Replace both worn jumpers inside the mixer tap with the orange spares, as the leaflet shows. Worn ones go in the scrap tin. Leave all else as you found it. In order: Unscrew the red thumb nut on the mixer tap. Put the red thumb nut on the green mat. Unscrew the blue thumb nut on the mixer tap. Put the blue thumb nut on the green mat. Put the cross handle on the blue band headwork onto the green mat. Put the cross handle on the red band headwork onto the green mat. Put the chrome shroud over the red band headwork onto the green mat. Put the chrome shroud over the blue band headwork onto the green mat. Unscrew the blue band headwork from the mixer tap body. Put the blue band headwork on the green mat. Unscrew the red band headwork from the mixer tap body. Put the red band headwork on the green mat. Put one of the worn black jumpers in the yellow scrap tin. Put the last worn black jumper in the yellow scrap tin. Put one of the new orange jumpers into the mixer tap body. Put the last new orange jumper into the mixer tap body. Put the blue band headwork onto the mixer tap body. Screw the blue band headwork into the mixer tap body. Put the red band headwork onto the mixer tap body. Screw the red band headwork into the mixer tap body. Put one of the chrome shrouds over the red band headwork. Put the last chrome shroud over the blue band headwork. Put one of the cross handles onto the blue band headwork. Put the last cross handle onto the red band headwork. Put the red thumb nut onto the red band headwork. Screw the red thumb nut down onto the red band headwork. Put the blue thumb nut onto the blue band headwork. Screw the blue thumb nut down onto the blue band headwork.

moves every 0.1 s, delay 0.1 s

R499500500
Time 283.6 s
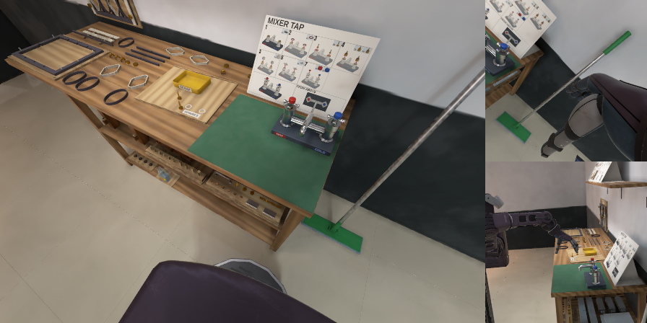C555 R612552294500600500543500590081t513490603i518589604m503590605r489590602l476588586e601507205 E525556

R499497500
R499491500e500492500
R499483501e500483500
R498476501e500478500
R498473500e500478499
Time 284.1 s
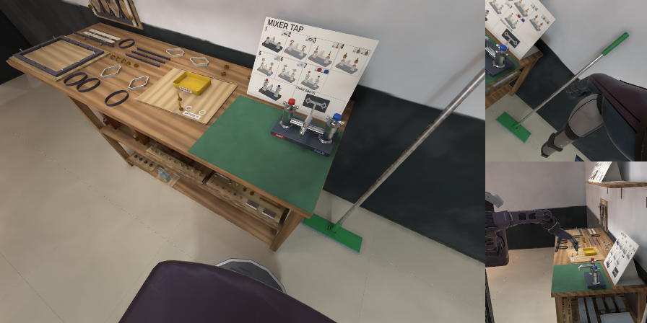C555 R613552294500600500543500590081t513490603i518589604m503590605r489590602l476588586e601507205 E525556

R499474500e500478499
R499476500e500478499
R499478500e501479500
R499478500e501479499
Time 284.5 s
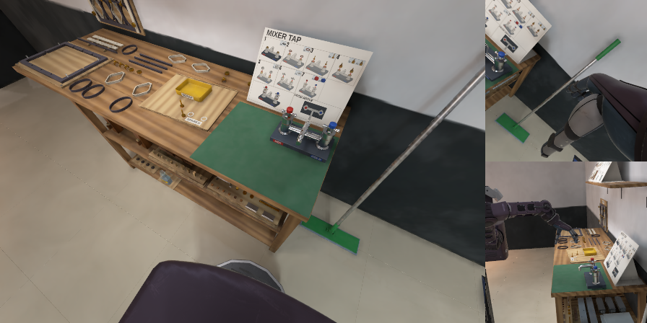C555 R613551294500600500543500590081t513490603i518589604m503590605r489590602l476588586e601506205 E525556

R499478500e501479500
R499480501e501479500
R498486501e502482500
hold
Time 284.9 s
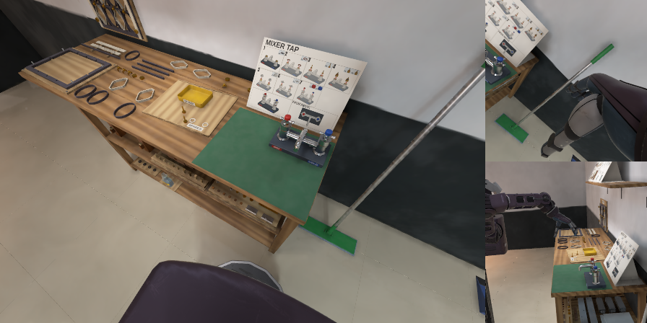C555 R613551294500600500543500590081t513490603i518589604m503590605r489590602l476588586e601506205 E525556

R499499500
hold
hold
hold
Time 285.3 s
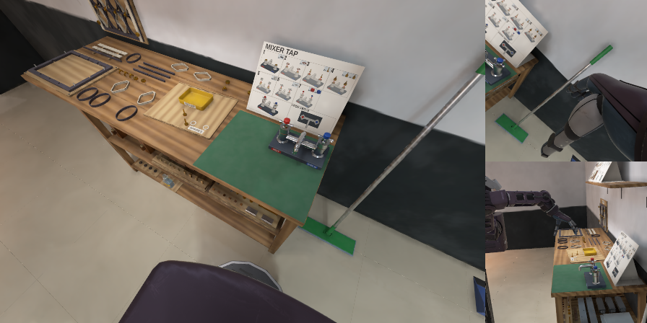C555 R613553294500600500543500590081t513490603i518589604m503590605r489590602l476588586e602507205 E525556

hold
R499499500
R503500497501501500500
R508501494501503501500
R513502489502506502500e501507488
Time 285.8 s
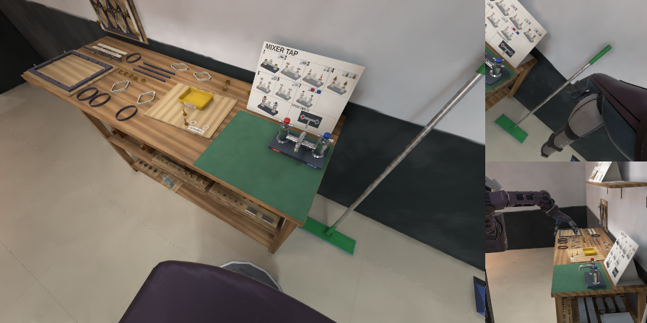C555 R614553293500600501543499590081t513490603i518589604m503590605r489590602l476588586e602507204 E525556

R517504486503507502500e501509484
R520507482504508503500e502513481
R523510480504510504500e504518479
R524514479505510505500e505522478
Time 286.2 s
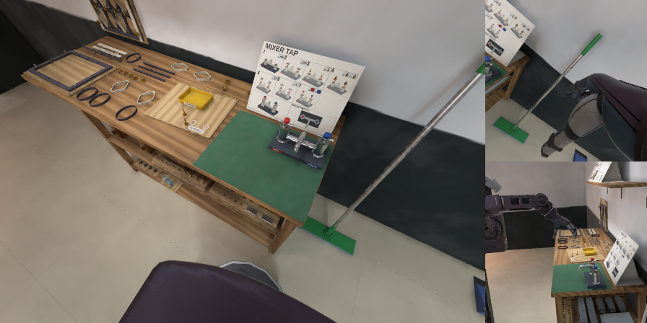C555 R621555287496600506552498585081t513490603i518589604m503590605r489590602l476588586e602511199 E525556

R523520479505511507500e506527478
R521526481505510508500e506532479
R517531485505509509500e507536483
R511536490505508510500e508539487
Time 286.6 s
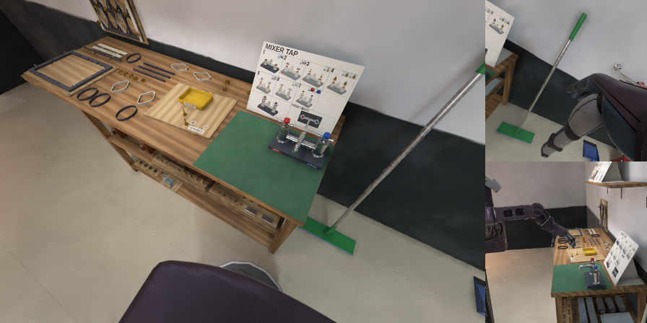C555 R630563279487598514564497577081t513490603i518589604m503590605r489590602l476588586e604521190 E525556

R505540498505506511500e509541493
R498542507505503511500e510542501
R490543516504501511500e511543508
R482542525503498510500e512539515
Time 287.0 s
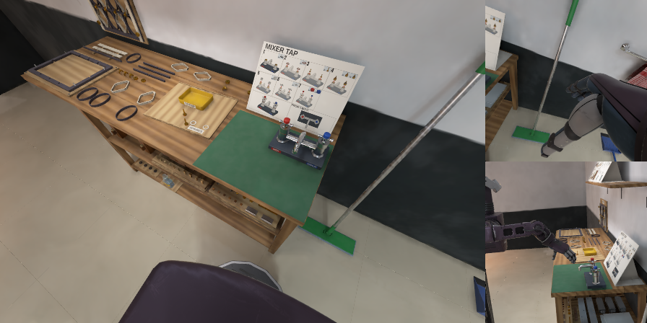C555 R631579279474594523569502572081t513490603i518589604m503590605r489590602l476588586e608538187 E525556

R475540533502495508500e511537523
R469535539502493506500
R464529542501491504500e510532536
R460523544500489502500e509518540
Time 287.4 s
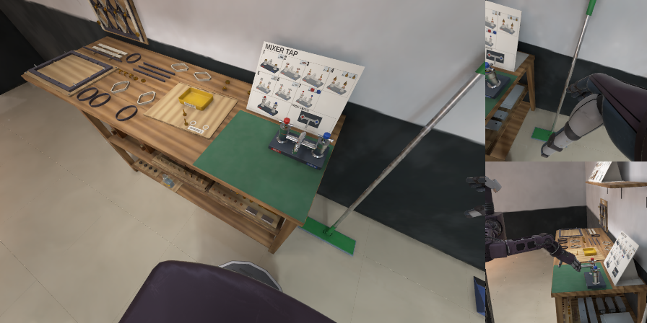C555 R621595293462589523563507577081t513490603i518589604m503590605r489590602l476588586e612553196 E525556

R459516544499487499500e509498543
R460512540498487496500e507491543
R464507535498487493500e504489542
R467504531498488491500e502487540
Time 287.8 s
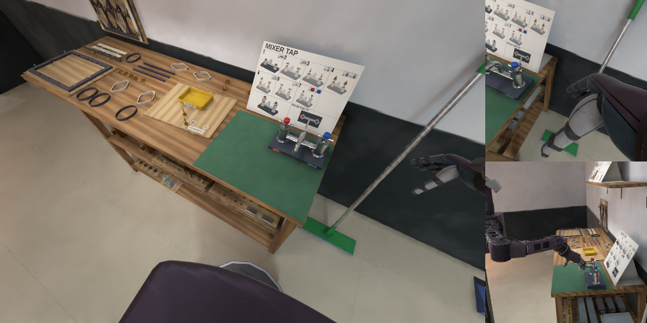C555 R606601309460591515549508587081t513490603i518589604m503590605r489590602l476588586e616556212 E525556

R473501527498489489500e500481538
R479499522497490487500
R485497517497491487500
R490496513497492487500
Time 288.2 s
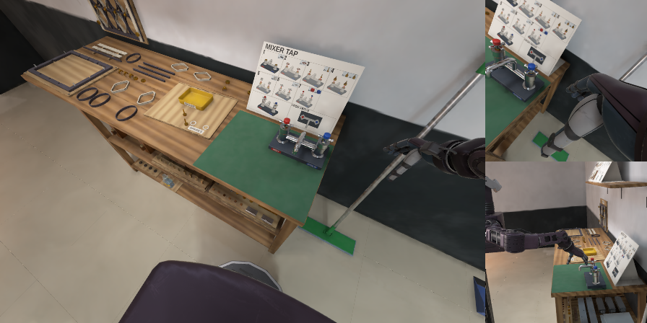C555 R596602319473596506537504593081t513490603i518589604m503590605r489590602l476588586e616550228 E525556

R496494510498494487500e494471521
R499493508498495487500e492455520
R502491506499497488500e491459516
R503493504499498490500e493475510
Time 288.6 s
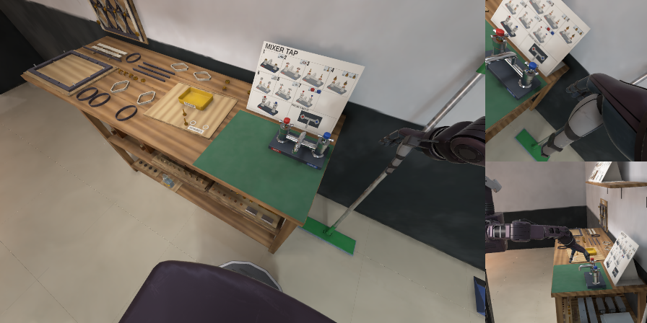C555 R596600323490599501529502596081t513490603i518589604m503590605r489590602l476588586e614541237 E525556

R503495502499498492500e495485506
R503496501499499495500e497491504
R501497500499499497500e498495503
hold
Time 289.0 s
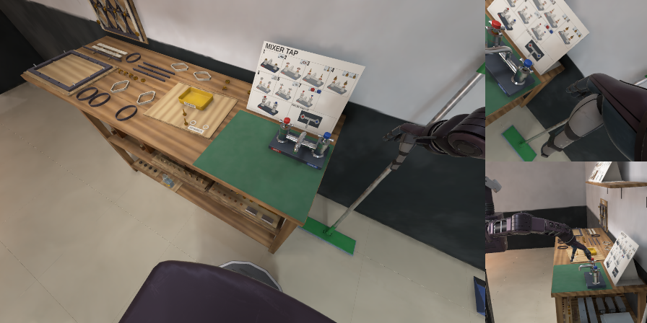C555 R598598324499600500527500596081t513490603i518589604m503590605r489590602l476588586e611533240 E525556

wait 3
R498499500
R497499500
hold
R498499499
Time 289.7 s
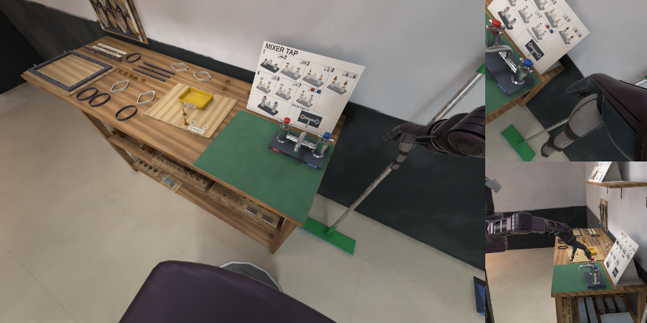C555 R598598324500600500527500596081t513490603i518589604m503590605r489590602l476588586e611532240 E525556

hold
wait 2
B504504506
B512513519
B521525536
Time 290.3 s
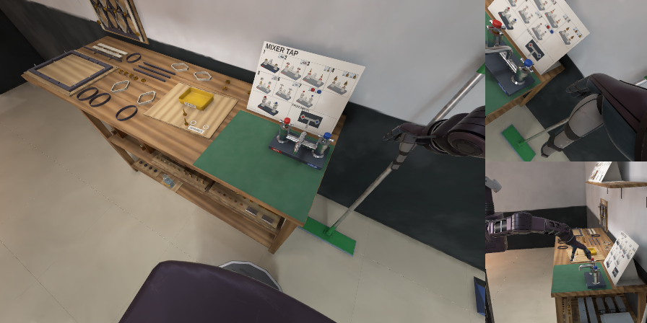C555 R597597324500600500527500596081t513490603i518589604m503590605r489590602l476588586e611532241 E525556

B529535550
B535542559
B537544561
B534542558
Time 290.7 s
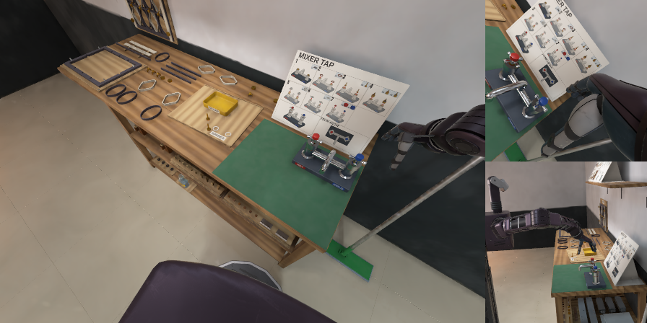C555 R597597324500600500527500596081t513490603i518589604m503590605r489590602l476588586e611532241 E525556

B529535550
B521525536
B512514520
hold
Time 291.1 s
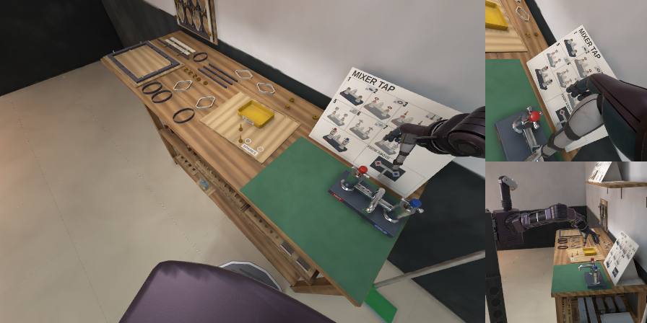C556 R598597323500600499527501596081t513490603i518589604m503590605r489590602l476588586e612532238 E525556

hold
hold
hold
hold
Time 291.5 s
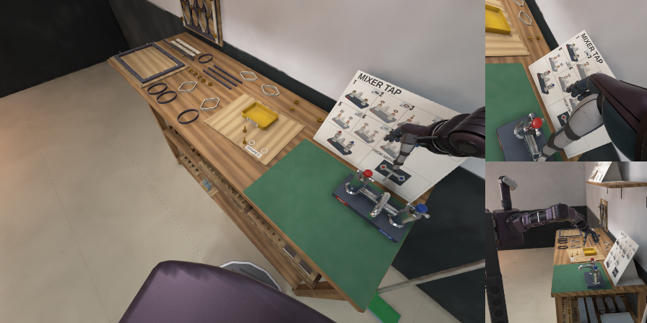C555 R598597324500600500527500596081t513490603i518589604m503590605r489590602l476588586e611532241 E525556

hold
hold
hold
hold
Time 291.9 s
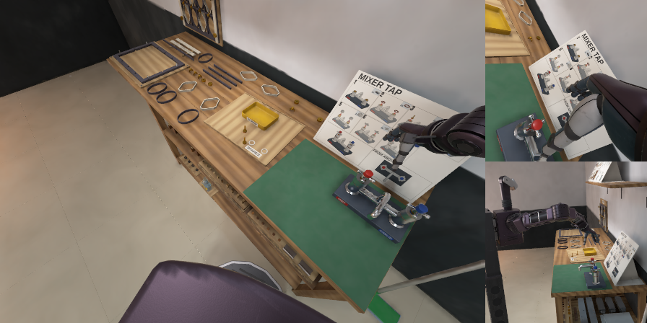C555 R598597324500600500527500596081t513490603i518589604m503590605r489590602l476588586e611532240 E525556

hold
hold
E490499
E466496
E431492
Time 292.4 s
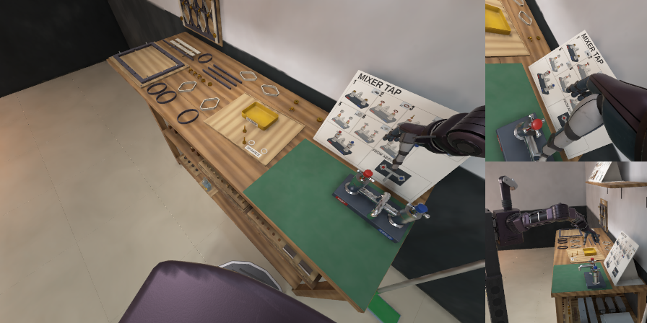C555 R597597324500600500526500596081t513490603i518589604m503590605r489590602l476588586e611532241 E525556

E399488
E378485
E373484
E386486
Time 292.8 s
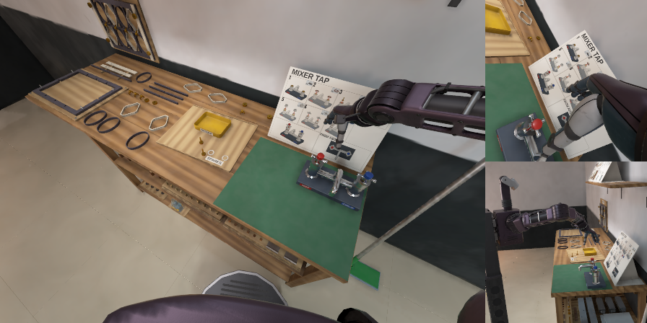C553 R558598352500600500491500600081t513490603i518589604m503590605r489590602l476588586e601533278 E504553

E415490
hold
hold
hold
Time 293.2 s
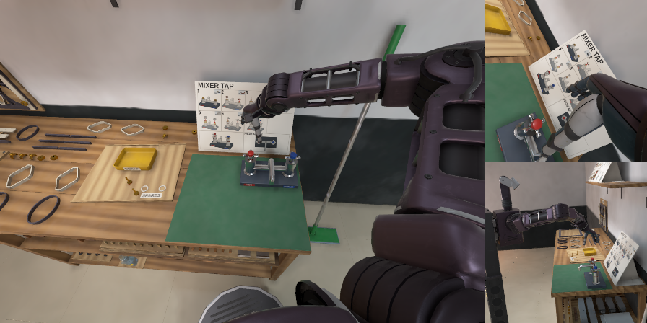C550 R506599364500600500452500588081t513490603i518589604m503590605r489590602l476588586e574534314 E480550

hold
hold
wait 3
Rr500496501
Ri501500500m501500500r500476499l501487505
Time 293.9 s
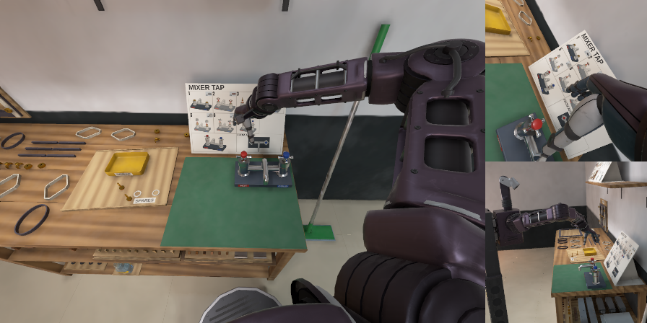C550 R502599364500600500449500586081t513490603i518589604m503590605r489590602l476588586e572534316 E479550

Ri502500500r501449481l504461502
Rm502500500r502451459l506447481
Rr503472456l505461461
Rl503484465
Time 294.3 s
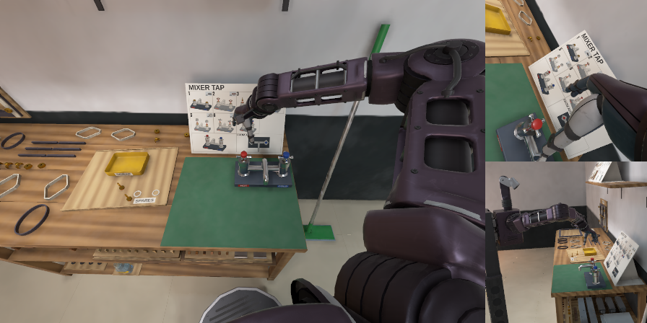C550 R502599364500600500449500586081t513490603i520589604m505590605r491535573l481539579e572534316 E479550

Rl501499483
Rl500502495
R499500499500501500500t500509501i500492501m500491500l500501497
R499501499500505500500t500512501m500488500
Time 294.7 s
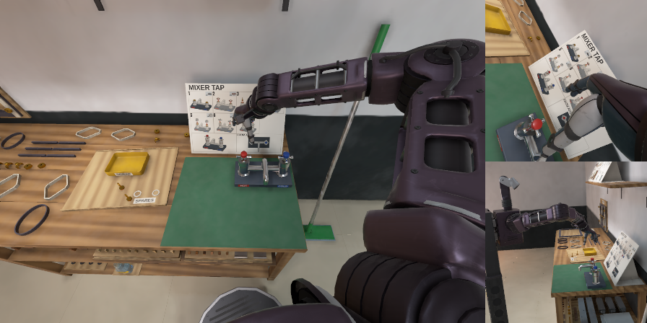C550 R502599364500600500450500586081t513490603i520589604m505589605r491534556l482533552e572534316 E479550

R499503499500510500500t500507501i500493501m500489500e498508503
R499506499500518500500t500505500i500495500m500495500
R500509499500526500500t500503500i500498500m500499500
R500512499500536500500t500516501i500494501m500494500r500500498l501500499
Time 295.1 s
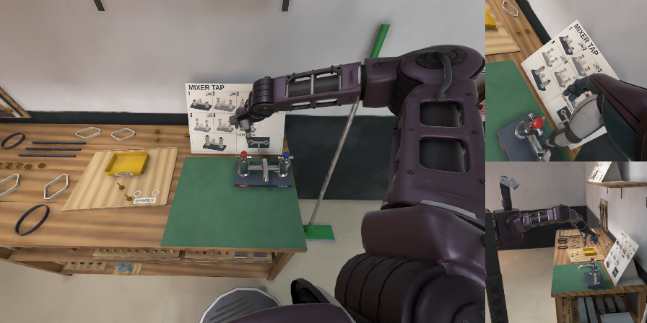C550 R502601364500600499466501594065t513500605i520578606m505577605r491534556l482533550e570536317 E479550

R499515499501543500500t500504500i500499500m500498500r500500499l501500500e470503513
R498517500501547499500t500498500m500501500e460499514
R499517500500549499500t500493499i500501499m500503500r500500501e449492513
R500517499500550499500e443486509
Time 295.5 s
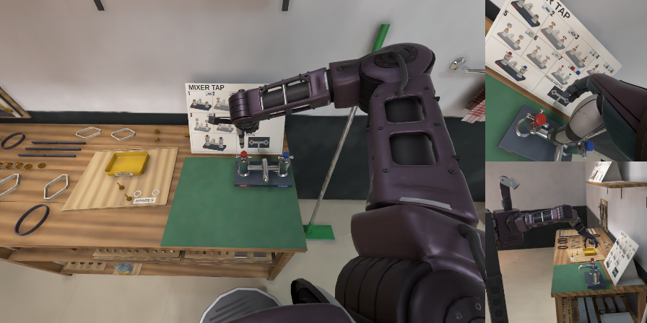C550 R502607364500600499524501597059t513505605i520577606m505576605r491534555l482533550e559537322 E479550

R500516499500550499500e440486505
R500516499500548499500e440491501
R500514500501545499500e450501500
R499511500501536500500e467509500
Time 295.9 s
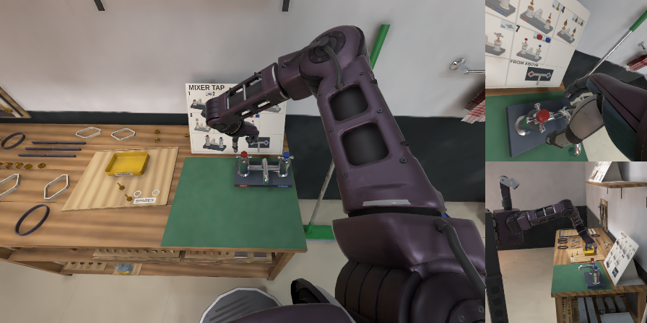C550 R503614364500600499579500561062t513502604i520577605m505577605r491534556l482533550e537533324 E479550

R499508499500528500500e477511500
R500506499500518500500e483506499
R500503499500511500500e489503499
R499501499
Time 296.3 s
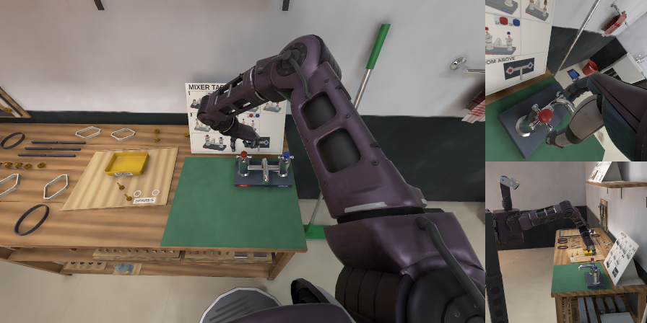C550 R503618365500600500595500530062t513502604i520577605m505577605r491534556l482533550e526536324 E479550

hold
hold
R500503500t500504500i500496500m500496500
R500508502t500506500i500494500m500495500
R500516503t500506500m500495500
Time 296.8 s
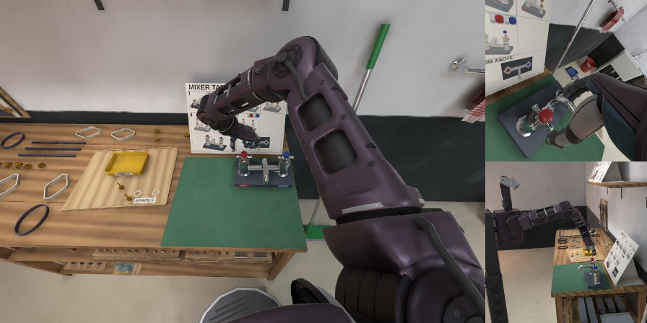C550 R503618365499600500596501528061t513503604i520576605m505576605r491534556l482533550e525536324 E479550

R499521503t500505500i500494500m500495500
R499520501t500505500m500495500
R499514500t500506500m500497499r500500499
R500507499t501520497i500491499m500491498r500500498l500500498
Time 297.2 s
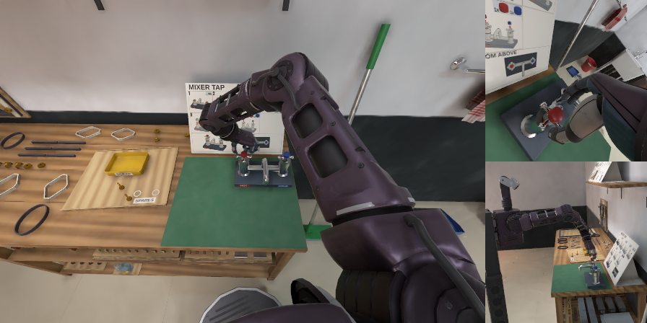C550 R503626366500600499596501528047t513510604i520568605m505569605r491534556l482533550e523543325 E479550

Rt500505500i500497500m500497500r500500499l500500499
Rt500496501i500501501m500501501r500500501l500500501
Rt499489501i500504501r500500501l500500501
Rt500493500
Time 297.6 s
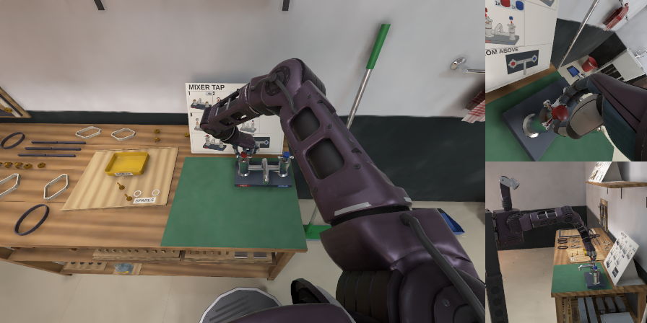C550 R503628366500600500596501528034t513518604i520564605m505565605r491533555l482533549e523544325 E479550

Rt500512500i500487500m500488500
Rt500513500i500488500
Rt500512500i500486500m500487500
R499499499m500494500
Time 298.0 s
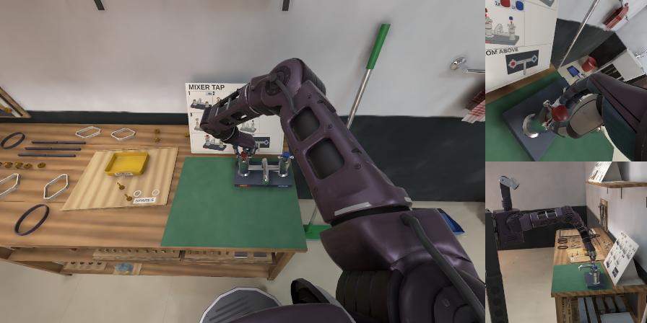C550 R503627366499600500596501528024t513521605i520557606m505558606r491533555l482533550e523544325 E479550

Rt500499499i500498499m500494499
Rt501506498i499494498m500497498
Rt502515496i499491497m500494497r500500498l500500498
Rt502521493i498488496m499492496
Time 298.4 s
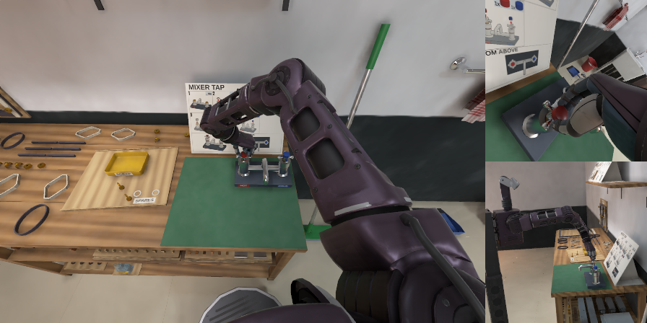C550 R503627366500600500596501528019t512522605i520554606m506553606r491533555l482533550e523544325 E479550

Rt502517495i499490497m499494497r500500497l501500498
R499498499500499499500i498490497l501501498
R499498498500496499500m500493497r500500498
R499498498500491500500i498489496r500500498l500500498
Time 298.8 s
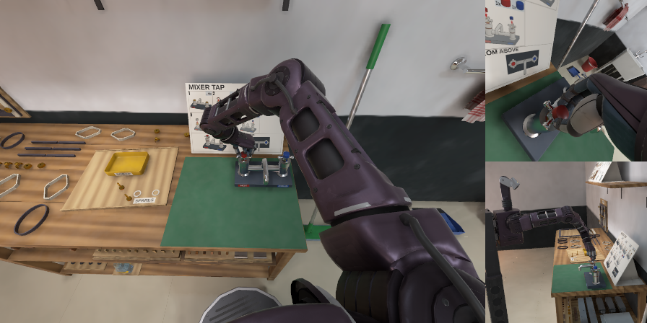C550 R503628366500600500596500528017t512524604i521553606m505553605r492533553l482533547e522544325 E479550

R500498499500484500500
R500498499500474500500t502518494i498488496m500492497r500500498l500500498
R499498498500468500500r500500498e521491502
R499498498500467501500t501519494r500501498l500501498e529496503
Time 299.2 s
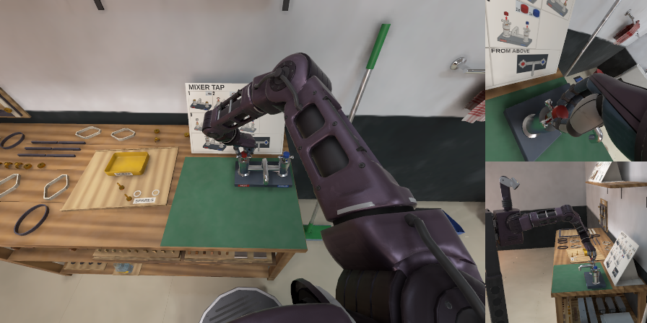C550 R503628366501600500588500548016t513524604i521553606m505552605r492533550l482534545e525541325 E479550

R499499498500465501500t501520493i498488496m500492496r500501498e536503503
R499499498500459501500t501521493i497487496m500491496e547507501
R499499498500451500500t501521492i497487495r500501499l500501499e559516498
R498499498500443501500e567525493
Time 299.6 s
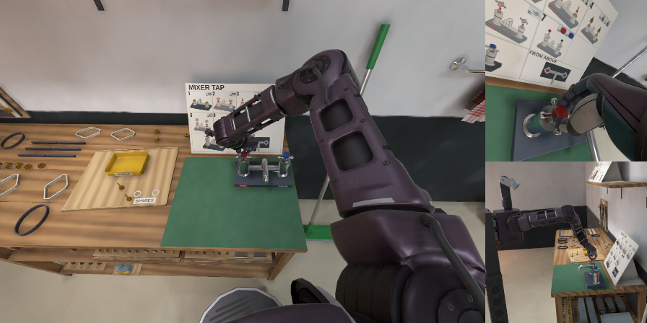C550 R503628366500600500554500584016t513524604i521553606m505553605r492534548l482535544e539542326 E479550

R499499498500437501500e568527487
R499498498500435501500e554517485
R499498498501444500500i498486495m500489495r500501499
R499498498500460500500
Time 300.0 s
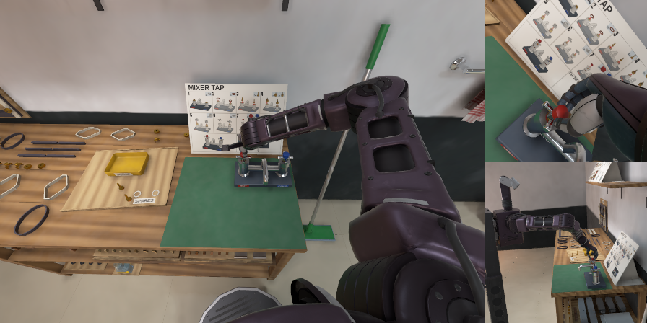C550 R502628366500600499475501597016t512525604i520553606m505553605r492535548l482535543e563550322 E479550

R499498498500472500500
R499499498499478501500
R499499497499479501500
R500498497500480500500e493489502
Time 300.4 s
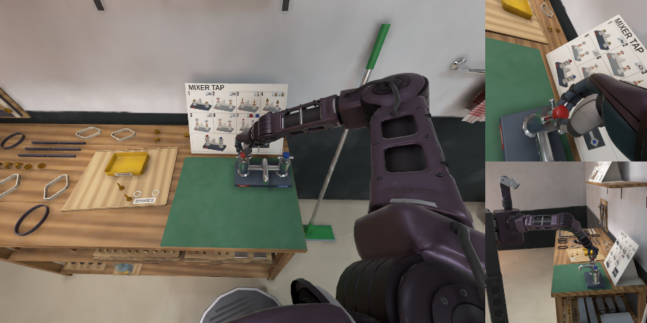C550 R502628366500600500434500575016t511524604i521552605m505553605r492536547l482535543e566547320 E479550

R500498498500479499500t504521493e500501500
R500498498500478499500
R499498498500476500500
R500498498500475500500
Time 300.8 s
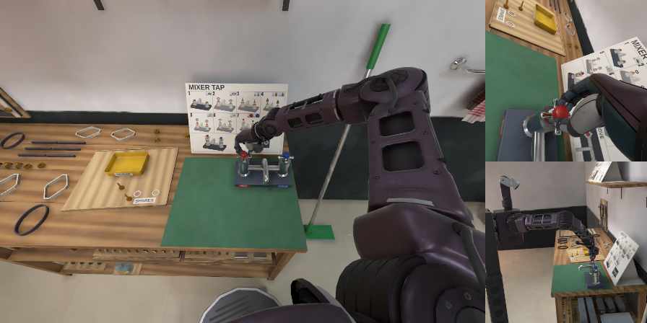C550 R503628366500600500416501554016t512524604i521552605m505553605r492536547l482535543e566547320 E479550

R500498498500475500500
R500498498500473500500
R500498498500461500500
R500498498500450500500e467520510
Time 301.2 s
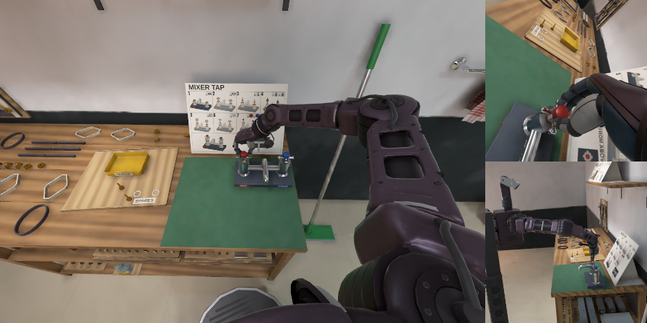C550 R503628366500600500402500522016t512524604i521552605m505553605r492536547l482535543e568558319 E479550

R499498497501457501500
R499498497501473500500
R500498497501485499500
R500498497500488499500
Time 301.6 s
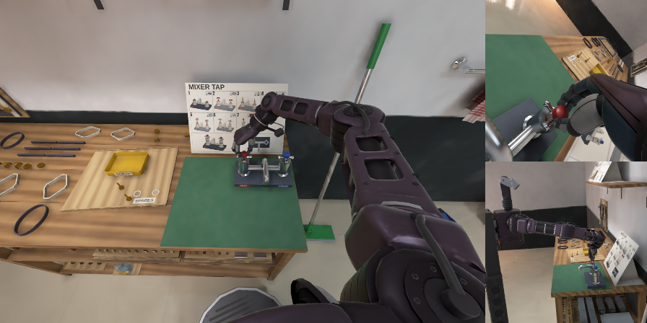C550 R503627366499600500405499469016t512524604i521552605m505552605r492536547l482535543e557563322 E479550

R500498498500489499500
R500498498500489499500
R500498498501489499500t504522492
R500498498501489499500
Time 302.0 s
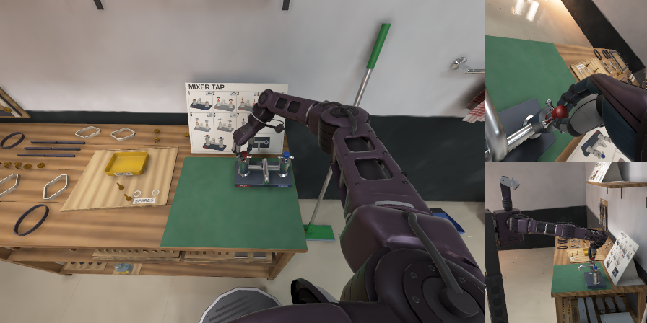C550 R502627366499600500411499454016t512524604i521552605m505552605r492536547l482535543e552565324 E479550

R500498498500489499500e482498502
R500499497500489499500e481495503
R499500495499488500500e475489504
R500498497500490500500e476485503
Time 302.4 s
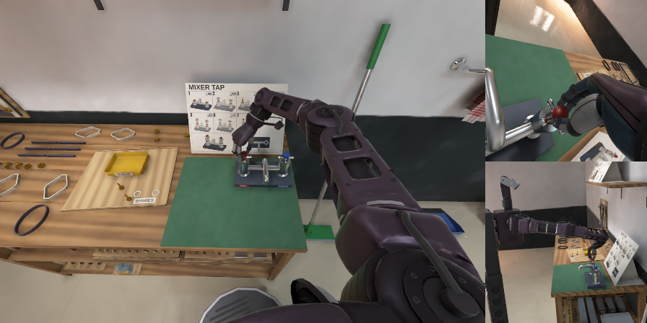C550 R502628366500600500419499441016t513524604i521552605m505552605r492536547l482535543e545565325 E479550

R501497499501495499500t504522492i497489496m500492496
hold
hold
R500498499500501500500t503518494i499490497m500493497
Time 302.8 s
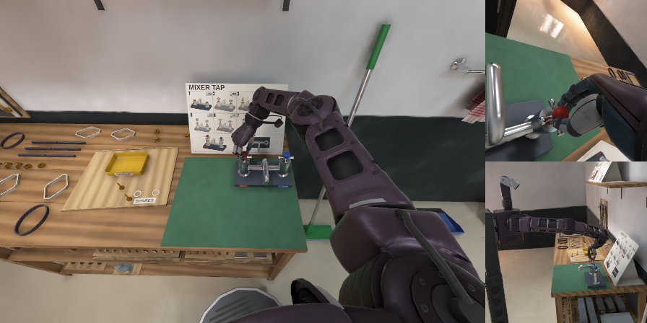C550 R503628366500600500425500434016t513523604i520552605m505552605r492536547l482535543e539561326 E479550

R500498498500503500500t501507498i500496499m500497499
R500498498500508499500t500499500i500501500m500501500
R500498498501515499500t500497500i499503500m500503500e526494498
R501499498501528499500t501496500i499505500m500505500e543495495
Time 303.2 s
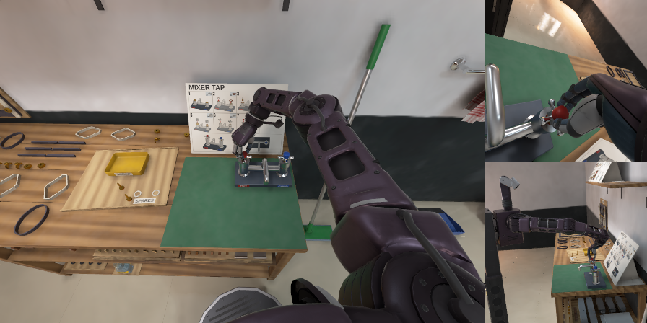C550 R503628366500600499422499438018t512522604i521553606m505553605r492536547l482535543e541560326 E479550

R501499499501540500500t501495500i499507500m500506500r500498502l500500502e554498491
R500498499501552500500t500497500i500505500r500499505l500498504
R499498499501557501500t500499500r500499504l501497504
R498498498500545502500t500501500l501498504e527476492
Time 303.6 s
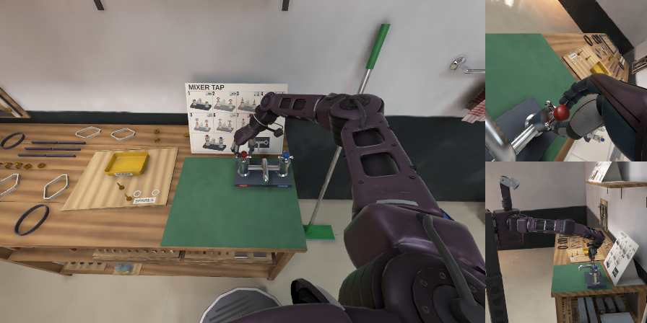C550 R503627367502600500402502483029t513517604i519560606m505559605r492534549l481535545e559558323 E479550

R498498498500528502500r500500502l500500502
R499499499500517501500l500500502
R499500499500514500500r500500502
R500500498500513500500r500500502l500500501
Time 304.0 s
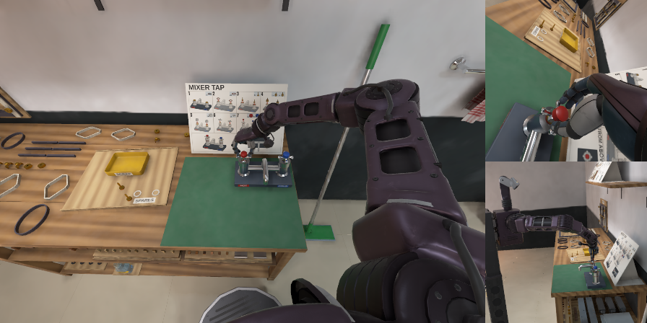C550 R503627367500600500404500529029t513518604i520560606m505560605r492534552l482533548e565550321 E479550

R499500498500513499500l500500501
R499499499500513499500r500500502
R499499499500514500500e488481502
R500499499500514500500
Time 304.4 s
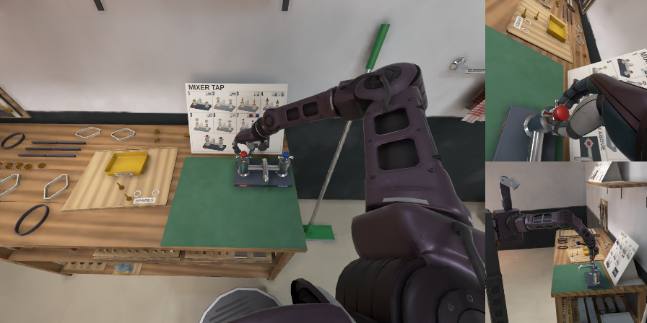C550 R502627367500600500411500546029t513518604i520560606m505560605r492534554l482533550e562543322 E479550

R500499498500514500500
R500500497500514500500e504501499
R499500498500515500500
R499499500501515500500
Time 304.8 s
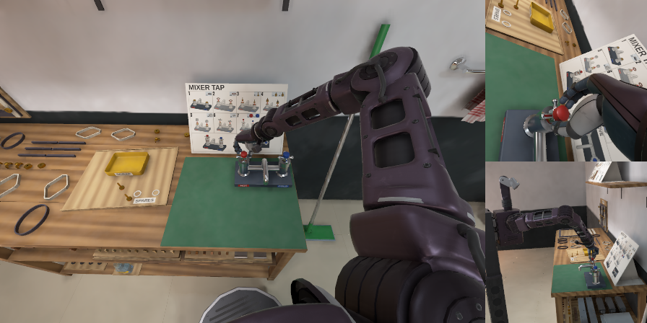C550 R503628366500600499421501562029t513518604i520560606m505560605r492534555l482533550e560539322 E479550

R500499500501515500500
R500499499501515500500
R499499499500515500500
R499499499500515500500
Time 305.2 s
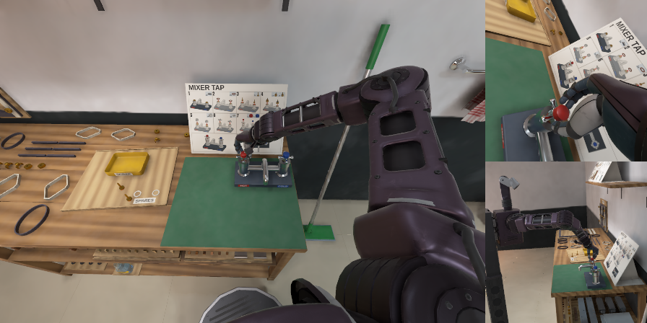C550 R503628366500600500436500577029t513518604i520560606m505560605r492534555l482533550e566546321 E479550

R499499500500516500500e504513499
R499500499500530500500
R500500499500549500500
R499499499501561500500e469511511
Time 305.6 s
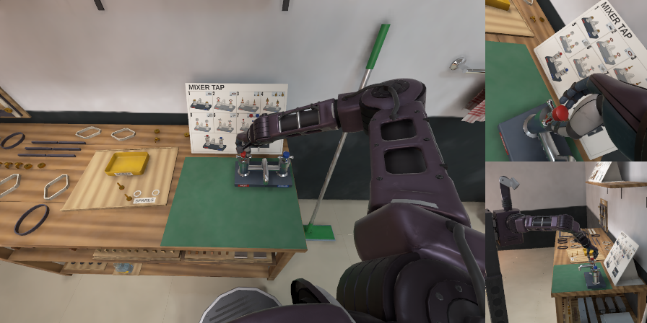C550 R503627366500600499459501591029t513518604i520560606m505560605r492534555l482533550e566551321 E479550

R498499499500564499500e453500514
R498500498500565499500
R499500498500565499500
R500501498500565498500
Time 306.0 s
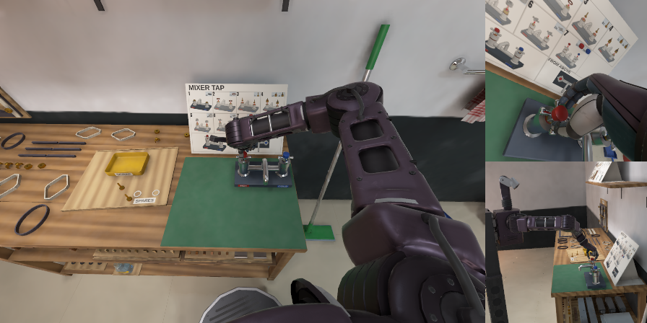C550 R503628367499600500543501590029t513518604i520560606m505560605r492534555l482533550e551554325 E479550

R500497500500564498500e423471498
R498496500501546499500e444483495
R497495500501522500500
hold
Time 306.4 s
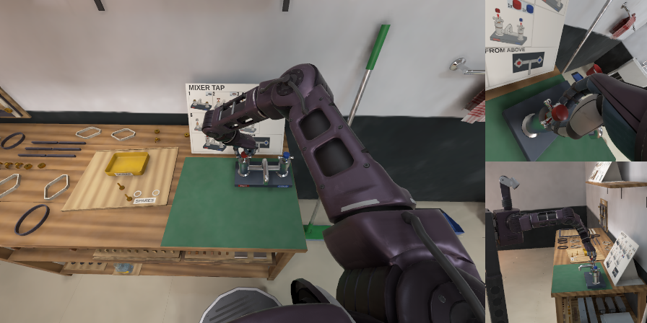C550 R503628366500600500595500532029t513518604i520560606m505560605r492534555l482533550e526546326 E479550

hold
hold
Rt500509500i500489500m500491500
Rt500503500i500497500m500499500
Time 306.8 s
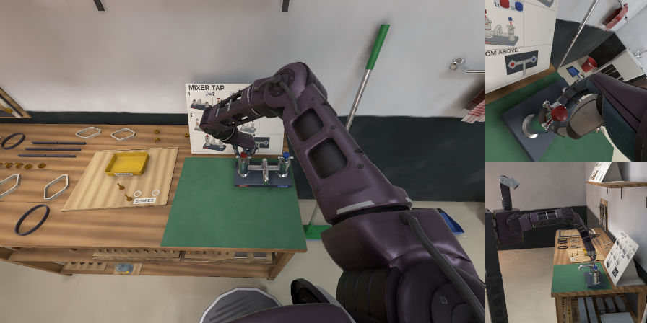C550 R503628366500600500596500528029t513518604i520560606m505560605r492534555l482533550e524546325 E479550

R499500499t500509498i500495498m500496499r500500499l501500499
Rt500501500i500496499m500499500r500499500l501500500
R500499499500499500500t500506499i499493499m500495499r500500499
R500499499500494500500t501510497i499491498m500494498r500500497l500500498
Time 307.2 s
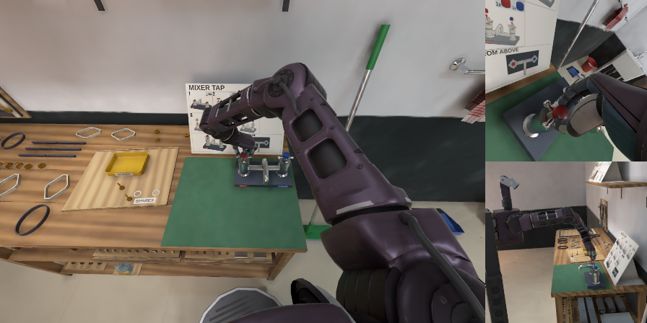C550 R503628366500600500596500528020t513523604i520555605m505556605r492534555l482533549e524546325 E479550

R500499499500475500500t501512497
R500499499500453500500t501513497i499492498
R500499498500439500500t501512497m499495499r500500498l501500498e546490502
R499500498500435500500t501514496m499494498r500500498e563508501
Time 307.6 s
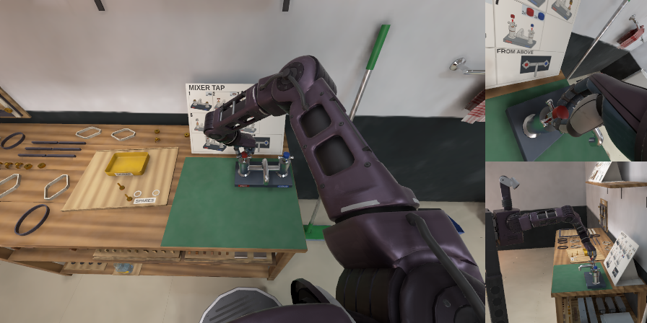C550 R503628367500600500583500556017t513523604i520553605m506554605r492534552l482533548e529542326 E479550

R499500498500434501500t501515495i498491497r500500498l501501498e576523496
R499499499500436501500t501516495i498490497m500493497r500500498l500500498e575528489
R499499499501435501500t501515495r500500498l500500498e564523485
R500499499501438501500l500500498
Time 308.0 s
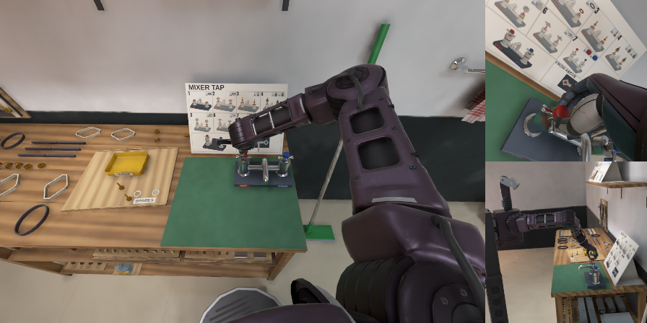C550 R502628366500600499508501600016t513525604i520553606m505554605r492534550l483533545e555548324 E479550

R500498499501451501500r499501498l500501499
R500499499501466500500
R499499499500475500500
R499499498500478500500
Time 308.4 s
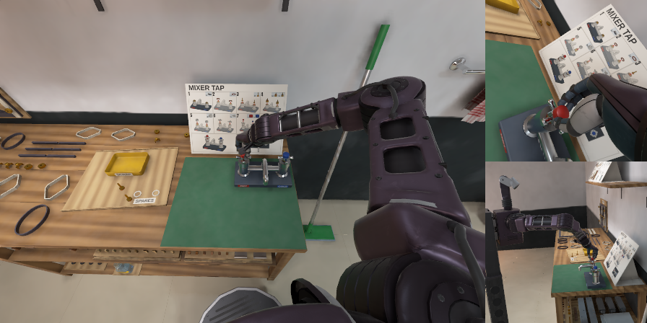C550 R502628366500600500443500582016t513524604i520553606m505554605r492534548l482534543e566549320 E479550

R500499499500479500500r500501499l500501499e495490501
R500499499500478500500e501499499
R500498499500477500500
R499499499500476500500
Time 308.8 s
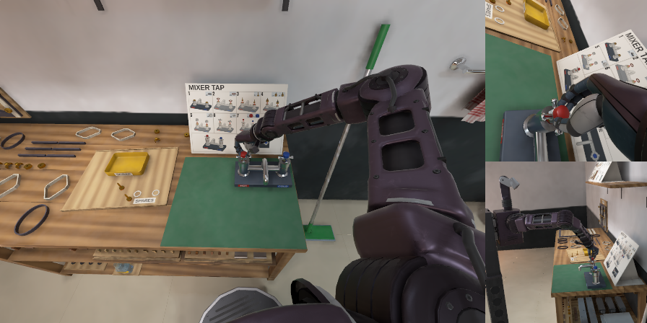C550 R503628366501600500421501561016t513524604i520553606m505554605r491535547l482535543e565545321 E479550

R499499499500475500500
R500498499500474500500
R500499499500472500500
R500499499500462500500
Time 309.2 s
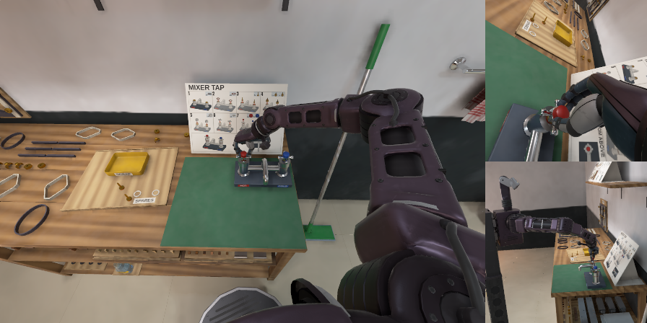C550 R502628367501600499405501532016t514524604i520553606m505554605r492535547l482535543e568555320 E479550

R499499499501450500500t499515495m500493497r500501500e469521509
R499498498500456501500
R499498498500472501500
R499498498500485500500
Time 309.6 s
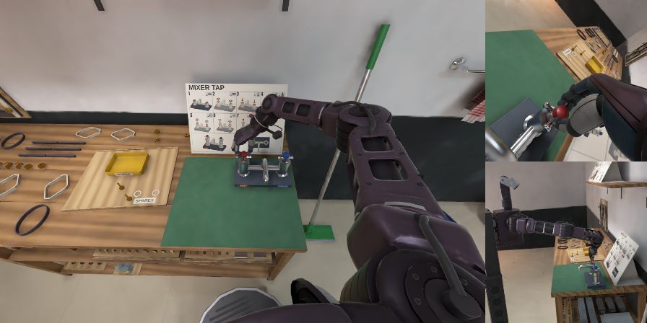C550 R503628366500600500403500476016t513524604i520553606m505554605r492536547l482535543e559563322 E479550

R499498499501488500500
R499498499501489499500
R499498499500489499500t499511497i499493498m500495498
R499498499500489500500t499512497m500494498
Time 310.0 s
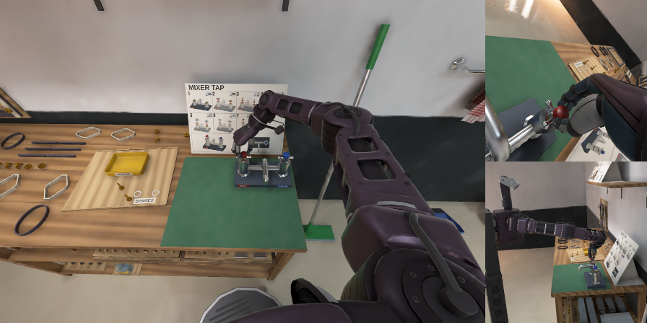C550 R502628366499600500409499458016t513524604i520552606m505554605r492536547l482535543e553565324 E479550

R499498499500489500500t499511497
R499499498501489500500t500513496
R499499498500489499500t500515495i499492497m500493497e482497503
R498500496499489499500t500516495e478490504
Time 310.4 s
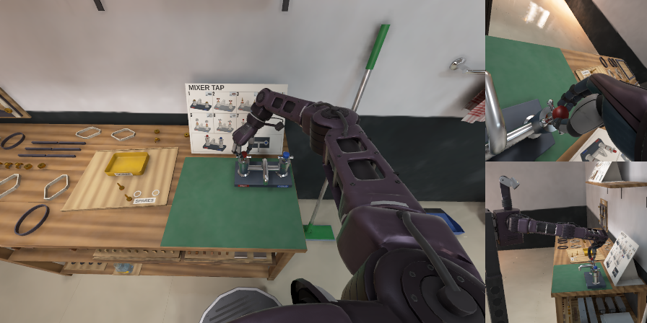C550 R502628366499600500416499445017t512524604i520552606m505554605r492536547l482535543e547566324 E479550

R498499498500490499500e473483505
R499498499501493500500
R500497500
R500498499
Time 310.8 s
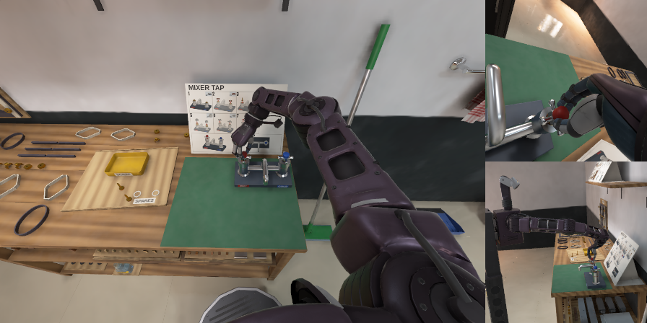C550 R502628366500600500424500435016t512523604i521551605m505553605r492536547l482535543e539561326 E479550

hold
hold
R499498499500501500500t500509498i499496499m500496498
R499498499500505500500t500501500i500499500m500499500
R500499498500523499500t500498500i500502500m500502500
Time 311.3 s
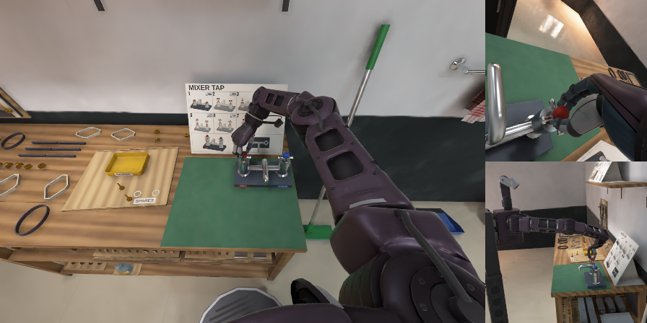C550 R503628366500600500424500434017t512524604i521552605m506554605r492536547l482535543e539562326 E479550

R500500498500541499500t500496500i500504500m500504500e559491492
R501499498501555500500t500496500i500505500m500505500e568496488
R500497500501560501500
R498496499501551502500t500499500i500504500r500499502l500499502
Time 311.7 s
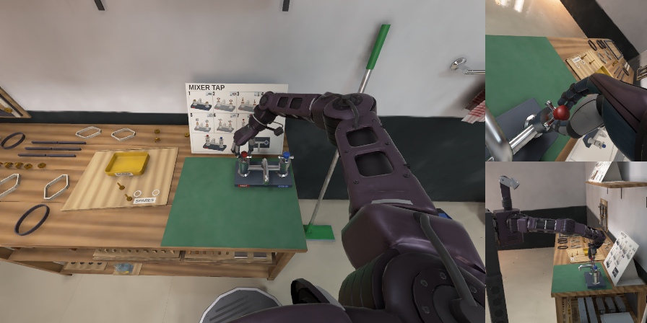C550 R503628366502600500403501477024t512520604i521556606m506557605r492536547l482535543e557558323 E479550

R498498497500534502500i499503500r500499503
R498500498500521500500r500497504l500498505
R500500499500516500500r500499505l500500503
R500500499501515500500l500500502e495479501
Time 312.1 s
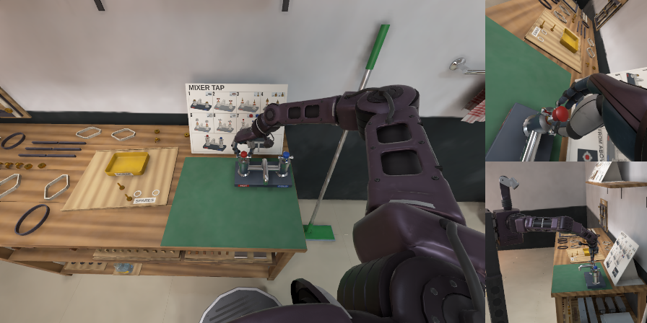C550 R502627367500600500404500529028t512519604i520560606m506559605r492534550l482534545e566552321 E479550

R500500498500515500500r500501503l500500501
R499499499500515500500r500500502l500500501
R500499499500515499500l500500501e487479502
R500499499500515499500r500500501l501499502e491485501
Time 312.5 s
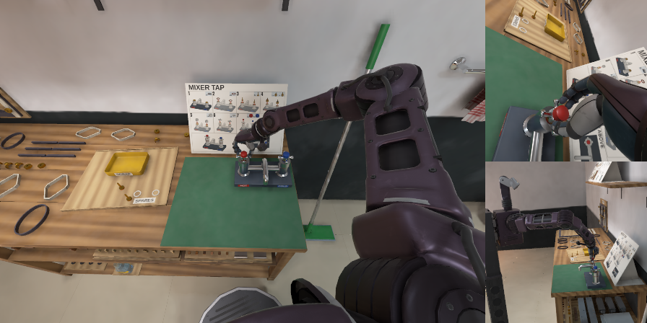C550 R502627367500600500413500549028t512519604i520560606m506559605r492534554l481533548e562543322 E479550

R499499497500515500500r500500501l501499502e497493500
R499499498500515500500
R499499499500515500500
R500499500500516500500
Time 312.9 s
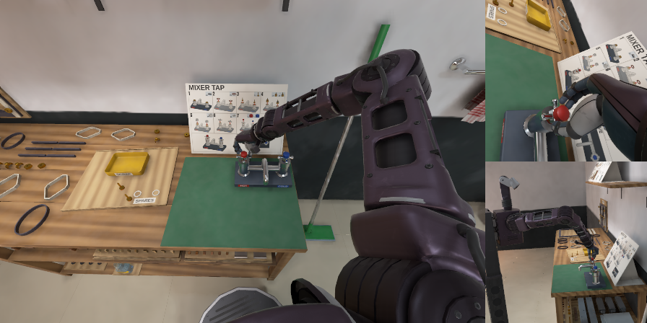C550 R502627366500600500424500565028t512519604i520560606m506559605r492534555l482533550e561540322 E479550

R500499500501516500500
R499499499501515500500
R499500499500515500500
R499500499500515500500
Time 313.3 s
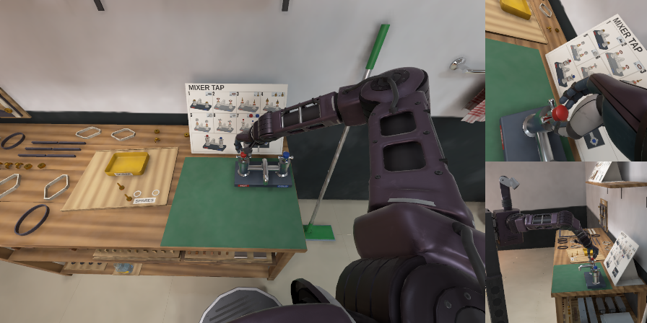C550 R502627366500600500439500580028t512519604i520560606m506559605r492534556l482533550e565546321 E479550

R499499499500527500500
R499499499500545500500e485509506
R499499499501559500500
R498499499501564500500e458508513
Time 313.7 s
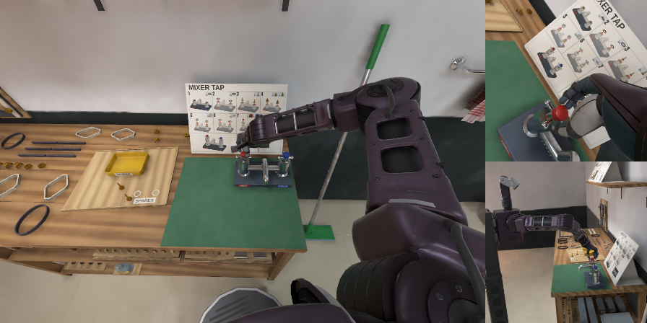C550 R502627367500600499474501596028t512519604i520560606m506559605r492534556l482533550e563550322 E479550

R499501498500565499500
R499501498499565499500
R500501498499565499500
R500498499500566498500e422470498
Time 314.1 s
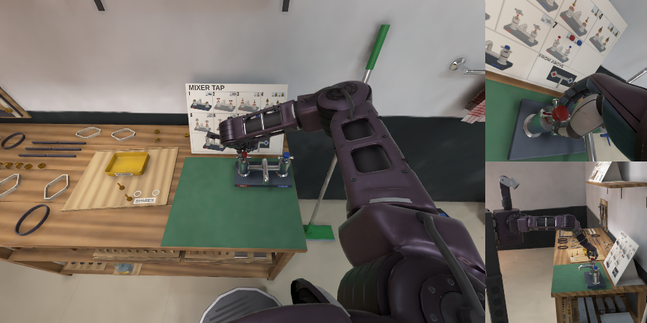C550 R503628366499600499557501582028t512519604i520560606m506559605r492534556l482533550e546553326 E479550

R499496500501551499500e438479495
R497495500502526500500
hold
R501499499
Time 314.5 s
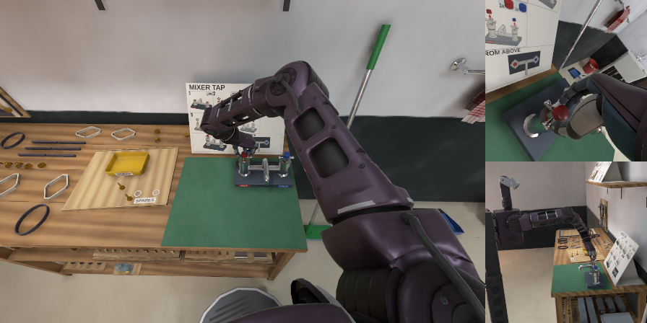C550 R503627367500600500596500528028t512519604i520560606m506559605r492534556l482533550e525545325 E479550

hold
Rt500507500i500492500m500493500
Rt501502500i500498500m500499500
Rt501508499i499495499m499496499r500500499l500500499
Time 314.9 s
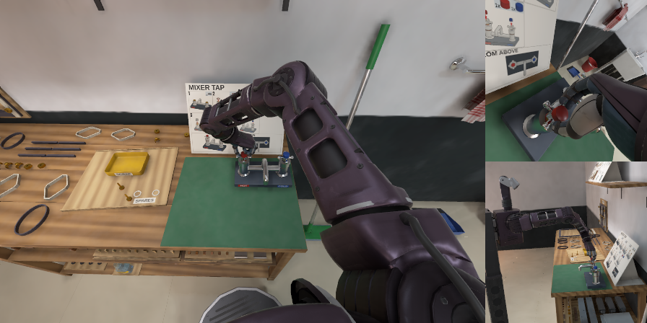C550 R503627367500600500596500528026t512520604i520559606m506558605r492534556l482533550e524545325 E479550

Rt500504500i500493500m500499500r500499500l500500501
Rt500499500i500495500m499500500
R499499499500499500500t500503499i500499499m500499499l500500501
R499500499500493500500t501511497i499497498m500496498r500501498l500500498
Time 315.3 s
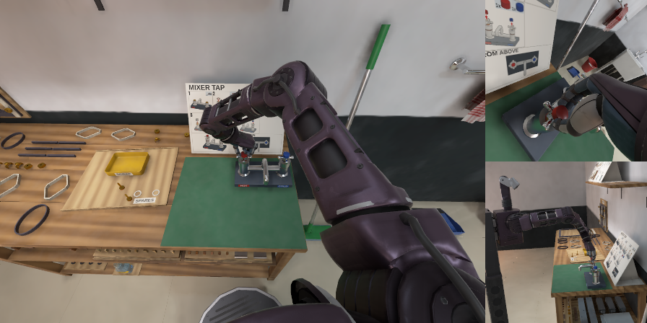C550 R503627367500600500596500528020t512522605i520554606m505556605r492533556l482532550e524545325 E479550

R499499499500472499500t501513497i499496498m500495499r500500497l501500498
R500499499500451499500t501509498m500497500l501500498
R500499498499439500500t501510497m500496499r500500498l501500498e549491502
R500500498499436501500t501511497i499495499m500495498r500500498e568510501
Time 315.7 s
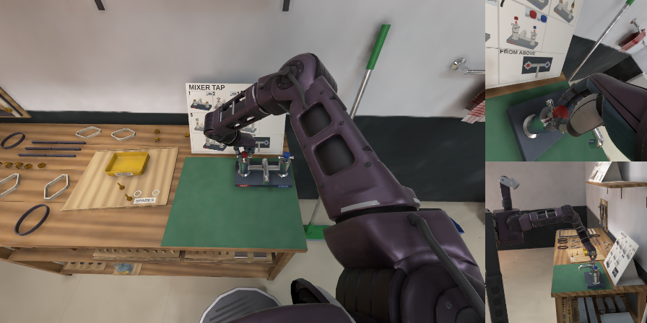C550 R503627367501600500581499559018t513524604i520554605m505555605r492533553l483533548e529541326 E479550

R499500499500436501500t500513496i499493498r500500498l500500498e577526496
R499499499501435501500t500514496i499492498m500494498r500500498l500500498e575530489
R499498499500434501500r500500498e565524484
R500498499500439501500r500500498l500501498
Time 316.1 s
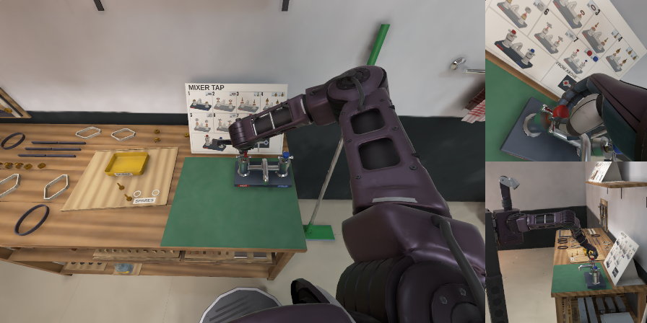C550 R502628366501600499506501600017t513525604i520554605m505555605r492533551l482533546e555548324 E479550

R499499500501453501500t500513496r500501498
R499499500501467501500
R499499499500475501500
R499499499500478500500
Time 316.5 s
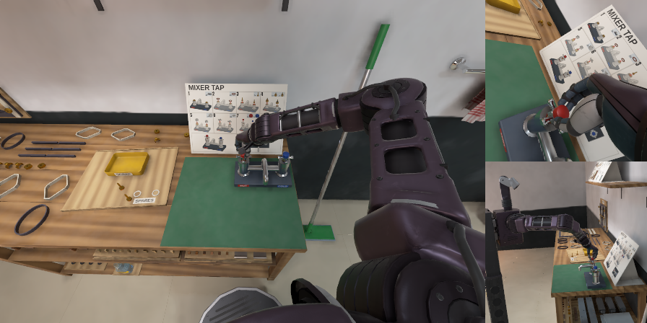C550 R502628366501600500442500582017t513525604i520554605m505554605r492534549l482534544e567549320 E479550

R499499499500478500500r499501499l500501499
R499498500500478500500e497497501
R499498500501477500500
R499499499500476500500
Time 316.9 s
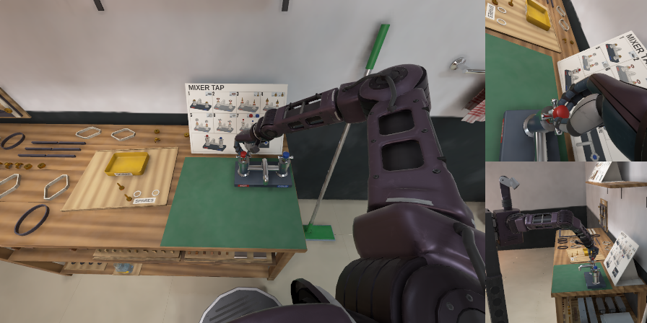C550 R502628366501600500420501560017t513524604i520553605m505554605r491535548l482534543e565545321 E479550

R499499499500474500500
R499499499500474500500t500515495i499494498r500501499l500501499
R499499499500471500500
R499499499500459500500
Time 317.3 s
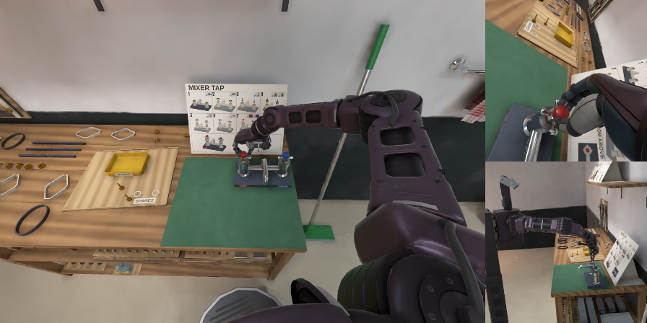C550 R502628367501600500405501531017t513524604i520553605m505554605r491535547l482535543e567556320 E479550

R499499499499449500500
R499498498499459501500
R498498498499475501500e477505506
R499498498500486500500
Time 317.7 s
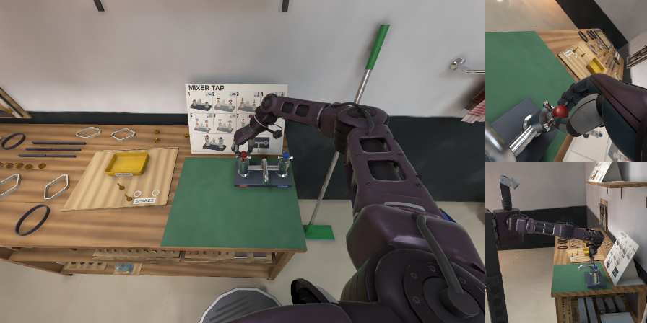C550 R502628367500600500403500475017t514524604i520554605m505554605r491536547l482536542e558564322 E479550

R499498498500488499500
R499498498500489499500
R499499498500489499500
R499498498500489500500
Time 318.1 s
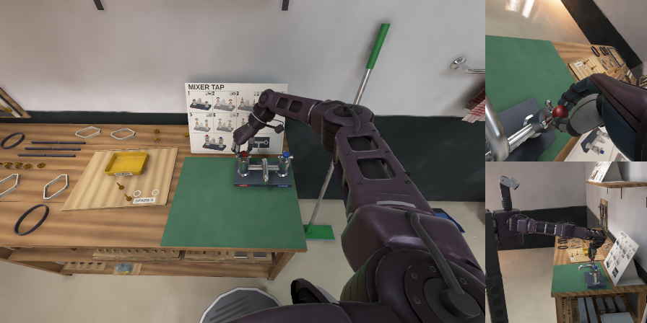C550 R502627367500600500409500458017t514524604i520554605m505554605r491536547l482536542e553564324 E479550

R499498498500489500500
R498499498499489499500
R499499498499489499500e479497503
R497501495499489499500t498514496m500494497e478491504
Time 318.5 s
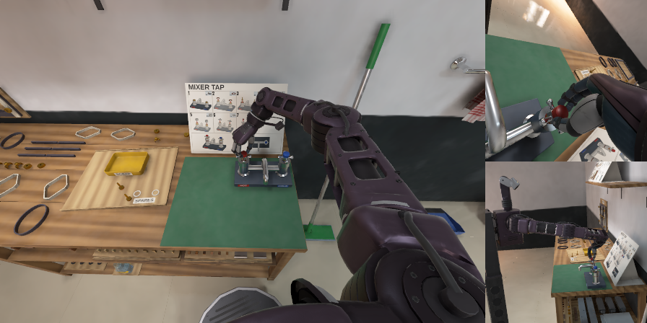C550 R502627367499600500416499445017t514524604i521554605m505554605r491536547l482536542e547565325 E479550

R498499496500489499500e475484505
R499498498e480486502
R500497499t500516495i499496499m500497499
hold
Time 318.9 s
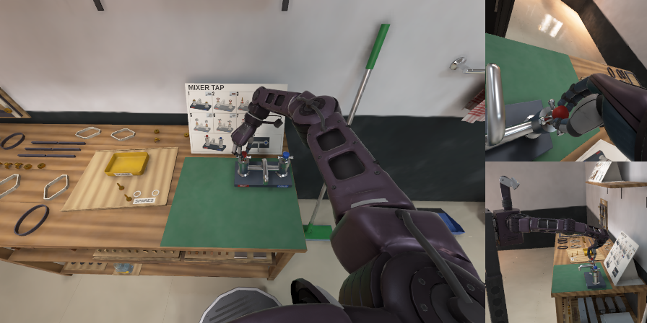C550 R502628366499600500424499435017t513524604i520552605m505553604r491536547l482536542e539561326 E479550

hold
hold
Rt499508498i499496499m500497499
R499498498500505499500t500501500i500499500m500499500
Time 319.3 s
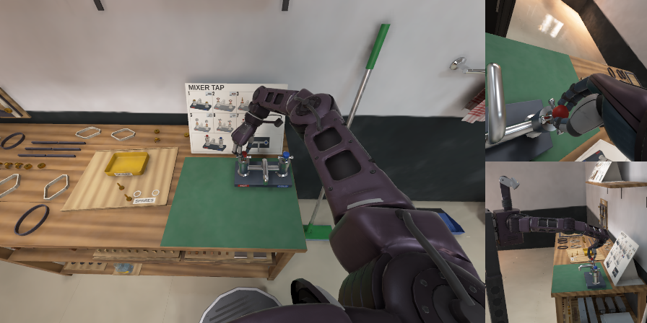C550 R502627367499600500424500435017t513524604i520554605m505554605r491536547l482536542e538560326 E479550

R499499498500522499500t500498500i500502500m500502500e535495498
R500500498500541499500t500496500i500504500m500504500e559494493
R501499498500555500500i500504500e569496487
R500497498501561500500
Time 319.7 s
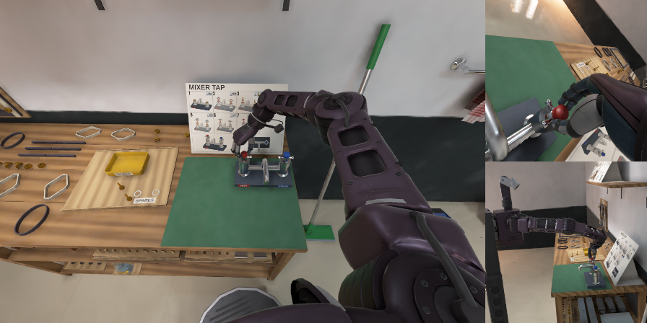C550 R503628367501600500406501466023t513521604i520557605m505557605r491536547l482536542e550559325 E479550

R499497498501551501500t500499500i500502500m500502500r500498502l500499501
R498497497500532502500r500499505l500498504
R499500498500519501500r500499504l501497504
R500500499500515500500i499501500l501499504
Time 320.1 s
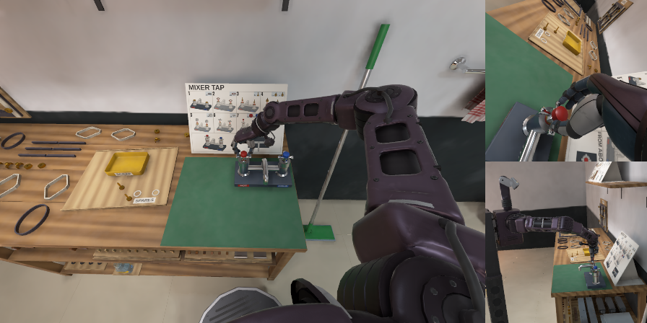C550 R502627367500600500403500525027t513520604i521559605m505559605r491534550l481534545e565553321 E479550

R500500499500514500500r500500502l500500503
R499500498500514500500l500500503e494481501
R499500498500513500500r500500502
R499499498500513500500r500500502
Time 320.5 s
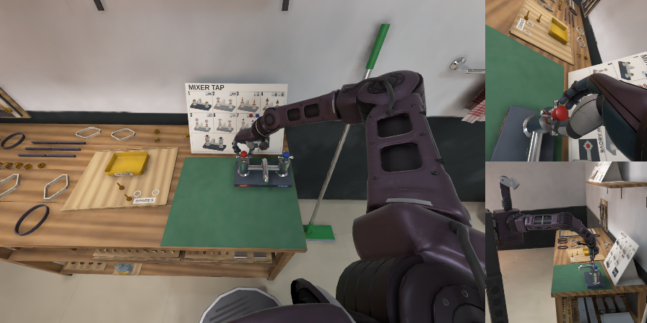C550 R502627367500600500410500544028t513519604i520560605m505559605r491534553l482533549e565547321 E479550

R500499499500514499500e487480502
R500499499500514499500r500500502
R499499498500514500500e499497500
R499499498500514500500
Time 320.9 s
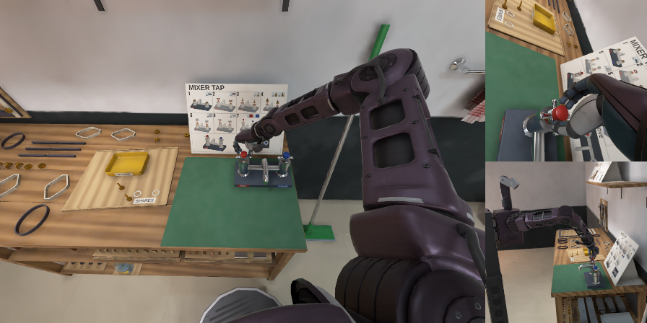C550 R503627367500600500419501559028t513519604i520560605m505559605r492534555l482533550e560540322 E479550

R500499499501515500500
R500499499501516500500
R500499500501516500500
R499499500500515500500
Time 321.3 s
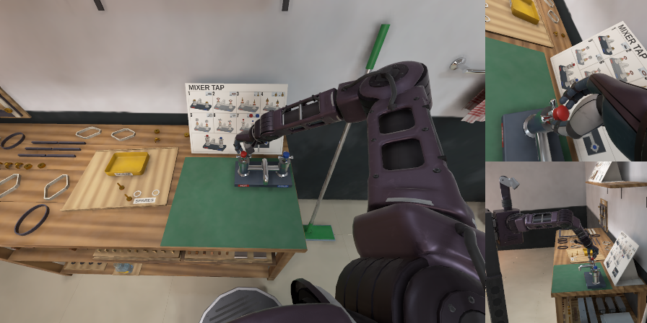C550 R502627366500600500433500575028t513519604i520560605m505559605r492534555l482533550e564543321 E479550

R499500499500515500500
R499500499500515500500e504512499
R499499499500527500500e501519501
R500500499500545500500
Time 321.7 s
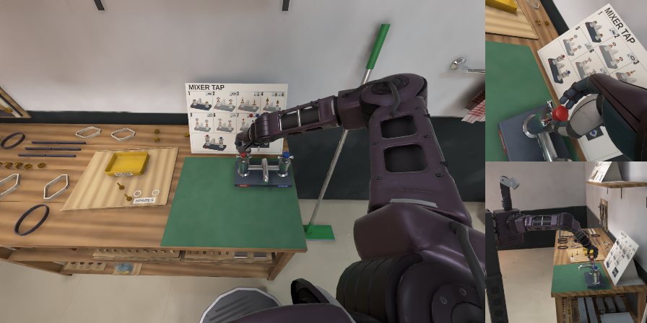C550 R502627367500600500451500587028t513519604i520560605m505559605r492534555l482533550e566548321 E479550

R499499499500560500500e472514510
R498500499501564499500e455501514
R498500498500565499500
R499500498500565499500
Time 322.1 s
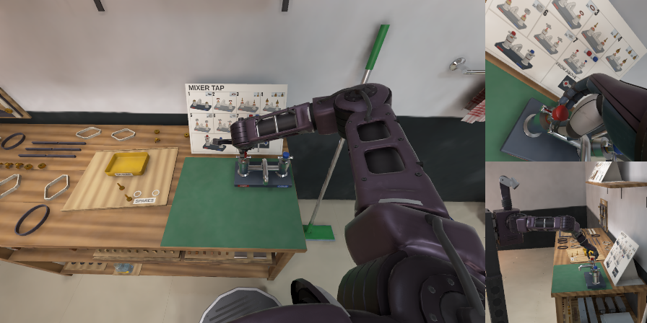C550 R502627367499600499528501596028t513519604i520560605m505559605r492534555l482533550e557553324 E479550

R500500498500566499500
R500497500501565498500e421470499
R498496500501549499500e439480495
R497496500501525500500
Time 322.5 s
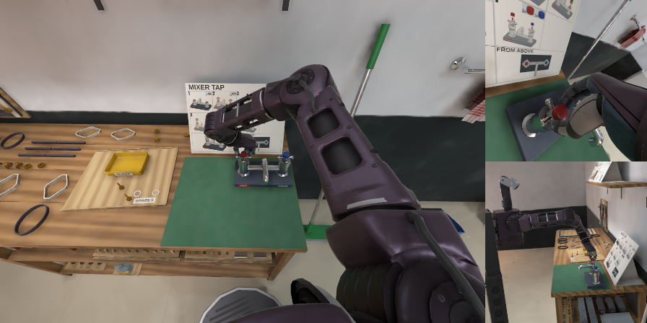C550 R503628366500600500592500540028t513519604i520560605m505559605r492534555l482533550e532547326 E479550

R500498500500508500500
hold
R500499499
Rt500507500i500493500m500494500
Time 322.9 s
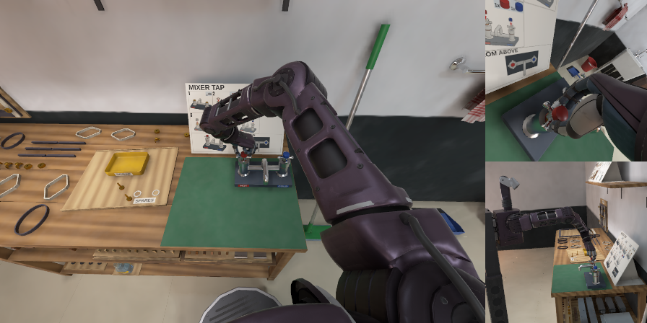C550 R503627367500600500596500527028t513519604i520560605m505559605r492534555l482533550e524545325 E479550

Rt500502500i500498500m501500500
Rt500508498i500496499m500497499r500500499
Rt499499500i500499500m500496500r500499500
Ri501500500m500496501
R500499499500499500500t499500500m500501500r500500501
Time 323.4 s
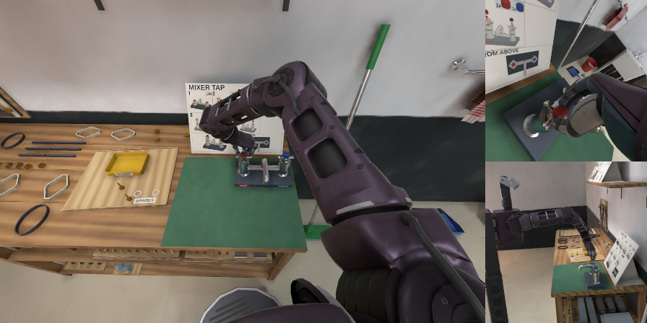C550 R503627367500600500596500528021t513523604i520556605m505556605r492534555l482533550e524545325 E479550

R499499499500493500500t501508498i500497499m500500499r500501499
R499499499500472500500t501509498i499496499m500498498r500500497l501500498
R500499499500451500500t500506498i499497499m500498499
R501499498500439500500t500506498m500497499r500500498e548490502
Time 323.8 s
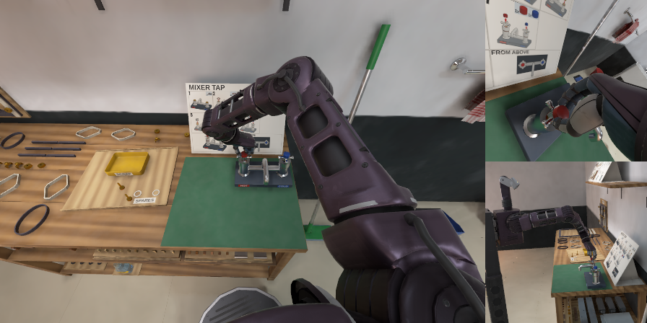C550 R503627367500600500587500550019t513524604i520555605m505556604r492534554l482533549e526544325 E479550

R500500498500436500500t500508498i499497499m500496499r500500498l501500498e566511501
R499500498500435501500t499510498i499496499r500500498e577525496
R500499499500434501500t499511497i499495498m500495498r500500498l500500498e575529489
R500498499501435501500t499512497i500494499m500494498r500500498l500500498e562523485
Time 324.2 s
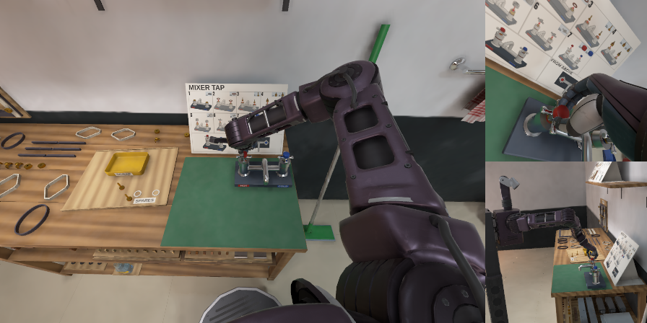C550 R502627366500600499517501598018t514525604i519555605m505556605r492533551l483533546e549545325 E479550

R500498500501438501500t499513496i500493498r500500498
R499498500501452501500m500493498r500500498l500501498
R499499500501467501500t500514496i499493498r500501498
R499499500500476501500
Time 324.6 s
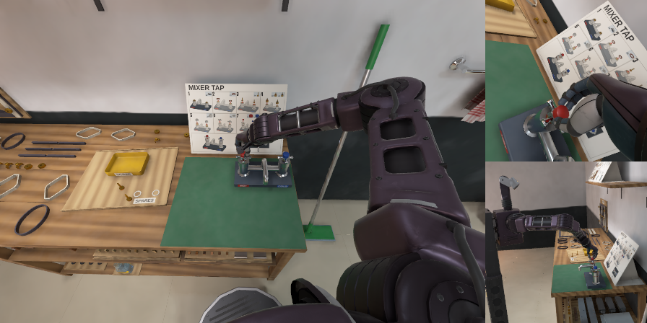C550 R502627366501600500446501584017t513525604i520554605m505555605r492533549l482533544e566549321 E479550

R499499499500477500500
R499499499500478500500e493489502
R499499500501478500500e500501500
R499499500501477500500
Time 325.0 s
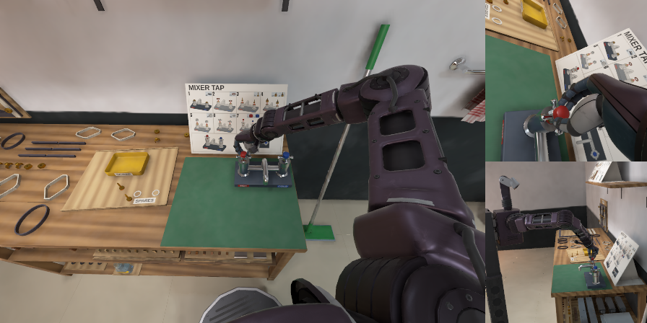C550 R502627366500600499423501563017t513525604i520554605m505555605r492534548l482534544e565545321 E479550

R499499500500475500500
R499499500500474500500
R499499499500474500500
R499499499500471500500
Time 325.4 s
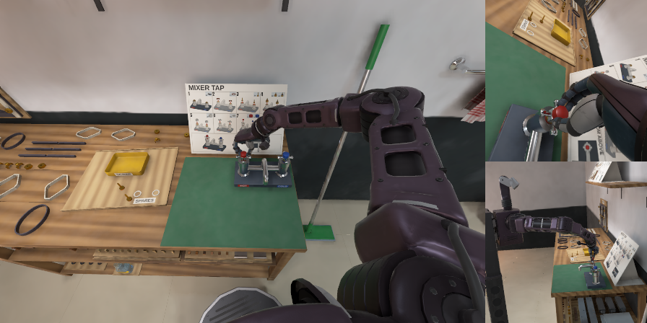C550 R502627367501600500406500535017t513524604i520554605m505554605r492534548l482534544e567553320 E479550

R499499499499459500500
R499499499499450500500
R498499499500459501500
R498499498500475501500e477505507
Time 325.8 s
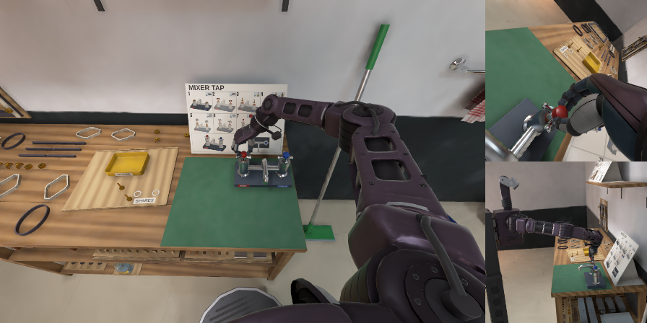C550 R502627367500600500402500480017t514524604i520554605m505554605r492534548l482534544e561562322 E479550

R499499498500485500500t498515495i499494499r500501499l500501499
R499499498499488499500
R499499498499489499500
R498499498500489500500
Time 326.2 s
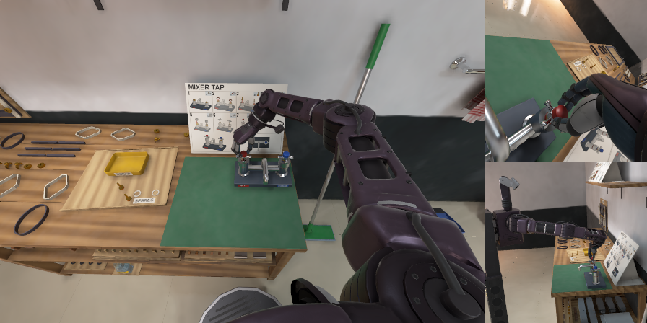C550 R502627367500600500409500460017t513524604i520554605m505554605r492535547l482535543e554564324 E479550

R498499498500489500500
R499499498500489499500
R499499498499489499500
R499500498499489499500e480497502
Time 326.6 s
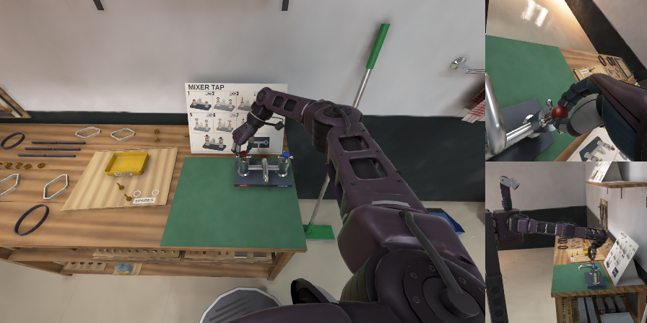C550 R502627367499600500415500447017t513524604i520554605m505554605r492535547l482535543e549565324 E479550

R497501495499488499500e476490504
R498500497500489499500e474483503
R499498498
Rt499517495i499496499m500497499r499501500
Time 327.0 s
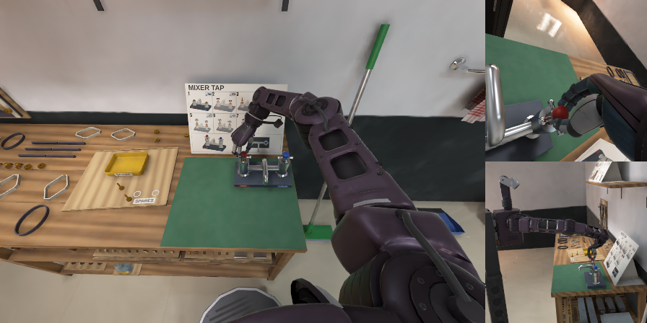C550 R502627366499600500424499435017t512523604i520553605m505553604r492535547l482535543e540562326 E479550

hold
R499499498
hold
Rt499514496i499493498m499494498
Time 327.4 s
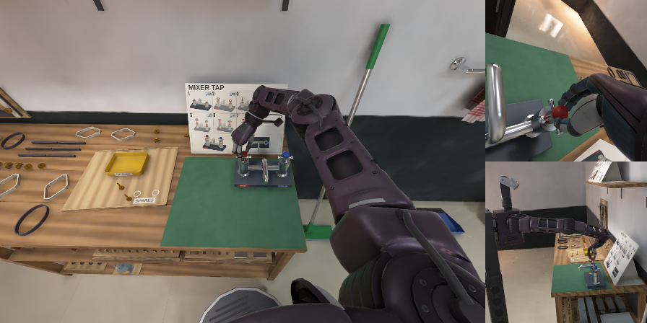C550 R502627367499600500424500435017t512525604i520555606m505555605r491536547l482535543e538561326 E479550

Rt500507498i500496499m500497499
R499499498500501499500t500501500i500501500m501500500
R499500497500513499500t500498500i500503500m501503500
R500501497500532499500t499497500i499505500m500505500e548492496
R501500497500549500500t499497500e567496490
R501498499501559500500m500502500
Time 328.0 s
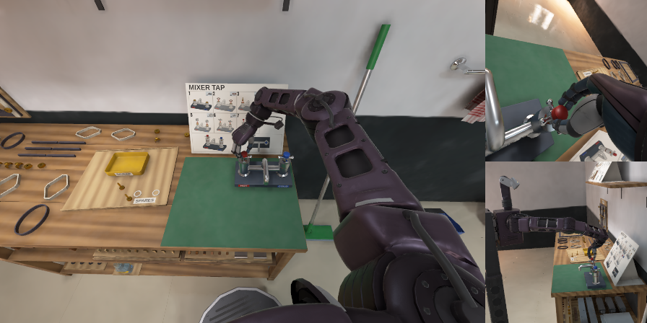C550 R503628366501600500413501450024t512521605i520557606m506557605r491536547l482535543e547558325 E479550

R499496498501557501500r500500501l500500501
R498497497500542502500t501499500r500499504l500498504
R498498498500525502500r500499503l500499503
R499500499500516501500m499501500r500499505l501498503
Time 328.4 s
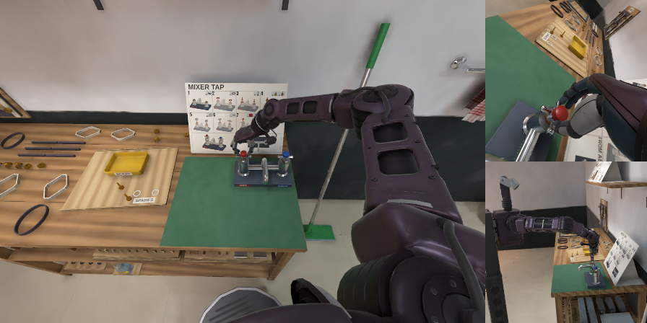C550 R502626367500600500402500519027t512520605i520560606m506559605r491535549l482534544e565552321 E479550

R500500499500514500500r500499504l501499504
R500500498500513500500r500499504
R499499498500513499500r500500502
R498499498500514499500r500500501
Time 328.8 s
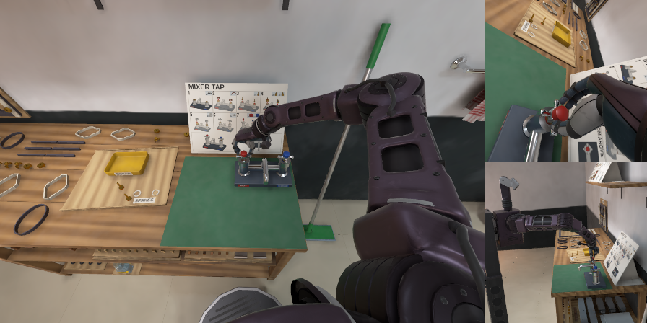C550 R502627367500600500408500539028t513519605i520560606m505560605r491534554l482532549e565547321 E479550

R499499499500514499500r500500501e485479503
R500499499500514500500
R501500499500514500500
R500500498500515500500e505503499
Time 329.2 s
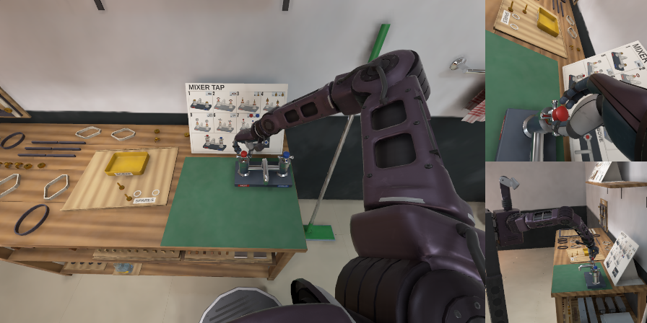C550 R502627367500600500417500556028t513519605i520560606m505560605r491534555l482532550e560539322 E479550

R499499498500515500500
R499498499501516500500
R500499500501516500500
R499499500501515500500
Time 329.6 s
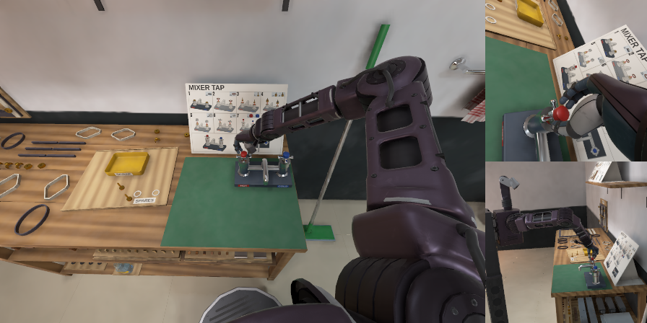C550 R502627366500600500430500571028t513519605i520560606m505560605r491534555l482532550e564543321 E479550

R499499500500515500500
R499499499500515500500
R499500499500522500500
R500500499500540500500e488508505
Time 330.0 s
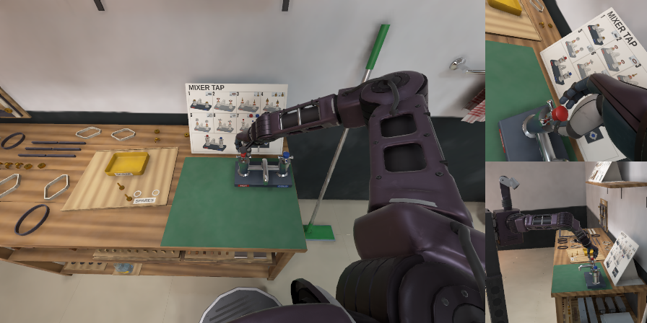C550 R502627367500600500446500584028t513519605i520560606m505560605r491534555l482532550e566547321 E479550

R499499499500556500500
R498499499501563500500e462509512
R498500498500565499500
R499500498500565499500
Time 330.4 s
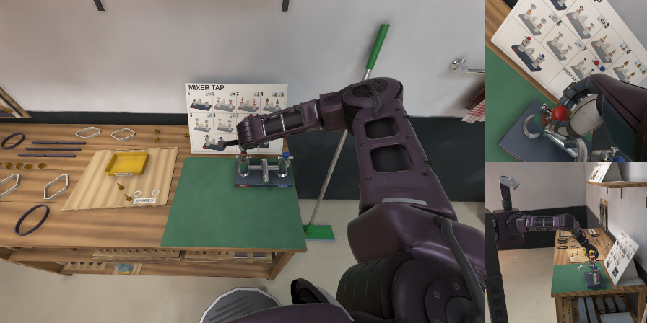C550 R502627367499600499510501599028t513519605i520560606m505560605r491534555l482532550e557551324 E479550

R500501498499566499500
R500499499500565499500
R499496500501557499500e431477496
R498496499501533499500e459488495
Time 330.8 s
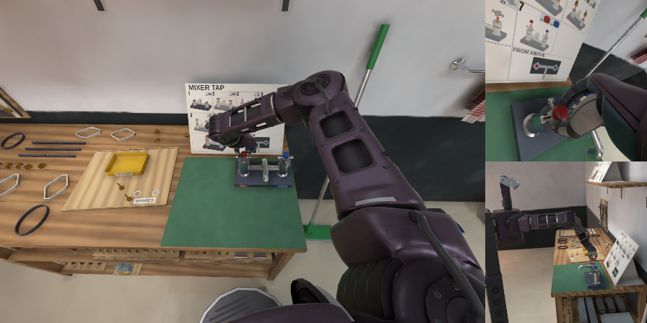C550 R503628366499600499584501555028t513519605i520560606m505560605r491534555l482532550e534548326 E479550

hold
R500499499500502500500
hold
Rt500504500i500496500m500497500
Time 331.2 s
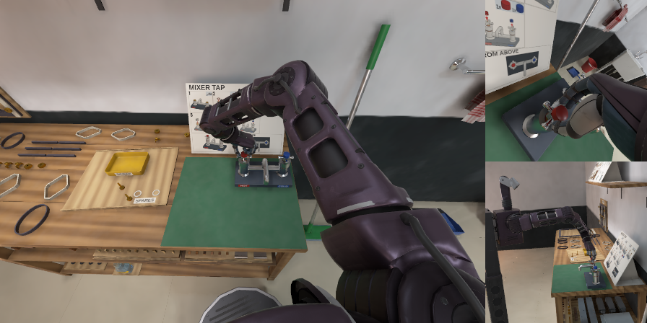C550 R503627367500600500596500528028t513519605i520560606m505560605r491534555l482532550e524545325 E479550

Rt500511500i500489500m500489500
Rt500507500i500495500m500493501
Rt500505499i500498499m500499500r500500499
Rt501510497i499496498m500498498r500500497l500501498
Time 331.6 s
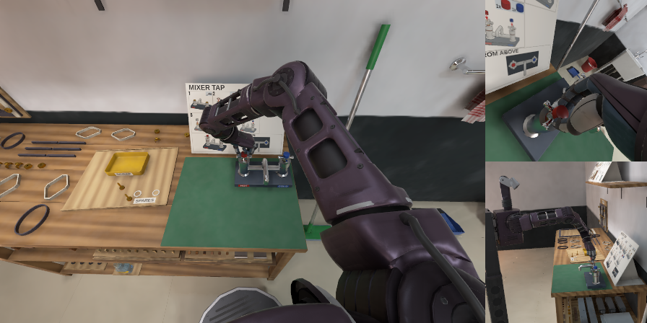C550 R503627367500600500596500528019t513524605i520555606m505555606r491534555l482532550e524545325 E479550

R499500499500499500500t501514495i499494498m500496497l501500498
R500500499500497500500l501500498
R501499499500479500500t501515495i499491497m500492497r500500498l501500498
R501499499500457500500r500500498
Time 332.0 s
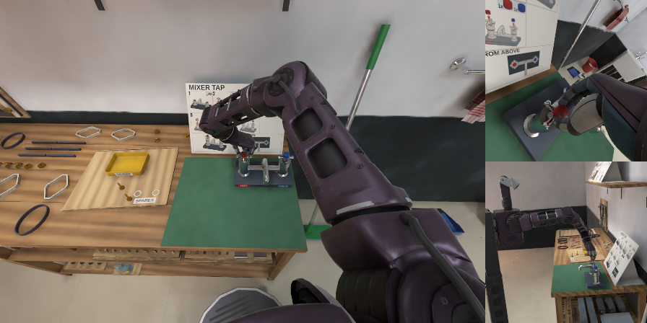C550 R502627367500600500596500529017t513525604i520555605m505556605r491534553l483533548e524545325 E479550

R501499498500441500500t501516495i499491497r500500498l500500498e543487502
R500499498500435500500i499492498r500500498l500500498e562502501
R499499498500434501500r500500498e576518497
R499498499500434501500r500501498l500501498e576529491
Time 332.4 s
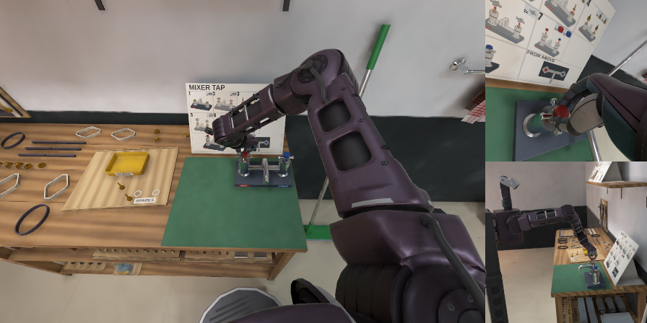C550 R503628366500600499555500584016t514525604i520554605m505554604r492534550l482533545e539542326 E479550

R499498499500435501500e566525486
R499498499501435500500
R499498499502447501500r500501499l500501499
R499498499501463501500
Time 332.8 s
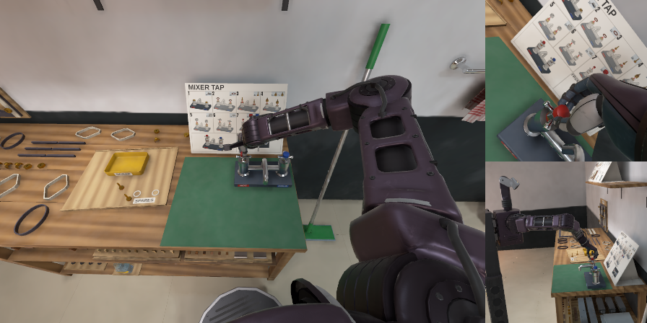C550 R502627366501600499470502595016t514525604i520554605m505554605r492535549l482534543e563549322 E479550

R499498499500474501500
R499498499500477501500
R499498499500478500500r500501499l500501500e495488501
R499498499500478500500e497496501
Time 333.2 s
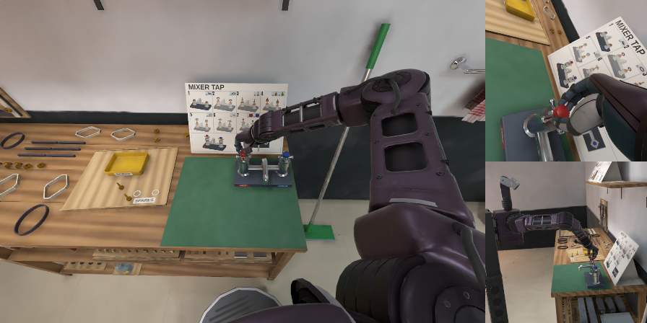C550 R502627366500600500432500573016t513525604i520553605m505554605r492535548l482535543e566545320 E479550

R499498500500477500500
R499498499501476500500
R499498499500474500500
R499498499500474500500
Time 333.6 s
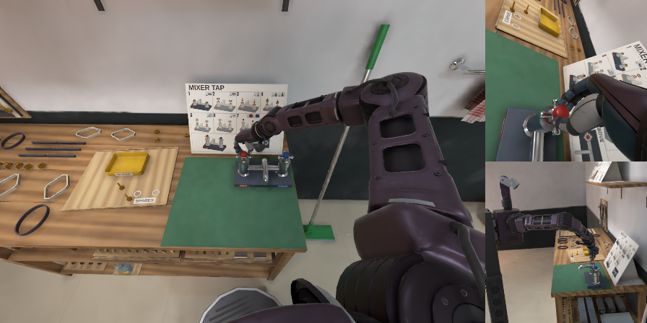C550 R502627367501600500413500549016t514525604i520553605m505554604r492536547l482535543e567549320 E479550

R499498499500473500500
R499498499500463500500
R499498499500451500500t499517494
R498498498500454501500
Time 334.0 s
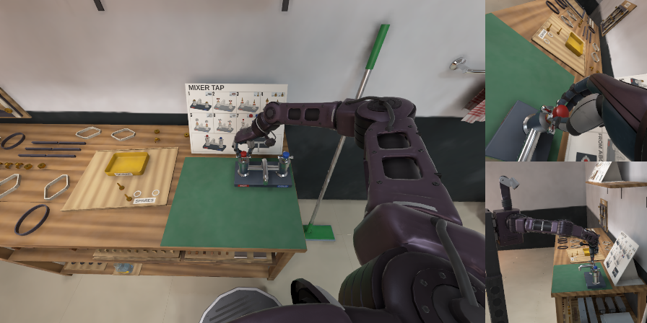C550 R502627367501600500401501511016t514525604i520553605m505554605r492536547l482535543e566559320 E479550

R498498498499470501500
R498498498499483500500e481501504
R498498498500488499500
R498498498500489499500
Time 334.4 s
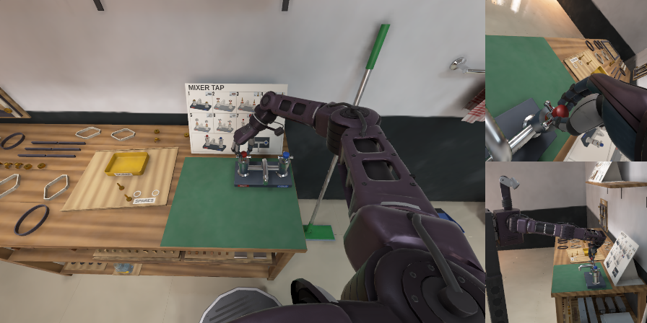C550 R502627367499600500406499466016t514525604i520553605m505554604r492536547l482535543e555564323 E479550

R498498498500489499500
R499498498500489499500
R499498498500489499500t498517494m500495498
R498498498500489499500
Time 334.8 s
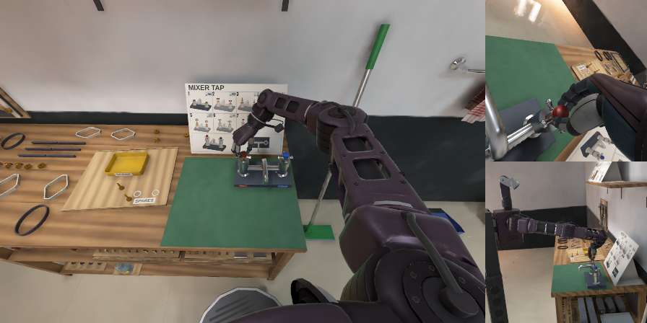C550 R502627367499600500412499453016t514525604i520553605m505554604r492536547l482535543e550565324 E479550

R498498498500489499500e483497502
R497499496499488499500e478492503
R498499496499488499500e473485504
R499498498500492499500e478486504
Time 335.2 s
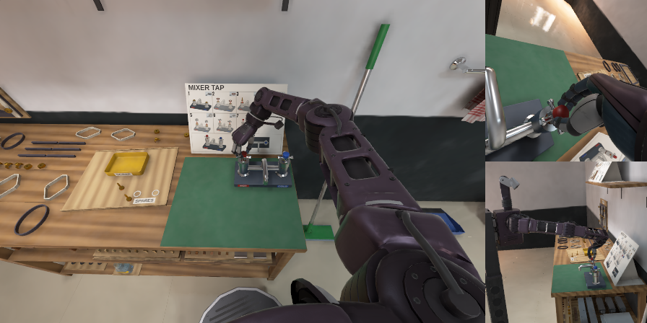C550 R502627366499600500420499440016t513525604i520553605m505554604r492536547l482535543e544564325 E479550

R499497499i499495499
hold
R499498498500499500500
hold
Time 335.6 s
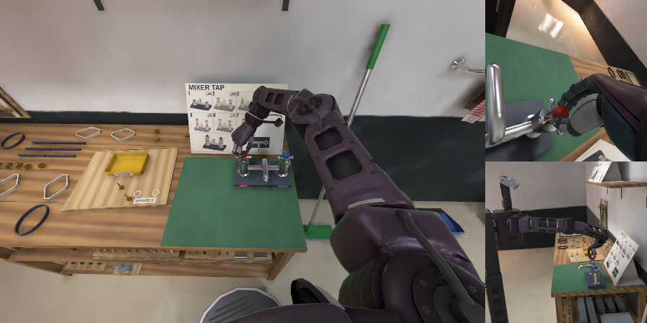C550 R502627367500600500424500435017t513524604i520553605m505554605r492536547l482535543e539560326 E479550

hold
R498498498500501499500t499511497i499495499m500496499
R498498498500505499500t500503500i500499500m500499500
R499499498500522499500t500499500i500502500m500502500e534494498
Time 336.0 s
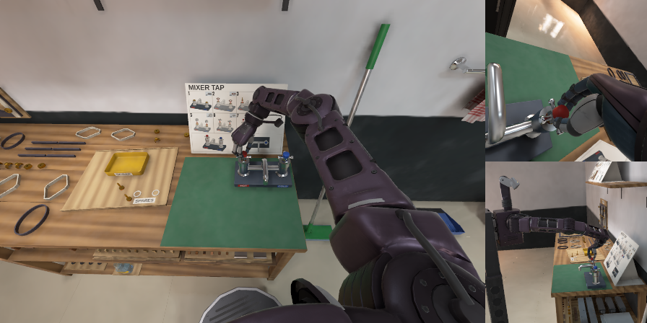C550 R502627367499600500424499435017t513525604i520553606m505554605r492536547l482535543e539560326 E479550

R500499498499541499500t500497500i500504500m500504500e558493492
R500498498500555499500t500496499i500505500m500505500e567494487
R500498498501561500500m500503500
R499497498501550501500t500498500i500504500r500499502l500499502
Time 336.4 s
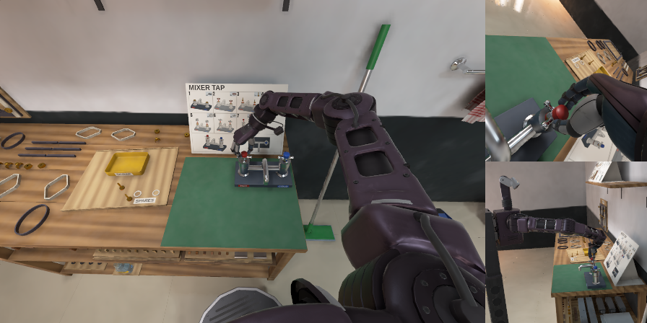C550 R503628367501600500403501477024t513521604i520557606m505558605r492536547l482535543e557558323 E479550

R498498497500532502500r500498503
R498500498500519501500i500501499m500501500r500498505l501498505
R500500499500514500500r500500504l500499502
R501500499500514500500r500500502l501498503
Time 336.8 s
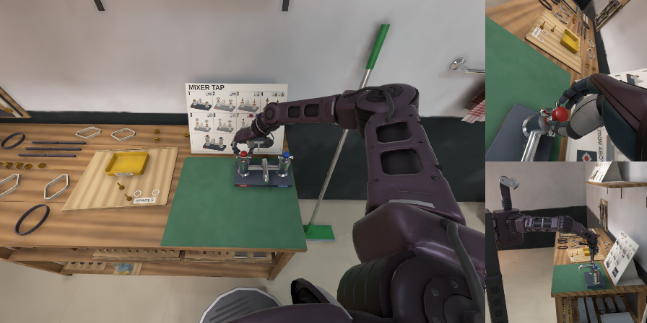C550 R502627367500600500404500528028t513519604i520560606m505559605r492534550l482534545e566552321 E479550

R500499498500514500500r500500502l501499502e493481502
R499499498500514499500
R499499498500513499500r500500502l500500501
R500500498500513499500l500500501e488483502
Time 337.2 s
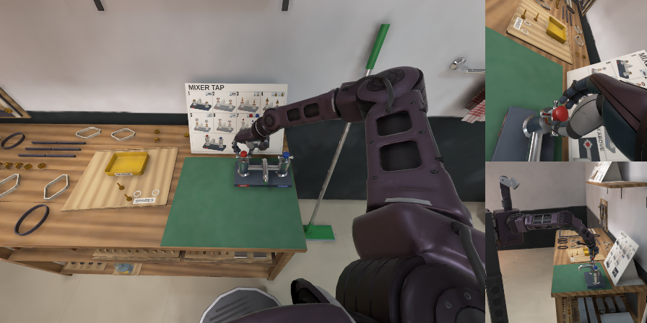C550 R502627367500600500411500546029t513519604i520560605m505560605r492534554l483532548e563544321 E479550

R500500499500514500500r500500501
R500499498500515500500l500500501e502498499
R499499498500515500500
R499499499500516500500
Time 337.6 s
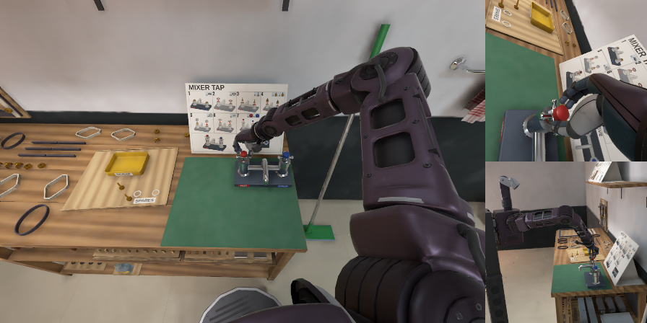C550 R502627366500600499421501562029t513519604i520560605m505560605r492534555l482532549e560539322 E479550

R499499500501516500500
R499499500501515500500
R499499500501515500500
R500499499500515500500
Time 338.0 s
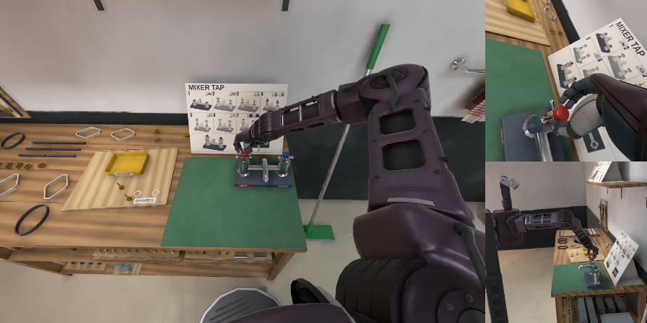C550 R502627366500600500436500577029t513519604i520560605m505560605r492534555l482532550e565545321 E479550

R500499499500516500500
R499499499500530500500e494509503
R499500499500549500500e480511508
R498499499501561500500
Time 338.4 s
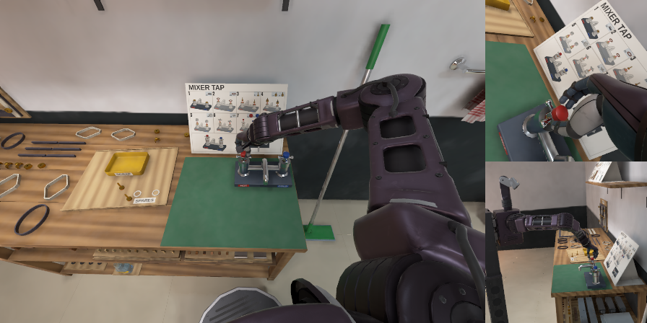C550 R502627367500600499459501591029t513519604i520560605m505560605r492534555l482532550e565549321 E479550

R498499499501564500500
R499501498500565499500
R500501498499565499500
R500500498499565499500
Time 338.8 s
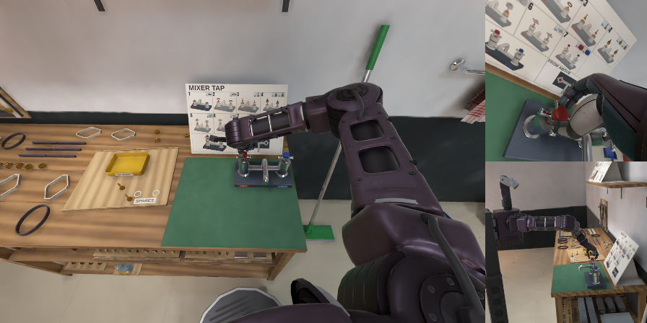C550 R503627367499600500542500591029t513519604i520560605m505560605r492534555l482532550e551555325 E479550

R499496500501564498500e421468497
R498496499501546499500e445484495
R497496500501521500500e475494496
hold
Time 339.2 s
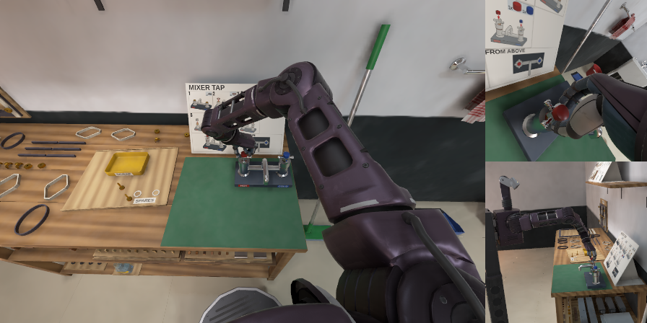C550 R503627366500600500595500532029t513519604i520560605m505560605r492534555l482532550e526545326 E479550

R501499499
hold
Rt500510500i500492500m500491500
Rt500511500i500490500m500489500
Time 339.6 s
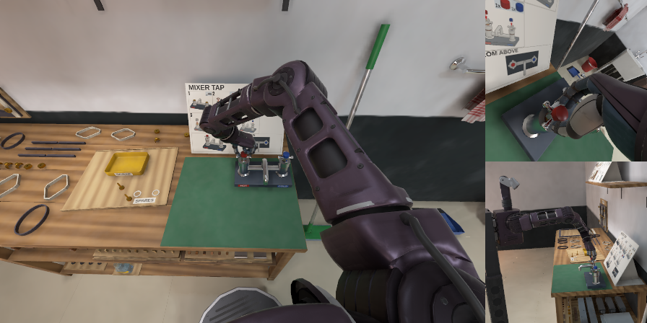C550 R503627367500600500596500528029t513519604i520560605m505560605r492534555l482532550e524545325 E479550

Rt500506500i500494501m500495501
Rt500504498i499501499m500500498
Rt501510496i498499498m500498497r500500498l500501498
R499500499500499500500t502514495i498497498m500495497l501500498
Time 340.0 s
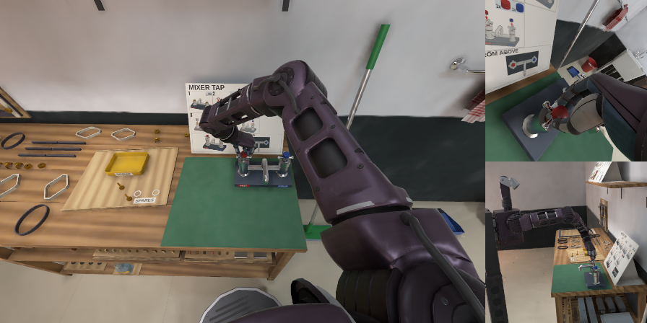C550 R503627367500600500596500528019t513523605i521555606m505555606r492534555l482532550e524545325 E479550

R500499499500490500500t501513496r500500498l501500498
R501498499501468500500t501513496i499494499m499493498r500500498l501500498
R501498499500448500500r500500498
R500499499500438500500t501515496i500494499r500500498l500500498e552495502
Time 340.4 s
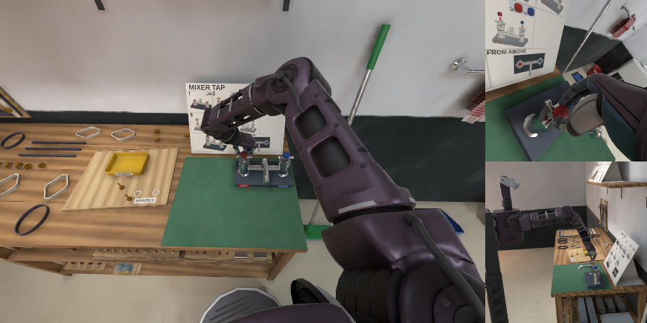C550 R503627367500600500589500545018t513525604i519555605m505555605r492534553l483533547e527543325 E479550

R499500499500434500500r500500498l500500498e572514500
R499499499500435501500t500514496r500500498e578529495
R500498499500435501500t499514495r500500498l500501498e572526488
R500498500501435501500e558518485
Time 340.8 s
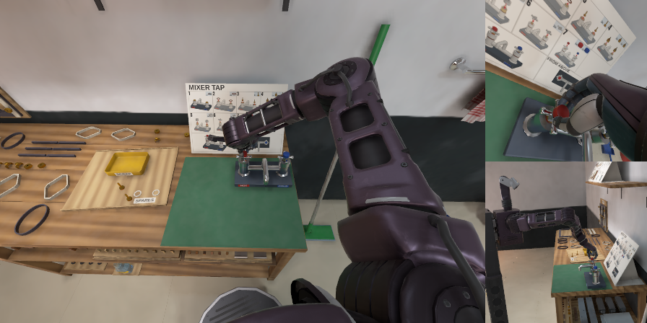C550 R502627366500600499524501597017t514525604i520555605m504555605r492534550l483533545e550546325 E479550

R499498500501439501500r499501498
R499498500501455501500
R499499500501468501500
R499499499500476501500
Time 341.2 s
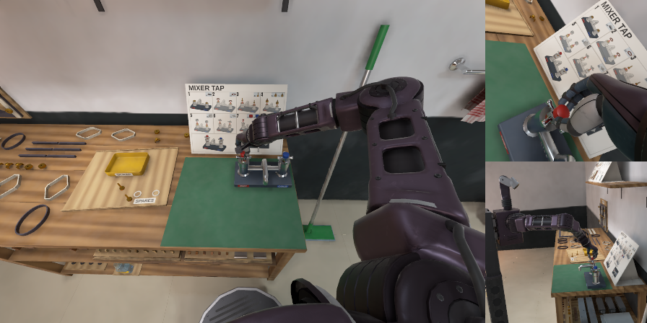C550 R502627366501600499448501586017t512526604i520555605m504555605r491535548l482534544e566549321 E479550

R499499499500477500500e495488501
R499499500500478500500e496494501
R499499500500477500500
R499499500501476500500
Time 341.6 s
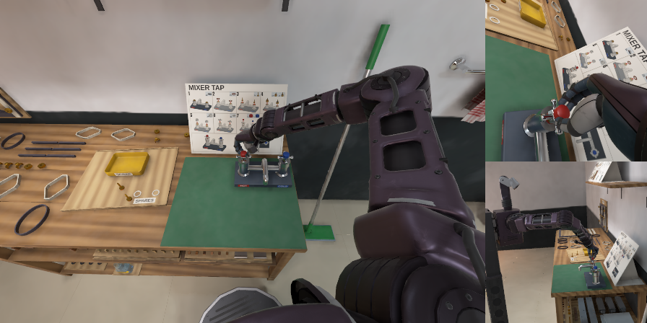C550 R502627366501600500424501565017t511526604i520555605m504555605r491535548l482534544e565545321 E479550

R499499500501475500500
R499499500500474500500
R499499499499473500500
R499499499499466500500
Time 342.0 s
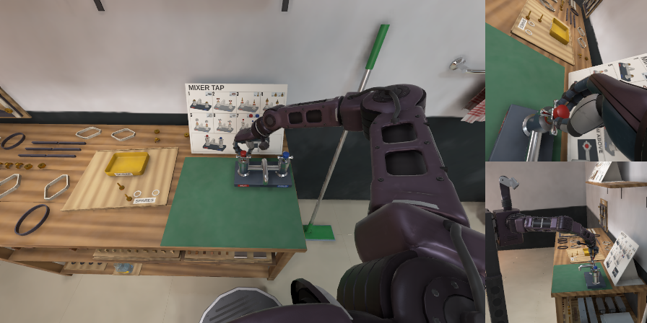C550 R502627367501600500407501536017t512525604i520554605m504554605r491535548l482534544e568553320 E479550

R499500499500453500500
R499500499500451501500
R498499498499466501500
R498499498499481500500t502513496i499493497m501494497r500501499l500501499e480503505
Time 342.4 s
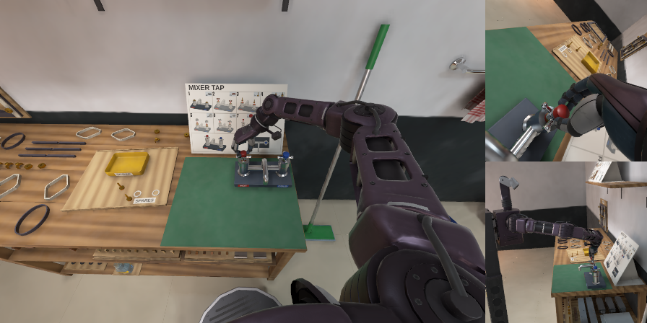C550 R502627367500600501402500481016t512526604i520555605m504554605r491535548l482534544e560563322 E479550

R499499498500487500500
R499499498500489500500
R499499498500489499500
R499499498500489499500
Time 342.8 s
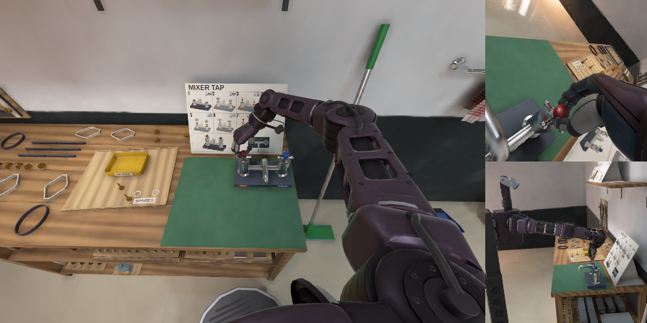C550 R502627367499600500408499460016t512525604i520554604m506554604r491536547l482535543e554564324 E479550

R499499498500489499500i499494499
R499499498500489499500
R499500498499489499500e481499502
R498501496499488499500e479494503
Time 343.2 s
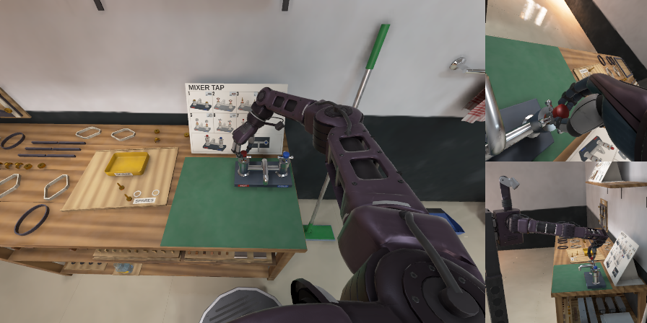C550 R502627367499600500415500447017t513525604i521554605m506554604r491536547l482535543e548565325 E479550

R498501495499488499500e475487505
R499499498500491499500e477485503
R500496499
R500495499
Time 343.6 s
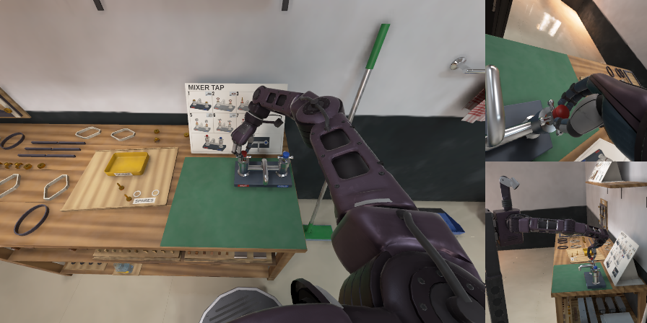C550 R502627366499600500424499435016t513524604i520554605m506553604r491536547l482535543e540561326 E479550

R500496498
Rt501512497i499496499m499496499
Rt501509498i499497499m499497500
Rm500497499
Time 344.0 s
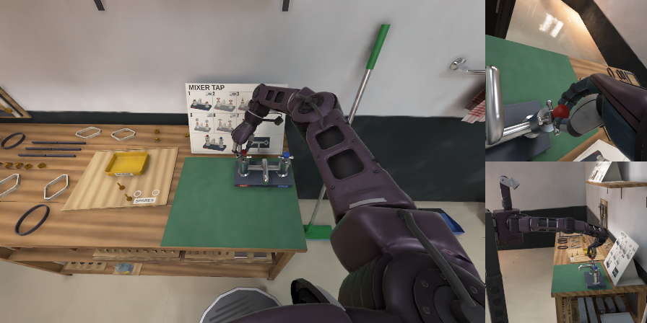C550 R502626367500600500424500435016t512525604i521554605m505554604r491536547l482535543e539560326 E479550

Ri499495498
R500496498m500496498
R500491497
R499488494500505500500
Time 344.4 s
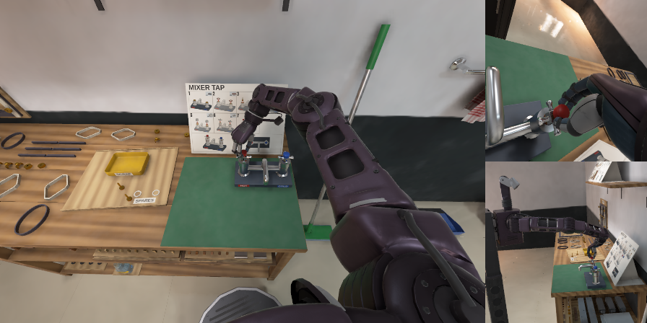C550 R502625367500600500424500435017t512525604i520555605m505555604r491536547l482535543e539559326 E479550

R500489490500511500500e532485497
R500495483500520500500e547490494
R500502477500528500500e555497489
R499509472501535500500t501511497i499494499m500495499
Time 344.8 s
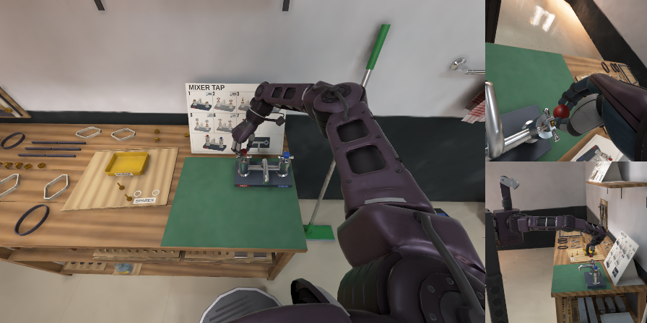C550 R503622363501600500416500446017t512525604i520555604m505554604r491536547l482535543e551554325 E479550

R499515469501539500500t501513496m500495498e550496482
R498520468501540501500i499493498m500494498e538496485
R498522469500538501500t501514496i498492498m500493498e523492489
R497521473500533501500e502478498
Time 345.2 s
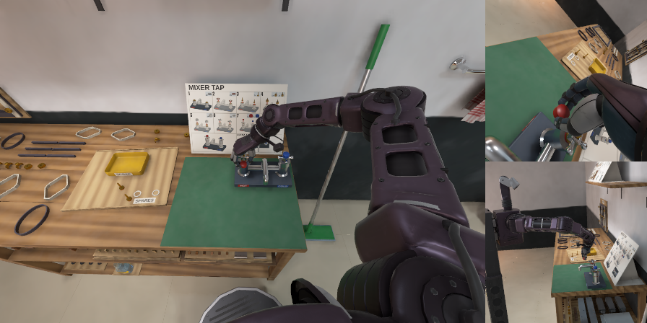C550 R502628353501600501400501494016t512526604i520555605m505554604r491536547l482535543e569552319 E479550

R497515480500524501500e486473505
R498507489500513501500e485478505
R499502494499505501500e493489502
R500501497t502509498i500494498m500496498
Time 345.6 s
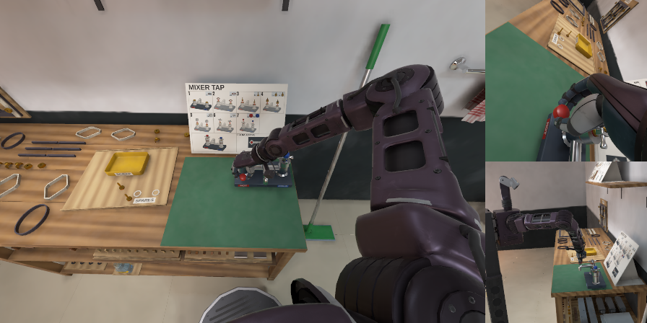C550 R502634345500600501404500528016t512526604i520555605m505554605r491536547l482535543e567544320 E479550

hold
hold
R499502496500502500500i499495499m500496499
R498507493500505500500e508514498
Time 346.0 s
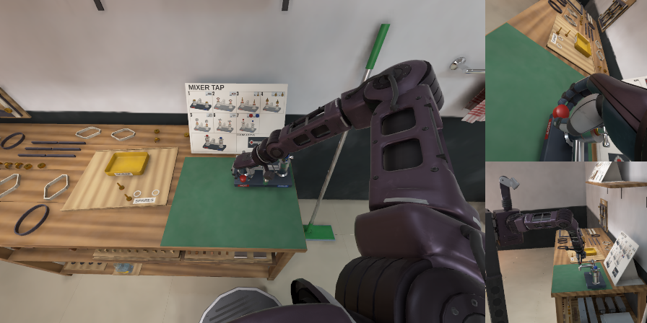C550 R502634344500600500404500529017t512525604i521554605m505554604r491536547l482535543e566543320 E479550

R498513488500511500500e526538491
R499519486501517500500
R501524484501524500500t501511497
R500529482501528500500t501512496i499493498m500495498
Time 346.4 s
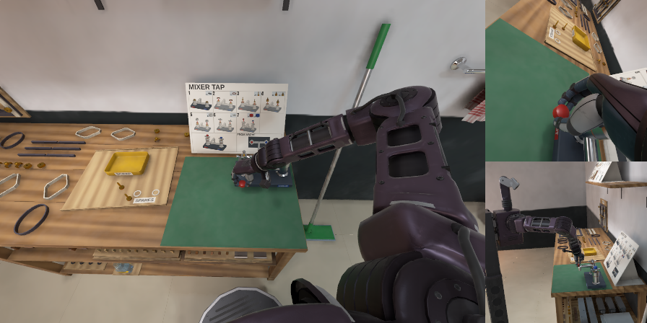C550 R501639340500600499409501541017t513525604i520555605m505554605r491536547l482535543e574555317 E479550

R498529481501527500500t501514496m500494498
R498527482501524500500i498492497m500493497
R498522486501518501500
R499519490501512501500t501512497i498493498m500494498
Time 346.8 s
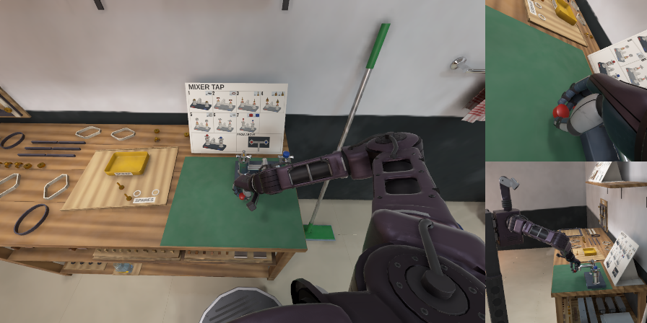C550 R501650334501600500429501571016t512526604i520555605m505554605r491536547l482535543e577574312 E479550

R499515494500506500500t501510498i499495499m500496499
R499513497
R499510499t501510497
R499506499
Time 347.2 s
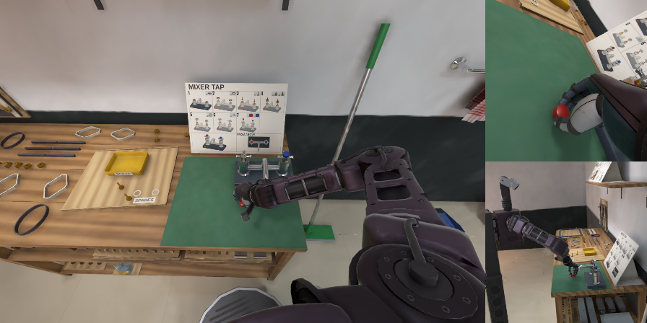C550 R501657331500600500438500578017t512525605i520555605m505554605r491536547l482535543e575580310 E479550

R499503499
hold
hold
hold
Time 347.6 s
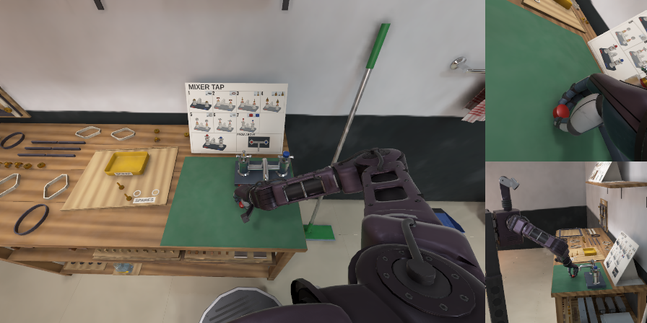C550 R501658331500600500437500578017t512525604i520555605m505554605r491536547l482535543e575581310 E479550

Rt500505499i500497499m500498499
Rt500500501i500499500m500499500
Rt500498500i500502500m500502500
Rt500496500i500505500m500504500
Rt500489499i500511500m500511500r500500501l500500501
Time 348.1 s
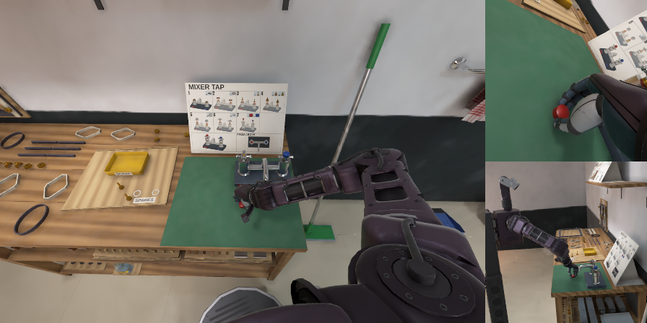C550 R501658331500600500437500578019t512523605i520556605m505555605r491536547l482535543e575581310 E479550

Rt500478499i500521500m500521500r500497503l500499504
Rt501482500i500516500r500498505
Rr500499503
Rm500503500r500500502l501498503
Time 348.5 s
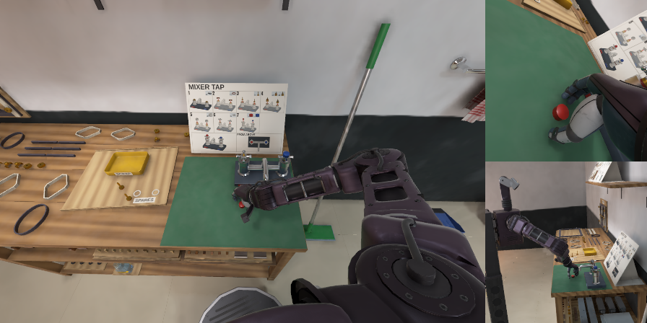C550 R501658331500600500437500578056t512506605i520574606m505574606r492533550l482534546e575581310 E479550

Rt500499500r500499502l501499503
R500497499r500500502
R500492499r500500502
R500483500500501500500l500500501e503489502
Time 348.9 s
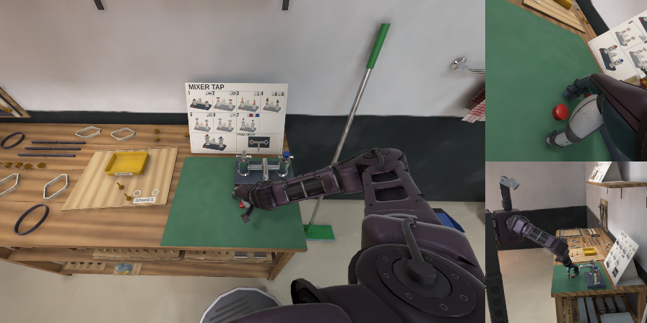C550 R501658331500600500437500578062t513502605i520576605m505577605r492533553l482533549e575581310 E479550

R500473501500502500500r500500502e506483503
R503463504501507500500e509480502
R509456507500514500500e511479500
R515452512500523500500
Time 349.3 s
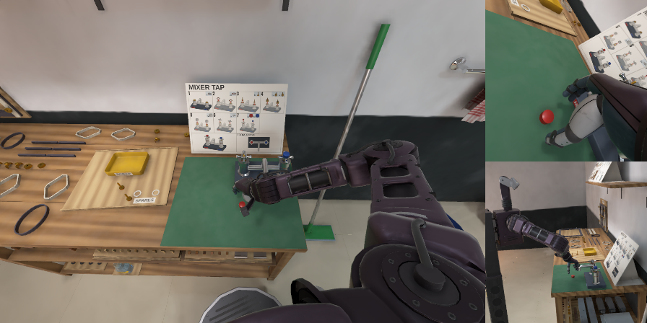C550 R502647332500600500443500582062t513502605i520576605m505577606r492533555l482532550e577576311 E479550

R519455517500530500500
R522461520500535499500
R524467522500539499500e498483506
R524473521500538499500e492466513
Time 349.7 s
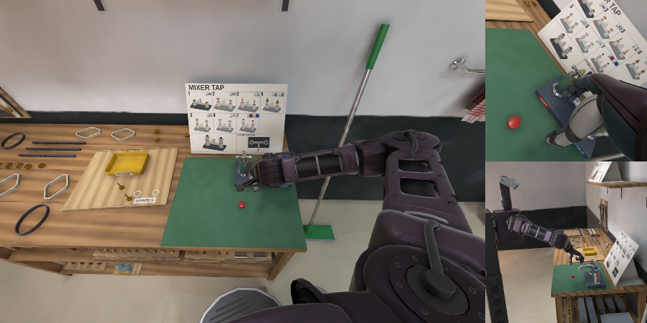C550 R510630339500600500480500598062t513502605i520576605m505577606r492533555l482532550e581569310 E479550

R522480520500535500500e484449518
R520483519500532499500
R523484520500535499500
R526485523500540499500e474451511
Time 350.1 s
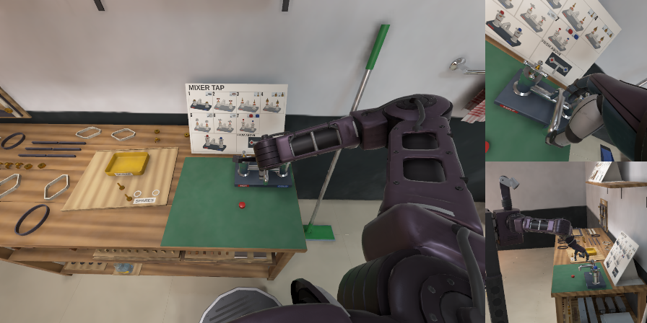C550 R519622347499600500527500596062t513502605i520576605m505577606r492533555l482532550e576554316 E479550

R529486525500543499500e471456509
R529488526500545499500e472466507
R529492526500545499500e475479506
R528496525500543499500e477489506
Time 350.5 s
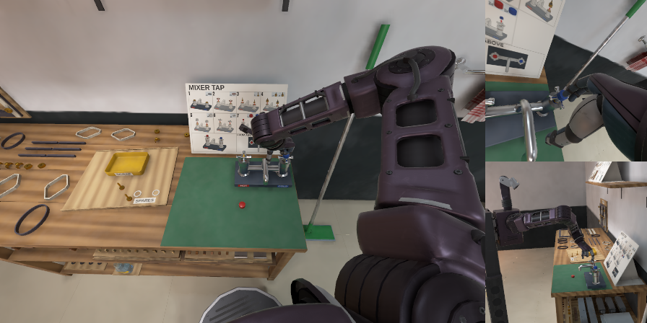C550 R531618356499600499576501565062t513502605i520576605m505577606r492533555l482532550e566537319 E479550

R524500522500537499500e479498507
R519504517501530499500e482504507
R512508510501520499500e488507505
R507509505501511499500e492508504
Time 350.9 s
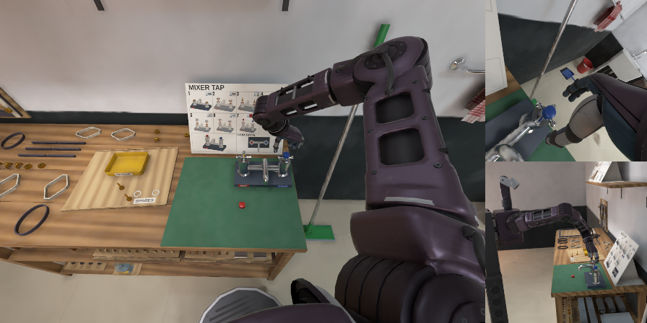C550 R540618364500600500597500523062t513502605i520576605m505577606r492533555l482532550e558535321 E479550

R503507501500505500500
hold
hold
hold
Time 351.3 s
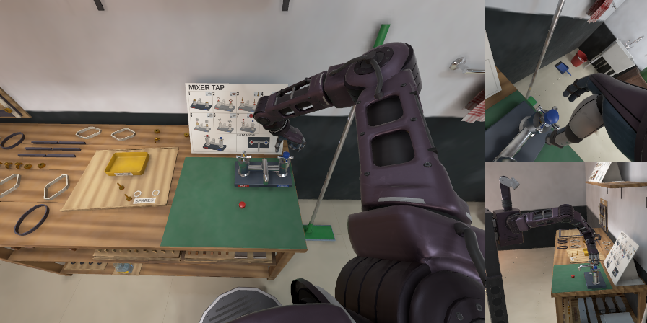C550 R541621365500600500599500515062t513502605i520576605m505577606r492533555l482532550e556538323 E479550

R500508499t500507500i500491500m500492500
R500516500t500511500i500488500m500488500
R500518500t500511500i500488500m500488500
R499513500t500510500i500488500m500487500
R499506499t500510500i500488500m500487500
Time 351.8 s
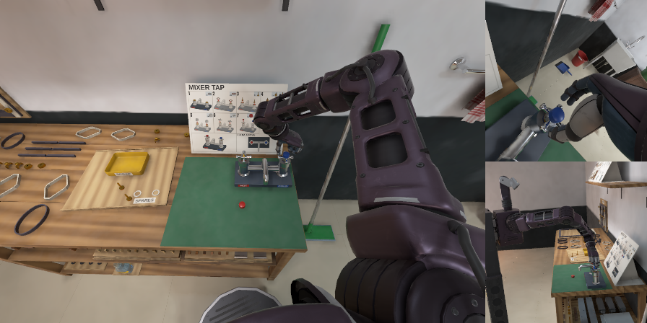C550 R541626366500600500599500516042t513511605i520565605m505566606r492533555l482532550e555541323 E479550

Rt500510500i500488500m500487500
Rt500511500i500494500m500494500
Rt500507500i500499500m500498499
Rt500504498i499497498m500496497r500501499
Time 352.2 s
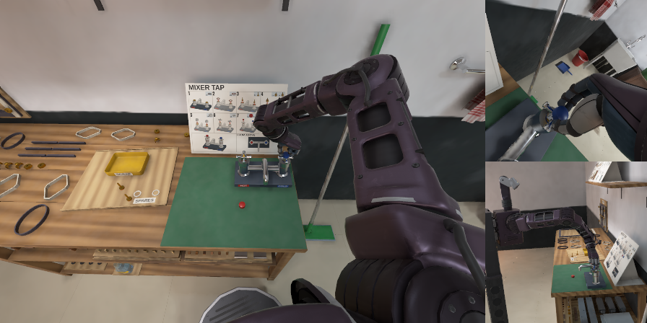C550 R541627366500600500599500516019t513522605i521553606m505554607r492533555l482532550e555542324 E479550

R499500499500499499500t501512495i498492497m499491496r500500498l500500498
Rt502519492i498488495m499487494r500500497l501500498
R499499498500497500500i498489496
R499498498501494500500t502520493i498488496m500488495r500500498l501501498
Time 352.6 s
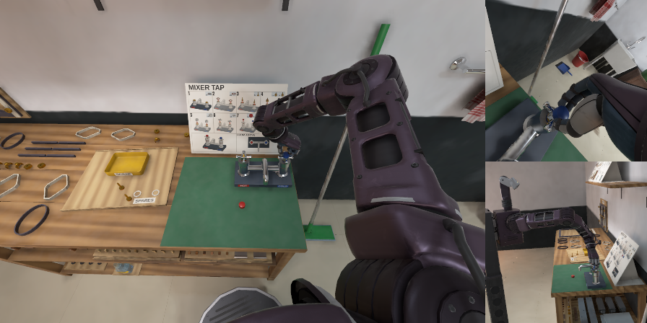C550 R541628366500600499599500517017t513524604i520553605m505553605r492533554l482533548e555542324 E479550

R499498498501488500500t502519494i498488497r500500498
R499498498500479500500r500500498l500500498
R499498498499469500500r500500498l500500498e522497493
R499499499500456500500e541505486
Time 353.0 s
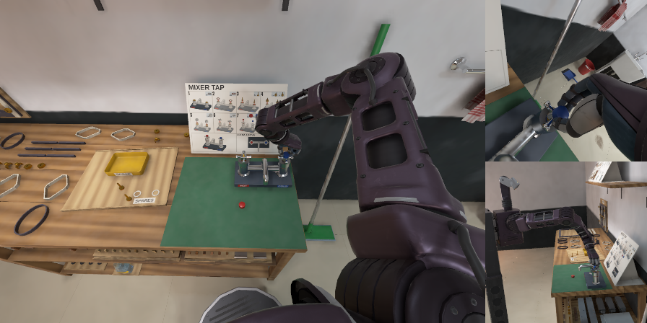C550 R541628366500600500595500532016t514524604i520552605m505552605r492533551l483533546e557541323 E479550

R498499498500446501500t500520493r500500498l500500498e556515478
R498499498500439501500e565527469
R498499498500437501500e564530462
R499499498500436500500
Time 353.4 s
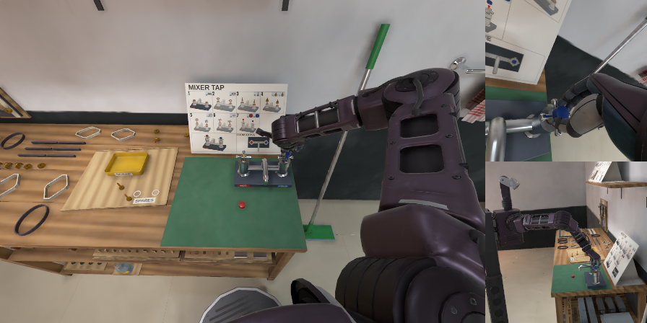C550 R541628366500600499553500585016t513524604i520552606m505553606r492533549l482533544e576546315 E479550

R500499498500438500500r500501499l500501499
R500499498500448500500
R500499498501461501500
R500499498500468501500e508504493
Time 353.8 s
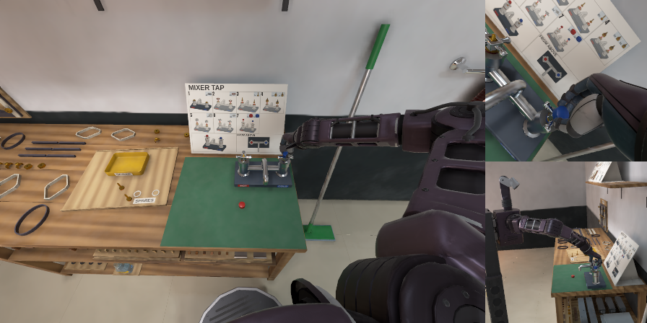C550 R541628366501600499474501597016t513524604i520552605m505553606r492534548l482534543e591550304 E479550

R500499498500470501500t501519493r500501499l500501500
R500499499500471500500
R500499499500471500500
R500499499500470500500
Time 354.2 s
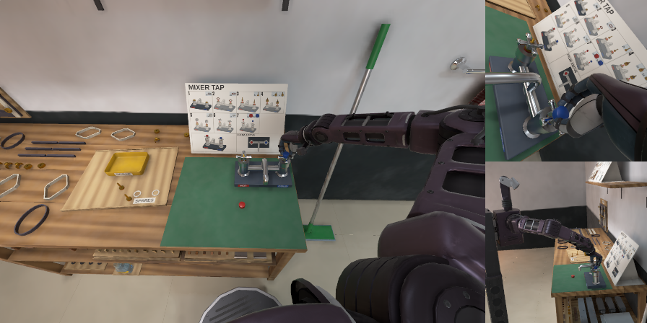C550 R541628366500600500436500577016t513524604i520552605m505553606r492535547l482535543e592551303 E479550

R500499499500469500500m499489495r499501500
R501499499500466500500e493521505
R500499499499457500500
R500499499499448500500
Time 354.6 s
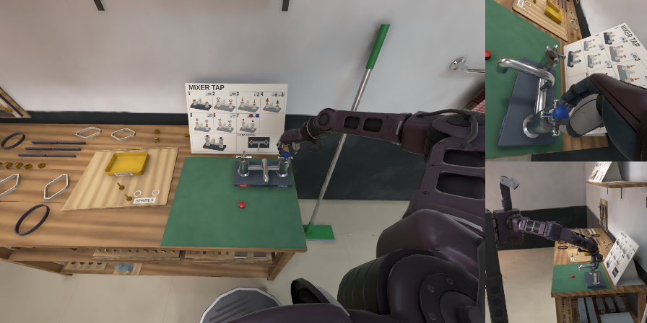C550 R541628366501600500410500544016t513524604i520552606m505552606r491536547l482535543e591556304 E479550

R500499500500447501500
R500499500500451501500
R499499499499458500500t498519494i498488495e457503525
R499498499499473499500
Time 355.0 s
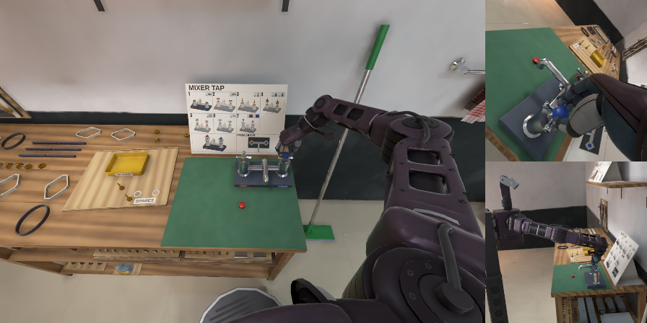C550 R541628366499600501403499477016t514524604i520553606m504552606r491536547l482535543e578563313 E479550

hold
hold
Rt499519494i498490497m500490496
R500498500500501500500t500509497i499495498m500495498
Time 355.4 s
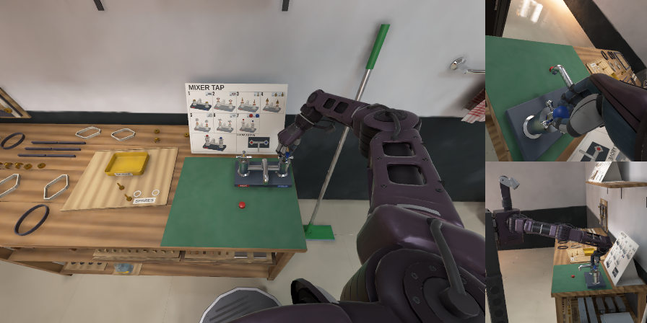C550 R541628366499600500411499455016t513524604i520552605m504552605r491536547l482535543e571563318 E479550

R499498500500503500500t501500500i500501500m500500499
R499498500500509500500t500497500i500502500m500502500
R499498499500515499500t500496500i500504500m500504500
R500499499500523499500t499495500i500506500m500507500r500500501l500500501
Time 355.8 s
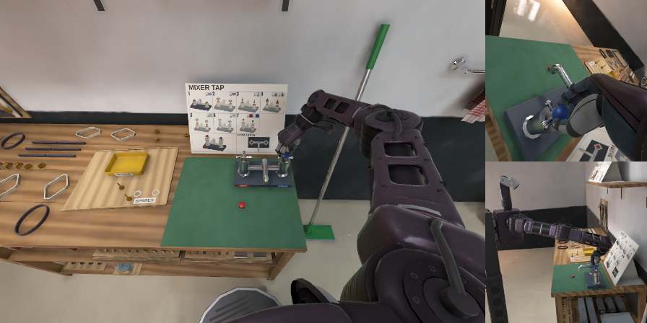C550 R541628366499600500409499459020t513522604i521554605m504554606r491536547l482535543e572562317 E479550

R500499498500530500500t500497500i499506500r500499503l501498503e528491484
R500499498500542500500t500499500i499503500m501503500r501497504l501498504
R500499498500551500500r500499505l500499502
R499499498501548500500l500500501
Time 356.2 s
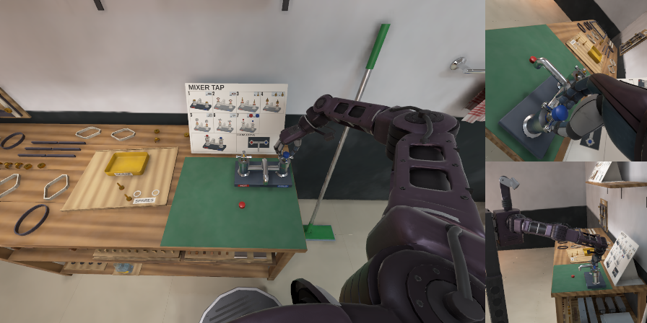C550 R541627366500600500400500499030t513518604i520560605m504560606r491534550l482533546e583559311 E479550

R499499498501540500500r500501503l500500501e519487484
R499499499501535500500r500500502
R499499499500534501500r500500502l500500501
R498499498500532501500l500500501
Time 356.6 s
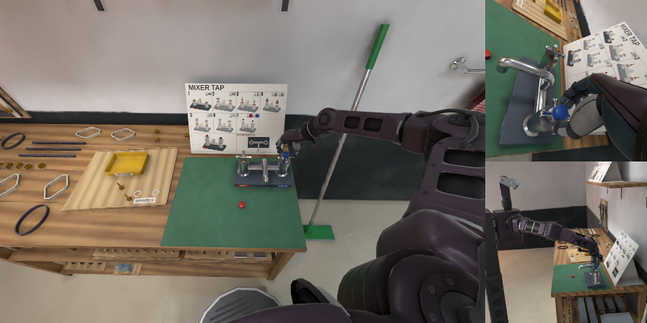C550 R542628366501600500416501555029t513518604i520560605m505560606r492534554l482533547e591554304 E479550

R498499498500530501500l500500501
R498499499500530500500l501500501
R499500500500531500500l501500501
R500500500501538500500
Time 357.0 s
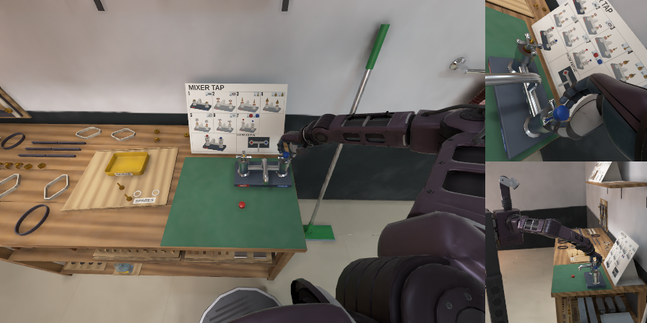C550 R541627365500600499446501584029t513518604i520560605m505560606r492534555l482533548e592551303 E479550

R500499500501547500500l500500501
R499498501501555500500
R498499501500561500500
R498500500500562499500e466513527
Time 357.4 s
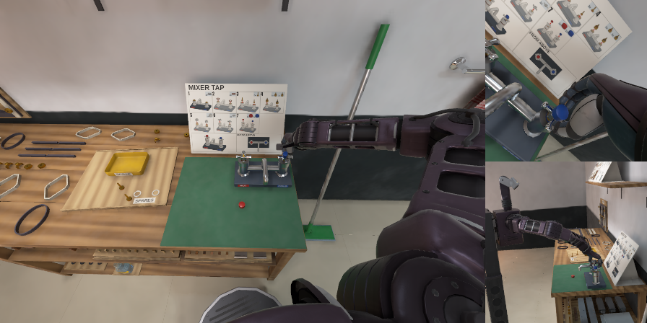C550 R541627366499600500503500600029t513518604i520560605m505560606r492534555l482533549e589554305 E479550

R498501499499560499500e459499530
R499501498499557499500
R500499500500559499500
R501497500500559498500e434464526
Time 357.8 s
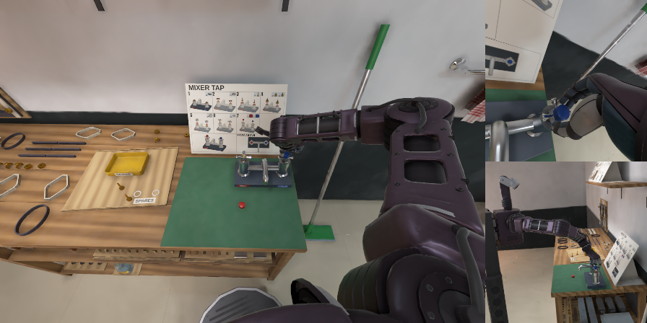C550 R541628365499600499574501567029t513518604i520560605m505560606r492534555l482533550e574553316 E479550

R500496500500541498500
R499496500500519499500
hold
hold
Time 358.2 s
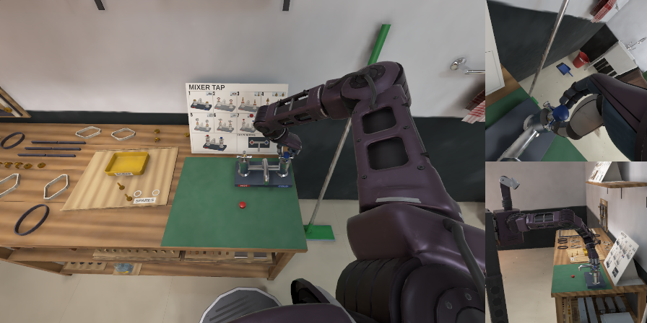C550 R542627366500600500599500516029t513518604i520560605m505560606r492534555l482533550e558545323 E479550

hold
Rt500511500i500489500m500489499
hold
Rt500503500i500498500m500498500
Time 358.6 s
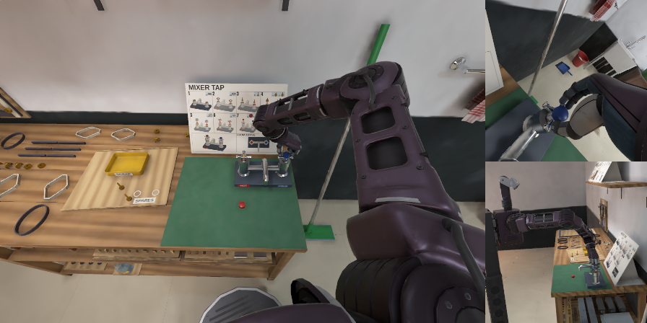C550 R541627366500600500599500516025t513520604i520558606m505558606r492534555l482533550e557545323 E479550

Rt500505498i499499498m500498498r500500499
R499499498500499500500t501512496i499497498m500495497r500500497l500500498
R499499498500496500500t501513496i499495498l501500498
R500499499500482500500m499494498e508493497
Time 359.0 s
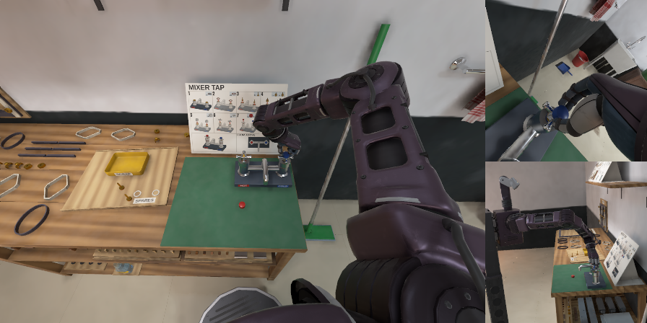C550 R541628366500600500599500517018t513524604i520555605m505555605r492534554l482533549e557545323 E479550

R500498499501466500500t500512496i499493498m499492497r500500498l501501498
R500498498500450500500t500512497r500500498e536493486
R500499498500440500500t500513496r500500498l500500498e555509477
R499499498500436501500t500515495i499493498r500500498l500500498e567525467
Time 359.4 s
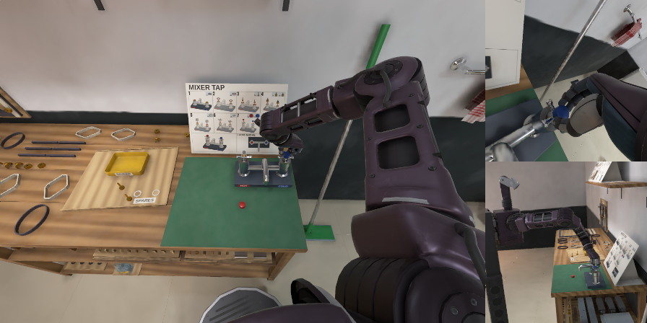C550 R542628366500600500584500555017t514525604i520554605m505554605r492534551l483534547e565542321 E479550

R499499498501435501500r500500498
R500498499501435500500t499514496m500492497r500500498l500500498
R500498499501436500500r500501498l500501498e539513468
R500498499501448500500
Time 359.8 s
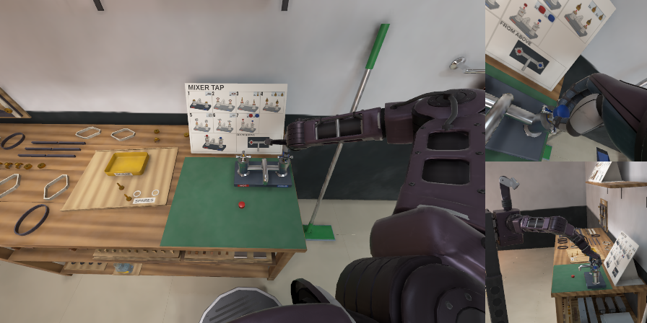C550 R541628366500600499512501599016t514525604i520554605m505554605r492534549l482534544e585549309 E479550

R500498499501462501500
R499498500500469501500
R500498500500472501500r500501499
R500498500500472500500e501502500
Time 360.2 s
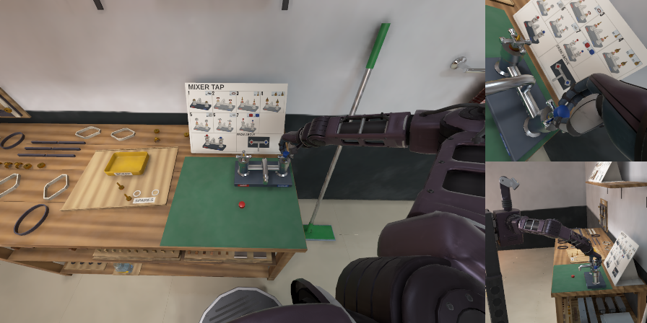C550 R541627365500600499453501588016t513525604i520554605m504554605r492535548l482535543e592550303 E479550

R500498500501472500500
R500499500501471500500
R499498500500471500500
R499498499500469500500
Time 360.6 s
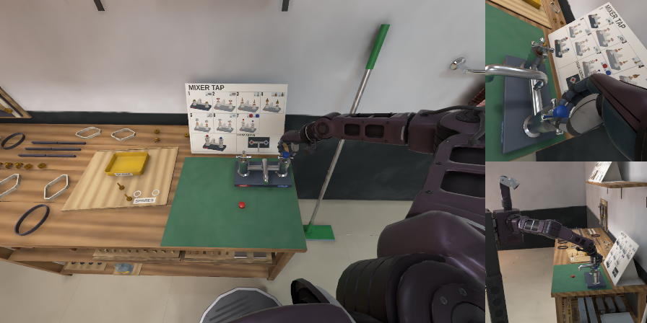C550 R541628366500600500424500564016t514525604i520554605m505554605r492536547l482535543e592552303 E479550

R499498499500460500500t498514495
R499498499500449500500
R499498500500441501500
R499499499499437501500
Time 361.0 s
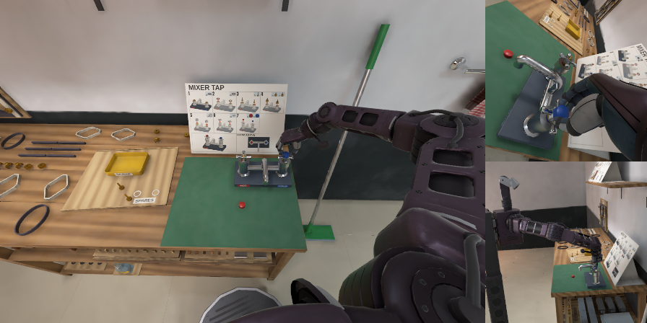C550 R541628366501600500401501517016t514525604i520554605m505554605r492536547l482535543e586558308 E479550

R498498499499452500500e454510526
R498498499499476500500
hold
Rt497514496
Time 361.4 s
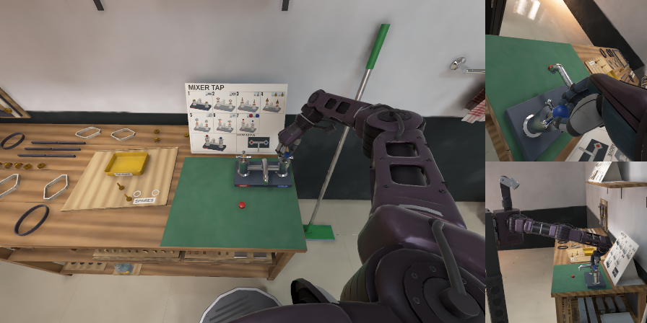C550 R542628366499600500410500456016t514525604i520554605m505554605r492536547l482535543e572562317 E479550

hold
Rt498509497i499496499m500495498
Rt500502500i500499500m500499500
R498498499500506499500t500499500i500502500m500502500
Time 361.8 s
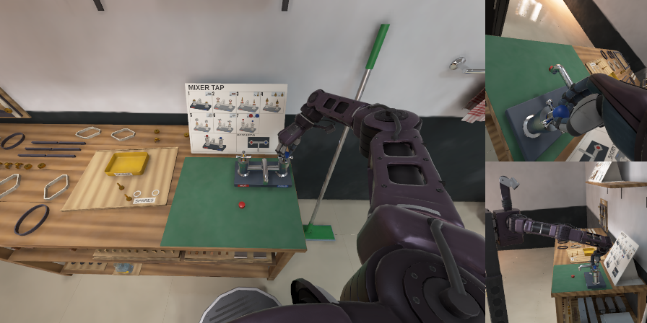C550 R541628366499600500411499455017t513525604i520554605m505554605r492536547l482535543e571562318 E479550

R498498499500521499500t500497500i500504500m500504500
R499499498500538500500t500497500i500504500e537491479
R500499498500552500500i500502500m500503500
R501499497500557500500
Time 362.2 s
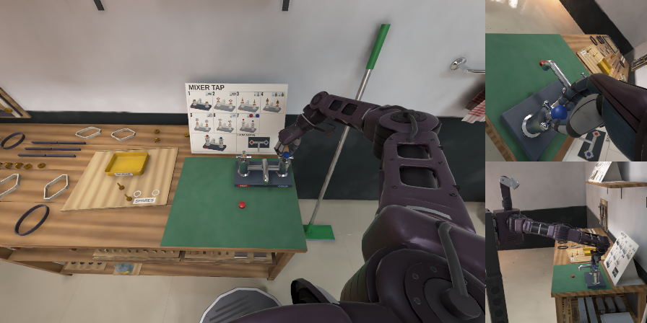C550 R541627366500600500402500480024t514521604i520557605m505557605r492536547l482535543e578561313 E479550

R500499497500552501500m500502500r500500501l500500501e531484475
R499499498501543501500t499499500i500501500r500499503l500499503
R499499499501537500500r500497504l501498504
R499500499500534500500t499499500m501500500r500499505l500499504
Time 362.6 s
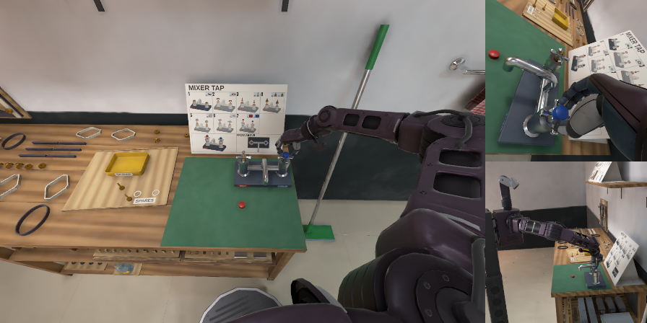C550 R541628366500600500412500547026t514520604i520558605m505560605r492535548l482534544e590555305 E479550

R498499498500532501500i500501500e506494495
R498499498500530501500r500501503l500500502
R499499499500530500500r500500502
R499499500500532500500l500500501
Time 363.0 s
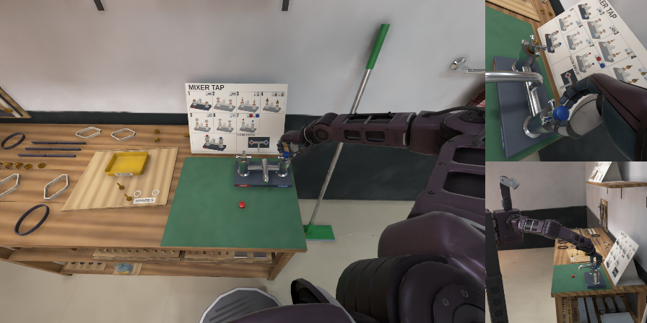C550 R541627365500600500440500580028t513519604i520559605m506560605r492534553l482533548e593551302 E479550

R499500500500541500500r500500501l500500501
R499499500501549500500r500500501e490513508
R499499501501557499500
R499499500501561499500
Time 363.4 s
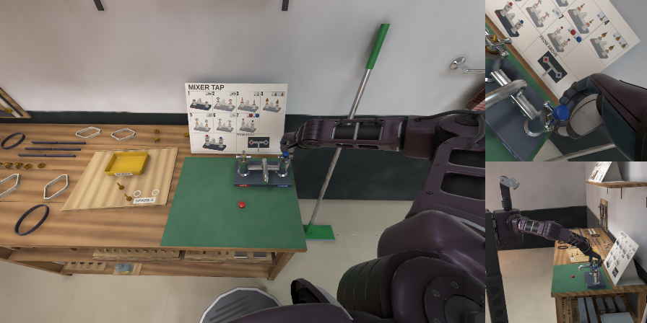C550 R541627366500600499490501599028t513519604i520560605m506560605r492534555l482533549e591554304 E479550

R498500500500565500500e459496533
R498501499499566500500
R499500500499566499500
R500498499500565498500
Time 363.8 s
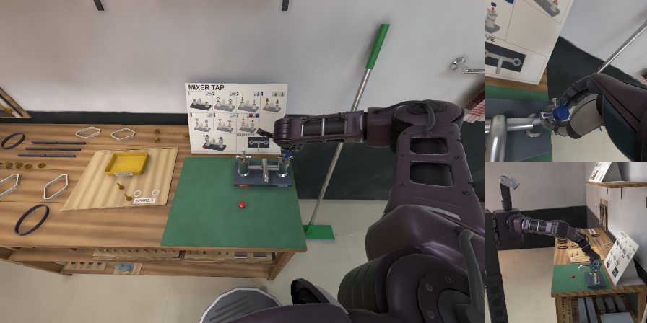C550 R541628366498600500568501573028t513519604i520560605m506560605r492534555l482533549e577554315 E479550

R501495500501548498500e446471519
R500496500500525499500e472487508
R500498499e489496503
Re497500501
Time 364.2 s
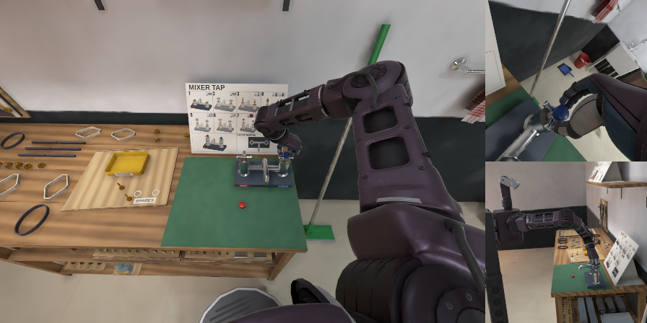C550 R542627366500600500599500517028t513519604i520560605m506560605r492534555l482533549e558544323 E479550

hold
Rt500508500i500493500m500491500
Rt500503499i500499500m500498499
Rt500501500i500499500m500498500
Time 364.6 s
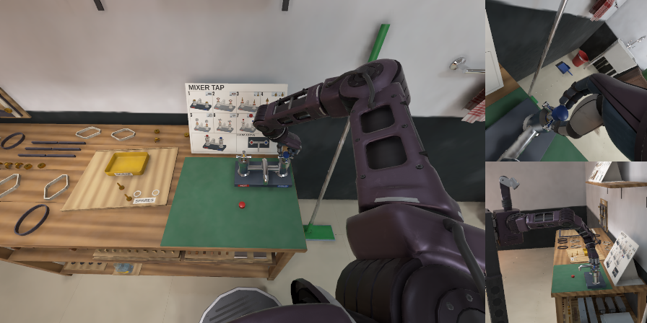C550 R541627366500600500599500516025t513521605i520558605m506558606r492534555l482533549e557544323 E479550

Rt500499500i500495500
Rt500499500i500496500
R500499499500499500500i500495500
R500499499500493500500t500504499i499499499m500497499
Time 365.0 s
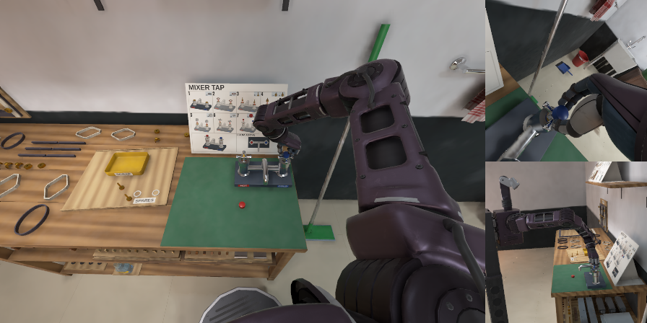C550 R541627366500600500599500516021t513522604i520555606m506556606r492534555l482533549e557544323 E479550

R499499498500479500500t501508499i499497499m499496499r500500498l501500499
R499499498500463500500l501500498
R499500498500448500500t500508499i500496499m500497499r500500497e543503484
R499500498500440500500t499508497i499494498m500496498l500500498e559518475
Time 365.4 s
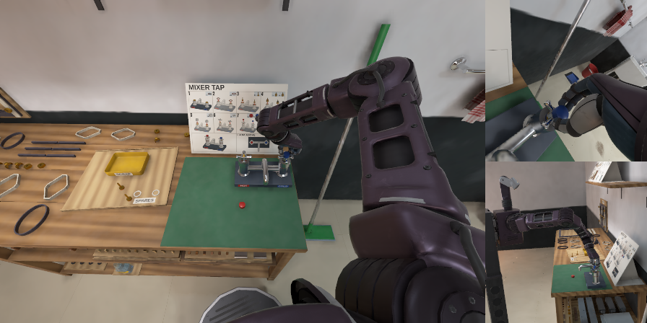C550 R541627366500600499591500542019t514524604i520555605m505555605r492534554l482533549e561542322 E479550

R499500498501435501500t499509497m500495498r500500498l500500498e566529466
R500499499501435501500t499510497i499493498m500493497r500500498
R500498499501435501500t499512497i499493498r500500498l500500498e549517463
R500498499501439500500t499513496r500500498
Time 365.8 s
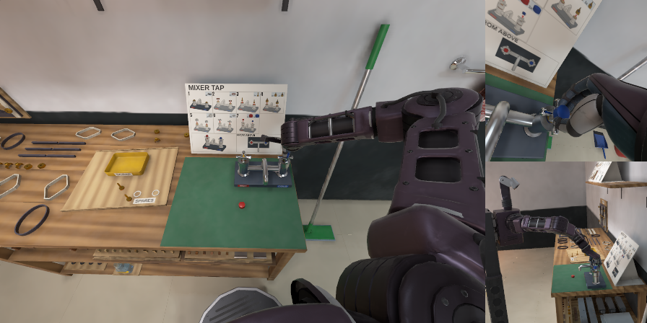C550 R541628366500600499528501596017t514525604i520554605m505554605r492534551l482533546e583550310 E479550

R500498499501451501500i499493498r499500498l500501498
R500498499501464501500m500493497r499500498
R500498499500471501500r500501498
R500498499500472500500
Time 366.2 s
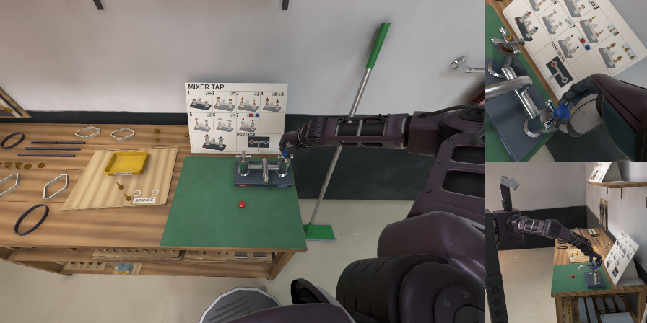C550 R541627365500600500460500592016t513525604i520554605m505555605r491534549l482534544e592551302 E479550

R500498500500472500500e500502501
R500498500501471500500
R500498500501471500500
R499498500500471500500m500493498r499501499l500501499
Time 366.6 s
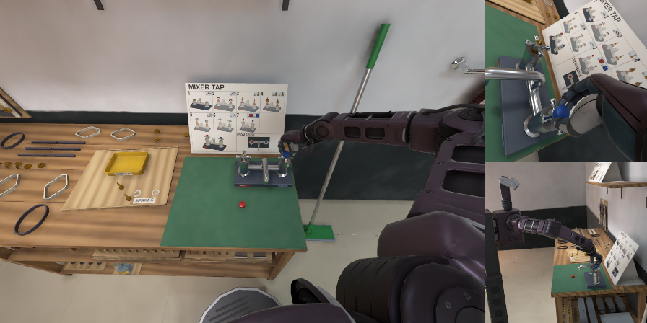C550 R541627366500600500429500570017t513525604i520554605m505554605r492535548l482534544e592551303 E479550

R499498499500468500500
R499498499500458500500
R499498499500447500500
R499498499499440500500
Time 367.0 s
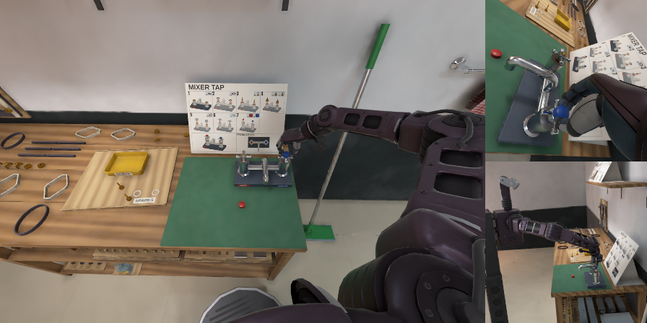C550 R541627366501600500405501531017t513525604i520554605m506554605r491536547l482535543e589556306 E479550

R499499499499439501500
R498498499499457501500e457509524
R498498498499480500500
Rt497513496r500501500
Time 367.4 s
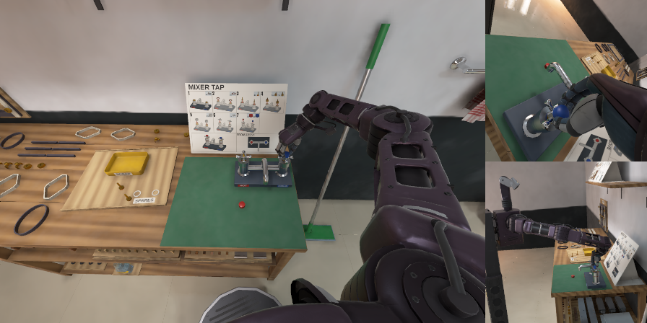C550 R541627366499600500409499459016t514525604i520554605m506554605r491536547l482535543e573562316 E479550

R499498498500499499500
hold
Rt499507498i500496499m500496499
R499498499500501500500t501501500i500499500m500499500
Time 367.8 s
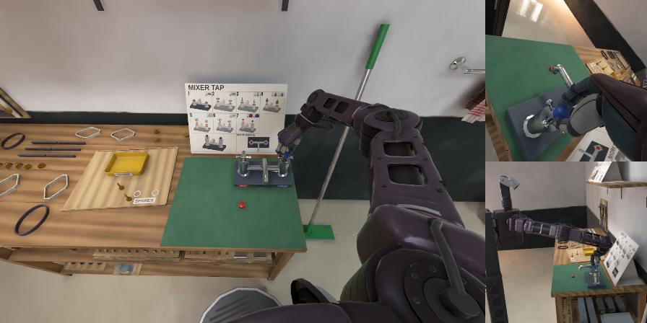C550 R541628366500600500411500455017t513524604i520553605m506554605r491536547l482535543e571562317 E479550

R499498499500509500500t501498500i500502500m500502500
R499498498500525500500t500497500i499504500m500504500r500499500
R500499498500542499500t500497500e538488479
R500499498500554500500i500503500m500503500
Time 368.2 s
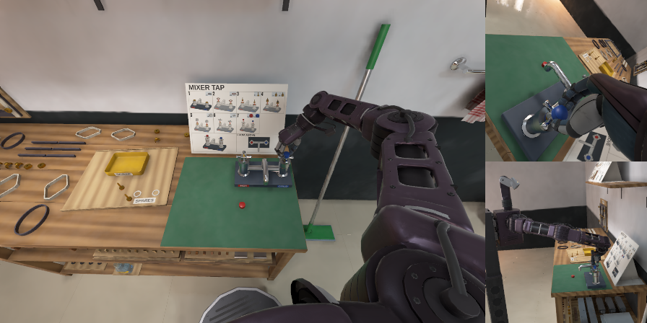C550 R541627366500600500403500475023t513521604i520556605m506557605r491536547l482535543e576562315 E479550

R500499497500556500500m500502500r500500501l500500501
R500499498500549501500t499499500i500502500r500499503l500499503
R499499498501540501500l501497504
R499500499501536500500i500501500r500499506l500499503
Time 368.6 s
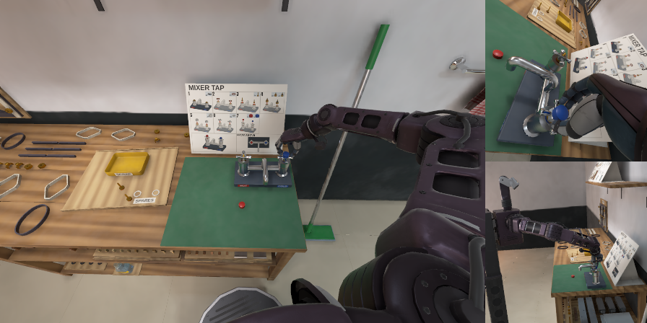C550 R541627366500600500410501544027t513520604i520559605m506559605r491535549l482534545e589556305 E479550

R498499498500534500500
R498499498500532501500l500500501
R498499498500531501500r500500502l501500501
R499500499500531500500
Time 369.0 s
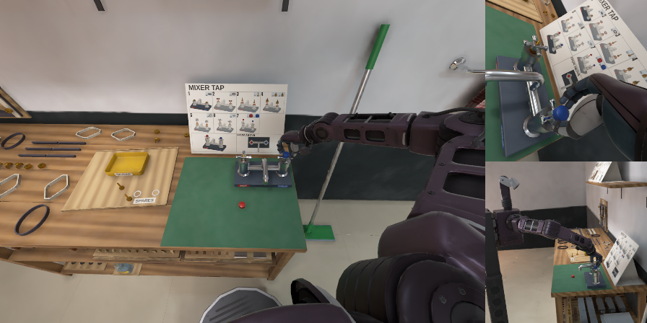C550 R541627365500600500438500579028t513519604i520560605m506560605r492534554l482533547e593552302 E479550

R499500500500535500500l500500501
R500499501501543500500l500500501
R499498501501552500500l500500501
R499498501501559500500l500500501
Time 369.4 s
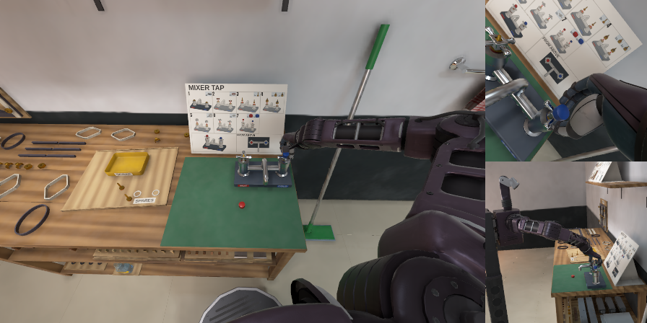C550 R541627366500600500486500599028t513519604i520560605m506560605r492534555l482533548e592554303 E479550

R499500500500563500500l500500501
R498501499500565499500e456495534
R498502498499565499500
R499498500499565498500
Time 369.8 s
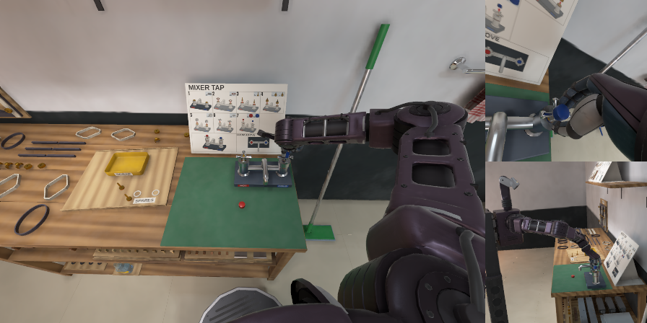C550 R541627365499600500565501576028t513519604i520560605m506560605r492534555l482533549e581555313 E479550

R500497500500562498500e432465527
R500495501501542498500e453476515
R500496500500519499500
hold
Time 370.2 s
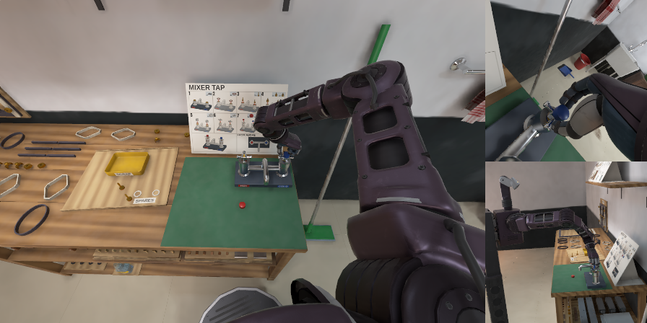C550 R542627366500600500598499518028t513519604i520560605m506560605r492534555l482533549e558544323 E479550

hold
hold
R498500498t500511500i500489500m500489500
Rt500504499i500498500m500497499
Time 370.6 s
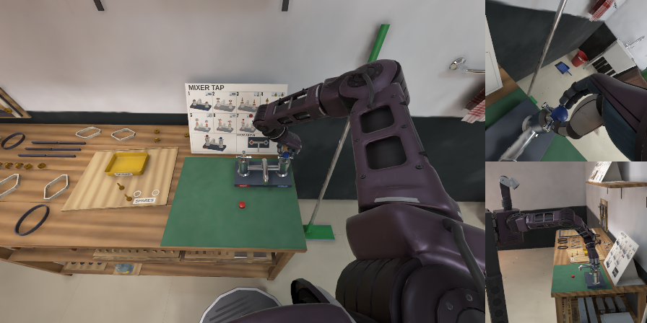C550 R541627366500600500599500516027t513519604i520559605m506559606r492534555l482533549e557544323 E479550

Rt500503500i500497500m500496500
R499500499t500504499i499497499m499497498
R499500499500499500500t501510498i499493499m499493498r500500498l501500499
R499500499500495500500t502516495i499491497m499491496l501500498
R500499499500481500500t502516495m500491497r500500498
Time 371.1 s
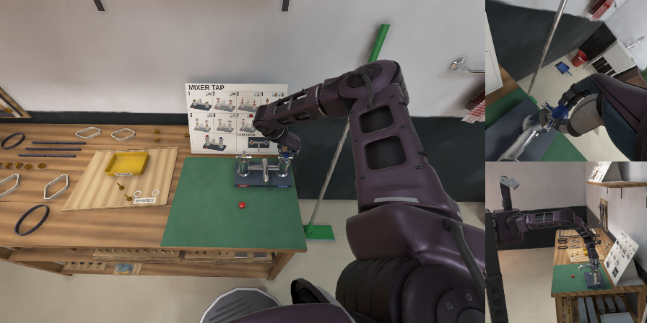C550 R541627366501600500599500516019t513524604i520555605m505555605r492534555l482533549e556544324 E479550

R500499499500466500500t501516495i499491497r500500498l500500498
R500499498500451501500i499492498r500500498l500500498e540498485
R499499498500441501500r500500498e557512476
R498499498500436501500r500500498l501501498e565527468
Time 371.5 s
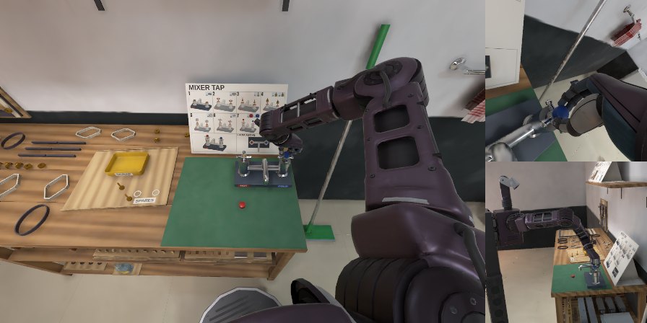C550 R542628366501600499584500554016t513524604i520553605m505553605r492534552l482533547e565543321 E479550

R498499498501434501500e564531461
R499499499501435501500r500500498l500500498
R499499499501437500500
R499499499500448500500
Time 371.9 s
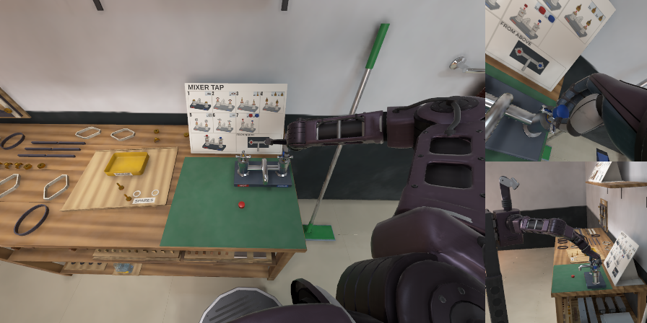C550 R541627366500600499511501599016t513525604i521554605m505554605r492534550l482534545e587551307 E479550

R499499499500461501500r500501498l500501499
R499499499500470501500
R499499498500472501500
R499499499500472500500e500502501
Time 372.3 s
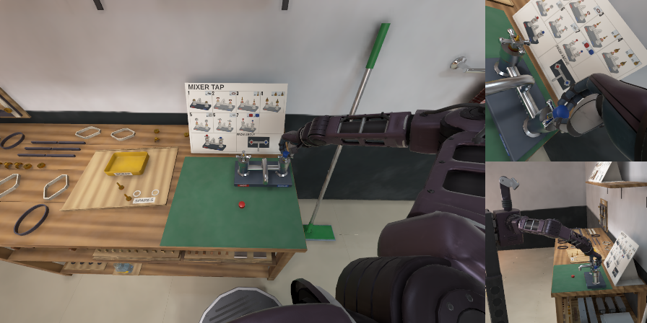C550 R541627365500600500453500588016t512525604i521553605m505554605r492535548l482534543e592550303 E479550

R499499499500472499500
R499499499500471500500
R499499499500471500500
R499499499500469500500
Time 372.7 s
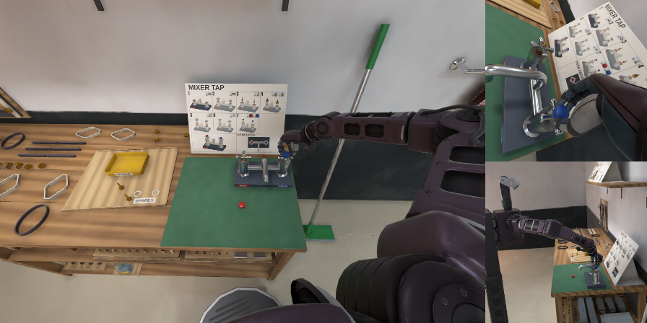C550 R541627366501600500424501564016t513524604i521553605m505554605r492535547l482535543e592552303 E479550

R499499498500460500500e487521511
R499499498500450500500
R499499498500445501500
R498499499500447501500
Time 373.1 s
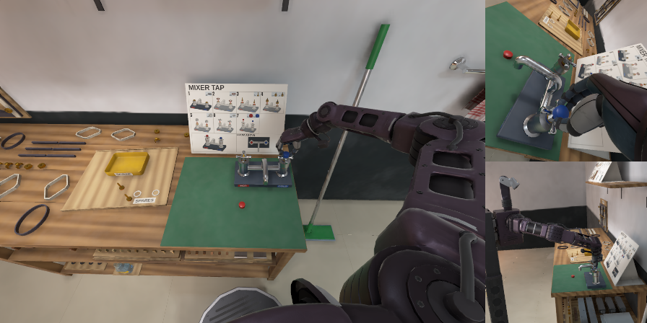C550 R541628366501600499401501517016t513525604i521553605m505554605r492535547l482535543e587559307 E479550

R498499498500453500500e455506528
R498498498500470499500
R499498498501486499500
hold
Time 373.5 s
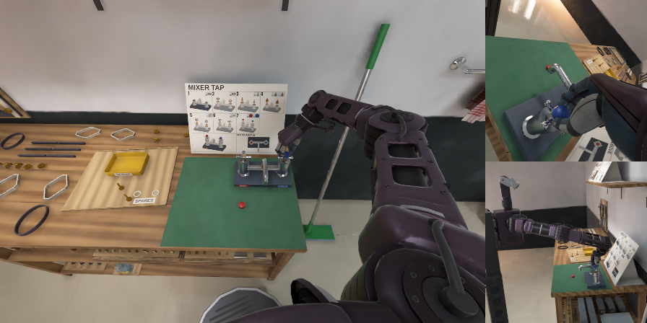C550 R541627365499600499410499457016t513524604i520553605m505553605r492535547l482535543e572563317 E479550

hold
hold
R499498498500501499500t500509498i499497499m500497499r500501500
R499498498500505499500t500501500i500501500m500500501r500500499
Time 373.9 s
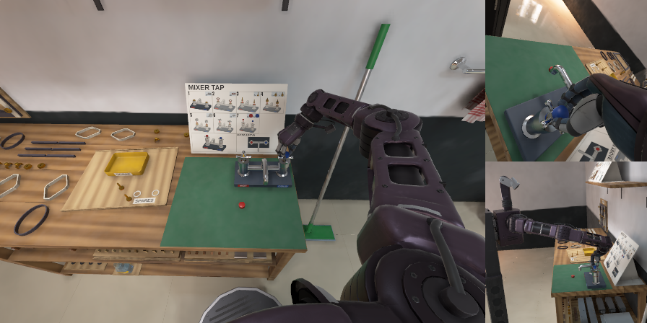C550 R541627365499600500411499455016t513524604i520552605m505553605r492535547l482535543e571563317 E479550

R499498499500519499500t500498500i500502500m500502500r500499500
R500499499500535499500t500497500i500504500m500504500r500499500e533490481
R501499499501550499500t500496499i500506500m500507499r500500501l500500501
R501499498501557499500r500499503l501498502
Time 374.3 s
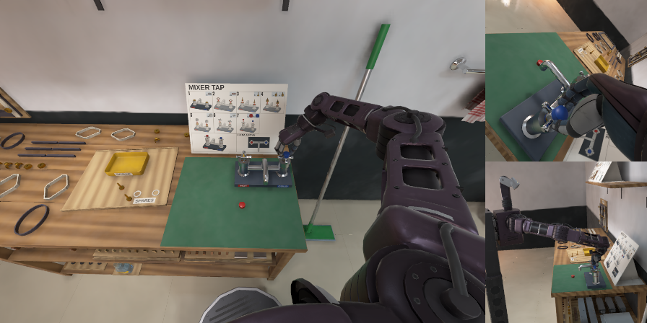C550 R541627366500600499401500485023t513520605i520556605m505556605r492534547l482535543e578561314 E479550

R500498498501553500500t500499500m500503500r500500506l500499504
R499499498501544501500l500499503e522485481
R498499499501538501500r500500503
R498499499501535500500r500500502l500500501
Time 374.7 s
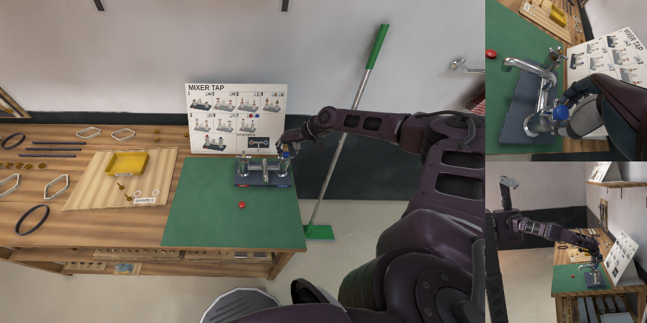C550 R541628366501600500414501550029t513518604i521560605m505560605r492534553l482533547e590556304 E479550

R498499498500532500500i499500500l500500501e506492495
R499499498500531501500r500500502l500500501
R499500499500531501500l501500503
R499499500500533500500
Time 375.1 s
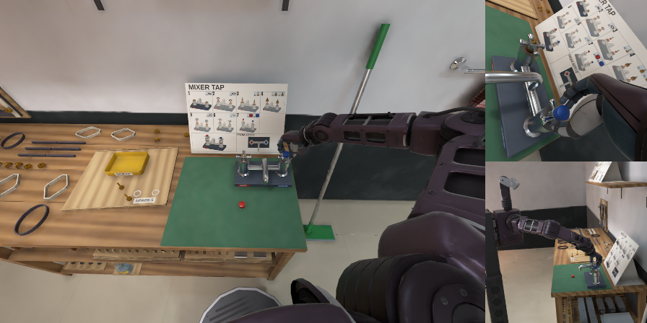C550 R541627365500600500443501582029t513519605i520560605m505560605r492534555l482533548e593552302 E479550

R499499500500540500500
R499499500501548500500e491513507
R499499500501556500500
R499499500501561500500
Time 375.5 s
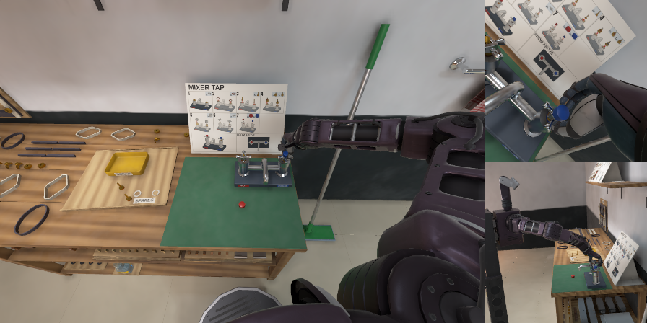C550 R541627365500600499497501600029t513519605i520560605m505560605r492534556l483533550e592555303 E479550

R498500500500563499500e461498532
R497501499499562499500e450481537
R498500500499562499500
R501498500500563498500
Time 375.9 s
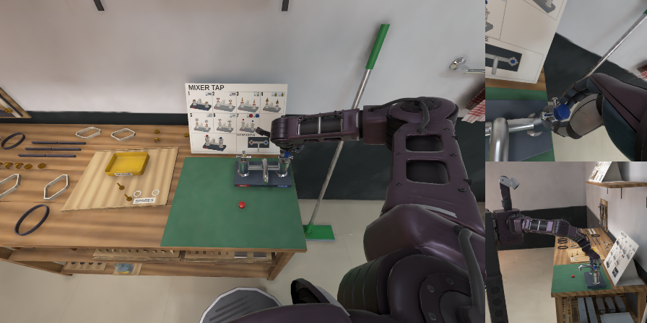C550 R541628365499600499573501569029t513519605i520560605m505560605r492534556l483533550e578554314 E479550

R501496500500553498500e442471521
R500495500501532499500e464483511
hold
hold
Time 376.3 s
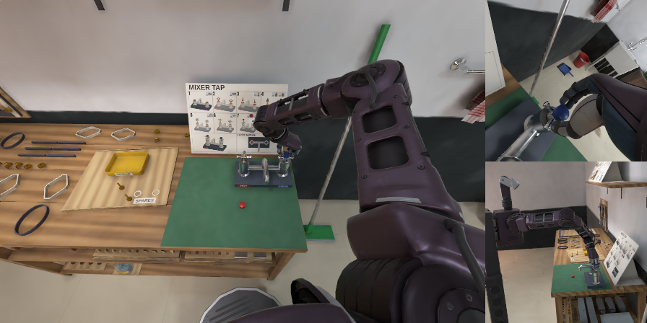C550 R541627366500600501599500516029t513519605i520560605m505560605r492534556l483533550e558544323 E479550

hold
R499500499t500505500i500496500m500495500
Rt500506500i500494500
Rt500507499i500498500m500497499r500500499l500500499
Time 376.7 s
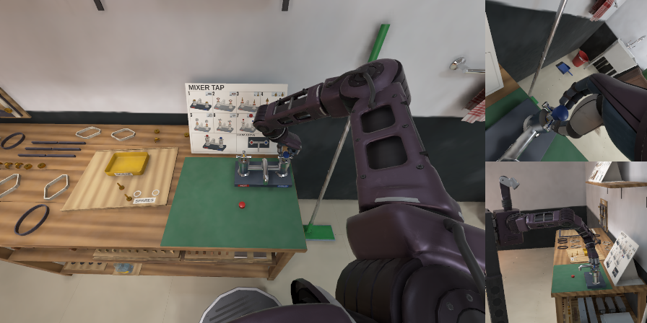C550 R541627366500600500599500516024t513521605i520558605m505557605r492534556l483533550e557544323 E479550

Rt500504500i500496500m500496500r499500500l500499500
R500499498499499500500t500503499i500498499m500498499
R500499498499495500500t501509498i500495499m500495499r500500499l500500499
R500499499500482500500t501515495i499493498m500493497r500500497l500500498
R500499499501466500500t501516495l501500498
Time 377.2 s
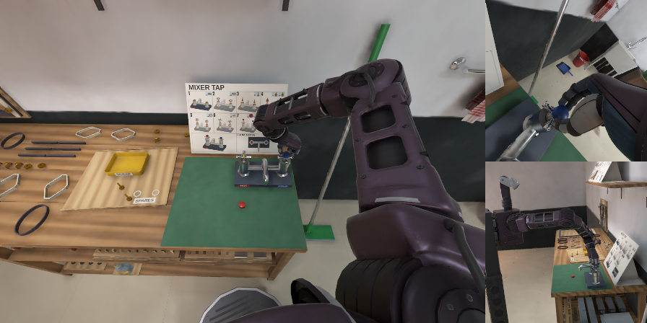C550 R541627366500600499598500519019t513524604i520555605m505555605r491534555l482533550e557544323 E479550

R500499498500451500500t501516495i499493498m500492497r500500498l501500498e538499486
R499500498500440500500r500500498l501500498e556514477
R499500498500435501500r500500498l500500498e566526467
R499499499501434501500i499492498r500500498l500500498e564531461
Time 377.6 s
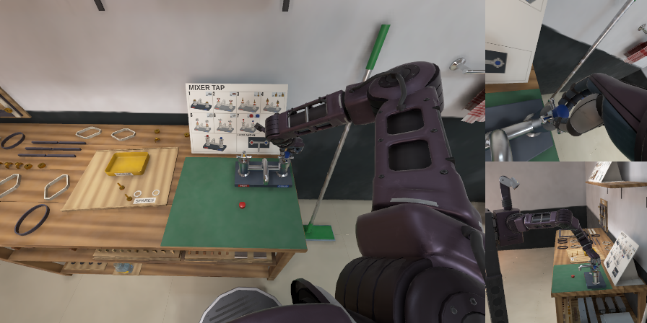C550 R541628366500600499570500571017t513525604i520554605m506554605r492533552l483533547e571544318 E479550

R499498499501435500500
R499498499501437500500r500500498l500500498
R499499499501448501500
R499499499500461501500
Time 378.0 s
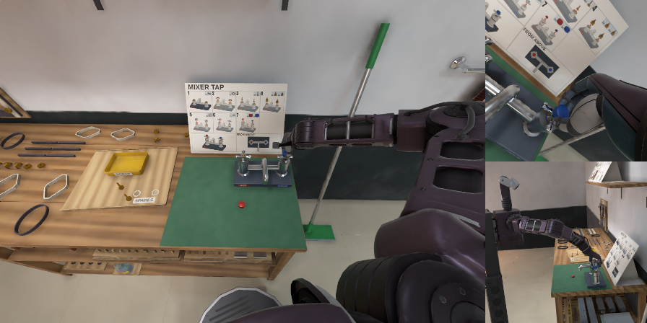C550 R541627365501600499490501599017t513525604i520554605m506554605r492533550l482533545e590551305 E479550

R499499499500470501500
R499499499500472500500r500501499l500501499
R499499499500472500500e501502500
R499499499501471500500
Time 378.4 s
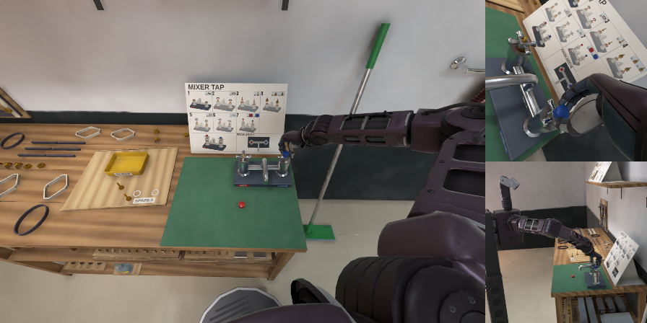C550 R541627365500600499445500584016t512525604i520554605m506554605r492533549l482533544e592549303 E479550

R499499499501471500500
R499498499500471500500i499493498r500501499l500501499
R499498499500469500500e495520503
R499499498500460500500
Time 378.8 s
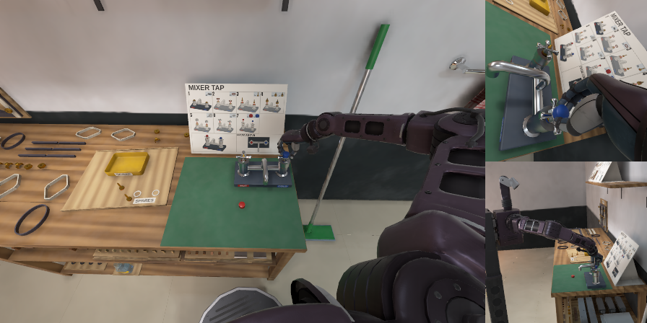C550 R541628366500600500418500557016t513525604i520554605m506554605r492534548l482534543e591554303 E479550

R499499498500449500500
R498498498500446500500m499493497r499501500
R498498498500448501500
R498499498500453500500e455506528
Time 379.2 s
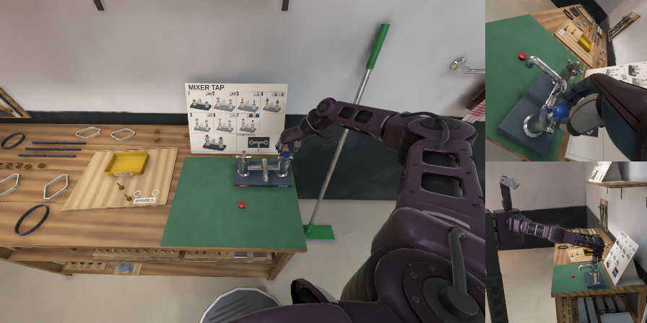C550 R541627366500600500400500498017t513525604i520554605m505554605r492535547l482535543e583561310 E479550

R498498498500469499500
R499498498501486499500
hold
hold
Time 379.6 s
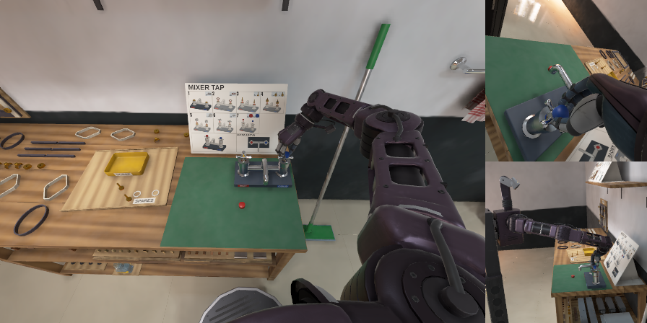C550 R541627365499600500411499455016t513524604i520554605m505553605r491536547l482535543e571563317 E479550

R499498498
Rt500509498i499496499m500497499
R499498498500502499500t500501500i500499500m500499500
R499498498500510499500t500498500i500502500m500502500
R499499498500525499500t500497500i500504500m500504500e524492488
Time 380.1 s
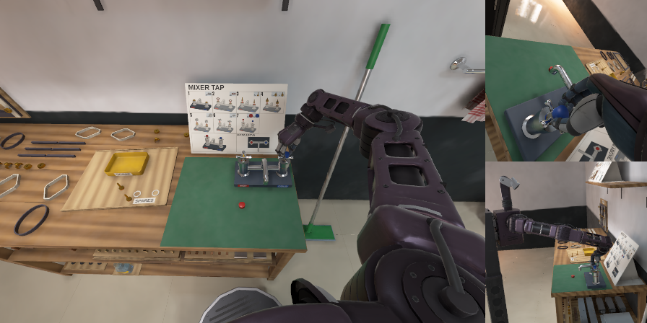C550 R541627365499600500411499455018t513523605i520554605m505553605r491536547l482535543e571563317 E479550

R500499499500541499500t500497500i500505500m500505500
R501499498500554499500
R501499498501557500500e540484470
R500498498501550500500m500501500r500499504l501498502
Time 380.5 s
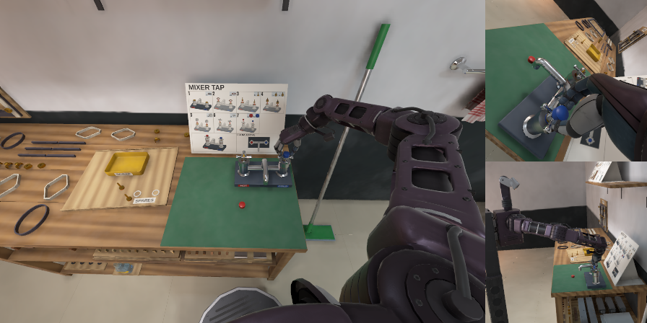C550 R541627366501600499400501503026t513519605i520559605m505558605r491536547l482535543e584559310 E479550

R499499499501540500500m500501500r500499503l501499504
R498500499501536500500i500501500r501498504l500499503
R498499499501534501500r500499504l500500505
R498498498500532501500m501501500r500500504
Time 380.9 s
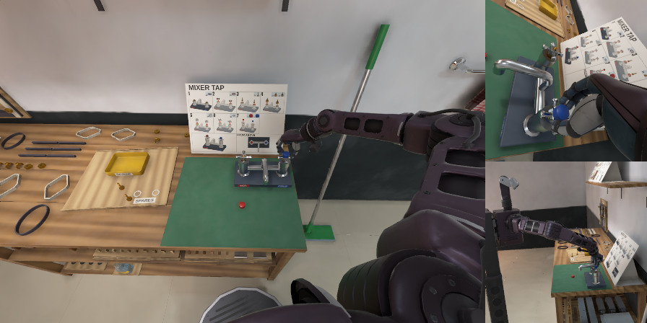C550 R542628366501600500419501559028t513519605i520559605m505559605r491534551l482533546e592553303 E479550

R499499498500530501500
R499500499500530500500r500500502
R499500500500535500500
R499499501501544500500
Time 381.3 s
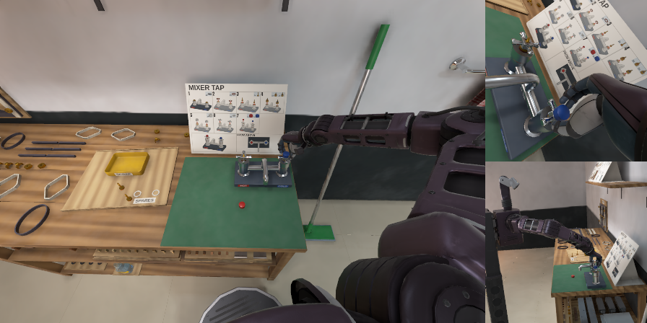C550 R541628365500600499451501587029t513519605i520560605m506560605r491534555l482533549e593551302 E479550

R499499501501552500500l500500501e489515509
R499498500501559500500
R499499500500563499500
R498500499500563499500e456495534
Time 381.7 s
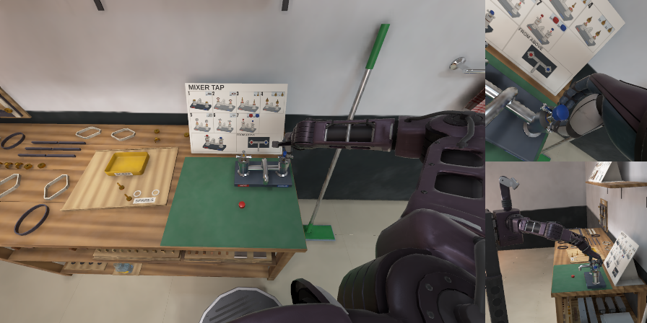C550 R541627366499600499516501599029t513519605i520560605m506560605r492534556l482533550e589556306 E479550

R497502498499561499500
R499499499500562499500
R501498500500562498500
R501495501501546498500e449474517
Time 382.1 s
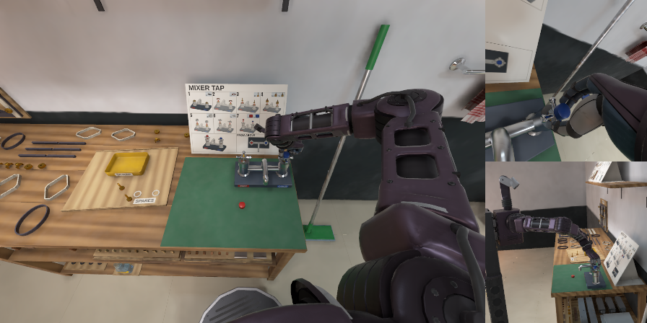C550 R541629365499600499584501554029t513519605i520560605m506560605r492534556l482533550e570551319 E479550

R499496500500522499500e475490507
Re493495501
hold
hold
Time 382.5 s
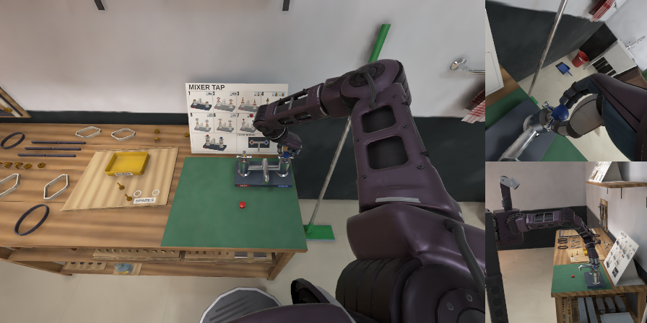C550 R542627366500600500599500516029t513519605i520560605m506560605r492534556l482533550e557544323 E479550

R499500499t500506499i500491500m500491500
Ri500489500m500489500
Rt499506500i500492500m500493500
Rt499500500i500499499m499499499
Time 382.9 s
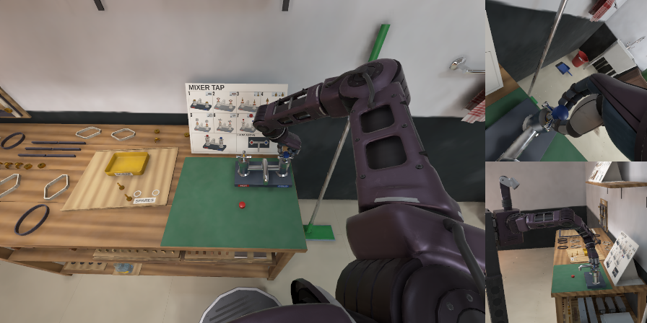C550 R541627366500600500599500516020t513522604i520554606m506554606r492534556l482533550e557544323 E479550

R499499499500499500500t500507498i499497498m499497498r500500499l501500499
R499499499500496500500t501513496i499494498m499494497r500500497l501500498
R499499499500482500500t502517495i499491498m500492497
R500499498500466500500t501515496l500500498
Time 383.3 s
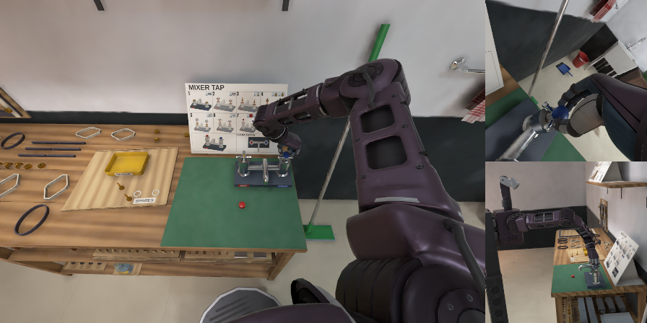C550 R541627366500600500598500518018t513523604i520553605m505554605r492534554l482533549e557543323 E479550

R500499498500450501500t501516495i498491497m500492497r500500498l500500498e540498485
R499499498500441501500r500500498e558515476
R498499498500436501500r500500498l501500498e566527467
R499499498501435501500e563531462
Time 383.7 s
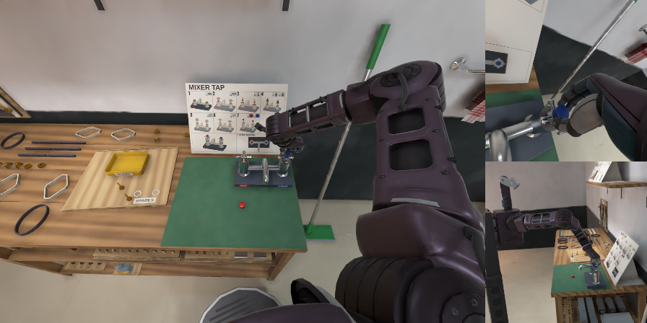C550 R541627366500600499570501572016t514524604i520553605m505553605r492534552l482533547e571544318 E479550

R499499498501435500500t500515496r500500498l500500498
R500498498501438500500
R500499498501449500500
R500499499501461501500r500501498l500501498
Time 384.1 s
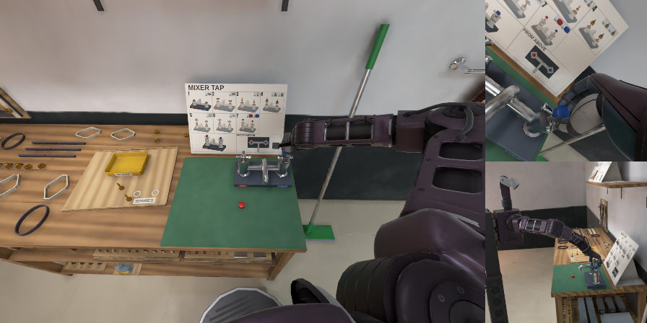C550 R541628365501600499490501600016t513525604i520553605m505554605r492533550l482533545e590552305 E479550

R500499499500469501500
R500499499500472501500
R500499499500473500500e500503501
R500499499500472500500
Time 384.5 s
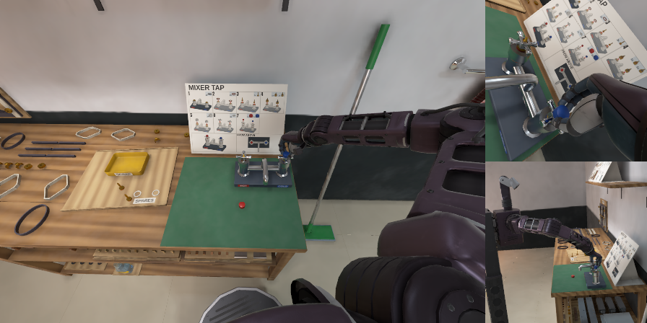C550 R541627365500600500445500583016t513525604i520553605m505553605r492534548l482534543e592550303 E479550

R500499499500471500500t500515495r500501499l500501500
R500499499500470500500
R499499499500469500500
R499499499500460500500
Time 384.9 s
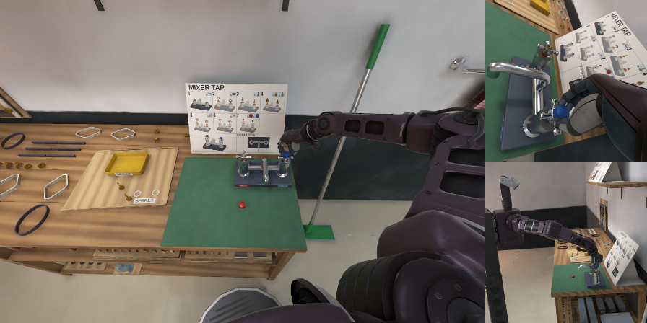C550 R541627366500600500417500556016t513525604i520553605m505553605r492535547l482535543e591553303 E479550

R499499499500450500500
R499499499500441500500
R499500499500437500500
R499498499500452500500e455509527
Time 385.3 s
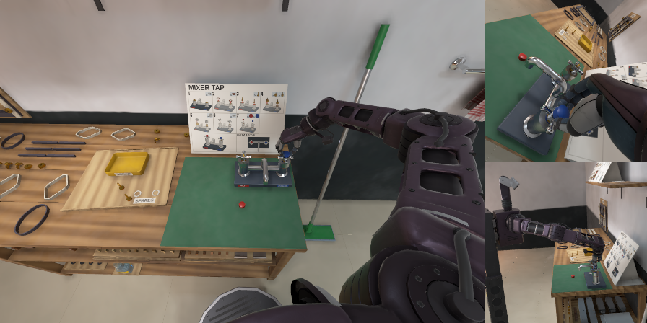C550 R541627366500600500400500496016t512524604i520553605m505553605r492535547l482535543e582560311 E479550

R499496499500476500500
R499495499
R500497498500499499500
Rt501512496i499494498m500493497r499501500
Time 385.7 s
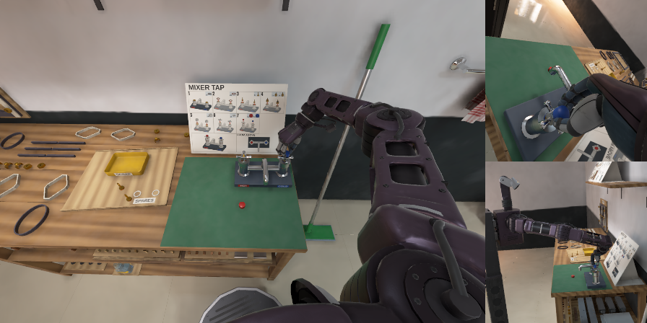C550 R541626366499600500411499455016t512524604i520552605m505553605r492535547l482535543e572562317 E479550

Rt501510497i500495499m500494498
hold
R499498499t501511497
R500493498
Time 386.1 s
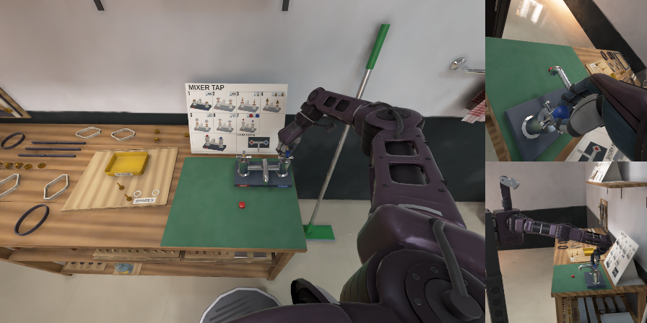C550 R541626366500600500411500455017t512524604i520552605m505553605r491536547l482535543e571562317 E479550

R500489497500502500500
R500487492500507500500e517486492
R499490486500513500500e528487484
R499498477500521500500e539490475
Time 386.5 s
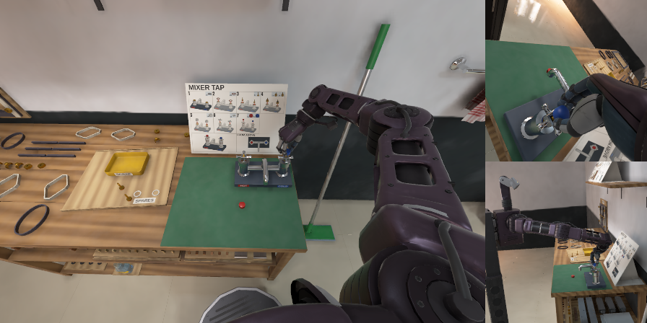C550 R541623365500600500409500458016t512524604i521552605m505553605r491536547l482535543e574559316 E479550

R500508469500528500500t502511497i498495498e545495466
R500518463500534500500t502513496i498494498m500493497e545497461
R499525460500537500500t502515496i498493498m500492497e539499461
R498530459500538500500t502516495
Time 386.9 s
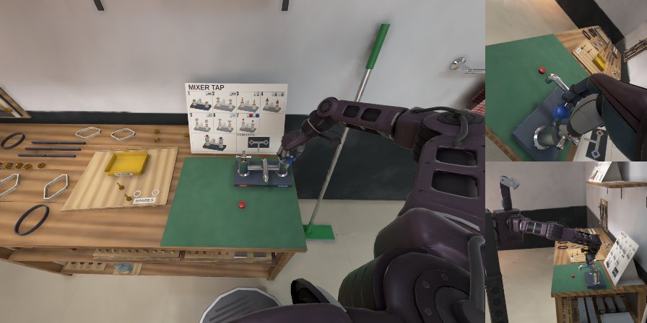C550 R541625354501600500400501492016t513524604i520552605m505553605r491536547l482535543e590556305 E479550

R498530462501535500500
R498526469501528501500i499492497
R498521476500522501500
R498518481500518501500
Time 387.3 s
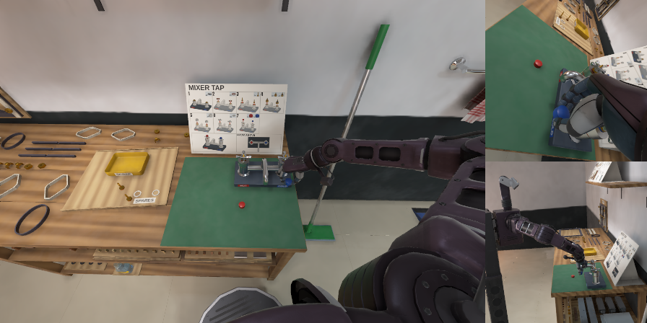C550 R541637340501600500407501538016t513524604i520552605m506553605r491536547l482535543e600557293 E479550

R498518482500517500500
R498520482500517500500
R498522482500517500500t501514496i499493498
R498523483500516501500t502515496e501517494
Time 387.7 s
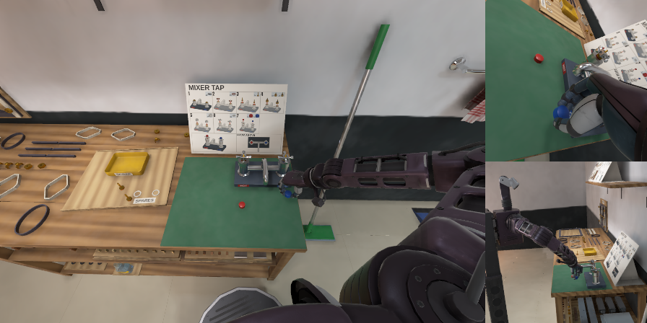C550 R541645333501600500419501559016t513524604i520552605m506553605r491536547l482535543e601559291 E479550

R499522487501514501500t501511498i499495499m499494498
R500522490501510500500t501511497
R499519495500506500500
R499516498500502500500
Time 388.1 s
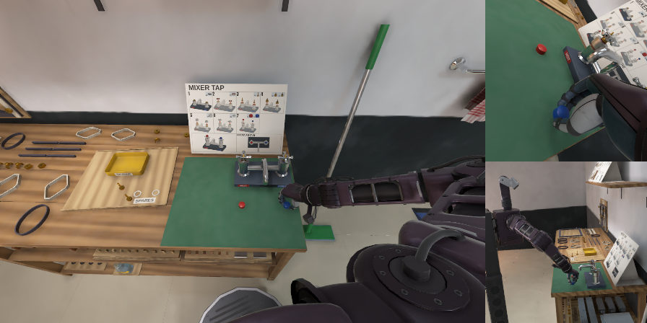C550 R540654327500600500431500573016t513524604i520552606m505553606r491536547l482535543e601565289 E479550

R499510500
R499506499
R499503499
hold
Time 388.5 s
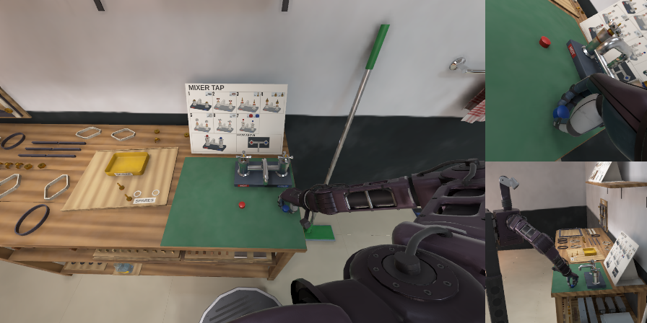C550 R540659327500600500433500574016t513524604i520553606m505553606r491536547l482535543e600568290 E479550

hold
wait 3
R499500501
hold
hold
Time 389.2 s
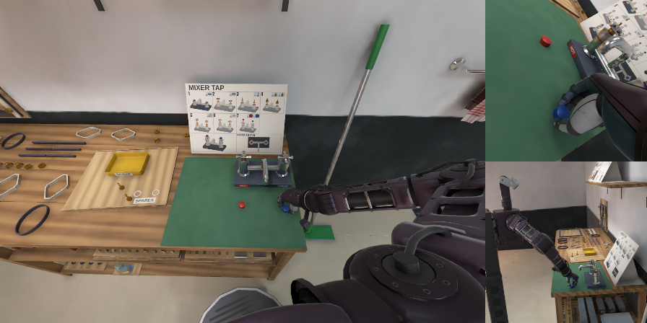C550 R540659327500600500433500574016t513524604i520552606m505553606r491536547l481535543e600568291 E479550

Rt501510497
Rt500505499i500497499m500497499
Rt500499500i500501500m500501500
Rt500498500i500503500m500503500
Rt500496500i500505500m500505500
Rt500489500i500514500m500513500r500500501l500499502
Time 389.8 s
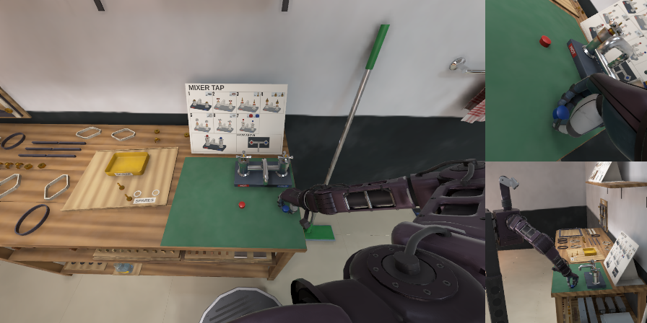C550 R540659327500600500433500574020t513522604i520554606m505555606r491536547l481535543e600568291 E479550

Rt500478500i500523500m500522500r501497503
Rt500480500i500522500m500521500r500498505l501498504
Ri500516499r500499503l500500503
Ri500506499m500507499r500500502l500500503
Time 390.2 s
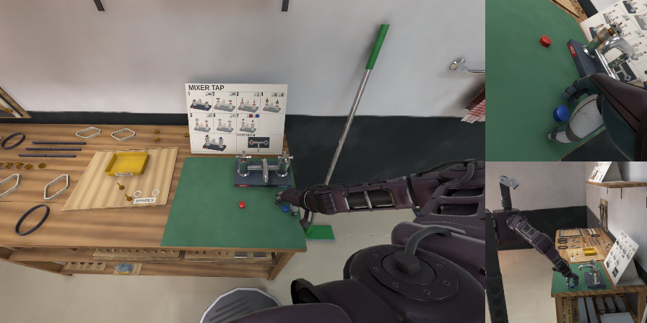C550 R540659327500600500433500574059t513503605i520575606m505574606r492534550l482534545e600568291 E479550

Ri500501500r500500502l500500502
R500496499m500501500
R500491499r500500502
R500481503r500500502l501500501
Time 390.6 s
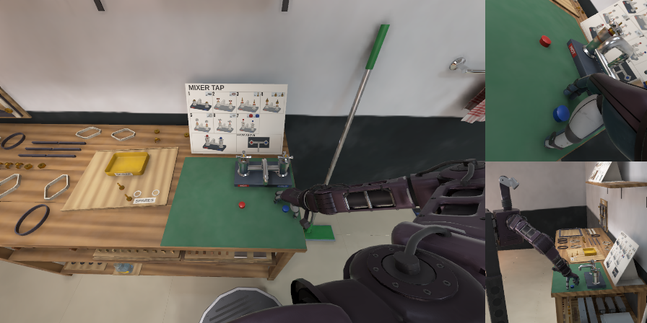C550 R540659327500600500433500574071t513498604i520581605m505581605r491534553l482534549e600568290 E479550

R499469507m500499500
R499458517500501500500
R499451527r500500501l500499501
R498448538500501500500
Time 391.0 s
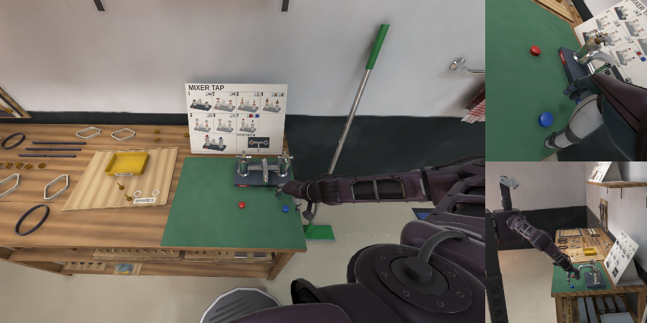C550 R541648330500600500433500574070t513498604i520581606m505581605r492534555l482534549e602562288 E479550

R498447545500502500500
R498451548
R498454549500502500500
R498460546
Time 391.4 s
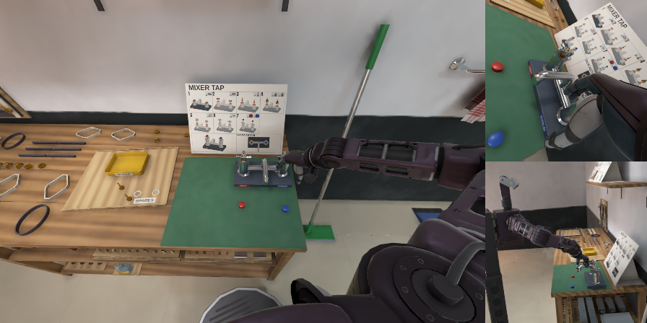C550 R540628347500600500435500576070t513498604i520581606m505580605r492534556l482533550e602557289 E479550

R499468540500501500500
R499481530500501500500
R499492520
R499499510
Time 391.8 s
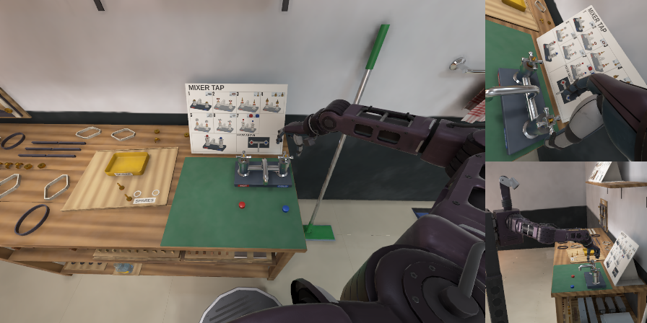C550 R540615363500600500436500577070t513498604i520581606m505581605r492534556l482533550e598556296 E479550

hold
R499500500
hold
hold
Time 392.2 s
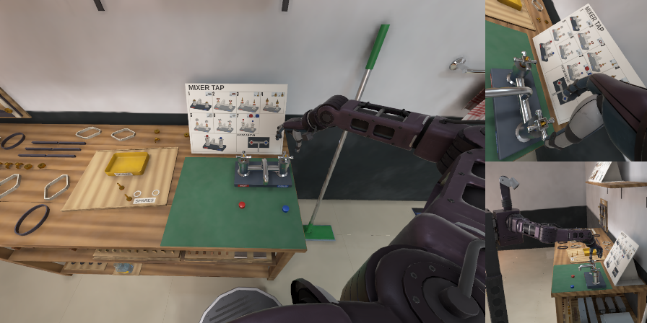C550 R540615366500600500436500577070t513498604i520581606m505581605r492534556l482533550e596557298 E479550

R499501499
R499506499e500502501
R500514499e500511500
R500520499e500519500
R500523499e500522500
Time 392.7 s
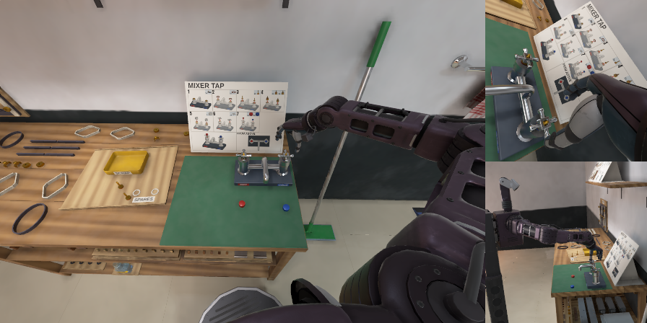C550 R540615366500600500436500577070t513498604i520581606m505581605r492534556l482533550e596555298 E479550

R499519500e500520500
R499511499e500514500
hold
R499499499
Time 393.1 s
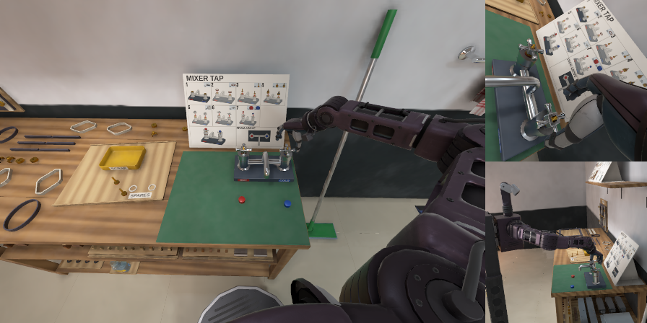C550 R540615366500600500436500577070t513498604i520581606m505580605r492534556l482533550e596556298 E479550

hold
hold
hold
R499510498t500509500i500493500m500492500
R499518497t500512500i500489500m500488500
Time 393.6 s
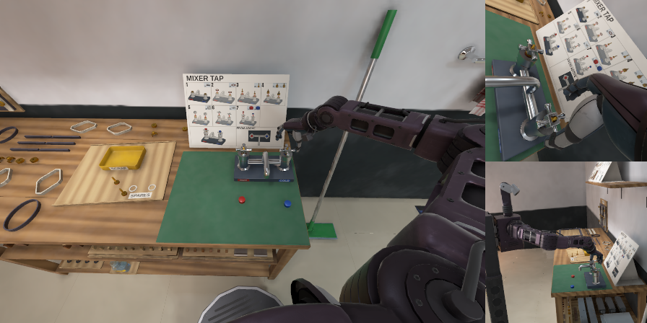C550 R540615366500600500436500577070t513498604i520581606m505581605r492534556l482533550e596556298 E479550

R499519498t500512500i500490500m500488500
R499514499t500511500i500490500m500488500
R499508499t500511500i500489500m500488500
Rt500510500i500488500m500488500
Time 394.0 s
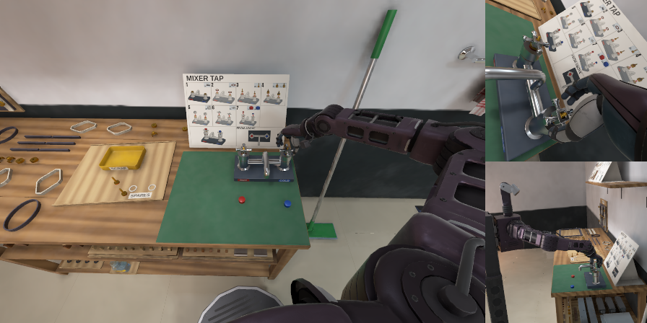C550 R540622366500600500436500577044t513511605i520569606m505567605r492534556l482533550e595558299 E479550

Rt500510500i500486500m500488500
Rt500510500i500488500m500494500
Rt500501499i499497499m500499499
Rt501505498m500497497r500500498l500500498
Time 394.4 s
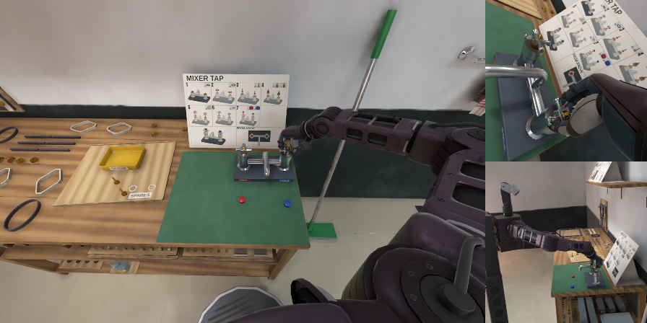C550 R540622366500600500436500577023t512520605i520555607m505555606r492534556l482533550e595558299 E479550

Rt501506498l501500498
R499498499t501509498i500497499m500494498r500500497
R499494499m500495500l501500498
R499488499
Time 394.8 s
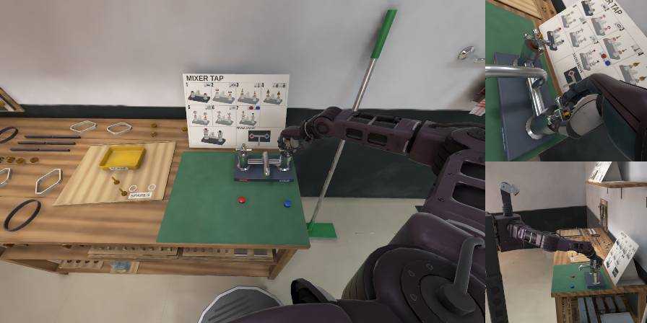C550 R540622366500600500436500577022t513520604i519556605m506555605r492533553l482533549e595558299 E479550

R498479499t500507499r500500498l500500498
R496472498
R487469496
R474469493500499500500
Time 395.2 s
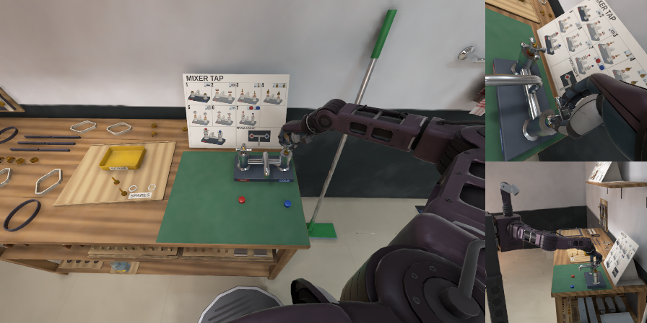C550 R540615366500600500436500577021t513521604i520555605m506554606r492533551l482533546e596556298 E479550

R458474489
R445481486500498499500m499496498r500501499l500501499
R437490485500497499500e474497527
R434499484500497500500e468499529
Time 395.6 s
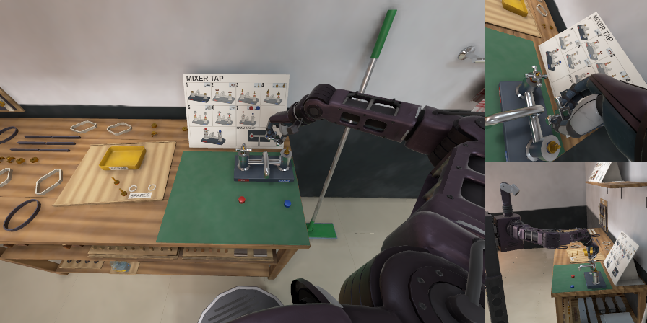C550 R525605362500600500435500576021t513521604i520555605m506554606r492533551l482533546e592555303 E479550

R436509484500497500500e464503529
R438519483
R443531484500498501500
R449540486500498501500
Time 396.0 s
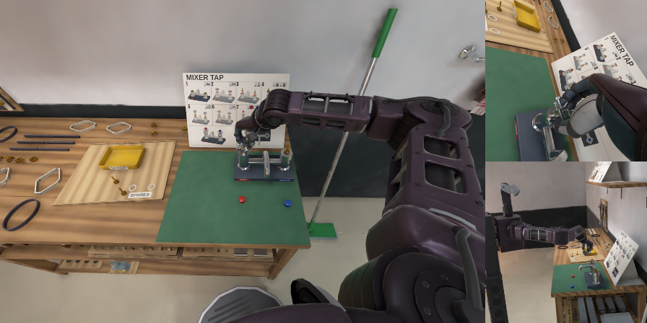C550 R500607356501600500432501574021t512521604i520555605m505554605r492534550l482534545e578555314 E479550

R459549489500498500500
R467555491500498500500
R478555493e476531502
R487552495e482528499
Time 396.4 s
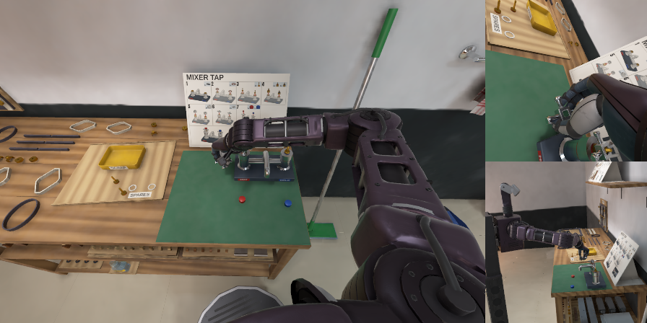C550 R483626352501600499430501572021t512521604i520555605m505554605r492534550l482534545e563566321 E479550

R495542498e489522497
R499533499
R500523499
R500517499
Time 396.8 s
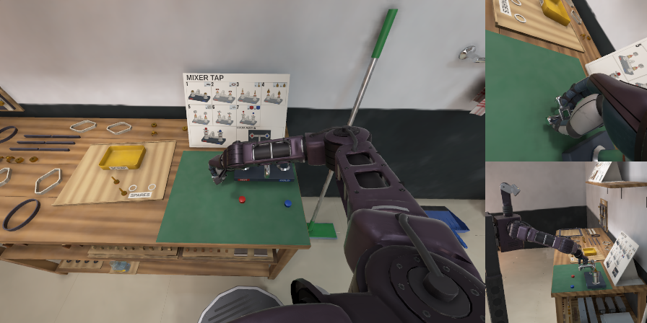C550 R479644351500600499430501571021t513521604i520555605m505554605r492534550l482534545e557576320 E479550

R500511499
R500506499
R500503499
hold
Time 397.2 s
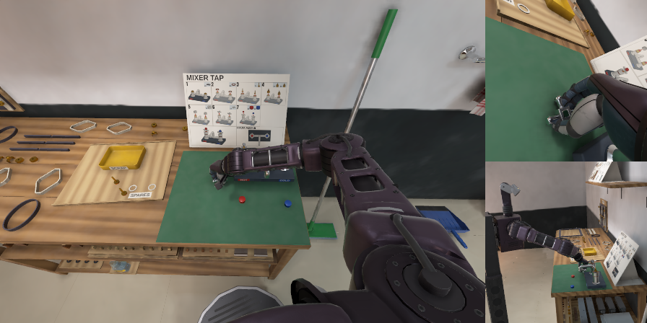C550 R479649351500600499430501572021t512521604i520555605m505554605r492534550l482534545e556579319 E479550

hold
Rt500505499i500498500m500497499r500501499
Rt500502500i500499500m500499500r500501500
Rt500499500i500501500m500501500r500499500
Rt500497500i500504500m500503500r500499500
Rt500495500i500506500m500506500
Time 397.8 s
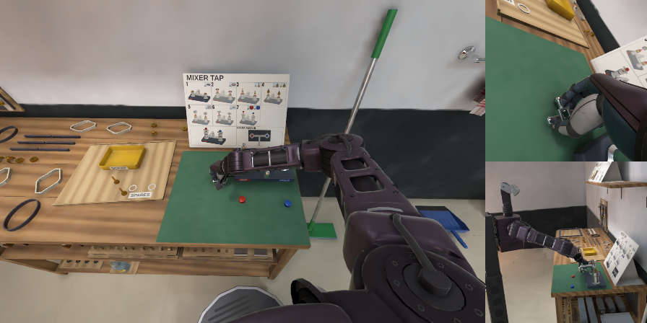C550 R479649351500600500430500572022t512520605i519555605m505554605r492535550l482534545e556579319 E479550

Rt500482500i500519500m500520500r500500502l500500501
Rt500471498i500530498m500531498r500500503l500499503
Rt501472497i500530497m499531497r500500503
Rt500491499i500515498m499523496r500501503l500499503
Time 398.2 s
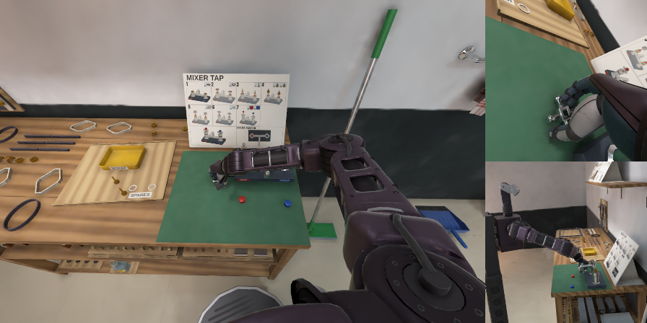C550 R479649351500600500430500572055t512504605i520573606m505572605r492534551l482533546e556579319 E479550

Rt500503501i500498501m500506499r500500502
R499498499t500507502i500492502m501493502r500500502
R499493499m501489503l501500501
R500487499t500503500m500495502
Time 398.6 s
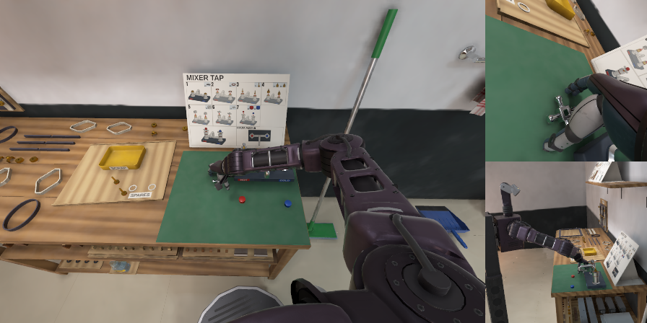C550 R479649351500600500430500572078t513496604i520584605m505589603r492534554l482532549e556579319 E479550

R502476501t500508501i500496501m500496501r500500499l500501500
R505465503t500499500i500499500m500499500r500500501
R513454509500502500500t500498500m500498500e517471503
R522448515500503500500r500500501l500500501e523465501
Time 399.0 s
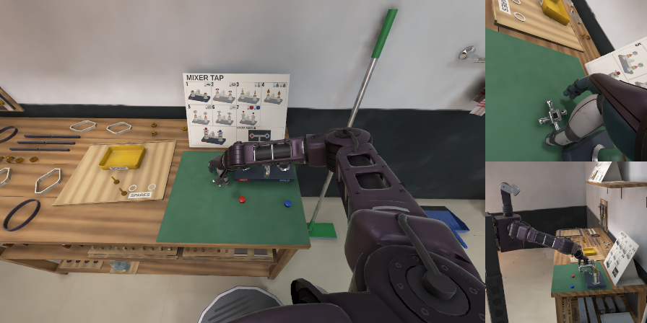C550 R480641352500600500430500572067t513501605i519579606m505582605r492534555l482533549e559575320 E479550

R531449521500504500500m500499500
R536453525500504500500
R535463524500504500500
R530474521500504500500
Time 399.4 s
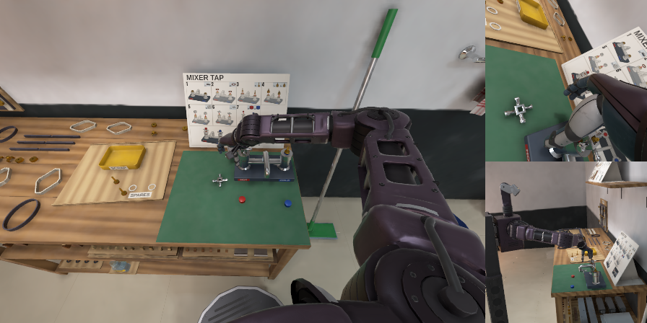C550 R492621360500600500434500575070t513498605i520580605m505581605r492534556l482533550e569562319 E479550

R521487515
R513496509500502499500
R506500504
hold
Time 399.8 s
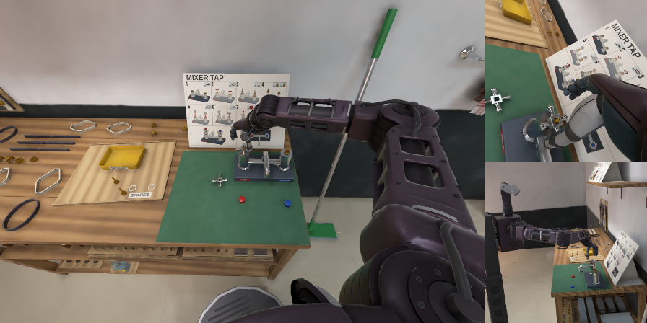C550 R501614366500600500437500578070t513498605i520580605m505581605r492534556l482533550e574558317 E479550

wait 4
R499499498
hold
R499499498
hold
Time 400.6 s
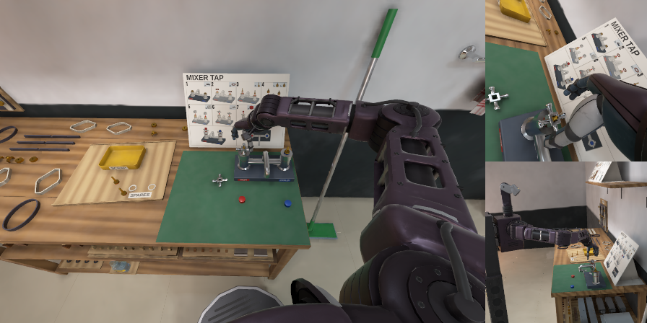C550 R502614367500600500437500578070t513498605i520580605m505581605r492534556l482533550e574558317 E479550

hold
R499509499t500504499i500494500m500494500
R499518499500499500500t500510499i500488500m500488500
R500520499t500510500i500488500m500488500
R500514499t500512500i500488500m500488500
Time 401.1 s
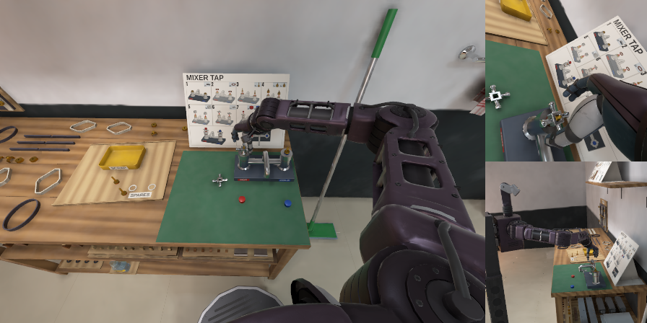C550 R501618367500600500437500578060t513502604i520574605m505575605r492534556l482533550e574560317 E479550

R500507499t500512500i500488500m500488500
Rt500511500i500488500m500488500
Rt500510500i500488500m500488500
Rt500510500m500489500
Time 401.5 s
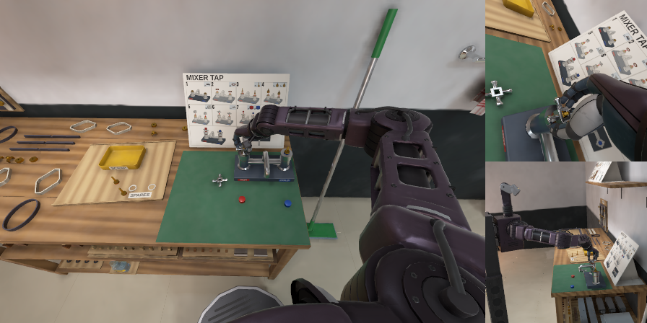C550 R502622367500600500437500577030t513516604i520559605m505560605r492534556l482533550e573562317 E479550

Rt500498500i500502500m500497500
Rt500504499i500498499m500499499r500500499l501500499
Rt501506498i500496499m499498498r500500497l501500498
Rt501507498i500495499m499496498
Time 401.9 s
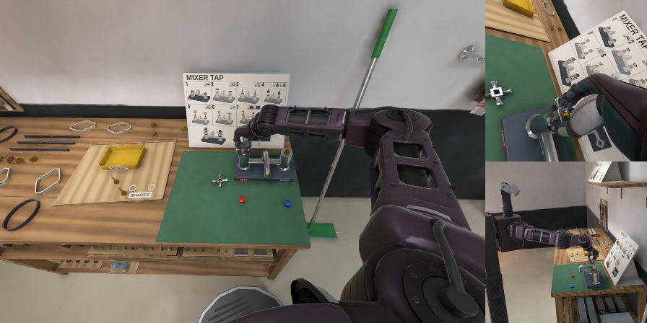C550 R502622367500600500437500577024t513519605i519555606m506555606r492534555l482533550e573562316 E479550

R499495499i500495499l500500498
R499489498r500500498l500500498
R499481498t500506499l500500498
R498477499500502500500e502489500
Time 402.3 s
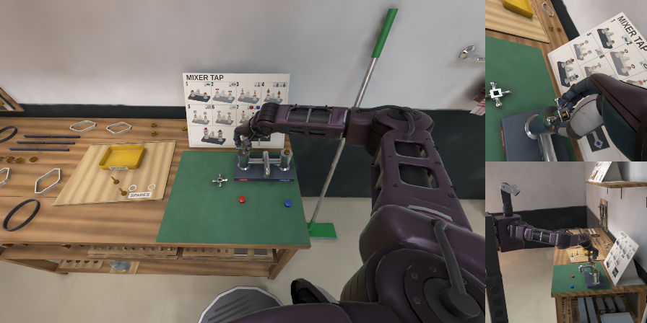C550 R502619367500600500437500577023t512519604i520554606m505555606r492534552l482533547e574561316 E479550

R494480502500507500500r500501498l500501499e495488504
R487486505500513500500e486493508
R478495509500521500500t501507499
R471502512500529500500l500500499
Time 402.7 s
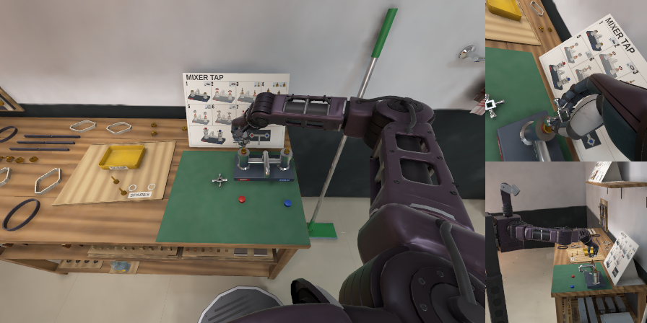C550 R498613368500600500446500584023t512518604i520554606m505555605r492535550l482534546e571557318 E479550

R467514514501534500500
R466525514501534499500
R469538512501530500500
R475548509501525500500e449528502
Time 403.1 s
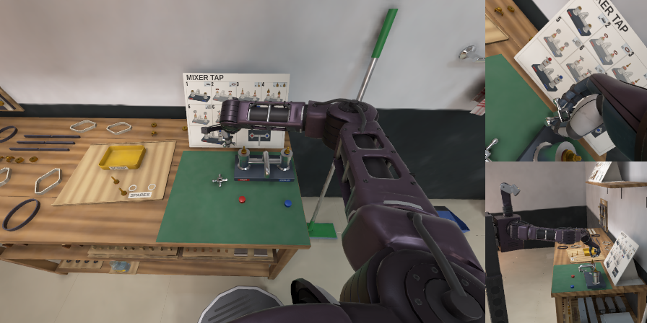C550 R486619374500600499488501599023t512518604i520554606m505554605r492535550l482534545e554562324 E479550

R484552506501517500500e461528497
R491548503501511500500e470526495
R495541501
R498531500
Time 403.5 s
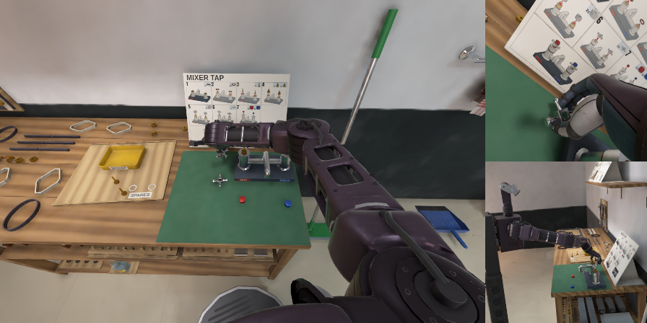C550 R480639377500600500510500600023t512518604i520554606m505554605r492535550l482534545e537573324 E479550

R499522499
R500516498500501500500
R500511498
R499506499
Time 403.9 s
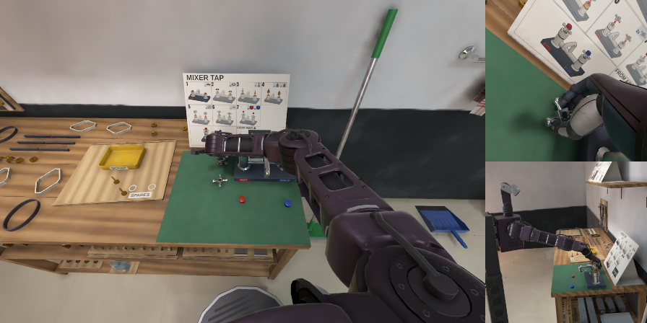C550 R480648377500600500511500599023t512518604i520554606m505554605r492535550l482534545e533579322 E479550

R499502499
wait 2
Rt501504500i500498500m500498500
Rt500499500i500499500m500499500
Rt500498500i500502500m500502500
Rt500496500i500505500m500505500
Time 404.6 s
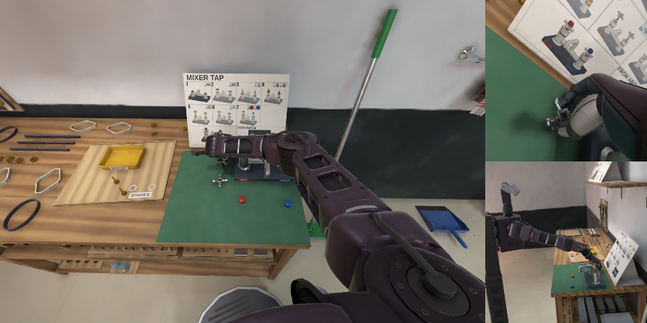C550 R480649377500600500511500599024t512517605i520554606m505554606r492535550l482534545e533580322 E479550

Rt500491500i500515500m500514500r500500501l500500501
Rt500477499i501530499m500528499r500499502l500499502
Rt500475499i500538496m499536497r500498503l501498503
Rt500485499i499532493m499532495
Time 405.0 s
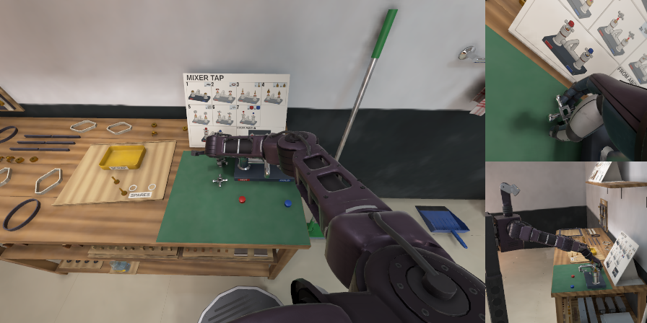C550 R480649377500600500511500599048t512507605i520568606m506568605r492534551l482534546e533580322 E479550

Rt500496500i500507499r500500502l500500501
Ri500493503m500498501l500500501
R499496499i501491503m501489503r500500501
R500491499m501489503r499500501l500500501
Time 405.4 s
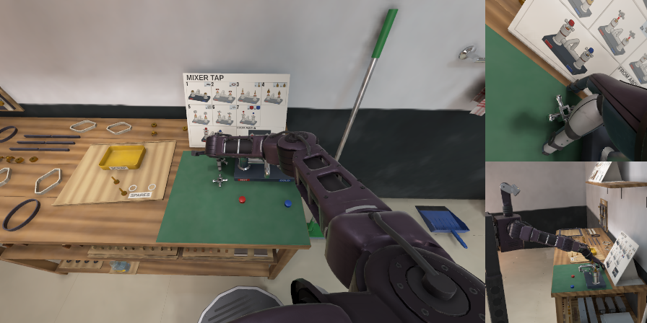C550 R480649377500600500511500599081t512492604i520591604m505597602r492533554l482532548e533580321 E479550

R501482499500499500500m500494502
R502470498r500501501
R507459496500495500500l500501501e523475508
R516451492500490499500
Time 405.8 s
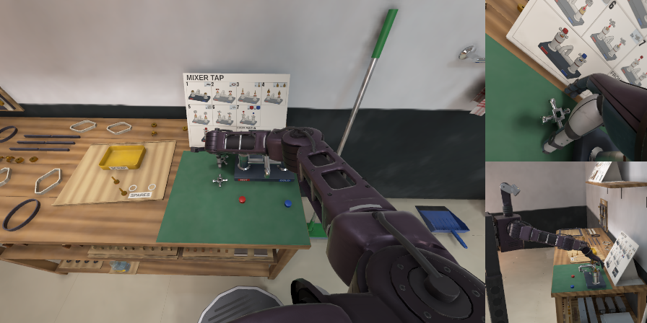C550 R480643377500600500510500599080t512493604i520586605m505586605r492533555l482532549e536576323 E479550

R527452487500484499500
R536458483500479500500
R539469481500477500500
R537481482500478500500
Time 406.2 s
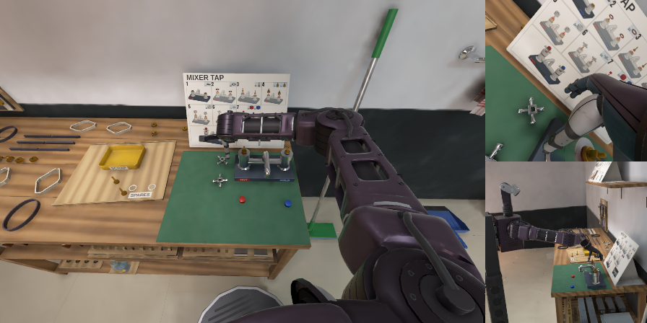C550 R490625373500600500491500600080t512493604i520586605m505586605r492534555l482533550e554565324 E479550

R528492485499483500500
R518500490499489500500
R509503495499494500500
hold
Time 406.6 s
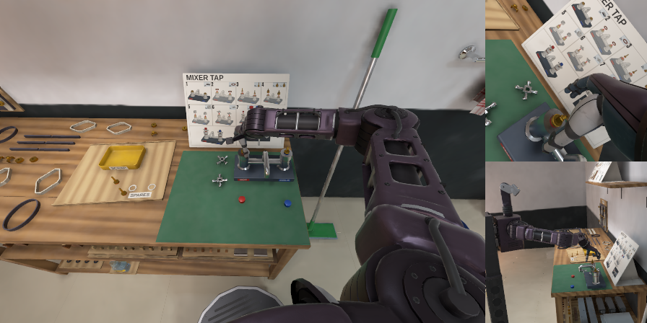C550 R501620367500600500468500595080t512493604i520586605m505586605r492534555l482533550e570562318 E479550

hold
hold
hold
hold
R500509499t500512500i500487500m500489500
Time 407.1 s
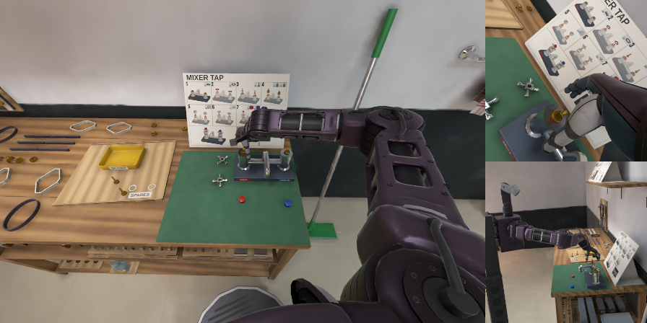C550 R502621367500600500465500594080t512493604i520586605m505586605r492534555l482533550e571562318 E479550

R501517499e498506500
R501519498t500510500i500488500m500489500e498506500
R500514499t500509500i500488500m500488500
Rt500512500i500487500m500488500
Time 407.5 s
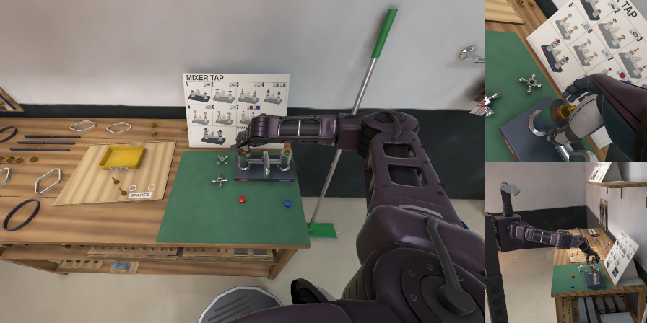C550 R503627367500600499465500594055t512505605i520572605m505574606r492534555l482533550e571564318 E479550

R499502499t500511500i500488500m500488500
R499500499501500499500t500510500i500488500m500487500
Rt501499500i499499500m500493500
Rt501505499i499498499m500498498
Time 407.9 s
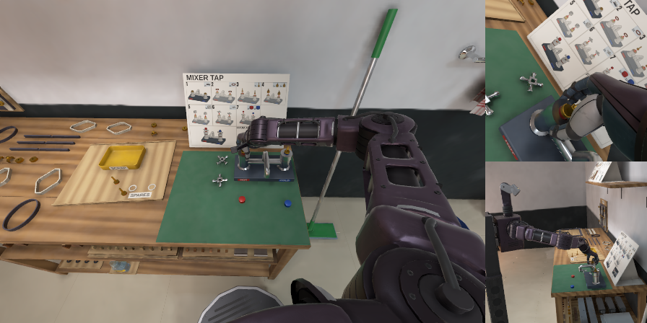C550 R503628367500600500466500594038t512511605i521561606m505562607r492534555l482533550e570565318 E479550

R500499498t501513497i499496498m500497497r500500498l500500498
R500495498t501517497i499493498m500495497
R500489498r500500497l501500498
R500480499t501515498i499490499m500491498l501500498
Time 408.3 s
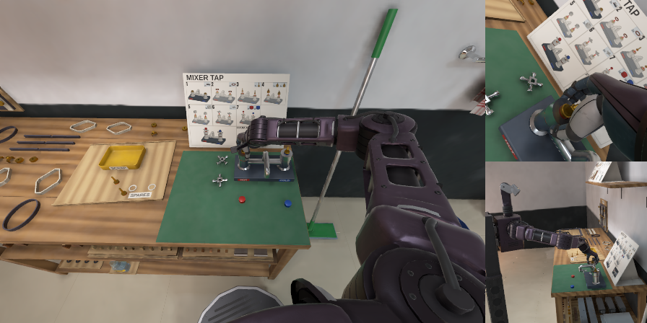C550 R503627367500600500465500594037t513513604i520563605m505563605r492534553l482533548e570564318 E479550

R500472499r500500498
R499468499r500500498l500500498
R499468498
R498471495t501517497i499492498m500493498r499500498l500500498
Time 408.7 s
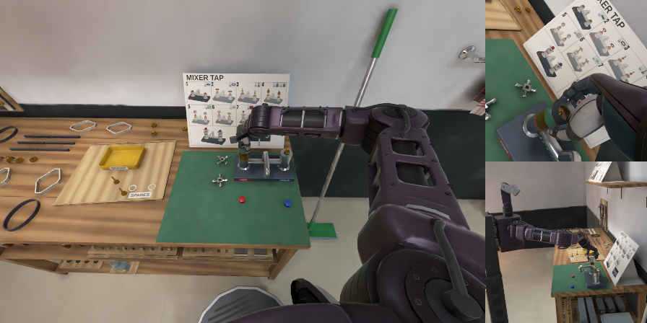C550 R503617367500600500465500594037t512512605i521561606m505562605r492534551l482533546e572560318 E479550

R497474490e504486499
R494485481r500500498l500501498
R491497471
R488512461499501500500
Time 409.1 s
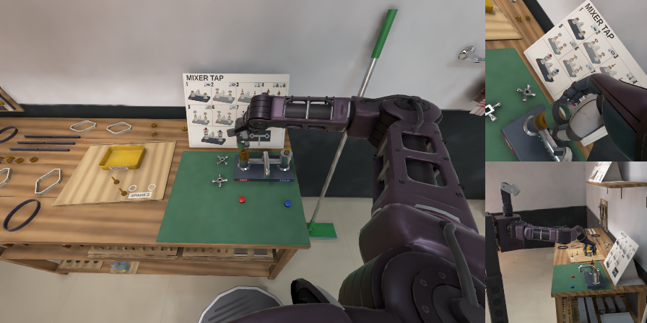C550 R501609362500600500465500594037t512512605i521561605m505562605r492534549l482534544e573556317 E479550

R485523454t501516497r500501499l500501499
R484532451500501500500
R485537451
R485541451500501500500e481519506
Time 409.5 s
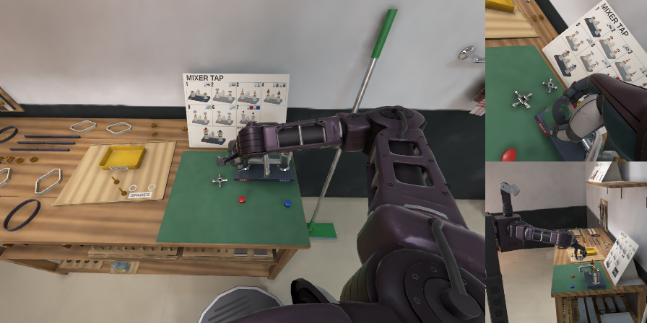C550 R496619344500600500467500594037t512512604i521561605m505562605r492535548l482535543e571561318 E479550

R486543453r499501499e473512509
R487541460e469508510
R490538466e473514506
R493532475e480517502
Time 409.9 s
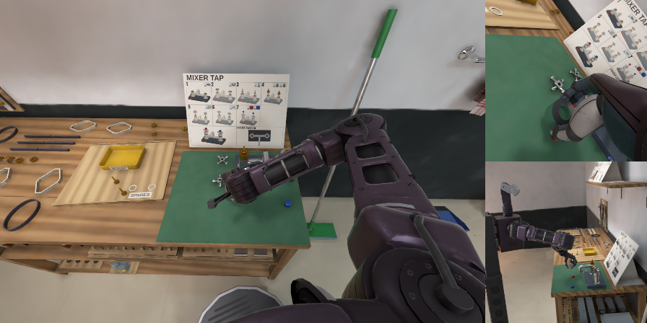C550 R491635327500600501467500595037t512512604i521561605m505562605r491535547l482535543e562568321 E479550

R495526484
R497520492
R499515496
R500510499
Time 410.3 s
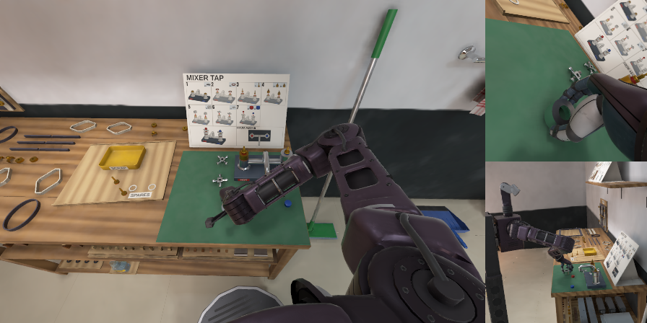C550 R489645321500600500467500595037t512512604i521561605m505562605r491536547l482535543e555574321 E479550

R500506499
hold
hold
R499500499500501500500
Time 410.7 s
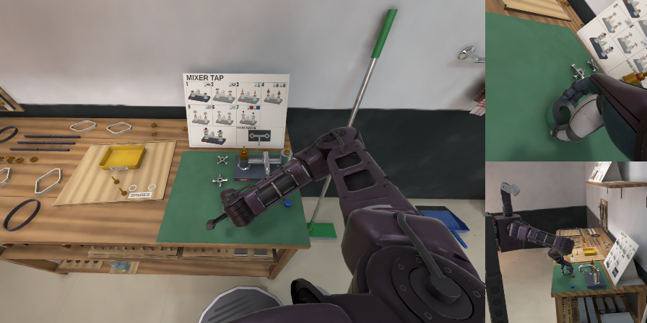C550 R489648321500600500467500595037t512512604i521561605m505562605r491536547l482535543e555576320 E479550

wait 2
Rt501508499i499496499m500497499
Rt501500500i500500501m500499500
Rt500498500i500502500m500502500
Rt500496500i500504500m500504500
Rt500491500i500513499m500512500r500500501l500500501
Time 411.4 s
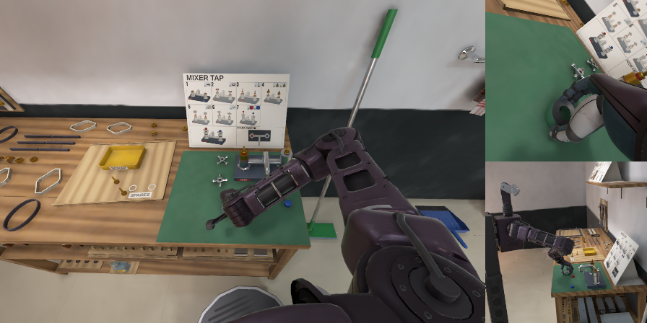C550 R489648321500600500468500595040t512510604i521563606m505563605r491536547l482535543e555576320 E479550

Rt500480499i500523500m500522500r501497503l500500503
Rt500485500i500518500r500499505l500499503
Rr500499503l501498504
Ri499501499r500500502l500499503
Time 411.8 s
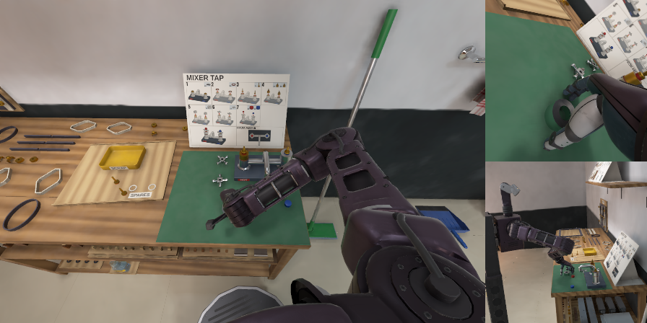C550 R489648321500600500468500595078t512493604i521584606m505583606r492533550l481535545e555576320 E479550

Rt500501500r500500502
R499497500
R499492500r500500502l501500501
R500485500r500500502
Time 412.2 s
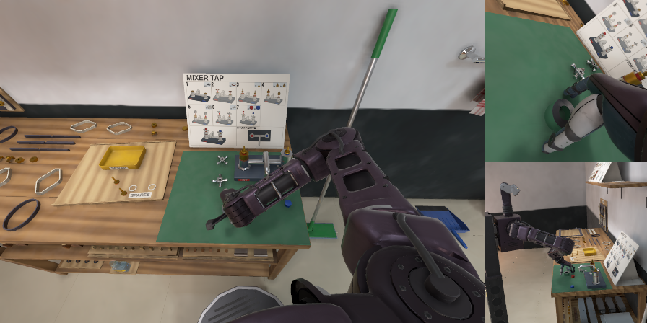C550 R489647321500600500468500595078t512493604i520582606m505586605r492534553l481534548e555576321 E479550

R501476500e503483504
R504466502r500500502l500500501e505469507
R509458507500501500500r500500501
R518455515500503500500l500499501
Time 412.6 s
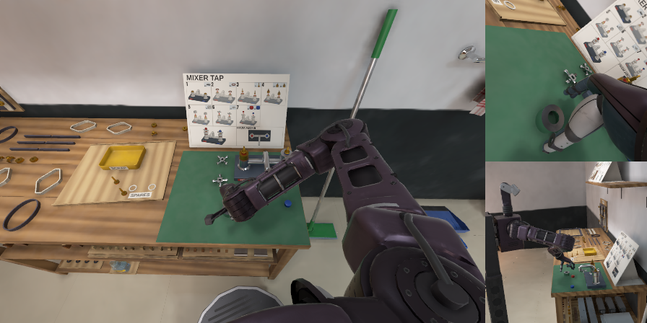C550 R490639322500600500468500595078t512493604i520582606m505586605r492534555l482534549e556570322 E479550

R528456524500505500500
R536463530500506500500
R540470534500507500500
R543478537500507499500e543482476
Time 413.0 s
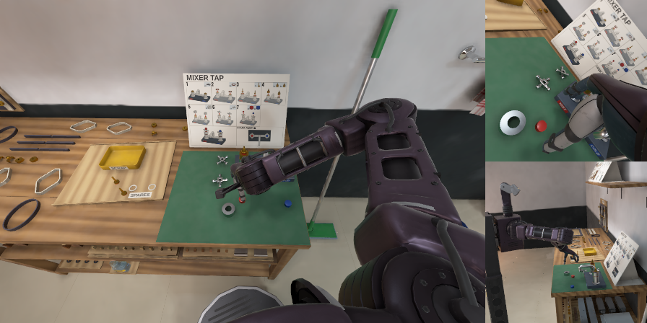C550 R500622331500600500474500597078t512493604i520582606m505586605r492534555l482533550e570557319 E479550

R545483539500507499500e539486475
R547489540500508499500e535492475
R547494540500508500500
R546499539500508500500
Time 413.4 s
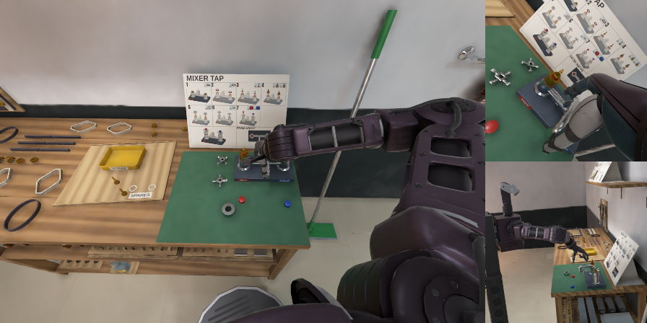C550 R518615346500600500484500599078t512493604i520582606m505586605r492534555l482533550e586552309 E479550

R544503538501508500500
R539508533501507499500
R530512526501505500500
R520514518501503500500
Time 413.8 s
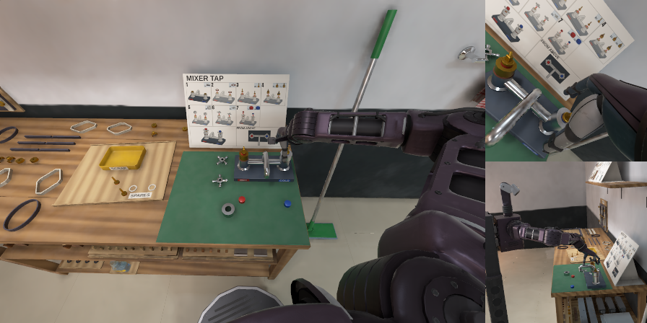C550 R535616361500600500494500600078t512493604i520582606m505586605r492534555l482533550e592553303 E479550

R511512509501502500500e499501502
R504508503500501499500
R500503500
hold
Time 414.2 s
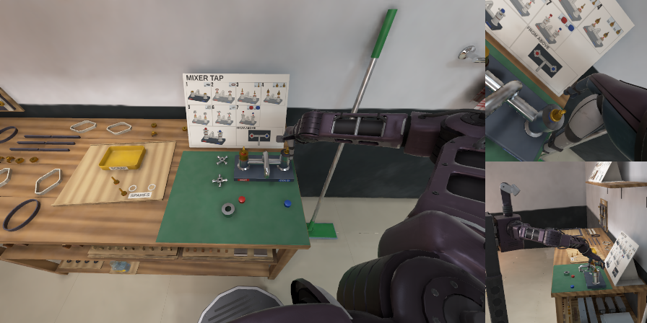C550 R542621366500600500497500600078t512493604i520582606m505586605r492534555l482533550e592553303 E479550

hold
hold
R499509499t500514501i500494499m500488500
R498518499
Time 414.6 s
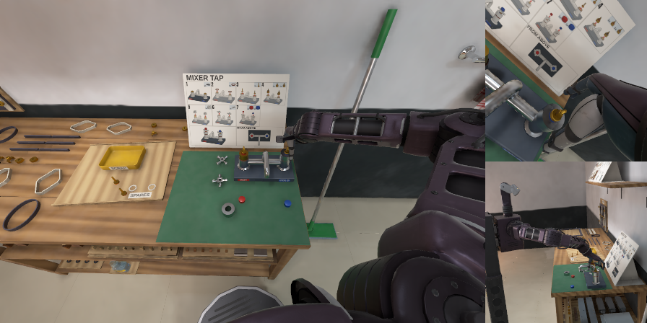C550 R542621366500600500497500600078t512494604i520582606m505586605r492534555l482533550e592553303 E479550

R499520499t500512500i500494499m500488500
R499515499t500509499i500493499m500488500
Rt500510500i500490500m500488500
R499502499t500512500i500489500m500488500
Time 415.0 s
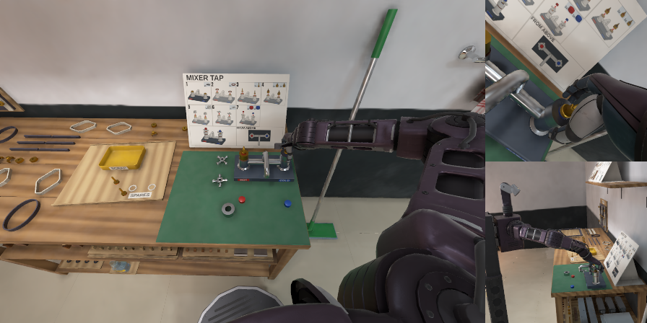C550 R541628366500600500497500600048t512510604i519572606m505568606r492534555l482533550e591555304 E479550

Rt500511500i500489500m500488500
Rt500497500i500488500m500500499
R499500499t501503499i500499499m500497498
R499499499t501511498i500499499m500496498r500500498l500500498
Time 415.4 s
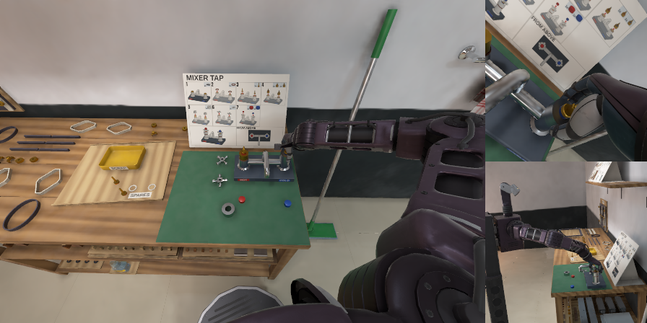C550 R541628366500600500497500600039t512511605i520562606m505563606r492534555l482533550e590555304 E479550

R499495498t502517497i499498499m500494499l501500498
R499489499t501512498m500495499r500500497
R499480499t501512498i499494499m500493498l501501498
R499473499m500492498r500500498l501500498
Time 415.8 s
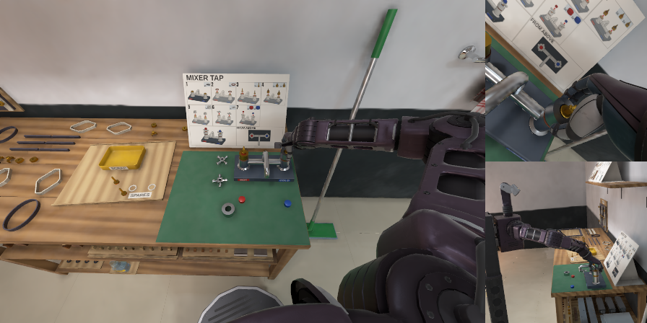C550 R541626366500600500497500600037t513514604i520565606m505564606r492533553l483533548e591555304 E479550

R500468499r500500498l500500498
R500468499i500494499r500500498l500500498
R497468495500498500500t500513498r500500498l500500498
R495470490500494500500r500500498
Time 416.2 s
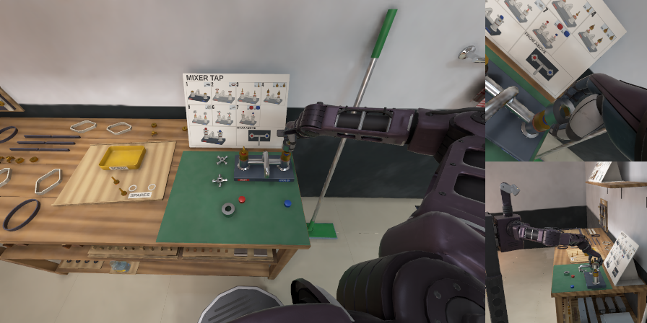C550 R541614366500600500497500600037t513514604i520564605m505563605r492533551l482533546e593552302 E479550

R490475480500488500500r500501498l500501498
R486483470500482500500t500514498i499493499m500492498
R482495461500476500500t501515497
R479505455500472500500t501516497m500491498r500501499l500501499
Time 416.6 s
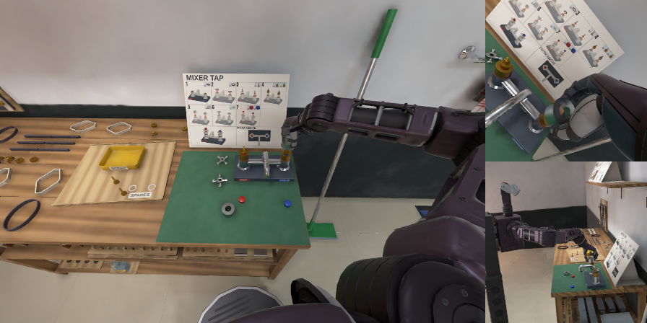C550 R537605357500600500478500598037t512514604i520564605m505563605r492534548l482534544e597550297 E479550

R478515453500471500500
R478522453499471500500
R479530455499472500500
R481536457499474500500r499501499
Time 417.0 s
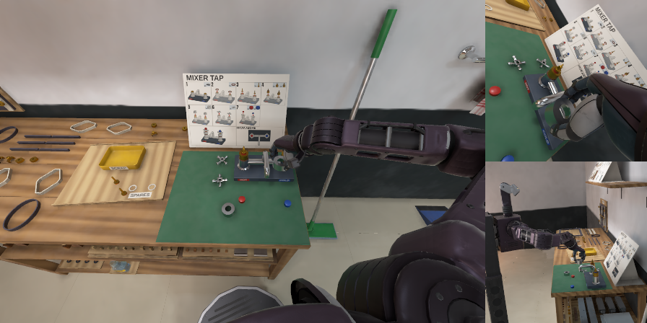C550 R529611339501600501443500582037t512514604i520564605m506563606r492535548l482535543e601553291 E479550

R482543461499477501500e497506506
R484548466499480501500
R487549474500484500500
R491547481500489500500
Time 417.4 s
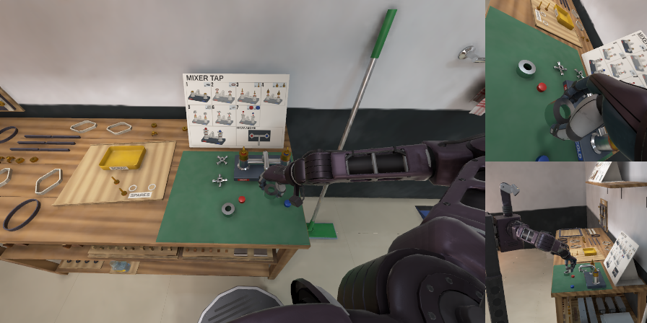C550 R522629325500600500421500561037t512514604i520564605m506563606r491536547l482535543e600555293 E479550

R495539489500493500500
R497530494
R499522498
R499516499
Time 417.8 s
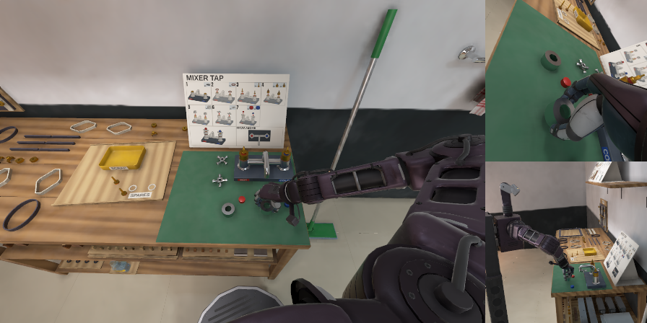C550 R521644321500600500416500554037t512514604i520564605m506563606r491536547l482535543e595562298 E479550

R499511500
R499506500
hold
hold
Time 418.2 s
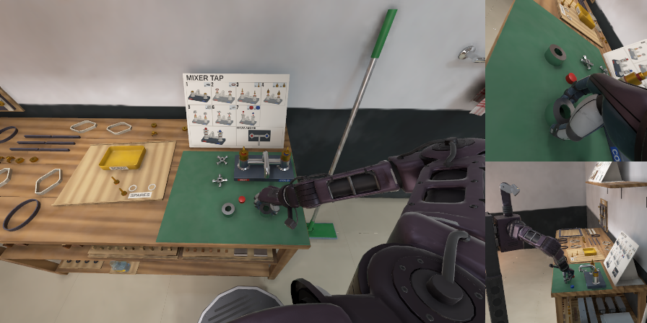C550 R521648321500600500416500554037t512514604i520564605m506563606r491536547l482535543e594564300 E479550

hold
hold
hold
R500500500
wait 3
Rt501508499i500496500m500495499
Rt499500500i500499500m500499500
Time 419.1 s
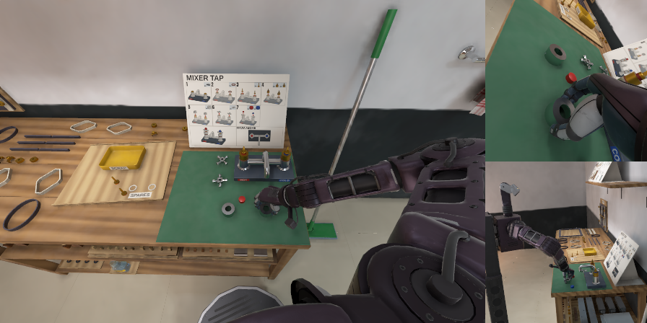C550 R521648321500600500416500554037t513514604i520564605m506563606r491536547l482535543e594564300 E479550

Rt500498500i500502500m500502500
Rt500496500i500504500m500504500
Rt500491500i500511500m500512500r500500501l500500501
Rt500480499i500518500m500521499r501497503l501498502
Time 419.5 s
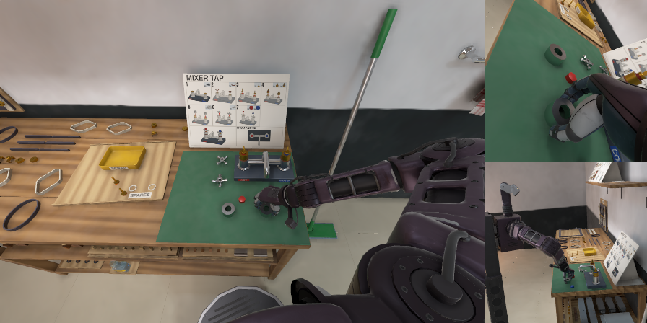C550 R521648321500600500416500554044t512510604i520567606m506566606r491536547l482535543e594564300 E479550

Rt500485500i500515500m500517499r500498505l500498504
Ri500509499r500499503l500499503
Rr500500502l500500502
Rr500500502l500501503
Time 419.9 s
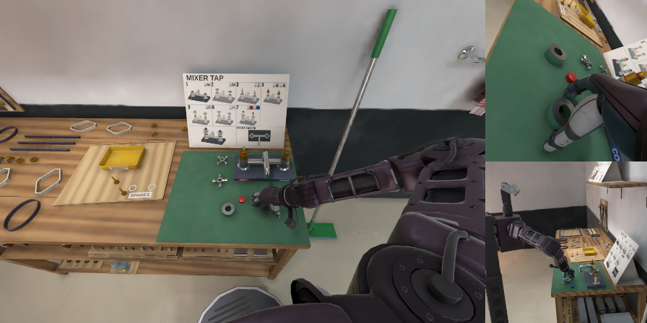C550 R521648321500600500416500554078t512494604i520584605m506585605r491534551l482533546e594564300 E479550

R499497500
R499493500r500500502l500500501
R499484499r500500502l501500501
R500473500
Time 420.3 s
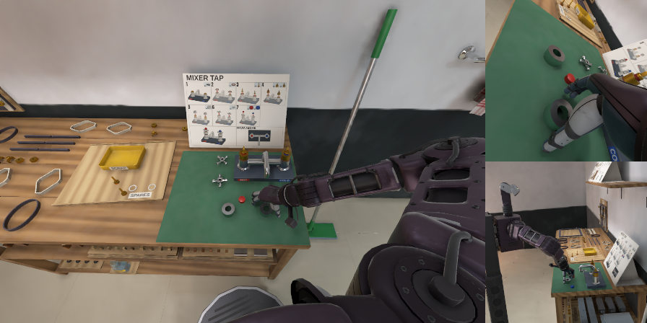C550 R521646321500600500416500554078t512494605i520585605m506585605r492533553l481534549e594564299 E479550

R500461502500503500500
R502452505500508500500r500500501l500499501
R503446508500515500500m500499500
R506447513500523500500
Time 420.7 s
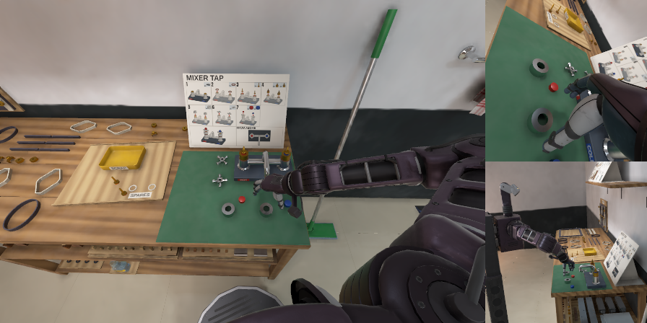C550 R522630323500600501420500560079t512494605i520585605m506585605r492533555l482533550e598558295 E479550

R508452519500531500500
R510460524500538500500e498489504
R510469527500542500500
R511476530500546500500
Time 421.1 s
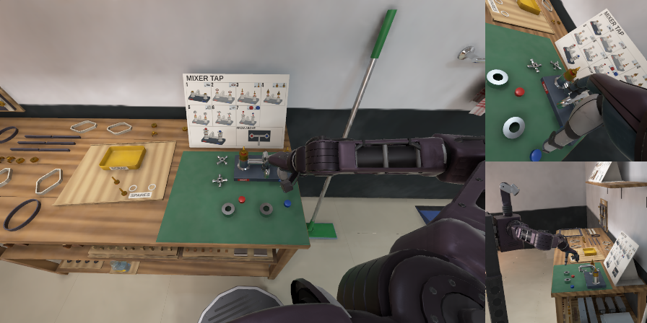C550 R525612330500600500453500588078t512494605i520585605m506584605r492533555l482533550e601554292 E479550

R511484529500545500500
R509491526500540500500
R507495523500536499500e475474527
R509498525500539499500e460445530
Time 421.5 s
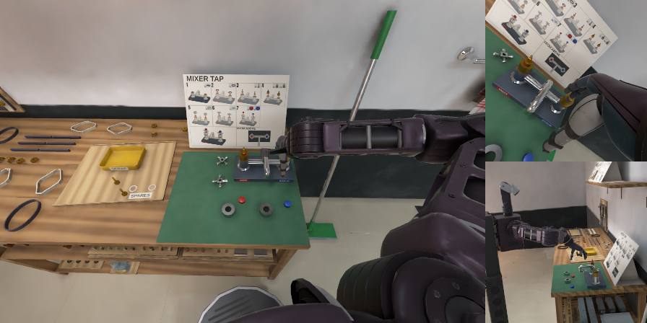C550 R530607341499600499509501600078t512494605i520585605m506584605r492533555l482533550e595552300 E479550

R514497530501545498500e453435528
R516499532501550498500e449449525
R514505531500549499500e450472523
R513509531500548499500e451486522
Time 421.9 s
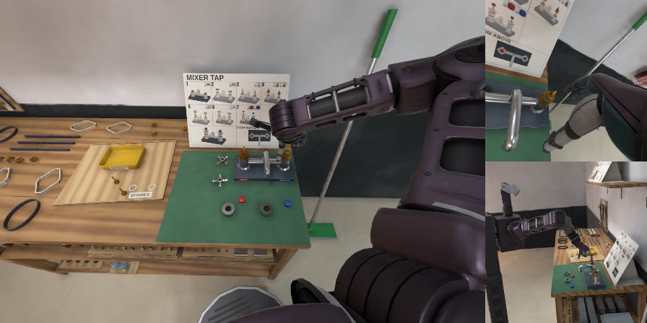C550 R535606352499600499565501576078t512494605i520585605m506584605r492533555l482533550e579531311 E479550

R512512529500546499500e456498520
R510513525501540499500e462506518
R508515520501532499500e470511514
R505514513501522500500e479512510
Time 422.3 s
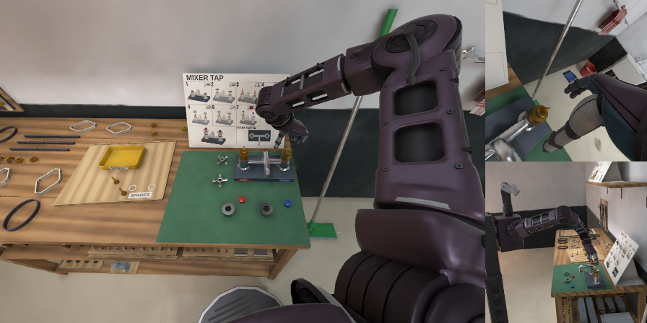C550 R540611363500600499596500527078t512494605i520585605m506584605r492533555l482533550e561529319 E479550

R503511507500513500500
R501505502
hold
R499499499501500500500
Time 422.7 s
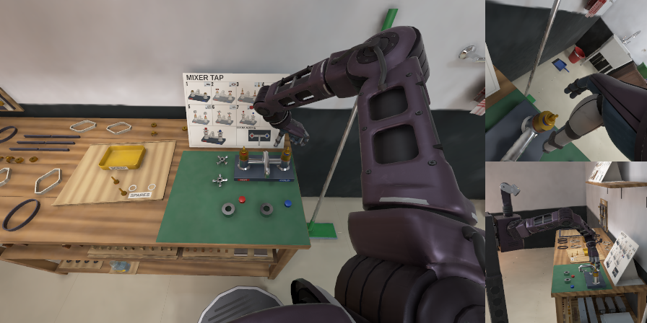C550 R541615366500600499599500511078t512494605i520585605m506584605r492533555l482533550e555533322 E479550

hold
hold
R500511498t500508500i500490500m500491500
R500523498t500512500i500487500m499487500
R500529498i500488500m500488500
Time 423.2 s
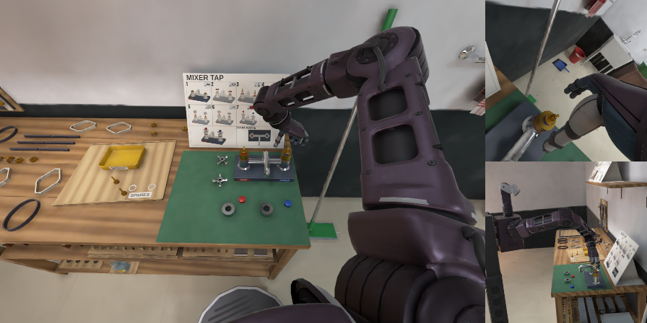C550 R541616366500600500599500510074t512496605i520582605m506582605r492533555l482533550e555533322 E479550

R499527499t500509499i500487500m500488500
R499519498t500511499i500487500m500488500
R499511498t500512500i500488500m500488500
Rt500511500i500488500m500488500
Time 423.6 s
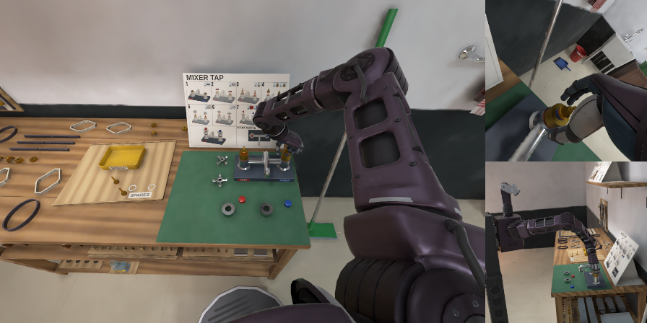C550 R541627366500600500599500510043t512510604i520564605m505566605r492533555l482533550e553540324 E479550

R500501499t500510500i500488500m500488500
Rt500504500i499499500m500499500
Rt501511498i498495498m500496498r500501499l500500499
R498500499t503524493i498490496m499491495r500500498l501500498
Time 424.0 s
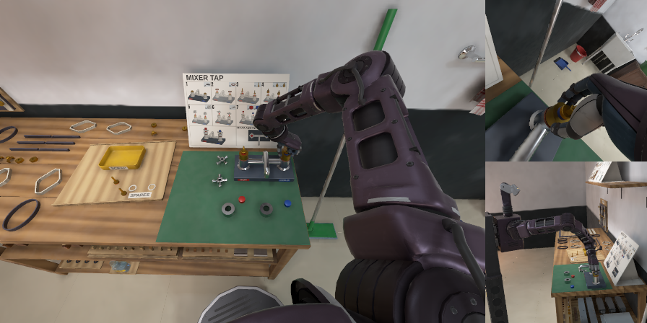C550 R542628366500600500599500510028t512516605i521557606m506557606r492533555l482533550e552541324 E479550

Rt504532488i498483494m499485493r500500497
R499499499500499500500t504530489l501500498
R499499499500497500500t504531488i497481494m500483493r500500498l501500498
R499499499500494500500r500500498
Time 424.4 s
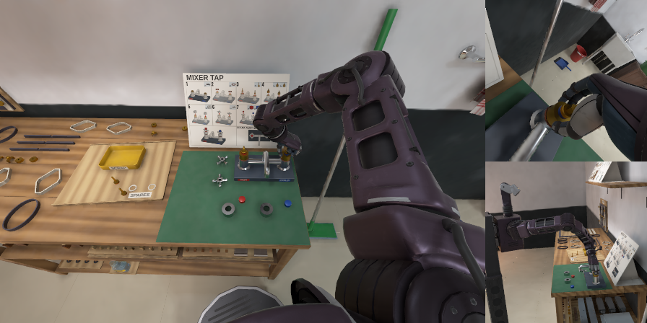C550 R542628366500600500599500511026t512519604i521557605m505558605r492533553l483533548e553541324 E479550

R499499499500489500500r500500498l500500498
R499499500500479500500
R499499500500468500500r500500498l500500498
R499500499500456500500e538500488
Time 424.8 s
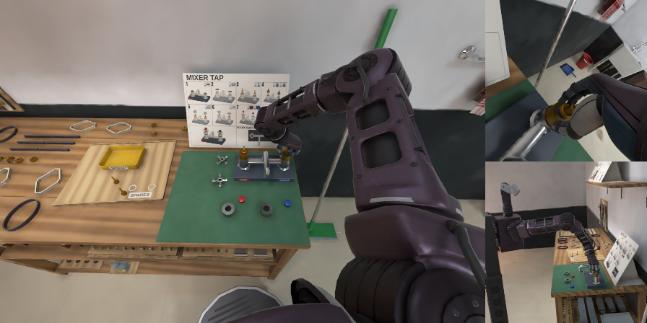C550 R542628366500600500597500526026t512519604i521557606m506558605r492533551l482533546e555540323 E479550

R499500499500446500500e556514481
R498500499500440501500t505531488r500501498l500501499e567526472
R498500498500436501500e569531463
R498500498500434501500e561531460
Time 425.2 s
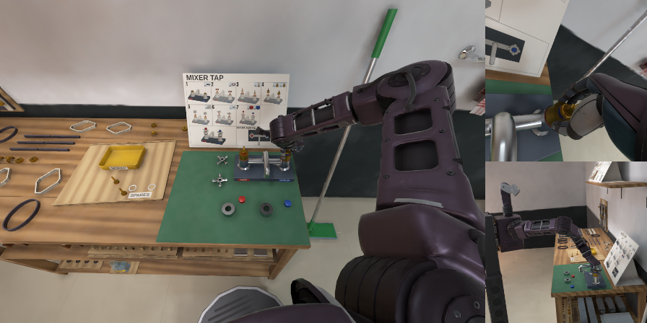C550 R541628366500600499558500581026t512519604i521557606m506558605r492533549l482533544e573544317 E479550

R499500498500436500500e545521465
R499500498501447500500
R499500498500460501500i497481493r499501499l500501499
R499500498499468501500
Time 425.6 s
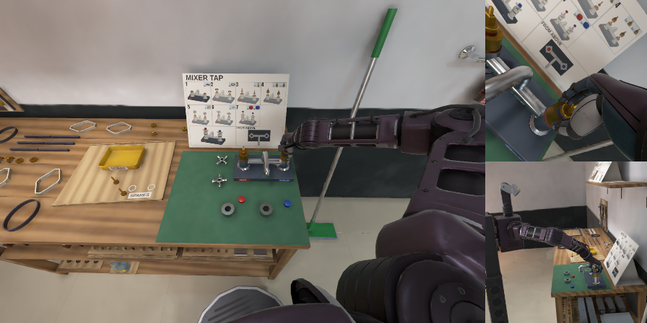C550 R541628366501600500478500598026t512519604i521557606m506558605r492534548l482534544e591552304 E479550

R499500498499470501500
R500500498500471500500e501502500
R500500498500472500500
R500500498500472500500
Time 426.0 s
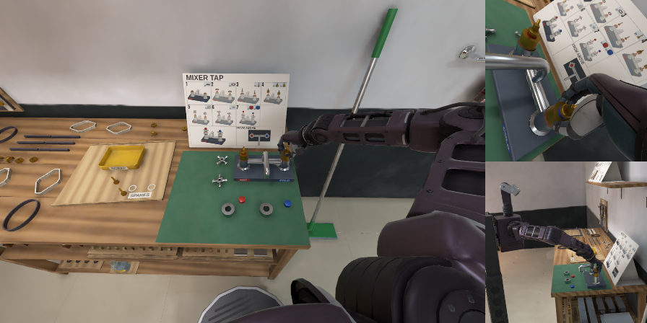C550 R541628366501600500439500579026t512519604i521557606m506558605r491535547l482535543e592550303 E479550

R500500498500472500500
R500500498499469500500
R500500498499461500500
R500500498499451500500
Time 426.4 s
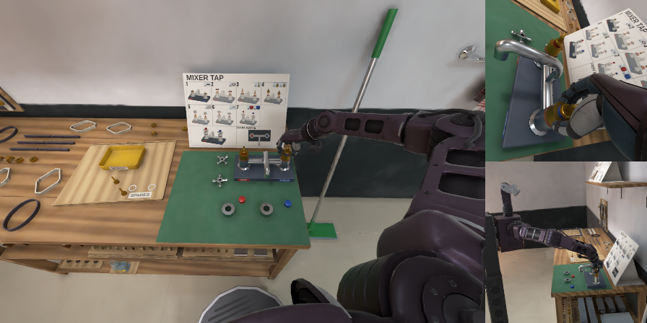C550 R541628366501600500414500550026t513519604i521557606m506558605r491535547l482535543e591555304 E479550

R500500498500444500500
R500500498500439500500
R500500498500453500500
R500500498500476500500
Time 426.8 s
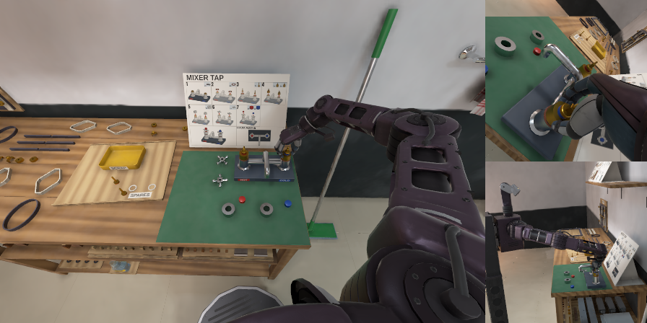C550 R541628366500600500402500480026t513519604i521557606m506558605r491535547l482535543e579561313 E479550

hold
hold
R500500498500501499500t505529490i497483495m498484494r500501500
R500500498500503499500t502514497i498492498m499493498
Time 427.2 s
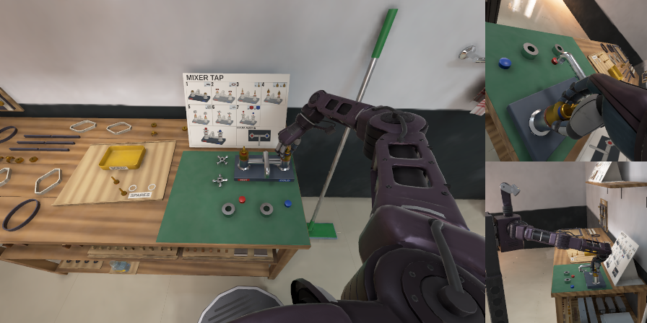C550 R541628366499600500408499460026t512519604i521557606m506558605r491535547l482535543e573563316 E479550

R500500498500508499500t500499500i500501500m501500500r500499500
R500500499500515500500t500498500i500503500m501503500r500499500
R501500499500523500500t501496500i500505500m501505500e521493488
R500500499500531500500t502493499i500509499m500509499r500500502l500499502
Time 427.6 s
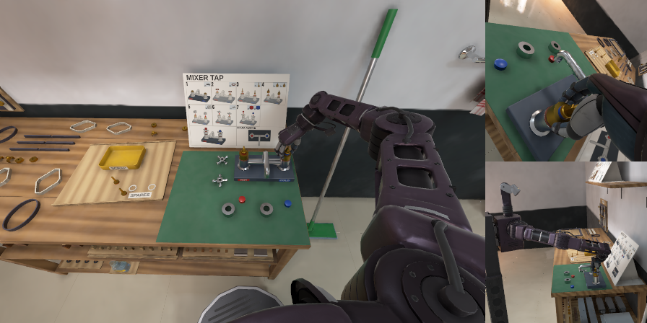C550 R541628366500600500405500469030t511517605i521559606m506559606r491535547l482535543e576562315 E479550

R500499499500542500500t501494500i499506500m500508500r500499503l500498504
R499498498500551500500t500498500m499503500r500499506l500500503
R499498498501547500500i499500500l500500502e527487478
R498498499501539501500l501500501e516484487
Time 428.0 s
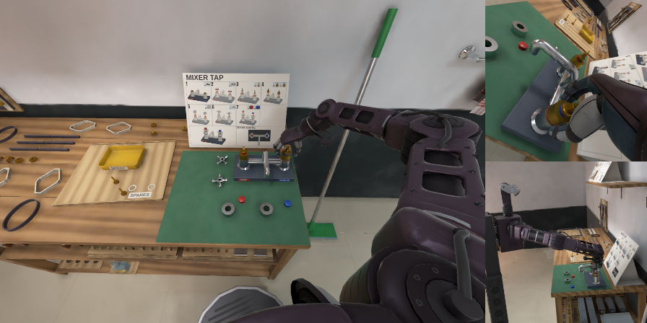C550 R542628366501600499402501522044t512511604i520567606m506568605r491534550l481533546e587559307 E479550

R498499500501533501500t500501500m500499500r500500502l500500502
R499499499500531500500
R499499498500530500500r500500502l500500501e506493495
R498499498500530500500l501500501
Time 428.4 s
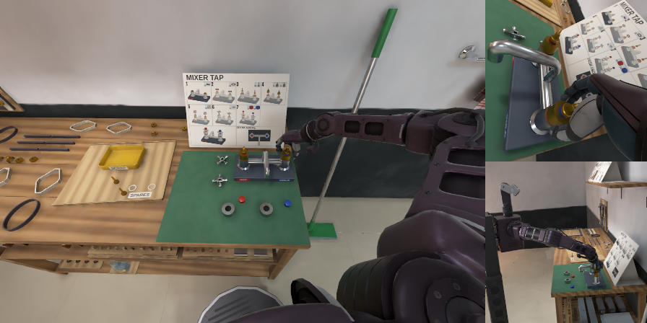C550 R542628366501600500425501566041t512512604i520566605m505566605r491533554l481534548e592552303 E479550

R498499499500530500500
R499499500501531500500l500500501
R499499500501537500500
R499499500501547500500
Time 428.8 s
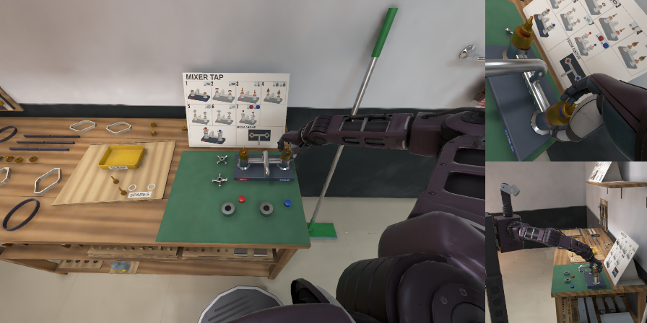C550 R541627365501600499457501590041t512512604i520566605m505566605r491533555l482534549e593552302 E479550

R499499501501557500500e483514515
R499499501501563500500
R499500500500563500500e464505529
R498501499500559500500e454487534
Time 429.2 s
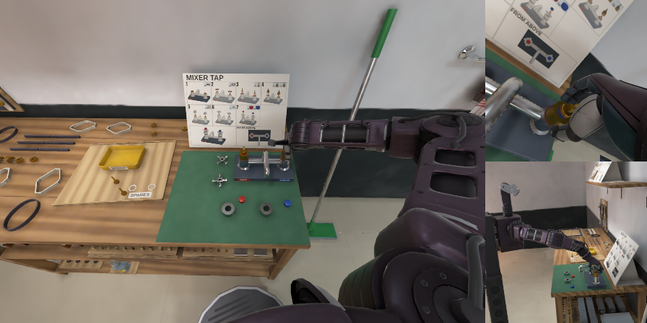C550 R541628366500600500527500596041t512512604i520566605m505566605r491533555l482534549e587557307 E479550

R498500499500556499500
R500499499499557498500
R501497500499560498500
R500496501500545499500e452480515
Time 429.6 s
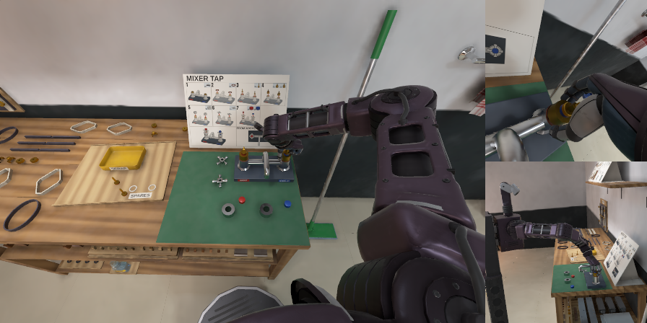C550 R541629365499600500587501548041t512512604i520566605m505566605r491533555l482534549e568550320 E479550

R499496500501522500500e476489506
R500498499500506500500e493496501
hold
hold
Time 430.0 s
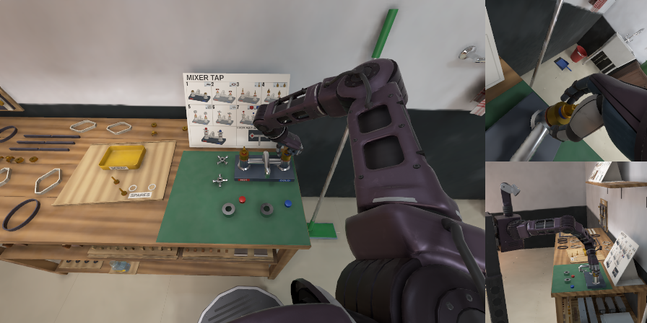C550 R542628366500600500599500510041t512512604i520566605m505566605r491533555l482534549e556544324 E479550

Rt500510500i500491500m500490500l501499501
Rt500512500i500488500m500488500
R499499498t500512500i500488500m500487500
Rt500501500i500495500m500498499
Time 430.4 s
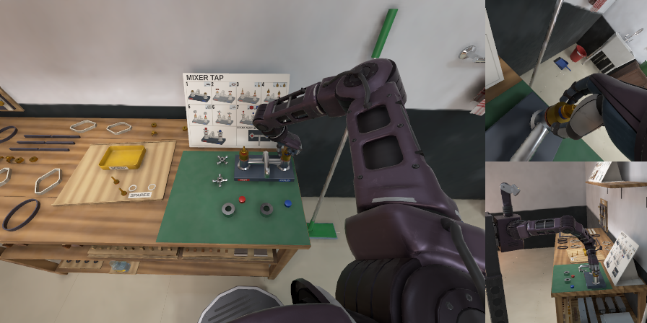C550 R542628366500600500599500510029t512518605i520559606m505559606r492533556l482533550e555544324 E479550

R499500498500499500500t501508498i499497499m500496498r500501499l500500499
R498500499500495500500t501516495i498494497m499493496r500500497l500500498
R499500499500481500500t501521494i498492497m499490496
R500499499500466500500t501519495i499491497l501500498
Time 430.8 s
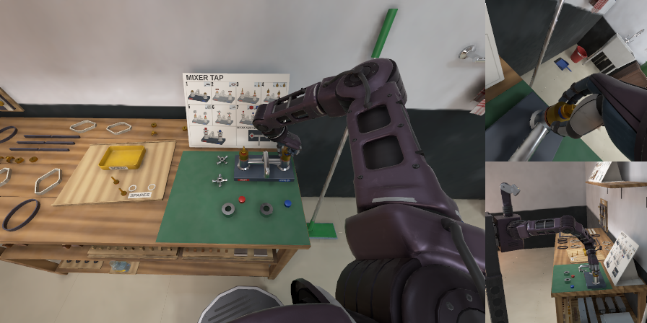C550 R541628366500600500599500513027t513519605i520559606m505559606r492534554l482533549e555544324 E479550

R500499498500450500500t500519494i499489497m500488496r500500498l501501498e534494488
R499500498500441501500r500500498e554508479
R499500498500436501500t500520494r500500498l500500498e566525470
R499499498500435501500e566532463
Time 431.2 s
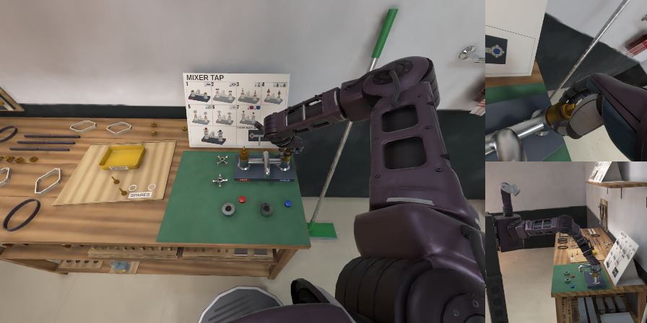C550 R541628366500600499574500567026t513520604i520558605m505559606r492533552l483533547e568543319 E479550

R499499498501434500500t500519495r500500498l500500498e557527461
R500499498501436500500e541517464
R500499498501447500500
R500499499500459501500r500501498l500501499
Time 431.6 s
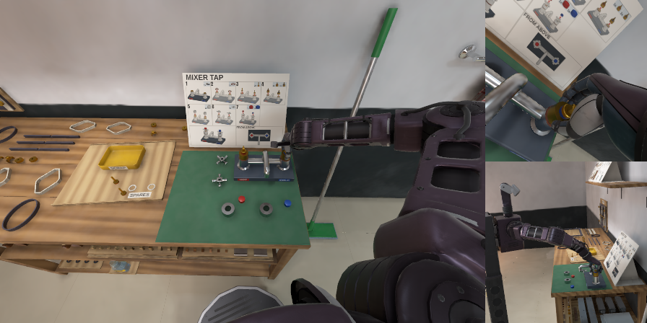C550 R541627366501600499495501600026t513520604i520558605m505559606r492533550l482533545e589552305 E479550

R500499499500466501500
R500499499500468501500
R500499499500469500500e501499500
R500499499500471500500i499490498r500501499l500501499
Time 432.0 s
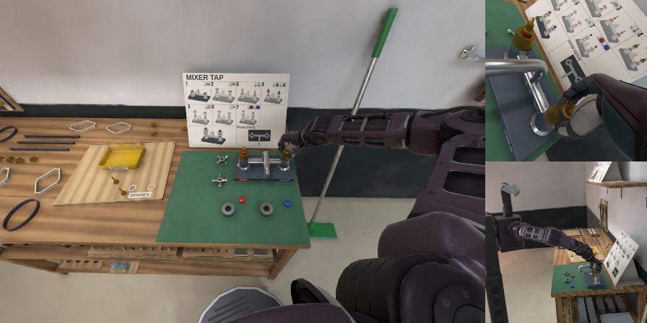C550 R541627365500600499446501584026t513520604i520558605m505559606r492534548l482534544e592551302 E479550

R500500499501471500500
R500499499501470500500
R500499499500465500500
R500500499499456500500t499520494r499501500
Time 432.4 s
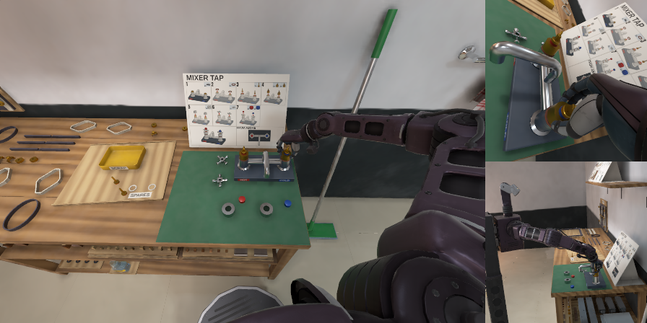C550 R541628366500600500417500556026t513519604i520558605m505558606r492535547l482535543e592554303 E479550

R500500499500448500500
R499500499500442500500
R499499499500443500500
R499499499499462500500
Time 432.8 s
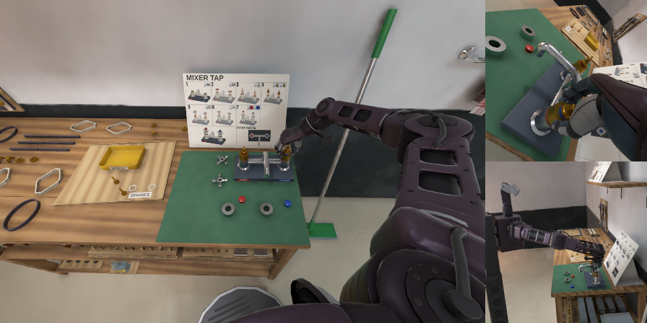C550 R541628366500600501400500493026t513520604i520558605m505559606r491536547l482535543e582560311 E479550

R499499499499483500500
hold
hold
Rt500519495m500489496
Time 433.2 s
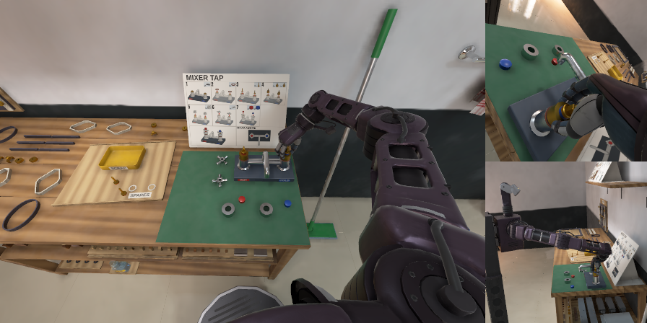C550 R541627366499600500408499460026t513519604i520558605m505558606r491536547l482535543e573563316 E479550

R499499499500501499500t500509498i499495499m500495498
R499499499500504499500t500499500i500501500m500501500
R499499499501518499500t500498500i500503500m500502500e518492491
R499500499501534500500t500496500i500505500m500504500
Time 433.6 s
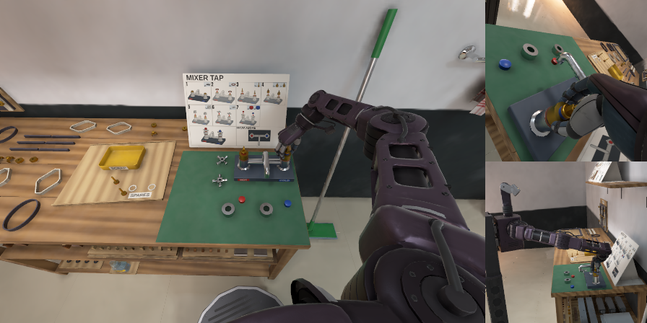C550 R541627366500600500407500462028t513518605i520558606m505559606r491536547l482535543e573563316 E479550

R500500499500550500500t500494500i500508500m500508500r500500501l500499502
R501499498500558500500m500506500r501497503
R500498498501552501500t500498500i499503500m500503500r500498505l501498505e531485475
R499498498501541501500r500499503l500500503
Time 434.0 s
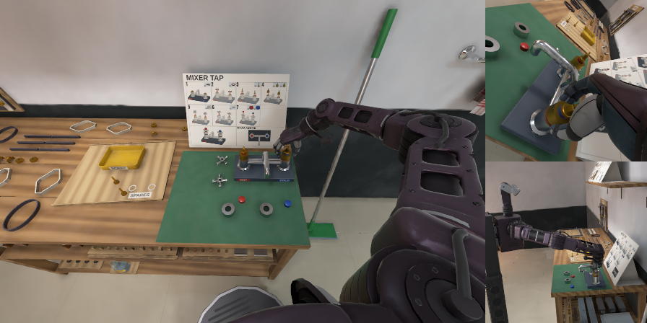C550 R541628366501600499402501520041t512512605i521566606m505566606r491535548l481534544e587559307 E479550

R499499499501533501500t500501500r500500502l500500503e509485493
R499500499500531500500r500500502
R499499498500530500500e505491496
R498500498500530500500r500500502l500500501
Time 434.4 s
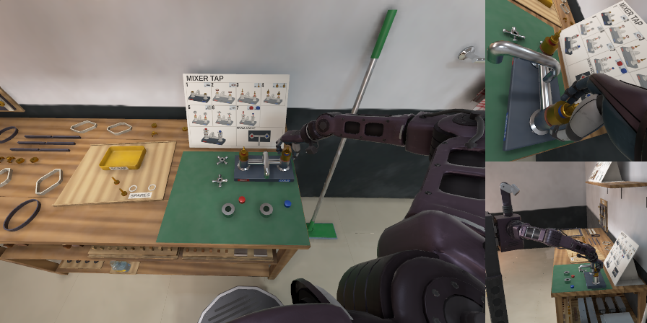C550 R542628366501600500425500566041t512512605i520566606m505566606r492533552l481534548e592553303 E479550

R499499499500531500500r500500502
R499498500501531500500
R499499500501537500500l501499501
R499500501501547500500e492515506
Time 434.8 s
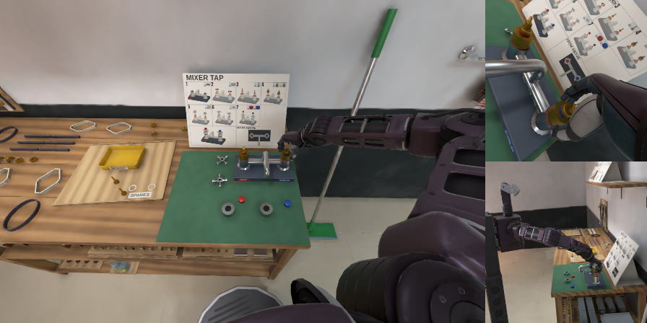C550 R541627365501600499457501590041t513513605i520566606m505566606r492533555l481534549e593552302 E479550

R499499501501556500500
R499499500500562500500
R498499500500563500500e462501531
R498501499500559500500e453484535
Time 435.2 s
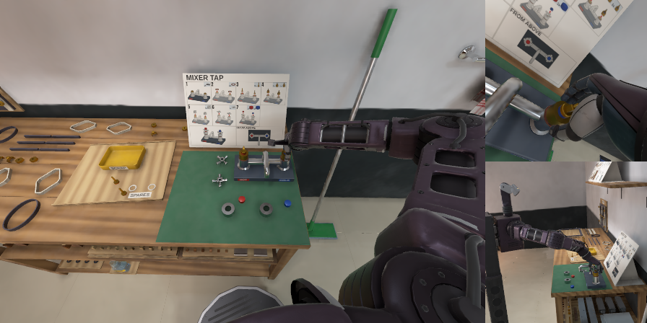C550 R541627366500600500527500596041t513513605i520566606m505566606r492533555l482533550e587557307 E479550

R498501499500555499500
R500499499500557498500
R501497500499560498500e434467525
R500495501500544499500e452479515
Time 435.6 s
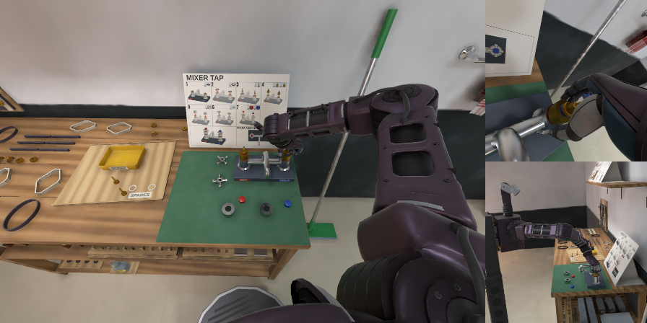C550 R541629365499600500588501548041t513513605i520566606m505566606r492533555l482533550e568549320 E479550

R499496500500522500500e476490506
Re494497501
hold
hold
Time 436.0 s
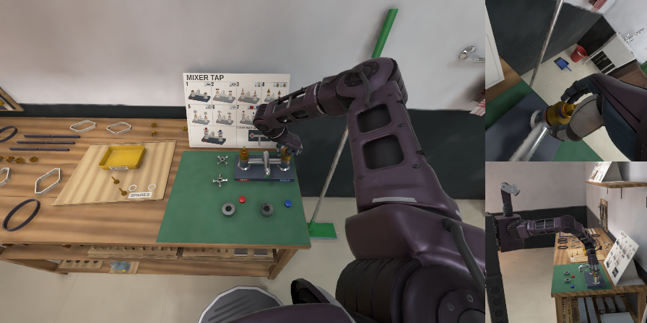C550 R542627366500600500599500511041t513513605i520566606m505566606r492533555l482533550e556543324 E479550

hold
Rt500504500i500496500m500495500
R499500499t500512500i500488500m500487500
Rt500512500i500487500m500487500
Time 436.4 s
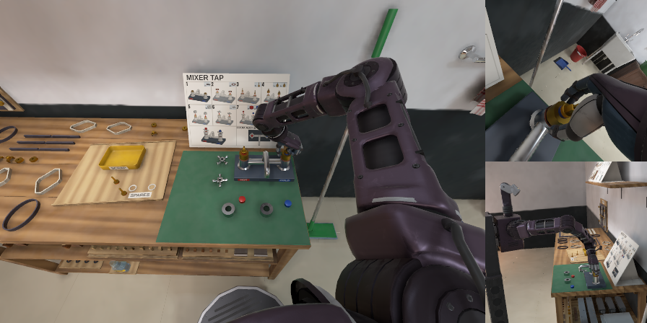C550 R541627366500600500599500511040t513513605i520566606m505565606r492533555l482533550e555543324 E479550

Rt500512500i500487500m500492500
R499499499500499500500t501505499i500497499m500496498
R498500499500495500500t501513496i499495497m500493496r500501498l500500498
R498500500500482500500t502520493i498491496m500490495r500500497
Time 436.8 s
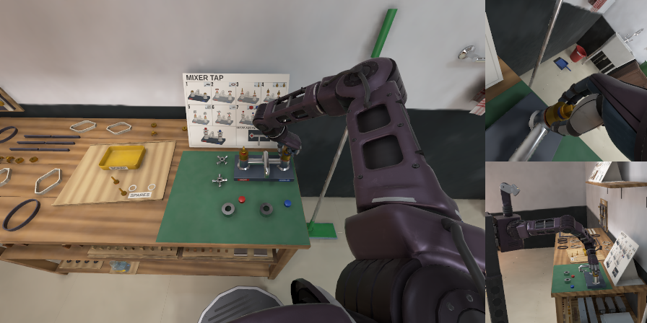C550 R541627366500600500599500511028t513518606i521558607m505559607r492533555l482533550e555543324 E479550

R499499500500466500500t501520494i498489497l501500498
R499499499500450500500r500500498l501501498e537496487
R498500499500440501500r500500498e555510479
R498500499500437501500m499489496r500500498l500500498e564523471
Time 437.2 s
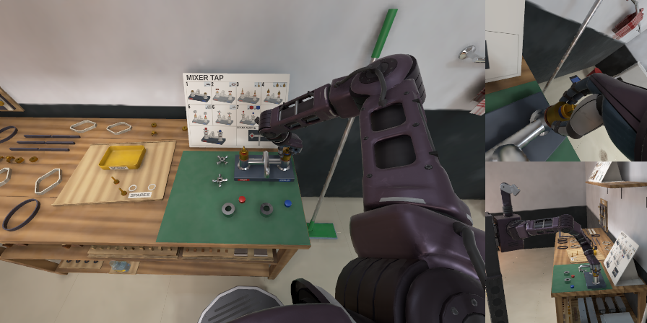C550 R542627366501600499586500550027t512519604i520559606m506559606r492533552l482533547e563542321 E479550

R498499498500436501500t502519495r500500498l500500498e565529463
R498499498501435501500
R499499499501436501500r500500498l500500498
R499499499501447500500
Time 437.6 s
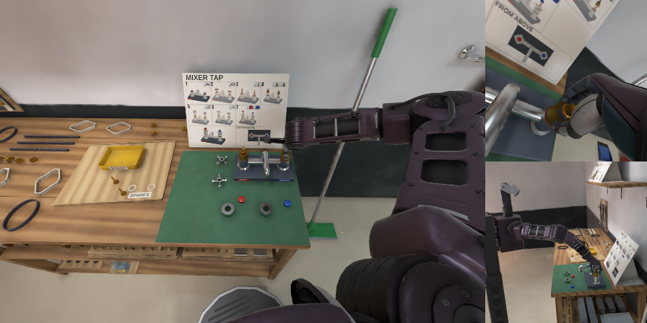C550 R541627366500600499517501599027t512520604i519559606m504559606r492534550l482534545e585550309 E479550

R499499499500459500500
R499499498500466501500r500501499l500501499e509503492
R499499498500468501500
R500499499500469500500e503506498
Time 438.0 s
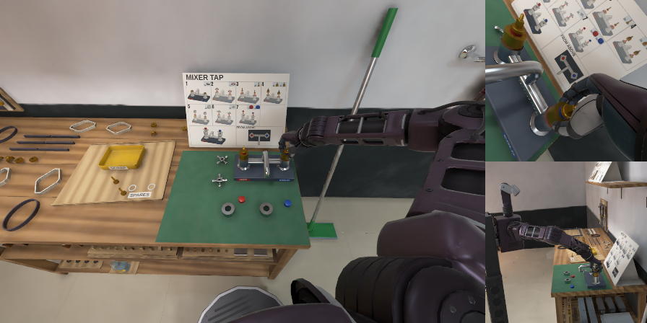C550 R541627366500600499455501590027t512519605i519559606m504559606r492534548l482534543e592550303 E479550

R499499499500470499500
R499499499500470500500t503519494r500501499l500501500
R499499499500470500500
R499499498500464500500
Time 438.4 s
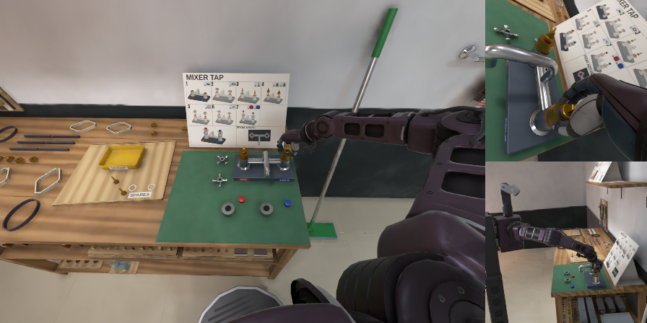C550 R541627366501600500423501564027t513519605i519559606m504559605r492535548l482535543e592553303 E479550

R499499498500454500500
R499499498500447501500
R499499498500440501500
R499499498500444500500t500519495i499489497m501491497r499501500
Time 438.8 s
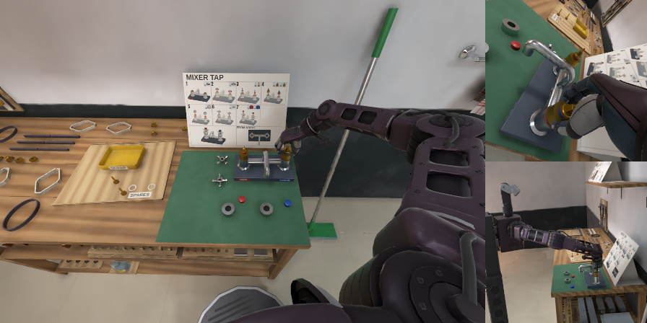C550 R541627366500600500401500512027t514519604i519559606m504559605r492535547l482535543e585559308 E479550

R499499498500464500500e465507521
hold
hold
hold
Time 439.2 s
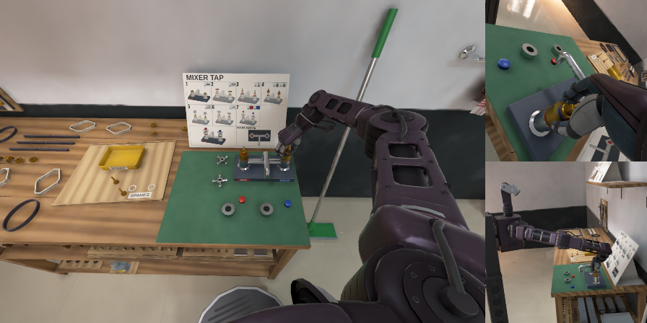C550 R541627366499600500408499461027t513519604i520558605m505559605r491536547l481536543e573562316 E479550

Rt501518495i499491498m500492497
R500499499500504500500t500508498i500496499m500496499
R500499499500518500500t500499500i500501500m500501500
R500499499501534499500t500497500i500503500m500502500
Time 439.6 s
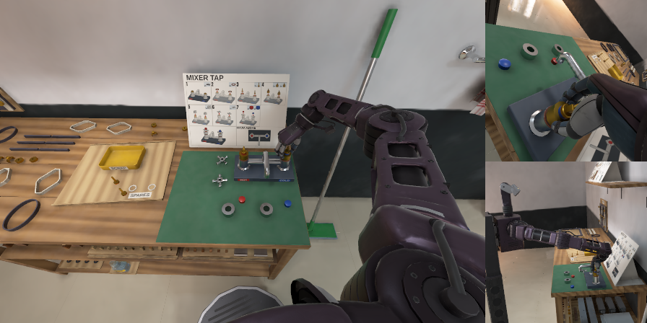C550 R541627366500600500408499462028t512519604i520559605m505559606r491536547l481536543e573562316 E479550

R500499498501550499500t501496500i499505500m500505500e542486473
R500499498501558500500t501494500i500507500m500507500r500499502l500500501
R499498498501551501500t501496500i500504500m500505500r500499503l501497503
R499498499501541501500t500498500r501497504l500499503e518487485
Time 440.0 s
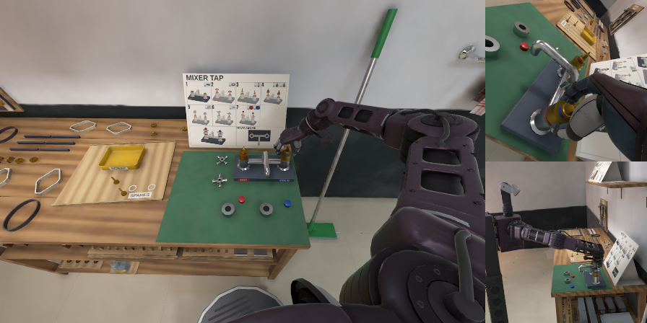C550 R541628366501600500402501521037t512514604i520564606m506564606r491536548l481536543e587558307 E479550

R499499499500533501500r500499505l501498504
R499499499500531501500
R498499498500531500500r500501503l501499503e505492496
R498499498500531500500r500500502
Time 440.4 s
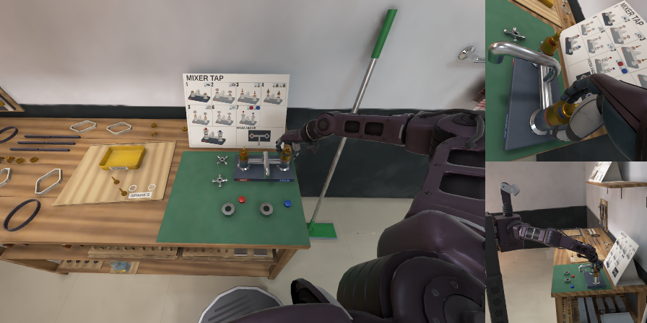C550 R542628366501600499424501565041t513512604i520566606m506566606r491534553l482533548e592553303 E479550

R498499499501530500500
R499499500501530500500t500501500r500500501l500500501
R499499500501537500500
R499500500500547500500e492514506
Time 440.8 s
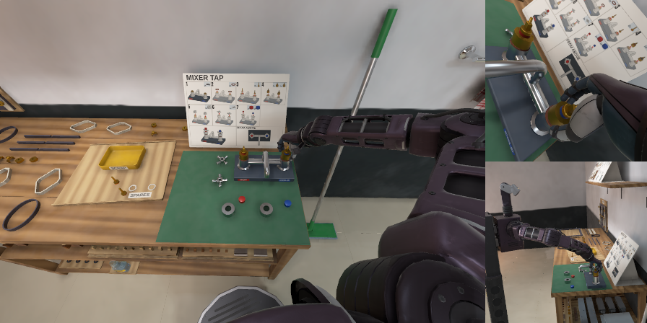C550 R541627366500600500457501590041t513512604i520566606m506566606r492534555l482533550e593552302 E479550

R499499501501556500500
R499500500501562500500
R498499500501563500500e461500532
R498501499500560500500e453485535
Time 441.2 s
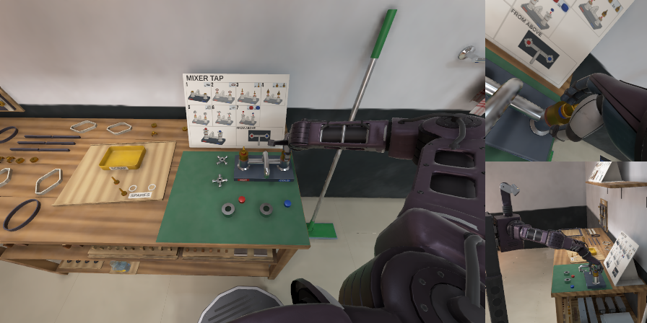C550 R541628366500600500527500596041t513513604i520566606m506566606r492534555l482533550e587558307 E479550

R499500500499555499500
R501498499499557499500
R501497499499560498500e433465525
R500496500500545498500e449478516
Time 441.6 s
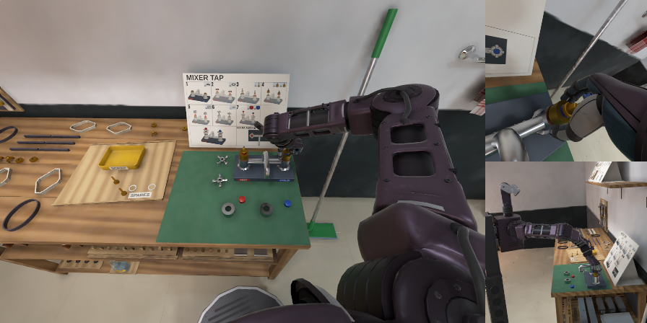C550 R541628365499600500587501549041t513513604i520566606m506566606r492534555l482533550e568549320 E479550

R498496501500522499500e475490506
R500498499500506500500e494500502
hold
hold
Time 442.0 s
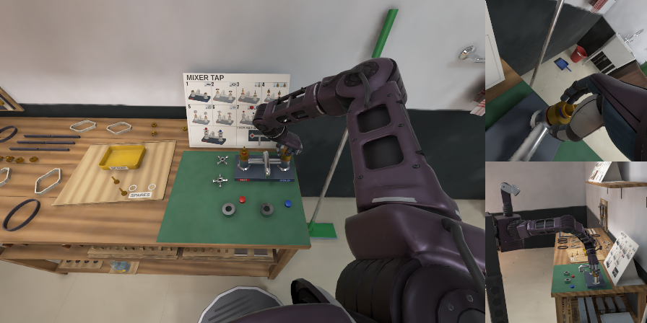C550 R541627366500600500599500511041t513513604i520566606m506566606r492534555l482533550e556543324 E479550

Rt500509500i500490500m500490500
Rt500512500i500488500m500487500
Rt500511500i500487500m500487500
Rt500502499i500497499m500498498
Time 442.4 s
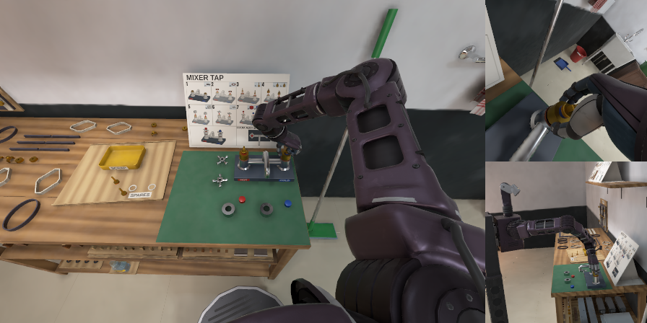C550 R541627366500600500599500511029t513518605i520559606m506560606r492534555l482533550e555544324 E479550

R499500498500499500500t501510497i499495498m499495497r500500498l500500499
R499500499500496500500t502519495i498492497m499492496l501500498
R499499499500482500500t502520494i498490497m499491496r500500497
R500499499500466500500t502520495i498489497m500489496l501500498
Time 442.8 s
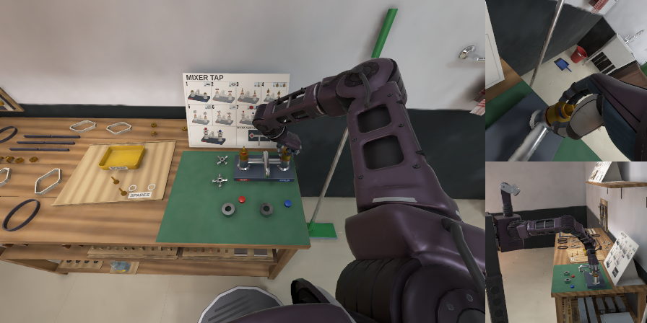C550 R541627366500600500599500513028t513518604i520559606m505559606r492534554l482533549e556543324 E479550

R500499499500450500500r500500498l500500498e536494487
R499499499500440501500t501517495m500491497r500500498l500500498e554509479
R498499498500436501500t500520494i499489497m500491497r500500498l500500498e565523470
R498499498500436501500r500500498e565530463
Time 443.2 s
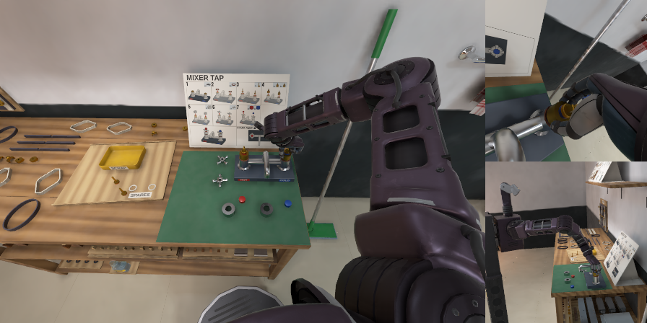C550 R542627366500600499574500568027t513519604i519559605m505558605r492534552l482533547e569543319 E479550

R499499498501435500500t500519495r500500498l500501498e556527461
R499499499501437500500i499488497r500500498e541516466
R499499499501447500500
R499499499500459501500
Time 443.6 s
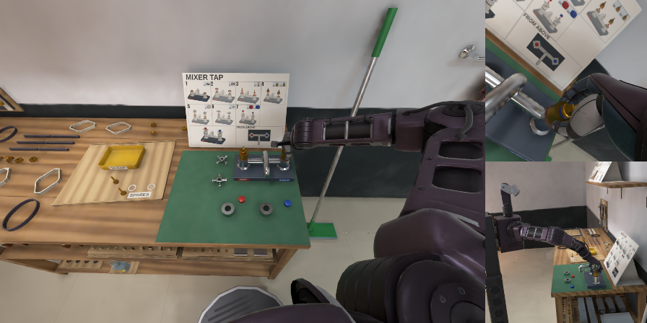C550 R541627366501600499495501600027t512519604i520559605m505559605r492534549l482534544e589552305 E479550

R499499499500466501500r500501499l500501499
R499499499500468500500
R500499499500469500500e500501501
R500499499500470500500t502516496i499490498m500491497r500501499l500501499
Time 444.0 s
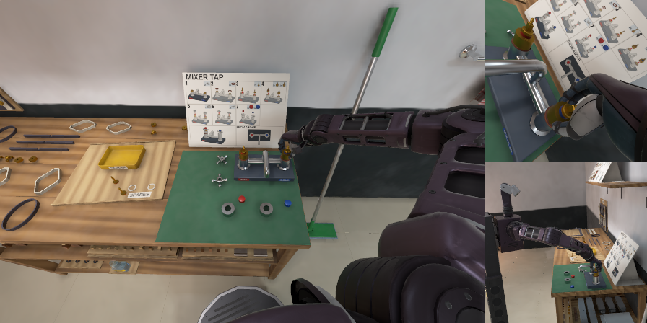C550 R541627366500600500446500584027t512519604i520558605m505559605r492534548l482534543e592550302 E479550

R500499499500470500500t501515497i499491498m501493498
R499499499500470500500t501517496i499490498m500492498
R499499498500464500500t500519495i498489497m500491497r499501499
R499499498500455500500t500517495i498490497m500492497
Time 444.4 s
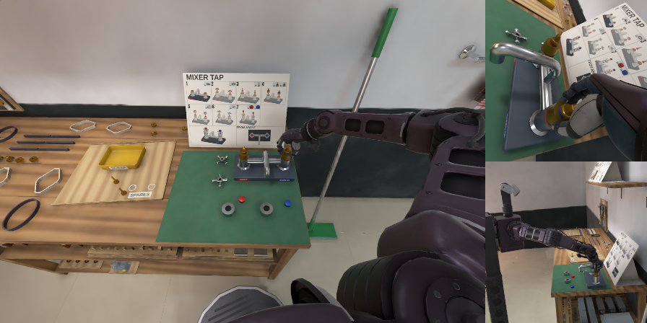C550 R541627366500600500417501556027t513519604i520558606m505558606r492535547l482535543e591554303 E479550

R499500499500447500500t500515496
R499500499500440501500t500517495m500491497
R499499498500444501500t501519495i499488497
R499499498500464500500e466506520
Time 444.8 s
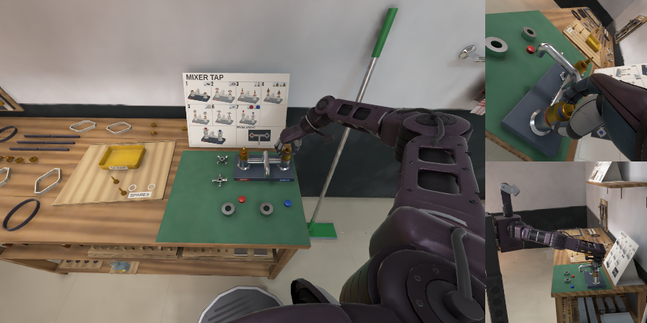C550 R541627366500600500400500491027t513519604i520558605m505558605r491536547l482535542e581560312 E479550

Rt501520494i499489497m500491497
hold
Rt500516496i499491498m500493498
Rt500514497i499493498m500494498
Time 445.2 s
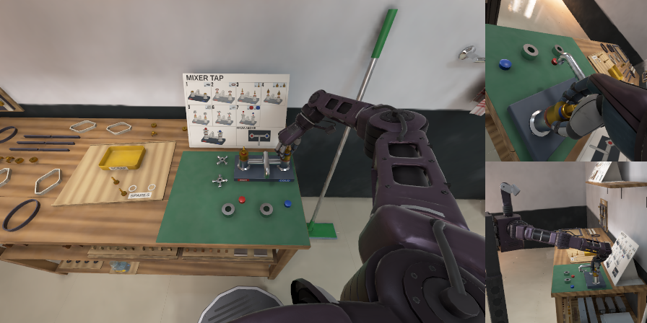C550 R541627366499600500408499460027t512518604i520558605m505558605r491536547l482535542e573562317 E479550

Rt500506499i499497499m500497499
R499499499500502500500t500499500i500501500m500501500
R499499499500514500500t500498500i500503500m500503500
R500499499501530500500t500496500i500504500m500504500
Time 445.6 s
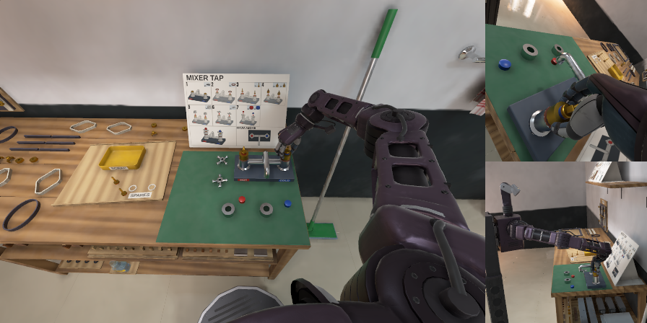C550 R541627366500600499407500463030t512516604i520559605m505559606r491536547l482535542e573562317 E479550

R501499498501546500500t500495500i500507500m500507500r500500501l500499501
R500499498501556500500t501496500i500505500m500505500r500498505l501498503e541486471
R499498498500554500500t501499500r500499504l500499503
R498498499501544501500r500499506l501499505
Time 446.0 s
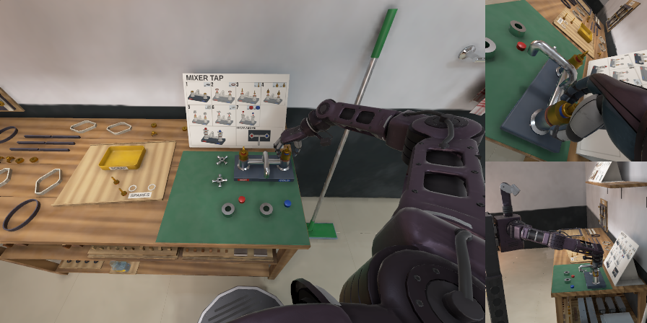C550 R541627366501600500403501524041t512512604i520565605m505565606r491535549l482534544e586559308 E479550

R499499499501535501500t500501500e512485490
R499499499501531500500r500499504l500500502
R499499499500531500500r500500502l500500501e506489495
R498499498500530501500l500500501
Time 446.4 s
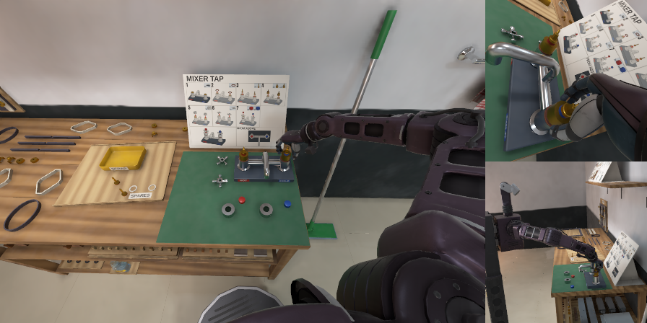C550 R541628366501600500426501567041t513513604i520566605m505566606r491534555l482534548e592553303 E479550

R499500499500530501500
R499499500500530500500
R499499500500534500500
R499499500501544500500
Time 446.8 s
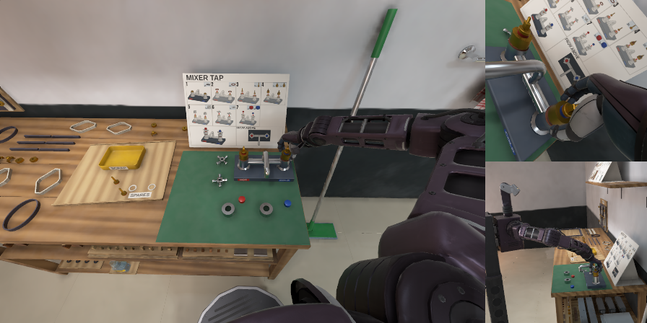C550 R541627365500600499459501591041t513513604i520566605m505566606r491534555l482533549e593552302 E479550

R499499501501554500500e486515512
R499499501501561500500
R499500500500563500500e465507529
R498500499500560499500e456491534
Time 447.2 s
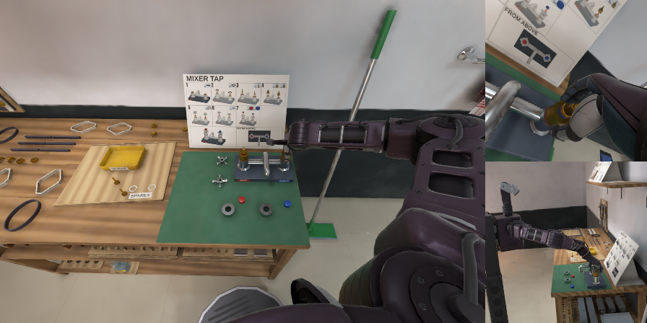C550 R541628366499600500531501595041t513513604i520566605m505566606r491534555l482533549e588558306 E479550

R498500499499556499500
R500499499499556499500
R501498499499561498500
R500496500500551498500e442473519
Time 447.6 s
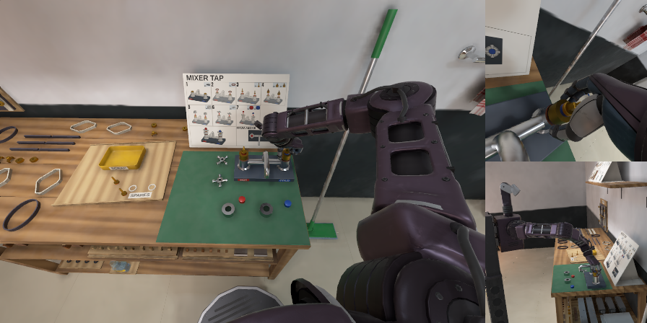C550 R541628365499600500589501545041t513513604i520566605m505566606r491534555l482533549e570550319 E479550

R499496501501529499500
hold
hold
hold
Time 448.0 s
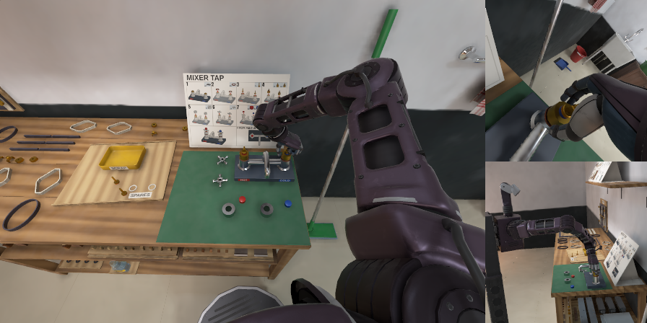C550 R542627366500600500599500510041t513513604i520566605m505566606r491534555l482533549e556543324 E479550

hold
hold
R499499498
R499499498
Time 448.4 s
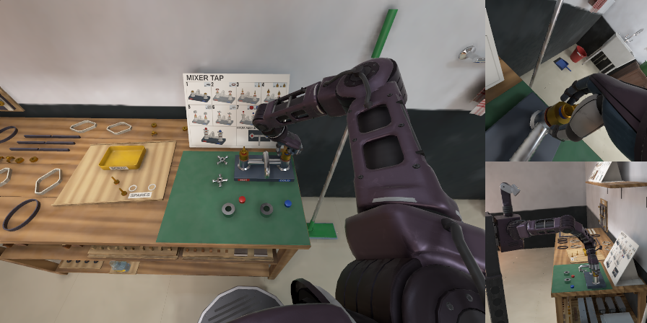C550 R541627366500600500599500511041t513513604i520566605m505566606r491534555l482533549e555543324 E479550

R499499498
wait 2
Rt500512500i500488500m500488500l500499501
hold
Rt500512500i500487500m500487500
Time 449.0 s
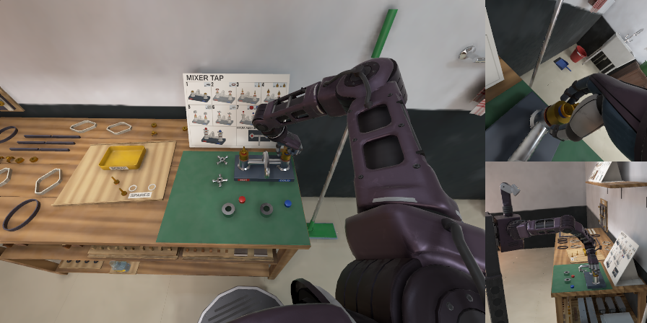C550 R541627366500600500599500511036t513515605i520563606m505563606r491534555l482533549e555543324 E479550

Rt500503499i499497499m500497498
R498500499500499500500t501511497i498495498m500495497r500500499l501501499
R498500499500496500500t502519494i498491497m500492495r500500497l501500498
R499499499500482500500t502520494i498489497m500490496l501500498
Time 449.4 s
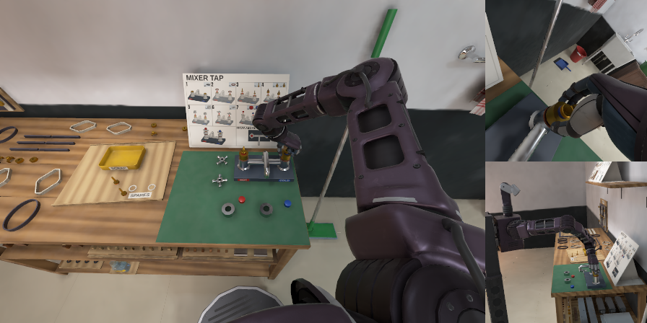C550 R541627366500600500599500511028t513518605i520559606m505559606r491534555l482533550e555543324 E479550

R500499499500466500500m500489496l501500498
R500499499500450500500t501518495r500500498l501500498e536494487
R499499498500441500500r500500498e554509479
R498499498500436501500r500500498l500500498e565523470
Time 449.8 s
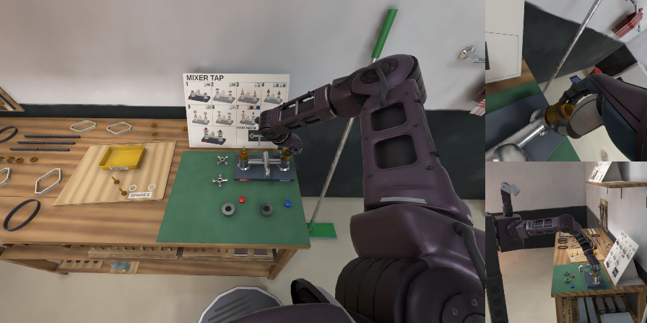C550 R542627366500600500587500550027t514520604i520559606m505559605r491534552l483533547e563541321 E479550

R498499498500435501500e565531463
R498499498500434500500t500518494i499489497r500500498l500500498e557527461
R499499499501437500500
R499499499501447500500
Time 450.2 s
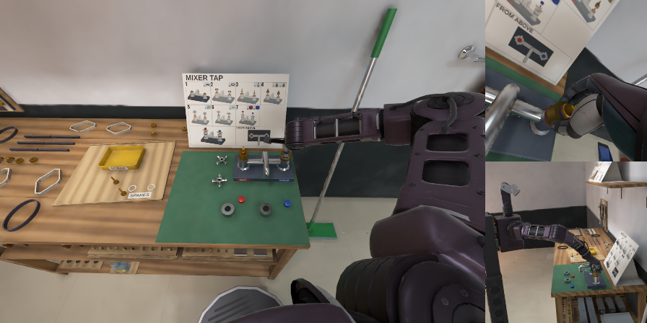C550 R541627366500600499517501599026t513520604i520559606m505559605r492534550l482533545e586551308 E479550

R499499498500458501500t501518495r500501498l500501499
R499499498499464501500
R499499498500467501500e502498498
R499499499500469500500e501504500
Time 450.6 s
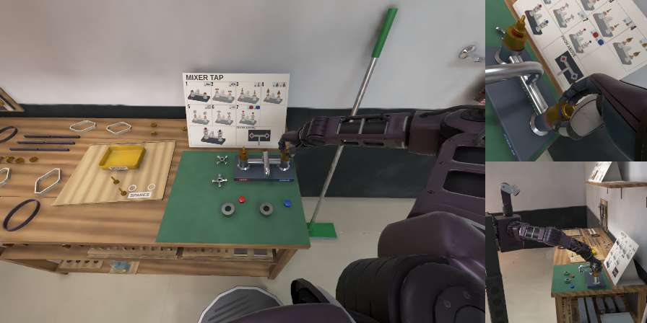C550 R541627365501600500454501589026t512520604i520558605m505559605r492534548l482534544e592550302 E479550

R500499499500470500500
R499499499500471500500
R499499499500470500500
R499499499500463500500
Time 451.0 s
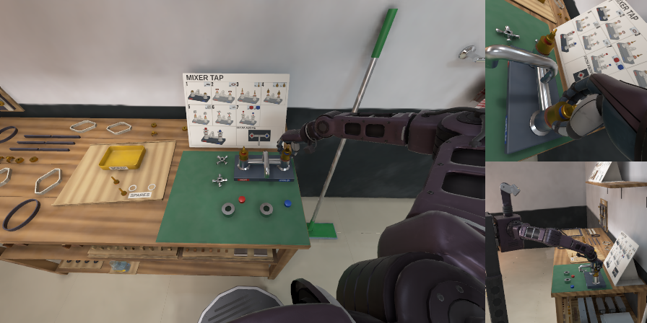C550 R541627366501600500423501563026t512519604i520558605m505559605r492535548l482534544e592553303 E479550

R499499499500454500500
R499499499500446501500
R499499499500440501500
R499499498500445501500
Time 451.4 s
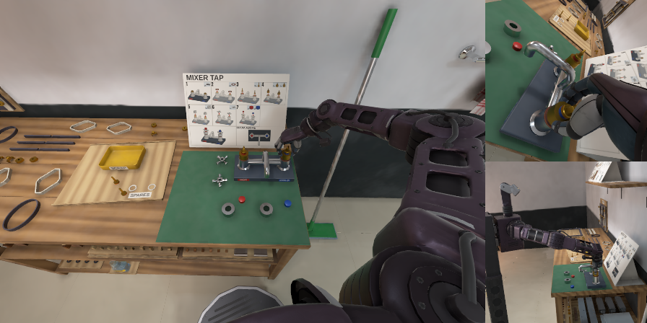C550 R541627366500600500400500510027t513519604i520558605m505559605r492535548l482534544e585559309 E479550

R498498498500467500500e469505518
hold
Rt501520495i499492498m500492497r500501499l500501499
hold
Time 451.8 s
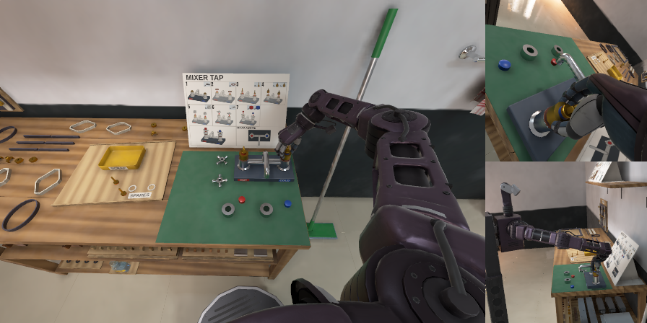C550 R541627365499600500408499460027t513519604i520558605m505558605r492535548l482534544e573562316 E479550

Rt501517496i499493499m500493498
Rt500507498i499497499m500497499
R499499499501503499500t500499500i500501500m500501500r500499501l500499501
R499499499501515499500t500497500i500503500m500503500
R500499499500531499500t500496500i500505500m500505500
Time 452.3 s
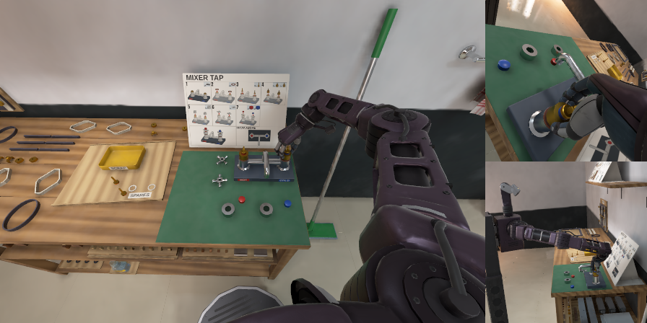C550 R541627366500600500407500463030t513516604i520559605m505559605r492535547l482534543e573562316 E479550

R501499499500547500500t500495500i500507500m500507500r500500502l500500502e539487474
R501499499500558500500t500497500r500499503l501500503
R500499498501554500500t500499500
R498499498501543501500r500500505l501499504
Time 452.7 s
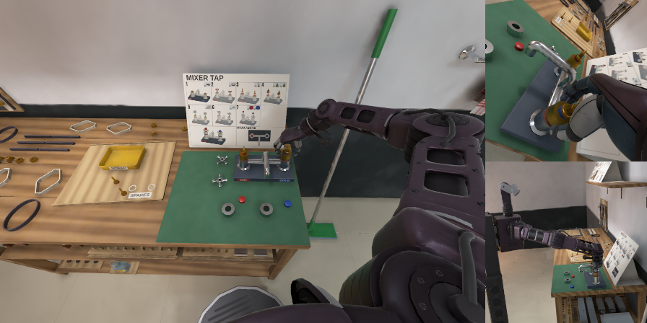C550 R541627366501600499404501527041t512512604i520565605m505566605r492534550l482534546e586558308 E479550

R498499499501534501500r500500504e511486491
R499499499501531500500l500499503
R499499498500531500500r500500502e506490495
R498499498500530501500l500500501
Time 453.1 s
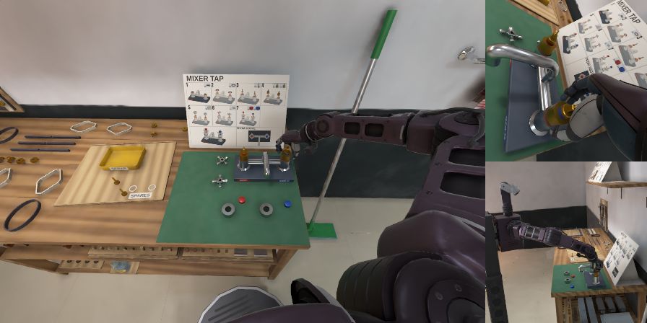C550 R541628366501600500427501568041t512512604i520566605m505566605r492534554l482533549e592553303 E479550

R499499499500530500500
R499499500500530500500
R499500500500535500500
R499499500501545500500
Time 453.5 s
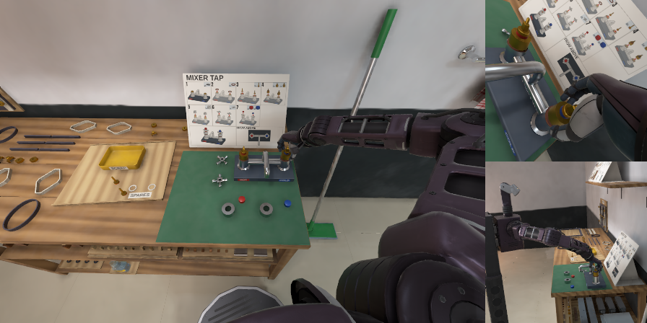C550 R541627365500600499460501592041t512512604i520566605m505566605r492534555l482533550e593552302 E479550

R499499500501555500500e485515513
R499499501501562500500
R499500500500564500500e465506529
R498500499500561499500e454487535
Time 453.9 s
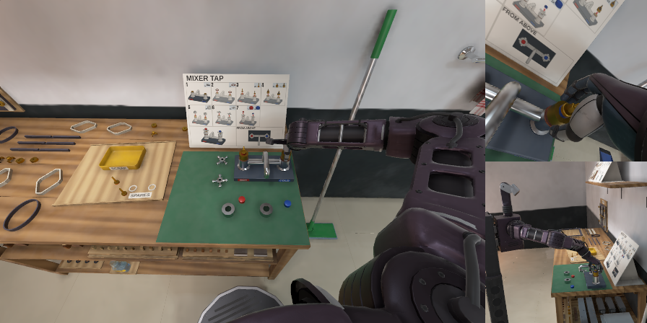C550 R541627366499600500534501594041t512512604i520566605m505566605r492534555l482533550e588557307 E479550

R498500499499557499500
R500499500499558498500
R501498500500561498500
R500495500501547498500e449477516
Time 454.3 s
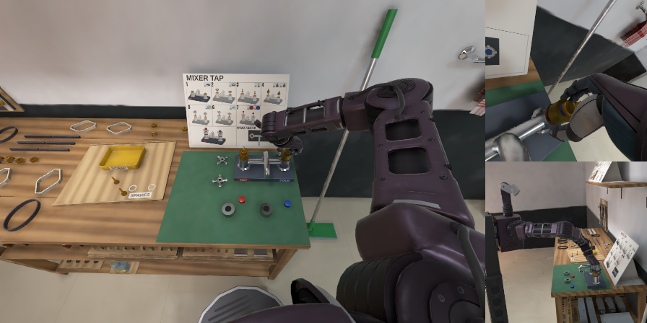C550 R541628365499600499591501541041t512512604i520566605m505566605r492534555l482533550e568549320 E479550

R499496500500524500500e473489507
Re491496502
R501499499500501500500
hold
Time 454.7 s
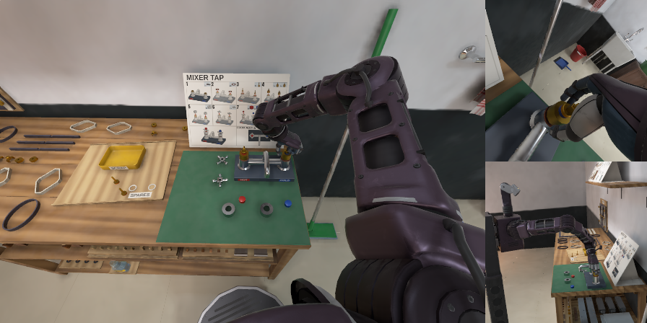C550 R541627366500600500599500510041t512512604i520566605m505566605r492534555l482533550e555543324 E479550

hold
Rt500509500i499491500m500491500
Rt500512500i499488500m500488500
Rt500512500i500488500m500488500
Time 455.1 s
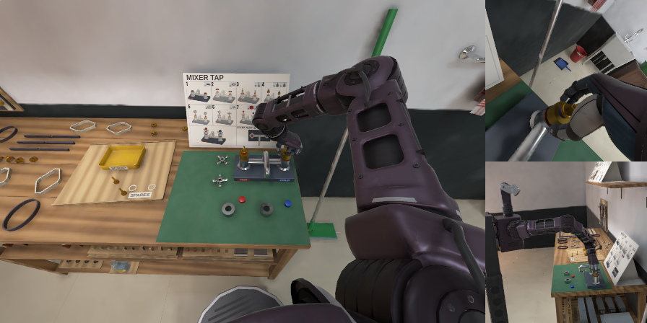C550 R541627366500600500599500510033t512516605i520562606m505562606r492534555l482533550e555543324 E479550

Rt500504500i500498499m500498499
R498500499500499500500t501508498i499496499m500496498r500500499l500500499
R498500499500495500500t501515495i498493497m500493496r500500497l500500498
R499500499500482500500t502519494i499489497m500489496l501500498
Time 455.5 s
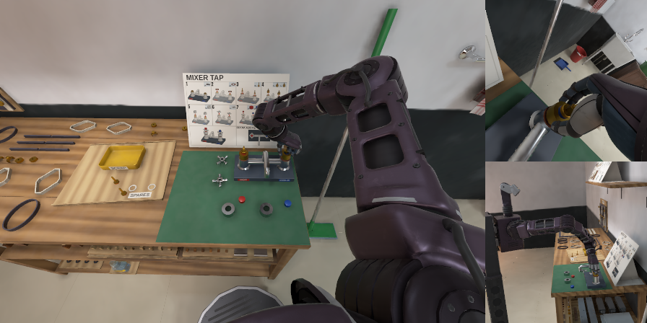C550 R541627366500600500599500511028t513519605i520560606m505560606r492534555l482533550e555543324 E479550

R499499499500466500500l501500498
R499499499500450500500r500500498l501500498e538498487
R498500499499440501500m500490497r500500498l500500498e558514478
R498500499500436501500r500500498l500500498e569527468
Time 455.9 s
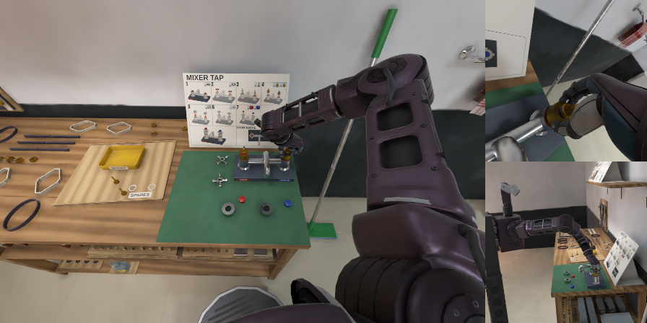C550 R541627366500600500581500559027t513520604i521559605m505559605r492534552l483533547e563541321 E479550

R498499499501435501500e566531462
R498499498501436500500r500500498l500500498
R499499499500437500500
R498499499500447500500
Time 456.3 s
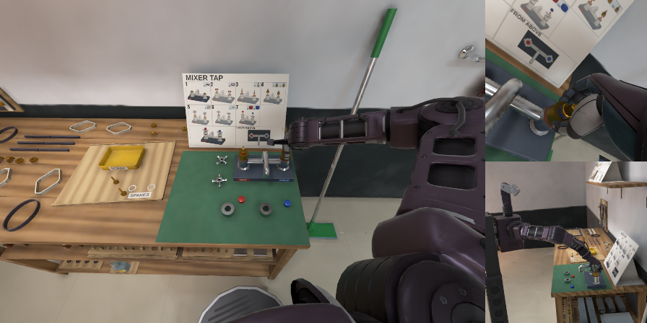C550 R541627366501600499505500600027t512520604i521559605m505560606r492533550l482533545e586551308 E479550

R498499498500458501500r499501499l500501499e515504486
R498499498500464501500
R499500499500467501500
R499500499500469500500t505517495r500501499l500501499e501502502
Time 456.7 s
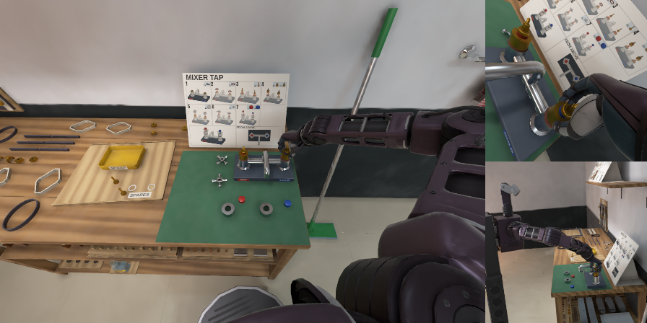C550 R541626365500600500449501586027t511520604i521559605m505560606r491534548l482534544e592551302 E479550

R499499499500470500500
R500499499500469500500
R499499499500468500500
R499499498500462500500
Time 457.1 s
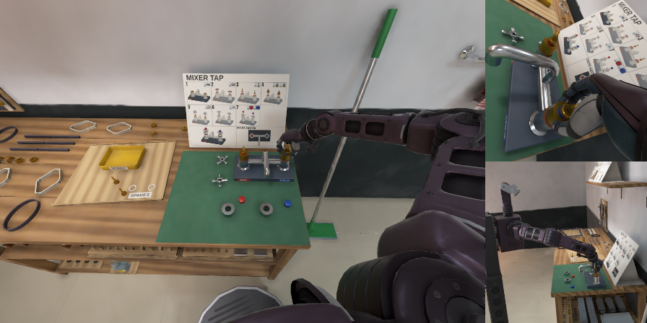C550 R541627366500600500419501558027t513519604i521559605m505559605r492535548l482535543e592553303 E479550

R499499498500454500500
R498499498500445501500
R499499498500439501500t502518495i498490498m500491497r500501499l500501500
R499498498500447501500e455511528
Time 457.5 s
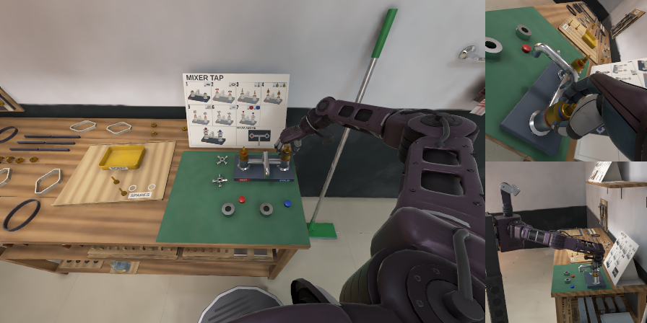C550 R541627366500600500400500497027t513519604i521559605m505559605r492535548l482535543e585559309 E479550

R498496498500470500500
R499495498
R500496498501498499500
hold
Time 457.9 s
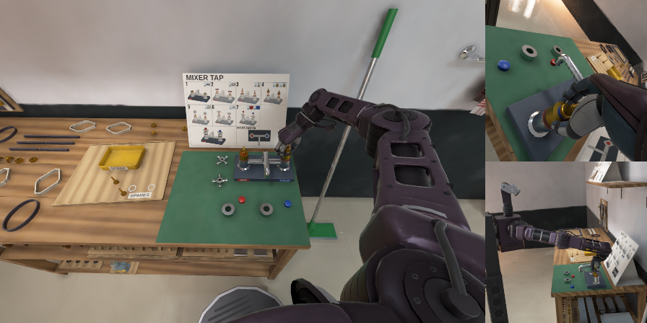C550 R541626365499600500408499460027t513519604i520558606m505558605r492536547l482536543e573562316 E479550

R500499499500500499500
hold
R499498499
R499494499
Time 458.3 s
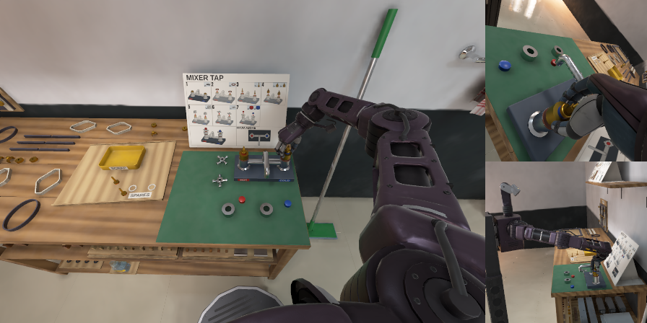C550 R541626366500600500408500460027t513519604i520558606m505558605r492536547l482536543e573561316 E479550

R499488499
R499479498
R496470498500502500500
R488466497500508500500
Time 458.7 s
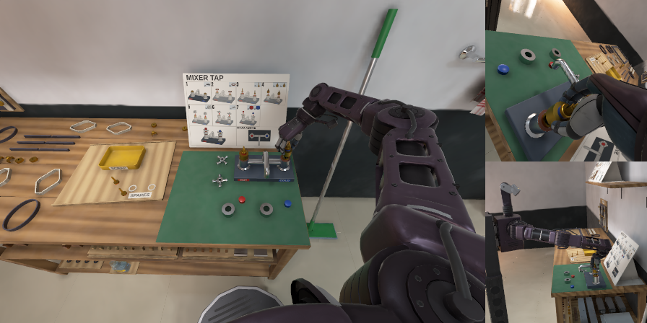C550 R541620366500600500408500460027t513519604i520558606m505558605r492536547l482536543e574560316 E479550

R478467497500515500500e514481492
R465473495500523500500e515482492
R455479494500530500500e512485492
R449488493500534500500e507488495
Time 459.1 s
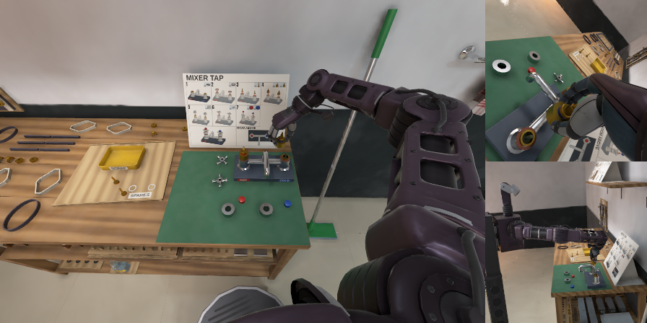C550 R531609365500600500401500483027t513519604i520558606m505558605r492536547l482536543e579553313 E479550

R447494493501535500500e501488499
R447500493501535500500e493487504
R447503494501534501500e482480510
R450506494501532501500e475479513
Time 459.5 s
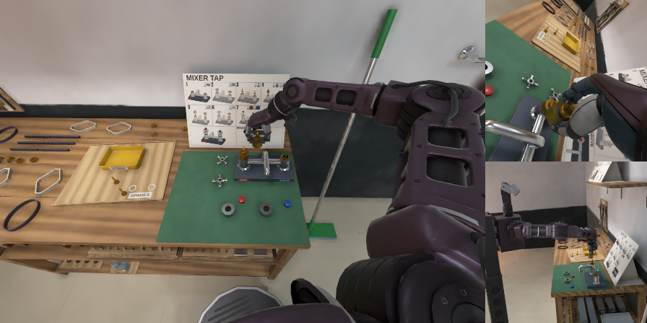C550 R511608363501600500405502530027t513519604i520558606m505558605r492536547l482536543e580548313 E479550

R453508493500530501500e470487515
R454511493500530501500e469505516
R452515494501532500500e462514518
R450519495502533500500
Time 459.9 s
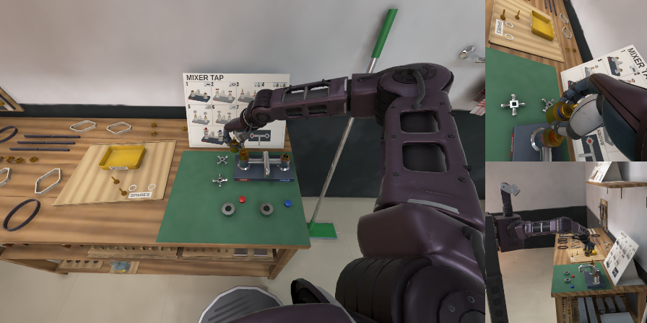C550 R492612361501600498425502566027t513519604i520558606m505558605r492536547l482536543e569543319 E479550

R449523495502533501500
R450528494501533501500
R453533494501531500500
R459538494501528500500e437531502
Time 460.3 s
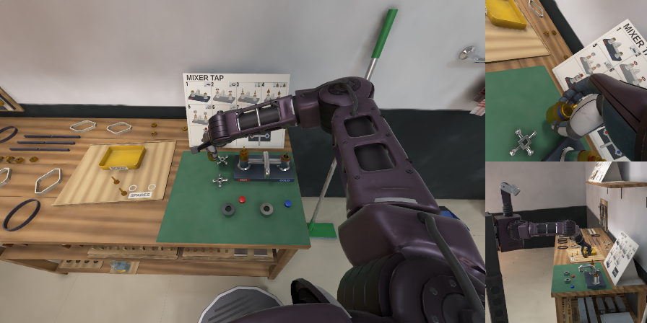C550 R473622359500600499461501592027t513519604i520558606m505558605r492536547l482536543e549551326 E479550

R466541495501523500500e446532496
R476540496501516500500e458530493
R486536497501510499500
R494529498
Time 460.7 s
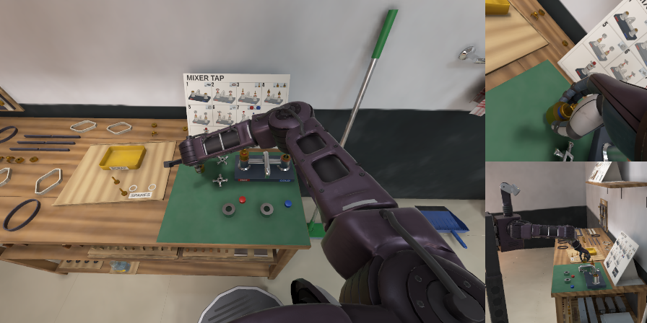C550 R461637358499600499488501599027t513519604i520558606m505558605r492536547l482536543e527564325 E479550

R498522499
R499515499
R500509499
R499504499
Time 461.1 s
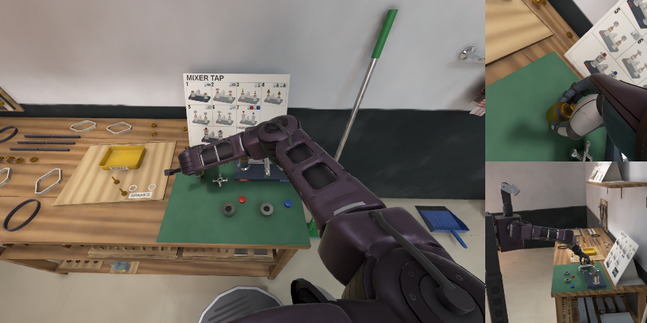C550 R460646358500600500490500600027t513519604i520558606m505558605r492536547l482536543e523571323 E479550

hold
hold
R500499498
Rt501519495m500493497
Rt500515496i499492498m500494498
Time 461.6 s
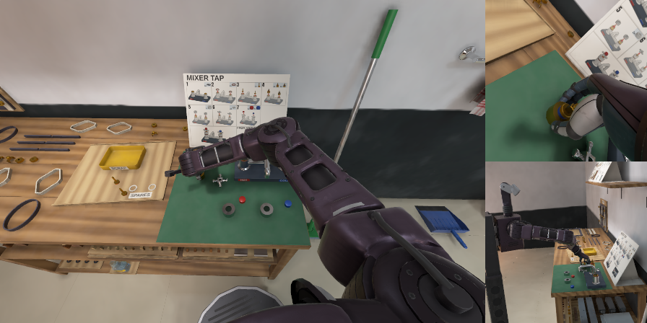C550 R460647358500600500490500600027t513519604i520558606m505558605r492536547l482536543e522572323 E479550

Rt500506499i499497499m500498499
Rt501499500i500501500m500501500
Rt501497500i500503500m500502500
Rt501495500i500505500m500504500
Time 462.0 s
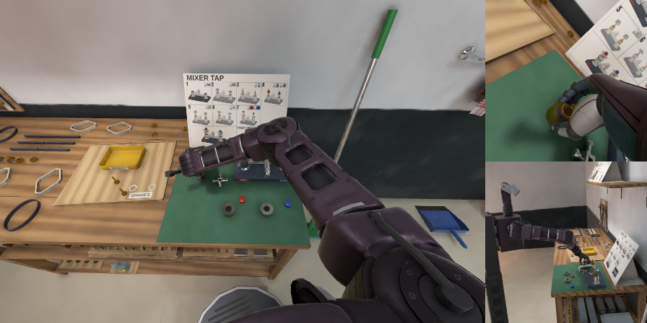C550 R460647358500600500490500600030t513517604i520560606m505560606r492536547l482536543e522572323 E479550

Rt500485500i500516500m500516500r500498502l500500502
Rt500477500i500522500m500524500r500498505l501498504
Rt500482500i500518500r500499504l501497504
Ri500510499m500510499r500500503l500498504
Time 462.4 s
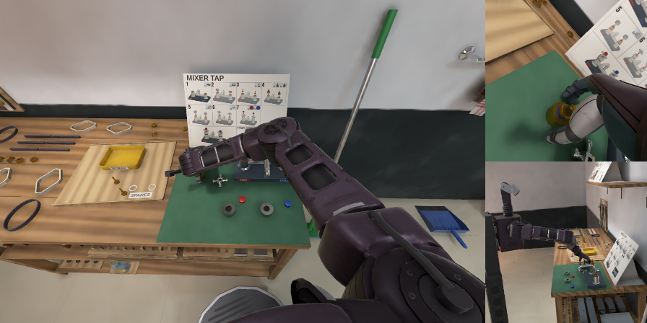C550 R460647358500600500490500600068t513499605i520579606m505579606r492534550l482534546e522572323 E479550

Rr500500502l500500502
Rl500500502
R499495499r500500502
R499490499
R500482499r500500502l500500501
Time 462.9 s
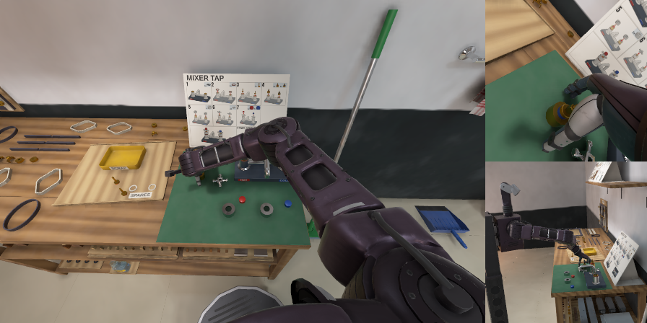C550 R460646358500600500490500600078t513494604i520585605m505585605r492534553l482533549e522571323 E479550

R501475499500501500500e505483505
R503471500500504500500e506480505
R507471501500508500500r500500501e507482504
R515471502500515500500e505477504
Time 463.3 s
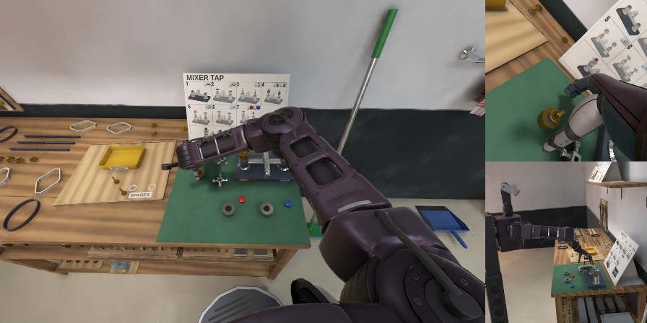C550 R461637358500600500492500600078t513494604i520585605m505585605r492534555l482533550e524565325 E479550

R523469504500523500500e502469504
R530469505500529500500e501462503
R534469506500534499500
R537470507500537499500
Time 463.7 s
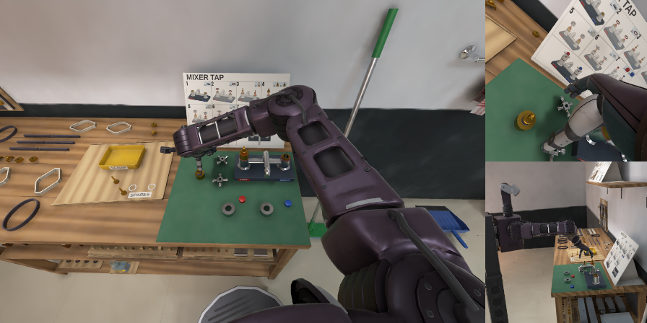C550 R469625359499600500520500598078t513494604i520585605m505585605r492534556l482533550e526554326 E479550

R538474507499538499500e493456495
R539475508500539500500e489454493
R539478508500540500500e491464492
R539483508500539499500e492475493
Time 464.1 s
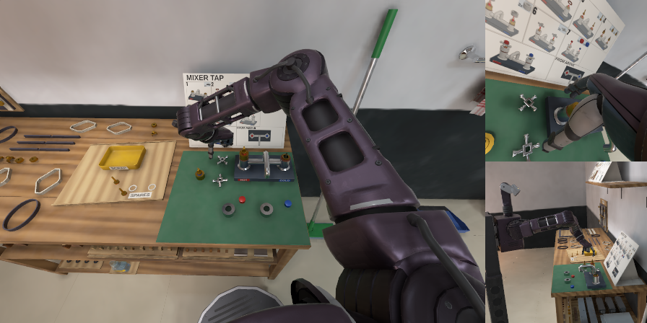C550 R484615363499600500565500576078t513494604i520585605m505585605r492534556l482533550e525539325 E479550

R537488508500537499500e492483494
R531496506500531499500e494493497
R523503504500524499500e494501499
R514508502500515499500e495505500
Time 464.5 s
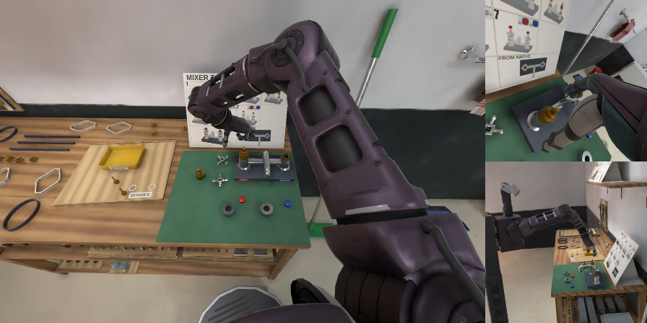C550 R499611366499600500593500536078t513494604i520585605m505585605r492534556l482533550e523531323 E479550

R506510501500507500500
R502507499500502500500
hold
hold
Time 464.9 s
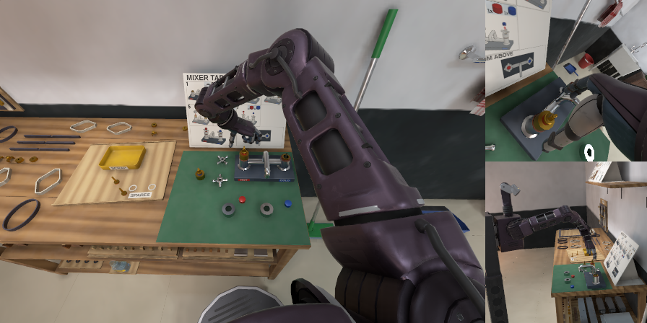C550 R503614367500600500598500522078t513494604i520585605m505585605r492534556l482533550e522534323 E479550

hold
R499511499t500505500i500495500m500495500
R499523499t500512500i500487500m500488500
R499530499t499512500m500488500
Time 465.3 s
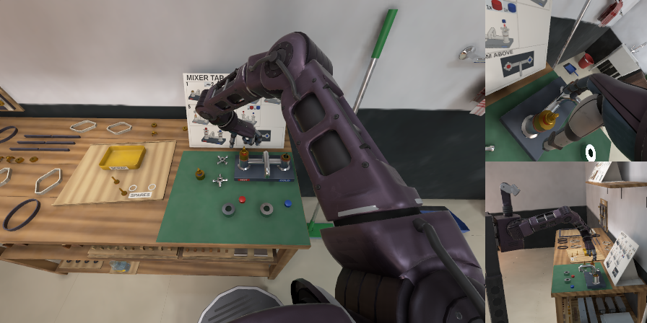C550 R503617367500600500597500522072t513497605i520581605m505582605r492534556l482533550e521534323 E479550

R499528499t499511500i500489500m500488500
R499520499t500512500i500488500m500488500
R499512499t500512500i500488500m500488500
R499504499t500510500i500488500m500488500e502506501
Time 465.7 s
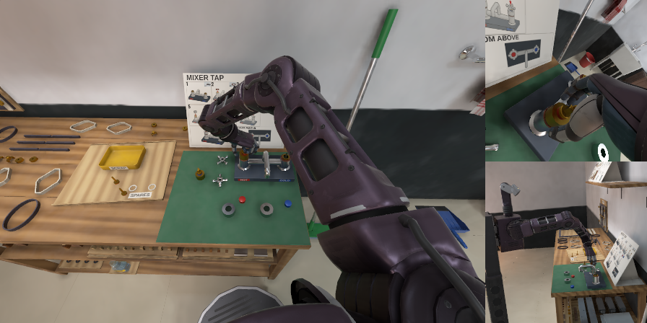C550 R503627367500600500598500522041t513512605i520565605m505566605r492534556l482533550e520543324 E479550

Rt500510500i500487500m500488500e504506502
Rt500511500i500492500m500501500
Rt501510497i498495498m500495497r500500499
Rt502523492i497490496m499490495r500500497l501500498
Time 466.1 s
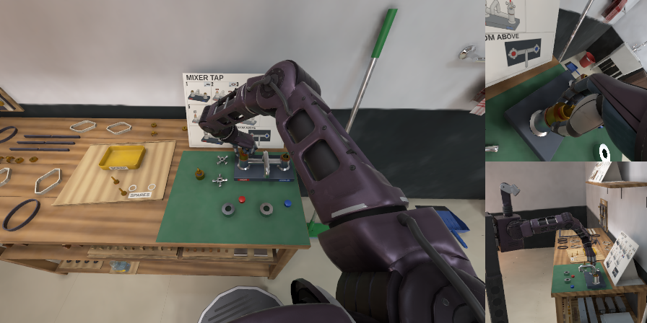C550 R502627367500600500598500522029t512518606i521558607m505560606r492534556l482533550e520545325 E479550

Rt503527490i497486495m499486495
R500499499500499500500t502520493i498488496m500489496
R500499498500498500500r500500498l501500498
R499499498500494500500r500500498
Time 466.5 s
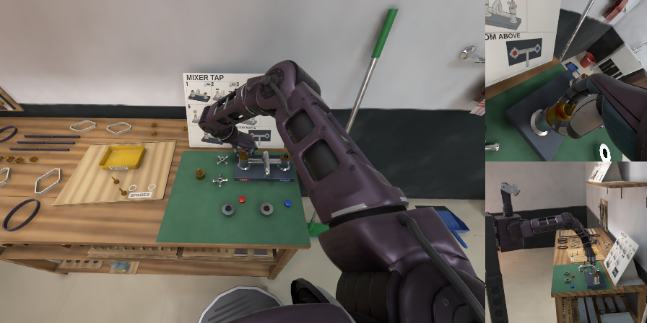C550 R503628367500600500597500523027t512520604i520559605m505559605r492534553l482533548e521545325 E479550

R499499499500488500500i499488497m500490497r500500498l500500498
R499498499500479500500
R499498499500471500500t501521494m500489497r500500498l500500498
R499499499500467500500e524490502
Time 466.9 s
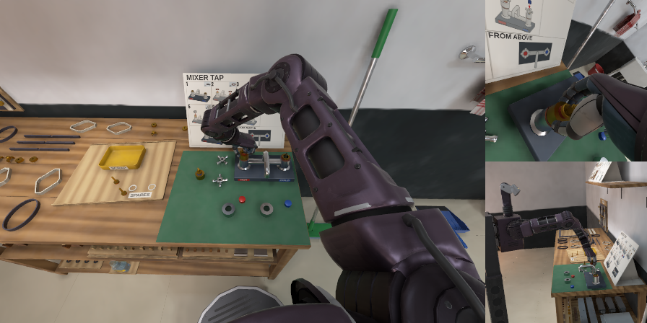C550 R503628367500600500591500542027t513520604i520559605m505559605r492534551l482533546e523542325 E479550

R499499499500466500500t502523493i498487496m500489496r500500498l500501498e533497503
R499499499500462501500t502524492i498486496m500488496r500501498e544507504
R499499498500455501500t502525491m500488495e554513502
R499499498500446501500t502526491m500487495l500501499e567520497
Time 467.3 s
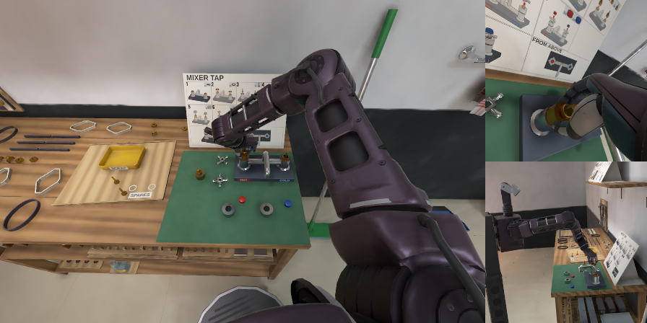C550 R503628367500600499559500581027t512520604i520558605m505559605r492534548l482534544e534541326 E479550

R499499498500440501500t503527490i498485495r499501499e570525491
R499499499500436501500t503529489i498484495m499485494e565524486
R499499499501438500500
R499498499501450500500t504529489r500501500
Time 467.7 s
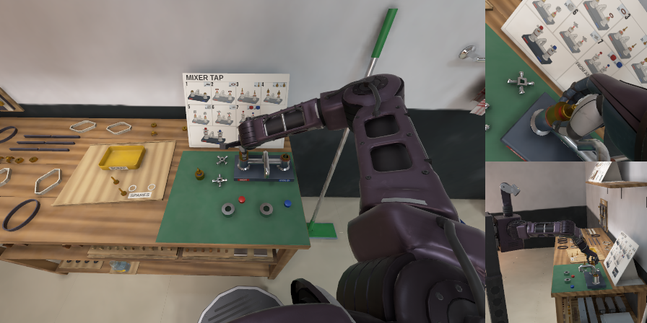C550 R502628366500600499481501598026t512520604i520558605m505559605r491535547l482535543e559549323 E479550

R499499499500464501500m500486495
R499499499499472501500
R499499498500474500500
R499499498500475500500
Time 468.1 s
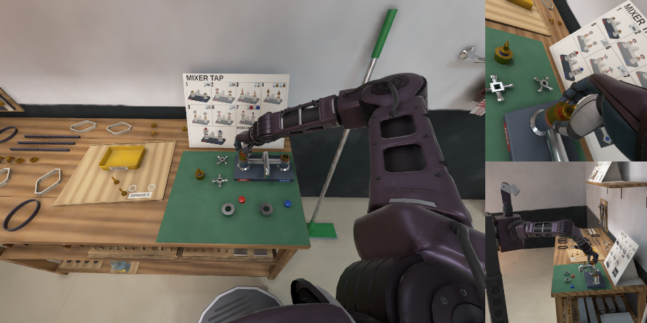C550 R502628367500600499436500577026t512520604i520558605m504558605r492536547l482535543e566548321 E479550

R499499499500477500500e492490502
R499499500501480500500
R499499499501480500500
R500499499500480500500
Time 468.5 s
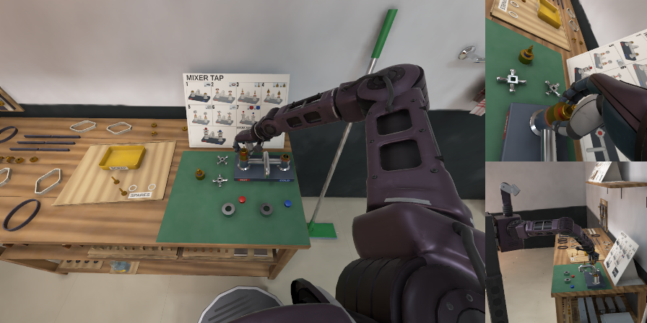C550 R502628367500600500416500554026t513519604i520558605m504558605r492536547l482535543e564545321 E479550

R500499499499480500500
R499499499500481500500
R499499498500478500500
R500499499500465500500
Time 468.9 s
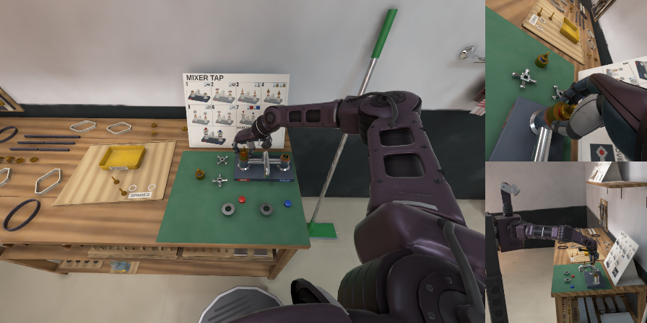C550 R502628367500600500405500530026t513519604i521558605m504558605r492536547l482535543e568555320 E479550

R500499499500452500500e472521508
R499499498500452500500t501530489
R499499498501459500500
R499499498500465500500
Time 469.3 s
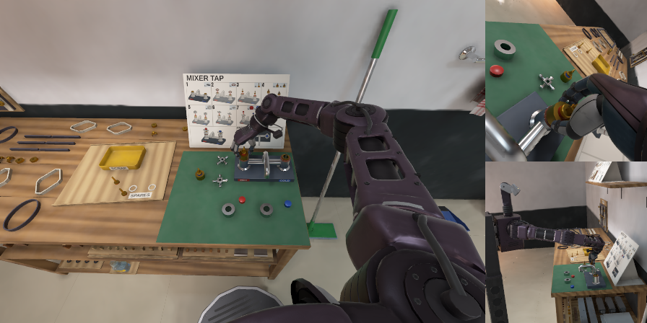C550 R502628367500600499404500472026t513519604i521558605m504558605r492536547l482535543e559563322 E479550

R499499498500468499500e456503508
R499499499500477499500
hold
R499499499501497499500
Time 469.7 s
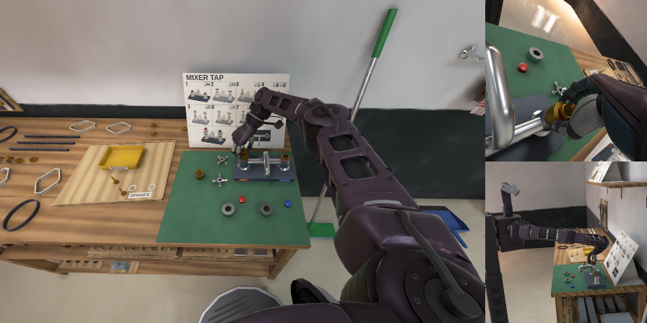C550 R502627367499600499420499440026t513519604i521558605m504558605r492536547l482535543e544565325 E479550

hold
hold
R499499499500501499500t501519494i498490497m500492497
R499499499500503500500t500503500i500498500m500499500
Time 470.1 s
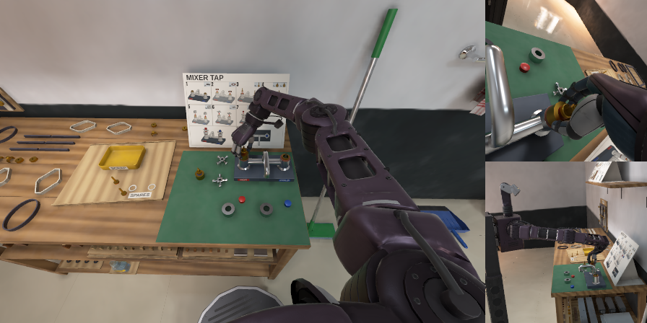C550 R502627367500600500421500439026t512519604i521558605m504558605r492536547l482535543e543565325 E479550

R499499499500508500500t500498500i500502500m500502500e510494500
R500499499500515500500t500497500i500504500m500504500
R500499499500527499500t500493499i500508500m500508500r500499501l500500501
R500499498500539500500i500507500m500506500r500499504l501498502
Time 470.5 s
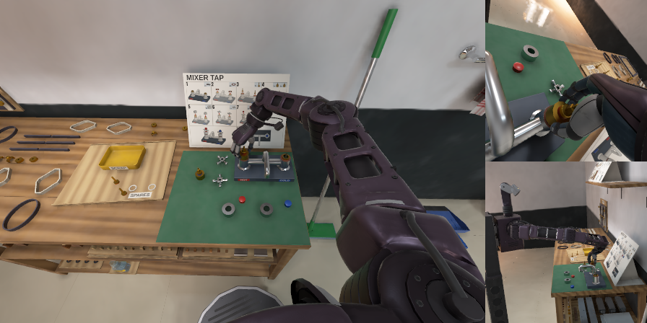C550 R502627367500600500413500451032t512516604i521561605m504561605r492536547l482535543e547563325 E479550

R501499498501551500500t500496500i499504500m501504500r500499503l500498504e549480489
R501499498501556500500t500500501i499501500r500499506l500499503
R500499498500545501500t500502501
R498498498500529502500l500500501
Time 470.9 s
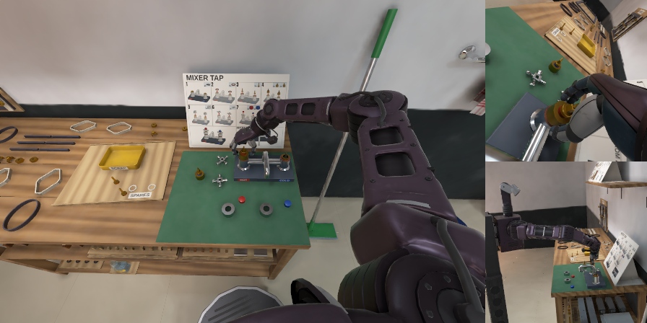C550 R502628367501600500401501517042t512511604i520566605m505566605r492534553l482533547e563556322 E479550

R499499499500517501500r500500502l500500501
R500500499500514500500e495480501
R500500499500514499500l501500501
R499499499501515499500l501500501
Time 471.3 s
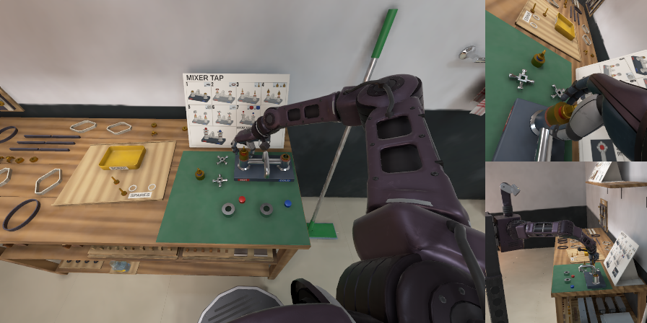C550 R502628367500600499409500541041t512513605i520566605m505566605r492534555l482533548e565548321 E479550

R499499499501515499500l500500501e488481502
R500499498500514500500l500500502e493489501
R500499498499514500500e500495499
R500500498499517500500
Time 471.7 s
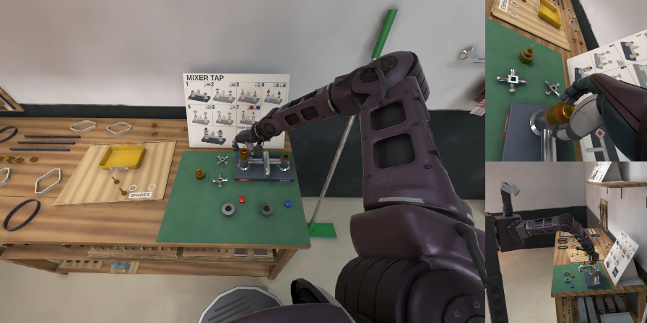C550 R503628367500600500419500558041t512513605i520566605m505566605r492534556l482533549e561540322 E479550

R499499499500520500500
R499499500501522500500
R500498500501523500500
R499499500501522500500
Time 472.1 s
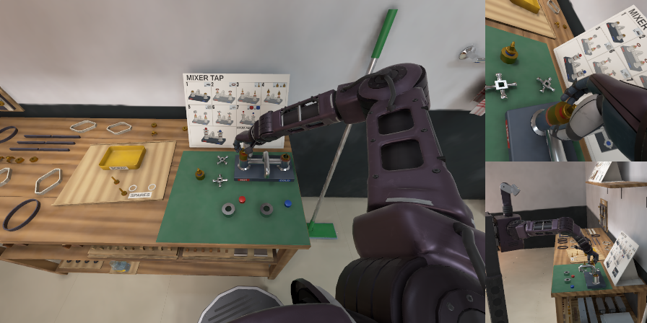C550 R502628367500600499437501578041t512513605i520566605m505566605r492534556l482533550e564544321 E479550

R499499499501525500500e503519500
R499499499501538500500
R500499500500554500500e478515508
R499500499500563500500e460506513
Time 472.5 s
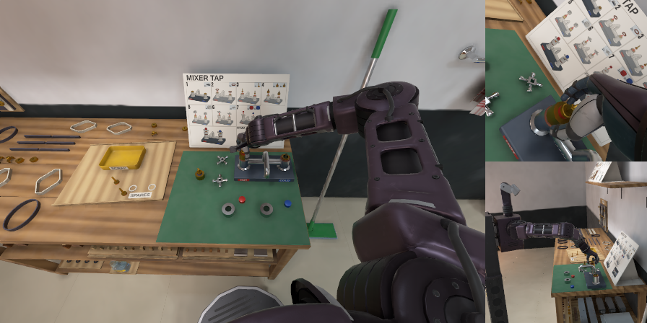C550 R502628367500600500476500597041t512513605i520566605m505566605r492534556l482533550e565551321 E479550

R498500499500566500500
R498500498500565499500
R499500498500565498500
R500499499500565498500e421468501
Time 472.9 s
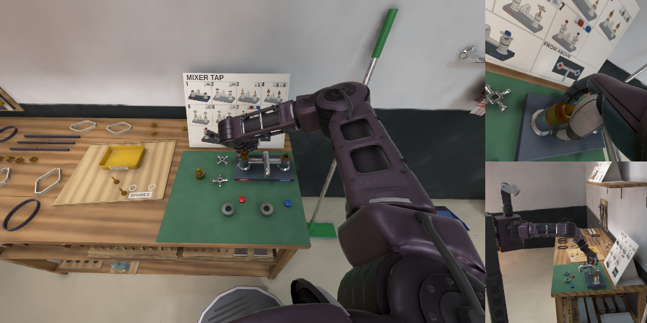C550 R502628366499600499560501580041t512513605i520566605m505566605r492534556l482533550e549554326 E479550

R500497500501562498500e426477495
R498496500501541500500e454490494
R498497500500518500500
R500497500500504500500
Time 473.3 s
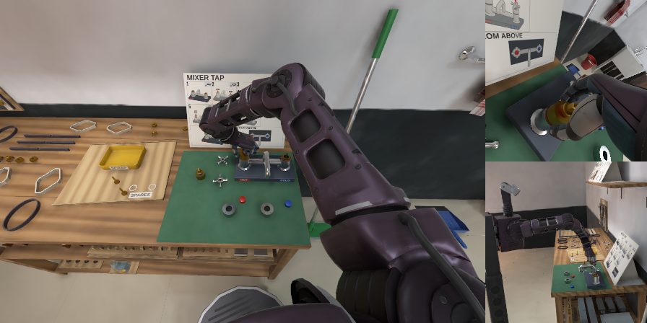C550 R503628367500600500597500523041t512513605i520566605m505566605r492534556l482533550e524546325 E479550

hold
R499499499
Rt500512500i500488500m500488500
hold
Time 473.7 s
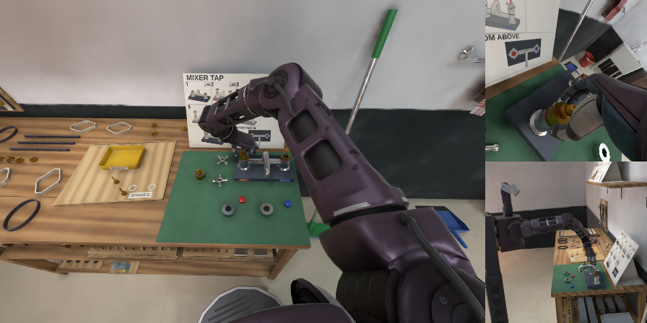C550 R503627367500600500598500522040t512513605i520566605m505566605r492534556l482533550e522546325 E479550

Rt500513500i500487500m500488500
Rt500504499i499498499m500498499
Rt501513496i499495498m500495497r500500498l500500499
R499500498500498500500t502520493i498492497m499492496l501500498
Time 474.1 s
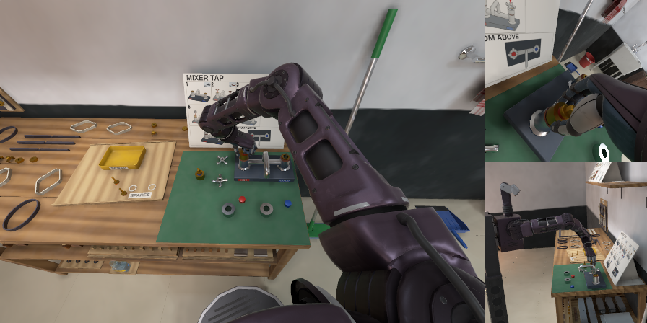C550 R503627367500600500598500522028t512518606i520559606m506559606r492534556l482533550e522546325 E479550

R499499498500485500500t502522493i499490497m499490496r500500497
R500499499500463500500t501520494l501500498
R501499499500445500500r500500498l500500498e537485503
R500499498500437501500r500500498l500500498e559497503
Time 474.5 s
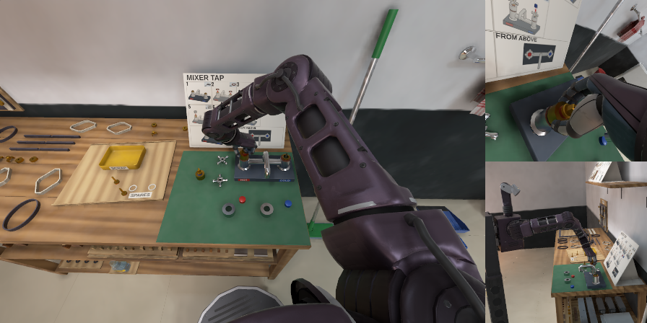C550 R503628367500600500586500552026t513520605i520558605m505559605r492534553l483533548e525543325 E479550

R499500498500435501500r500500498l500500498e572516501
R499499498500434501500e580529494
R500499499500435501500t500519494r500500498l500501498e572530488
R500499499501437500500
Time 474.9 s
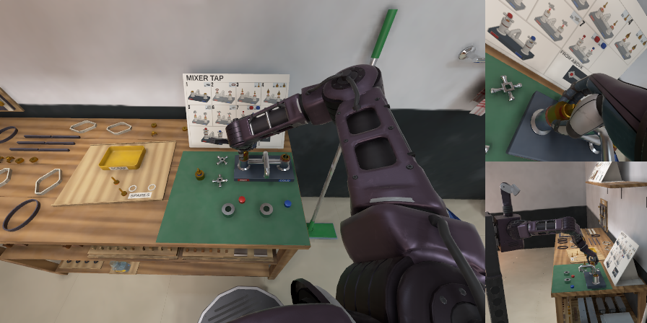C550 R502628366500600499514501599026t513520604i521559605m505559605r492534550l482533545e550546325 E479550

R500498499501444500500e539508487
R500499499501456501500r500501498l500501499
R500499500500466501500
R499499499500471500500
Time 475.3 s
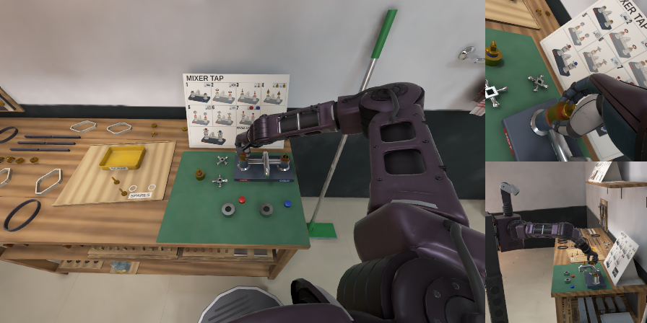C550 R502628366500600500446500584026t513520604i521558605m504559605r492534548l482534544e567551320 E479550

R499499499500472500500
R500499500500474500500t500519494r499501499l500500499e496492501
R500499500500476500500
R499499500500477500500
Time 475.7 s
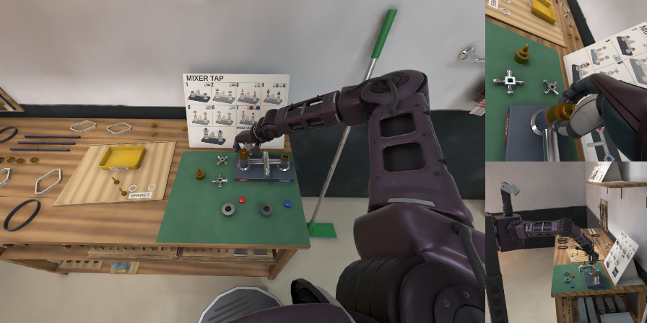C550 R502628367500600500419500559026t513520604i521558605m505559605r492535547l482535543e566546321 E479550

R499499500500476500500
R500499499500476500500
R500499500500472500500
R499499500500461500500
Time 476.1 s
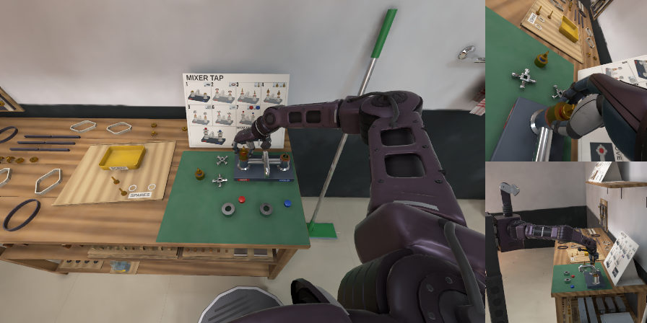C550 R502628367500600500405500530026t513519604i521558605m505558605r491535547l482535543e568555320 E479550

R499499499500451500500
R499499499500454501500
R499499499499463501500e464509510
R499499499499469500500t498520494i498491498m501492497r500501500
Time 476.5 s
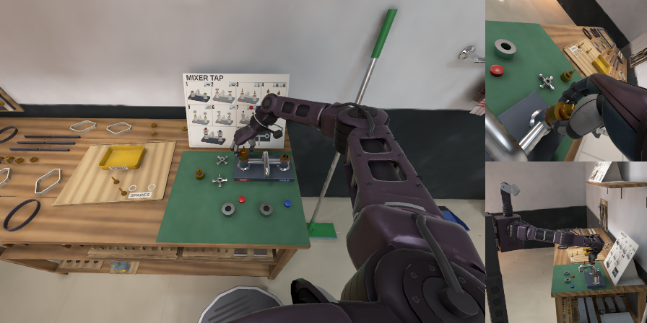C550 R502628367499600500404499473026t514519604i521558605m505558605r491535547l482535543e560564322 E479550

R499499498500470499500
R499499498500475499500e463498507
R499499499500485499500
hold
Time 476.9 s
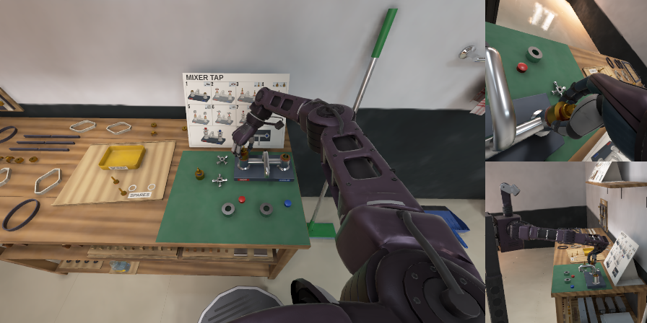C550 R502627367499600500420499441026t513520604i520558605m506559605r491536547l482535543e546565325 E479550

hold
R499499499499501499500t498517496i498492498m500492498
R498499499499506499500t499507498i499497499m500497499
R499499499500524499500t500499500i500501500m500501500
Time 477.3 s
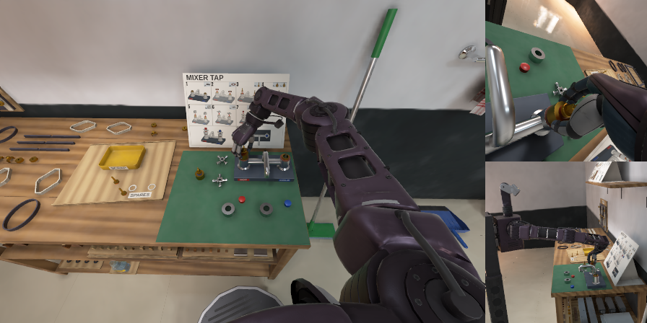C550 R502627367500600500420500440027t513519604i520558605m506559605r491536547l482535543e543564326 E479550

R499499499500545499500t500497500i500503500m500503500e554484492
R500499499500558500500t500496500i500504500m500505500
R500499497500561500500t500495500i499506500m500506500r500499503l500499503e546471488
R499498496500548501500m499504500
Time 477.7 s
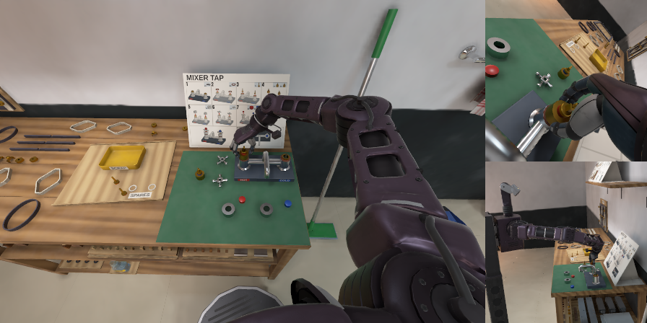C550 R502628367501600500400501495034t513515604i521562605m506563605r491536547l482535543e559559323 E479550

R499498496500531502500i500503500r500499506l501499505
R499500498500519501500t499500500r500499504
R500500499500515500500r500500503l500500501
R499499499500514500500r500500502l500500501
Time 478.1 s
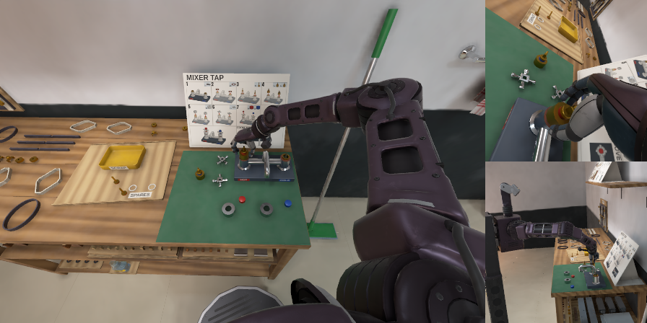C550 R502627367500600500407500537041t513513604i520566605m505566605r491534553l482533548e566550321 E479550

R499499498500514500500l500499502
R500499498500514500500i499500500e485477503
R500499498500514499500r500500501l500500501e488482502
R500499498500515499500l501500501e496491500
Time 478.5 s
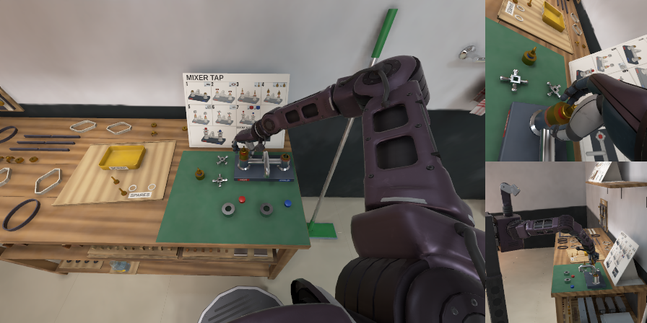C550 R502627367500600500416500554040t512513604i520566605m505566605r491534554l482532549e562542322 E479550

R499500498500517500500r500499501
R499500499500520500500
R499499500501523500500
R500498500501523500500
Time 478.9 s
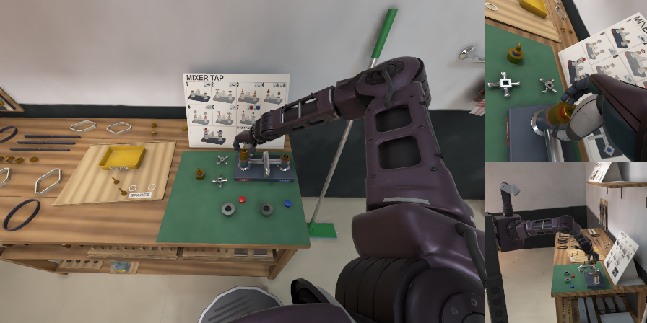C550 R502628366500600499432501573041t512513604i520566605m505566605r491534556l482532550e563542321 E479550

R499498500501523501500
R499499500500526500500e503518500
R499500499500540500500
R500500499500555500500e476513509
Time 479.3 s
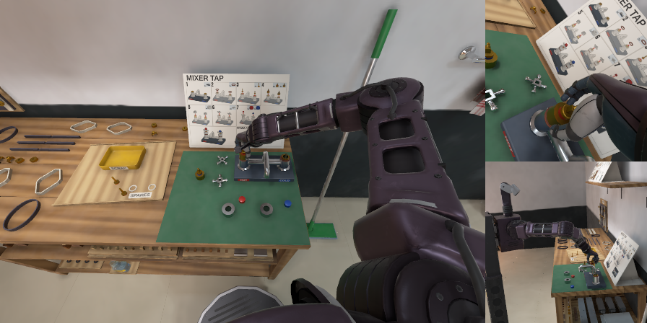C550 R502628367500600499461501592040t512513604i519566605m505566605r491534556l482532550e566550321 E479550

R499500499501563500500e459506513
R498500499500565499500
R498500498500565499500
R500500498500565499500
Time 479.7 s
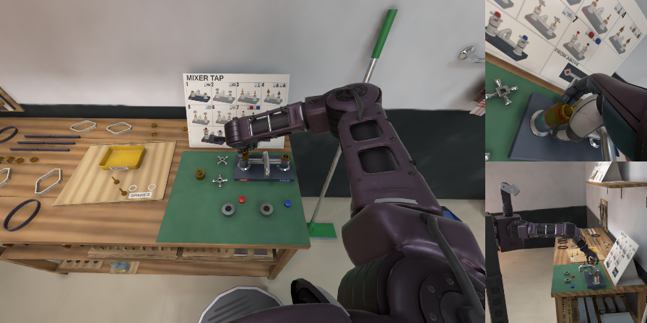C550 R502628367499600499544501590040t512513604i519566605m505566605r491534556l482532550e553554325 E479550

R500498499500565498500
R499497500500560498500e428478494
R498496500501539499500
R498496500501516500500e481495496
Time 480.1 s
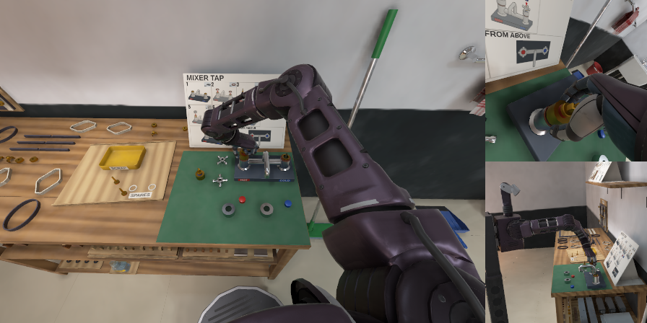C550 R503628366500600500596500528040t512513604i519566605m505566605r491534556l482533550e527547326 E479550

hold
hold
Rt500501500i500499500m500499500
Rt500512500i500488500m500488500
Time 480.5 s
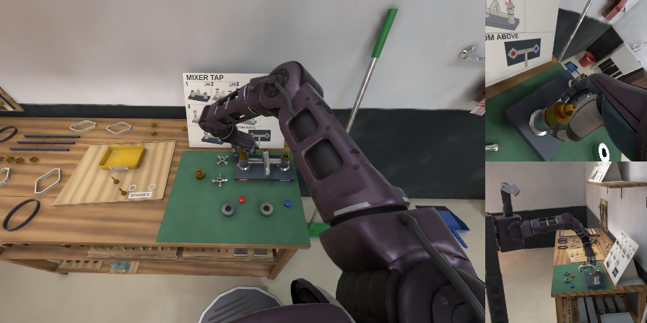C550 R502627366500600500598500522040t512513604i519566605m505566605r491534556l482532550e522545325 E479550

hold
Rt500512500i500487500m500488500
Rt501503499i500498499m500498499
R498500499500499500500t501512497i499495498m500496497r500500498l500500498
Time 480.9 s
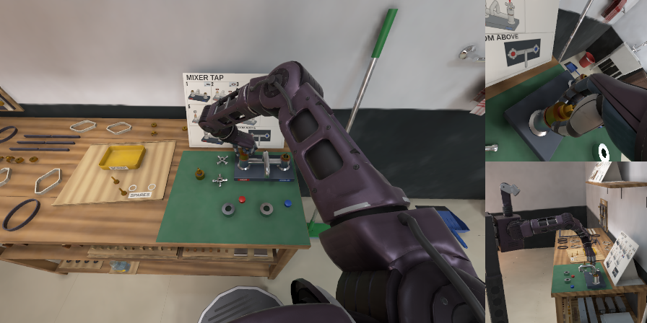C550 R503627367500600500598500522028t512518606i520559607m505559607r491534556l482533550e522545325 E479550

R498500500500494500500t502520494i499492497m500493496
R499500500500474500500t502520494i499490497m500490496r500500497
R500499500500453500500i499489497l501500498
R500500499500439500500r500500498e549489503
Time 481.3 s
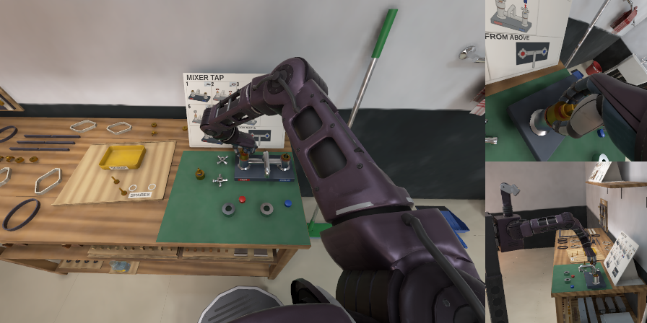C550 R503627367500600500590500543027t512520604i520559605m505560605r492534553l482533548e524544325 E479550

R499500499500436501500m500491497r500500498l501500498e568509503
R498500499500434501500r500500498l500500498e580524498
R498499499500435501500e578530490
R499499499500436500500r500500498l500500498
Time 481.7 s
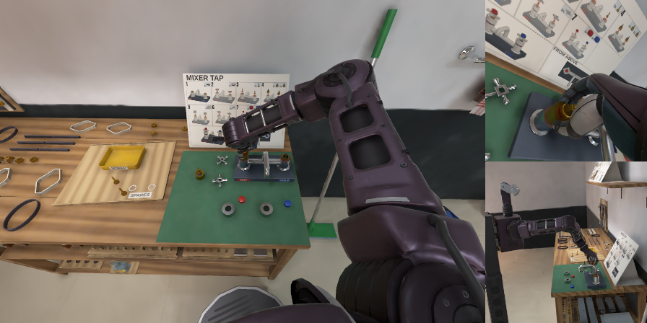C550 R502627367500600499525501597027t512520604i520559605m505559605r492533551l483533546e546545326 E479550

R499499499501439500500e547511486
R499499499501449501500
R499499499500461501500r500501498l500501499
R499499498500470501500
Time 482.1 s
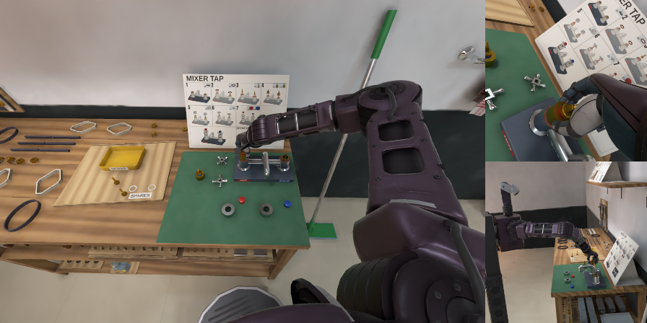C550 R502628367500600500451500587027t512520604i520559605m505559605r492533549l482533544e566551321 E479550

R498500498500472500500e498489500
R499500498500473500500e496492501
R499499499500474500500e502504499
R499499499500476500500
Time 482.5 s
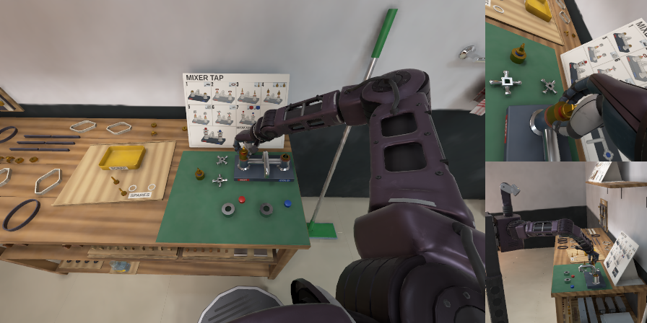C550 R502627367500600500422500563027t512520604i520559605m505559605r492534548l482534543e566546320 E479550

R499499499500476500500
R499499498500475500500
R499499498500474500500
R499499498500465500500
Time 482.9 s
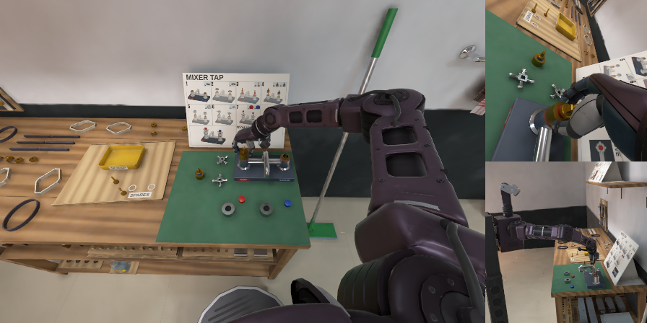C550 R502627367500600500406500534027t513519604i520559605m505559605r492534548l482534543e568554320 E479550

R499499498500454500500
R499499498500452501500e466518510
R499499498500459501500
R499499498501468500500
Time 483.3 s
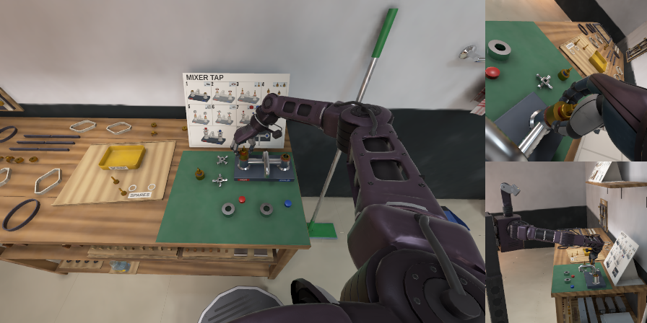C550 R502627367500600499403499477027t513519604i520559605m505559605r492534548l482534543e561563322 E479550

R499499498501472500500
R499500497500473499500e461500507
R499499498500480499500
R500499499501490499500e483494503
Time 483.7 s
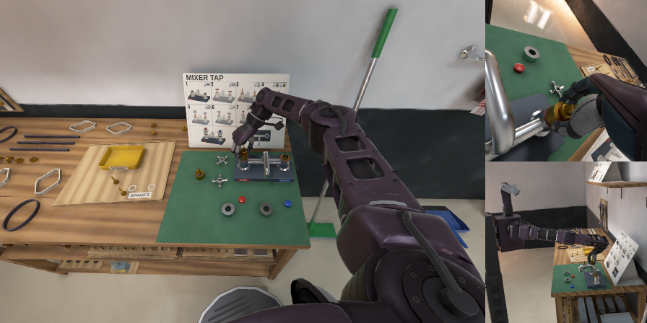C550 R502627366499600499418499443027t512519604i520558605m505558605r492534548l482534543e547565324 E479550

R500499498501497499500
hold
hold
R500499499500501499500t501513497i499494499m500495499r500501500l500501500
R500499498500506499500t500503500i500499500m500499500r500501500l500501500
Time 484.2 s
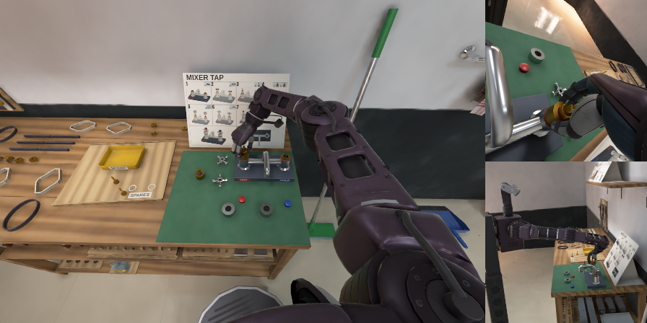C550 R502627366499600500421499439027t513519604i520558605m505558605r492534548l482534543e543563325 E479550

R500499499501524500500t500498500i500501500m500501500r500499500l500499500
R500500499501545500500t500497500i500503500m500503500r500499500l500499500
R501499498500558500500t501495500i500507500m500507500r500499501l500499501e557478488
R500498498500561501500t501495500r500500502
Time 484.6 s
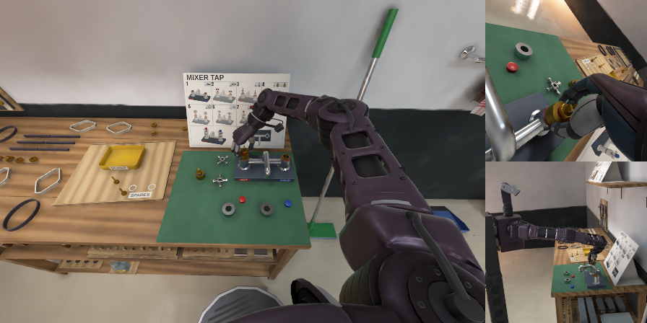C550 R503627367501600500406501465031t512516605i520560605m505560605r492534548l482533543e554561324 E479550

R499498498501548501500r500501504l500500503
R498499498501531502500t500499500r500500503
R499499499500518501500r500499503
R500500499500515500500i499500500r500499503l501500501
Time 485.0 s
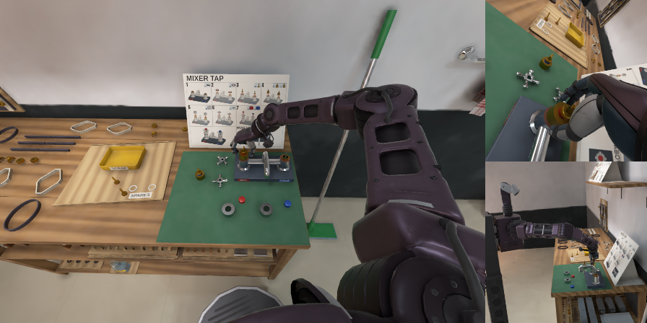C550 R502628367500600500404500529041t513512605i521566605m505566605r492534551l482533546e566552321 E479550

R500499499500514500500r500500502l501500501e491478502
R499499499501515500500l500500501
R500499499501515499500r500500501l500500501e486477502
R500499499500514499500r500500501l500500501e493486500
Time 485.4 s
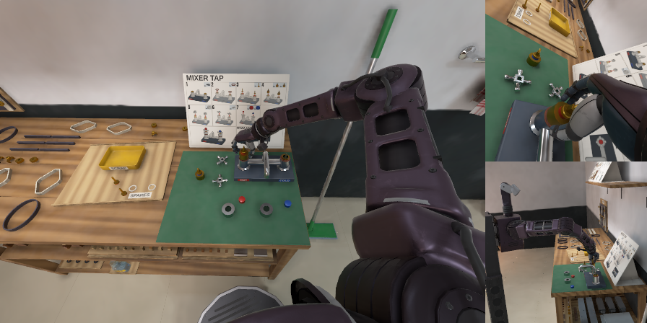C550 R502627367500600500412500548041t513512605i520566605m505566605r492533554l482533547e562543322 E479550

R500499498499514500500l500500503e498495500
R499500498499517500500r500501501l500500501
R498500498500520500500l500500501
R498499499501522500500
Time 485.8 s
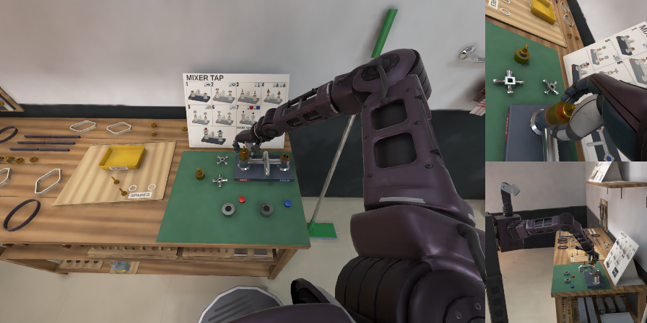C550 R503627366500600499424501565041t513512605i520566605m505566605r492533555l482533550e561540322 E479550

R500498500501523500500
R500498501501522500500
R499499500501525500500e505517499
R499500499500539500500
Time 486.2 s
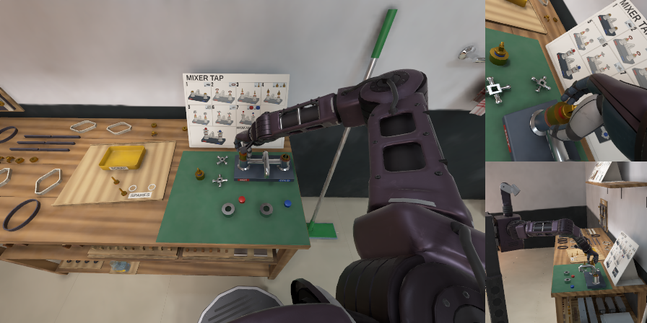C550 R502627367500600499447501585041t513512605i520566605m505566605r492534556l482533550e565547321 E479550

R500500499500554500500
R499499499501562500500e461506513
R498500499500564500500
R498500499500565499500
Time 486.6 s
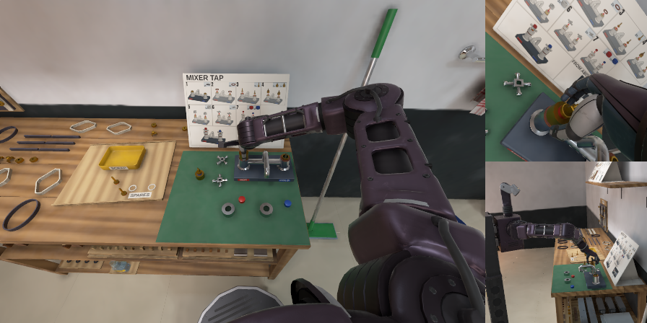C550 R502627367499600499509501600041t513512605i520566605m505566605r492534556l482533550e558553323 E479550

R500501498499565499500
R500499498500566498500e422470501
R500496499501562498500e425475495
R498495500501541499500e452489494
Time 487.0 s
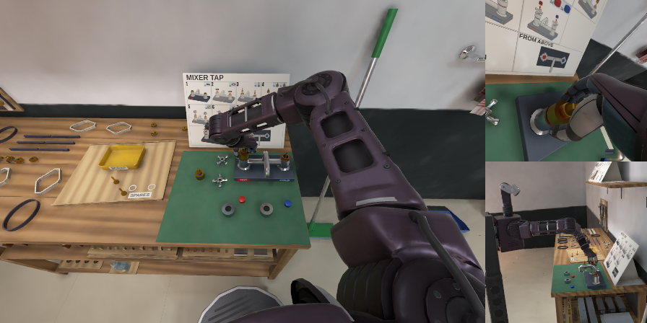C550 R503628366499600499583501555041t513512605i520566605m505566605r492534556l482533550e534548326 E479550

R498496501501518500500e479496496
hold
hold
hold
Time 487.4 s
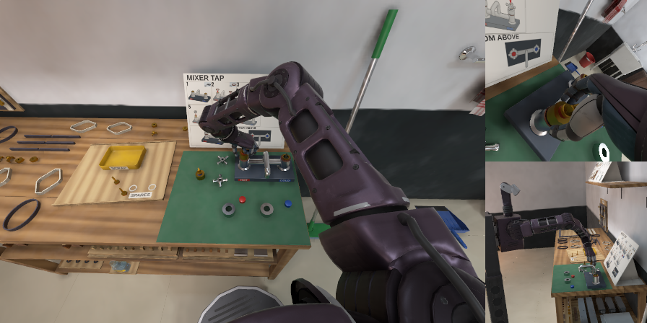C550 R503627367500600500598500522041t513512605i520566605m505566605r492534556l482533550e522545325 E479550

hold
Rt500506500i500494500m500494500
R500500498t500512500i500488500m500488500
Rt500512500i500488500m500488500
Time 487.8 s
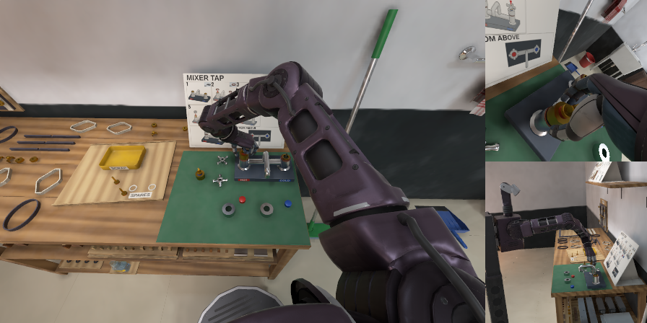C550 R503627367500600500598500522039t513513605i520565605m505564605r492534556l482533550e522545325 E479550

Rt500509500i500490500m500493500
R499499498500499500500t500508498i500498499m500497498r500500499
R498500499500494500500t501516495i499495497m500494496r500500497l500500498
R499500499500475500500t501521493i498492496m500491495l501500498
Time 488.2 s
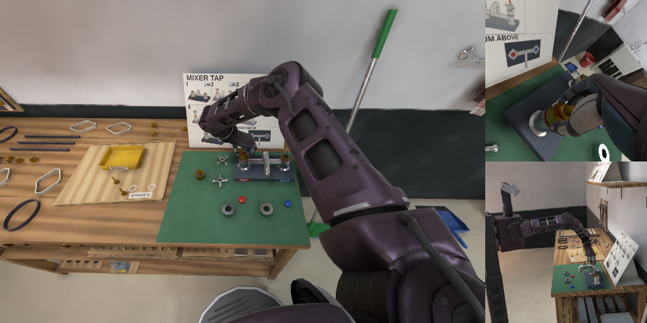C550 R503627367500600500597500522028t513518606i521558607m505558606r492534555l482533550e522545325 E479550

R500499499500453500500i498490497
R500499498499440500500t501520494i499489497m500489496r500500498l501501498e550490503
R500499498499435500500i499489498m500489497r499500498l500500498e569509503
R499499498500435501500r499500498l500500498e580525498
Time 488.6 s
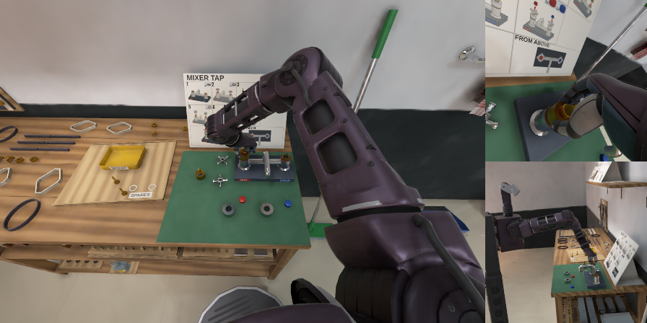C550 R503627367501600500573500569026t514520604i520559605m505559605r492534552l483533547e532540326 E479550

R499499498500435501500r500500498l500500498e576531491
R499499499501436501500
R499499499501438501500t500519494r500501498l500500498e550514485
R499499499501450501500
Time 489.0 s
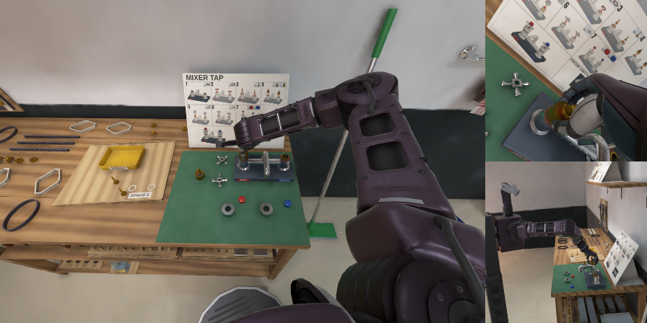C550 R502627366500600499492501600026t514520604i520558605m505559605r492534550l482534545e559549323 E479550

R500499499500462501500
R500499499500470500500t501520494r500501498l500501499
R499500498499472500500
R500499499500473500500e494490502
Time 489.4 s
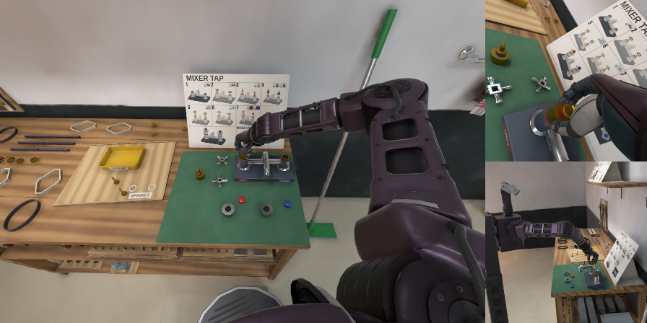C550 R502627366500600500439500579026t513519604i520558605m505559605r492535548l482534543e567549320 E479550

R500499499500475500500e501504500
R500499499501476500500
R499499499500475500500
R499499499500475500500
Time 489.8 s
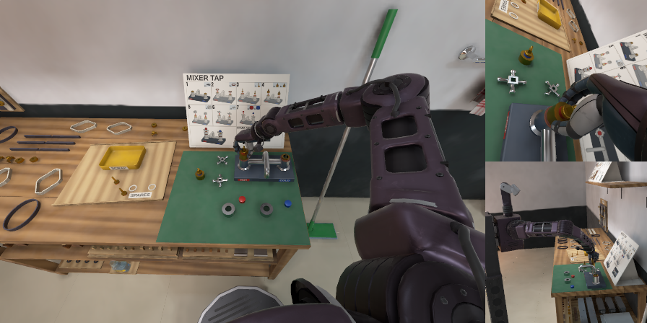C550 R502627367500600500415500553026t513519604i520558605m505558605r492536547l482535543e567549320 E479550

R499499499500474500500
R500499499500466499500
R499499499500453499500
R499499499500451501500
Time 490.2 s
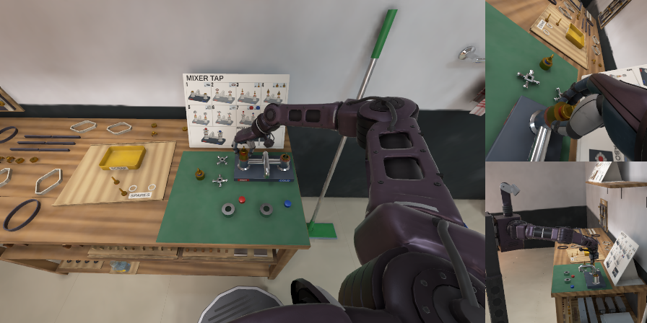C550 R502627367501600500402501518026t513519604i520558605m505558605r492536547l482535543e567559320 E479550

R499499499500459501500e464511510
R499499499501466500500
R499499498501469499500
R499500498500473499500e460498507
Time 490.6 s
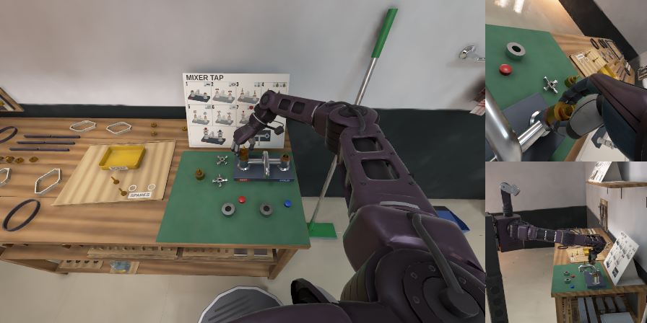C550 R502627367499600500408499461026t514519604i520558606m505558605r492536547l482535543e554564324 E479550

R499499499500482499500
hold
hold
Rt500520495i499492498m500491497r500501500
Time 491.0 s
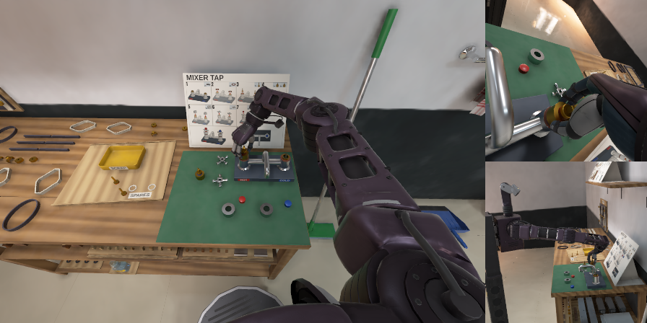C550 R502627366499600499421499439026t514518604i520557605m505558605r492536547l482535543e544564325 E479550

R499499499501501499500t500510498i499496499m500496498
R499499499501505499500t500499500i500501500m500501500r500499500
R500499499501524499500t500498500i500502500m500502500r500499500
R500500500500545499500t500496500i500504500m500504500e552484491
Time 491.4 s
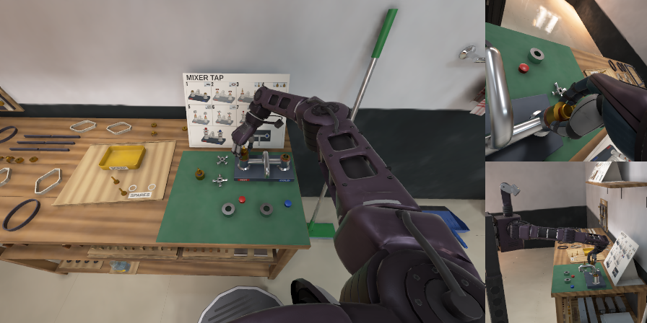C550 R502627366500600500419500441028t514517605i520558606m505558605r492536547l482535543e545564325 E479550

R501499499500558500500t500494500i500508500m500508500r500500501l500500501
R501499498500561501500t499496500i499507500m500507500r500499503l500499502e546473488
R499498497501548502500t499499500i500504500m500504500l500499505
R498498497501530502500r500499505
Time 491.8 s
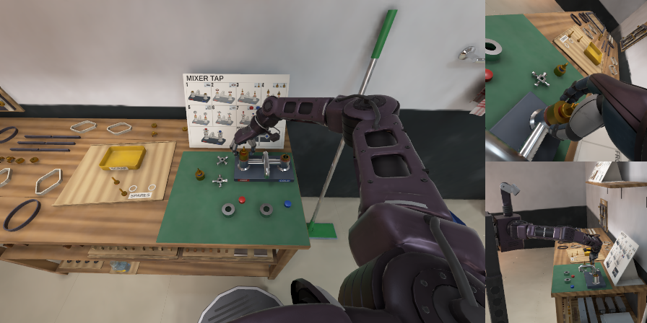C550 R502627367501600500400501506041t513512605i520566606m506566605r492535548l482534544e563556322 E479550

R498499499500519501500i500499500m500499500
R500500499500515500500r500500504
R500500499500514500500r500500502l500500501
R500499498500514500500r500500502l501499502
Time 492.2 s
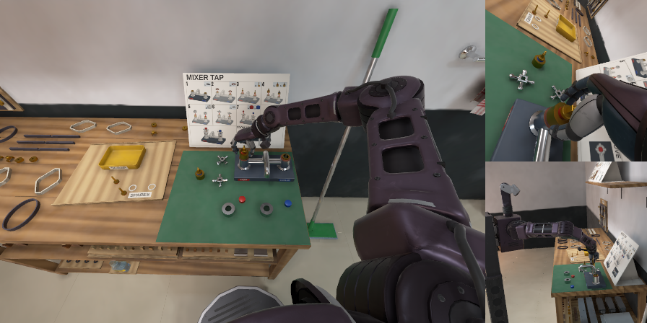C550 R502627367500600500408500540041t513513605i520566606m506566605r492534553l482534548e566548321 E479550

R500499499500515499500e485477503
R500499499500515499500e487481502
R499500498500515500500e493490501
R499500497499518500500
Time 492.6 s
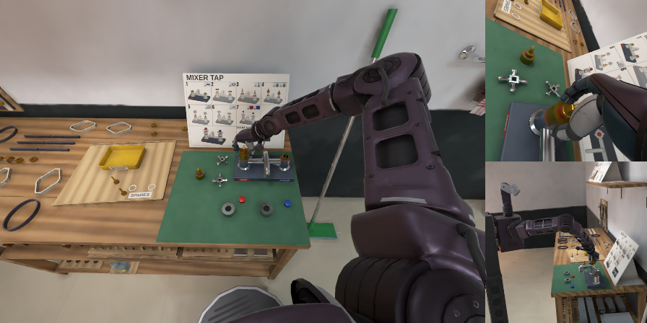C550 R503627367500600500418500557041t513513605i520566606m506566605r492534555l482533550e561540322 E479550

R499499498500521500500
R499499500501523500500
R500499501501523500500
R499499500501523500500
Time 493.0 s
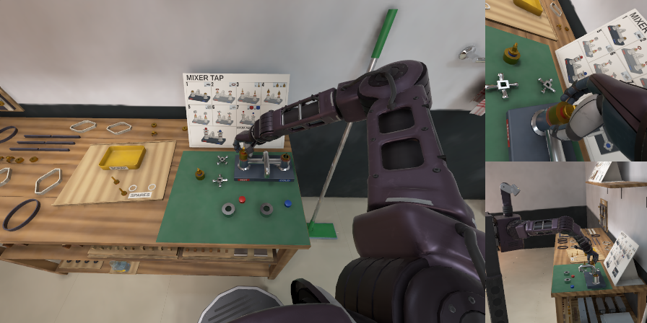C550 R502627366500600499435501576041t513513605i520566606m506566605r492534555l482533550e564544321 E479550

R499499500501527500500e503518500
R499499499500541500500
R500499499500556500500e476512509
R499500499500563500500e459504513
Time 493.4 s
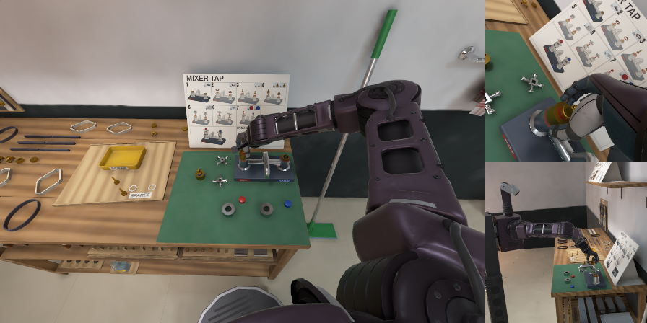C550 R502627367500600499471501596041t513513605i520566606m506566605r492534555l482533550e565552321 E479550

R498500499500565499500
R498500498500565499500
R500500498500566499500
R500498499501566498500e421468499
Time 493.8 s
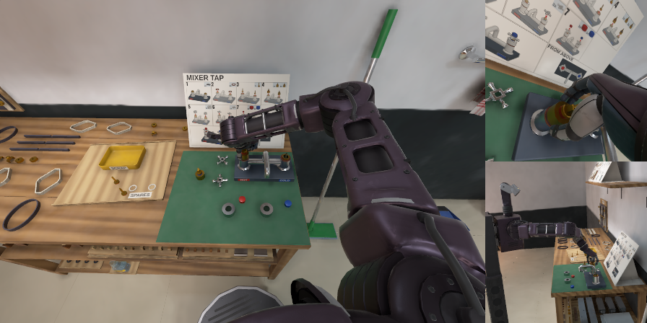C550 R502627366499600499555501584041t513513605i520566606m506566605r492534555l482533550e547553326 E479550

R499496500501558498500e430479494
R497495500501536500500e458490494
R499497500500514500500
hold
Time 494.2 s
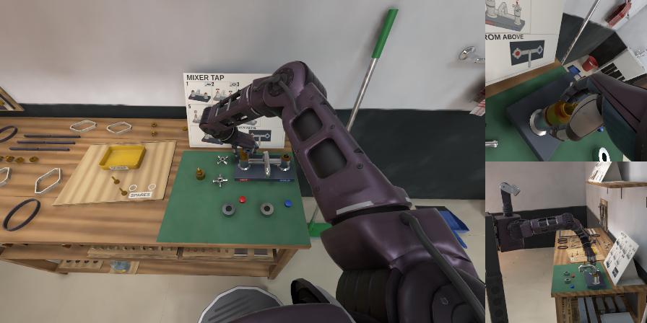C550 R503627366500600500597500524041t513513605i520566606m506566605r492534555l482533550e523545325 E479550

hold
Rt500502500i500497500m500497500
Rt500512500i500487500m500488500
R499499499m500488500
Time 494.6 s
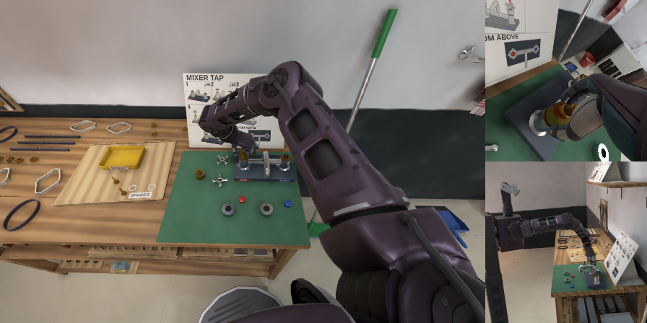C550 R503627366500600500598500522040t513513605i520565606m506565605r492534555l482533550e522545325 E479550

Rt500512500i500487500m500490500
R499499499500499501500t500504498i499496498m500497498
R498500499500494500500t501513496i498493497m499495496r500500498l500501499
R498500500500474500500t502520493i498490496m499491495l500500498
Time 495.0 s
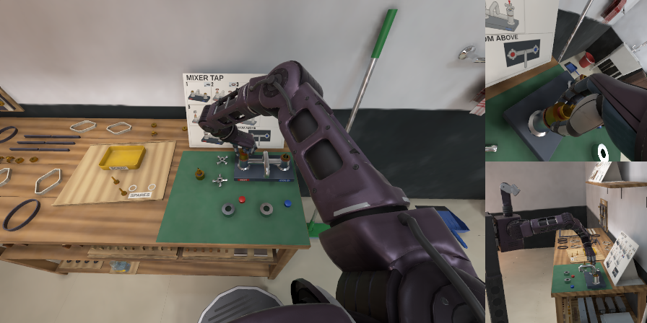C550 R503627367500600500597500522028t513518606i521558607m506559607r492534555l482533550e522545325 E479550

R499499499500453500500t502521494i499488497r500500497
R499499498500439501500i499488497l501500498e551489503
R499499498500435501500t502519495r500500498l501500498e569509503
R498499499500435501500r500500498e579523498
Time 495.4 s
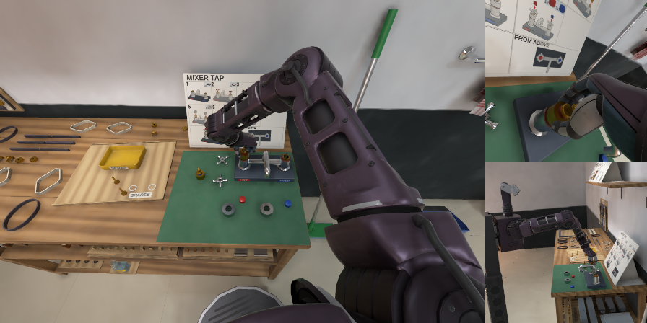C550 R503627367501600500573500569027t513519604i521559606m505559605r492534553l482533548e532540326 E479550

R498499498500436501500r500500498l500500498e575532491
R498499499500437500500
R499499499501439500500t503519495r500500498l500500498e549512485
R499498498501449501500
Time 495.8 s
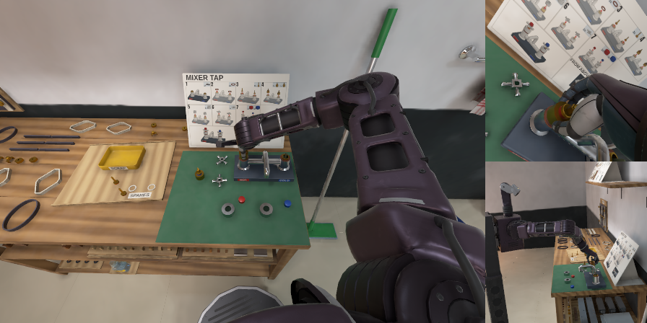C550 R502627366501600499492501600027t512519604i520558606m505559605r492534550l483533545e559549323 E479550

R499499498500461501500
R499499498499468500500r499501498l500501499
R499499497499470500500
R499499498500472500500e495489501
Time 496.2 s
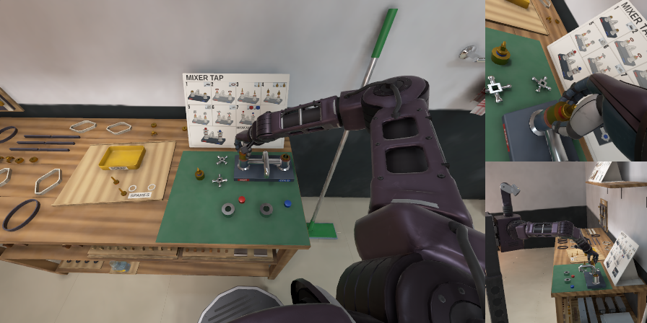C550 R502627366501600500437501578027t512519604i520558606m505559605r492534549l482533544e566548320 E479550

R499499499501476500500
R499499499500477500500
R499499499500477500500
R500499498500477500500
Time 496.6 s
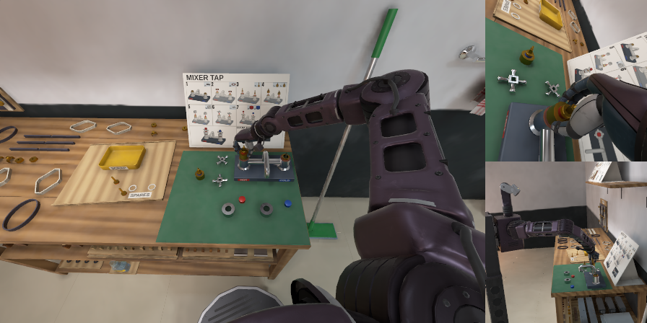C550 R502627367501600500414500551027t512519604i520558606m505558605r491534548l482534543e566548320 E479550

R499499498500476500500
R500499498500466500500
R500499498500454500500
R499499498500451501500
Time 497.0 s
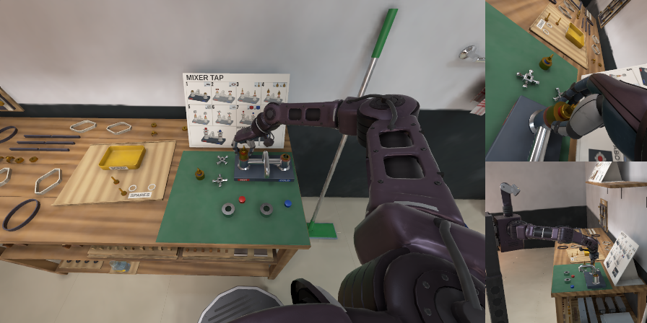C550 R502627367501600500402501518027t513519604i520558606m505558605r491534548l482534543e567558320 E479550

R499499498500459501500
R499499498501467500500
R500499498501471499500m501493498r500501499l500501499
R500499498500473499500e461496507
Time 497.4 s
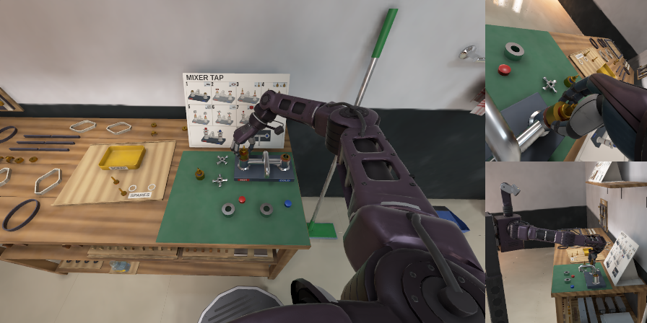C550 R502627366499600499407499462026t513519605i520558606m505558605r491534548l482534543e554565323 E479550

R500499498500481499500
hold
hold
hold
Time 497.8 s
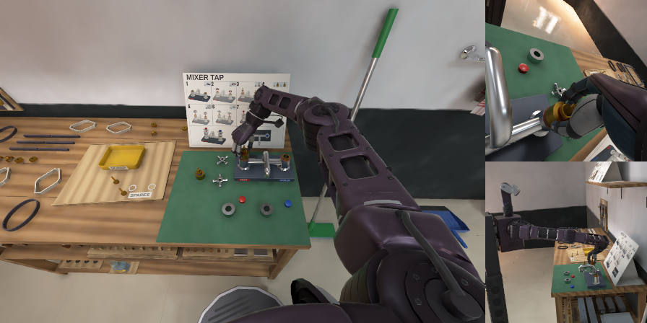C550 R502626366499600499421499439027t513519605i521558606m506558605r492535547l482535542e544564325 E479550

Rt501512497i499493498m500495498
R500499498501505499500t500502500i500499500m500499500
R500499499501524499500t500498500i500502500m500502500e531489497
R501499499501545499500t500497500i500504500m500504500
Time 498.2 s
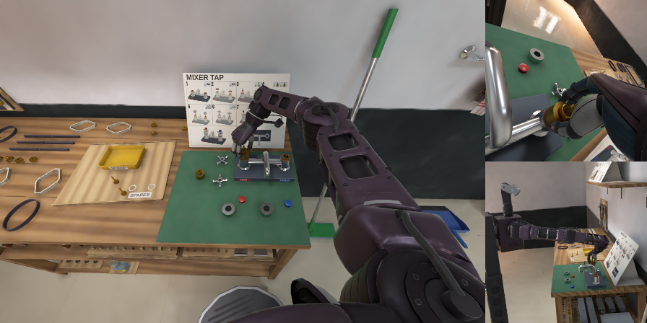C550 R502627366500600500420500441028t513518605i521558606m506558605r492535547l482535542e545564325 E479550

R501499499500559500500t501494500i500509500m500508500r500500501l500500501e557477488
R500499498500561501500t501494500i499508500m500506500r500498503l500499503
R499499498500548501500t500498500i499504500r500499505l500498505
R498498498501530502500r500499503l500499503
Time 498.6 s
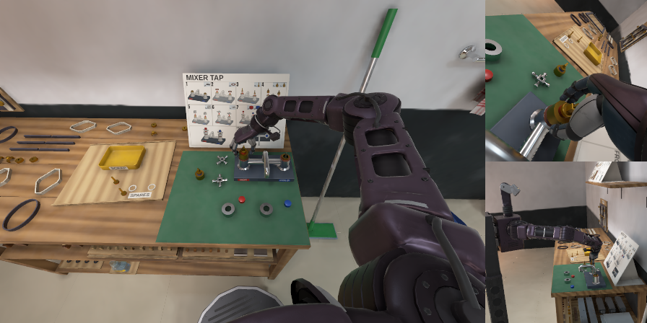C550 R502627367501600500400501506041t513512605i521566606m506565605r492535548l482535544e563555322 E479550

R498499499501519501500r500500502e501481499
R500499499500515500500r500501503l501500501
R500499499500515500500
R499499498500515500500r500500503l500500501
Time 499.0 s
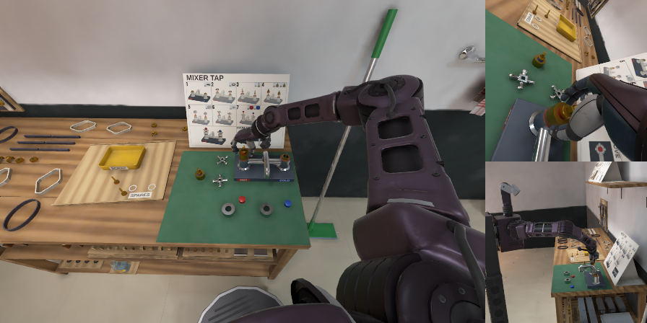C550 R502627367500600500408500539041t512512605i520567606m506566605r492534552l482533547e565548321 E479550

R500499499501515500500i500499500l500500501e487479502
R500499498500514499500l500500501
R499500498500514500500r500500501l500500501e497494500
R499499497499517500500l500500501
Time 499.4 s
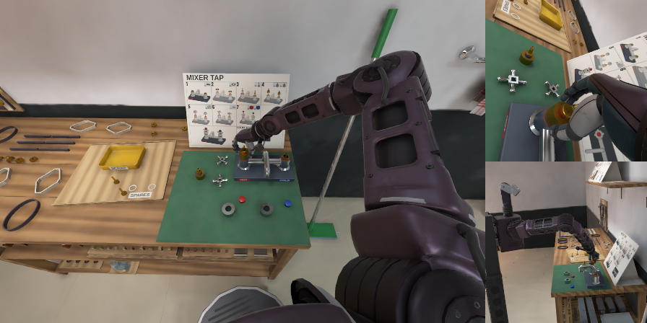C550 R503627367500600500418500557041t512512605i520566606m506566605r492534555l482533548e560539322 E479550

R499500499500521500500
R499499500501523500500l501500501
R500499501501523500500
R499498500501522500500
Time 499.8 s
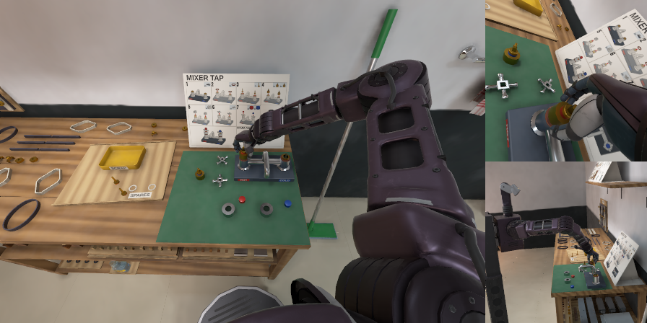C550 R502627366500600499435501576041t512512605i520566606m506566605r492534556l482533549e564544321 E479550

R499499499501526500500e502515500
R499499499500540500500
R500499499500555500500
R499499499500563500500e460507513
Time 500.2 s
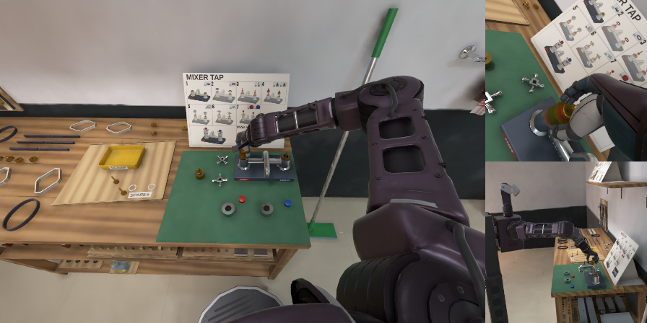C550 R502626367500600500470500595041t512512605i520566606m506566605r492534556l482533550e565550321 E479550

R498500498500565500500
R498501499500565499500
R500501498500565499500
R500499499500566498500e420469500
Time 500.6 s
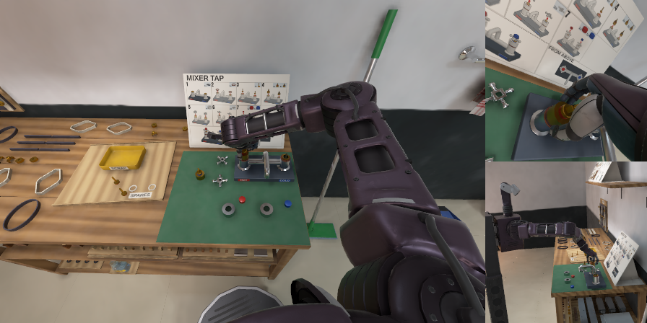C550 R502627367499600499553501585041t512512605i520566606m506566605r492534556l482533550e548553326 E479550

R499496500500560498500e429478494
R497495500501538499500e456492494
R498497500501516500500e482499497
hold
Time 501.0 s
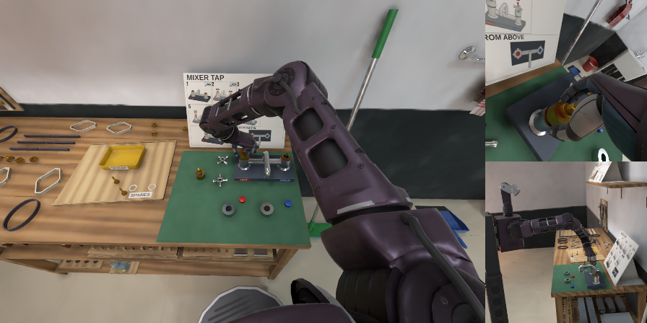C550 R503627366500600500597500524041t512512605i520566606m506566605r492534556l482533550e524545325 E479550

hold
Rt500501500i500498500m500499500
R499499499t500512500i500487500m500488500
R500499498
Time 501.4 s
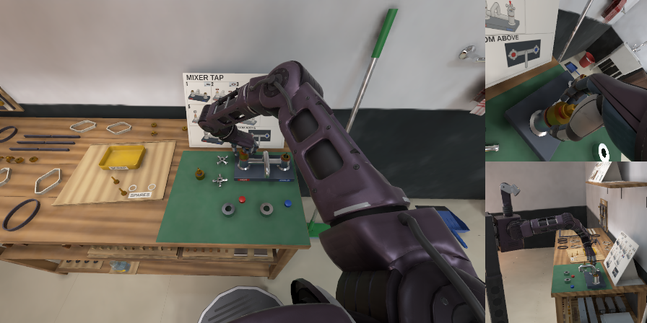C550 R502627367500600500598500522041t512513605i520565606m506566605r492534556l482533550e522545325 E479550

Rt500512500i500486500m500487500
Rt500504499i499495499m499498499
R499499498500499500500t501513496i498492497m499495497r500500498l500500499
R498500499500494500500t501521494i498490496m499492496l500500498
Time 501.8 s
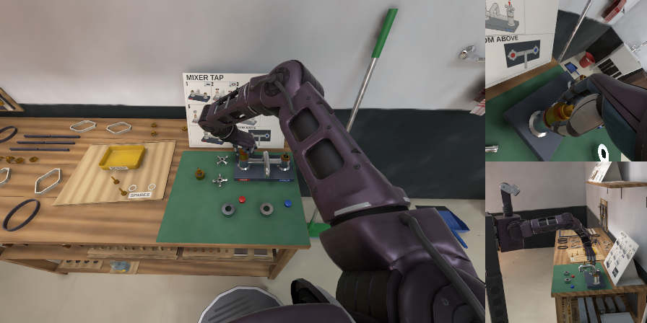C550 R503626367500600500598500522028t513517606i521557607m506558607r492534556l482533550e522545325 E479550

R499499499500475500500t501522493i498488496m500491496r500500497
R500499498500453500500t501520494l500500498
R500499498499439500500r500500498l501500498e548489503
R499499497499435500500r500500498e567509503
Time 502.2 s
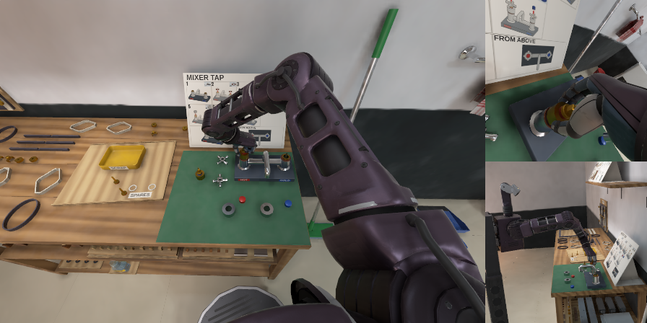C550 R503627367500600500586499551026t513519605i520557606m505558605r492534553l482533548e527541325 E479550

R499499498499434501500r500500498l500500498e580524498
R499499498500435501500e579531490
R500498499501436501500i498487496r500500498l500500498
R500499499501439501500e549512485
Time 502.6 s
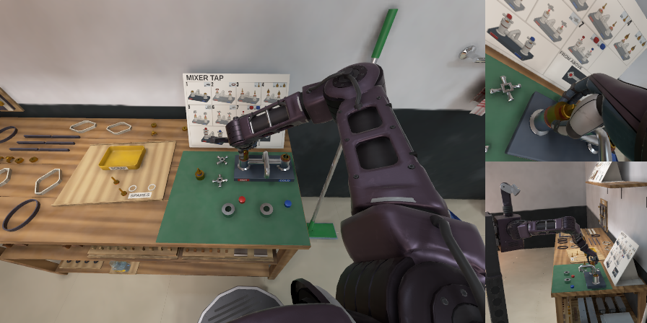C550 R502627366500600499514501599026t513520604i520558606m505559605r492534551l482533545e554547324 E479550

R500499499501449501500r500500498l500501498
R500499499500460501500
R500499499500468500500
R500499498500470500500r500501499l500501500
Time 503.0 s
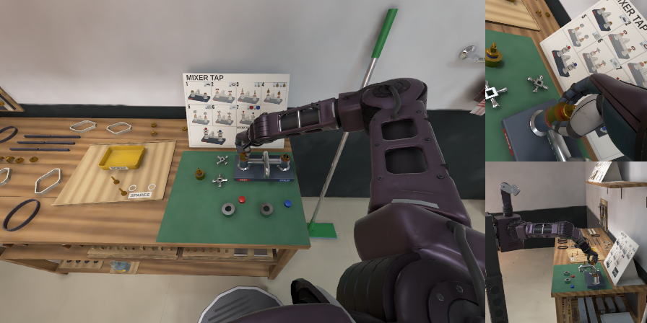C550 R502627366500600500446500584026t512519604i520557606m506559605r492534549l482534543e567549320 E479550

R500499499500472500500e495489501
R500498500500475500500
R500498500501476500500
R500498500500477500500r499501499
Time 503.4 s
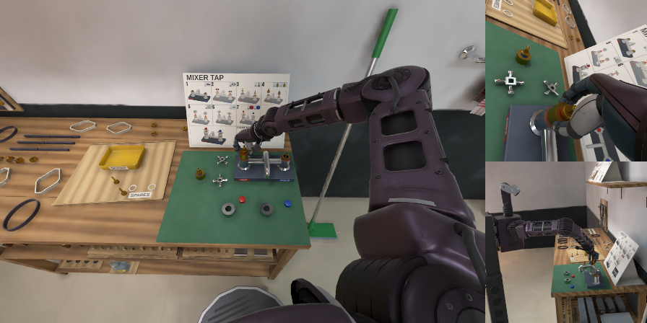C550 R502627366501600499418501557026t512519604i520557606m506559605r492535548l482535543e566546321 E479550

R500499499500477500500
R500499499500475500500
R500499499500465500500
R500499499500453500500
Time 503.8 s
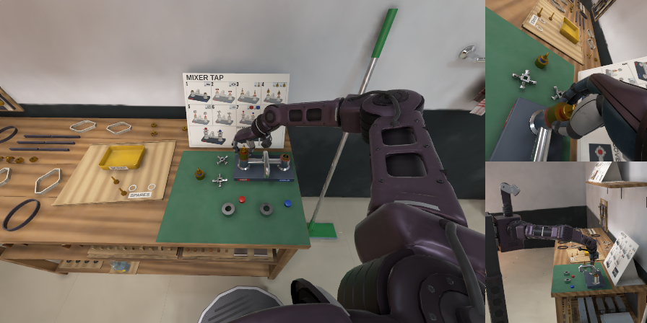C550 R502626367501600500404501529026t512519604i520557606m506559605r491535547l482535543e568555320 E479550

R499499499500451501500
R499499499500460501500
R499499499500468500500
R499499499501471499500e464503507
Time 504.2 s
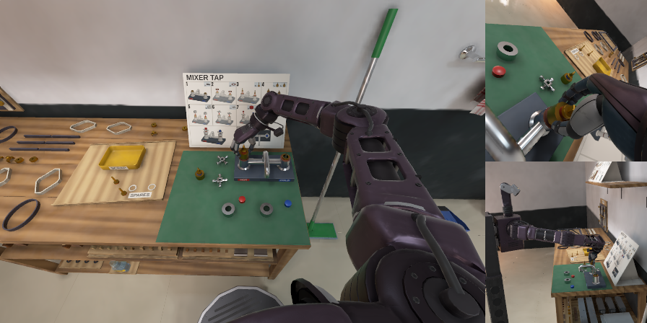C550 R502626366499600499404499470026t512519604i520557606m506559605r491535547l482535543e557564323 E479550

R499499498500473499500e460495507
R499497499500482499500
R499494500
hold
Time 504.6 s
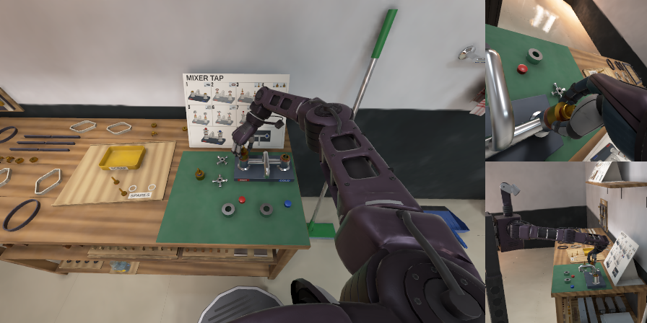C550 R502627366499600499420499440026t512519604i520557606m506559605r491535547l482535543e544564325 E479550

hold
hold
hold
hold
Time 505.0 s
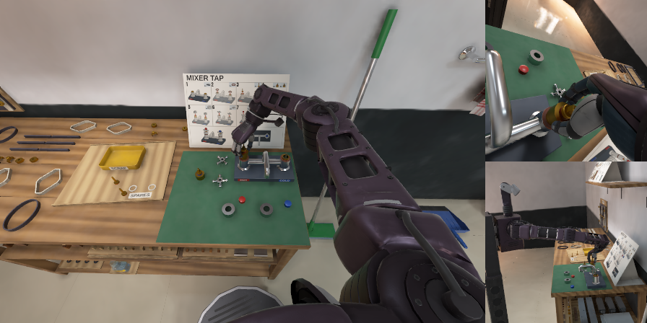C550 R502626367500600499421499439026t512519604i520557606m506559605r491535547l482535543e544564325 E479550

hold
R500494498
R499489498e504489500
R499483498
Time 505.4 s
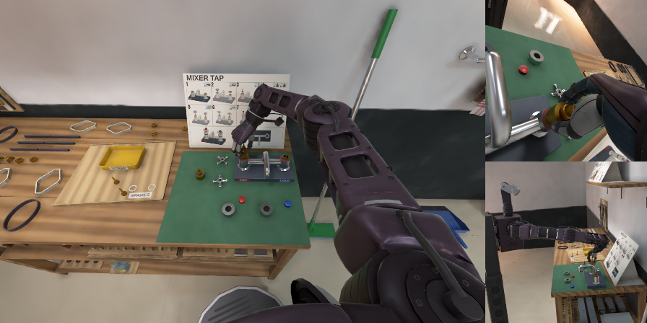C550 R502625366500600499421500439026t512519604i520557606m506559605r491535547l482535543e544563325 E479550

R497481496500502500500
R492485492500508500500
R485493486501515500500
R477501479501523500500
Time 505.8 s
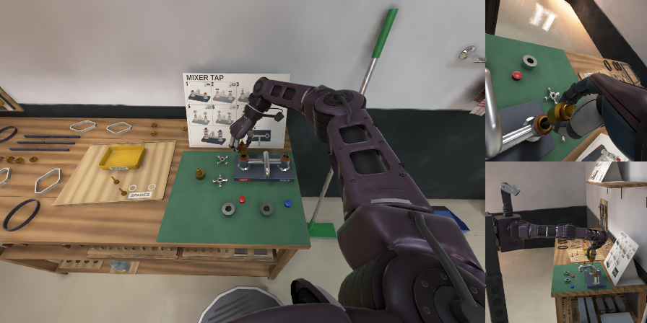C550 R500619365500600500417500445026t512519604i520557606m506559605r491535547l482535543e548557325 E479550

R472506474500528500500
R467510470500533500500
R465514469500535500500
R465516470500533501500
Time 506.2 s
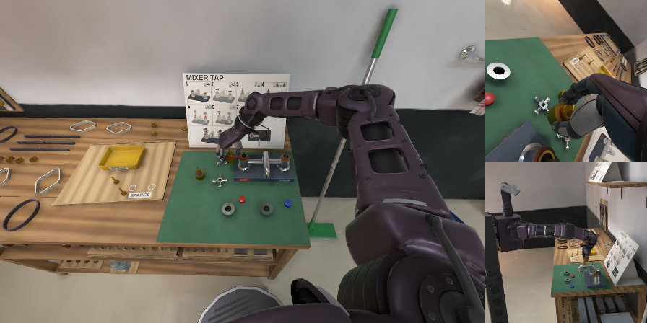C550 R489622355502600500402501481026t512519604i520557606m506559605r491535547l482535543e557554324 E479550

R467517471501531501500e471465505
R474514477501525501500e458459505
R484509485501517501500e460466502
R491506487499509500500e476487501
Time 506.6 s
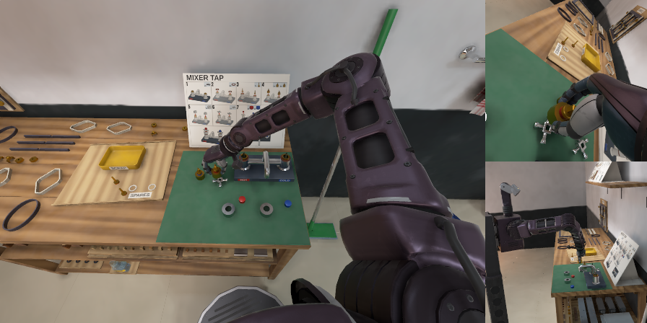C550 R478629346501600500402501519026t512519604i520557606m506559605r491535547l482535543e549542325 E479550

R493506488498507500500e495504501
R491506490499508501500e508518502
R490505493501509501500e513528502
R490504494501509500500
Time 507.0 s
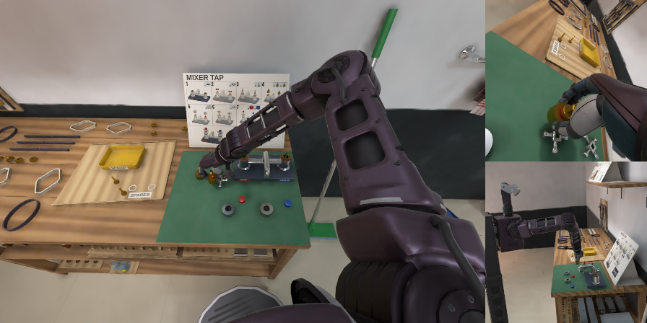C550 R475631342500600499404501530026t512519604i520557606m506559605r491535547l482535543e544541325 E479550

R492505493501509500500
R489509490501511500500
R484517485501516500500
R482521484500518500500
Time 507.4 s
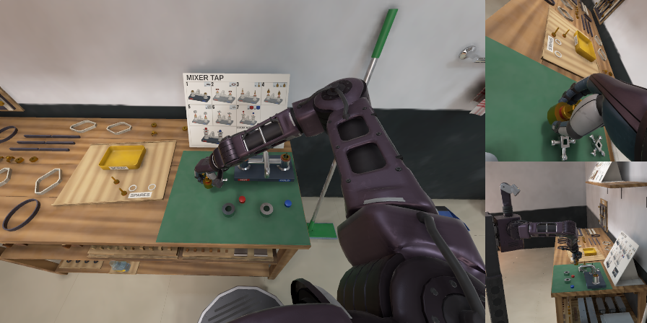C550 R471635339501600500410501543026t512519604i520557606m506559605r491535547l482535543e548552326 E479550

R485522487500514501500
R491519493501508501500
R497516496
R499512498
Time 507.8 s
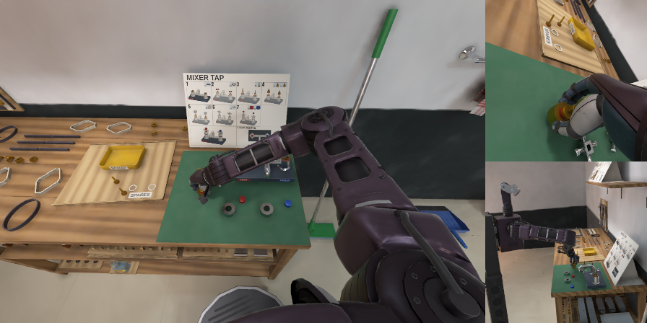C550 R466643335500600500418500558026t512519604i520557606m506559605r491535547l482535543e545566325 E479550

R500508498
hold
R499501498
hold
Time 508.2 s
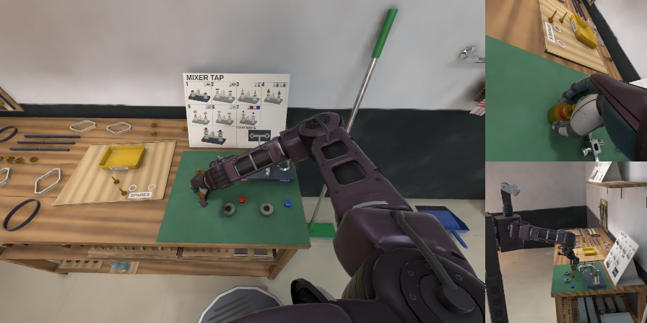C550 R466646335500600500418500558026t512519604i520557606m506559605r491535547l482535543e544570324 E479550

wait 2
R500499499
hold
R501499499
hold
Rt503520494i499489497r500501500
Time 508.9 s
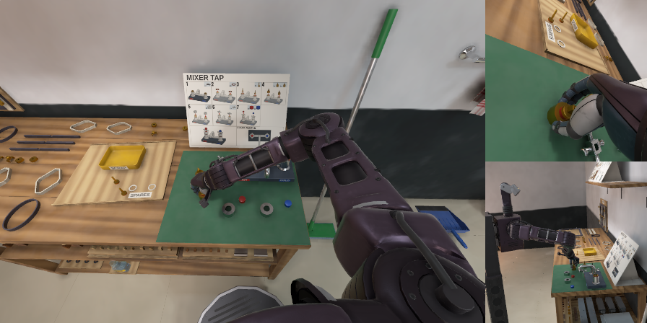C550 R466647335500600500418500558026t512519604i520557606m506559605r491535547l482535543e544570324 E479550

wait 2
Rt501510498i499494499m500495499
Rt499500500i499500500m500499500r500499500
Rt500498500i499502500m500502500
R500499499t500496500i500504500m500504500
Rt500491499i500512499m500511499r500500501l500500501
Rt500479500i500523499m500521500r500499503l500499503
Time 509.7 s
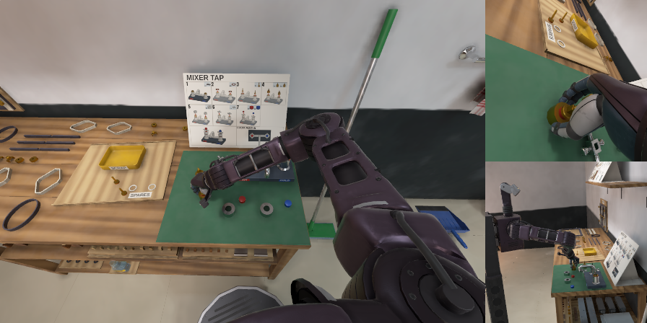C550 R466646335500600500418500558031t512516604i520560606m506561605r491535547l482535543e545570324 E479550

Rt500479500i499521500m500521500
Rt500486500i499514500r500499505l501498504
hold
Rr500500504l500500502
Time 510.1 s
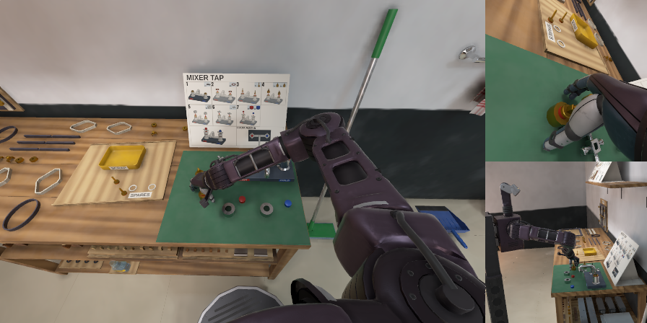C550 R466646335500600500418500558077t512494605i520584606m506583606r491534551l482534546e545570324 E479550

R499497499r500500502l500500501
R499491499r500500502l500500501
R500482499
R500472500l500500501e503477504
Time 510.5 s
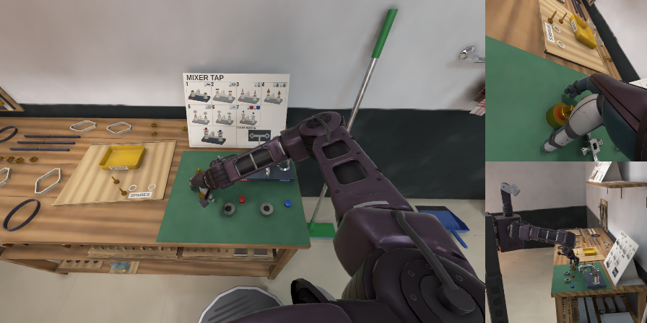C550 R466645335500600500418500558078t512494605i520585606m506585605r491534555l482533549e545569324 E479550

R500471499e501475504
R499476499e503482502
R499485499
hold
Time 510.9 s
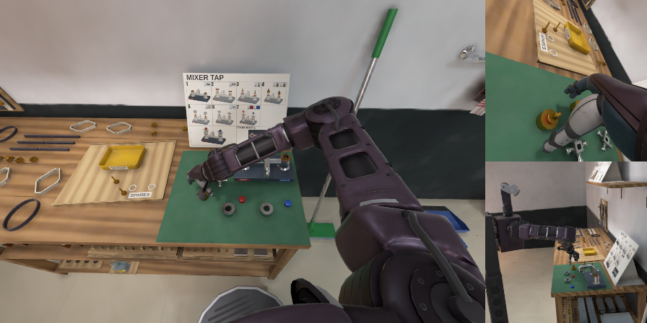C550 R466635335500600500418499558078t512494605i520585606m506585605r491534556l482533550e546561326 E479550

hold
hold
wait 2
Ri499500500m499495500
Rt501498499i497502499m498476494
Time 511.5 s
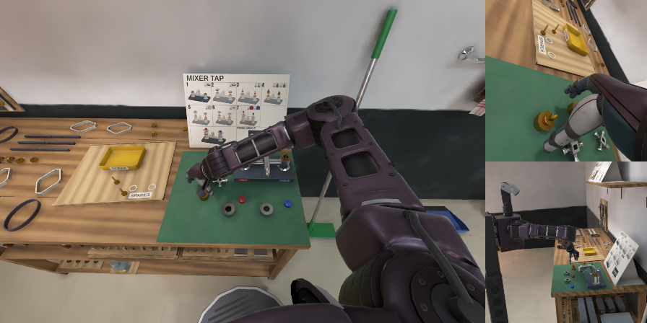C550 R466634335500600500418500558078t512494605i520585606m506585605r491534556l482533550e546561326 E479550

Rt501497499i495503499m499458476
Rt500496499i494504498m500461464
Rt500497499m503478468
Rm502493483
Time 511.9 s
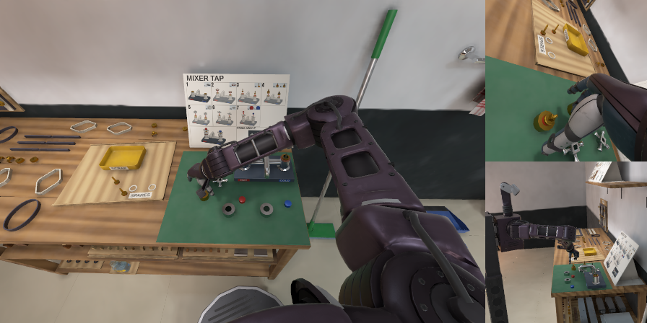C550 R466634335500600500418500558061t513490603i514588604m505540576r491534556l482533550e546561326 E479550

Rm500498494
Rm500499495
Rm500500496
hold
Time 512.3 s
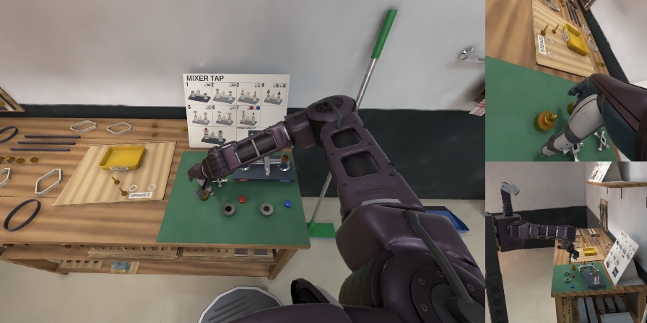C550 R466634335500600500418500558059t513490603i513586605m505536564r491534556l482533550e546561326 E479550

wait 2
R501495499500501499500t500517502i500487501
R504490500500502500500
R511484504500504500500t500515501i500489500
R521481508500507500500t500510499i500492499
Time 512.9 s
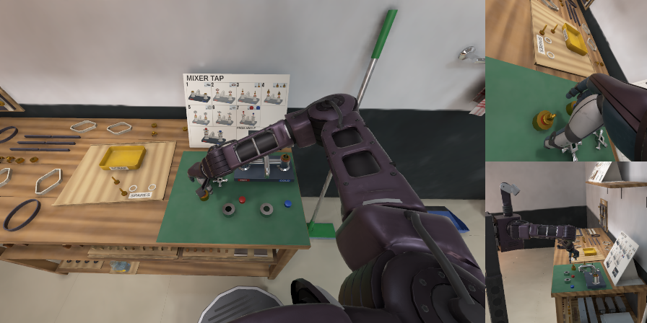C550 R467632335500600500419500559042t513502605i513576606m505537562r491534556l482533550e547559326 E479550

R533478513500512500500t500502500i500499500
R542478516500515500500t500506500i500494500m500500499r500500499l501500500e537483492
R548479519500517500500m499500500r501500500
R551481520500518499500t500503500m499500500r500499500
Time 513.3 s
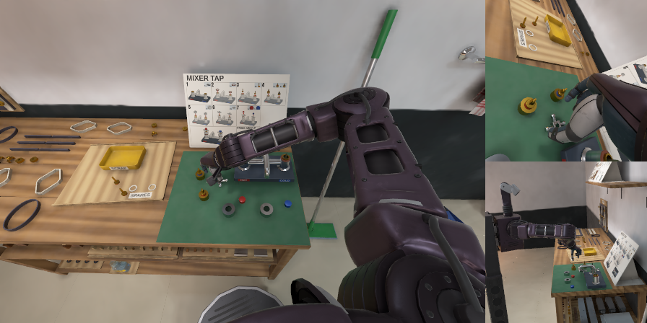C550 R479624340500600500428500570032t513509605i513570606m505537562r491534555l482533550e559554323 E479550

R554483522500519499500i500498500m500500501r500500501
R555486522500519499500t500509499i501490499m501500499r500500499l500500499
R555488522500520500500t500500499i500499500m501500500r500501500l500500501e535493479
R554490521500520500500t499500500i500501500l500500501
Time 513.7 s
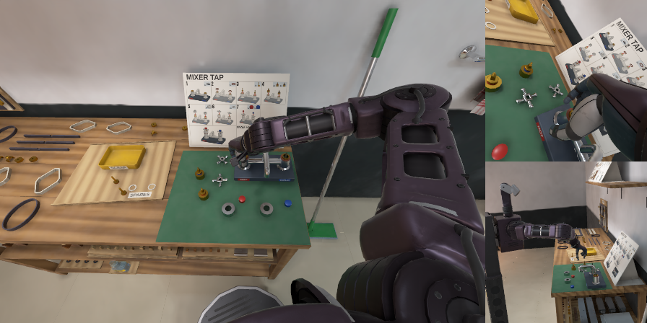C550 R500617349500600500448500586023t513514605i513564605m505537562r492534556l482533550e575550316 E479550

R554492522500520499500t500497500m500500501
R555495523500520499500
R552498522500518500500r500499500
R550502520500517500500
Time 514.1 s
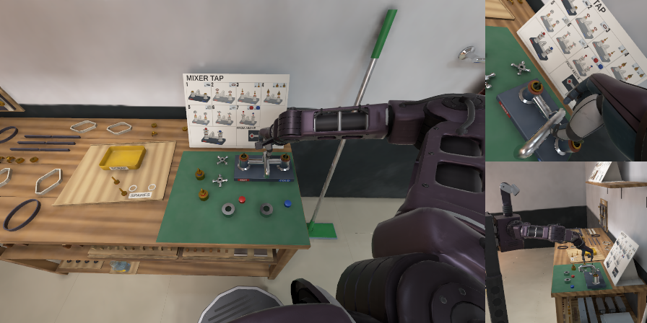C550 R522614358500600500474500596024t513514604i513564605m506537563r492534556l482533550e587550308 E479550

R542507516500515499500
R531511512500512499500
R518513507500507499500
R508511503
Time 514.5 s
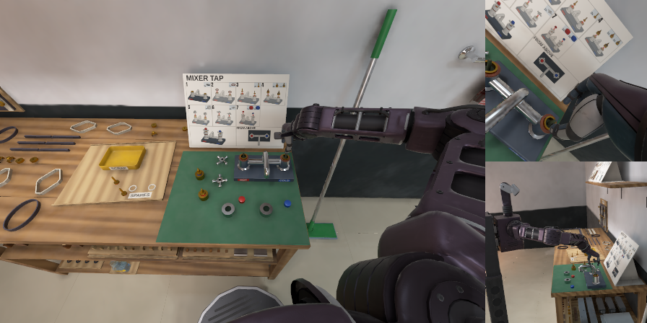C550 R539617365500600499494501600024t513514604i513564605m506537563r492533556l482533550e592552303 E479550

R502507501501501500500
hold
R499500499
hold
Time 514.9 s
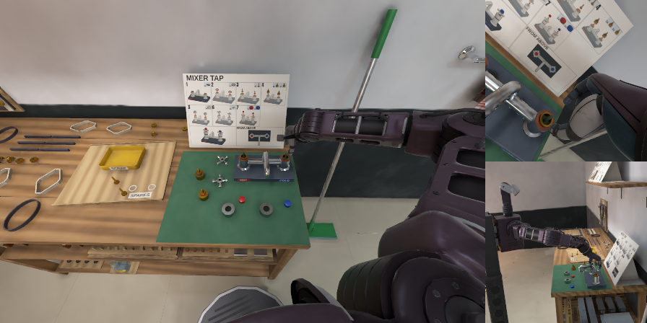C550 R542620366500600500497500600024t513514604i513564605m506537563r492533556l482533550e592553302 E479550

hold
hold
hold
R498499500
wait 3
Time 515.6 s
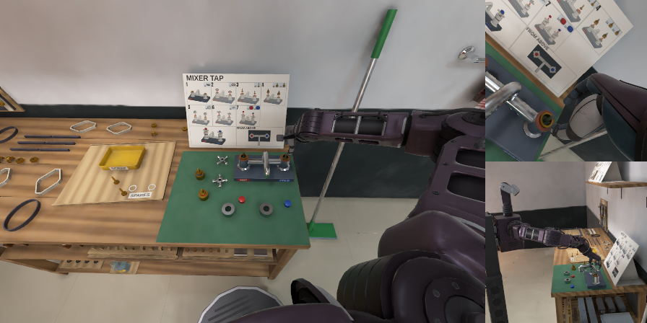C550 R541620366500600500497500600024t513514604i513564605m506537563r492533556l482533550e592553303 E479550

R500504499t500505500i500495500e499498502
R500509499
R499514500i500495500
R499518499t500504500i500495500
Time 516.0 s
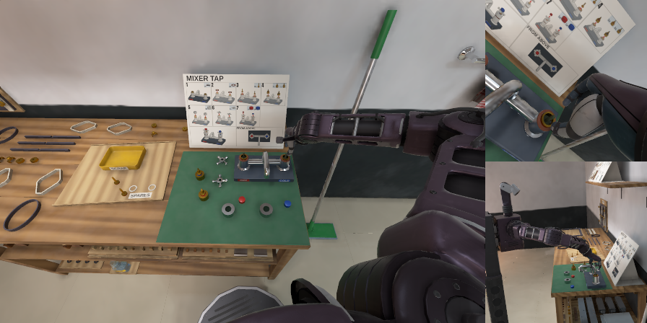C550 R542623366500600500497500600018t513518604i513560605m506537563r492533556l482533550e592553303 E479550

R499515499
R499510499t500503500i500497500
Ri500496499l500500499
Rt500508498i501490497m500500498r500501498l500500498
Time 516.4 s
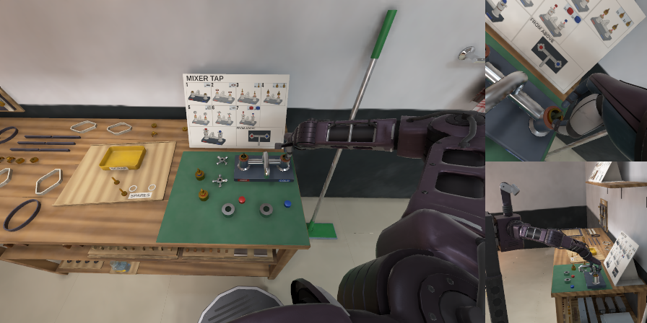C550 R541628366500600500497500600012t513521604i513556605m506537563r492533556l482533550e590555304 E479550

Rt500502499i500497499m500500499r500501500l500500499
Rt501508498i501493498m500500498r500500499l500500499
Rt500497501i499506502m500500501r500500501l500500501
Rt500500502i500501502
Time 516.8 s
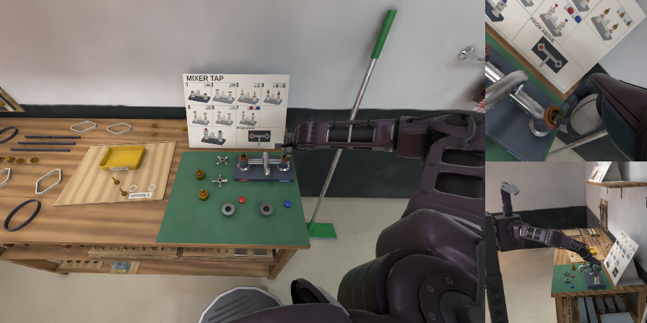C550 R541628366500600500497500600003t513527603i514549603m506537561r492534555l482533549e590555305 E479550

R500499500t499500502i499501502
Rt499503500i500496500
Rt500506500i501494500
Rt500506500i501494500
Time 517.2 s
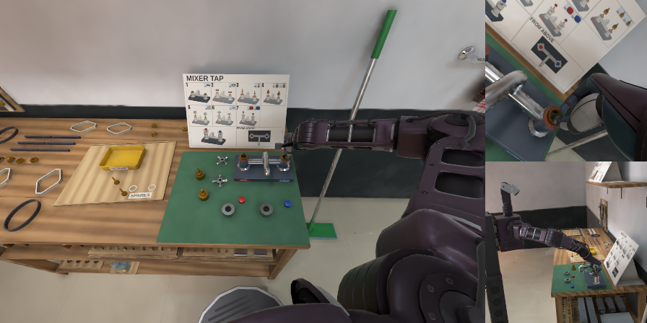C550 R542628366500600500497500600003t512527605i513550606m506537562r492534555l482533550e590555305 E479550

Ri501494500
Rt500504500i501495499
Rt500503499m500500499r500500499
Ri500497499l500500499
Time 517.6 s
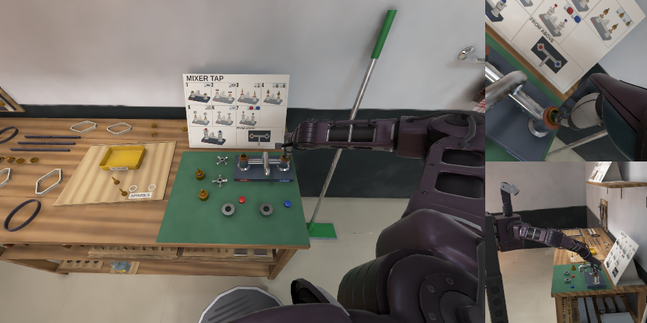C550 R542628366500600500497500600000t512530605i514546606m506537562r492534555l482533550e590555305 E479550

Ri500498499m500500498r500500498
R499497499t501503499
R499493499
R499485500
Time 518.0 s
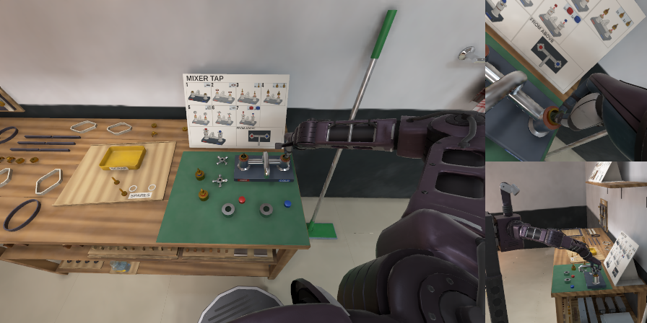C550 R542627366500600500497500600000t512531605i514546606m506537560r492534554l482533549e590555304 E479550

R498476500
R491471500500498499500
R481470502500496499500
R467473505500493500500e484488514
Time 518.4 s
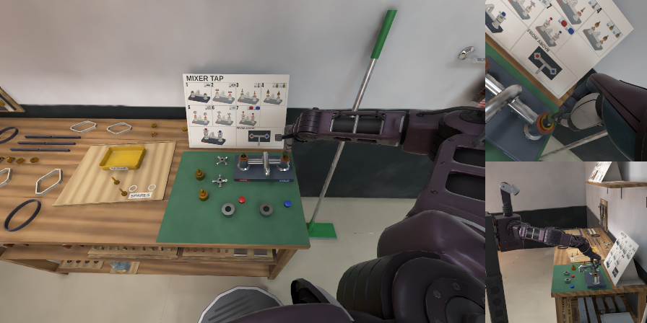C550 R539618367500600500495500600000t513531605i514546606m506537560r492534553l482533549e591552303 E479550

R453478508500491500500e473487523
R443484510500489500500
R438491511500488500500
R437496510500487500500
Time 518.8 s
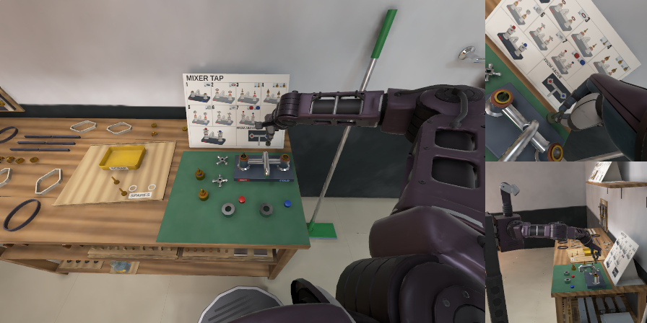C550 R521610370500600500483500599000t513531605i514546606m506537560r492534553l482533549e583548311 E479550

R437499510500487500500e454497524
R437503510500487500500e452500521
R436506510500487500500e447502519
R438510509500487500500
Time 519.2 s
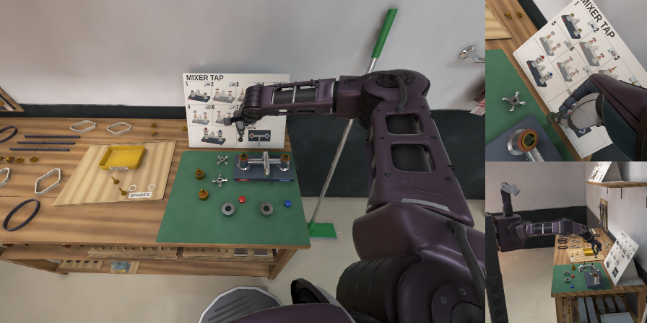C550 R496610375501600499465501594000t513531605i514546606m506537560r492534553l482533549e564546321 E479550

R442513509501488501500
R449515508501490501500
R459516506501492501500
R473516503501494500500
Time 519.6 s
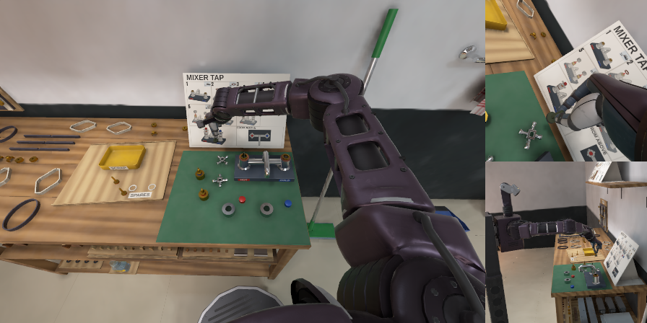C550 R474616379500600499451501587000t513531605i514546606m506537560r492534553l482533549e544550326 E479550

R485514502
R494509500
R498504499
hold
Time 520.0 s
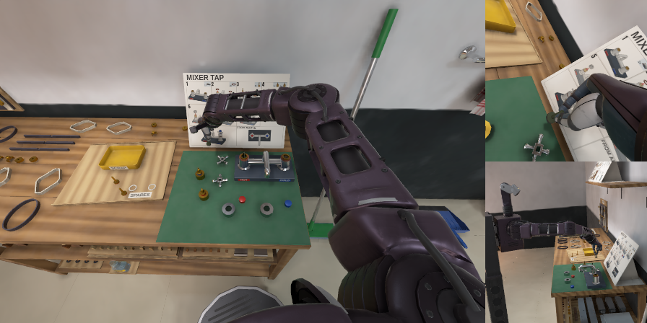C550 R469621380501600500448501585000t513531605i514546606m506537560r492534553l482533549e536555327 E479550

hold
hold
B501502500
B503509500
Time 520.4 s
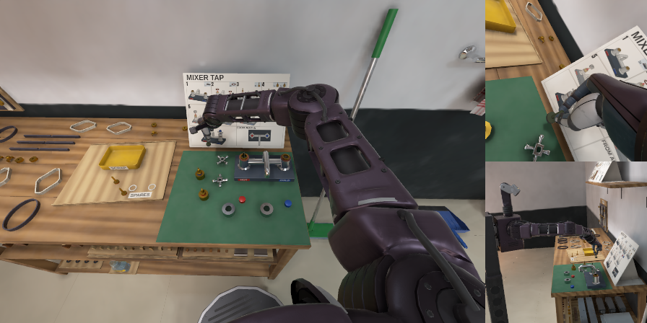C550 R469621380500600500448500585000t513531605i514546606m506537560r492534553l482533549e536555327 E479550

B505518499
B508528499
B512537499
B514545499
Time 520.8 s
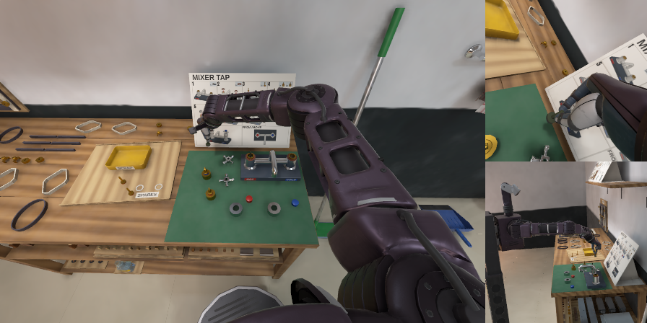C550 R468621380500600500448500585000t513531605i514546606m506537560r492534553l482533549e536555327 E479550

B516552498
B518557498
R500499499 B520562498
B520565498
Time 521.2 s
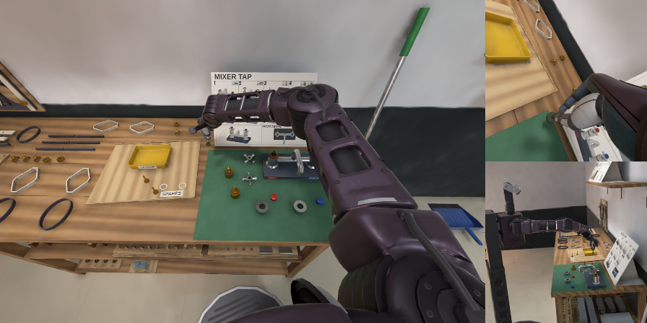C550 R468621380500600500448500585000t513531605i514546606m506537560r492534553l482533549e538555327 E479550

B521567498
B521568498
B521566498
B520563498
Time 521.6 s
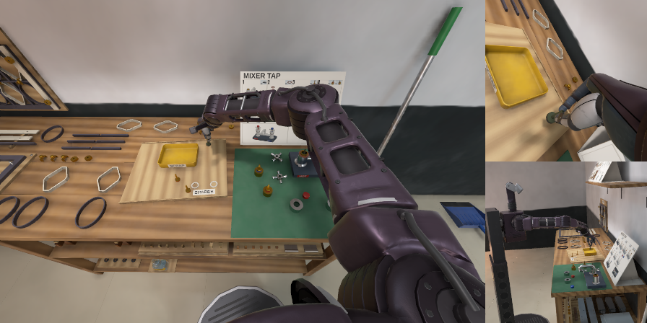C550 R469621380501600500448500585000t513531605i514546606m506537560r492534553l482533549e539555327 E479550

B518559498
B516553498
B515547498
B512538499
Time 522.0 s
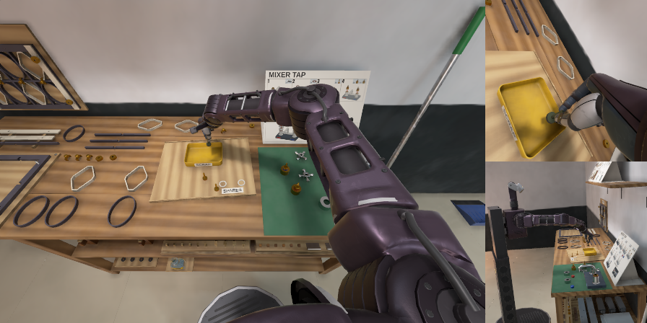C550 R469621380501600500448500585000t513531605i514546606m506537560r492534553l482533549e539555327 E479550

B509530499
B506521500
B504512500
hold
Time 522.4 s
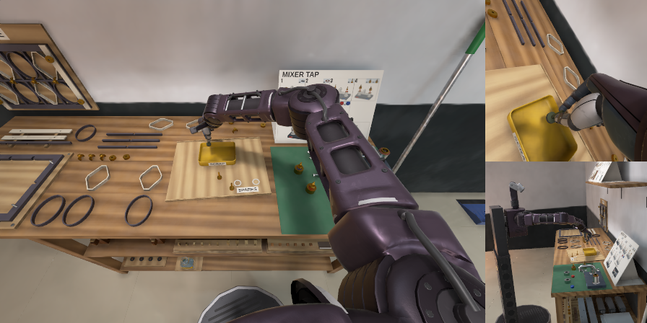C550 R469621380501600500448500585000t513531605i514546606m506537560r492534553l482533549e537555327 E479550

hold
hold
hold
hold
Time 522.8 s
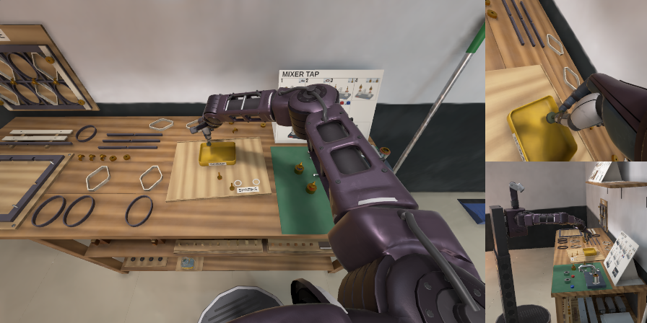C550 R469621380500600500448500585000t513531605i514546606m506537560r492534553l482533549e535555326 E479550

R499505498
R501511498
R502523498
R502531497
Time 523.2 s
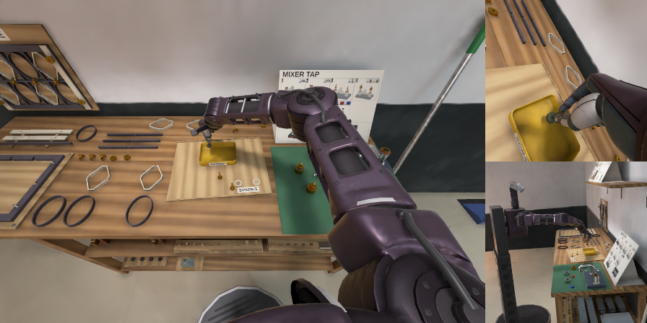C550 R469624380500600500448500585000t513531605i514546606m506537560r492534553l482533549e535557327 E479550

R501533497
R500529498
R500524499
R500518499
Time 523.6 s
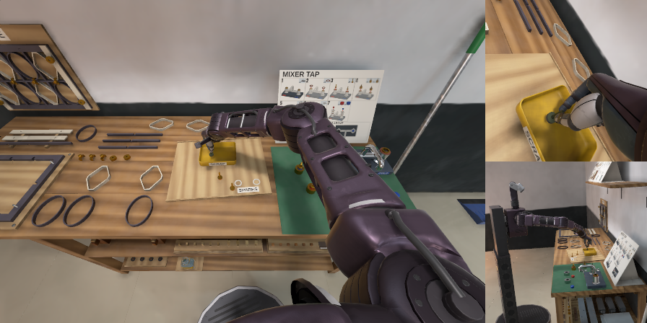C550 R470636379501600500448500585000t513531605i514546606m506537560r492534553l482533549e534564326 E479550

R499511499
R499506499
hold
hold
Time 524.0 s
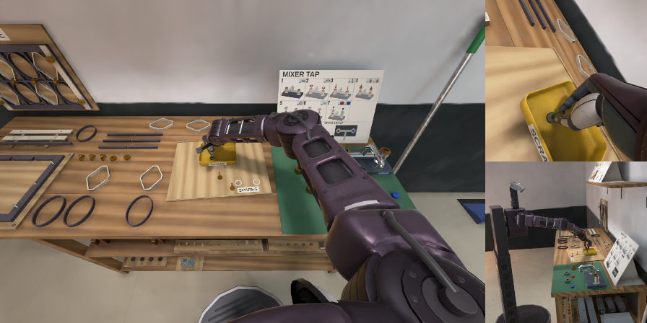C550 R469641379500600500448500585000t513531605i514546606m506537560r492534553l482533549e532568325 E479550

hold
Rt500501500i500499500
Rt500501500i500500501
Rt500498500i500502500
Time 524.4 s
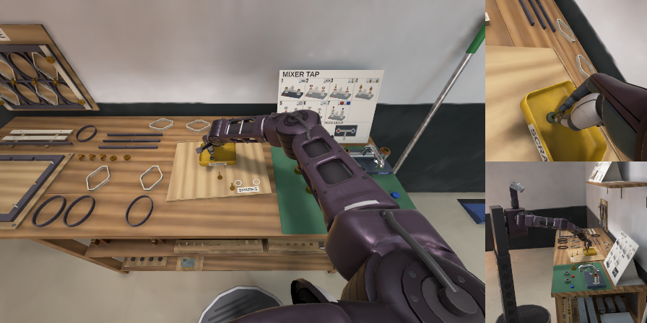C550 R469641380500600500448500585000t513530605i514546606m506537560r492534553l482533549e532568325 E479550

Rt500496500i500504499
Rt500489499i499513499m500500501r500500501
Rt500483499i499519498l500500501
Rt500487499i499515499m500500502
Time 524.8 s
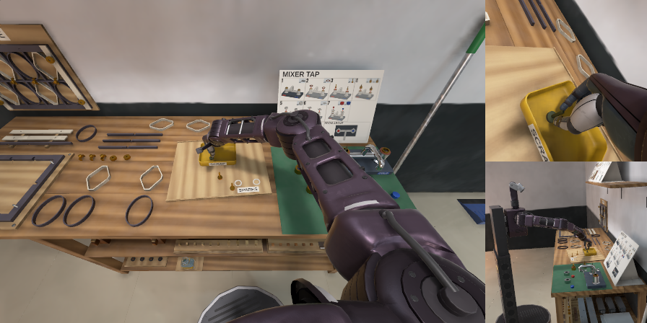C550 R469641379500600500448500585009t513524605i513554606m506537561r492534554l482533549e532568325 E479550

Rt500493500r500500501
hold
Rl501500500
R500497499
R500492499e500491502
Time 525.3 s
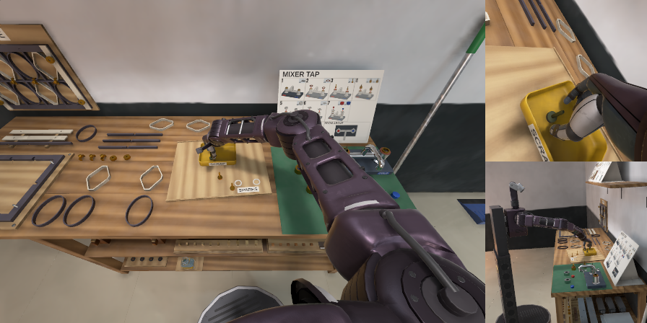C550 R469641379500600500448500585025t512514604i513565605m506537562r492534555l482533550e532568325 E479550

R501486499e503489503
R503479498500501500500e509486503
R511477498500503500500e517485503
R524476498500505500500
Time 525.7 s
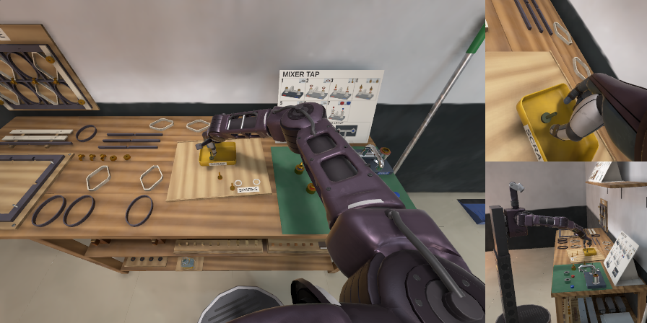C550 R471635379500600500449500586025t512514604i513565605m506537562r492534555l482533550e534564326 E479550

R539479498500508500500
R550481497500510500500
R558483497500512500500
R561485496499513500500e549486490
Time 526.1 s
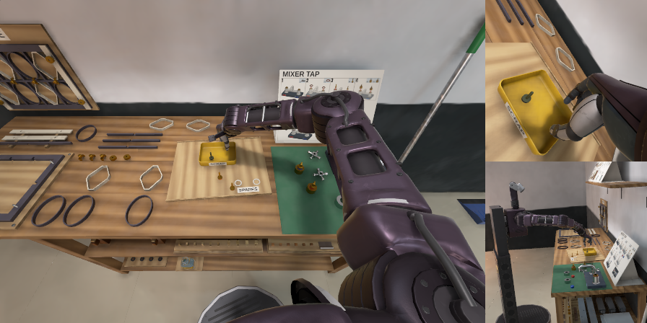C550 R487627379500600501459500591025t512514604i513565605m506537562r492534555l482533550e548558326 E479550

R562487496499513500500e548487486
R563489496500513499500e548491482
R563491496500513499500e544493481
R563492496500514500500
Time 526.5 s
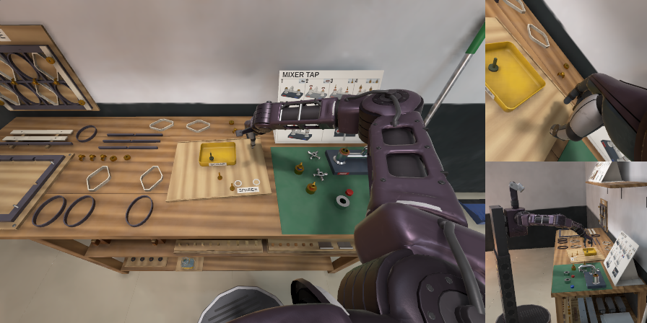C550 R512623378500600501476499597025t512514604i513565605m506537562r492534555l482533550e567554320 E479550

R564492497499514500500
R564492497499514500500
R563493496500513499500
R563494496500513499500
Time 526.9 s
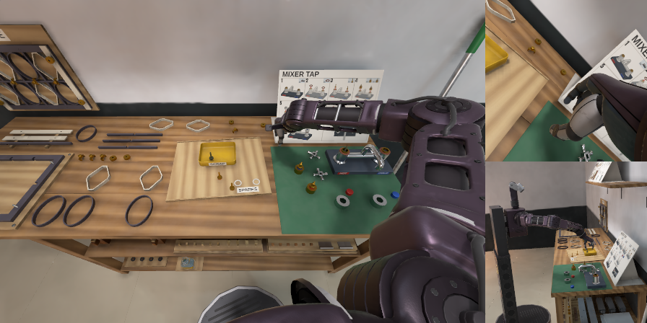C550 R537619377500600500495500600025t512514604i513565605m506537562r492534555l482533550e583552311 E479550

R563495497500513499500
R563496497500514500500
R564497497500514500500
R563498496500513500500
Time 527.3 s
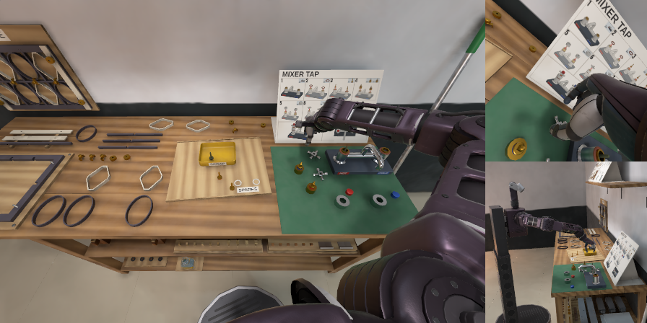C550 R563618375500600500513500599025t512514604i513565605m506537562r492534555l482533550e595553300 E479550

R561498497500513499500
R560499497500513499500
R554501497500512499500
R545504497500510500500
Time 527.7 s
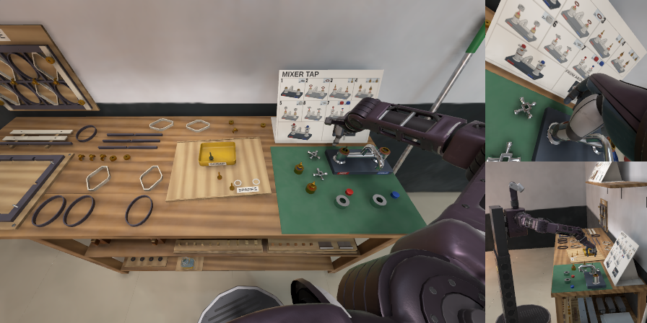C550 R587617374500600500531500595025t512514604i513565605m506537562r492534555l482533550e601554291 E479550

R532505498500507500500
R520505499500504499500
R509504500500502499500
R503502499
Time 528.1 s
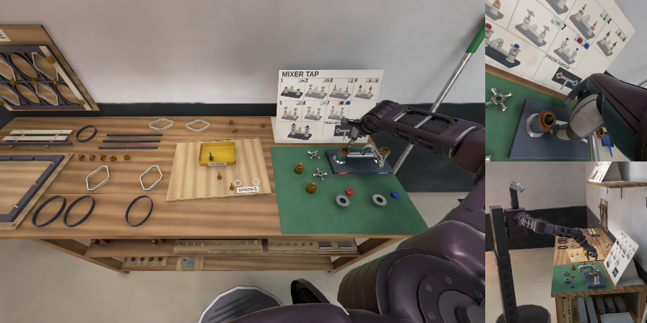C550 R599619374500600500539500592025t512514604i513565605m506537562r492534555l482533550e603554289 E479550

hold
hold
hold
R499504501t500505500i500491500
R499508502
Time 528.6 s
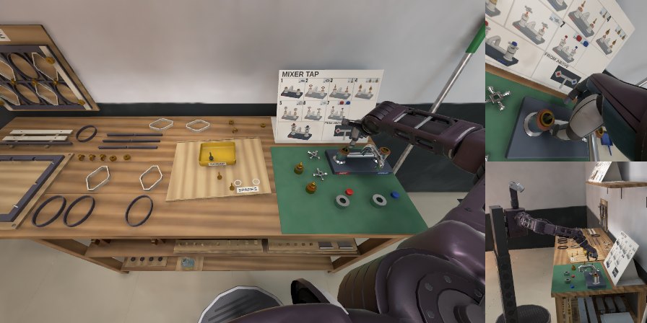C550 R600620374500600500539500592024t512514604i513565605m506537562r492534555l482533550e603554289 E479550

R499514501t500505500i500496500
R499516500t500504500i500497500
R499514499t500504500
R499509499t500500499i500501500
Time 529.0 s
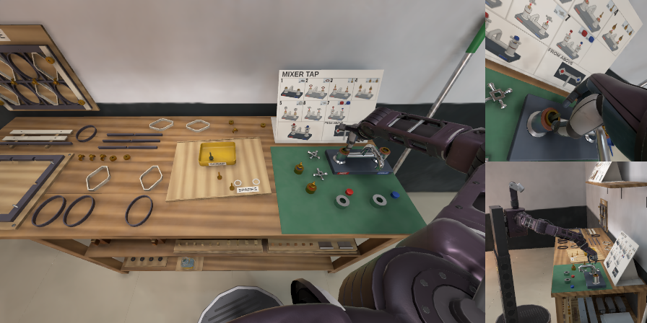C550 R600626374500600499539500592015t513520605i513557605m506537562r492534555l482533550e601555291 E479550

R499504499t501505499i501495499m500500499
Rt500502500i500499500m499500500
Rt500504499i500496499
Rt501509498i501492498m500500498r500500498l500500498
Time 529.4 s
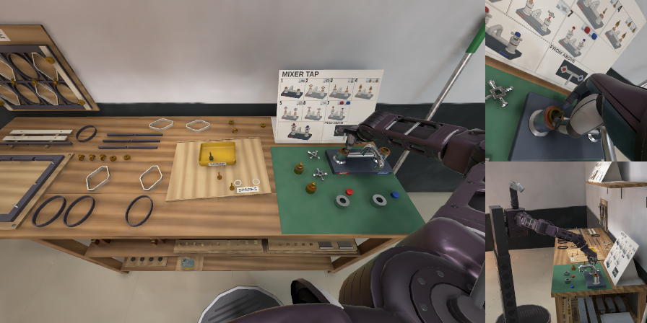C550 R600627374501600499539500592010t513523604i513555605m505537562r492534555l482533550e601556291 E479550

Rt500498501i500502501m500500501r500500501l500500501
R499499500t500498501i500503501m501500500r499500500l500500499
Rt499500501i499500501m500500501r500500501l500500501
hold
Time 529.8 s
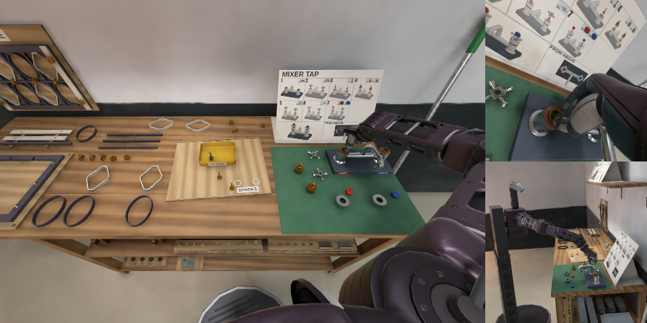C550 R600627374500600499539500592009t513524604i513555605m506536562r492534555l482533549e601556291 E479550

Rt500504500
R499499499t500504500i501496500
Rt500504500i500496500
Rt500504500
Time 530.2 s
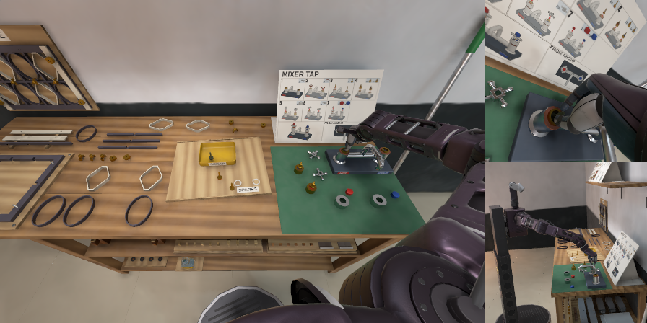C550 R600627374500600499539500592002t513529604i513550605m505536562r492534555l482533550e601556292 E479550

Rt500504500i500496500
Rt500504500i501496500
Rt500501500i500499500
R499497499t500501499i500499499m500500499r500500499l500500499
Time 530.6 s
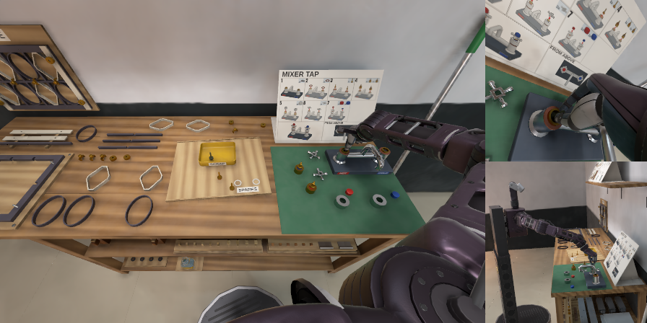C550 R600627374500600500539500592000t513531605i514547606m505536562r492534555l482533550e601556291 E479550

R499492499
R499485500t500504499i500497499
R497480500m500500499r500500499l500500499
R490480499501498500500
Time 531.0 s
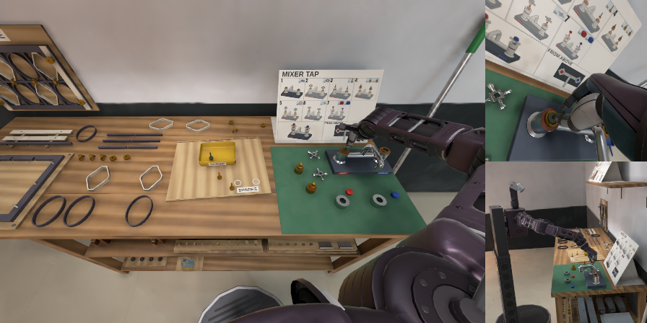C550 R600623374500600500539500592000t513531604i513547605m505537561r492534554l482533549e601555291 E479550

R479483500501496500500m500500499
R466488501500494500500
R451492502499491500500t501502499
R442495503500489500500
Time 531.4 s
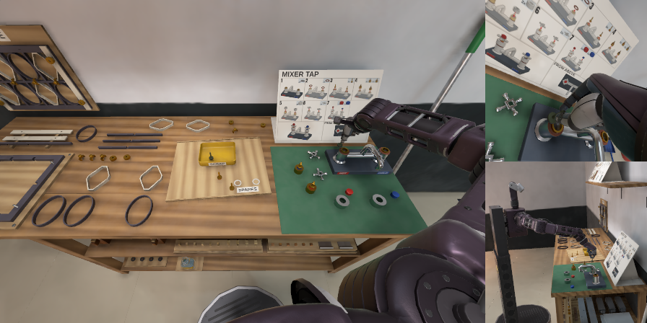C550 R590617375500600500534500594000t512532604i513547606m505537560r492534554l482533548e602554290 E479550

R436498502500488500500
R434500502500487500500e485497522
R433502502500487500500
R433502503500487501500
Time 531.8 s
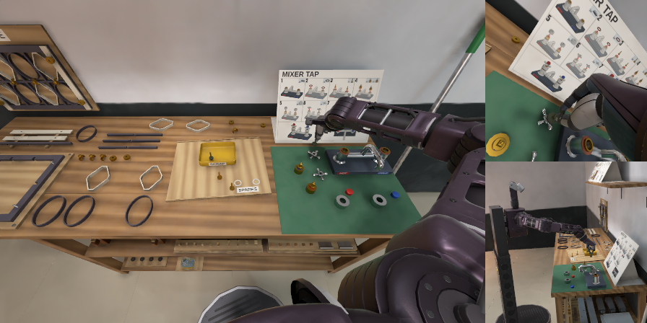C550 R565617376501600500517500599000t513531604i513547605m505537560r492534554l482533548e597554297 E479550

R434504502500487501500
R434505502500487500500
R434505502500487500500
R433506503500487500500e463502528
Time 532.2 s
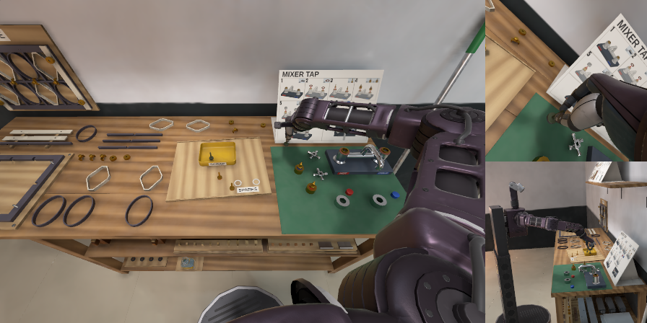C550 R539619377500600500499500600000t513531604i513547605m505537560r492534554l482533548e587555307 E479550

R433507502500487500500e461502526
R434507502500488500500e460504523
R435508502500488501500e457507521
R436509502500487501500e456509518
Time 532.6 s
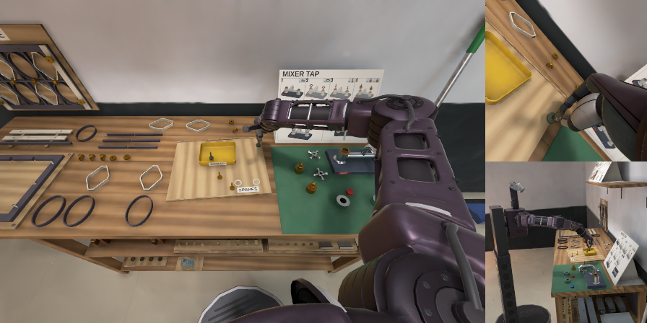C550 R513621379501600500482500598000t513531604i513547605m505537560r492534554l482533548e572555318 E479550

R438510502501488500500e453508516
R444512501501489500500
R452511501501491500500
R466510500500494501500
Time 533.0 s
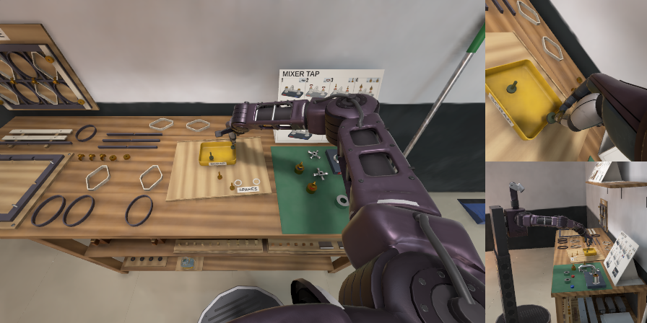C550 R490626380501600500467500594000t513531604i513547605m505537560r492534554l482533548e554559324 E479550

R479509499500496501500
R490507499
R497503499501499500500
R499500499
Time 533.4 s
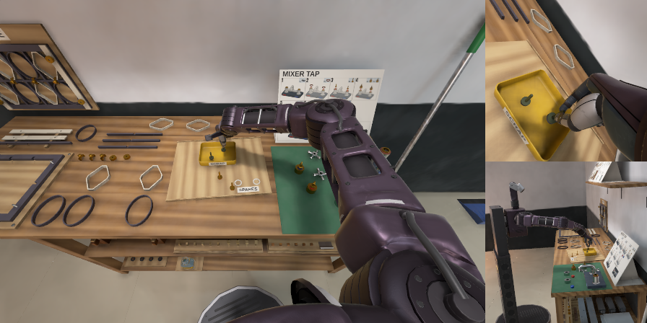C550 R482630380500600500462500593000t513531604i513547605m505537560r492534554l482533548e546562325 E479550

hold
hold
R500504498
R500509498
R500516498
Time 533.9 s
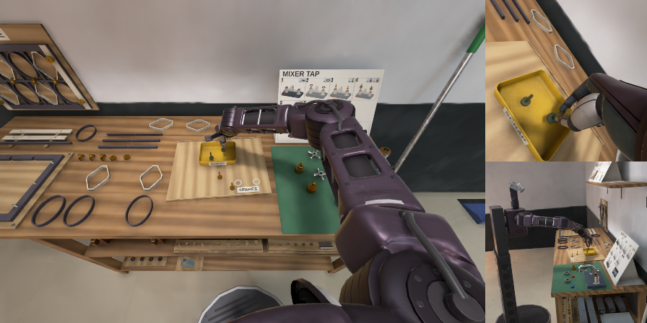C550 R482630380500600500462500592000t513531604i513547605m505537560r492534554l482533548e545563325 E479550

R500519498
R500519498
R500515499
R500510499
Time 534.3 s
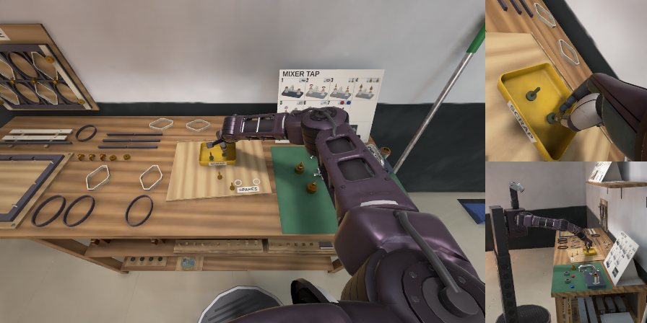C550 R482637380500600500462500592000t513531604i513547605m505537560r492534554l482533548e544567325 E479550

R499506499
hold
hold
hold
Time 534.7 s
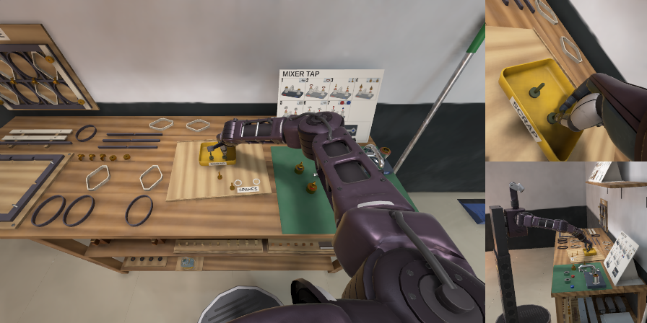C550 R482640380500600500462500592000t513531604i513547605m505537560r492534554l482533548e543569325 E479550

hold
Rt500502500
Rt500501500i500499500
Rt500499500i500501500
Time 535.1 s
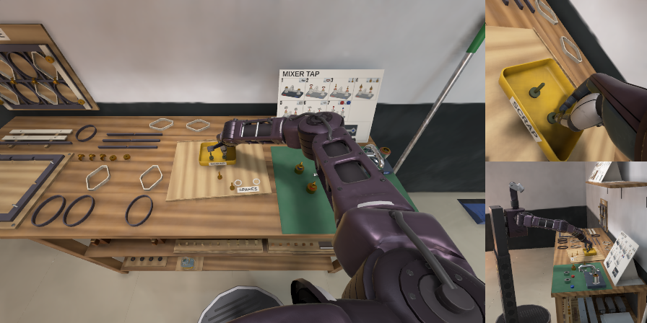C550 R482640380500600500462500592000t513531604i513547605m505537560r492534554l482533548e543569325 E479550

Rt500497500i499504500
Rt500495500i499506500
Rt500484500i499517500m500500501r500500501l500500501
Rm500500502
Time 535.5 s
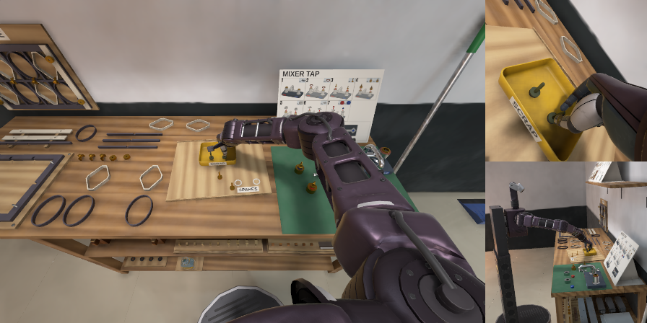C550 R482640380500600500462500592004t513527605i513552605m505537560r492534554l482533548e543569324 E479550

Ri500510500
Rr500500501
hold
Rl501500501
hold
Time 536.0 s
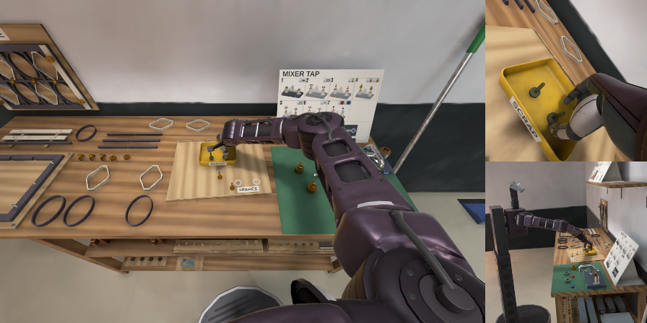C550 R482640380500600500462500592024t513514604i513564606m505537562r492534555l482533550e543569324 E479550

hold
R500495499e500494501
R500490499
R499485498
R498483494
R497483486500498500500
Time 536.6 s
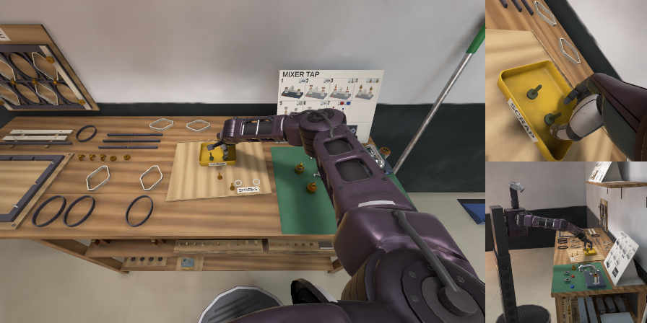C550 R482638380500600500462500592024t513514604i513564606m505537562r492534555l483533550e544567325 E479550

R497486476500497500500
R495490464500496500500
R494494456500495500500
R494498457500495500500e512498498
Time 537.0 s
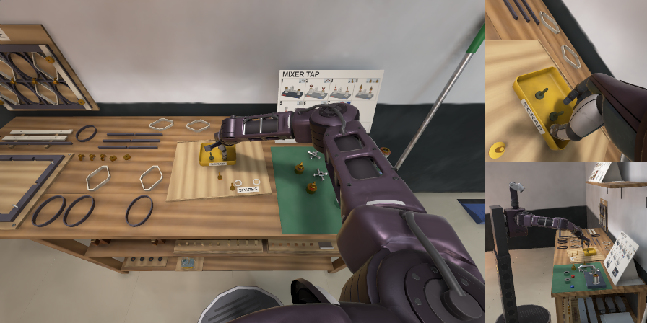C550 R481633372500600501459499591024t513514604i513564606m505537562r492534555l483533550e549564325 E479550

R495502464499495500500e507498499
R496504475e504501499
R497505485
R498504493
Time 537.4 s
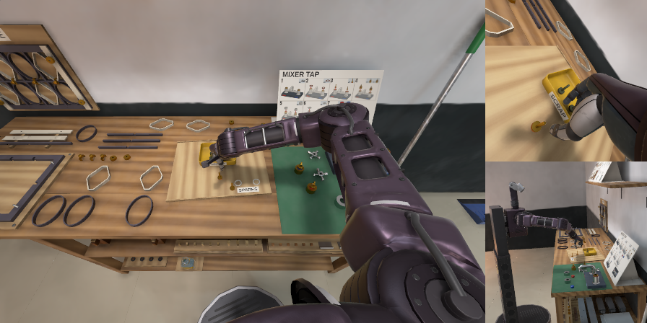C550 R479633358500600500453500588024t513514604i513564606m505537562r492534555l483533550e552564324 E479550

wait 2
R500499499
hold
R500501498t500505500i500494500
R501505496
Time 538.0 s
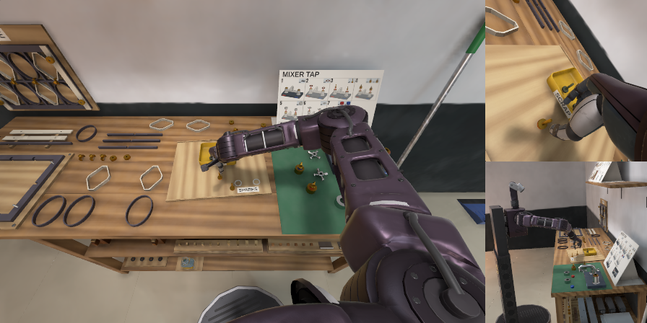C550 R479634356500600500453500588024t513514604i513564606m505537562r492534555l483533550e552565324 E479550

R501511496t500505500i500494500
R501516497t500504500i500495500
R500517498t500504500
R500512498t500501499i500497499
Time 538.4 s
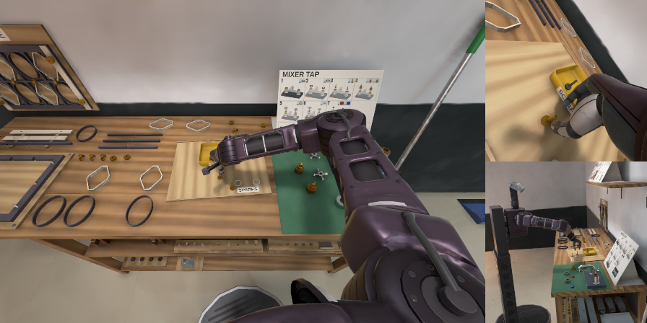C550 R479638356500600500453500588015t513519605i513558606m505537562r492534555l483533550e552567324 E479550

R500507498t501506499i501493498m500500499r500500499l500500499
Rt500502500i499500500m500500501r499500500l499500500
R499500499i500502501m500500501
Rr500500501
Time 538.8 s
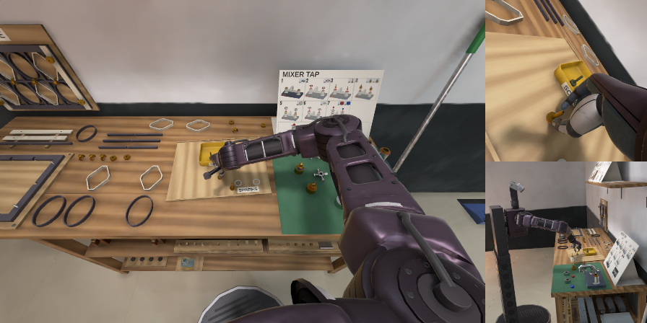C550 R480642355500600500453500588008t513524604i513552605m505537562r492534555l482533550e552570323 E479550

Ri500501500l501500500
Rt499504500i500494500l501500500
Rt500505500
R499499500i501494500
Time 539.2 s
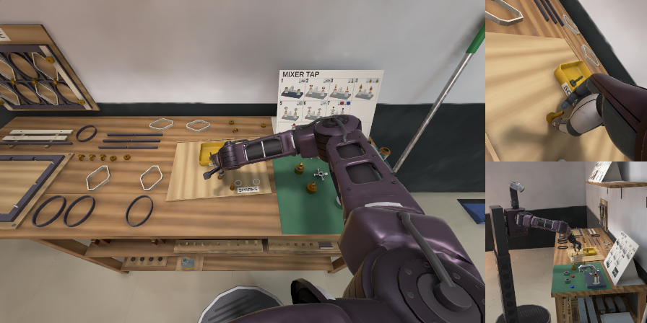C550 R479641355500600500453500588007t513525604i513553606m505537563r492534556l482533550e552570323 E479550

Rt500504500i501493500
Rt500504500i501494500
Rt500504500i501493499
hold
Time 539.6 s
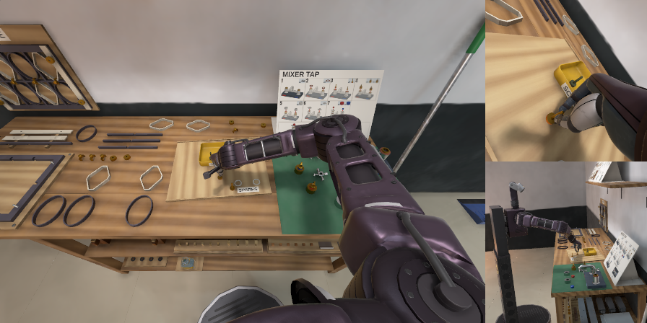C550 R479641356500600500453500588000t513529605i514546606m505537563r492534556l482533550e552570323 E479550

Rt500502499m500500499r500500499l500500499
Rm500500498r500500498
hold
Rl500500499
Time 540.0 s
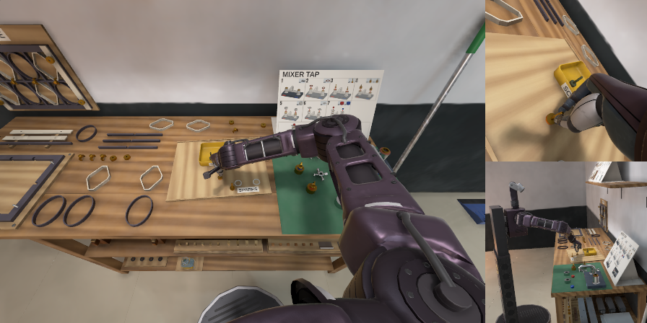C550 R479641356500600500453500588000t512529605i514544606m505537561r492534554l482533549e551570323 E479550

R500495499
R501489499
R505482499
R511478500500502499500e513485500
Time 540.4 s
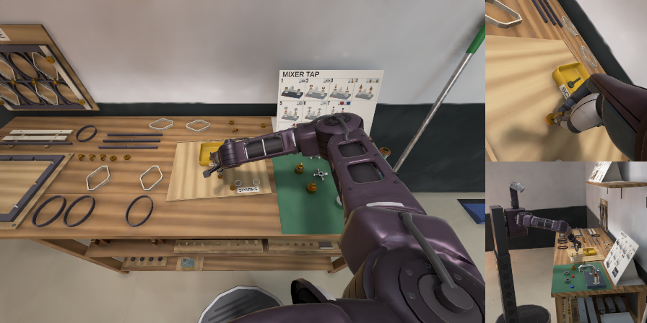C550 R480639356500600500453500588000t512529604i514544606m505537561r492534554l482533549e552569323 E479550

R524477503500505499500e521482498
R537478505500508500500e533483493
R550480507500511500500e541485488
R558482508500513500500e545487483
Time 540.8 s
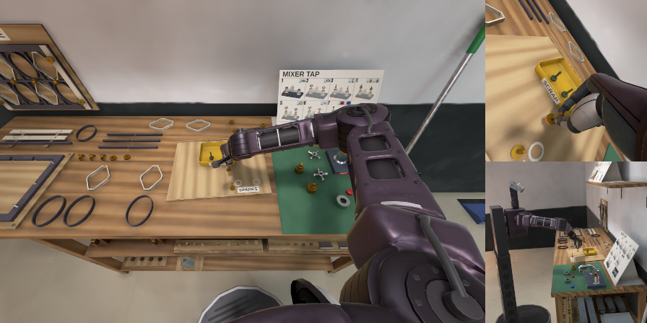C550 R491630357500600500460500592000t512529604i514544606m505537561r492534554l482533549e561562322 E479550

R561485509500513500500e544488480
R561486509500513500500
R562488509500513499500
R562489509500513499500
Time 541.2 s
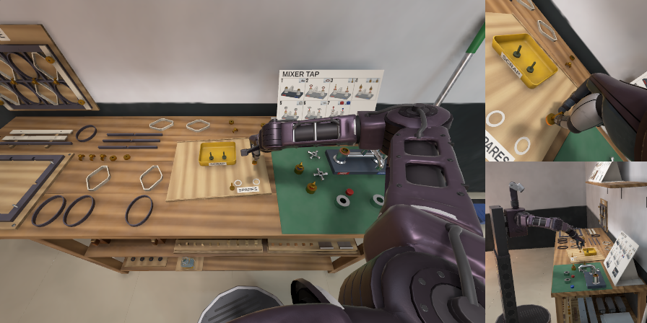C550 R515624361499600500478500597000t512529604i514544606m505537561r492534554l482533549e578558314 E479550

R562490509500514499500
R562491509500514500500
R562492509500514500500
R563493509500513499500
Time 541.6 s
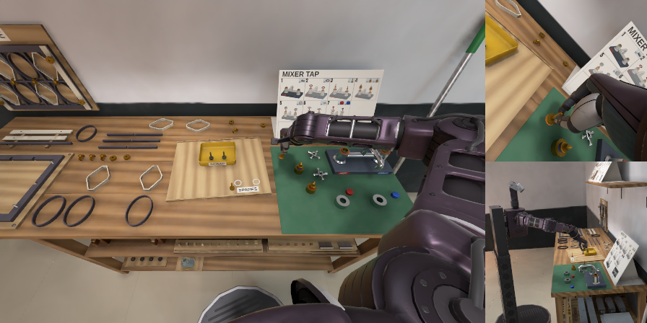C550 R540620365500600500496500600000t512529604i514544606m505537561r492534554l482533549e591556303 E479550

R564494509500514499500
R562495509500514500500
R562496509500514500500
R562497510500513499500
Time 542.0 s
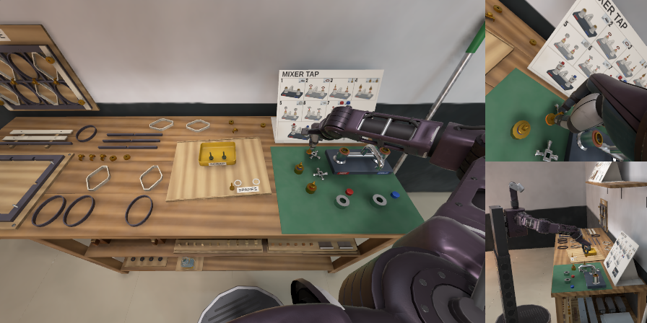C550 R565618369499600500515500599000t512529604i514544606m505537561r492534554l482533549e600555293 E479550

R561498509500513499500
R559499509500513499500
R549501507501511499500
R540503506501509499500
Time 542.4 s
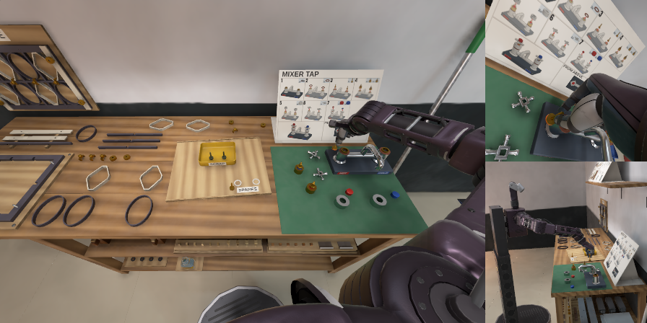C550 R589618372500600499532501595000t512529604i514544606m505537561r492534554l482533549e603555289 E479550

R526505504500506500500
R514505502500503500500
R505504500
hold
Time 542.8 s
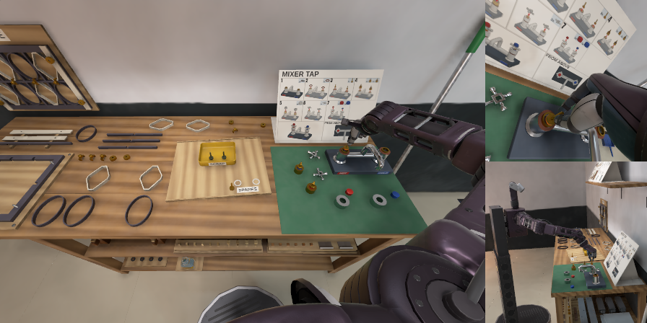C550 R599620374500600500539500592000t512529604i514544606m505537561r492534554l482533549e603555288 E479550

hold
hold
R500500502
R500501504
R500506503
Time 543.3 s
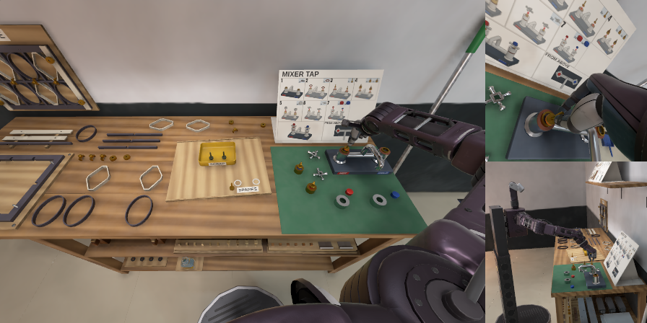C550 R600620374500600500539500592000t512529604i514544606m505537561r492534554l482533549e603555289 E479550

R499511500
R499514499
R499513499
R499510499
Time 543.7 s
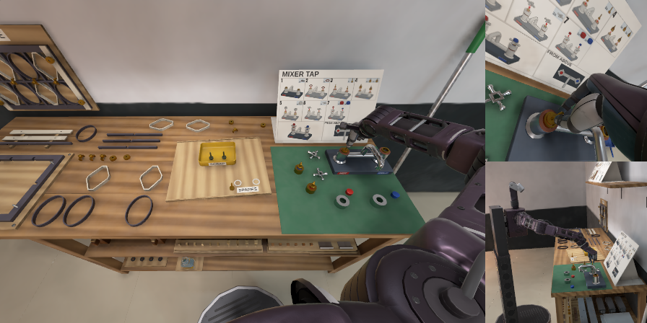C550 R600624375500600500539500592000t512529604i514544606m505537561r492534554l482533549e601556290 E479550

R499507499
hold
hold
R499500500
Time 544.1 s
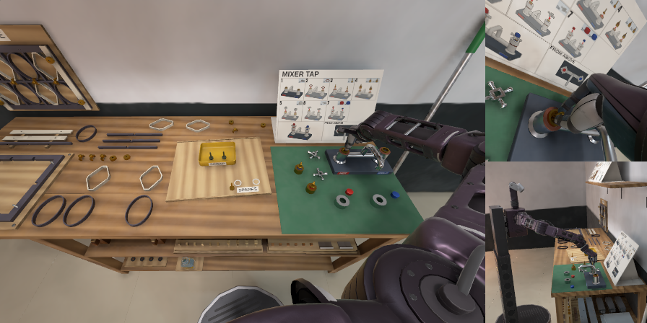C550 R600628375500600500539500592000t512529604i514544606m505537561r492534554l482533549e601557291 E479550

hold
hold
Rt501501500i500499500
Rt500501500i500499500
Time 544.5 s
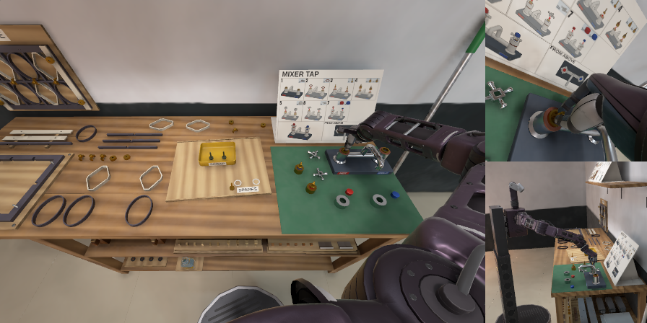C550 R600628375500600500539500592000t512529604i514544606m505537561r492534554l482533549e601557291 E479550

Rt500498500i500502500
Rt500496500i500504500
Rt500490500i499515500
R499499499t501484500i499521500m500500501r500500501l500500501
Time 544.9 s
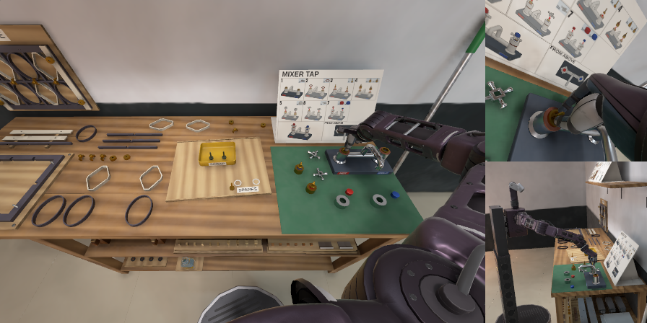C550 R600628375500600500539500592002t512526605i514545606m505537561r492534554l482533549e601557291 E479550

Rt501490500i499516500
Rm500500501
Rm500500501r500500501
hold
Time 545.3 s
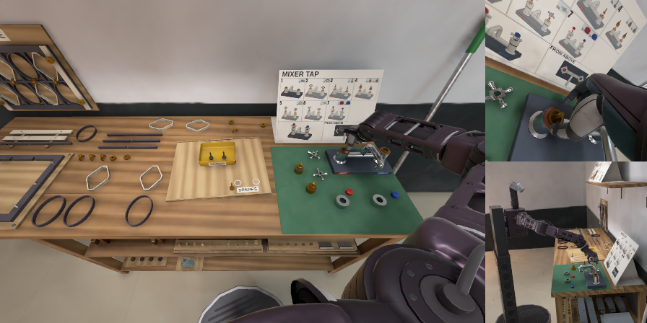C550 R600628375500600500539500592024t513514605i513565606m505537562r492534555l482533549e601557291 E479550

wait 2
R499497499
R499493499
R498487499
R496483499
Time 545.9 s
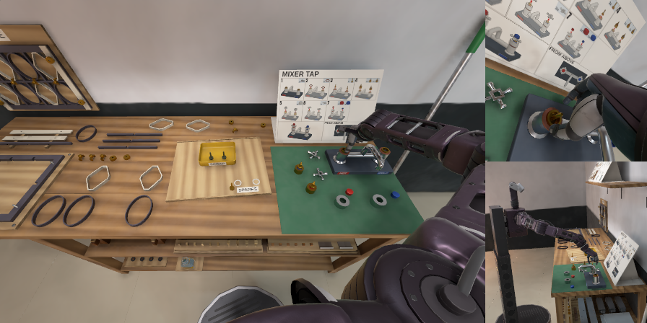C550 R600626375500600500539500592024t513514605i513565606m505537562r492534555l482533550e601557291 E479550

R489484497500498500500
R479489493500496500500
R466493490500493500500
R455496487500490500500
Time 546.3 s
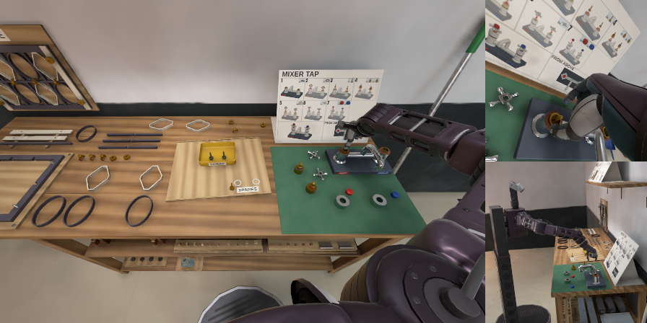C550 R594621373500600500535500594024t513514605i513565606m505537562r492534555l482533550e602556289 E479550

R447499485500488500500
R442501483500487500500
R440502482500486500500
R439503482499486500500
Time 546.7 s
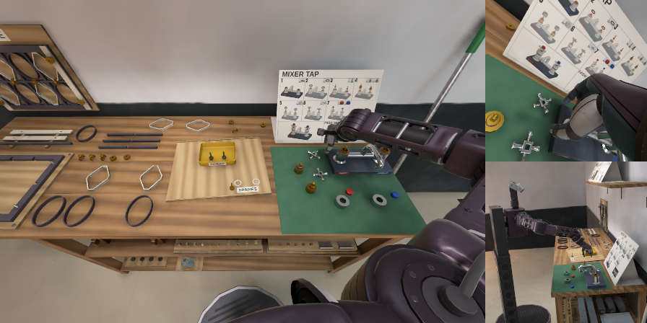C550 R573620368500600501520499598024t513514605i513565606m505537562r492534555l482533550e603556289 E479550

R438504482499486500500
R438504483500487500500e487503519
R438505482500486500500e485501521
R439506482500487501500
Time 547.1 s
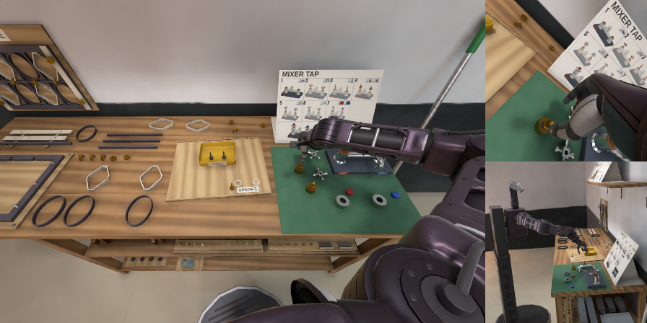C550 R549622361501600501501499600024t513514605i513565606m505537562r492534555l482533550e599557294 E479550

R439507482499487501500
R440507482500487500500
R439508482500486500500
R440509483500486500500
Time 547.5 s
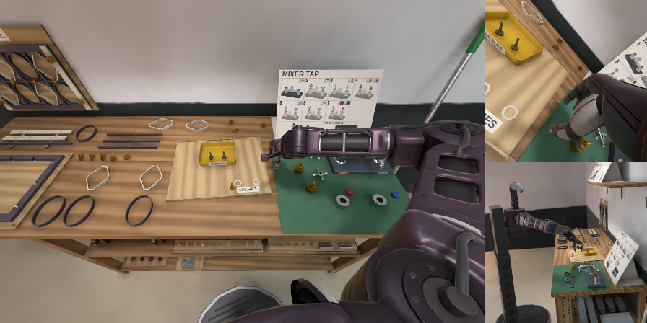C550 R525625354501600500483500598024t513514605i513565606m505537562r492534555l482533550e590559304 E479550

R440510483500486500500e464510526
R443510483500487500500
R449511484500489501500
R458511487500491501500
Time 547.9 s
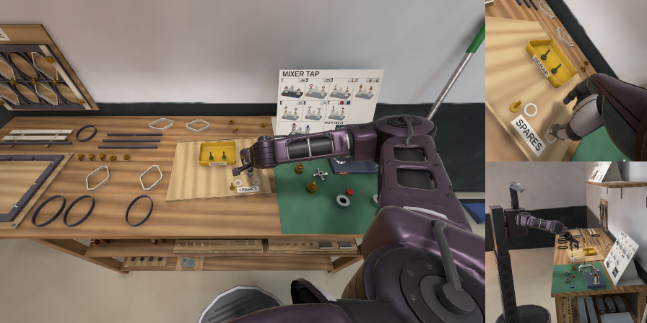C550 R502629347501600500465500594024t513514605i513565606m505537562r492534555l482533550e576564315 E479550

R470510491500493500500
R481509494500496500500
R491507496500498500500
hold
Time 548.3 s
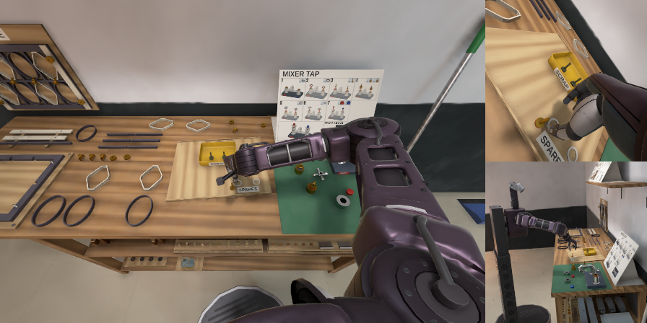C550 R492633344501600500457500590024t513514605i513565606m505537562r492534555l482533550e567568319 E479550

hold
hold
hold
R500503498t500506500i500494500
R500508496
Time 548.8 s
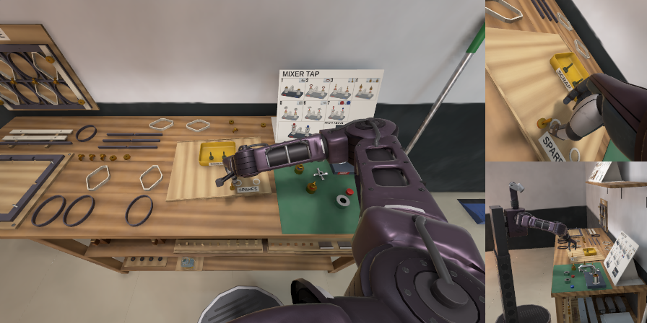C550 R491634344500600500457500590024t513514605i513565606m505537562r492534555l482533550e566569319 E479550

R500514496t500506500i500494500
R500517497t500505500i500495500e498506499
R500514499t500504499i500495499
R499509499t500509498i501490497m500500498r500500498l500500499
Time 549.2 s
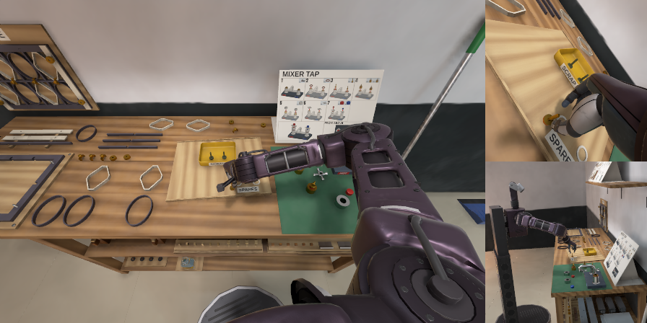C550 R492640343501600500457500590013t513521605i513557606m505537562r492534555l482533550e565571318 E479550

R499504499t499501500i499500500m499500500r499500500l500500501
Rm500500501r500500501
R500500499i499504501m500500501r500500501
Rt500499500
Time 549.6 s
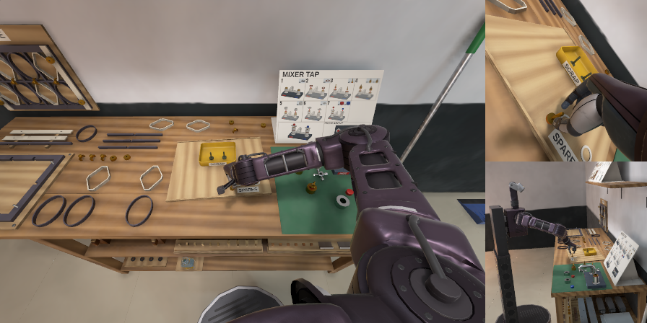C550 R491641343500600500457500590010t512523604i513555605m505536562r492534556l482533550e565572318 E479550

hold
Rt500506500i500495500
Rt500505500
Rt500505500i500495500
R500500499500500501500t500505500i501495500
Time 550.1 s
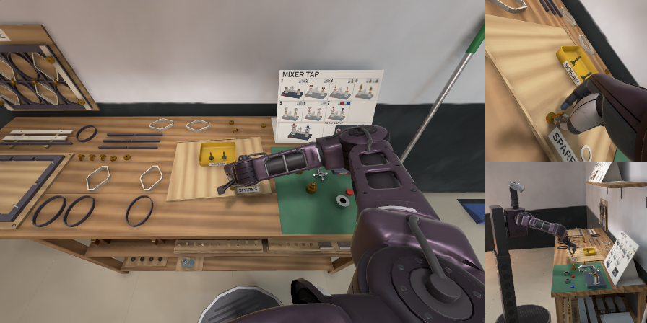C550 R492642343500600500457500590004t513527604i513551605m505536562r492534556l482533550e565573318 E479550

Ri501495500
R499499499500500500500t500504500i501495500
R499499499t500505500i500495500
Rt500502499i500497499l501500499
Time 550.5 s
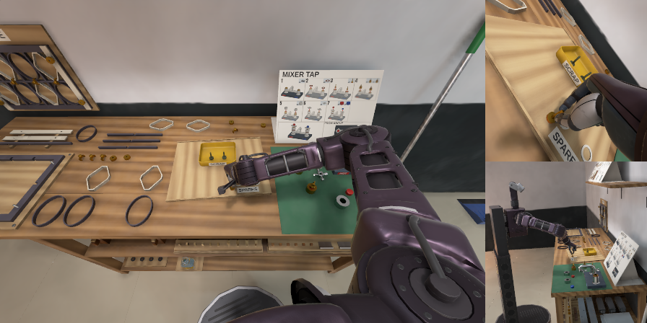C550 R492641343500600500457500590000t512531605i514547606m505536562r492534556l482533550e565573318 E479550

Ri500497499m500500499r500500499
Ri501497498m500500498r500500498l500500498
R499497499t501503499i500500499
R499492499i500501499l500500499
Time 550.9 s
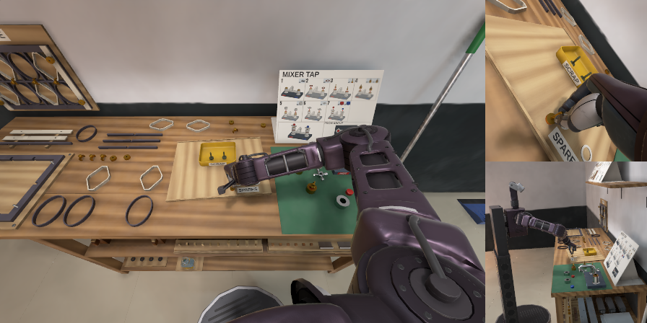C550 R492642343500600500457500590000t512529605i514544606m505537561r492534554l482533549e565573318 E479550

R502485500
R507479502500502500500
R516474506500504500500
R526469511500507500500
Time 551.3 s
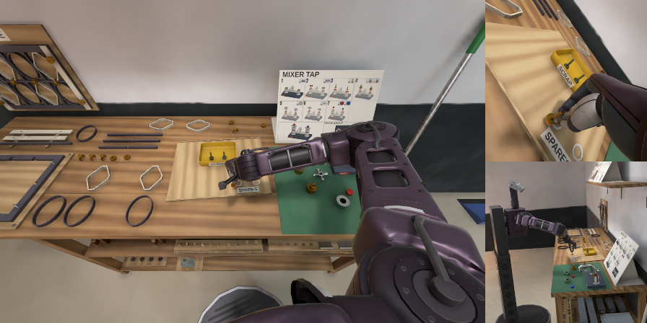C550 R494635344500600500458500591000t513529605i514544606m505536560r492533554l482533548e567570318 E479550

R537465517500509500500
R545463521500511500500e535473484
R549463522500512500500
R551463523500513499500
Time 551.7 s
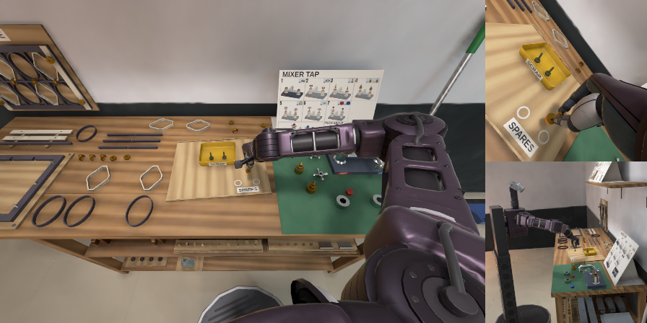C550 R509622351499600500470500596000t513529605i514544606m505536560r492533554l482533548e578562314 E479550

R552466523500513499500
R552469524500513499500
R548474522500512500500
R540481518500510500500
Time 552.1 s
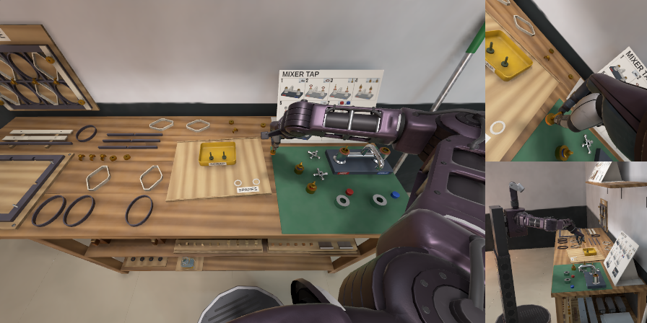C550 R530609361500600500488500599000t513529605i514544606m505536560r492533554l482533548e590555305 E479550

R530490513500507500500
R518498508500505499500
R509502504
R503502501
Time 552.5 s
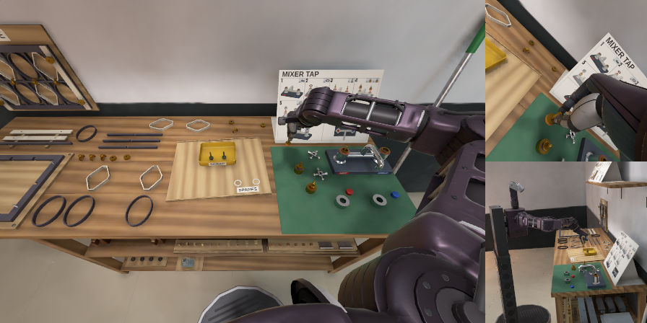C550 R540605366500600500497500600000t513529605i514544606m505536560r492533554l482533548e594553300 E479550

hold
hold
hold
B499498500
B498493500
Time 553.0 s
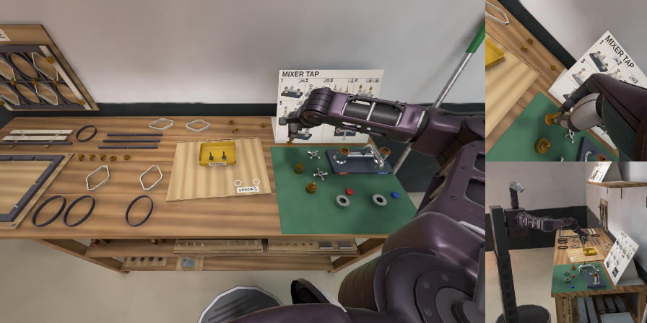C550 R541606366500600500497500600000t513529605i514544606m505536560r492533554l482533548e595554300 E479550

B496485501
B493477501
B490469501
B488462501
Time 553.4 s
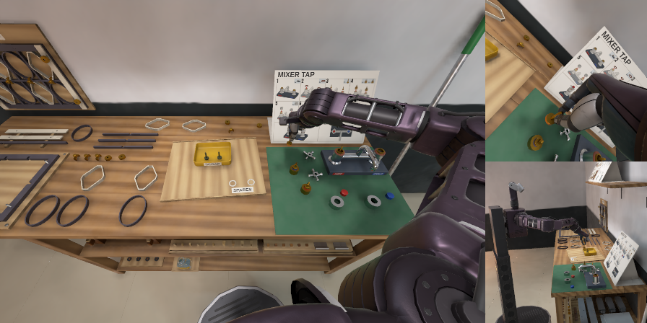C550 R542606366500600500497500600000t513529605i514544606m505536560r492533554l482533548e594554300 E479550

B487456502
B485452502
B484447502
B483444502
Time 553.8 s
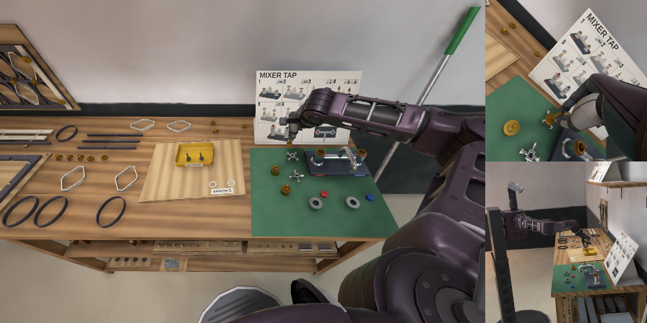C550 R542606366500600500497500600000t513529605i514544606m505536560r492533554l482533548e592554300 E479550

B482440502
B481440502
B481438502
B481440502
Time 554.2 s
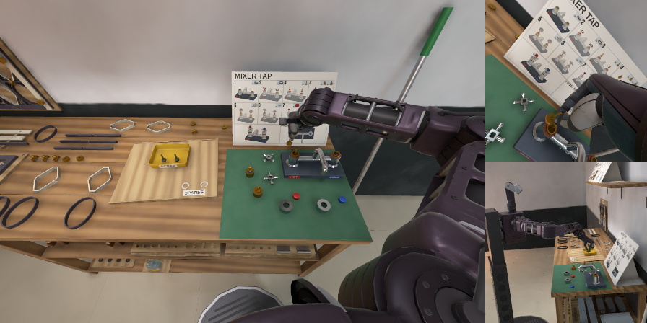C550 R541606366500600500497500600000t513529605i514544606m505536560r492533554l482533548e591554300 E479550

B482441502
B483444502
B484447502
B485453502
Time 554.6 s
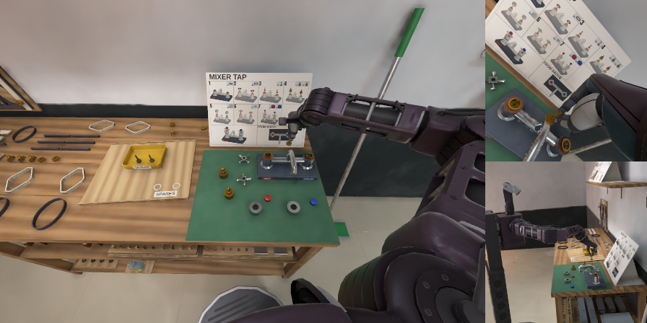C550 R541606366500600500497500600000t513529605i514544606m505536560r492533554l482533548e591554300 E479550

B487458502
B489464501
B492471501
B494479501
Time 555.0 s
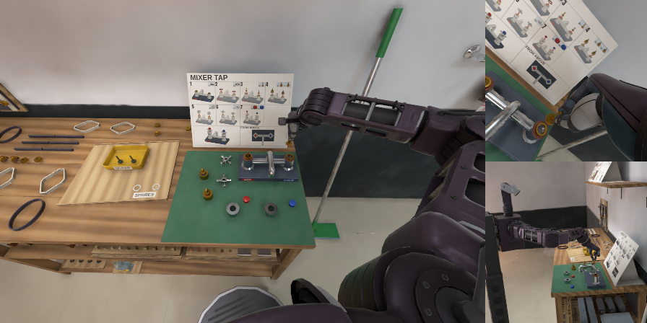C550 R541606366500600500497500600000t513529605i514544606m505536560r492533554l482533548e592554300 E479550

B496487501
hold
hold
hold
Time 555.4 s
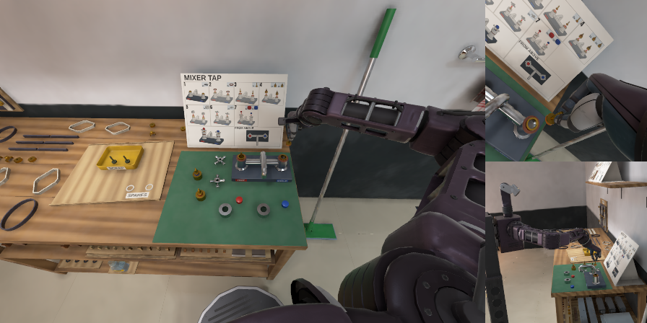C550 R541606366500600500497500600000t513529605i514544606m505536560r492533554l482533548e594554300 E479550

hold
hold
hold
hold
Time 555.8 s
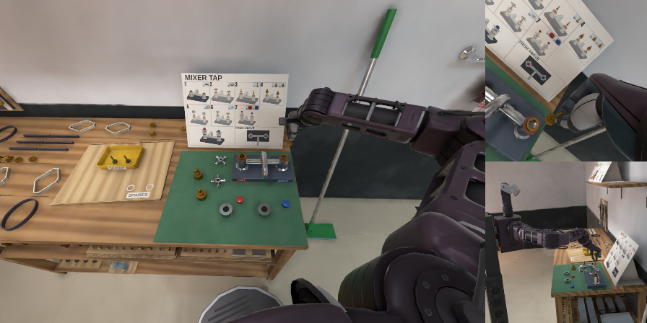C550 R541606366500600500497500600000t513529605i514544606m505536560r492533554l482533548e595554300 E479550

hold
R499503499
R498508499
R498516498
R497522498500499500500
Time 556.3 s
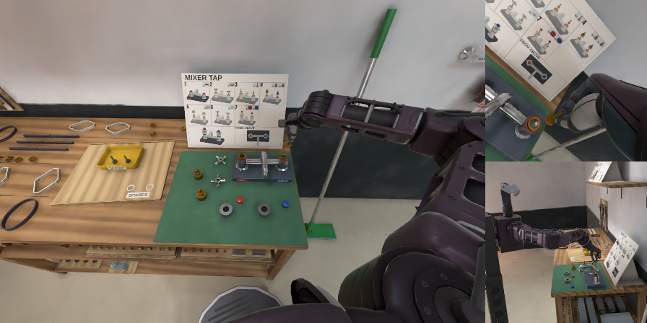C550 R541608366500600500497500600000t513529605i514544606m505536560r492533554l482533548e594554300 E479550

R496527498
R496526498
R497520498
R498513498
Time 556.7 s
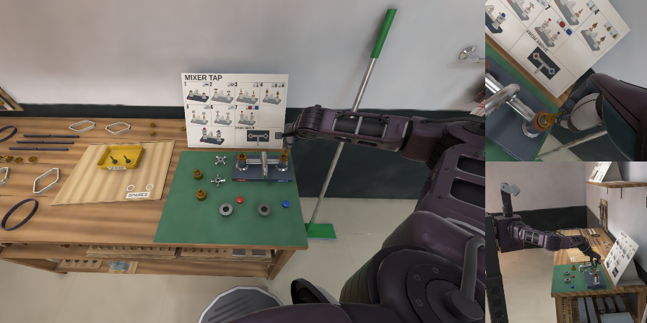C550 R540618365500600500496500600000t513529605i514544606m505536560r492533554l482533548e593557301 E479550

R499506499
hold
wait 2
R499500501
R500501503
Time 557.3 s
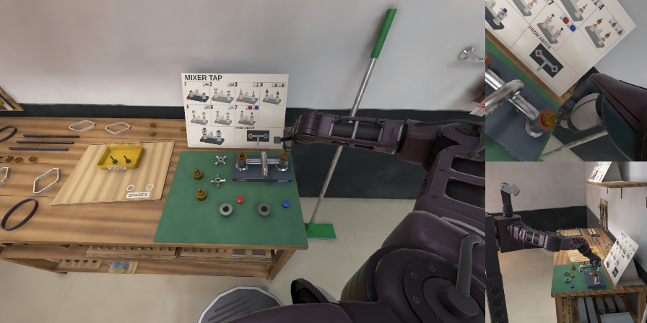C550 R540621365500600500496500600000t513529605i514544606m505536560r492533554l482533548e593558302 E479550

R500506503
R500510501
R499514500
R499514499
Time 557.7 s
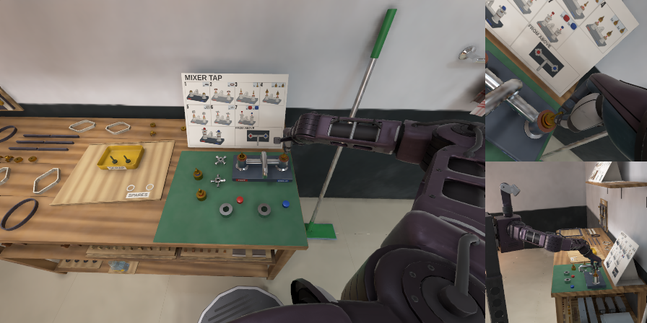C550 R540623366500600500496500600000t513529605i514544606m505536560r492533554l482533548e592559303 E479550

R499510499
R500506499
hold
R499501499
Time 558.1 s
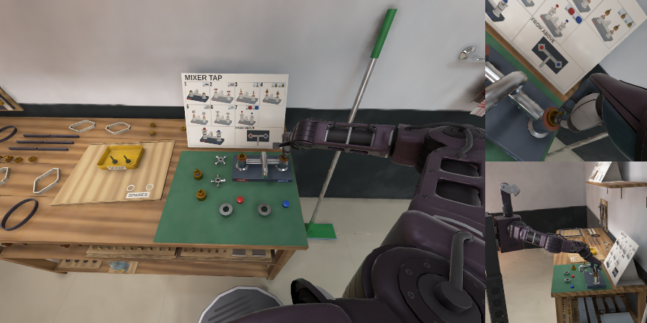C550 R540627366500600500496500600000t512529605i514544606m505536560r492533554l482533548e591560303 E479550

hold
hold
hold
Rt501502499
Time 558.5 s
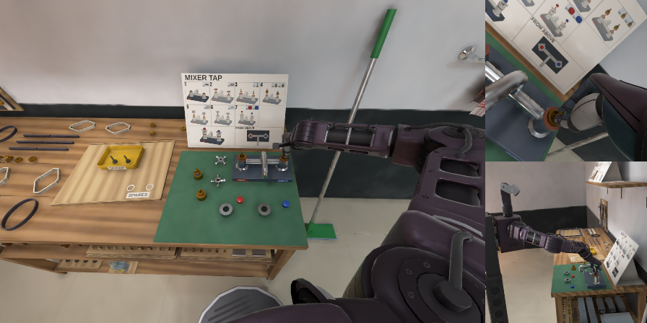C550 R540627366500600500496500600000t512529605i514544606m505536560r492533554l482533548e591561303 E479550

Rt500499500i500501500
Rt500498500i500502501
Rt500496500i499505501
Rt500491500i498515500m500500501
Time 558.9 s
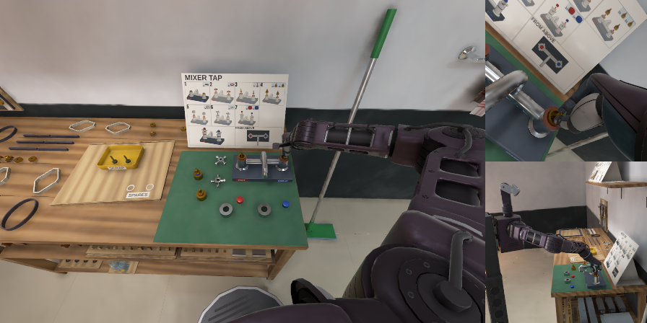C550 R540628366500600500496500600000t512527605i514543606m505536560r492533554l482533548e591561303 E479550

Rt500483499i498523499r500500501l500500501
Rt500489500i499518499
Rt500495499i500510499m500500501l500500501
Rr500500501l500500501
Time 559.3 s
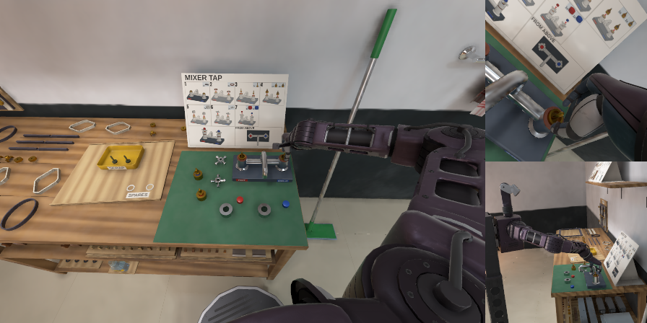C550 R540628366500600500496500600023t512514605i512563605m505536561r492533554l482533549e591561303 E479550

Rt500501500
R500496499
R500491499
R499482500
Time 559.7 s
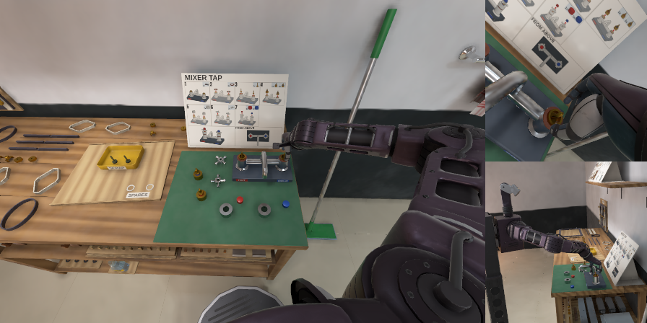C550 R540627366500600500496500600024t512514604i512565605m505536562r492533555l482533550e591561303 E479550

R499472500
R499470499
R499476499
R499486499i500499500
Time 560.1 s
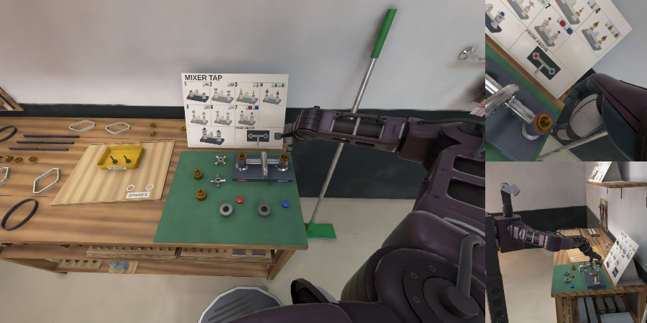C550 R540617366500600500496500600024t512514605i513565605m505536562r492533555l482533550e593558302 E479550

hold
R500498499
hold
hold
hold
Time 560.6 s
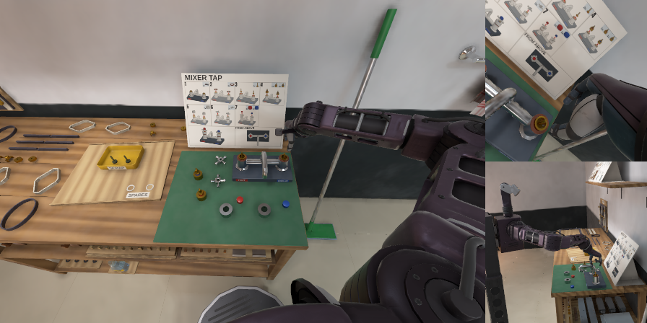C550 R540615366500600500496500600024t512514605i513564605m505536562r492533555l482533550e593557301 E479550

Rt500497501i501504501m500500504
Rt500490501i502512501m499504519
Rt500482500i504518500m499523536
Rt500480498i505517499m500544537
Rt500485497i505513498m501547522
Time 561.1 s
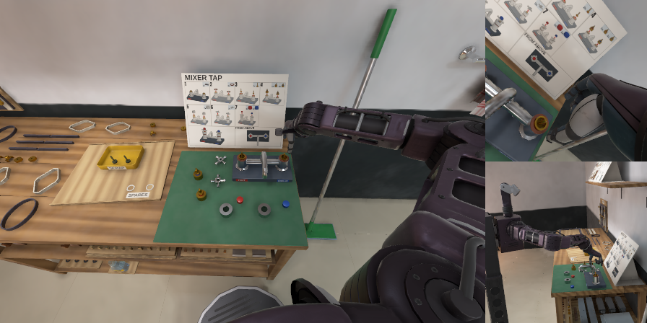C550 R540615366500600500496500600050t512501605i515579606m504548592r492533555l482533550e593557301 E479550

Rt500492498m501530506
Rm501515500
hold
Rm500503500
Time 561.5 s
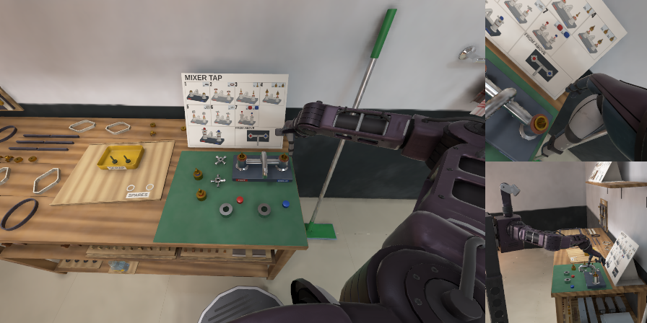C550 R540615366500600500496500600081t512490603i519589604m505588605r492533555l482533550e593557301 E479550

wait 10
R495497499t500505501i500497501m500499500
R489494498t500510503i500495502m500497501e496495505
R477493497500501500500t500503501i500496501m500495500
R465496496500502500500t500505501i500497501m500498500
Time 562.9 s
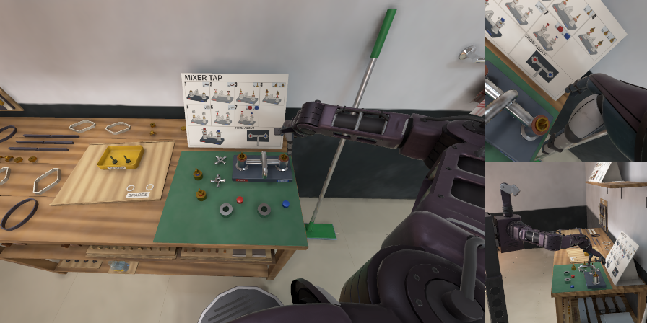C550 R538614366500600500496500600081t512494604i519586605m505589605r492533555l482533550e592556302 E479550

R451500494500503500500t501509501i500496501m500497500r500501498l501500498
R441504493500503500500t500498500i501501500m500499500r500501500l501500500
R434507492500503500500t500495499r500500501e451504533
R431509491500504500500i500502499l500500501e444493533
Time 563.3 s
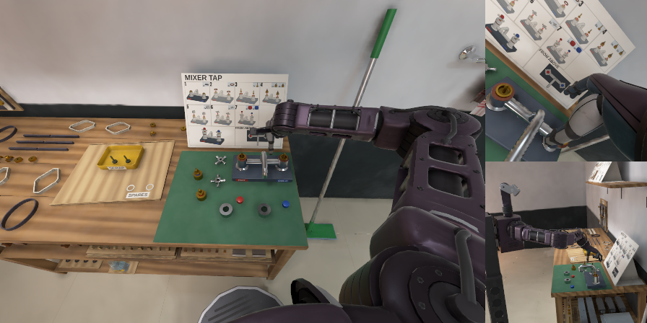C550 R521613364500600500500500600071t513501606i520583606m505585606r492534554l482533549e582557312 E479550

R431510491500504500500i500501499e435483531
R432512491500504500500e430480526
R434514491501503500500
R434515491501503500500
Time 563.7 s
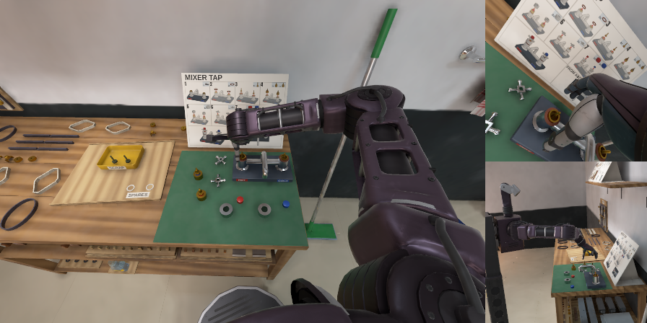C550 R495618361500600499505501600078t512494605i520585605m505585605r492534556l482533550e557553324 E479550

R437518491500504500500e427495504
R440520492500504500500i500499500e425492498
R450519494501503500500e440502493
R461520493
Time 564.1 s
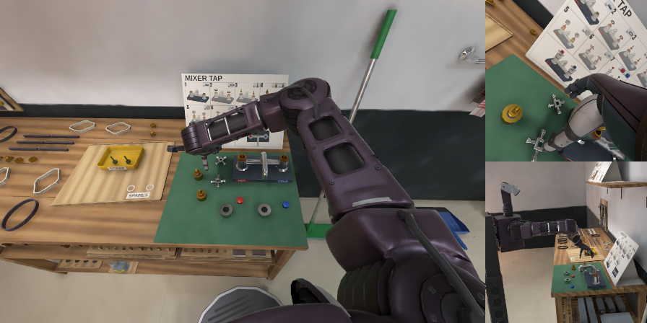C550 R469625359500600500511500599078t512494604i520585605m505585605r492534556l482533550e528552326 E479550

R477516496
R489512498501501500500
R496507499
hold
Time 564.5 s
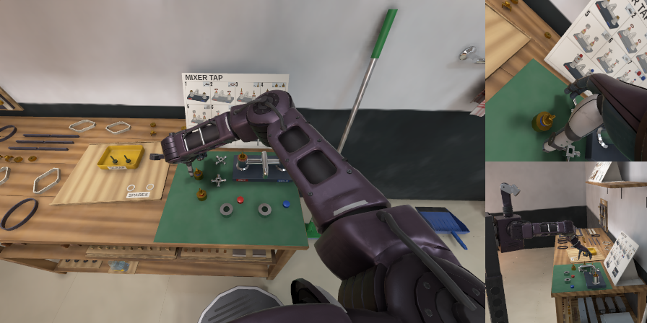C550 R458632357500600500512500599078t512494604i520584605m505585605r492534556l482533550e516558324 E479550

hold
hold
R500511498t500512500i500487500m500489500
R501522498
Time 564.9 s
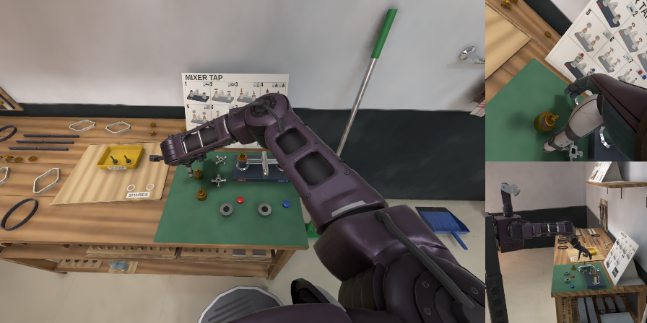C550 R458633357500600500513500599078t512494604i520584605m505585605r492534556l482533550e515558323 E479550

R501530497500501500500t500510500i500488500m500489500
R500527498t500510500i500488500m500488500
R500520498t500512500i500488500m500488500
R500511499t500511500i500488500m500488500e496505498
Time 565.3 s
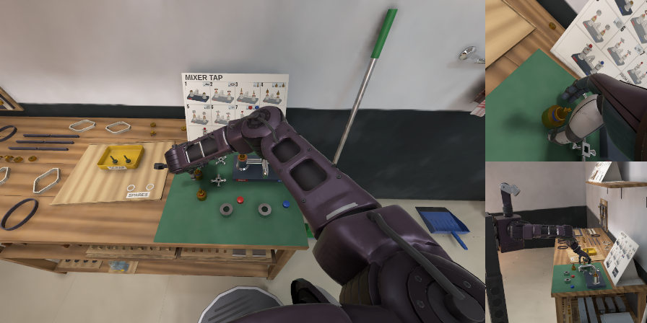C550 R458643357501600500514500599049t513507605i520568605m505571606r492534556l482533550e514566322 E479550

R500504499t500510500i500488500m500487500
Rt500510500i500493501m500487500
Rt501503499i499498499m500499499
Rt501511497i499496498m500498497r500500498l500500499
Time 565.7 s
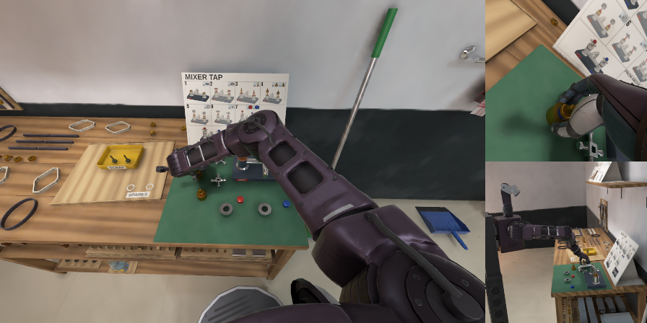C550 R459645357500600500514500599028t512517605i521558606m505558607r492534556l482533550e513566321 E479550

Rt502519494i498492496m500494495l500500498
R499499499t501513497i499493498m500495498r500500497
R500494499l501500498
R500487499r500500498l501500498
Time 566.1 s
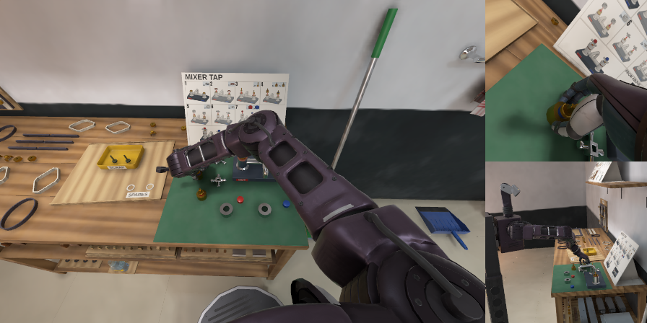C550 R459646357500600500514500599027t512519604i520559605m505559605r492534554l482533548e513567321 E479550

R503475500500497501500m500494498r500500498
R508466500500493500500
R520460502500484500500t502512497i499492498r500500498l500500498
R531460502500476500500t502514497i499491498m500493498r500500498e552462512
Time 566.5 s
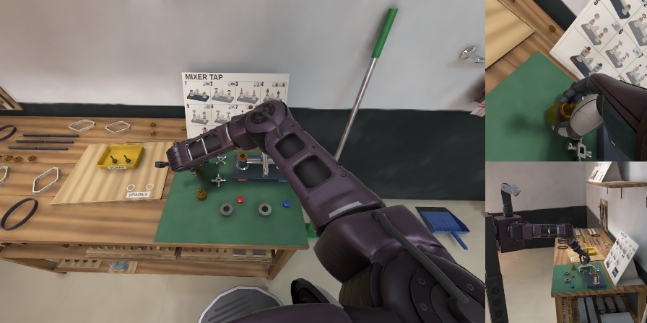C550 R460637357500600500509500600028t512519604i520559605m505559605r492533551l483533546e517561324 E479550

R540463503500469500500t502516496i498490498r500500498l500500498e564462507
R544468503499466500500t501518495m500492497r500501498e568467500
R546473503499463500500t501520495i498488497m500490497l500501499e569475494
R547476503499462499500l500501499e569485488
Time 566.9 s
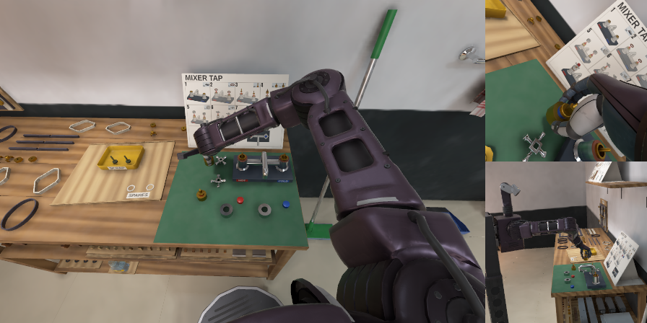C550 R474624359500600500471500596027t513519604i520558605m505558605r492534549l482533544e540547326 E479550

R546480503500463499500e564493484
R544484503500465500500r499501499l500501499e551493483
R540486504500468500500e539493484
R535488505500471501500e533500485
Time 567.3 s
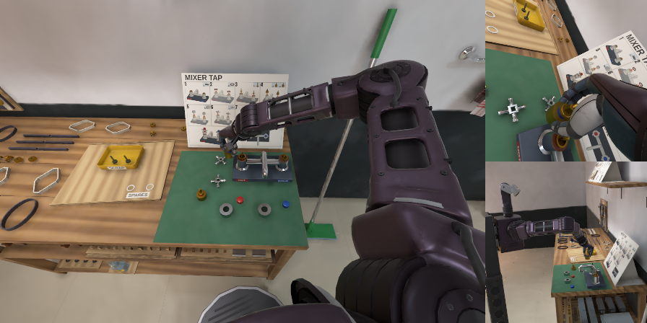C550 R492616360501600500429501570027t513518604i520558605m505558605r492534548l482534543e564542321 E479550

R533491504500473500500e531515486
R536492504500470500500e530528486
R543493503500466500500e523526488
R547494504500462500500
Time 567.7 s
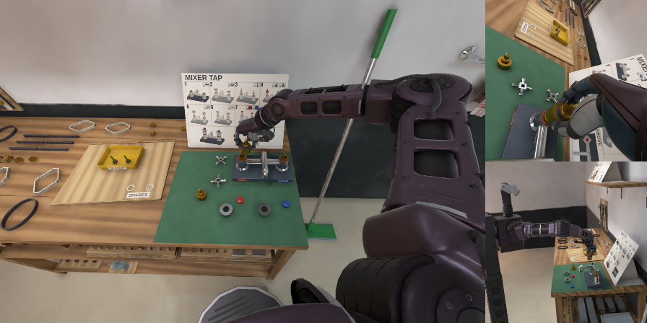C550 R506613362501600500407501537027t513518604i520558605m505558605r491535547l482535543e577547315 E479550

R548495504500460500500
R548499504499460500500
R547505504499461500500e485508510
R539509503500468500500e483506511
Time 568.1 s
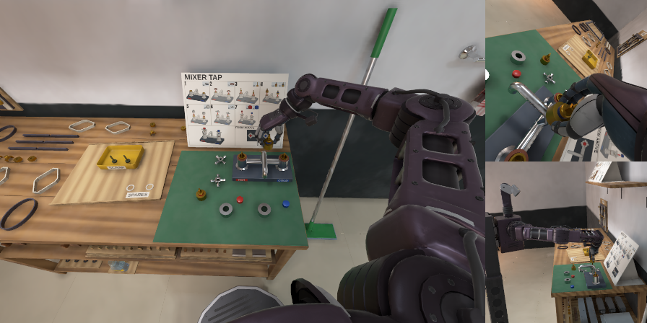C550 R525610364500600500401500486027t513518604i520558605m505558605r491535547l482535543e579553313 E479550

R528513501500476499500e481498512
R520515500500483499500
R513513501500489498500e480489512
R508512500500494499500e485493508
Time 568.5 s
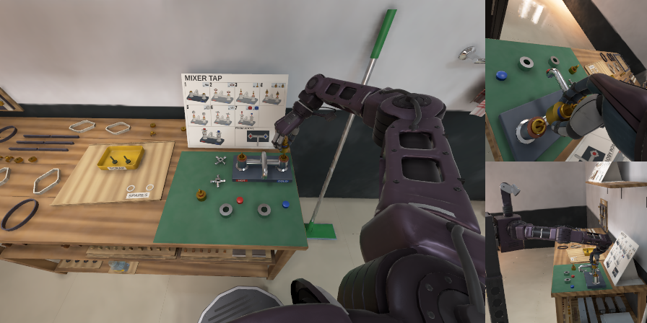C550 R538616364499600500412499452027t513518604i520558605m505558605r491535547l482535543e573554317 E479550

R503507500
R501503498501499499500
hold
R500499498500500499500
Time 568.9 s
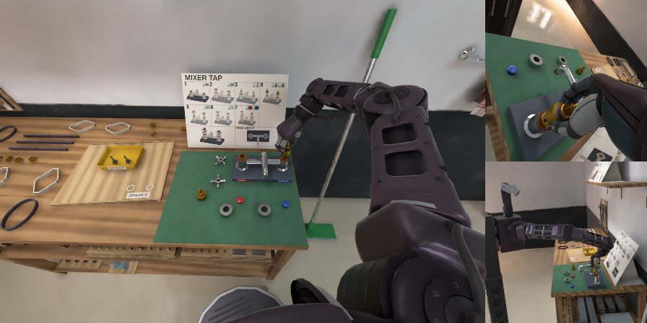C550 R540619365499600500415499447027t513518604i520558605m505558605r491535547l482535543e569552319 E479550

hold
hold
R498502499500499500500
R498505499500498500500
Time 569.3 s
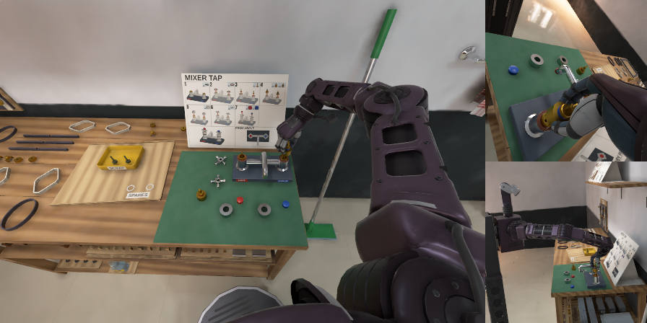C550 R540619365500600500415500447027t513518604i520558605m505558605r491535547l482535543e569552319 E479550

R498510499500498500500
R498512499
R498512499500499500500e491505503
R499509499
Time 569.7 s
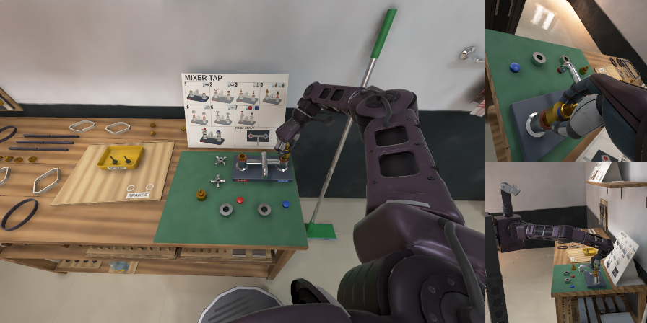C550 R539623365500600499416500445027t513518604i520558605m505558605r491535547l482535543e567555320 E479550

R500505499
R500503498
Rm499492497r500501499
hold
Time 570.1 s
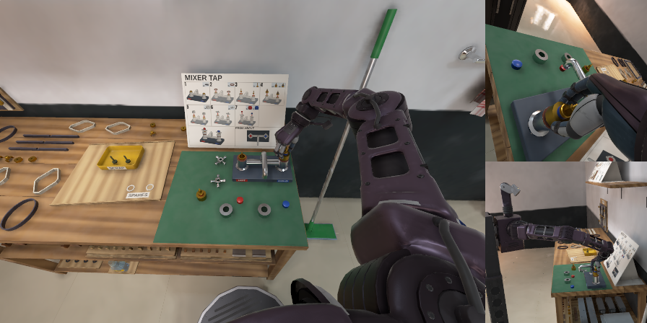C550 R539626365500600499417500445027t513518605i520558605m505557605r491535547l482535543e565556321 E479550

R499501499
hold
hold
R499501499500510499500
R499501499500521499500e525499489
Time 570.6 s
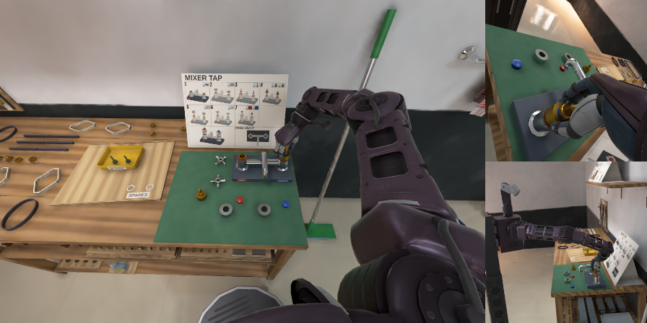C550 R539626365500600499416500445026t512518605i520557605m505557605r491536547l482535543e564556321 E479550

R499501499500532500500i499489497m500494498e538502481
R499501499500541500500e545506475
R500501499501552499500
R500500500501558499500
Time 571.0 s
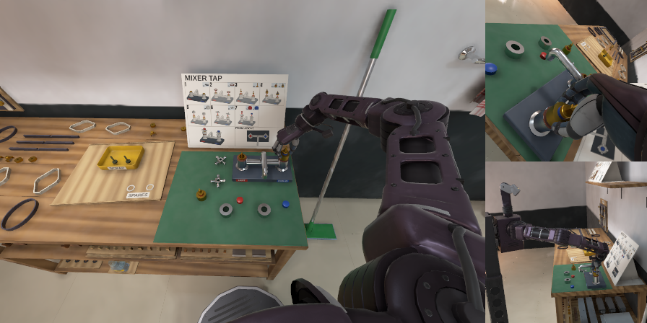C550 R539626365501600499401501489026t511518605i521557605m505557605r491536547l482535543e577556315 E479550

R499500499501551500500
R499500499501540501500
R499501499501532501500
R499501499501530500500t505521494m500493498
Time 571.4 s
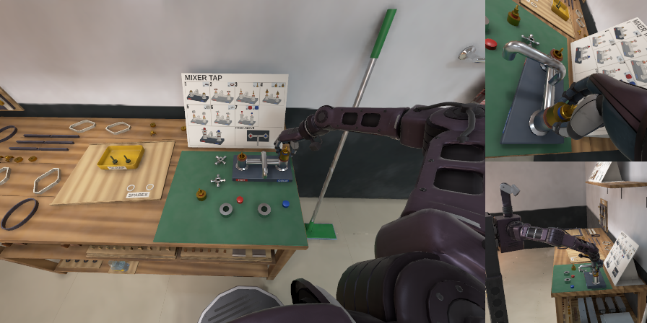C550 R539626365501600499414501551026t511518604i521557605m505557605r491536547l482535543e589552306 E479550

R499500499500529500500e501488499
R499501499500528500500e503496497
R499501499500527500500
R499500499500527500500e506513496
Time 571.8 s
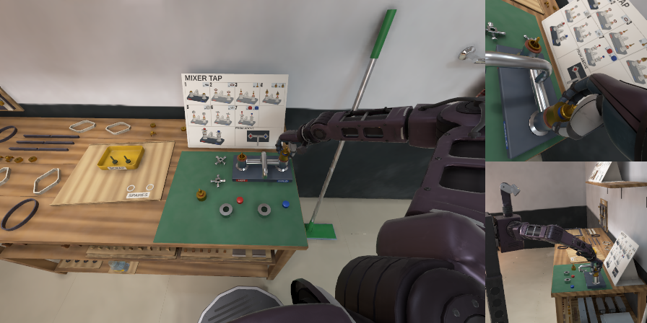C550 R540627365500600499440501580026t511518604i521557605m505557605r491536547l482535543e590548304 E479550

R499500499500528500500
R499501499500539499500
R499501499500553499500
R499500499501564499500
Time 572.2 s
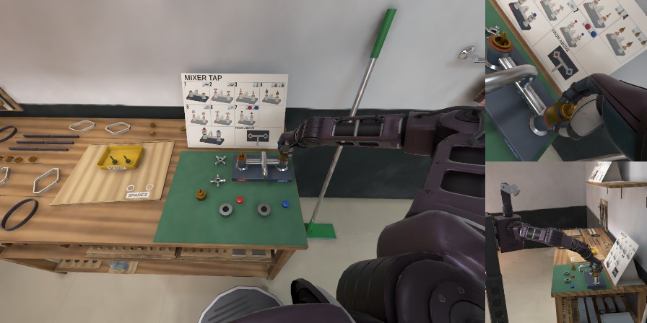C550 R539626365500600498481502598026t511519604i521557605m505558605r491536547l482535543e591552304 E479550

R499500500501567499500t506520495i498488497m500492498
R498501499500566499500e455499533
R497502498499566499500
R498501499499565498500
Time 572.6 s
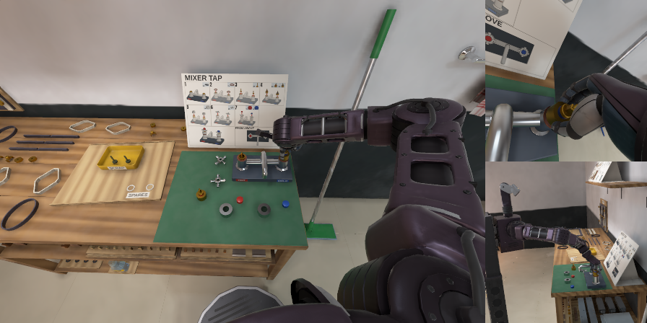C550 R540627365499600499565501576026t512519604i521558605m504558605r491536547l482535543e579554314 E479550

R499500499500564498500e429468527
R499498500500547498500e448478515
R499496500
R499496500500506500500e490494502
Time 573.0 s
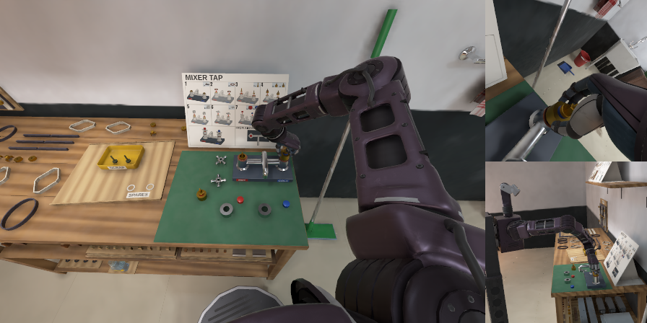C550 R540626365500600500599500514026t513519605i521558606m504558605r491536547l482535543e557543324 E479550

R499496499500501500500
hold
hold
R499498500500499500500t503517496i498489497m500494498
R499500500500497500500t501507499i499495499m500497499
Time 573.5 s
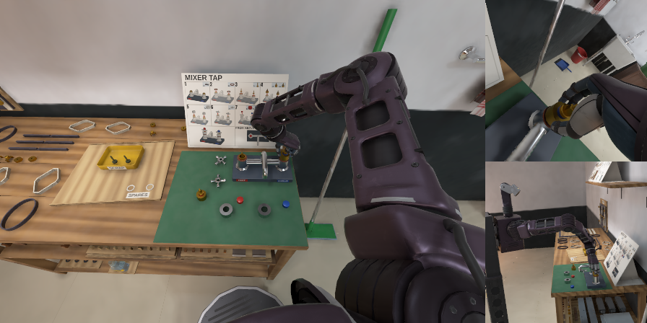C550 R540626365500600500599500512027t513518605i521558606m504557606r491536547l482535543e554541324 E479550

R498500499500492500500t500499500i500501500m500501500
R498500499500484500500t500497500i500503500m500503500
R499500499500472500500t500495500i500505500m500505500
R499501499499461500500t500493500i500508500m500508500r500499503l500500502e529499491
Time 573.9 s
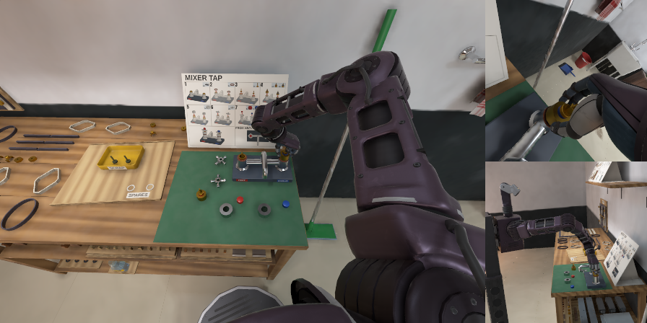C550 R540627365500600500597500523030t513517605i520560606m504559606r491536547l482535543e555541324 E479550

R499501498499449501500t500496500i500506500m501508500l500499503e551513483
R499501498500441501500t500499500i500503500m501504500r500499506l500498505e565526474
R500499498501436501500m501500500r500500504e570532464
R500498499501435500500i500499500r500500502l500500502e562530461
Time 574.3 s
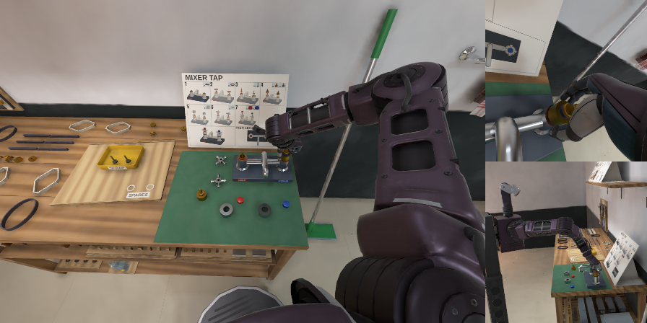C550 R539627365500600499564501577043t513511605i520567606m505568606r492535550l482534546e572544317 E479550

R501498499501438500500t500501500r500500502l501500501
R501499499501441500500l501500501
R501499499500450501500
R500499500500461501500r500500501l500500501
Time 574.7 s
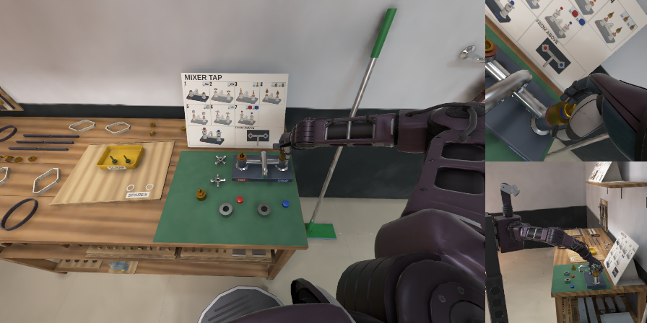C550 R539627365501600499483501599041t513512605i520566606m505566606r492534554l482533548e590551305 E479550

R500499501500468501500l500500501
R500500501500470501500
R500499501501471500500r500499501
R499499500501470500500
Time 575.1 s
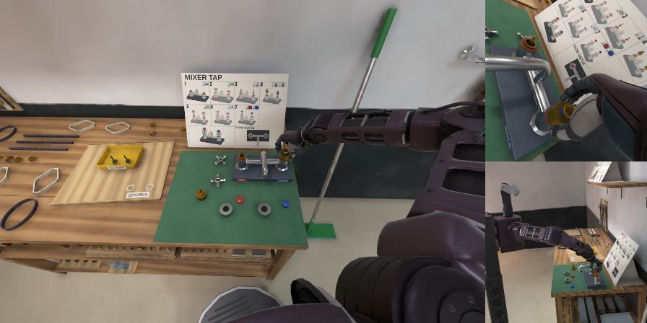C550 R540627365500600499439501579041t513513605i520566606m505566606r492534555l482533550e592549303 E479550

R499499498500468500500
R499499498500467500500
R498499499500463500500e490522507
R498500499500452500500
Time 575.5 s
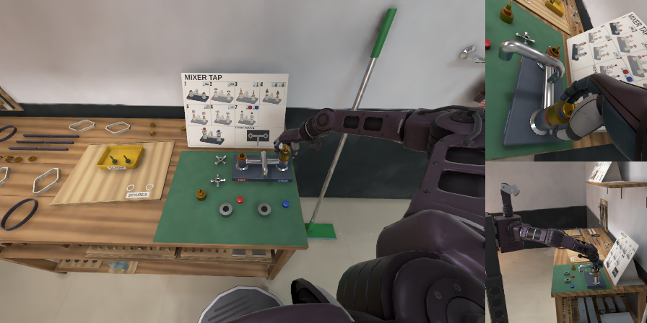C550 R540626365501600500412501547041t513513605i520566606m505566606r492534555l482533550e590553305 E479550

R499501499500448501500
R498499499500459501500
R498498499500474500500
R500498499500482500500
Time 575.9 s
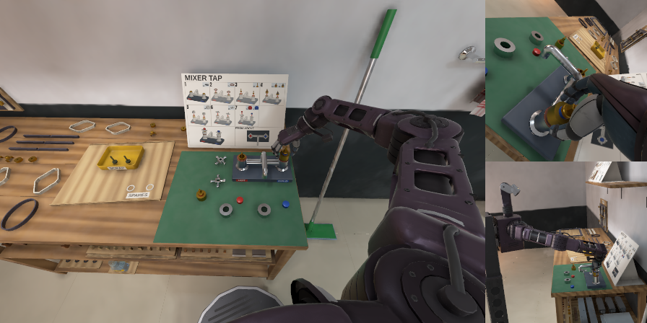C550 R539627365500600500401500487041t513513605i520566606m505566606r492534555l482533550e581562311 E479550

R500499499500483500500
R499500499500483499500
R499500499500484499500e482498511
R498500498500484500500e479489513
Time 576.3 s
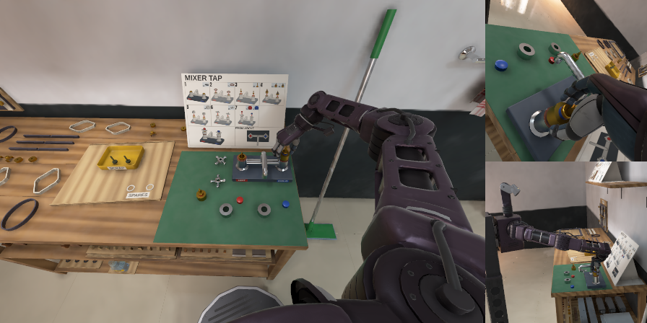C550 R539627365499600500407499463041t513513605i520566606m505566606r492534555l482533550e575563316 E479550

R499498499500486500500e479485511
R500498500
hold
hold
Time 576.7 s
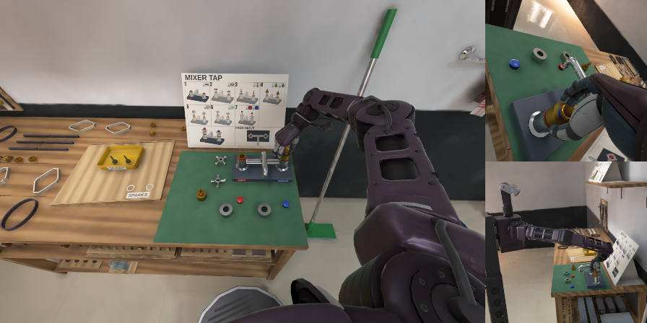C550 R539627365499600499415499447041t513513605i520566606m505566606r492534555l482533550e568559320 E479550

hold
Rt500505500i500494500m500494500
R500499499t500512500i500487500m500487500
Rt500512500i500486500m500487500
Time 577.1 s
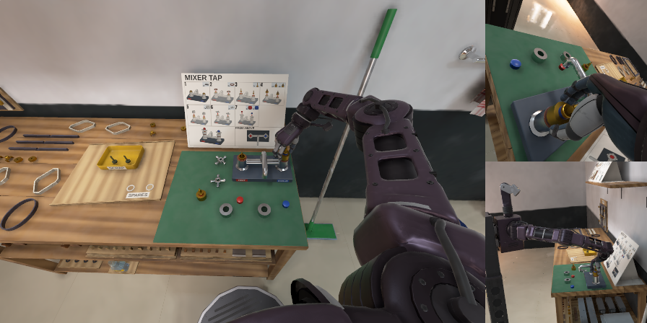C550 R539627365500600499415499447039t513513605i520565606m505565606r492534555l482533550e567559320 E479550

Rt500507499i499492499m500490499
R500499499501501499500t501508498i498496498m500496497r500500499
R500500499501506499500t501516495i498493497m499494496r500500498l500500498
R500500499500525500500t502522493i498490496m499491495r500500497
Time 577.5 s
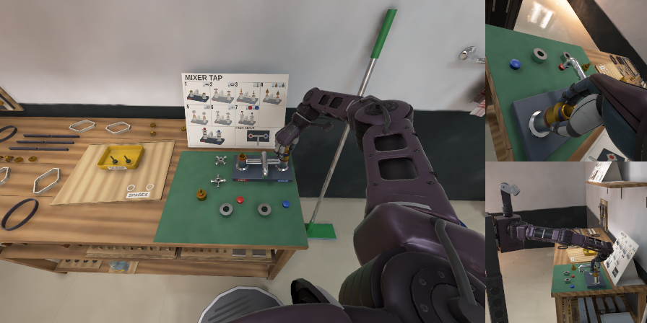C550 R540627365500600500415500448028t513517605i521558606m506558607r492534555l482533550e568559320 E479550

R500500499500547500500t502520494l501500498
R500499499501561500500r500500498l501501498
R500498499501562500500r500500498
R500498499501551501500t501518495r500500498l500500498
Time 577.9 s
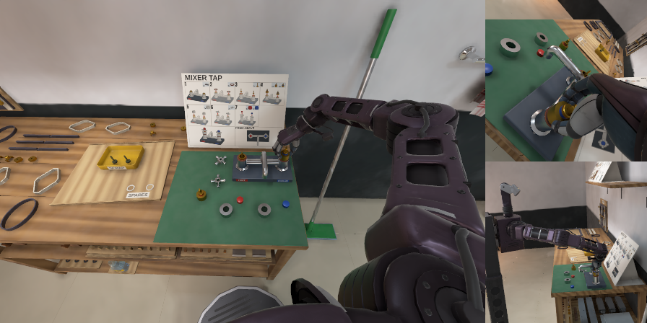C550 R540627365501600500400501498026t513520604i520559605m505559605r492533552l482533547e582556312 E479550

R499498499501539501500
R499499499500531501500r500500498l500500498
R500499499500529500500
R500498499500528500500e501484498
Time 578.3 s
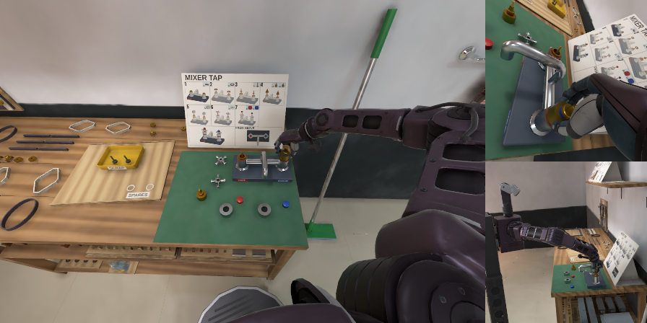C550 R540627365500600500416501554027t513520604i520558605m505559605r492533550l482534545e590551305 E479550

R499498498500527500500r500501498l500501499e502492498
R499499498500526500500
R499499498500526500500e506510495
R500498499501526500500
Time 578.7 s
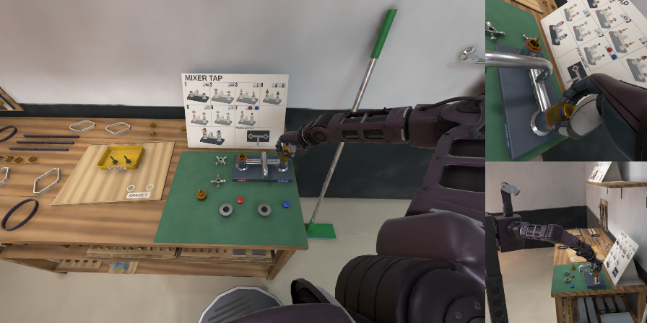C550 R540628365500600499441501581027t512520604i520558605m505559605r492534548l482535544e591548304 E479550

R500498499501532500500
R500498499500546500500t503518495r500501499l500501499
R500498499500559500500
R500499499500564500500
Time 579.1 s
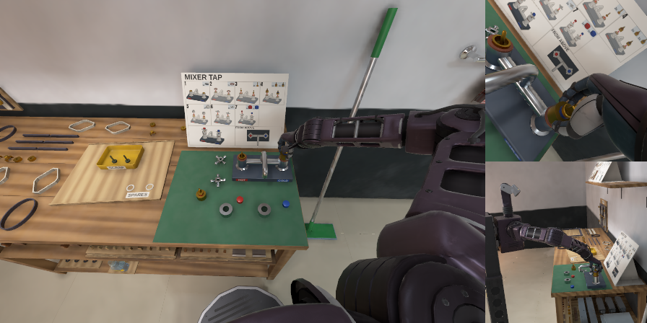C550 R540627365500600499483501598027t512520604i520559605m505559605r492535548l482535543e591551304 E479550

R499499499500565499500
R499499498499566499500
R499499498499566499500
R500499498500565498500e428460531
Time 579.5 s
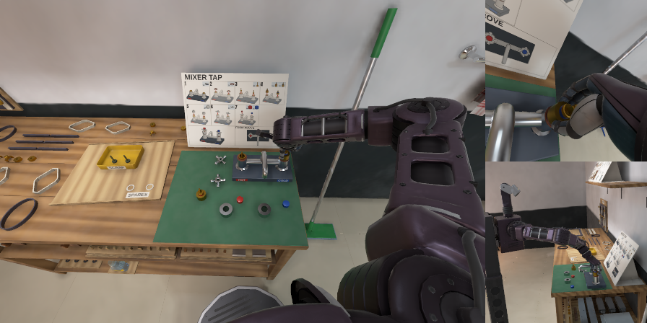C550 R540627365498600500565501576027t513520604i520558605m505559605r492535547l482536543e577554315 E479550

R500497498500556498500e438469521
R499497498500534499500
hold
hold
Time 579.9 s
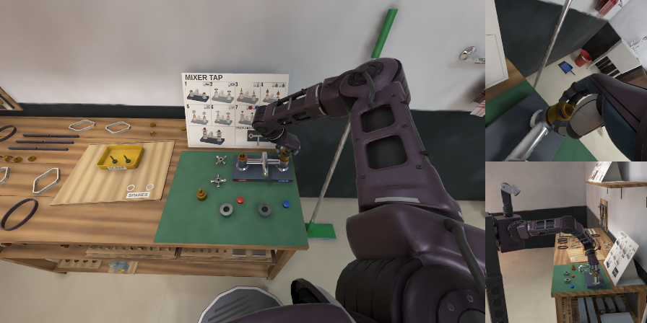C550 R540627365500600501599500514026t513520604i520559605m505559605r492535547l482536543e557543323 E479550

hold
Rt500511497i499493498m500494498r500501500
R499498498500495499500t500502500i500499500m500499500r500501500
R500498498500475499500t500498500i500502500m500502500r500499500e510490496
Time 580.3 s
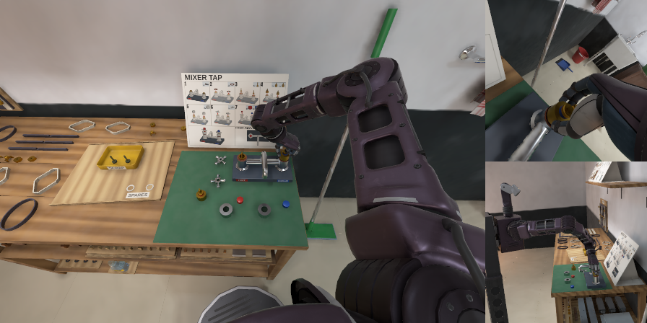C550 R540627365500600500599500513027t513519604i520559605m505559605r492535547l482536543e555543323 E479550

R500498498500453500500t500496500i500504500m500504500r500499500
R499499498499439501500t499494500i500506500m500506500r500499501l500499501e550501482
R499500498499435501500t499495500r500498502l501497502e565521474
R500500499500434501500t499497500r500499505l501497504e570531465
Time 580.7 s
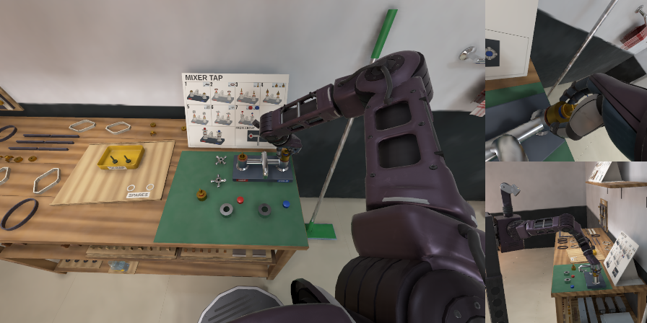C550 R540627365500600499579501561035t513515605i521563605m505563605r492535547l482535543e565541320 E479550

R500499499501435501500i499501500m501501500l500499504e563532461
R500499499502438500500r500500503l500500503
R501498499502441500500r499501503e532510471
R500499499501450501500r499501503l500500501
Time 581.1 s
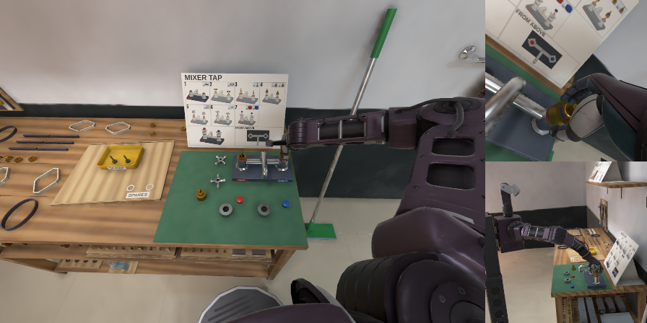C550 R539627365500600499504501600041t513512605i520565605m505566606r492534552l482533547e587551307 E479550

R500499500500461501500r500500502l500500501
R500499501500468501500t500501500r500500502l500500501
R500499500500470501500l500500501
R500499500501470500500l500500501
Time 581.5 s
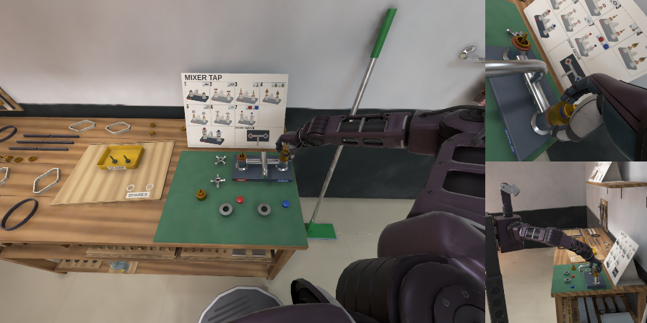C550 R539627365500600499448501585041t513512605i520565605m506566606r492534555l482533548e592551303 E479550

R500499500501469500500
R499500499500467500500l501500501
R499499499500466501500e495521503
R499499499500460500500
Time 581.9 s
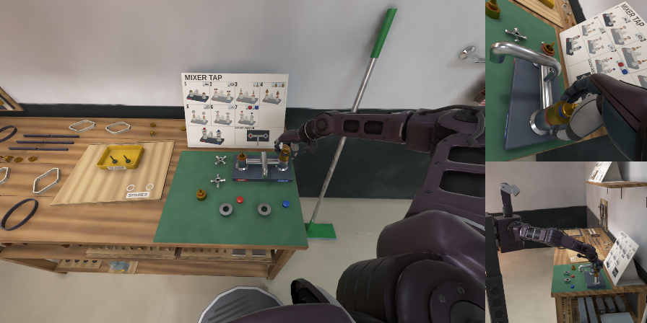C550 R540627365501600499417501556040t513513605i520565605m506566606r492534556l482533550e591553304 E479550

R499500499500449500500
R498499499500448501500
R497499499500461501500
R499499499500475500500
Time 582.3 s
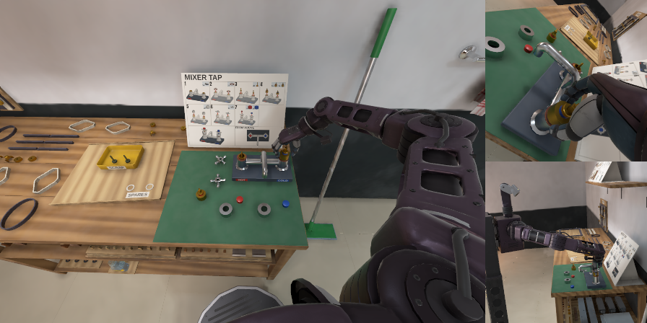C550 R540627365500600500400500497040t513513605i520565605m506566606r491534556l482533550e583560310 E479550

R500499498500482499500
R500499498500484499500
R499499499500483499500
R499500499500483500500e480499512
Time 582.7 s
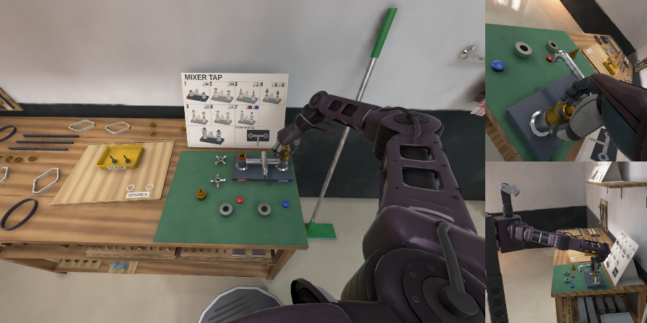C550 R540626365500600500405500468040t513513605i520565605m506566606r491534556l482533550e576562315 E479550

R498501498500483500500e477489513
R499499499500488500500e480486511
R500498500501494499500
hold
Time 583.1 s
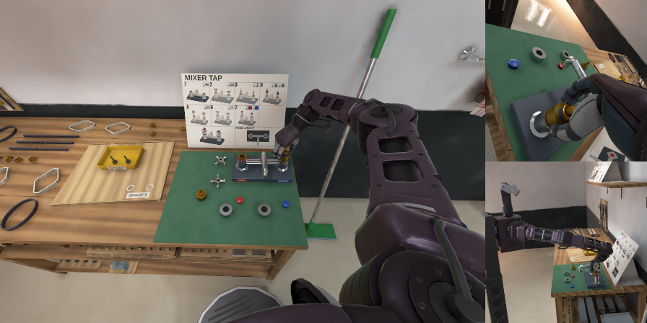C550 R539627365499600500414499448040t513513605i520565605m506566606r491534556l482533550e568560319 E479550

hold
hold
hold
Rt500501500i500499500m500498500
Rt500512500i500488500m500487500
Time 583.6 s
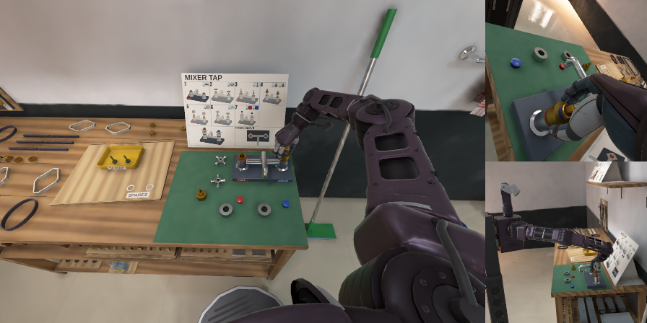C550 R540627365500600500415500447040t513513605i520565605m506566606r491534556l482533550e568559320 E479550

hold
Rt500512500i500488500m500487500
Rt501505499i500499499m500497498
R500500499500501500500t501513496i499496498m499495496r500500498l500500498
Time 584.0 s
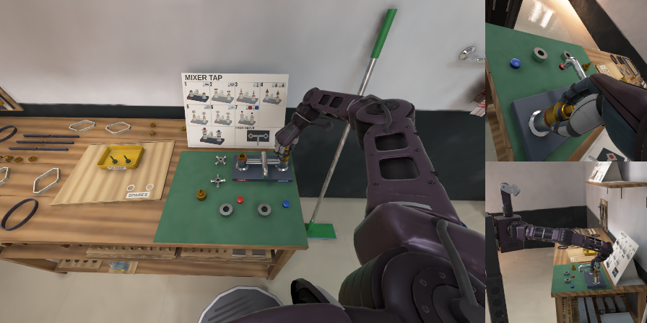C550 R540627365500600500415500447028t512517606i520557606m506558607r491534556l482533550e568559320 E479550

R500500499500506500500t502521493i499493497m499492495
R500500498500525500500t502521494i499491498m499490496r500500497
R500500498500547500500i499490497m500489496l501500498e547496474
R500499498500561500500i498489497r500500498
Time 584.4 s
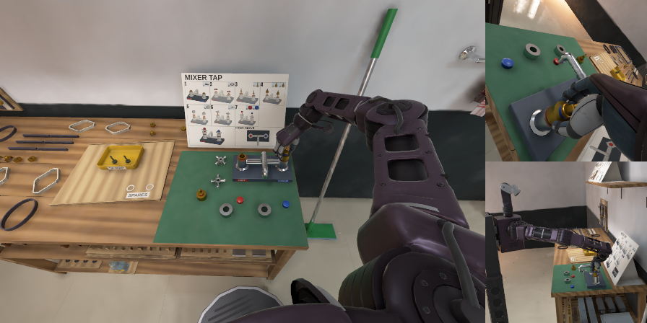C550 R540627365501600500406501467026t512519604i520558605m505558605r492534553l482533548e572558318 E479550

R500499498501562500500r500500498l501500498
R499499498501551501500t504520495r500500498l500500498
R499499498501538501500
R499499499500531501500t505520494r500500498l500500498
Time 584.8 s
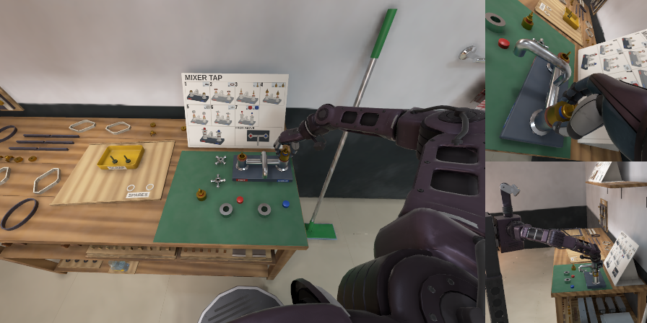C550 R540627365501600500409501540026t511519604i520558605m505558605r492534551l482533545e589554306 E479550

R499499498500529500500
R499499498500528500500e499482500
R499499497500527500500r500501498l500501499e500488500
R499499497500526500500
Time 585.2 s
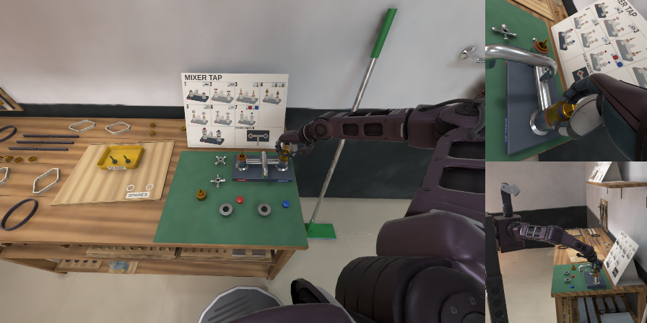C550 R540627365500600499431501573026t512519604i520558605m505558605r492534549l482533544e591549304 E479550

R499499498500526500500e506510495
R499499498501526500500
R499499498501533500500
R499499498500547499500
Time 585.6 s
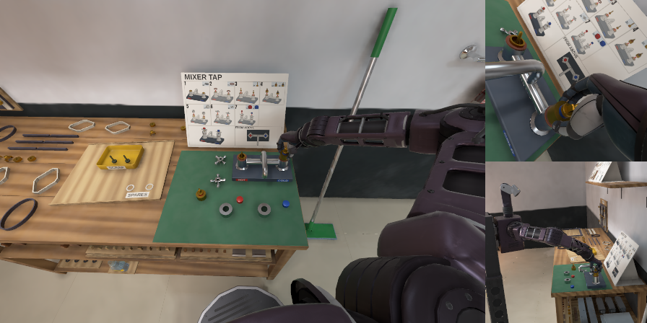C550 R540627365500600500461500592026t512520604i520559605m505559605r492535548l482534543e592550303 E479550

R498499499500560499500
R498499499501565500500t504519495i498488497r500501499l500501500e471513524
R498499499501566500500e461506530
R498500498499566500500
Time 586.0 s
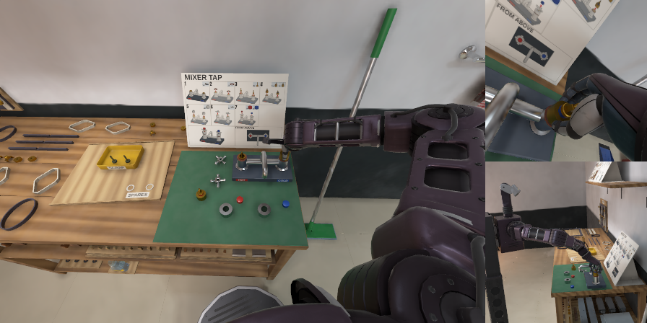C550 R540627365499600500538501592026t513520604i520559605m505559605r492535548l482534543e586554309 E479550

R498500499499565499500
R499499499499566498500
R499498500500555498500e437472522
R498498500501532498500
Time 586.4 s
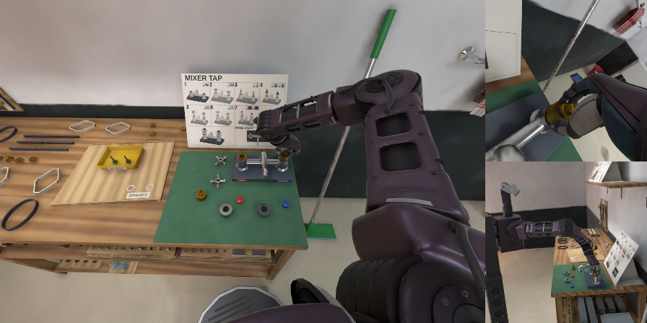C550 R540628365499600500596501529026t514519604i520559605m505558605r492536547l482535543e564547321 E479550

hold
hold
hold
R499498499500499500500t502516496i499491498m500492498
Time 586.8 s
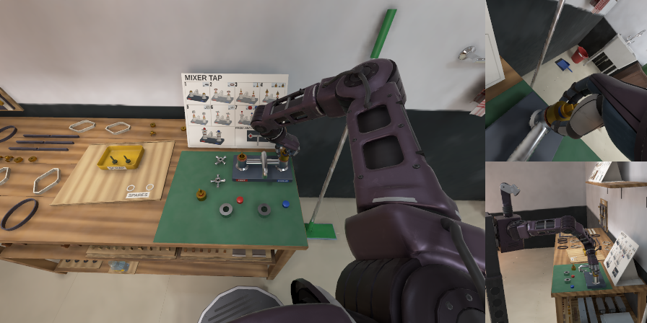C550 R540627365500600500599500512026t513519604i520558605m505558605r492536547l482535543e555544324 E479550

R499499499500494500500t501506499i500497499m500497499
R500499500500475500500t500499500i500501500m500501500e511491496
R500499499500453500500t500497500i500503500m500503500
R499499499499440500500t500496500i500505500m500505500e547501483
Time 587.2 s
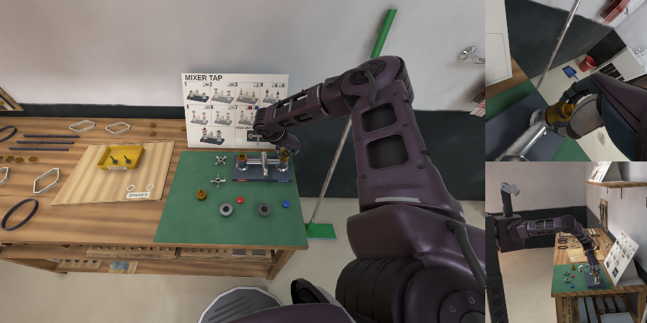C550 R540627365500600500594500533030t513517605i520560605m505559606r492536547l482535543e557542323 E479550

R498500498499436500500t500494500i500507500m500507500r500498502l500499503e564521474
R499500498500435501500t500496500r500498505e568532466
R500499499501435501500i500502500m500502500l501498503e563531461
R501498499501439500500l501499503
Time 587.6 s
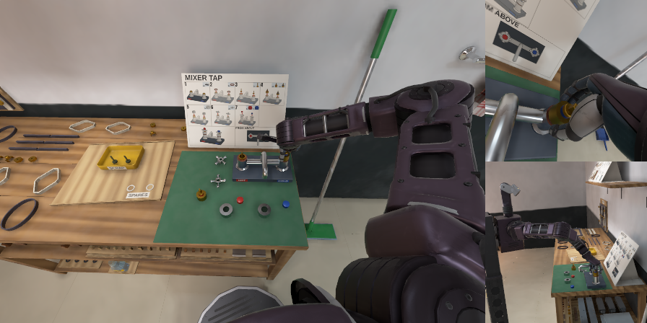C550 R539628365500600498535502594042t513512605i520567605m505567606r492534551l482534546e578547314 E479550

R502499499501441500500i500499500r500500502l500499503e533510472
R501499499501451501500l500500502
R500499500501461501500r500500502
R500499500500468501500l500500501
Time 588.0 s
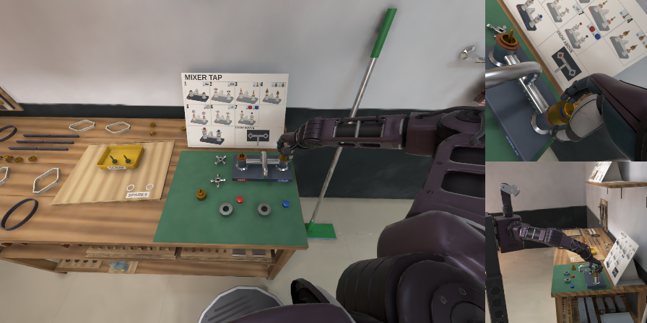C550 R539627365501600500461501592041t513512605i520566605m505566606r492534553l482533549e592552303 E479550

R500500500500471501500r500500502l500500501
R500500501500471500500
R500499500500470500500
R499499499500468500500
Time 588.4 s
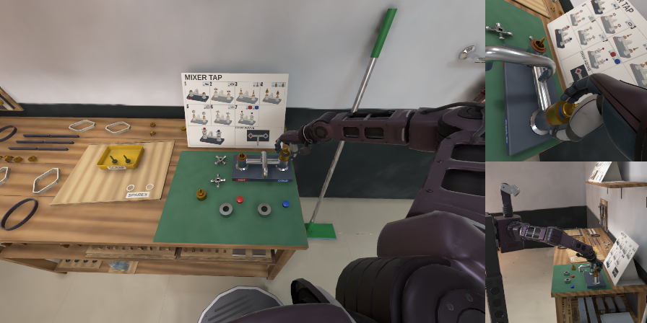C550 R540627365501600500428501569041t513512605i520566605m505566606r492534555l482533550e592550303 E479550

R499499498500467500500
R498500499500462500500e489520508
R498500499500450500500
R499500499500447501500
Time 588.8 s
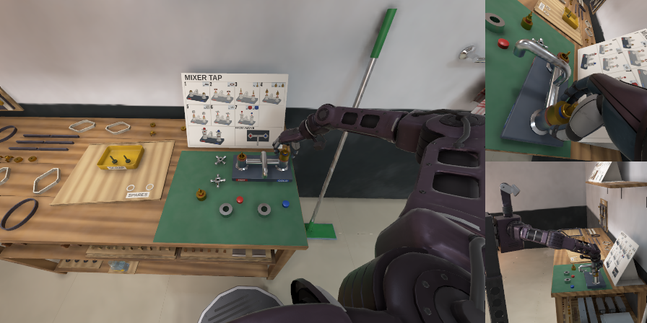C550 R540627365501600500404501527041t513512605i520566605m505566606r492534555l482533550e589556306 E479550

R498499499500459501500
R499499499500474500500
R500499499500482499500
R500499499500483499500
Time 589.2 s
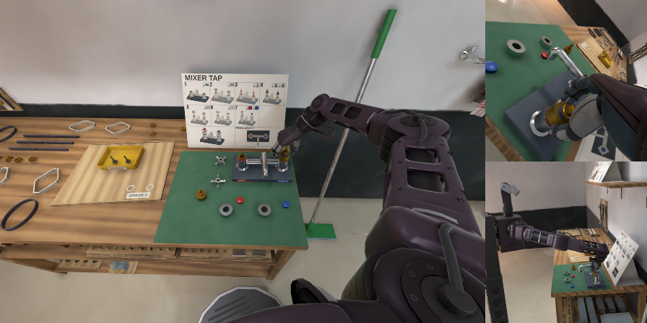C550 R540627365499600500403499477041t513512605i520566605m505566606r492534555l482533550e579562313 E479550

R499499499500483500500
R499500499500483500500e482498509
R498500498500484500500e479490513
R499499499500487499500e479486512
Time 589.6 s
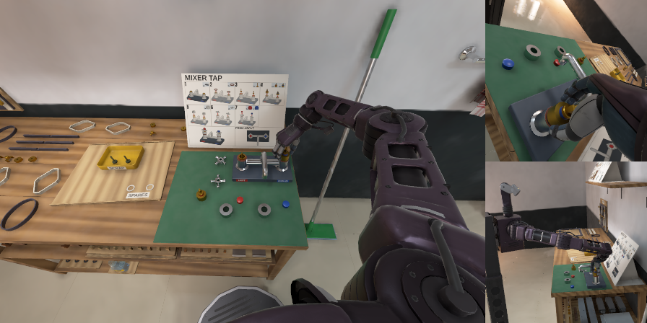C550 R540627365499600500411499455041t513512605i520566605m505566606r492534555l482533550e573563317 E479550

R500498500
hold
hold
hold
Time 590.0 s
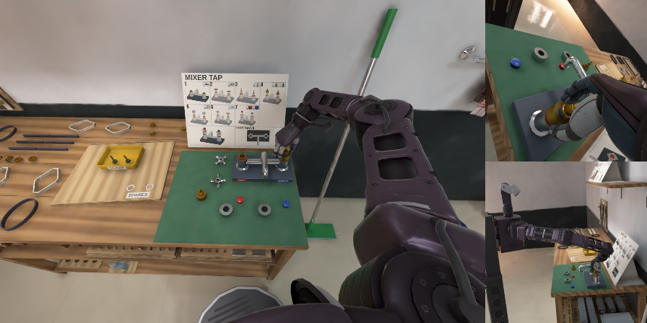C550 R540627365500600500415500447041t513512605i520566605m505566606r492534555l482533550e568559320 E479550

R499499498t499506500i500494500m500493500
Rt499512500i500488500m500487500
Rt500512500i500488500m500487500
Rt500506500i500490500m500493500
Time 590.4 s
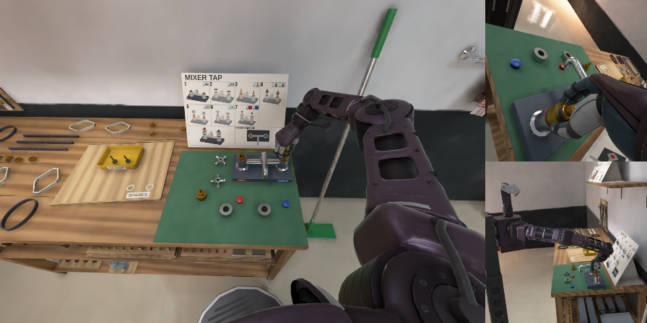C550 R540627365500600500415500447029t512518605i520559606m505559606r492534555l482533550e568559320 E479550

Rt501508498i499498499m500496497r500500499
R501500499500505500500t502516496i498495498m500493496r500500498l500500498
R501501499500526500500t502521494i498493497m500491495r500500497l501500498
R500500499501548499500i499491497e549496473
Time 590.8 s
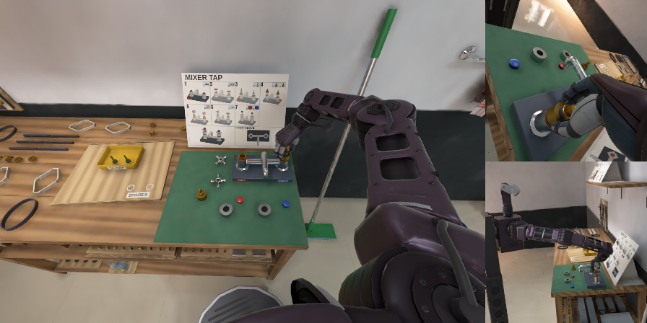C550 R540627365500600499412500452028t512519605i520559606m505559606r492534554l482533549e569559319 E479550

R500499499501561499500t502521494i499488497m499487496r500500498l501501498
R500499499501563500500r500500498
R500499499501552501500r500500498l500500498e530485477
R500499499501539501500
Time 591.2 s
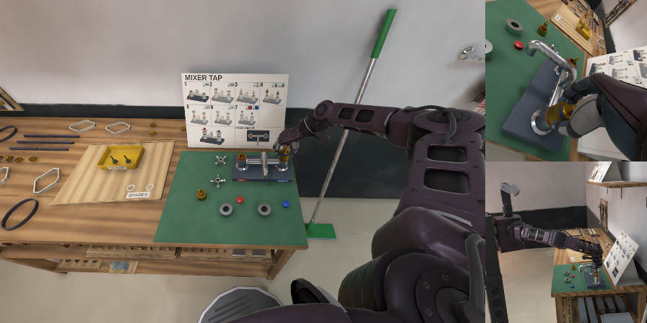C550 R540627365501600499404502528026t512520605i521558605m505559606r492534551l483534546e586556309 E479550

R500499499500531501500m500486495r500500498l500500498
R500499499500529501500
R500499499500528500500
R500499498500527500500r500501498l500501499e502492498
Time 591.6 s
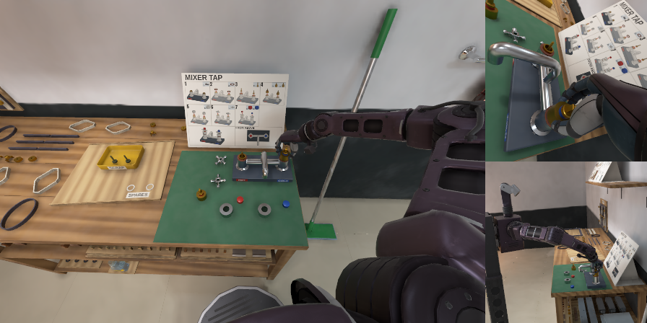C550 R540627365500600499425500566026t513520605i521558606m505559606r492533549l482533544e591550304 E479550

R499500498500526500500
R500500498501526500500
R500499498501527500500
R500499498500534499500r499501499l500501499
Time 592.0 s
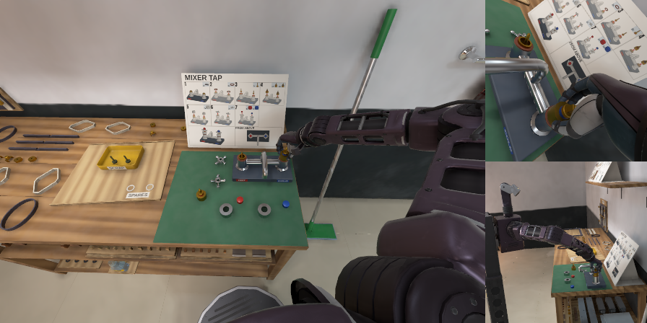C550 R540627365500600500452500588026t513520605i521558606m505559606r492534548l482534544e591549303 E479550

R500499498500547499500
R500499499500559500500
R500499499501565500500
R499500498501567500500
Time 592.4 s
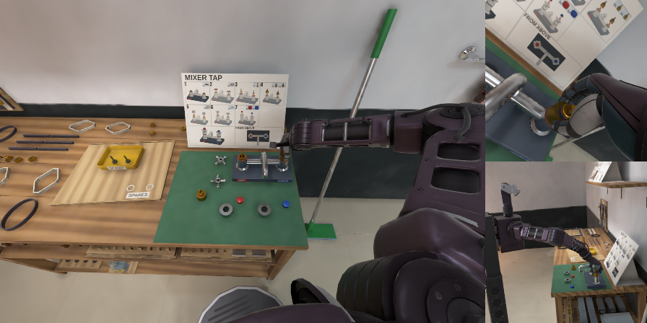C550 R540627365499600499517501599026t513520605i521558606m505559606r491535547l482535543e588552306 E479550

R498501497500565499500
R499500497499565499500
R500499498499565498500e428463531
R500498498500555498500e439473521
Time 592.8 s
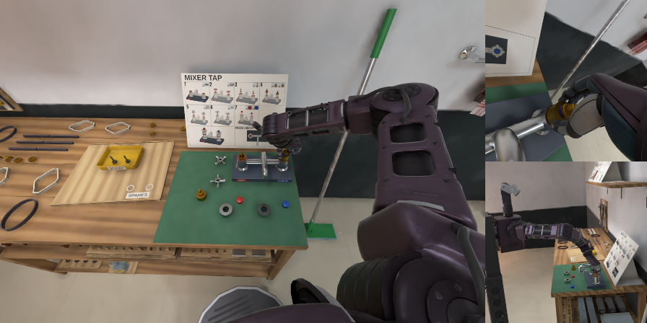C550 R539628365499600499587502549026t514520605i521558606m505559606r491535547l482535543e570551318 E479550

R499498498501532499500
hold
hold
hold
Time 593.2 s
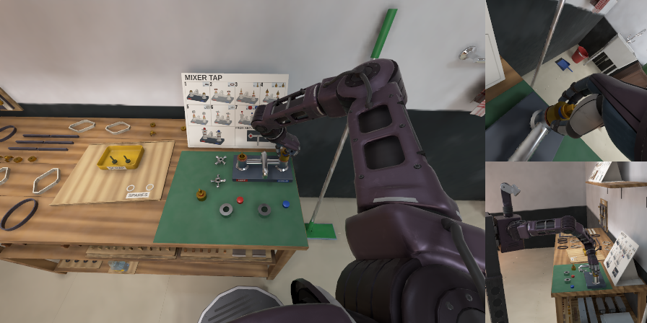C550 R540628365499600501599501512026t514519605i521558606m505558606r491535547l482535543e556544323 E479550

R499499498500499499500t499517496i498491498m500490497r500501500
R499499498500494500500t500506499i499496499m500496499
R499499498500474500500t500499500i500501500m500501500r500499500e511491496
R500499498499453500500t500497500i500503500m500503500r500499500
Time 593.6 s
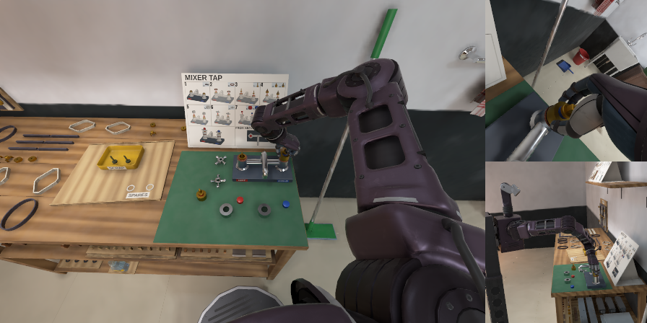C550 R540628365500600500598500518028t515519605i521559606m505559606r491536547l482535543e556544323 E479550

R499500498499439500500t499495500i500505500m500505500e547501483
R499500498500435500500t498493499i500507499m500507499r500499502l500499501e564519474
R499500499501434501500t498495499m500505499r500499505l501498504e570532465
R500498499501434501500t499498500i499502500r500499504l500499503e563531461
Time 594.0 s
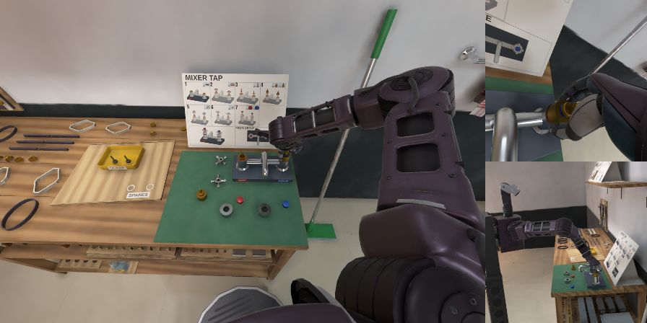C550 R540628365500600499555501583040t514513604i521565605m505565605r492534548l482535543e571544318 E479550

R500497500501437500500t499501500l500499505
R500498499501440500500r500501503e533510472
R500499500501450501500r500501503
R501499500501461501500m500499500
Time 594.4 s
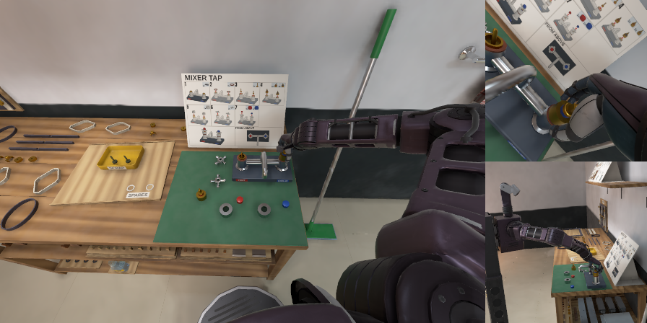C550 R539628364501600498475502597041t513512604i520566605m505567605r492534553l482533549e590551305 E479550

R500498501501468501500r500500502l501500501
R500499500501471501500
R499499501501471500500e500504501
R500499500500470500500
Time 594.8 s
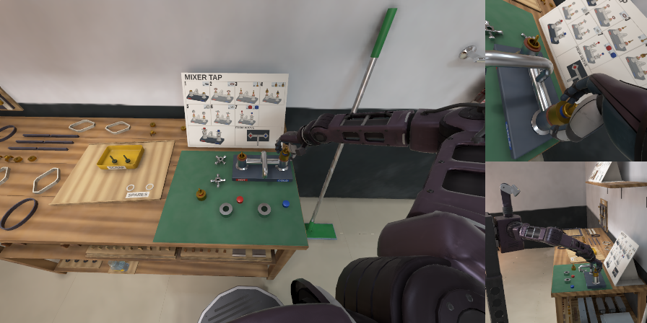C550 R540627365500600500436500577041t513512604i520566605m505566605r492534555l482533550e592550303 E479550

R500500499500468500500
R499499499500467501500
R498499499500463500500
R498499499500452500500
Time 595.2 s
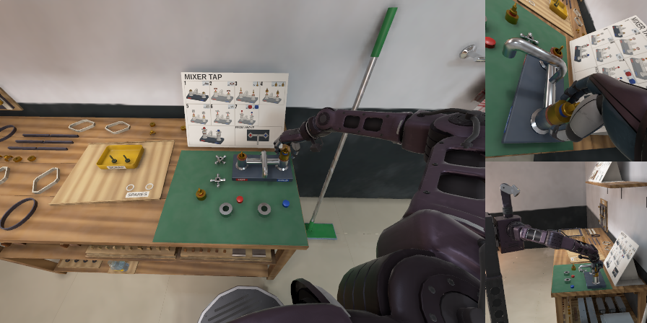C550 R540627365500600500410500543041t513512604i520566605m505566605r492534555l482533550e591554304 E479550

R498499499500447500500
R498499499500458501500
R498499499500473500500
R499499498500481500500
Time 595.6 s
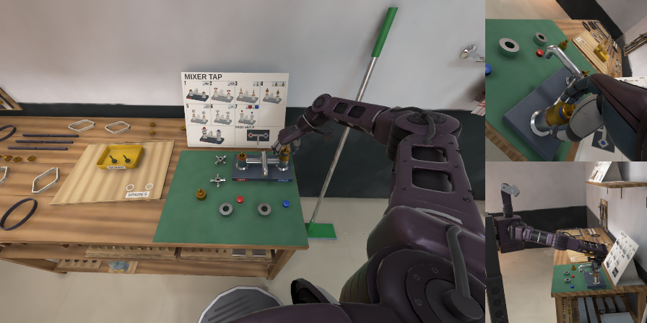C550 R540626365499600500401499484041t513513604i520566605m505566605r492534555l482533550e581560311 E479550

R500500498500483499500
R500500499500483499500
R499500499500483499500
R498500498500483500500e478494513
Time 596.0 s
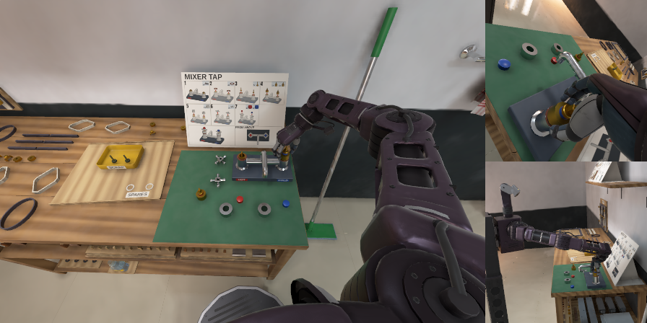C550 R540627365500600500408500461041t513513604i520566605m505566605r492534555l482533550e575562316 E479550

R499499499500486500500e478486511
hold
hold
hold
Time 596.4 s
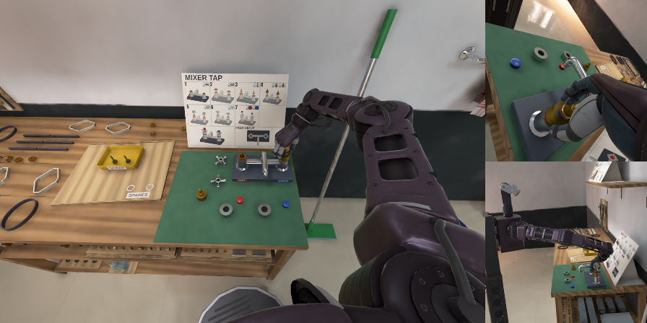C550 R540627365500600500415500447041t513513604i520566605m505566605r492534555l482533550e568559320 E479550

R501499499
hold
hold
Rt500506500i500494500m500494500
Rt500512500i500488500m500488500
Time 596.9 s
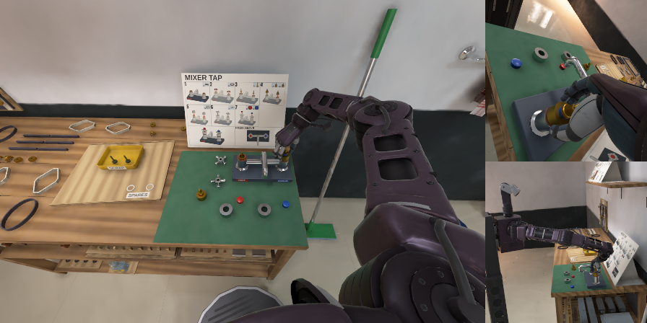C550 R540627365500600500415500447041t513513604i520566605m505566605r492534555l482533550e568560320 E479550

Ri500488500m500488500
Rt500499500i500488500m500491500
R499500499500501500500t501507498i499497498m500498498
R500500499500506500500t502516496i498495497m500496497r500500498l500500498
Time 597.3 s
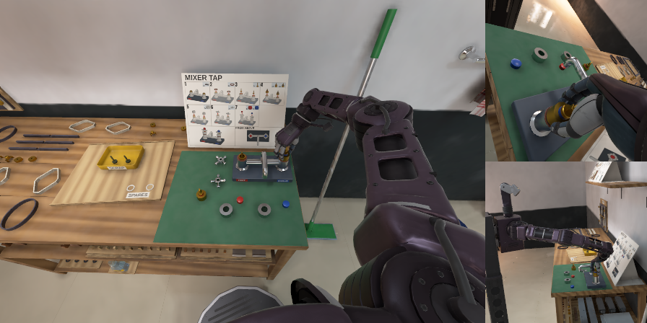C550 R540627365500600500415500447029t512516605i521557607m505558606r492534555l482533550e568559320 E479550

R501501499501526499500t502523494i498494497m500494496
R500500498500547499500i499492498r500500498
R500499498501561500500i499490498m500491497r500500498l501500498e554491466
R500499499501562500500r500500498
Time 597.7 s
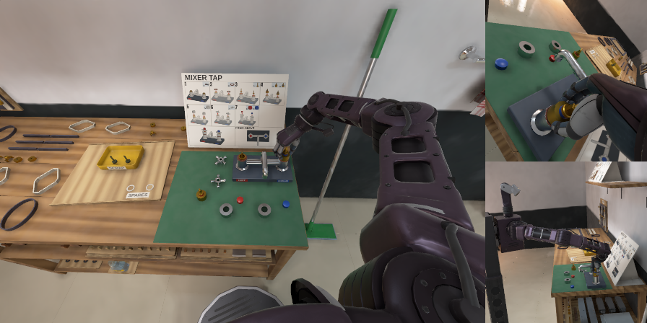C550 R540628365501600500403501477027t512519604i520558605m505559605r492534553l482533548e577557315 E479550

R499499499501551501500i498489497m500490497r500500498l500500498
R499499499501538501500
R499499499500531501500r500500498l500500498
R499499499500529500500
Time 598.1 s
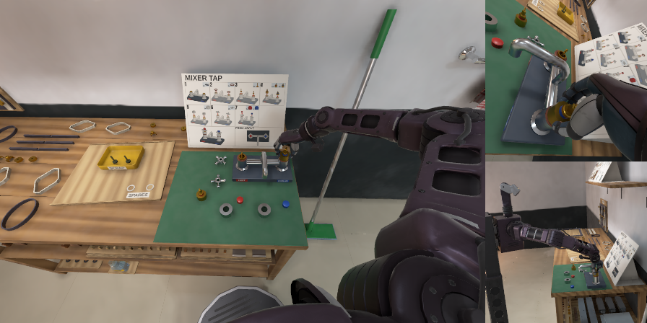C550 R540628365501600500411501546027t512519604i520558605m505559605r492534551l482533546e590554305 E479550

R499499499500528500500t503513497i499492498m499493498r500500498l500501498
R499499498500526500500t503515497m499492498r500501498e501491499
R499499498500526501500t503516496i498491498m500491497
R499499498500527500500t503515497i498492498m500492498l500501499e506510495
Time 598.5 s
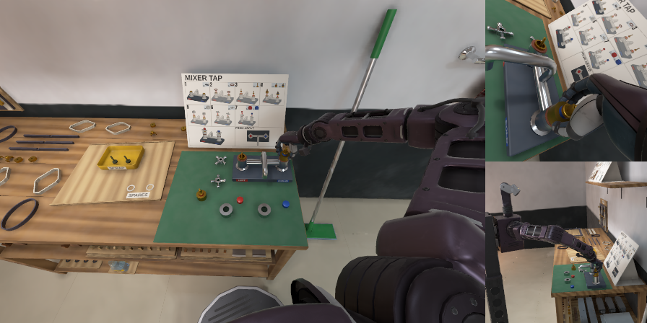C550 R540628365500600500434501575028t512519604i521558605m505559605r492534549l482534544e591548304 E479550

R499499499500527500500t504516496i498491498m500491497r499501499
R500499499500533499500t504518495i499490497m500490496
R500499499500547500500t504519495i499489497m500489496
R500499499500560500500r500501499
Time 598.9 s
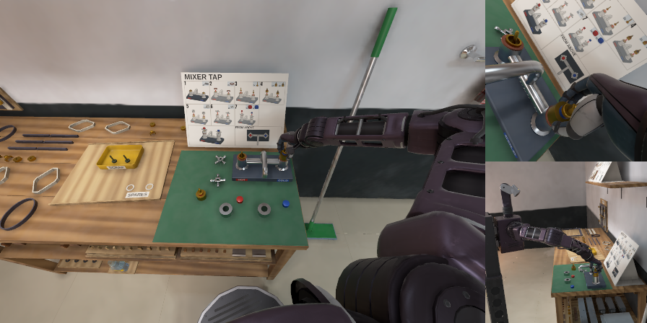C550 R539627365500600499467501594027t513519604i520558606m505559605r491535547l482535543e592551303 E479550

R499499499501566500500e471514524
R499499499500564499500e464508528
R498500498499561499500e454492532
R499500498499558499500
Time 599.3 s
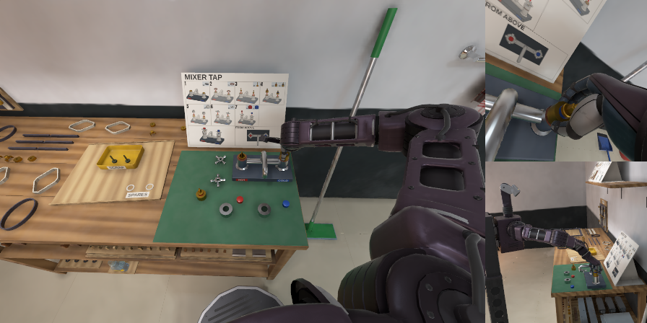C550 R540627365499600500547501588027t513519604i521558605m505559605r491536547l482535543e582555311 E479550

R500499498499559498500
R500499498500559498500e435470523
R499498499500542499500
hold
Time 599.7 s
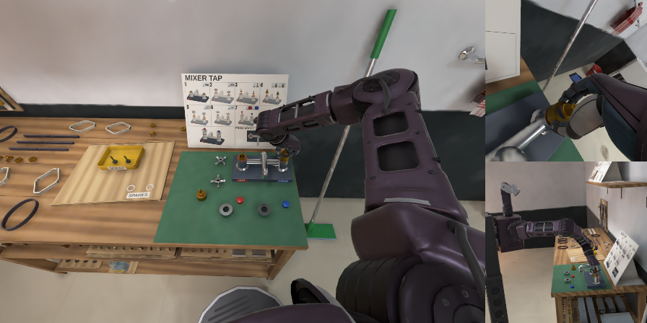C550 R540628365499600500596501528027t514519604i521558605m505558605r491536547l482535543e560545323 E479550

hold
Rt502517496i498491498m500492497
Rt502514497i498493498m500493498
hold
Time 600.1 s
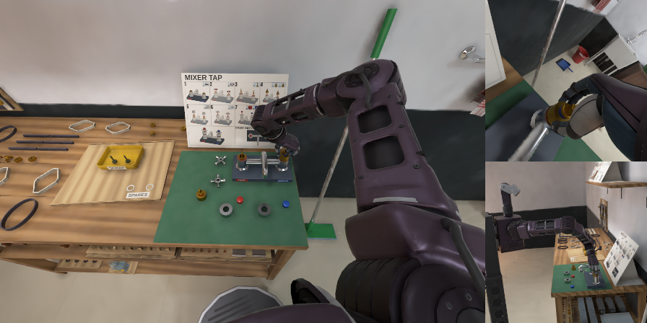C550 R540628365499600500599500512027t513518604i521558605m505559605r491536547l482535543e555544324 E479550

hold
R499498497
hold
Rt501515496i499491498
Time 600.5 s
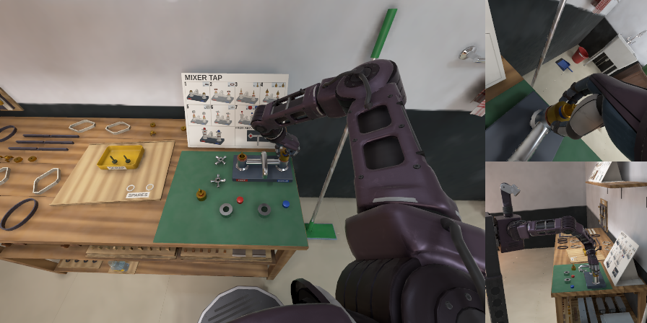C550 R540628365500600500599500512028t514518604i520558605m505559605r491536547l482535543e556544324 E479550

Rt501517496i499490498m500491497
Rt501519495
Ri498489497m499490496
Rt500510498i499494499m500495499
R500499498500499500500t500499500i499500500m500500501
R500498498500486500500t500498500i500502500m500502500e505493498
R500499498500463500500t500496500i500504500m500504500
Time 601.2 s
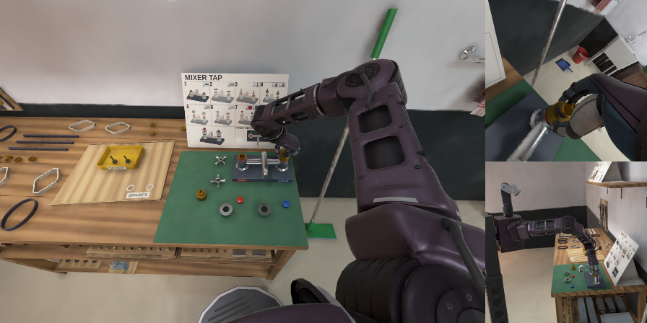C550 R540628365500600500599500514030t514517605i521559606m505560606r491536547l482535543e556544323 E479550

R500499498500444500500t499494500i500507499m500507499r500500501l500500501e536492487
R499500497500437500500t499496500r500497503l500500503e557509478
R498500498500436501500i499503500m500503500r500499504l500499503e568526469
R499500499501435501500r500498504l501498505e566534463
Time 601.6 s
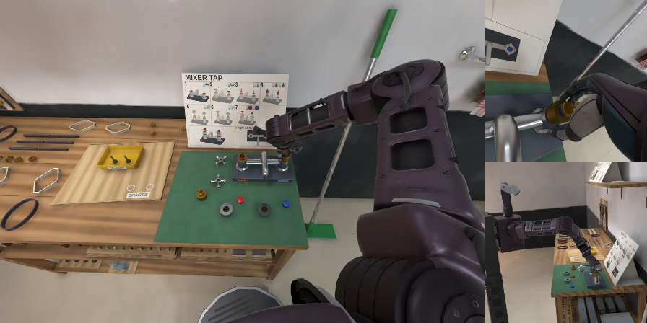C550 R540628364500600499564501577041t513512605i521566605m505566605r491534549l481535545e568542319 E479550

R501499500501437500500r500500505l500499503
R501498500501439500500m500499500
R500498500501445500500l500500501
R500499500501455501500r500500502l501499502e517505485
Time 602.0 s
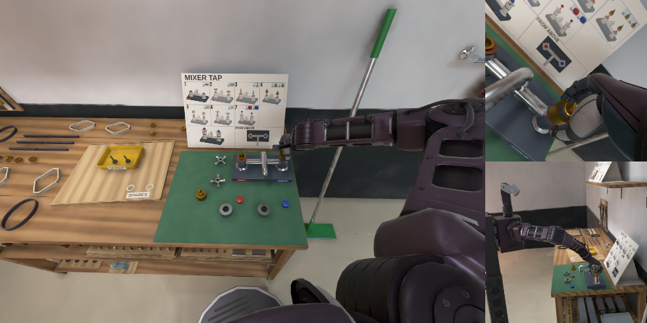C550 R539627364501600499484501599041t513512605i520566606m505566606r492534554l481534548e588550307 E479550

R501499500500465501500
R501500500500470501500
R500499501501472501500e501501500
R499499501501471500500
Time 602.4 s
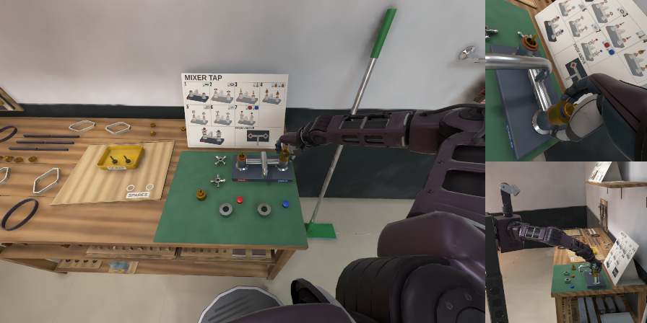C550 R539628364500600499439501580041t513512605i520566606m505566605r492534556l482533550e592550303 E479550

R500499500500469500500
R499499499500467500500
R499499498500466500500e494523504
R498499498500459500500
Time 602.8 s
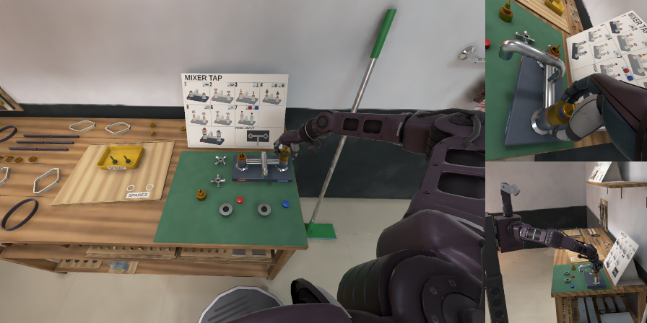C550 R540628365501600500412501548041t513512605i520566606m505566605r492534556l482533550e591554304 E479550

R499500499500449500500
R498499500500451501500
R498499499500465501500
R499499499500477500500
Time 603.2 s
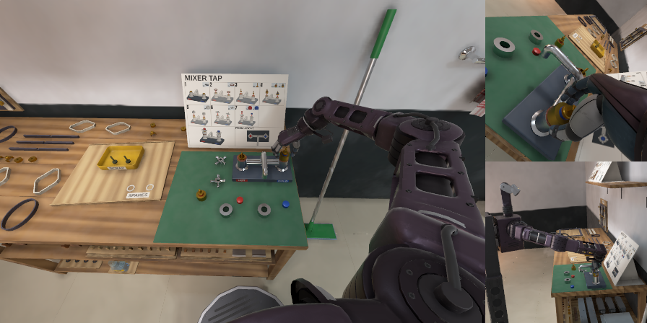C550 R540628364500600500401500488041t513512605i520566606m505566605r492534556l482533550e583562310 E479550

R499499499500482500500e482499511
R499499499500483499500
R500499500500483499500
R499500499500483499500e481498510
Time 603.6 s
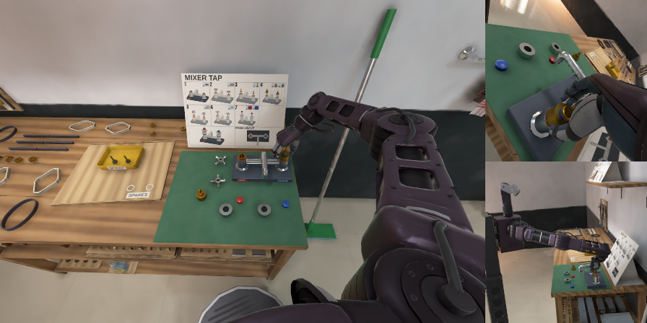C550 R539627365499600500407499463041t513512605i520566606m505566605r492534556l482533550e576563315 E479550

R499500498500484499500e479489512
hold
R500498500500496500500
hold
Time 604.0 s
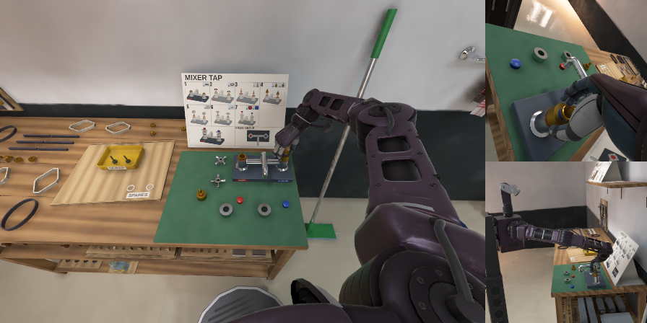C550 R540627364500600500415500448041t513512605i520566606m505566605r492534556l482533550e569560319 E479550

hold
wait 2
Rt500507500i500493500m500492500
Rt500512500i500488500m500488500e498495501
Rt500512500i500487500m500487500
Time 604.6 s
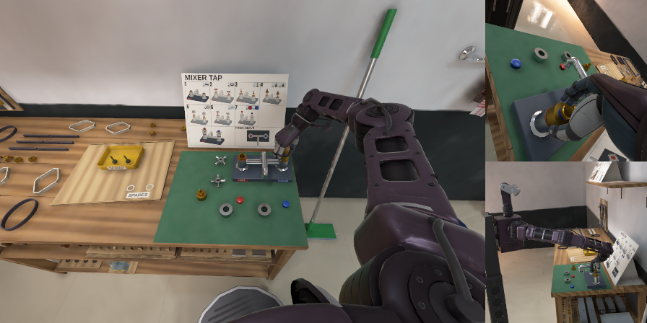C550 R540627365500600499415499447038t513513605i520565606m505564606r492534556l482533550e568560319 E479550

Rt500501500i500494500m500496500
R500500499501501500500t500508498i499498499m500497498r500500499l500500499
R500500499500506500500t501517495i499496497m499494496r500500497l500500498
R500500499500524499500t501521494i499493497m499492496l501500498
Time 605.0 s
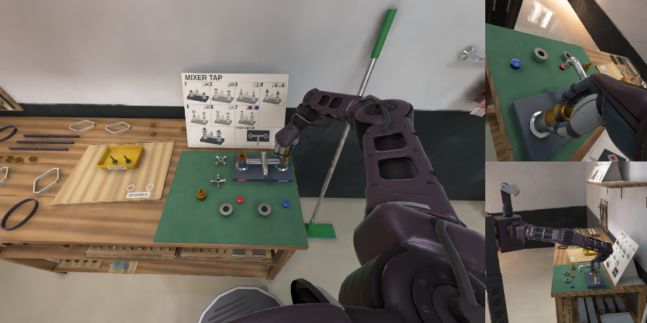C550 R540627365500600500415500447029t513517605i520557606m506558606r492534556l482533550e568559320 E479550

R500500499500544499500t502519495l501500498
R500499499501558500500t501520495i499489498m500488496r500500498l501501498
R500499499501562500500r500500498
R500499499501553501500r500500498l500500498
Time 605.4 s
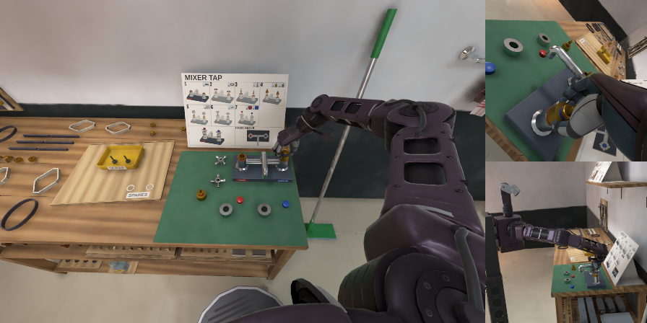C550 R540628365501600500400501495026t513520604i521558605m505559605r492534553l483533547e581556312 E479550

R500499499501542501500
R500500499500535500500t503519494r500500498l500500498
R500500499500533500500
R500499498500528500500
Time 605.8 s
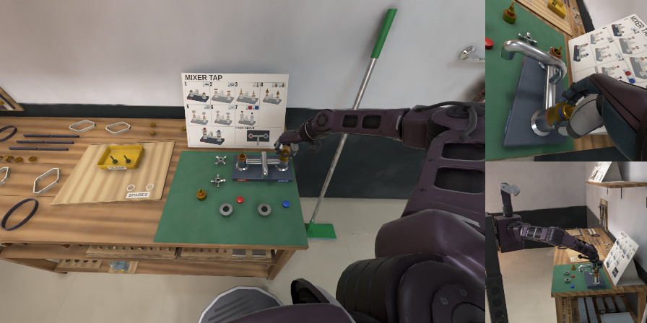C550 R540628365500600500417501555026t512520604i521557606m506559606r492534550l482533545e590550305 E479550

R500499498500524500500i497490497r500501498l500501499e499489500
R500500498500522500500
R500500498500522499500e508514494
R501499498500523499500
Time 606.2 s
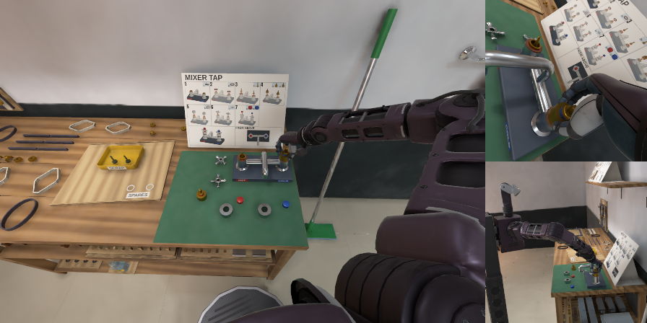C550 R539628364499600499440500580026t511520604i520557606m506559606r492534548l482534544e590545305 E479550

R501499499500525499500t507519495m499486495r500501499l500501499e507518495
R502499499501529499500
R502499499501532499500
R502499499500531499500t509519495r499501499
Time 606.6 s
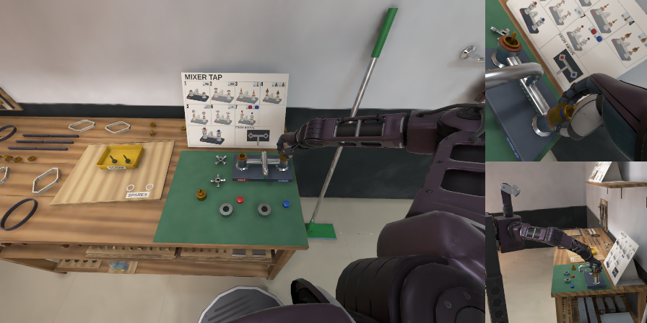C550 R539627364499600500470500595026t509520604i520557605m506560606r492535547l482535543e592551303 E479550

R502499499500526499500
R503499499500516499500t513520494
hold
hold
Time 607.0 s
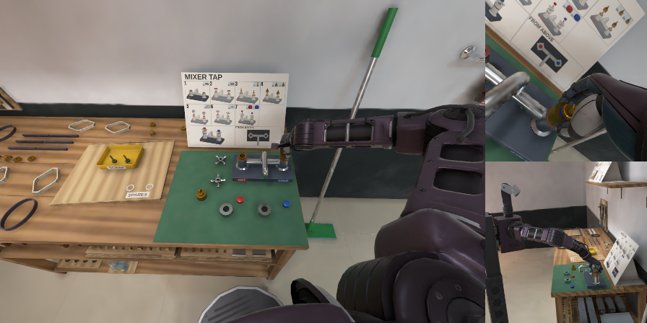C550 R539627365499600500502500600026t508520604i520558605m505559606r491536547l482535543e589552306 E479550

hold
Rt509514497i498492498m500491497
Rt503504499i499498499m500497499
Rt500499500i500501500m500501500
Rt500497500i500503500m500503500
Rt501495500i500505500m500505500
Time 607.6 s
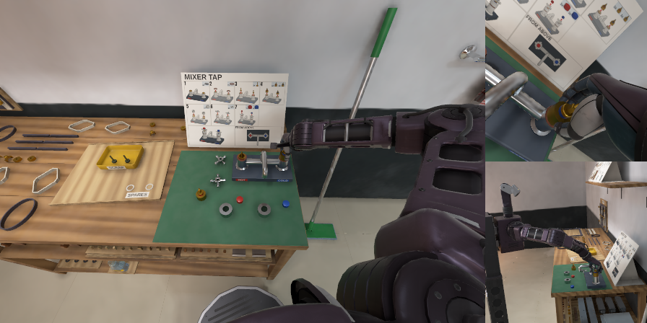C550 R539627365499600500503500600028t509519604i520559605m505560606r491536547l482535543e589552306 E479550

Rt503482500i500518499m500517499r500500501l500499501
Rt503476500i500524499m500524498r500498505l500498504
Rt502481500i500519500m500518499r500499504l500499503
Rt501491500i499508500r500499506l501499505
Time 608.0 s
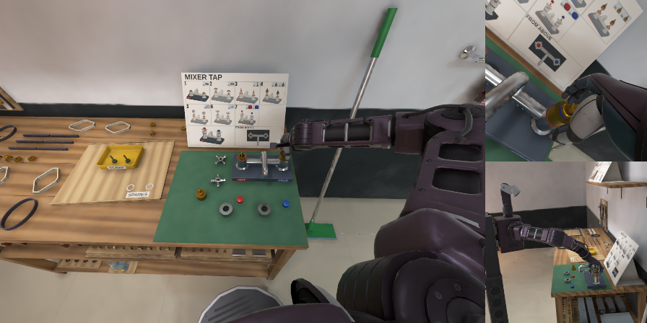C550 R540627365500600500504500600061t511503605i521576605m505576606r491535548l481534544e589553306 E479550

Rt501498500
R500498499r500499504l501499503
R499494499r500500502
R499489499l500500501
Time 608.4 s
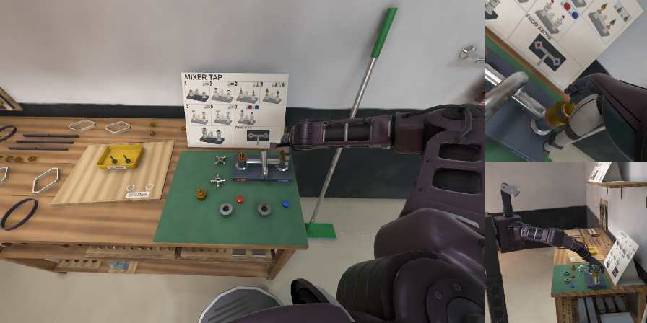C550 R540627365500600500504500600078t512494604i520584605m505585605r491534554l482533549e589552306 E479550

R499480499
R498474498
R495473497500498500500
R488477495500494500500
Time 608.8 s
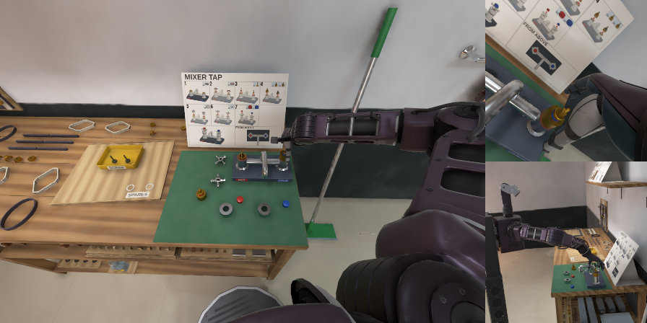C550 R539620365500600500504500600078t513494604i520584605m505585605r491534555l482533550e590551305 E479550

R477483491500488500500
R466489486500482500500
R456494482500477500500e489494510
R451499480500473500500e485493513
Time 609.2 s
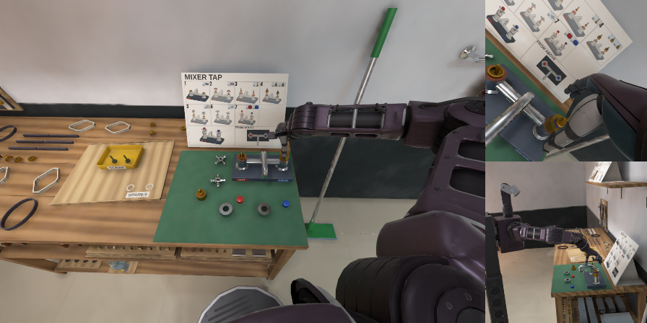C550 R532613362500600500489500599078t513494604i520584605m505585605r491534555l482533550e590549305 E479550

R448503479500472500500
R448506478500472500500
R448507478500472500500
R448509478500472500500
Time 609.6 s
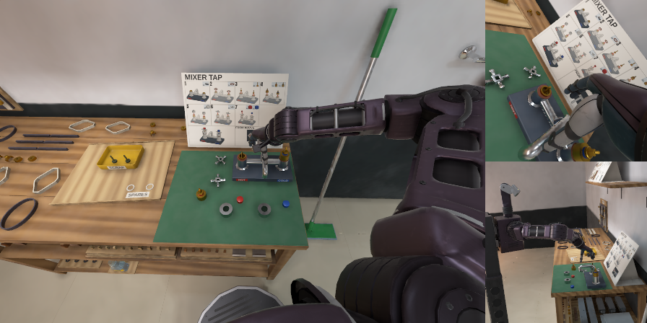C550 R512614354500600500454500589078t513494604i520584605m505585605r491534555l482533550e583547311 E479550

R448511478500472500500e466499520
R448513478499473501500
R449514479499473501500
R450517479500473501500
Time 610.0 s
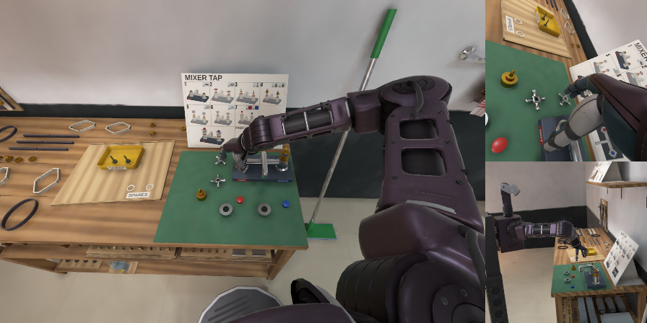C550 R491619345501600500424500565078t513494604i520584605m505585605r491534555l482533550e570547319 E479550

R452518480500474500500
R456520481500477500500e453501512
R464519484500481501500
R473519488501485501500
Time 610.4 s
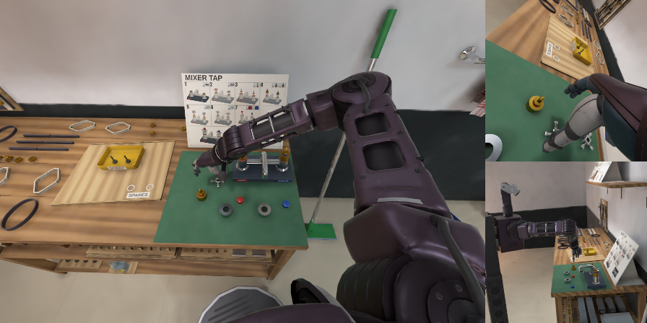C550 R472626338501600499406501534078t513494604i520584605m505585605r491534555l482533550e552549325 E479550

R484516493500491500500
R492511496500496500500
hold
hold
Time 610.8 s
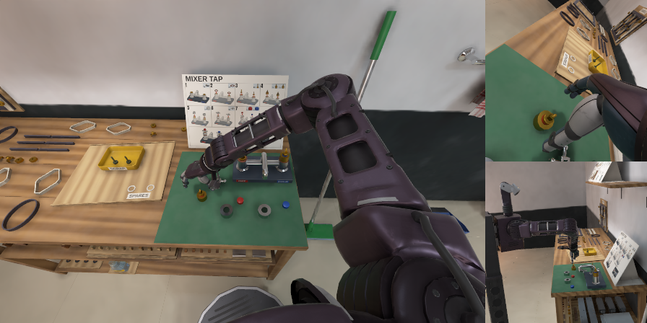C550 R465634335500600500402500520078t513494604i520584605m505585605r491534555l482533550e542551326 E479550

hold
hold
R499500499
Rt500501500i500499500m500498500
R499507499t500512500i500488500m500487500
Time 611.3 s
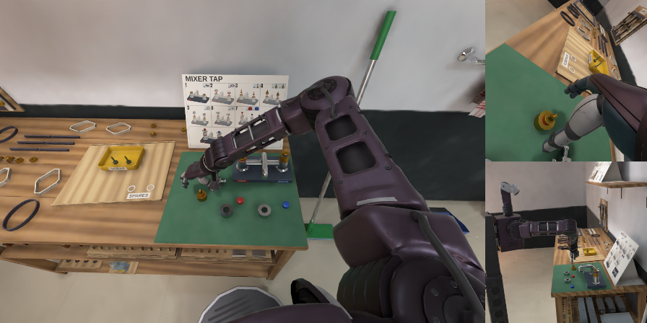C550 R465634335500600500402500520078t513494604i520584605m505585605r491534555l482533550e542552327 E479550

R499518499500501500500
R499527499t500510500i500490500m500488500
R500530500t500510500i500490500m500488500
R500524500t500511500i500489500m500488500
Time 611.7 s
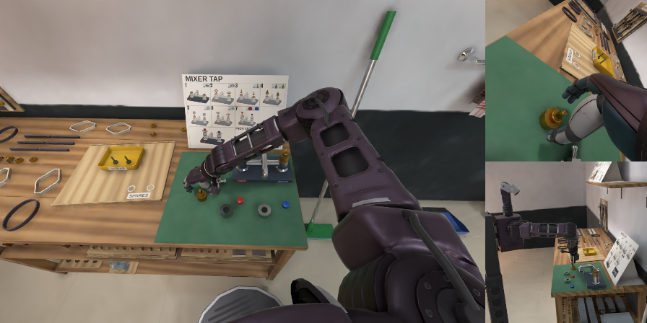C550 R464642335500600499402500520053t513506605i520572606m505571605r491534555l482533550e541557326 E479550

R500515499t500510500i500489500m500488500
R499506499t500510500i500487500m500488500
Rt500511500i500487500m500491500
Rt500501499i500497499m500499499
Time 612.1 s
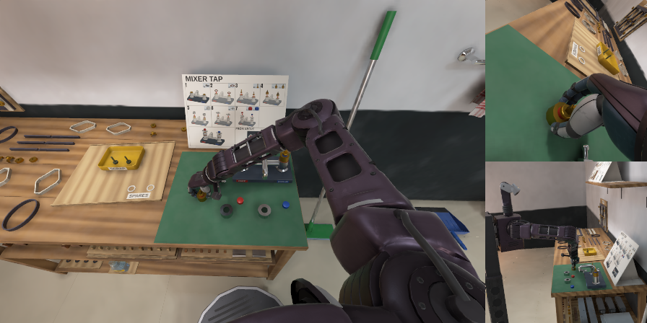C550 R464647335500600500402500520029t513517605i520558606m505558606r491534555l482533550e540563326 E479550

Rt501509498i499497498m500497498r500500499l500500499
Rt502517495i499494497m500494496r500500497l501500498
Rt502517496i499493498m499492497
R500497498t501513497i499494498m499494498l501501498
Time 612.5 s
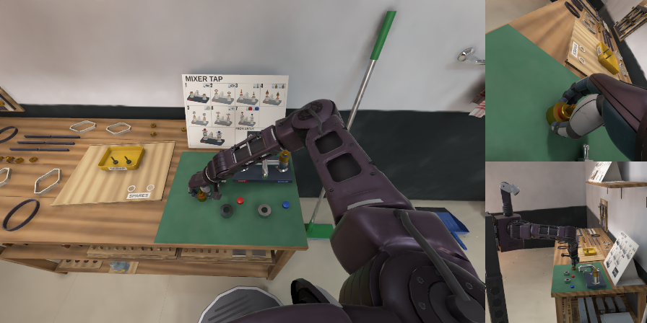C550 R465648335500600500402500521027t513518604i520558605m506558605r491534554l482533549e540563326 E479550

R499491498i499493498r500500498l501500498
R501485501501499500500m500494498r500500498
R505480504500497500500r500500498l500500498e503480502
R510478507500493500500e503473502
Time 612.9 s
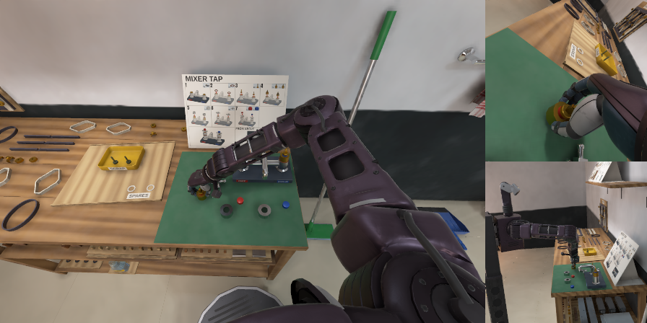C550 R465644335500600500402500520027t513518604i520558605m505558605r491534551l483533546e541561326 E479550

R514479511500490500500t501514497i499492498m500493498r500500498l500500498e507476501
R515480514501488500500t501516496i499491498m500492498r500501498l500500498e516487499
R520479518500484499500t501518495i499490497m500491497r500501498e529509496
R528474524500478499500t502520495i499489498m500490497r500501498l500501499e537521493
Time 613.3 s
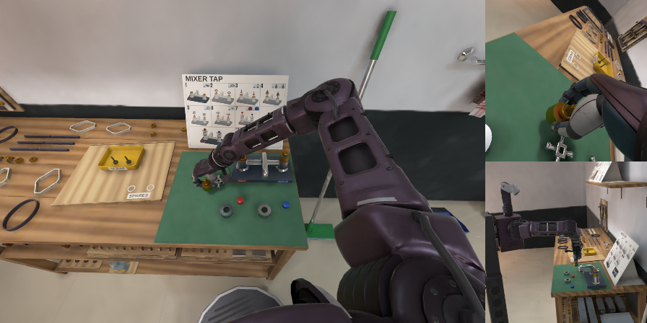C550 R471636340500600501400500506027t513518604i520558605m505558605r492535549l482533544e544553326 E479550

R537472530499473500500e529520494
R539472532500470501500r500501499
R538474533500470500500
R537477532500470500500
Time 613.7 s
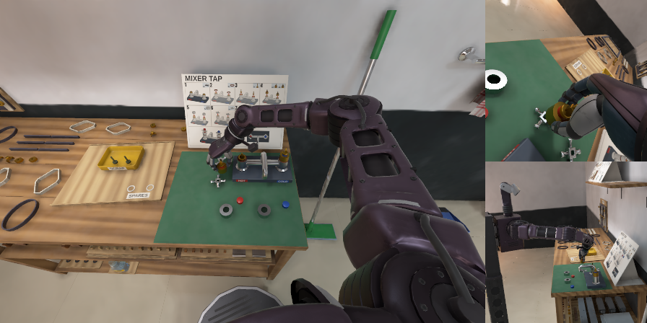C550 R485625352500600500405500470026t513518604i521557606m505557605r492536548l482534543e555559324 E479550

R535483529500473499500
R529489524499477499500e471498505
R521496516499483499500e468490506
R513501510500489499500e470485505
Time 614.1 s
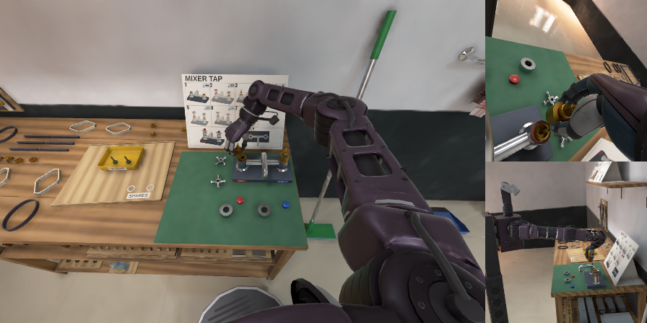C550 R498620363499600499420499440026t513518604i521557606m505557605r492536547l482534543e549561325 E479550

R507502507502494499500e479487502
Re488494502
hold
R500499499
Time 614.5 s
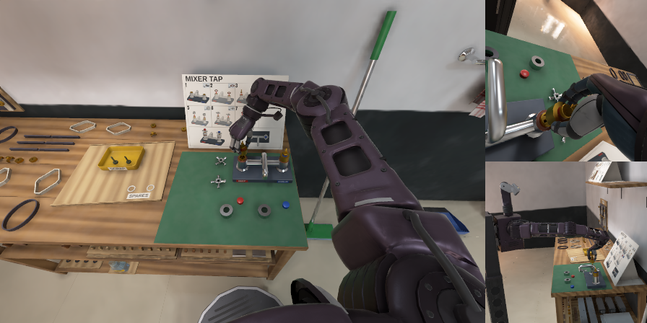C550 R501621366499600500425499434026t513518604i521557606m505557605r492536547l482534543e541556326 E479550

hold
Ri498489497l500501499
hold
R499501498
R499504497500501500500
R498508497
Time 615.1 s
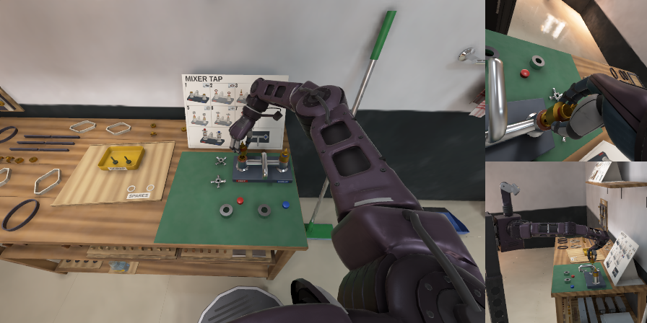C550 R501621366500600500425500434026t513518604i520557606m505557605r492536547l482535542e540556326 E479550

R499511497500501500500
R499512498
R499510498
R499509499e499513498
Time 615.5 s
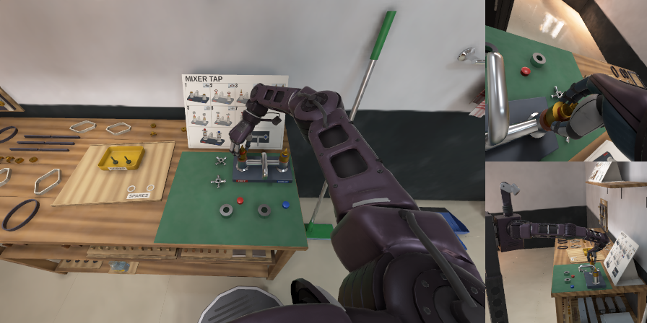C550 R501625366500600500424500435026t513518604i520557606m505557605r492536547l482535542e540559326 E479550

R499505499e500509499
R500502498e502506499
Re501502500
hold
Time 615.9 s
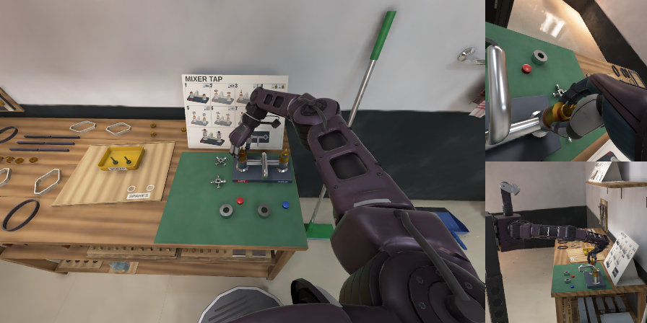C550 R500628366500600500424500435026t512517605i520557606m505556605r492536547l482535542e540562326 E479550

hold
hold
R500501498500510499500
R500501498500521499500
R500501498500530500500e540494496
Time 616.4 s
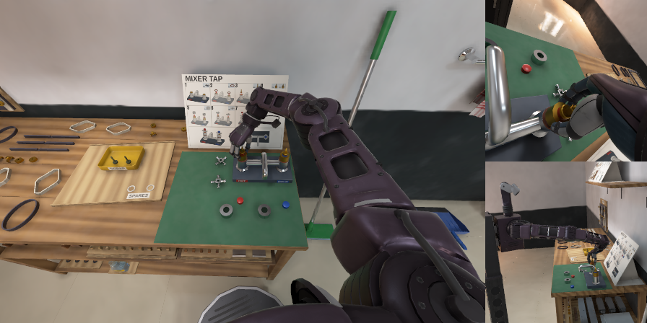C550 R501627366500600500422500438026t512517605i520556605m505556605r492536547l482535542e541562326 E479550

R500501499500537500500
R500501500501548500500
R500501499501555500500
R500500498500545501500t504521494i498490497m500492497
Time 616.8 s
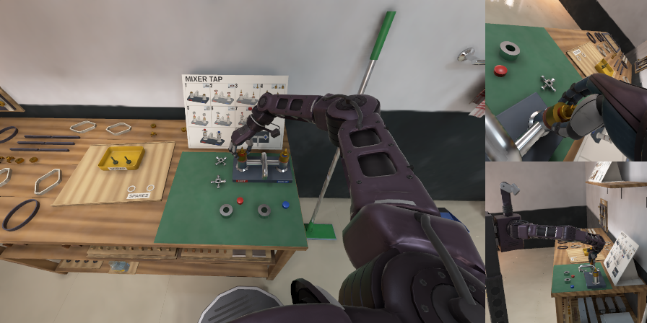C550 R500628366501600500402501482026t511518605i520556605m505556605r492536547l482535542e557558324 E479550

R500500498500528502500
R500500498500516501500
R499500498500513500500
R499501498500513499500
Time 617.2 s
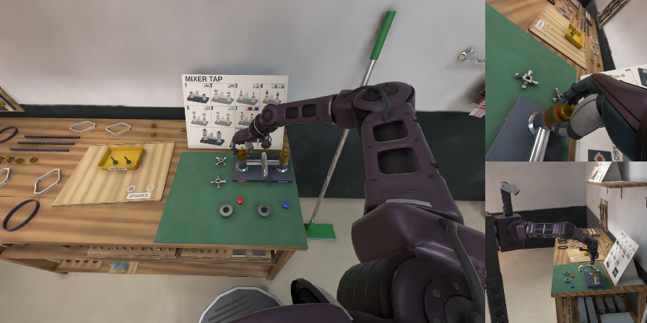C550 R500628366500600500404499528026t511518604i520557605m505556605r492536547l482535542e564551321 E479550

R499501498500514499500
R499500498500514500500t505520495
R499500498499513500500
R500501498499513499500e488485502
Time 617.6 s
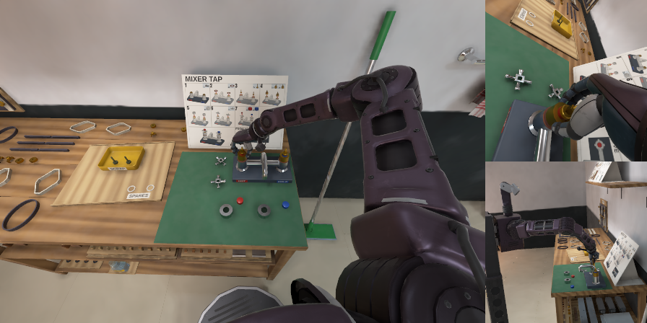C550 R500628366500600500411500545026t511518604i520557605m505556605r492536547l482535542e562544322 E479550

R500501498500513499500
R500501497500514500500
R499501497499514500500t505521494
R499501497500515500500
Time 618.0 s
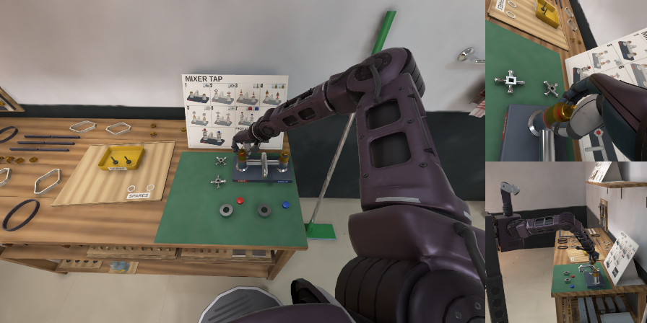C550 R501628366500600500420500560026t512518604i520557605m505556605r492536547l482535542e558539322 E479550

R500500498500515500500
R500500498500515500500
R499500498500515499500
R499500498500515499500
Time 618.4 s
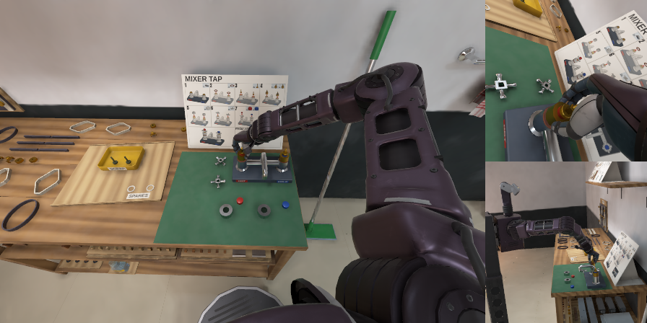C550 R501628366500600499433500575026t512518604i520557605m505557605r492536547l482535542e563545321 E479550

R499500498500515500500
R499500498500521500500
R499501498500538500500
R499501498500554500500
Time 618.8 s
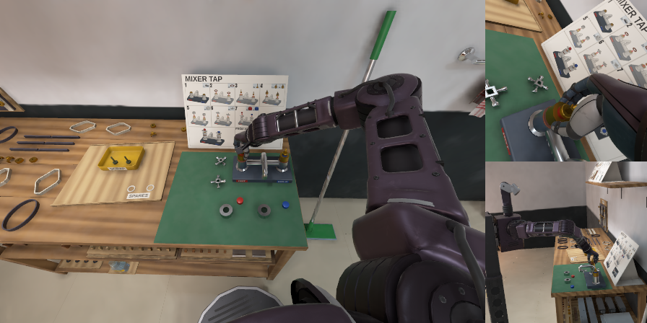C550 R501628366500600500452500588026t513518604i520557605m505557605r492536547l482535542e564549321 E479550

R499500498500563500500e464511511
R499501498500566499500e448498513
R499501497500566499500
R499501497500566499500
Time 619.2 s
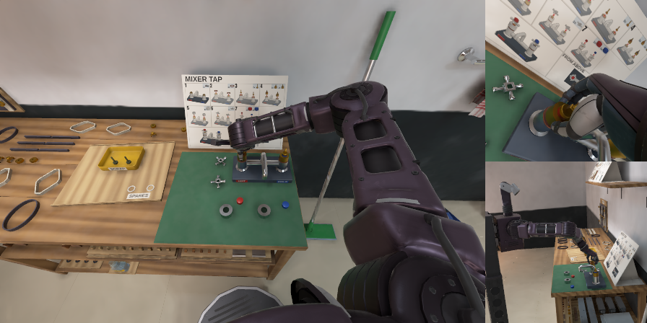C550 R501628366499600499529501596026t513518604i520557605m505557605r492536547l482535542e552553325 E479550

R500501498499566499500
R499499498500558499500t503520495i498488497e432477495
R498497499501536499500
R499495499500515500500
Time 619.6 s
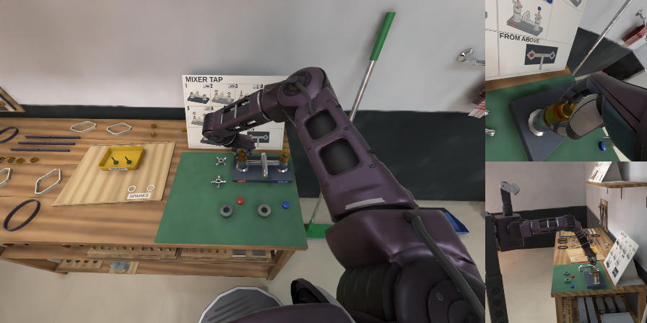C550 R502628366500600500592500540026t514518604i520558605m505556605r492536547l482535542e528547326 E479550

hold
hold
hold
R499498499501499500500t502514497i499492498m500495499
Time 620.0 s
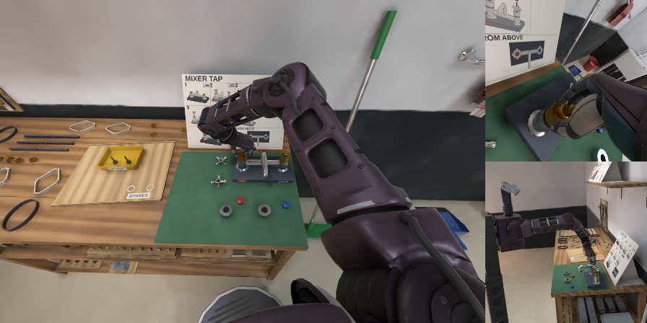C550 R501627366500600500596501528026t513518605i519557606m505556605r492536547l482535542e524546325 E479550

R499500499501497500500t500503500i500498500m500499500
R499500499500491500500t500498500i500501500m500501500e500495500
R499500499500484500500t500496500i500503500m500503500
R498500499500473500500t500494499i500507499m500507499r500500501l500500501
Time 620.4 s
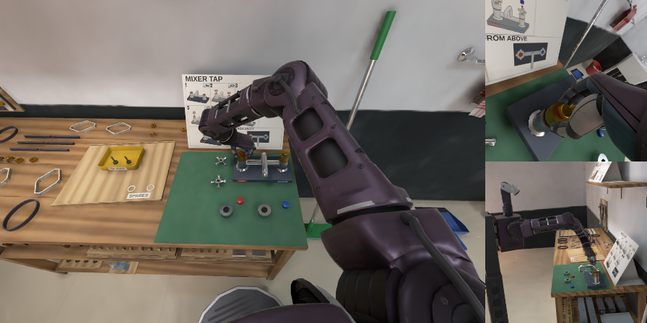C550 R501628366500600500593500536030t514516605i520559606m505558606r492536547l482535542e524545325 E479550

R499501499500461500500i500508499m500509499l500499503
R499501498499448500500t499498500i500505500m500508500r500498505l501497503e542494502
R500501497499441500500m500503500r500499503l500499503e562510502
R499500498500437501500t499501500l500500502e574525498
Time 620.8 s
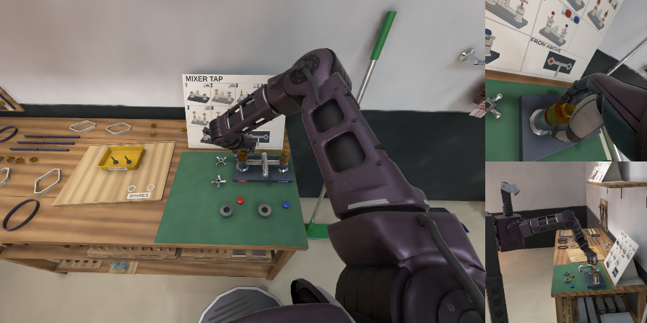C550 R501628366500600499559501581043t513511604i520567605m505567605r492535550l482533545e533541326 E479550

R500499499501435501500t500501500i500499500r500500502l500500502e575530491
R500499499501435501500m500499500e565525486
R501499499501438501500
R500499500501453501500r500500502l501500501
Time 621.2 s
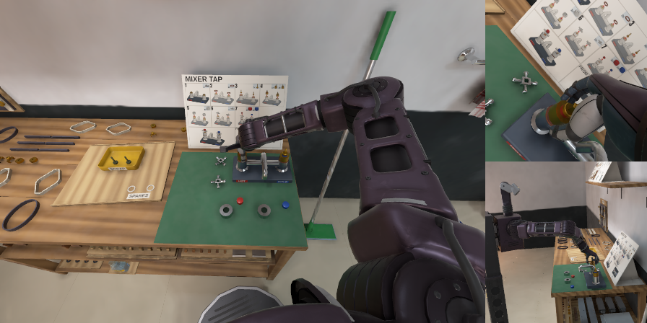C550 R500629365501600499474501597041t513512604i520566606m505566605r492534553l482533548e559550323 E479550

R500499500501467501500l501500501
R499500499500476500500r500500502l500500501
R500499499499479500500l500500502
R500499499499479500500
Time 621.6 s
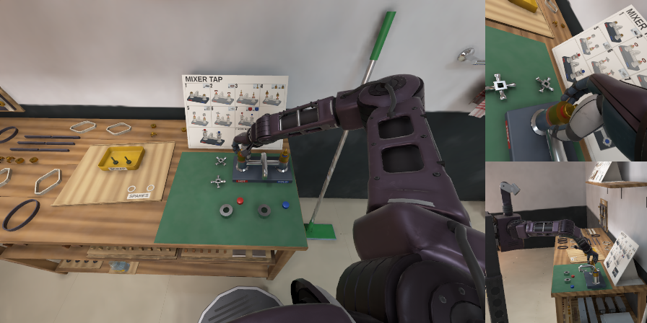C550 R501629365501600500434501575041t513512604i520566606m505566605r492534555l482533549e565548321 E479550

R500499500500480500500r500499501e494490501
R499499501501479500500
R500500499500478500500e516529496
R500500498500477500500
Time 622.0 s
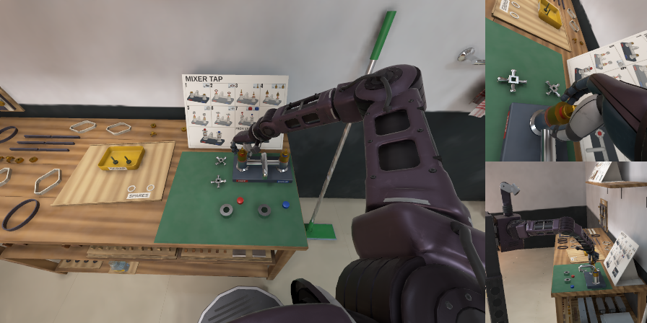C550 R501628366501600500415501553041t513512604i520566606m505566605r492534556l482533550e563545322 E479550

R501499498500477500500e511533495
R499499499500477500500
R500500499500472500500
R499500499500460500500
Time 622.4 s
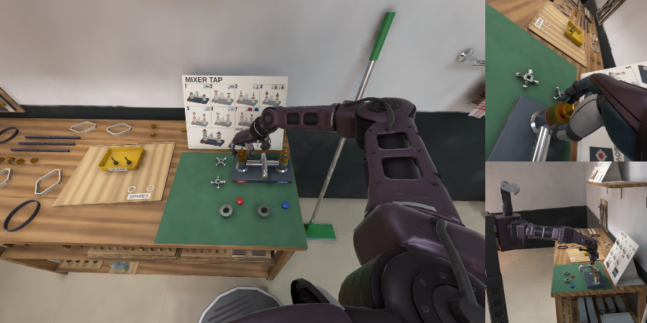C550 R501629366501600499403501524041t513512604i520566606m505566605r492533556l482533550e567558320 E479550

R499500499500451500500
R498499498500460501500
R499499498500475501500
R500499498501484500500
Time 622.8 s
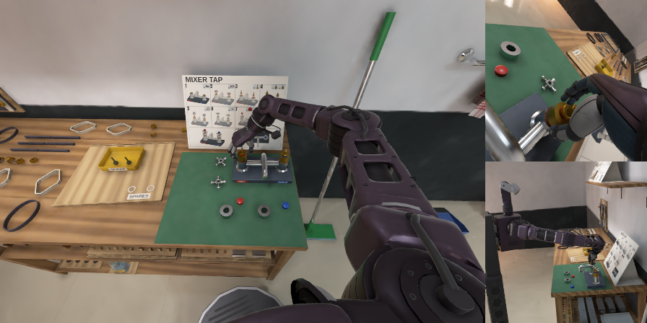C550 R501629366500600499405499470041t513512604i520566606m505566605r492533556l482533550e558566322 E479550

R500499499501486499500
R499499499500487499500
R499500499500487499500
R500500499500487500500
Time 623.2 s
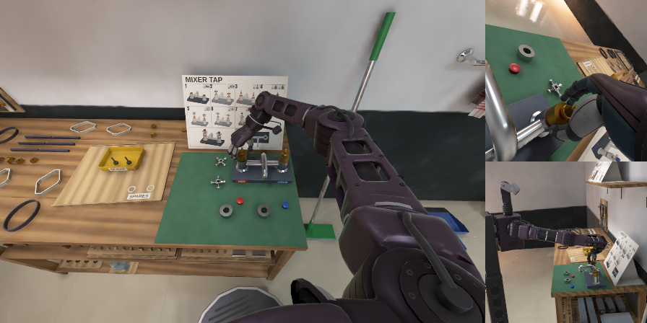C550 R501629366500600500412500452041t513512604i520566606m505566605r492533556l482533550e551567324 E479550

R500500499500487500500e481497503
R499500497500486500500e476488506
R499499499501488499500e476484505
R500497501
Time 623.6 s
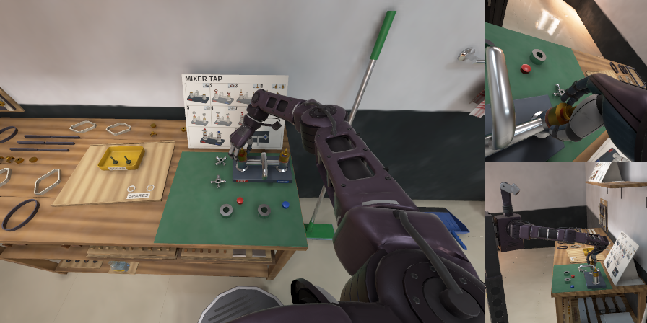C550 R501629365500600499423499436041t513512604i520566606m505566605r492533556l482533550e543565325 E479550

hold
hold
hold
hold
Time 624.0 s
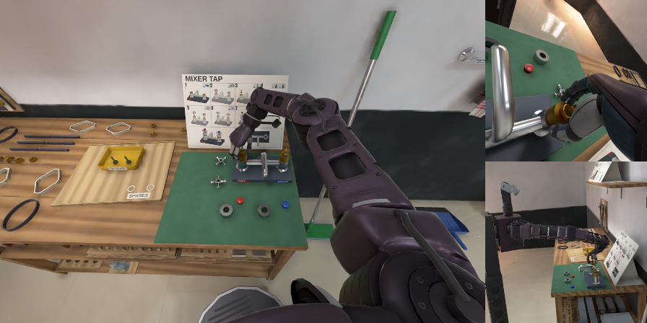C550 R501628366500600500425500434041t513512604i520566606m505566605r492533556l482533550e539562326 E479550

hold
R499500498
hold
R499500499
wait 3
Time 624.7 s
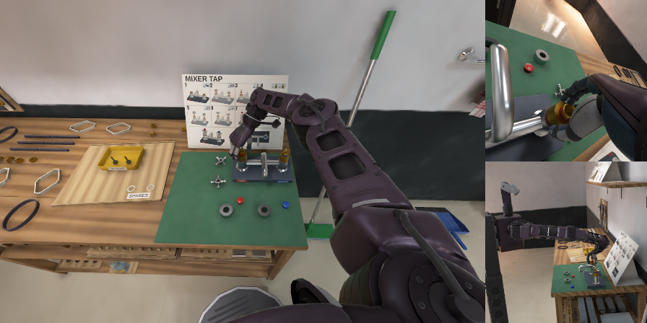C550 R501628366500600500425500434041t513512604i520566606m505566605r492533556l482533550e539563326 E479550

Rt500510500i500490500m500491500
R500498498t500512500i500488500m500489500
Rt500512500i500487500m500488500
Rt500501499i500497499m501494500
R500499499500501500500t501509497i499496498m500498498r500500499l500500499
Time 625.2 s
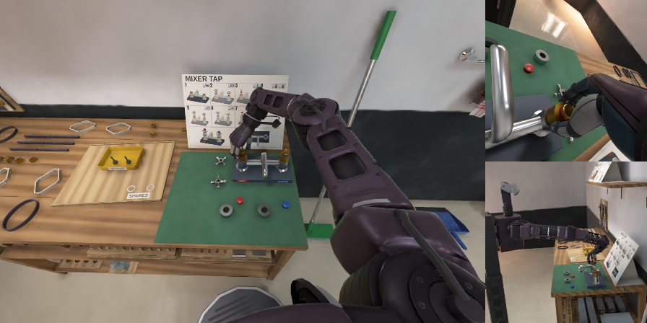C550 R501628366500600500425500434028t513517605i520558606m505558606r492533556l482533550e539562326 E479550

R500499499500505500500t501517495i499493497m500495497r500500497l500500498
R500500499500523500500t502523494i499490497m500493496l501500498
R500499499500543500500t502520495m500492497r500500497l501500498e557492493
R500498499501557500500t502520495i498489497m499491497l501501498
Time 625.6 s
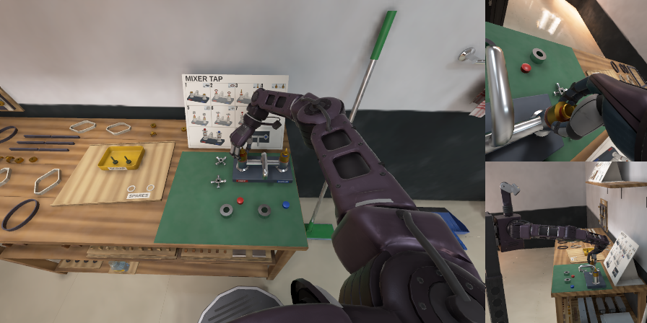C550 R501628366501600500418501443027t513519604i521557605m505558605r492533554l482533549e544561326 E479550

R499498499501561500500r500500498
R499498498500549501500t503519495r500500498l500500498e530475492
R499498499500531502500
R499498499500518501500r500500498l500500498
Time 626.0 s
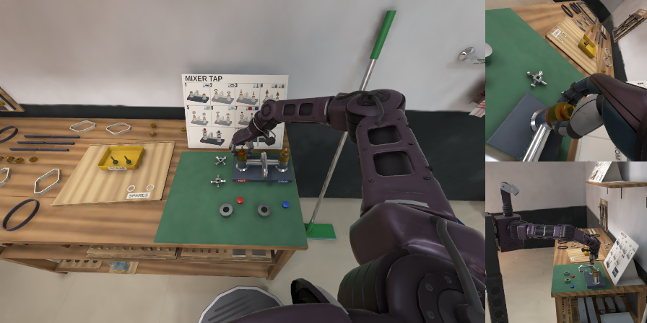C550 R501628366501600500401501514026t512519604i520557605m505559605r492533551l483534546e563554322 E479550

R499498499501514500500
R499498499501513500500
R499498499500513500500r500501498l500501499
R499498499500513500500
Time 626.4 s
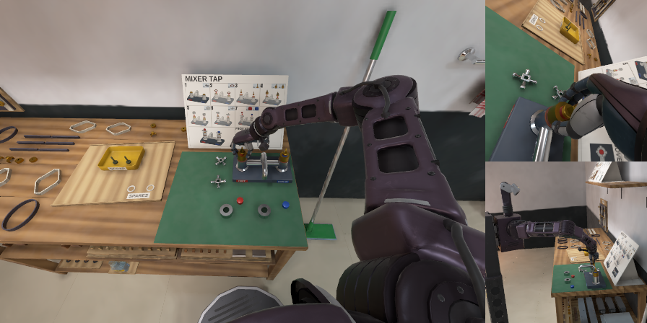C550 R501628366500600500407500536026t512519604i520557605m504558605r492533549l482534545e564548321 E479550

R500499499500513500500
R500499499500513499500e487482502
R500498498500513499500
R500499498500514500500t503520494r499501499l500501499
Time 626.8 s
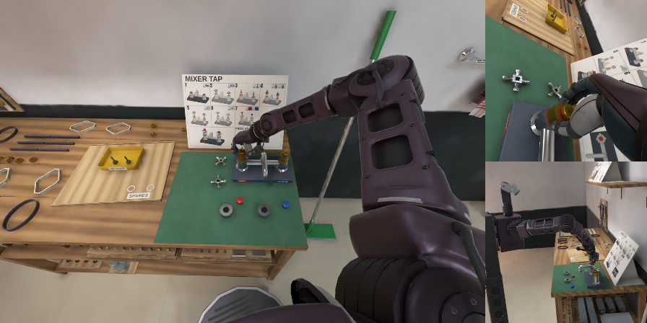C550 R501628366500600500415500552026t512519604i520557605m504558605r492534548l482534544e559541322 E479550

R500499497500515500500
R500499498500515500500
R500498499501516500500
R500498499501516500500
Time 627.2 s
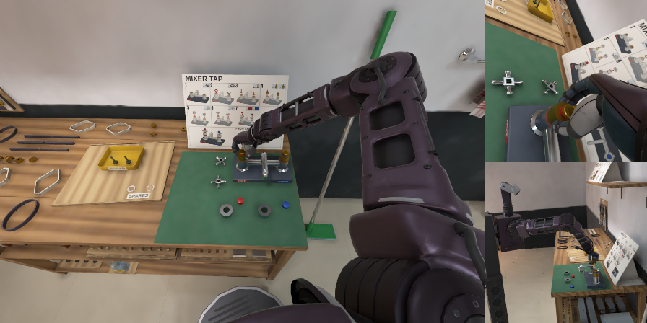C550 R501628365500600499426501567026t512520604i520557605m504559605r491535547l482535543e561542322 E479550

R500498499500516500500
R500498499500515500500
R500498499500515500500
R499499498500522500500e502515500
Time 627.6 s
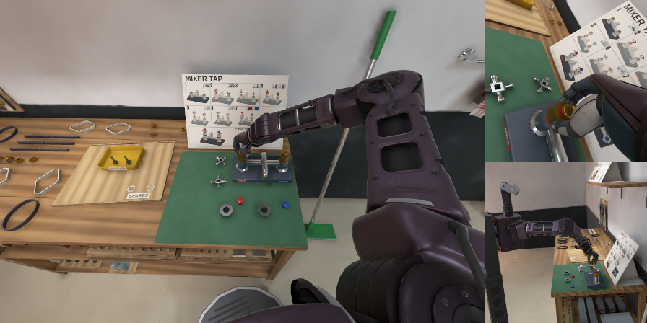C550 R501628366500600499442501581026t513520604i520558605m504559605r491535547l482535543e565547321 E479550

R499499498500540500500
R500498499500556500500
R499499498500564500500e461505512
R499499498500565499500e445491514
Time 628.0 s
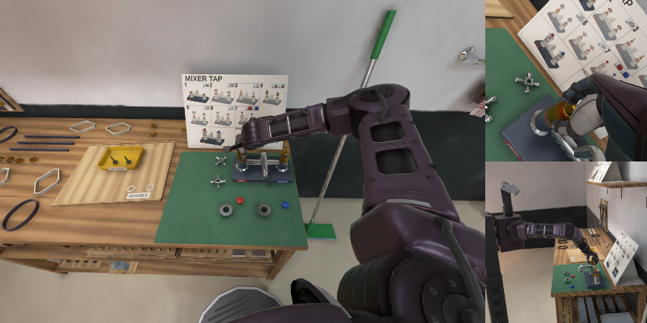C550 R501628366499600499488501599026t513520604i520558605m504559605r491535547l482535543e561554322 E479550

R499499498500565498500
R500499498500566498500
R501499497500566499500
R500498498501556499500e435480495
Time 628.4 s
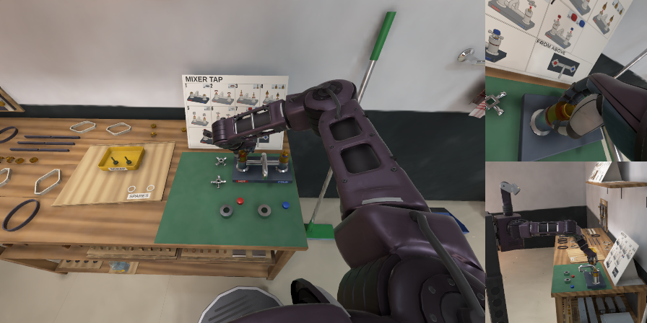C550 R501629366499600499569501572026t514520604i521558605m504559605r491535547l482535543e540552326 E479550

R499498498500533499500
R499498498500513500500
R500498498t501518495i498488497m501490496r500501500
hold
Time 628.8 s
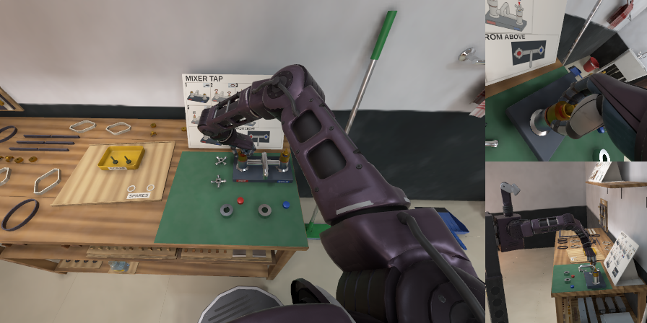C550 R501628366500600500596500528026t514520604i521558605m504558605r491535547l482535543e524547325 E479550

Rt500516496i498490497m500492497
R499498498500498500500t500507499i499496499m499497499
R499498498500496500500t500499500i500501500m499501500r500499500
R499498498500478500500t500498500i500503500m500503500e506486500
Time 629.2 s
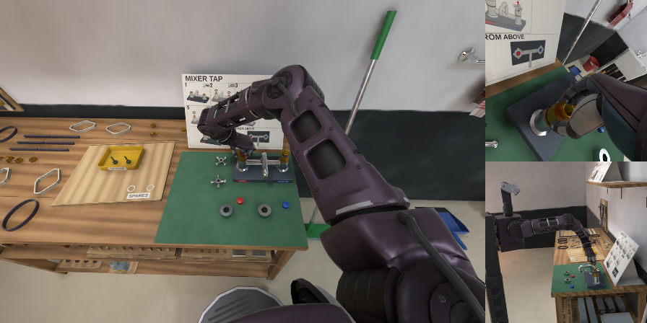C550 R501628366500600500596500528027t514519604i520558605m505559605r491536547l482535543e523547325 E479550

R500498499500456500500t500496500i500504500m500505500
R500499498500441500500t499494500i500507500m500507500r500499503l500498502e542485502
R500501497499436500500t498494500i500505500m500505500l500499502e563506503
R499501498499435501500t499497500m500502500r500499506l501498505e576523499
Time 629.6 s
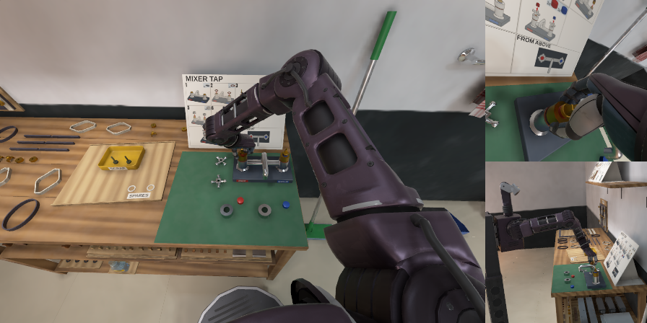C550 R502628366500600500571500570036t514515605i521563606m505564605r491535548l482535543e531541326 E479550

R499499500500435501500t499500500i499500500l500500503e577529492
R500498500501435501500l500500502e566523487
R500498500501436501500r500500502l500500501e549512486
R500498499501447501500l500500501
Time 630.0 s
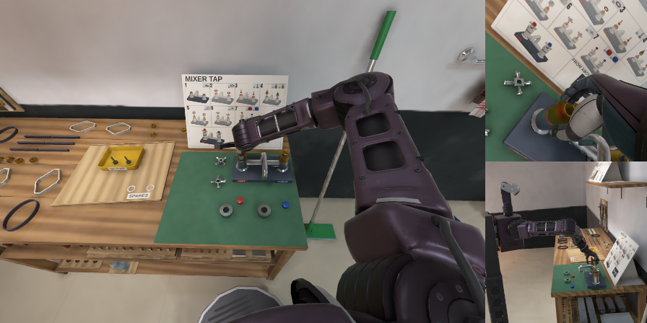C550 R500629366501600498491502600041t513512605i520566606m505566605r492533553l482534547e558550323 E479550

R500499500501464501500r500500502l500500501
R500499500501475501500l500500501
R500500500500478501500
R500500499500478500500
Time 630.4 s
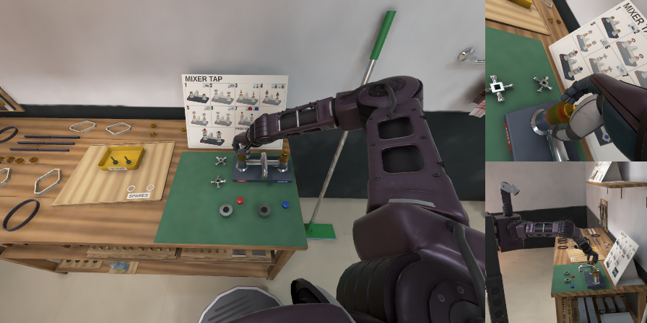C550 R501628366501600500438501578041t513513605i520566606m505566605r492533555l481534549e565549321 E479550

R500499499500479500500l501500501e492488502
R499498500500479500500e501504500
R499499500500478500500
R500500499500476500500l500499501
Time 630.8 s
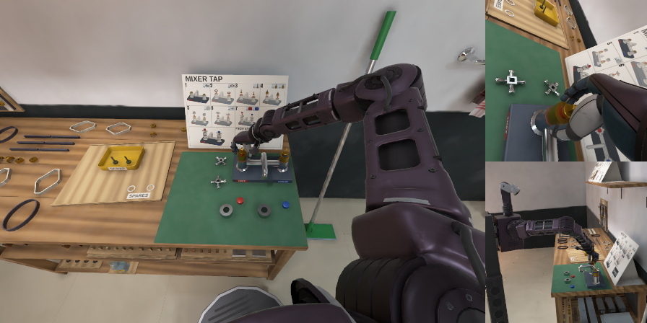C550 R501628366500600500418501557041t513513605i520566606m505566605r492533556l482533550e564545321 E479550

R501500498500476500500
R500499498500476500500
R499499499500473500500
R499499499500460500500
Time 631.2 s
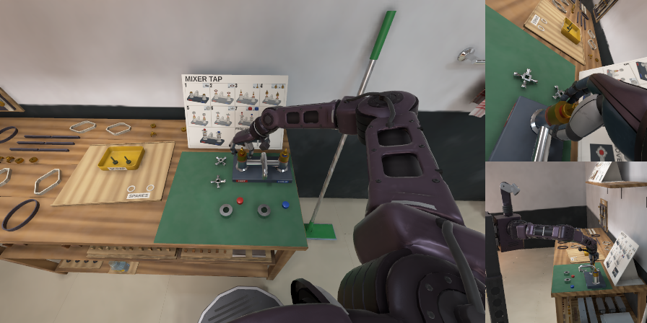C550 R501628366501600500404501528041t513513605i520566606m505566605r492533556l482533550e567556320 E479550

R499500499500451500500
R498499498500459501500
R498499498500475501500
R500499498501484500500
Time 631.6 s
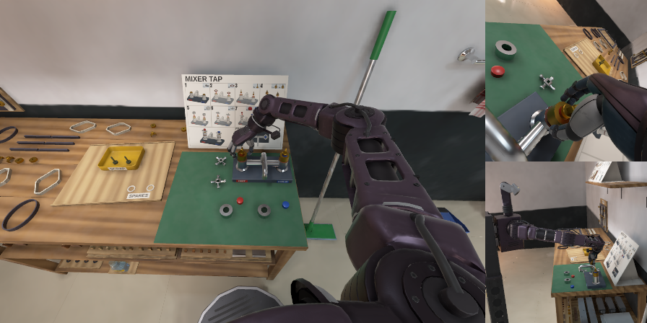C550 R501628366500600499404500474041t513513605i520566606m505566605r492533556l482533550e557564322 E479550

R501500498501487499500
R500500499500487499500
R499499499500487500500
R499499499500487500500
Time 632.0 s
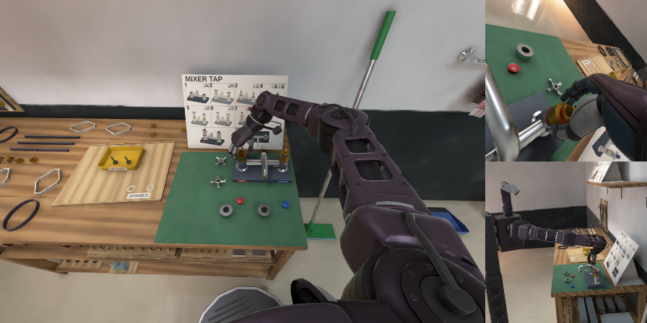C550 R501628366500600500411500455041t513513605i520566606m505566605r492533556l482533550e551566324 E479550

R499500499500487499500e479498502
R499501497500486499500e475492505
R499499499500488499500e473485504
R500498500501493500500
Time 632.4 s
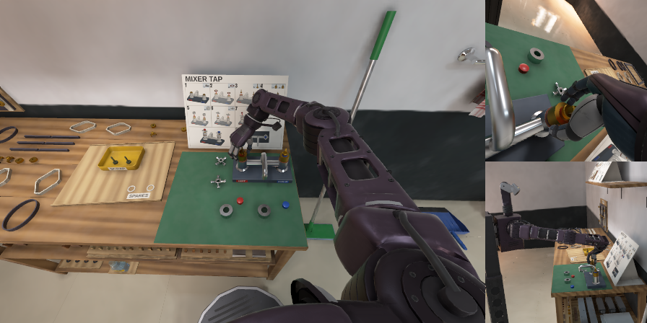C550 R501629365500600499421500439041t513513605i520566606m505566605r492533556l482533550e543565325 E479550

hold
R501499499
hold
Rt500501500i500498500m501499500
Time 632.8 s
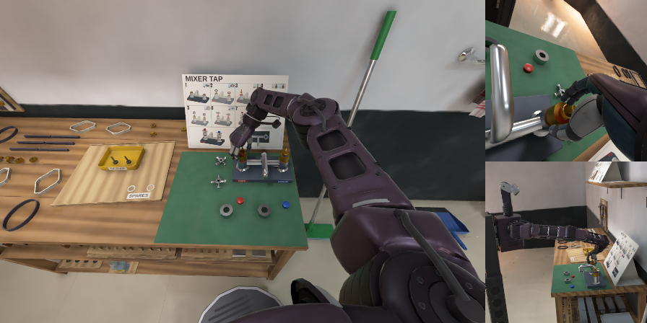C550 R501628366500600500425500434041t513513605i520566606m505566605r492533556l482533550e539562326 E479550

Rt500512500i500487500m501488500
hold
Rt500512500i500487500m500488500
Rt500505499i500496499m499498499l500500499
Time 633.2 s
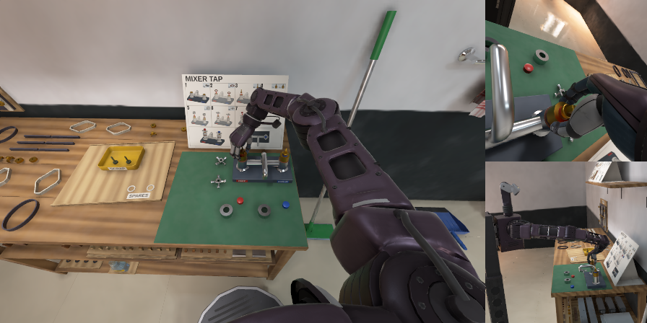C550 R501628366500600500425500434029t513518605i520558606m506560606r492533556l482533550e540562326 E479550

Rt501513496i499494497m499496497r500500498l500500498
R500500499500501500500t502521493i498491496m499493496l501500498
R500500499500514499500i498489496m500491496r500500497l501501498
R500500498500534499500t502521494i498487497m500490497l501501498e547494496
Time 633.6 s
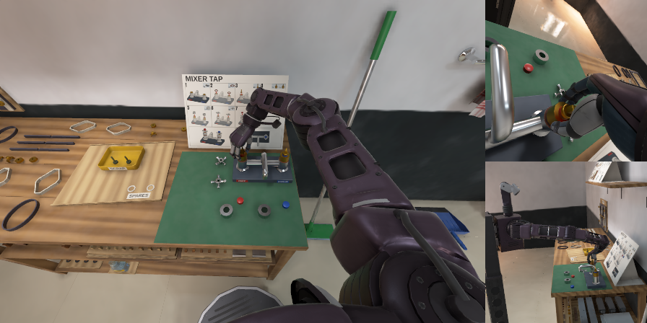C550 R501628366500600500424500435028t513519605i520558606m505559605r492533554l482533549e540562326 E479550

R500499498500551500500r500500498l501500498
R500499499501560501500r500500498l500500498
R500499499501557501500r500500498l500500498
R499499498500540502500e522477494
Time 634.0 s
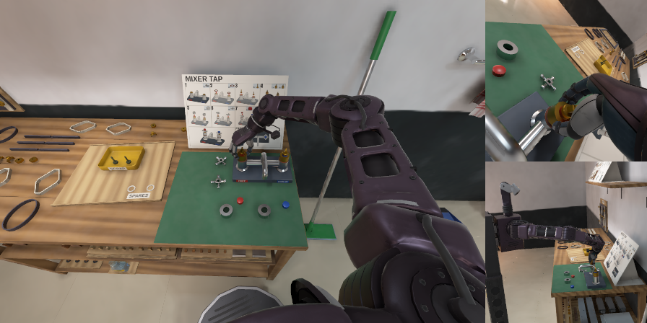C550 R501628366501600500401501488027t511519604i520558606m505559605r492533552l483533546e559558323 E479550

R499499498500523501500t504520494i498487496r500500498l500500498
R499499499500515500500
R499499499500513500500
R500499498500513500500t505520495r500501498l500501499
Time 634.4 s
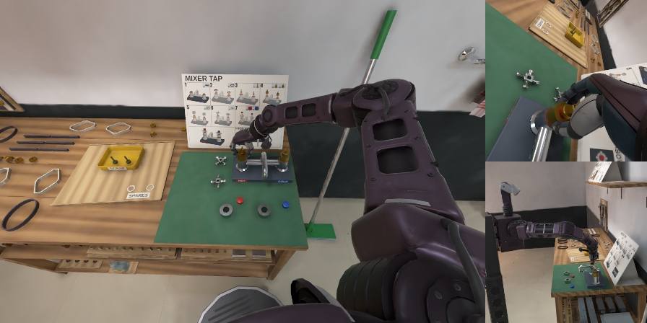C550 R501628366500600500404500529027t511519604i520558606m505559605r492533549l482533544e564550321 E479550

R500499498500513500500
R500499498500513499500
R500499498500513499500e487480502
R500499498500513499500
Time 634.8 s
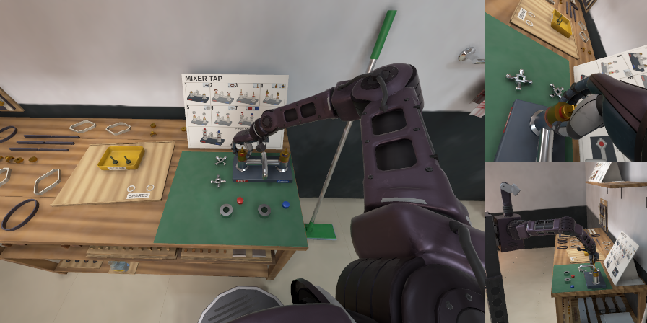C550 R501628366500600499411500546027t512519604i520558606m505559605r492534548l482534543e561544322 E479550

R500499498500513500500t505521494r500501499l500501499
R500500497500513500500
R500499497500514500500
R500499498500515499500
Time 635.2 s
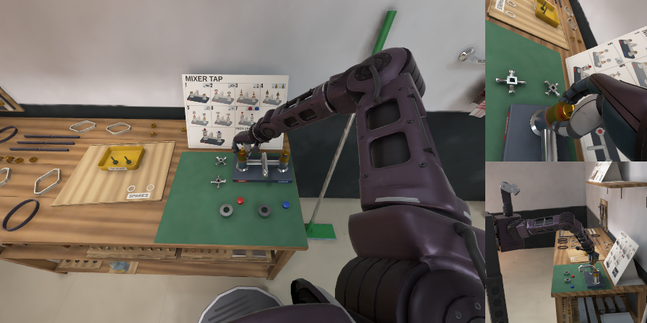C550 R501628366500600499421500561027t512519604i520558606m505559605r492535547l482535543e559539322 E479550

R500499498501516499500r499501500
R500499498501516500500
R499499498501516500500
R499499498500515500500
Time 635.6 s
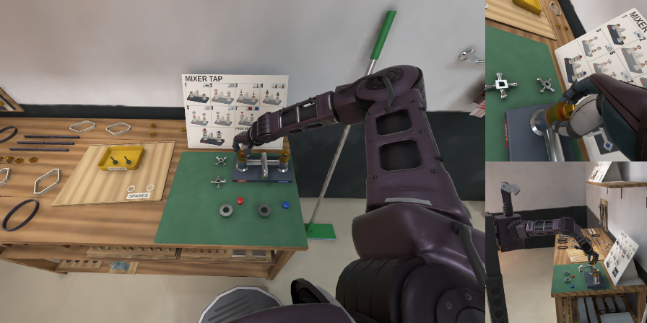C550 R501628366500600500435500576027t512519604i520558606m505559605r491536547l482535542e564546321 E479550

R499499498500515500500
R499499498500527500500e500516501
R499499498500545499500
R499499498500560499500e473515509
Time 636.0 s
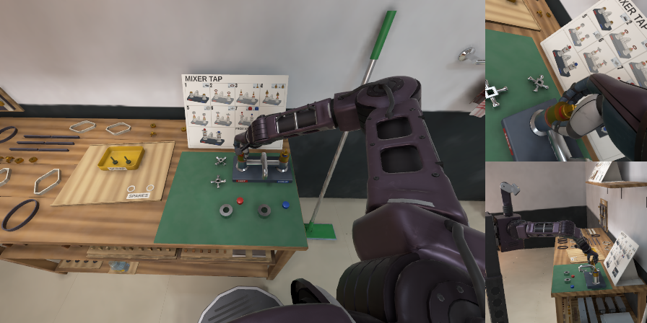C550 R501628366500600499456500590027t512519604i520558606m505559605r491536547l482535542e565550321 E479550

R499499498500565499500e455503513
R499500498500566499500
R499500498500565499500
R500500497500566499500
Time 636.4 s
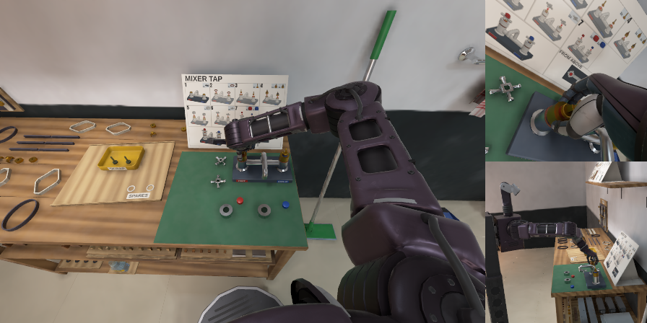C550 R501628366499600499537501593027t513519604i520558606m505559605r491536547l482535542e551554325 E479550

R500499498500566498500e423473498
R499498498500551498500e440482494
R498498499501527499500
hold
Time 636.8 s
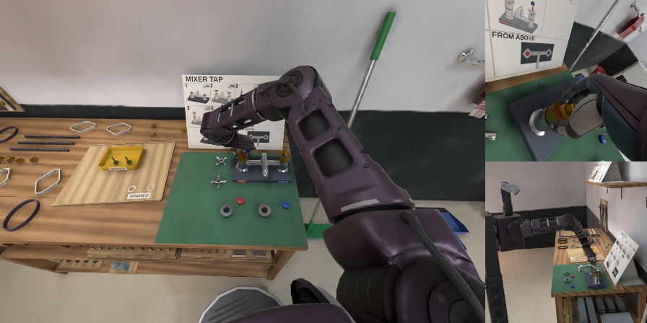C550 R502629366500600500594500535027t514519605i520558606m505558605r491536547l482535542e525547326 E479550

hold
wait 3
R499498499
Rt502520494i498486496
hold
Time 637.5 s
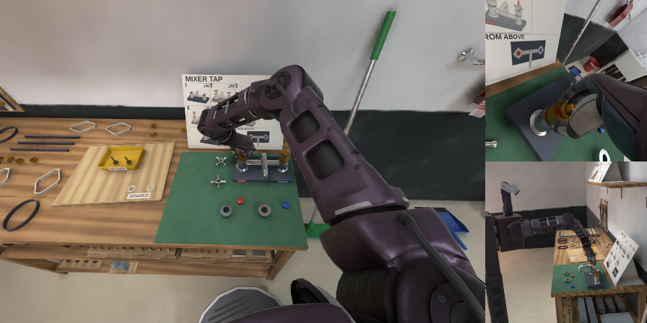C550 R501629366500600500596500528027t514519604i520558606m505558605r491536547l482535542e523547325 E479550

hold
R499498499500499500500t501514497i499490498m500494498
R499498499500494500500t500504499i500497499m500498499
R499498499500475500500t500499500i500501500m500501500
R499498499500453500500t500497500i500503500m500503500
R500499498500440500500t500495500i500506500m500505500e546487502
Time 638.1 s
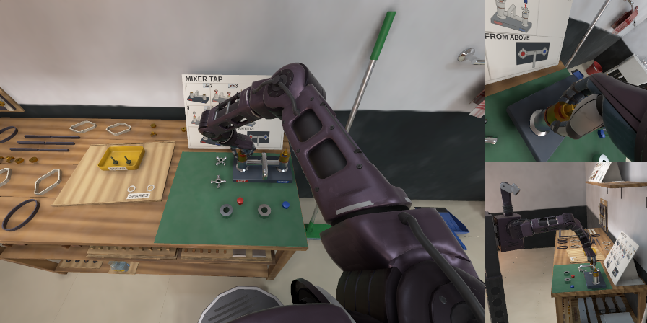C550 R501629366500600500591500540029t513518605i520560606m505560606r491536547l482535542e525545325 E479550

R499500497499436500500t500493500i499507500m501507500r500498502l500499501e563507502
R499500498499435501500t500496500i499504500m500504500r500498505l500498504e577523497
R500499500500436501500r500499504l501497504e576527490
R501499500501435501500t499501500l501499505e564520486
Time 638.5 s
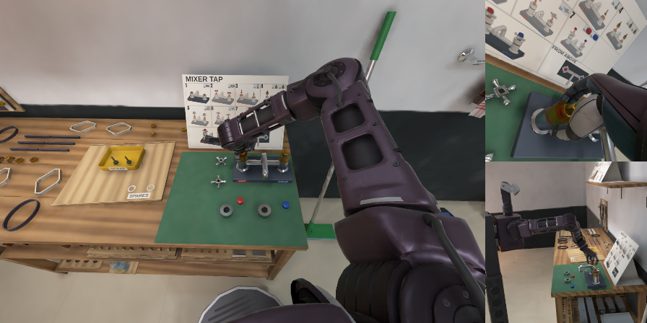C550 R501629366500600498530501595042t513512605i520566606m505566606r491534549l481534544e546546326 E479550

R501499499501438501500r500500502e546508486
R500499499501451501500
R501500500501466501500m501500500r500500502l500500502
R500500500500476500500
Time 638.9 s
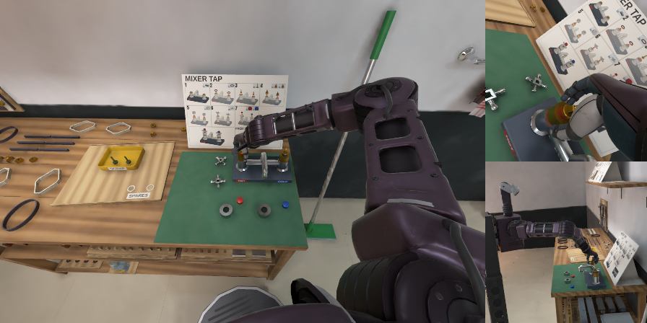C550 R500628366501600500451501587041t512513605i519566606m505566606r491534553l482533548e565550321 E479550

R500500499499478500500r500500502
R500499499499479500500e492486502
R500499500500479500500e496494501
R500500500501479500500r500500501
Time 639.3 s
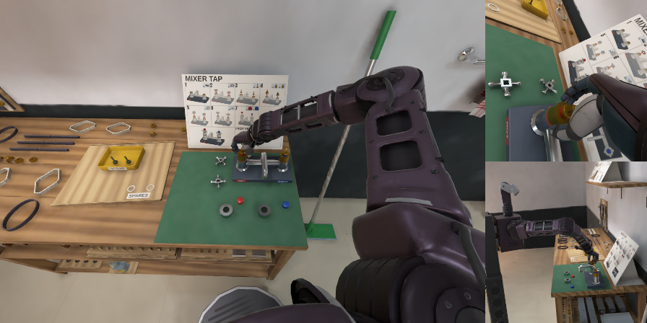C550 R501628366500600499426501567041t512513605i519566606m506566606r491534555l482533550e564545321 E479550

R499500499501477500500e515528496
R500499498500476500500
R501499498500476500500
R500499499500476500500
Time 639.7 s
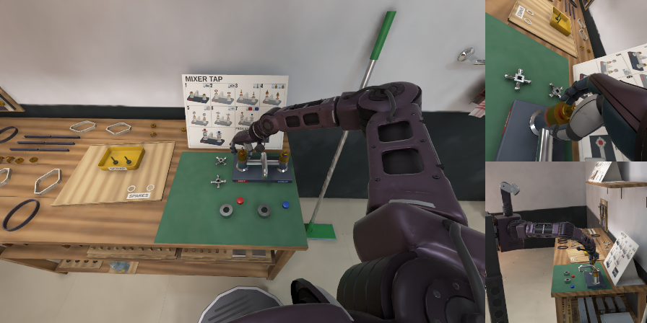C550 R501628366501600500409501542041t512513605i519566606m506566606r491534555l482533550e567553320 E479550

R499500499500468500500
R499500499500456500500
R499500498500452501500
R498499498500464501500
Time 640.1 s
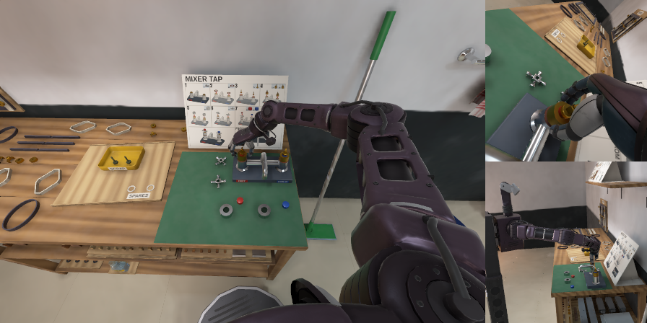C550 R501628366501600500400501499041t512513605i519566606m506566606r491534555l482533550e563562321 E479550

R499499498500478500500e478502506
R500499499501486499500
R500499499501488499500
R500500499500488499500
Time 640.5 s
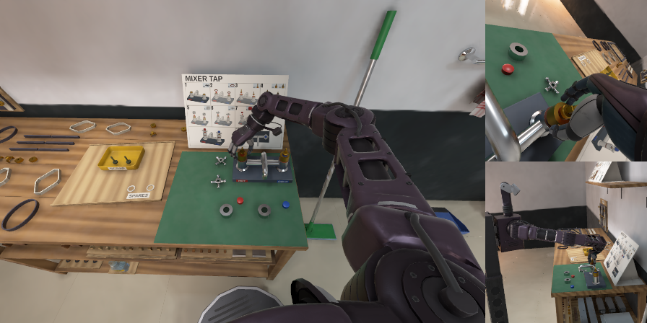C550 R501628366499600500408499462041t512513605i519566606m506566606r491534555l482533550e554565324 E479550

R499500499500487500500
R499499499500487500500
R499499499500488499500
R499501497499488499500e476493503
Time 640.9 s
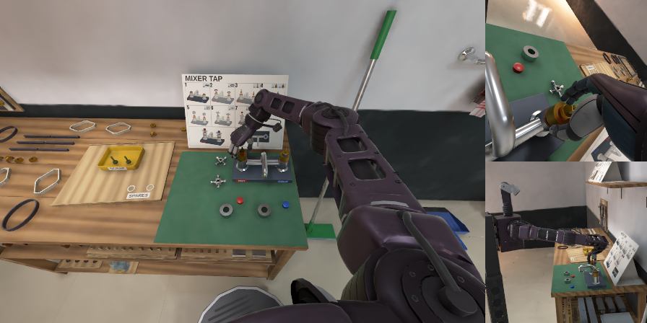C550 R501628366499600500416499446041t512513605i519566606m506566606r491534555l482533550e547566324 E479550

R499501498500488500500e474485503
R500498501501492500500
hold
hold
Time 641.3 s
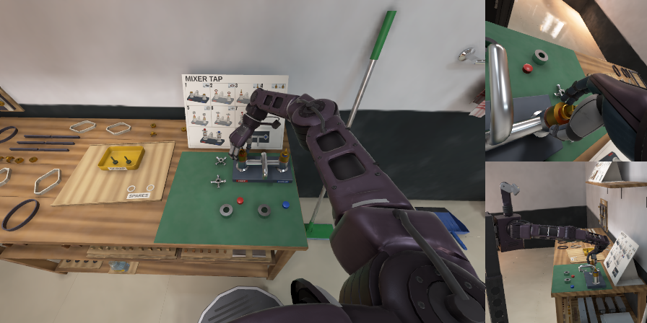C550 R501628366500600500425500434041t512513605i519566606m506566606r491534555l482533550e539563326 E479550

hold
R500499498
hold
hold
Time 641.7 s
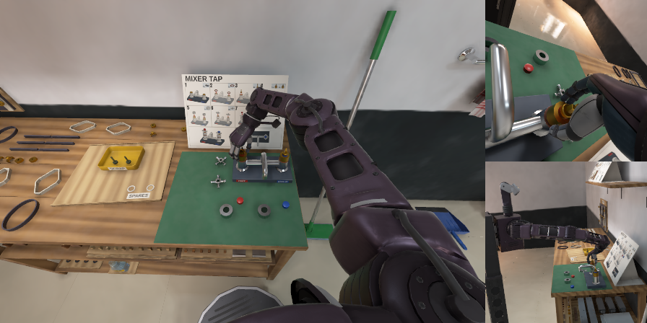C550 R501628366500600500425500434041t512513605i519566606m506566606r491534555l482533550e538563326 E479550

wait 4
R500500498
hold
hold
hold
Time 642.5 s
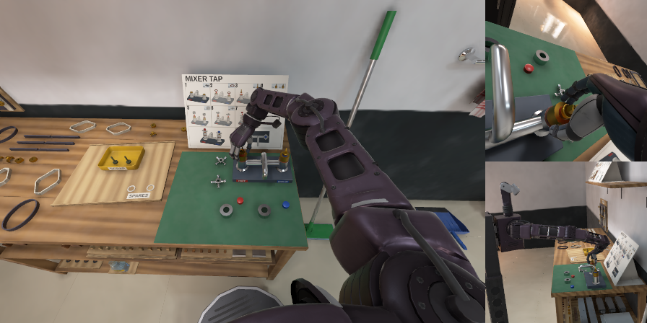C550 R501628366500600500425500434041t512513605i519566606m506566606r491534555l482533550e539562326 E479550

R499499499t500511500i501488500m500489500
Rt500512500i501487500m500487500
Rt500512499i500485499m500487499
Rt501504499i499496499m499498499
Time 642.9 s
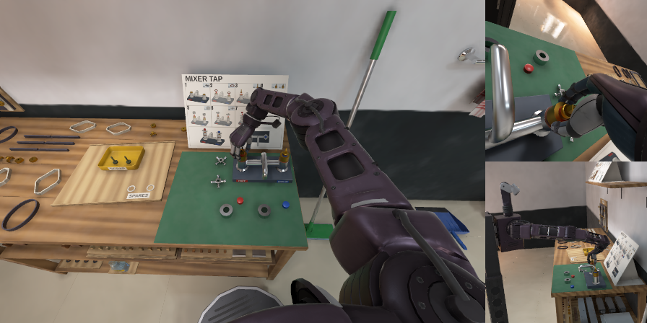C550 R501628366500600500425500434028t512518605i521558607m506559607r491534555l482533550e539563326 E479550

R500500499500501500500t501512497i498494498m499495497r500500498l501500499
R500501500500505500500t502520494i498491497m499492496l501500498
R500501499500523499500t502521494i498489497m500491496r500500497
R500500499501543499500l501500498e560490493
R500499499501558500500r500500498l501500498
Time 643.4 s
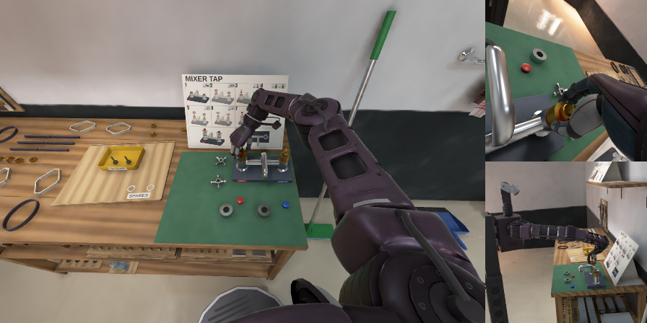C550 R501628366501600500418500443026t513519604i520558606m505559605r491534553l482533548e543561326 E479550

R500499500501562501500i498489497r500500498e551477489
R499499499501549502500m499490497r500500498l500500498
R500499499500530502500
R500499499500517501500r500500498l500500498
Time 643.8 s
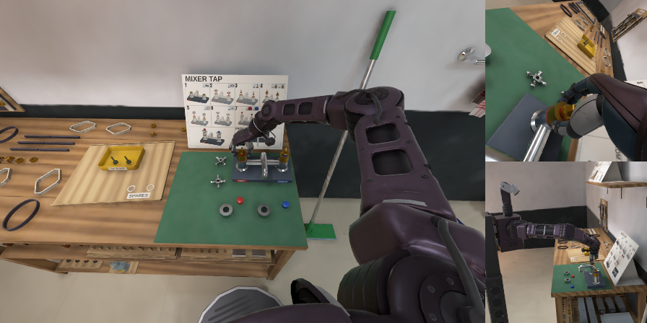C550 R501629366501600500401501514026t512519604i520558606m505559605r492534551l483533546e563553322 E479550

R500499500500514500500
R499499499500513499500
R500499499500513499500r500501498l500501499
R500499499500513500500
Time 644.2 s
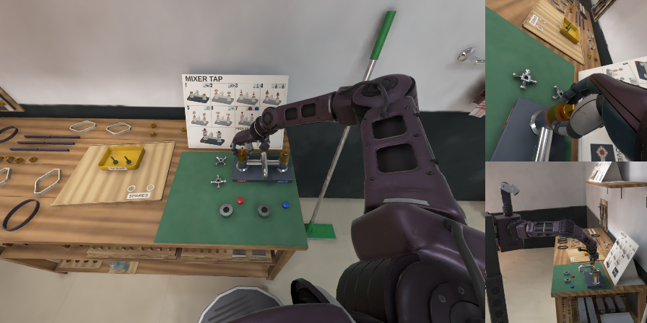C550 R501629366500600500407500536026t512519604i520558606m505559605r492533549l482533544e563548322 E479550

R500499499500513500500e491483501
R500499499500512499500e490484501
R500499499500512499500
R501499499500513500500e498495500
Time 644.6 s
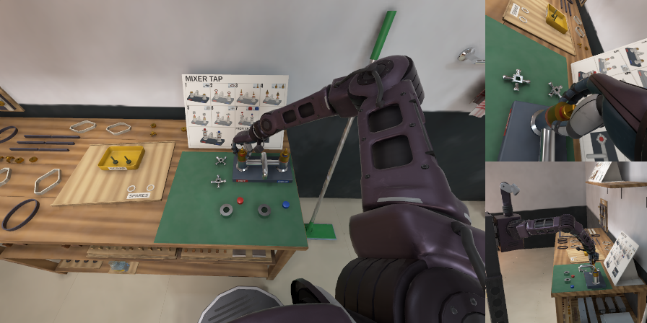C550 R501628366500600499414500551026t512520604i520558606m505559605r492534548l482534544e560541322 E479550

R500500498500514500500e507503498
R500500498500515500500
R500499499501516500500
R500499499501516500500
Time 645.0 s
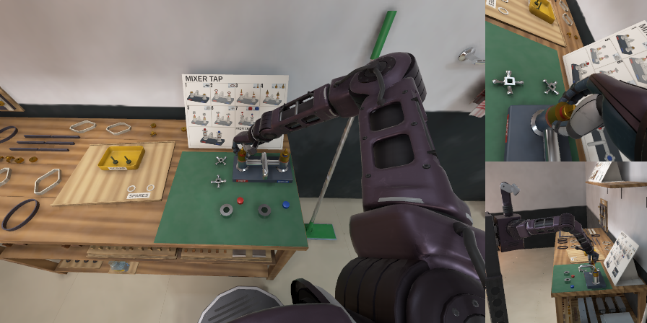C550 R501629366500600499425501566026t512520604i520558606m505559605r492534548l482534544e561542322 E479550

R500499499500516500500
R500499499500515500500
R500499499500515500500
R500499499500517500500
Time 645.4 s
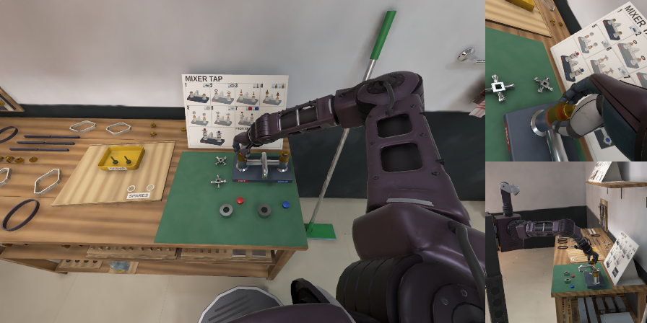C550 R501628366500600500440500580026t512520604i520558606m505559605r492534548l482534544e565548321 E479550

R500499499500532499500t501519495r500501499l500501499
R500499499500550499500
R500499499500562500500e466509511
R500500499500565500500e454501512
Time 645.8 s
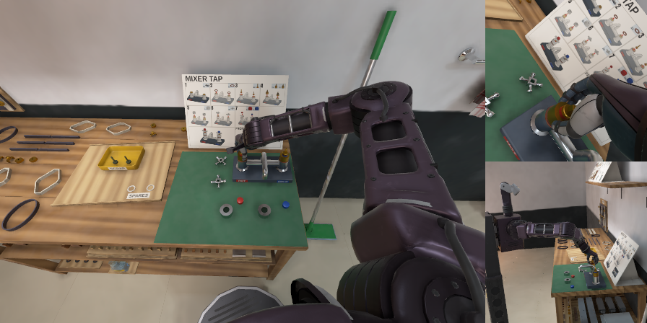C550 R501628366500600499479501598026t512520604i520558606m505559605r492535547l482535543e562552322 E479550

R500500498500565499500
R501500497500565499500
R501500497500565499500
R501499498500563498500
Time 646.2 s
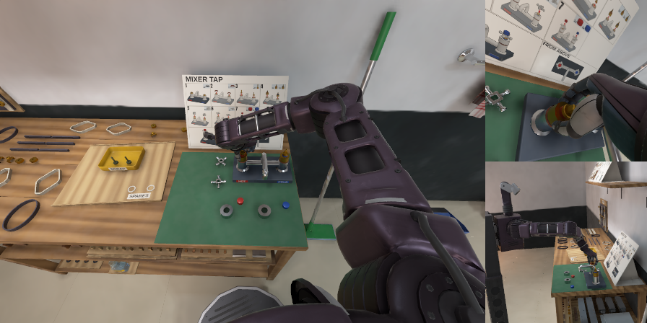C550 R501629366499600499562501578026t512520605i520558606m505559605r492535547l482535543e543554326 E479550

R500498498500543499500e448487495
R500498498500520500500
R500499498
R500499498500500500500t499519494i498488496m500491497r500501500
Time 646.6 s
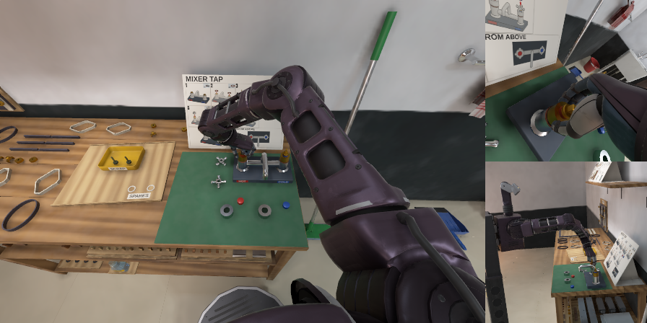C550 R501629366500600500596500528026t513519605i520558606m505559605r492535547l482535543e524547325 E479550

hold
R499499497500499500500t499511497i499494498m500495498
R500499497500498500500t500501500i500499500m500499500r500499500
R500499498500487500500t500498500i500502500m500502500
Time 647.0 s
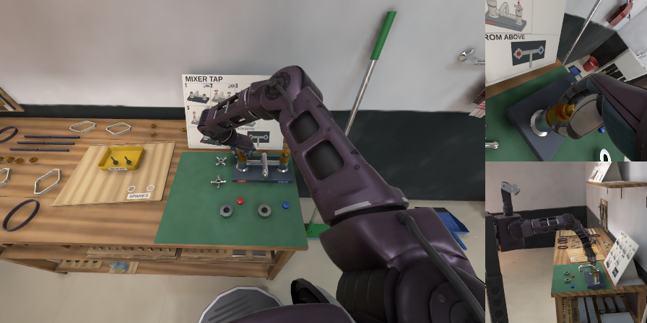C550 R501629366500600500596500528027t512519604i520558606m505559605r492536547l482535543e523547325 E479550

R500499498500465500500t500496500i500504500m500504500
R500499498499446500500t499493500i499509500m500508500r500500501l500500501e533482502
R500500498499437500500t499493500m500505500r500499503l500499503e553497503
R499500498499434501500t500497500i500504500r499501504l500498505e572513500
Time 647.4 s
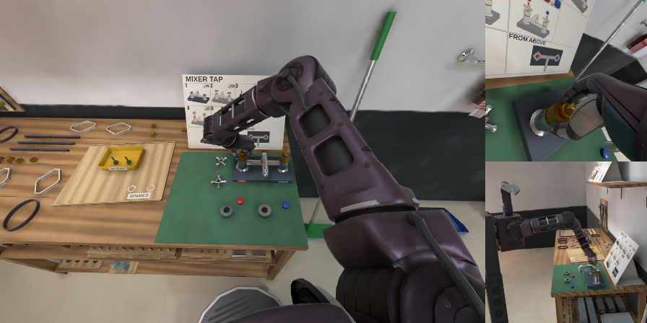C550 R501629366500600500577500563036t513515605i520563606m505563606r492535547l482535543e529542326 E479550

R498500499500434501500i500500499r500499505l500499503e580526494
R500499500500435501500t500502500e569525489
R500498500501435501500i500499500r500499504l501500501e556517486
R500498499501442501500r500500502
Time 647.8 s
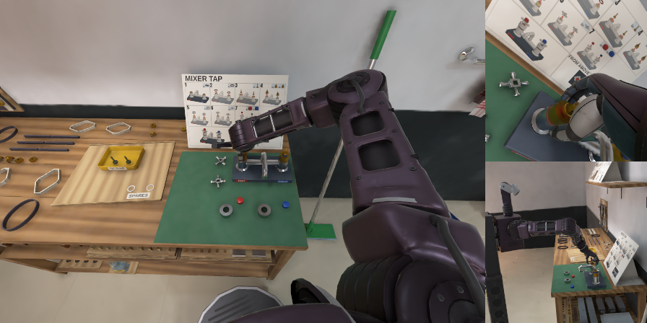C550 R500629366501600499500501600042t513512605i520566605m505566606r492534553l481533547e555549324 E479550

R500499499501458501500r500500502l500500501
R500499500500471501500l500500501
R500499500500477501500l500500501
R500499499500479501500l501500502
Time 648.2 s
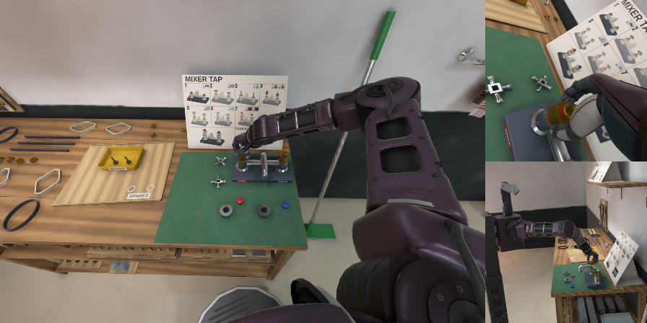C550 R501629366501600500440501580041t512513605i520566606m505566606r492534555l482533548e565549321 E479550

R500499499500479500500l500500501e492488502
R500499500500479500500l500500501e497498501
R499499500501478500500
R499499499500478500500
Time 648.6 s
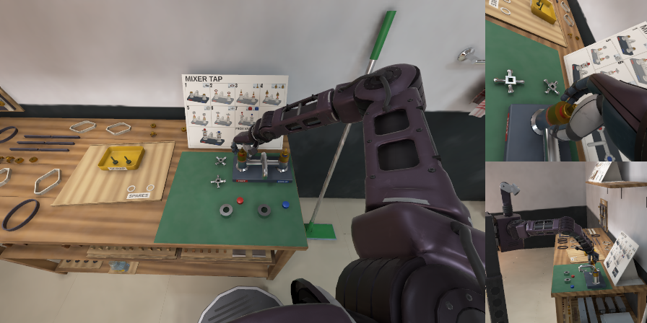C550 R501629366500600500420501560041t512513605i520566606m505566606r492534555l482533550e563545322 E479550

R500500498500477500500
R500499498500476500500
R500499499500476500500
R499500499500468500500
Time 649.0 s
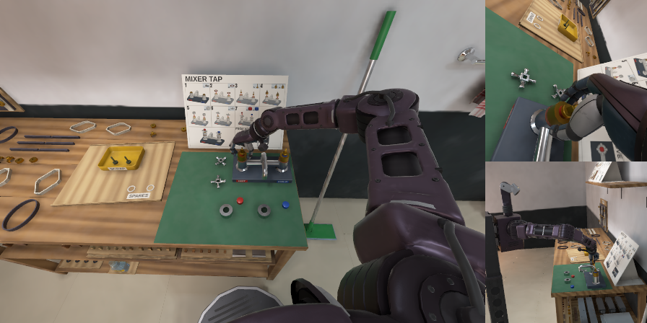C550 R501629366500600500405501533041t512513605i520566606m505566606r492534555l482533550e567555320 E479550

R499500499500454500500
R499500498500453501500
R498499498500466501500
R499499499501480500500
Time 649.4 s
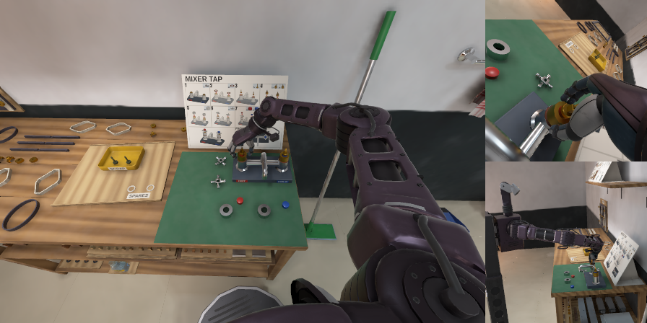C550 R501629366500600499402500480041t512513605i520566606m505566606r492534555l482533550e559564322 E479550

R500499499501486499500
R500499499500488499500
R499499499500488499500
R499499499500488500500
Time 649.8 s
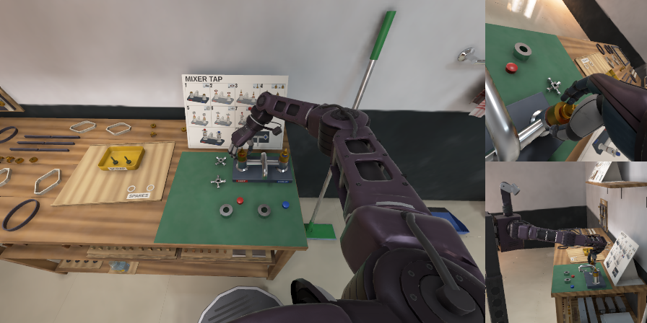C550 R501629366500600500410500457041t512513605i520566606m505566606r492534555l482533550e552566324 E479550

R500500498500488500500
R500500498500488500500e482497503
R498501497500487499500e476491504
R499499499501488499500e474484505
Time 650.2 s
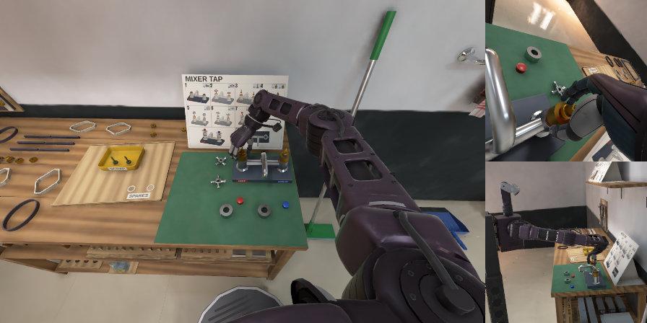C550 R501629366499600499418499443041t512513605i520566606m505566606r492534555l482533550e545567325 E479550

R500498500
R501497501501498500500
hold
hold
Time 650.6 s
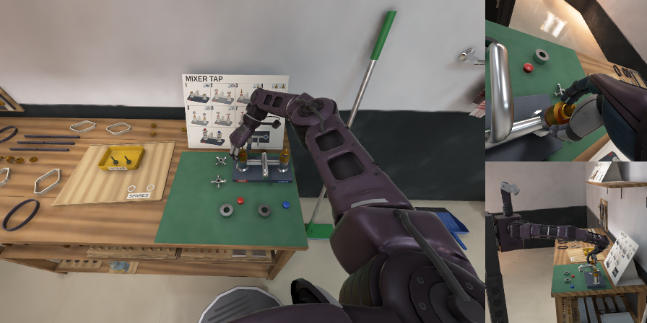C550 R501628366500600500425500434041t512513605i520566606m505566606r492534555l482533550e539562326 E479550

hold
R499500498t500512500i500488500m500488500
R499500498500499500500
Rt500512500i500487500m500487500
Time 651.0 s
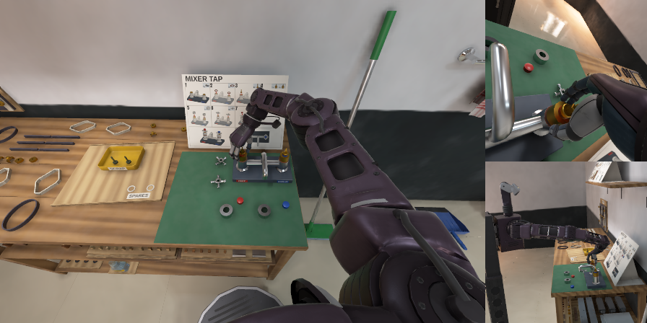C550 R501629366500600500425500434036t512515605i520563606m505564606r492534555l482533550e539562326 E479550

R499500498500500500500t501504499i500498499m500498499
R500500499500501500500t502513497i499495498m500496497r500500498l500500499
R500501499500506499500t502521494i498492497m500493496l501500498
R500501498500523499500t502522493i498490497m500491496r500500497e535495498
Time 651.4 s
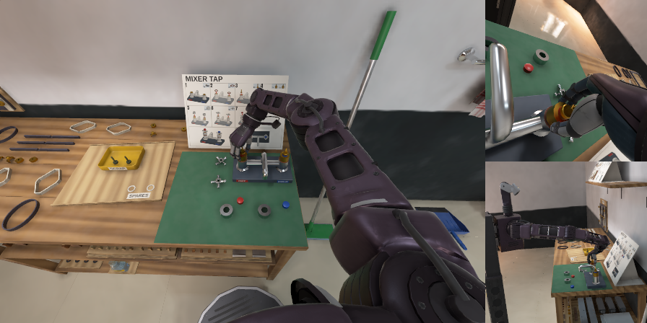C550 R501629366500600500425500434028t512518605i520558606m505558606r492534555l482533550e539563326 E479550

R500500498500543500500t503522493i498488497m500489496l501500498
R500499499501557501500r500500498l500500498
R500499499501562501500r500500498l500500498
R499499498500550501500i499488497r500500498l500500498
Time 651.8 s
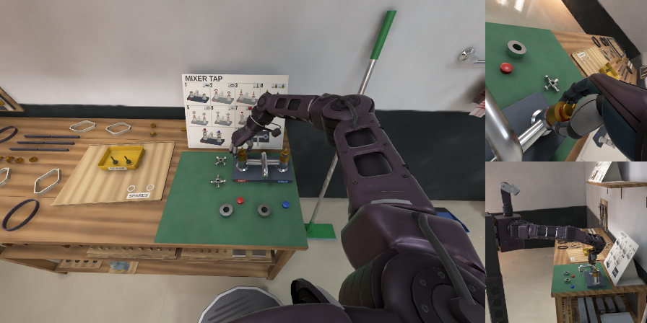C550 R501629366501600500403501477026t511519604i520558606m505558605r492534552l483533547e556558324 E479550

R499499498500530502500
R499499498500517501500t504521494r500500498l500500498
R499499498500513500500
R499499498500513500500
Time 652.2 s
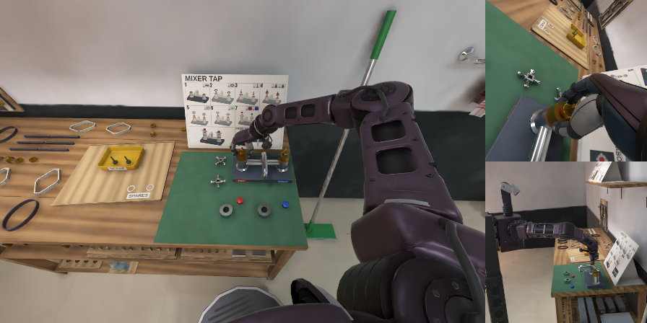C550 R501629366500600500404500527026t511519604i521557606m505558605r492533550l482533545e564551321 E479550

R499499498500513500500t505522494r500501499l500501499
R499499498500512500500
R499499498500513499500
R500499498500513499500t506522494r499501499l500501499e488482502
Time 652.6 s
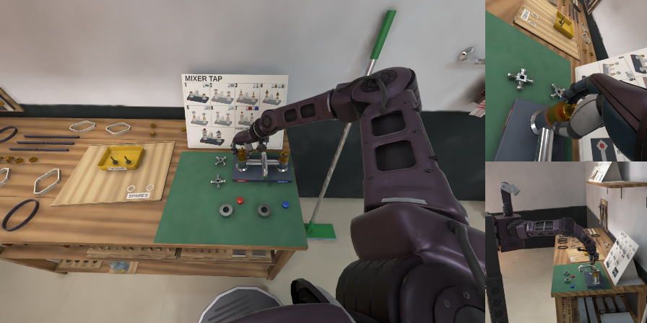C550 R501629366500600500410500543026t511519604i521557606m505558605r492534548l482534544e562545322 E479550

R500499498500513499500e493489501
R500500497500513500500e499497500
R499500497500513500500
R499500497500514500500r500501499
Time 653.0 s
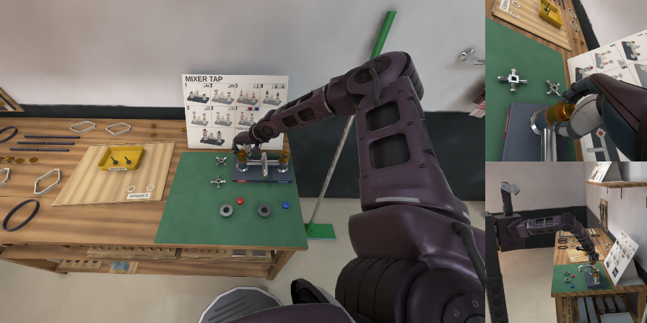C550 R501629366500600500419500558026t511519604i521558606m505558605r491535547l482535543e559540322 E479550

R499499498500515500500
R499499498501515500500
R499499498501515500500
R499499498500515500500
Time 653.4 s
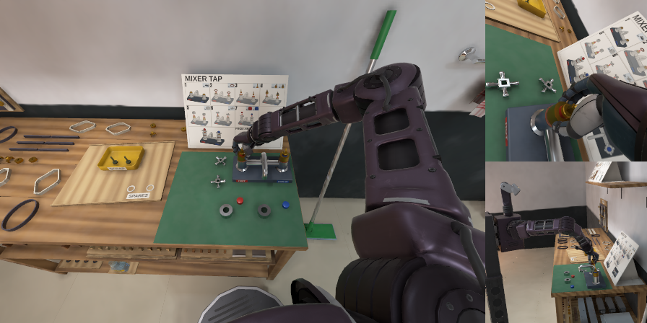C550 R501629366500600499431500573026t511519604i521558606m505558605r491536547l482535543e563545321 E479550

R499499498500515500500
R499499498500515500500
R499499498500527499500t507522494
R499500498500545499500
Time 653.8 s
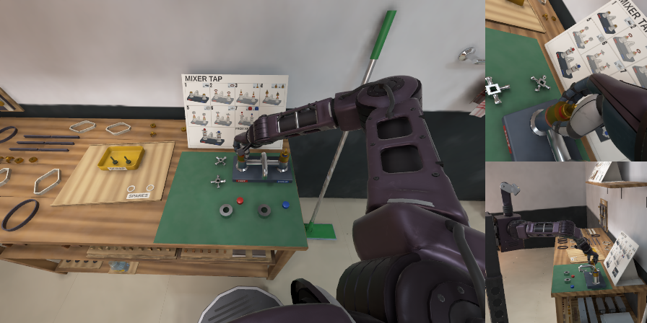C550 R501629366500600499448500585026t512519604i521558606m505558605r491536547l482535543e565549321 E479550

R498500498500560500500
R498500498501565500500e457507512
R498500498500566499500e442491513
R498500498500565498500
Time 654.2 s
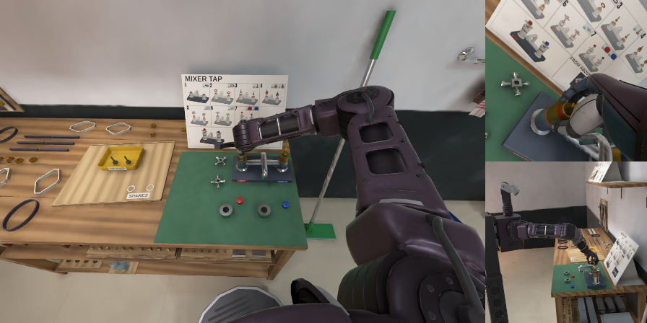C550 R501629366499600499516501599026t513519605i521558606m505558605r491536547l482535543e555554324 E479550

R499500498500566498500
R499500499500566499500
R498499499501551499500t502521494i497486496e442484494
R498499500501527500500
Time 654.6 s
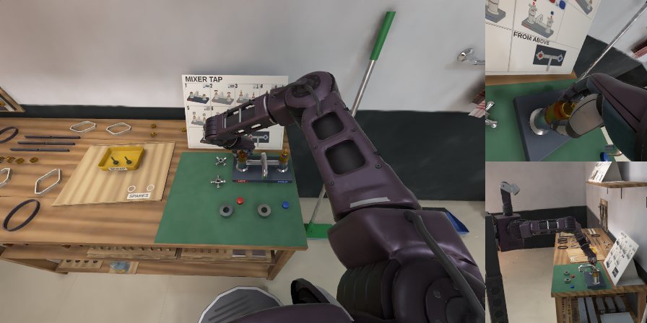C550 R501630366500600499587501550026t515519605i521558606m505557605r491536547l482535543e530549327 E479550

hold
R499499499
hold
Rt502515496i499491498m500493498
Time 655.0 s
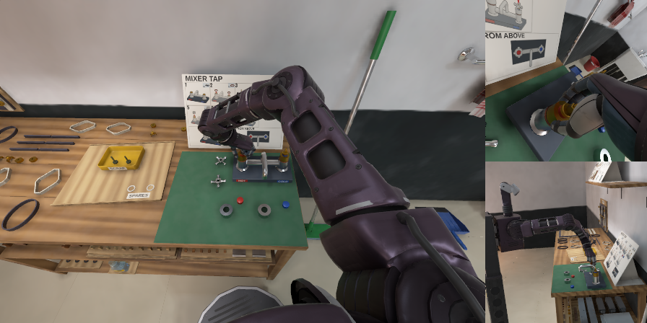C550 R501629366499600500596501528026t514519605i520558606m505558605r491536547l482535543e523547325 E479550

R499499499500499500500t501504499i500497499m500498499
R499499499500493500500t500499500i500501500m500501500
R499499500500472500500t500497500i500503500m500503500e510486501
R499499499500451499500t500495500i499505500m500505500
R499500498500439500500t499493500i499507500m500507500r500498502l500499501e546491503
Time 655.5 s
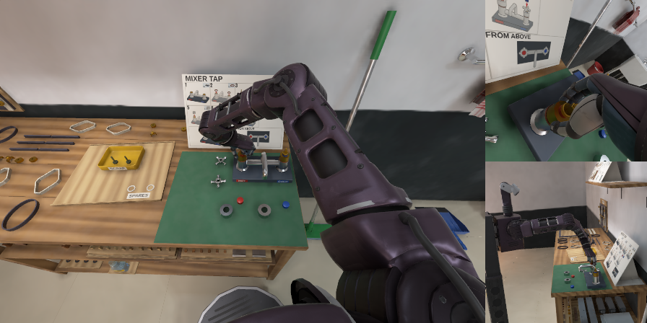C550 R501629366500600500591500542031t514517605i520561606m505560606r491536547l482535543e525545325 E479550

R500500497499436500500t499496500i500505500r500498505l500498505e568511502
R500499498500435501500i500502500m500502500r500499504l500499504e578524497
R501499499500436501500r500500506l501498503e574527490
R500499500501436501500t500501500l501499502e562521486
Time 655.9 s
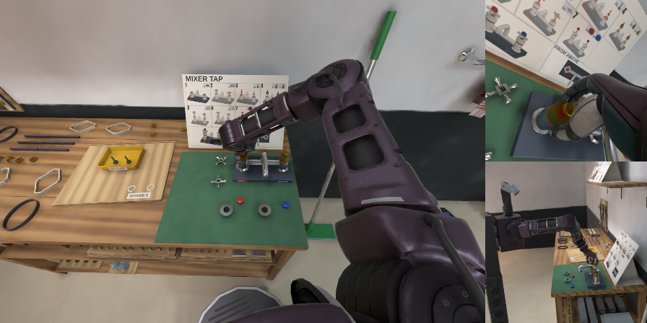C550 R501629366500600499527501596042t513512605i520567606m505567606r492534551l481533546e547546326 E479550

R501499500501439501500l501499502
R500499500501453501500
R500498500501469501500r500500501l500500501
R500500500500478500500l500500501
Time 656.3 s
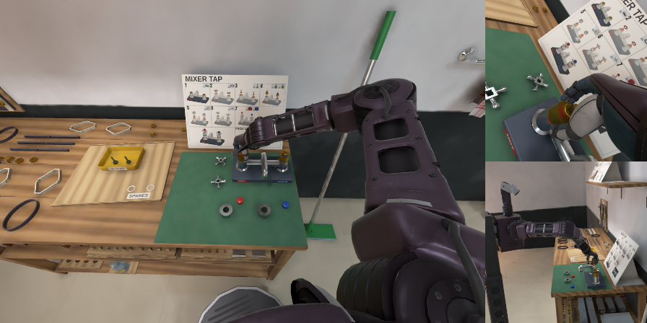C550 R500629366500600500449501586041t513513605i520567606m505566606r492534555l482532549e564550321 E479550

R500500499499480500500
R500499499499480500500e492487502
R500499500500480500500l500501501e495492501
R500499500501479500500
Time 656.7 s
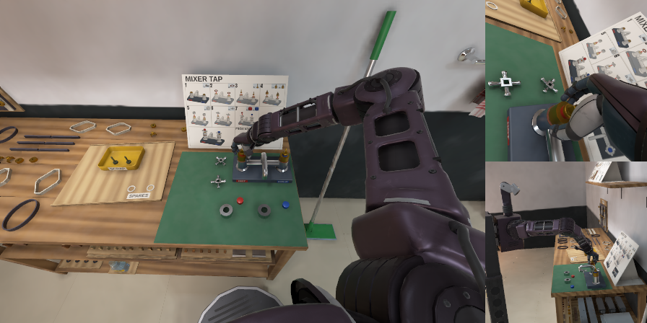C550 R501629366500600499426501568041t513513605i520567606m505566606r492534555l482532549e563545322 E479550

R499499500501478500500
R500500498500477500500
R500500498500477500500
R500499498500478500500
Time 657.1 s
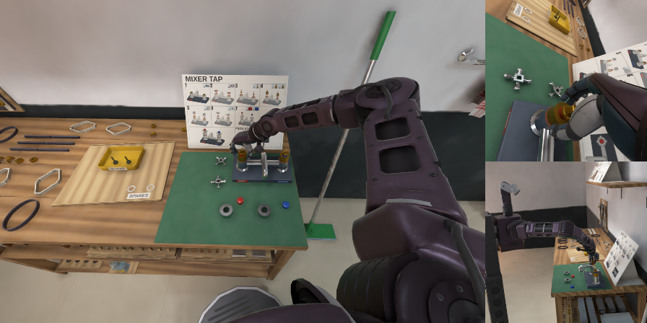C550 R501629366501600500410501544041t513513605i520566606m505566606r492534555l482533550e566551321 E479550

R500499499500475500500
R499499499500463500500
R499500499500451500500
R499500498500457501500
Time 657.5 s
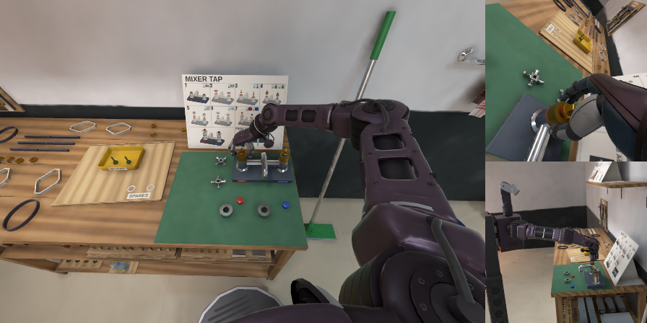C550 R501629366501600500400501508041t513513605i520566606m505566606r492534555l482533550e564561321 E479550

R499500498500472501500
R500499498500484500500
R500499499501487499500
R499499499501488499500
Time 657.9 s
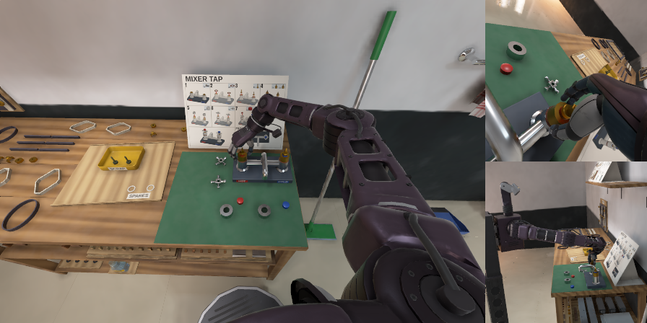C550 R501629366499600499407499464041t513513605i520566606m505566606r492534555l482533550e554566323 E479550

R499499499500488499500
R499499499500488500500
R499500499500488500500
R500500498500487499500e480498503
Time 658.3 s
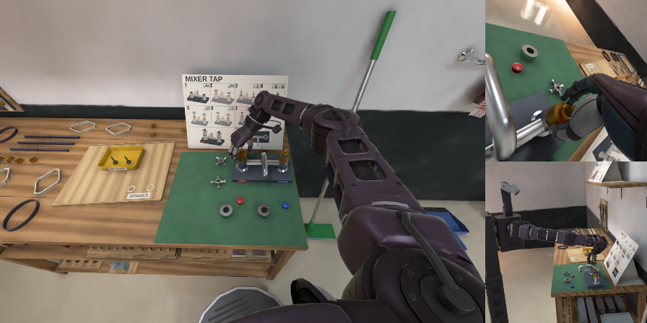C550 R501629366500600500414500448041t513513605i520566606m505566606r492534555l482533550e548567324 E479550

R499501497499487499500e474489503
R499499499500490500500e475484504
R500497501501495500500
hold
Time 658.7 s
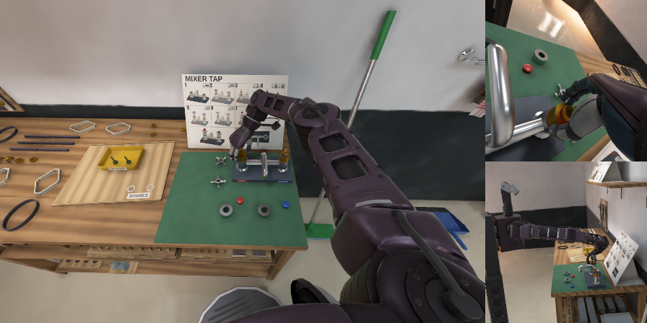C550 R501629365500600499424499435041t513513605i520566606m505566606r492534555l482533550e539564326 E479550

hold
hold
Rt500505500i500495500m500494500
R499500499t500512500i500488500m500487500
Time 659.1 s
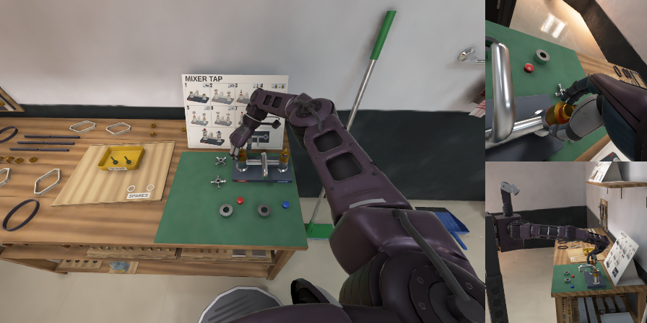C550 R501629366500600500425500434041t513513605i520566606m505566606r492534555l482533550e538563326 E479550

Rt500512500i500487500m500487500
Rt500507500i500489500m500491500
R500500499500501500500t500508497i500497498m500497497r500500499l500500499
R500500499500504500500t501516495i499495497m500494496r500500497l501500498
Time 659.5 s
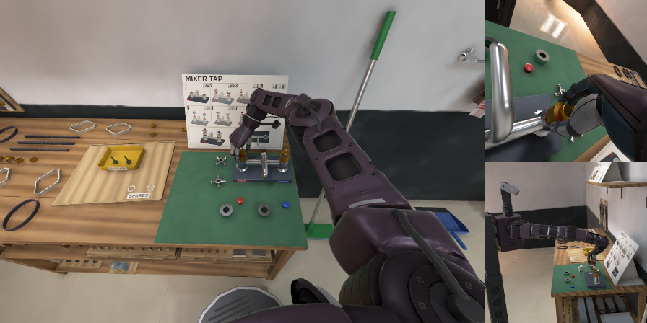C550 R501629366500600500425500434028t513517606i520558607m505558607r492534555l482533550e538563326 E479550

R500501499500513500500t501522493i498492496m500492495
R500499499500523500500t502520494l501500498e537495497
R500499498501534500500t502520494i498490497m500489496r500500498l501500498
R499499499501541500500r500500498
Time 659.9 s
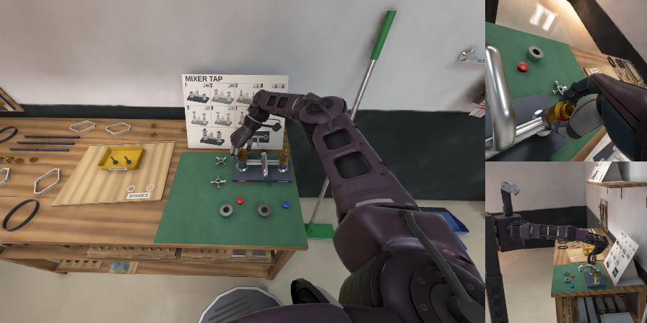C550 R501629366500600499415500447027t513519604i520558605m505559605r492534553l482533548e545561326 E479550

R499499499501552500500i499489498r500500498l500500498
R499499499500557500500
R500498498500545502500r500500498l500500498
R500498498500526502500
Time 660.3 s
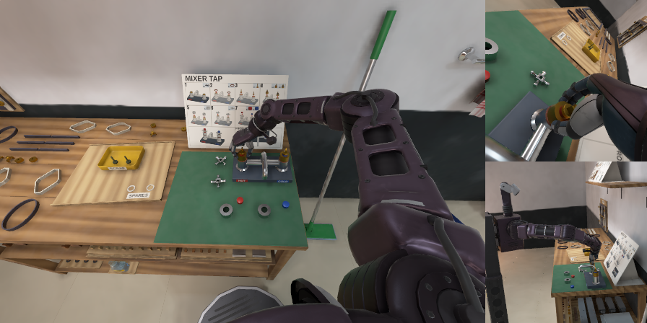C550 R501629366501600500401501511026t513519604i521558605m506558605r492534551l482533546e562554322 E479550

R499499499500515500500
R499499499500513499500r500501498l500501499
R499499499500512499500
R500499499500512500500
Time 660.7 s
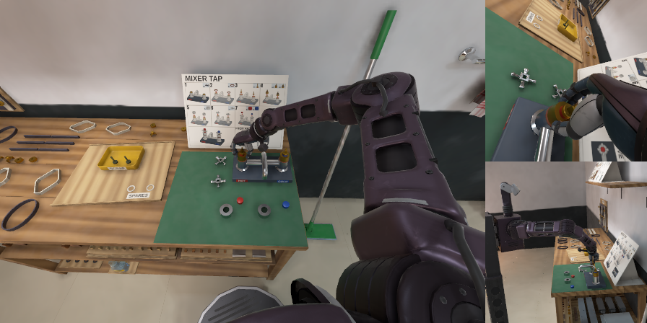C550 R501629366500600500408500539026t512519604i521558606m506559605r492534549l482533544e563547322 E479550

R500499499500513500500e489484502
R500499498500513499500t504520494r500501499l500501499
R500499498500512499500
R500499498500512500500
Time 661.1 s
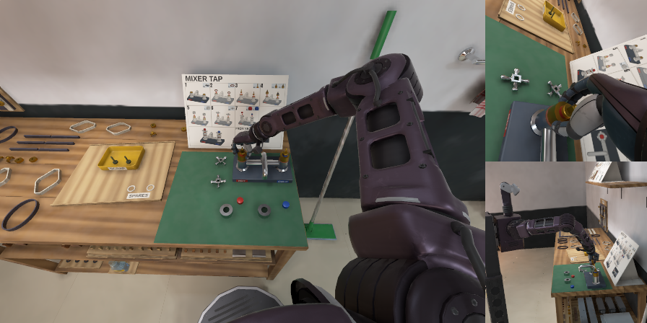C550 R501629366500600500416500554026t512519604i521558606m506559605r492535548l482534544e558541323 E479550

R499500497500518500500
R499500498500526500500
R500499499501533500500t506520495i498490497m499488496r499501500
R500499499501535500500
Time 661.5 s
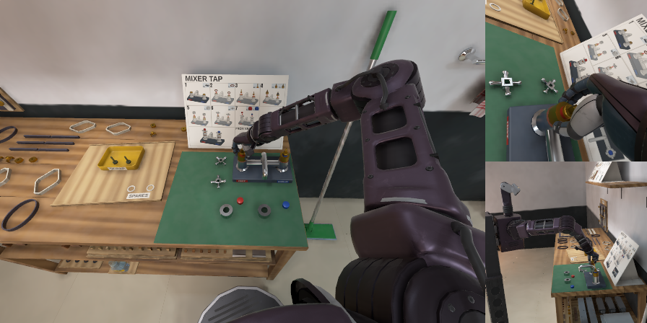C550 R501629366500600499431501572026t511520604i521557606m506559605r492535547l482535543e563545321 E479550

R500499499501536500500t508520495
R501499499500537500500
R501499499500533500500
R501499499500528500500t510520494m499487495
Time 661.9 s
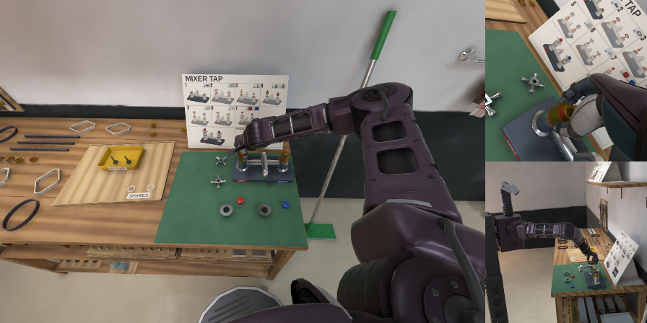C550 R501629366500600500471500596026t510519604i521557605m506560606r491536547l482535543e563553322 E479550

R502499499500518499500
R503499499500509499500t513521494m498485495
hold
Rt514521494
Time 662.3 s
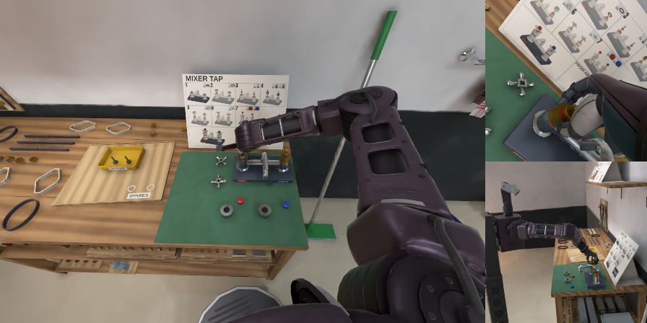C550 R501629366500600500496500600027t508519604i521557605m506560606r491536547l482535543e560554323 E479550

Ri497489497m500490496
Rt506513497i498493498m500494498
Rt501502500i500499500m500499500
Rt500498500i501502500m500502500
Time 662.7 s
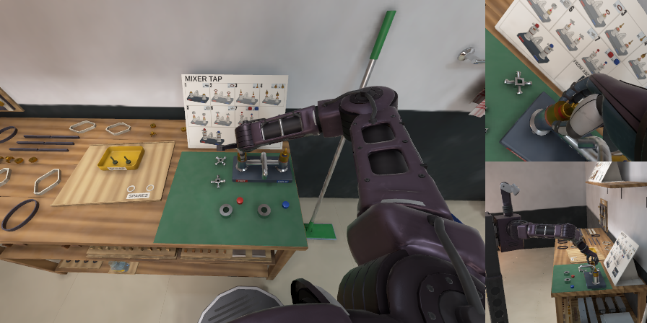C550 R501629366500600500497500600026t512519604i521558605m504558605r491536547l482535543e560555323 E479550

Rt500496500i500503500m500504500
Rt501493500i500507500m500508500r500499501l500499501
R499499499t501481499i499519499m500521499r500500503l500500502
Rt501477499i499521500m501524499r500500504l500499503
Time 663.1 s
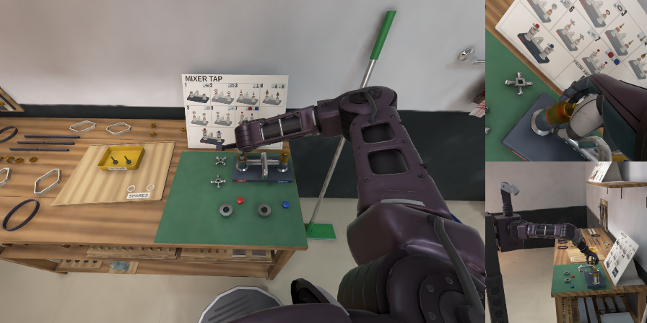C550 R501629366500600500497500600039t512513605i521564606m504565606r491536548l482535543e559555323 E479550

Rr500499503l501498503
Rt500492500i499509500m501508500r500498504l501499504
Rl501499503
Rr500499503l500500503
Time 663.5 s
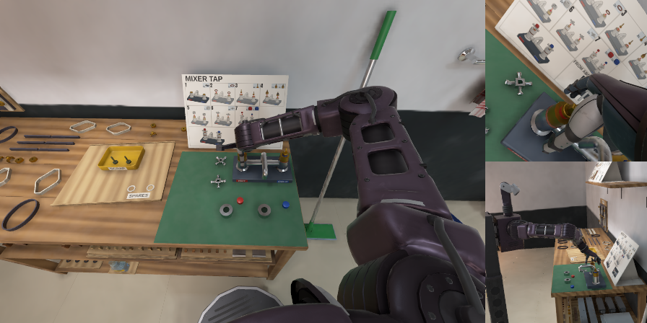C550 R501629366500600500498500600081t512493604i520585605m505586605r491534553l482533548e559554323 E479550

hold
R500497499r500500502
R500493499
R499486499
R499477499
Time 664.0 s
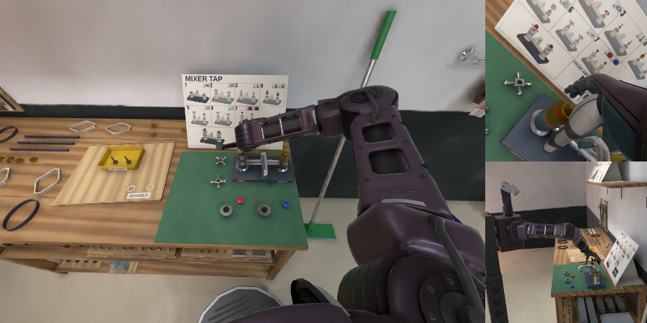C550 R501628366500600500498500600080t512493604i520586605m505586605r491534555l482533550e560554323 E479550

R499470497
R498469492500498500500
R495473483500495500500
R492482472500490500500
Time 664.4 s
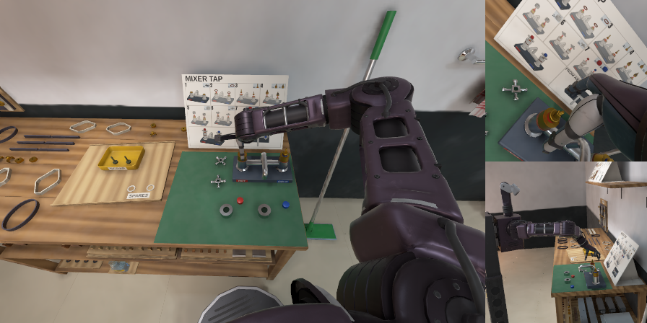C550 R501618365500600500497500600080t512493604i520586605m505586605r491534556l482533550e562549322 E479550

R488494460500486500500e507493497
R485507450499482500500
R483517445499480500500
R484526444500480500500
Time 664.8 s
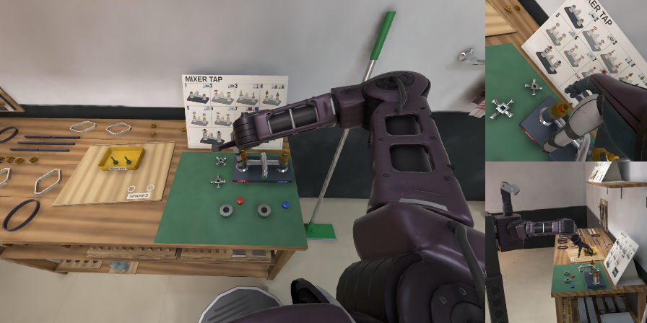C550 R496615351500600500479500598080t512493604i520586605m505586605r491534556l482533550e565547321 E479550

R484533446500481500500
R485537450499482500500e486525504
R487539456499484500500e485528503
R490537466500488500500e487527502
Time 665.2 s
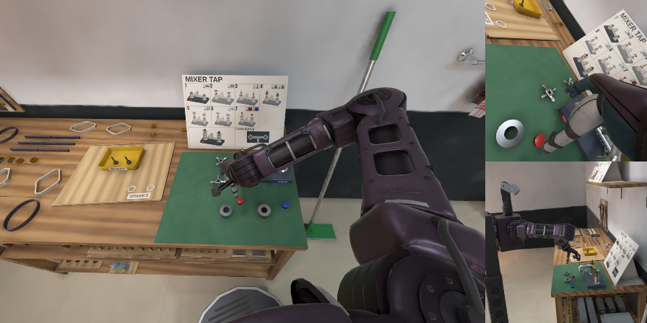C550 R490627330500600500454500589080t512493604i520586605m505586605r491534556l482533550e562556322 E479550

R494532477500493500500e490525500
R496523488500496500500e493518499
R498515495e498511499
R499506498e500503500
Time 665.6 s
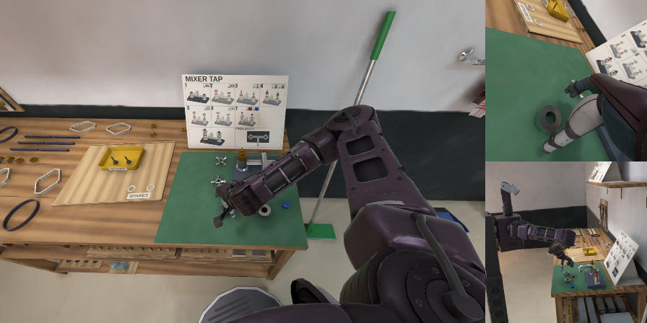C550 R487640320500600500444500583080t512493604i520586605m505586605r491534556l482533550e557565323 E479550

R500502499
hold
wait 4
R499499500
hold
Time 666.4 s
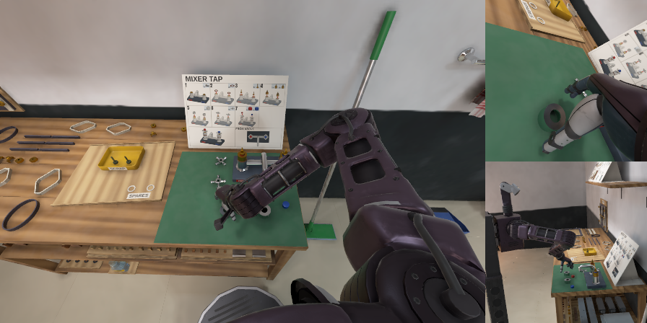C550 R487641320500600500444500583080t512493604i520586605m505586605r491534556l482533550e557566323 E479550

hold
R500500500
hold
Rt500503500i500499500m500497500
R499507499t500512500i500490500m500489500
R499516499t500512500i500490500m500489500
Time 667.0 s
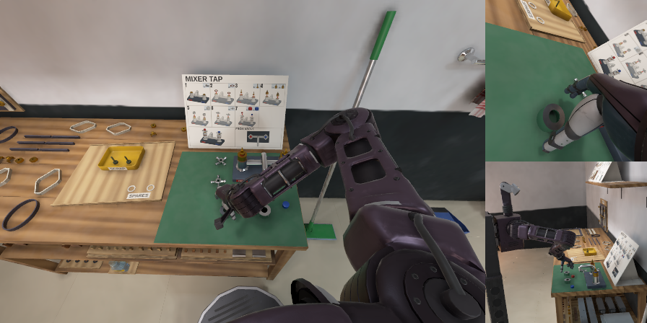C550 R487641321500600500444500583077t512495605i520584606m505584605r491534556l482533550e557566323 E479550

R500519498t500510500i500490500m500489500
R500515498t500511500i500490500m500488500
R499509499t500512500i500490500m500488500
Rt500511500i500490500m500488500
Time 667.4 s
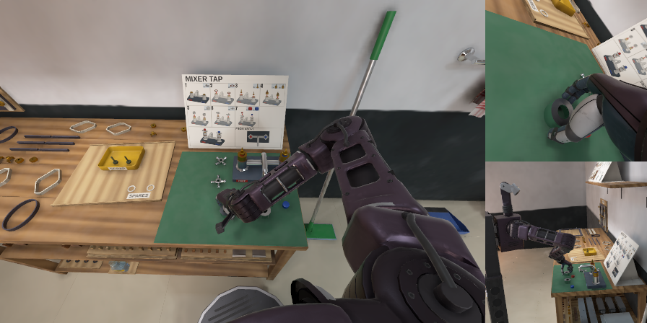C550 R488648320500600500444500583047t512510605i520570606m505569606r491534556l482533550e556570322 E479550

Rt500510500i500488500m500487500
Rt500499500i500492500m500499500
Rt501505499i500498499m500498498r500500499
Rt501514497i499498498m500496497r500500497l501500498
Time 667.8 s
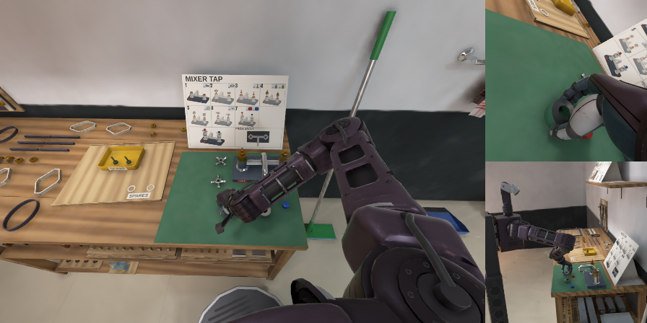C550 R487648321500600500444500583039t512511605i520562606m505563606r491534556l482533550e556571322 E479550

R500496499
R500490499i499495499m500494499
R500481503t501511498i499493499r500500498l501500498e504486502
R501473507500501500500m500492498r500500498e507478503
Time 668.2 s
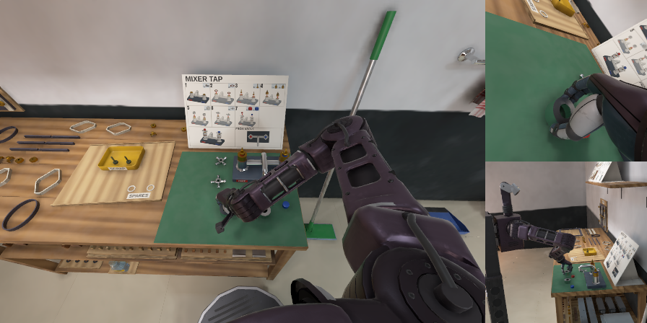C550 R488646320500600500444500583037t513515604i520565605m505564605r491534553l482533548e557570322 E479550

R505466517500503500500r500500498l500500498e512470502
R508462529500505500500
R511460539500506500500t500512498m500494498r500500498l500500498
R513458545500507500500
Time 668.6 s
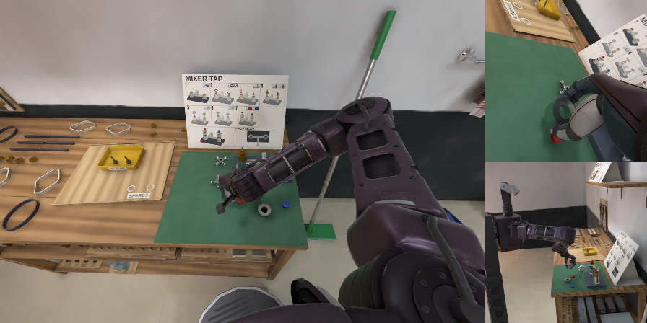C550 R490632329500600500447500585037t513514604i520564605m505563605r492533551l482533546e561559322 E479550

R514461548500507500500
R514463551500507500500m500494499r500501498l500501498e511470494
R514468551500507500500
R513473548500508500500t501514498m500493499
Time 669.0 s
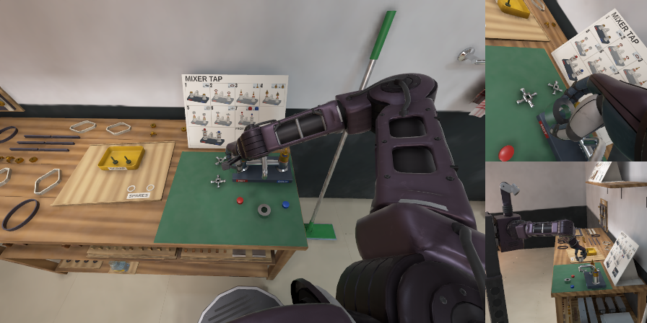C550 R496618349500600499456500590037t513514604i520564605m505563605r492534549l482534544e568547320 E479550

R512483541501507499500t501515497i500493499m500492498r500501499l500501499
R510491533501505499500t501517497i500492499
R506500521501503500500r500501499
R503505511m500491498r500501499
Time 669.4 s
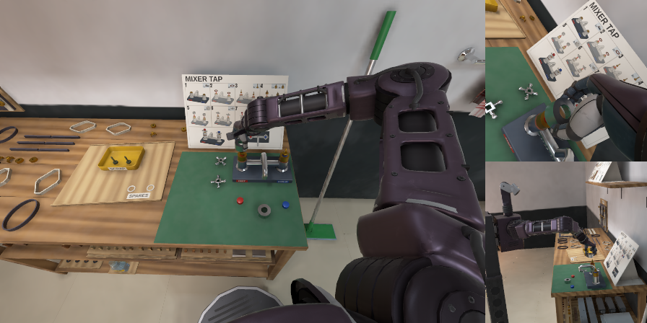C550 R501612364500600500463500593037t513514604i521564605m505563605r492535547l482535543e568543319 E479550

R501505503t501516497
hold
R499500498
hold
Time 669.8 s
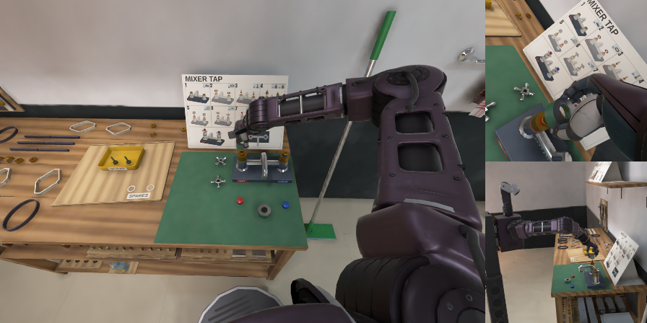C550 R501614366500600500464500593036t513514604i521563605m506563606r492536547l482535542e568544320 E479550

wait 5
R499504498500500499500
R499511498
R499519499501500499500
R499523499501500499500e492510504
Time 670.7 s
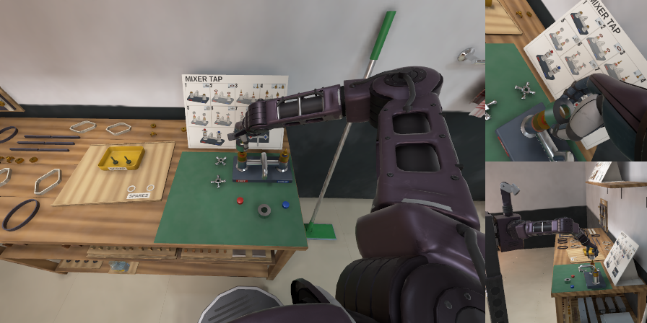C550 R501616366500600500464500593036t513514604i521563605m506563606r492536547l482535542e567545320 E479550

R499522499e494509503
R499518499
R499512499
R500507498
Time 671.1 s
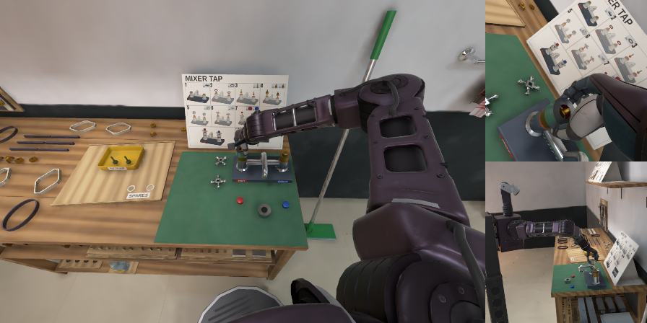C550 R501624366501600501464500593036t513514604i521563605m506563606r492536547l482535542e565549321 E479550

hold
hold
R499500499
hold
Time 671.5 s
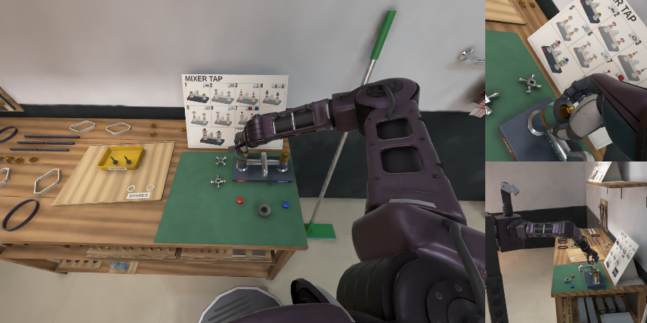C550 R501626366501600501464500593036t513514604i521563605m506563606r492536547l482535542e564550321 E479550

hold
R499503499
R499507499
R500508499
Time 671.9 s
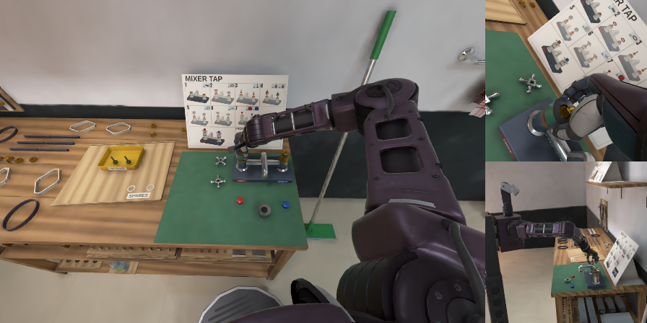C550 R501627366501600501464500593036t513514604i521563605m506563606r492536547l482535542e564550321 E479550

R500505499t502516497i498492499m500491497
hold
R499500498
hold
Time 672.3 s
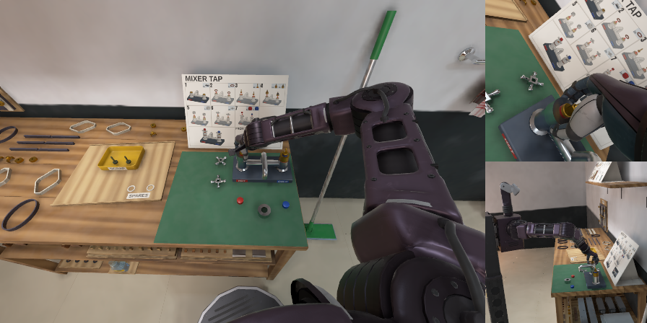C550 R501629366501600501464500593037t513514604i520563605m506563605r492536547l482535542e564552322 E479550

hold
Rt501512498i499494499m500494498
Rt500504500i500498500m500498500
Rt500499500i500501500m500501500
Rt500497500i500503500m500503500
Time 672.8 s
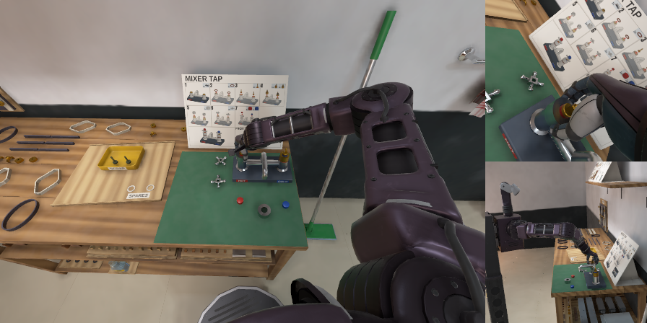C550 R501629366501600501464500593038t513513605i520564606m506564606r492536547l482535542e564552322 E479550

Rt500495500i500505500m500505500
Rt500483499i500517499m500518499r500500503l500499503
Rt500481499i500517500m500521499r500499503
Rt500486500m500515500r500498506l501499505
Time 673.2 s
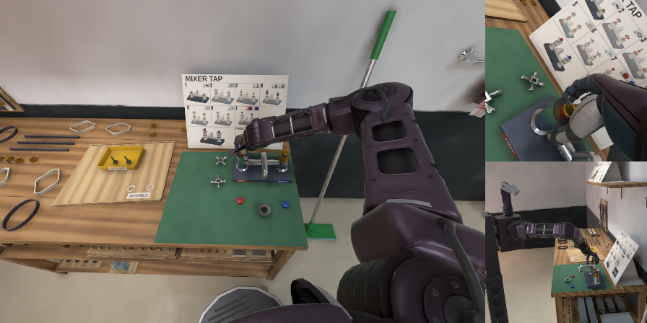C550 R501629366501600501464500593061t513502605i520576606m506576606r492535548l482534544e564552322 E479550

Ri500506500m500506500r500500504l500499502
Rr500500503l500500501
R500499499r500500502l500500501
R500495499r500499503l500500502
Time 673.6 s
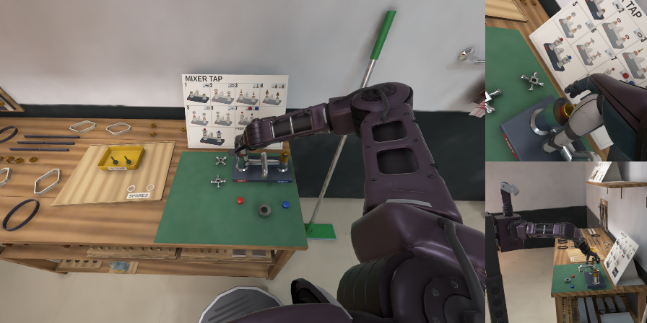C550 R501629366501600501464500593081t513493604i520586605m506586605r492535553l482533547e564552322 E479550

R500489499r500500502
R499480499r500500501l501499502
R499473499
R500470497
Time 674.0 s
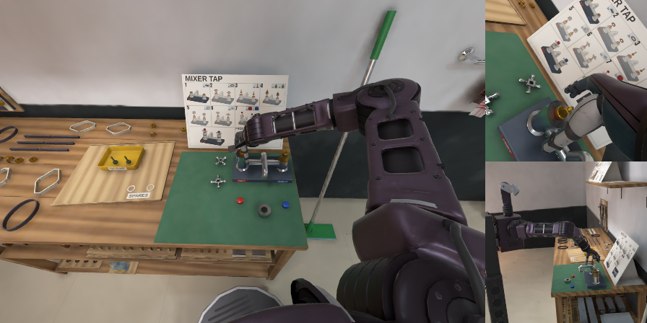C550 R501624366501600501464500593081t513493604i520586605m506586605r492534555l482533549e565550321 E479550

R501471495500499500500e506482496
R504476487500495500500
R508483477500491500500
R513493464499486500500
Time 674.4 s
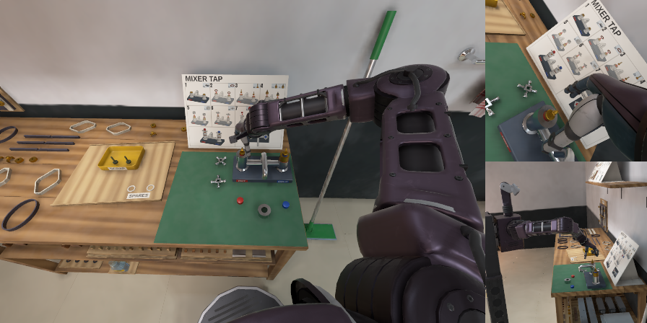C550 R502614363501600501460499592081t513493604i520586605m506586605r492534555l482532550e569543319 E479550

R517502455499482500500e538510479
R519511449499479500500
R520518448499479500500
R519525448499479500500e534521473
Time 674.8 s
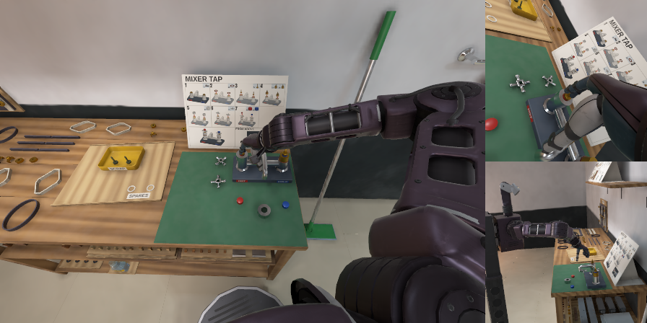C550 R509615345501600501439500579081t513493604i520586605m506586605r492534555l482532550e582546312 E479550

R518530450499480500500
R517535455499481500500
R515537460499484501500
R510537470499488500500
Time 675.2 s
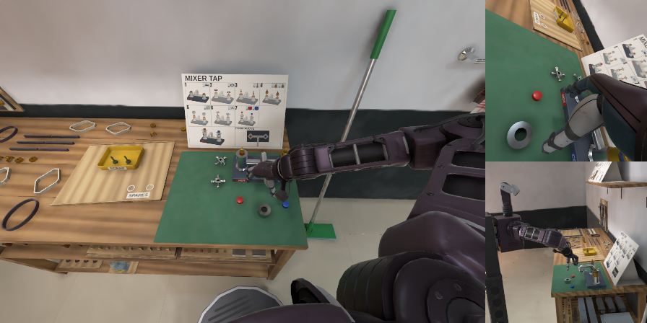C550 R516627327501600501420500560081t513493604i520586605m506586605r492534555l482532550e593553302 E479550

R506533480499492500500
R503525490
R501517496
hold
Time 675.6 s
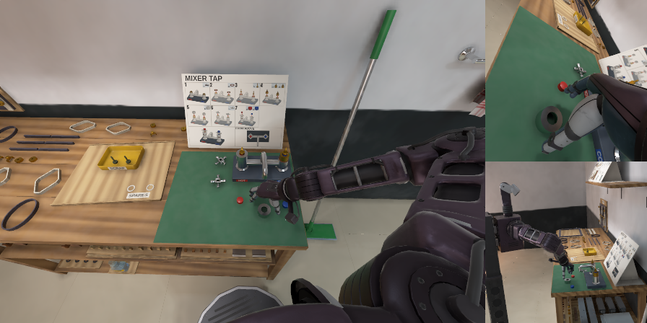C550 R519639320500600500415500552081t513493604i520586605m506586605r492534555l482532550e595559299 E479550

R499503499500500500500
hold
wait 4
R499500501
hold
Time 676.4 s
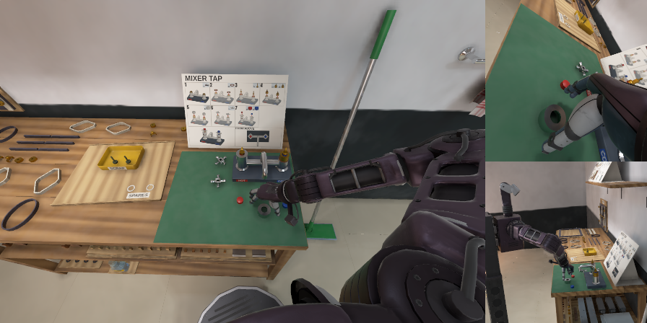C550 R519640320500600500415500552081t513493604i520586605m506586605r492534555l482532550e594560300 E479550

hold
hold
R500509500t500507500i500496500m500494500
R500518500t500513500i500490500m500488500
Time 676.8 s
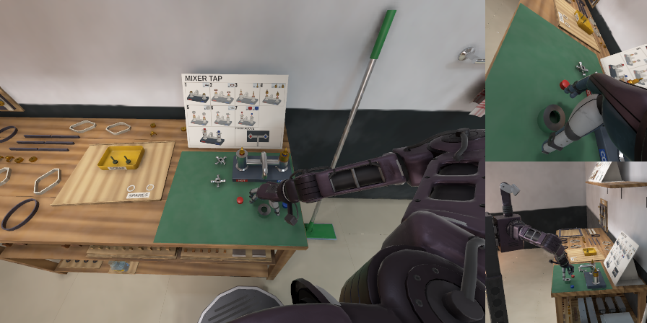C550 R519641320500600500415500552081t513493604i520586605m506586605r492534555l482532550e594560300 E479550

R500519499t500512500i500490500m500488500
R499514499t500511500i500491499m500488500
R499507499t500513500i500490500m500488500
Rt500513500i500489500m500488500
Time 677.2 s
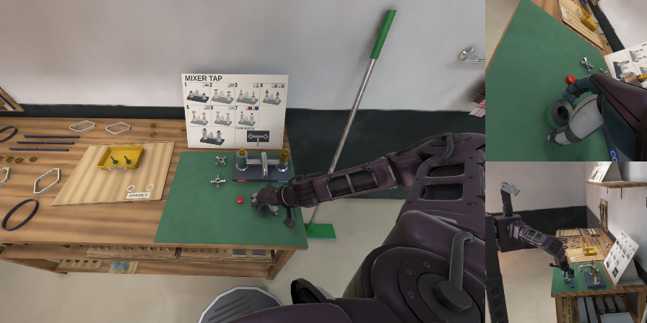C550 R519647320500600500415500552055t513506605i520574606m506573605r492534555l482532550e592563301 E479550

Rt500511500i500488500m500488500
Rt500497500i500488500m500500499
Rt500503499i500499499m500498498
R500499500t500511498i499499499m500497498r500500498l500501499
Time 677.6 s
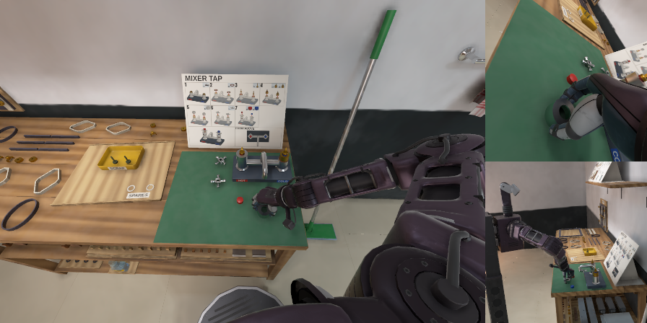C550 R519648320500600500415500552038t513512605i521563606m506563606r492534555l482532550e592564301 E479550

R500495500t501516498m500495499l500500498
R499489500t501512498i499497499r500500497
R500478500i499495500m499493499l501500498
R501468503501502500500i499494499r500500498l501500498
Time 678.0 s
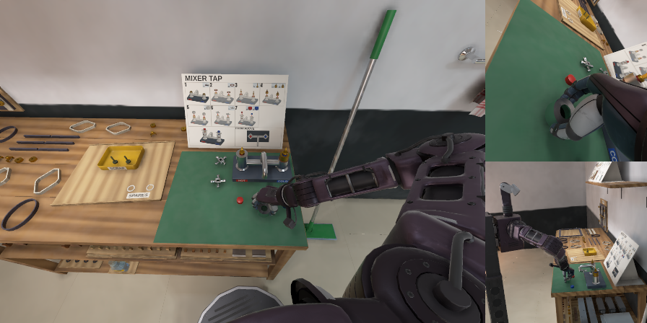C550 R519646320500600500415500552038t513515604i520565605m506564605r492534553l482533548e593563301 E479550

R503457509500506500500t500511498r500500498
R506451516500510500500r500500498l500500498
R511450525500516500500t500514498i500494499m501493498r500500498l500500498
R514455532500520500500t501515497m501492497r499500498
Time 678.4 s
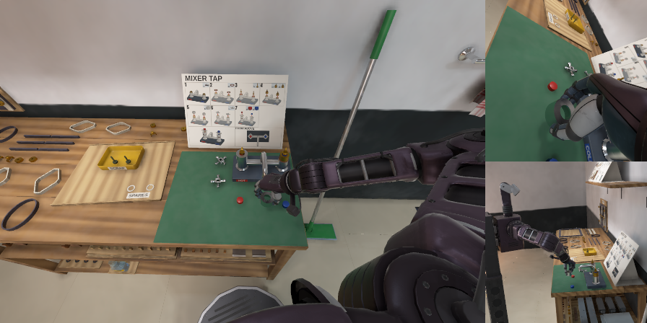C550 R521630324500600500419500559037t513514604i520564605m505563605r492534551l483533546e598556296 E479550

R516462538500524500500t501516497i500493499r499500498l500501498
R518468542500527499500m500492498
R519474545500528499500r500501499
R520480547500529500500
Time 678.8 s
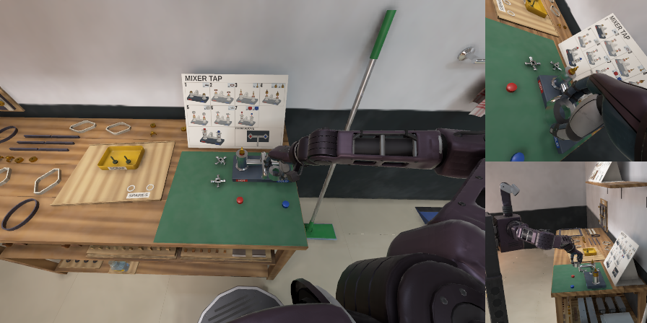C550 R527614338500600500441500581037t513514604i521564605m506563605r491534549l482534544e600552293 E479550

R520487547501530500500
R519494544501528499500e487491516
R516501538501524499500r500501499l500501500e485494518
R512507530501519499500
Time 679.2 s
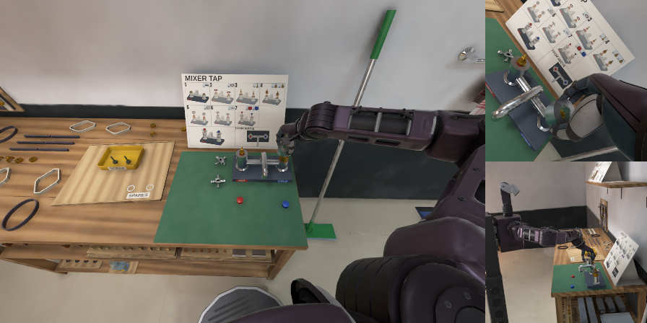C550 R536609356500600499477501597037t513514604i521564605m506564605r492535548l482534543e597550297 E479550

R508512518500512499500
R503511508
R501507502501502500500
hold
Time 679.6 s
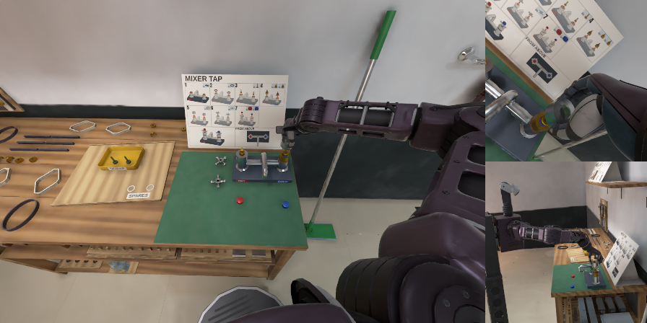C550 R540612365500600499495501600037t513514604i521564605m506564605r492535547l482535543e593550302 E479550

hold
hold
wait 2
R499500498
hold
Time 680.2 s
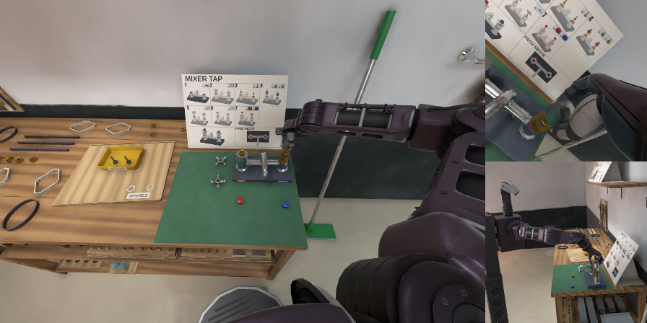C550 R540613365500600500496500600037t513514604i521564605m506564605r492535547l482535543e593550302 E479550

hold
hold
R499502499500500498500
R499506499500500497500
R499513499500500496500
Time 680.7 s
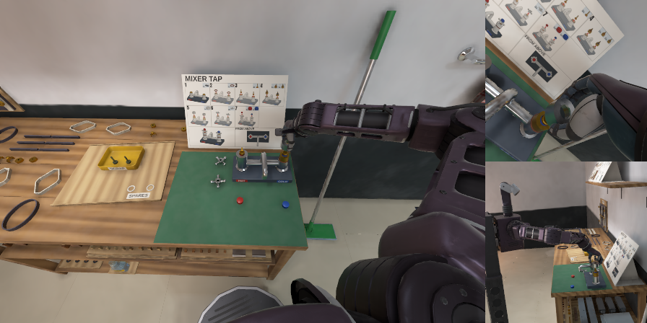C550 R540614365501600500496500600037t513514604i521564605m506564605r492535547l482535543e593550302 E479550

R498519499500500496500
R498520500
R499519499
R500515499
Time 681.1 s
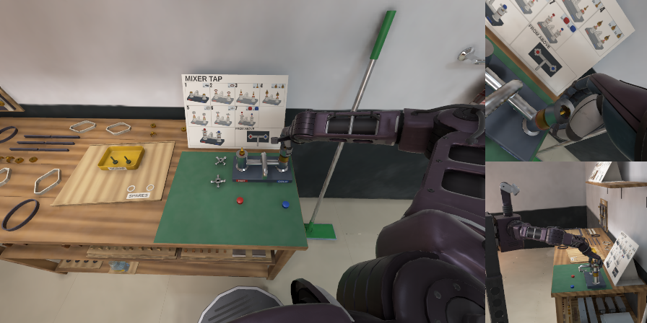C550 R540621365506600500496500600037t513514604i521564605m506564605r492535547l482535543e590552305 E479550

R500512499
R499508499
R499504499
R499501499
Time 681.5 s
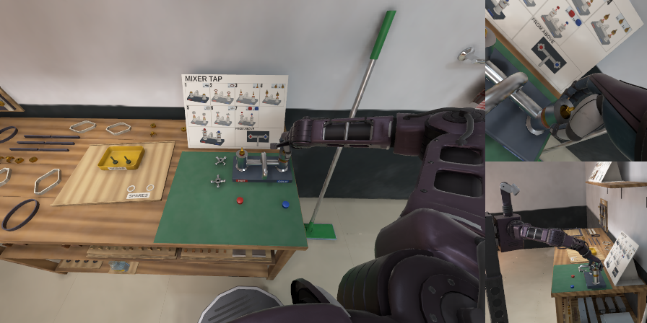C550 R540626365506600500496500600037t513514604i521564605m506564605r492535547l482535543e589554306 E479550

hold
hold
R499504499
R499507499
R499508499i498493499m500491497r500501499l500501499
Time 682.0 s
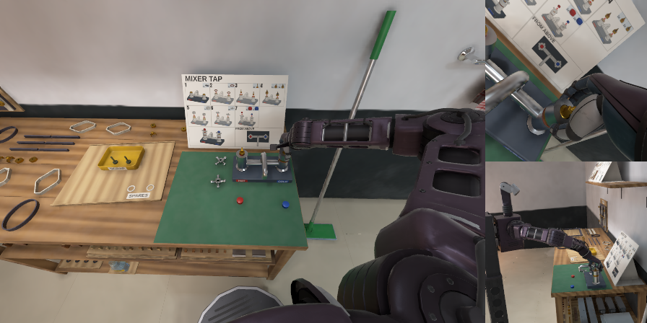C550 R540627365505600500496500600037t513514604i521564605m506564605r492535547l482535543e589554306 E479550

R499505500
R499503499
hold
hold
R500500499500500499500t501508499i500497500m500495499
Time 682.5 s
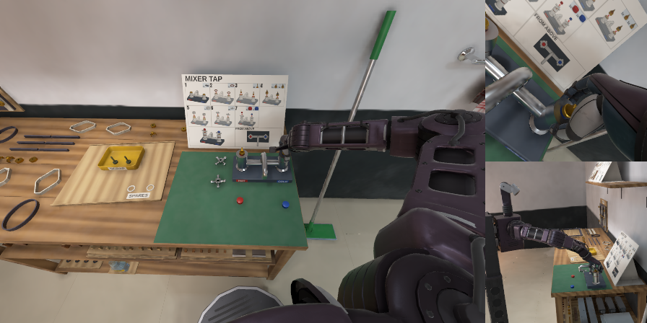C550 R540629365505600500496500600037t513514604i520564605m506563605r492536547l482536542e588555306 E479550

Rt500499500i500499500m500499500
Rt500498500i500502500m500502500
Rt499496500i500504500m500504500
Rt500491500i500511500m500511500r500500501l500499501
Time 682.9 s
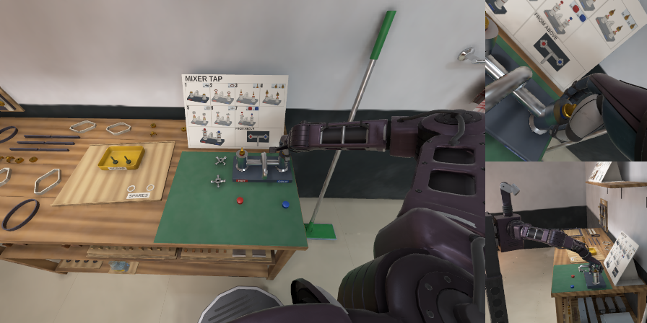C550 R540629365506600500496500600041t513512604i520565605m506565605r492536547l482536542e588555306 E479550

Rt499485500i500515500m500516500r500498505l500498504
Rt500489500i500511500m500512500r500499504l500499503
Rr500499506l501499505
Rr500499504l500500503
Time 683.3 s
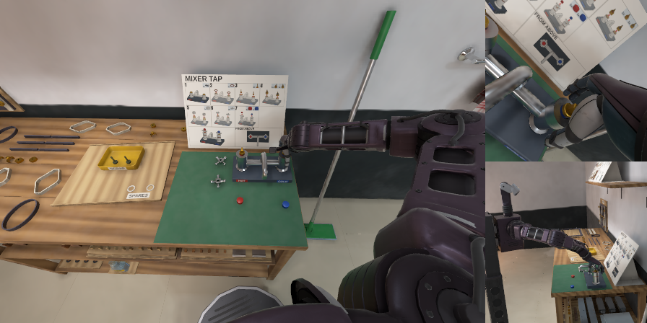C550 R540629365506600500496500600068t513499605i520580605m506580605r492535551l482534546e588555306 E479550

Rr500499504
R499496500l500500501
R499492499l501499502
R499484499e503492498
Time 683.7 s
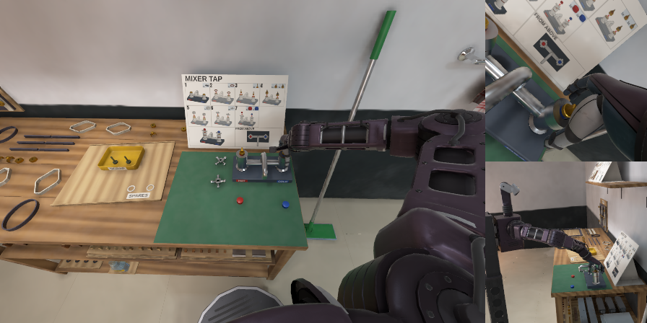C550 R540628365506600500496500600070t513498604i520580605m506580605r492534555l482534549e588555306 E479550

R499475499e506490495
R498471499500499500500e507490495
R496473498e504491495
R489478497500496500500
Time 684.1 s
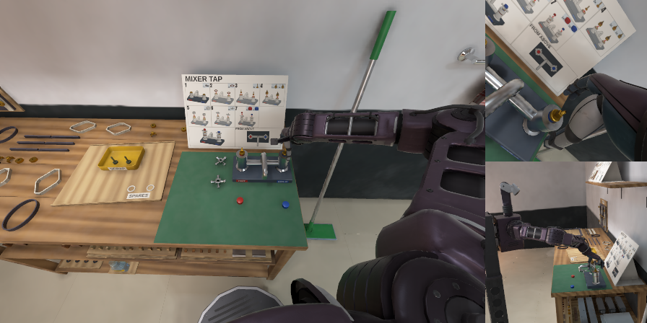C550 R539620365506600500496500600070t513498604i520580605m506580605r492534555l482533550e590553305 E479550

R476482494499492501500
R462485491499487501500
R451488488499483501500
R442492486499480501500e476494519
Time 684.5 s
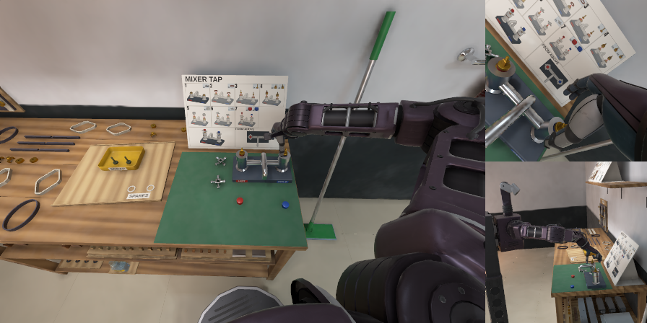C550 R529613363505600500483501599070t513498604i520580605m506580605r492534555l482533550e588550306 E479550

R439497485499479502500e472494521
R438502485499478502500e467496522
R439508485499478502500e466502521
R441518485500479502500e463508520
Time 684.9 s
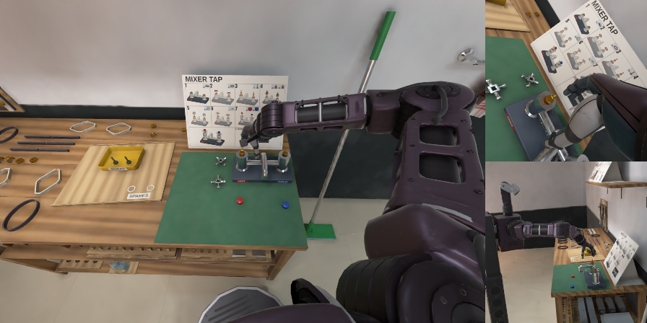C550 R505612357503600500455502589070t513498604i520580605m506580605r492534555l482533550e578548315 E479550

R443526485500480502500e461514519
R451536487500483502500e462519515
R459544489500486502500
R471548492500490501500
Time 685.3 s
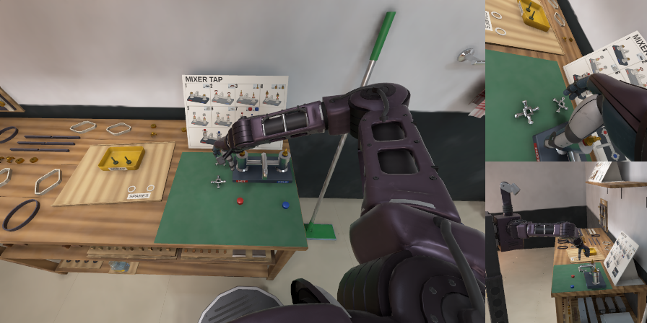C550 R484624352501600500434501575070t513498604i520580605m506580605r492534555l482533550e562552322 E479550

R483545495500494501500
R492536497501497501500
R498525499
R499514499
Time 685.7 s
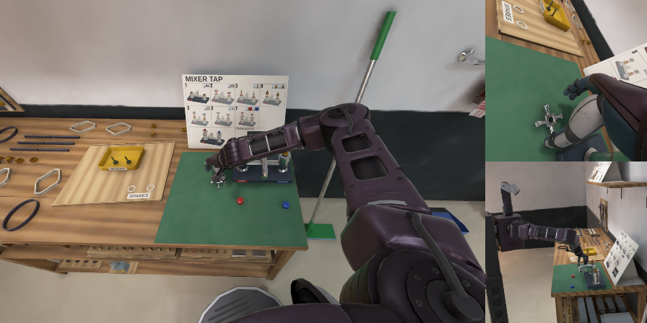C550 R477640350500600500428500569070t513498604i520580605m506580605r492534555l482533550e553564324 E479550

R500506499500500500500
hold
hold
R500499499
hold
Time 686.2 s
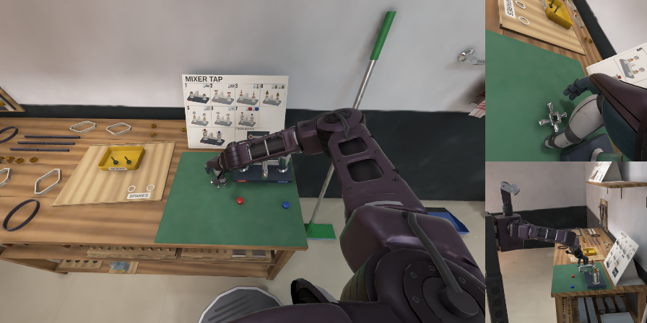C550 R477643351500600500428500569070t513498604i520580605m506580605r492534555l482533550e553566324 E479550

R499504499t500512500i500489500m500487500
R499514500500501500500
R499519500500502500500t500511500i500489500m500488500
R499517500t500511500i500489500m500488500
R499510500t500511500i500488500m500488500
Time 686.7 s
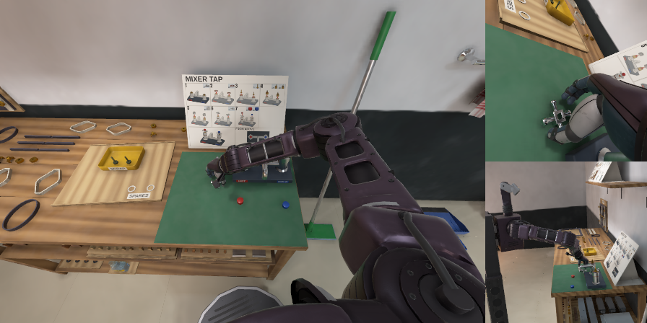C550 R477647351500600500429500570047t513509605i520569606m506568605r492534555l482533550e551570323 E479550

Rt500510500i500488500m500488500
Rt500510500i500487500m500488500
Rt500502500i500499500m499495500
Rt500504499i500499499m499499499
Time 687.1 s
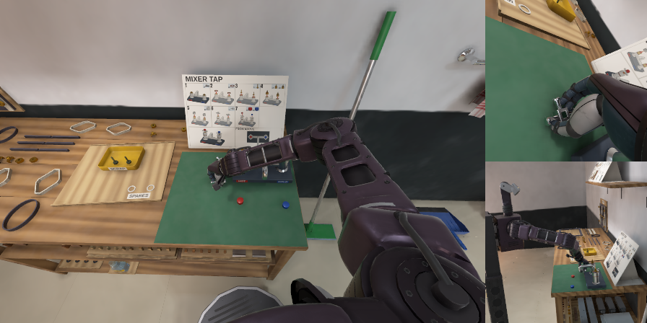C550 R477650351500600500429500571024t513519605i520556606m506555606r492534555l482533550e551572323 E479550

Rt500507498m499499498r500500498l500500498
Ri500499499
Rt500508498i500495499m500494498r500500497l500500498
R499497499l500500498
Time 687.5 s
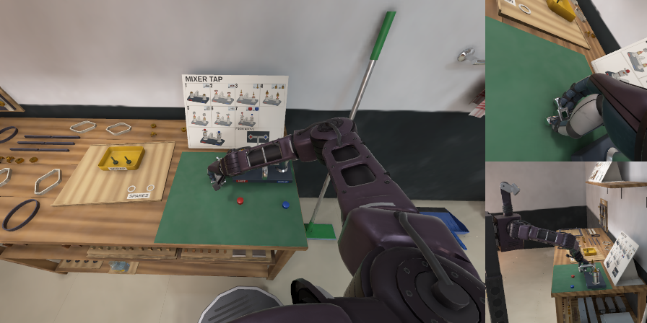C550 R477650351500600500429500571024t513520604i520556605m506556605r492534554l482533548e551572323 E479550

R499493499e500493502
R500484499i500497500m499495499r500500498l500501498e503487503
R501474499e507481503
R505462500e513474502
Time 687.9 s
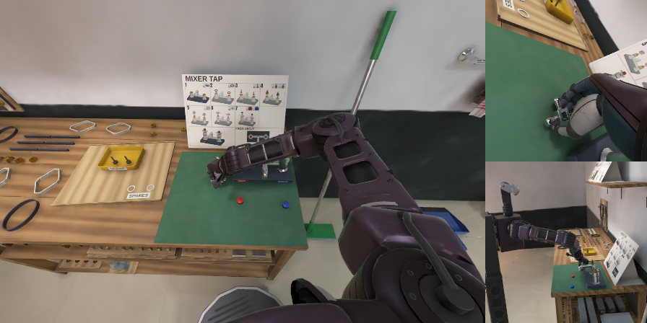C550 R477646351500600500429500571023t513519604i520555606m506555606r492534551l482533546e551569323 E479550

R511453501500501500500t501508499r500501499e519469500
R519448503e525465497
R529448506500502500500e533464493
R538451508500503500500
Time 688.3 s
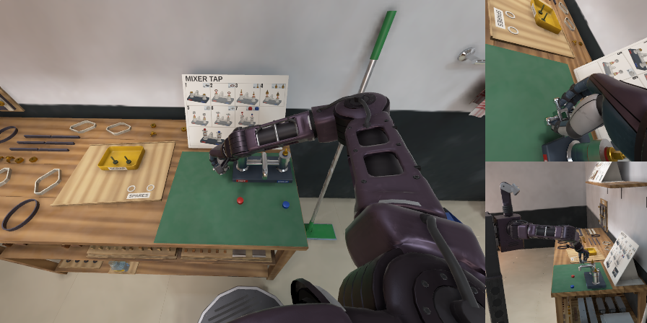C550 R483628352500600500430500571023t513519605i520555606m506555606r492534550l482534546e558558323 E479550

R546458509500503499500
R552465511500503499500
R556472512500503500500
R559479512499503500500e542492471
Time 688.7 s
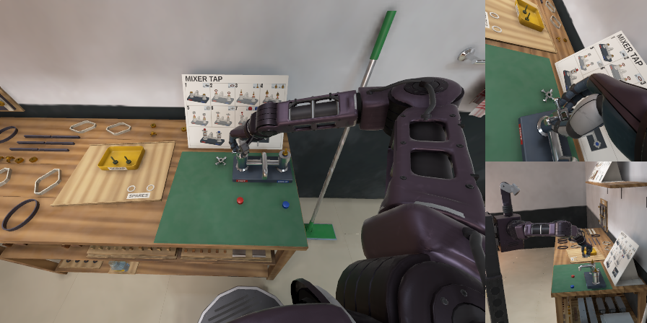C550 R502612357500600501433500574023t513519605i520555606m506555606r492535550l482534546e574547317 E479550

R560486512499504499500e537496471
R559493513500504499500e534502471
R557501513500504500500e528507474
R550509511500503500500
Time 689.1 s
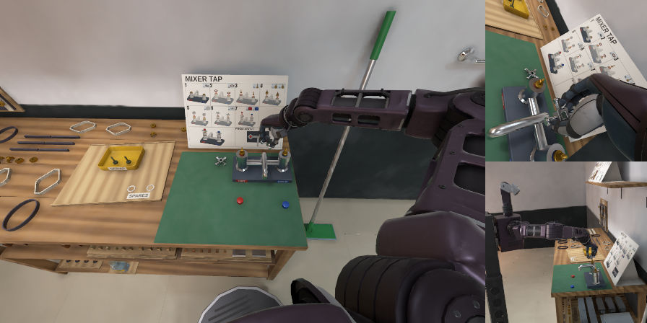C550 R525607362500600500437500577023t513519605i520555606m506555606r492535550l482534546e590546305 E479550

R538515508500502499500
R524517505500502499500
R511515502
R504510500
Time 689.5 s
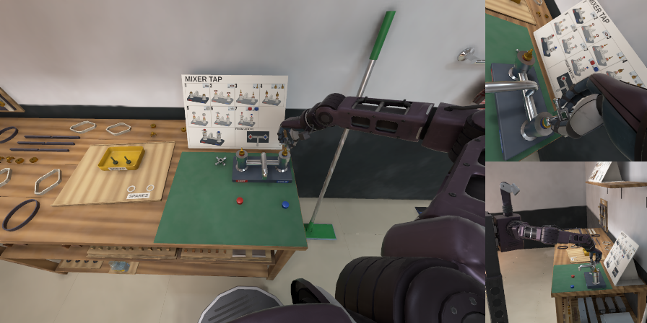C550 R539613365500600500439500579023t513519605i520555606m506555606r492535550l482534546e595549299 E479550

hold
hold
hold
R496500501
R495501503
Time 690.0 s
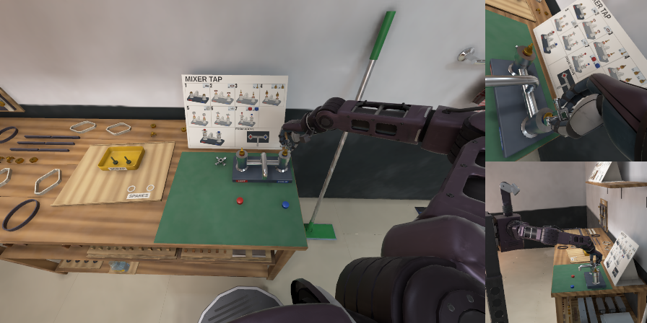C550 R540615365500600500439500580023t513519605i520555606m506555606r492535550l482534546e596550299 E479550

R495504502
R498507500
R499510499
R500510499
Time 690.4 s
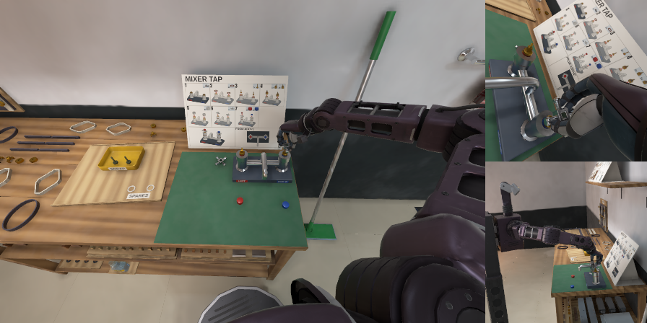C550 R539617366500600500439500580023t513519605i520555606m506555606r492535550l482534546e594550300 E479550

R499508499
R499505499
hold
hold
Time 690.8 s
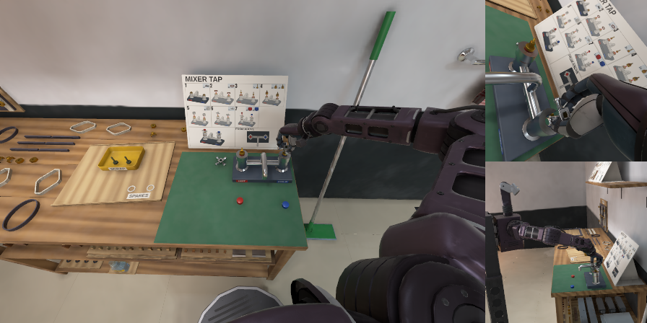C550 R539620366500600500439500580022t513519605i520554606m505554606r492535550l482534546e594551301 E479550

hold
hold
R499503500
R499505500t499507499m500495498r499501499l500500499
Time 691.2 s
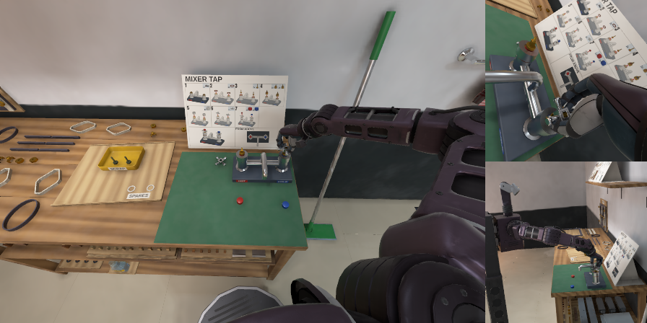C550 R539621366500600500439500580022t514519605i520554606m505554606r492535550l482534546e594551301 E479550

R499506500
R499505500
hold
hold
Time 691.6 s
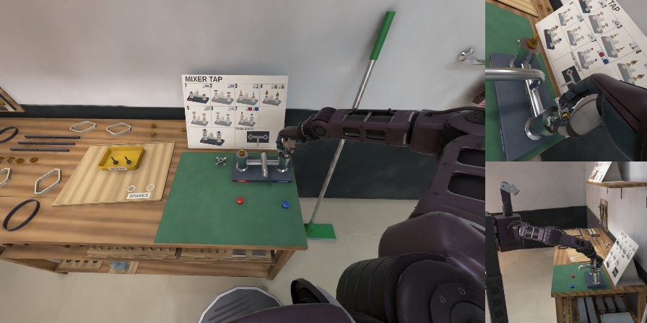C550 R539623366500600500439500580022t513518605i520553606m506553605r491535549l482534545e593552302 E479550

hold
Rt499504499i500500499m500499499
Rt500499500i500501500m500501500
Rt500498500i500503500m500503500
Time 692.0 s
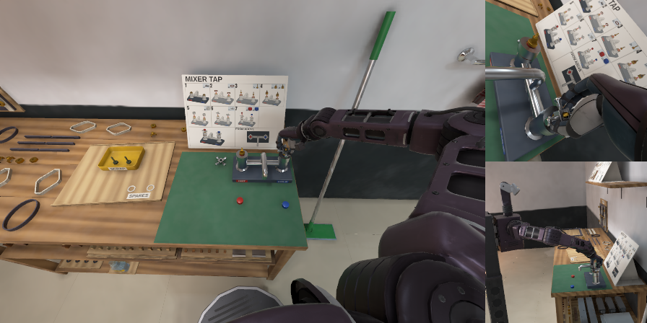C550 R539623366500600500439500580022t513518605i520553605m506553605r491535549l482534545e593552302 E479550

Rt500496500i500505500m500504500
Rt500491499i500513500m500512500r500500501l500500501
Rt499478499i500523500m500524500r500499504
Rt499482499i500522500m499523500l500500501
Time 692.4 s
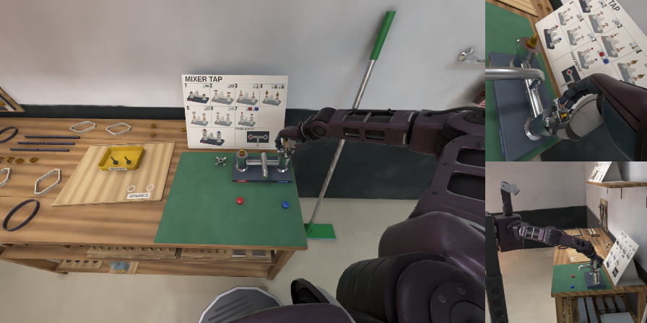C550 R539623366500600500439500580038t513511605i520563605m506562605r491535550l482534545e593552302 E479550

Rt499490500r500499504l500500501
Rt500499500m499505500l500500501
Ri500501500m500501500l500500501
R500497499r500500501l500500501
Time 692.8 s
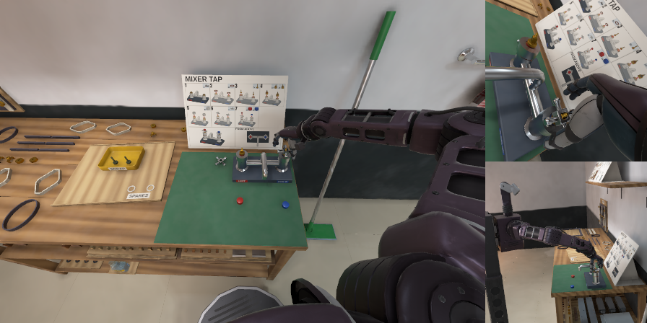C550 R539623366500600500439500580071t512497605i520581605m505581605r491534554l481534546e593552302 E479550

R500492499l500500501
R498485499l500500501
R497478499500501500500l501500501
R489476500500504500500l501500501
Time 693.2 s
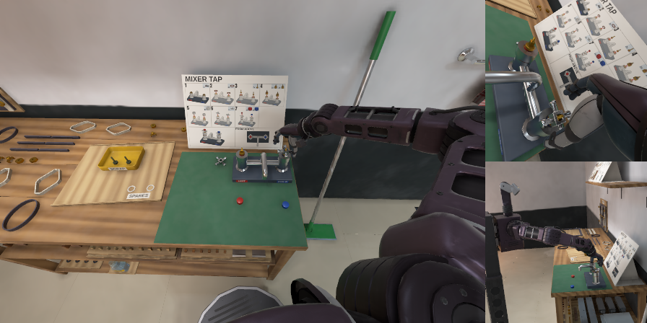C550 R538619366500600500439500580071t513498605i520581605m505581605r491534555l481534548e593551301 E479550

R477476502500508500500l500500501
R462481505500512500500l500500501
R450486508500516500500
R442492509500519500500e458491534
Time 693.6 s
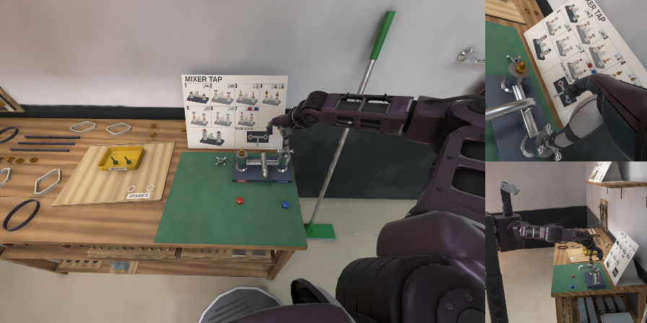C550 R528611368500600500450500587071t513498605i520581605m505581605r491534555l482534549e590548304 E479550

R438498509500521500500e448493536
R437505509500521500500e440498535
R439512509501520500500
R442521508501520500500
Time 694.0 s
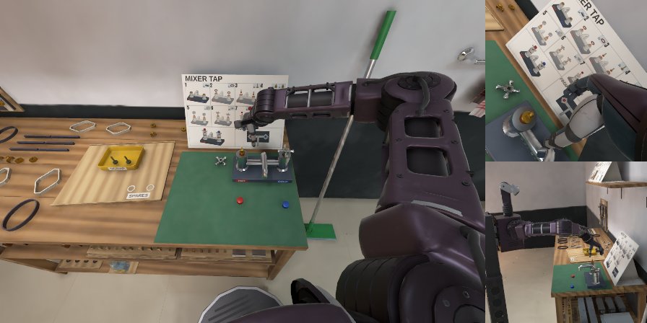C550 R504611372500600499475501597071t513498605i520581605m505581605r491534555l482534549e571546318 E479550

R445530507501519500500
R453539506500516500500
R462547505500513500500e444530505
R474549503501509500500
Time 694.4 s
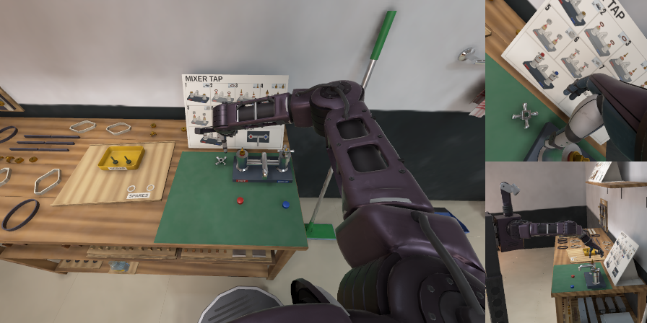C550 R484624375500600499499501600071t513498605i520581605m505581605r491534555l482534549e546553326 E479550

R484545501501506500500
R493536500
R498525500
R500514500
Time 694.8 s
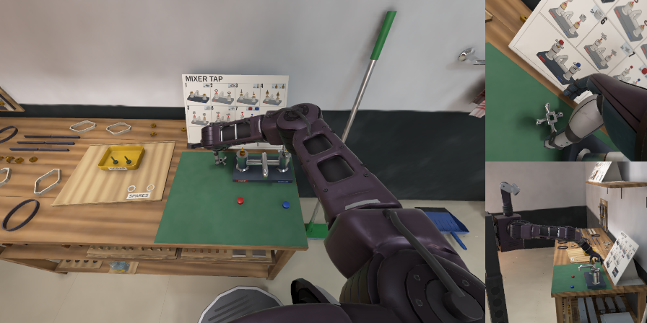C550 R478640376501600499507501600071t513498605i520581605m505581605r491534555l482534549e532565325 E479550

hold
hold
hold
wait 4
R500508500500502500500t500511500i500489500m500488500l501499501
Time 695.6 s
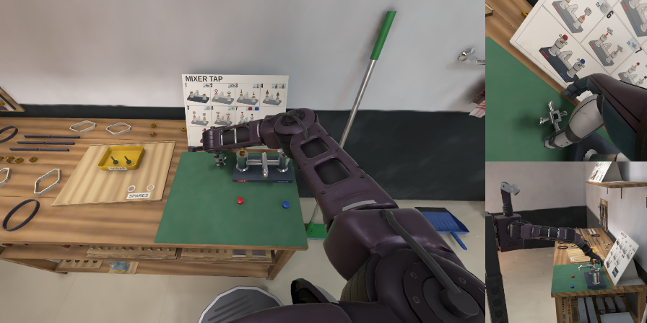C550 R478643376500600500507500600071t513498605i520581605m505581605r491534555l482534549e531568325 E479550

R501517502500504500500i500488500
R500520501t500510500i500489500m500488500
R499514500t500510500i500489500m500488500
R500507499t500510500i500488500m500488500
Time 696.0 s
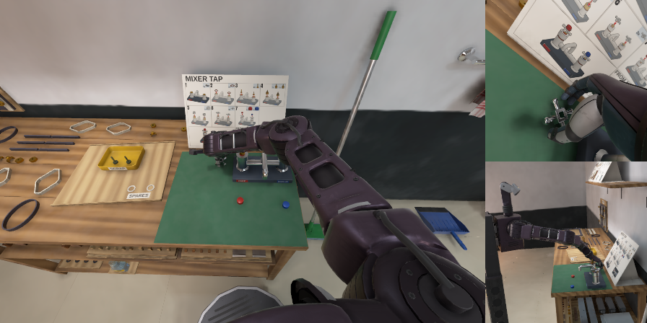C550 R478649377500600499510501599047t513509605i520568606m505568605r491534555l482533550e528571324 E479550

Rt500510500i500488500m500488500
Rt500510500i500487500m500488500
Rt500508500i500498500m500495500
Rt500502499i500497499m500499499
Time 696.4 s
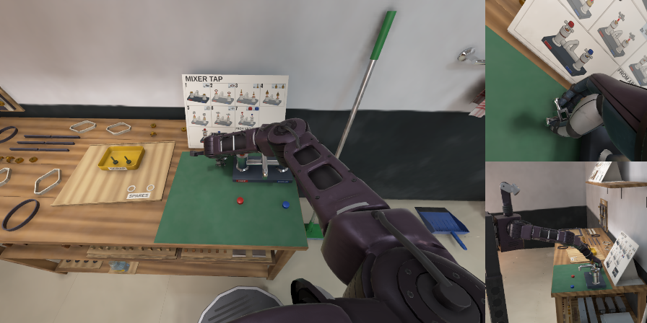C550 R479650377500600500510500599024t513518605i520555606m506555606r491534555l482533550e528573323 E479550

R499500499t500506498i499497499m499497498r500500499l500500499
Rt500507498m499496498r500500497l500500498
R499498499t500508498i500496499m500495498
R500494499m500495499l500500498
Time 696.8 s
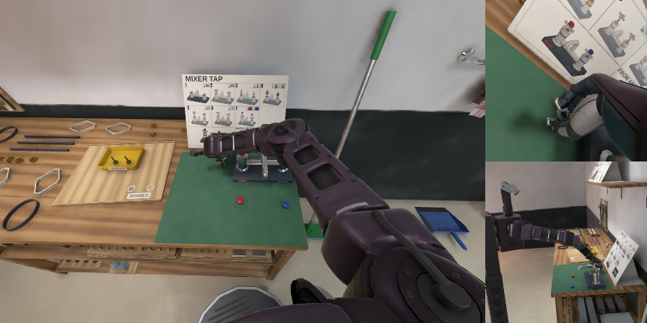C550 R479650377500600500510500599024t513518605i519554606m505555605r491534553l482533548e528573323 E479550

R500487499t501507499r500500498l500500498e503489503
R500475499e507481505
R501463498501499500500e515474506
R506451496500495500500r500501498l500501499e525467507
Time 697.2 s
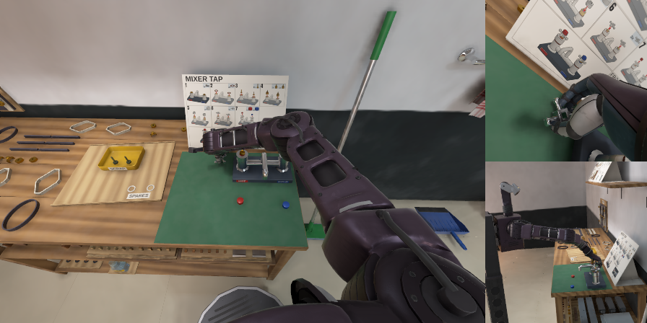C550 R479643377500600500510500599023t513518605i520554605m506554606r491534551l482533546e529569324 E479550

R511443494500490500500e533462506
R518442490500483500500e545462502
R525447486500476500500
R533459483499469500500
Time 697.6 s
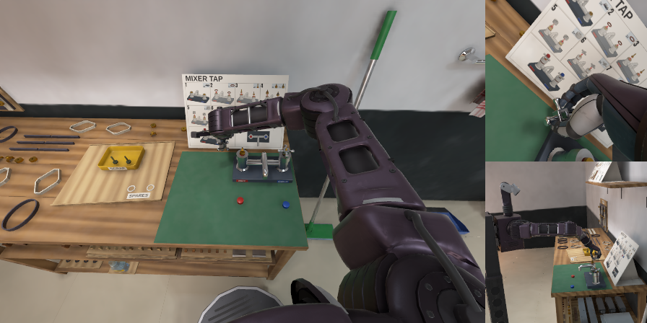C550 R484622374500600501493499600023t513518605i520553605m506554606r492535550l482534545e542555326 E479550

R536473482499466500500e559479485
R533487483500468500500
R527497485500473500500
R518504490500482500500
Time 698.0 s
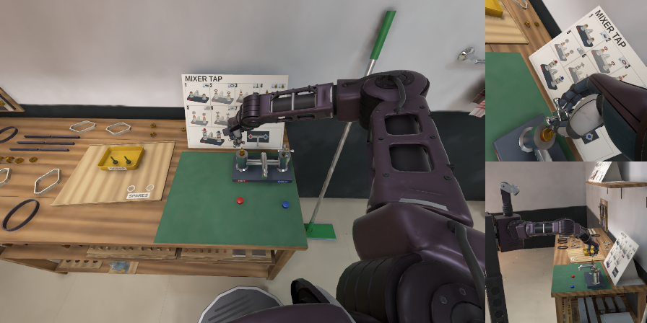C550 R497613368500600501452499588023t513518605i520553605m506554606r492535550l482534545e564546321 E479550

R511506494500489500500
hold
R501501498499498499500
hold
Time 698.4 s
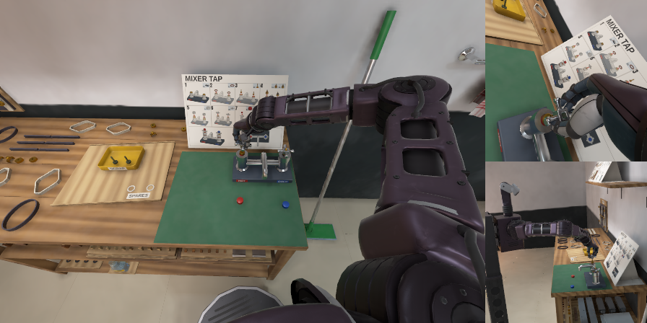C550 R501615366500600500441499581023t513518605i520553605m506554606r492535550l482534545e571547318 E479550

R499499499500500500500
hold
hold
hold
R498500499500497500500
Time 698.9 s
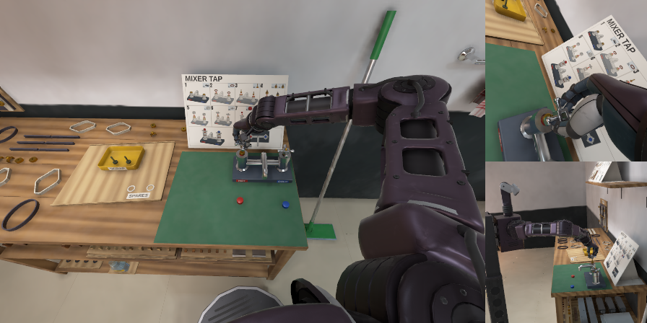C550 R501615366500600500441500580023t513518605i520553605m506554606r492535550l482534545e571547318 E479550

R496502501500494500500
R497505501500495500500
R498507500
R499509499
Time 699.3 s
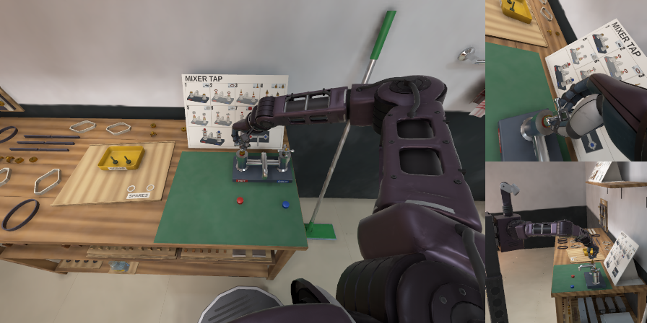C550 R500616367500600500436500577023t513518605i520553605m506554606r492535550l482534545e570547319 E479550

R499510499t499507499i500498500m499495498
R499508498
R500505498
hold
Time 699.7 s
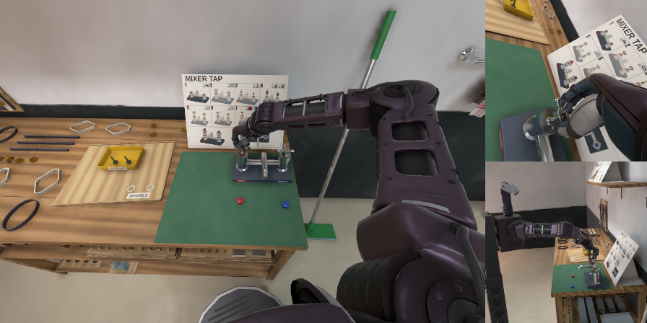C550 R500620367500600500436500577023t513518605i520553606m505554605r492535550l482534545e569550319 E479550

hold
hold
R499503499
R499506499
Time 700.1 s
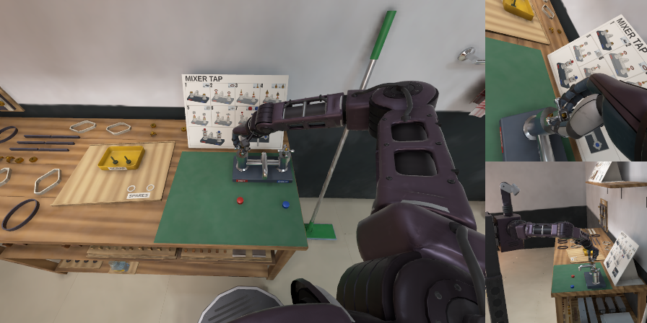C550 R500620367500600500436500577023t513518605i520554606m505554605r492535550l482534545e570550319 E479550

R500506499
R500504499
hold
hold
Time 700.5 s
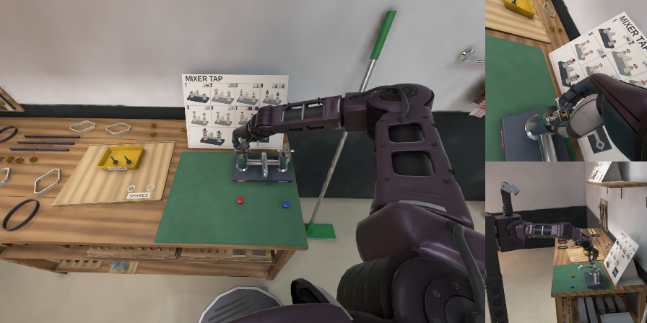C550 R500622367500600500436500577023t513518605i520554606m505554605r492535550l482534545e569551319 E479550

hold
Rt499504499i500499499m500498499
Rt499500500i500499500m500499500
Rt500498500i500502500m500502500
Rt500495500i500504500m500504500
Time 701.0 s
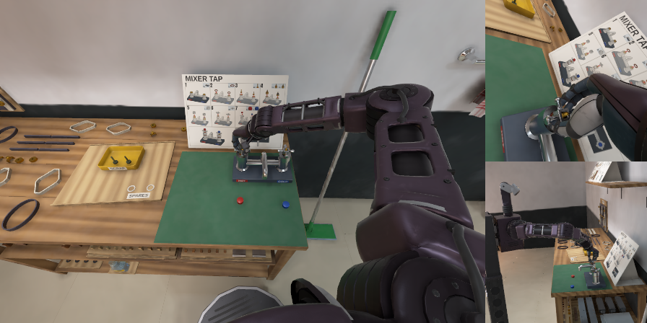C550 R500623367500600500436500577024t513518605i520554606m505554605r492535550l482534545e569551319 E479550

Rt500490500i500514500m500513500r500500501l500500501
Rt500479499i501528498m500527498r500500502l501499502
R499499499t500483499i499528497m500528498l501499503
Rt499490499i499514498m500514499r500500502l500499503
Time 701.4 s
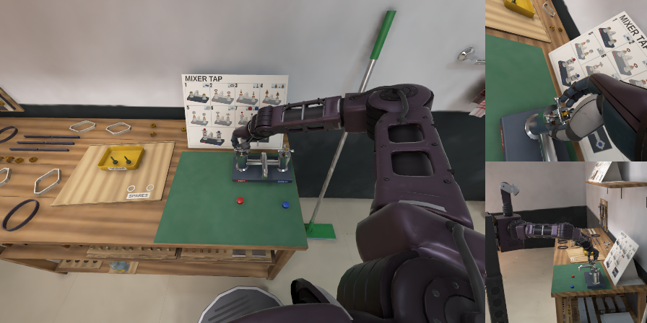C550 R500623367500600500436500577049t513507605i520569606m505568606r492535551l482534546e569551319 E479550

Rt499498500i499501500m500502500
Rm500497501r500500502
R499496499l501500501
R499491499r500500502
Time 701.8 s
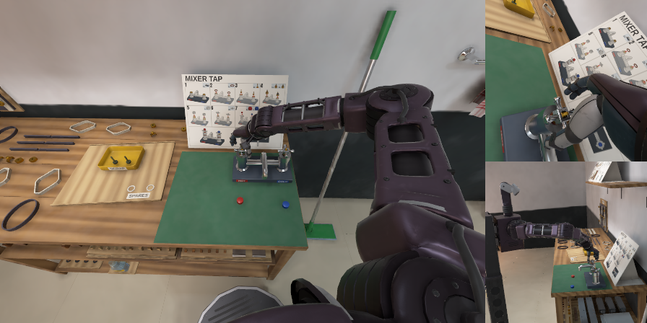C550 R500623367500600500436500577071t512498604i519581605m505581605r492534553l482533549e569551319 E479550

R499487499
R500485499
R500488498r500499501
hold
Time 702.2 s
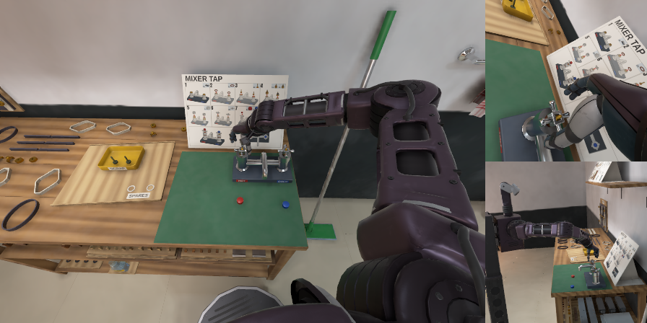C550 R500618367500600500436500577071t512498604i519581605m505581605r492534555l482533550e570549319 E479550

hold
hold
R499499499e498496501
R499494499e498492501
R499486499e500485500
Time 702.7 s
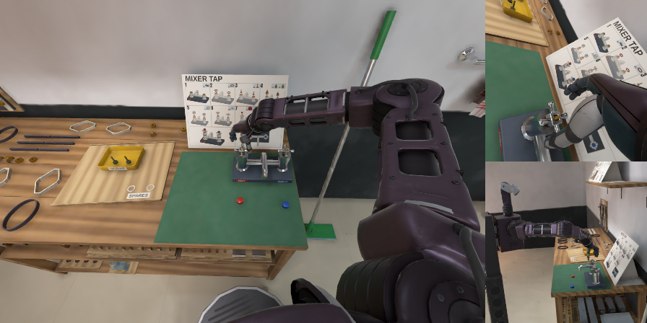C550 R500617367500600500436500577071t512498604i519581605m505581605r492534556l482533550e570549319 E479550

R500479499e500479500
R500476499e500476500
R499479498e500480500
R499486498e500487500
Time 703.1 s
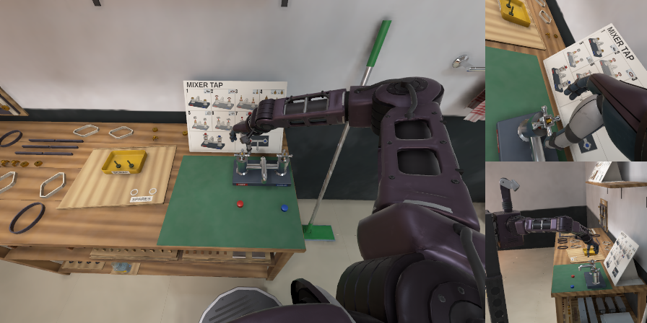C550 R500617367500600500436500577071t512498604i519581605m505581605r492534556l482533550e570548319 E479550

R499495499
hold
hold
hold
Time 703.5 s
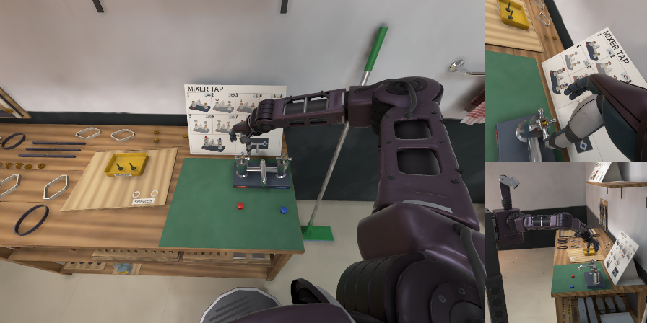C550 R500618367500600500436500577071t512498604i519581605m505581605r492534556l482533550e570548319 E479550

R500499498t500501500i501497501m500499500
R500501495500499500500t501503500m500498500
R499503490500498500500t501508501i500494501m500496500r500500499l500500499
R499508481500496499500t500502500i500499500m500499500r500501500l500501500
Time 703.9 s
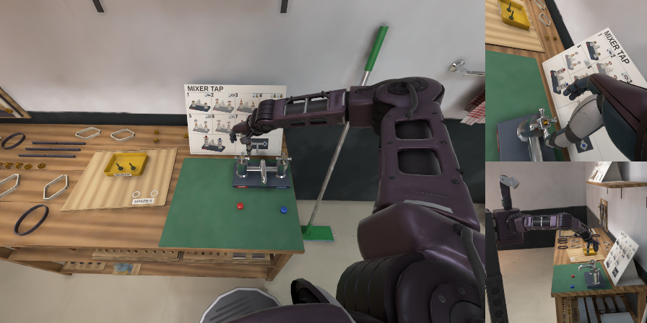C550 R500618366500600500435500576067t513500605i520578606m505580605r492534556l482533550e570548319 E479550

R499513473500494499500t500507500i500496500m500496500r500500499l500500499
R499521463500492500500t500501500i500501500m500498500r500500501l500500501
R498527456500491500500t500508500i500497500m500495500r500500499l500500499
R498533452500491500500t500497500i500501500m500501500r500500501l500500501
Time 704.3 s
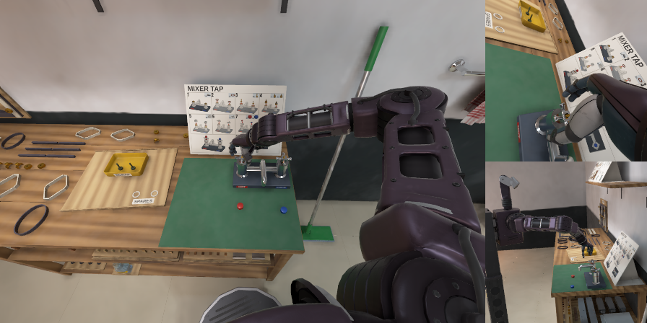C550 R500624354500600500429500570058t513505605i520576606m505576605r492534555l482533550e573551317 E479550

R498536452500491500500m500501500
R498540456500491500500
R498541463500492500500e500527496
R499539473500495500500e497525497
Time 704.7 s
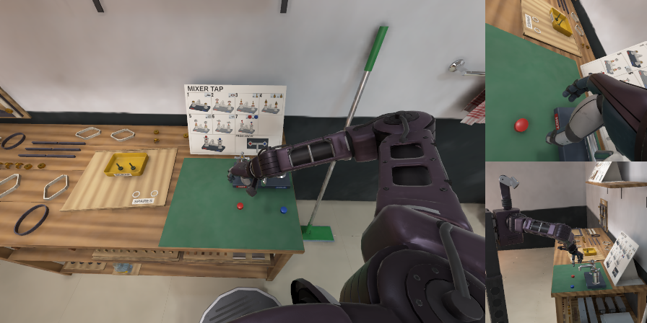C550 R499639337500600500421500561061t513503605i520576606m505576605r492534556l482533550e576562315 E479550

R499534482500497500500
R499524490
R499515495500499500500
R500507498
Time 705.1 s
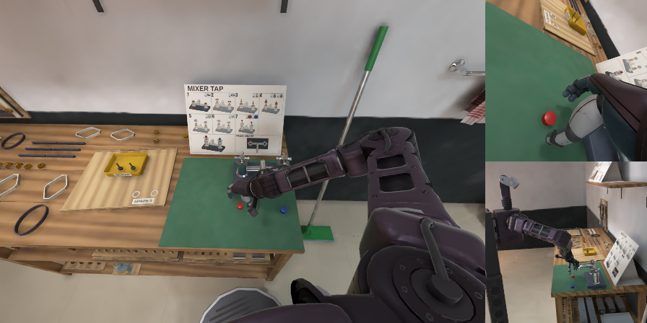C550 R499651330500600500419500558061t513502605i520576606m505576605r492534556l482533550e575571314 E479550

hold
hold
hold
R499500500e502503498
Re506510493
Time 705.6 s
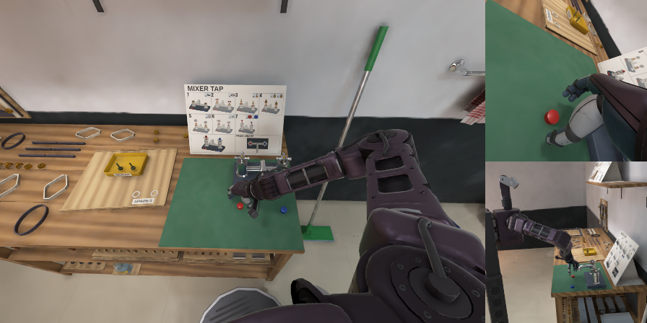C550 R499652330500600500418500558061t513502605i520576606m505576605r492534556l482533550e574572314 E479550

Re509516489
Re510518487
Re509519486
Re508518486
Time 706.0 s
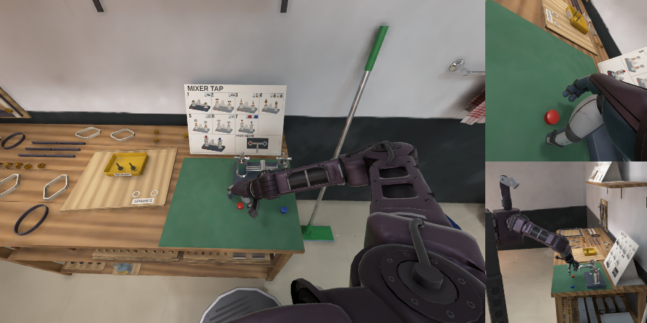C550 R499652331500600500418500558061t513502605i520576606m505576605r492534556l482533550e577577310 E479550

Re507519485
Rt500502500i500498500m500496500e506519485
R499507500t500510500i500490500m500488500
R499516500m500488500
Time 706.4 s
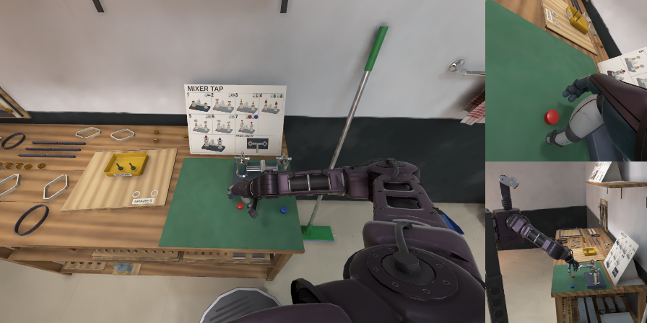C550 R499653331500600500418500558059t513503605i520575606m505574605r492534556l482533550e579585305 E479550

R498519500t500510500i500490500m500488500
R499515500t500510500i500488500m500488500
R499508499t500510500i500487500m500488500
Rt500511500i500486500m500489500
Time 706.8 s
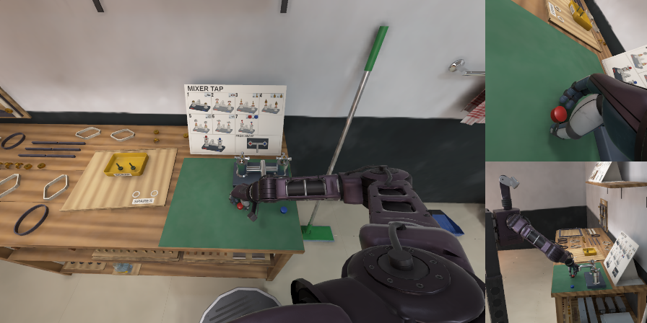C550 R499659331500600500418500558030t513516605i520560606m505558605r492534556l482533550e578589303 E479550

Rt500512500i500492500m500495500
Rt500502499i499498499m500499499
Rt501508497i499496498m500497498r500500498l500500499
Rt502513495i498492497m500493497l501500498
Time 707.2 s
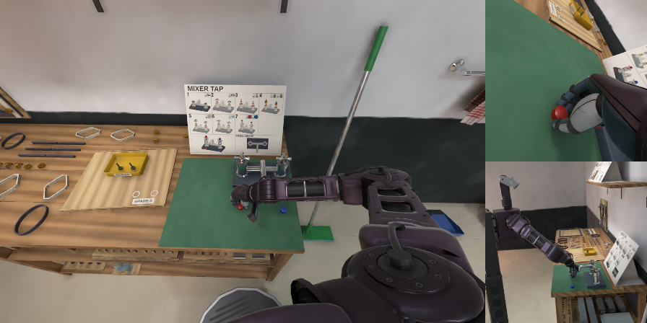C550 R499660331500600500418500558019t512522605i520553606m505553605r492534556l482533550e578589303 E479550

R499496500t502516495i499491497m499493497r500500497
R499490500t502516495i498490497m499491497l501500498
R500478501500499500500r500500498l500500498
R500468503499496500500i498490497r500500498l500500498
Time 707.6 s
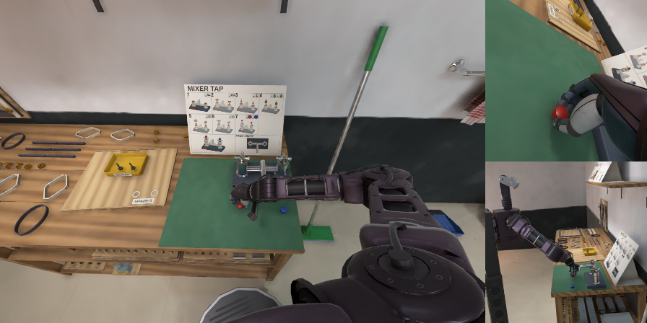C550 R499657331500600500418500558016t513523604i520552606m505551605r492534553l483533548e578589303 E479550

R500459511500488500500r500500498l500500498
R500455519500479500500
R501457526500472499500m500493497r500500498l500500498
R501462531499468499500
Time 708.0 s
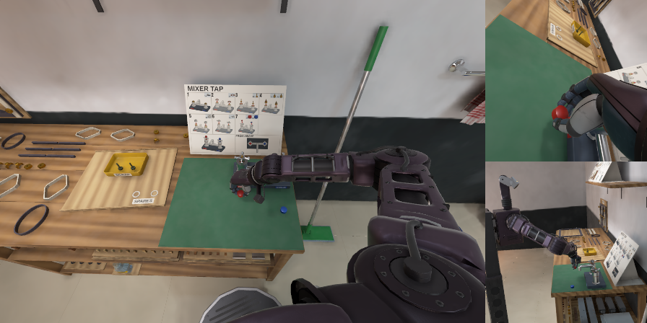C550 R499641336500600500409500541016t513523604i520552606m505550605r492534551l482533546e580578307 E479550

R501467535499465500500
R501471537500462501500t500516496r500501498l500501499
R500475537500460501500
R500479537500459500500
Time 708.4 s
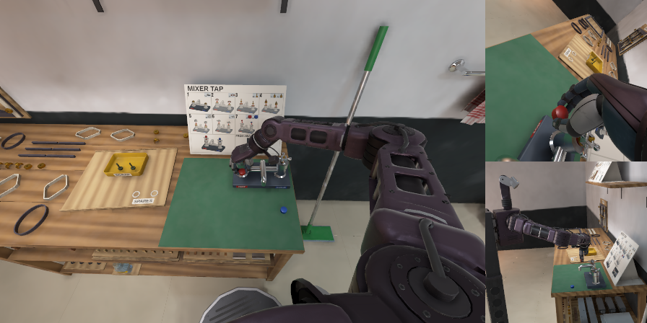C550 R500629350501600500400501493016t513523604i520552606m505550605r492534549l482534544e575569314 E479550

R499485534499461500500
R499492529499466500500e440490520
R499499519499475500500t501516495r499501499l500501499e446481517
R500501513501485500500e459479511
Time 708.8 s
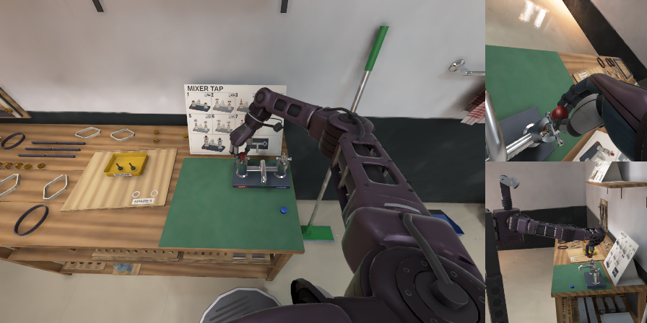C550 R500624363499600498416499446016t512523605i520552606m505551605r492534548l482534544e555568322 E479550

R502501508502492499500e473485506
hold
hold
R499500499
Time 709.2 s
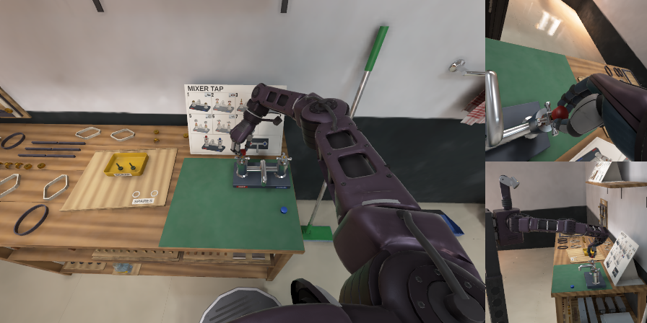C550 R501625366500600500422500438016t512523604i520552606m505551605r491535547l482535543e543562326 E479550

hold
hold
hold
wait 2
R499500497
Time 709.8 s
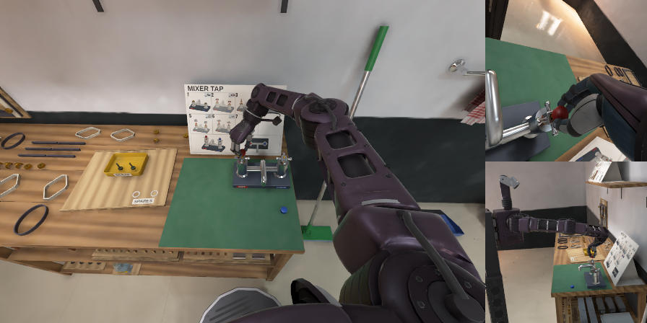C550 R501625366500600500422500438016t512523604i520552606m505551605r491535547l482535543e543562326 E479550

hold
hold
hold
R499502498
R498505498
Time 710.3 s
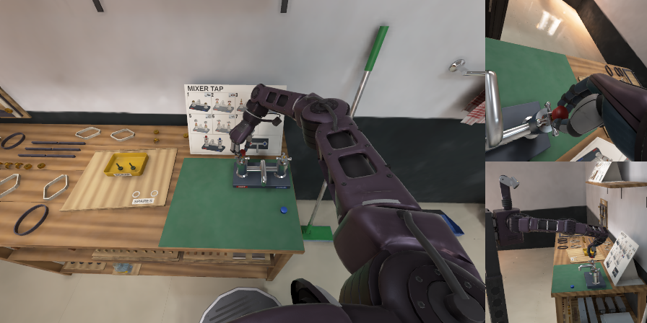C550 R501625366500600500422500438016t512523604i520552606m505551605r491535547l482535543e543562326 E479550

R498507498
R499507498
R500505499
R499503499
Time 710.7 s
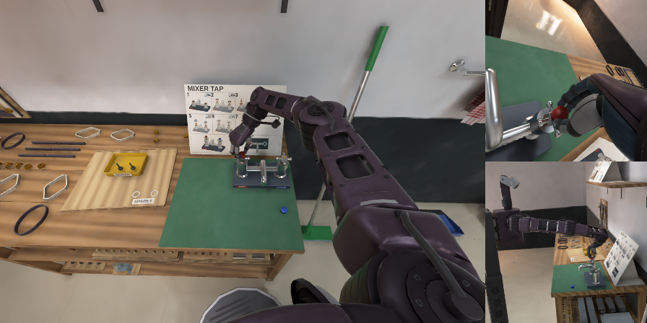C550 R500628366500600500422500438016t512523604i520552606m505551605r491535547l482535543e542564325 E479550

hold
R499500498
hold
hold
R499500499500510500500
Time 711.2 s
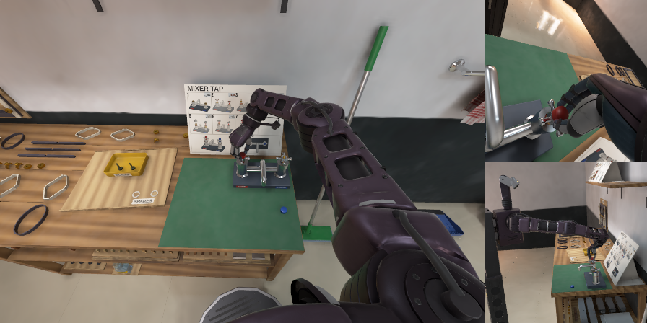C550 R500629366500600500422500438016t512522605i520551605m505550605r491535547l482535543e541565325 E479550

R499500499500520500500t503517495r500501500
R500499499501530500500
R499499500501538500500e541484494
R500500500501548500500
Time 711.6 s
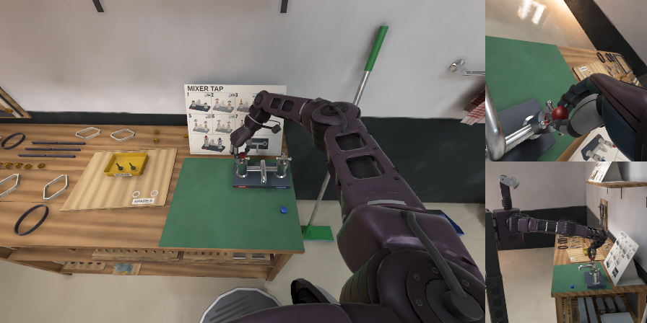C550 R500629366500600500410500457016t512522604i520551605m505550605r491536547l482535543e550563325 E479550

R500500500501555500500
R500499499500544501500
R500499499500528501500
R499500499500517500500
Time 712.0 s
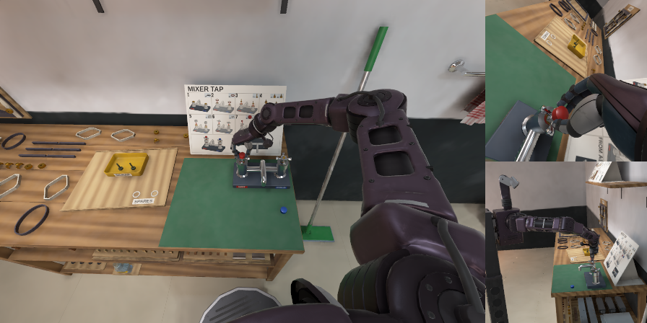C550 R500629367500600500402500521016t512522604i520551605m505550605r491536547l482535543e564554322 E479550

R499500499500514500500e493481502
R499500499500513500500
R499500499500513499500
R500500499500513499500e487480502
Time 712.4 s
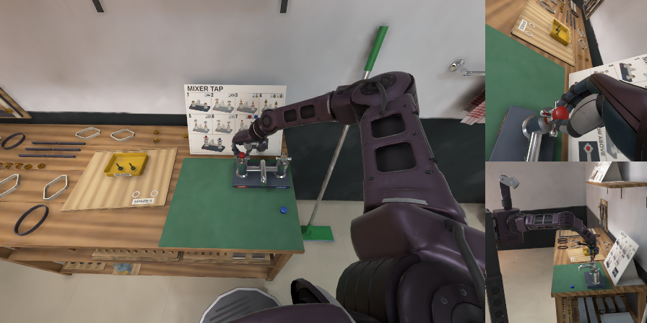C550 R500629366499600500409499542016t512522604i520551605m505550605r491536547l482535543e562547322 E479550

R500500499500514499500e488485502
R500500498500514499500
R500500498500515499500e503500499
R499500498500518500500
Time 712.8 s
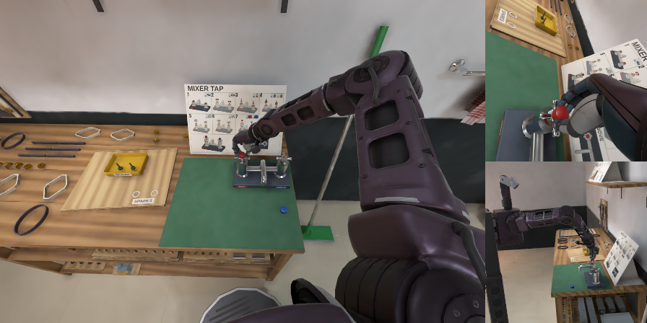C550 R501629367500600500418500558016t512522604i520551605m505550605r491536547l482535543e558540323 E479550

R499500499500521500500
R500500499500523500500
R500500499500524500500
R499499499500524500500
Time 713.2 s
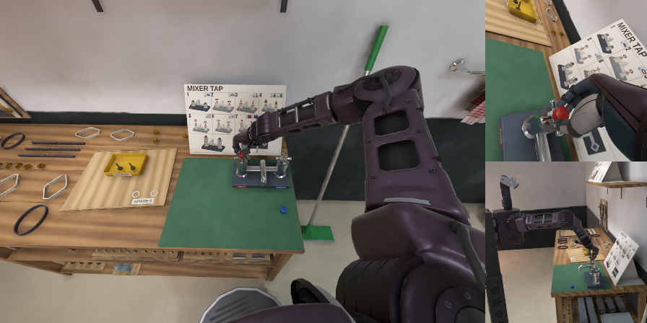C550 R500628366500600500436500577016t511522604i520551605m504551605r491536547l482535543e563546321 E479550

R500500499500533500500
R500500499500549500500
R500500499500561500500t505517495e471514509
R500500499500566499500e455504512
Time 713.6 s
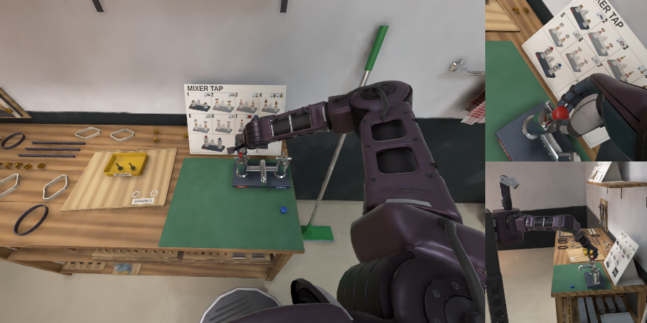C550 R501629367500600500477500597016t511522604i520551605m505550605r491536547l482535543e562552322 E479550

R500500498499565499500
R500500497499566499500
R500500497499566499500
R501500497500566498500e421474497
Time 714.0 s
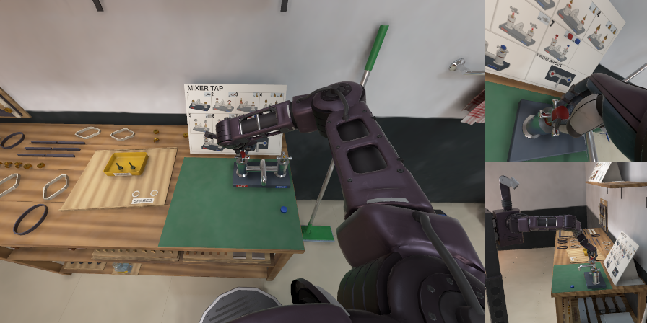C550 R501628367499600500561501580016t513523604i520551605m504550605r491536547l482535543e544553326 E479550

R499498498500551499500e442484493
R498495499500527500500
R499495499
hold
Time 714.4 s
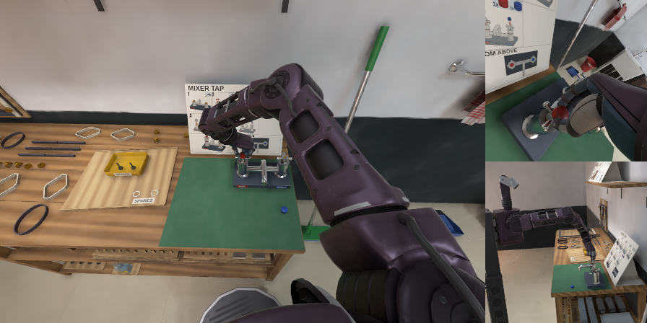C550 R502628366500600500597500525016t513523604i520552606m504551605r491536547l482535543e523546325 E479550

hold
R499497499t501512497i499494498m500495498
R499498499500498500500t500503499i500498499m500498499
R499498499500492500500t500499500i500501500m500501500
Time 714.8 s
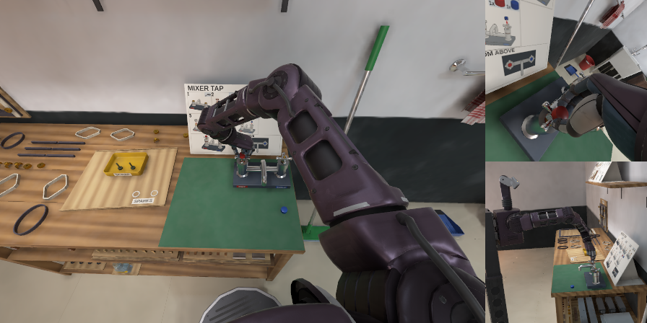C550 R502628366500600500597500524016t513522605i520551606m504550605r491536547l482535543e522546325 E479550

R499498499500484501500t500497500i500503500m500503500e505490501
R498498499500473501500t500495500i500506500m500507500
R499499498500461500500t500495500i500508500m500509500r500499504l500499501e522486502
R499500497499449500500t500498500i500505500m501507500r500499503l500498504e544497504
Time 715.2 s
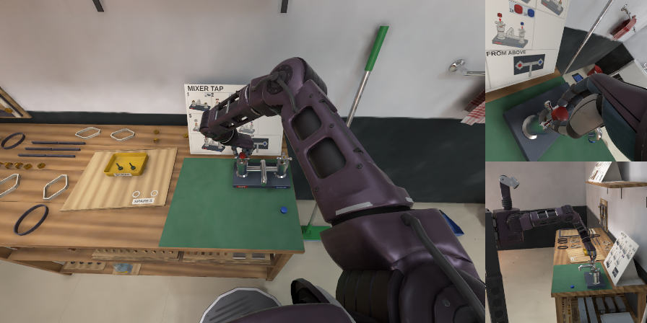C550 R501628366500600500590500543023t513519605i520555606m504554605r491536547l482535543e524543325 E479550

R499500497499440500500t500501500m501503500r500498506l500499503e565509503
R499500498500436501500t500502500r500499504e574524499
R499499499500435501500t500502500r500499504l501500501
R500499500501437501500l501500501e564521487
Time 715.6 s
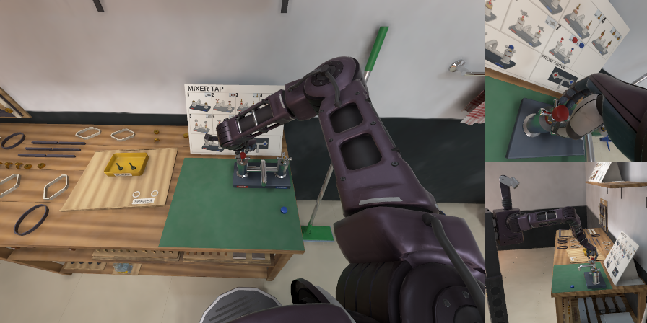C550 R501629366500600499534501594030t513518605i520560606m505561605r491534553l481533546e546545326 E479550

R500499498501439501500l500500501e554519485
R501500499501449501500r500500501l500500501
R501499500500462500500l500500501
R499500499500470500500l500500501
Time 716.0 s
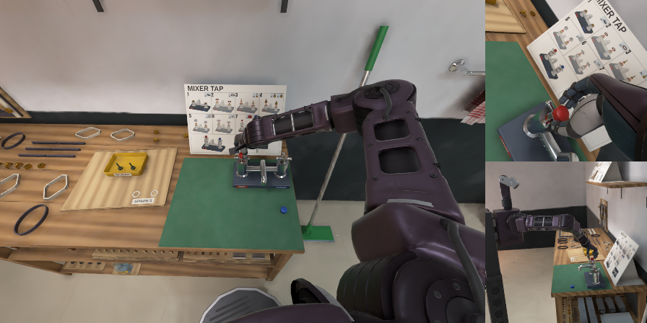C550 R501628366500600500455500589029t513519605i520560606m505560605r491534555l482533547e565551321 E479550

R499500499499473500500l500500501
R500500499500473500500l500500501e495488501
R501498501501475501500e501502500
R500499500501477500500l501500501
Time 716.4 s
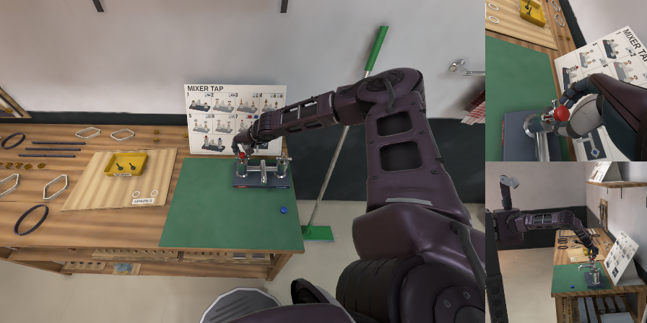C550 R501628366501600499424501565029t513519605i520560606m505560605r491534556l482533548e564546321 E479550

R500499499500477500500
R499500498500477500500
R500500498500476500500l500500501
R499500498500469500500
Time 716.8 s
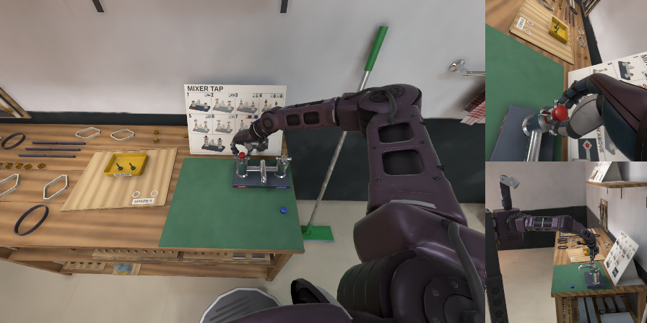C550 R501628366500600500408500539029t513519605i520560606m505560605r491534556l482533549e567553320 E479550

R499499499500458500500
R499499499500450500500
R499499499500453501500e460514511
R499500498500459500500
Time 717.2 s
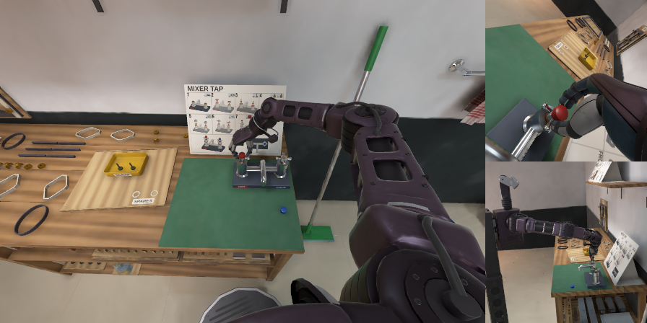C550 R501628366500600500401500487029t513519605i520560606m505560605r491534556l482533550e561563322 E479550

R499500498500463499500e453504507
R500500498500472499500e459500505
R500499499501485499500
hold
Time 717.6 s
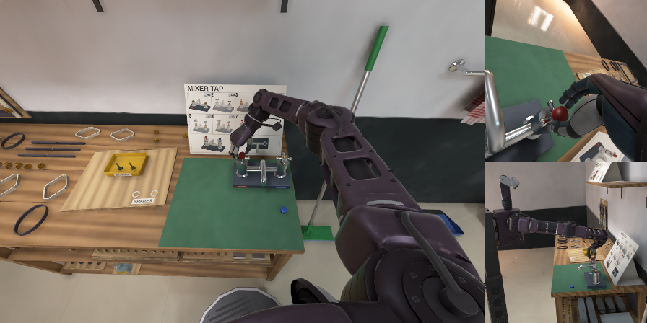C550 R501628366499600499419499441029t513519605i520560606m505560605r491534556l482533550e544565325 E479550

hold
hold
Rt500508500i500492500m500492500
Rt500503500i500498500m500498500
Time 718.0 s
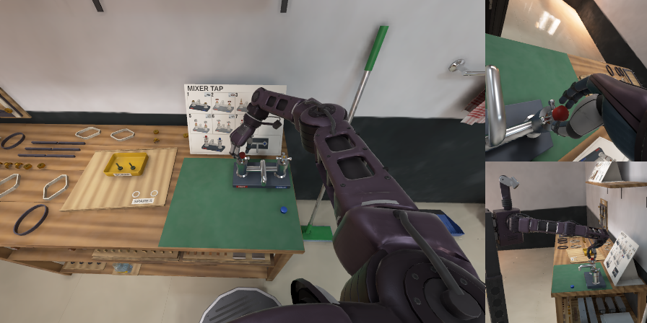C550 R501628366500600500422500438029t513519605i520560606m505560605r491534556l482533550e542565325 E479550

Rt500508498i499495499m500496499r500500499l500500499
Rt500500499i500494500m500494500r501500500l500499500
R499499499500501500500i500495500m500495500
R499499499500506500500t500502500i500499500m500500499
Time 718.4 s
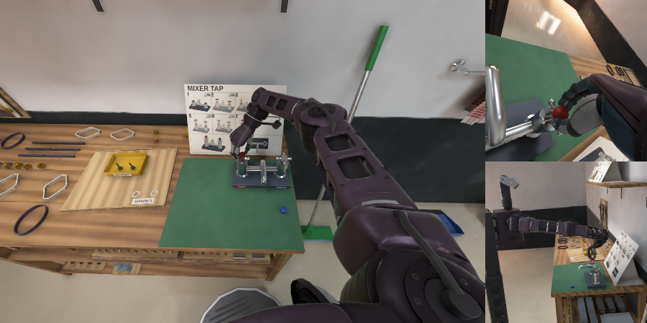C550 R501628366500600500422500438020t513523604i520555606m505555605r492534555l482533550e542565325 E479550

R500500499500525500500t501510498i499498498m500499498r499500499l501500499
R501500499500545500500t501516496i499496498m500496498r499500497l501500498e553486494
R501499498500558500500t502517495i499494497m500494497
R499498498501561500500i498492498m499492498l501500498e545471489
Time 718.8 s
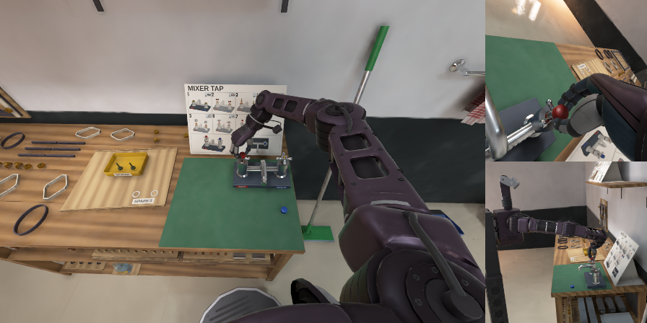C550 R501628366501600500407501464017t512524604i520554605m505554605r492534554l482532549e553562324 E479550

R498498498501547501500i498491498m499491497r500500498l501500498
R498498498501529502500r500500498
R498499499500518501500r500500498l500500498
R499498499500515500500e496481501
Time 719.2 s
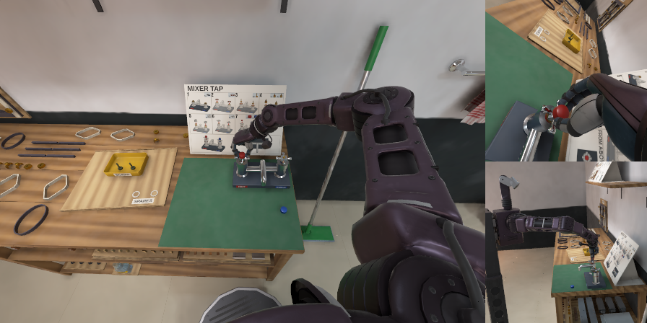C550 R501628366501600500404501527016t512525604i520553605m505554605r492533552l483532547e565553321 E479550

R499498499500514500500m500493497r500500498l500500498
R499499499500513500500
R499499499500514500500e487478502
R499498499501514500500r500501498l500501499e487480502
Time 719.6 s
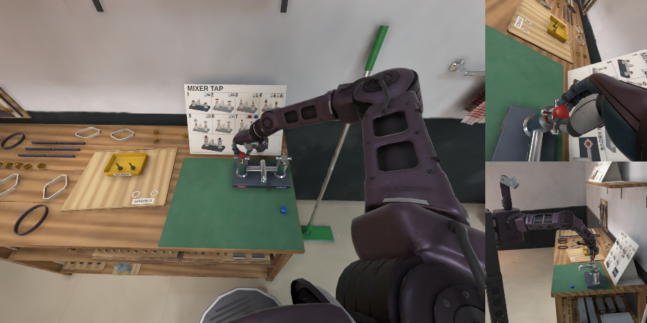C550 R501628366500600500411500546016t512524604i520553605m505553605r492533550l482533545e562545322 E479550

R499499498500514500500e492488501
R499499497499515500500e504501499
R499499498499520500500
R499499499500524500500
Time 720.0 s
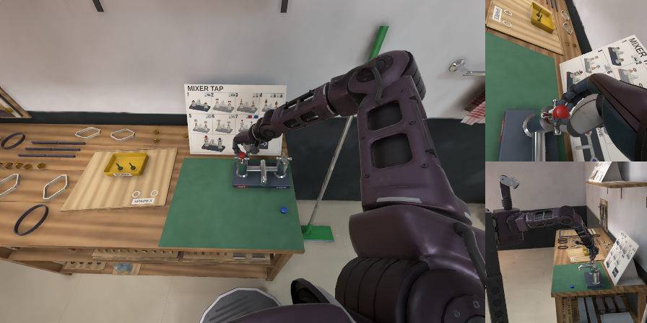C550 R501628366500600499421500562016t512524604i520553605m505554605r492534548l482533544e560541322 E479550

R499498499501525500500
R499498499501525500500
R499498499501528500500
R499498499500542500500
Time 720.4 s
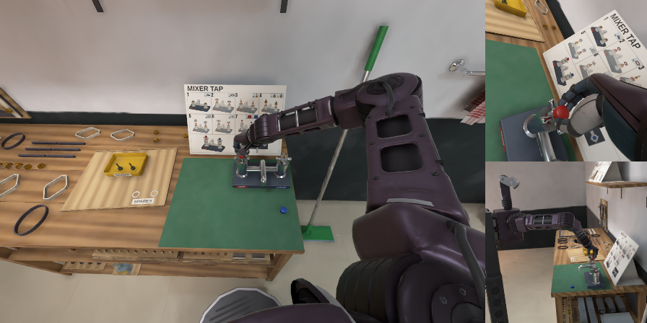C550 R501629366500600500445500584016t512524604i520553605m505554605r492534548l482534544e565549321 E479550

R499499500500556500500e474512509
R499499499500564500500e460505512
R499499499500566499500e446495513
R500499499500566498500
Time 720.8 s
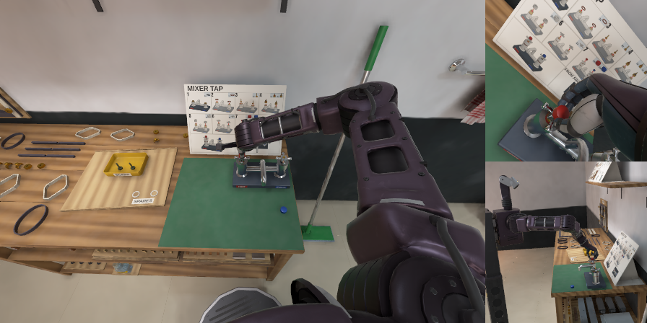C550 R501628366499600499509501600016t512524604i520553605m505554605r492534548l482534544e556553324 E479550

R500499499500567498500t504516495r500501499l500501499
R501499498500567499500
R500498498500561499500e430480494
R499498499500539499500
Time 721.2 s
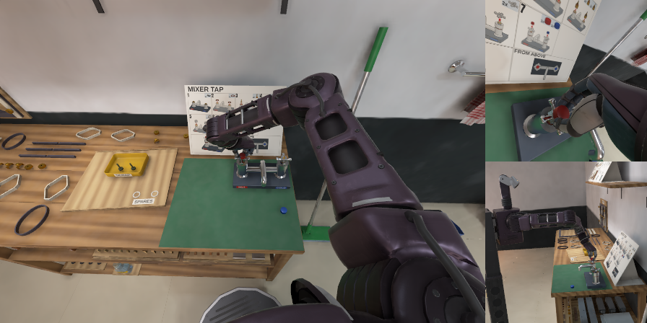C550 R501630366499600500584500555016t513524604i520552605m505553605r492535547l482534543e532549327 E479550

Rr499501500l500501500
R500498498499504500500
hold
Rt504515496i499494498
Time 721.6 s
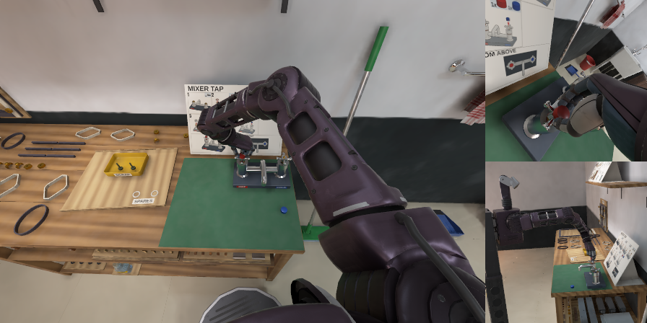C550 R501629366500600501597500524016t512524604i520553605m505554605r491536547l482535543e522547325 E479550

R500498498t502507498i499497499m500497499
R500498498499498500500t500499500i500501500m500501500e499495499
R500498499499483500500t500498500i500502500m500502500
R500498499500461500500t500496500i500504500m500504500
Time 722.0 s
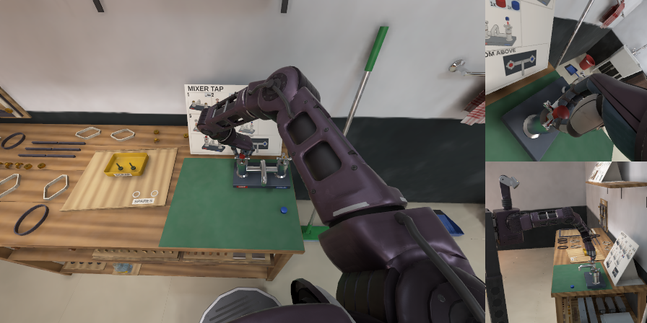C550 R501629366500600500597500524018t512523604i520553605m505554605r491536547l481535543e521547325 E479550

R501500498499444500500i500504500m500504500e541487504
R500500496499437500500e562501504
R499500497500435501500i500503500r500500501l500499502e574517501
R498500498500435501500r500500503l500499503e578528494
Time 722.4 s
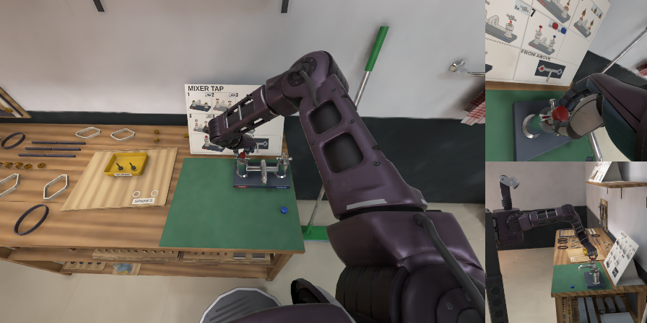C550 R502629366501600499562500579026t512519604i520558605m505559605r491536547l481535543e535542326 E479550

R499500499500435501500m500501500r500499503l501498504e572528488
R501498500501436500500r500498505l500499502
R501498500501444501500l501498503
R500499499501459501500r500499504
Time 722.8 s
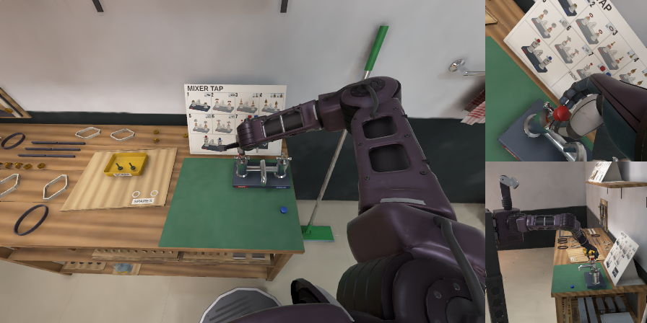C550 R500628366501600499477501597028t512519604i520560605m505560605r491534551l482534546e561550323 E479550

R500500499500471501500r500500502l501499502
R500500499500475500500r500500502e497484500
R500500499499476500500l500500501
R500499499499478500500e484478503
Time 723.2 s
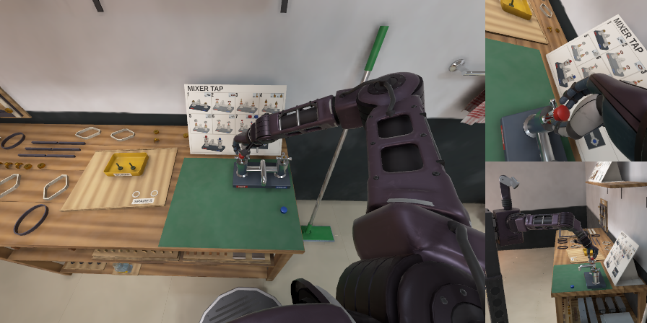C550 R501628366500600500434500575028t512519604i520560605m505560605r491533555l482532549e564547321 E479550

R500498501501481500500l500501501
R499499501501483500500
R499500499500484500500
R501500498500485500500
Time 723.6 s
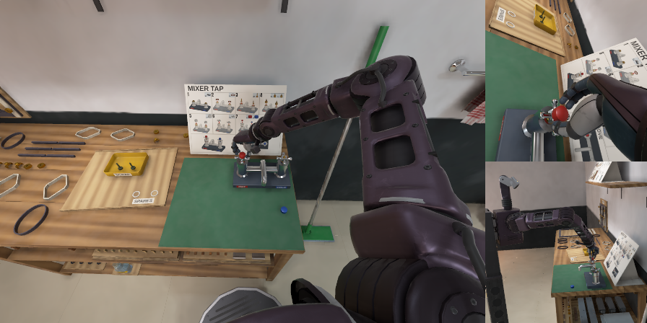C550 R501628366501600500416500555028t512519604i520560605m505560605r491533555l482533550e562543322 E479550

R500499498500485500500
R499499498500484500500
R499499498500484500500
R500500499500484500500
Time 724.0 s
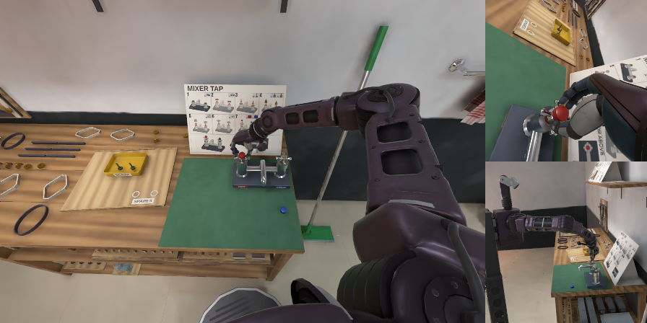C550 R501628366500600500407501536028t512519604i520560605m505560605r491533556l482533550e566553321 E479550

R500500500500473500500
R500500499500457500500
R499499499500446501500
R498500498500443501500e444514513
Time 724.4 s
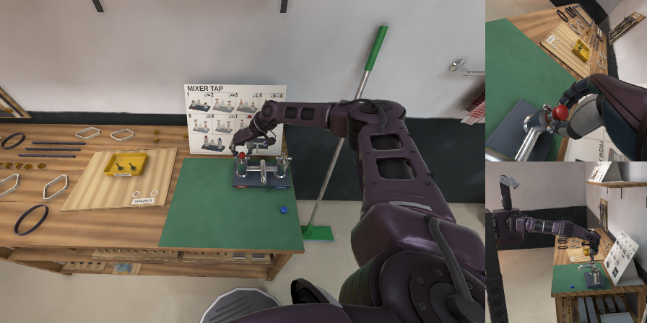C550 R501628366501600500400501500028t512519604i520560605m505560605r491533556l482533550e563561321 E479550

R498500498500449500500e436504511
R499498499501469499500
R499497499501488499500
hold
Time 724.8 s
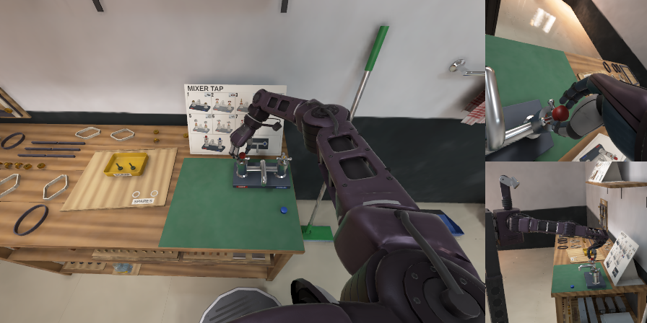C550 R501628366499600500420499439028t512519604i520560605m505560605r491533556l482533550e543565325 E479550

hold
hold
hold
hold
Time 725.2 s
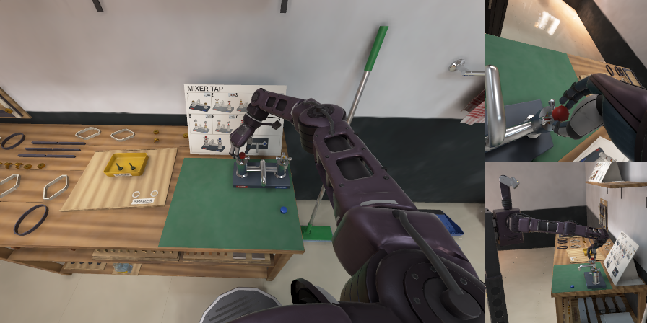C550 R501628366500600500422500438028t512519604i520560605m505560605r491533556l482533550e542565325 E479550

R500499499
hold
hold
R499499499t501502500i500497500m500498500
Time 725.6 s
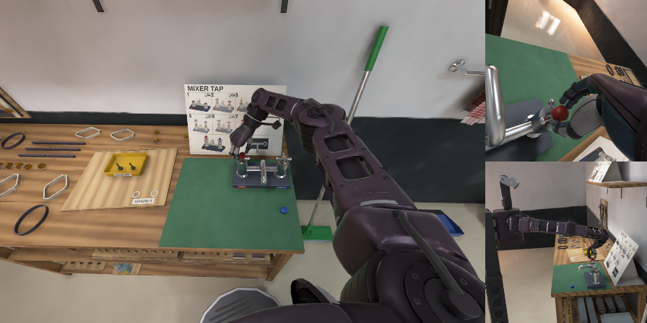C550 R501628366500600500422500438028t512519604i520560605m505560605r491533556l482533550e542565325 E479550

Rt501509500i500491500m501491500
Rt501505499i500497499m500498499r500500499
Rt500503500i500496500m500496500r500501500
R499500498500501500500
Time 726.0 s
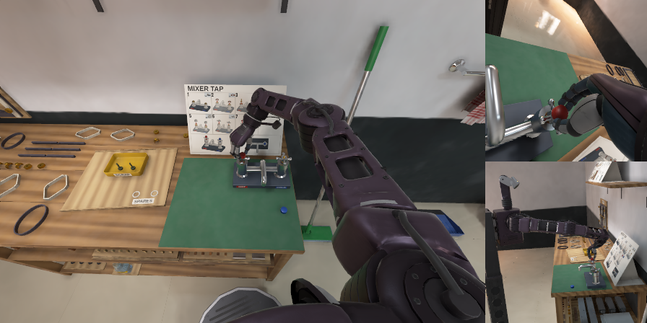C550 R501628366500600500422500438020t513523604i520555605m505556605r491533555l482533550e542565325 E479550

R499500498500505500500t500508498i499493499m500495499r500500499l500500499
R500500499500523500500t501515496i499491497m500493497r500500497l501500498
R500499499501543500500t502517495m500493497e552484495
R500498499501556500500t503517495i499492497l501500498
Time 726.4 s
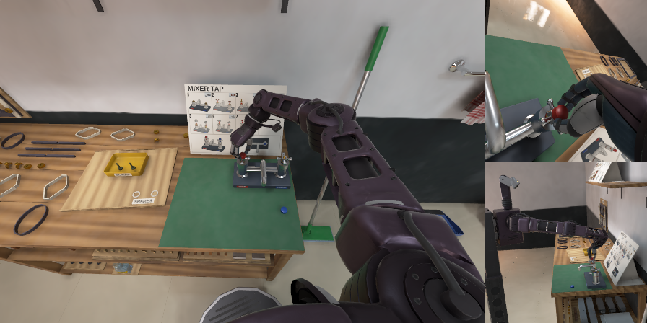C550 R501629366501600500411501455016t512524604i520553605m505552604r491534554l482533549e547564325 E479550

R500498498500560501500i498491497r500500498l501500498
R499498498500549501500t503515495r500500498e528472492
R499498498500532502500r500500498l500500498
R499498498500519501500
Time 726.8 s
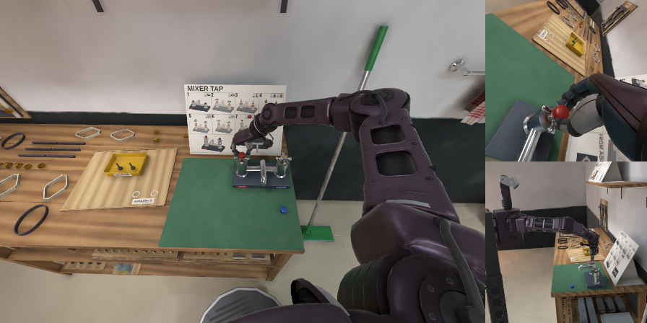C550 R501629366501600500403501523016t511524604i520553605m505553605r492534551l483533547e564555321 E479550

R498498498501514500500t504515496i499492498r500500498l500500498
R498498498501513499500t504511497i499493498m500495498r500500498
R499498499500514500500t504513496r500501498l500501498
R499498499500514500500t505515496i499492498m499494498
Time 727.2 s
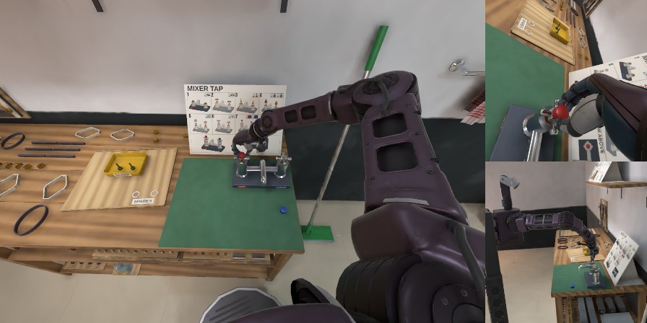C550 R501629366500600500410500543016t511524604i520553605m505553605r492534549l482533544e563547321 E479550

R499498499501514499500t505516495r500501499e487481502
R499498498500513499500r500501499l500501499e492488501
R499499497499515500500i498491497e502498499
R499499497500518500500
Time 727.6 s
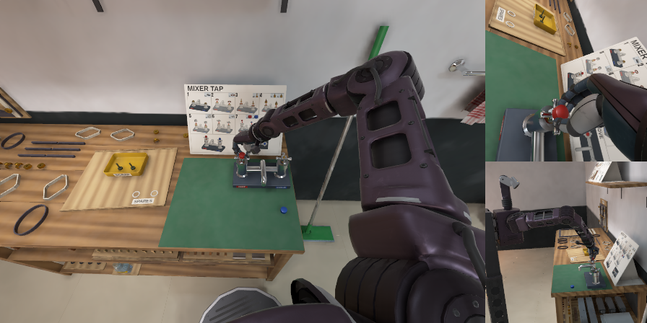C550 R501629366500600499419501559016t512524604i520553606m504552605r492535548l482535543e559541322 E479550

R498499498501522500500
R499498499501524500500
R499498499501525500500
R498498499501525500500
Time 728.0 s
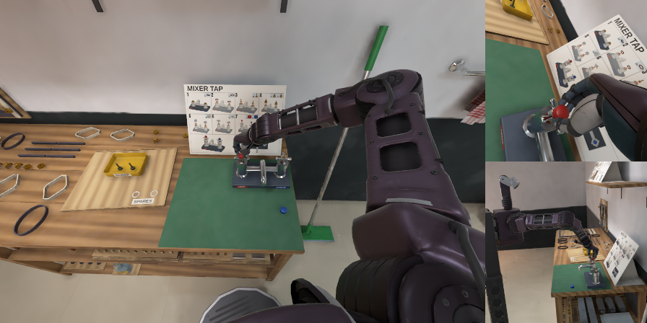C550 R501629366500600499440500580016t512524604i520553605m504552605r492535547l482535543e564547321 E479550

R498498499500537499500
R498498499500552499500
R498498499500562499500
R498499499501566500500e450498513
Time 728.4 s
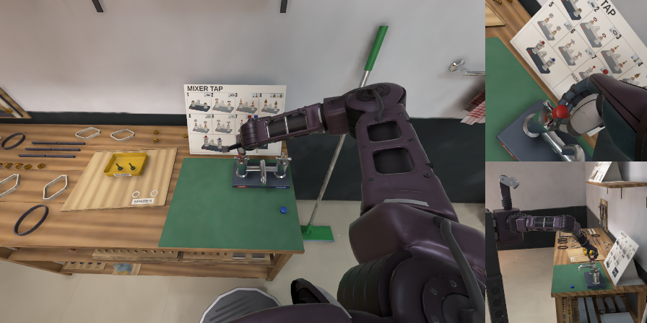C550 R501629366500600499492501600016t512524604i520553605m504552605r492535547l482535543e561553322 E479550

R498499499500566499500
R499498499500565498500
R499499499500566498500
R500498500500564498500e423477495
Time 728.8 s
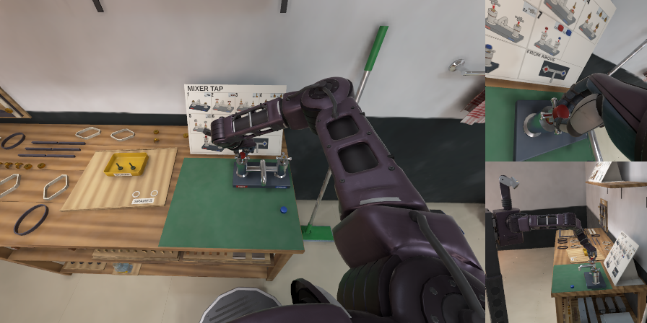C550 R501629366499600499572501569016t512524604i520553605m504552605r492535547l482535543e541552327 E479550

R498497500500546499500e446488493
R498497500501522500500
R499498500500506500500
hold
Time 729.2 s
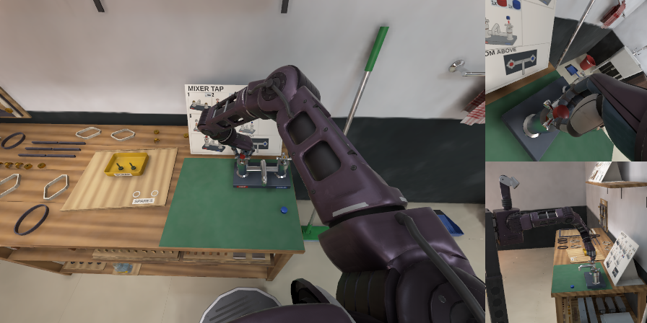C550 R501629366500600500597500524016t512524604i520553605m504552605r492535547l482535543e521547325 E479550

hold
hold
R499498499500499500500t503510498i499494499m500496499
R499498500500494500500t500502500i500499500m500499500
R499498500500475500500t500498500i500502500m500502500
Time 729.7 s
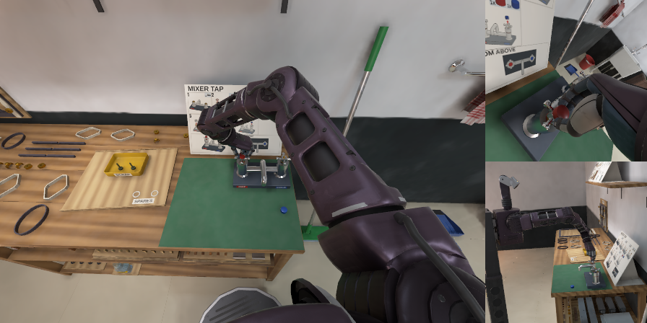C550 R501629366500600500597500524016t512524604i520554605m504553605r492535547l482535543e521547325 E479550

R500499500500453500500t500497500i500504500m500504500
R500499498499440500500t501495500i500506500m500506500r500500501l500500501e548490504
R499500497499436500500m501506500r500500503e568507503
R499499498499435501500i500502500m501503500r500499503l500498504e577524499
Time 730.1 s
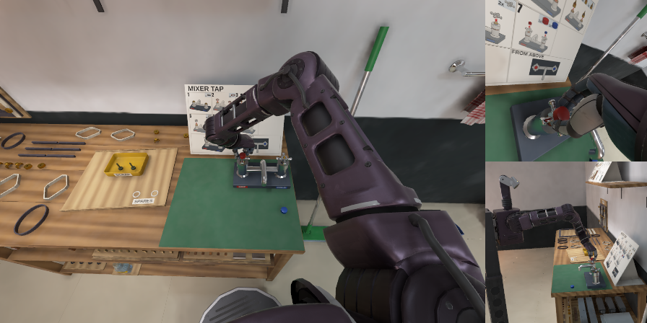C550 R501629366500600500572500570024t512520605i520558606m504557605r492535548l482535543e531542326 E479550

R499499498500434501500t501500500r500499506l500499503
R500498499501434500500l501499505e565519487
R500498499501437500500t500501500
R502499500501451500500r500500502l501499502
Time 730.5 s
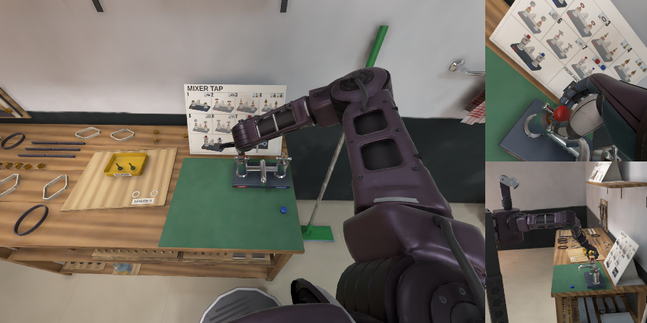C550 R500629366500600499490501600029t513518605i520560606m505560605r492534553l482534547e557548324 E479550

R501499500501465501500l500500501
R500500499500473501500l500500501
R500500499499476500500l500500501
R500499499499477500500
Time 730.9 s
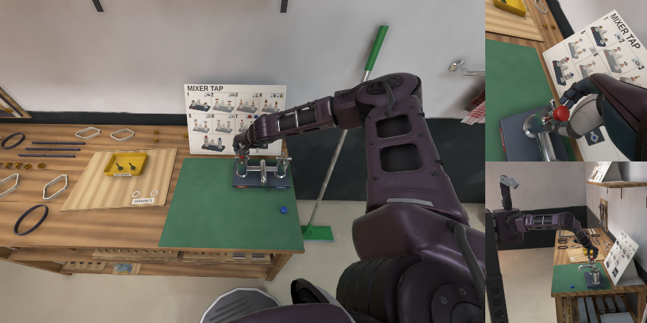C550 R501629366500600500438500579028t512519605i520560606m505560605r492534555l482533549e564547321 E479550

R500498500500479500500e486483503
R499498501501482500500
R499500500501484500500
R500500498500485500500
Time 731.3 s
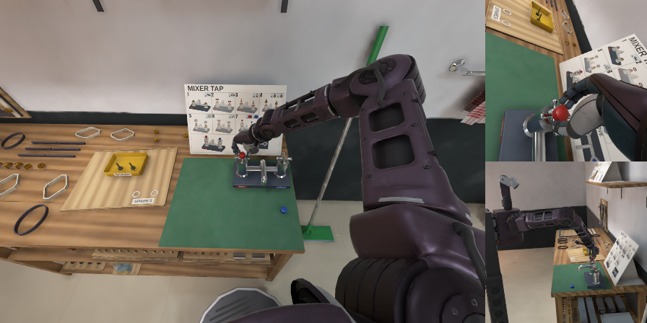C550 R501628366500600500419501558028t512519605i520560606m505560605r492534555l482533550e561542322 E479550

R501499498500485500500
R500499498500484500500
R499499498500484500500
R499499499500485500500
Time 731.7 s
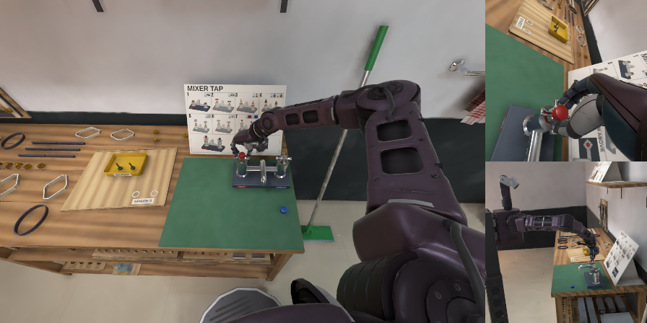C550 R501628366500600500408501540028t512519605i520560606m505560605r492534555l482533550e566552321 E479550

R499500499500482500500
R500500499500469500500
R499500499500455500500
R499499499500448501500e460519510
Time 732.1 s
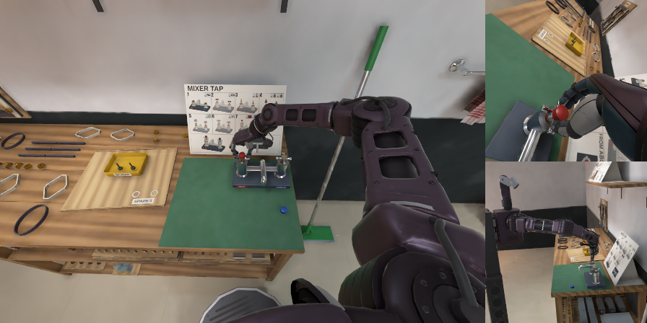C550 R501628366501600500401501513028t512519605i520560606m505560605r492534555l482533550e565559321 E479550

R498500498500447501500
R499500498500453500500e440505510
R499499498501470499500
R499497500501488499500
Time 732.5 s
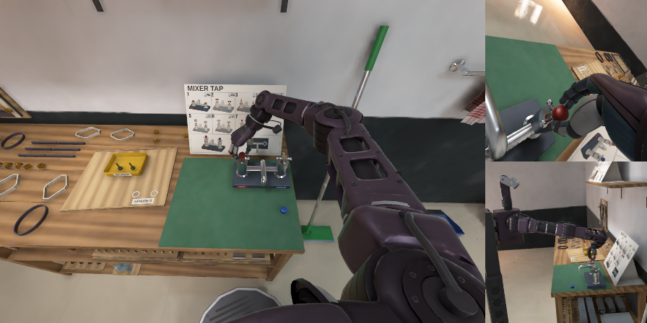C550 R501629366499600499415499447028t512519605i520560606m505560605r492534555l482533550e547565325 E479550

hold
hold
hold
hold
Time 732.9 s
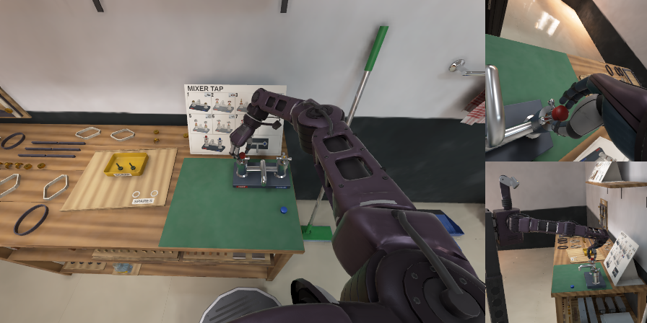C550 R501628366499600499421499438028t512519605i520560606m505560605r492534555l482533550e541565325 E479550

Rt500507500i500494500m500492500
Rt500511500m500489500
R500499498t500506500i500493500m500494500
Rt500499499i500493499m500499499
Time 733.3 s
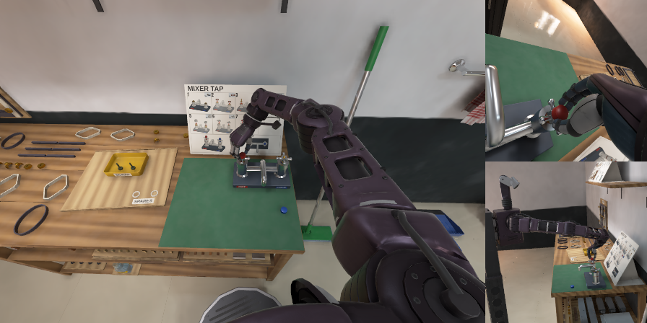C550 R501628366500600500421500438019t512523605i520556606m505554606r492534555l482533550e541565325 E479550

Rt501507498i500496499m500496498
R500499499500505500500t502515496i499495498m500493497r500500498l500500498
R500499499501523500500
R500499499501543500500i499495498r500500497l501500498e554483493
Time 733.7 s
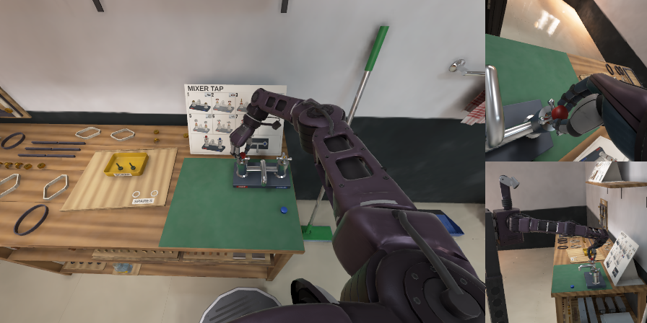C550 R501629366500600500420500440018t512523605i520553606m505553605r492534555l482533550e543565325 E479550

R500499498501556500500t501514496i499494498m500493498l501500498
R500499498500560500500t501516495i499492498m500492497r500500498
R499498498500549501500t502517494i498491497m499491496r500500498l500500498e527473493
R499498498500531502500r500500498l500500498
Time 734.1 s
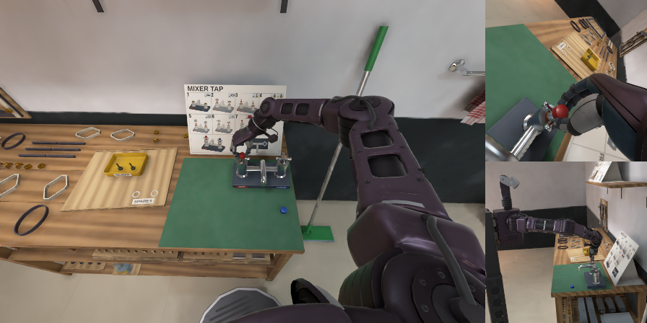C550 R501629366502600500400502503016t512524605i520554605m506553606r492534552l483533547e562557322 E479550

R499499498500519501500t504517494r500500498
R499498499500514500500r500500498l500500498
R498498499501513500500r500500498
R498498498501513500500
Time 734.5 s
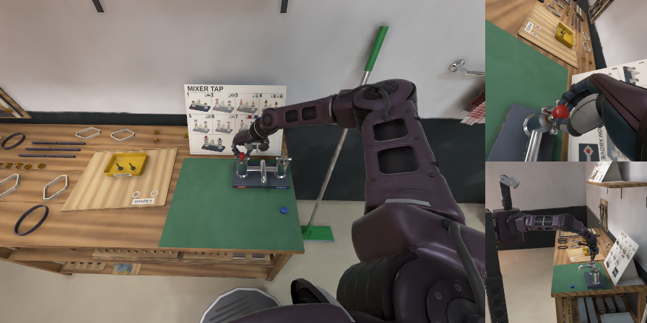C550 R501629366500600500407500537016t512524604i520553605m504553605r492534550l482533545e564550321 E479550

R499498498500514500500
R499498499500514500500i499492498r499501499l500501499e487481502
R499498498500514499500e492489501
R499499497500514499500e501497499
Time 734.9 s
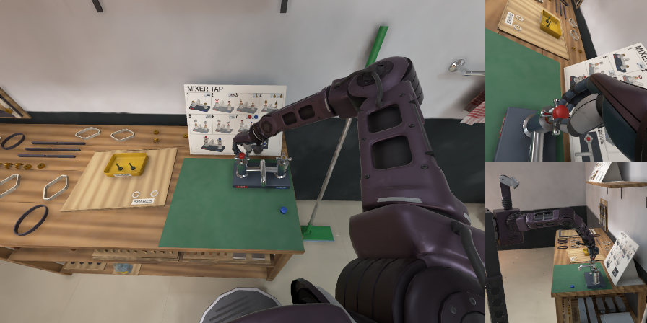C550 R501629366500600500415500553016t512524604i520553605m504552605r492534548l482533544e559542322 E479550

R499499497500518500500
R499499498500522500500r500501499l500501500
R499498499500525500500
R499498499501525500500
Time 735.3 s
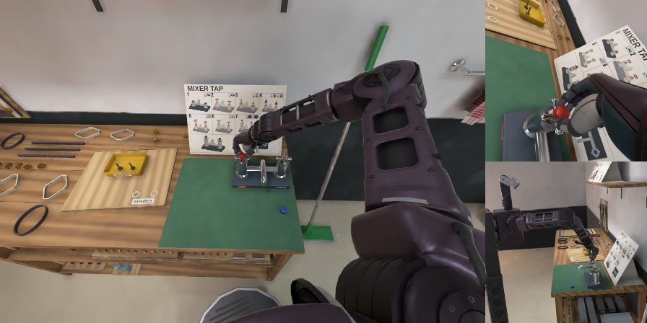C550 R501629366500600499430500571016t511525604i520553605m504553605r491535548l482534543e563545321 E479550

R499498499501526500500
R499498499500537500500
R498498499500552499500e478511507
R498498499500563499500e461509512
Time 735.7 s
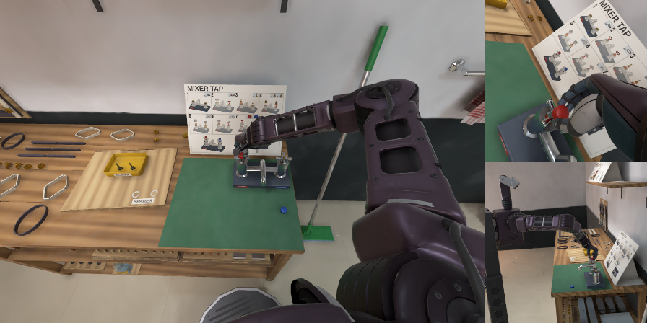C550 R501629366499600499462500593016t511524604i520553605m504553605r491535547l482535543e564551321 E479550

R498499499500566499500e450499513
R498499499500566499500
R499499499500566498500t505517495m501492497r500501500
R500499499500566498500
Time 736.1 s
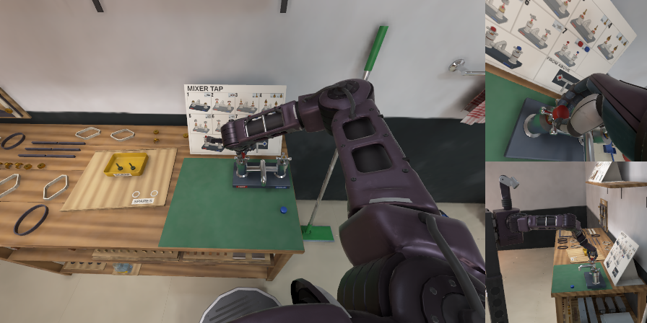C550 R501629366499600499546501589016t511524604i520553605m504553605r491535547l482535543e547553326 E479550

R500498499500565498500e424478495
R498498499501546499500e446488493
R498498500501522500500
R499498500
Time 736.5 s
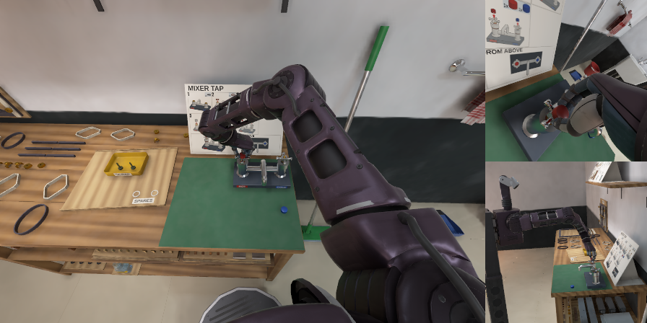C550 R502629366501600500596499528016t512524604i520553606m505553605r491536547l482535543e523547325 E479550

hold
hold
R499498500499499500500t503511497i499495498m500495498
R499498500499494500500t501502500i500499500m500499500
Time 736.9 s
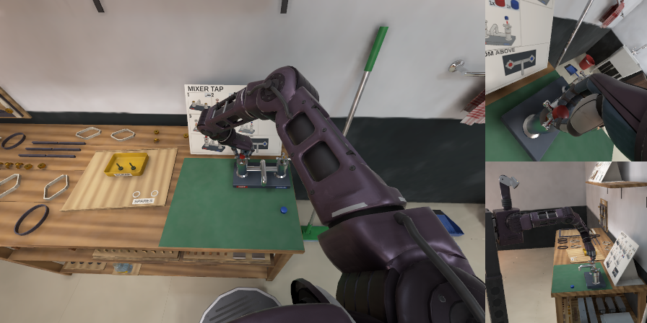C550 R501629366500600500597500523016t512524604i520553605m505553605r491536547l482535543e521547325 E479550

R499498500500475500500t500498500i500502500m500502500
R499499500500453500500t500496500i500504500m500504500
R500500498499440500500t501495500i500507500m500506500r500499501l500500501e548490504
R499500496499436500500t501496500m500505500r500500503l500499503e569508503
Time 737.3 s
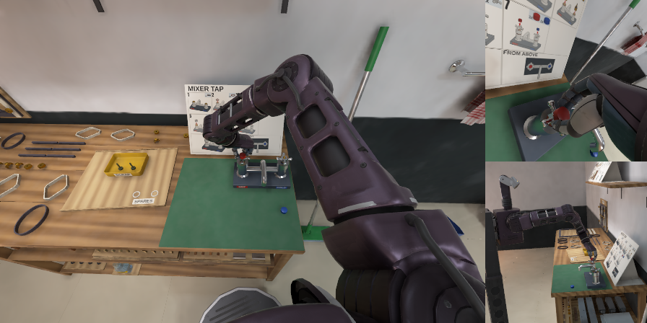C550 R501629367500600500579500562023t512520605i520556605m505556606r492536547l482535543e526543325 E479550

R499499497499435501500t501498500i500503500r500498505l500499502e578525499
R500499499500434501500t501500500r500499503l501498504e575527492
R501498500501434500500t500501500r500498503l500500503e565520487
R500499499501437500500r500499503
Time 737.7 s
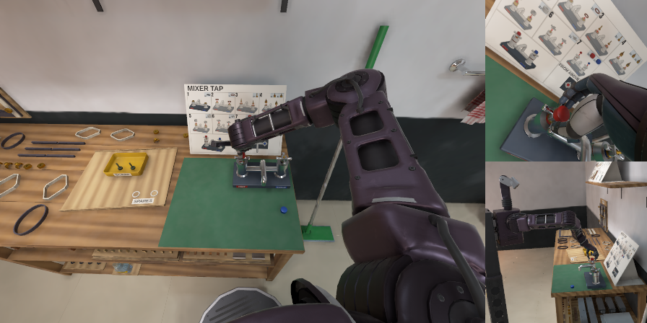C550 R500628366500600499502501600030t513518605i520560606m505560606r492534552l482533547e552548325 E479550

R500499499501450501500l500500501
R500500499500465501500l500500501
R501500500500474500500r500500501
R500500499500475500500e493481501
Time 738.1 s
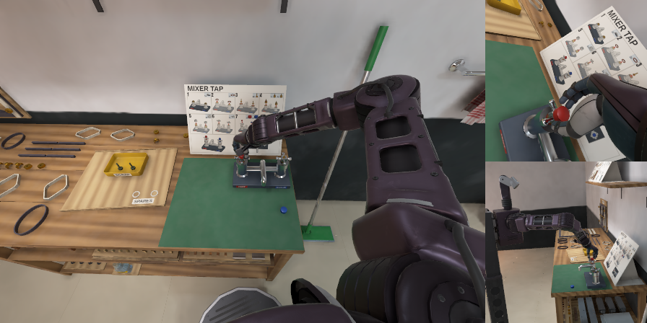C550 R500629366500600500442500581029t512519605i520560605m505560606r492533554l481534549e564549321 E479550

R500499499500476500500l501499501e485477503
R500498500500479500500e486483503
R500499501500483500500
R499500500500485500500
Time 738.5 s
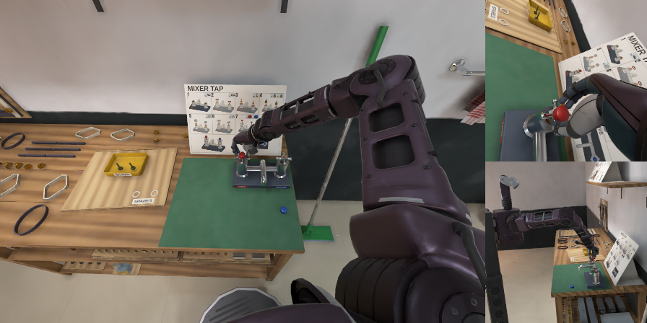C550 R501629366500600500420501560029t512519605i520560605m505560606r492533555l482533550e560542322 E479550

R500500498500485500500
R500499498500484500500
R500499498500484500500
R499499498500485500500
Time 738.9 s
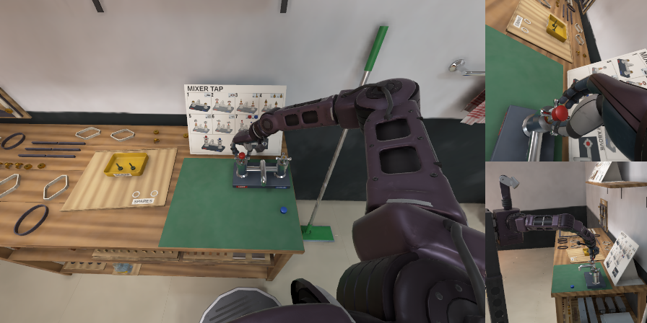C550 R501629366500600500409501542029t512519605i520560605m505560606r492533555l482533550e565550321 E479550

R500499498500485500500
R500500499500482500500
R500500499500468500500
R499500499500453500500e472523508
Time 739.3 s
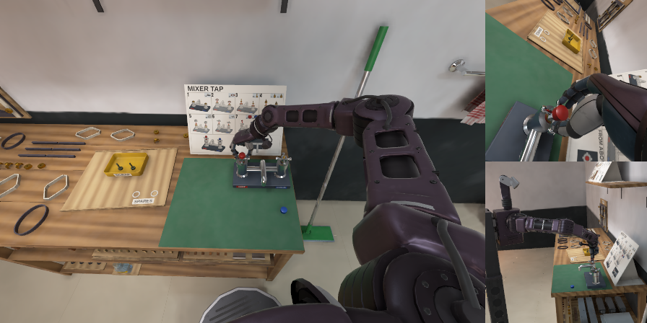C550 R501629366501600500402501520029t512519605i520560605m505560606r492533555l482533550e566557321 E479550

R499499499500448501500
R498499499500452501500
R499500498500457500500e447507508
R499499498501469499500
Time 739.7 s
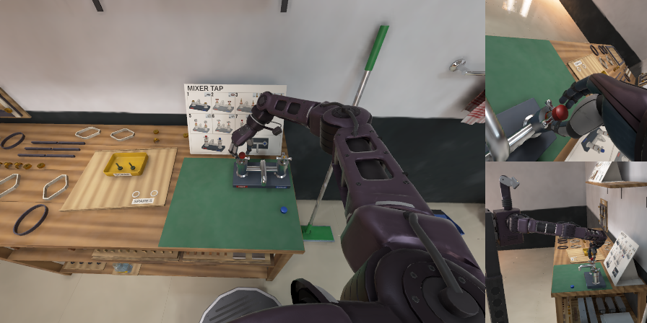C550 R501628366499600499410499455029t512519605i520560605m505560606r492533555l482533550e553565324 E479550

R499498499501484499500
hold
hold
hold
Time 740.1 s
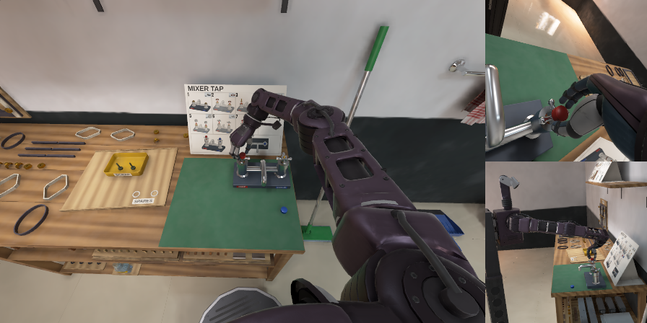C550 R501629366499600500422499438029t512519605i520560605m505560606r492533555l482533550e542566325 E479550

hold
Rt500503500i500497500m500497500
Rt500508500i500492500m500493500
Rt501507499i499497500m500496499
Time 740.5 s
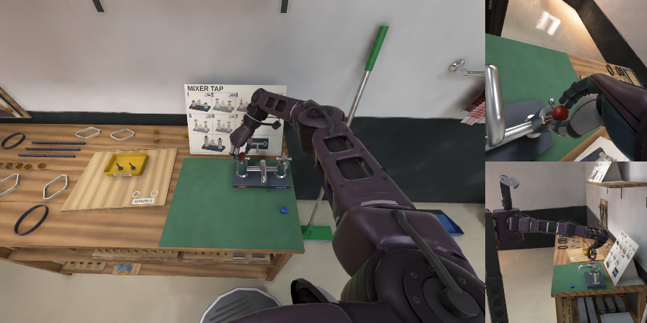C550 R501629366500600500422500438026t512520605i520558606m505559606r492533555l482533550e542566325 E479550

Rt500504500i500495500m500495500
R499499498500501500500t500499500i500498500m500494500
R499499498500505500500t500502500m500499500
R500499499501523500500t501509497i499497498m500498498e533489498
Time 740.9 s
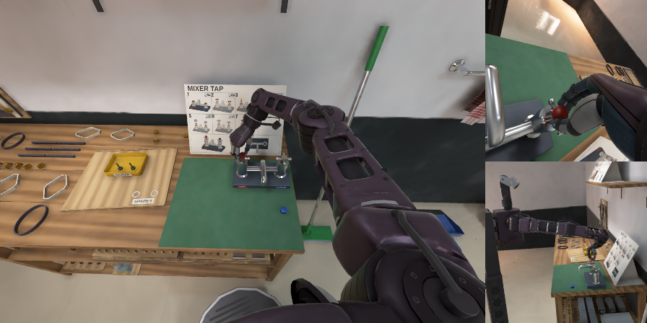C550 R501629366500600500421500439019t512522605i520554606m506553606r492533555l482533550e542566325 E479550

R500499499501543500500t502517495i499495498m499497497r500500498l500500498
R500499498500556500500t502519494i499493498m499494497
R499498498500561501500t503516495i499492498m500493497r500500497l501500498e546473489
R498498498500549502500i498491497l501501498
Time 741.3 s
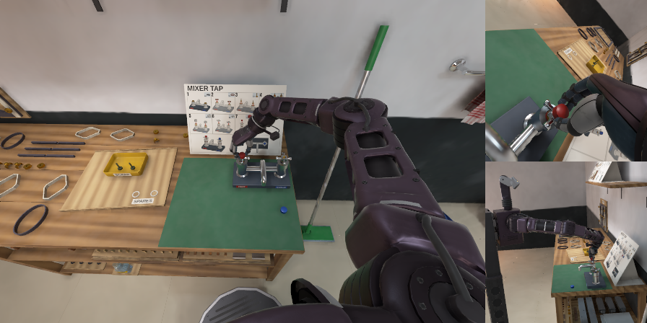C550 R501629366502600500400502492016t511525604i520554605m505554605r492533553l482533548e558560323 E479550

R498498498500532502500r500500498
R498498498500519501500r500500498l500500498
R498498498501514500500
R498498498501513500500t504516495i499492498m499494498r500500498l500500498
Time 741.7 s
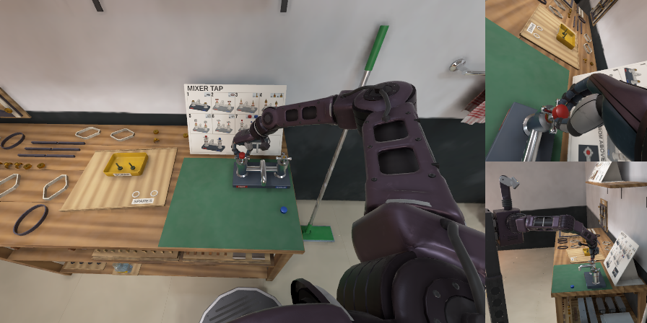C550 R501629366500600500406500535016t511525604i520554605m506553605r492533551l482533546e565551321 E479550

R498498498500513500500
R498498498500514500500
R498498499500514499500r500501498l500501499e485477502
R499498498500514499500e490484501
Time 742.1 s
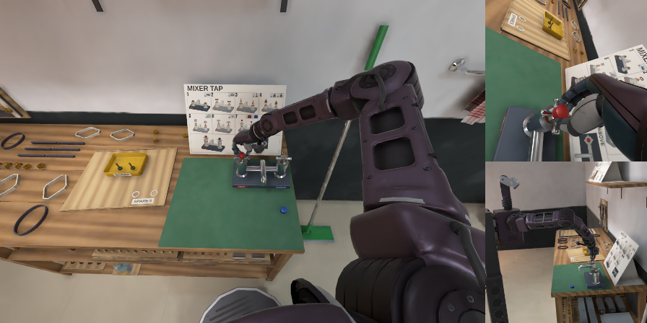C550 R501629366500600500414500551016t511525604i520554605m505553605r492533549l482534544e561544322 E479550

R498498497500514500500e500498500
R498499497500518500500
R498498498501522500500r500501499l500501499
R498498499501524500500
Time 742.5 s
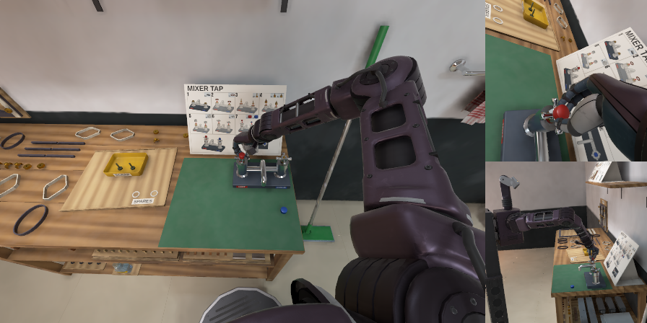C550 R501629366500600499427501569016t511525604i520554605m505553605r492534548l482534544e561542322 E479550

R498498499501525500500
R498498499501526500500
R498498499501537500500t506516495r499501500
R498498500500551500500e477513508
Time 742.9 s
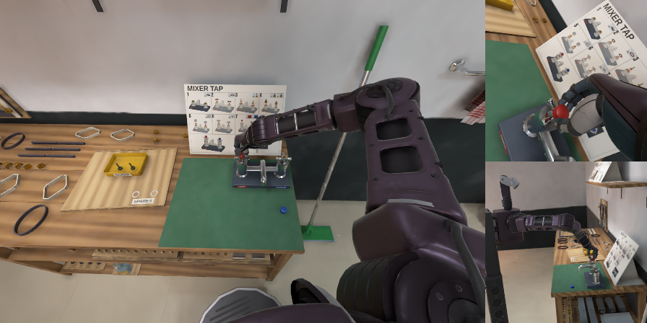C550 R501629366500600499456500590016t511525604i520554605m505553605r492535547l482535543e565550321 E479550

R498498500500562500500
R497498499501565499500e449500513
R497499499500565499500
R498499499500566498500
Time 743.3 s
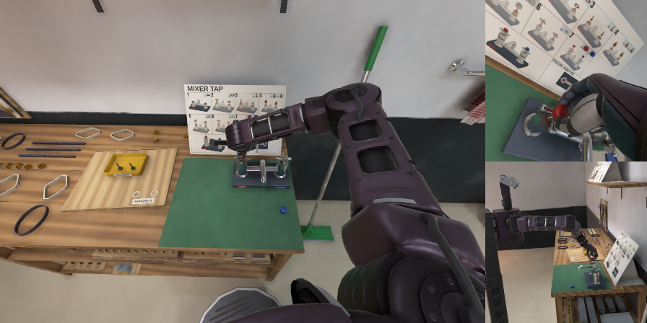C550 R501629366499600499536501593016t513525604i520554605m505553605r491536547l482535543e553554325 E479550

R499499499500566498500
R499498500501565498500e425477495
R498497501501546499500e445487493
R498497501501522500500t502516495i498491497m500496498r500501500
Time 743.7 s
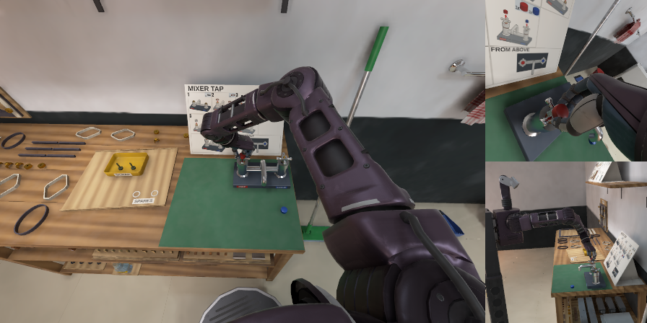C550 R501629366500600499594500533016t513525604i520554605m505552605r491536547l482535543e528548326 E479550

R499498501500506500500
hold
R499498500
Rt502510498i500495499m500497499
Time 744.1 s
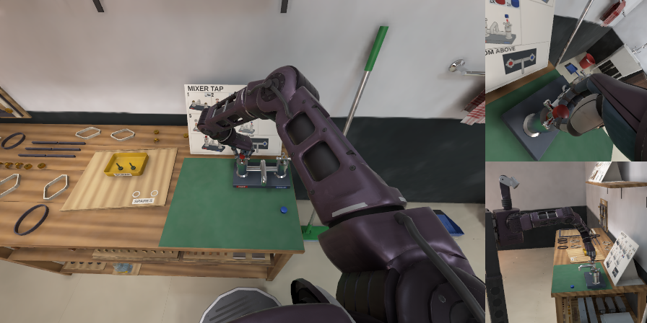C550 R501629366499600500597501523016t512525604i519554605m505553605r491536547l482535543e521547325 E479550

R499498500500498499500t500502500i500499500m500499500
R499498500500489499500t500498500i500502500m500502500
R499498500501467500500t500496500i500504500m500504500
R500499500500448500500t500496500i500505500m500505500e534482503
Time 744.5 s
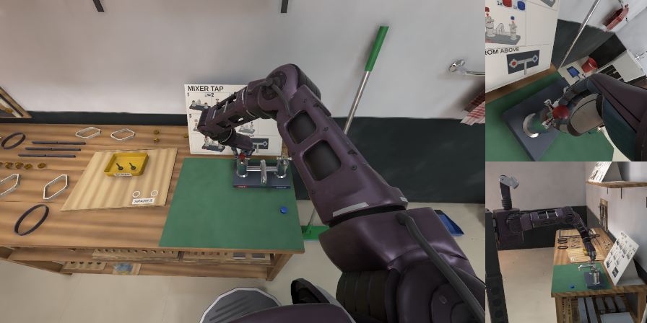C550 R501629366500600500594500533020t511523605i519555606m505555605r491536547l482535543e521546325 E479550

R500499497499438500500e554494504
R499499497499436500500e570512502
R498499498500436501500t501499500r500498502l500499503e576527497
R499499500501435501500r500499502l500499502e574528490
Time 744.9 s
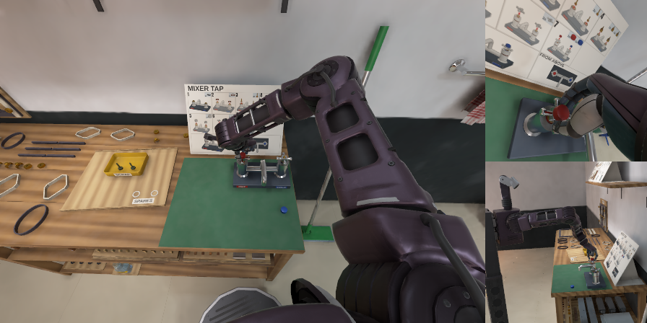C550 R501629366501600498538501592027t511520605i519560606m505559605r491536547l482535543e540544326 E479550

R501499500501435501500m501501500r500498505l501498505
R501499500501440501500l500499502
R500498499501454501500
R500499500501468501500i501500500r500500502l500500501
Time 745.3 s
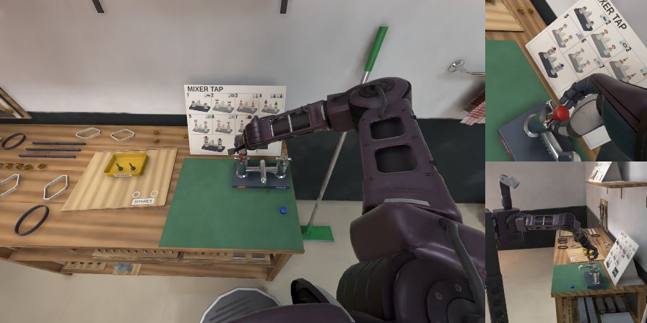C550 R500629366500600499457501590028t512519605i519560606m505560605r491534552l482533547e562550322 E479550

R500500500500475500500
R500501499499476500500r500500502
R500499499500476500500r500500502l500500501e484478503
R500498500501479500500l500500501e488485502
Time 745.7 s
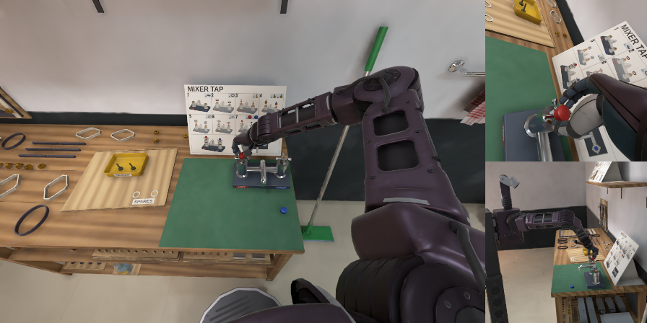C550 R501630366500600499428501569028t512519605i520560606m506560605r491534554l482533548e563546322 E479550

R499498501501483500500l500500501
R499499500500485500500l501500501
R500500498500485500500
R501500498500485500500
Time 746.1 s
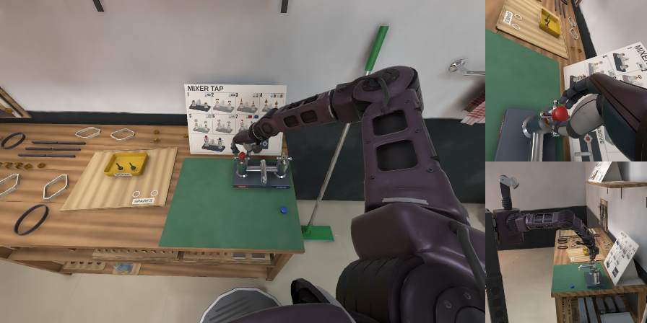C550 R501629366500600500413500550028t512519605i520560606m506560605r491534555l482533549e563546322 E479550

R500499498500485500500l500500501
R499499498500485500500
R499499499500485500500
R499500499500481500500
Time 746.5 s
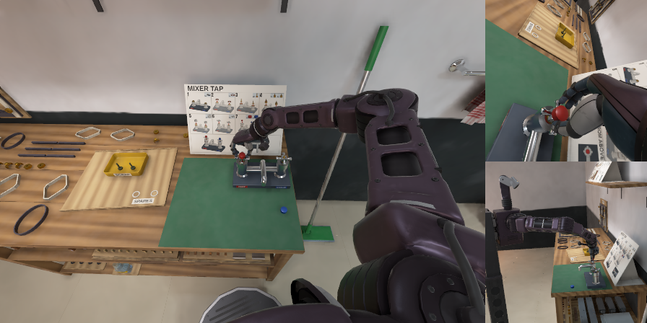C550 R501629366500600500405500531028t512519605i520560606m506560605r492534555l482533550e566554321 E479550

R500500499500466500500
R500500498500452500500e471521508
R499500499500449501500
R498499499500453500500
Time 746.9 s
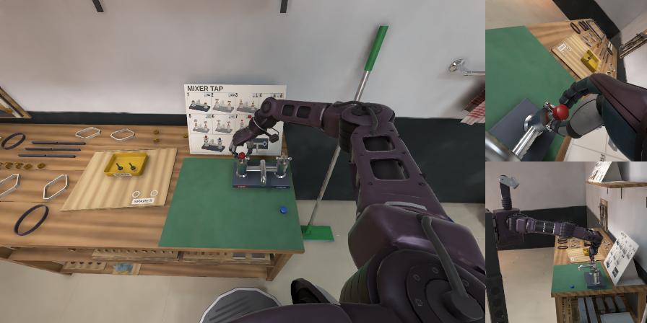C550 R501629366500600500402500482028t512519605i520560606m506560605r492534555l482533550e561562322 E479550

R499500498500458500500e446507509
R499499498501472499500
R499498499501487499500
hold
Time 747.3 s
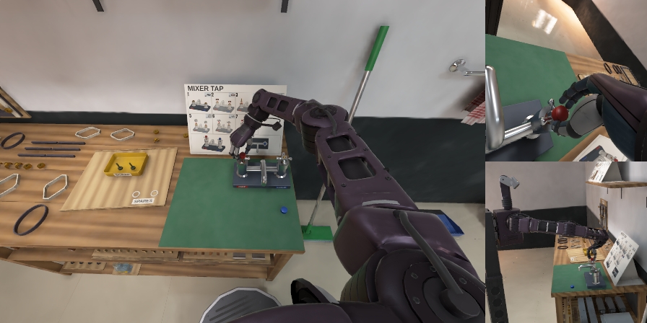C550 R501629366499600500421499439028t512519605i520560606m506560605r492534555l482533550e544565325 E479550

hold
hold
hold
Rt500506500i500494500m500495500
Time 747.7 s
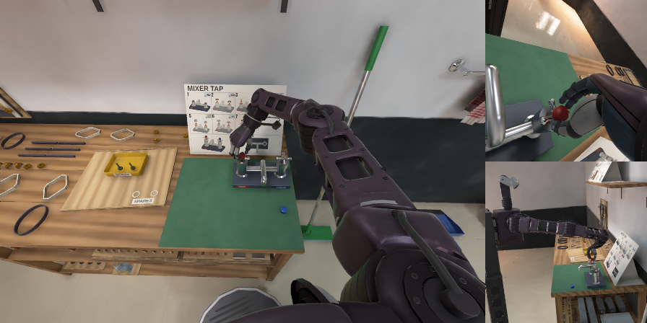C550 R501629366500600500422500438028t512519605i520560606m506560605r492534555l482533550e542565325 E479550

Rt500511500m500489500
R500499499t500506500i500493500
Rt500499500i500493500m500497500
R499499499500501500500t501507498i499496499m499497498
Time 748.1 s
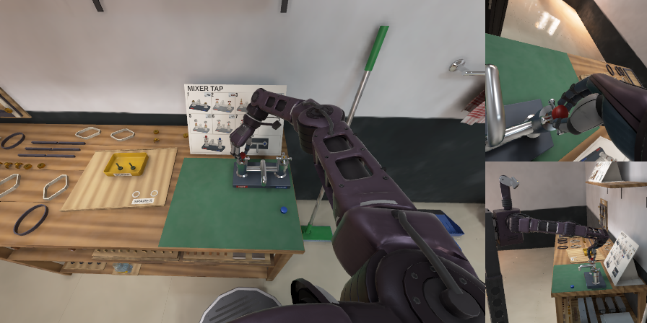C550 R501628366500600500422500438019t512523605i521554606m506554607r492534555l482533550e542565325 E479550

R500499499500504500500t501516496i498495498m499494497r500500498l500500498
R500499499500513500500t502522493i498493497m499492496
R500499499501524500500t502517495i499494498m500493497r500500497l501500498e534489497
R499498499501537500500i499493497l501501498
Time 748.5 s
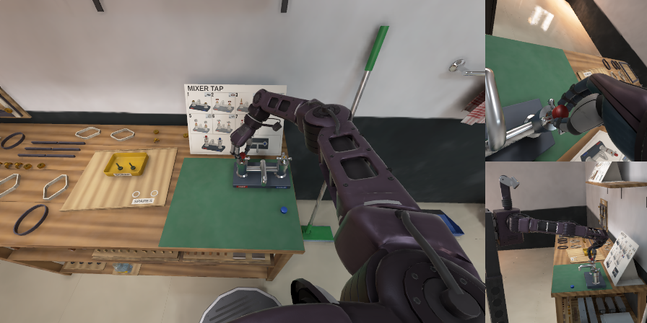C550 R501629366500600500415500447016t512525605i520554606m505553605r492534554l482533548e545565325 E479550

R499498498500546500500t501515495i499492497r500500498
R499498498500550500500t501517494i498491497m500492496r500500498l500500498e540480491
R499498499501551500500t502519493m500491496r500500498l500500498
R499498498501544501500t503521493i498490497m500490496r500500498
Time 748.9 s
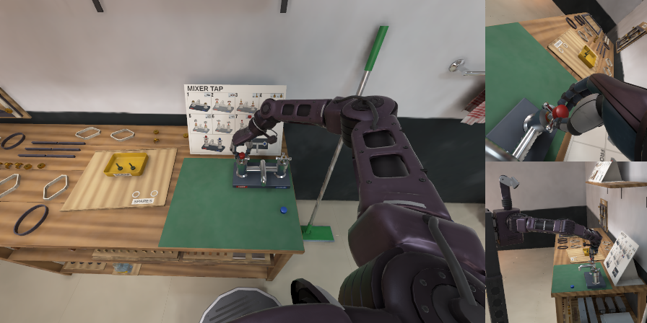C550 R501629366501600500400501507016t512525605i520553605m505553605r492534551l482534546e561558322 E479550

R499498498501530502500r500500498l500500498e500471500
R498498499500519501500r500501498
R498498499500514500500m499490496l500501498
R499498499500514499500t504518494i498492498m499491497r500501499e485479503
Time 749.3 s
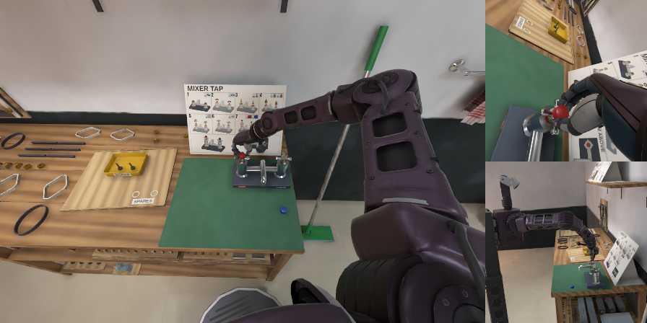C550 R501629366500600500411500545016t511525605i521553605m506553605r492534549l482534544e563547322 E479550

R499498499500514500500t504520493m499491496r500501499e488484502
R499498499500513500500t504516495i498494498m500493497e496492500
R499498498499513500500r500501499
R499498498500514500500t503518494i499492497
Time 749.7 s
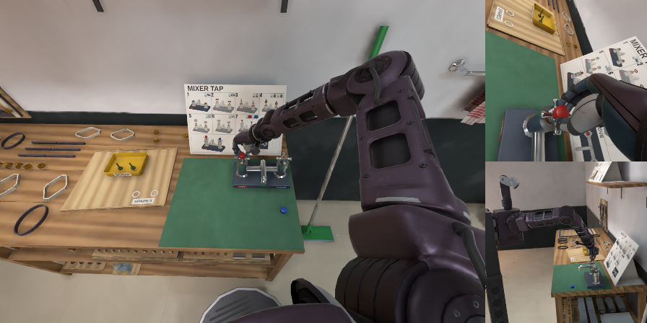C550 R501629366500600500420500560016t512524605i520553605m505553605r492535548l482535543e559540322 E479550

R499499498500516500500t503520493i498491497m500491496
R498499498500529500500t504521493i498490497m500490496
R499498499500544499500
R499498500501557500500
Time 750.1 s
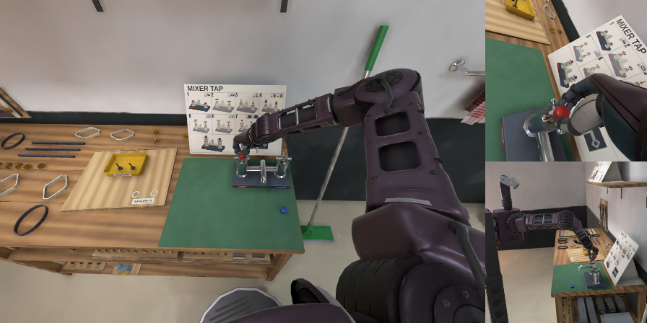C550 R501629366500600499442501581016t510525605i520553605m505553605r492536547l482535543e563546321 E479550

R499498500501563500500e474514509
R499498499501566500500e459505512
R499499499500565499500e445493513
R499498498500558499500t507522492i498491497
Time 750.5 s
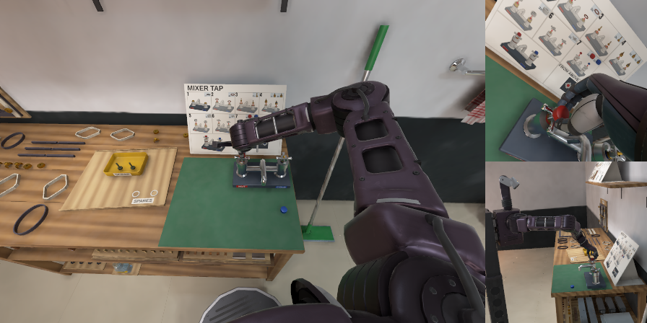C550 R501629366499600500522500597016t509525605i520552605m506553605r492536547l482535543e556553324 E479550

R499498498500548499500
R500498498500532499500t511521492
R500497498499515499500t513521493m498489495
hold
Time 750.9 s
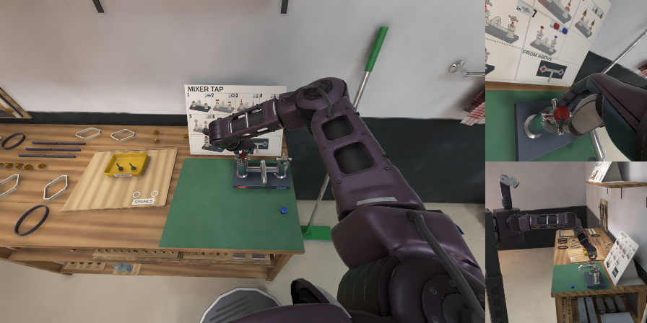C550 R501630366500600500571500570015t506526604i520552605m506554606r492536547l482535543e540552326 E479550

hold
R500498498500501500500
Rt514521492
Rt510515496i499494498m500492497
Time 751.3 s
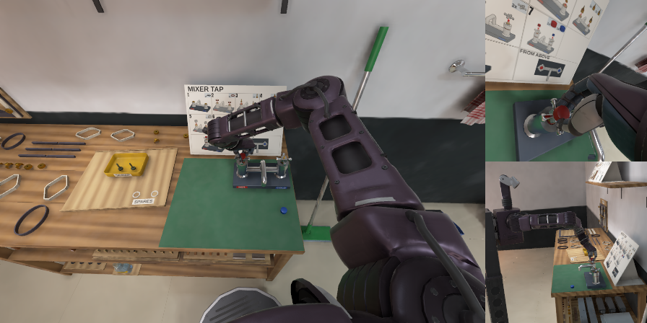C550 R501630366500600500572500569015t508525604i520552605m505553605r492536547l482535543e538552326 E479550

Rt503504499i500498499m500498499
R499497499t499499500i500501500m500501500
Rt500497500i499503500m500503500
Rt501494500i499505500m500505500
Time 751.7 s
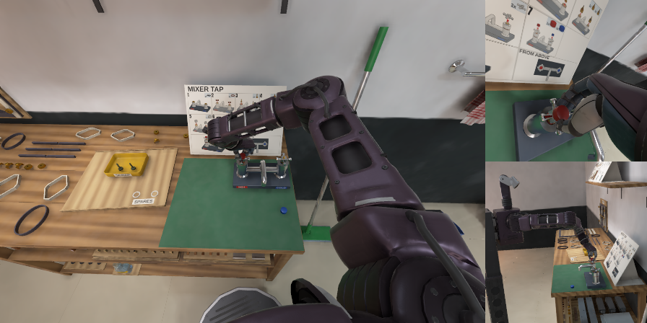C550 R501629366500600500572500569018t507523604i520554605m505555606r492536547l482535543e538552326 E479550

Rt503482499i500518499m500518499r500498502l500499501
Rt504479500i500522500m500522500r500498505l500498504
R500500499t504484500i500517500m500516500r500499504l500499503
Rt502493500i500507500r500500503
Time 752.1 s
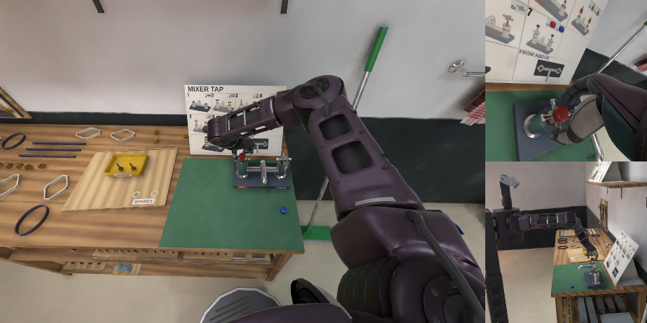C550 R501629366500600500573500569056t510506604i520573605m505574606r492534550l482533545e538552327 E479550

Rt501498500r500500502l501499502
R500498498t501500500m501500500l501499503
R500494498r500500502
R500490498e487471498
R501486497500498500500r500500502l500500501e490466497
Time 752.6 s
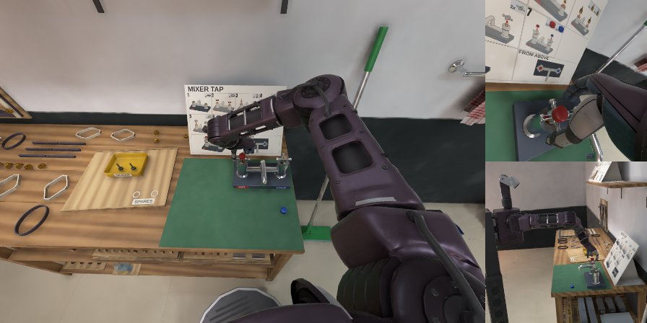C550 R501628366500600500573500569062t512502604i520577605m505577605r492534553l482532549e538551327 E479550

R504482495501495500500l500500501e503473497
R510483488500488500500
R517486483500480499500
R524490475500472499500
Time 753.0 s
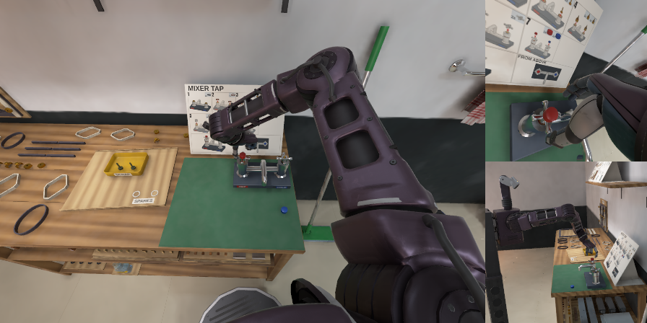C550 R503622364500600500567500574062t513502604i520577605m506577605r492534555l482532550e539539326 E479550

R528493470500467500500e557490488
R530496466499464500500e567502483
R530500465499463500500e575516476
R531505465499463500500e580528466
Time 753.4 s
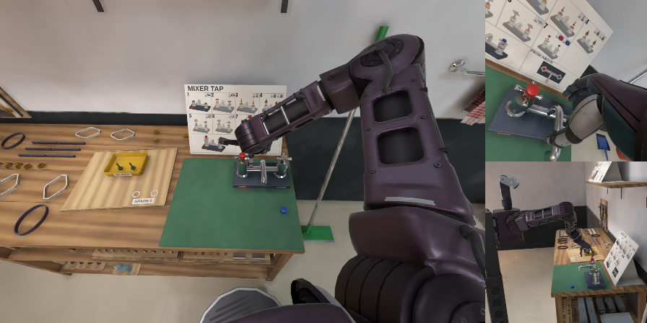C550 R513619353500600500530500595062t513502604i520577605m506577605r492534555l482532550e560535321 E479550

R530510466500463501500e576534457
R530515466500463501500e569536449
R529520467500464500500
R528527470500467500500
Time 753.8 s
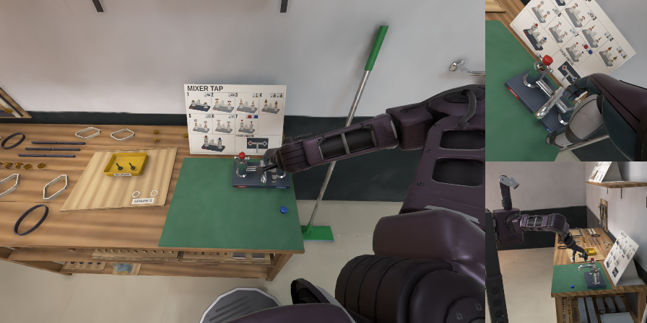C550 R525623340500600500479500598062t513502604i520577605m506577605r492534555l482532550e589547305 E479550

R525535473500470500500
R521543479500475500500
R516547483500481500500
R510544489500488500500
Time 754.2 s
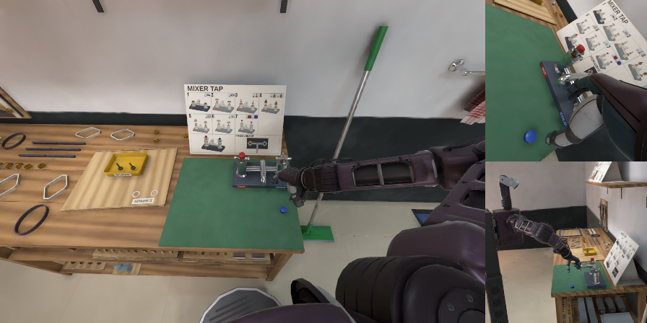C550 R535636330500600500441500581062t513502604i520577605m506577605r492534555l482532550e601555291 E479550

R505536493499493500500e495519503
R501526497e498519500
R501516499
R500507500
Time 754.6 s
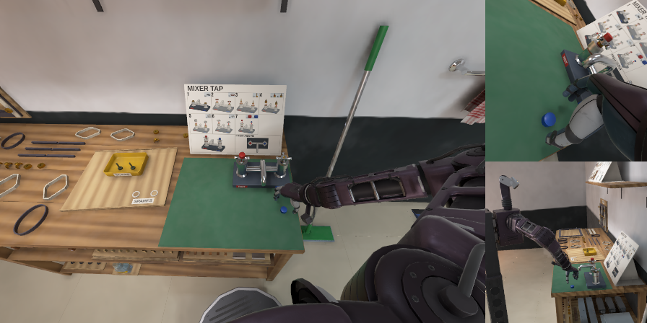C550 R539651326500600500431500573062t513502604i520577605m506577605r492534555l482532550e600561292 E479550

hold
R499500499
hold
Rt500502500i500499500m500499500
R499505500t500513500i500488500m500488500
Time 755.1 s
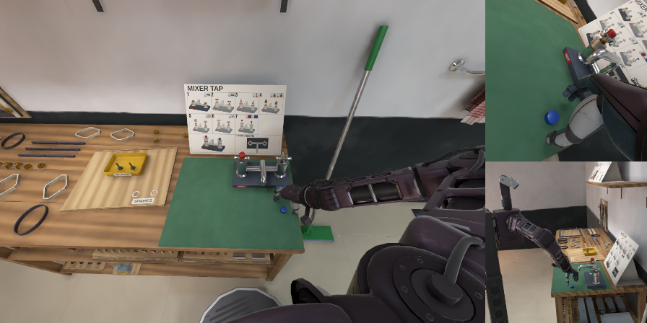C550 R539652326500600500431500573062t513502604i520577605m506577605r492534555l482532550e600562292 E479550

R499514500i500488500
R498518500t500512500i500488500m500488500
R499515500t500510500i500488500m500487500
R499509500t500509500i500488500m500487500
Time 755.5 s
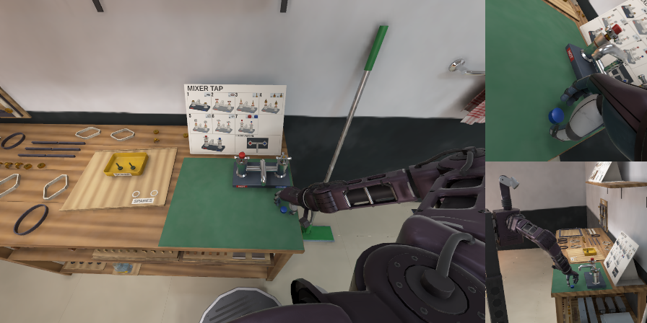C550 R539657326500600500431500573038t513514604i520565605m506565606r492534555l482532550e598565294 E479550

Rt500510500i500487500m500487500
Rt500510500i500494500m500494500
Rt500500499i500499500m499498499
Rt501507497i499497498m499496497r500500499
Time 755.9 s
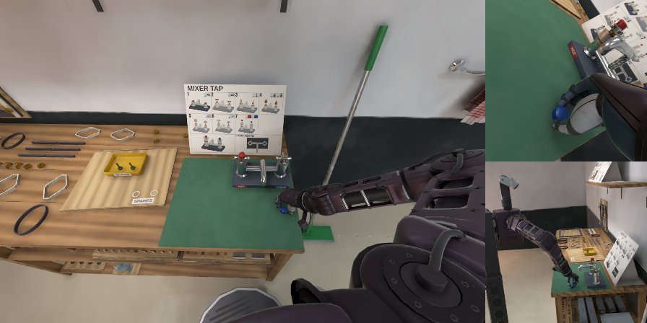C550 R538659326500600500431500573018t513522605i521552606m506553607r492534555l482532550e597566295 E479550

Rt501513495i498494497m499492496r500500497l500500498
R499497500t502517495i498493497l501500498
R499492499
R499484501501498500500t501516496i499493498m500492497r500500498l501501498
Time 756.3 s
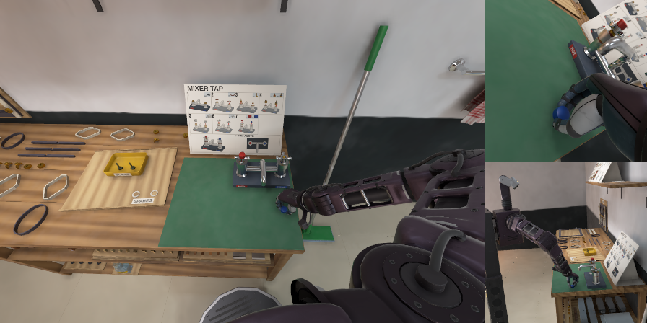C550 R538659326500600500432500573017t513523604i519552605m505552605r492534553l482532548e597566295 E479550

R500478504500495500500t501515496r500500498
R500475508500491499500t500510498i500495499m500494498r500500498l500500498
R500475513500487499500r500500498l500500498
R499476515500484500500r500500498e499480505
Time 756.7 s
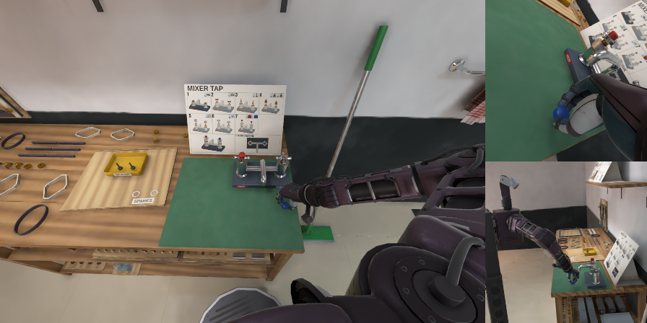C550 R539651328500600500427500568017t513523604i520552605m505553605r492534551l483533546e600561293 E479550

R499479516499484500500t500511497r500500498l500500498e497482507
R499482515500485500500e495484509
R499485513500487500500e497489506
R499486512500487500500r499501499l500501499e498495502
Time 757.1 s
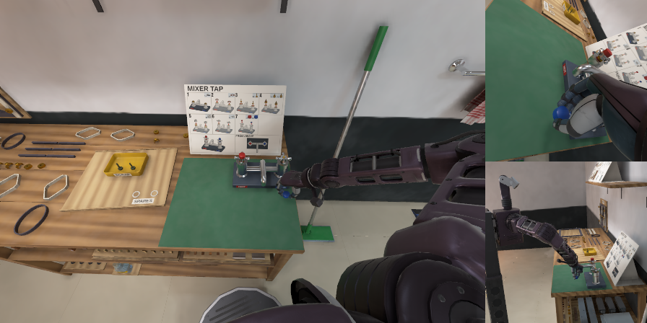C550 R539643334500600500414501552017t512523604i520552605m505553606r492534548l482533544e599554295 E479550

R499486511500487500500
R498484514500484500500
R499477522500476500500
R499471530500468500500r500501499l500501500
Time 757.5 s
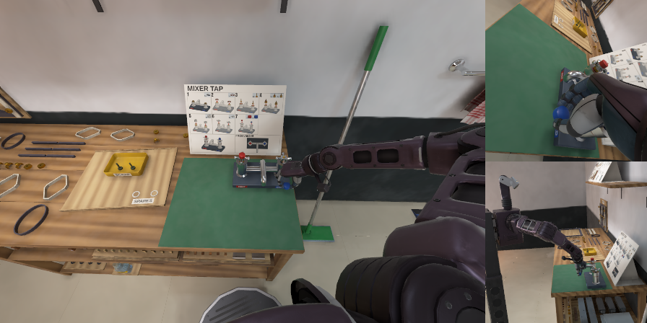C550 R539638340501600500406501535017t512523604i520552605m505553606r491535548l482534543e598553296 E479550

R499469535500463500500t501513496i499494498m500493497
R499472536500462500500t501515496m500492497
R499477535499463500500t501515495i499493497m500491496r500501500
R499483532500466500500i498493498
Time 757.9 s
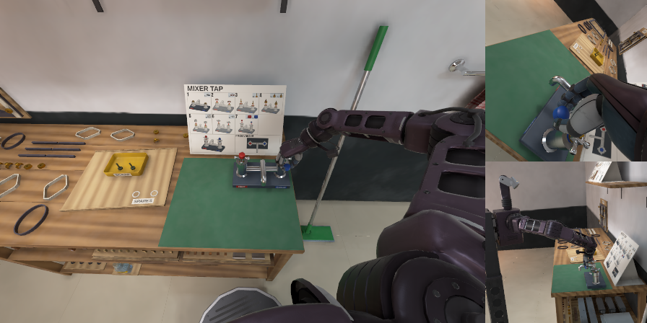C550 R539626353500600500401500489016t512523604i520551605m505553606r491535547l482535543e589553306 E479550

R499492525500473500500
R499500518500480499500
R500506510500488499500e470505515
R500508504501494499500e482501509
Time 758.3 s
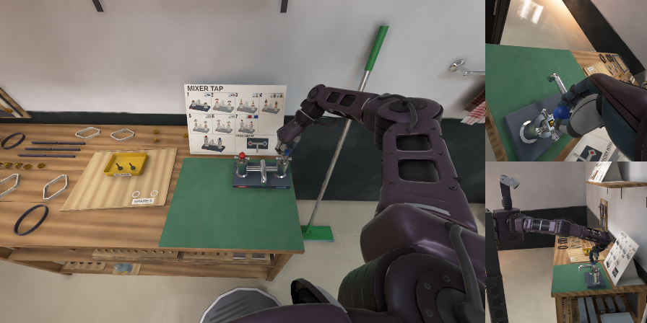C550 R539622364499600500412499452016t512523604i519551605m506552605r492536547l482535543e573556317 E479550

R500505501501498499500t501512497i500495498m499493497
Rt500510498i500496499m499494498
hold
R500499498
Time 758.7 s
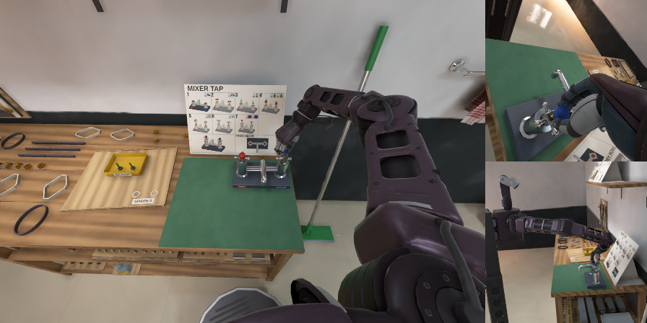C550 R539625365500600500415500447016t512523604i520551605m505552605r492536547l482535543e568557320 E479550

Rt501511497
hold
R500502498
R500505497
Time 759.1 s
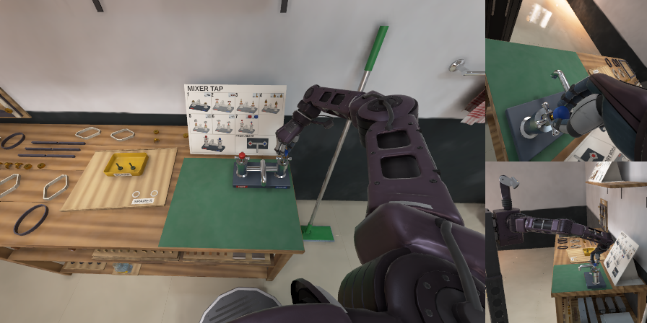C550 R540625365500600500415500447016t512523604i520552605m505553606r492536547l482535543e568557320 E479550

R500507497
R500508497
R499507498
R499505499
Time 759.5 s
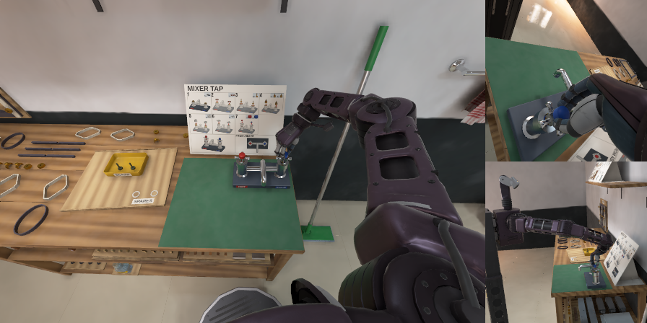C550 R540627365500600500415500447016t512523604i520552605m505553606r492536547l482535543e568558319 E479550

hold
Rt501512497i499495498m500493497
Rt501513497i499494498
Rt501513496
Rt501514496m500493497
R499500499500503500500t501515496m500492497
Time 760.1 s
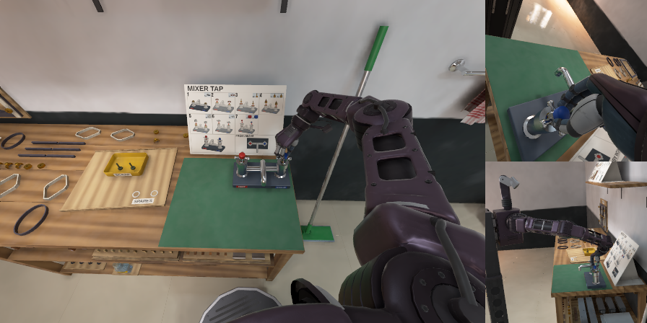C550 R540629365500600500415500447016t512523604i520551605m505552605r492536547l482535543e567559320 E479550

R499500498500511500500t501511498i499496499m500494498
R499500498500521500500t501512497
R499500499500531500500t501514496i499495498m500493497e532499483
R499500499500540500500t502516495i499494498m500492497
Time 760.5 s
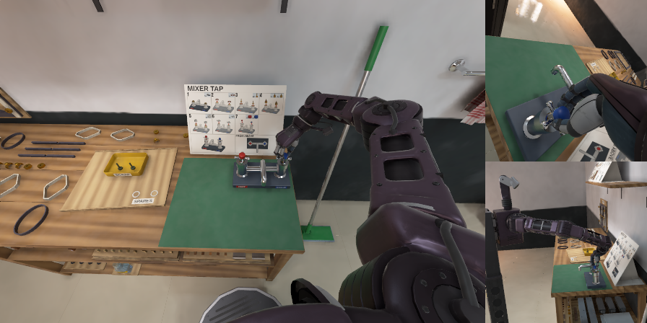C550 R540629365500600500408500460016t512523604i520551605m505552605r492536547l482535543e572558318 E479550

R500500499500551500500
R499500499501556500500
R499500499501548501500t503515495i498494498m499491496e525486481
R499500499501536501500
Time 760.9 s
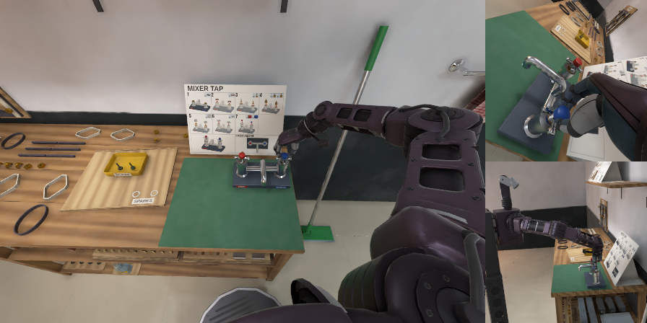C550 R539629365501600500403501523015t511524604i520551605m506553605r492536547l482535543e586555308 E479550

R499500500500529500500
R499500500500528500500
R500500499500526500500e495478503
R500500498500524500500t502513496i499494498m500492497
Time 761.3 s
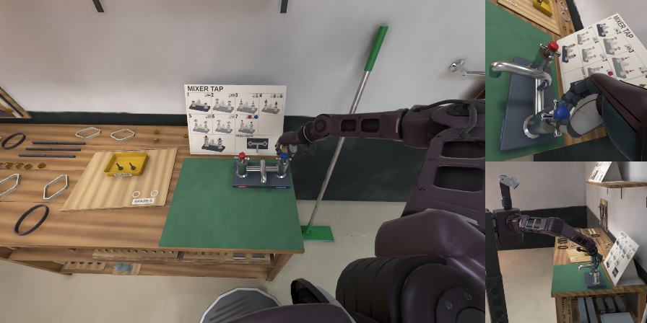C550 R539629365501600500422500563016t512524604i520551605m505553605r492536547l482535543e589549306 E479550

R499500498499521500500t502511497i499495498m500493497e503499497
R499500499500521500500t502513497i499494498m500491497
R500500499500521500500t503515496i499493498e510519493
R500500499500522500500
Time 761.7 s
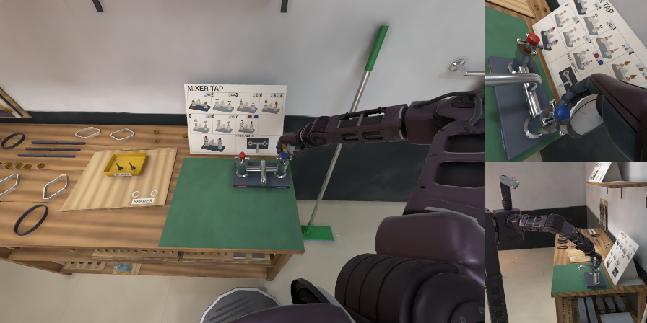C550 R539629365500600500444500583016t512524604i520551605m506553605r492536547l482535543e589546305 E479550

R500500499500527500500
R500500499500541499500m499490496
R500500500500557500500
R500500500500564500500e476516520
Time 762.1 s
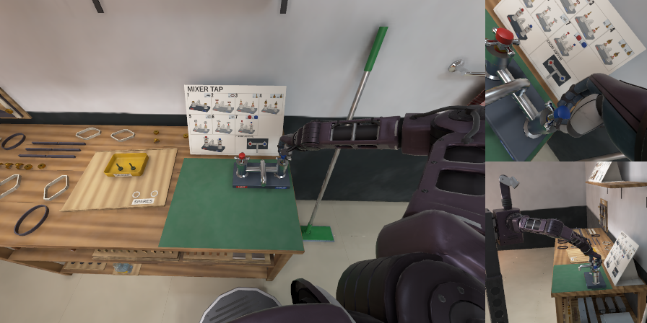C550 R539629365500600500480500598016t512524604i520551605m506553606r492536547l482535543e590552305 E479550

R500500499500566500500e465509527
R500501498499567499500e452494533
R500501498499566499500
R500500498499566498500
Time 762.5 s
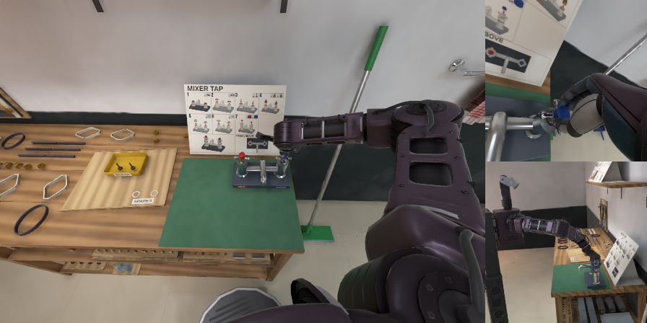C550 R539629365498600500563501578016t512524604i520551605m506553605r492536547l482535543e577554315 E479550

R500499498499559498500e439473521
R500497498500537499500e459483512
R499495498
hold
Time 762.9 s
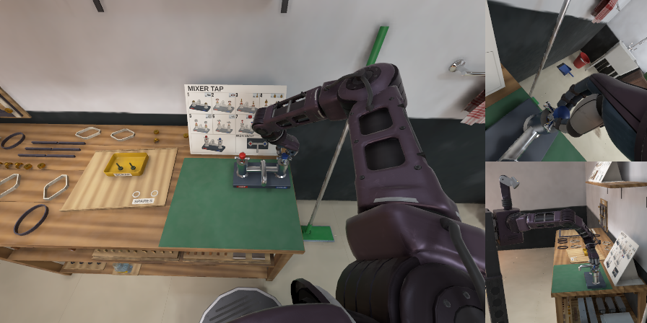C550 R540629365500600500599500514016t513524604i520551605m506553605r492536547l482535543e556545324 E479550

hold
R499498498t502514496i499494498m499492497
R499499498500497500500t501506499i499497499m500496499
R499499498500492500500t500499500i500501500m500501500
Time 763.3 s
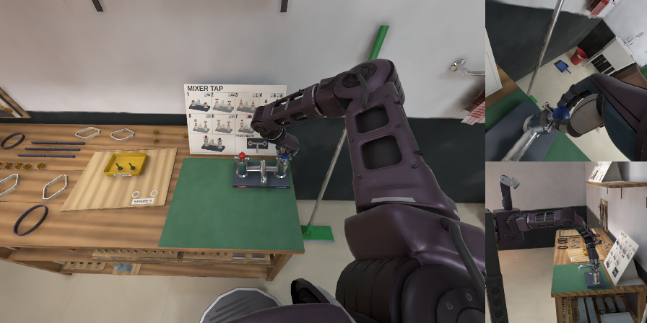C550 R540628365500600500599500512016t513523604i520551605m505553605r492536547l482535543e555544324 E479550

R499498498499484500500t500497500i500503500m500503500
R499498498500473500500t500496500i500504500m500505500
R500499498500461500500t499495500i500507500m500507500r500500501l500499502
R499500497500449500500t500497500m500505500r500500503l500499503e544504484
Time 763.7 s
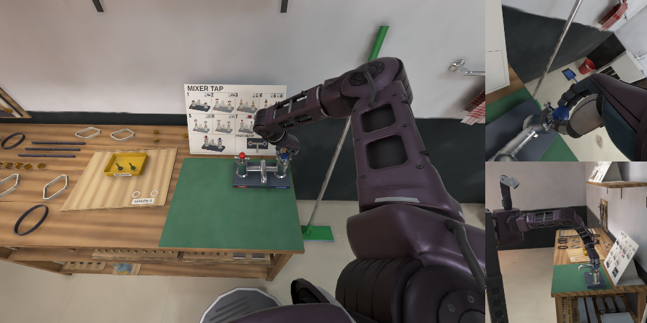C550 R540628365500600500594500533022t513520604i520554605m505556606r492536547l482535543e558543323 E479550

R499500497499441500500t500499500m500502500r500499503e560519475
R499499498500436501500t500501500r500498505l501498503e569530465
R500499499501436501500r500499503l501498503e562528461
R501498499501438501500r500501503
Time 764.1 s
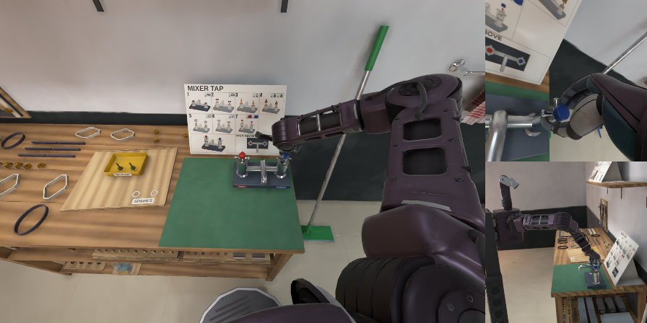C550 R539628365500600498545501589030t513518604i520560606m505560606r492535551l482533546e578548314 E479550

R500499499501441500500r500500502
R500498500501450501500l500500501e520502482
R500500499500461501500
R500500500500469501500r500499501
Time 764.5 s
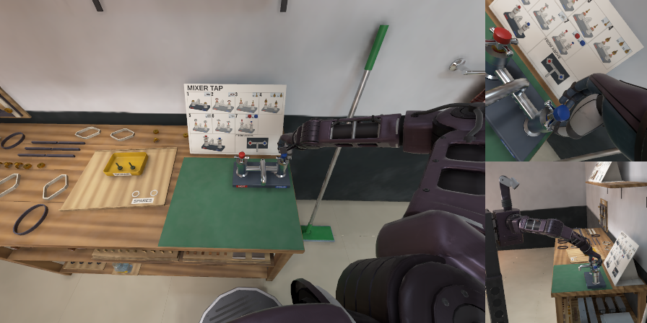C550 R539628365501600499468501595029t513519604i520560606m505560606r492535554l482532549e591551304 E479550

R500500500500472500500l500501501
R500499501500472500500
R500499500500471500500
R499499499500469500500
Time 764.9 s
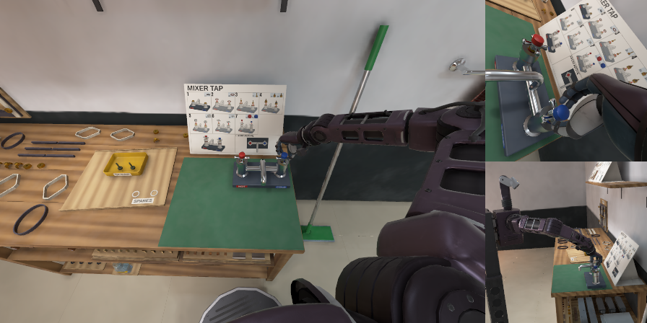C550 R540628365501600499433501574029t513519604i520560606m505560606r492534555l482533550e591550304 E479550

R499499499500468501500
R498499499500466501500e493524504
R498500499500456500500
R500500498500447500500
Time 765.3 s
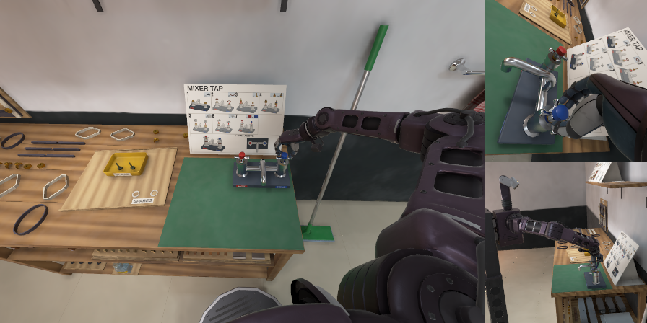C550 R540628365500600500408500539029t513519604i520560606m505560606r492534555l482533550e589556305 E479550

R497498499501454501500
R497498499500469501500
R499499499500480500500
R500499499500483500500
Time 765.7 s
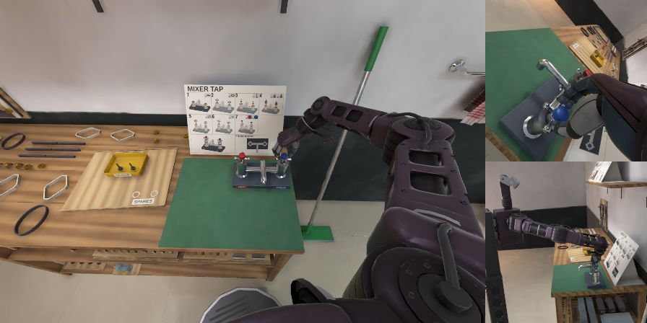C550 R540629364500600500402500482029t513519604i520560606m505560606r492534555l482533550e580563312 E479550

R500499499500484499500
R499500499500484499500e482499511
R498500499500483499500e479492512
R499499499500485500500e478485512
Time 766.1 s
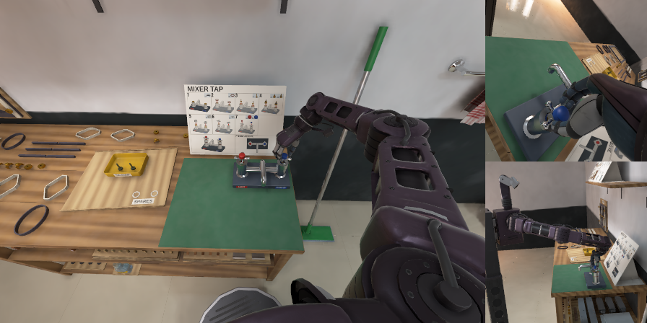C550 R540629365500600500408499460029t513519604i520560606m505560606r492534555l482533550e573564316 E479550

R500498500501491500500
hold
hold
hold
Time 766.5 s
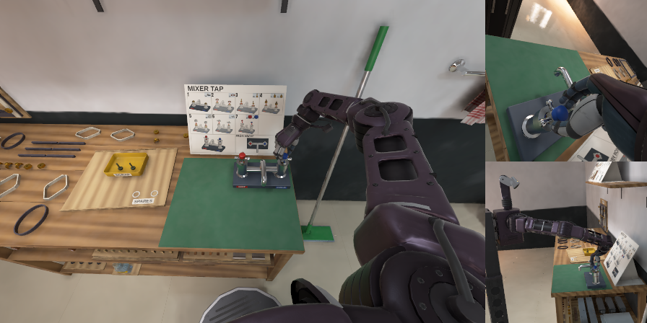C550 R540628365499600500415500447029t513519604i520560606m505560606r492534555l482533550e568560319 E479550

hold
hold
R499499498t500507500i500492500m500492500
Rt500502500i500498500m500498500
Rt500508498i499495499m500495498r500500499l500500499
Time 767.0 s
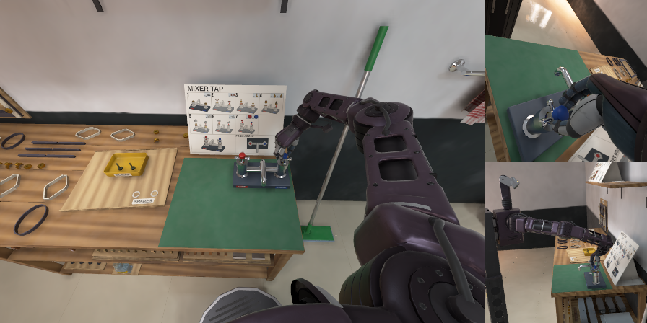C550 R540628365500600500415500447023t513521605i520557606m505556606r492534555l482533550e568560319 E479550

R499499499t500499500i500494500m500494500r500500501l501500500
Rt500499500i500495500m500495500
R499499499500505500500t500501500i500500499m500500499r500500501
R500500499500525499500t500510498i499499499m500499498r500500499l500500499
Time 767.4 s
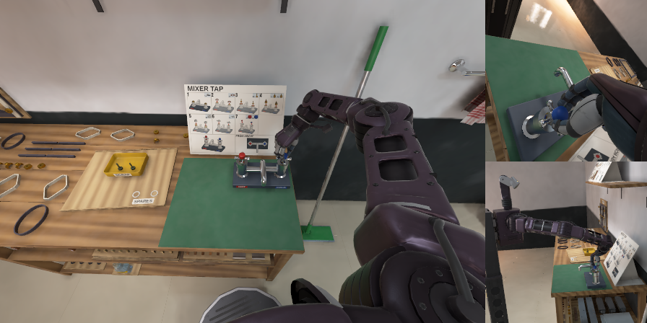C550 R540628365500600500415500448020t513521605i520553606m506553606r492534556l483533550e568560319 E479550

R500500499500548499500t501517495i499496498m499496497r500500497l500500498
R500498498501561500500t502517495i499494498m499494498
R499497498501562501500i499492498m500493498r500500497l501500498
R498497498501551501500l501500498e529484478
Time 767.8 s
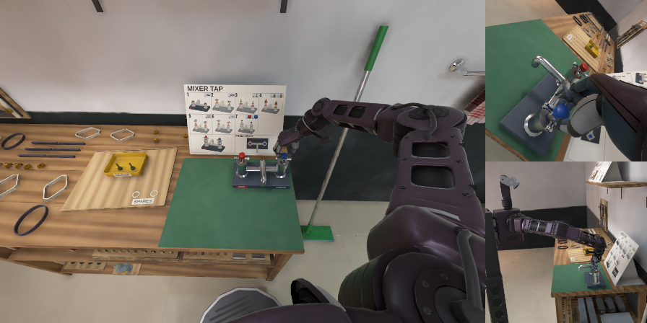C550 R540629365502600500400502509016t511525604i520554605m505554605r492533553l482533548e581557312 E479550

R498497498501537501500m500492497r500500498
R498498499501529501500t504514496r500500498l500500498
R498498499501527501500
R499498498500526500500r500500498l500500498
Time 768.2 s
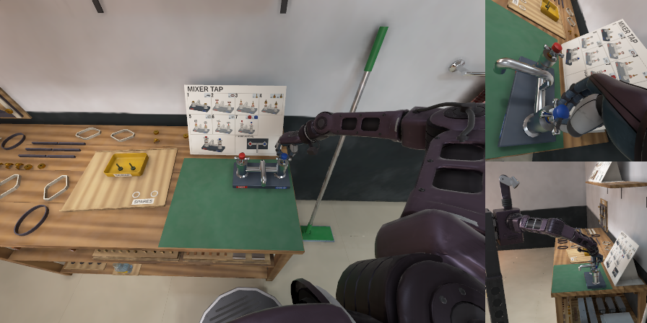C550 R540629365500600500418500557016t512525604i520553605m505553605r492533551l483533546e589551305 E479550

R499498498500524500500e497482501
R498498498500522500500e501494498
R498498498500522500500i498492497r500501499l500501499
R498498498500522500500e509514493
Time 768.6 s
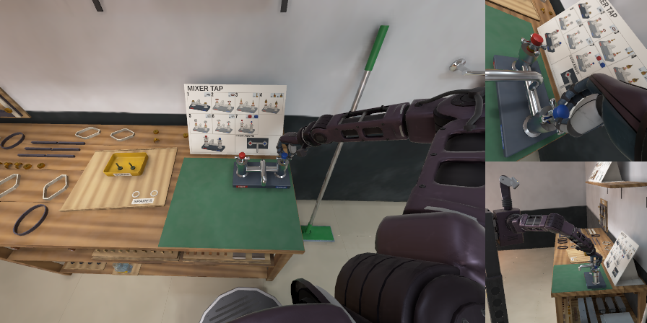C550 R540628365500600500440500580016t512525604i520553605m505554605r492533549l482533544e589545305 E479550

R498498498500522500500
R499498498500524500500t505515495r499501499l500501499
R499498499500538500500
R499498499501554500500
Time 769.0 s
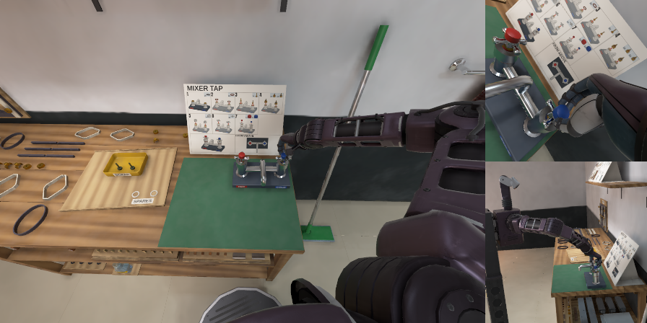C550 R539628365500600499468501595016t512525604i520554605m505554605r492535548l482534543e591550304 E479550

R498498499501564500500
R498498499501566499500r500501499e466513526
R498499499500566499500e456500531
R498499499499566499500
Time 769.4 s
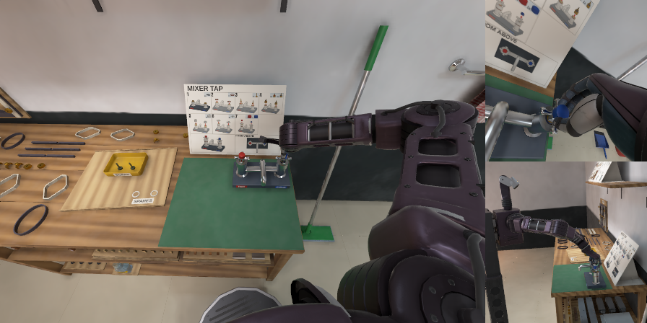C550 R540629365499600500549500587016t513525604i520554605m505553605r491535547l482535543e583554311 E479550

R499498499499567499500
R499497499499563499500e434470524
R499497499500541499500t502514496r500501500
R499497499500519499500e479492505
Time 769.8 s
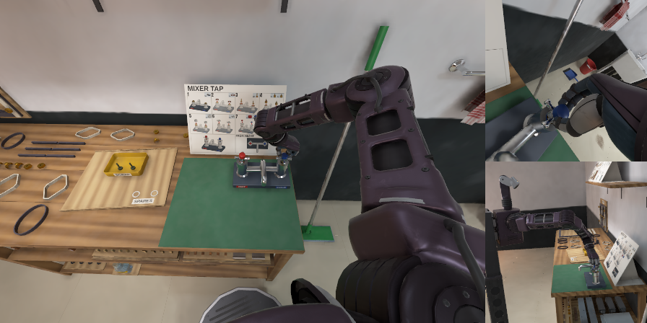C550 R540629365499600500598501520016t514525604i520554605m505553605r491536547l482535543e560546323 E479550

hold
hold
R499497499
Rt501508498i499496499m500497499
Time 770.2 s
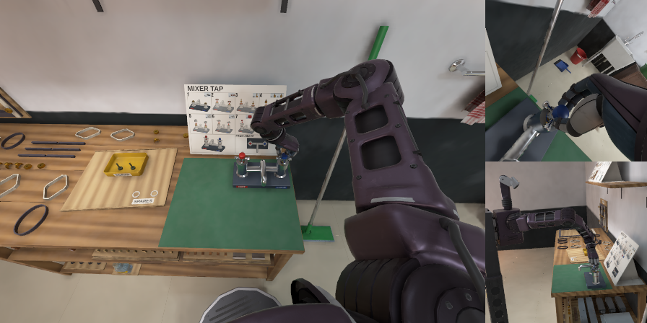C550 R540629365500600500599500512016t513524604i520554605m505553605r492536547l482535543e555544324 E479550

R499498499500499500500t500499500i500499500m500499500
R499498499500485500500t500498500i500502500m500502500
R500498499500463500500t500496500i500504500m500504500
R499499498500445500500i500504500e538494487
R499500497500437500500i500502500e556511479
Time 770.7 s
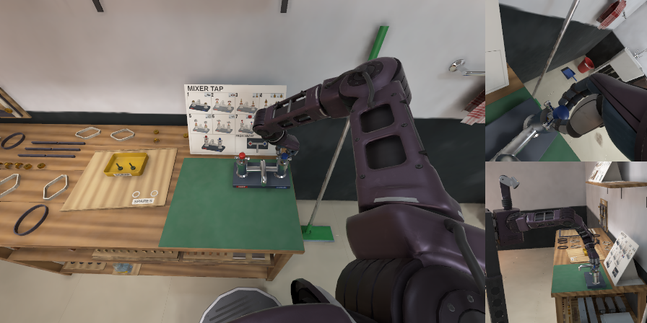C550 R540628365500600500594500534022t513522604i520556605m505556605r492536547l482535543e558542323 E479550

R499500497500435501500i500501500m500502500r500498502l500500502e568524469
R500500498500435501500t500499500i500501500m500502500r500498503l500499503e566531463
R500499499501437500500
R501499499501440500500r500499502l500500502
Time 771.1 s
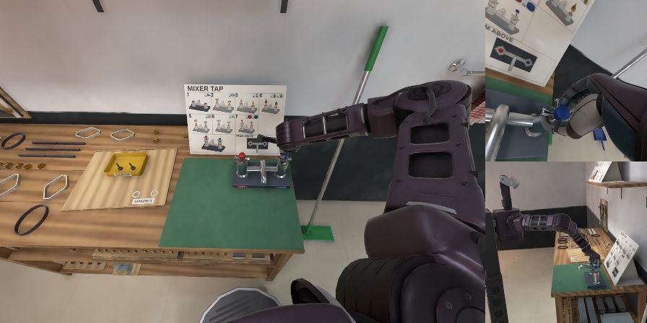C550 R539629365500600499535502594026t513520604i520559605m505559605r492535549l482534544e581549313 E479550

R500499498500445500500r500499503l500500502
R500500499500456501500r500499503l500500502e517505485
R500499500500466501500i500501500
R501500500500471501500r500500502l500500501
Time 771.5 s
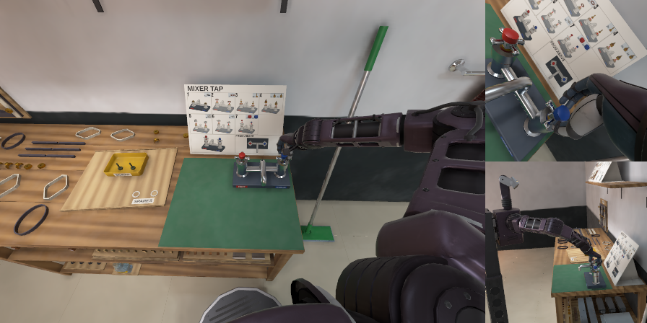C550 R539628365501600499461501592028t513519604i520559605m505559605r492533552l481534547e591551304 E479550

R500499500500472501500l500500501e501499500
R500500500501472500500r500501502l501499502
R500500499500470500500
R499500499500469500500
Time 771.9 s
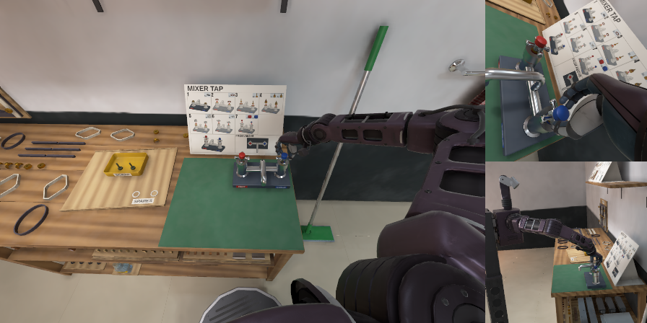C550 R540628365501600500429501571028t513519604i520560605m505559605r492533554l482534549e592552303 E479550

R498499499500468501500e495522503
R498499499500461501500
R500500499500450500500
R498499499500450500500
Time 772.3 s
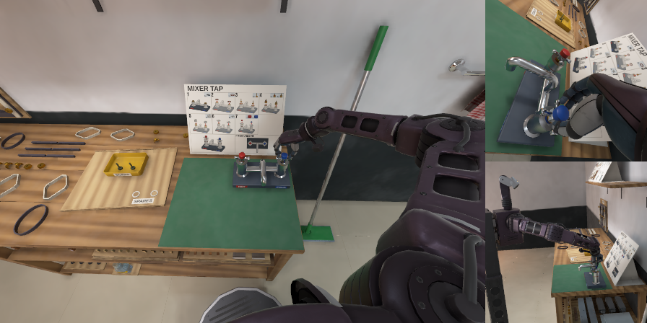C550 R540628365500600499405501532028t513519604i520560605m505559605r492534555l482533550e589559305 E479550

R498499499500462501500
R498499499500476500500
R500499498501482499500
R500499499501484499500
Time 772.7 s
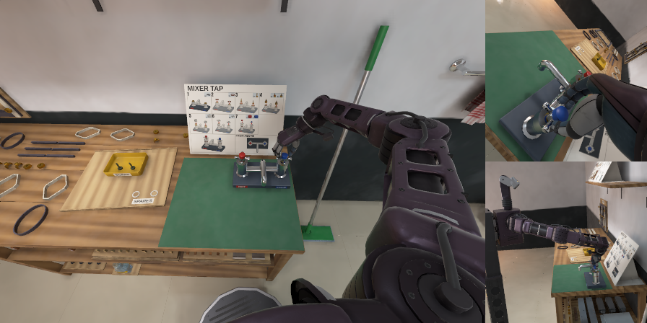C550 R540628365499600500402499479028t513519604i520560605m505559605r492534555l482533550e579563313 E479550

R500499499500484499500
R499500499500483499500e480498512
R498500498499483500500e476487513
R499499499500488500500e480485512
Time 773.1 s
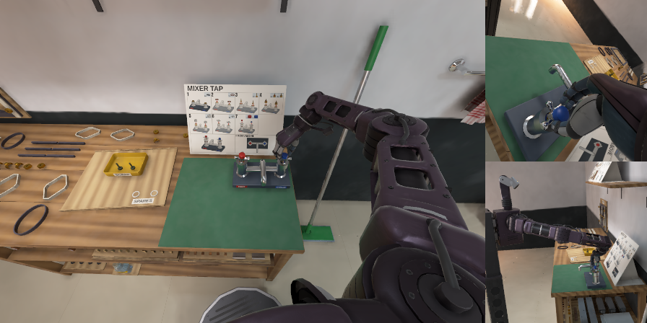C550 R540628365500600500410500457028t513519604i520560605m505559605r492534555l482533550e573564316 E479550

R500498500
hold
hold
hold
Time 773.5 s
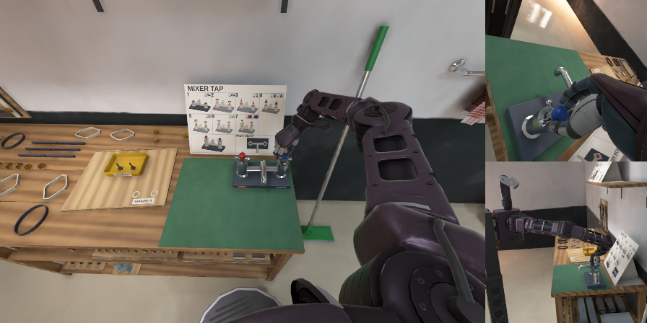C550 R540628365499600500415500447028t513519604i520560605m505559605r492534555l482533550e568560319 E479550

hold
Rt500501500i500499500m500499500
R500499499500499500500t500511500i500488500m500489500
Rt500504499i500498499m500498499
Rt500499500i500497500m500496500
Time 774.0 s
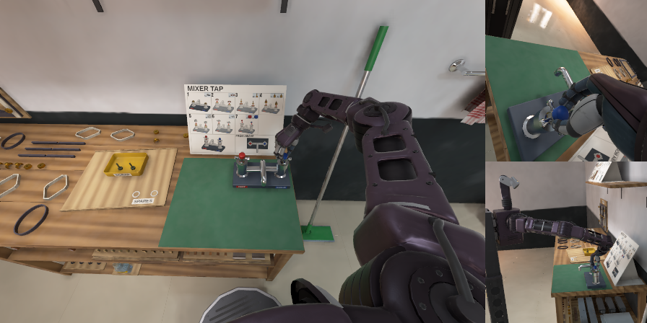C550 R540628365500600500415500447019t512523605i520555606m505555606r492534555l482533550e567560320 E479550

Rt500503499i500497499m500497499
R499499498500501500500t501510498i499493499m500493498r500500499l500500499
R499499498500506500500t501513497i499492498m500493497r500500497l500500498
R499500499500526499500t501513497i499494499
R500499499501547499500l501500498
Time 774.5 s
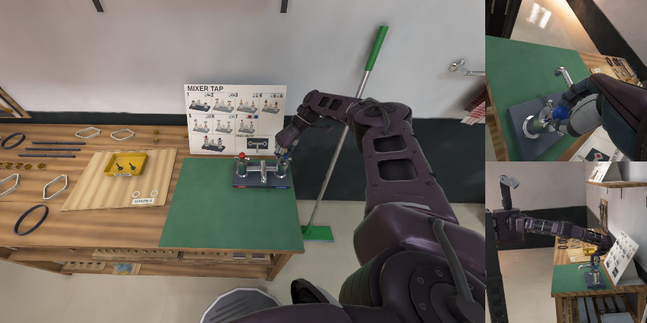C550 R540628365500600500414499449018t512523604i520553605m505553605r492534554l482533549e568560319 E479550

R500498499501561500500t502514496m499494498r500500498l501501498
R500498499501563501500t502515496i499494498m499493498r500500498
R499499499501551501500t502516495i499492497m499491497r500500498l500500498e529484478
R499499498501538501500r500500498l500500498
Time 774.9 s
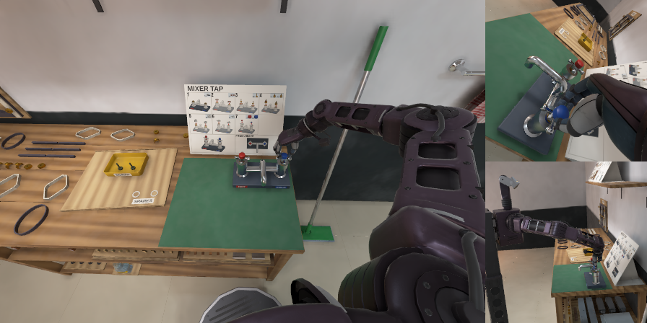C550 R540629365501600500402501519017t512524604i520553606m505554605r492534551l483534546e585556309 E479550

R499499499500529500500r500500498
R499499499500527500500r500500498l500500498
R499499499500526500500e497479501
R499498498500524500500
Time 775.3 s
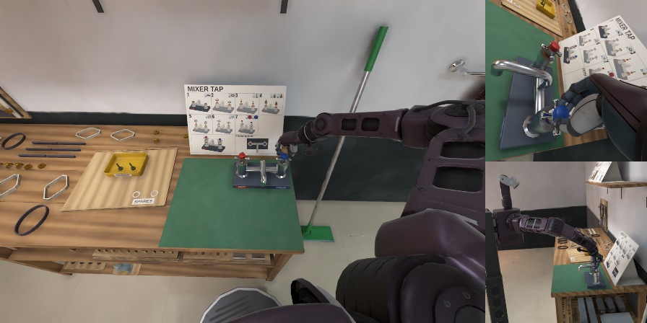C550 R540629365501600500420501561016t512524604i521552605m504553605r492534549l482534544e589549305 E479550

R499499498500522500500r500501499l500501499e502494497
R499499498500521500500
R499499498500522500500e511517492
R499498499500522500500
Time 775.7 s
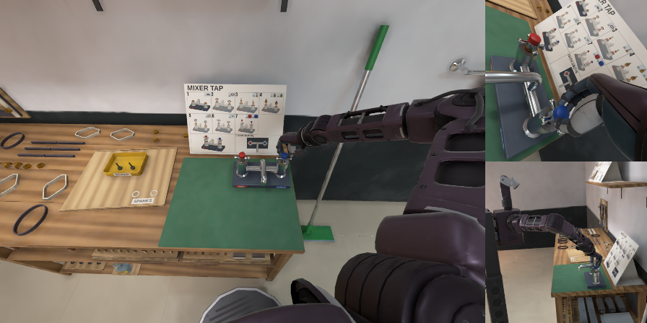C550 R540628365500600500442500582016t512524604i521552605m504554605r492535548l482534543e589545305 E479550

R500498499500524500500t503516495i498493498r499501499e506516496
R499499498500537500500
R500499499500553500500
R499498499500563500500
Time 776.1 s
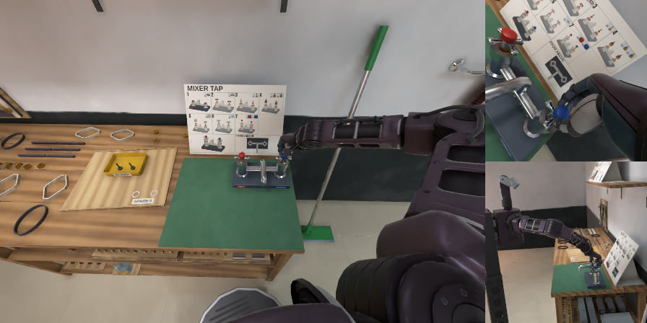C550 R539628365500600499475501597016t512525604i520553605m504554605r491535547l482535543e591552304 E479550

R499499499500565499500
R499499498500566499500e454497533
R499500498499566499500
R499499498499566499500
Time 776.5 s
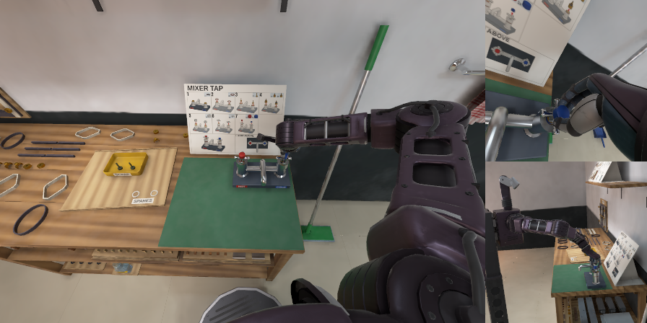C550 R539628365499600500557501582016t513525604i520553605m504554605r491535547l482535543e579554314 E479550

R500498498500564499500e433469525
R499497498500544499500e452480515
R499497499500520499500
hold
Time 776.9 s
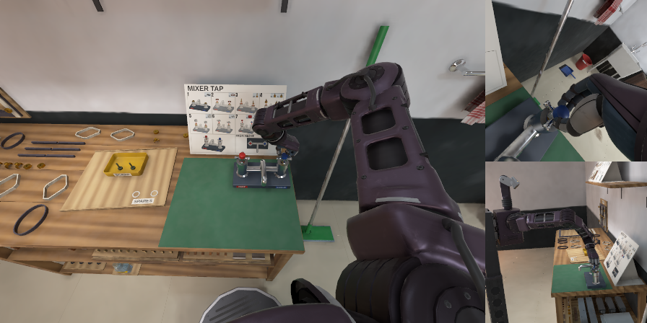C550 R540629365500600500599500516016t513525604i520553605m504553605r491536547l482535543e557545323 E479550

hold
R499498498
Rt500509498i499495499m500495499
R499498498500499500500t500501500i500499500m500499500
R499498498500487500500t500498500i500502500m500502500
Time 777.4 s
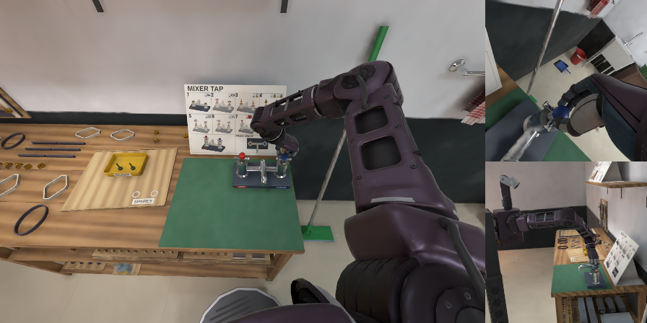C550 R540629365500600500599500512016t513524604i520553605m504553606r491536547l482535543e555545324 E479550

R500499499500465500500t500496500i500504500m500504500
R500499498500446500500t500495499i500506499m500506499r500500501l500500501
R499500497499437501500t499495500r500499503l500499503e555506479
R498500497499435501500t500498500i500503500m501503500r501497504l500498505e567523470
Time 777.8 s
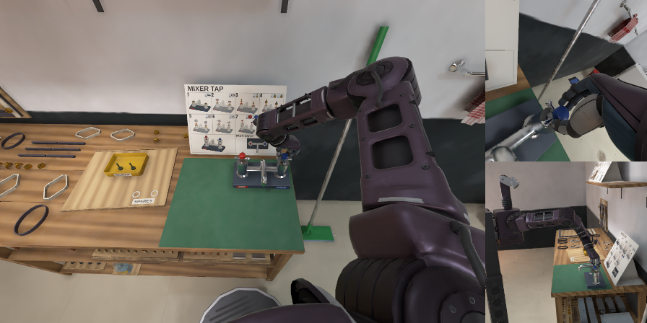C550 R540629365500600500586500550025t513520604i520557605m504558606r491535547l482535543e562542322 E479550

R500500499500435501500m501501500r500499505e568533463
R501499499501437501500t500501500l500500503
R501498499502439500500r500500502l500500502
R499499499501444500500r500500502l501500501
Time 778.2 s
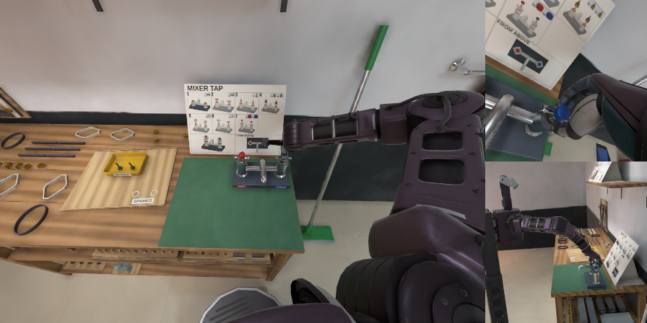C550 R539628365500600498516502599030t513518604i520560605m505560605r492534552l482533548e585550309 E479550

R500499499501454501500l501500501
R500499500500465501500r500500502l501500501e510504492
R500499500500471501500
R500500500500472501500
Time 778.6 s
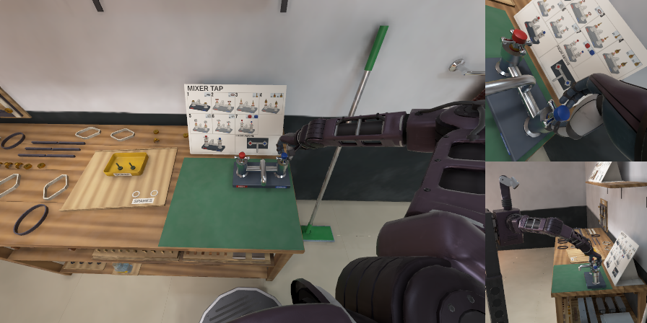C550 R539628365501600500453501588029t513519604i520560605m505560605r492534554l482533549e591550304 E479550

R500499501501471500500
R499499500501470500500
R499499499500469500500
R499499499500468500500
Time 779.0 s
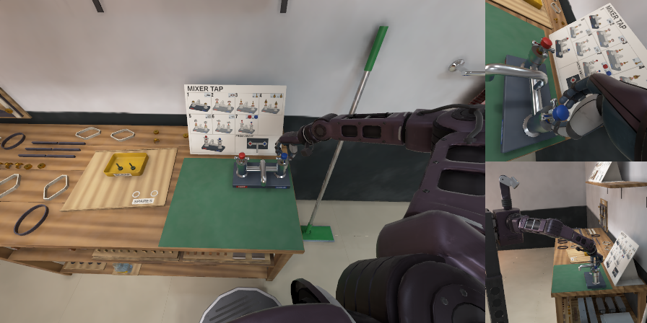C550 R540629365501600500423501564029t513519604i520560605m505560605r492533555l482533550e591552304 E479550

R499499499500462500500e490525507
R499500499500452500500
R499501498500449501500
R497498499500460501500
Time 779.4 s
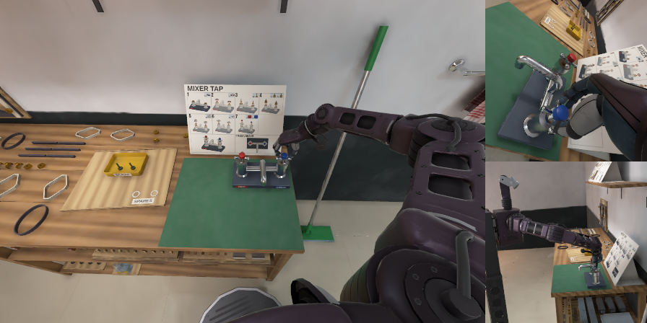C550 R540629365501600500401501517029t513519604i520560605m505560605r492533555l482533550e587560307 E479550

R498498499500475500500
R499498499500482499500
R500499499500483500500
R500500499500484500500e483501510
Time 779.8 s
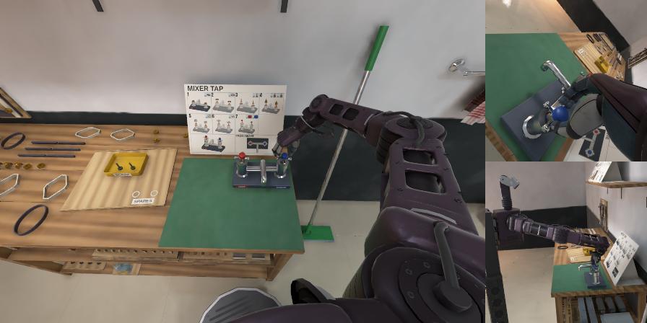C550 R540628365499600500404499474029t513519604i520560605m505560605r492533555l482533550e578564313 E479550

R499500499500484499500
R498500498500483499500e477488514
R499499499500487499500e479485512
R501497501501494499500
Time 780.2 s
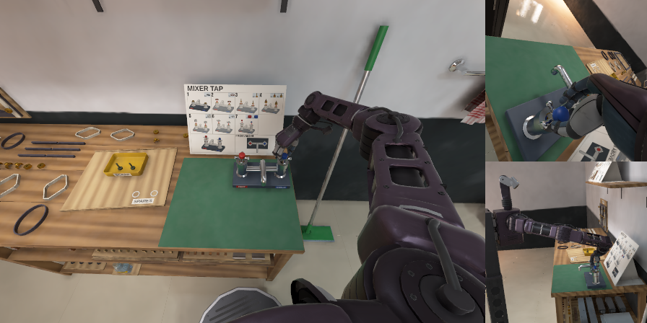C550 R539629364499600499412499452029t513519604i520560605m505560605r492533555l482533550e570563318 E479550

hold
hold
R500500498500500500500
hold
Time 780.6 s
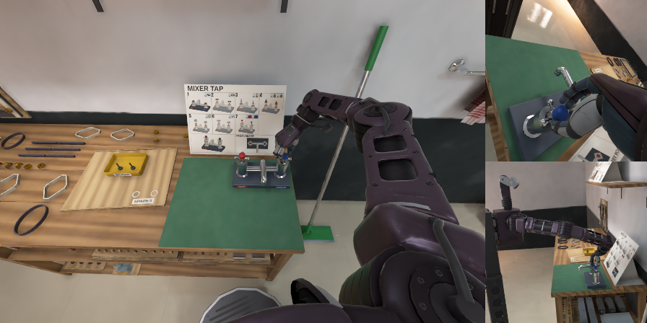C550 R540628365500600500415500447029t513519604i520560605m505560605r492533555l482533550e568560320 E479550

Rt500505500i500494500m500494500
R499499499t500504500i500496500m500497500
Rt500507499i500496499m500497499r500500499
Rt500504500i500494500m500495500r500501500
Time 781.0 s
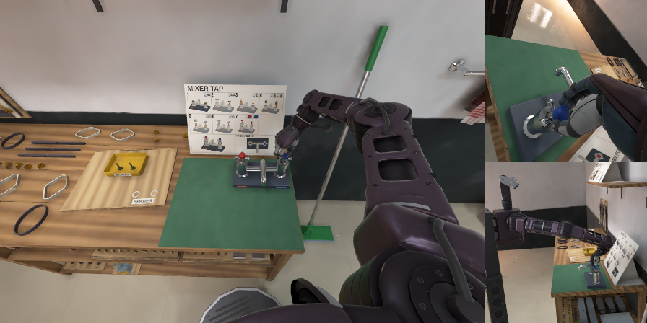C550 R540629365500600500415500447022t513522604i520556606m505557605r492533555l482533550e568560319 E479550

Rt500499500i500495500
R498499498500501500500i500501500m500498500r500500501
R499499499500506500500t500507498i499499499r500499500
R500500499500525500500t501515496i499496498m500498498r500500497l500500498
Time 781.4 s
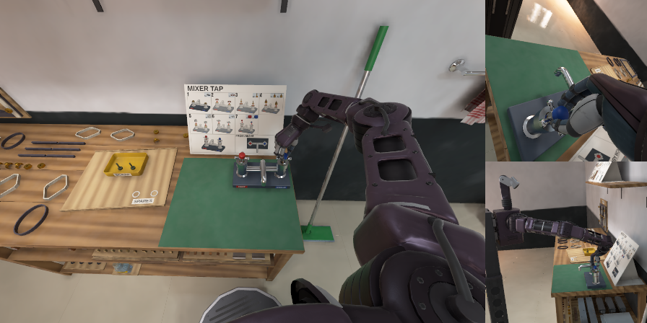C550 R540628365500600500415500448020t513521605i520554606m505554606r492534555l482533550e568560320 E479550

R500499499501547500500t501518495i499492498m500494497r500500497
R500498498501561500500t501515496
R499498498501562500500t502514496i499491498m499493498r500500498l501500498
R498498498501551501500t503514496r500500498e528483479
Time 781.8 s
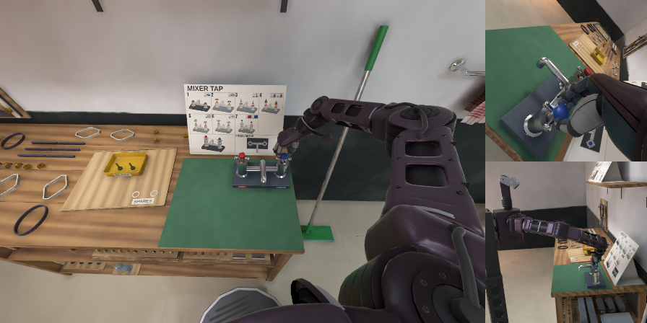C550 R540629365501600500400501498016t511525604i520554605m506554605r492534553l482533548e582557311 E479550

R498498498501538501500t504514496m499492497r500500498l501500498
R498498499500530501500i498492497m500493497r500500498l500500498
R499499499500527500500
R499498498500526500500t505515495r500500498l500500498e496478502
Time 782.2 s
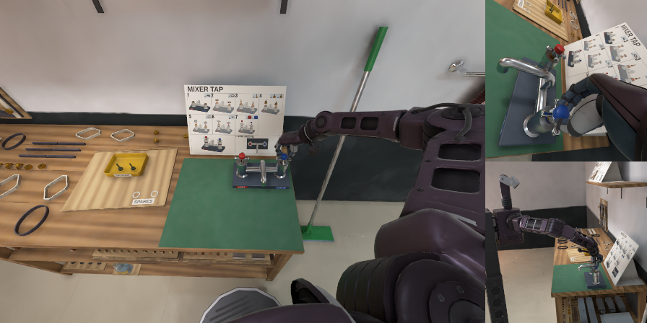C550 R540629365500600500416501554016t511524604i520553605m505553605r492533551l483533546e589551305 E479550

R499498498501524500500t504513496i499493498m500495498r500501498l500501498
R498498498500522500500t504515496i499492498m500494498e502498498
R498498498500521500500i499492497m500494497
R498498498500522500500t505515496r499501499l500501500e509515493
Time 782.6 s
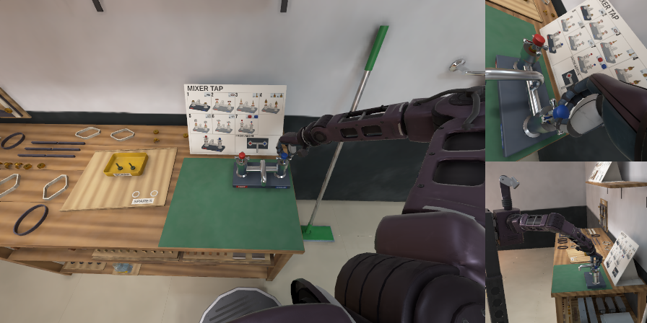C550 R540629365500600500437500578016t512524604i520553605m505553605r492534548l482534543e589545305 E479550

R498498498501522500500m500493497
R498498499501524500500
R498498499500538499500
R498498499500554499500
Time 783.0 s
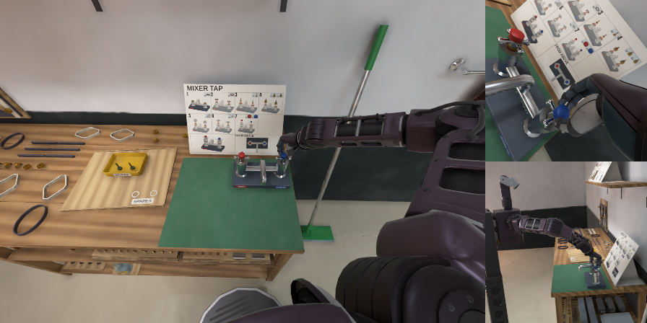C550 R539629365500600500464500593016t512525604i520553605m505554605r491535547l482535543e590550304 E479550

R498498499501563500500
R498498499501565500500
R498499499500566499500e456500531
R498500499499565499500
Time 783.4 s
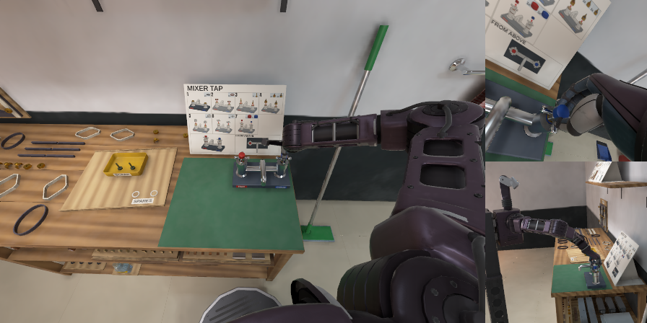C550 R539629365499600500540501591016t512525604i520554605m505554605r491535547l482535543e582554311 E479550

R499499499499566498500
R499498499500562498500e434470524
R499497500500541498500i498490497r500501499l500500499e455480513
R499497500500518499500
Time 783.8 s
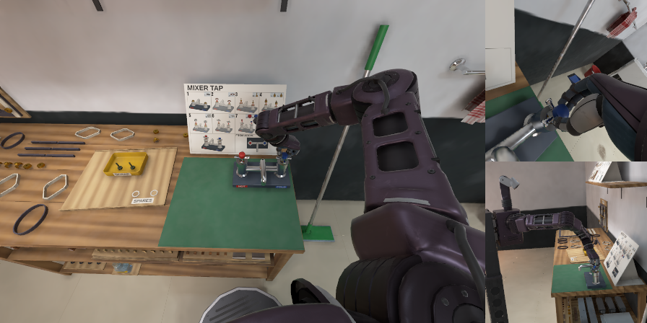C550 R540629365499600500596501528016t513525604i520554605m505553605r491535547l482535543e560546323 E479550

hold
R499498499500501500500
hold
hold
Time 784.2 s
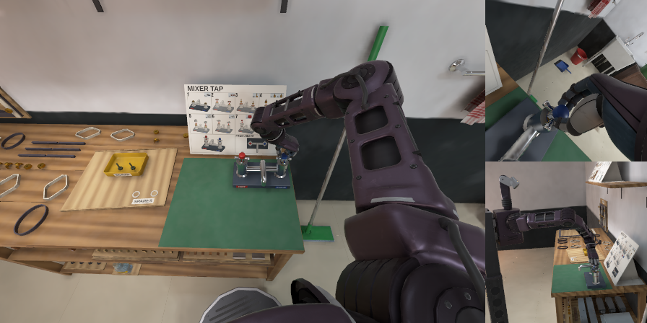C550 R540629365500600500599500512016t513525604i520554605m505553605r491536547l482535542e555545324 E479550

R499498499500499499500t502507498i499495499m500497499
R499498499500494499500t500499500i500499500m500499500
R499498499500474500500t500498500i500502500m500502500
R500498499499453500500t500496500i500504500m500504500
R499499498499440500500t500496500i500504500m500505500e548502483
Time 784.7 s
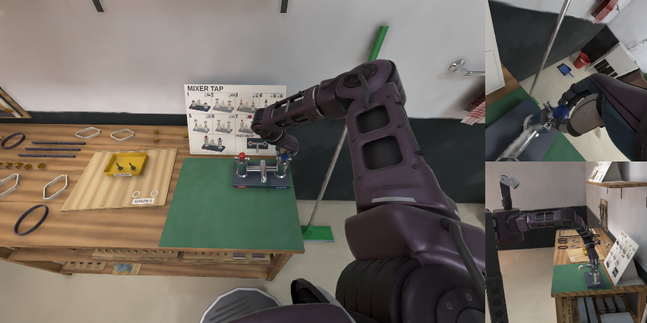C550 R540629365500600500597500525019t513523605i520555605m505554605r491536547l482535542e557543323 E479550

R498500497499436501500e563518474
R499501498500435501500t500498500r500500501l500500502e568531466
R501499499501435501500i500501500r500498505l500499503
R502499499501439500500l500499502
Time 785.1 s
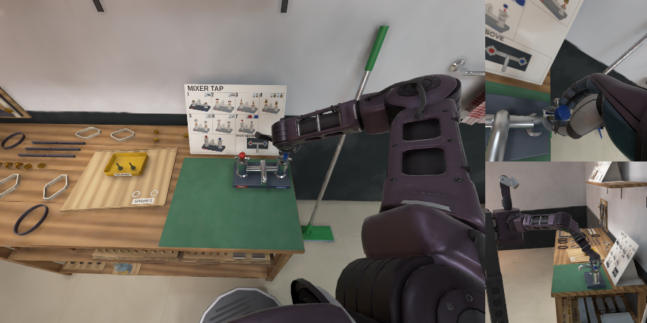C550 R539629365500600498545502590027t513519605i520559605m505559605r491536547l481535543e578548314 E479550

R500499498501441500500r500499503l501499504
R500500498500450501500r500500502
R500499499500462501500e514507488
R500499500500470501500r500500502
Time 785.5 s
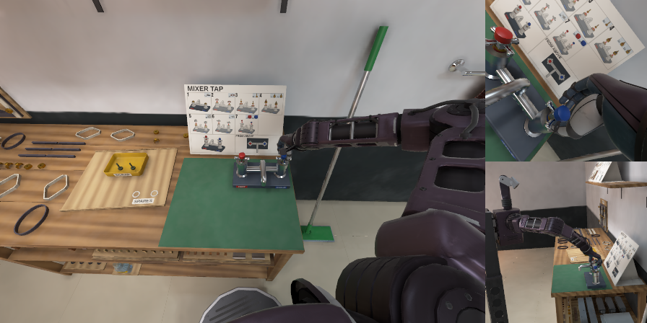C550 R539629365501600499467501594028t513519605i520559605m505559605r491534552l482533547e590549305 E479550

R501500500500472501500l500500501
R500499501501472500500r500500502l500500501e501504501
R500500500501471500500l500500501
R500500499500469500500r500500502l500500501
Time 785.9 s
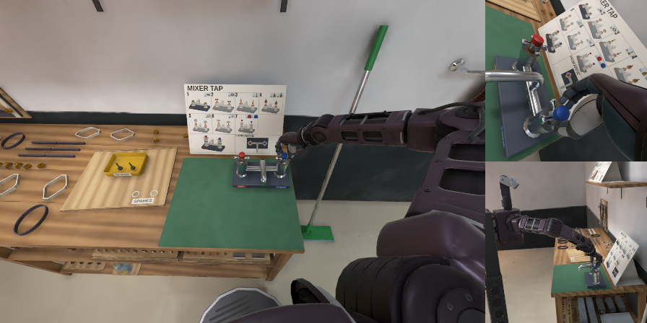C550 R539628365500600500433500574028t513519605i520559605m505559605r491534554l482533548e591551304 E479550

R499499499500468500500e496520502
R498499498500465500500
R499500498500456500500
R498499499500448501500
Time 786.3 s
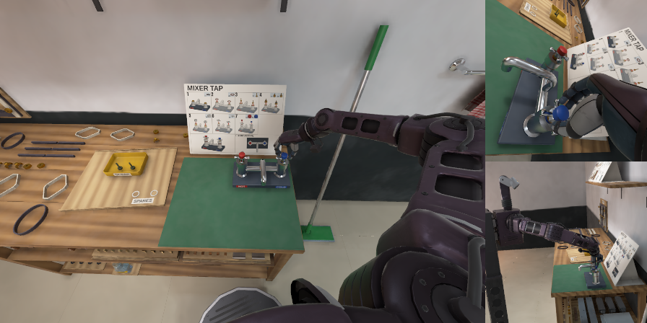C550 R540628365501600500408501539028t513519605i520559605m505559605r491534556l482533549e590558305 E479550

R498499499500454501500
R498499499500470500500
R499499499500480499500
R500500499500483499500
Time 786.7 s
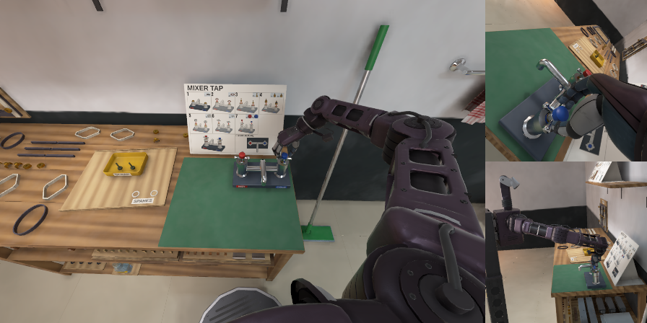C550 R539628365499600500402499482028t513519605i520559605m505559605r491534556l482533549e580563312 E479550

R500500499500483500500
R499500499500484500500e482499510
R498500498500484499500e480493512
R499499499500485499500e477486513
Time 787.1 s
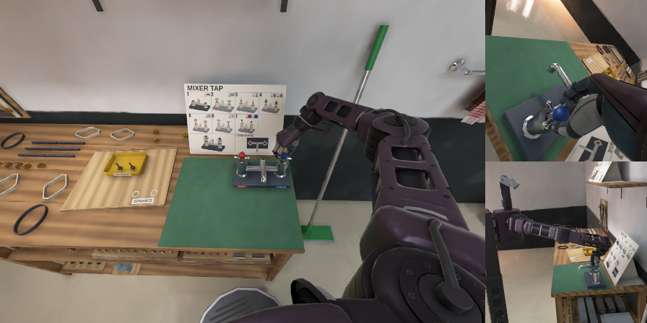C550 R539628365499600500409499460028t513519605i520559605m505559605r491534556l482533549e573564316 E479550

R500498499500490499500
R501498500
hold
hold
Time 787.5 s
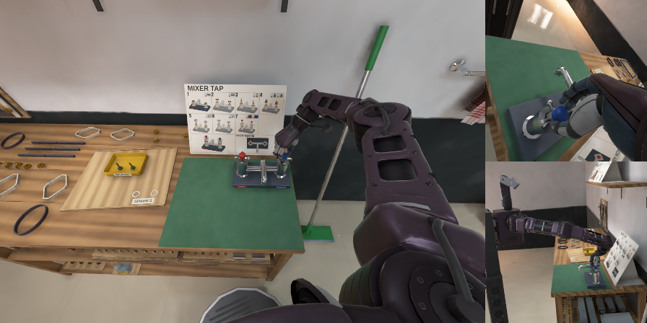C550 R540628365500600500415500447028t513519605i520559605m505559605r491534556l482533549e568560320 E479550

Rt500502500i500499500m500499500l501499501
Rt500511500i500489500m500489500
Rt500505499i500497499m500497499r500500499
R499498499t500501500i500496500m500496500r500499500
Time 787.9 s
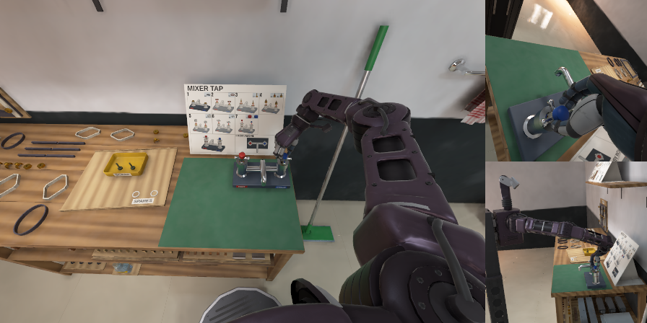C550 R540628365500600500415500447023t513521605i520557606m505557606r491534556l482533550e567561320 E479550

Rt500505499i499498500m500497499
R499498498501501500500t501511497i499493499m500493498r500500499l500501499
R499499498501506500500t501517495i499491497m500491496r500500497l500500498
R500500498500526500500t501519494i499491497
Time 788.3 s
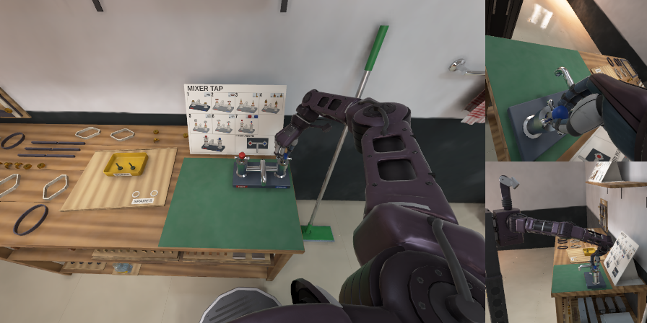C550 R540628365500600500415500447018t513523605i520553606m505554606r492533555l482533550e568560319 E479550

R500499499500547500500r500500497l501500498
R500498499501561500500i498493498l501500498
R500498499501562500500t503517495m499492497r500500498e543483470
R499498498501551501500m499491497r500500498l500500498
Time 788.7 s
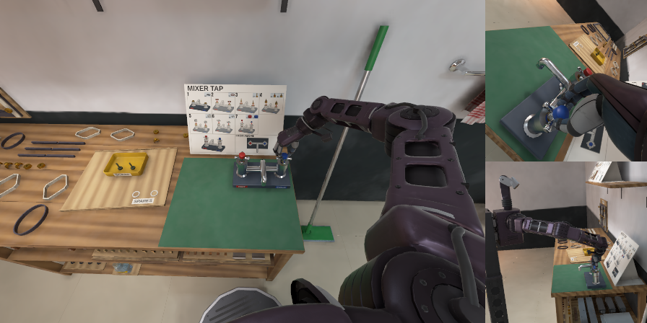C550 R540629365501600500400501497016t511524604i521552605m506554605r492533552l483533547e581557312 E479550

R499498499501537501500
R499499499500529501500r500500498l500500498
R499499499500527500500e499479499
R499499498500526500500e495475503
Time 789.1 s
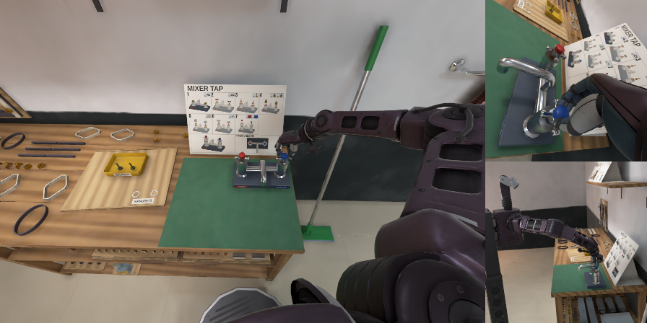C550 R540629365500600500415500553016t512524604i520552605m505553605r492533550l482533545e589551305 E479550

R499498498500524500500i499492497m500492497r500501499l500501499
R499498498500522500500e502497498
R499499498500521500500
R499498498500522500500e509515493
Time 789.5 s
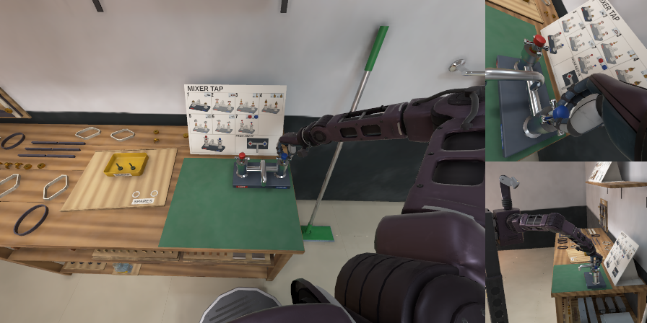C550 R540629365500600500437500577016t512524604i520552605m505553605r492534549l482534544e588545306 E479550

R499498498500522500500r500501499l500501499e508517494
R499498498500524499500e506517496
R499498498500537499500
R499498499500553500500
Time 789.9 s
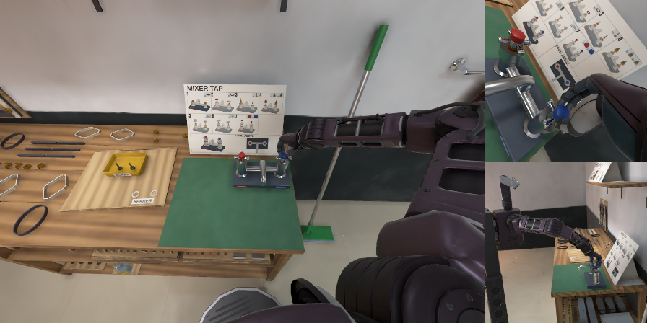C550 R539629365500600500462500593016t511524604i521552605m505554605r492535548l482534543e591551303 E479550

R499498499500563500500t505516495i498491497m500491496r499501499e477514519
R499498499500566500500e466510527
R498499498500565499500e454495533
R498499498499566499500
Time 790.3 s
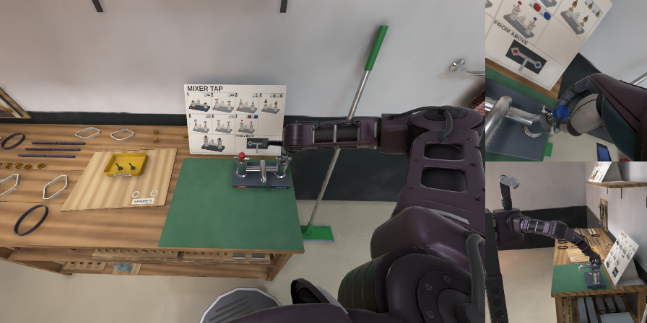C550 R539629365499600499538501592016t512524604i521552605m505553605r491535547l482535543e583556310 E479550

R499499498499567499500
R499498498499563499500e433470525
R499497499500543498500
R498497499500521499500e477493506
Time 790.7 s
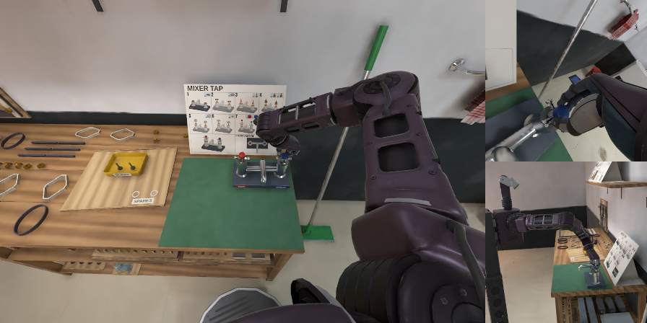C550 R540629365499600500595501530015t513525604i521552605m505553605r491536547l482535543e560546323 E479550

hold
hold
hold
R499498498499499500500t502509498i499495499m500495499
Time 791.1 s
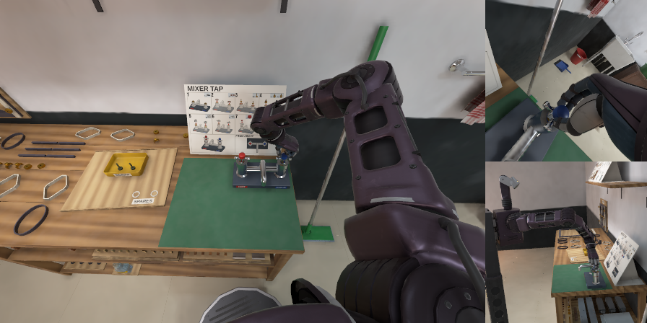C550 R540629365500600500599500512016t513525604i521552605m505553605r491536547l482535543e554545324 E479550

R499498498500494500500t500501500i500499500m500499500
R499498499500474500500t500498500i500502500m500502500
R499499499500453500500t500496500i500504500m500504500
R499500497499440500500t500495499i500506499m500505499r500500501l500500501e548502483
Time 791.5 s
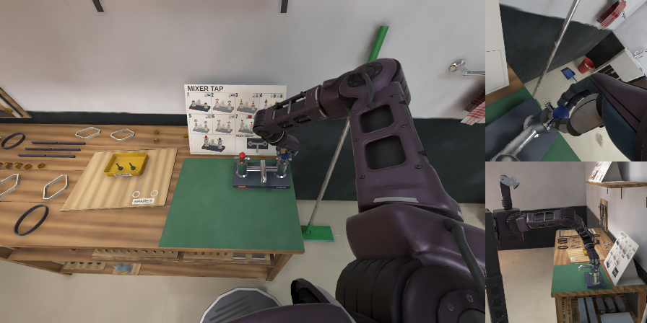C550 R540629365500600500594500534020t513522605i521554605m505556606r491536547l482535543e557543323 E479550

R499500497499436500500i499506500m500505500r500500503l500499503e565518473
R499500498500435501500t500498500i499503500m500502500r500499503l500499502e568531466
R501499499501435501500r500499505l501499504
R502498499501438500500
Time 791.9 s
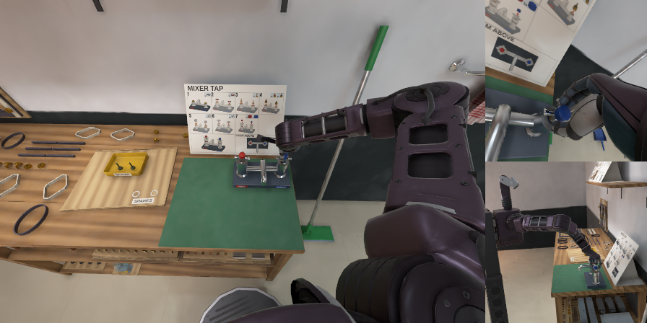C550 R539629365500600499534501594029t513518604i520560605m505560605r491535550l481534545e578548314 E479550

R500499498500441500500r500500503l500500503
R500500498500451501500
R500500500501462501500r500500502l500500501e514507488
R500500500500469501500
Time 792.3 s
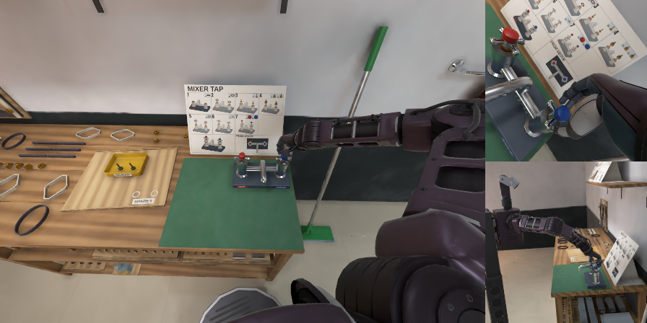C550 R539629365501600499461501592029t513518605i520559605m505560605r491535554l481533549e590549305 E479550

R501500499500472501500l501500501e502504498
R500498501501472500500r500499501e500503501
R500500500501471500500
R499500499500470500500l500499501
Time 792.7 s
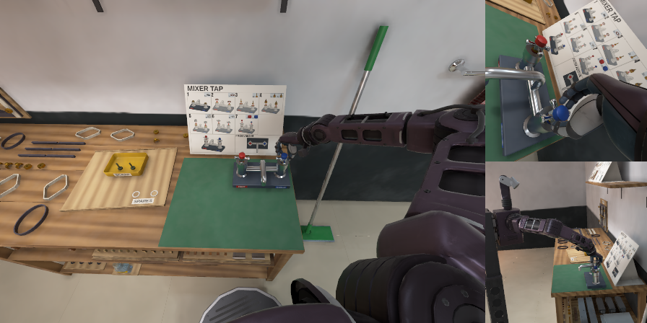C550 R540629365501600500429500570029t513518605i520559605m505560605r491534555l482533550e591551304 E479550

R499499499500468500500e497522501
R498499498500465500500
R499500498500456500500
R498499499500448500500
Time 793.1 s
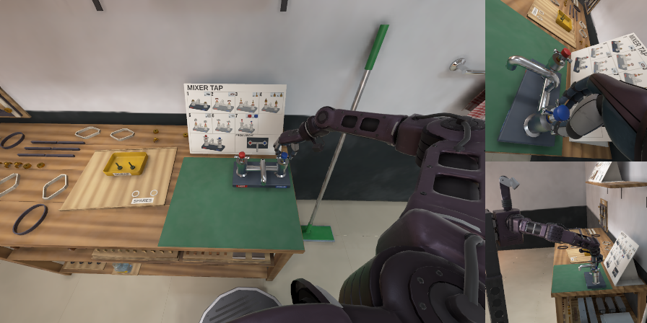C550 R540628365501600500405501532029t513518605i520559605m505560605r491533556l482532550e590557305 E479550

R498499499500455501500
R498499500500470501500
R500499499500480500500
R500499498500482499500
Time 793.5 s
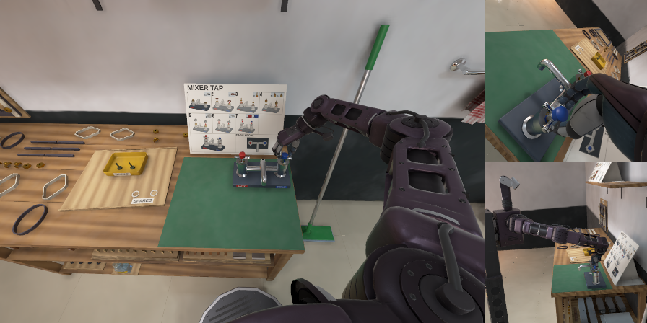C550 R539628365499600500402499479029t513518605i520559605m505560605r491533556l482532551e580562312 E479550

R500499498500483499500
R499500499500484499500e481500511
R498501499500484499500e478494513
R499500499500485500500e477486512
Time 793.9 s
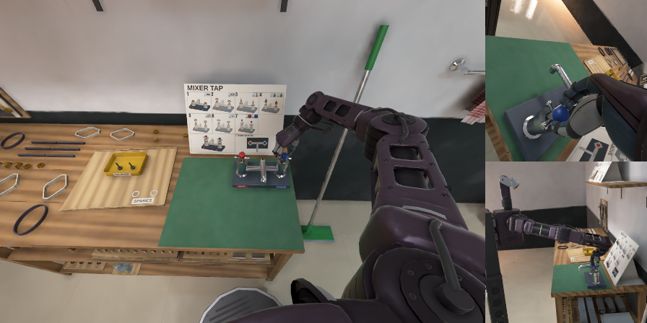C550 R539629365500600500410499457029t513518605i520559605m505560605r491533556l482532551e573564316 E479550

R500498499500490500500
hold
R500499499
hold
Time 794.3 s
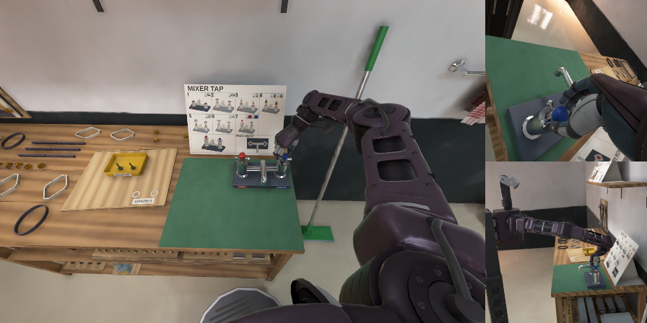C550 R540629365499600500415499447029t513518605i520559605m505560605r491533556l482532551e567561319 E479550

hold
Rt500502500i500499500m500499500
Rt500512500i500489500m500489500
Rt500506499i500498500m500497499l501500499
Rt500501500i500497500m500496500
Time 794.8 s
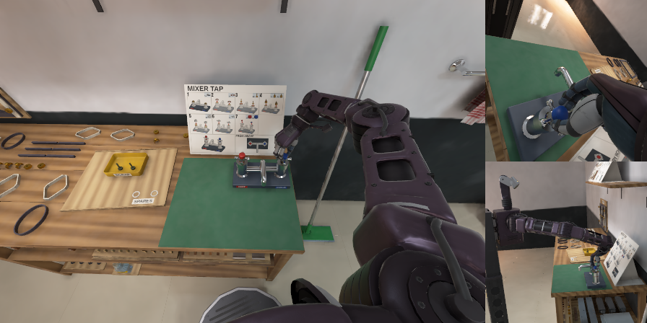C550 R540629365500600500415499447020t513522605i520554606m505554606r491533556l482532550e567561320 E479550

Rt500506498i499497499m500498499
R499499498501501500500t501513497i499492498m500493498r500501498l500501499
R499499498501504500500t502520494i499490497m500491496r500500497l500500498
R499499498500514500500t502522493i499490497m500491496
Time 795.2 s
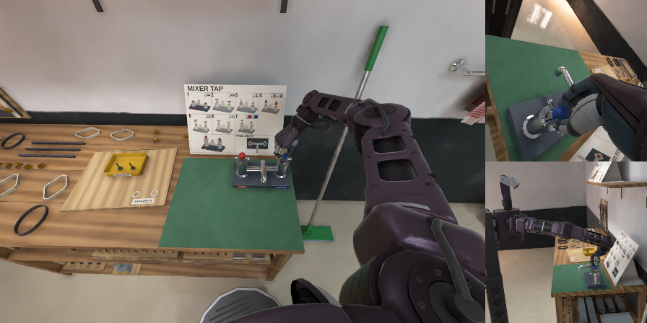C550 R540629365500600500415500448017t512523605i520553605m505553605r491534554l482533549e567561319 E479550

R499499498500525500500r500500498l501500498
R500498498500536500500r500500498l501501498
R500498498500545500500t504521493r500500498
R500498498500551500500t505521493r500500498l500500498
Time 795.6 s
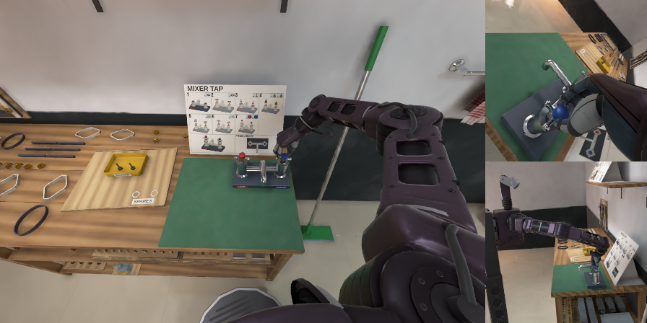C550 R540629365500600500402500483016t510524604i521552605m506553605r492534552l483533547e576559315 E479550

R500498498501554500500
R499498498501546500500t506520493r500500498l500500498
R499498498501533501500
R498499498500524501500
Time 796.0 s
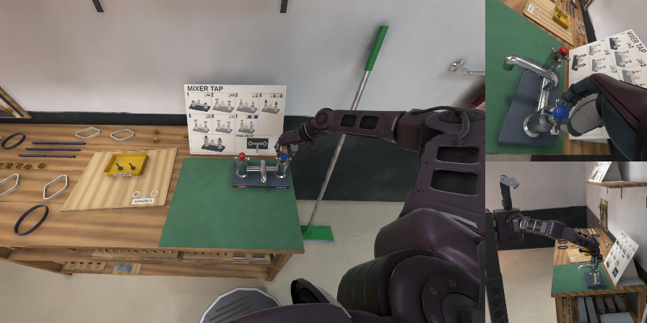C550 R540629365501600500412501547016t511524604i521552605m506553605r492533550l482533545e589554306 E479550

R498498498500522500500r500501498l500501499
R499498498500521500500e492475506
R499499498500520500500e493478505
R498499497500521499500e499491500
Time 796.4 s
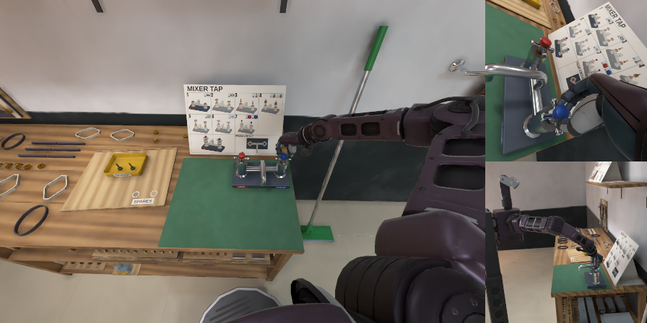C550 R539629365500600499429500571016t511525604i521552605m506553605r492534548l482534543e589548305 E479550

R498499497500525499500
R498499498501528499500t507520493i497490497m499490496r500501499l500501499
R499498499501530500500
R499498499501532500500
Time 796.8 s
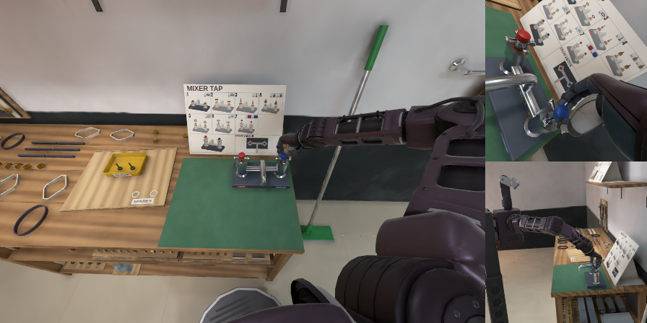C550 R539629365500600499457501590016t511525604i520553605m505554605r492535547l482535543e590548304 E479550

R499499499500542499500
R499499499500555499500
R499499500501564499500
R499499499501565499500
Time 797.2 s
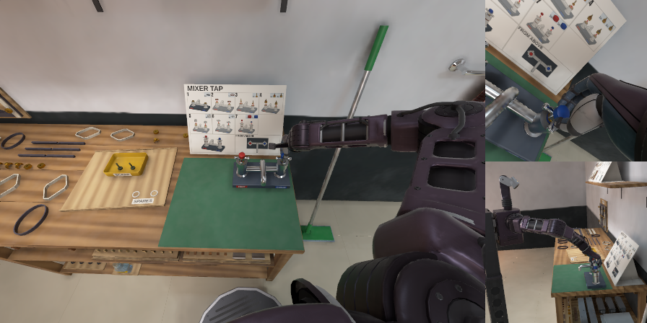C550 R539629365499600499518501598016t512525604i520553606m505554605r492535547l482535542e587552307 E479550

R499499499500555499500e461501526
R500498498500544499500
R502498497500526498500t506518494i499492497m499486495r500501500
R502498497500512498500
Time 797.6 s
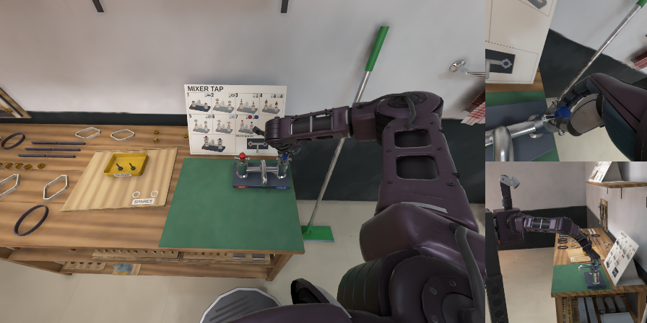C550 R539629365499600500577501564015t512526604i519551605m505556606r492535547l482535542e574553316 E479550

hold
hold
hold
Rt503511497i499496498m500492497
Rt500501500i500499500m500499500
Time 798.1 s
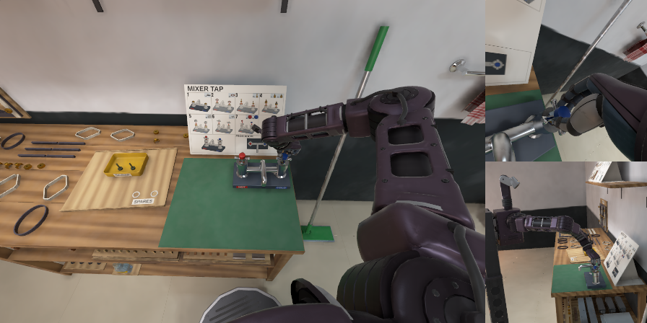C550 R539629365500600500580500561016t513525604i521551605m504555606r492536547l482535542e571552318 E479550

Rt500498500i500502500m500502500
Rt500496500i500504500m500504500
Rt500491499i500510499m500509499r500500501l500500501
Rt500480500i501523499m500519499r500499503l500499503
Rt500472500i499533499m501528499l501498505
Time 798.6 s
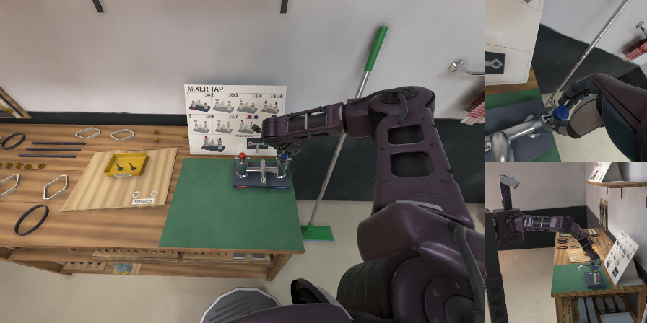C550 R540629365500600500580500560030t512518604i521559605m504562606r492536547l481535543e571552319 E479550

Rt500475499i498525500m501524500r500498505l500499503
Ri498511499r500500504l501498503
Ri499503499r500500503l501499503
Rr500500503
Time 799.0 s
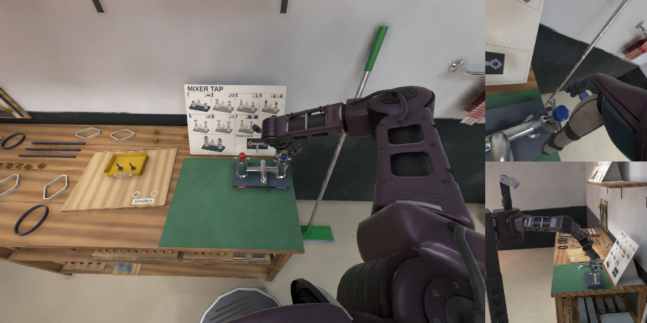C550 R540629365500600500580500560081t512491604i520586605m505589606r492534553l482533548e571552319 E479550

hold
R499497499l500500501
R499492499
R498485498500499500500e500480499
R497478496500496500500e503476497
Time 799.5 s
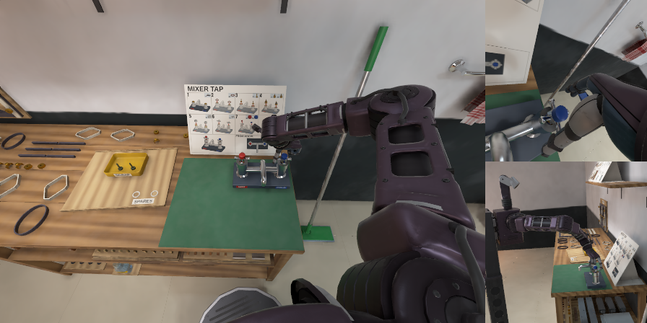C550 R540628365500600500580500560081t512490603i519588605m505590606r492534555l482533550e570551319 E479550

R493471492500489500500e510478493
R489466486500480500500e518481488
R485463480500472500500
R481461476500465500500
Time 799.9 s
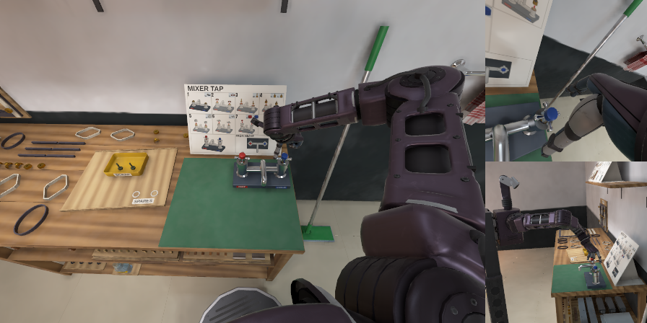C550 R537617362500600500570500571081t512490603i519588605m505590606r492534555l482533550e574542316 E479550

R478461474500461500500
R477463474500460500500e526489478
R478468475499462500500
R481475479499467500500
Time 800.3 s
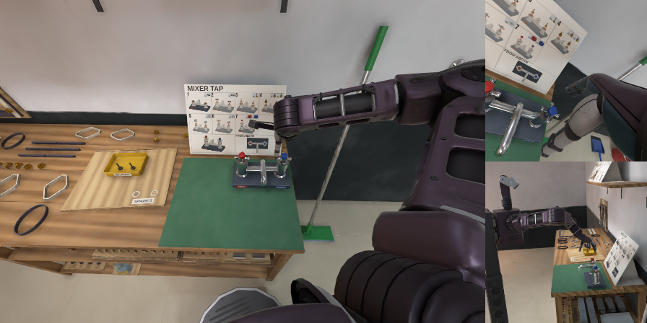C550 R529602353500600501527499596081t512490603i519588605m505590606r492534555l482533550e584537308 E479550

R485483483500474500500
R490492489500483500500
R494498493499490500500
hold
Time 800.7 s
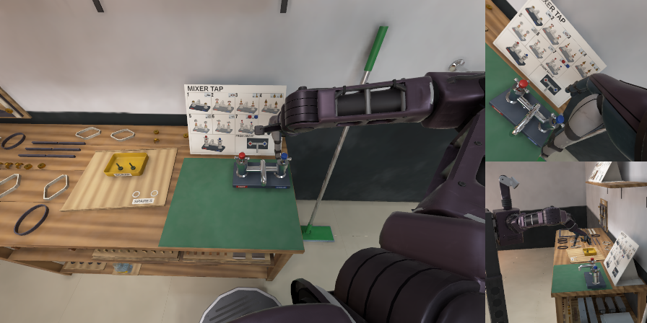C550 R523595346500600501490499599081t512490603i519588605m505590606r492534555l482533550e589536303 E479550

hold
hold
hold
hold
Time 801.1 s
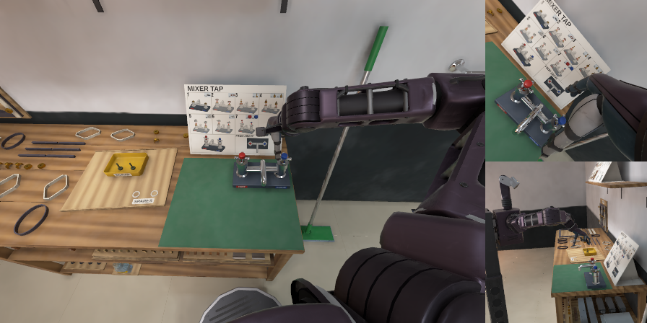C550 R523595346500600500486500599081t512490603i519588605m505590606r492534555l482533550e590536303 E479550

R499500500
hold
hold
hold
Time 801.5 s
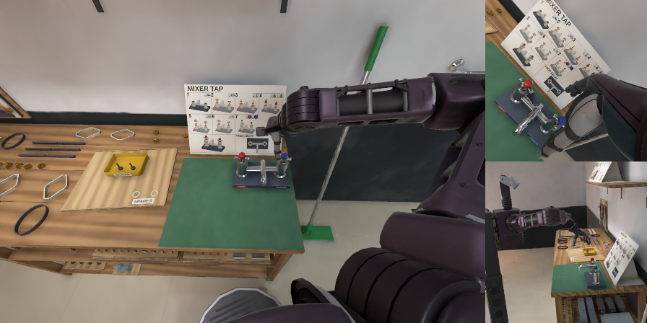C550 R523595346500600500486500599081t512490603i519588605m505590606r492534555l482533550e590536303 E479550

hold
hold
hold
hold
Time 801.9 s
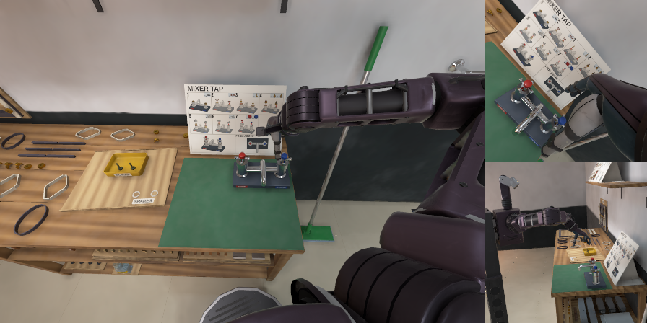C550 R523595346500600500486500599081t512490603i519588605m505590606r492534555l482533550e590536303 E479550

done
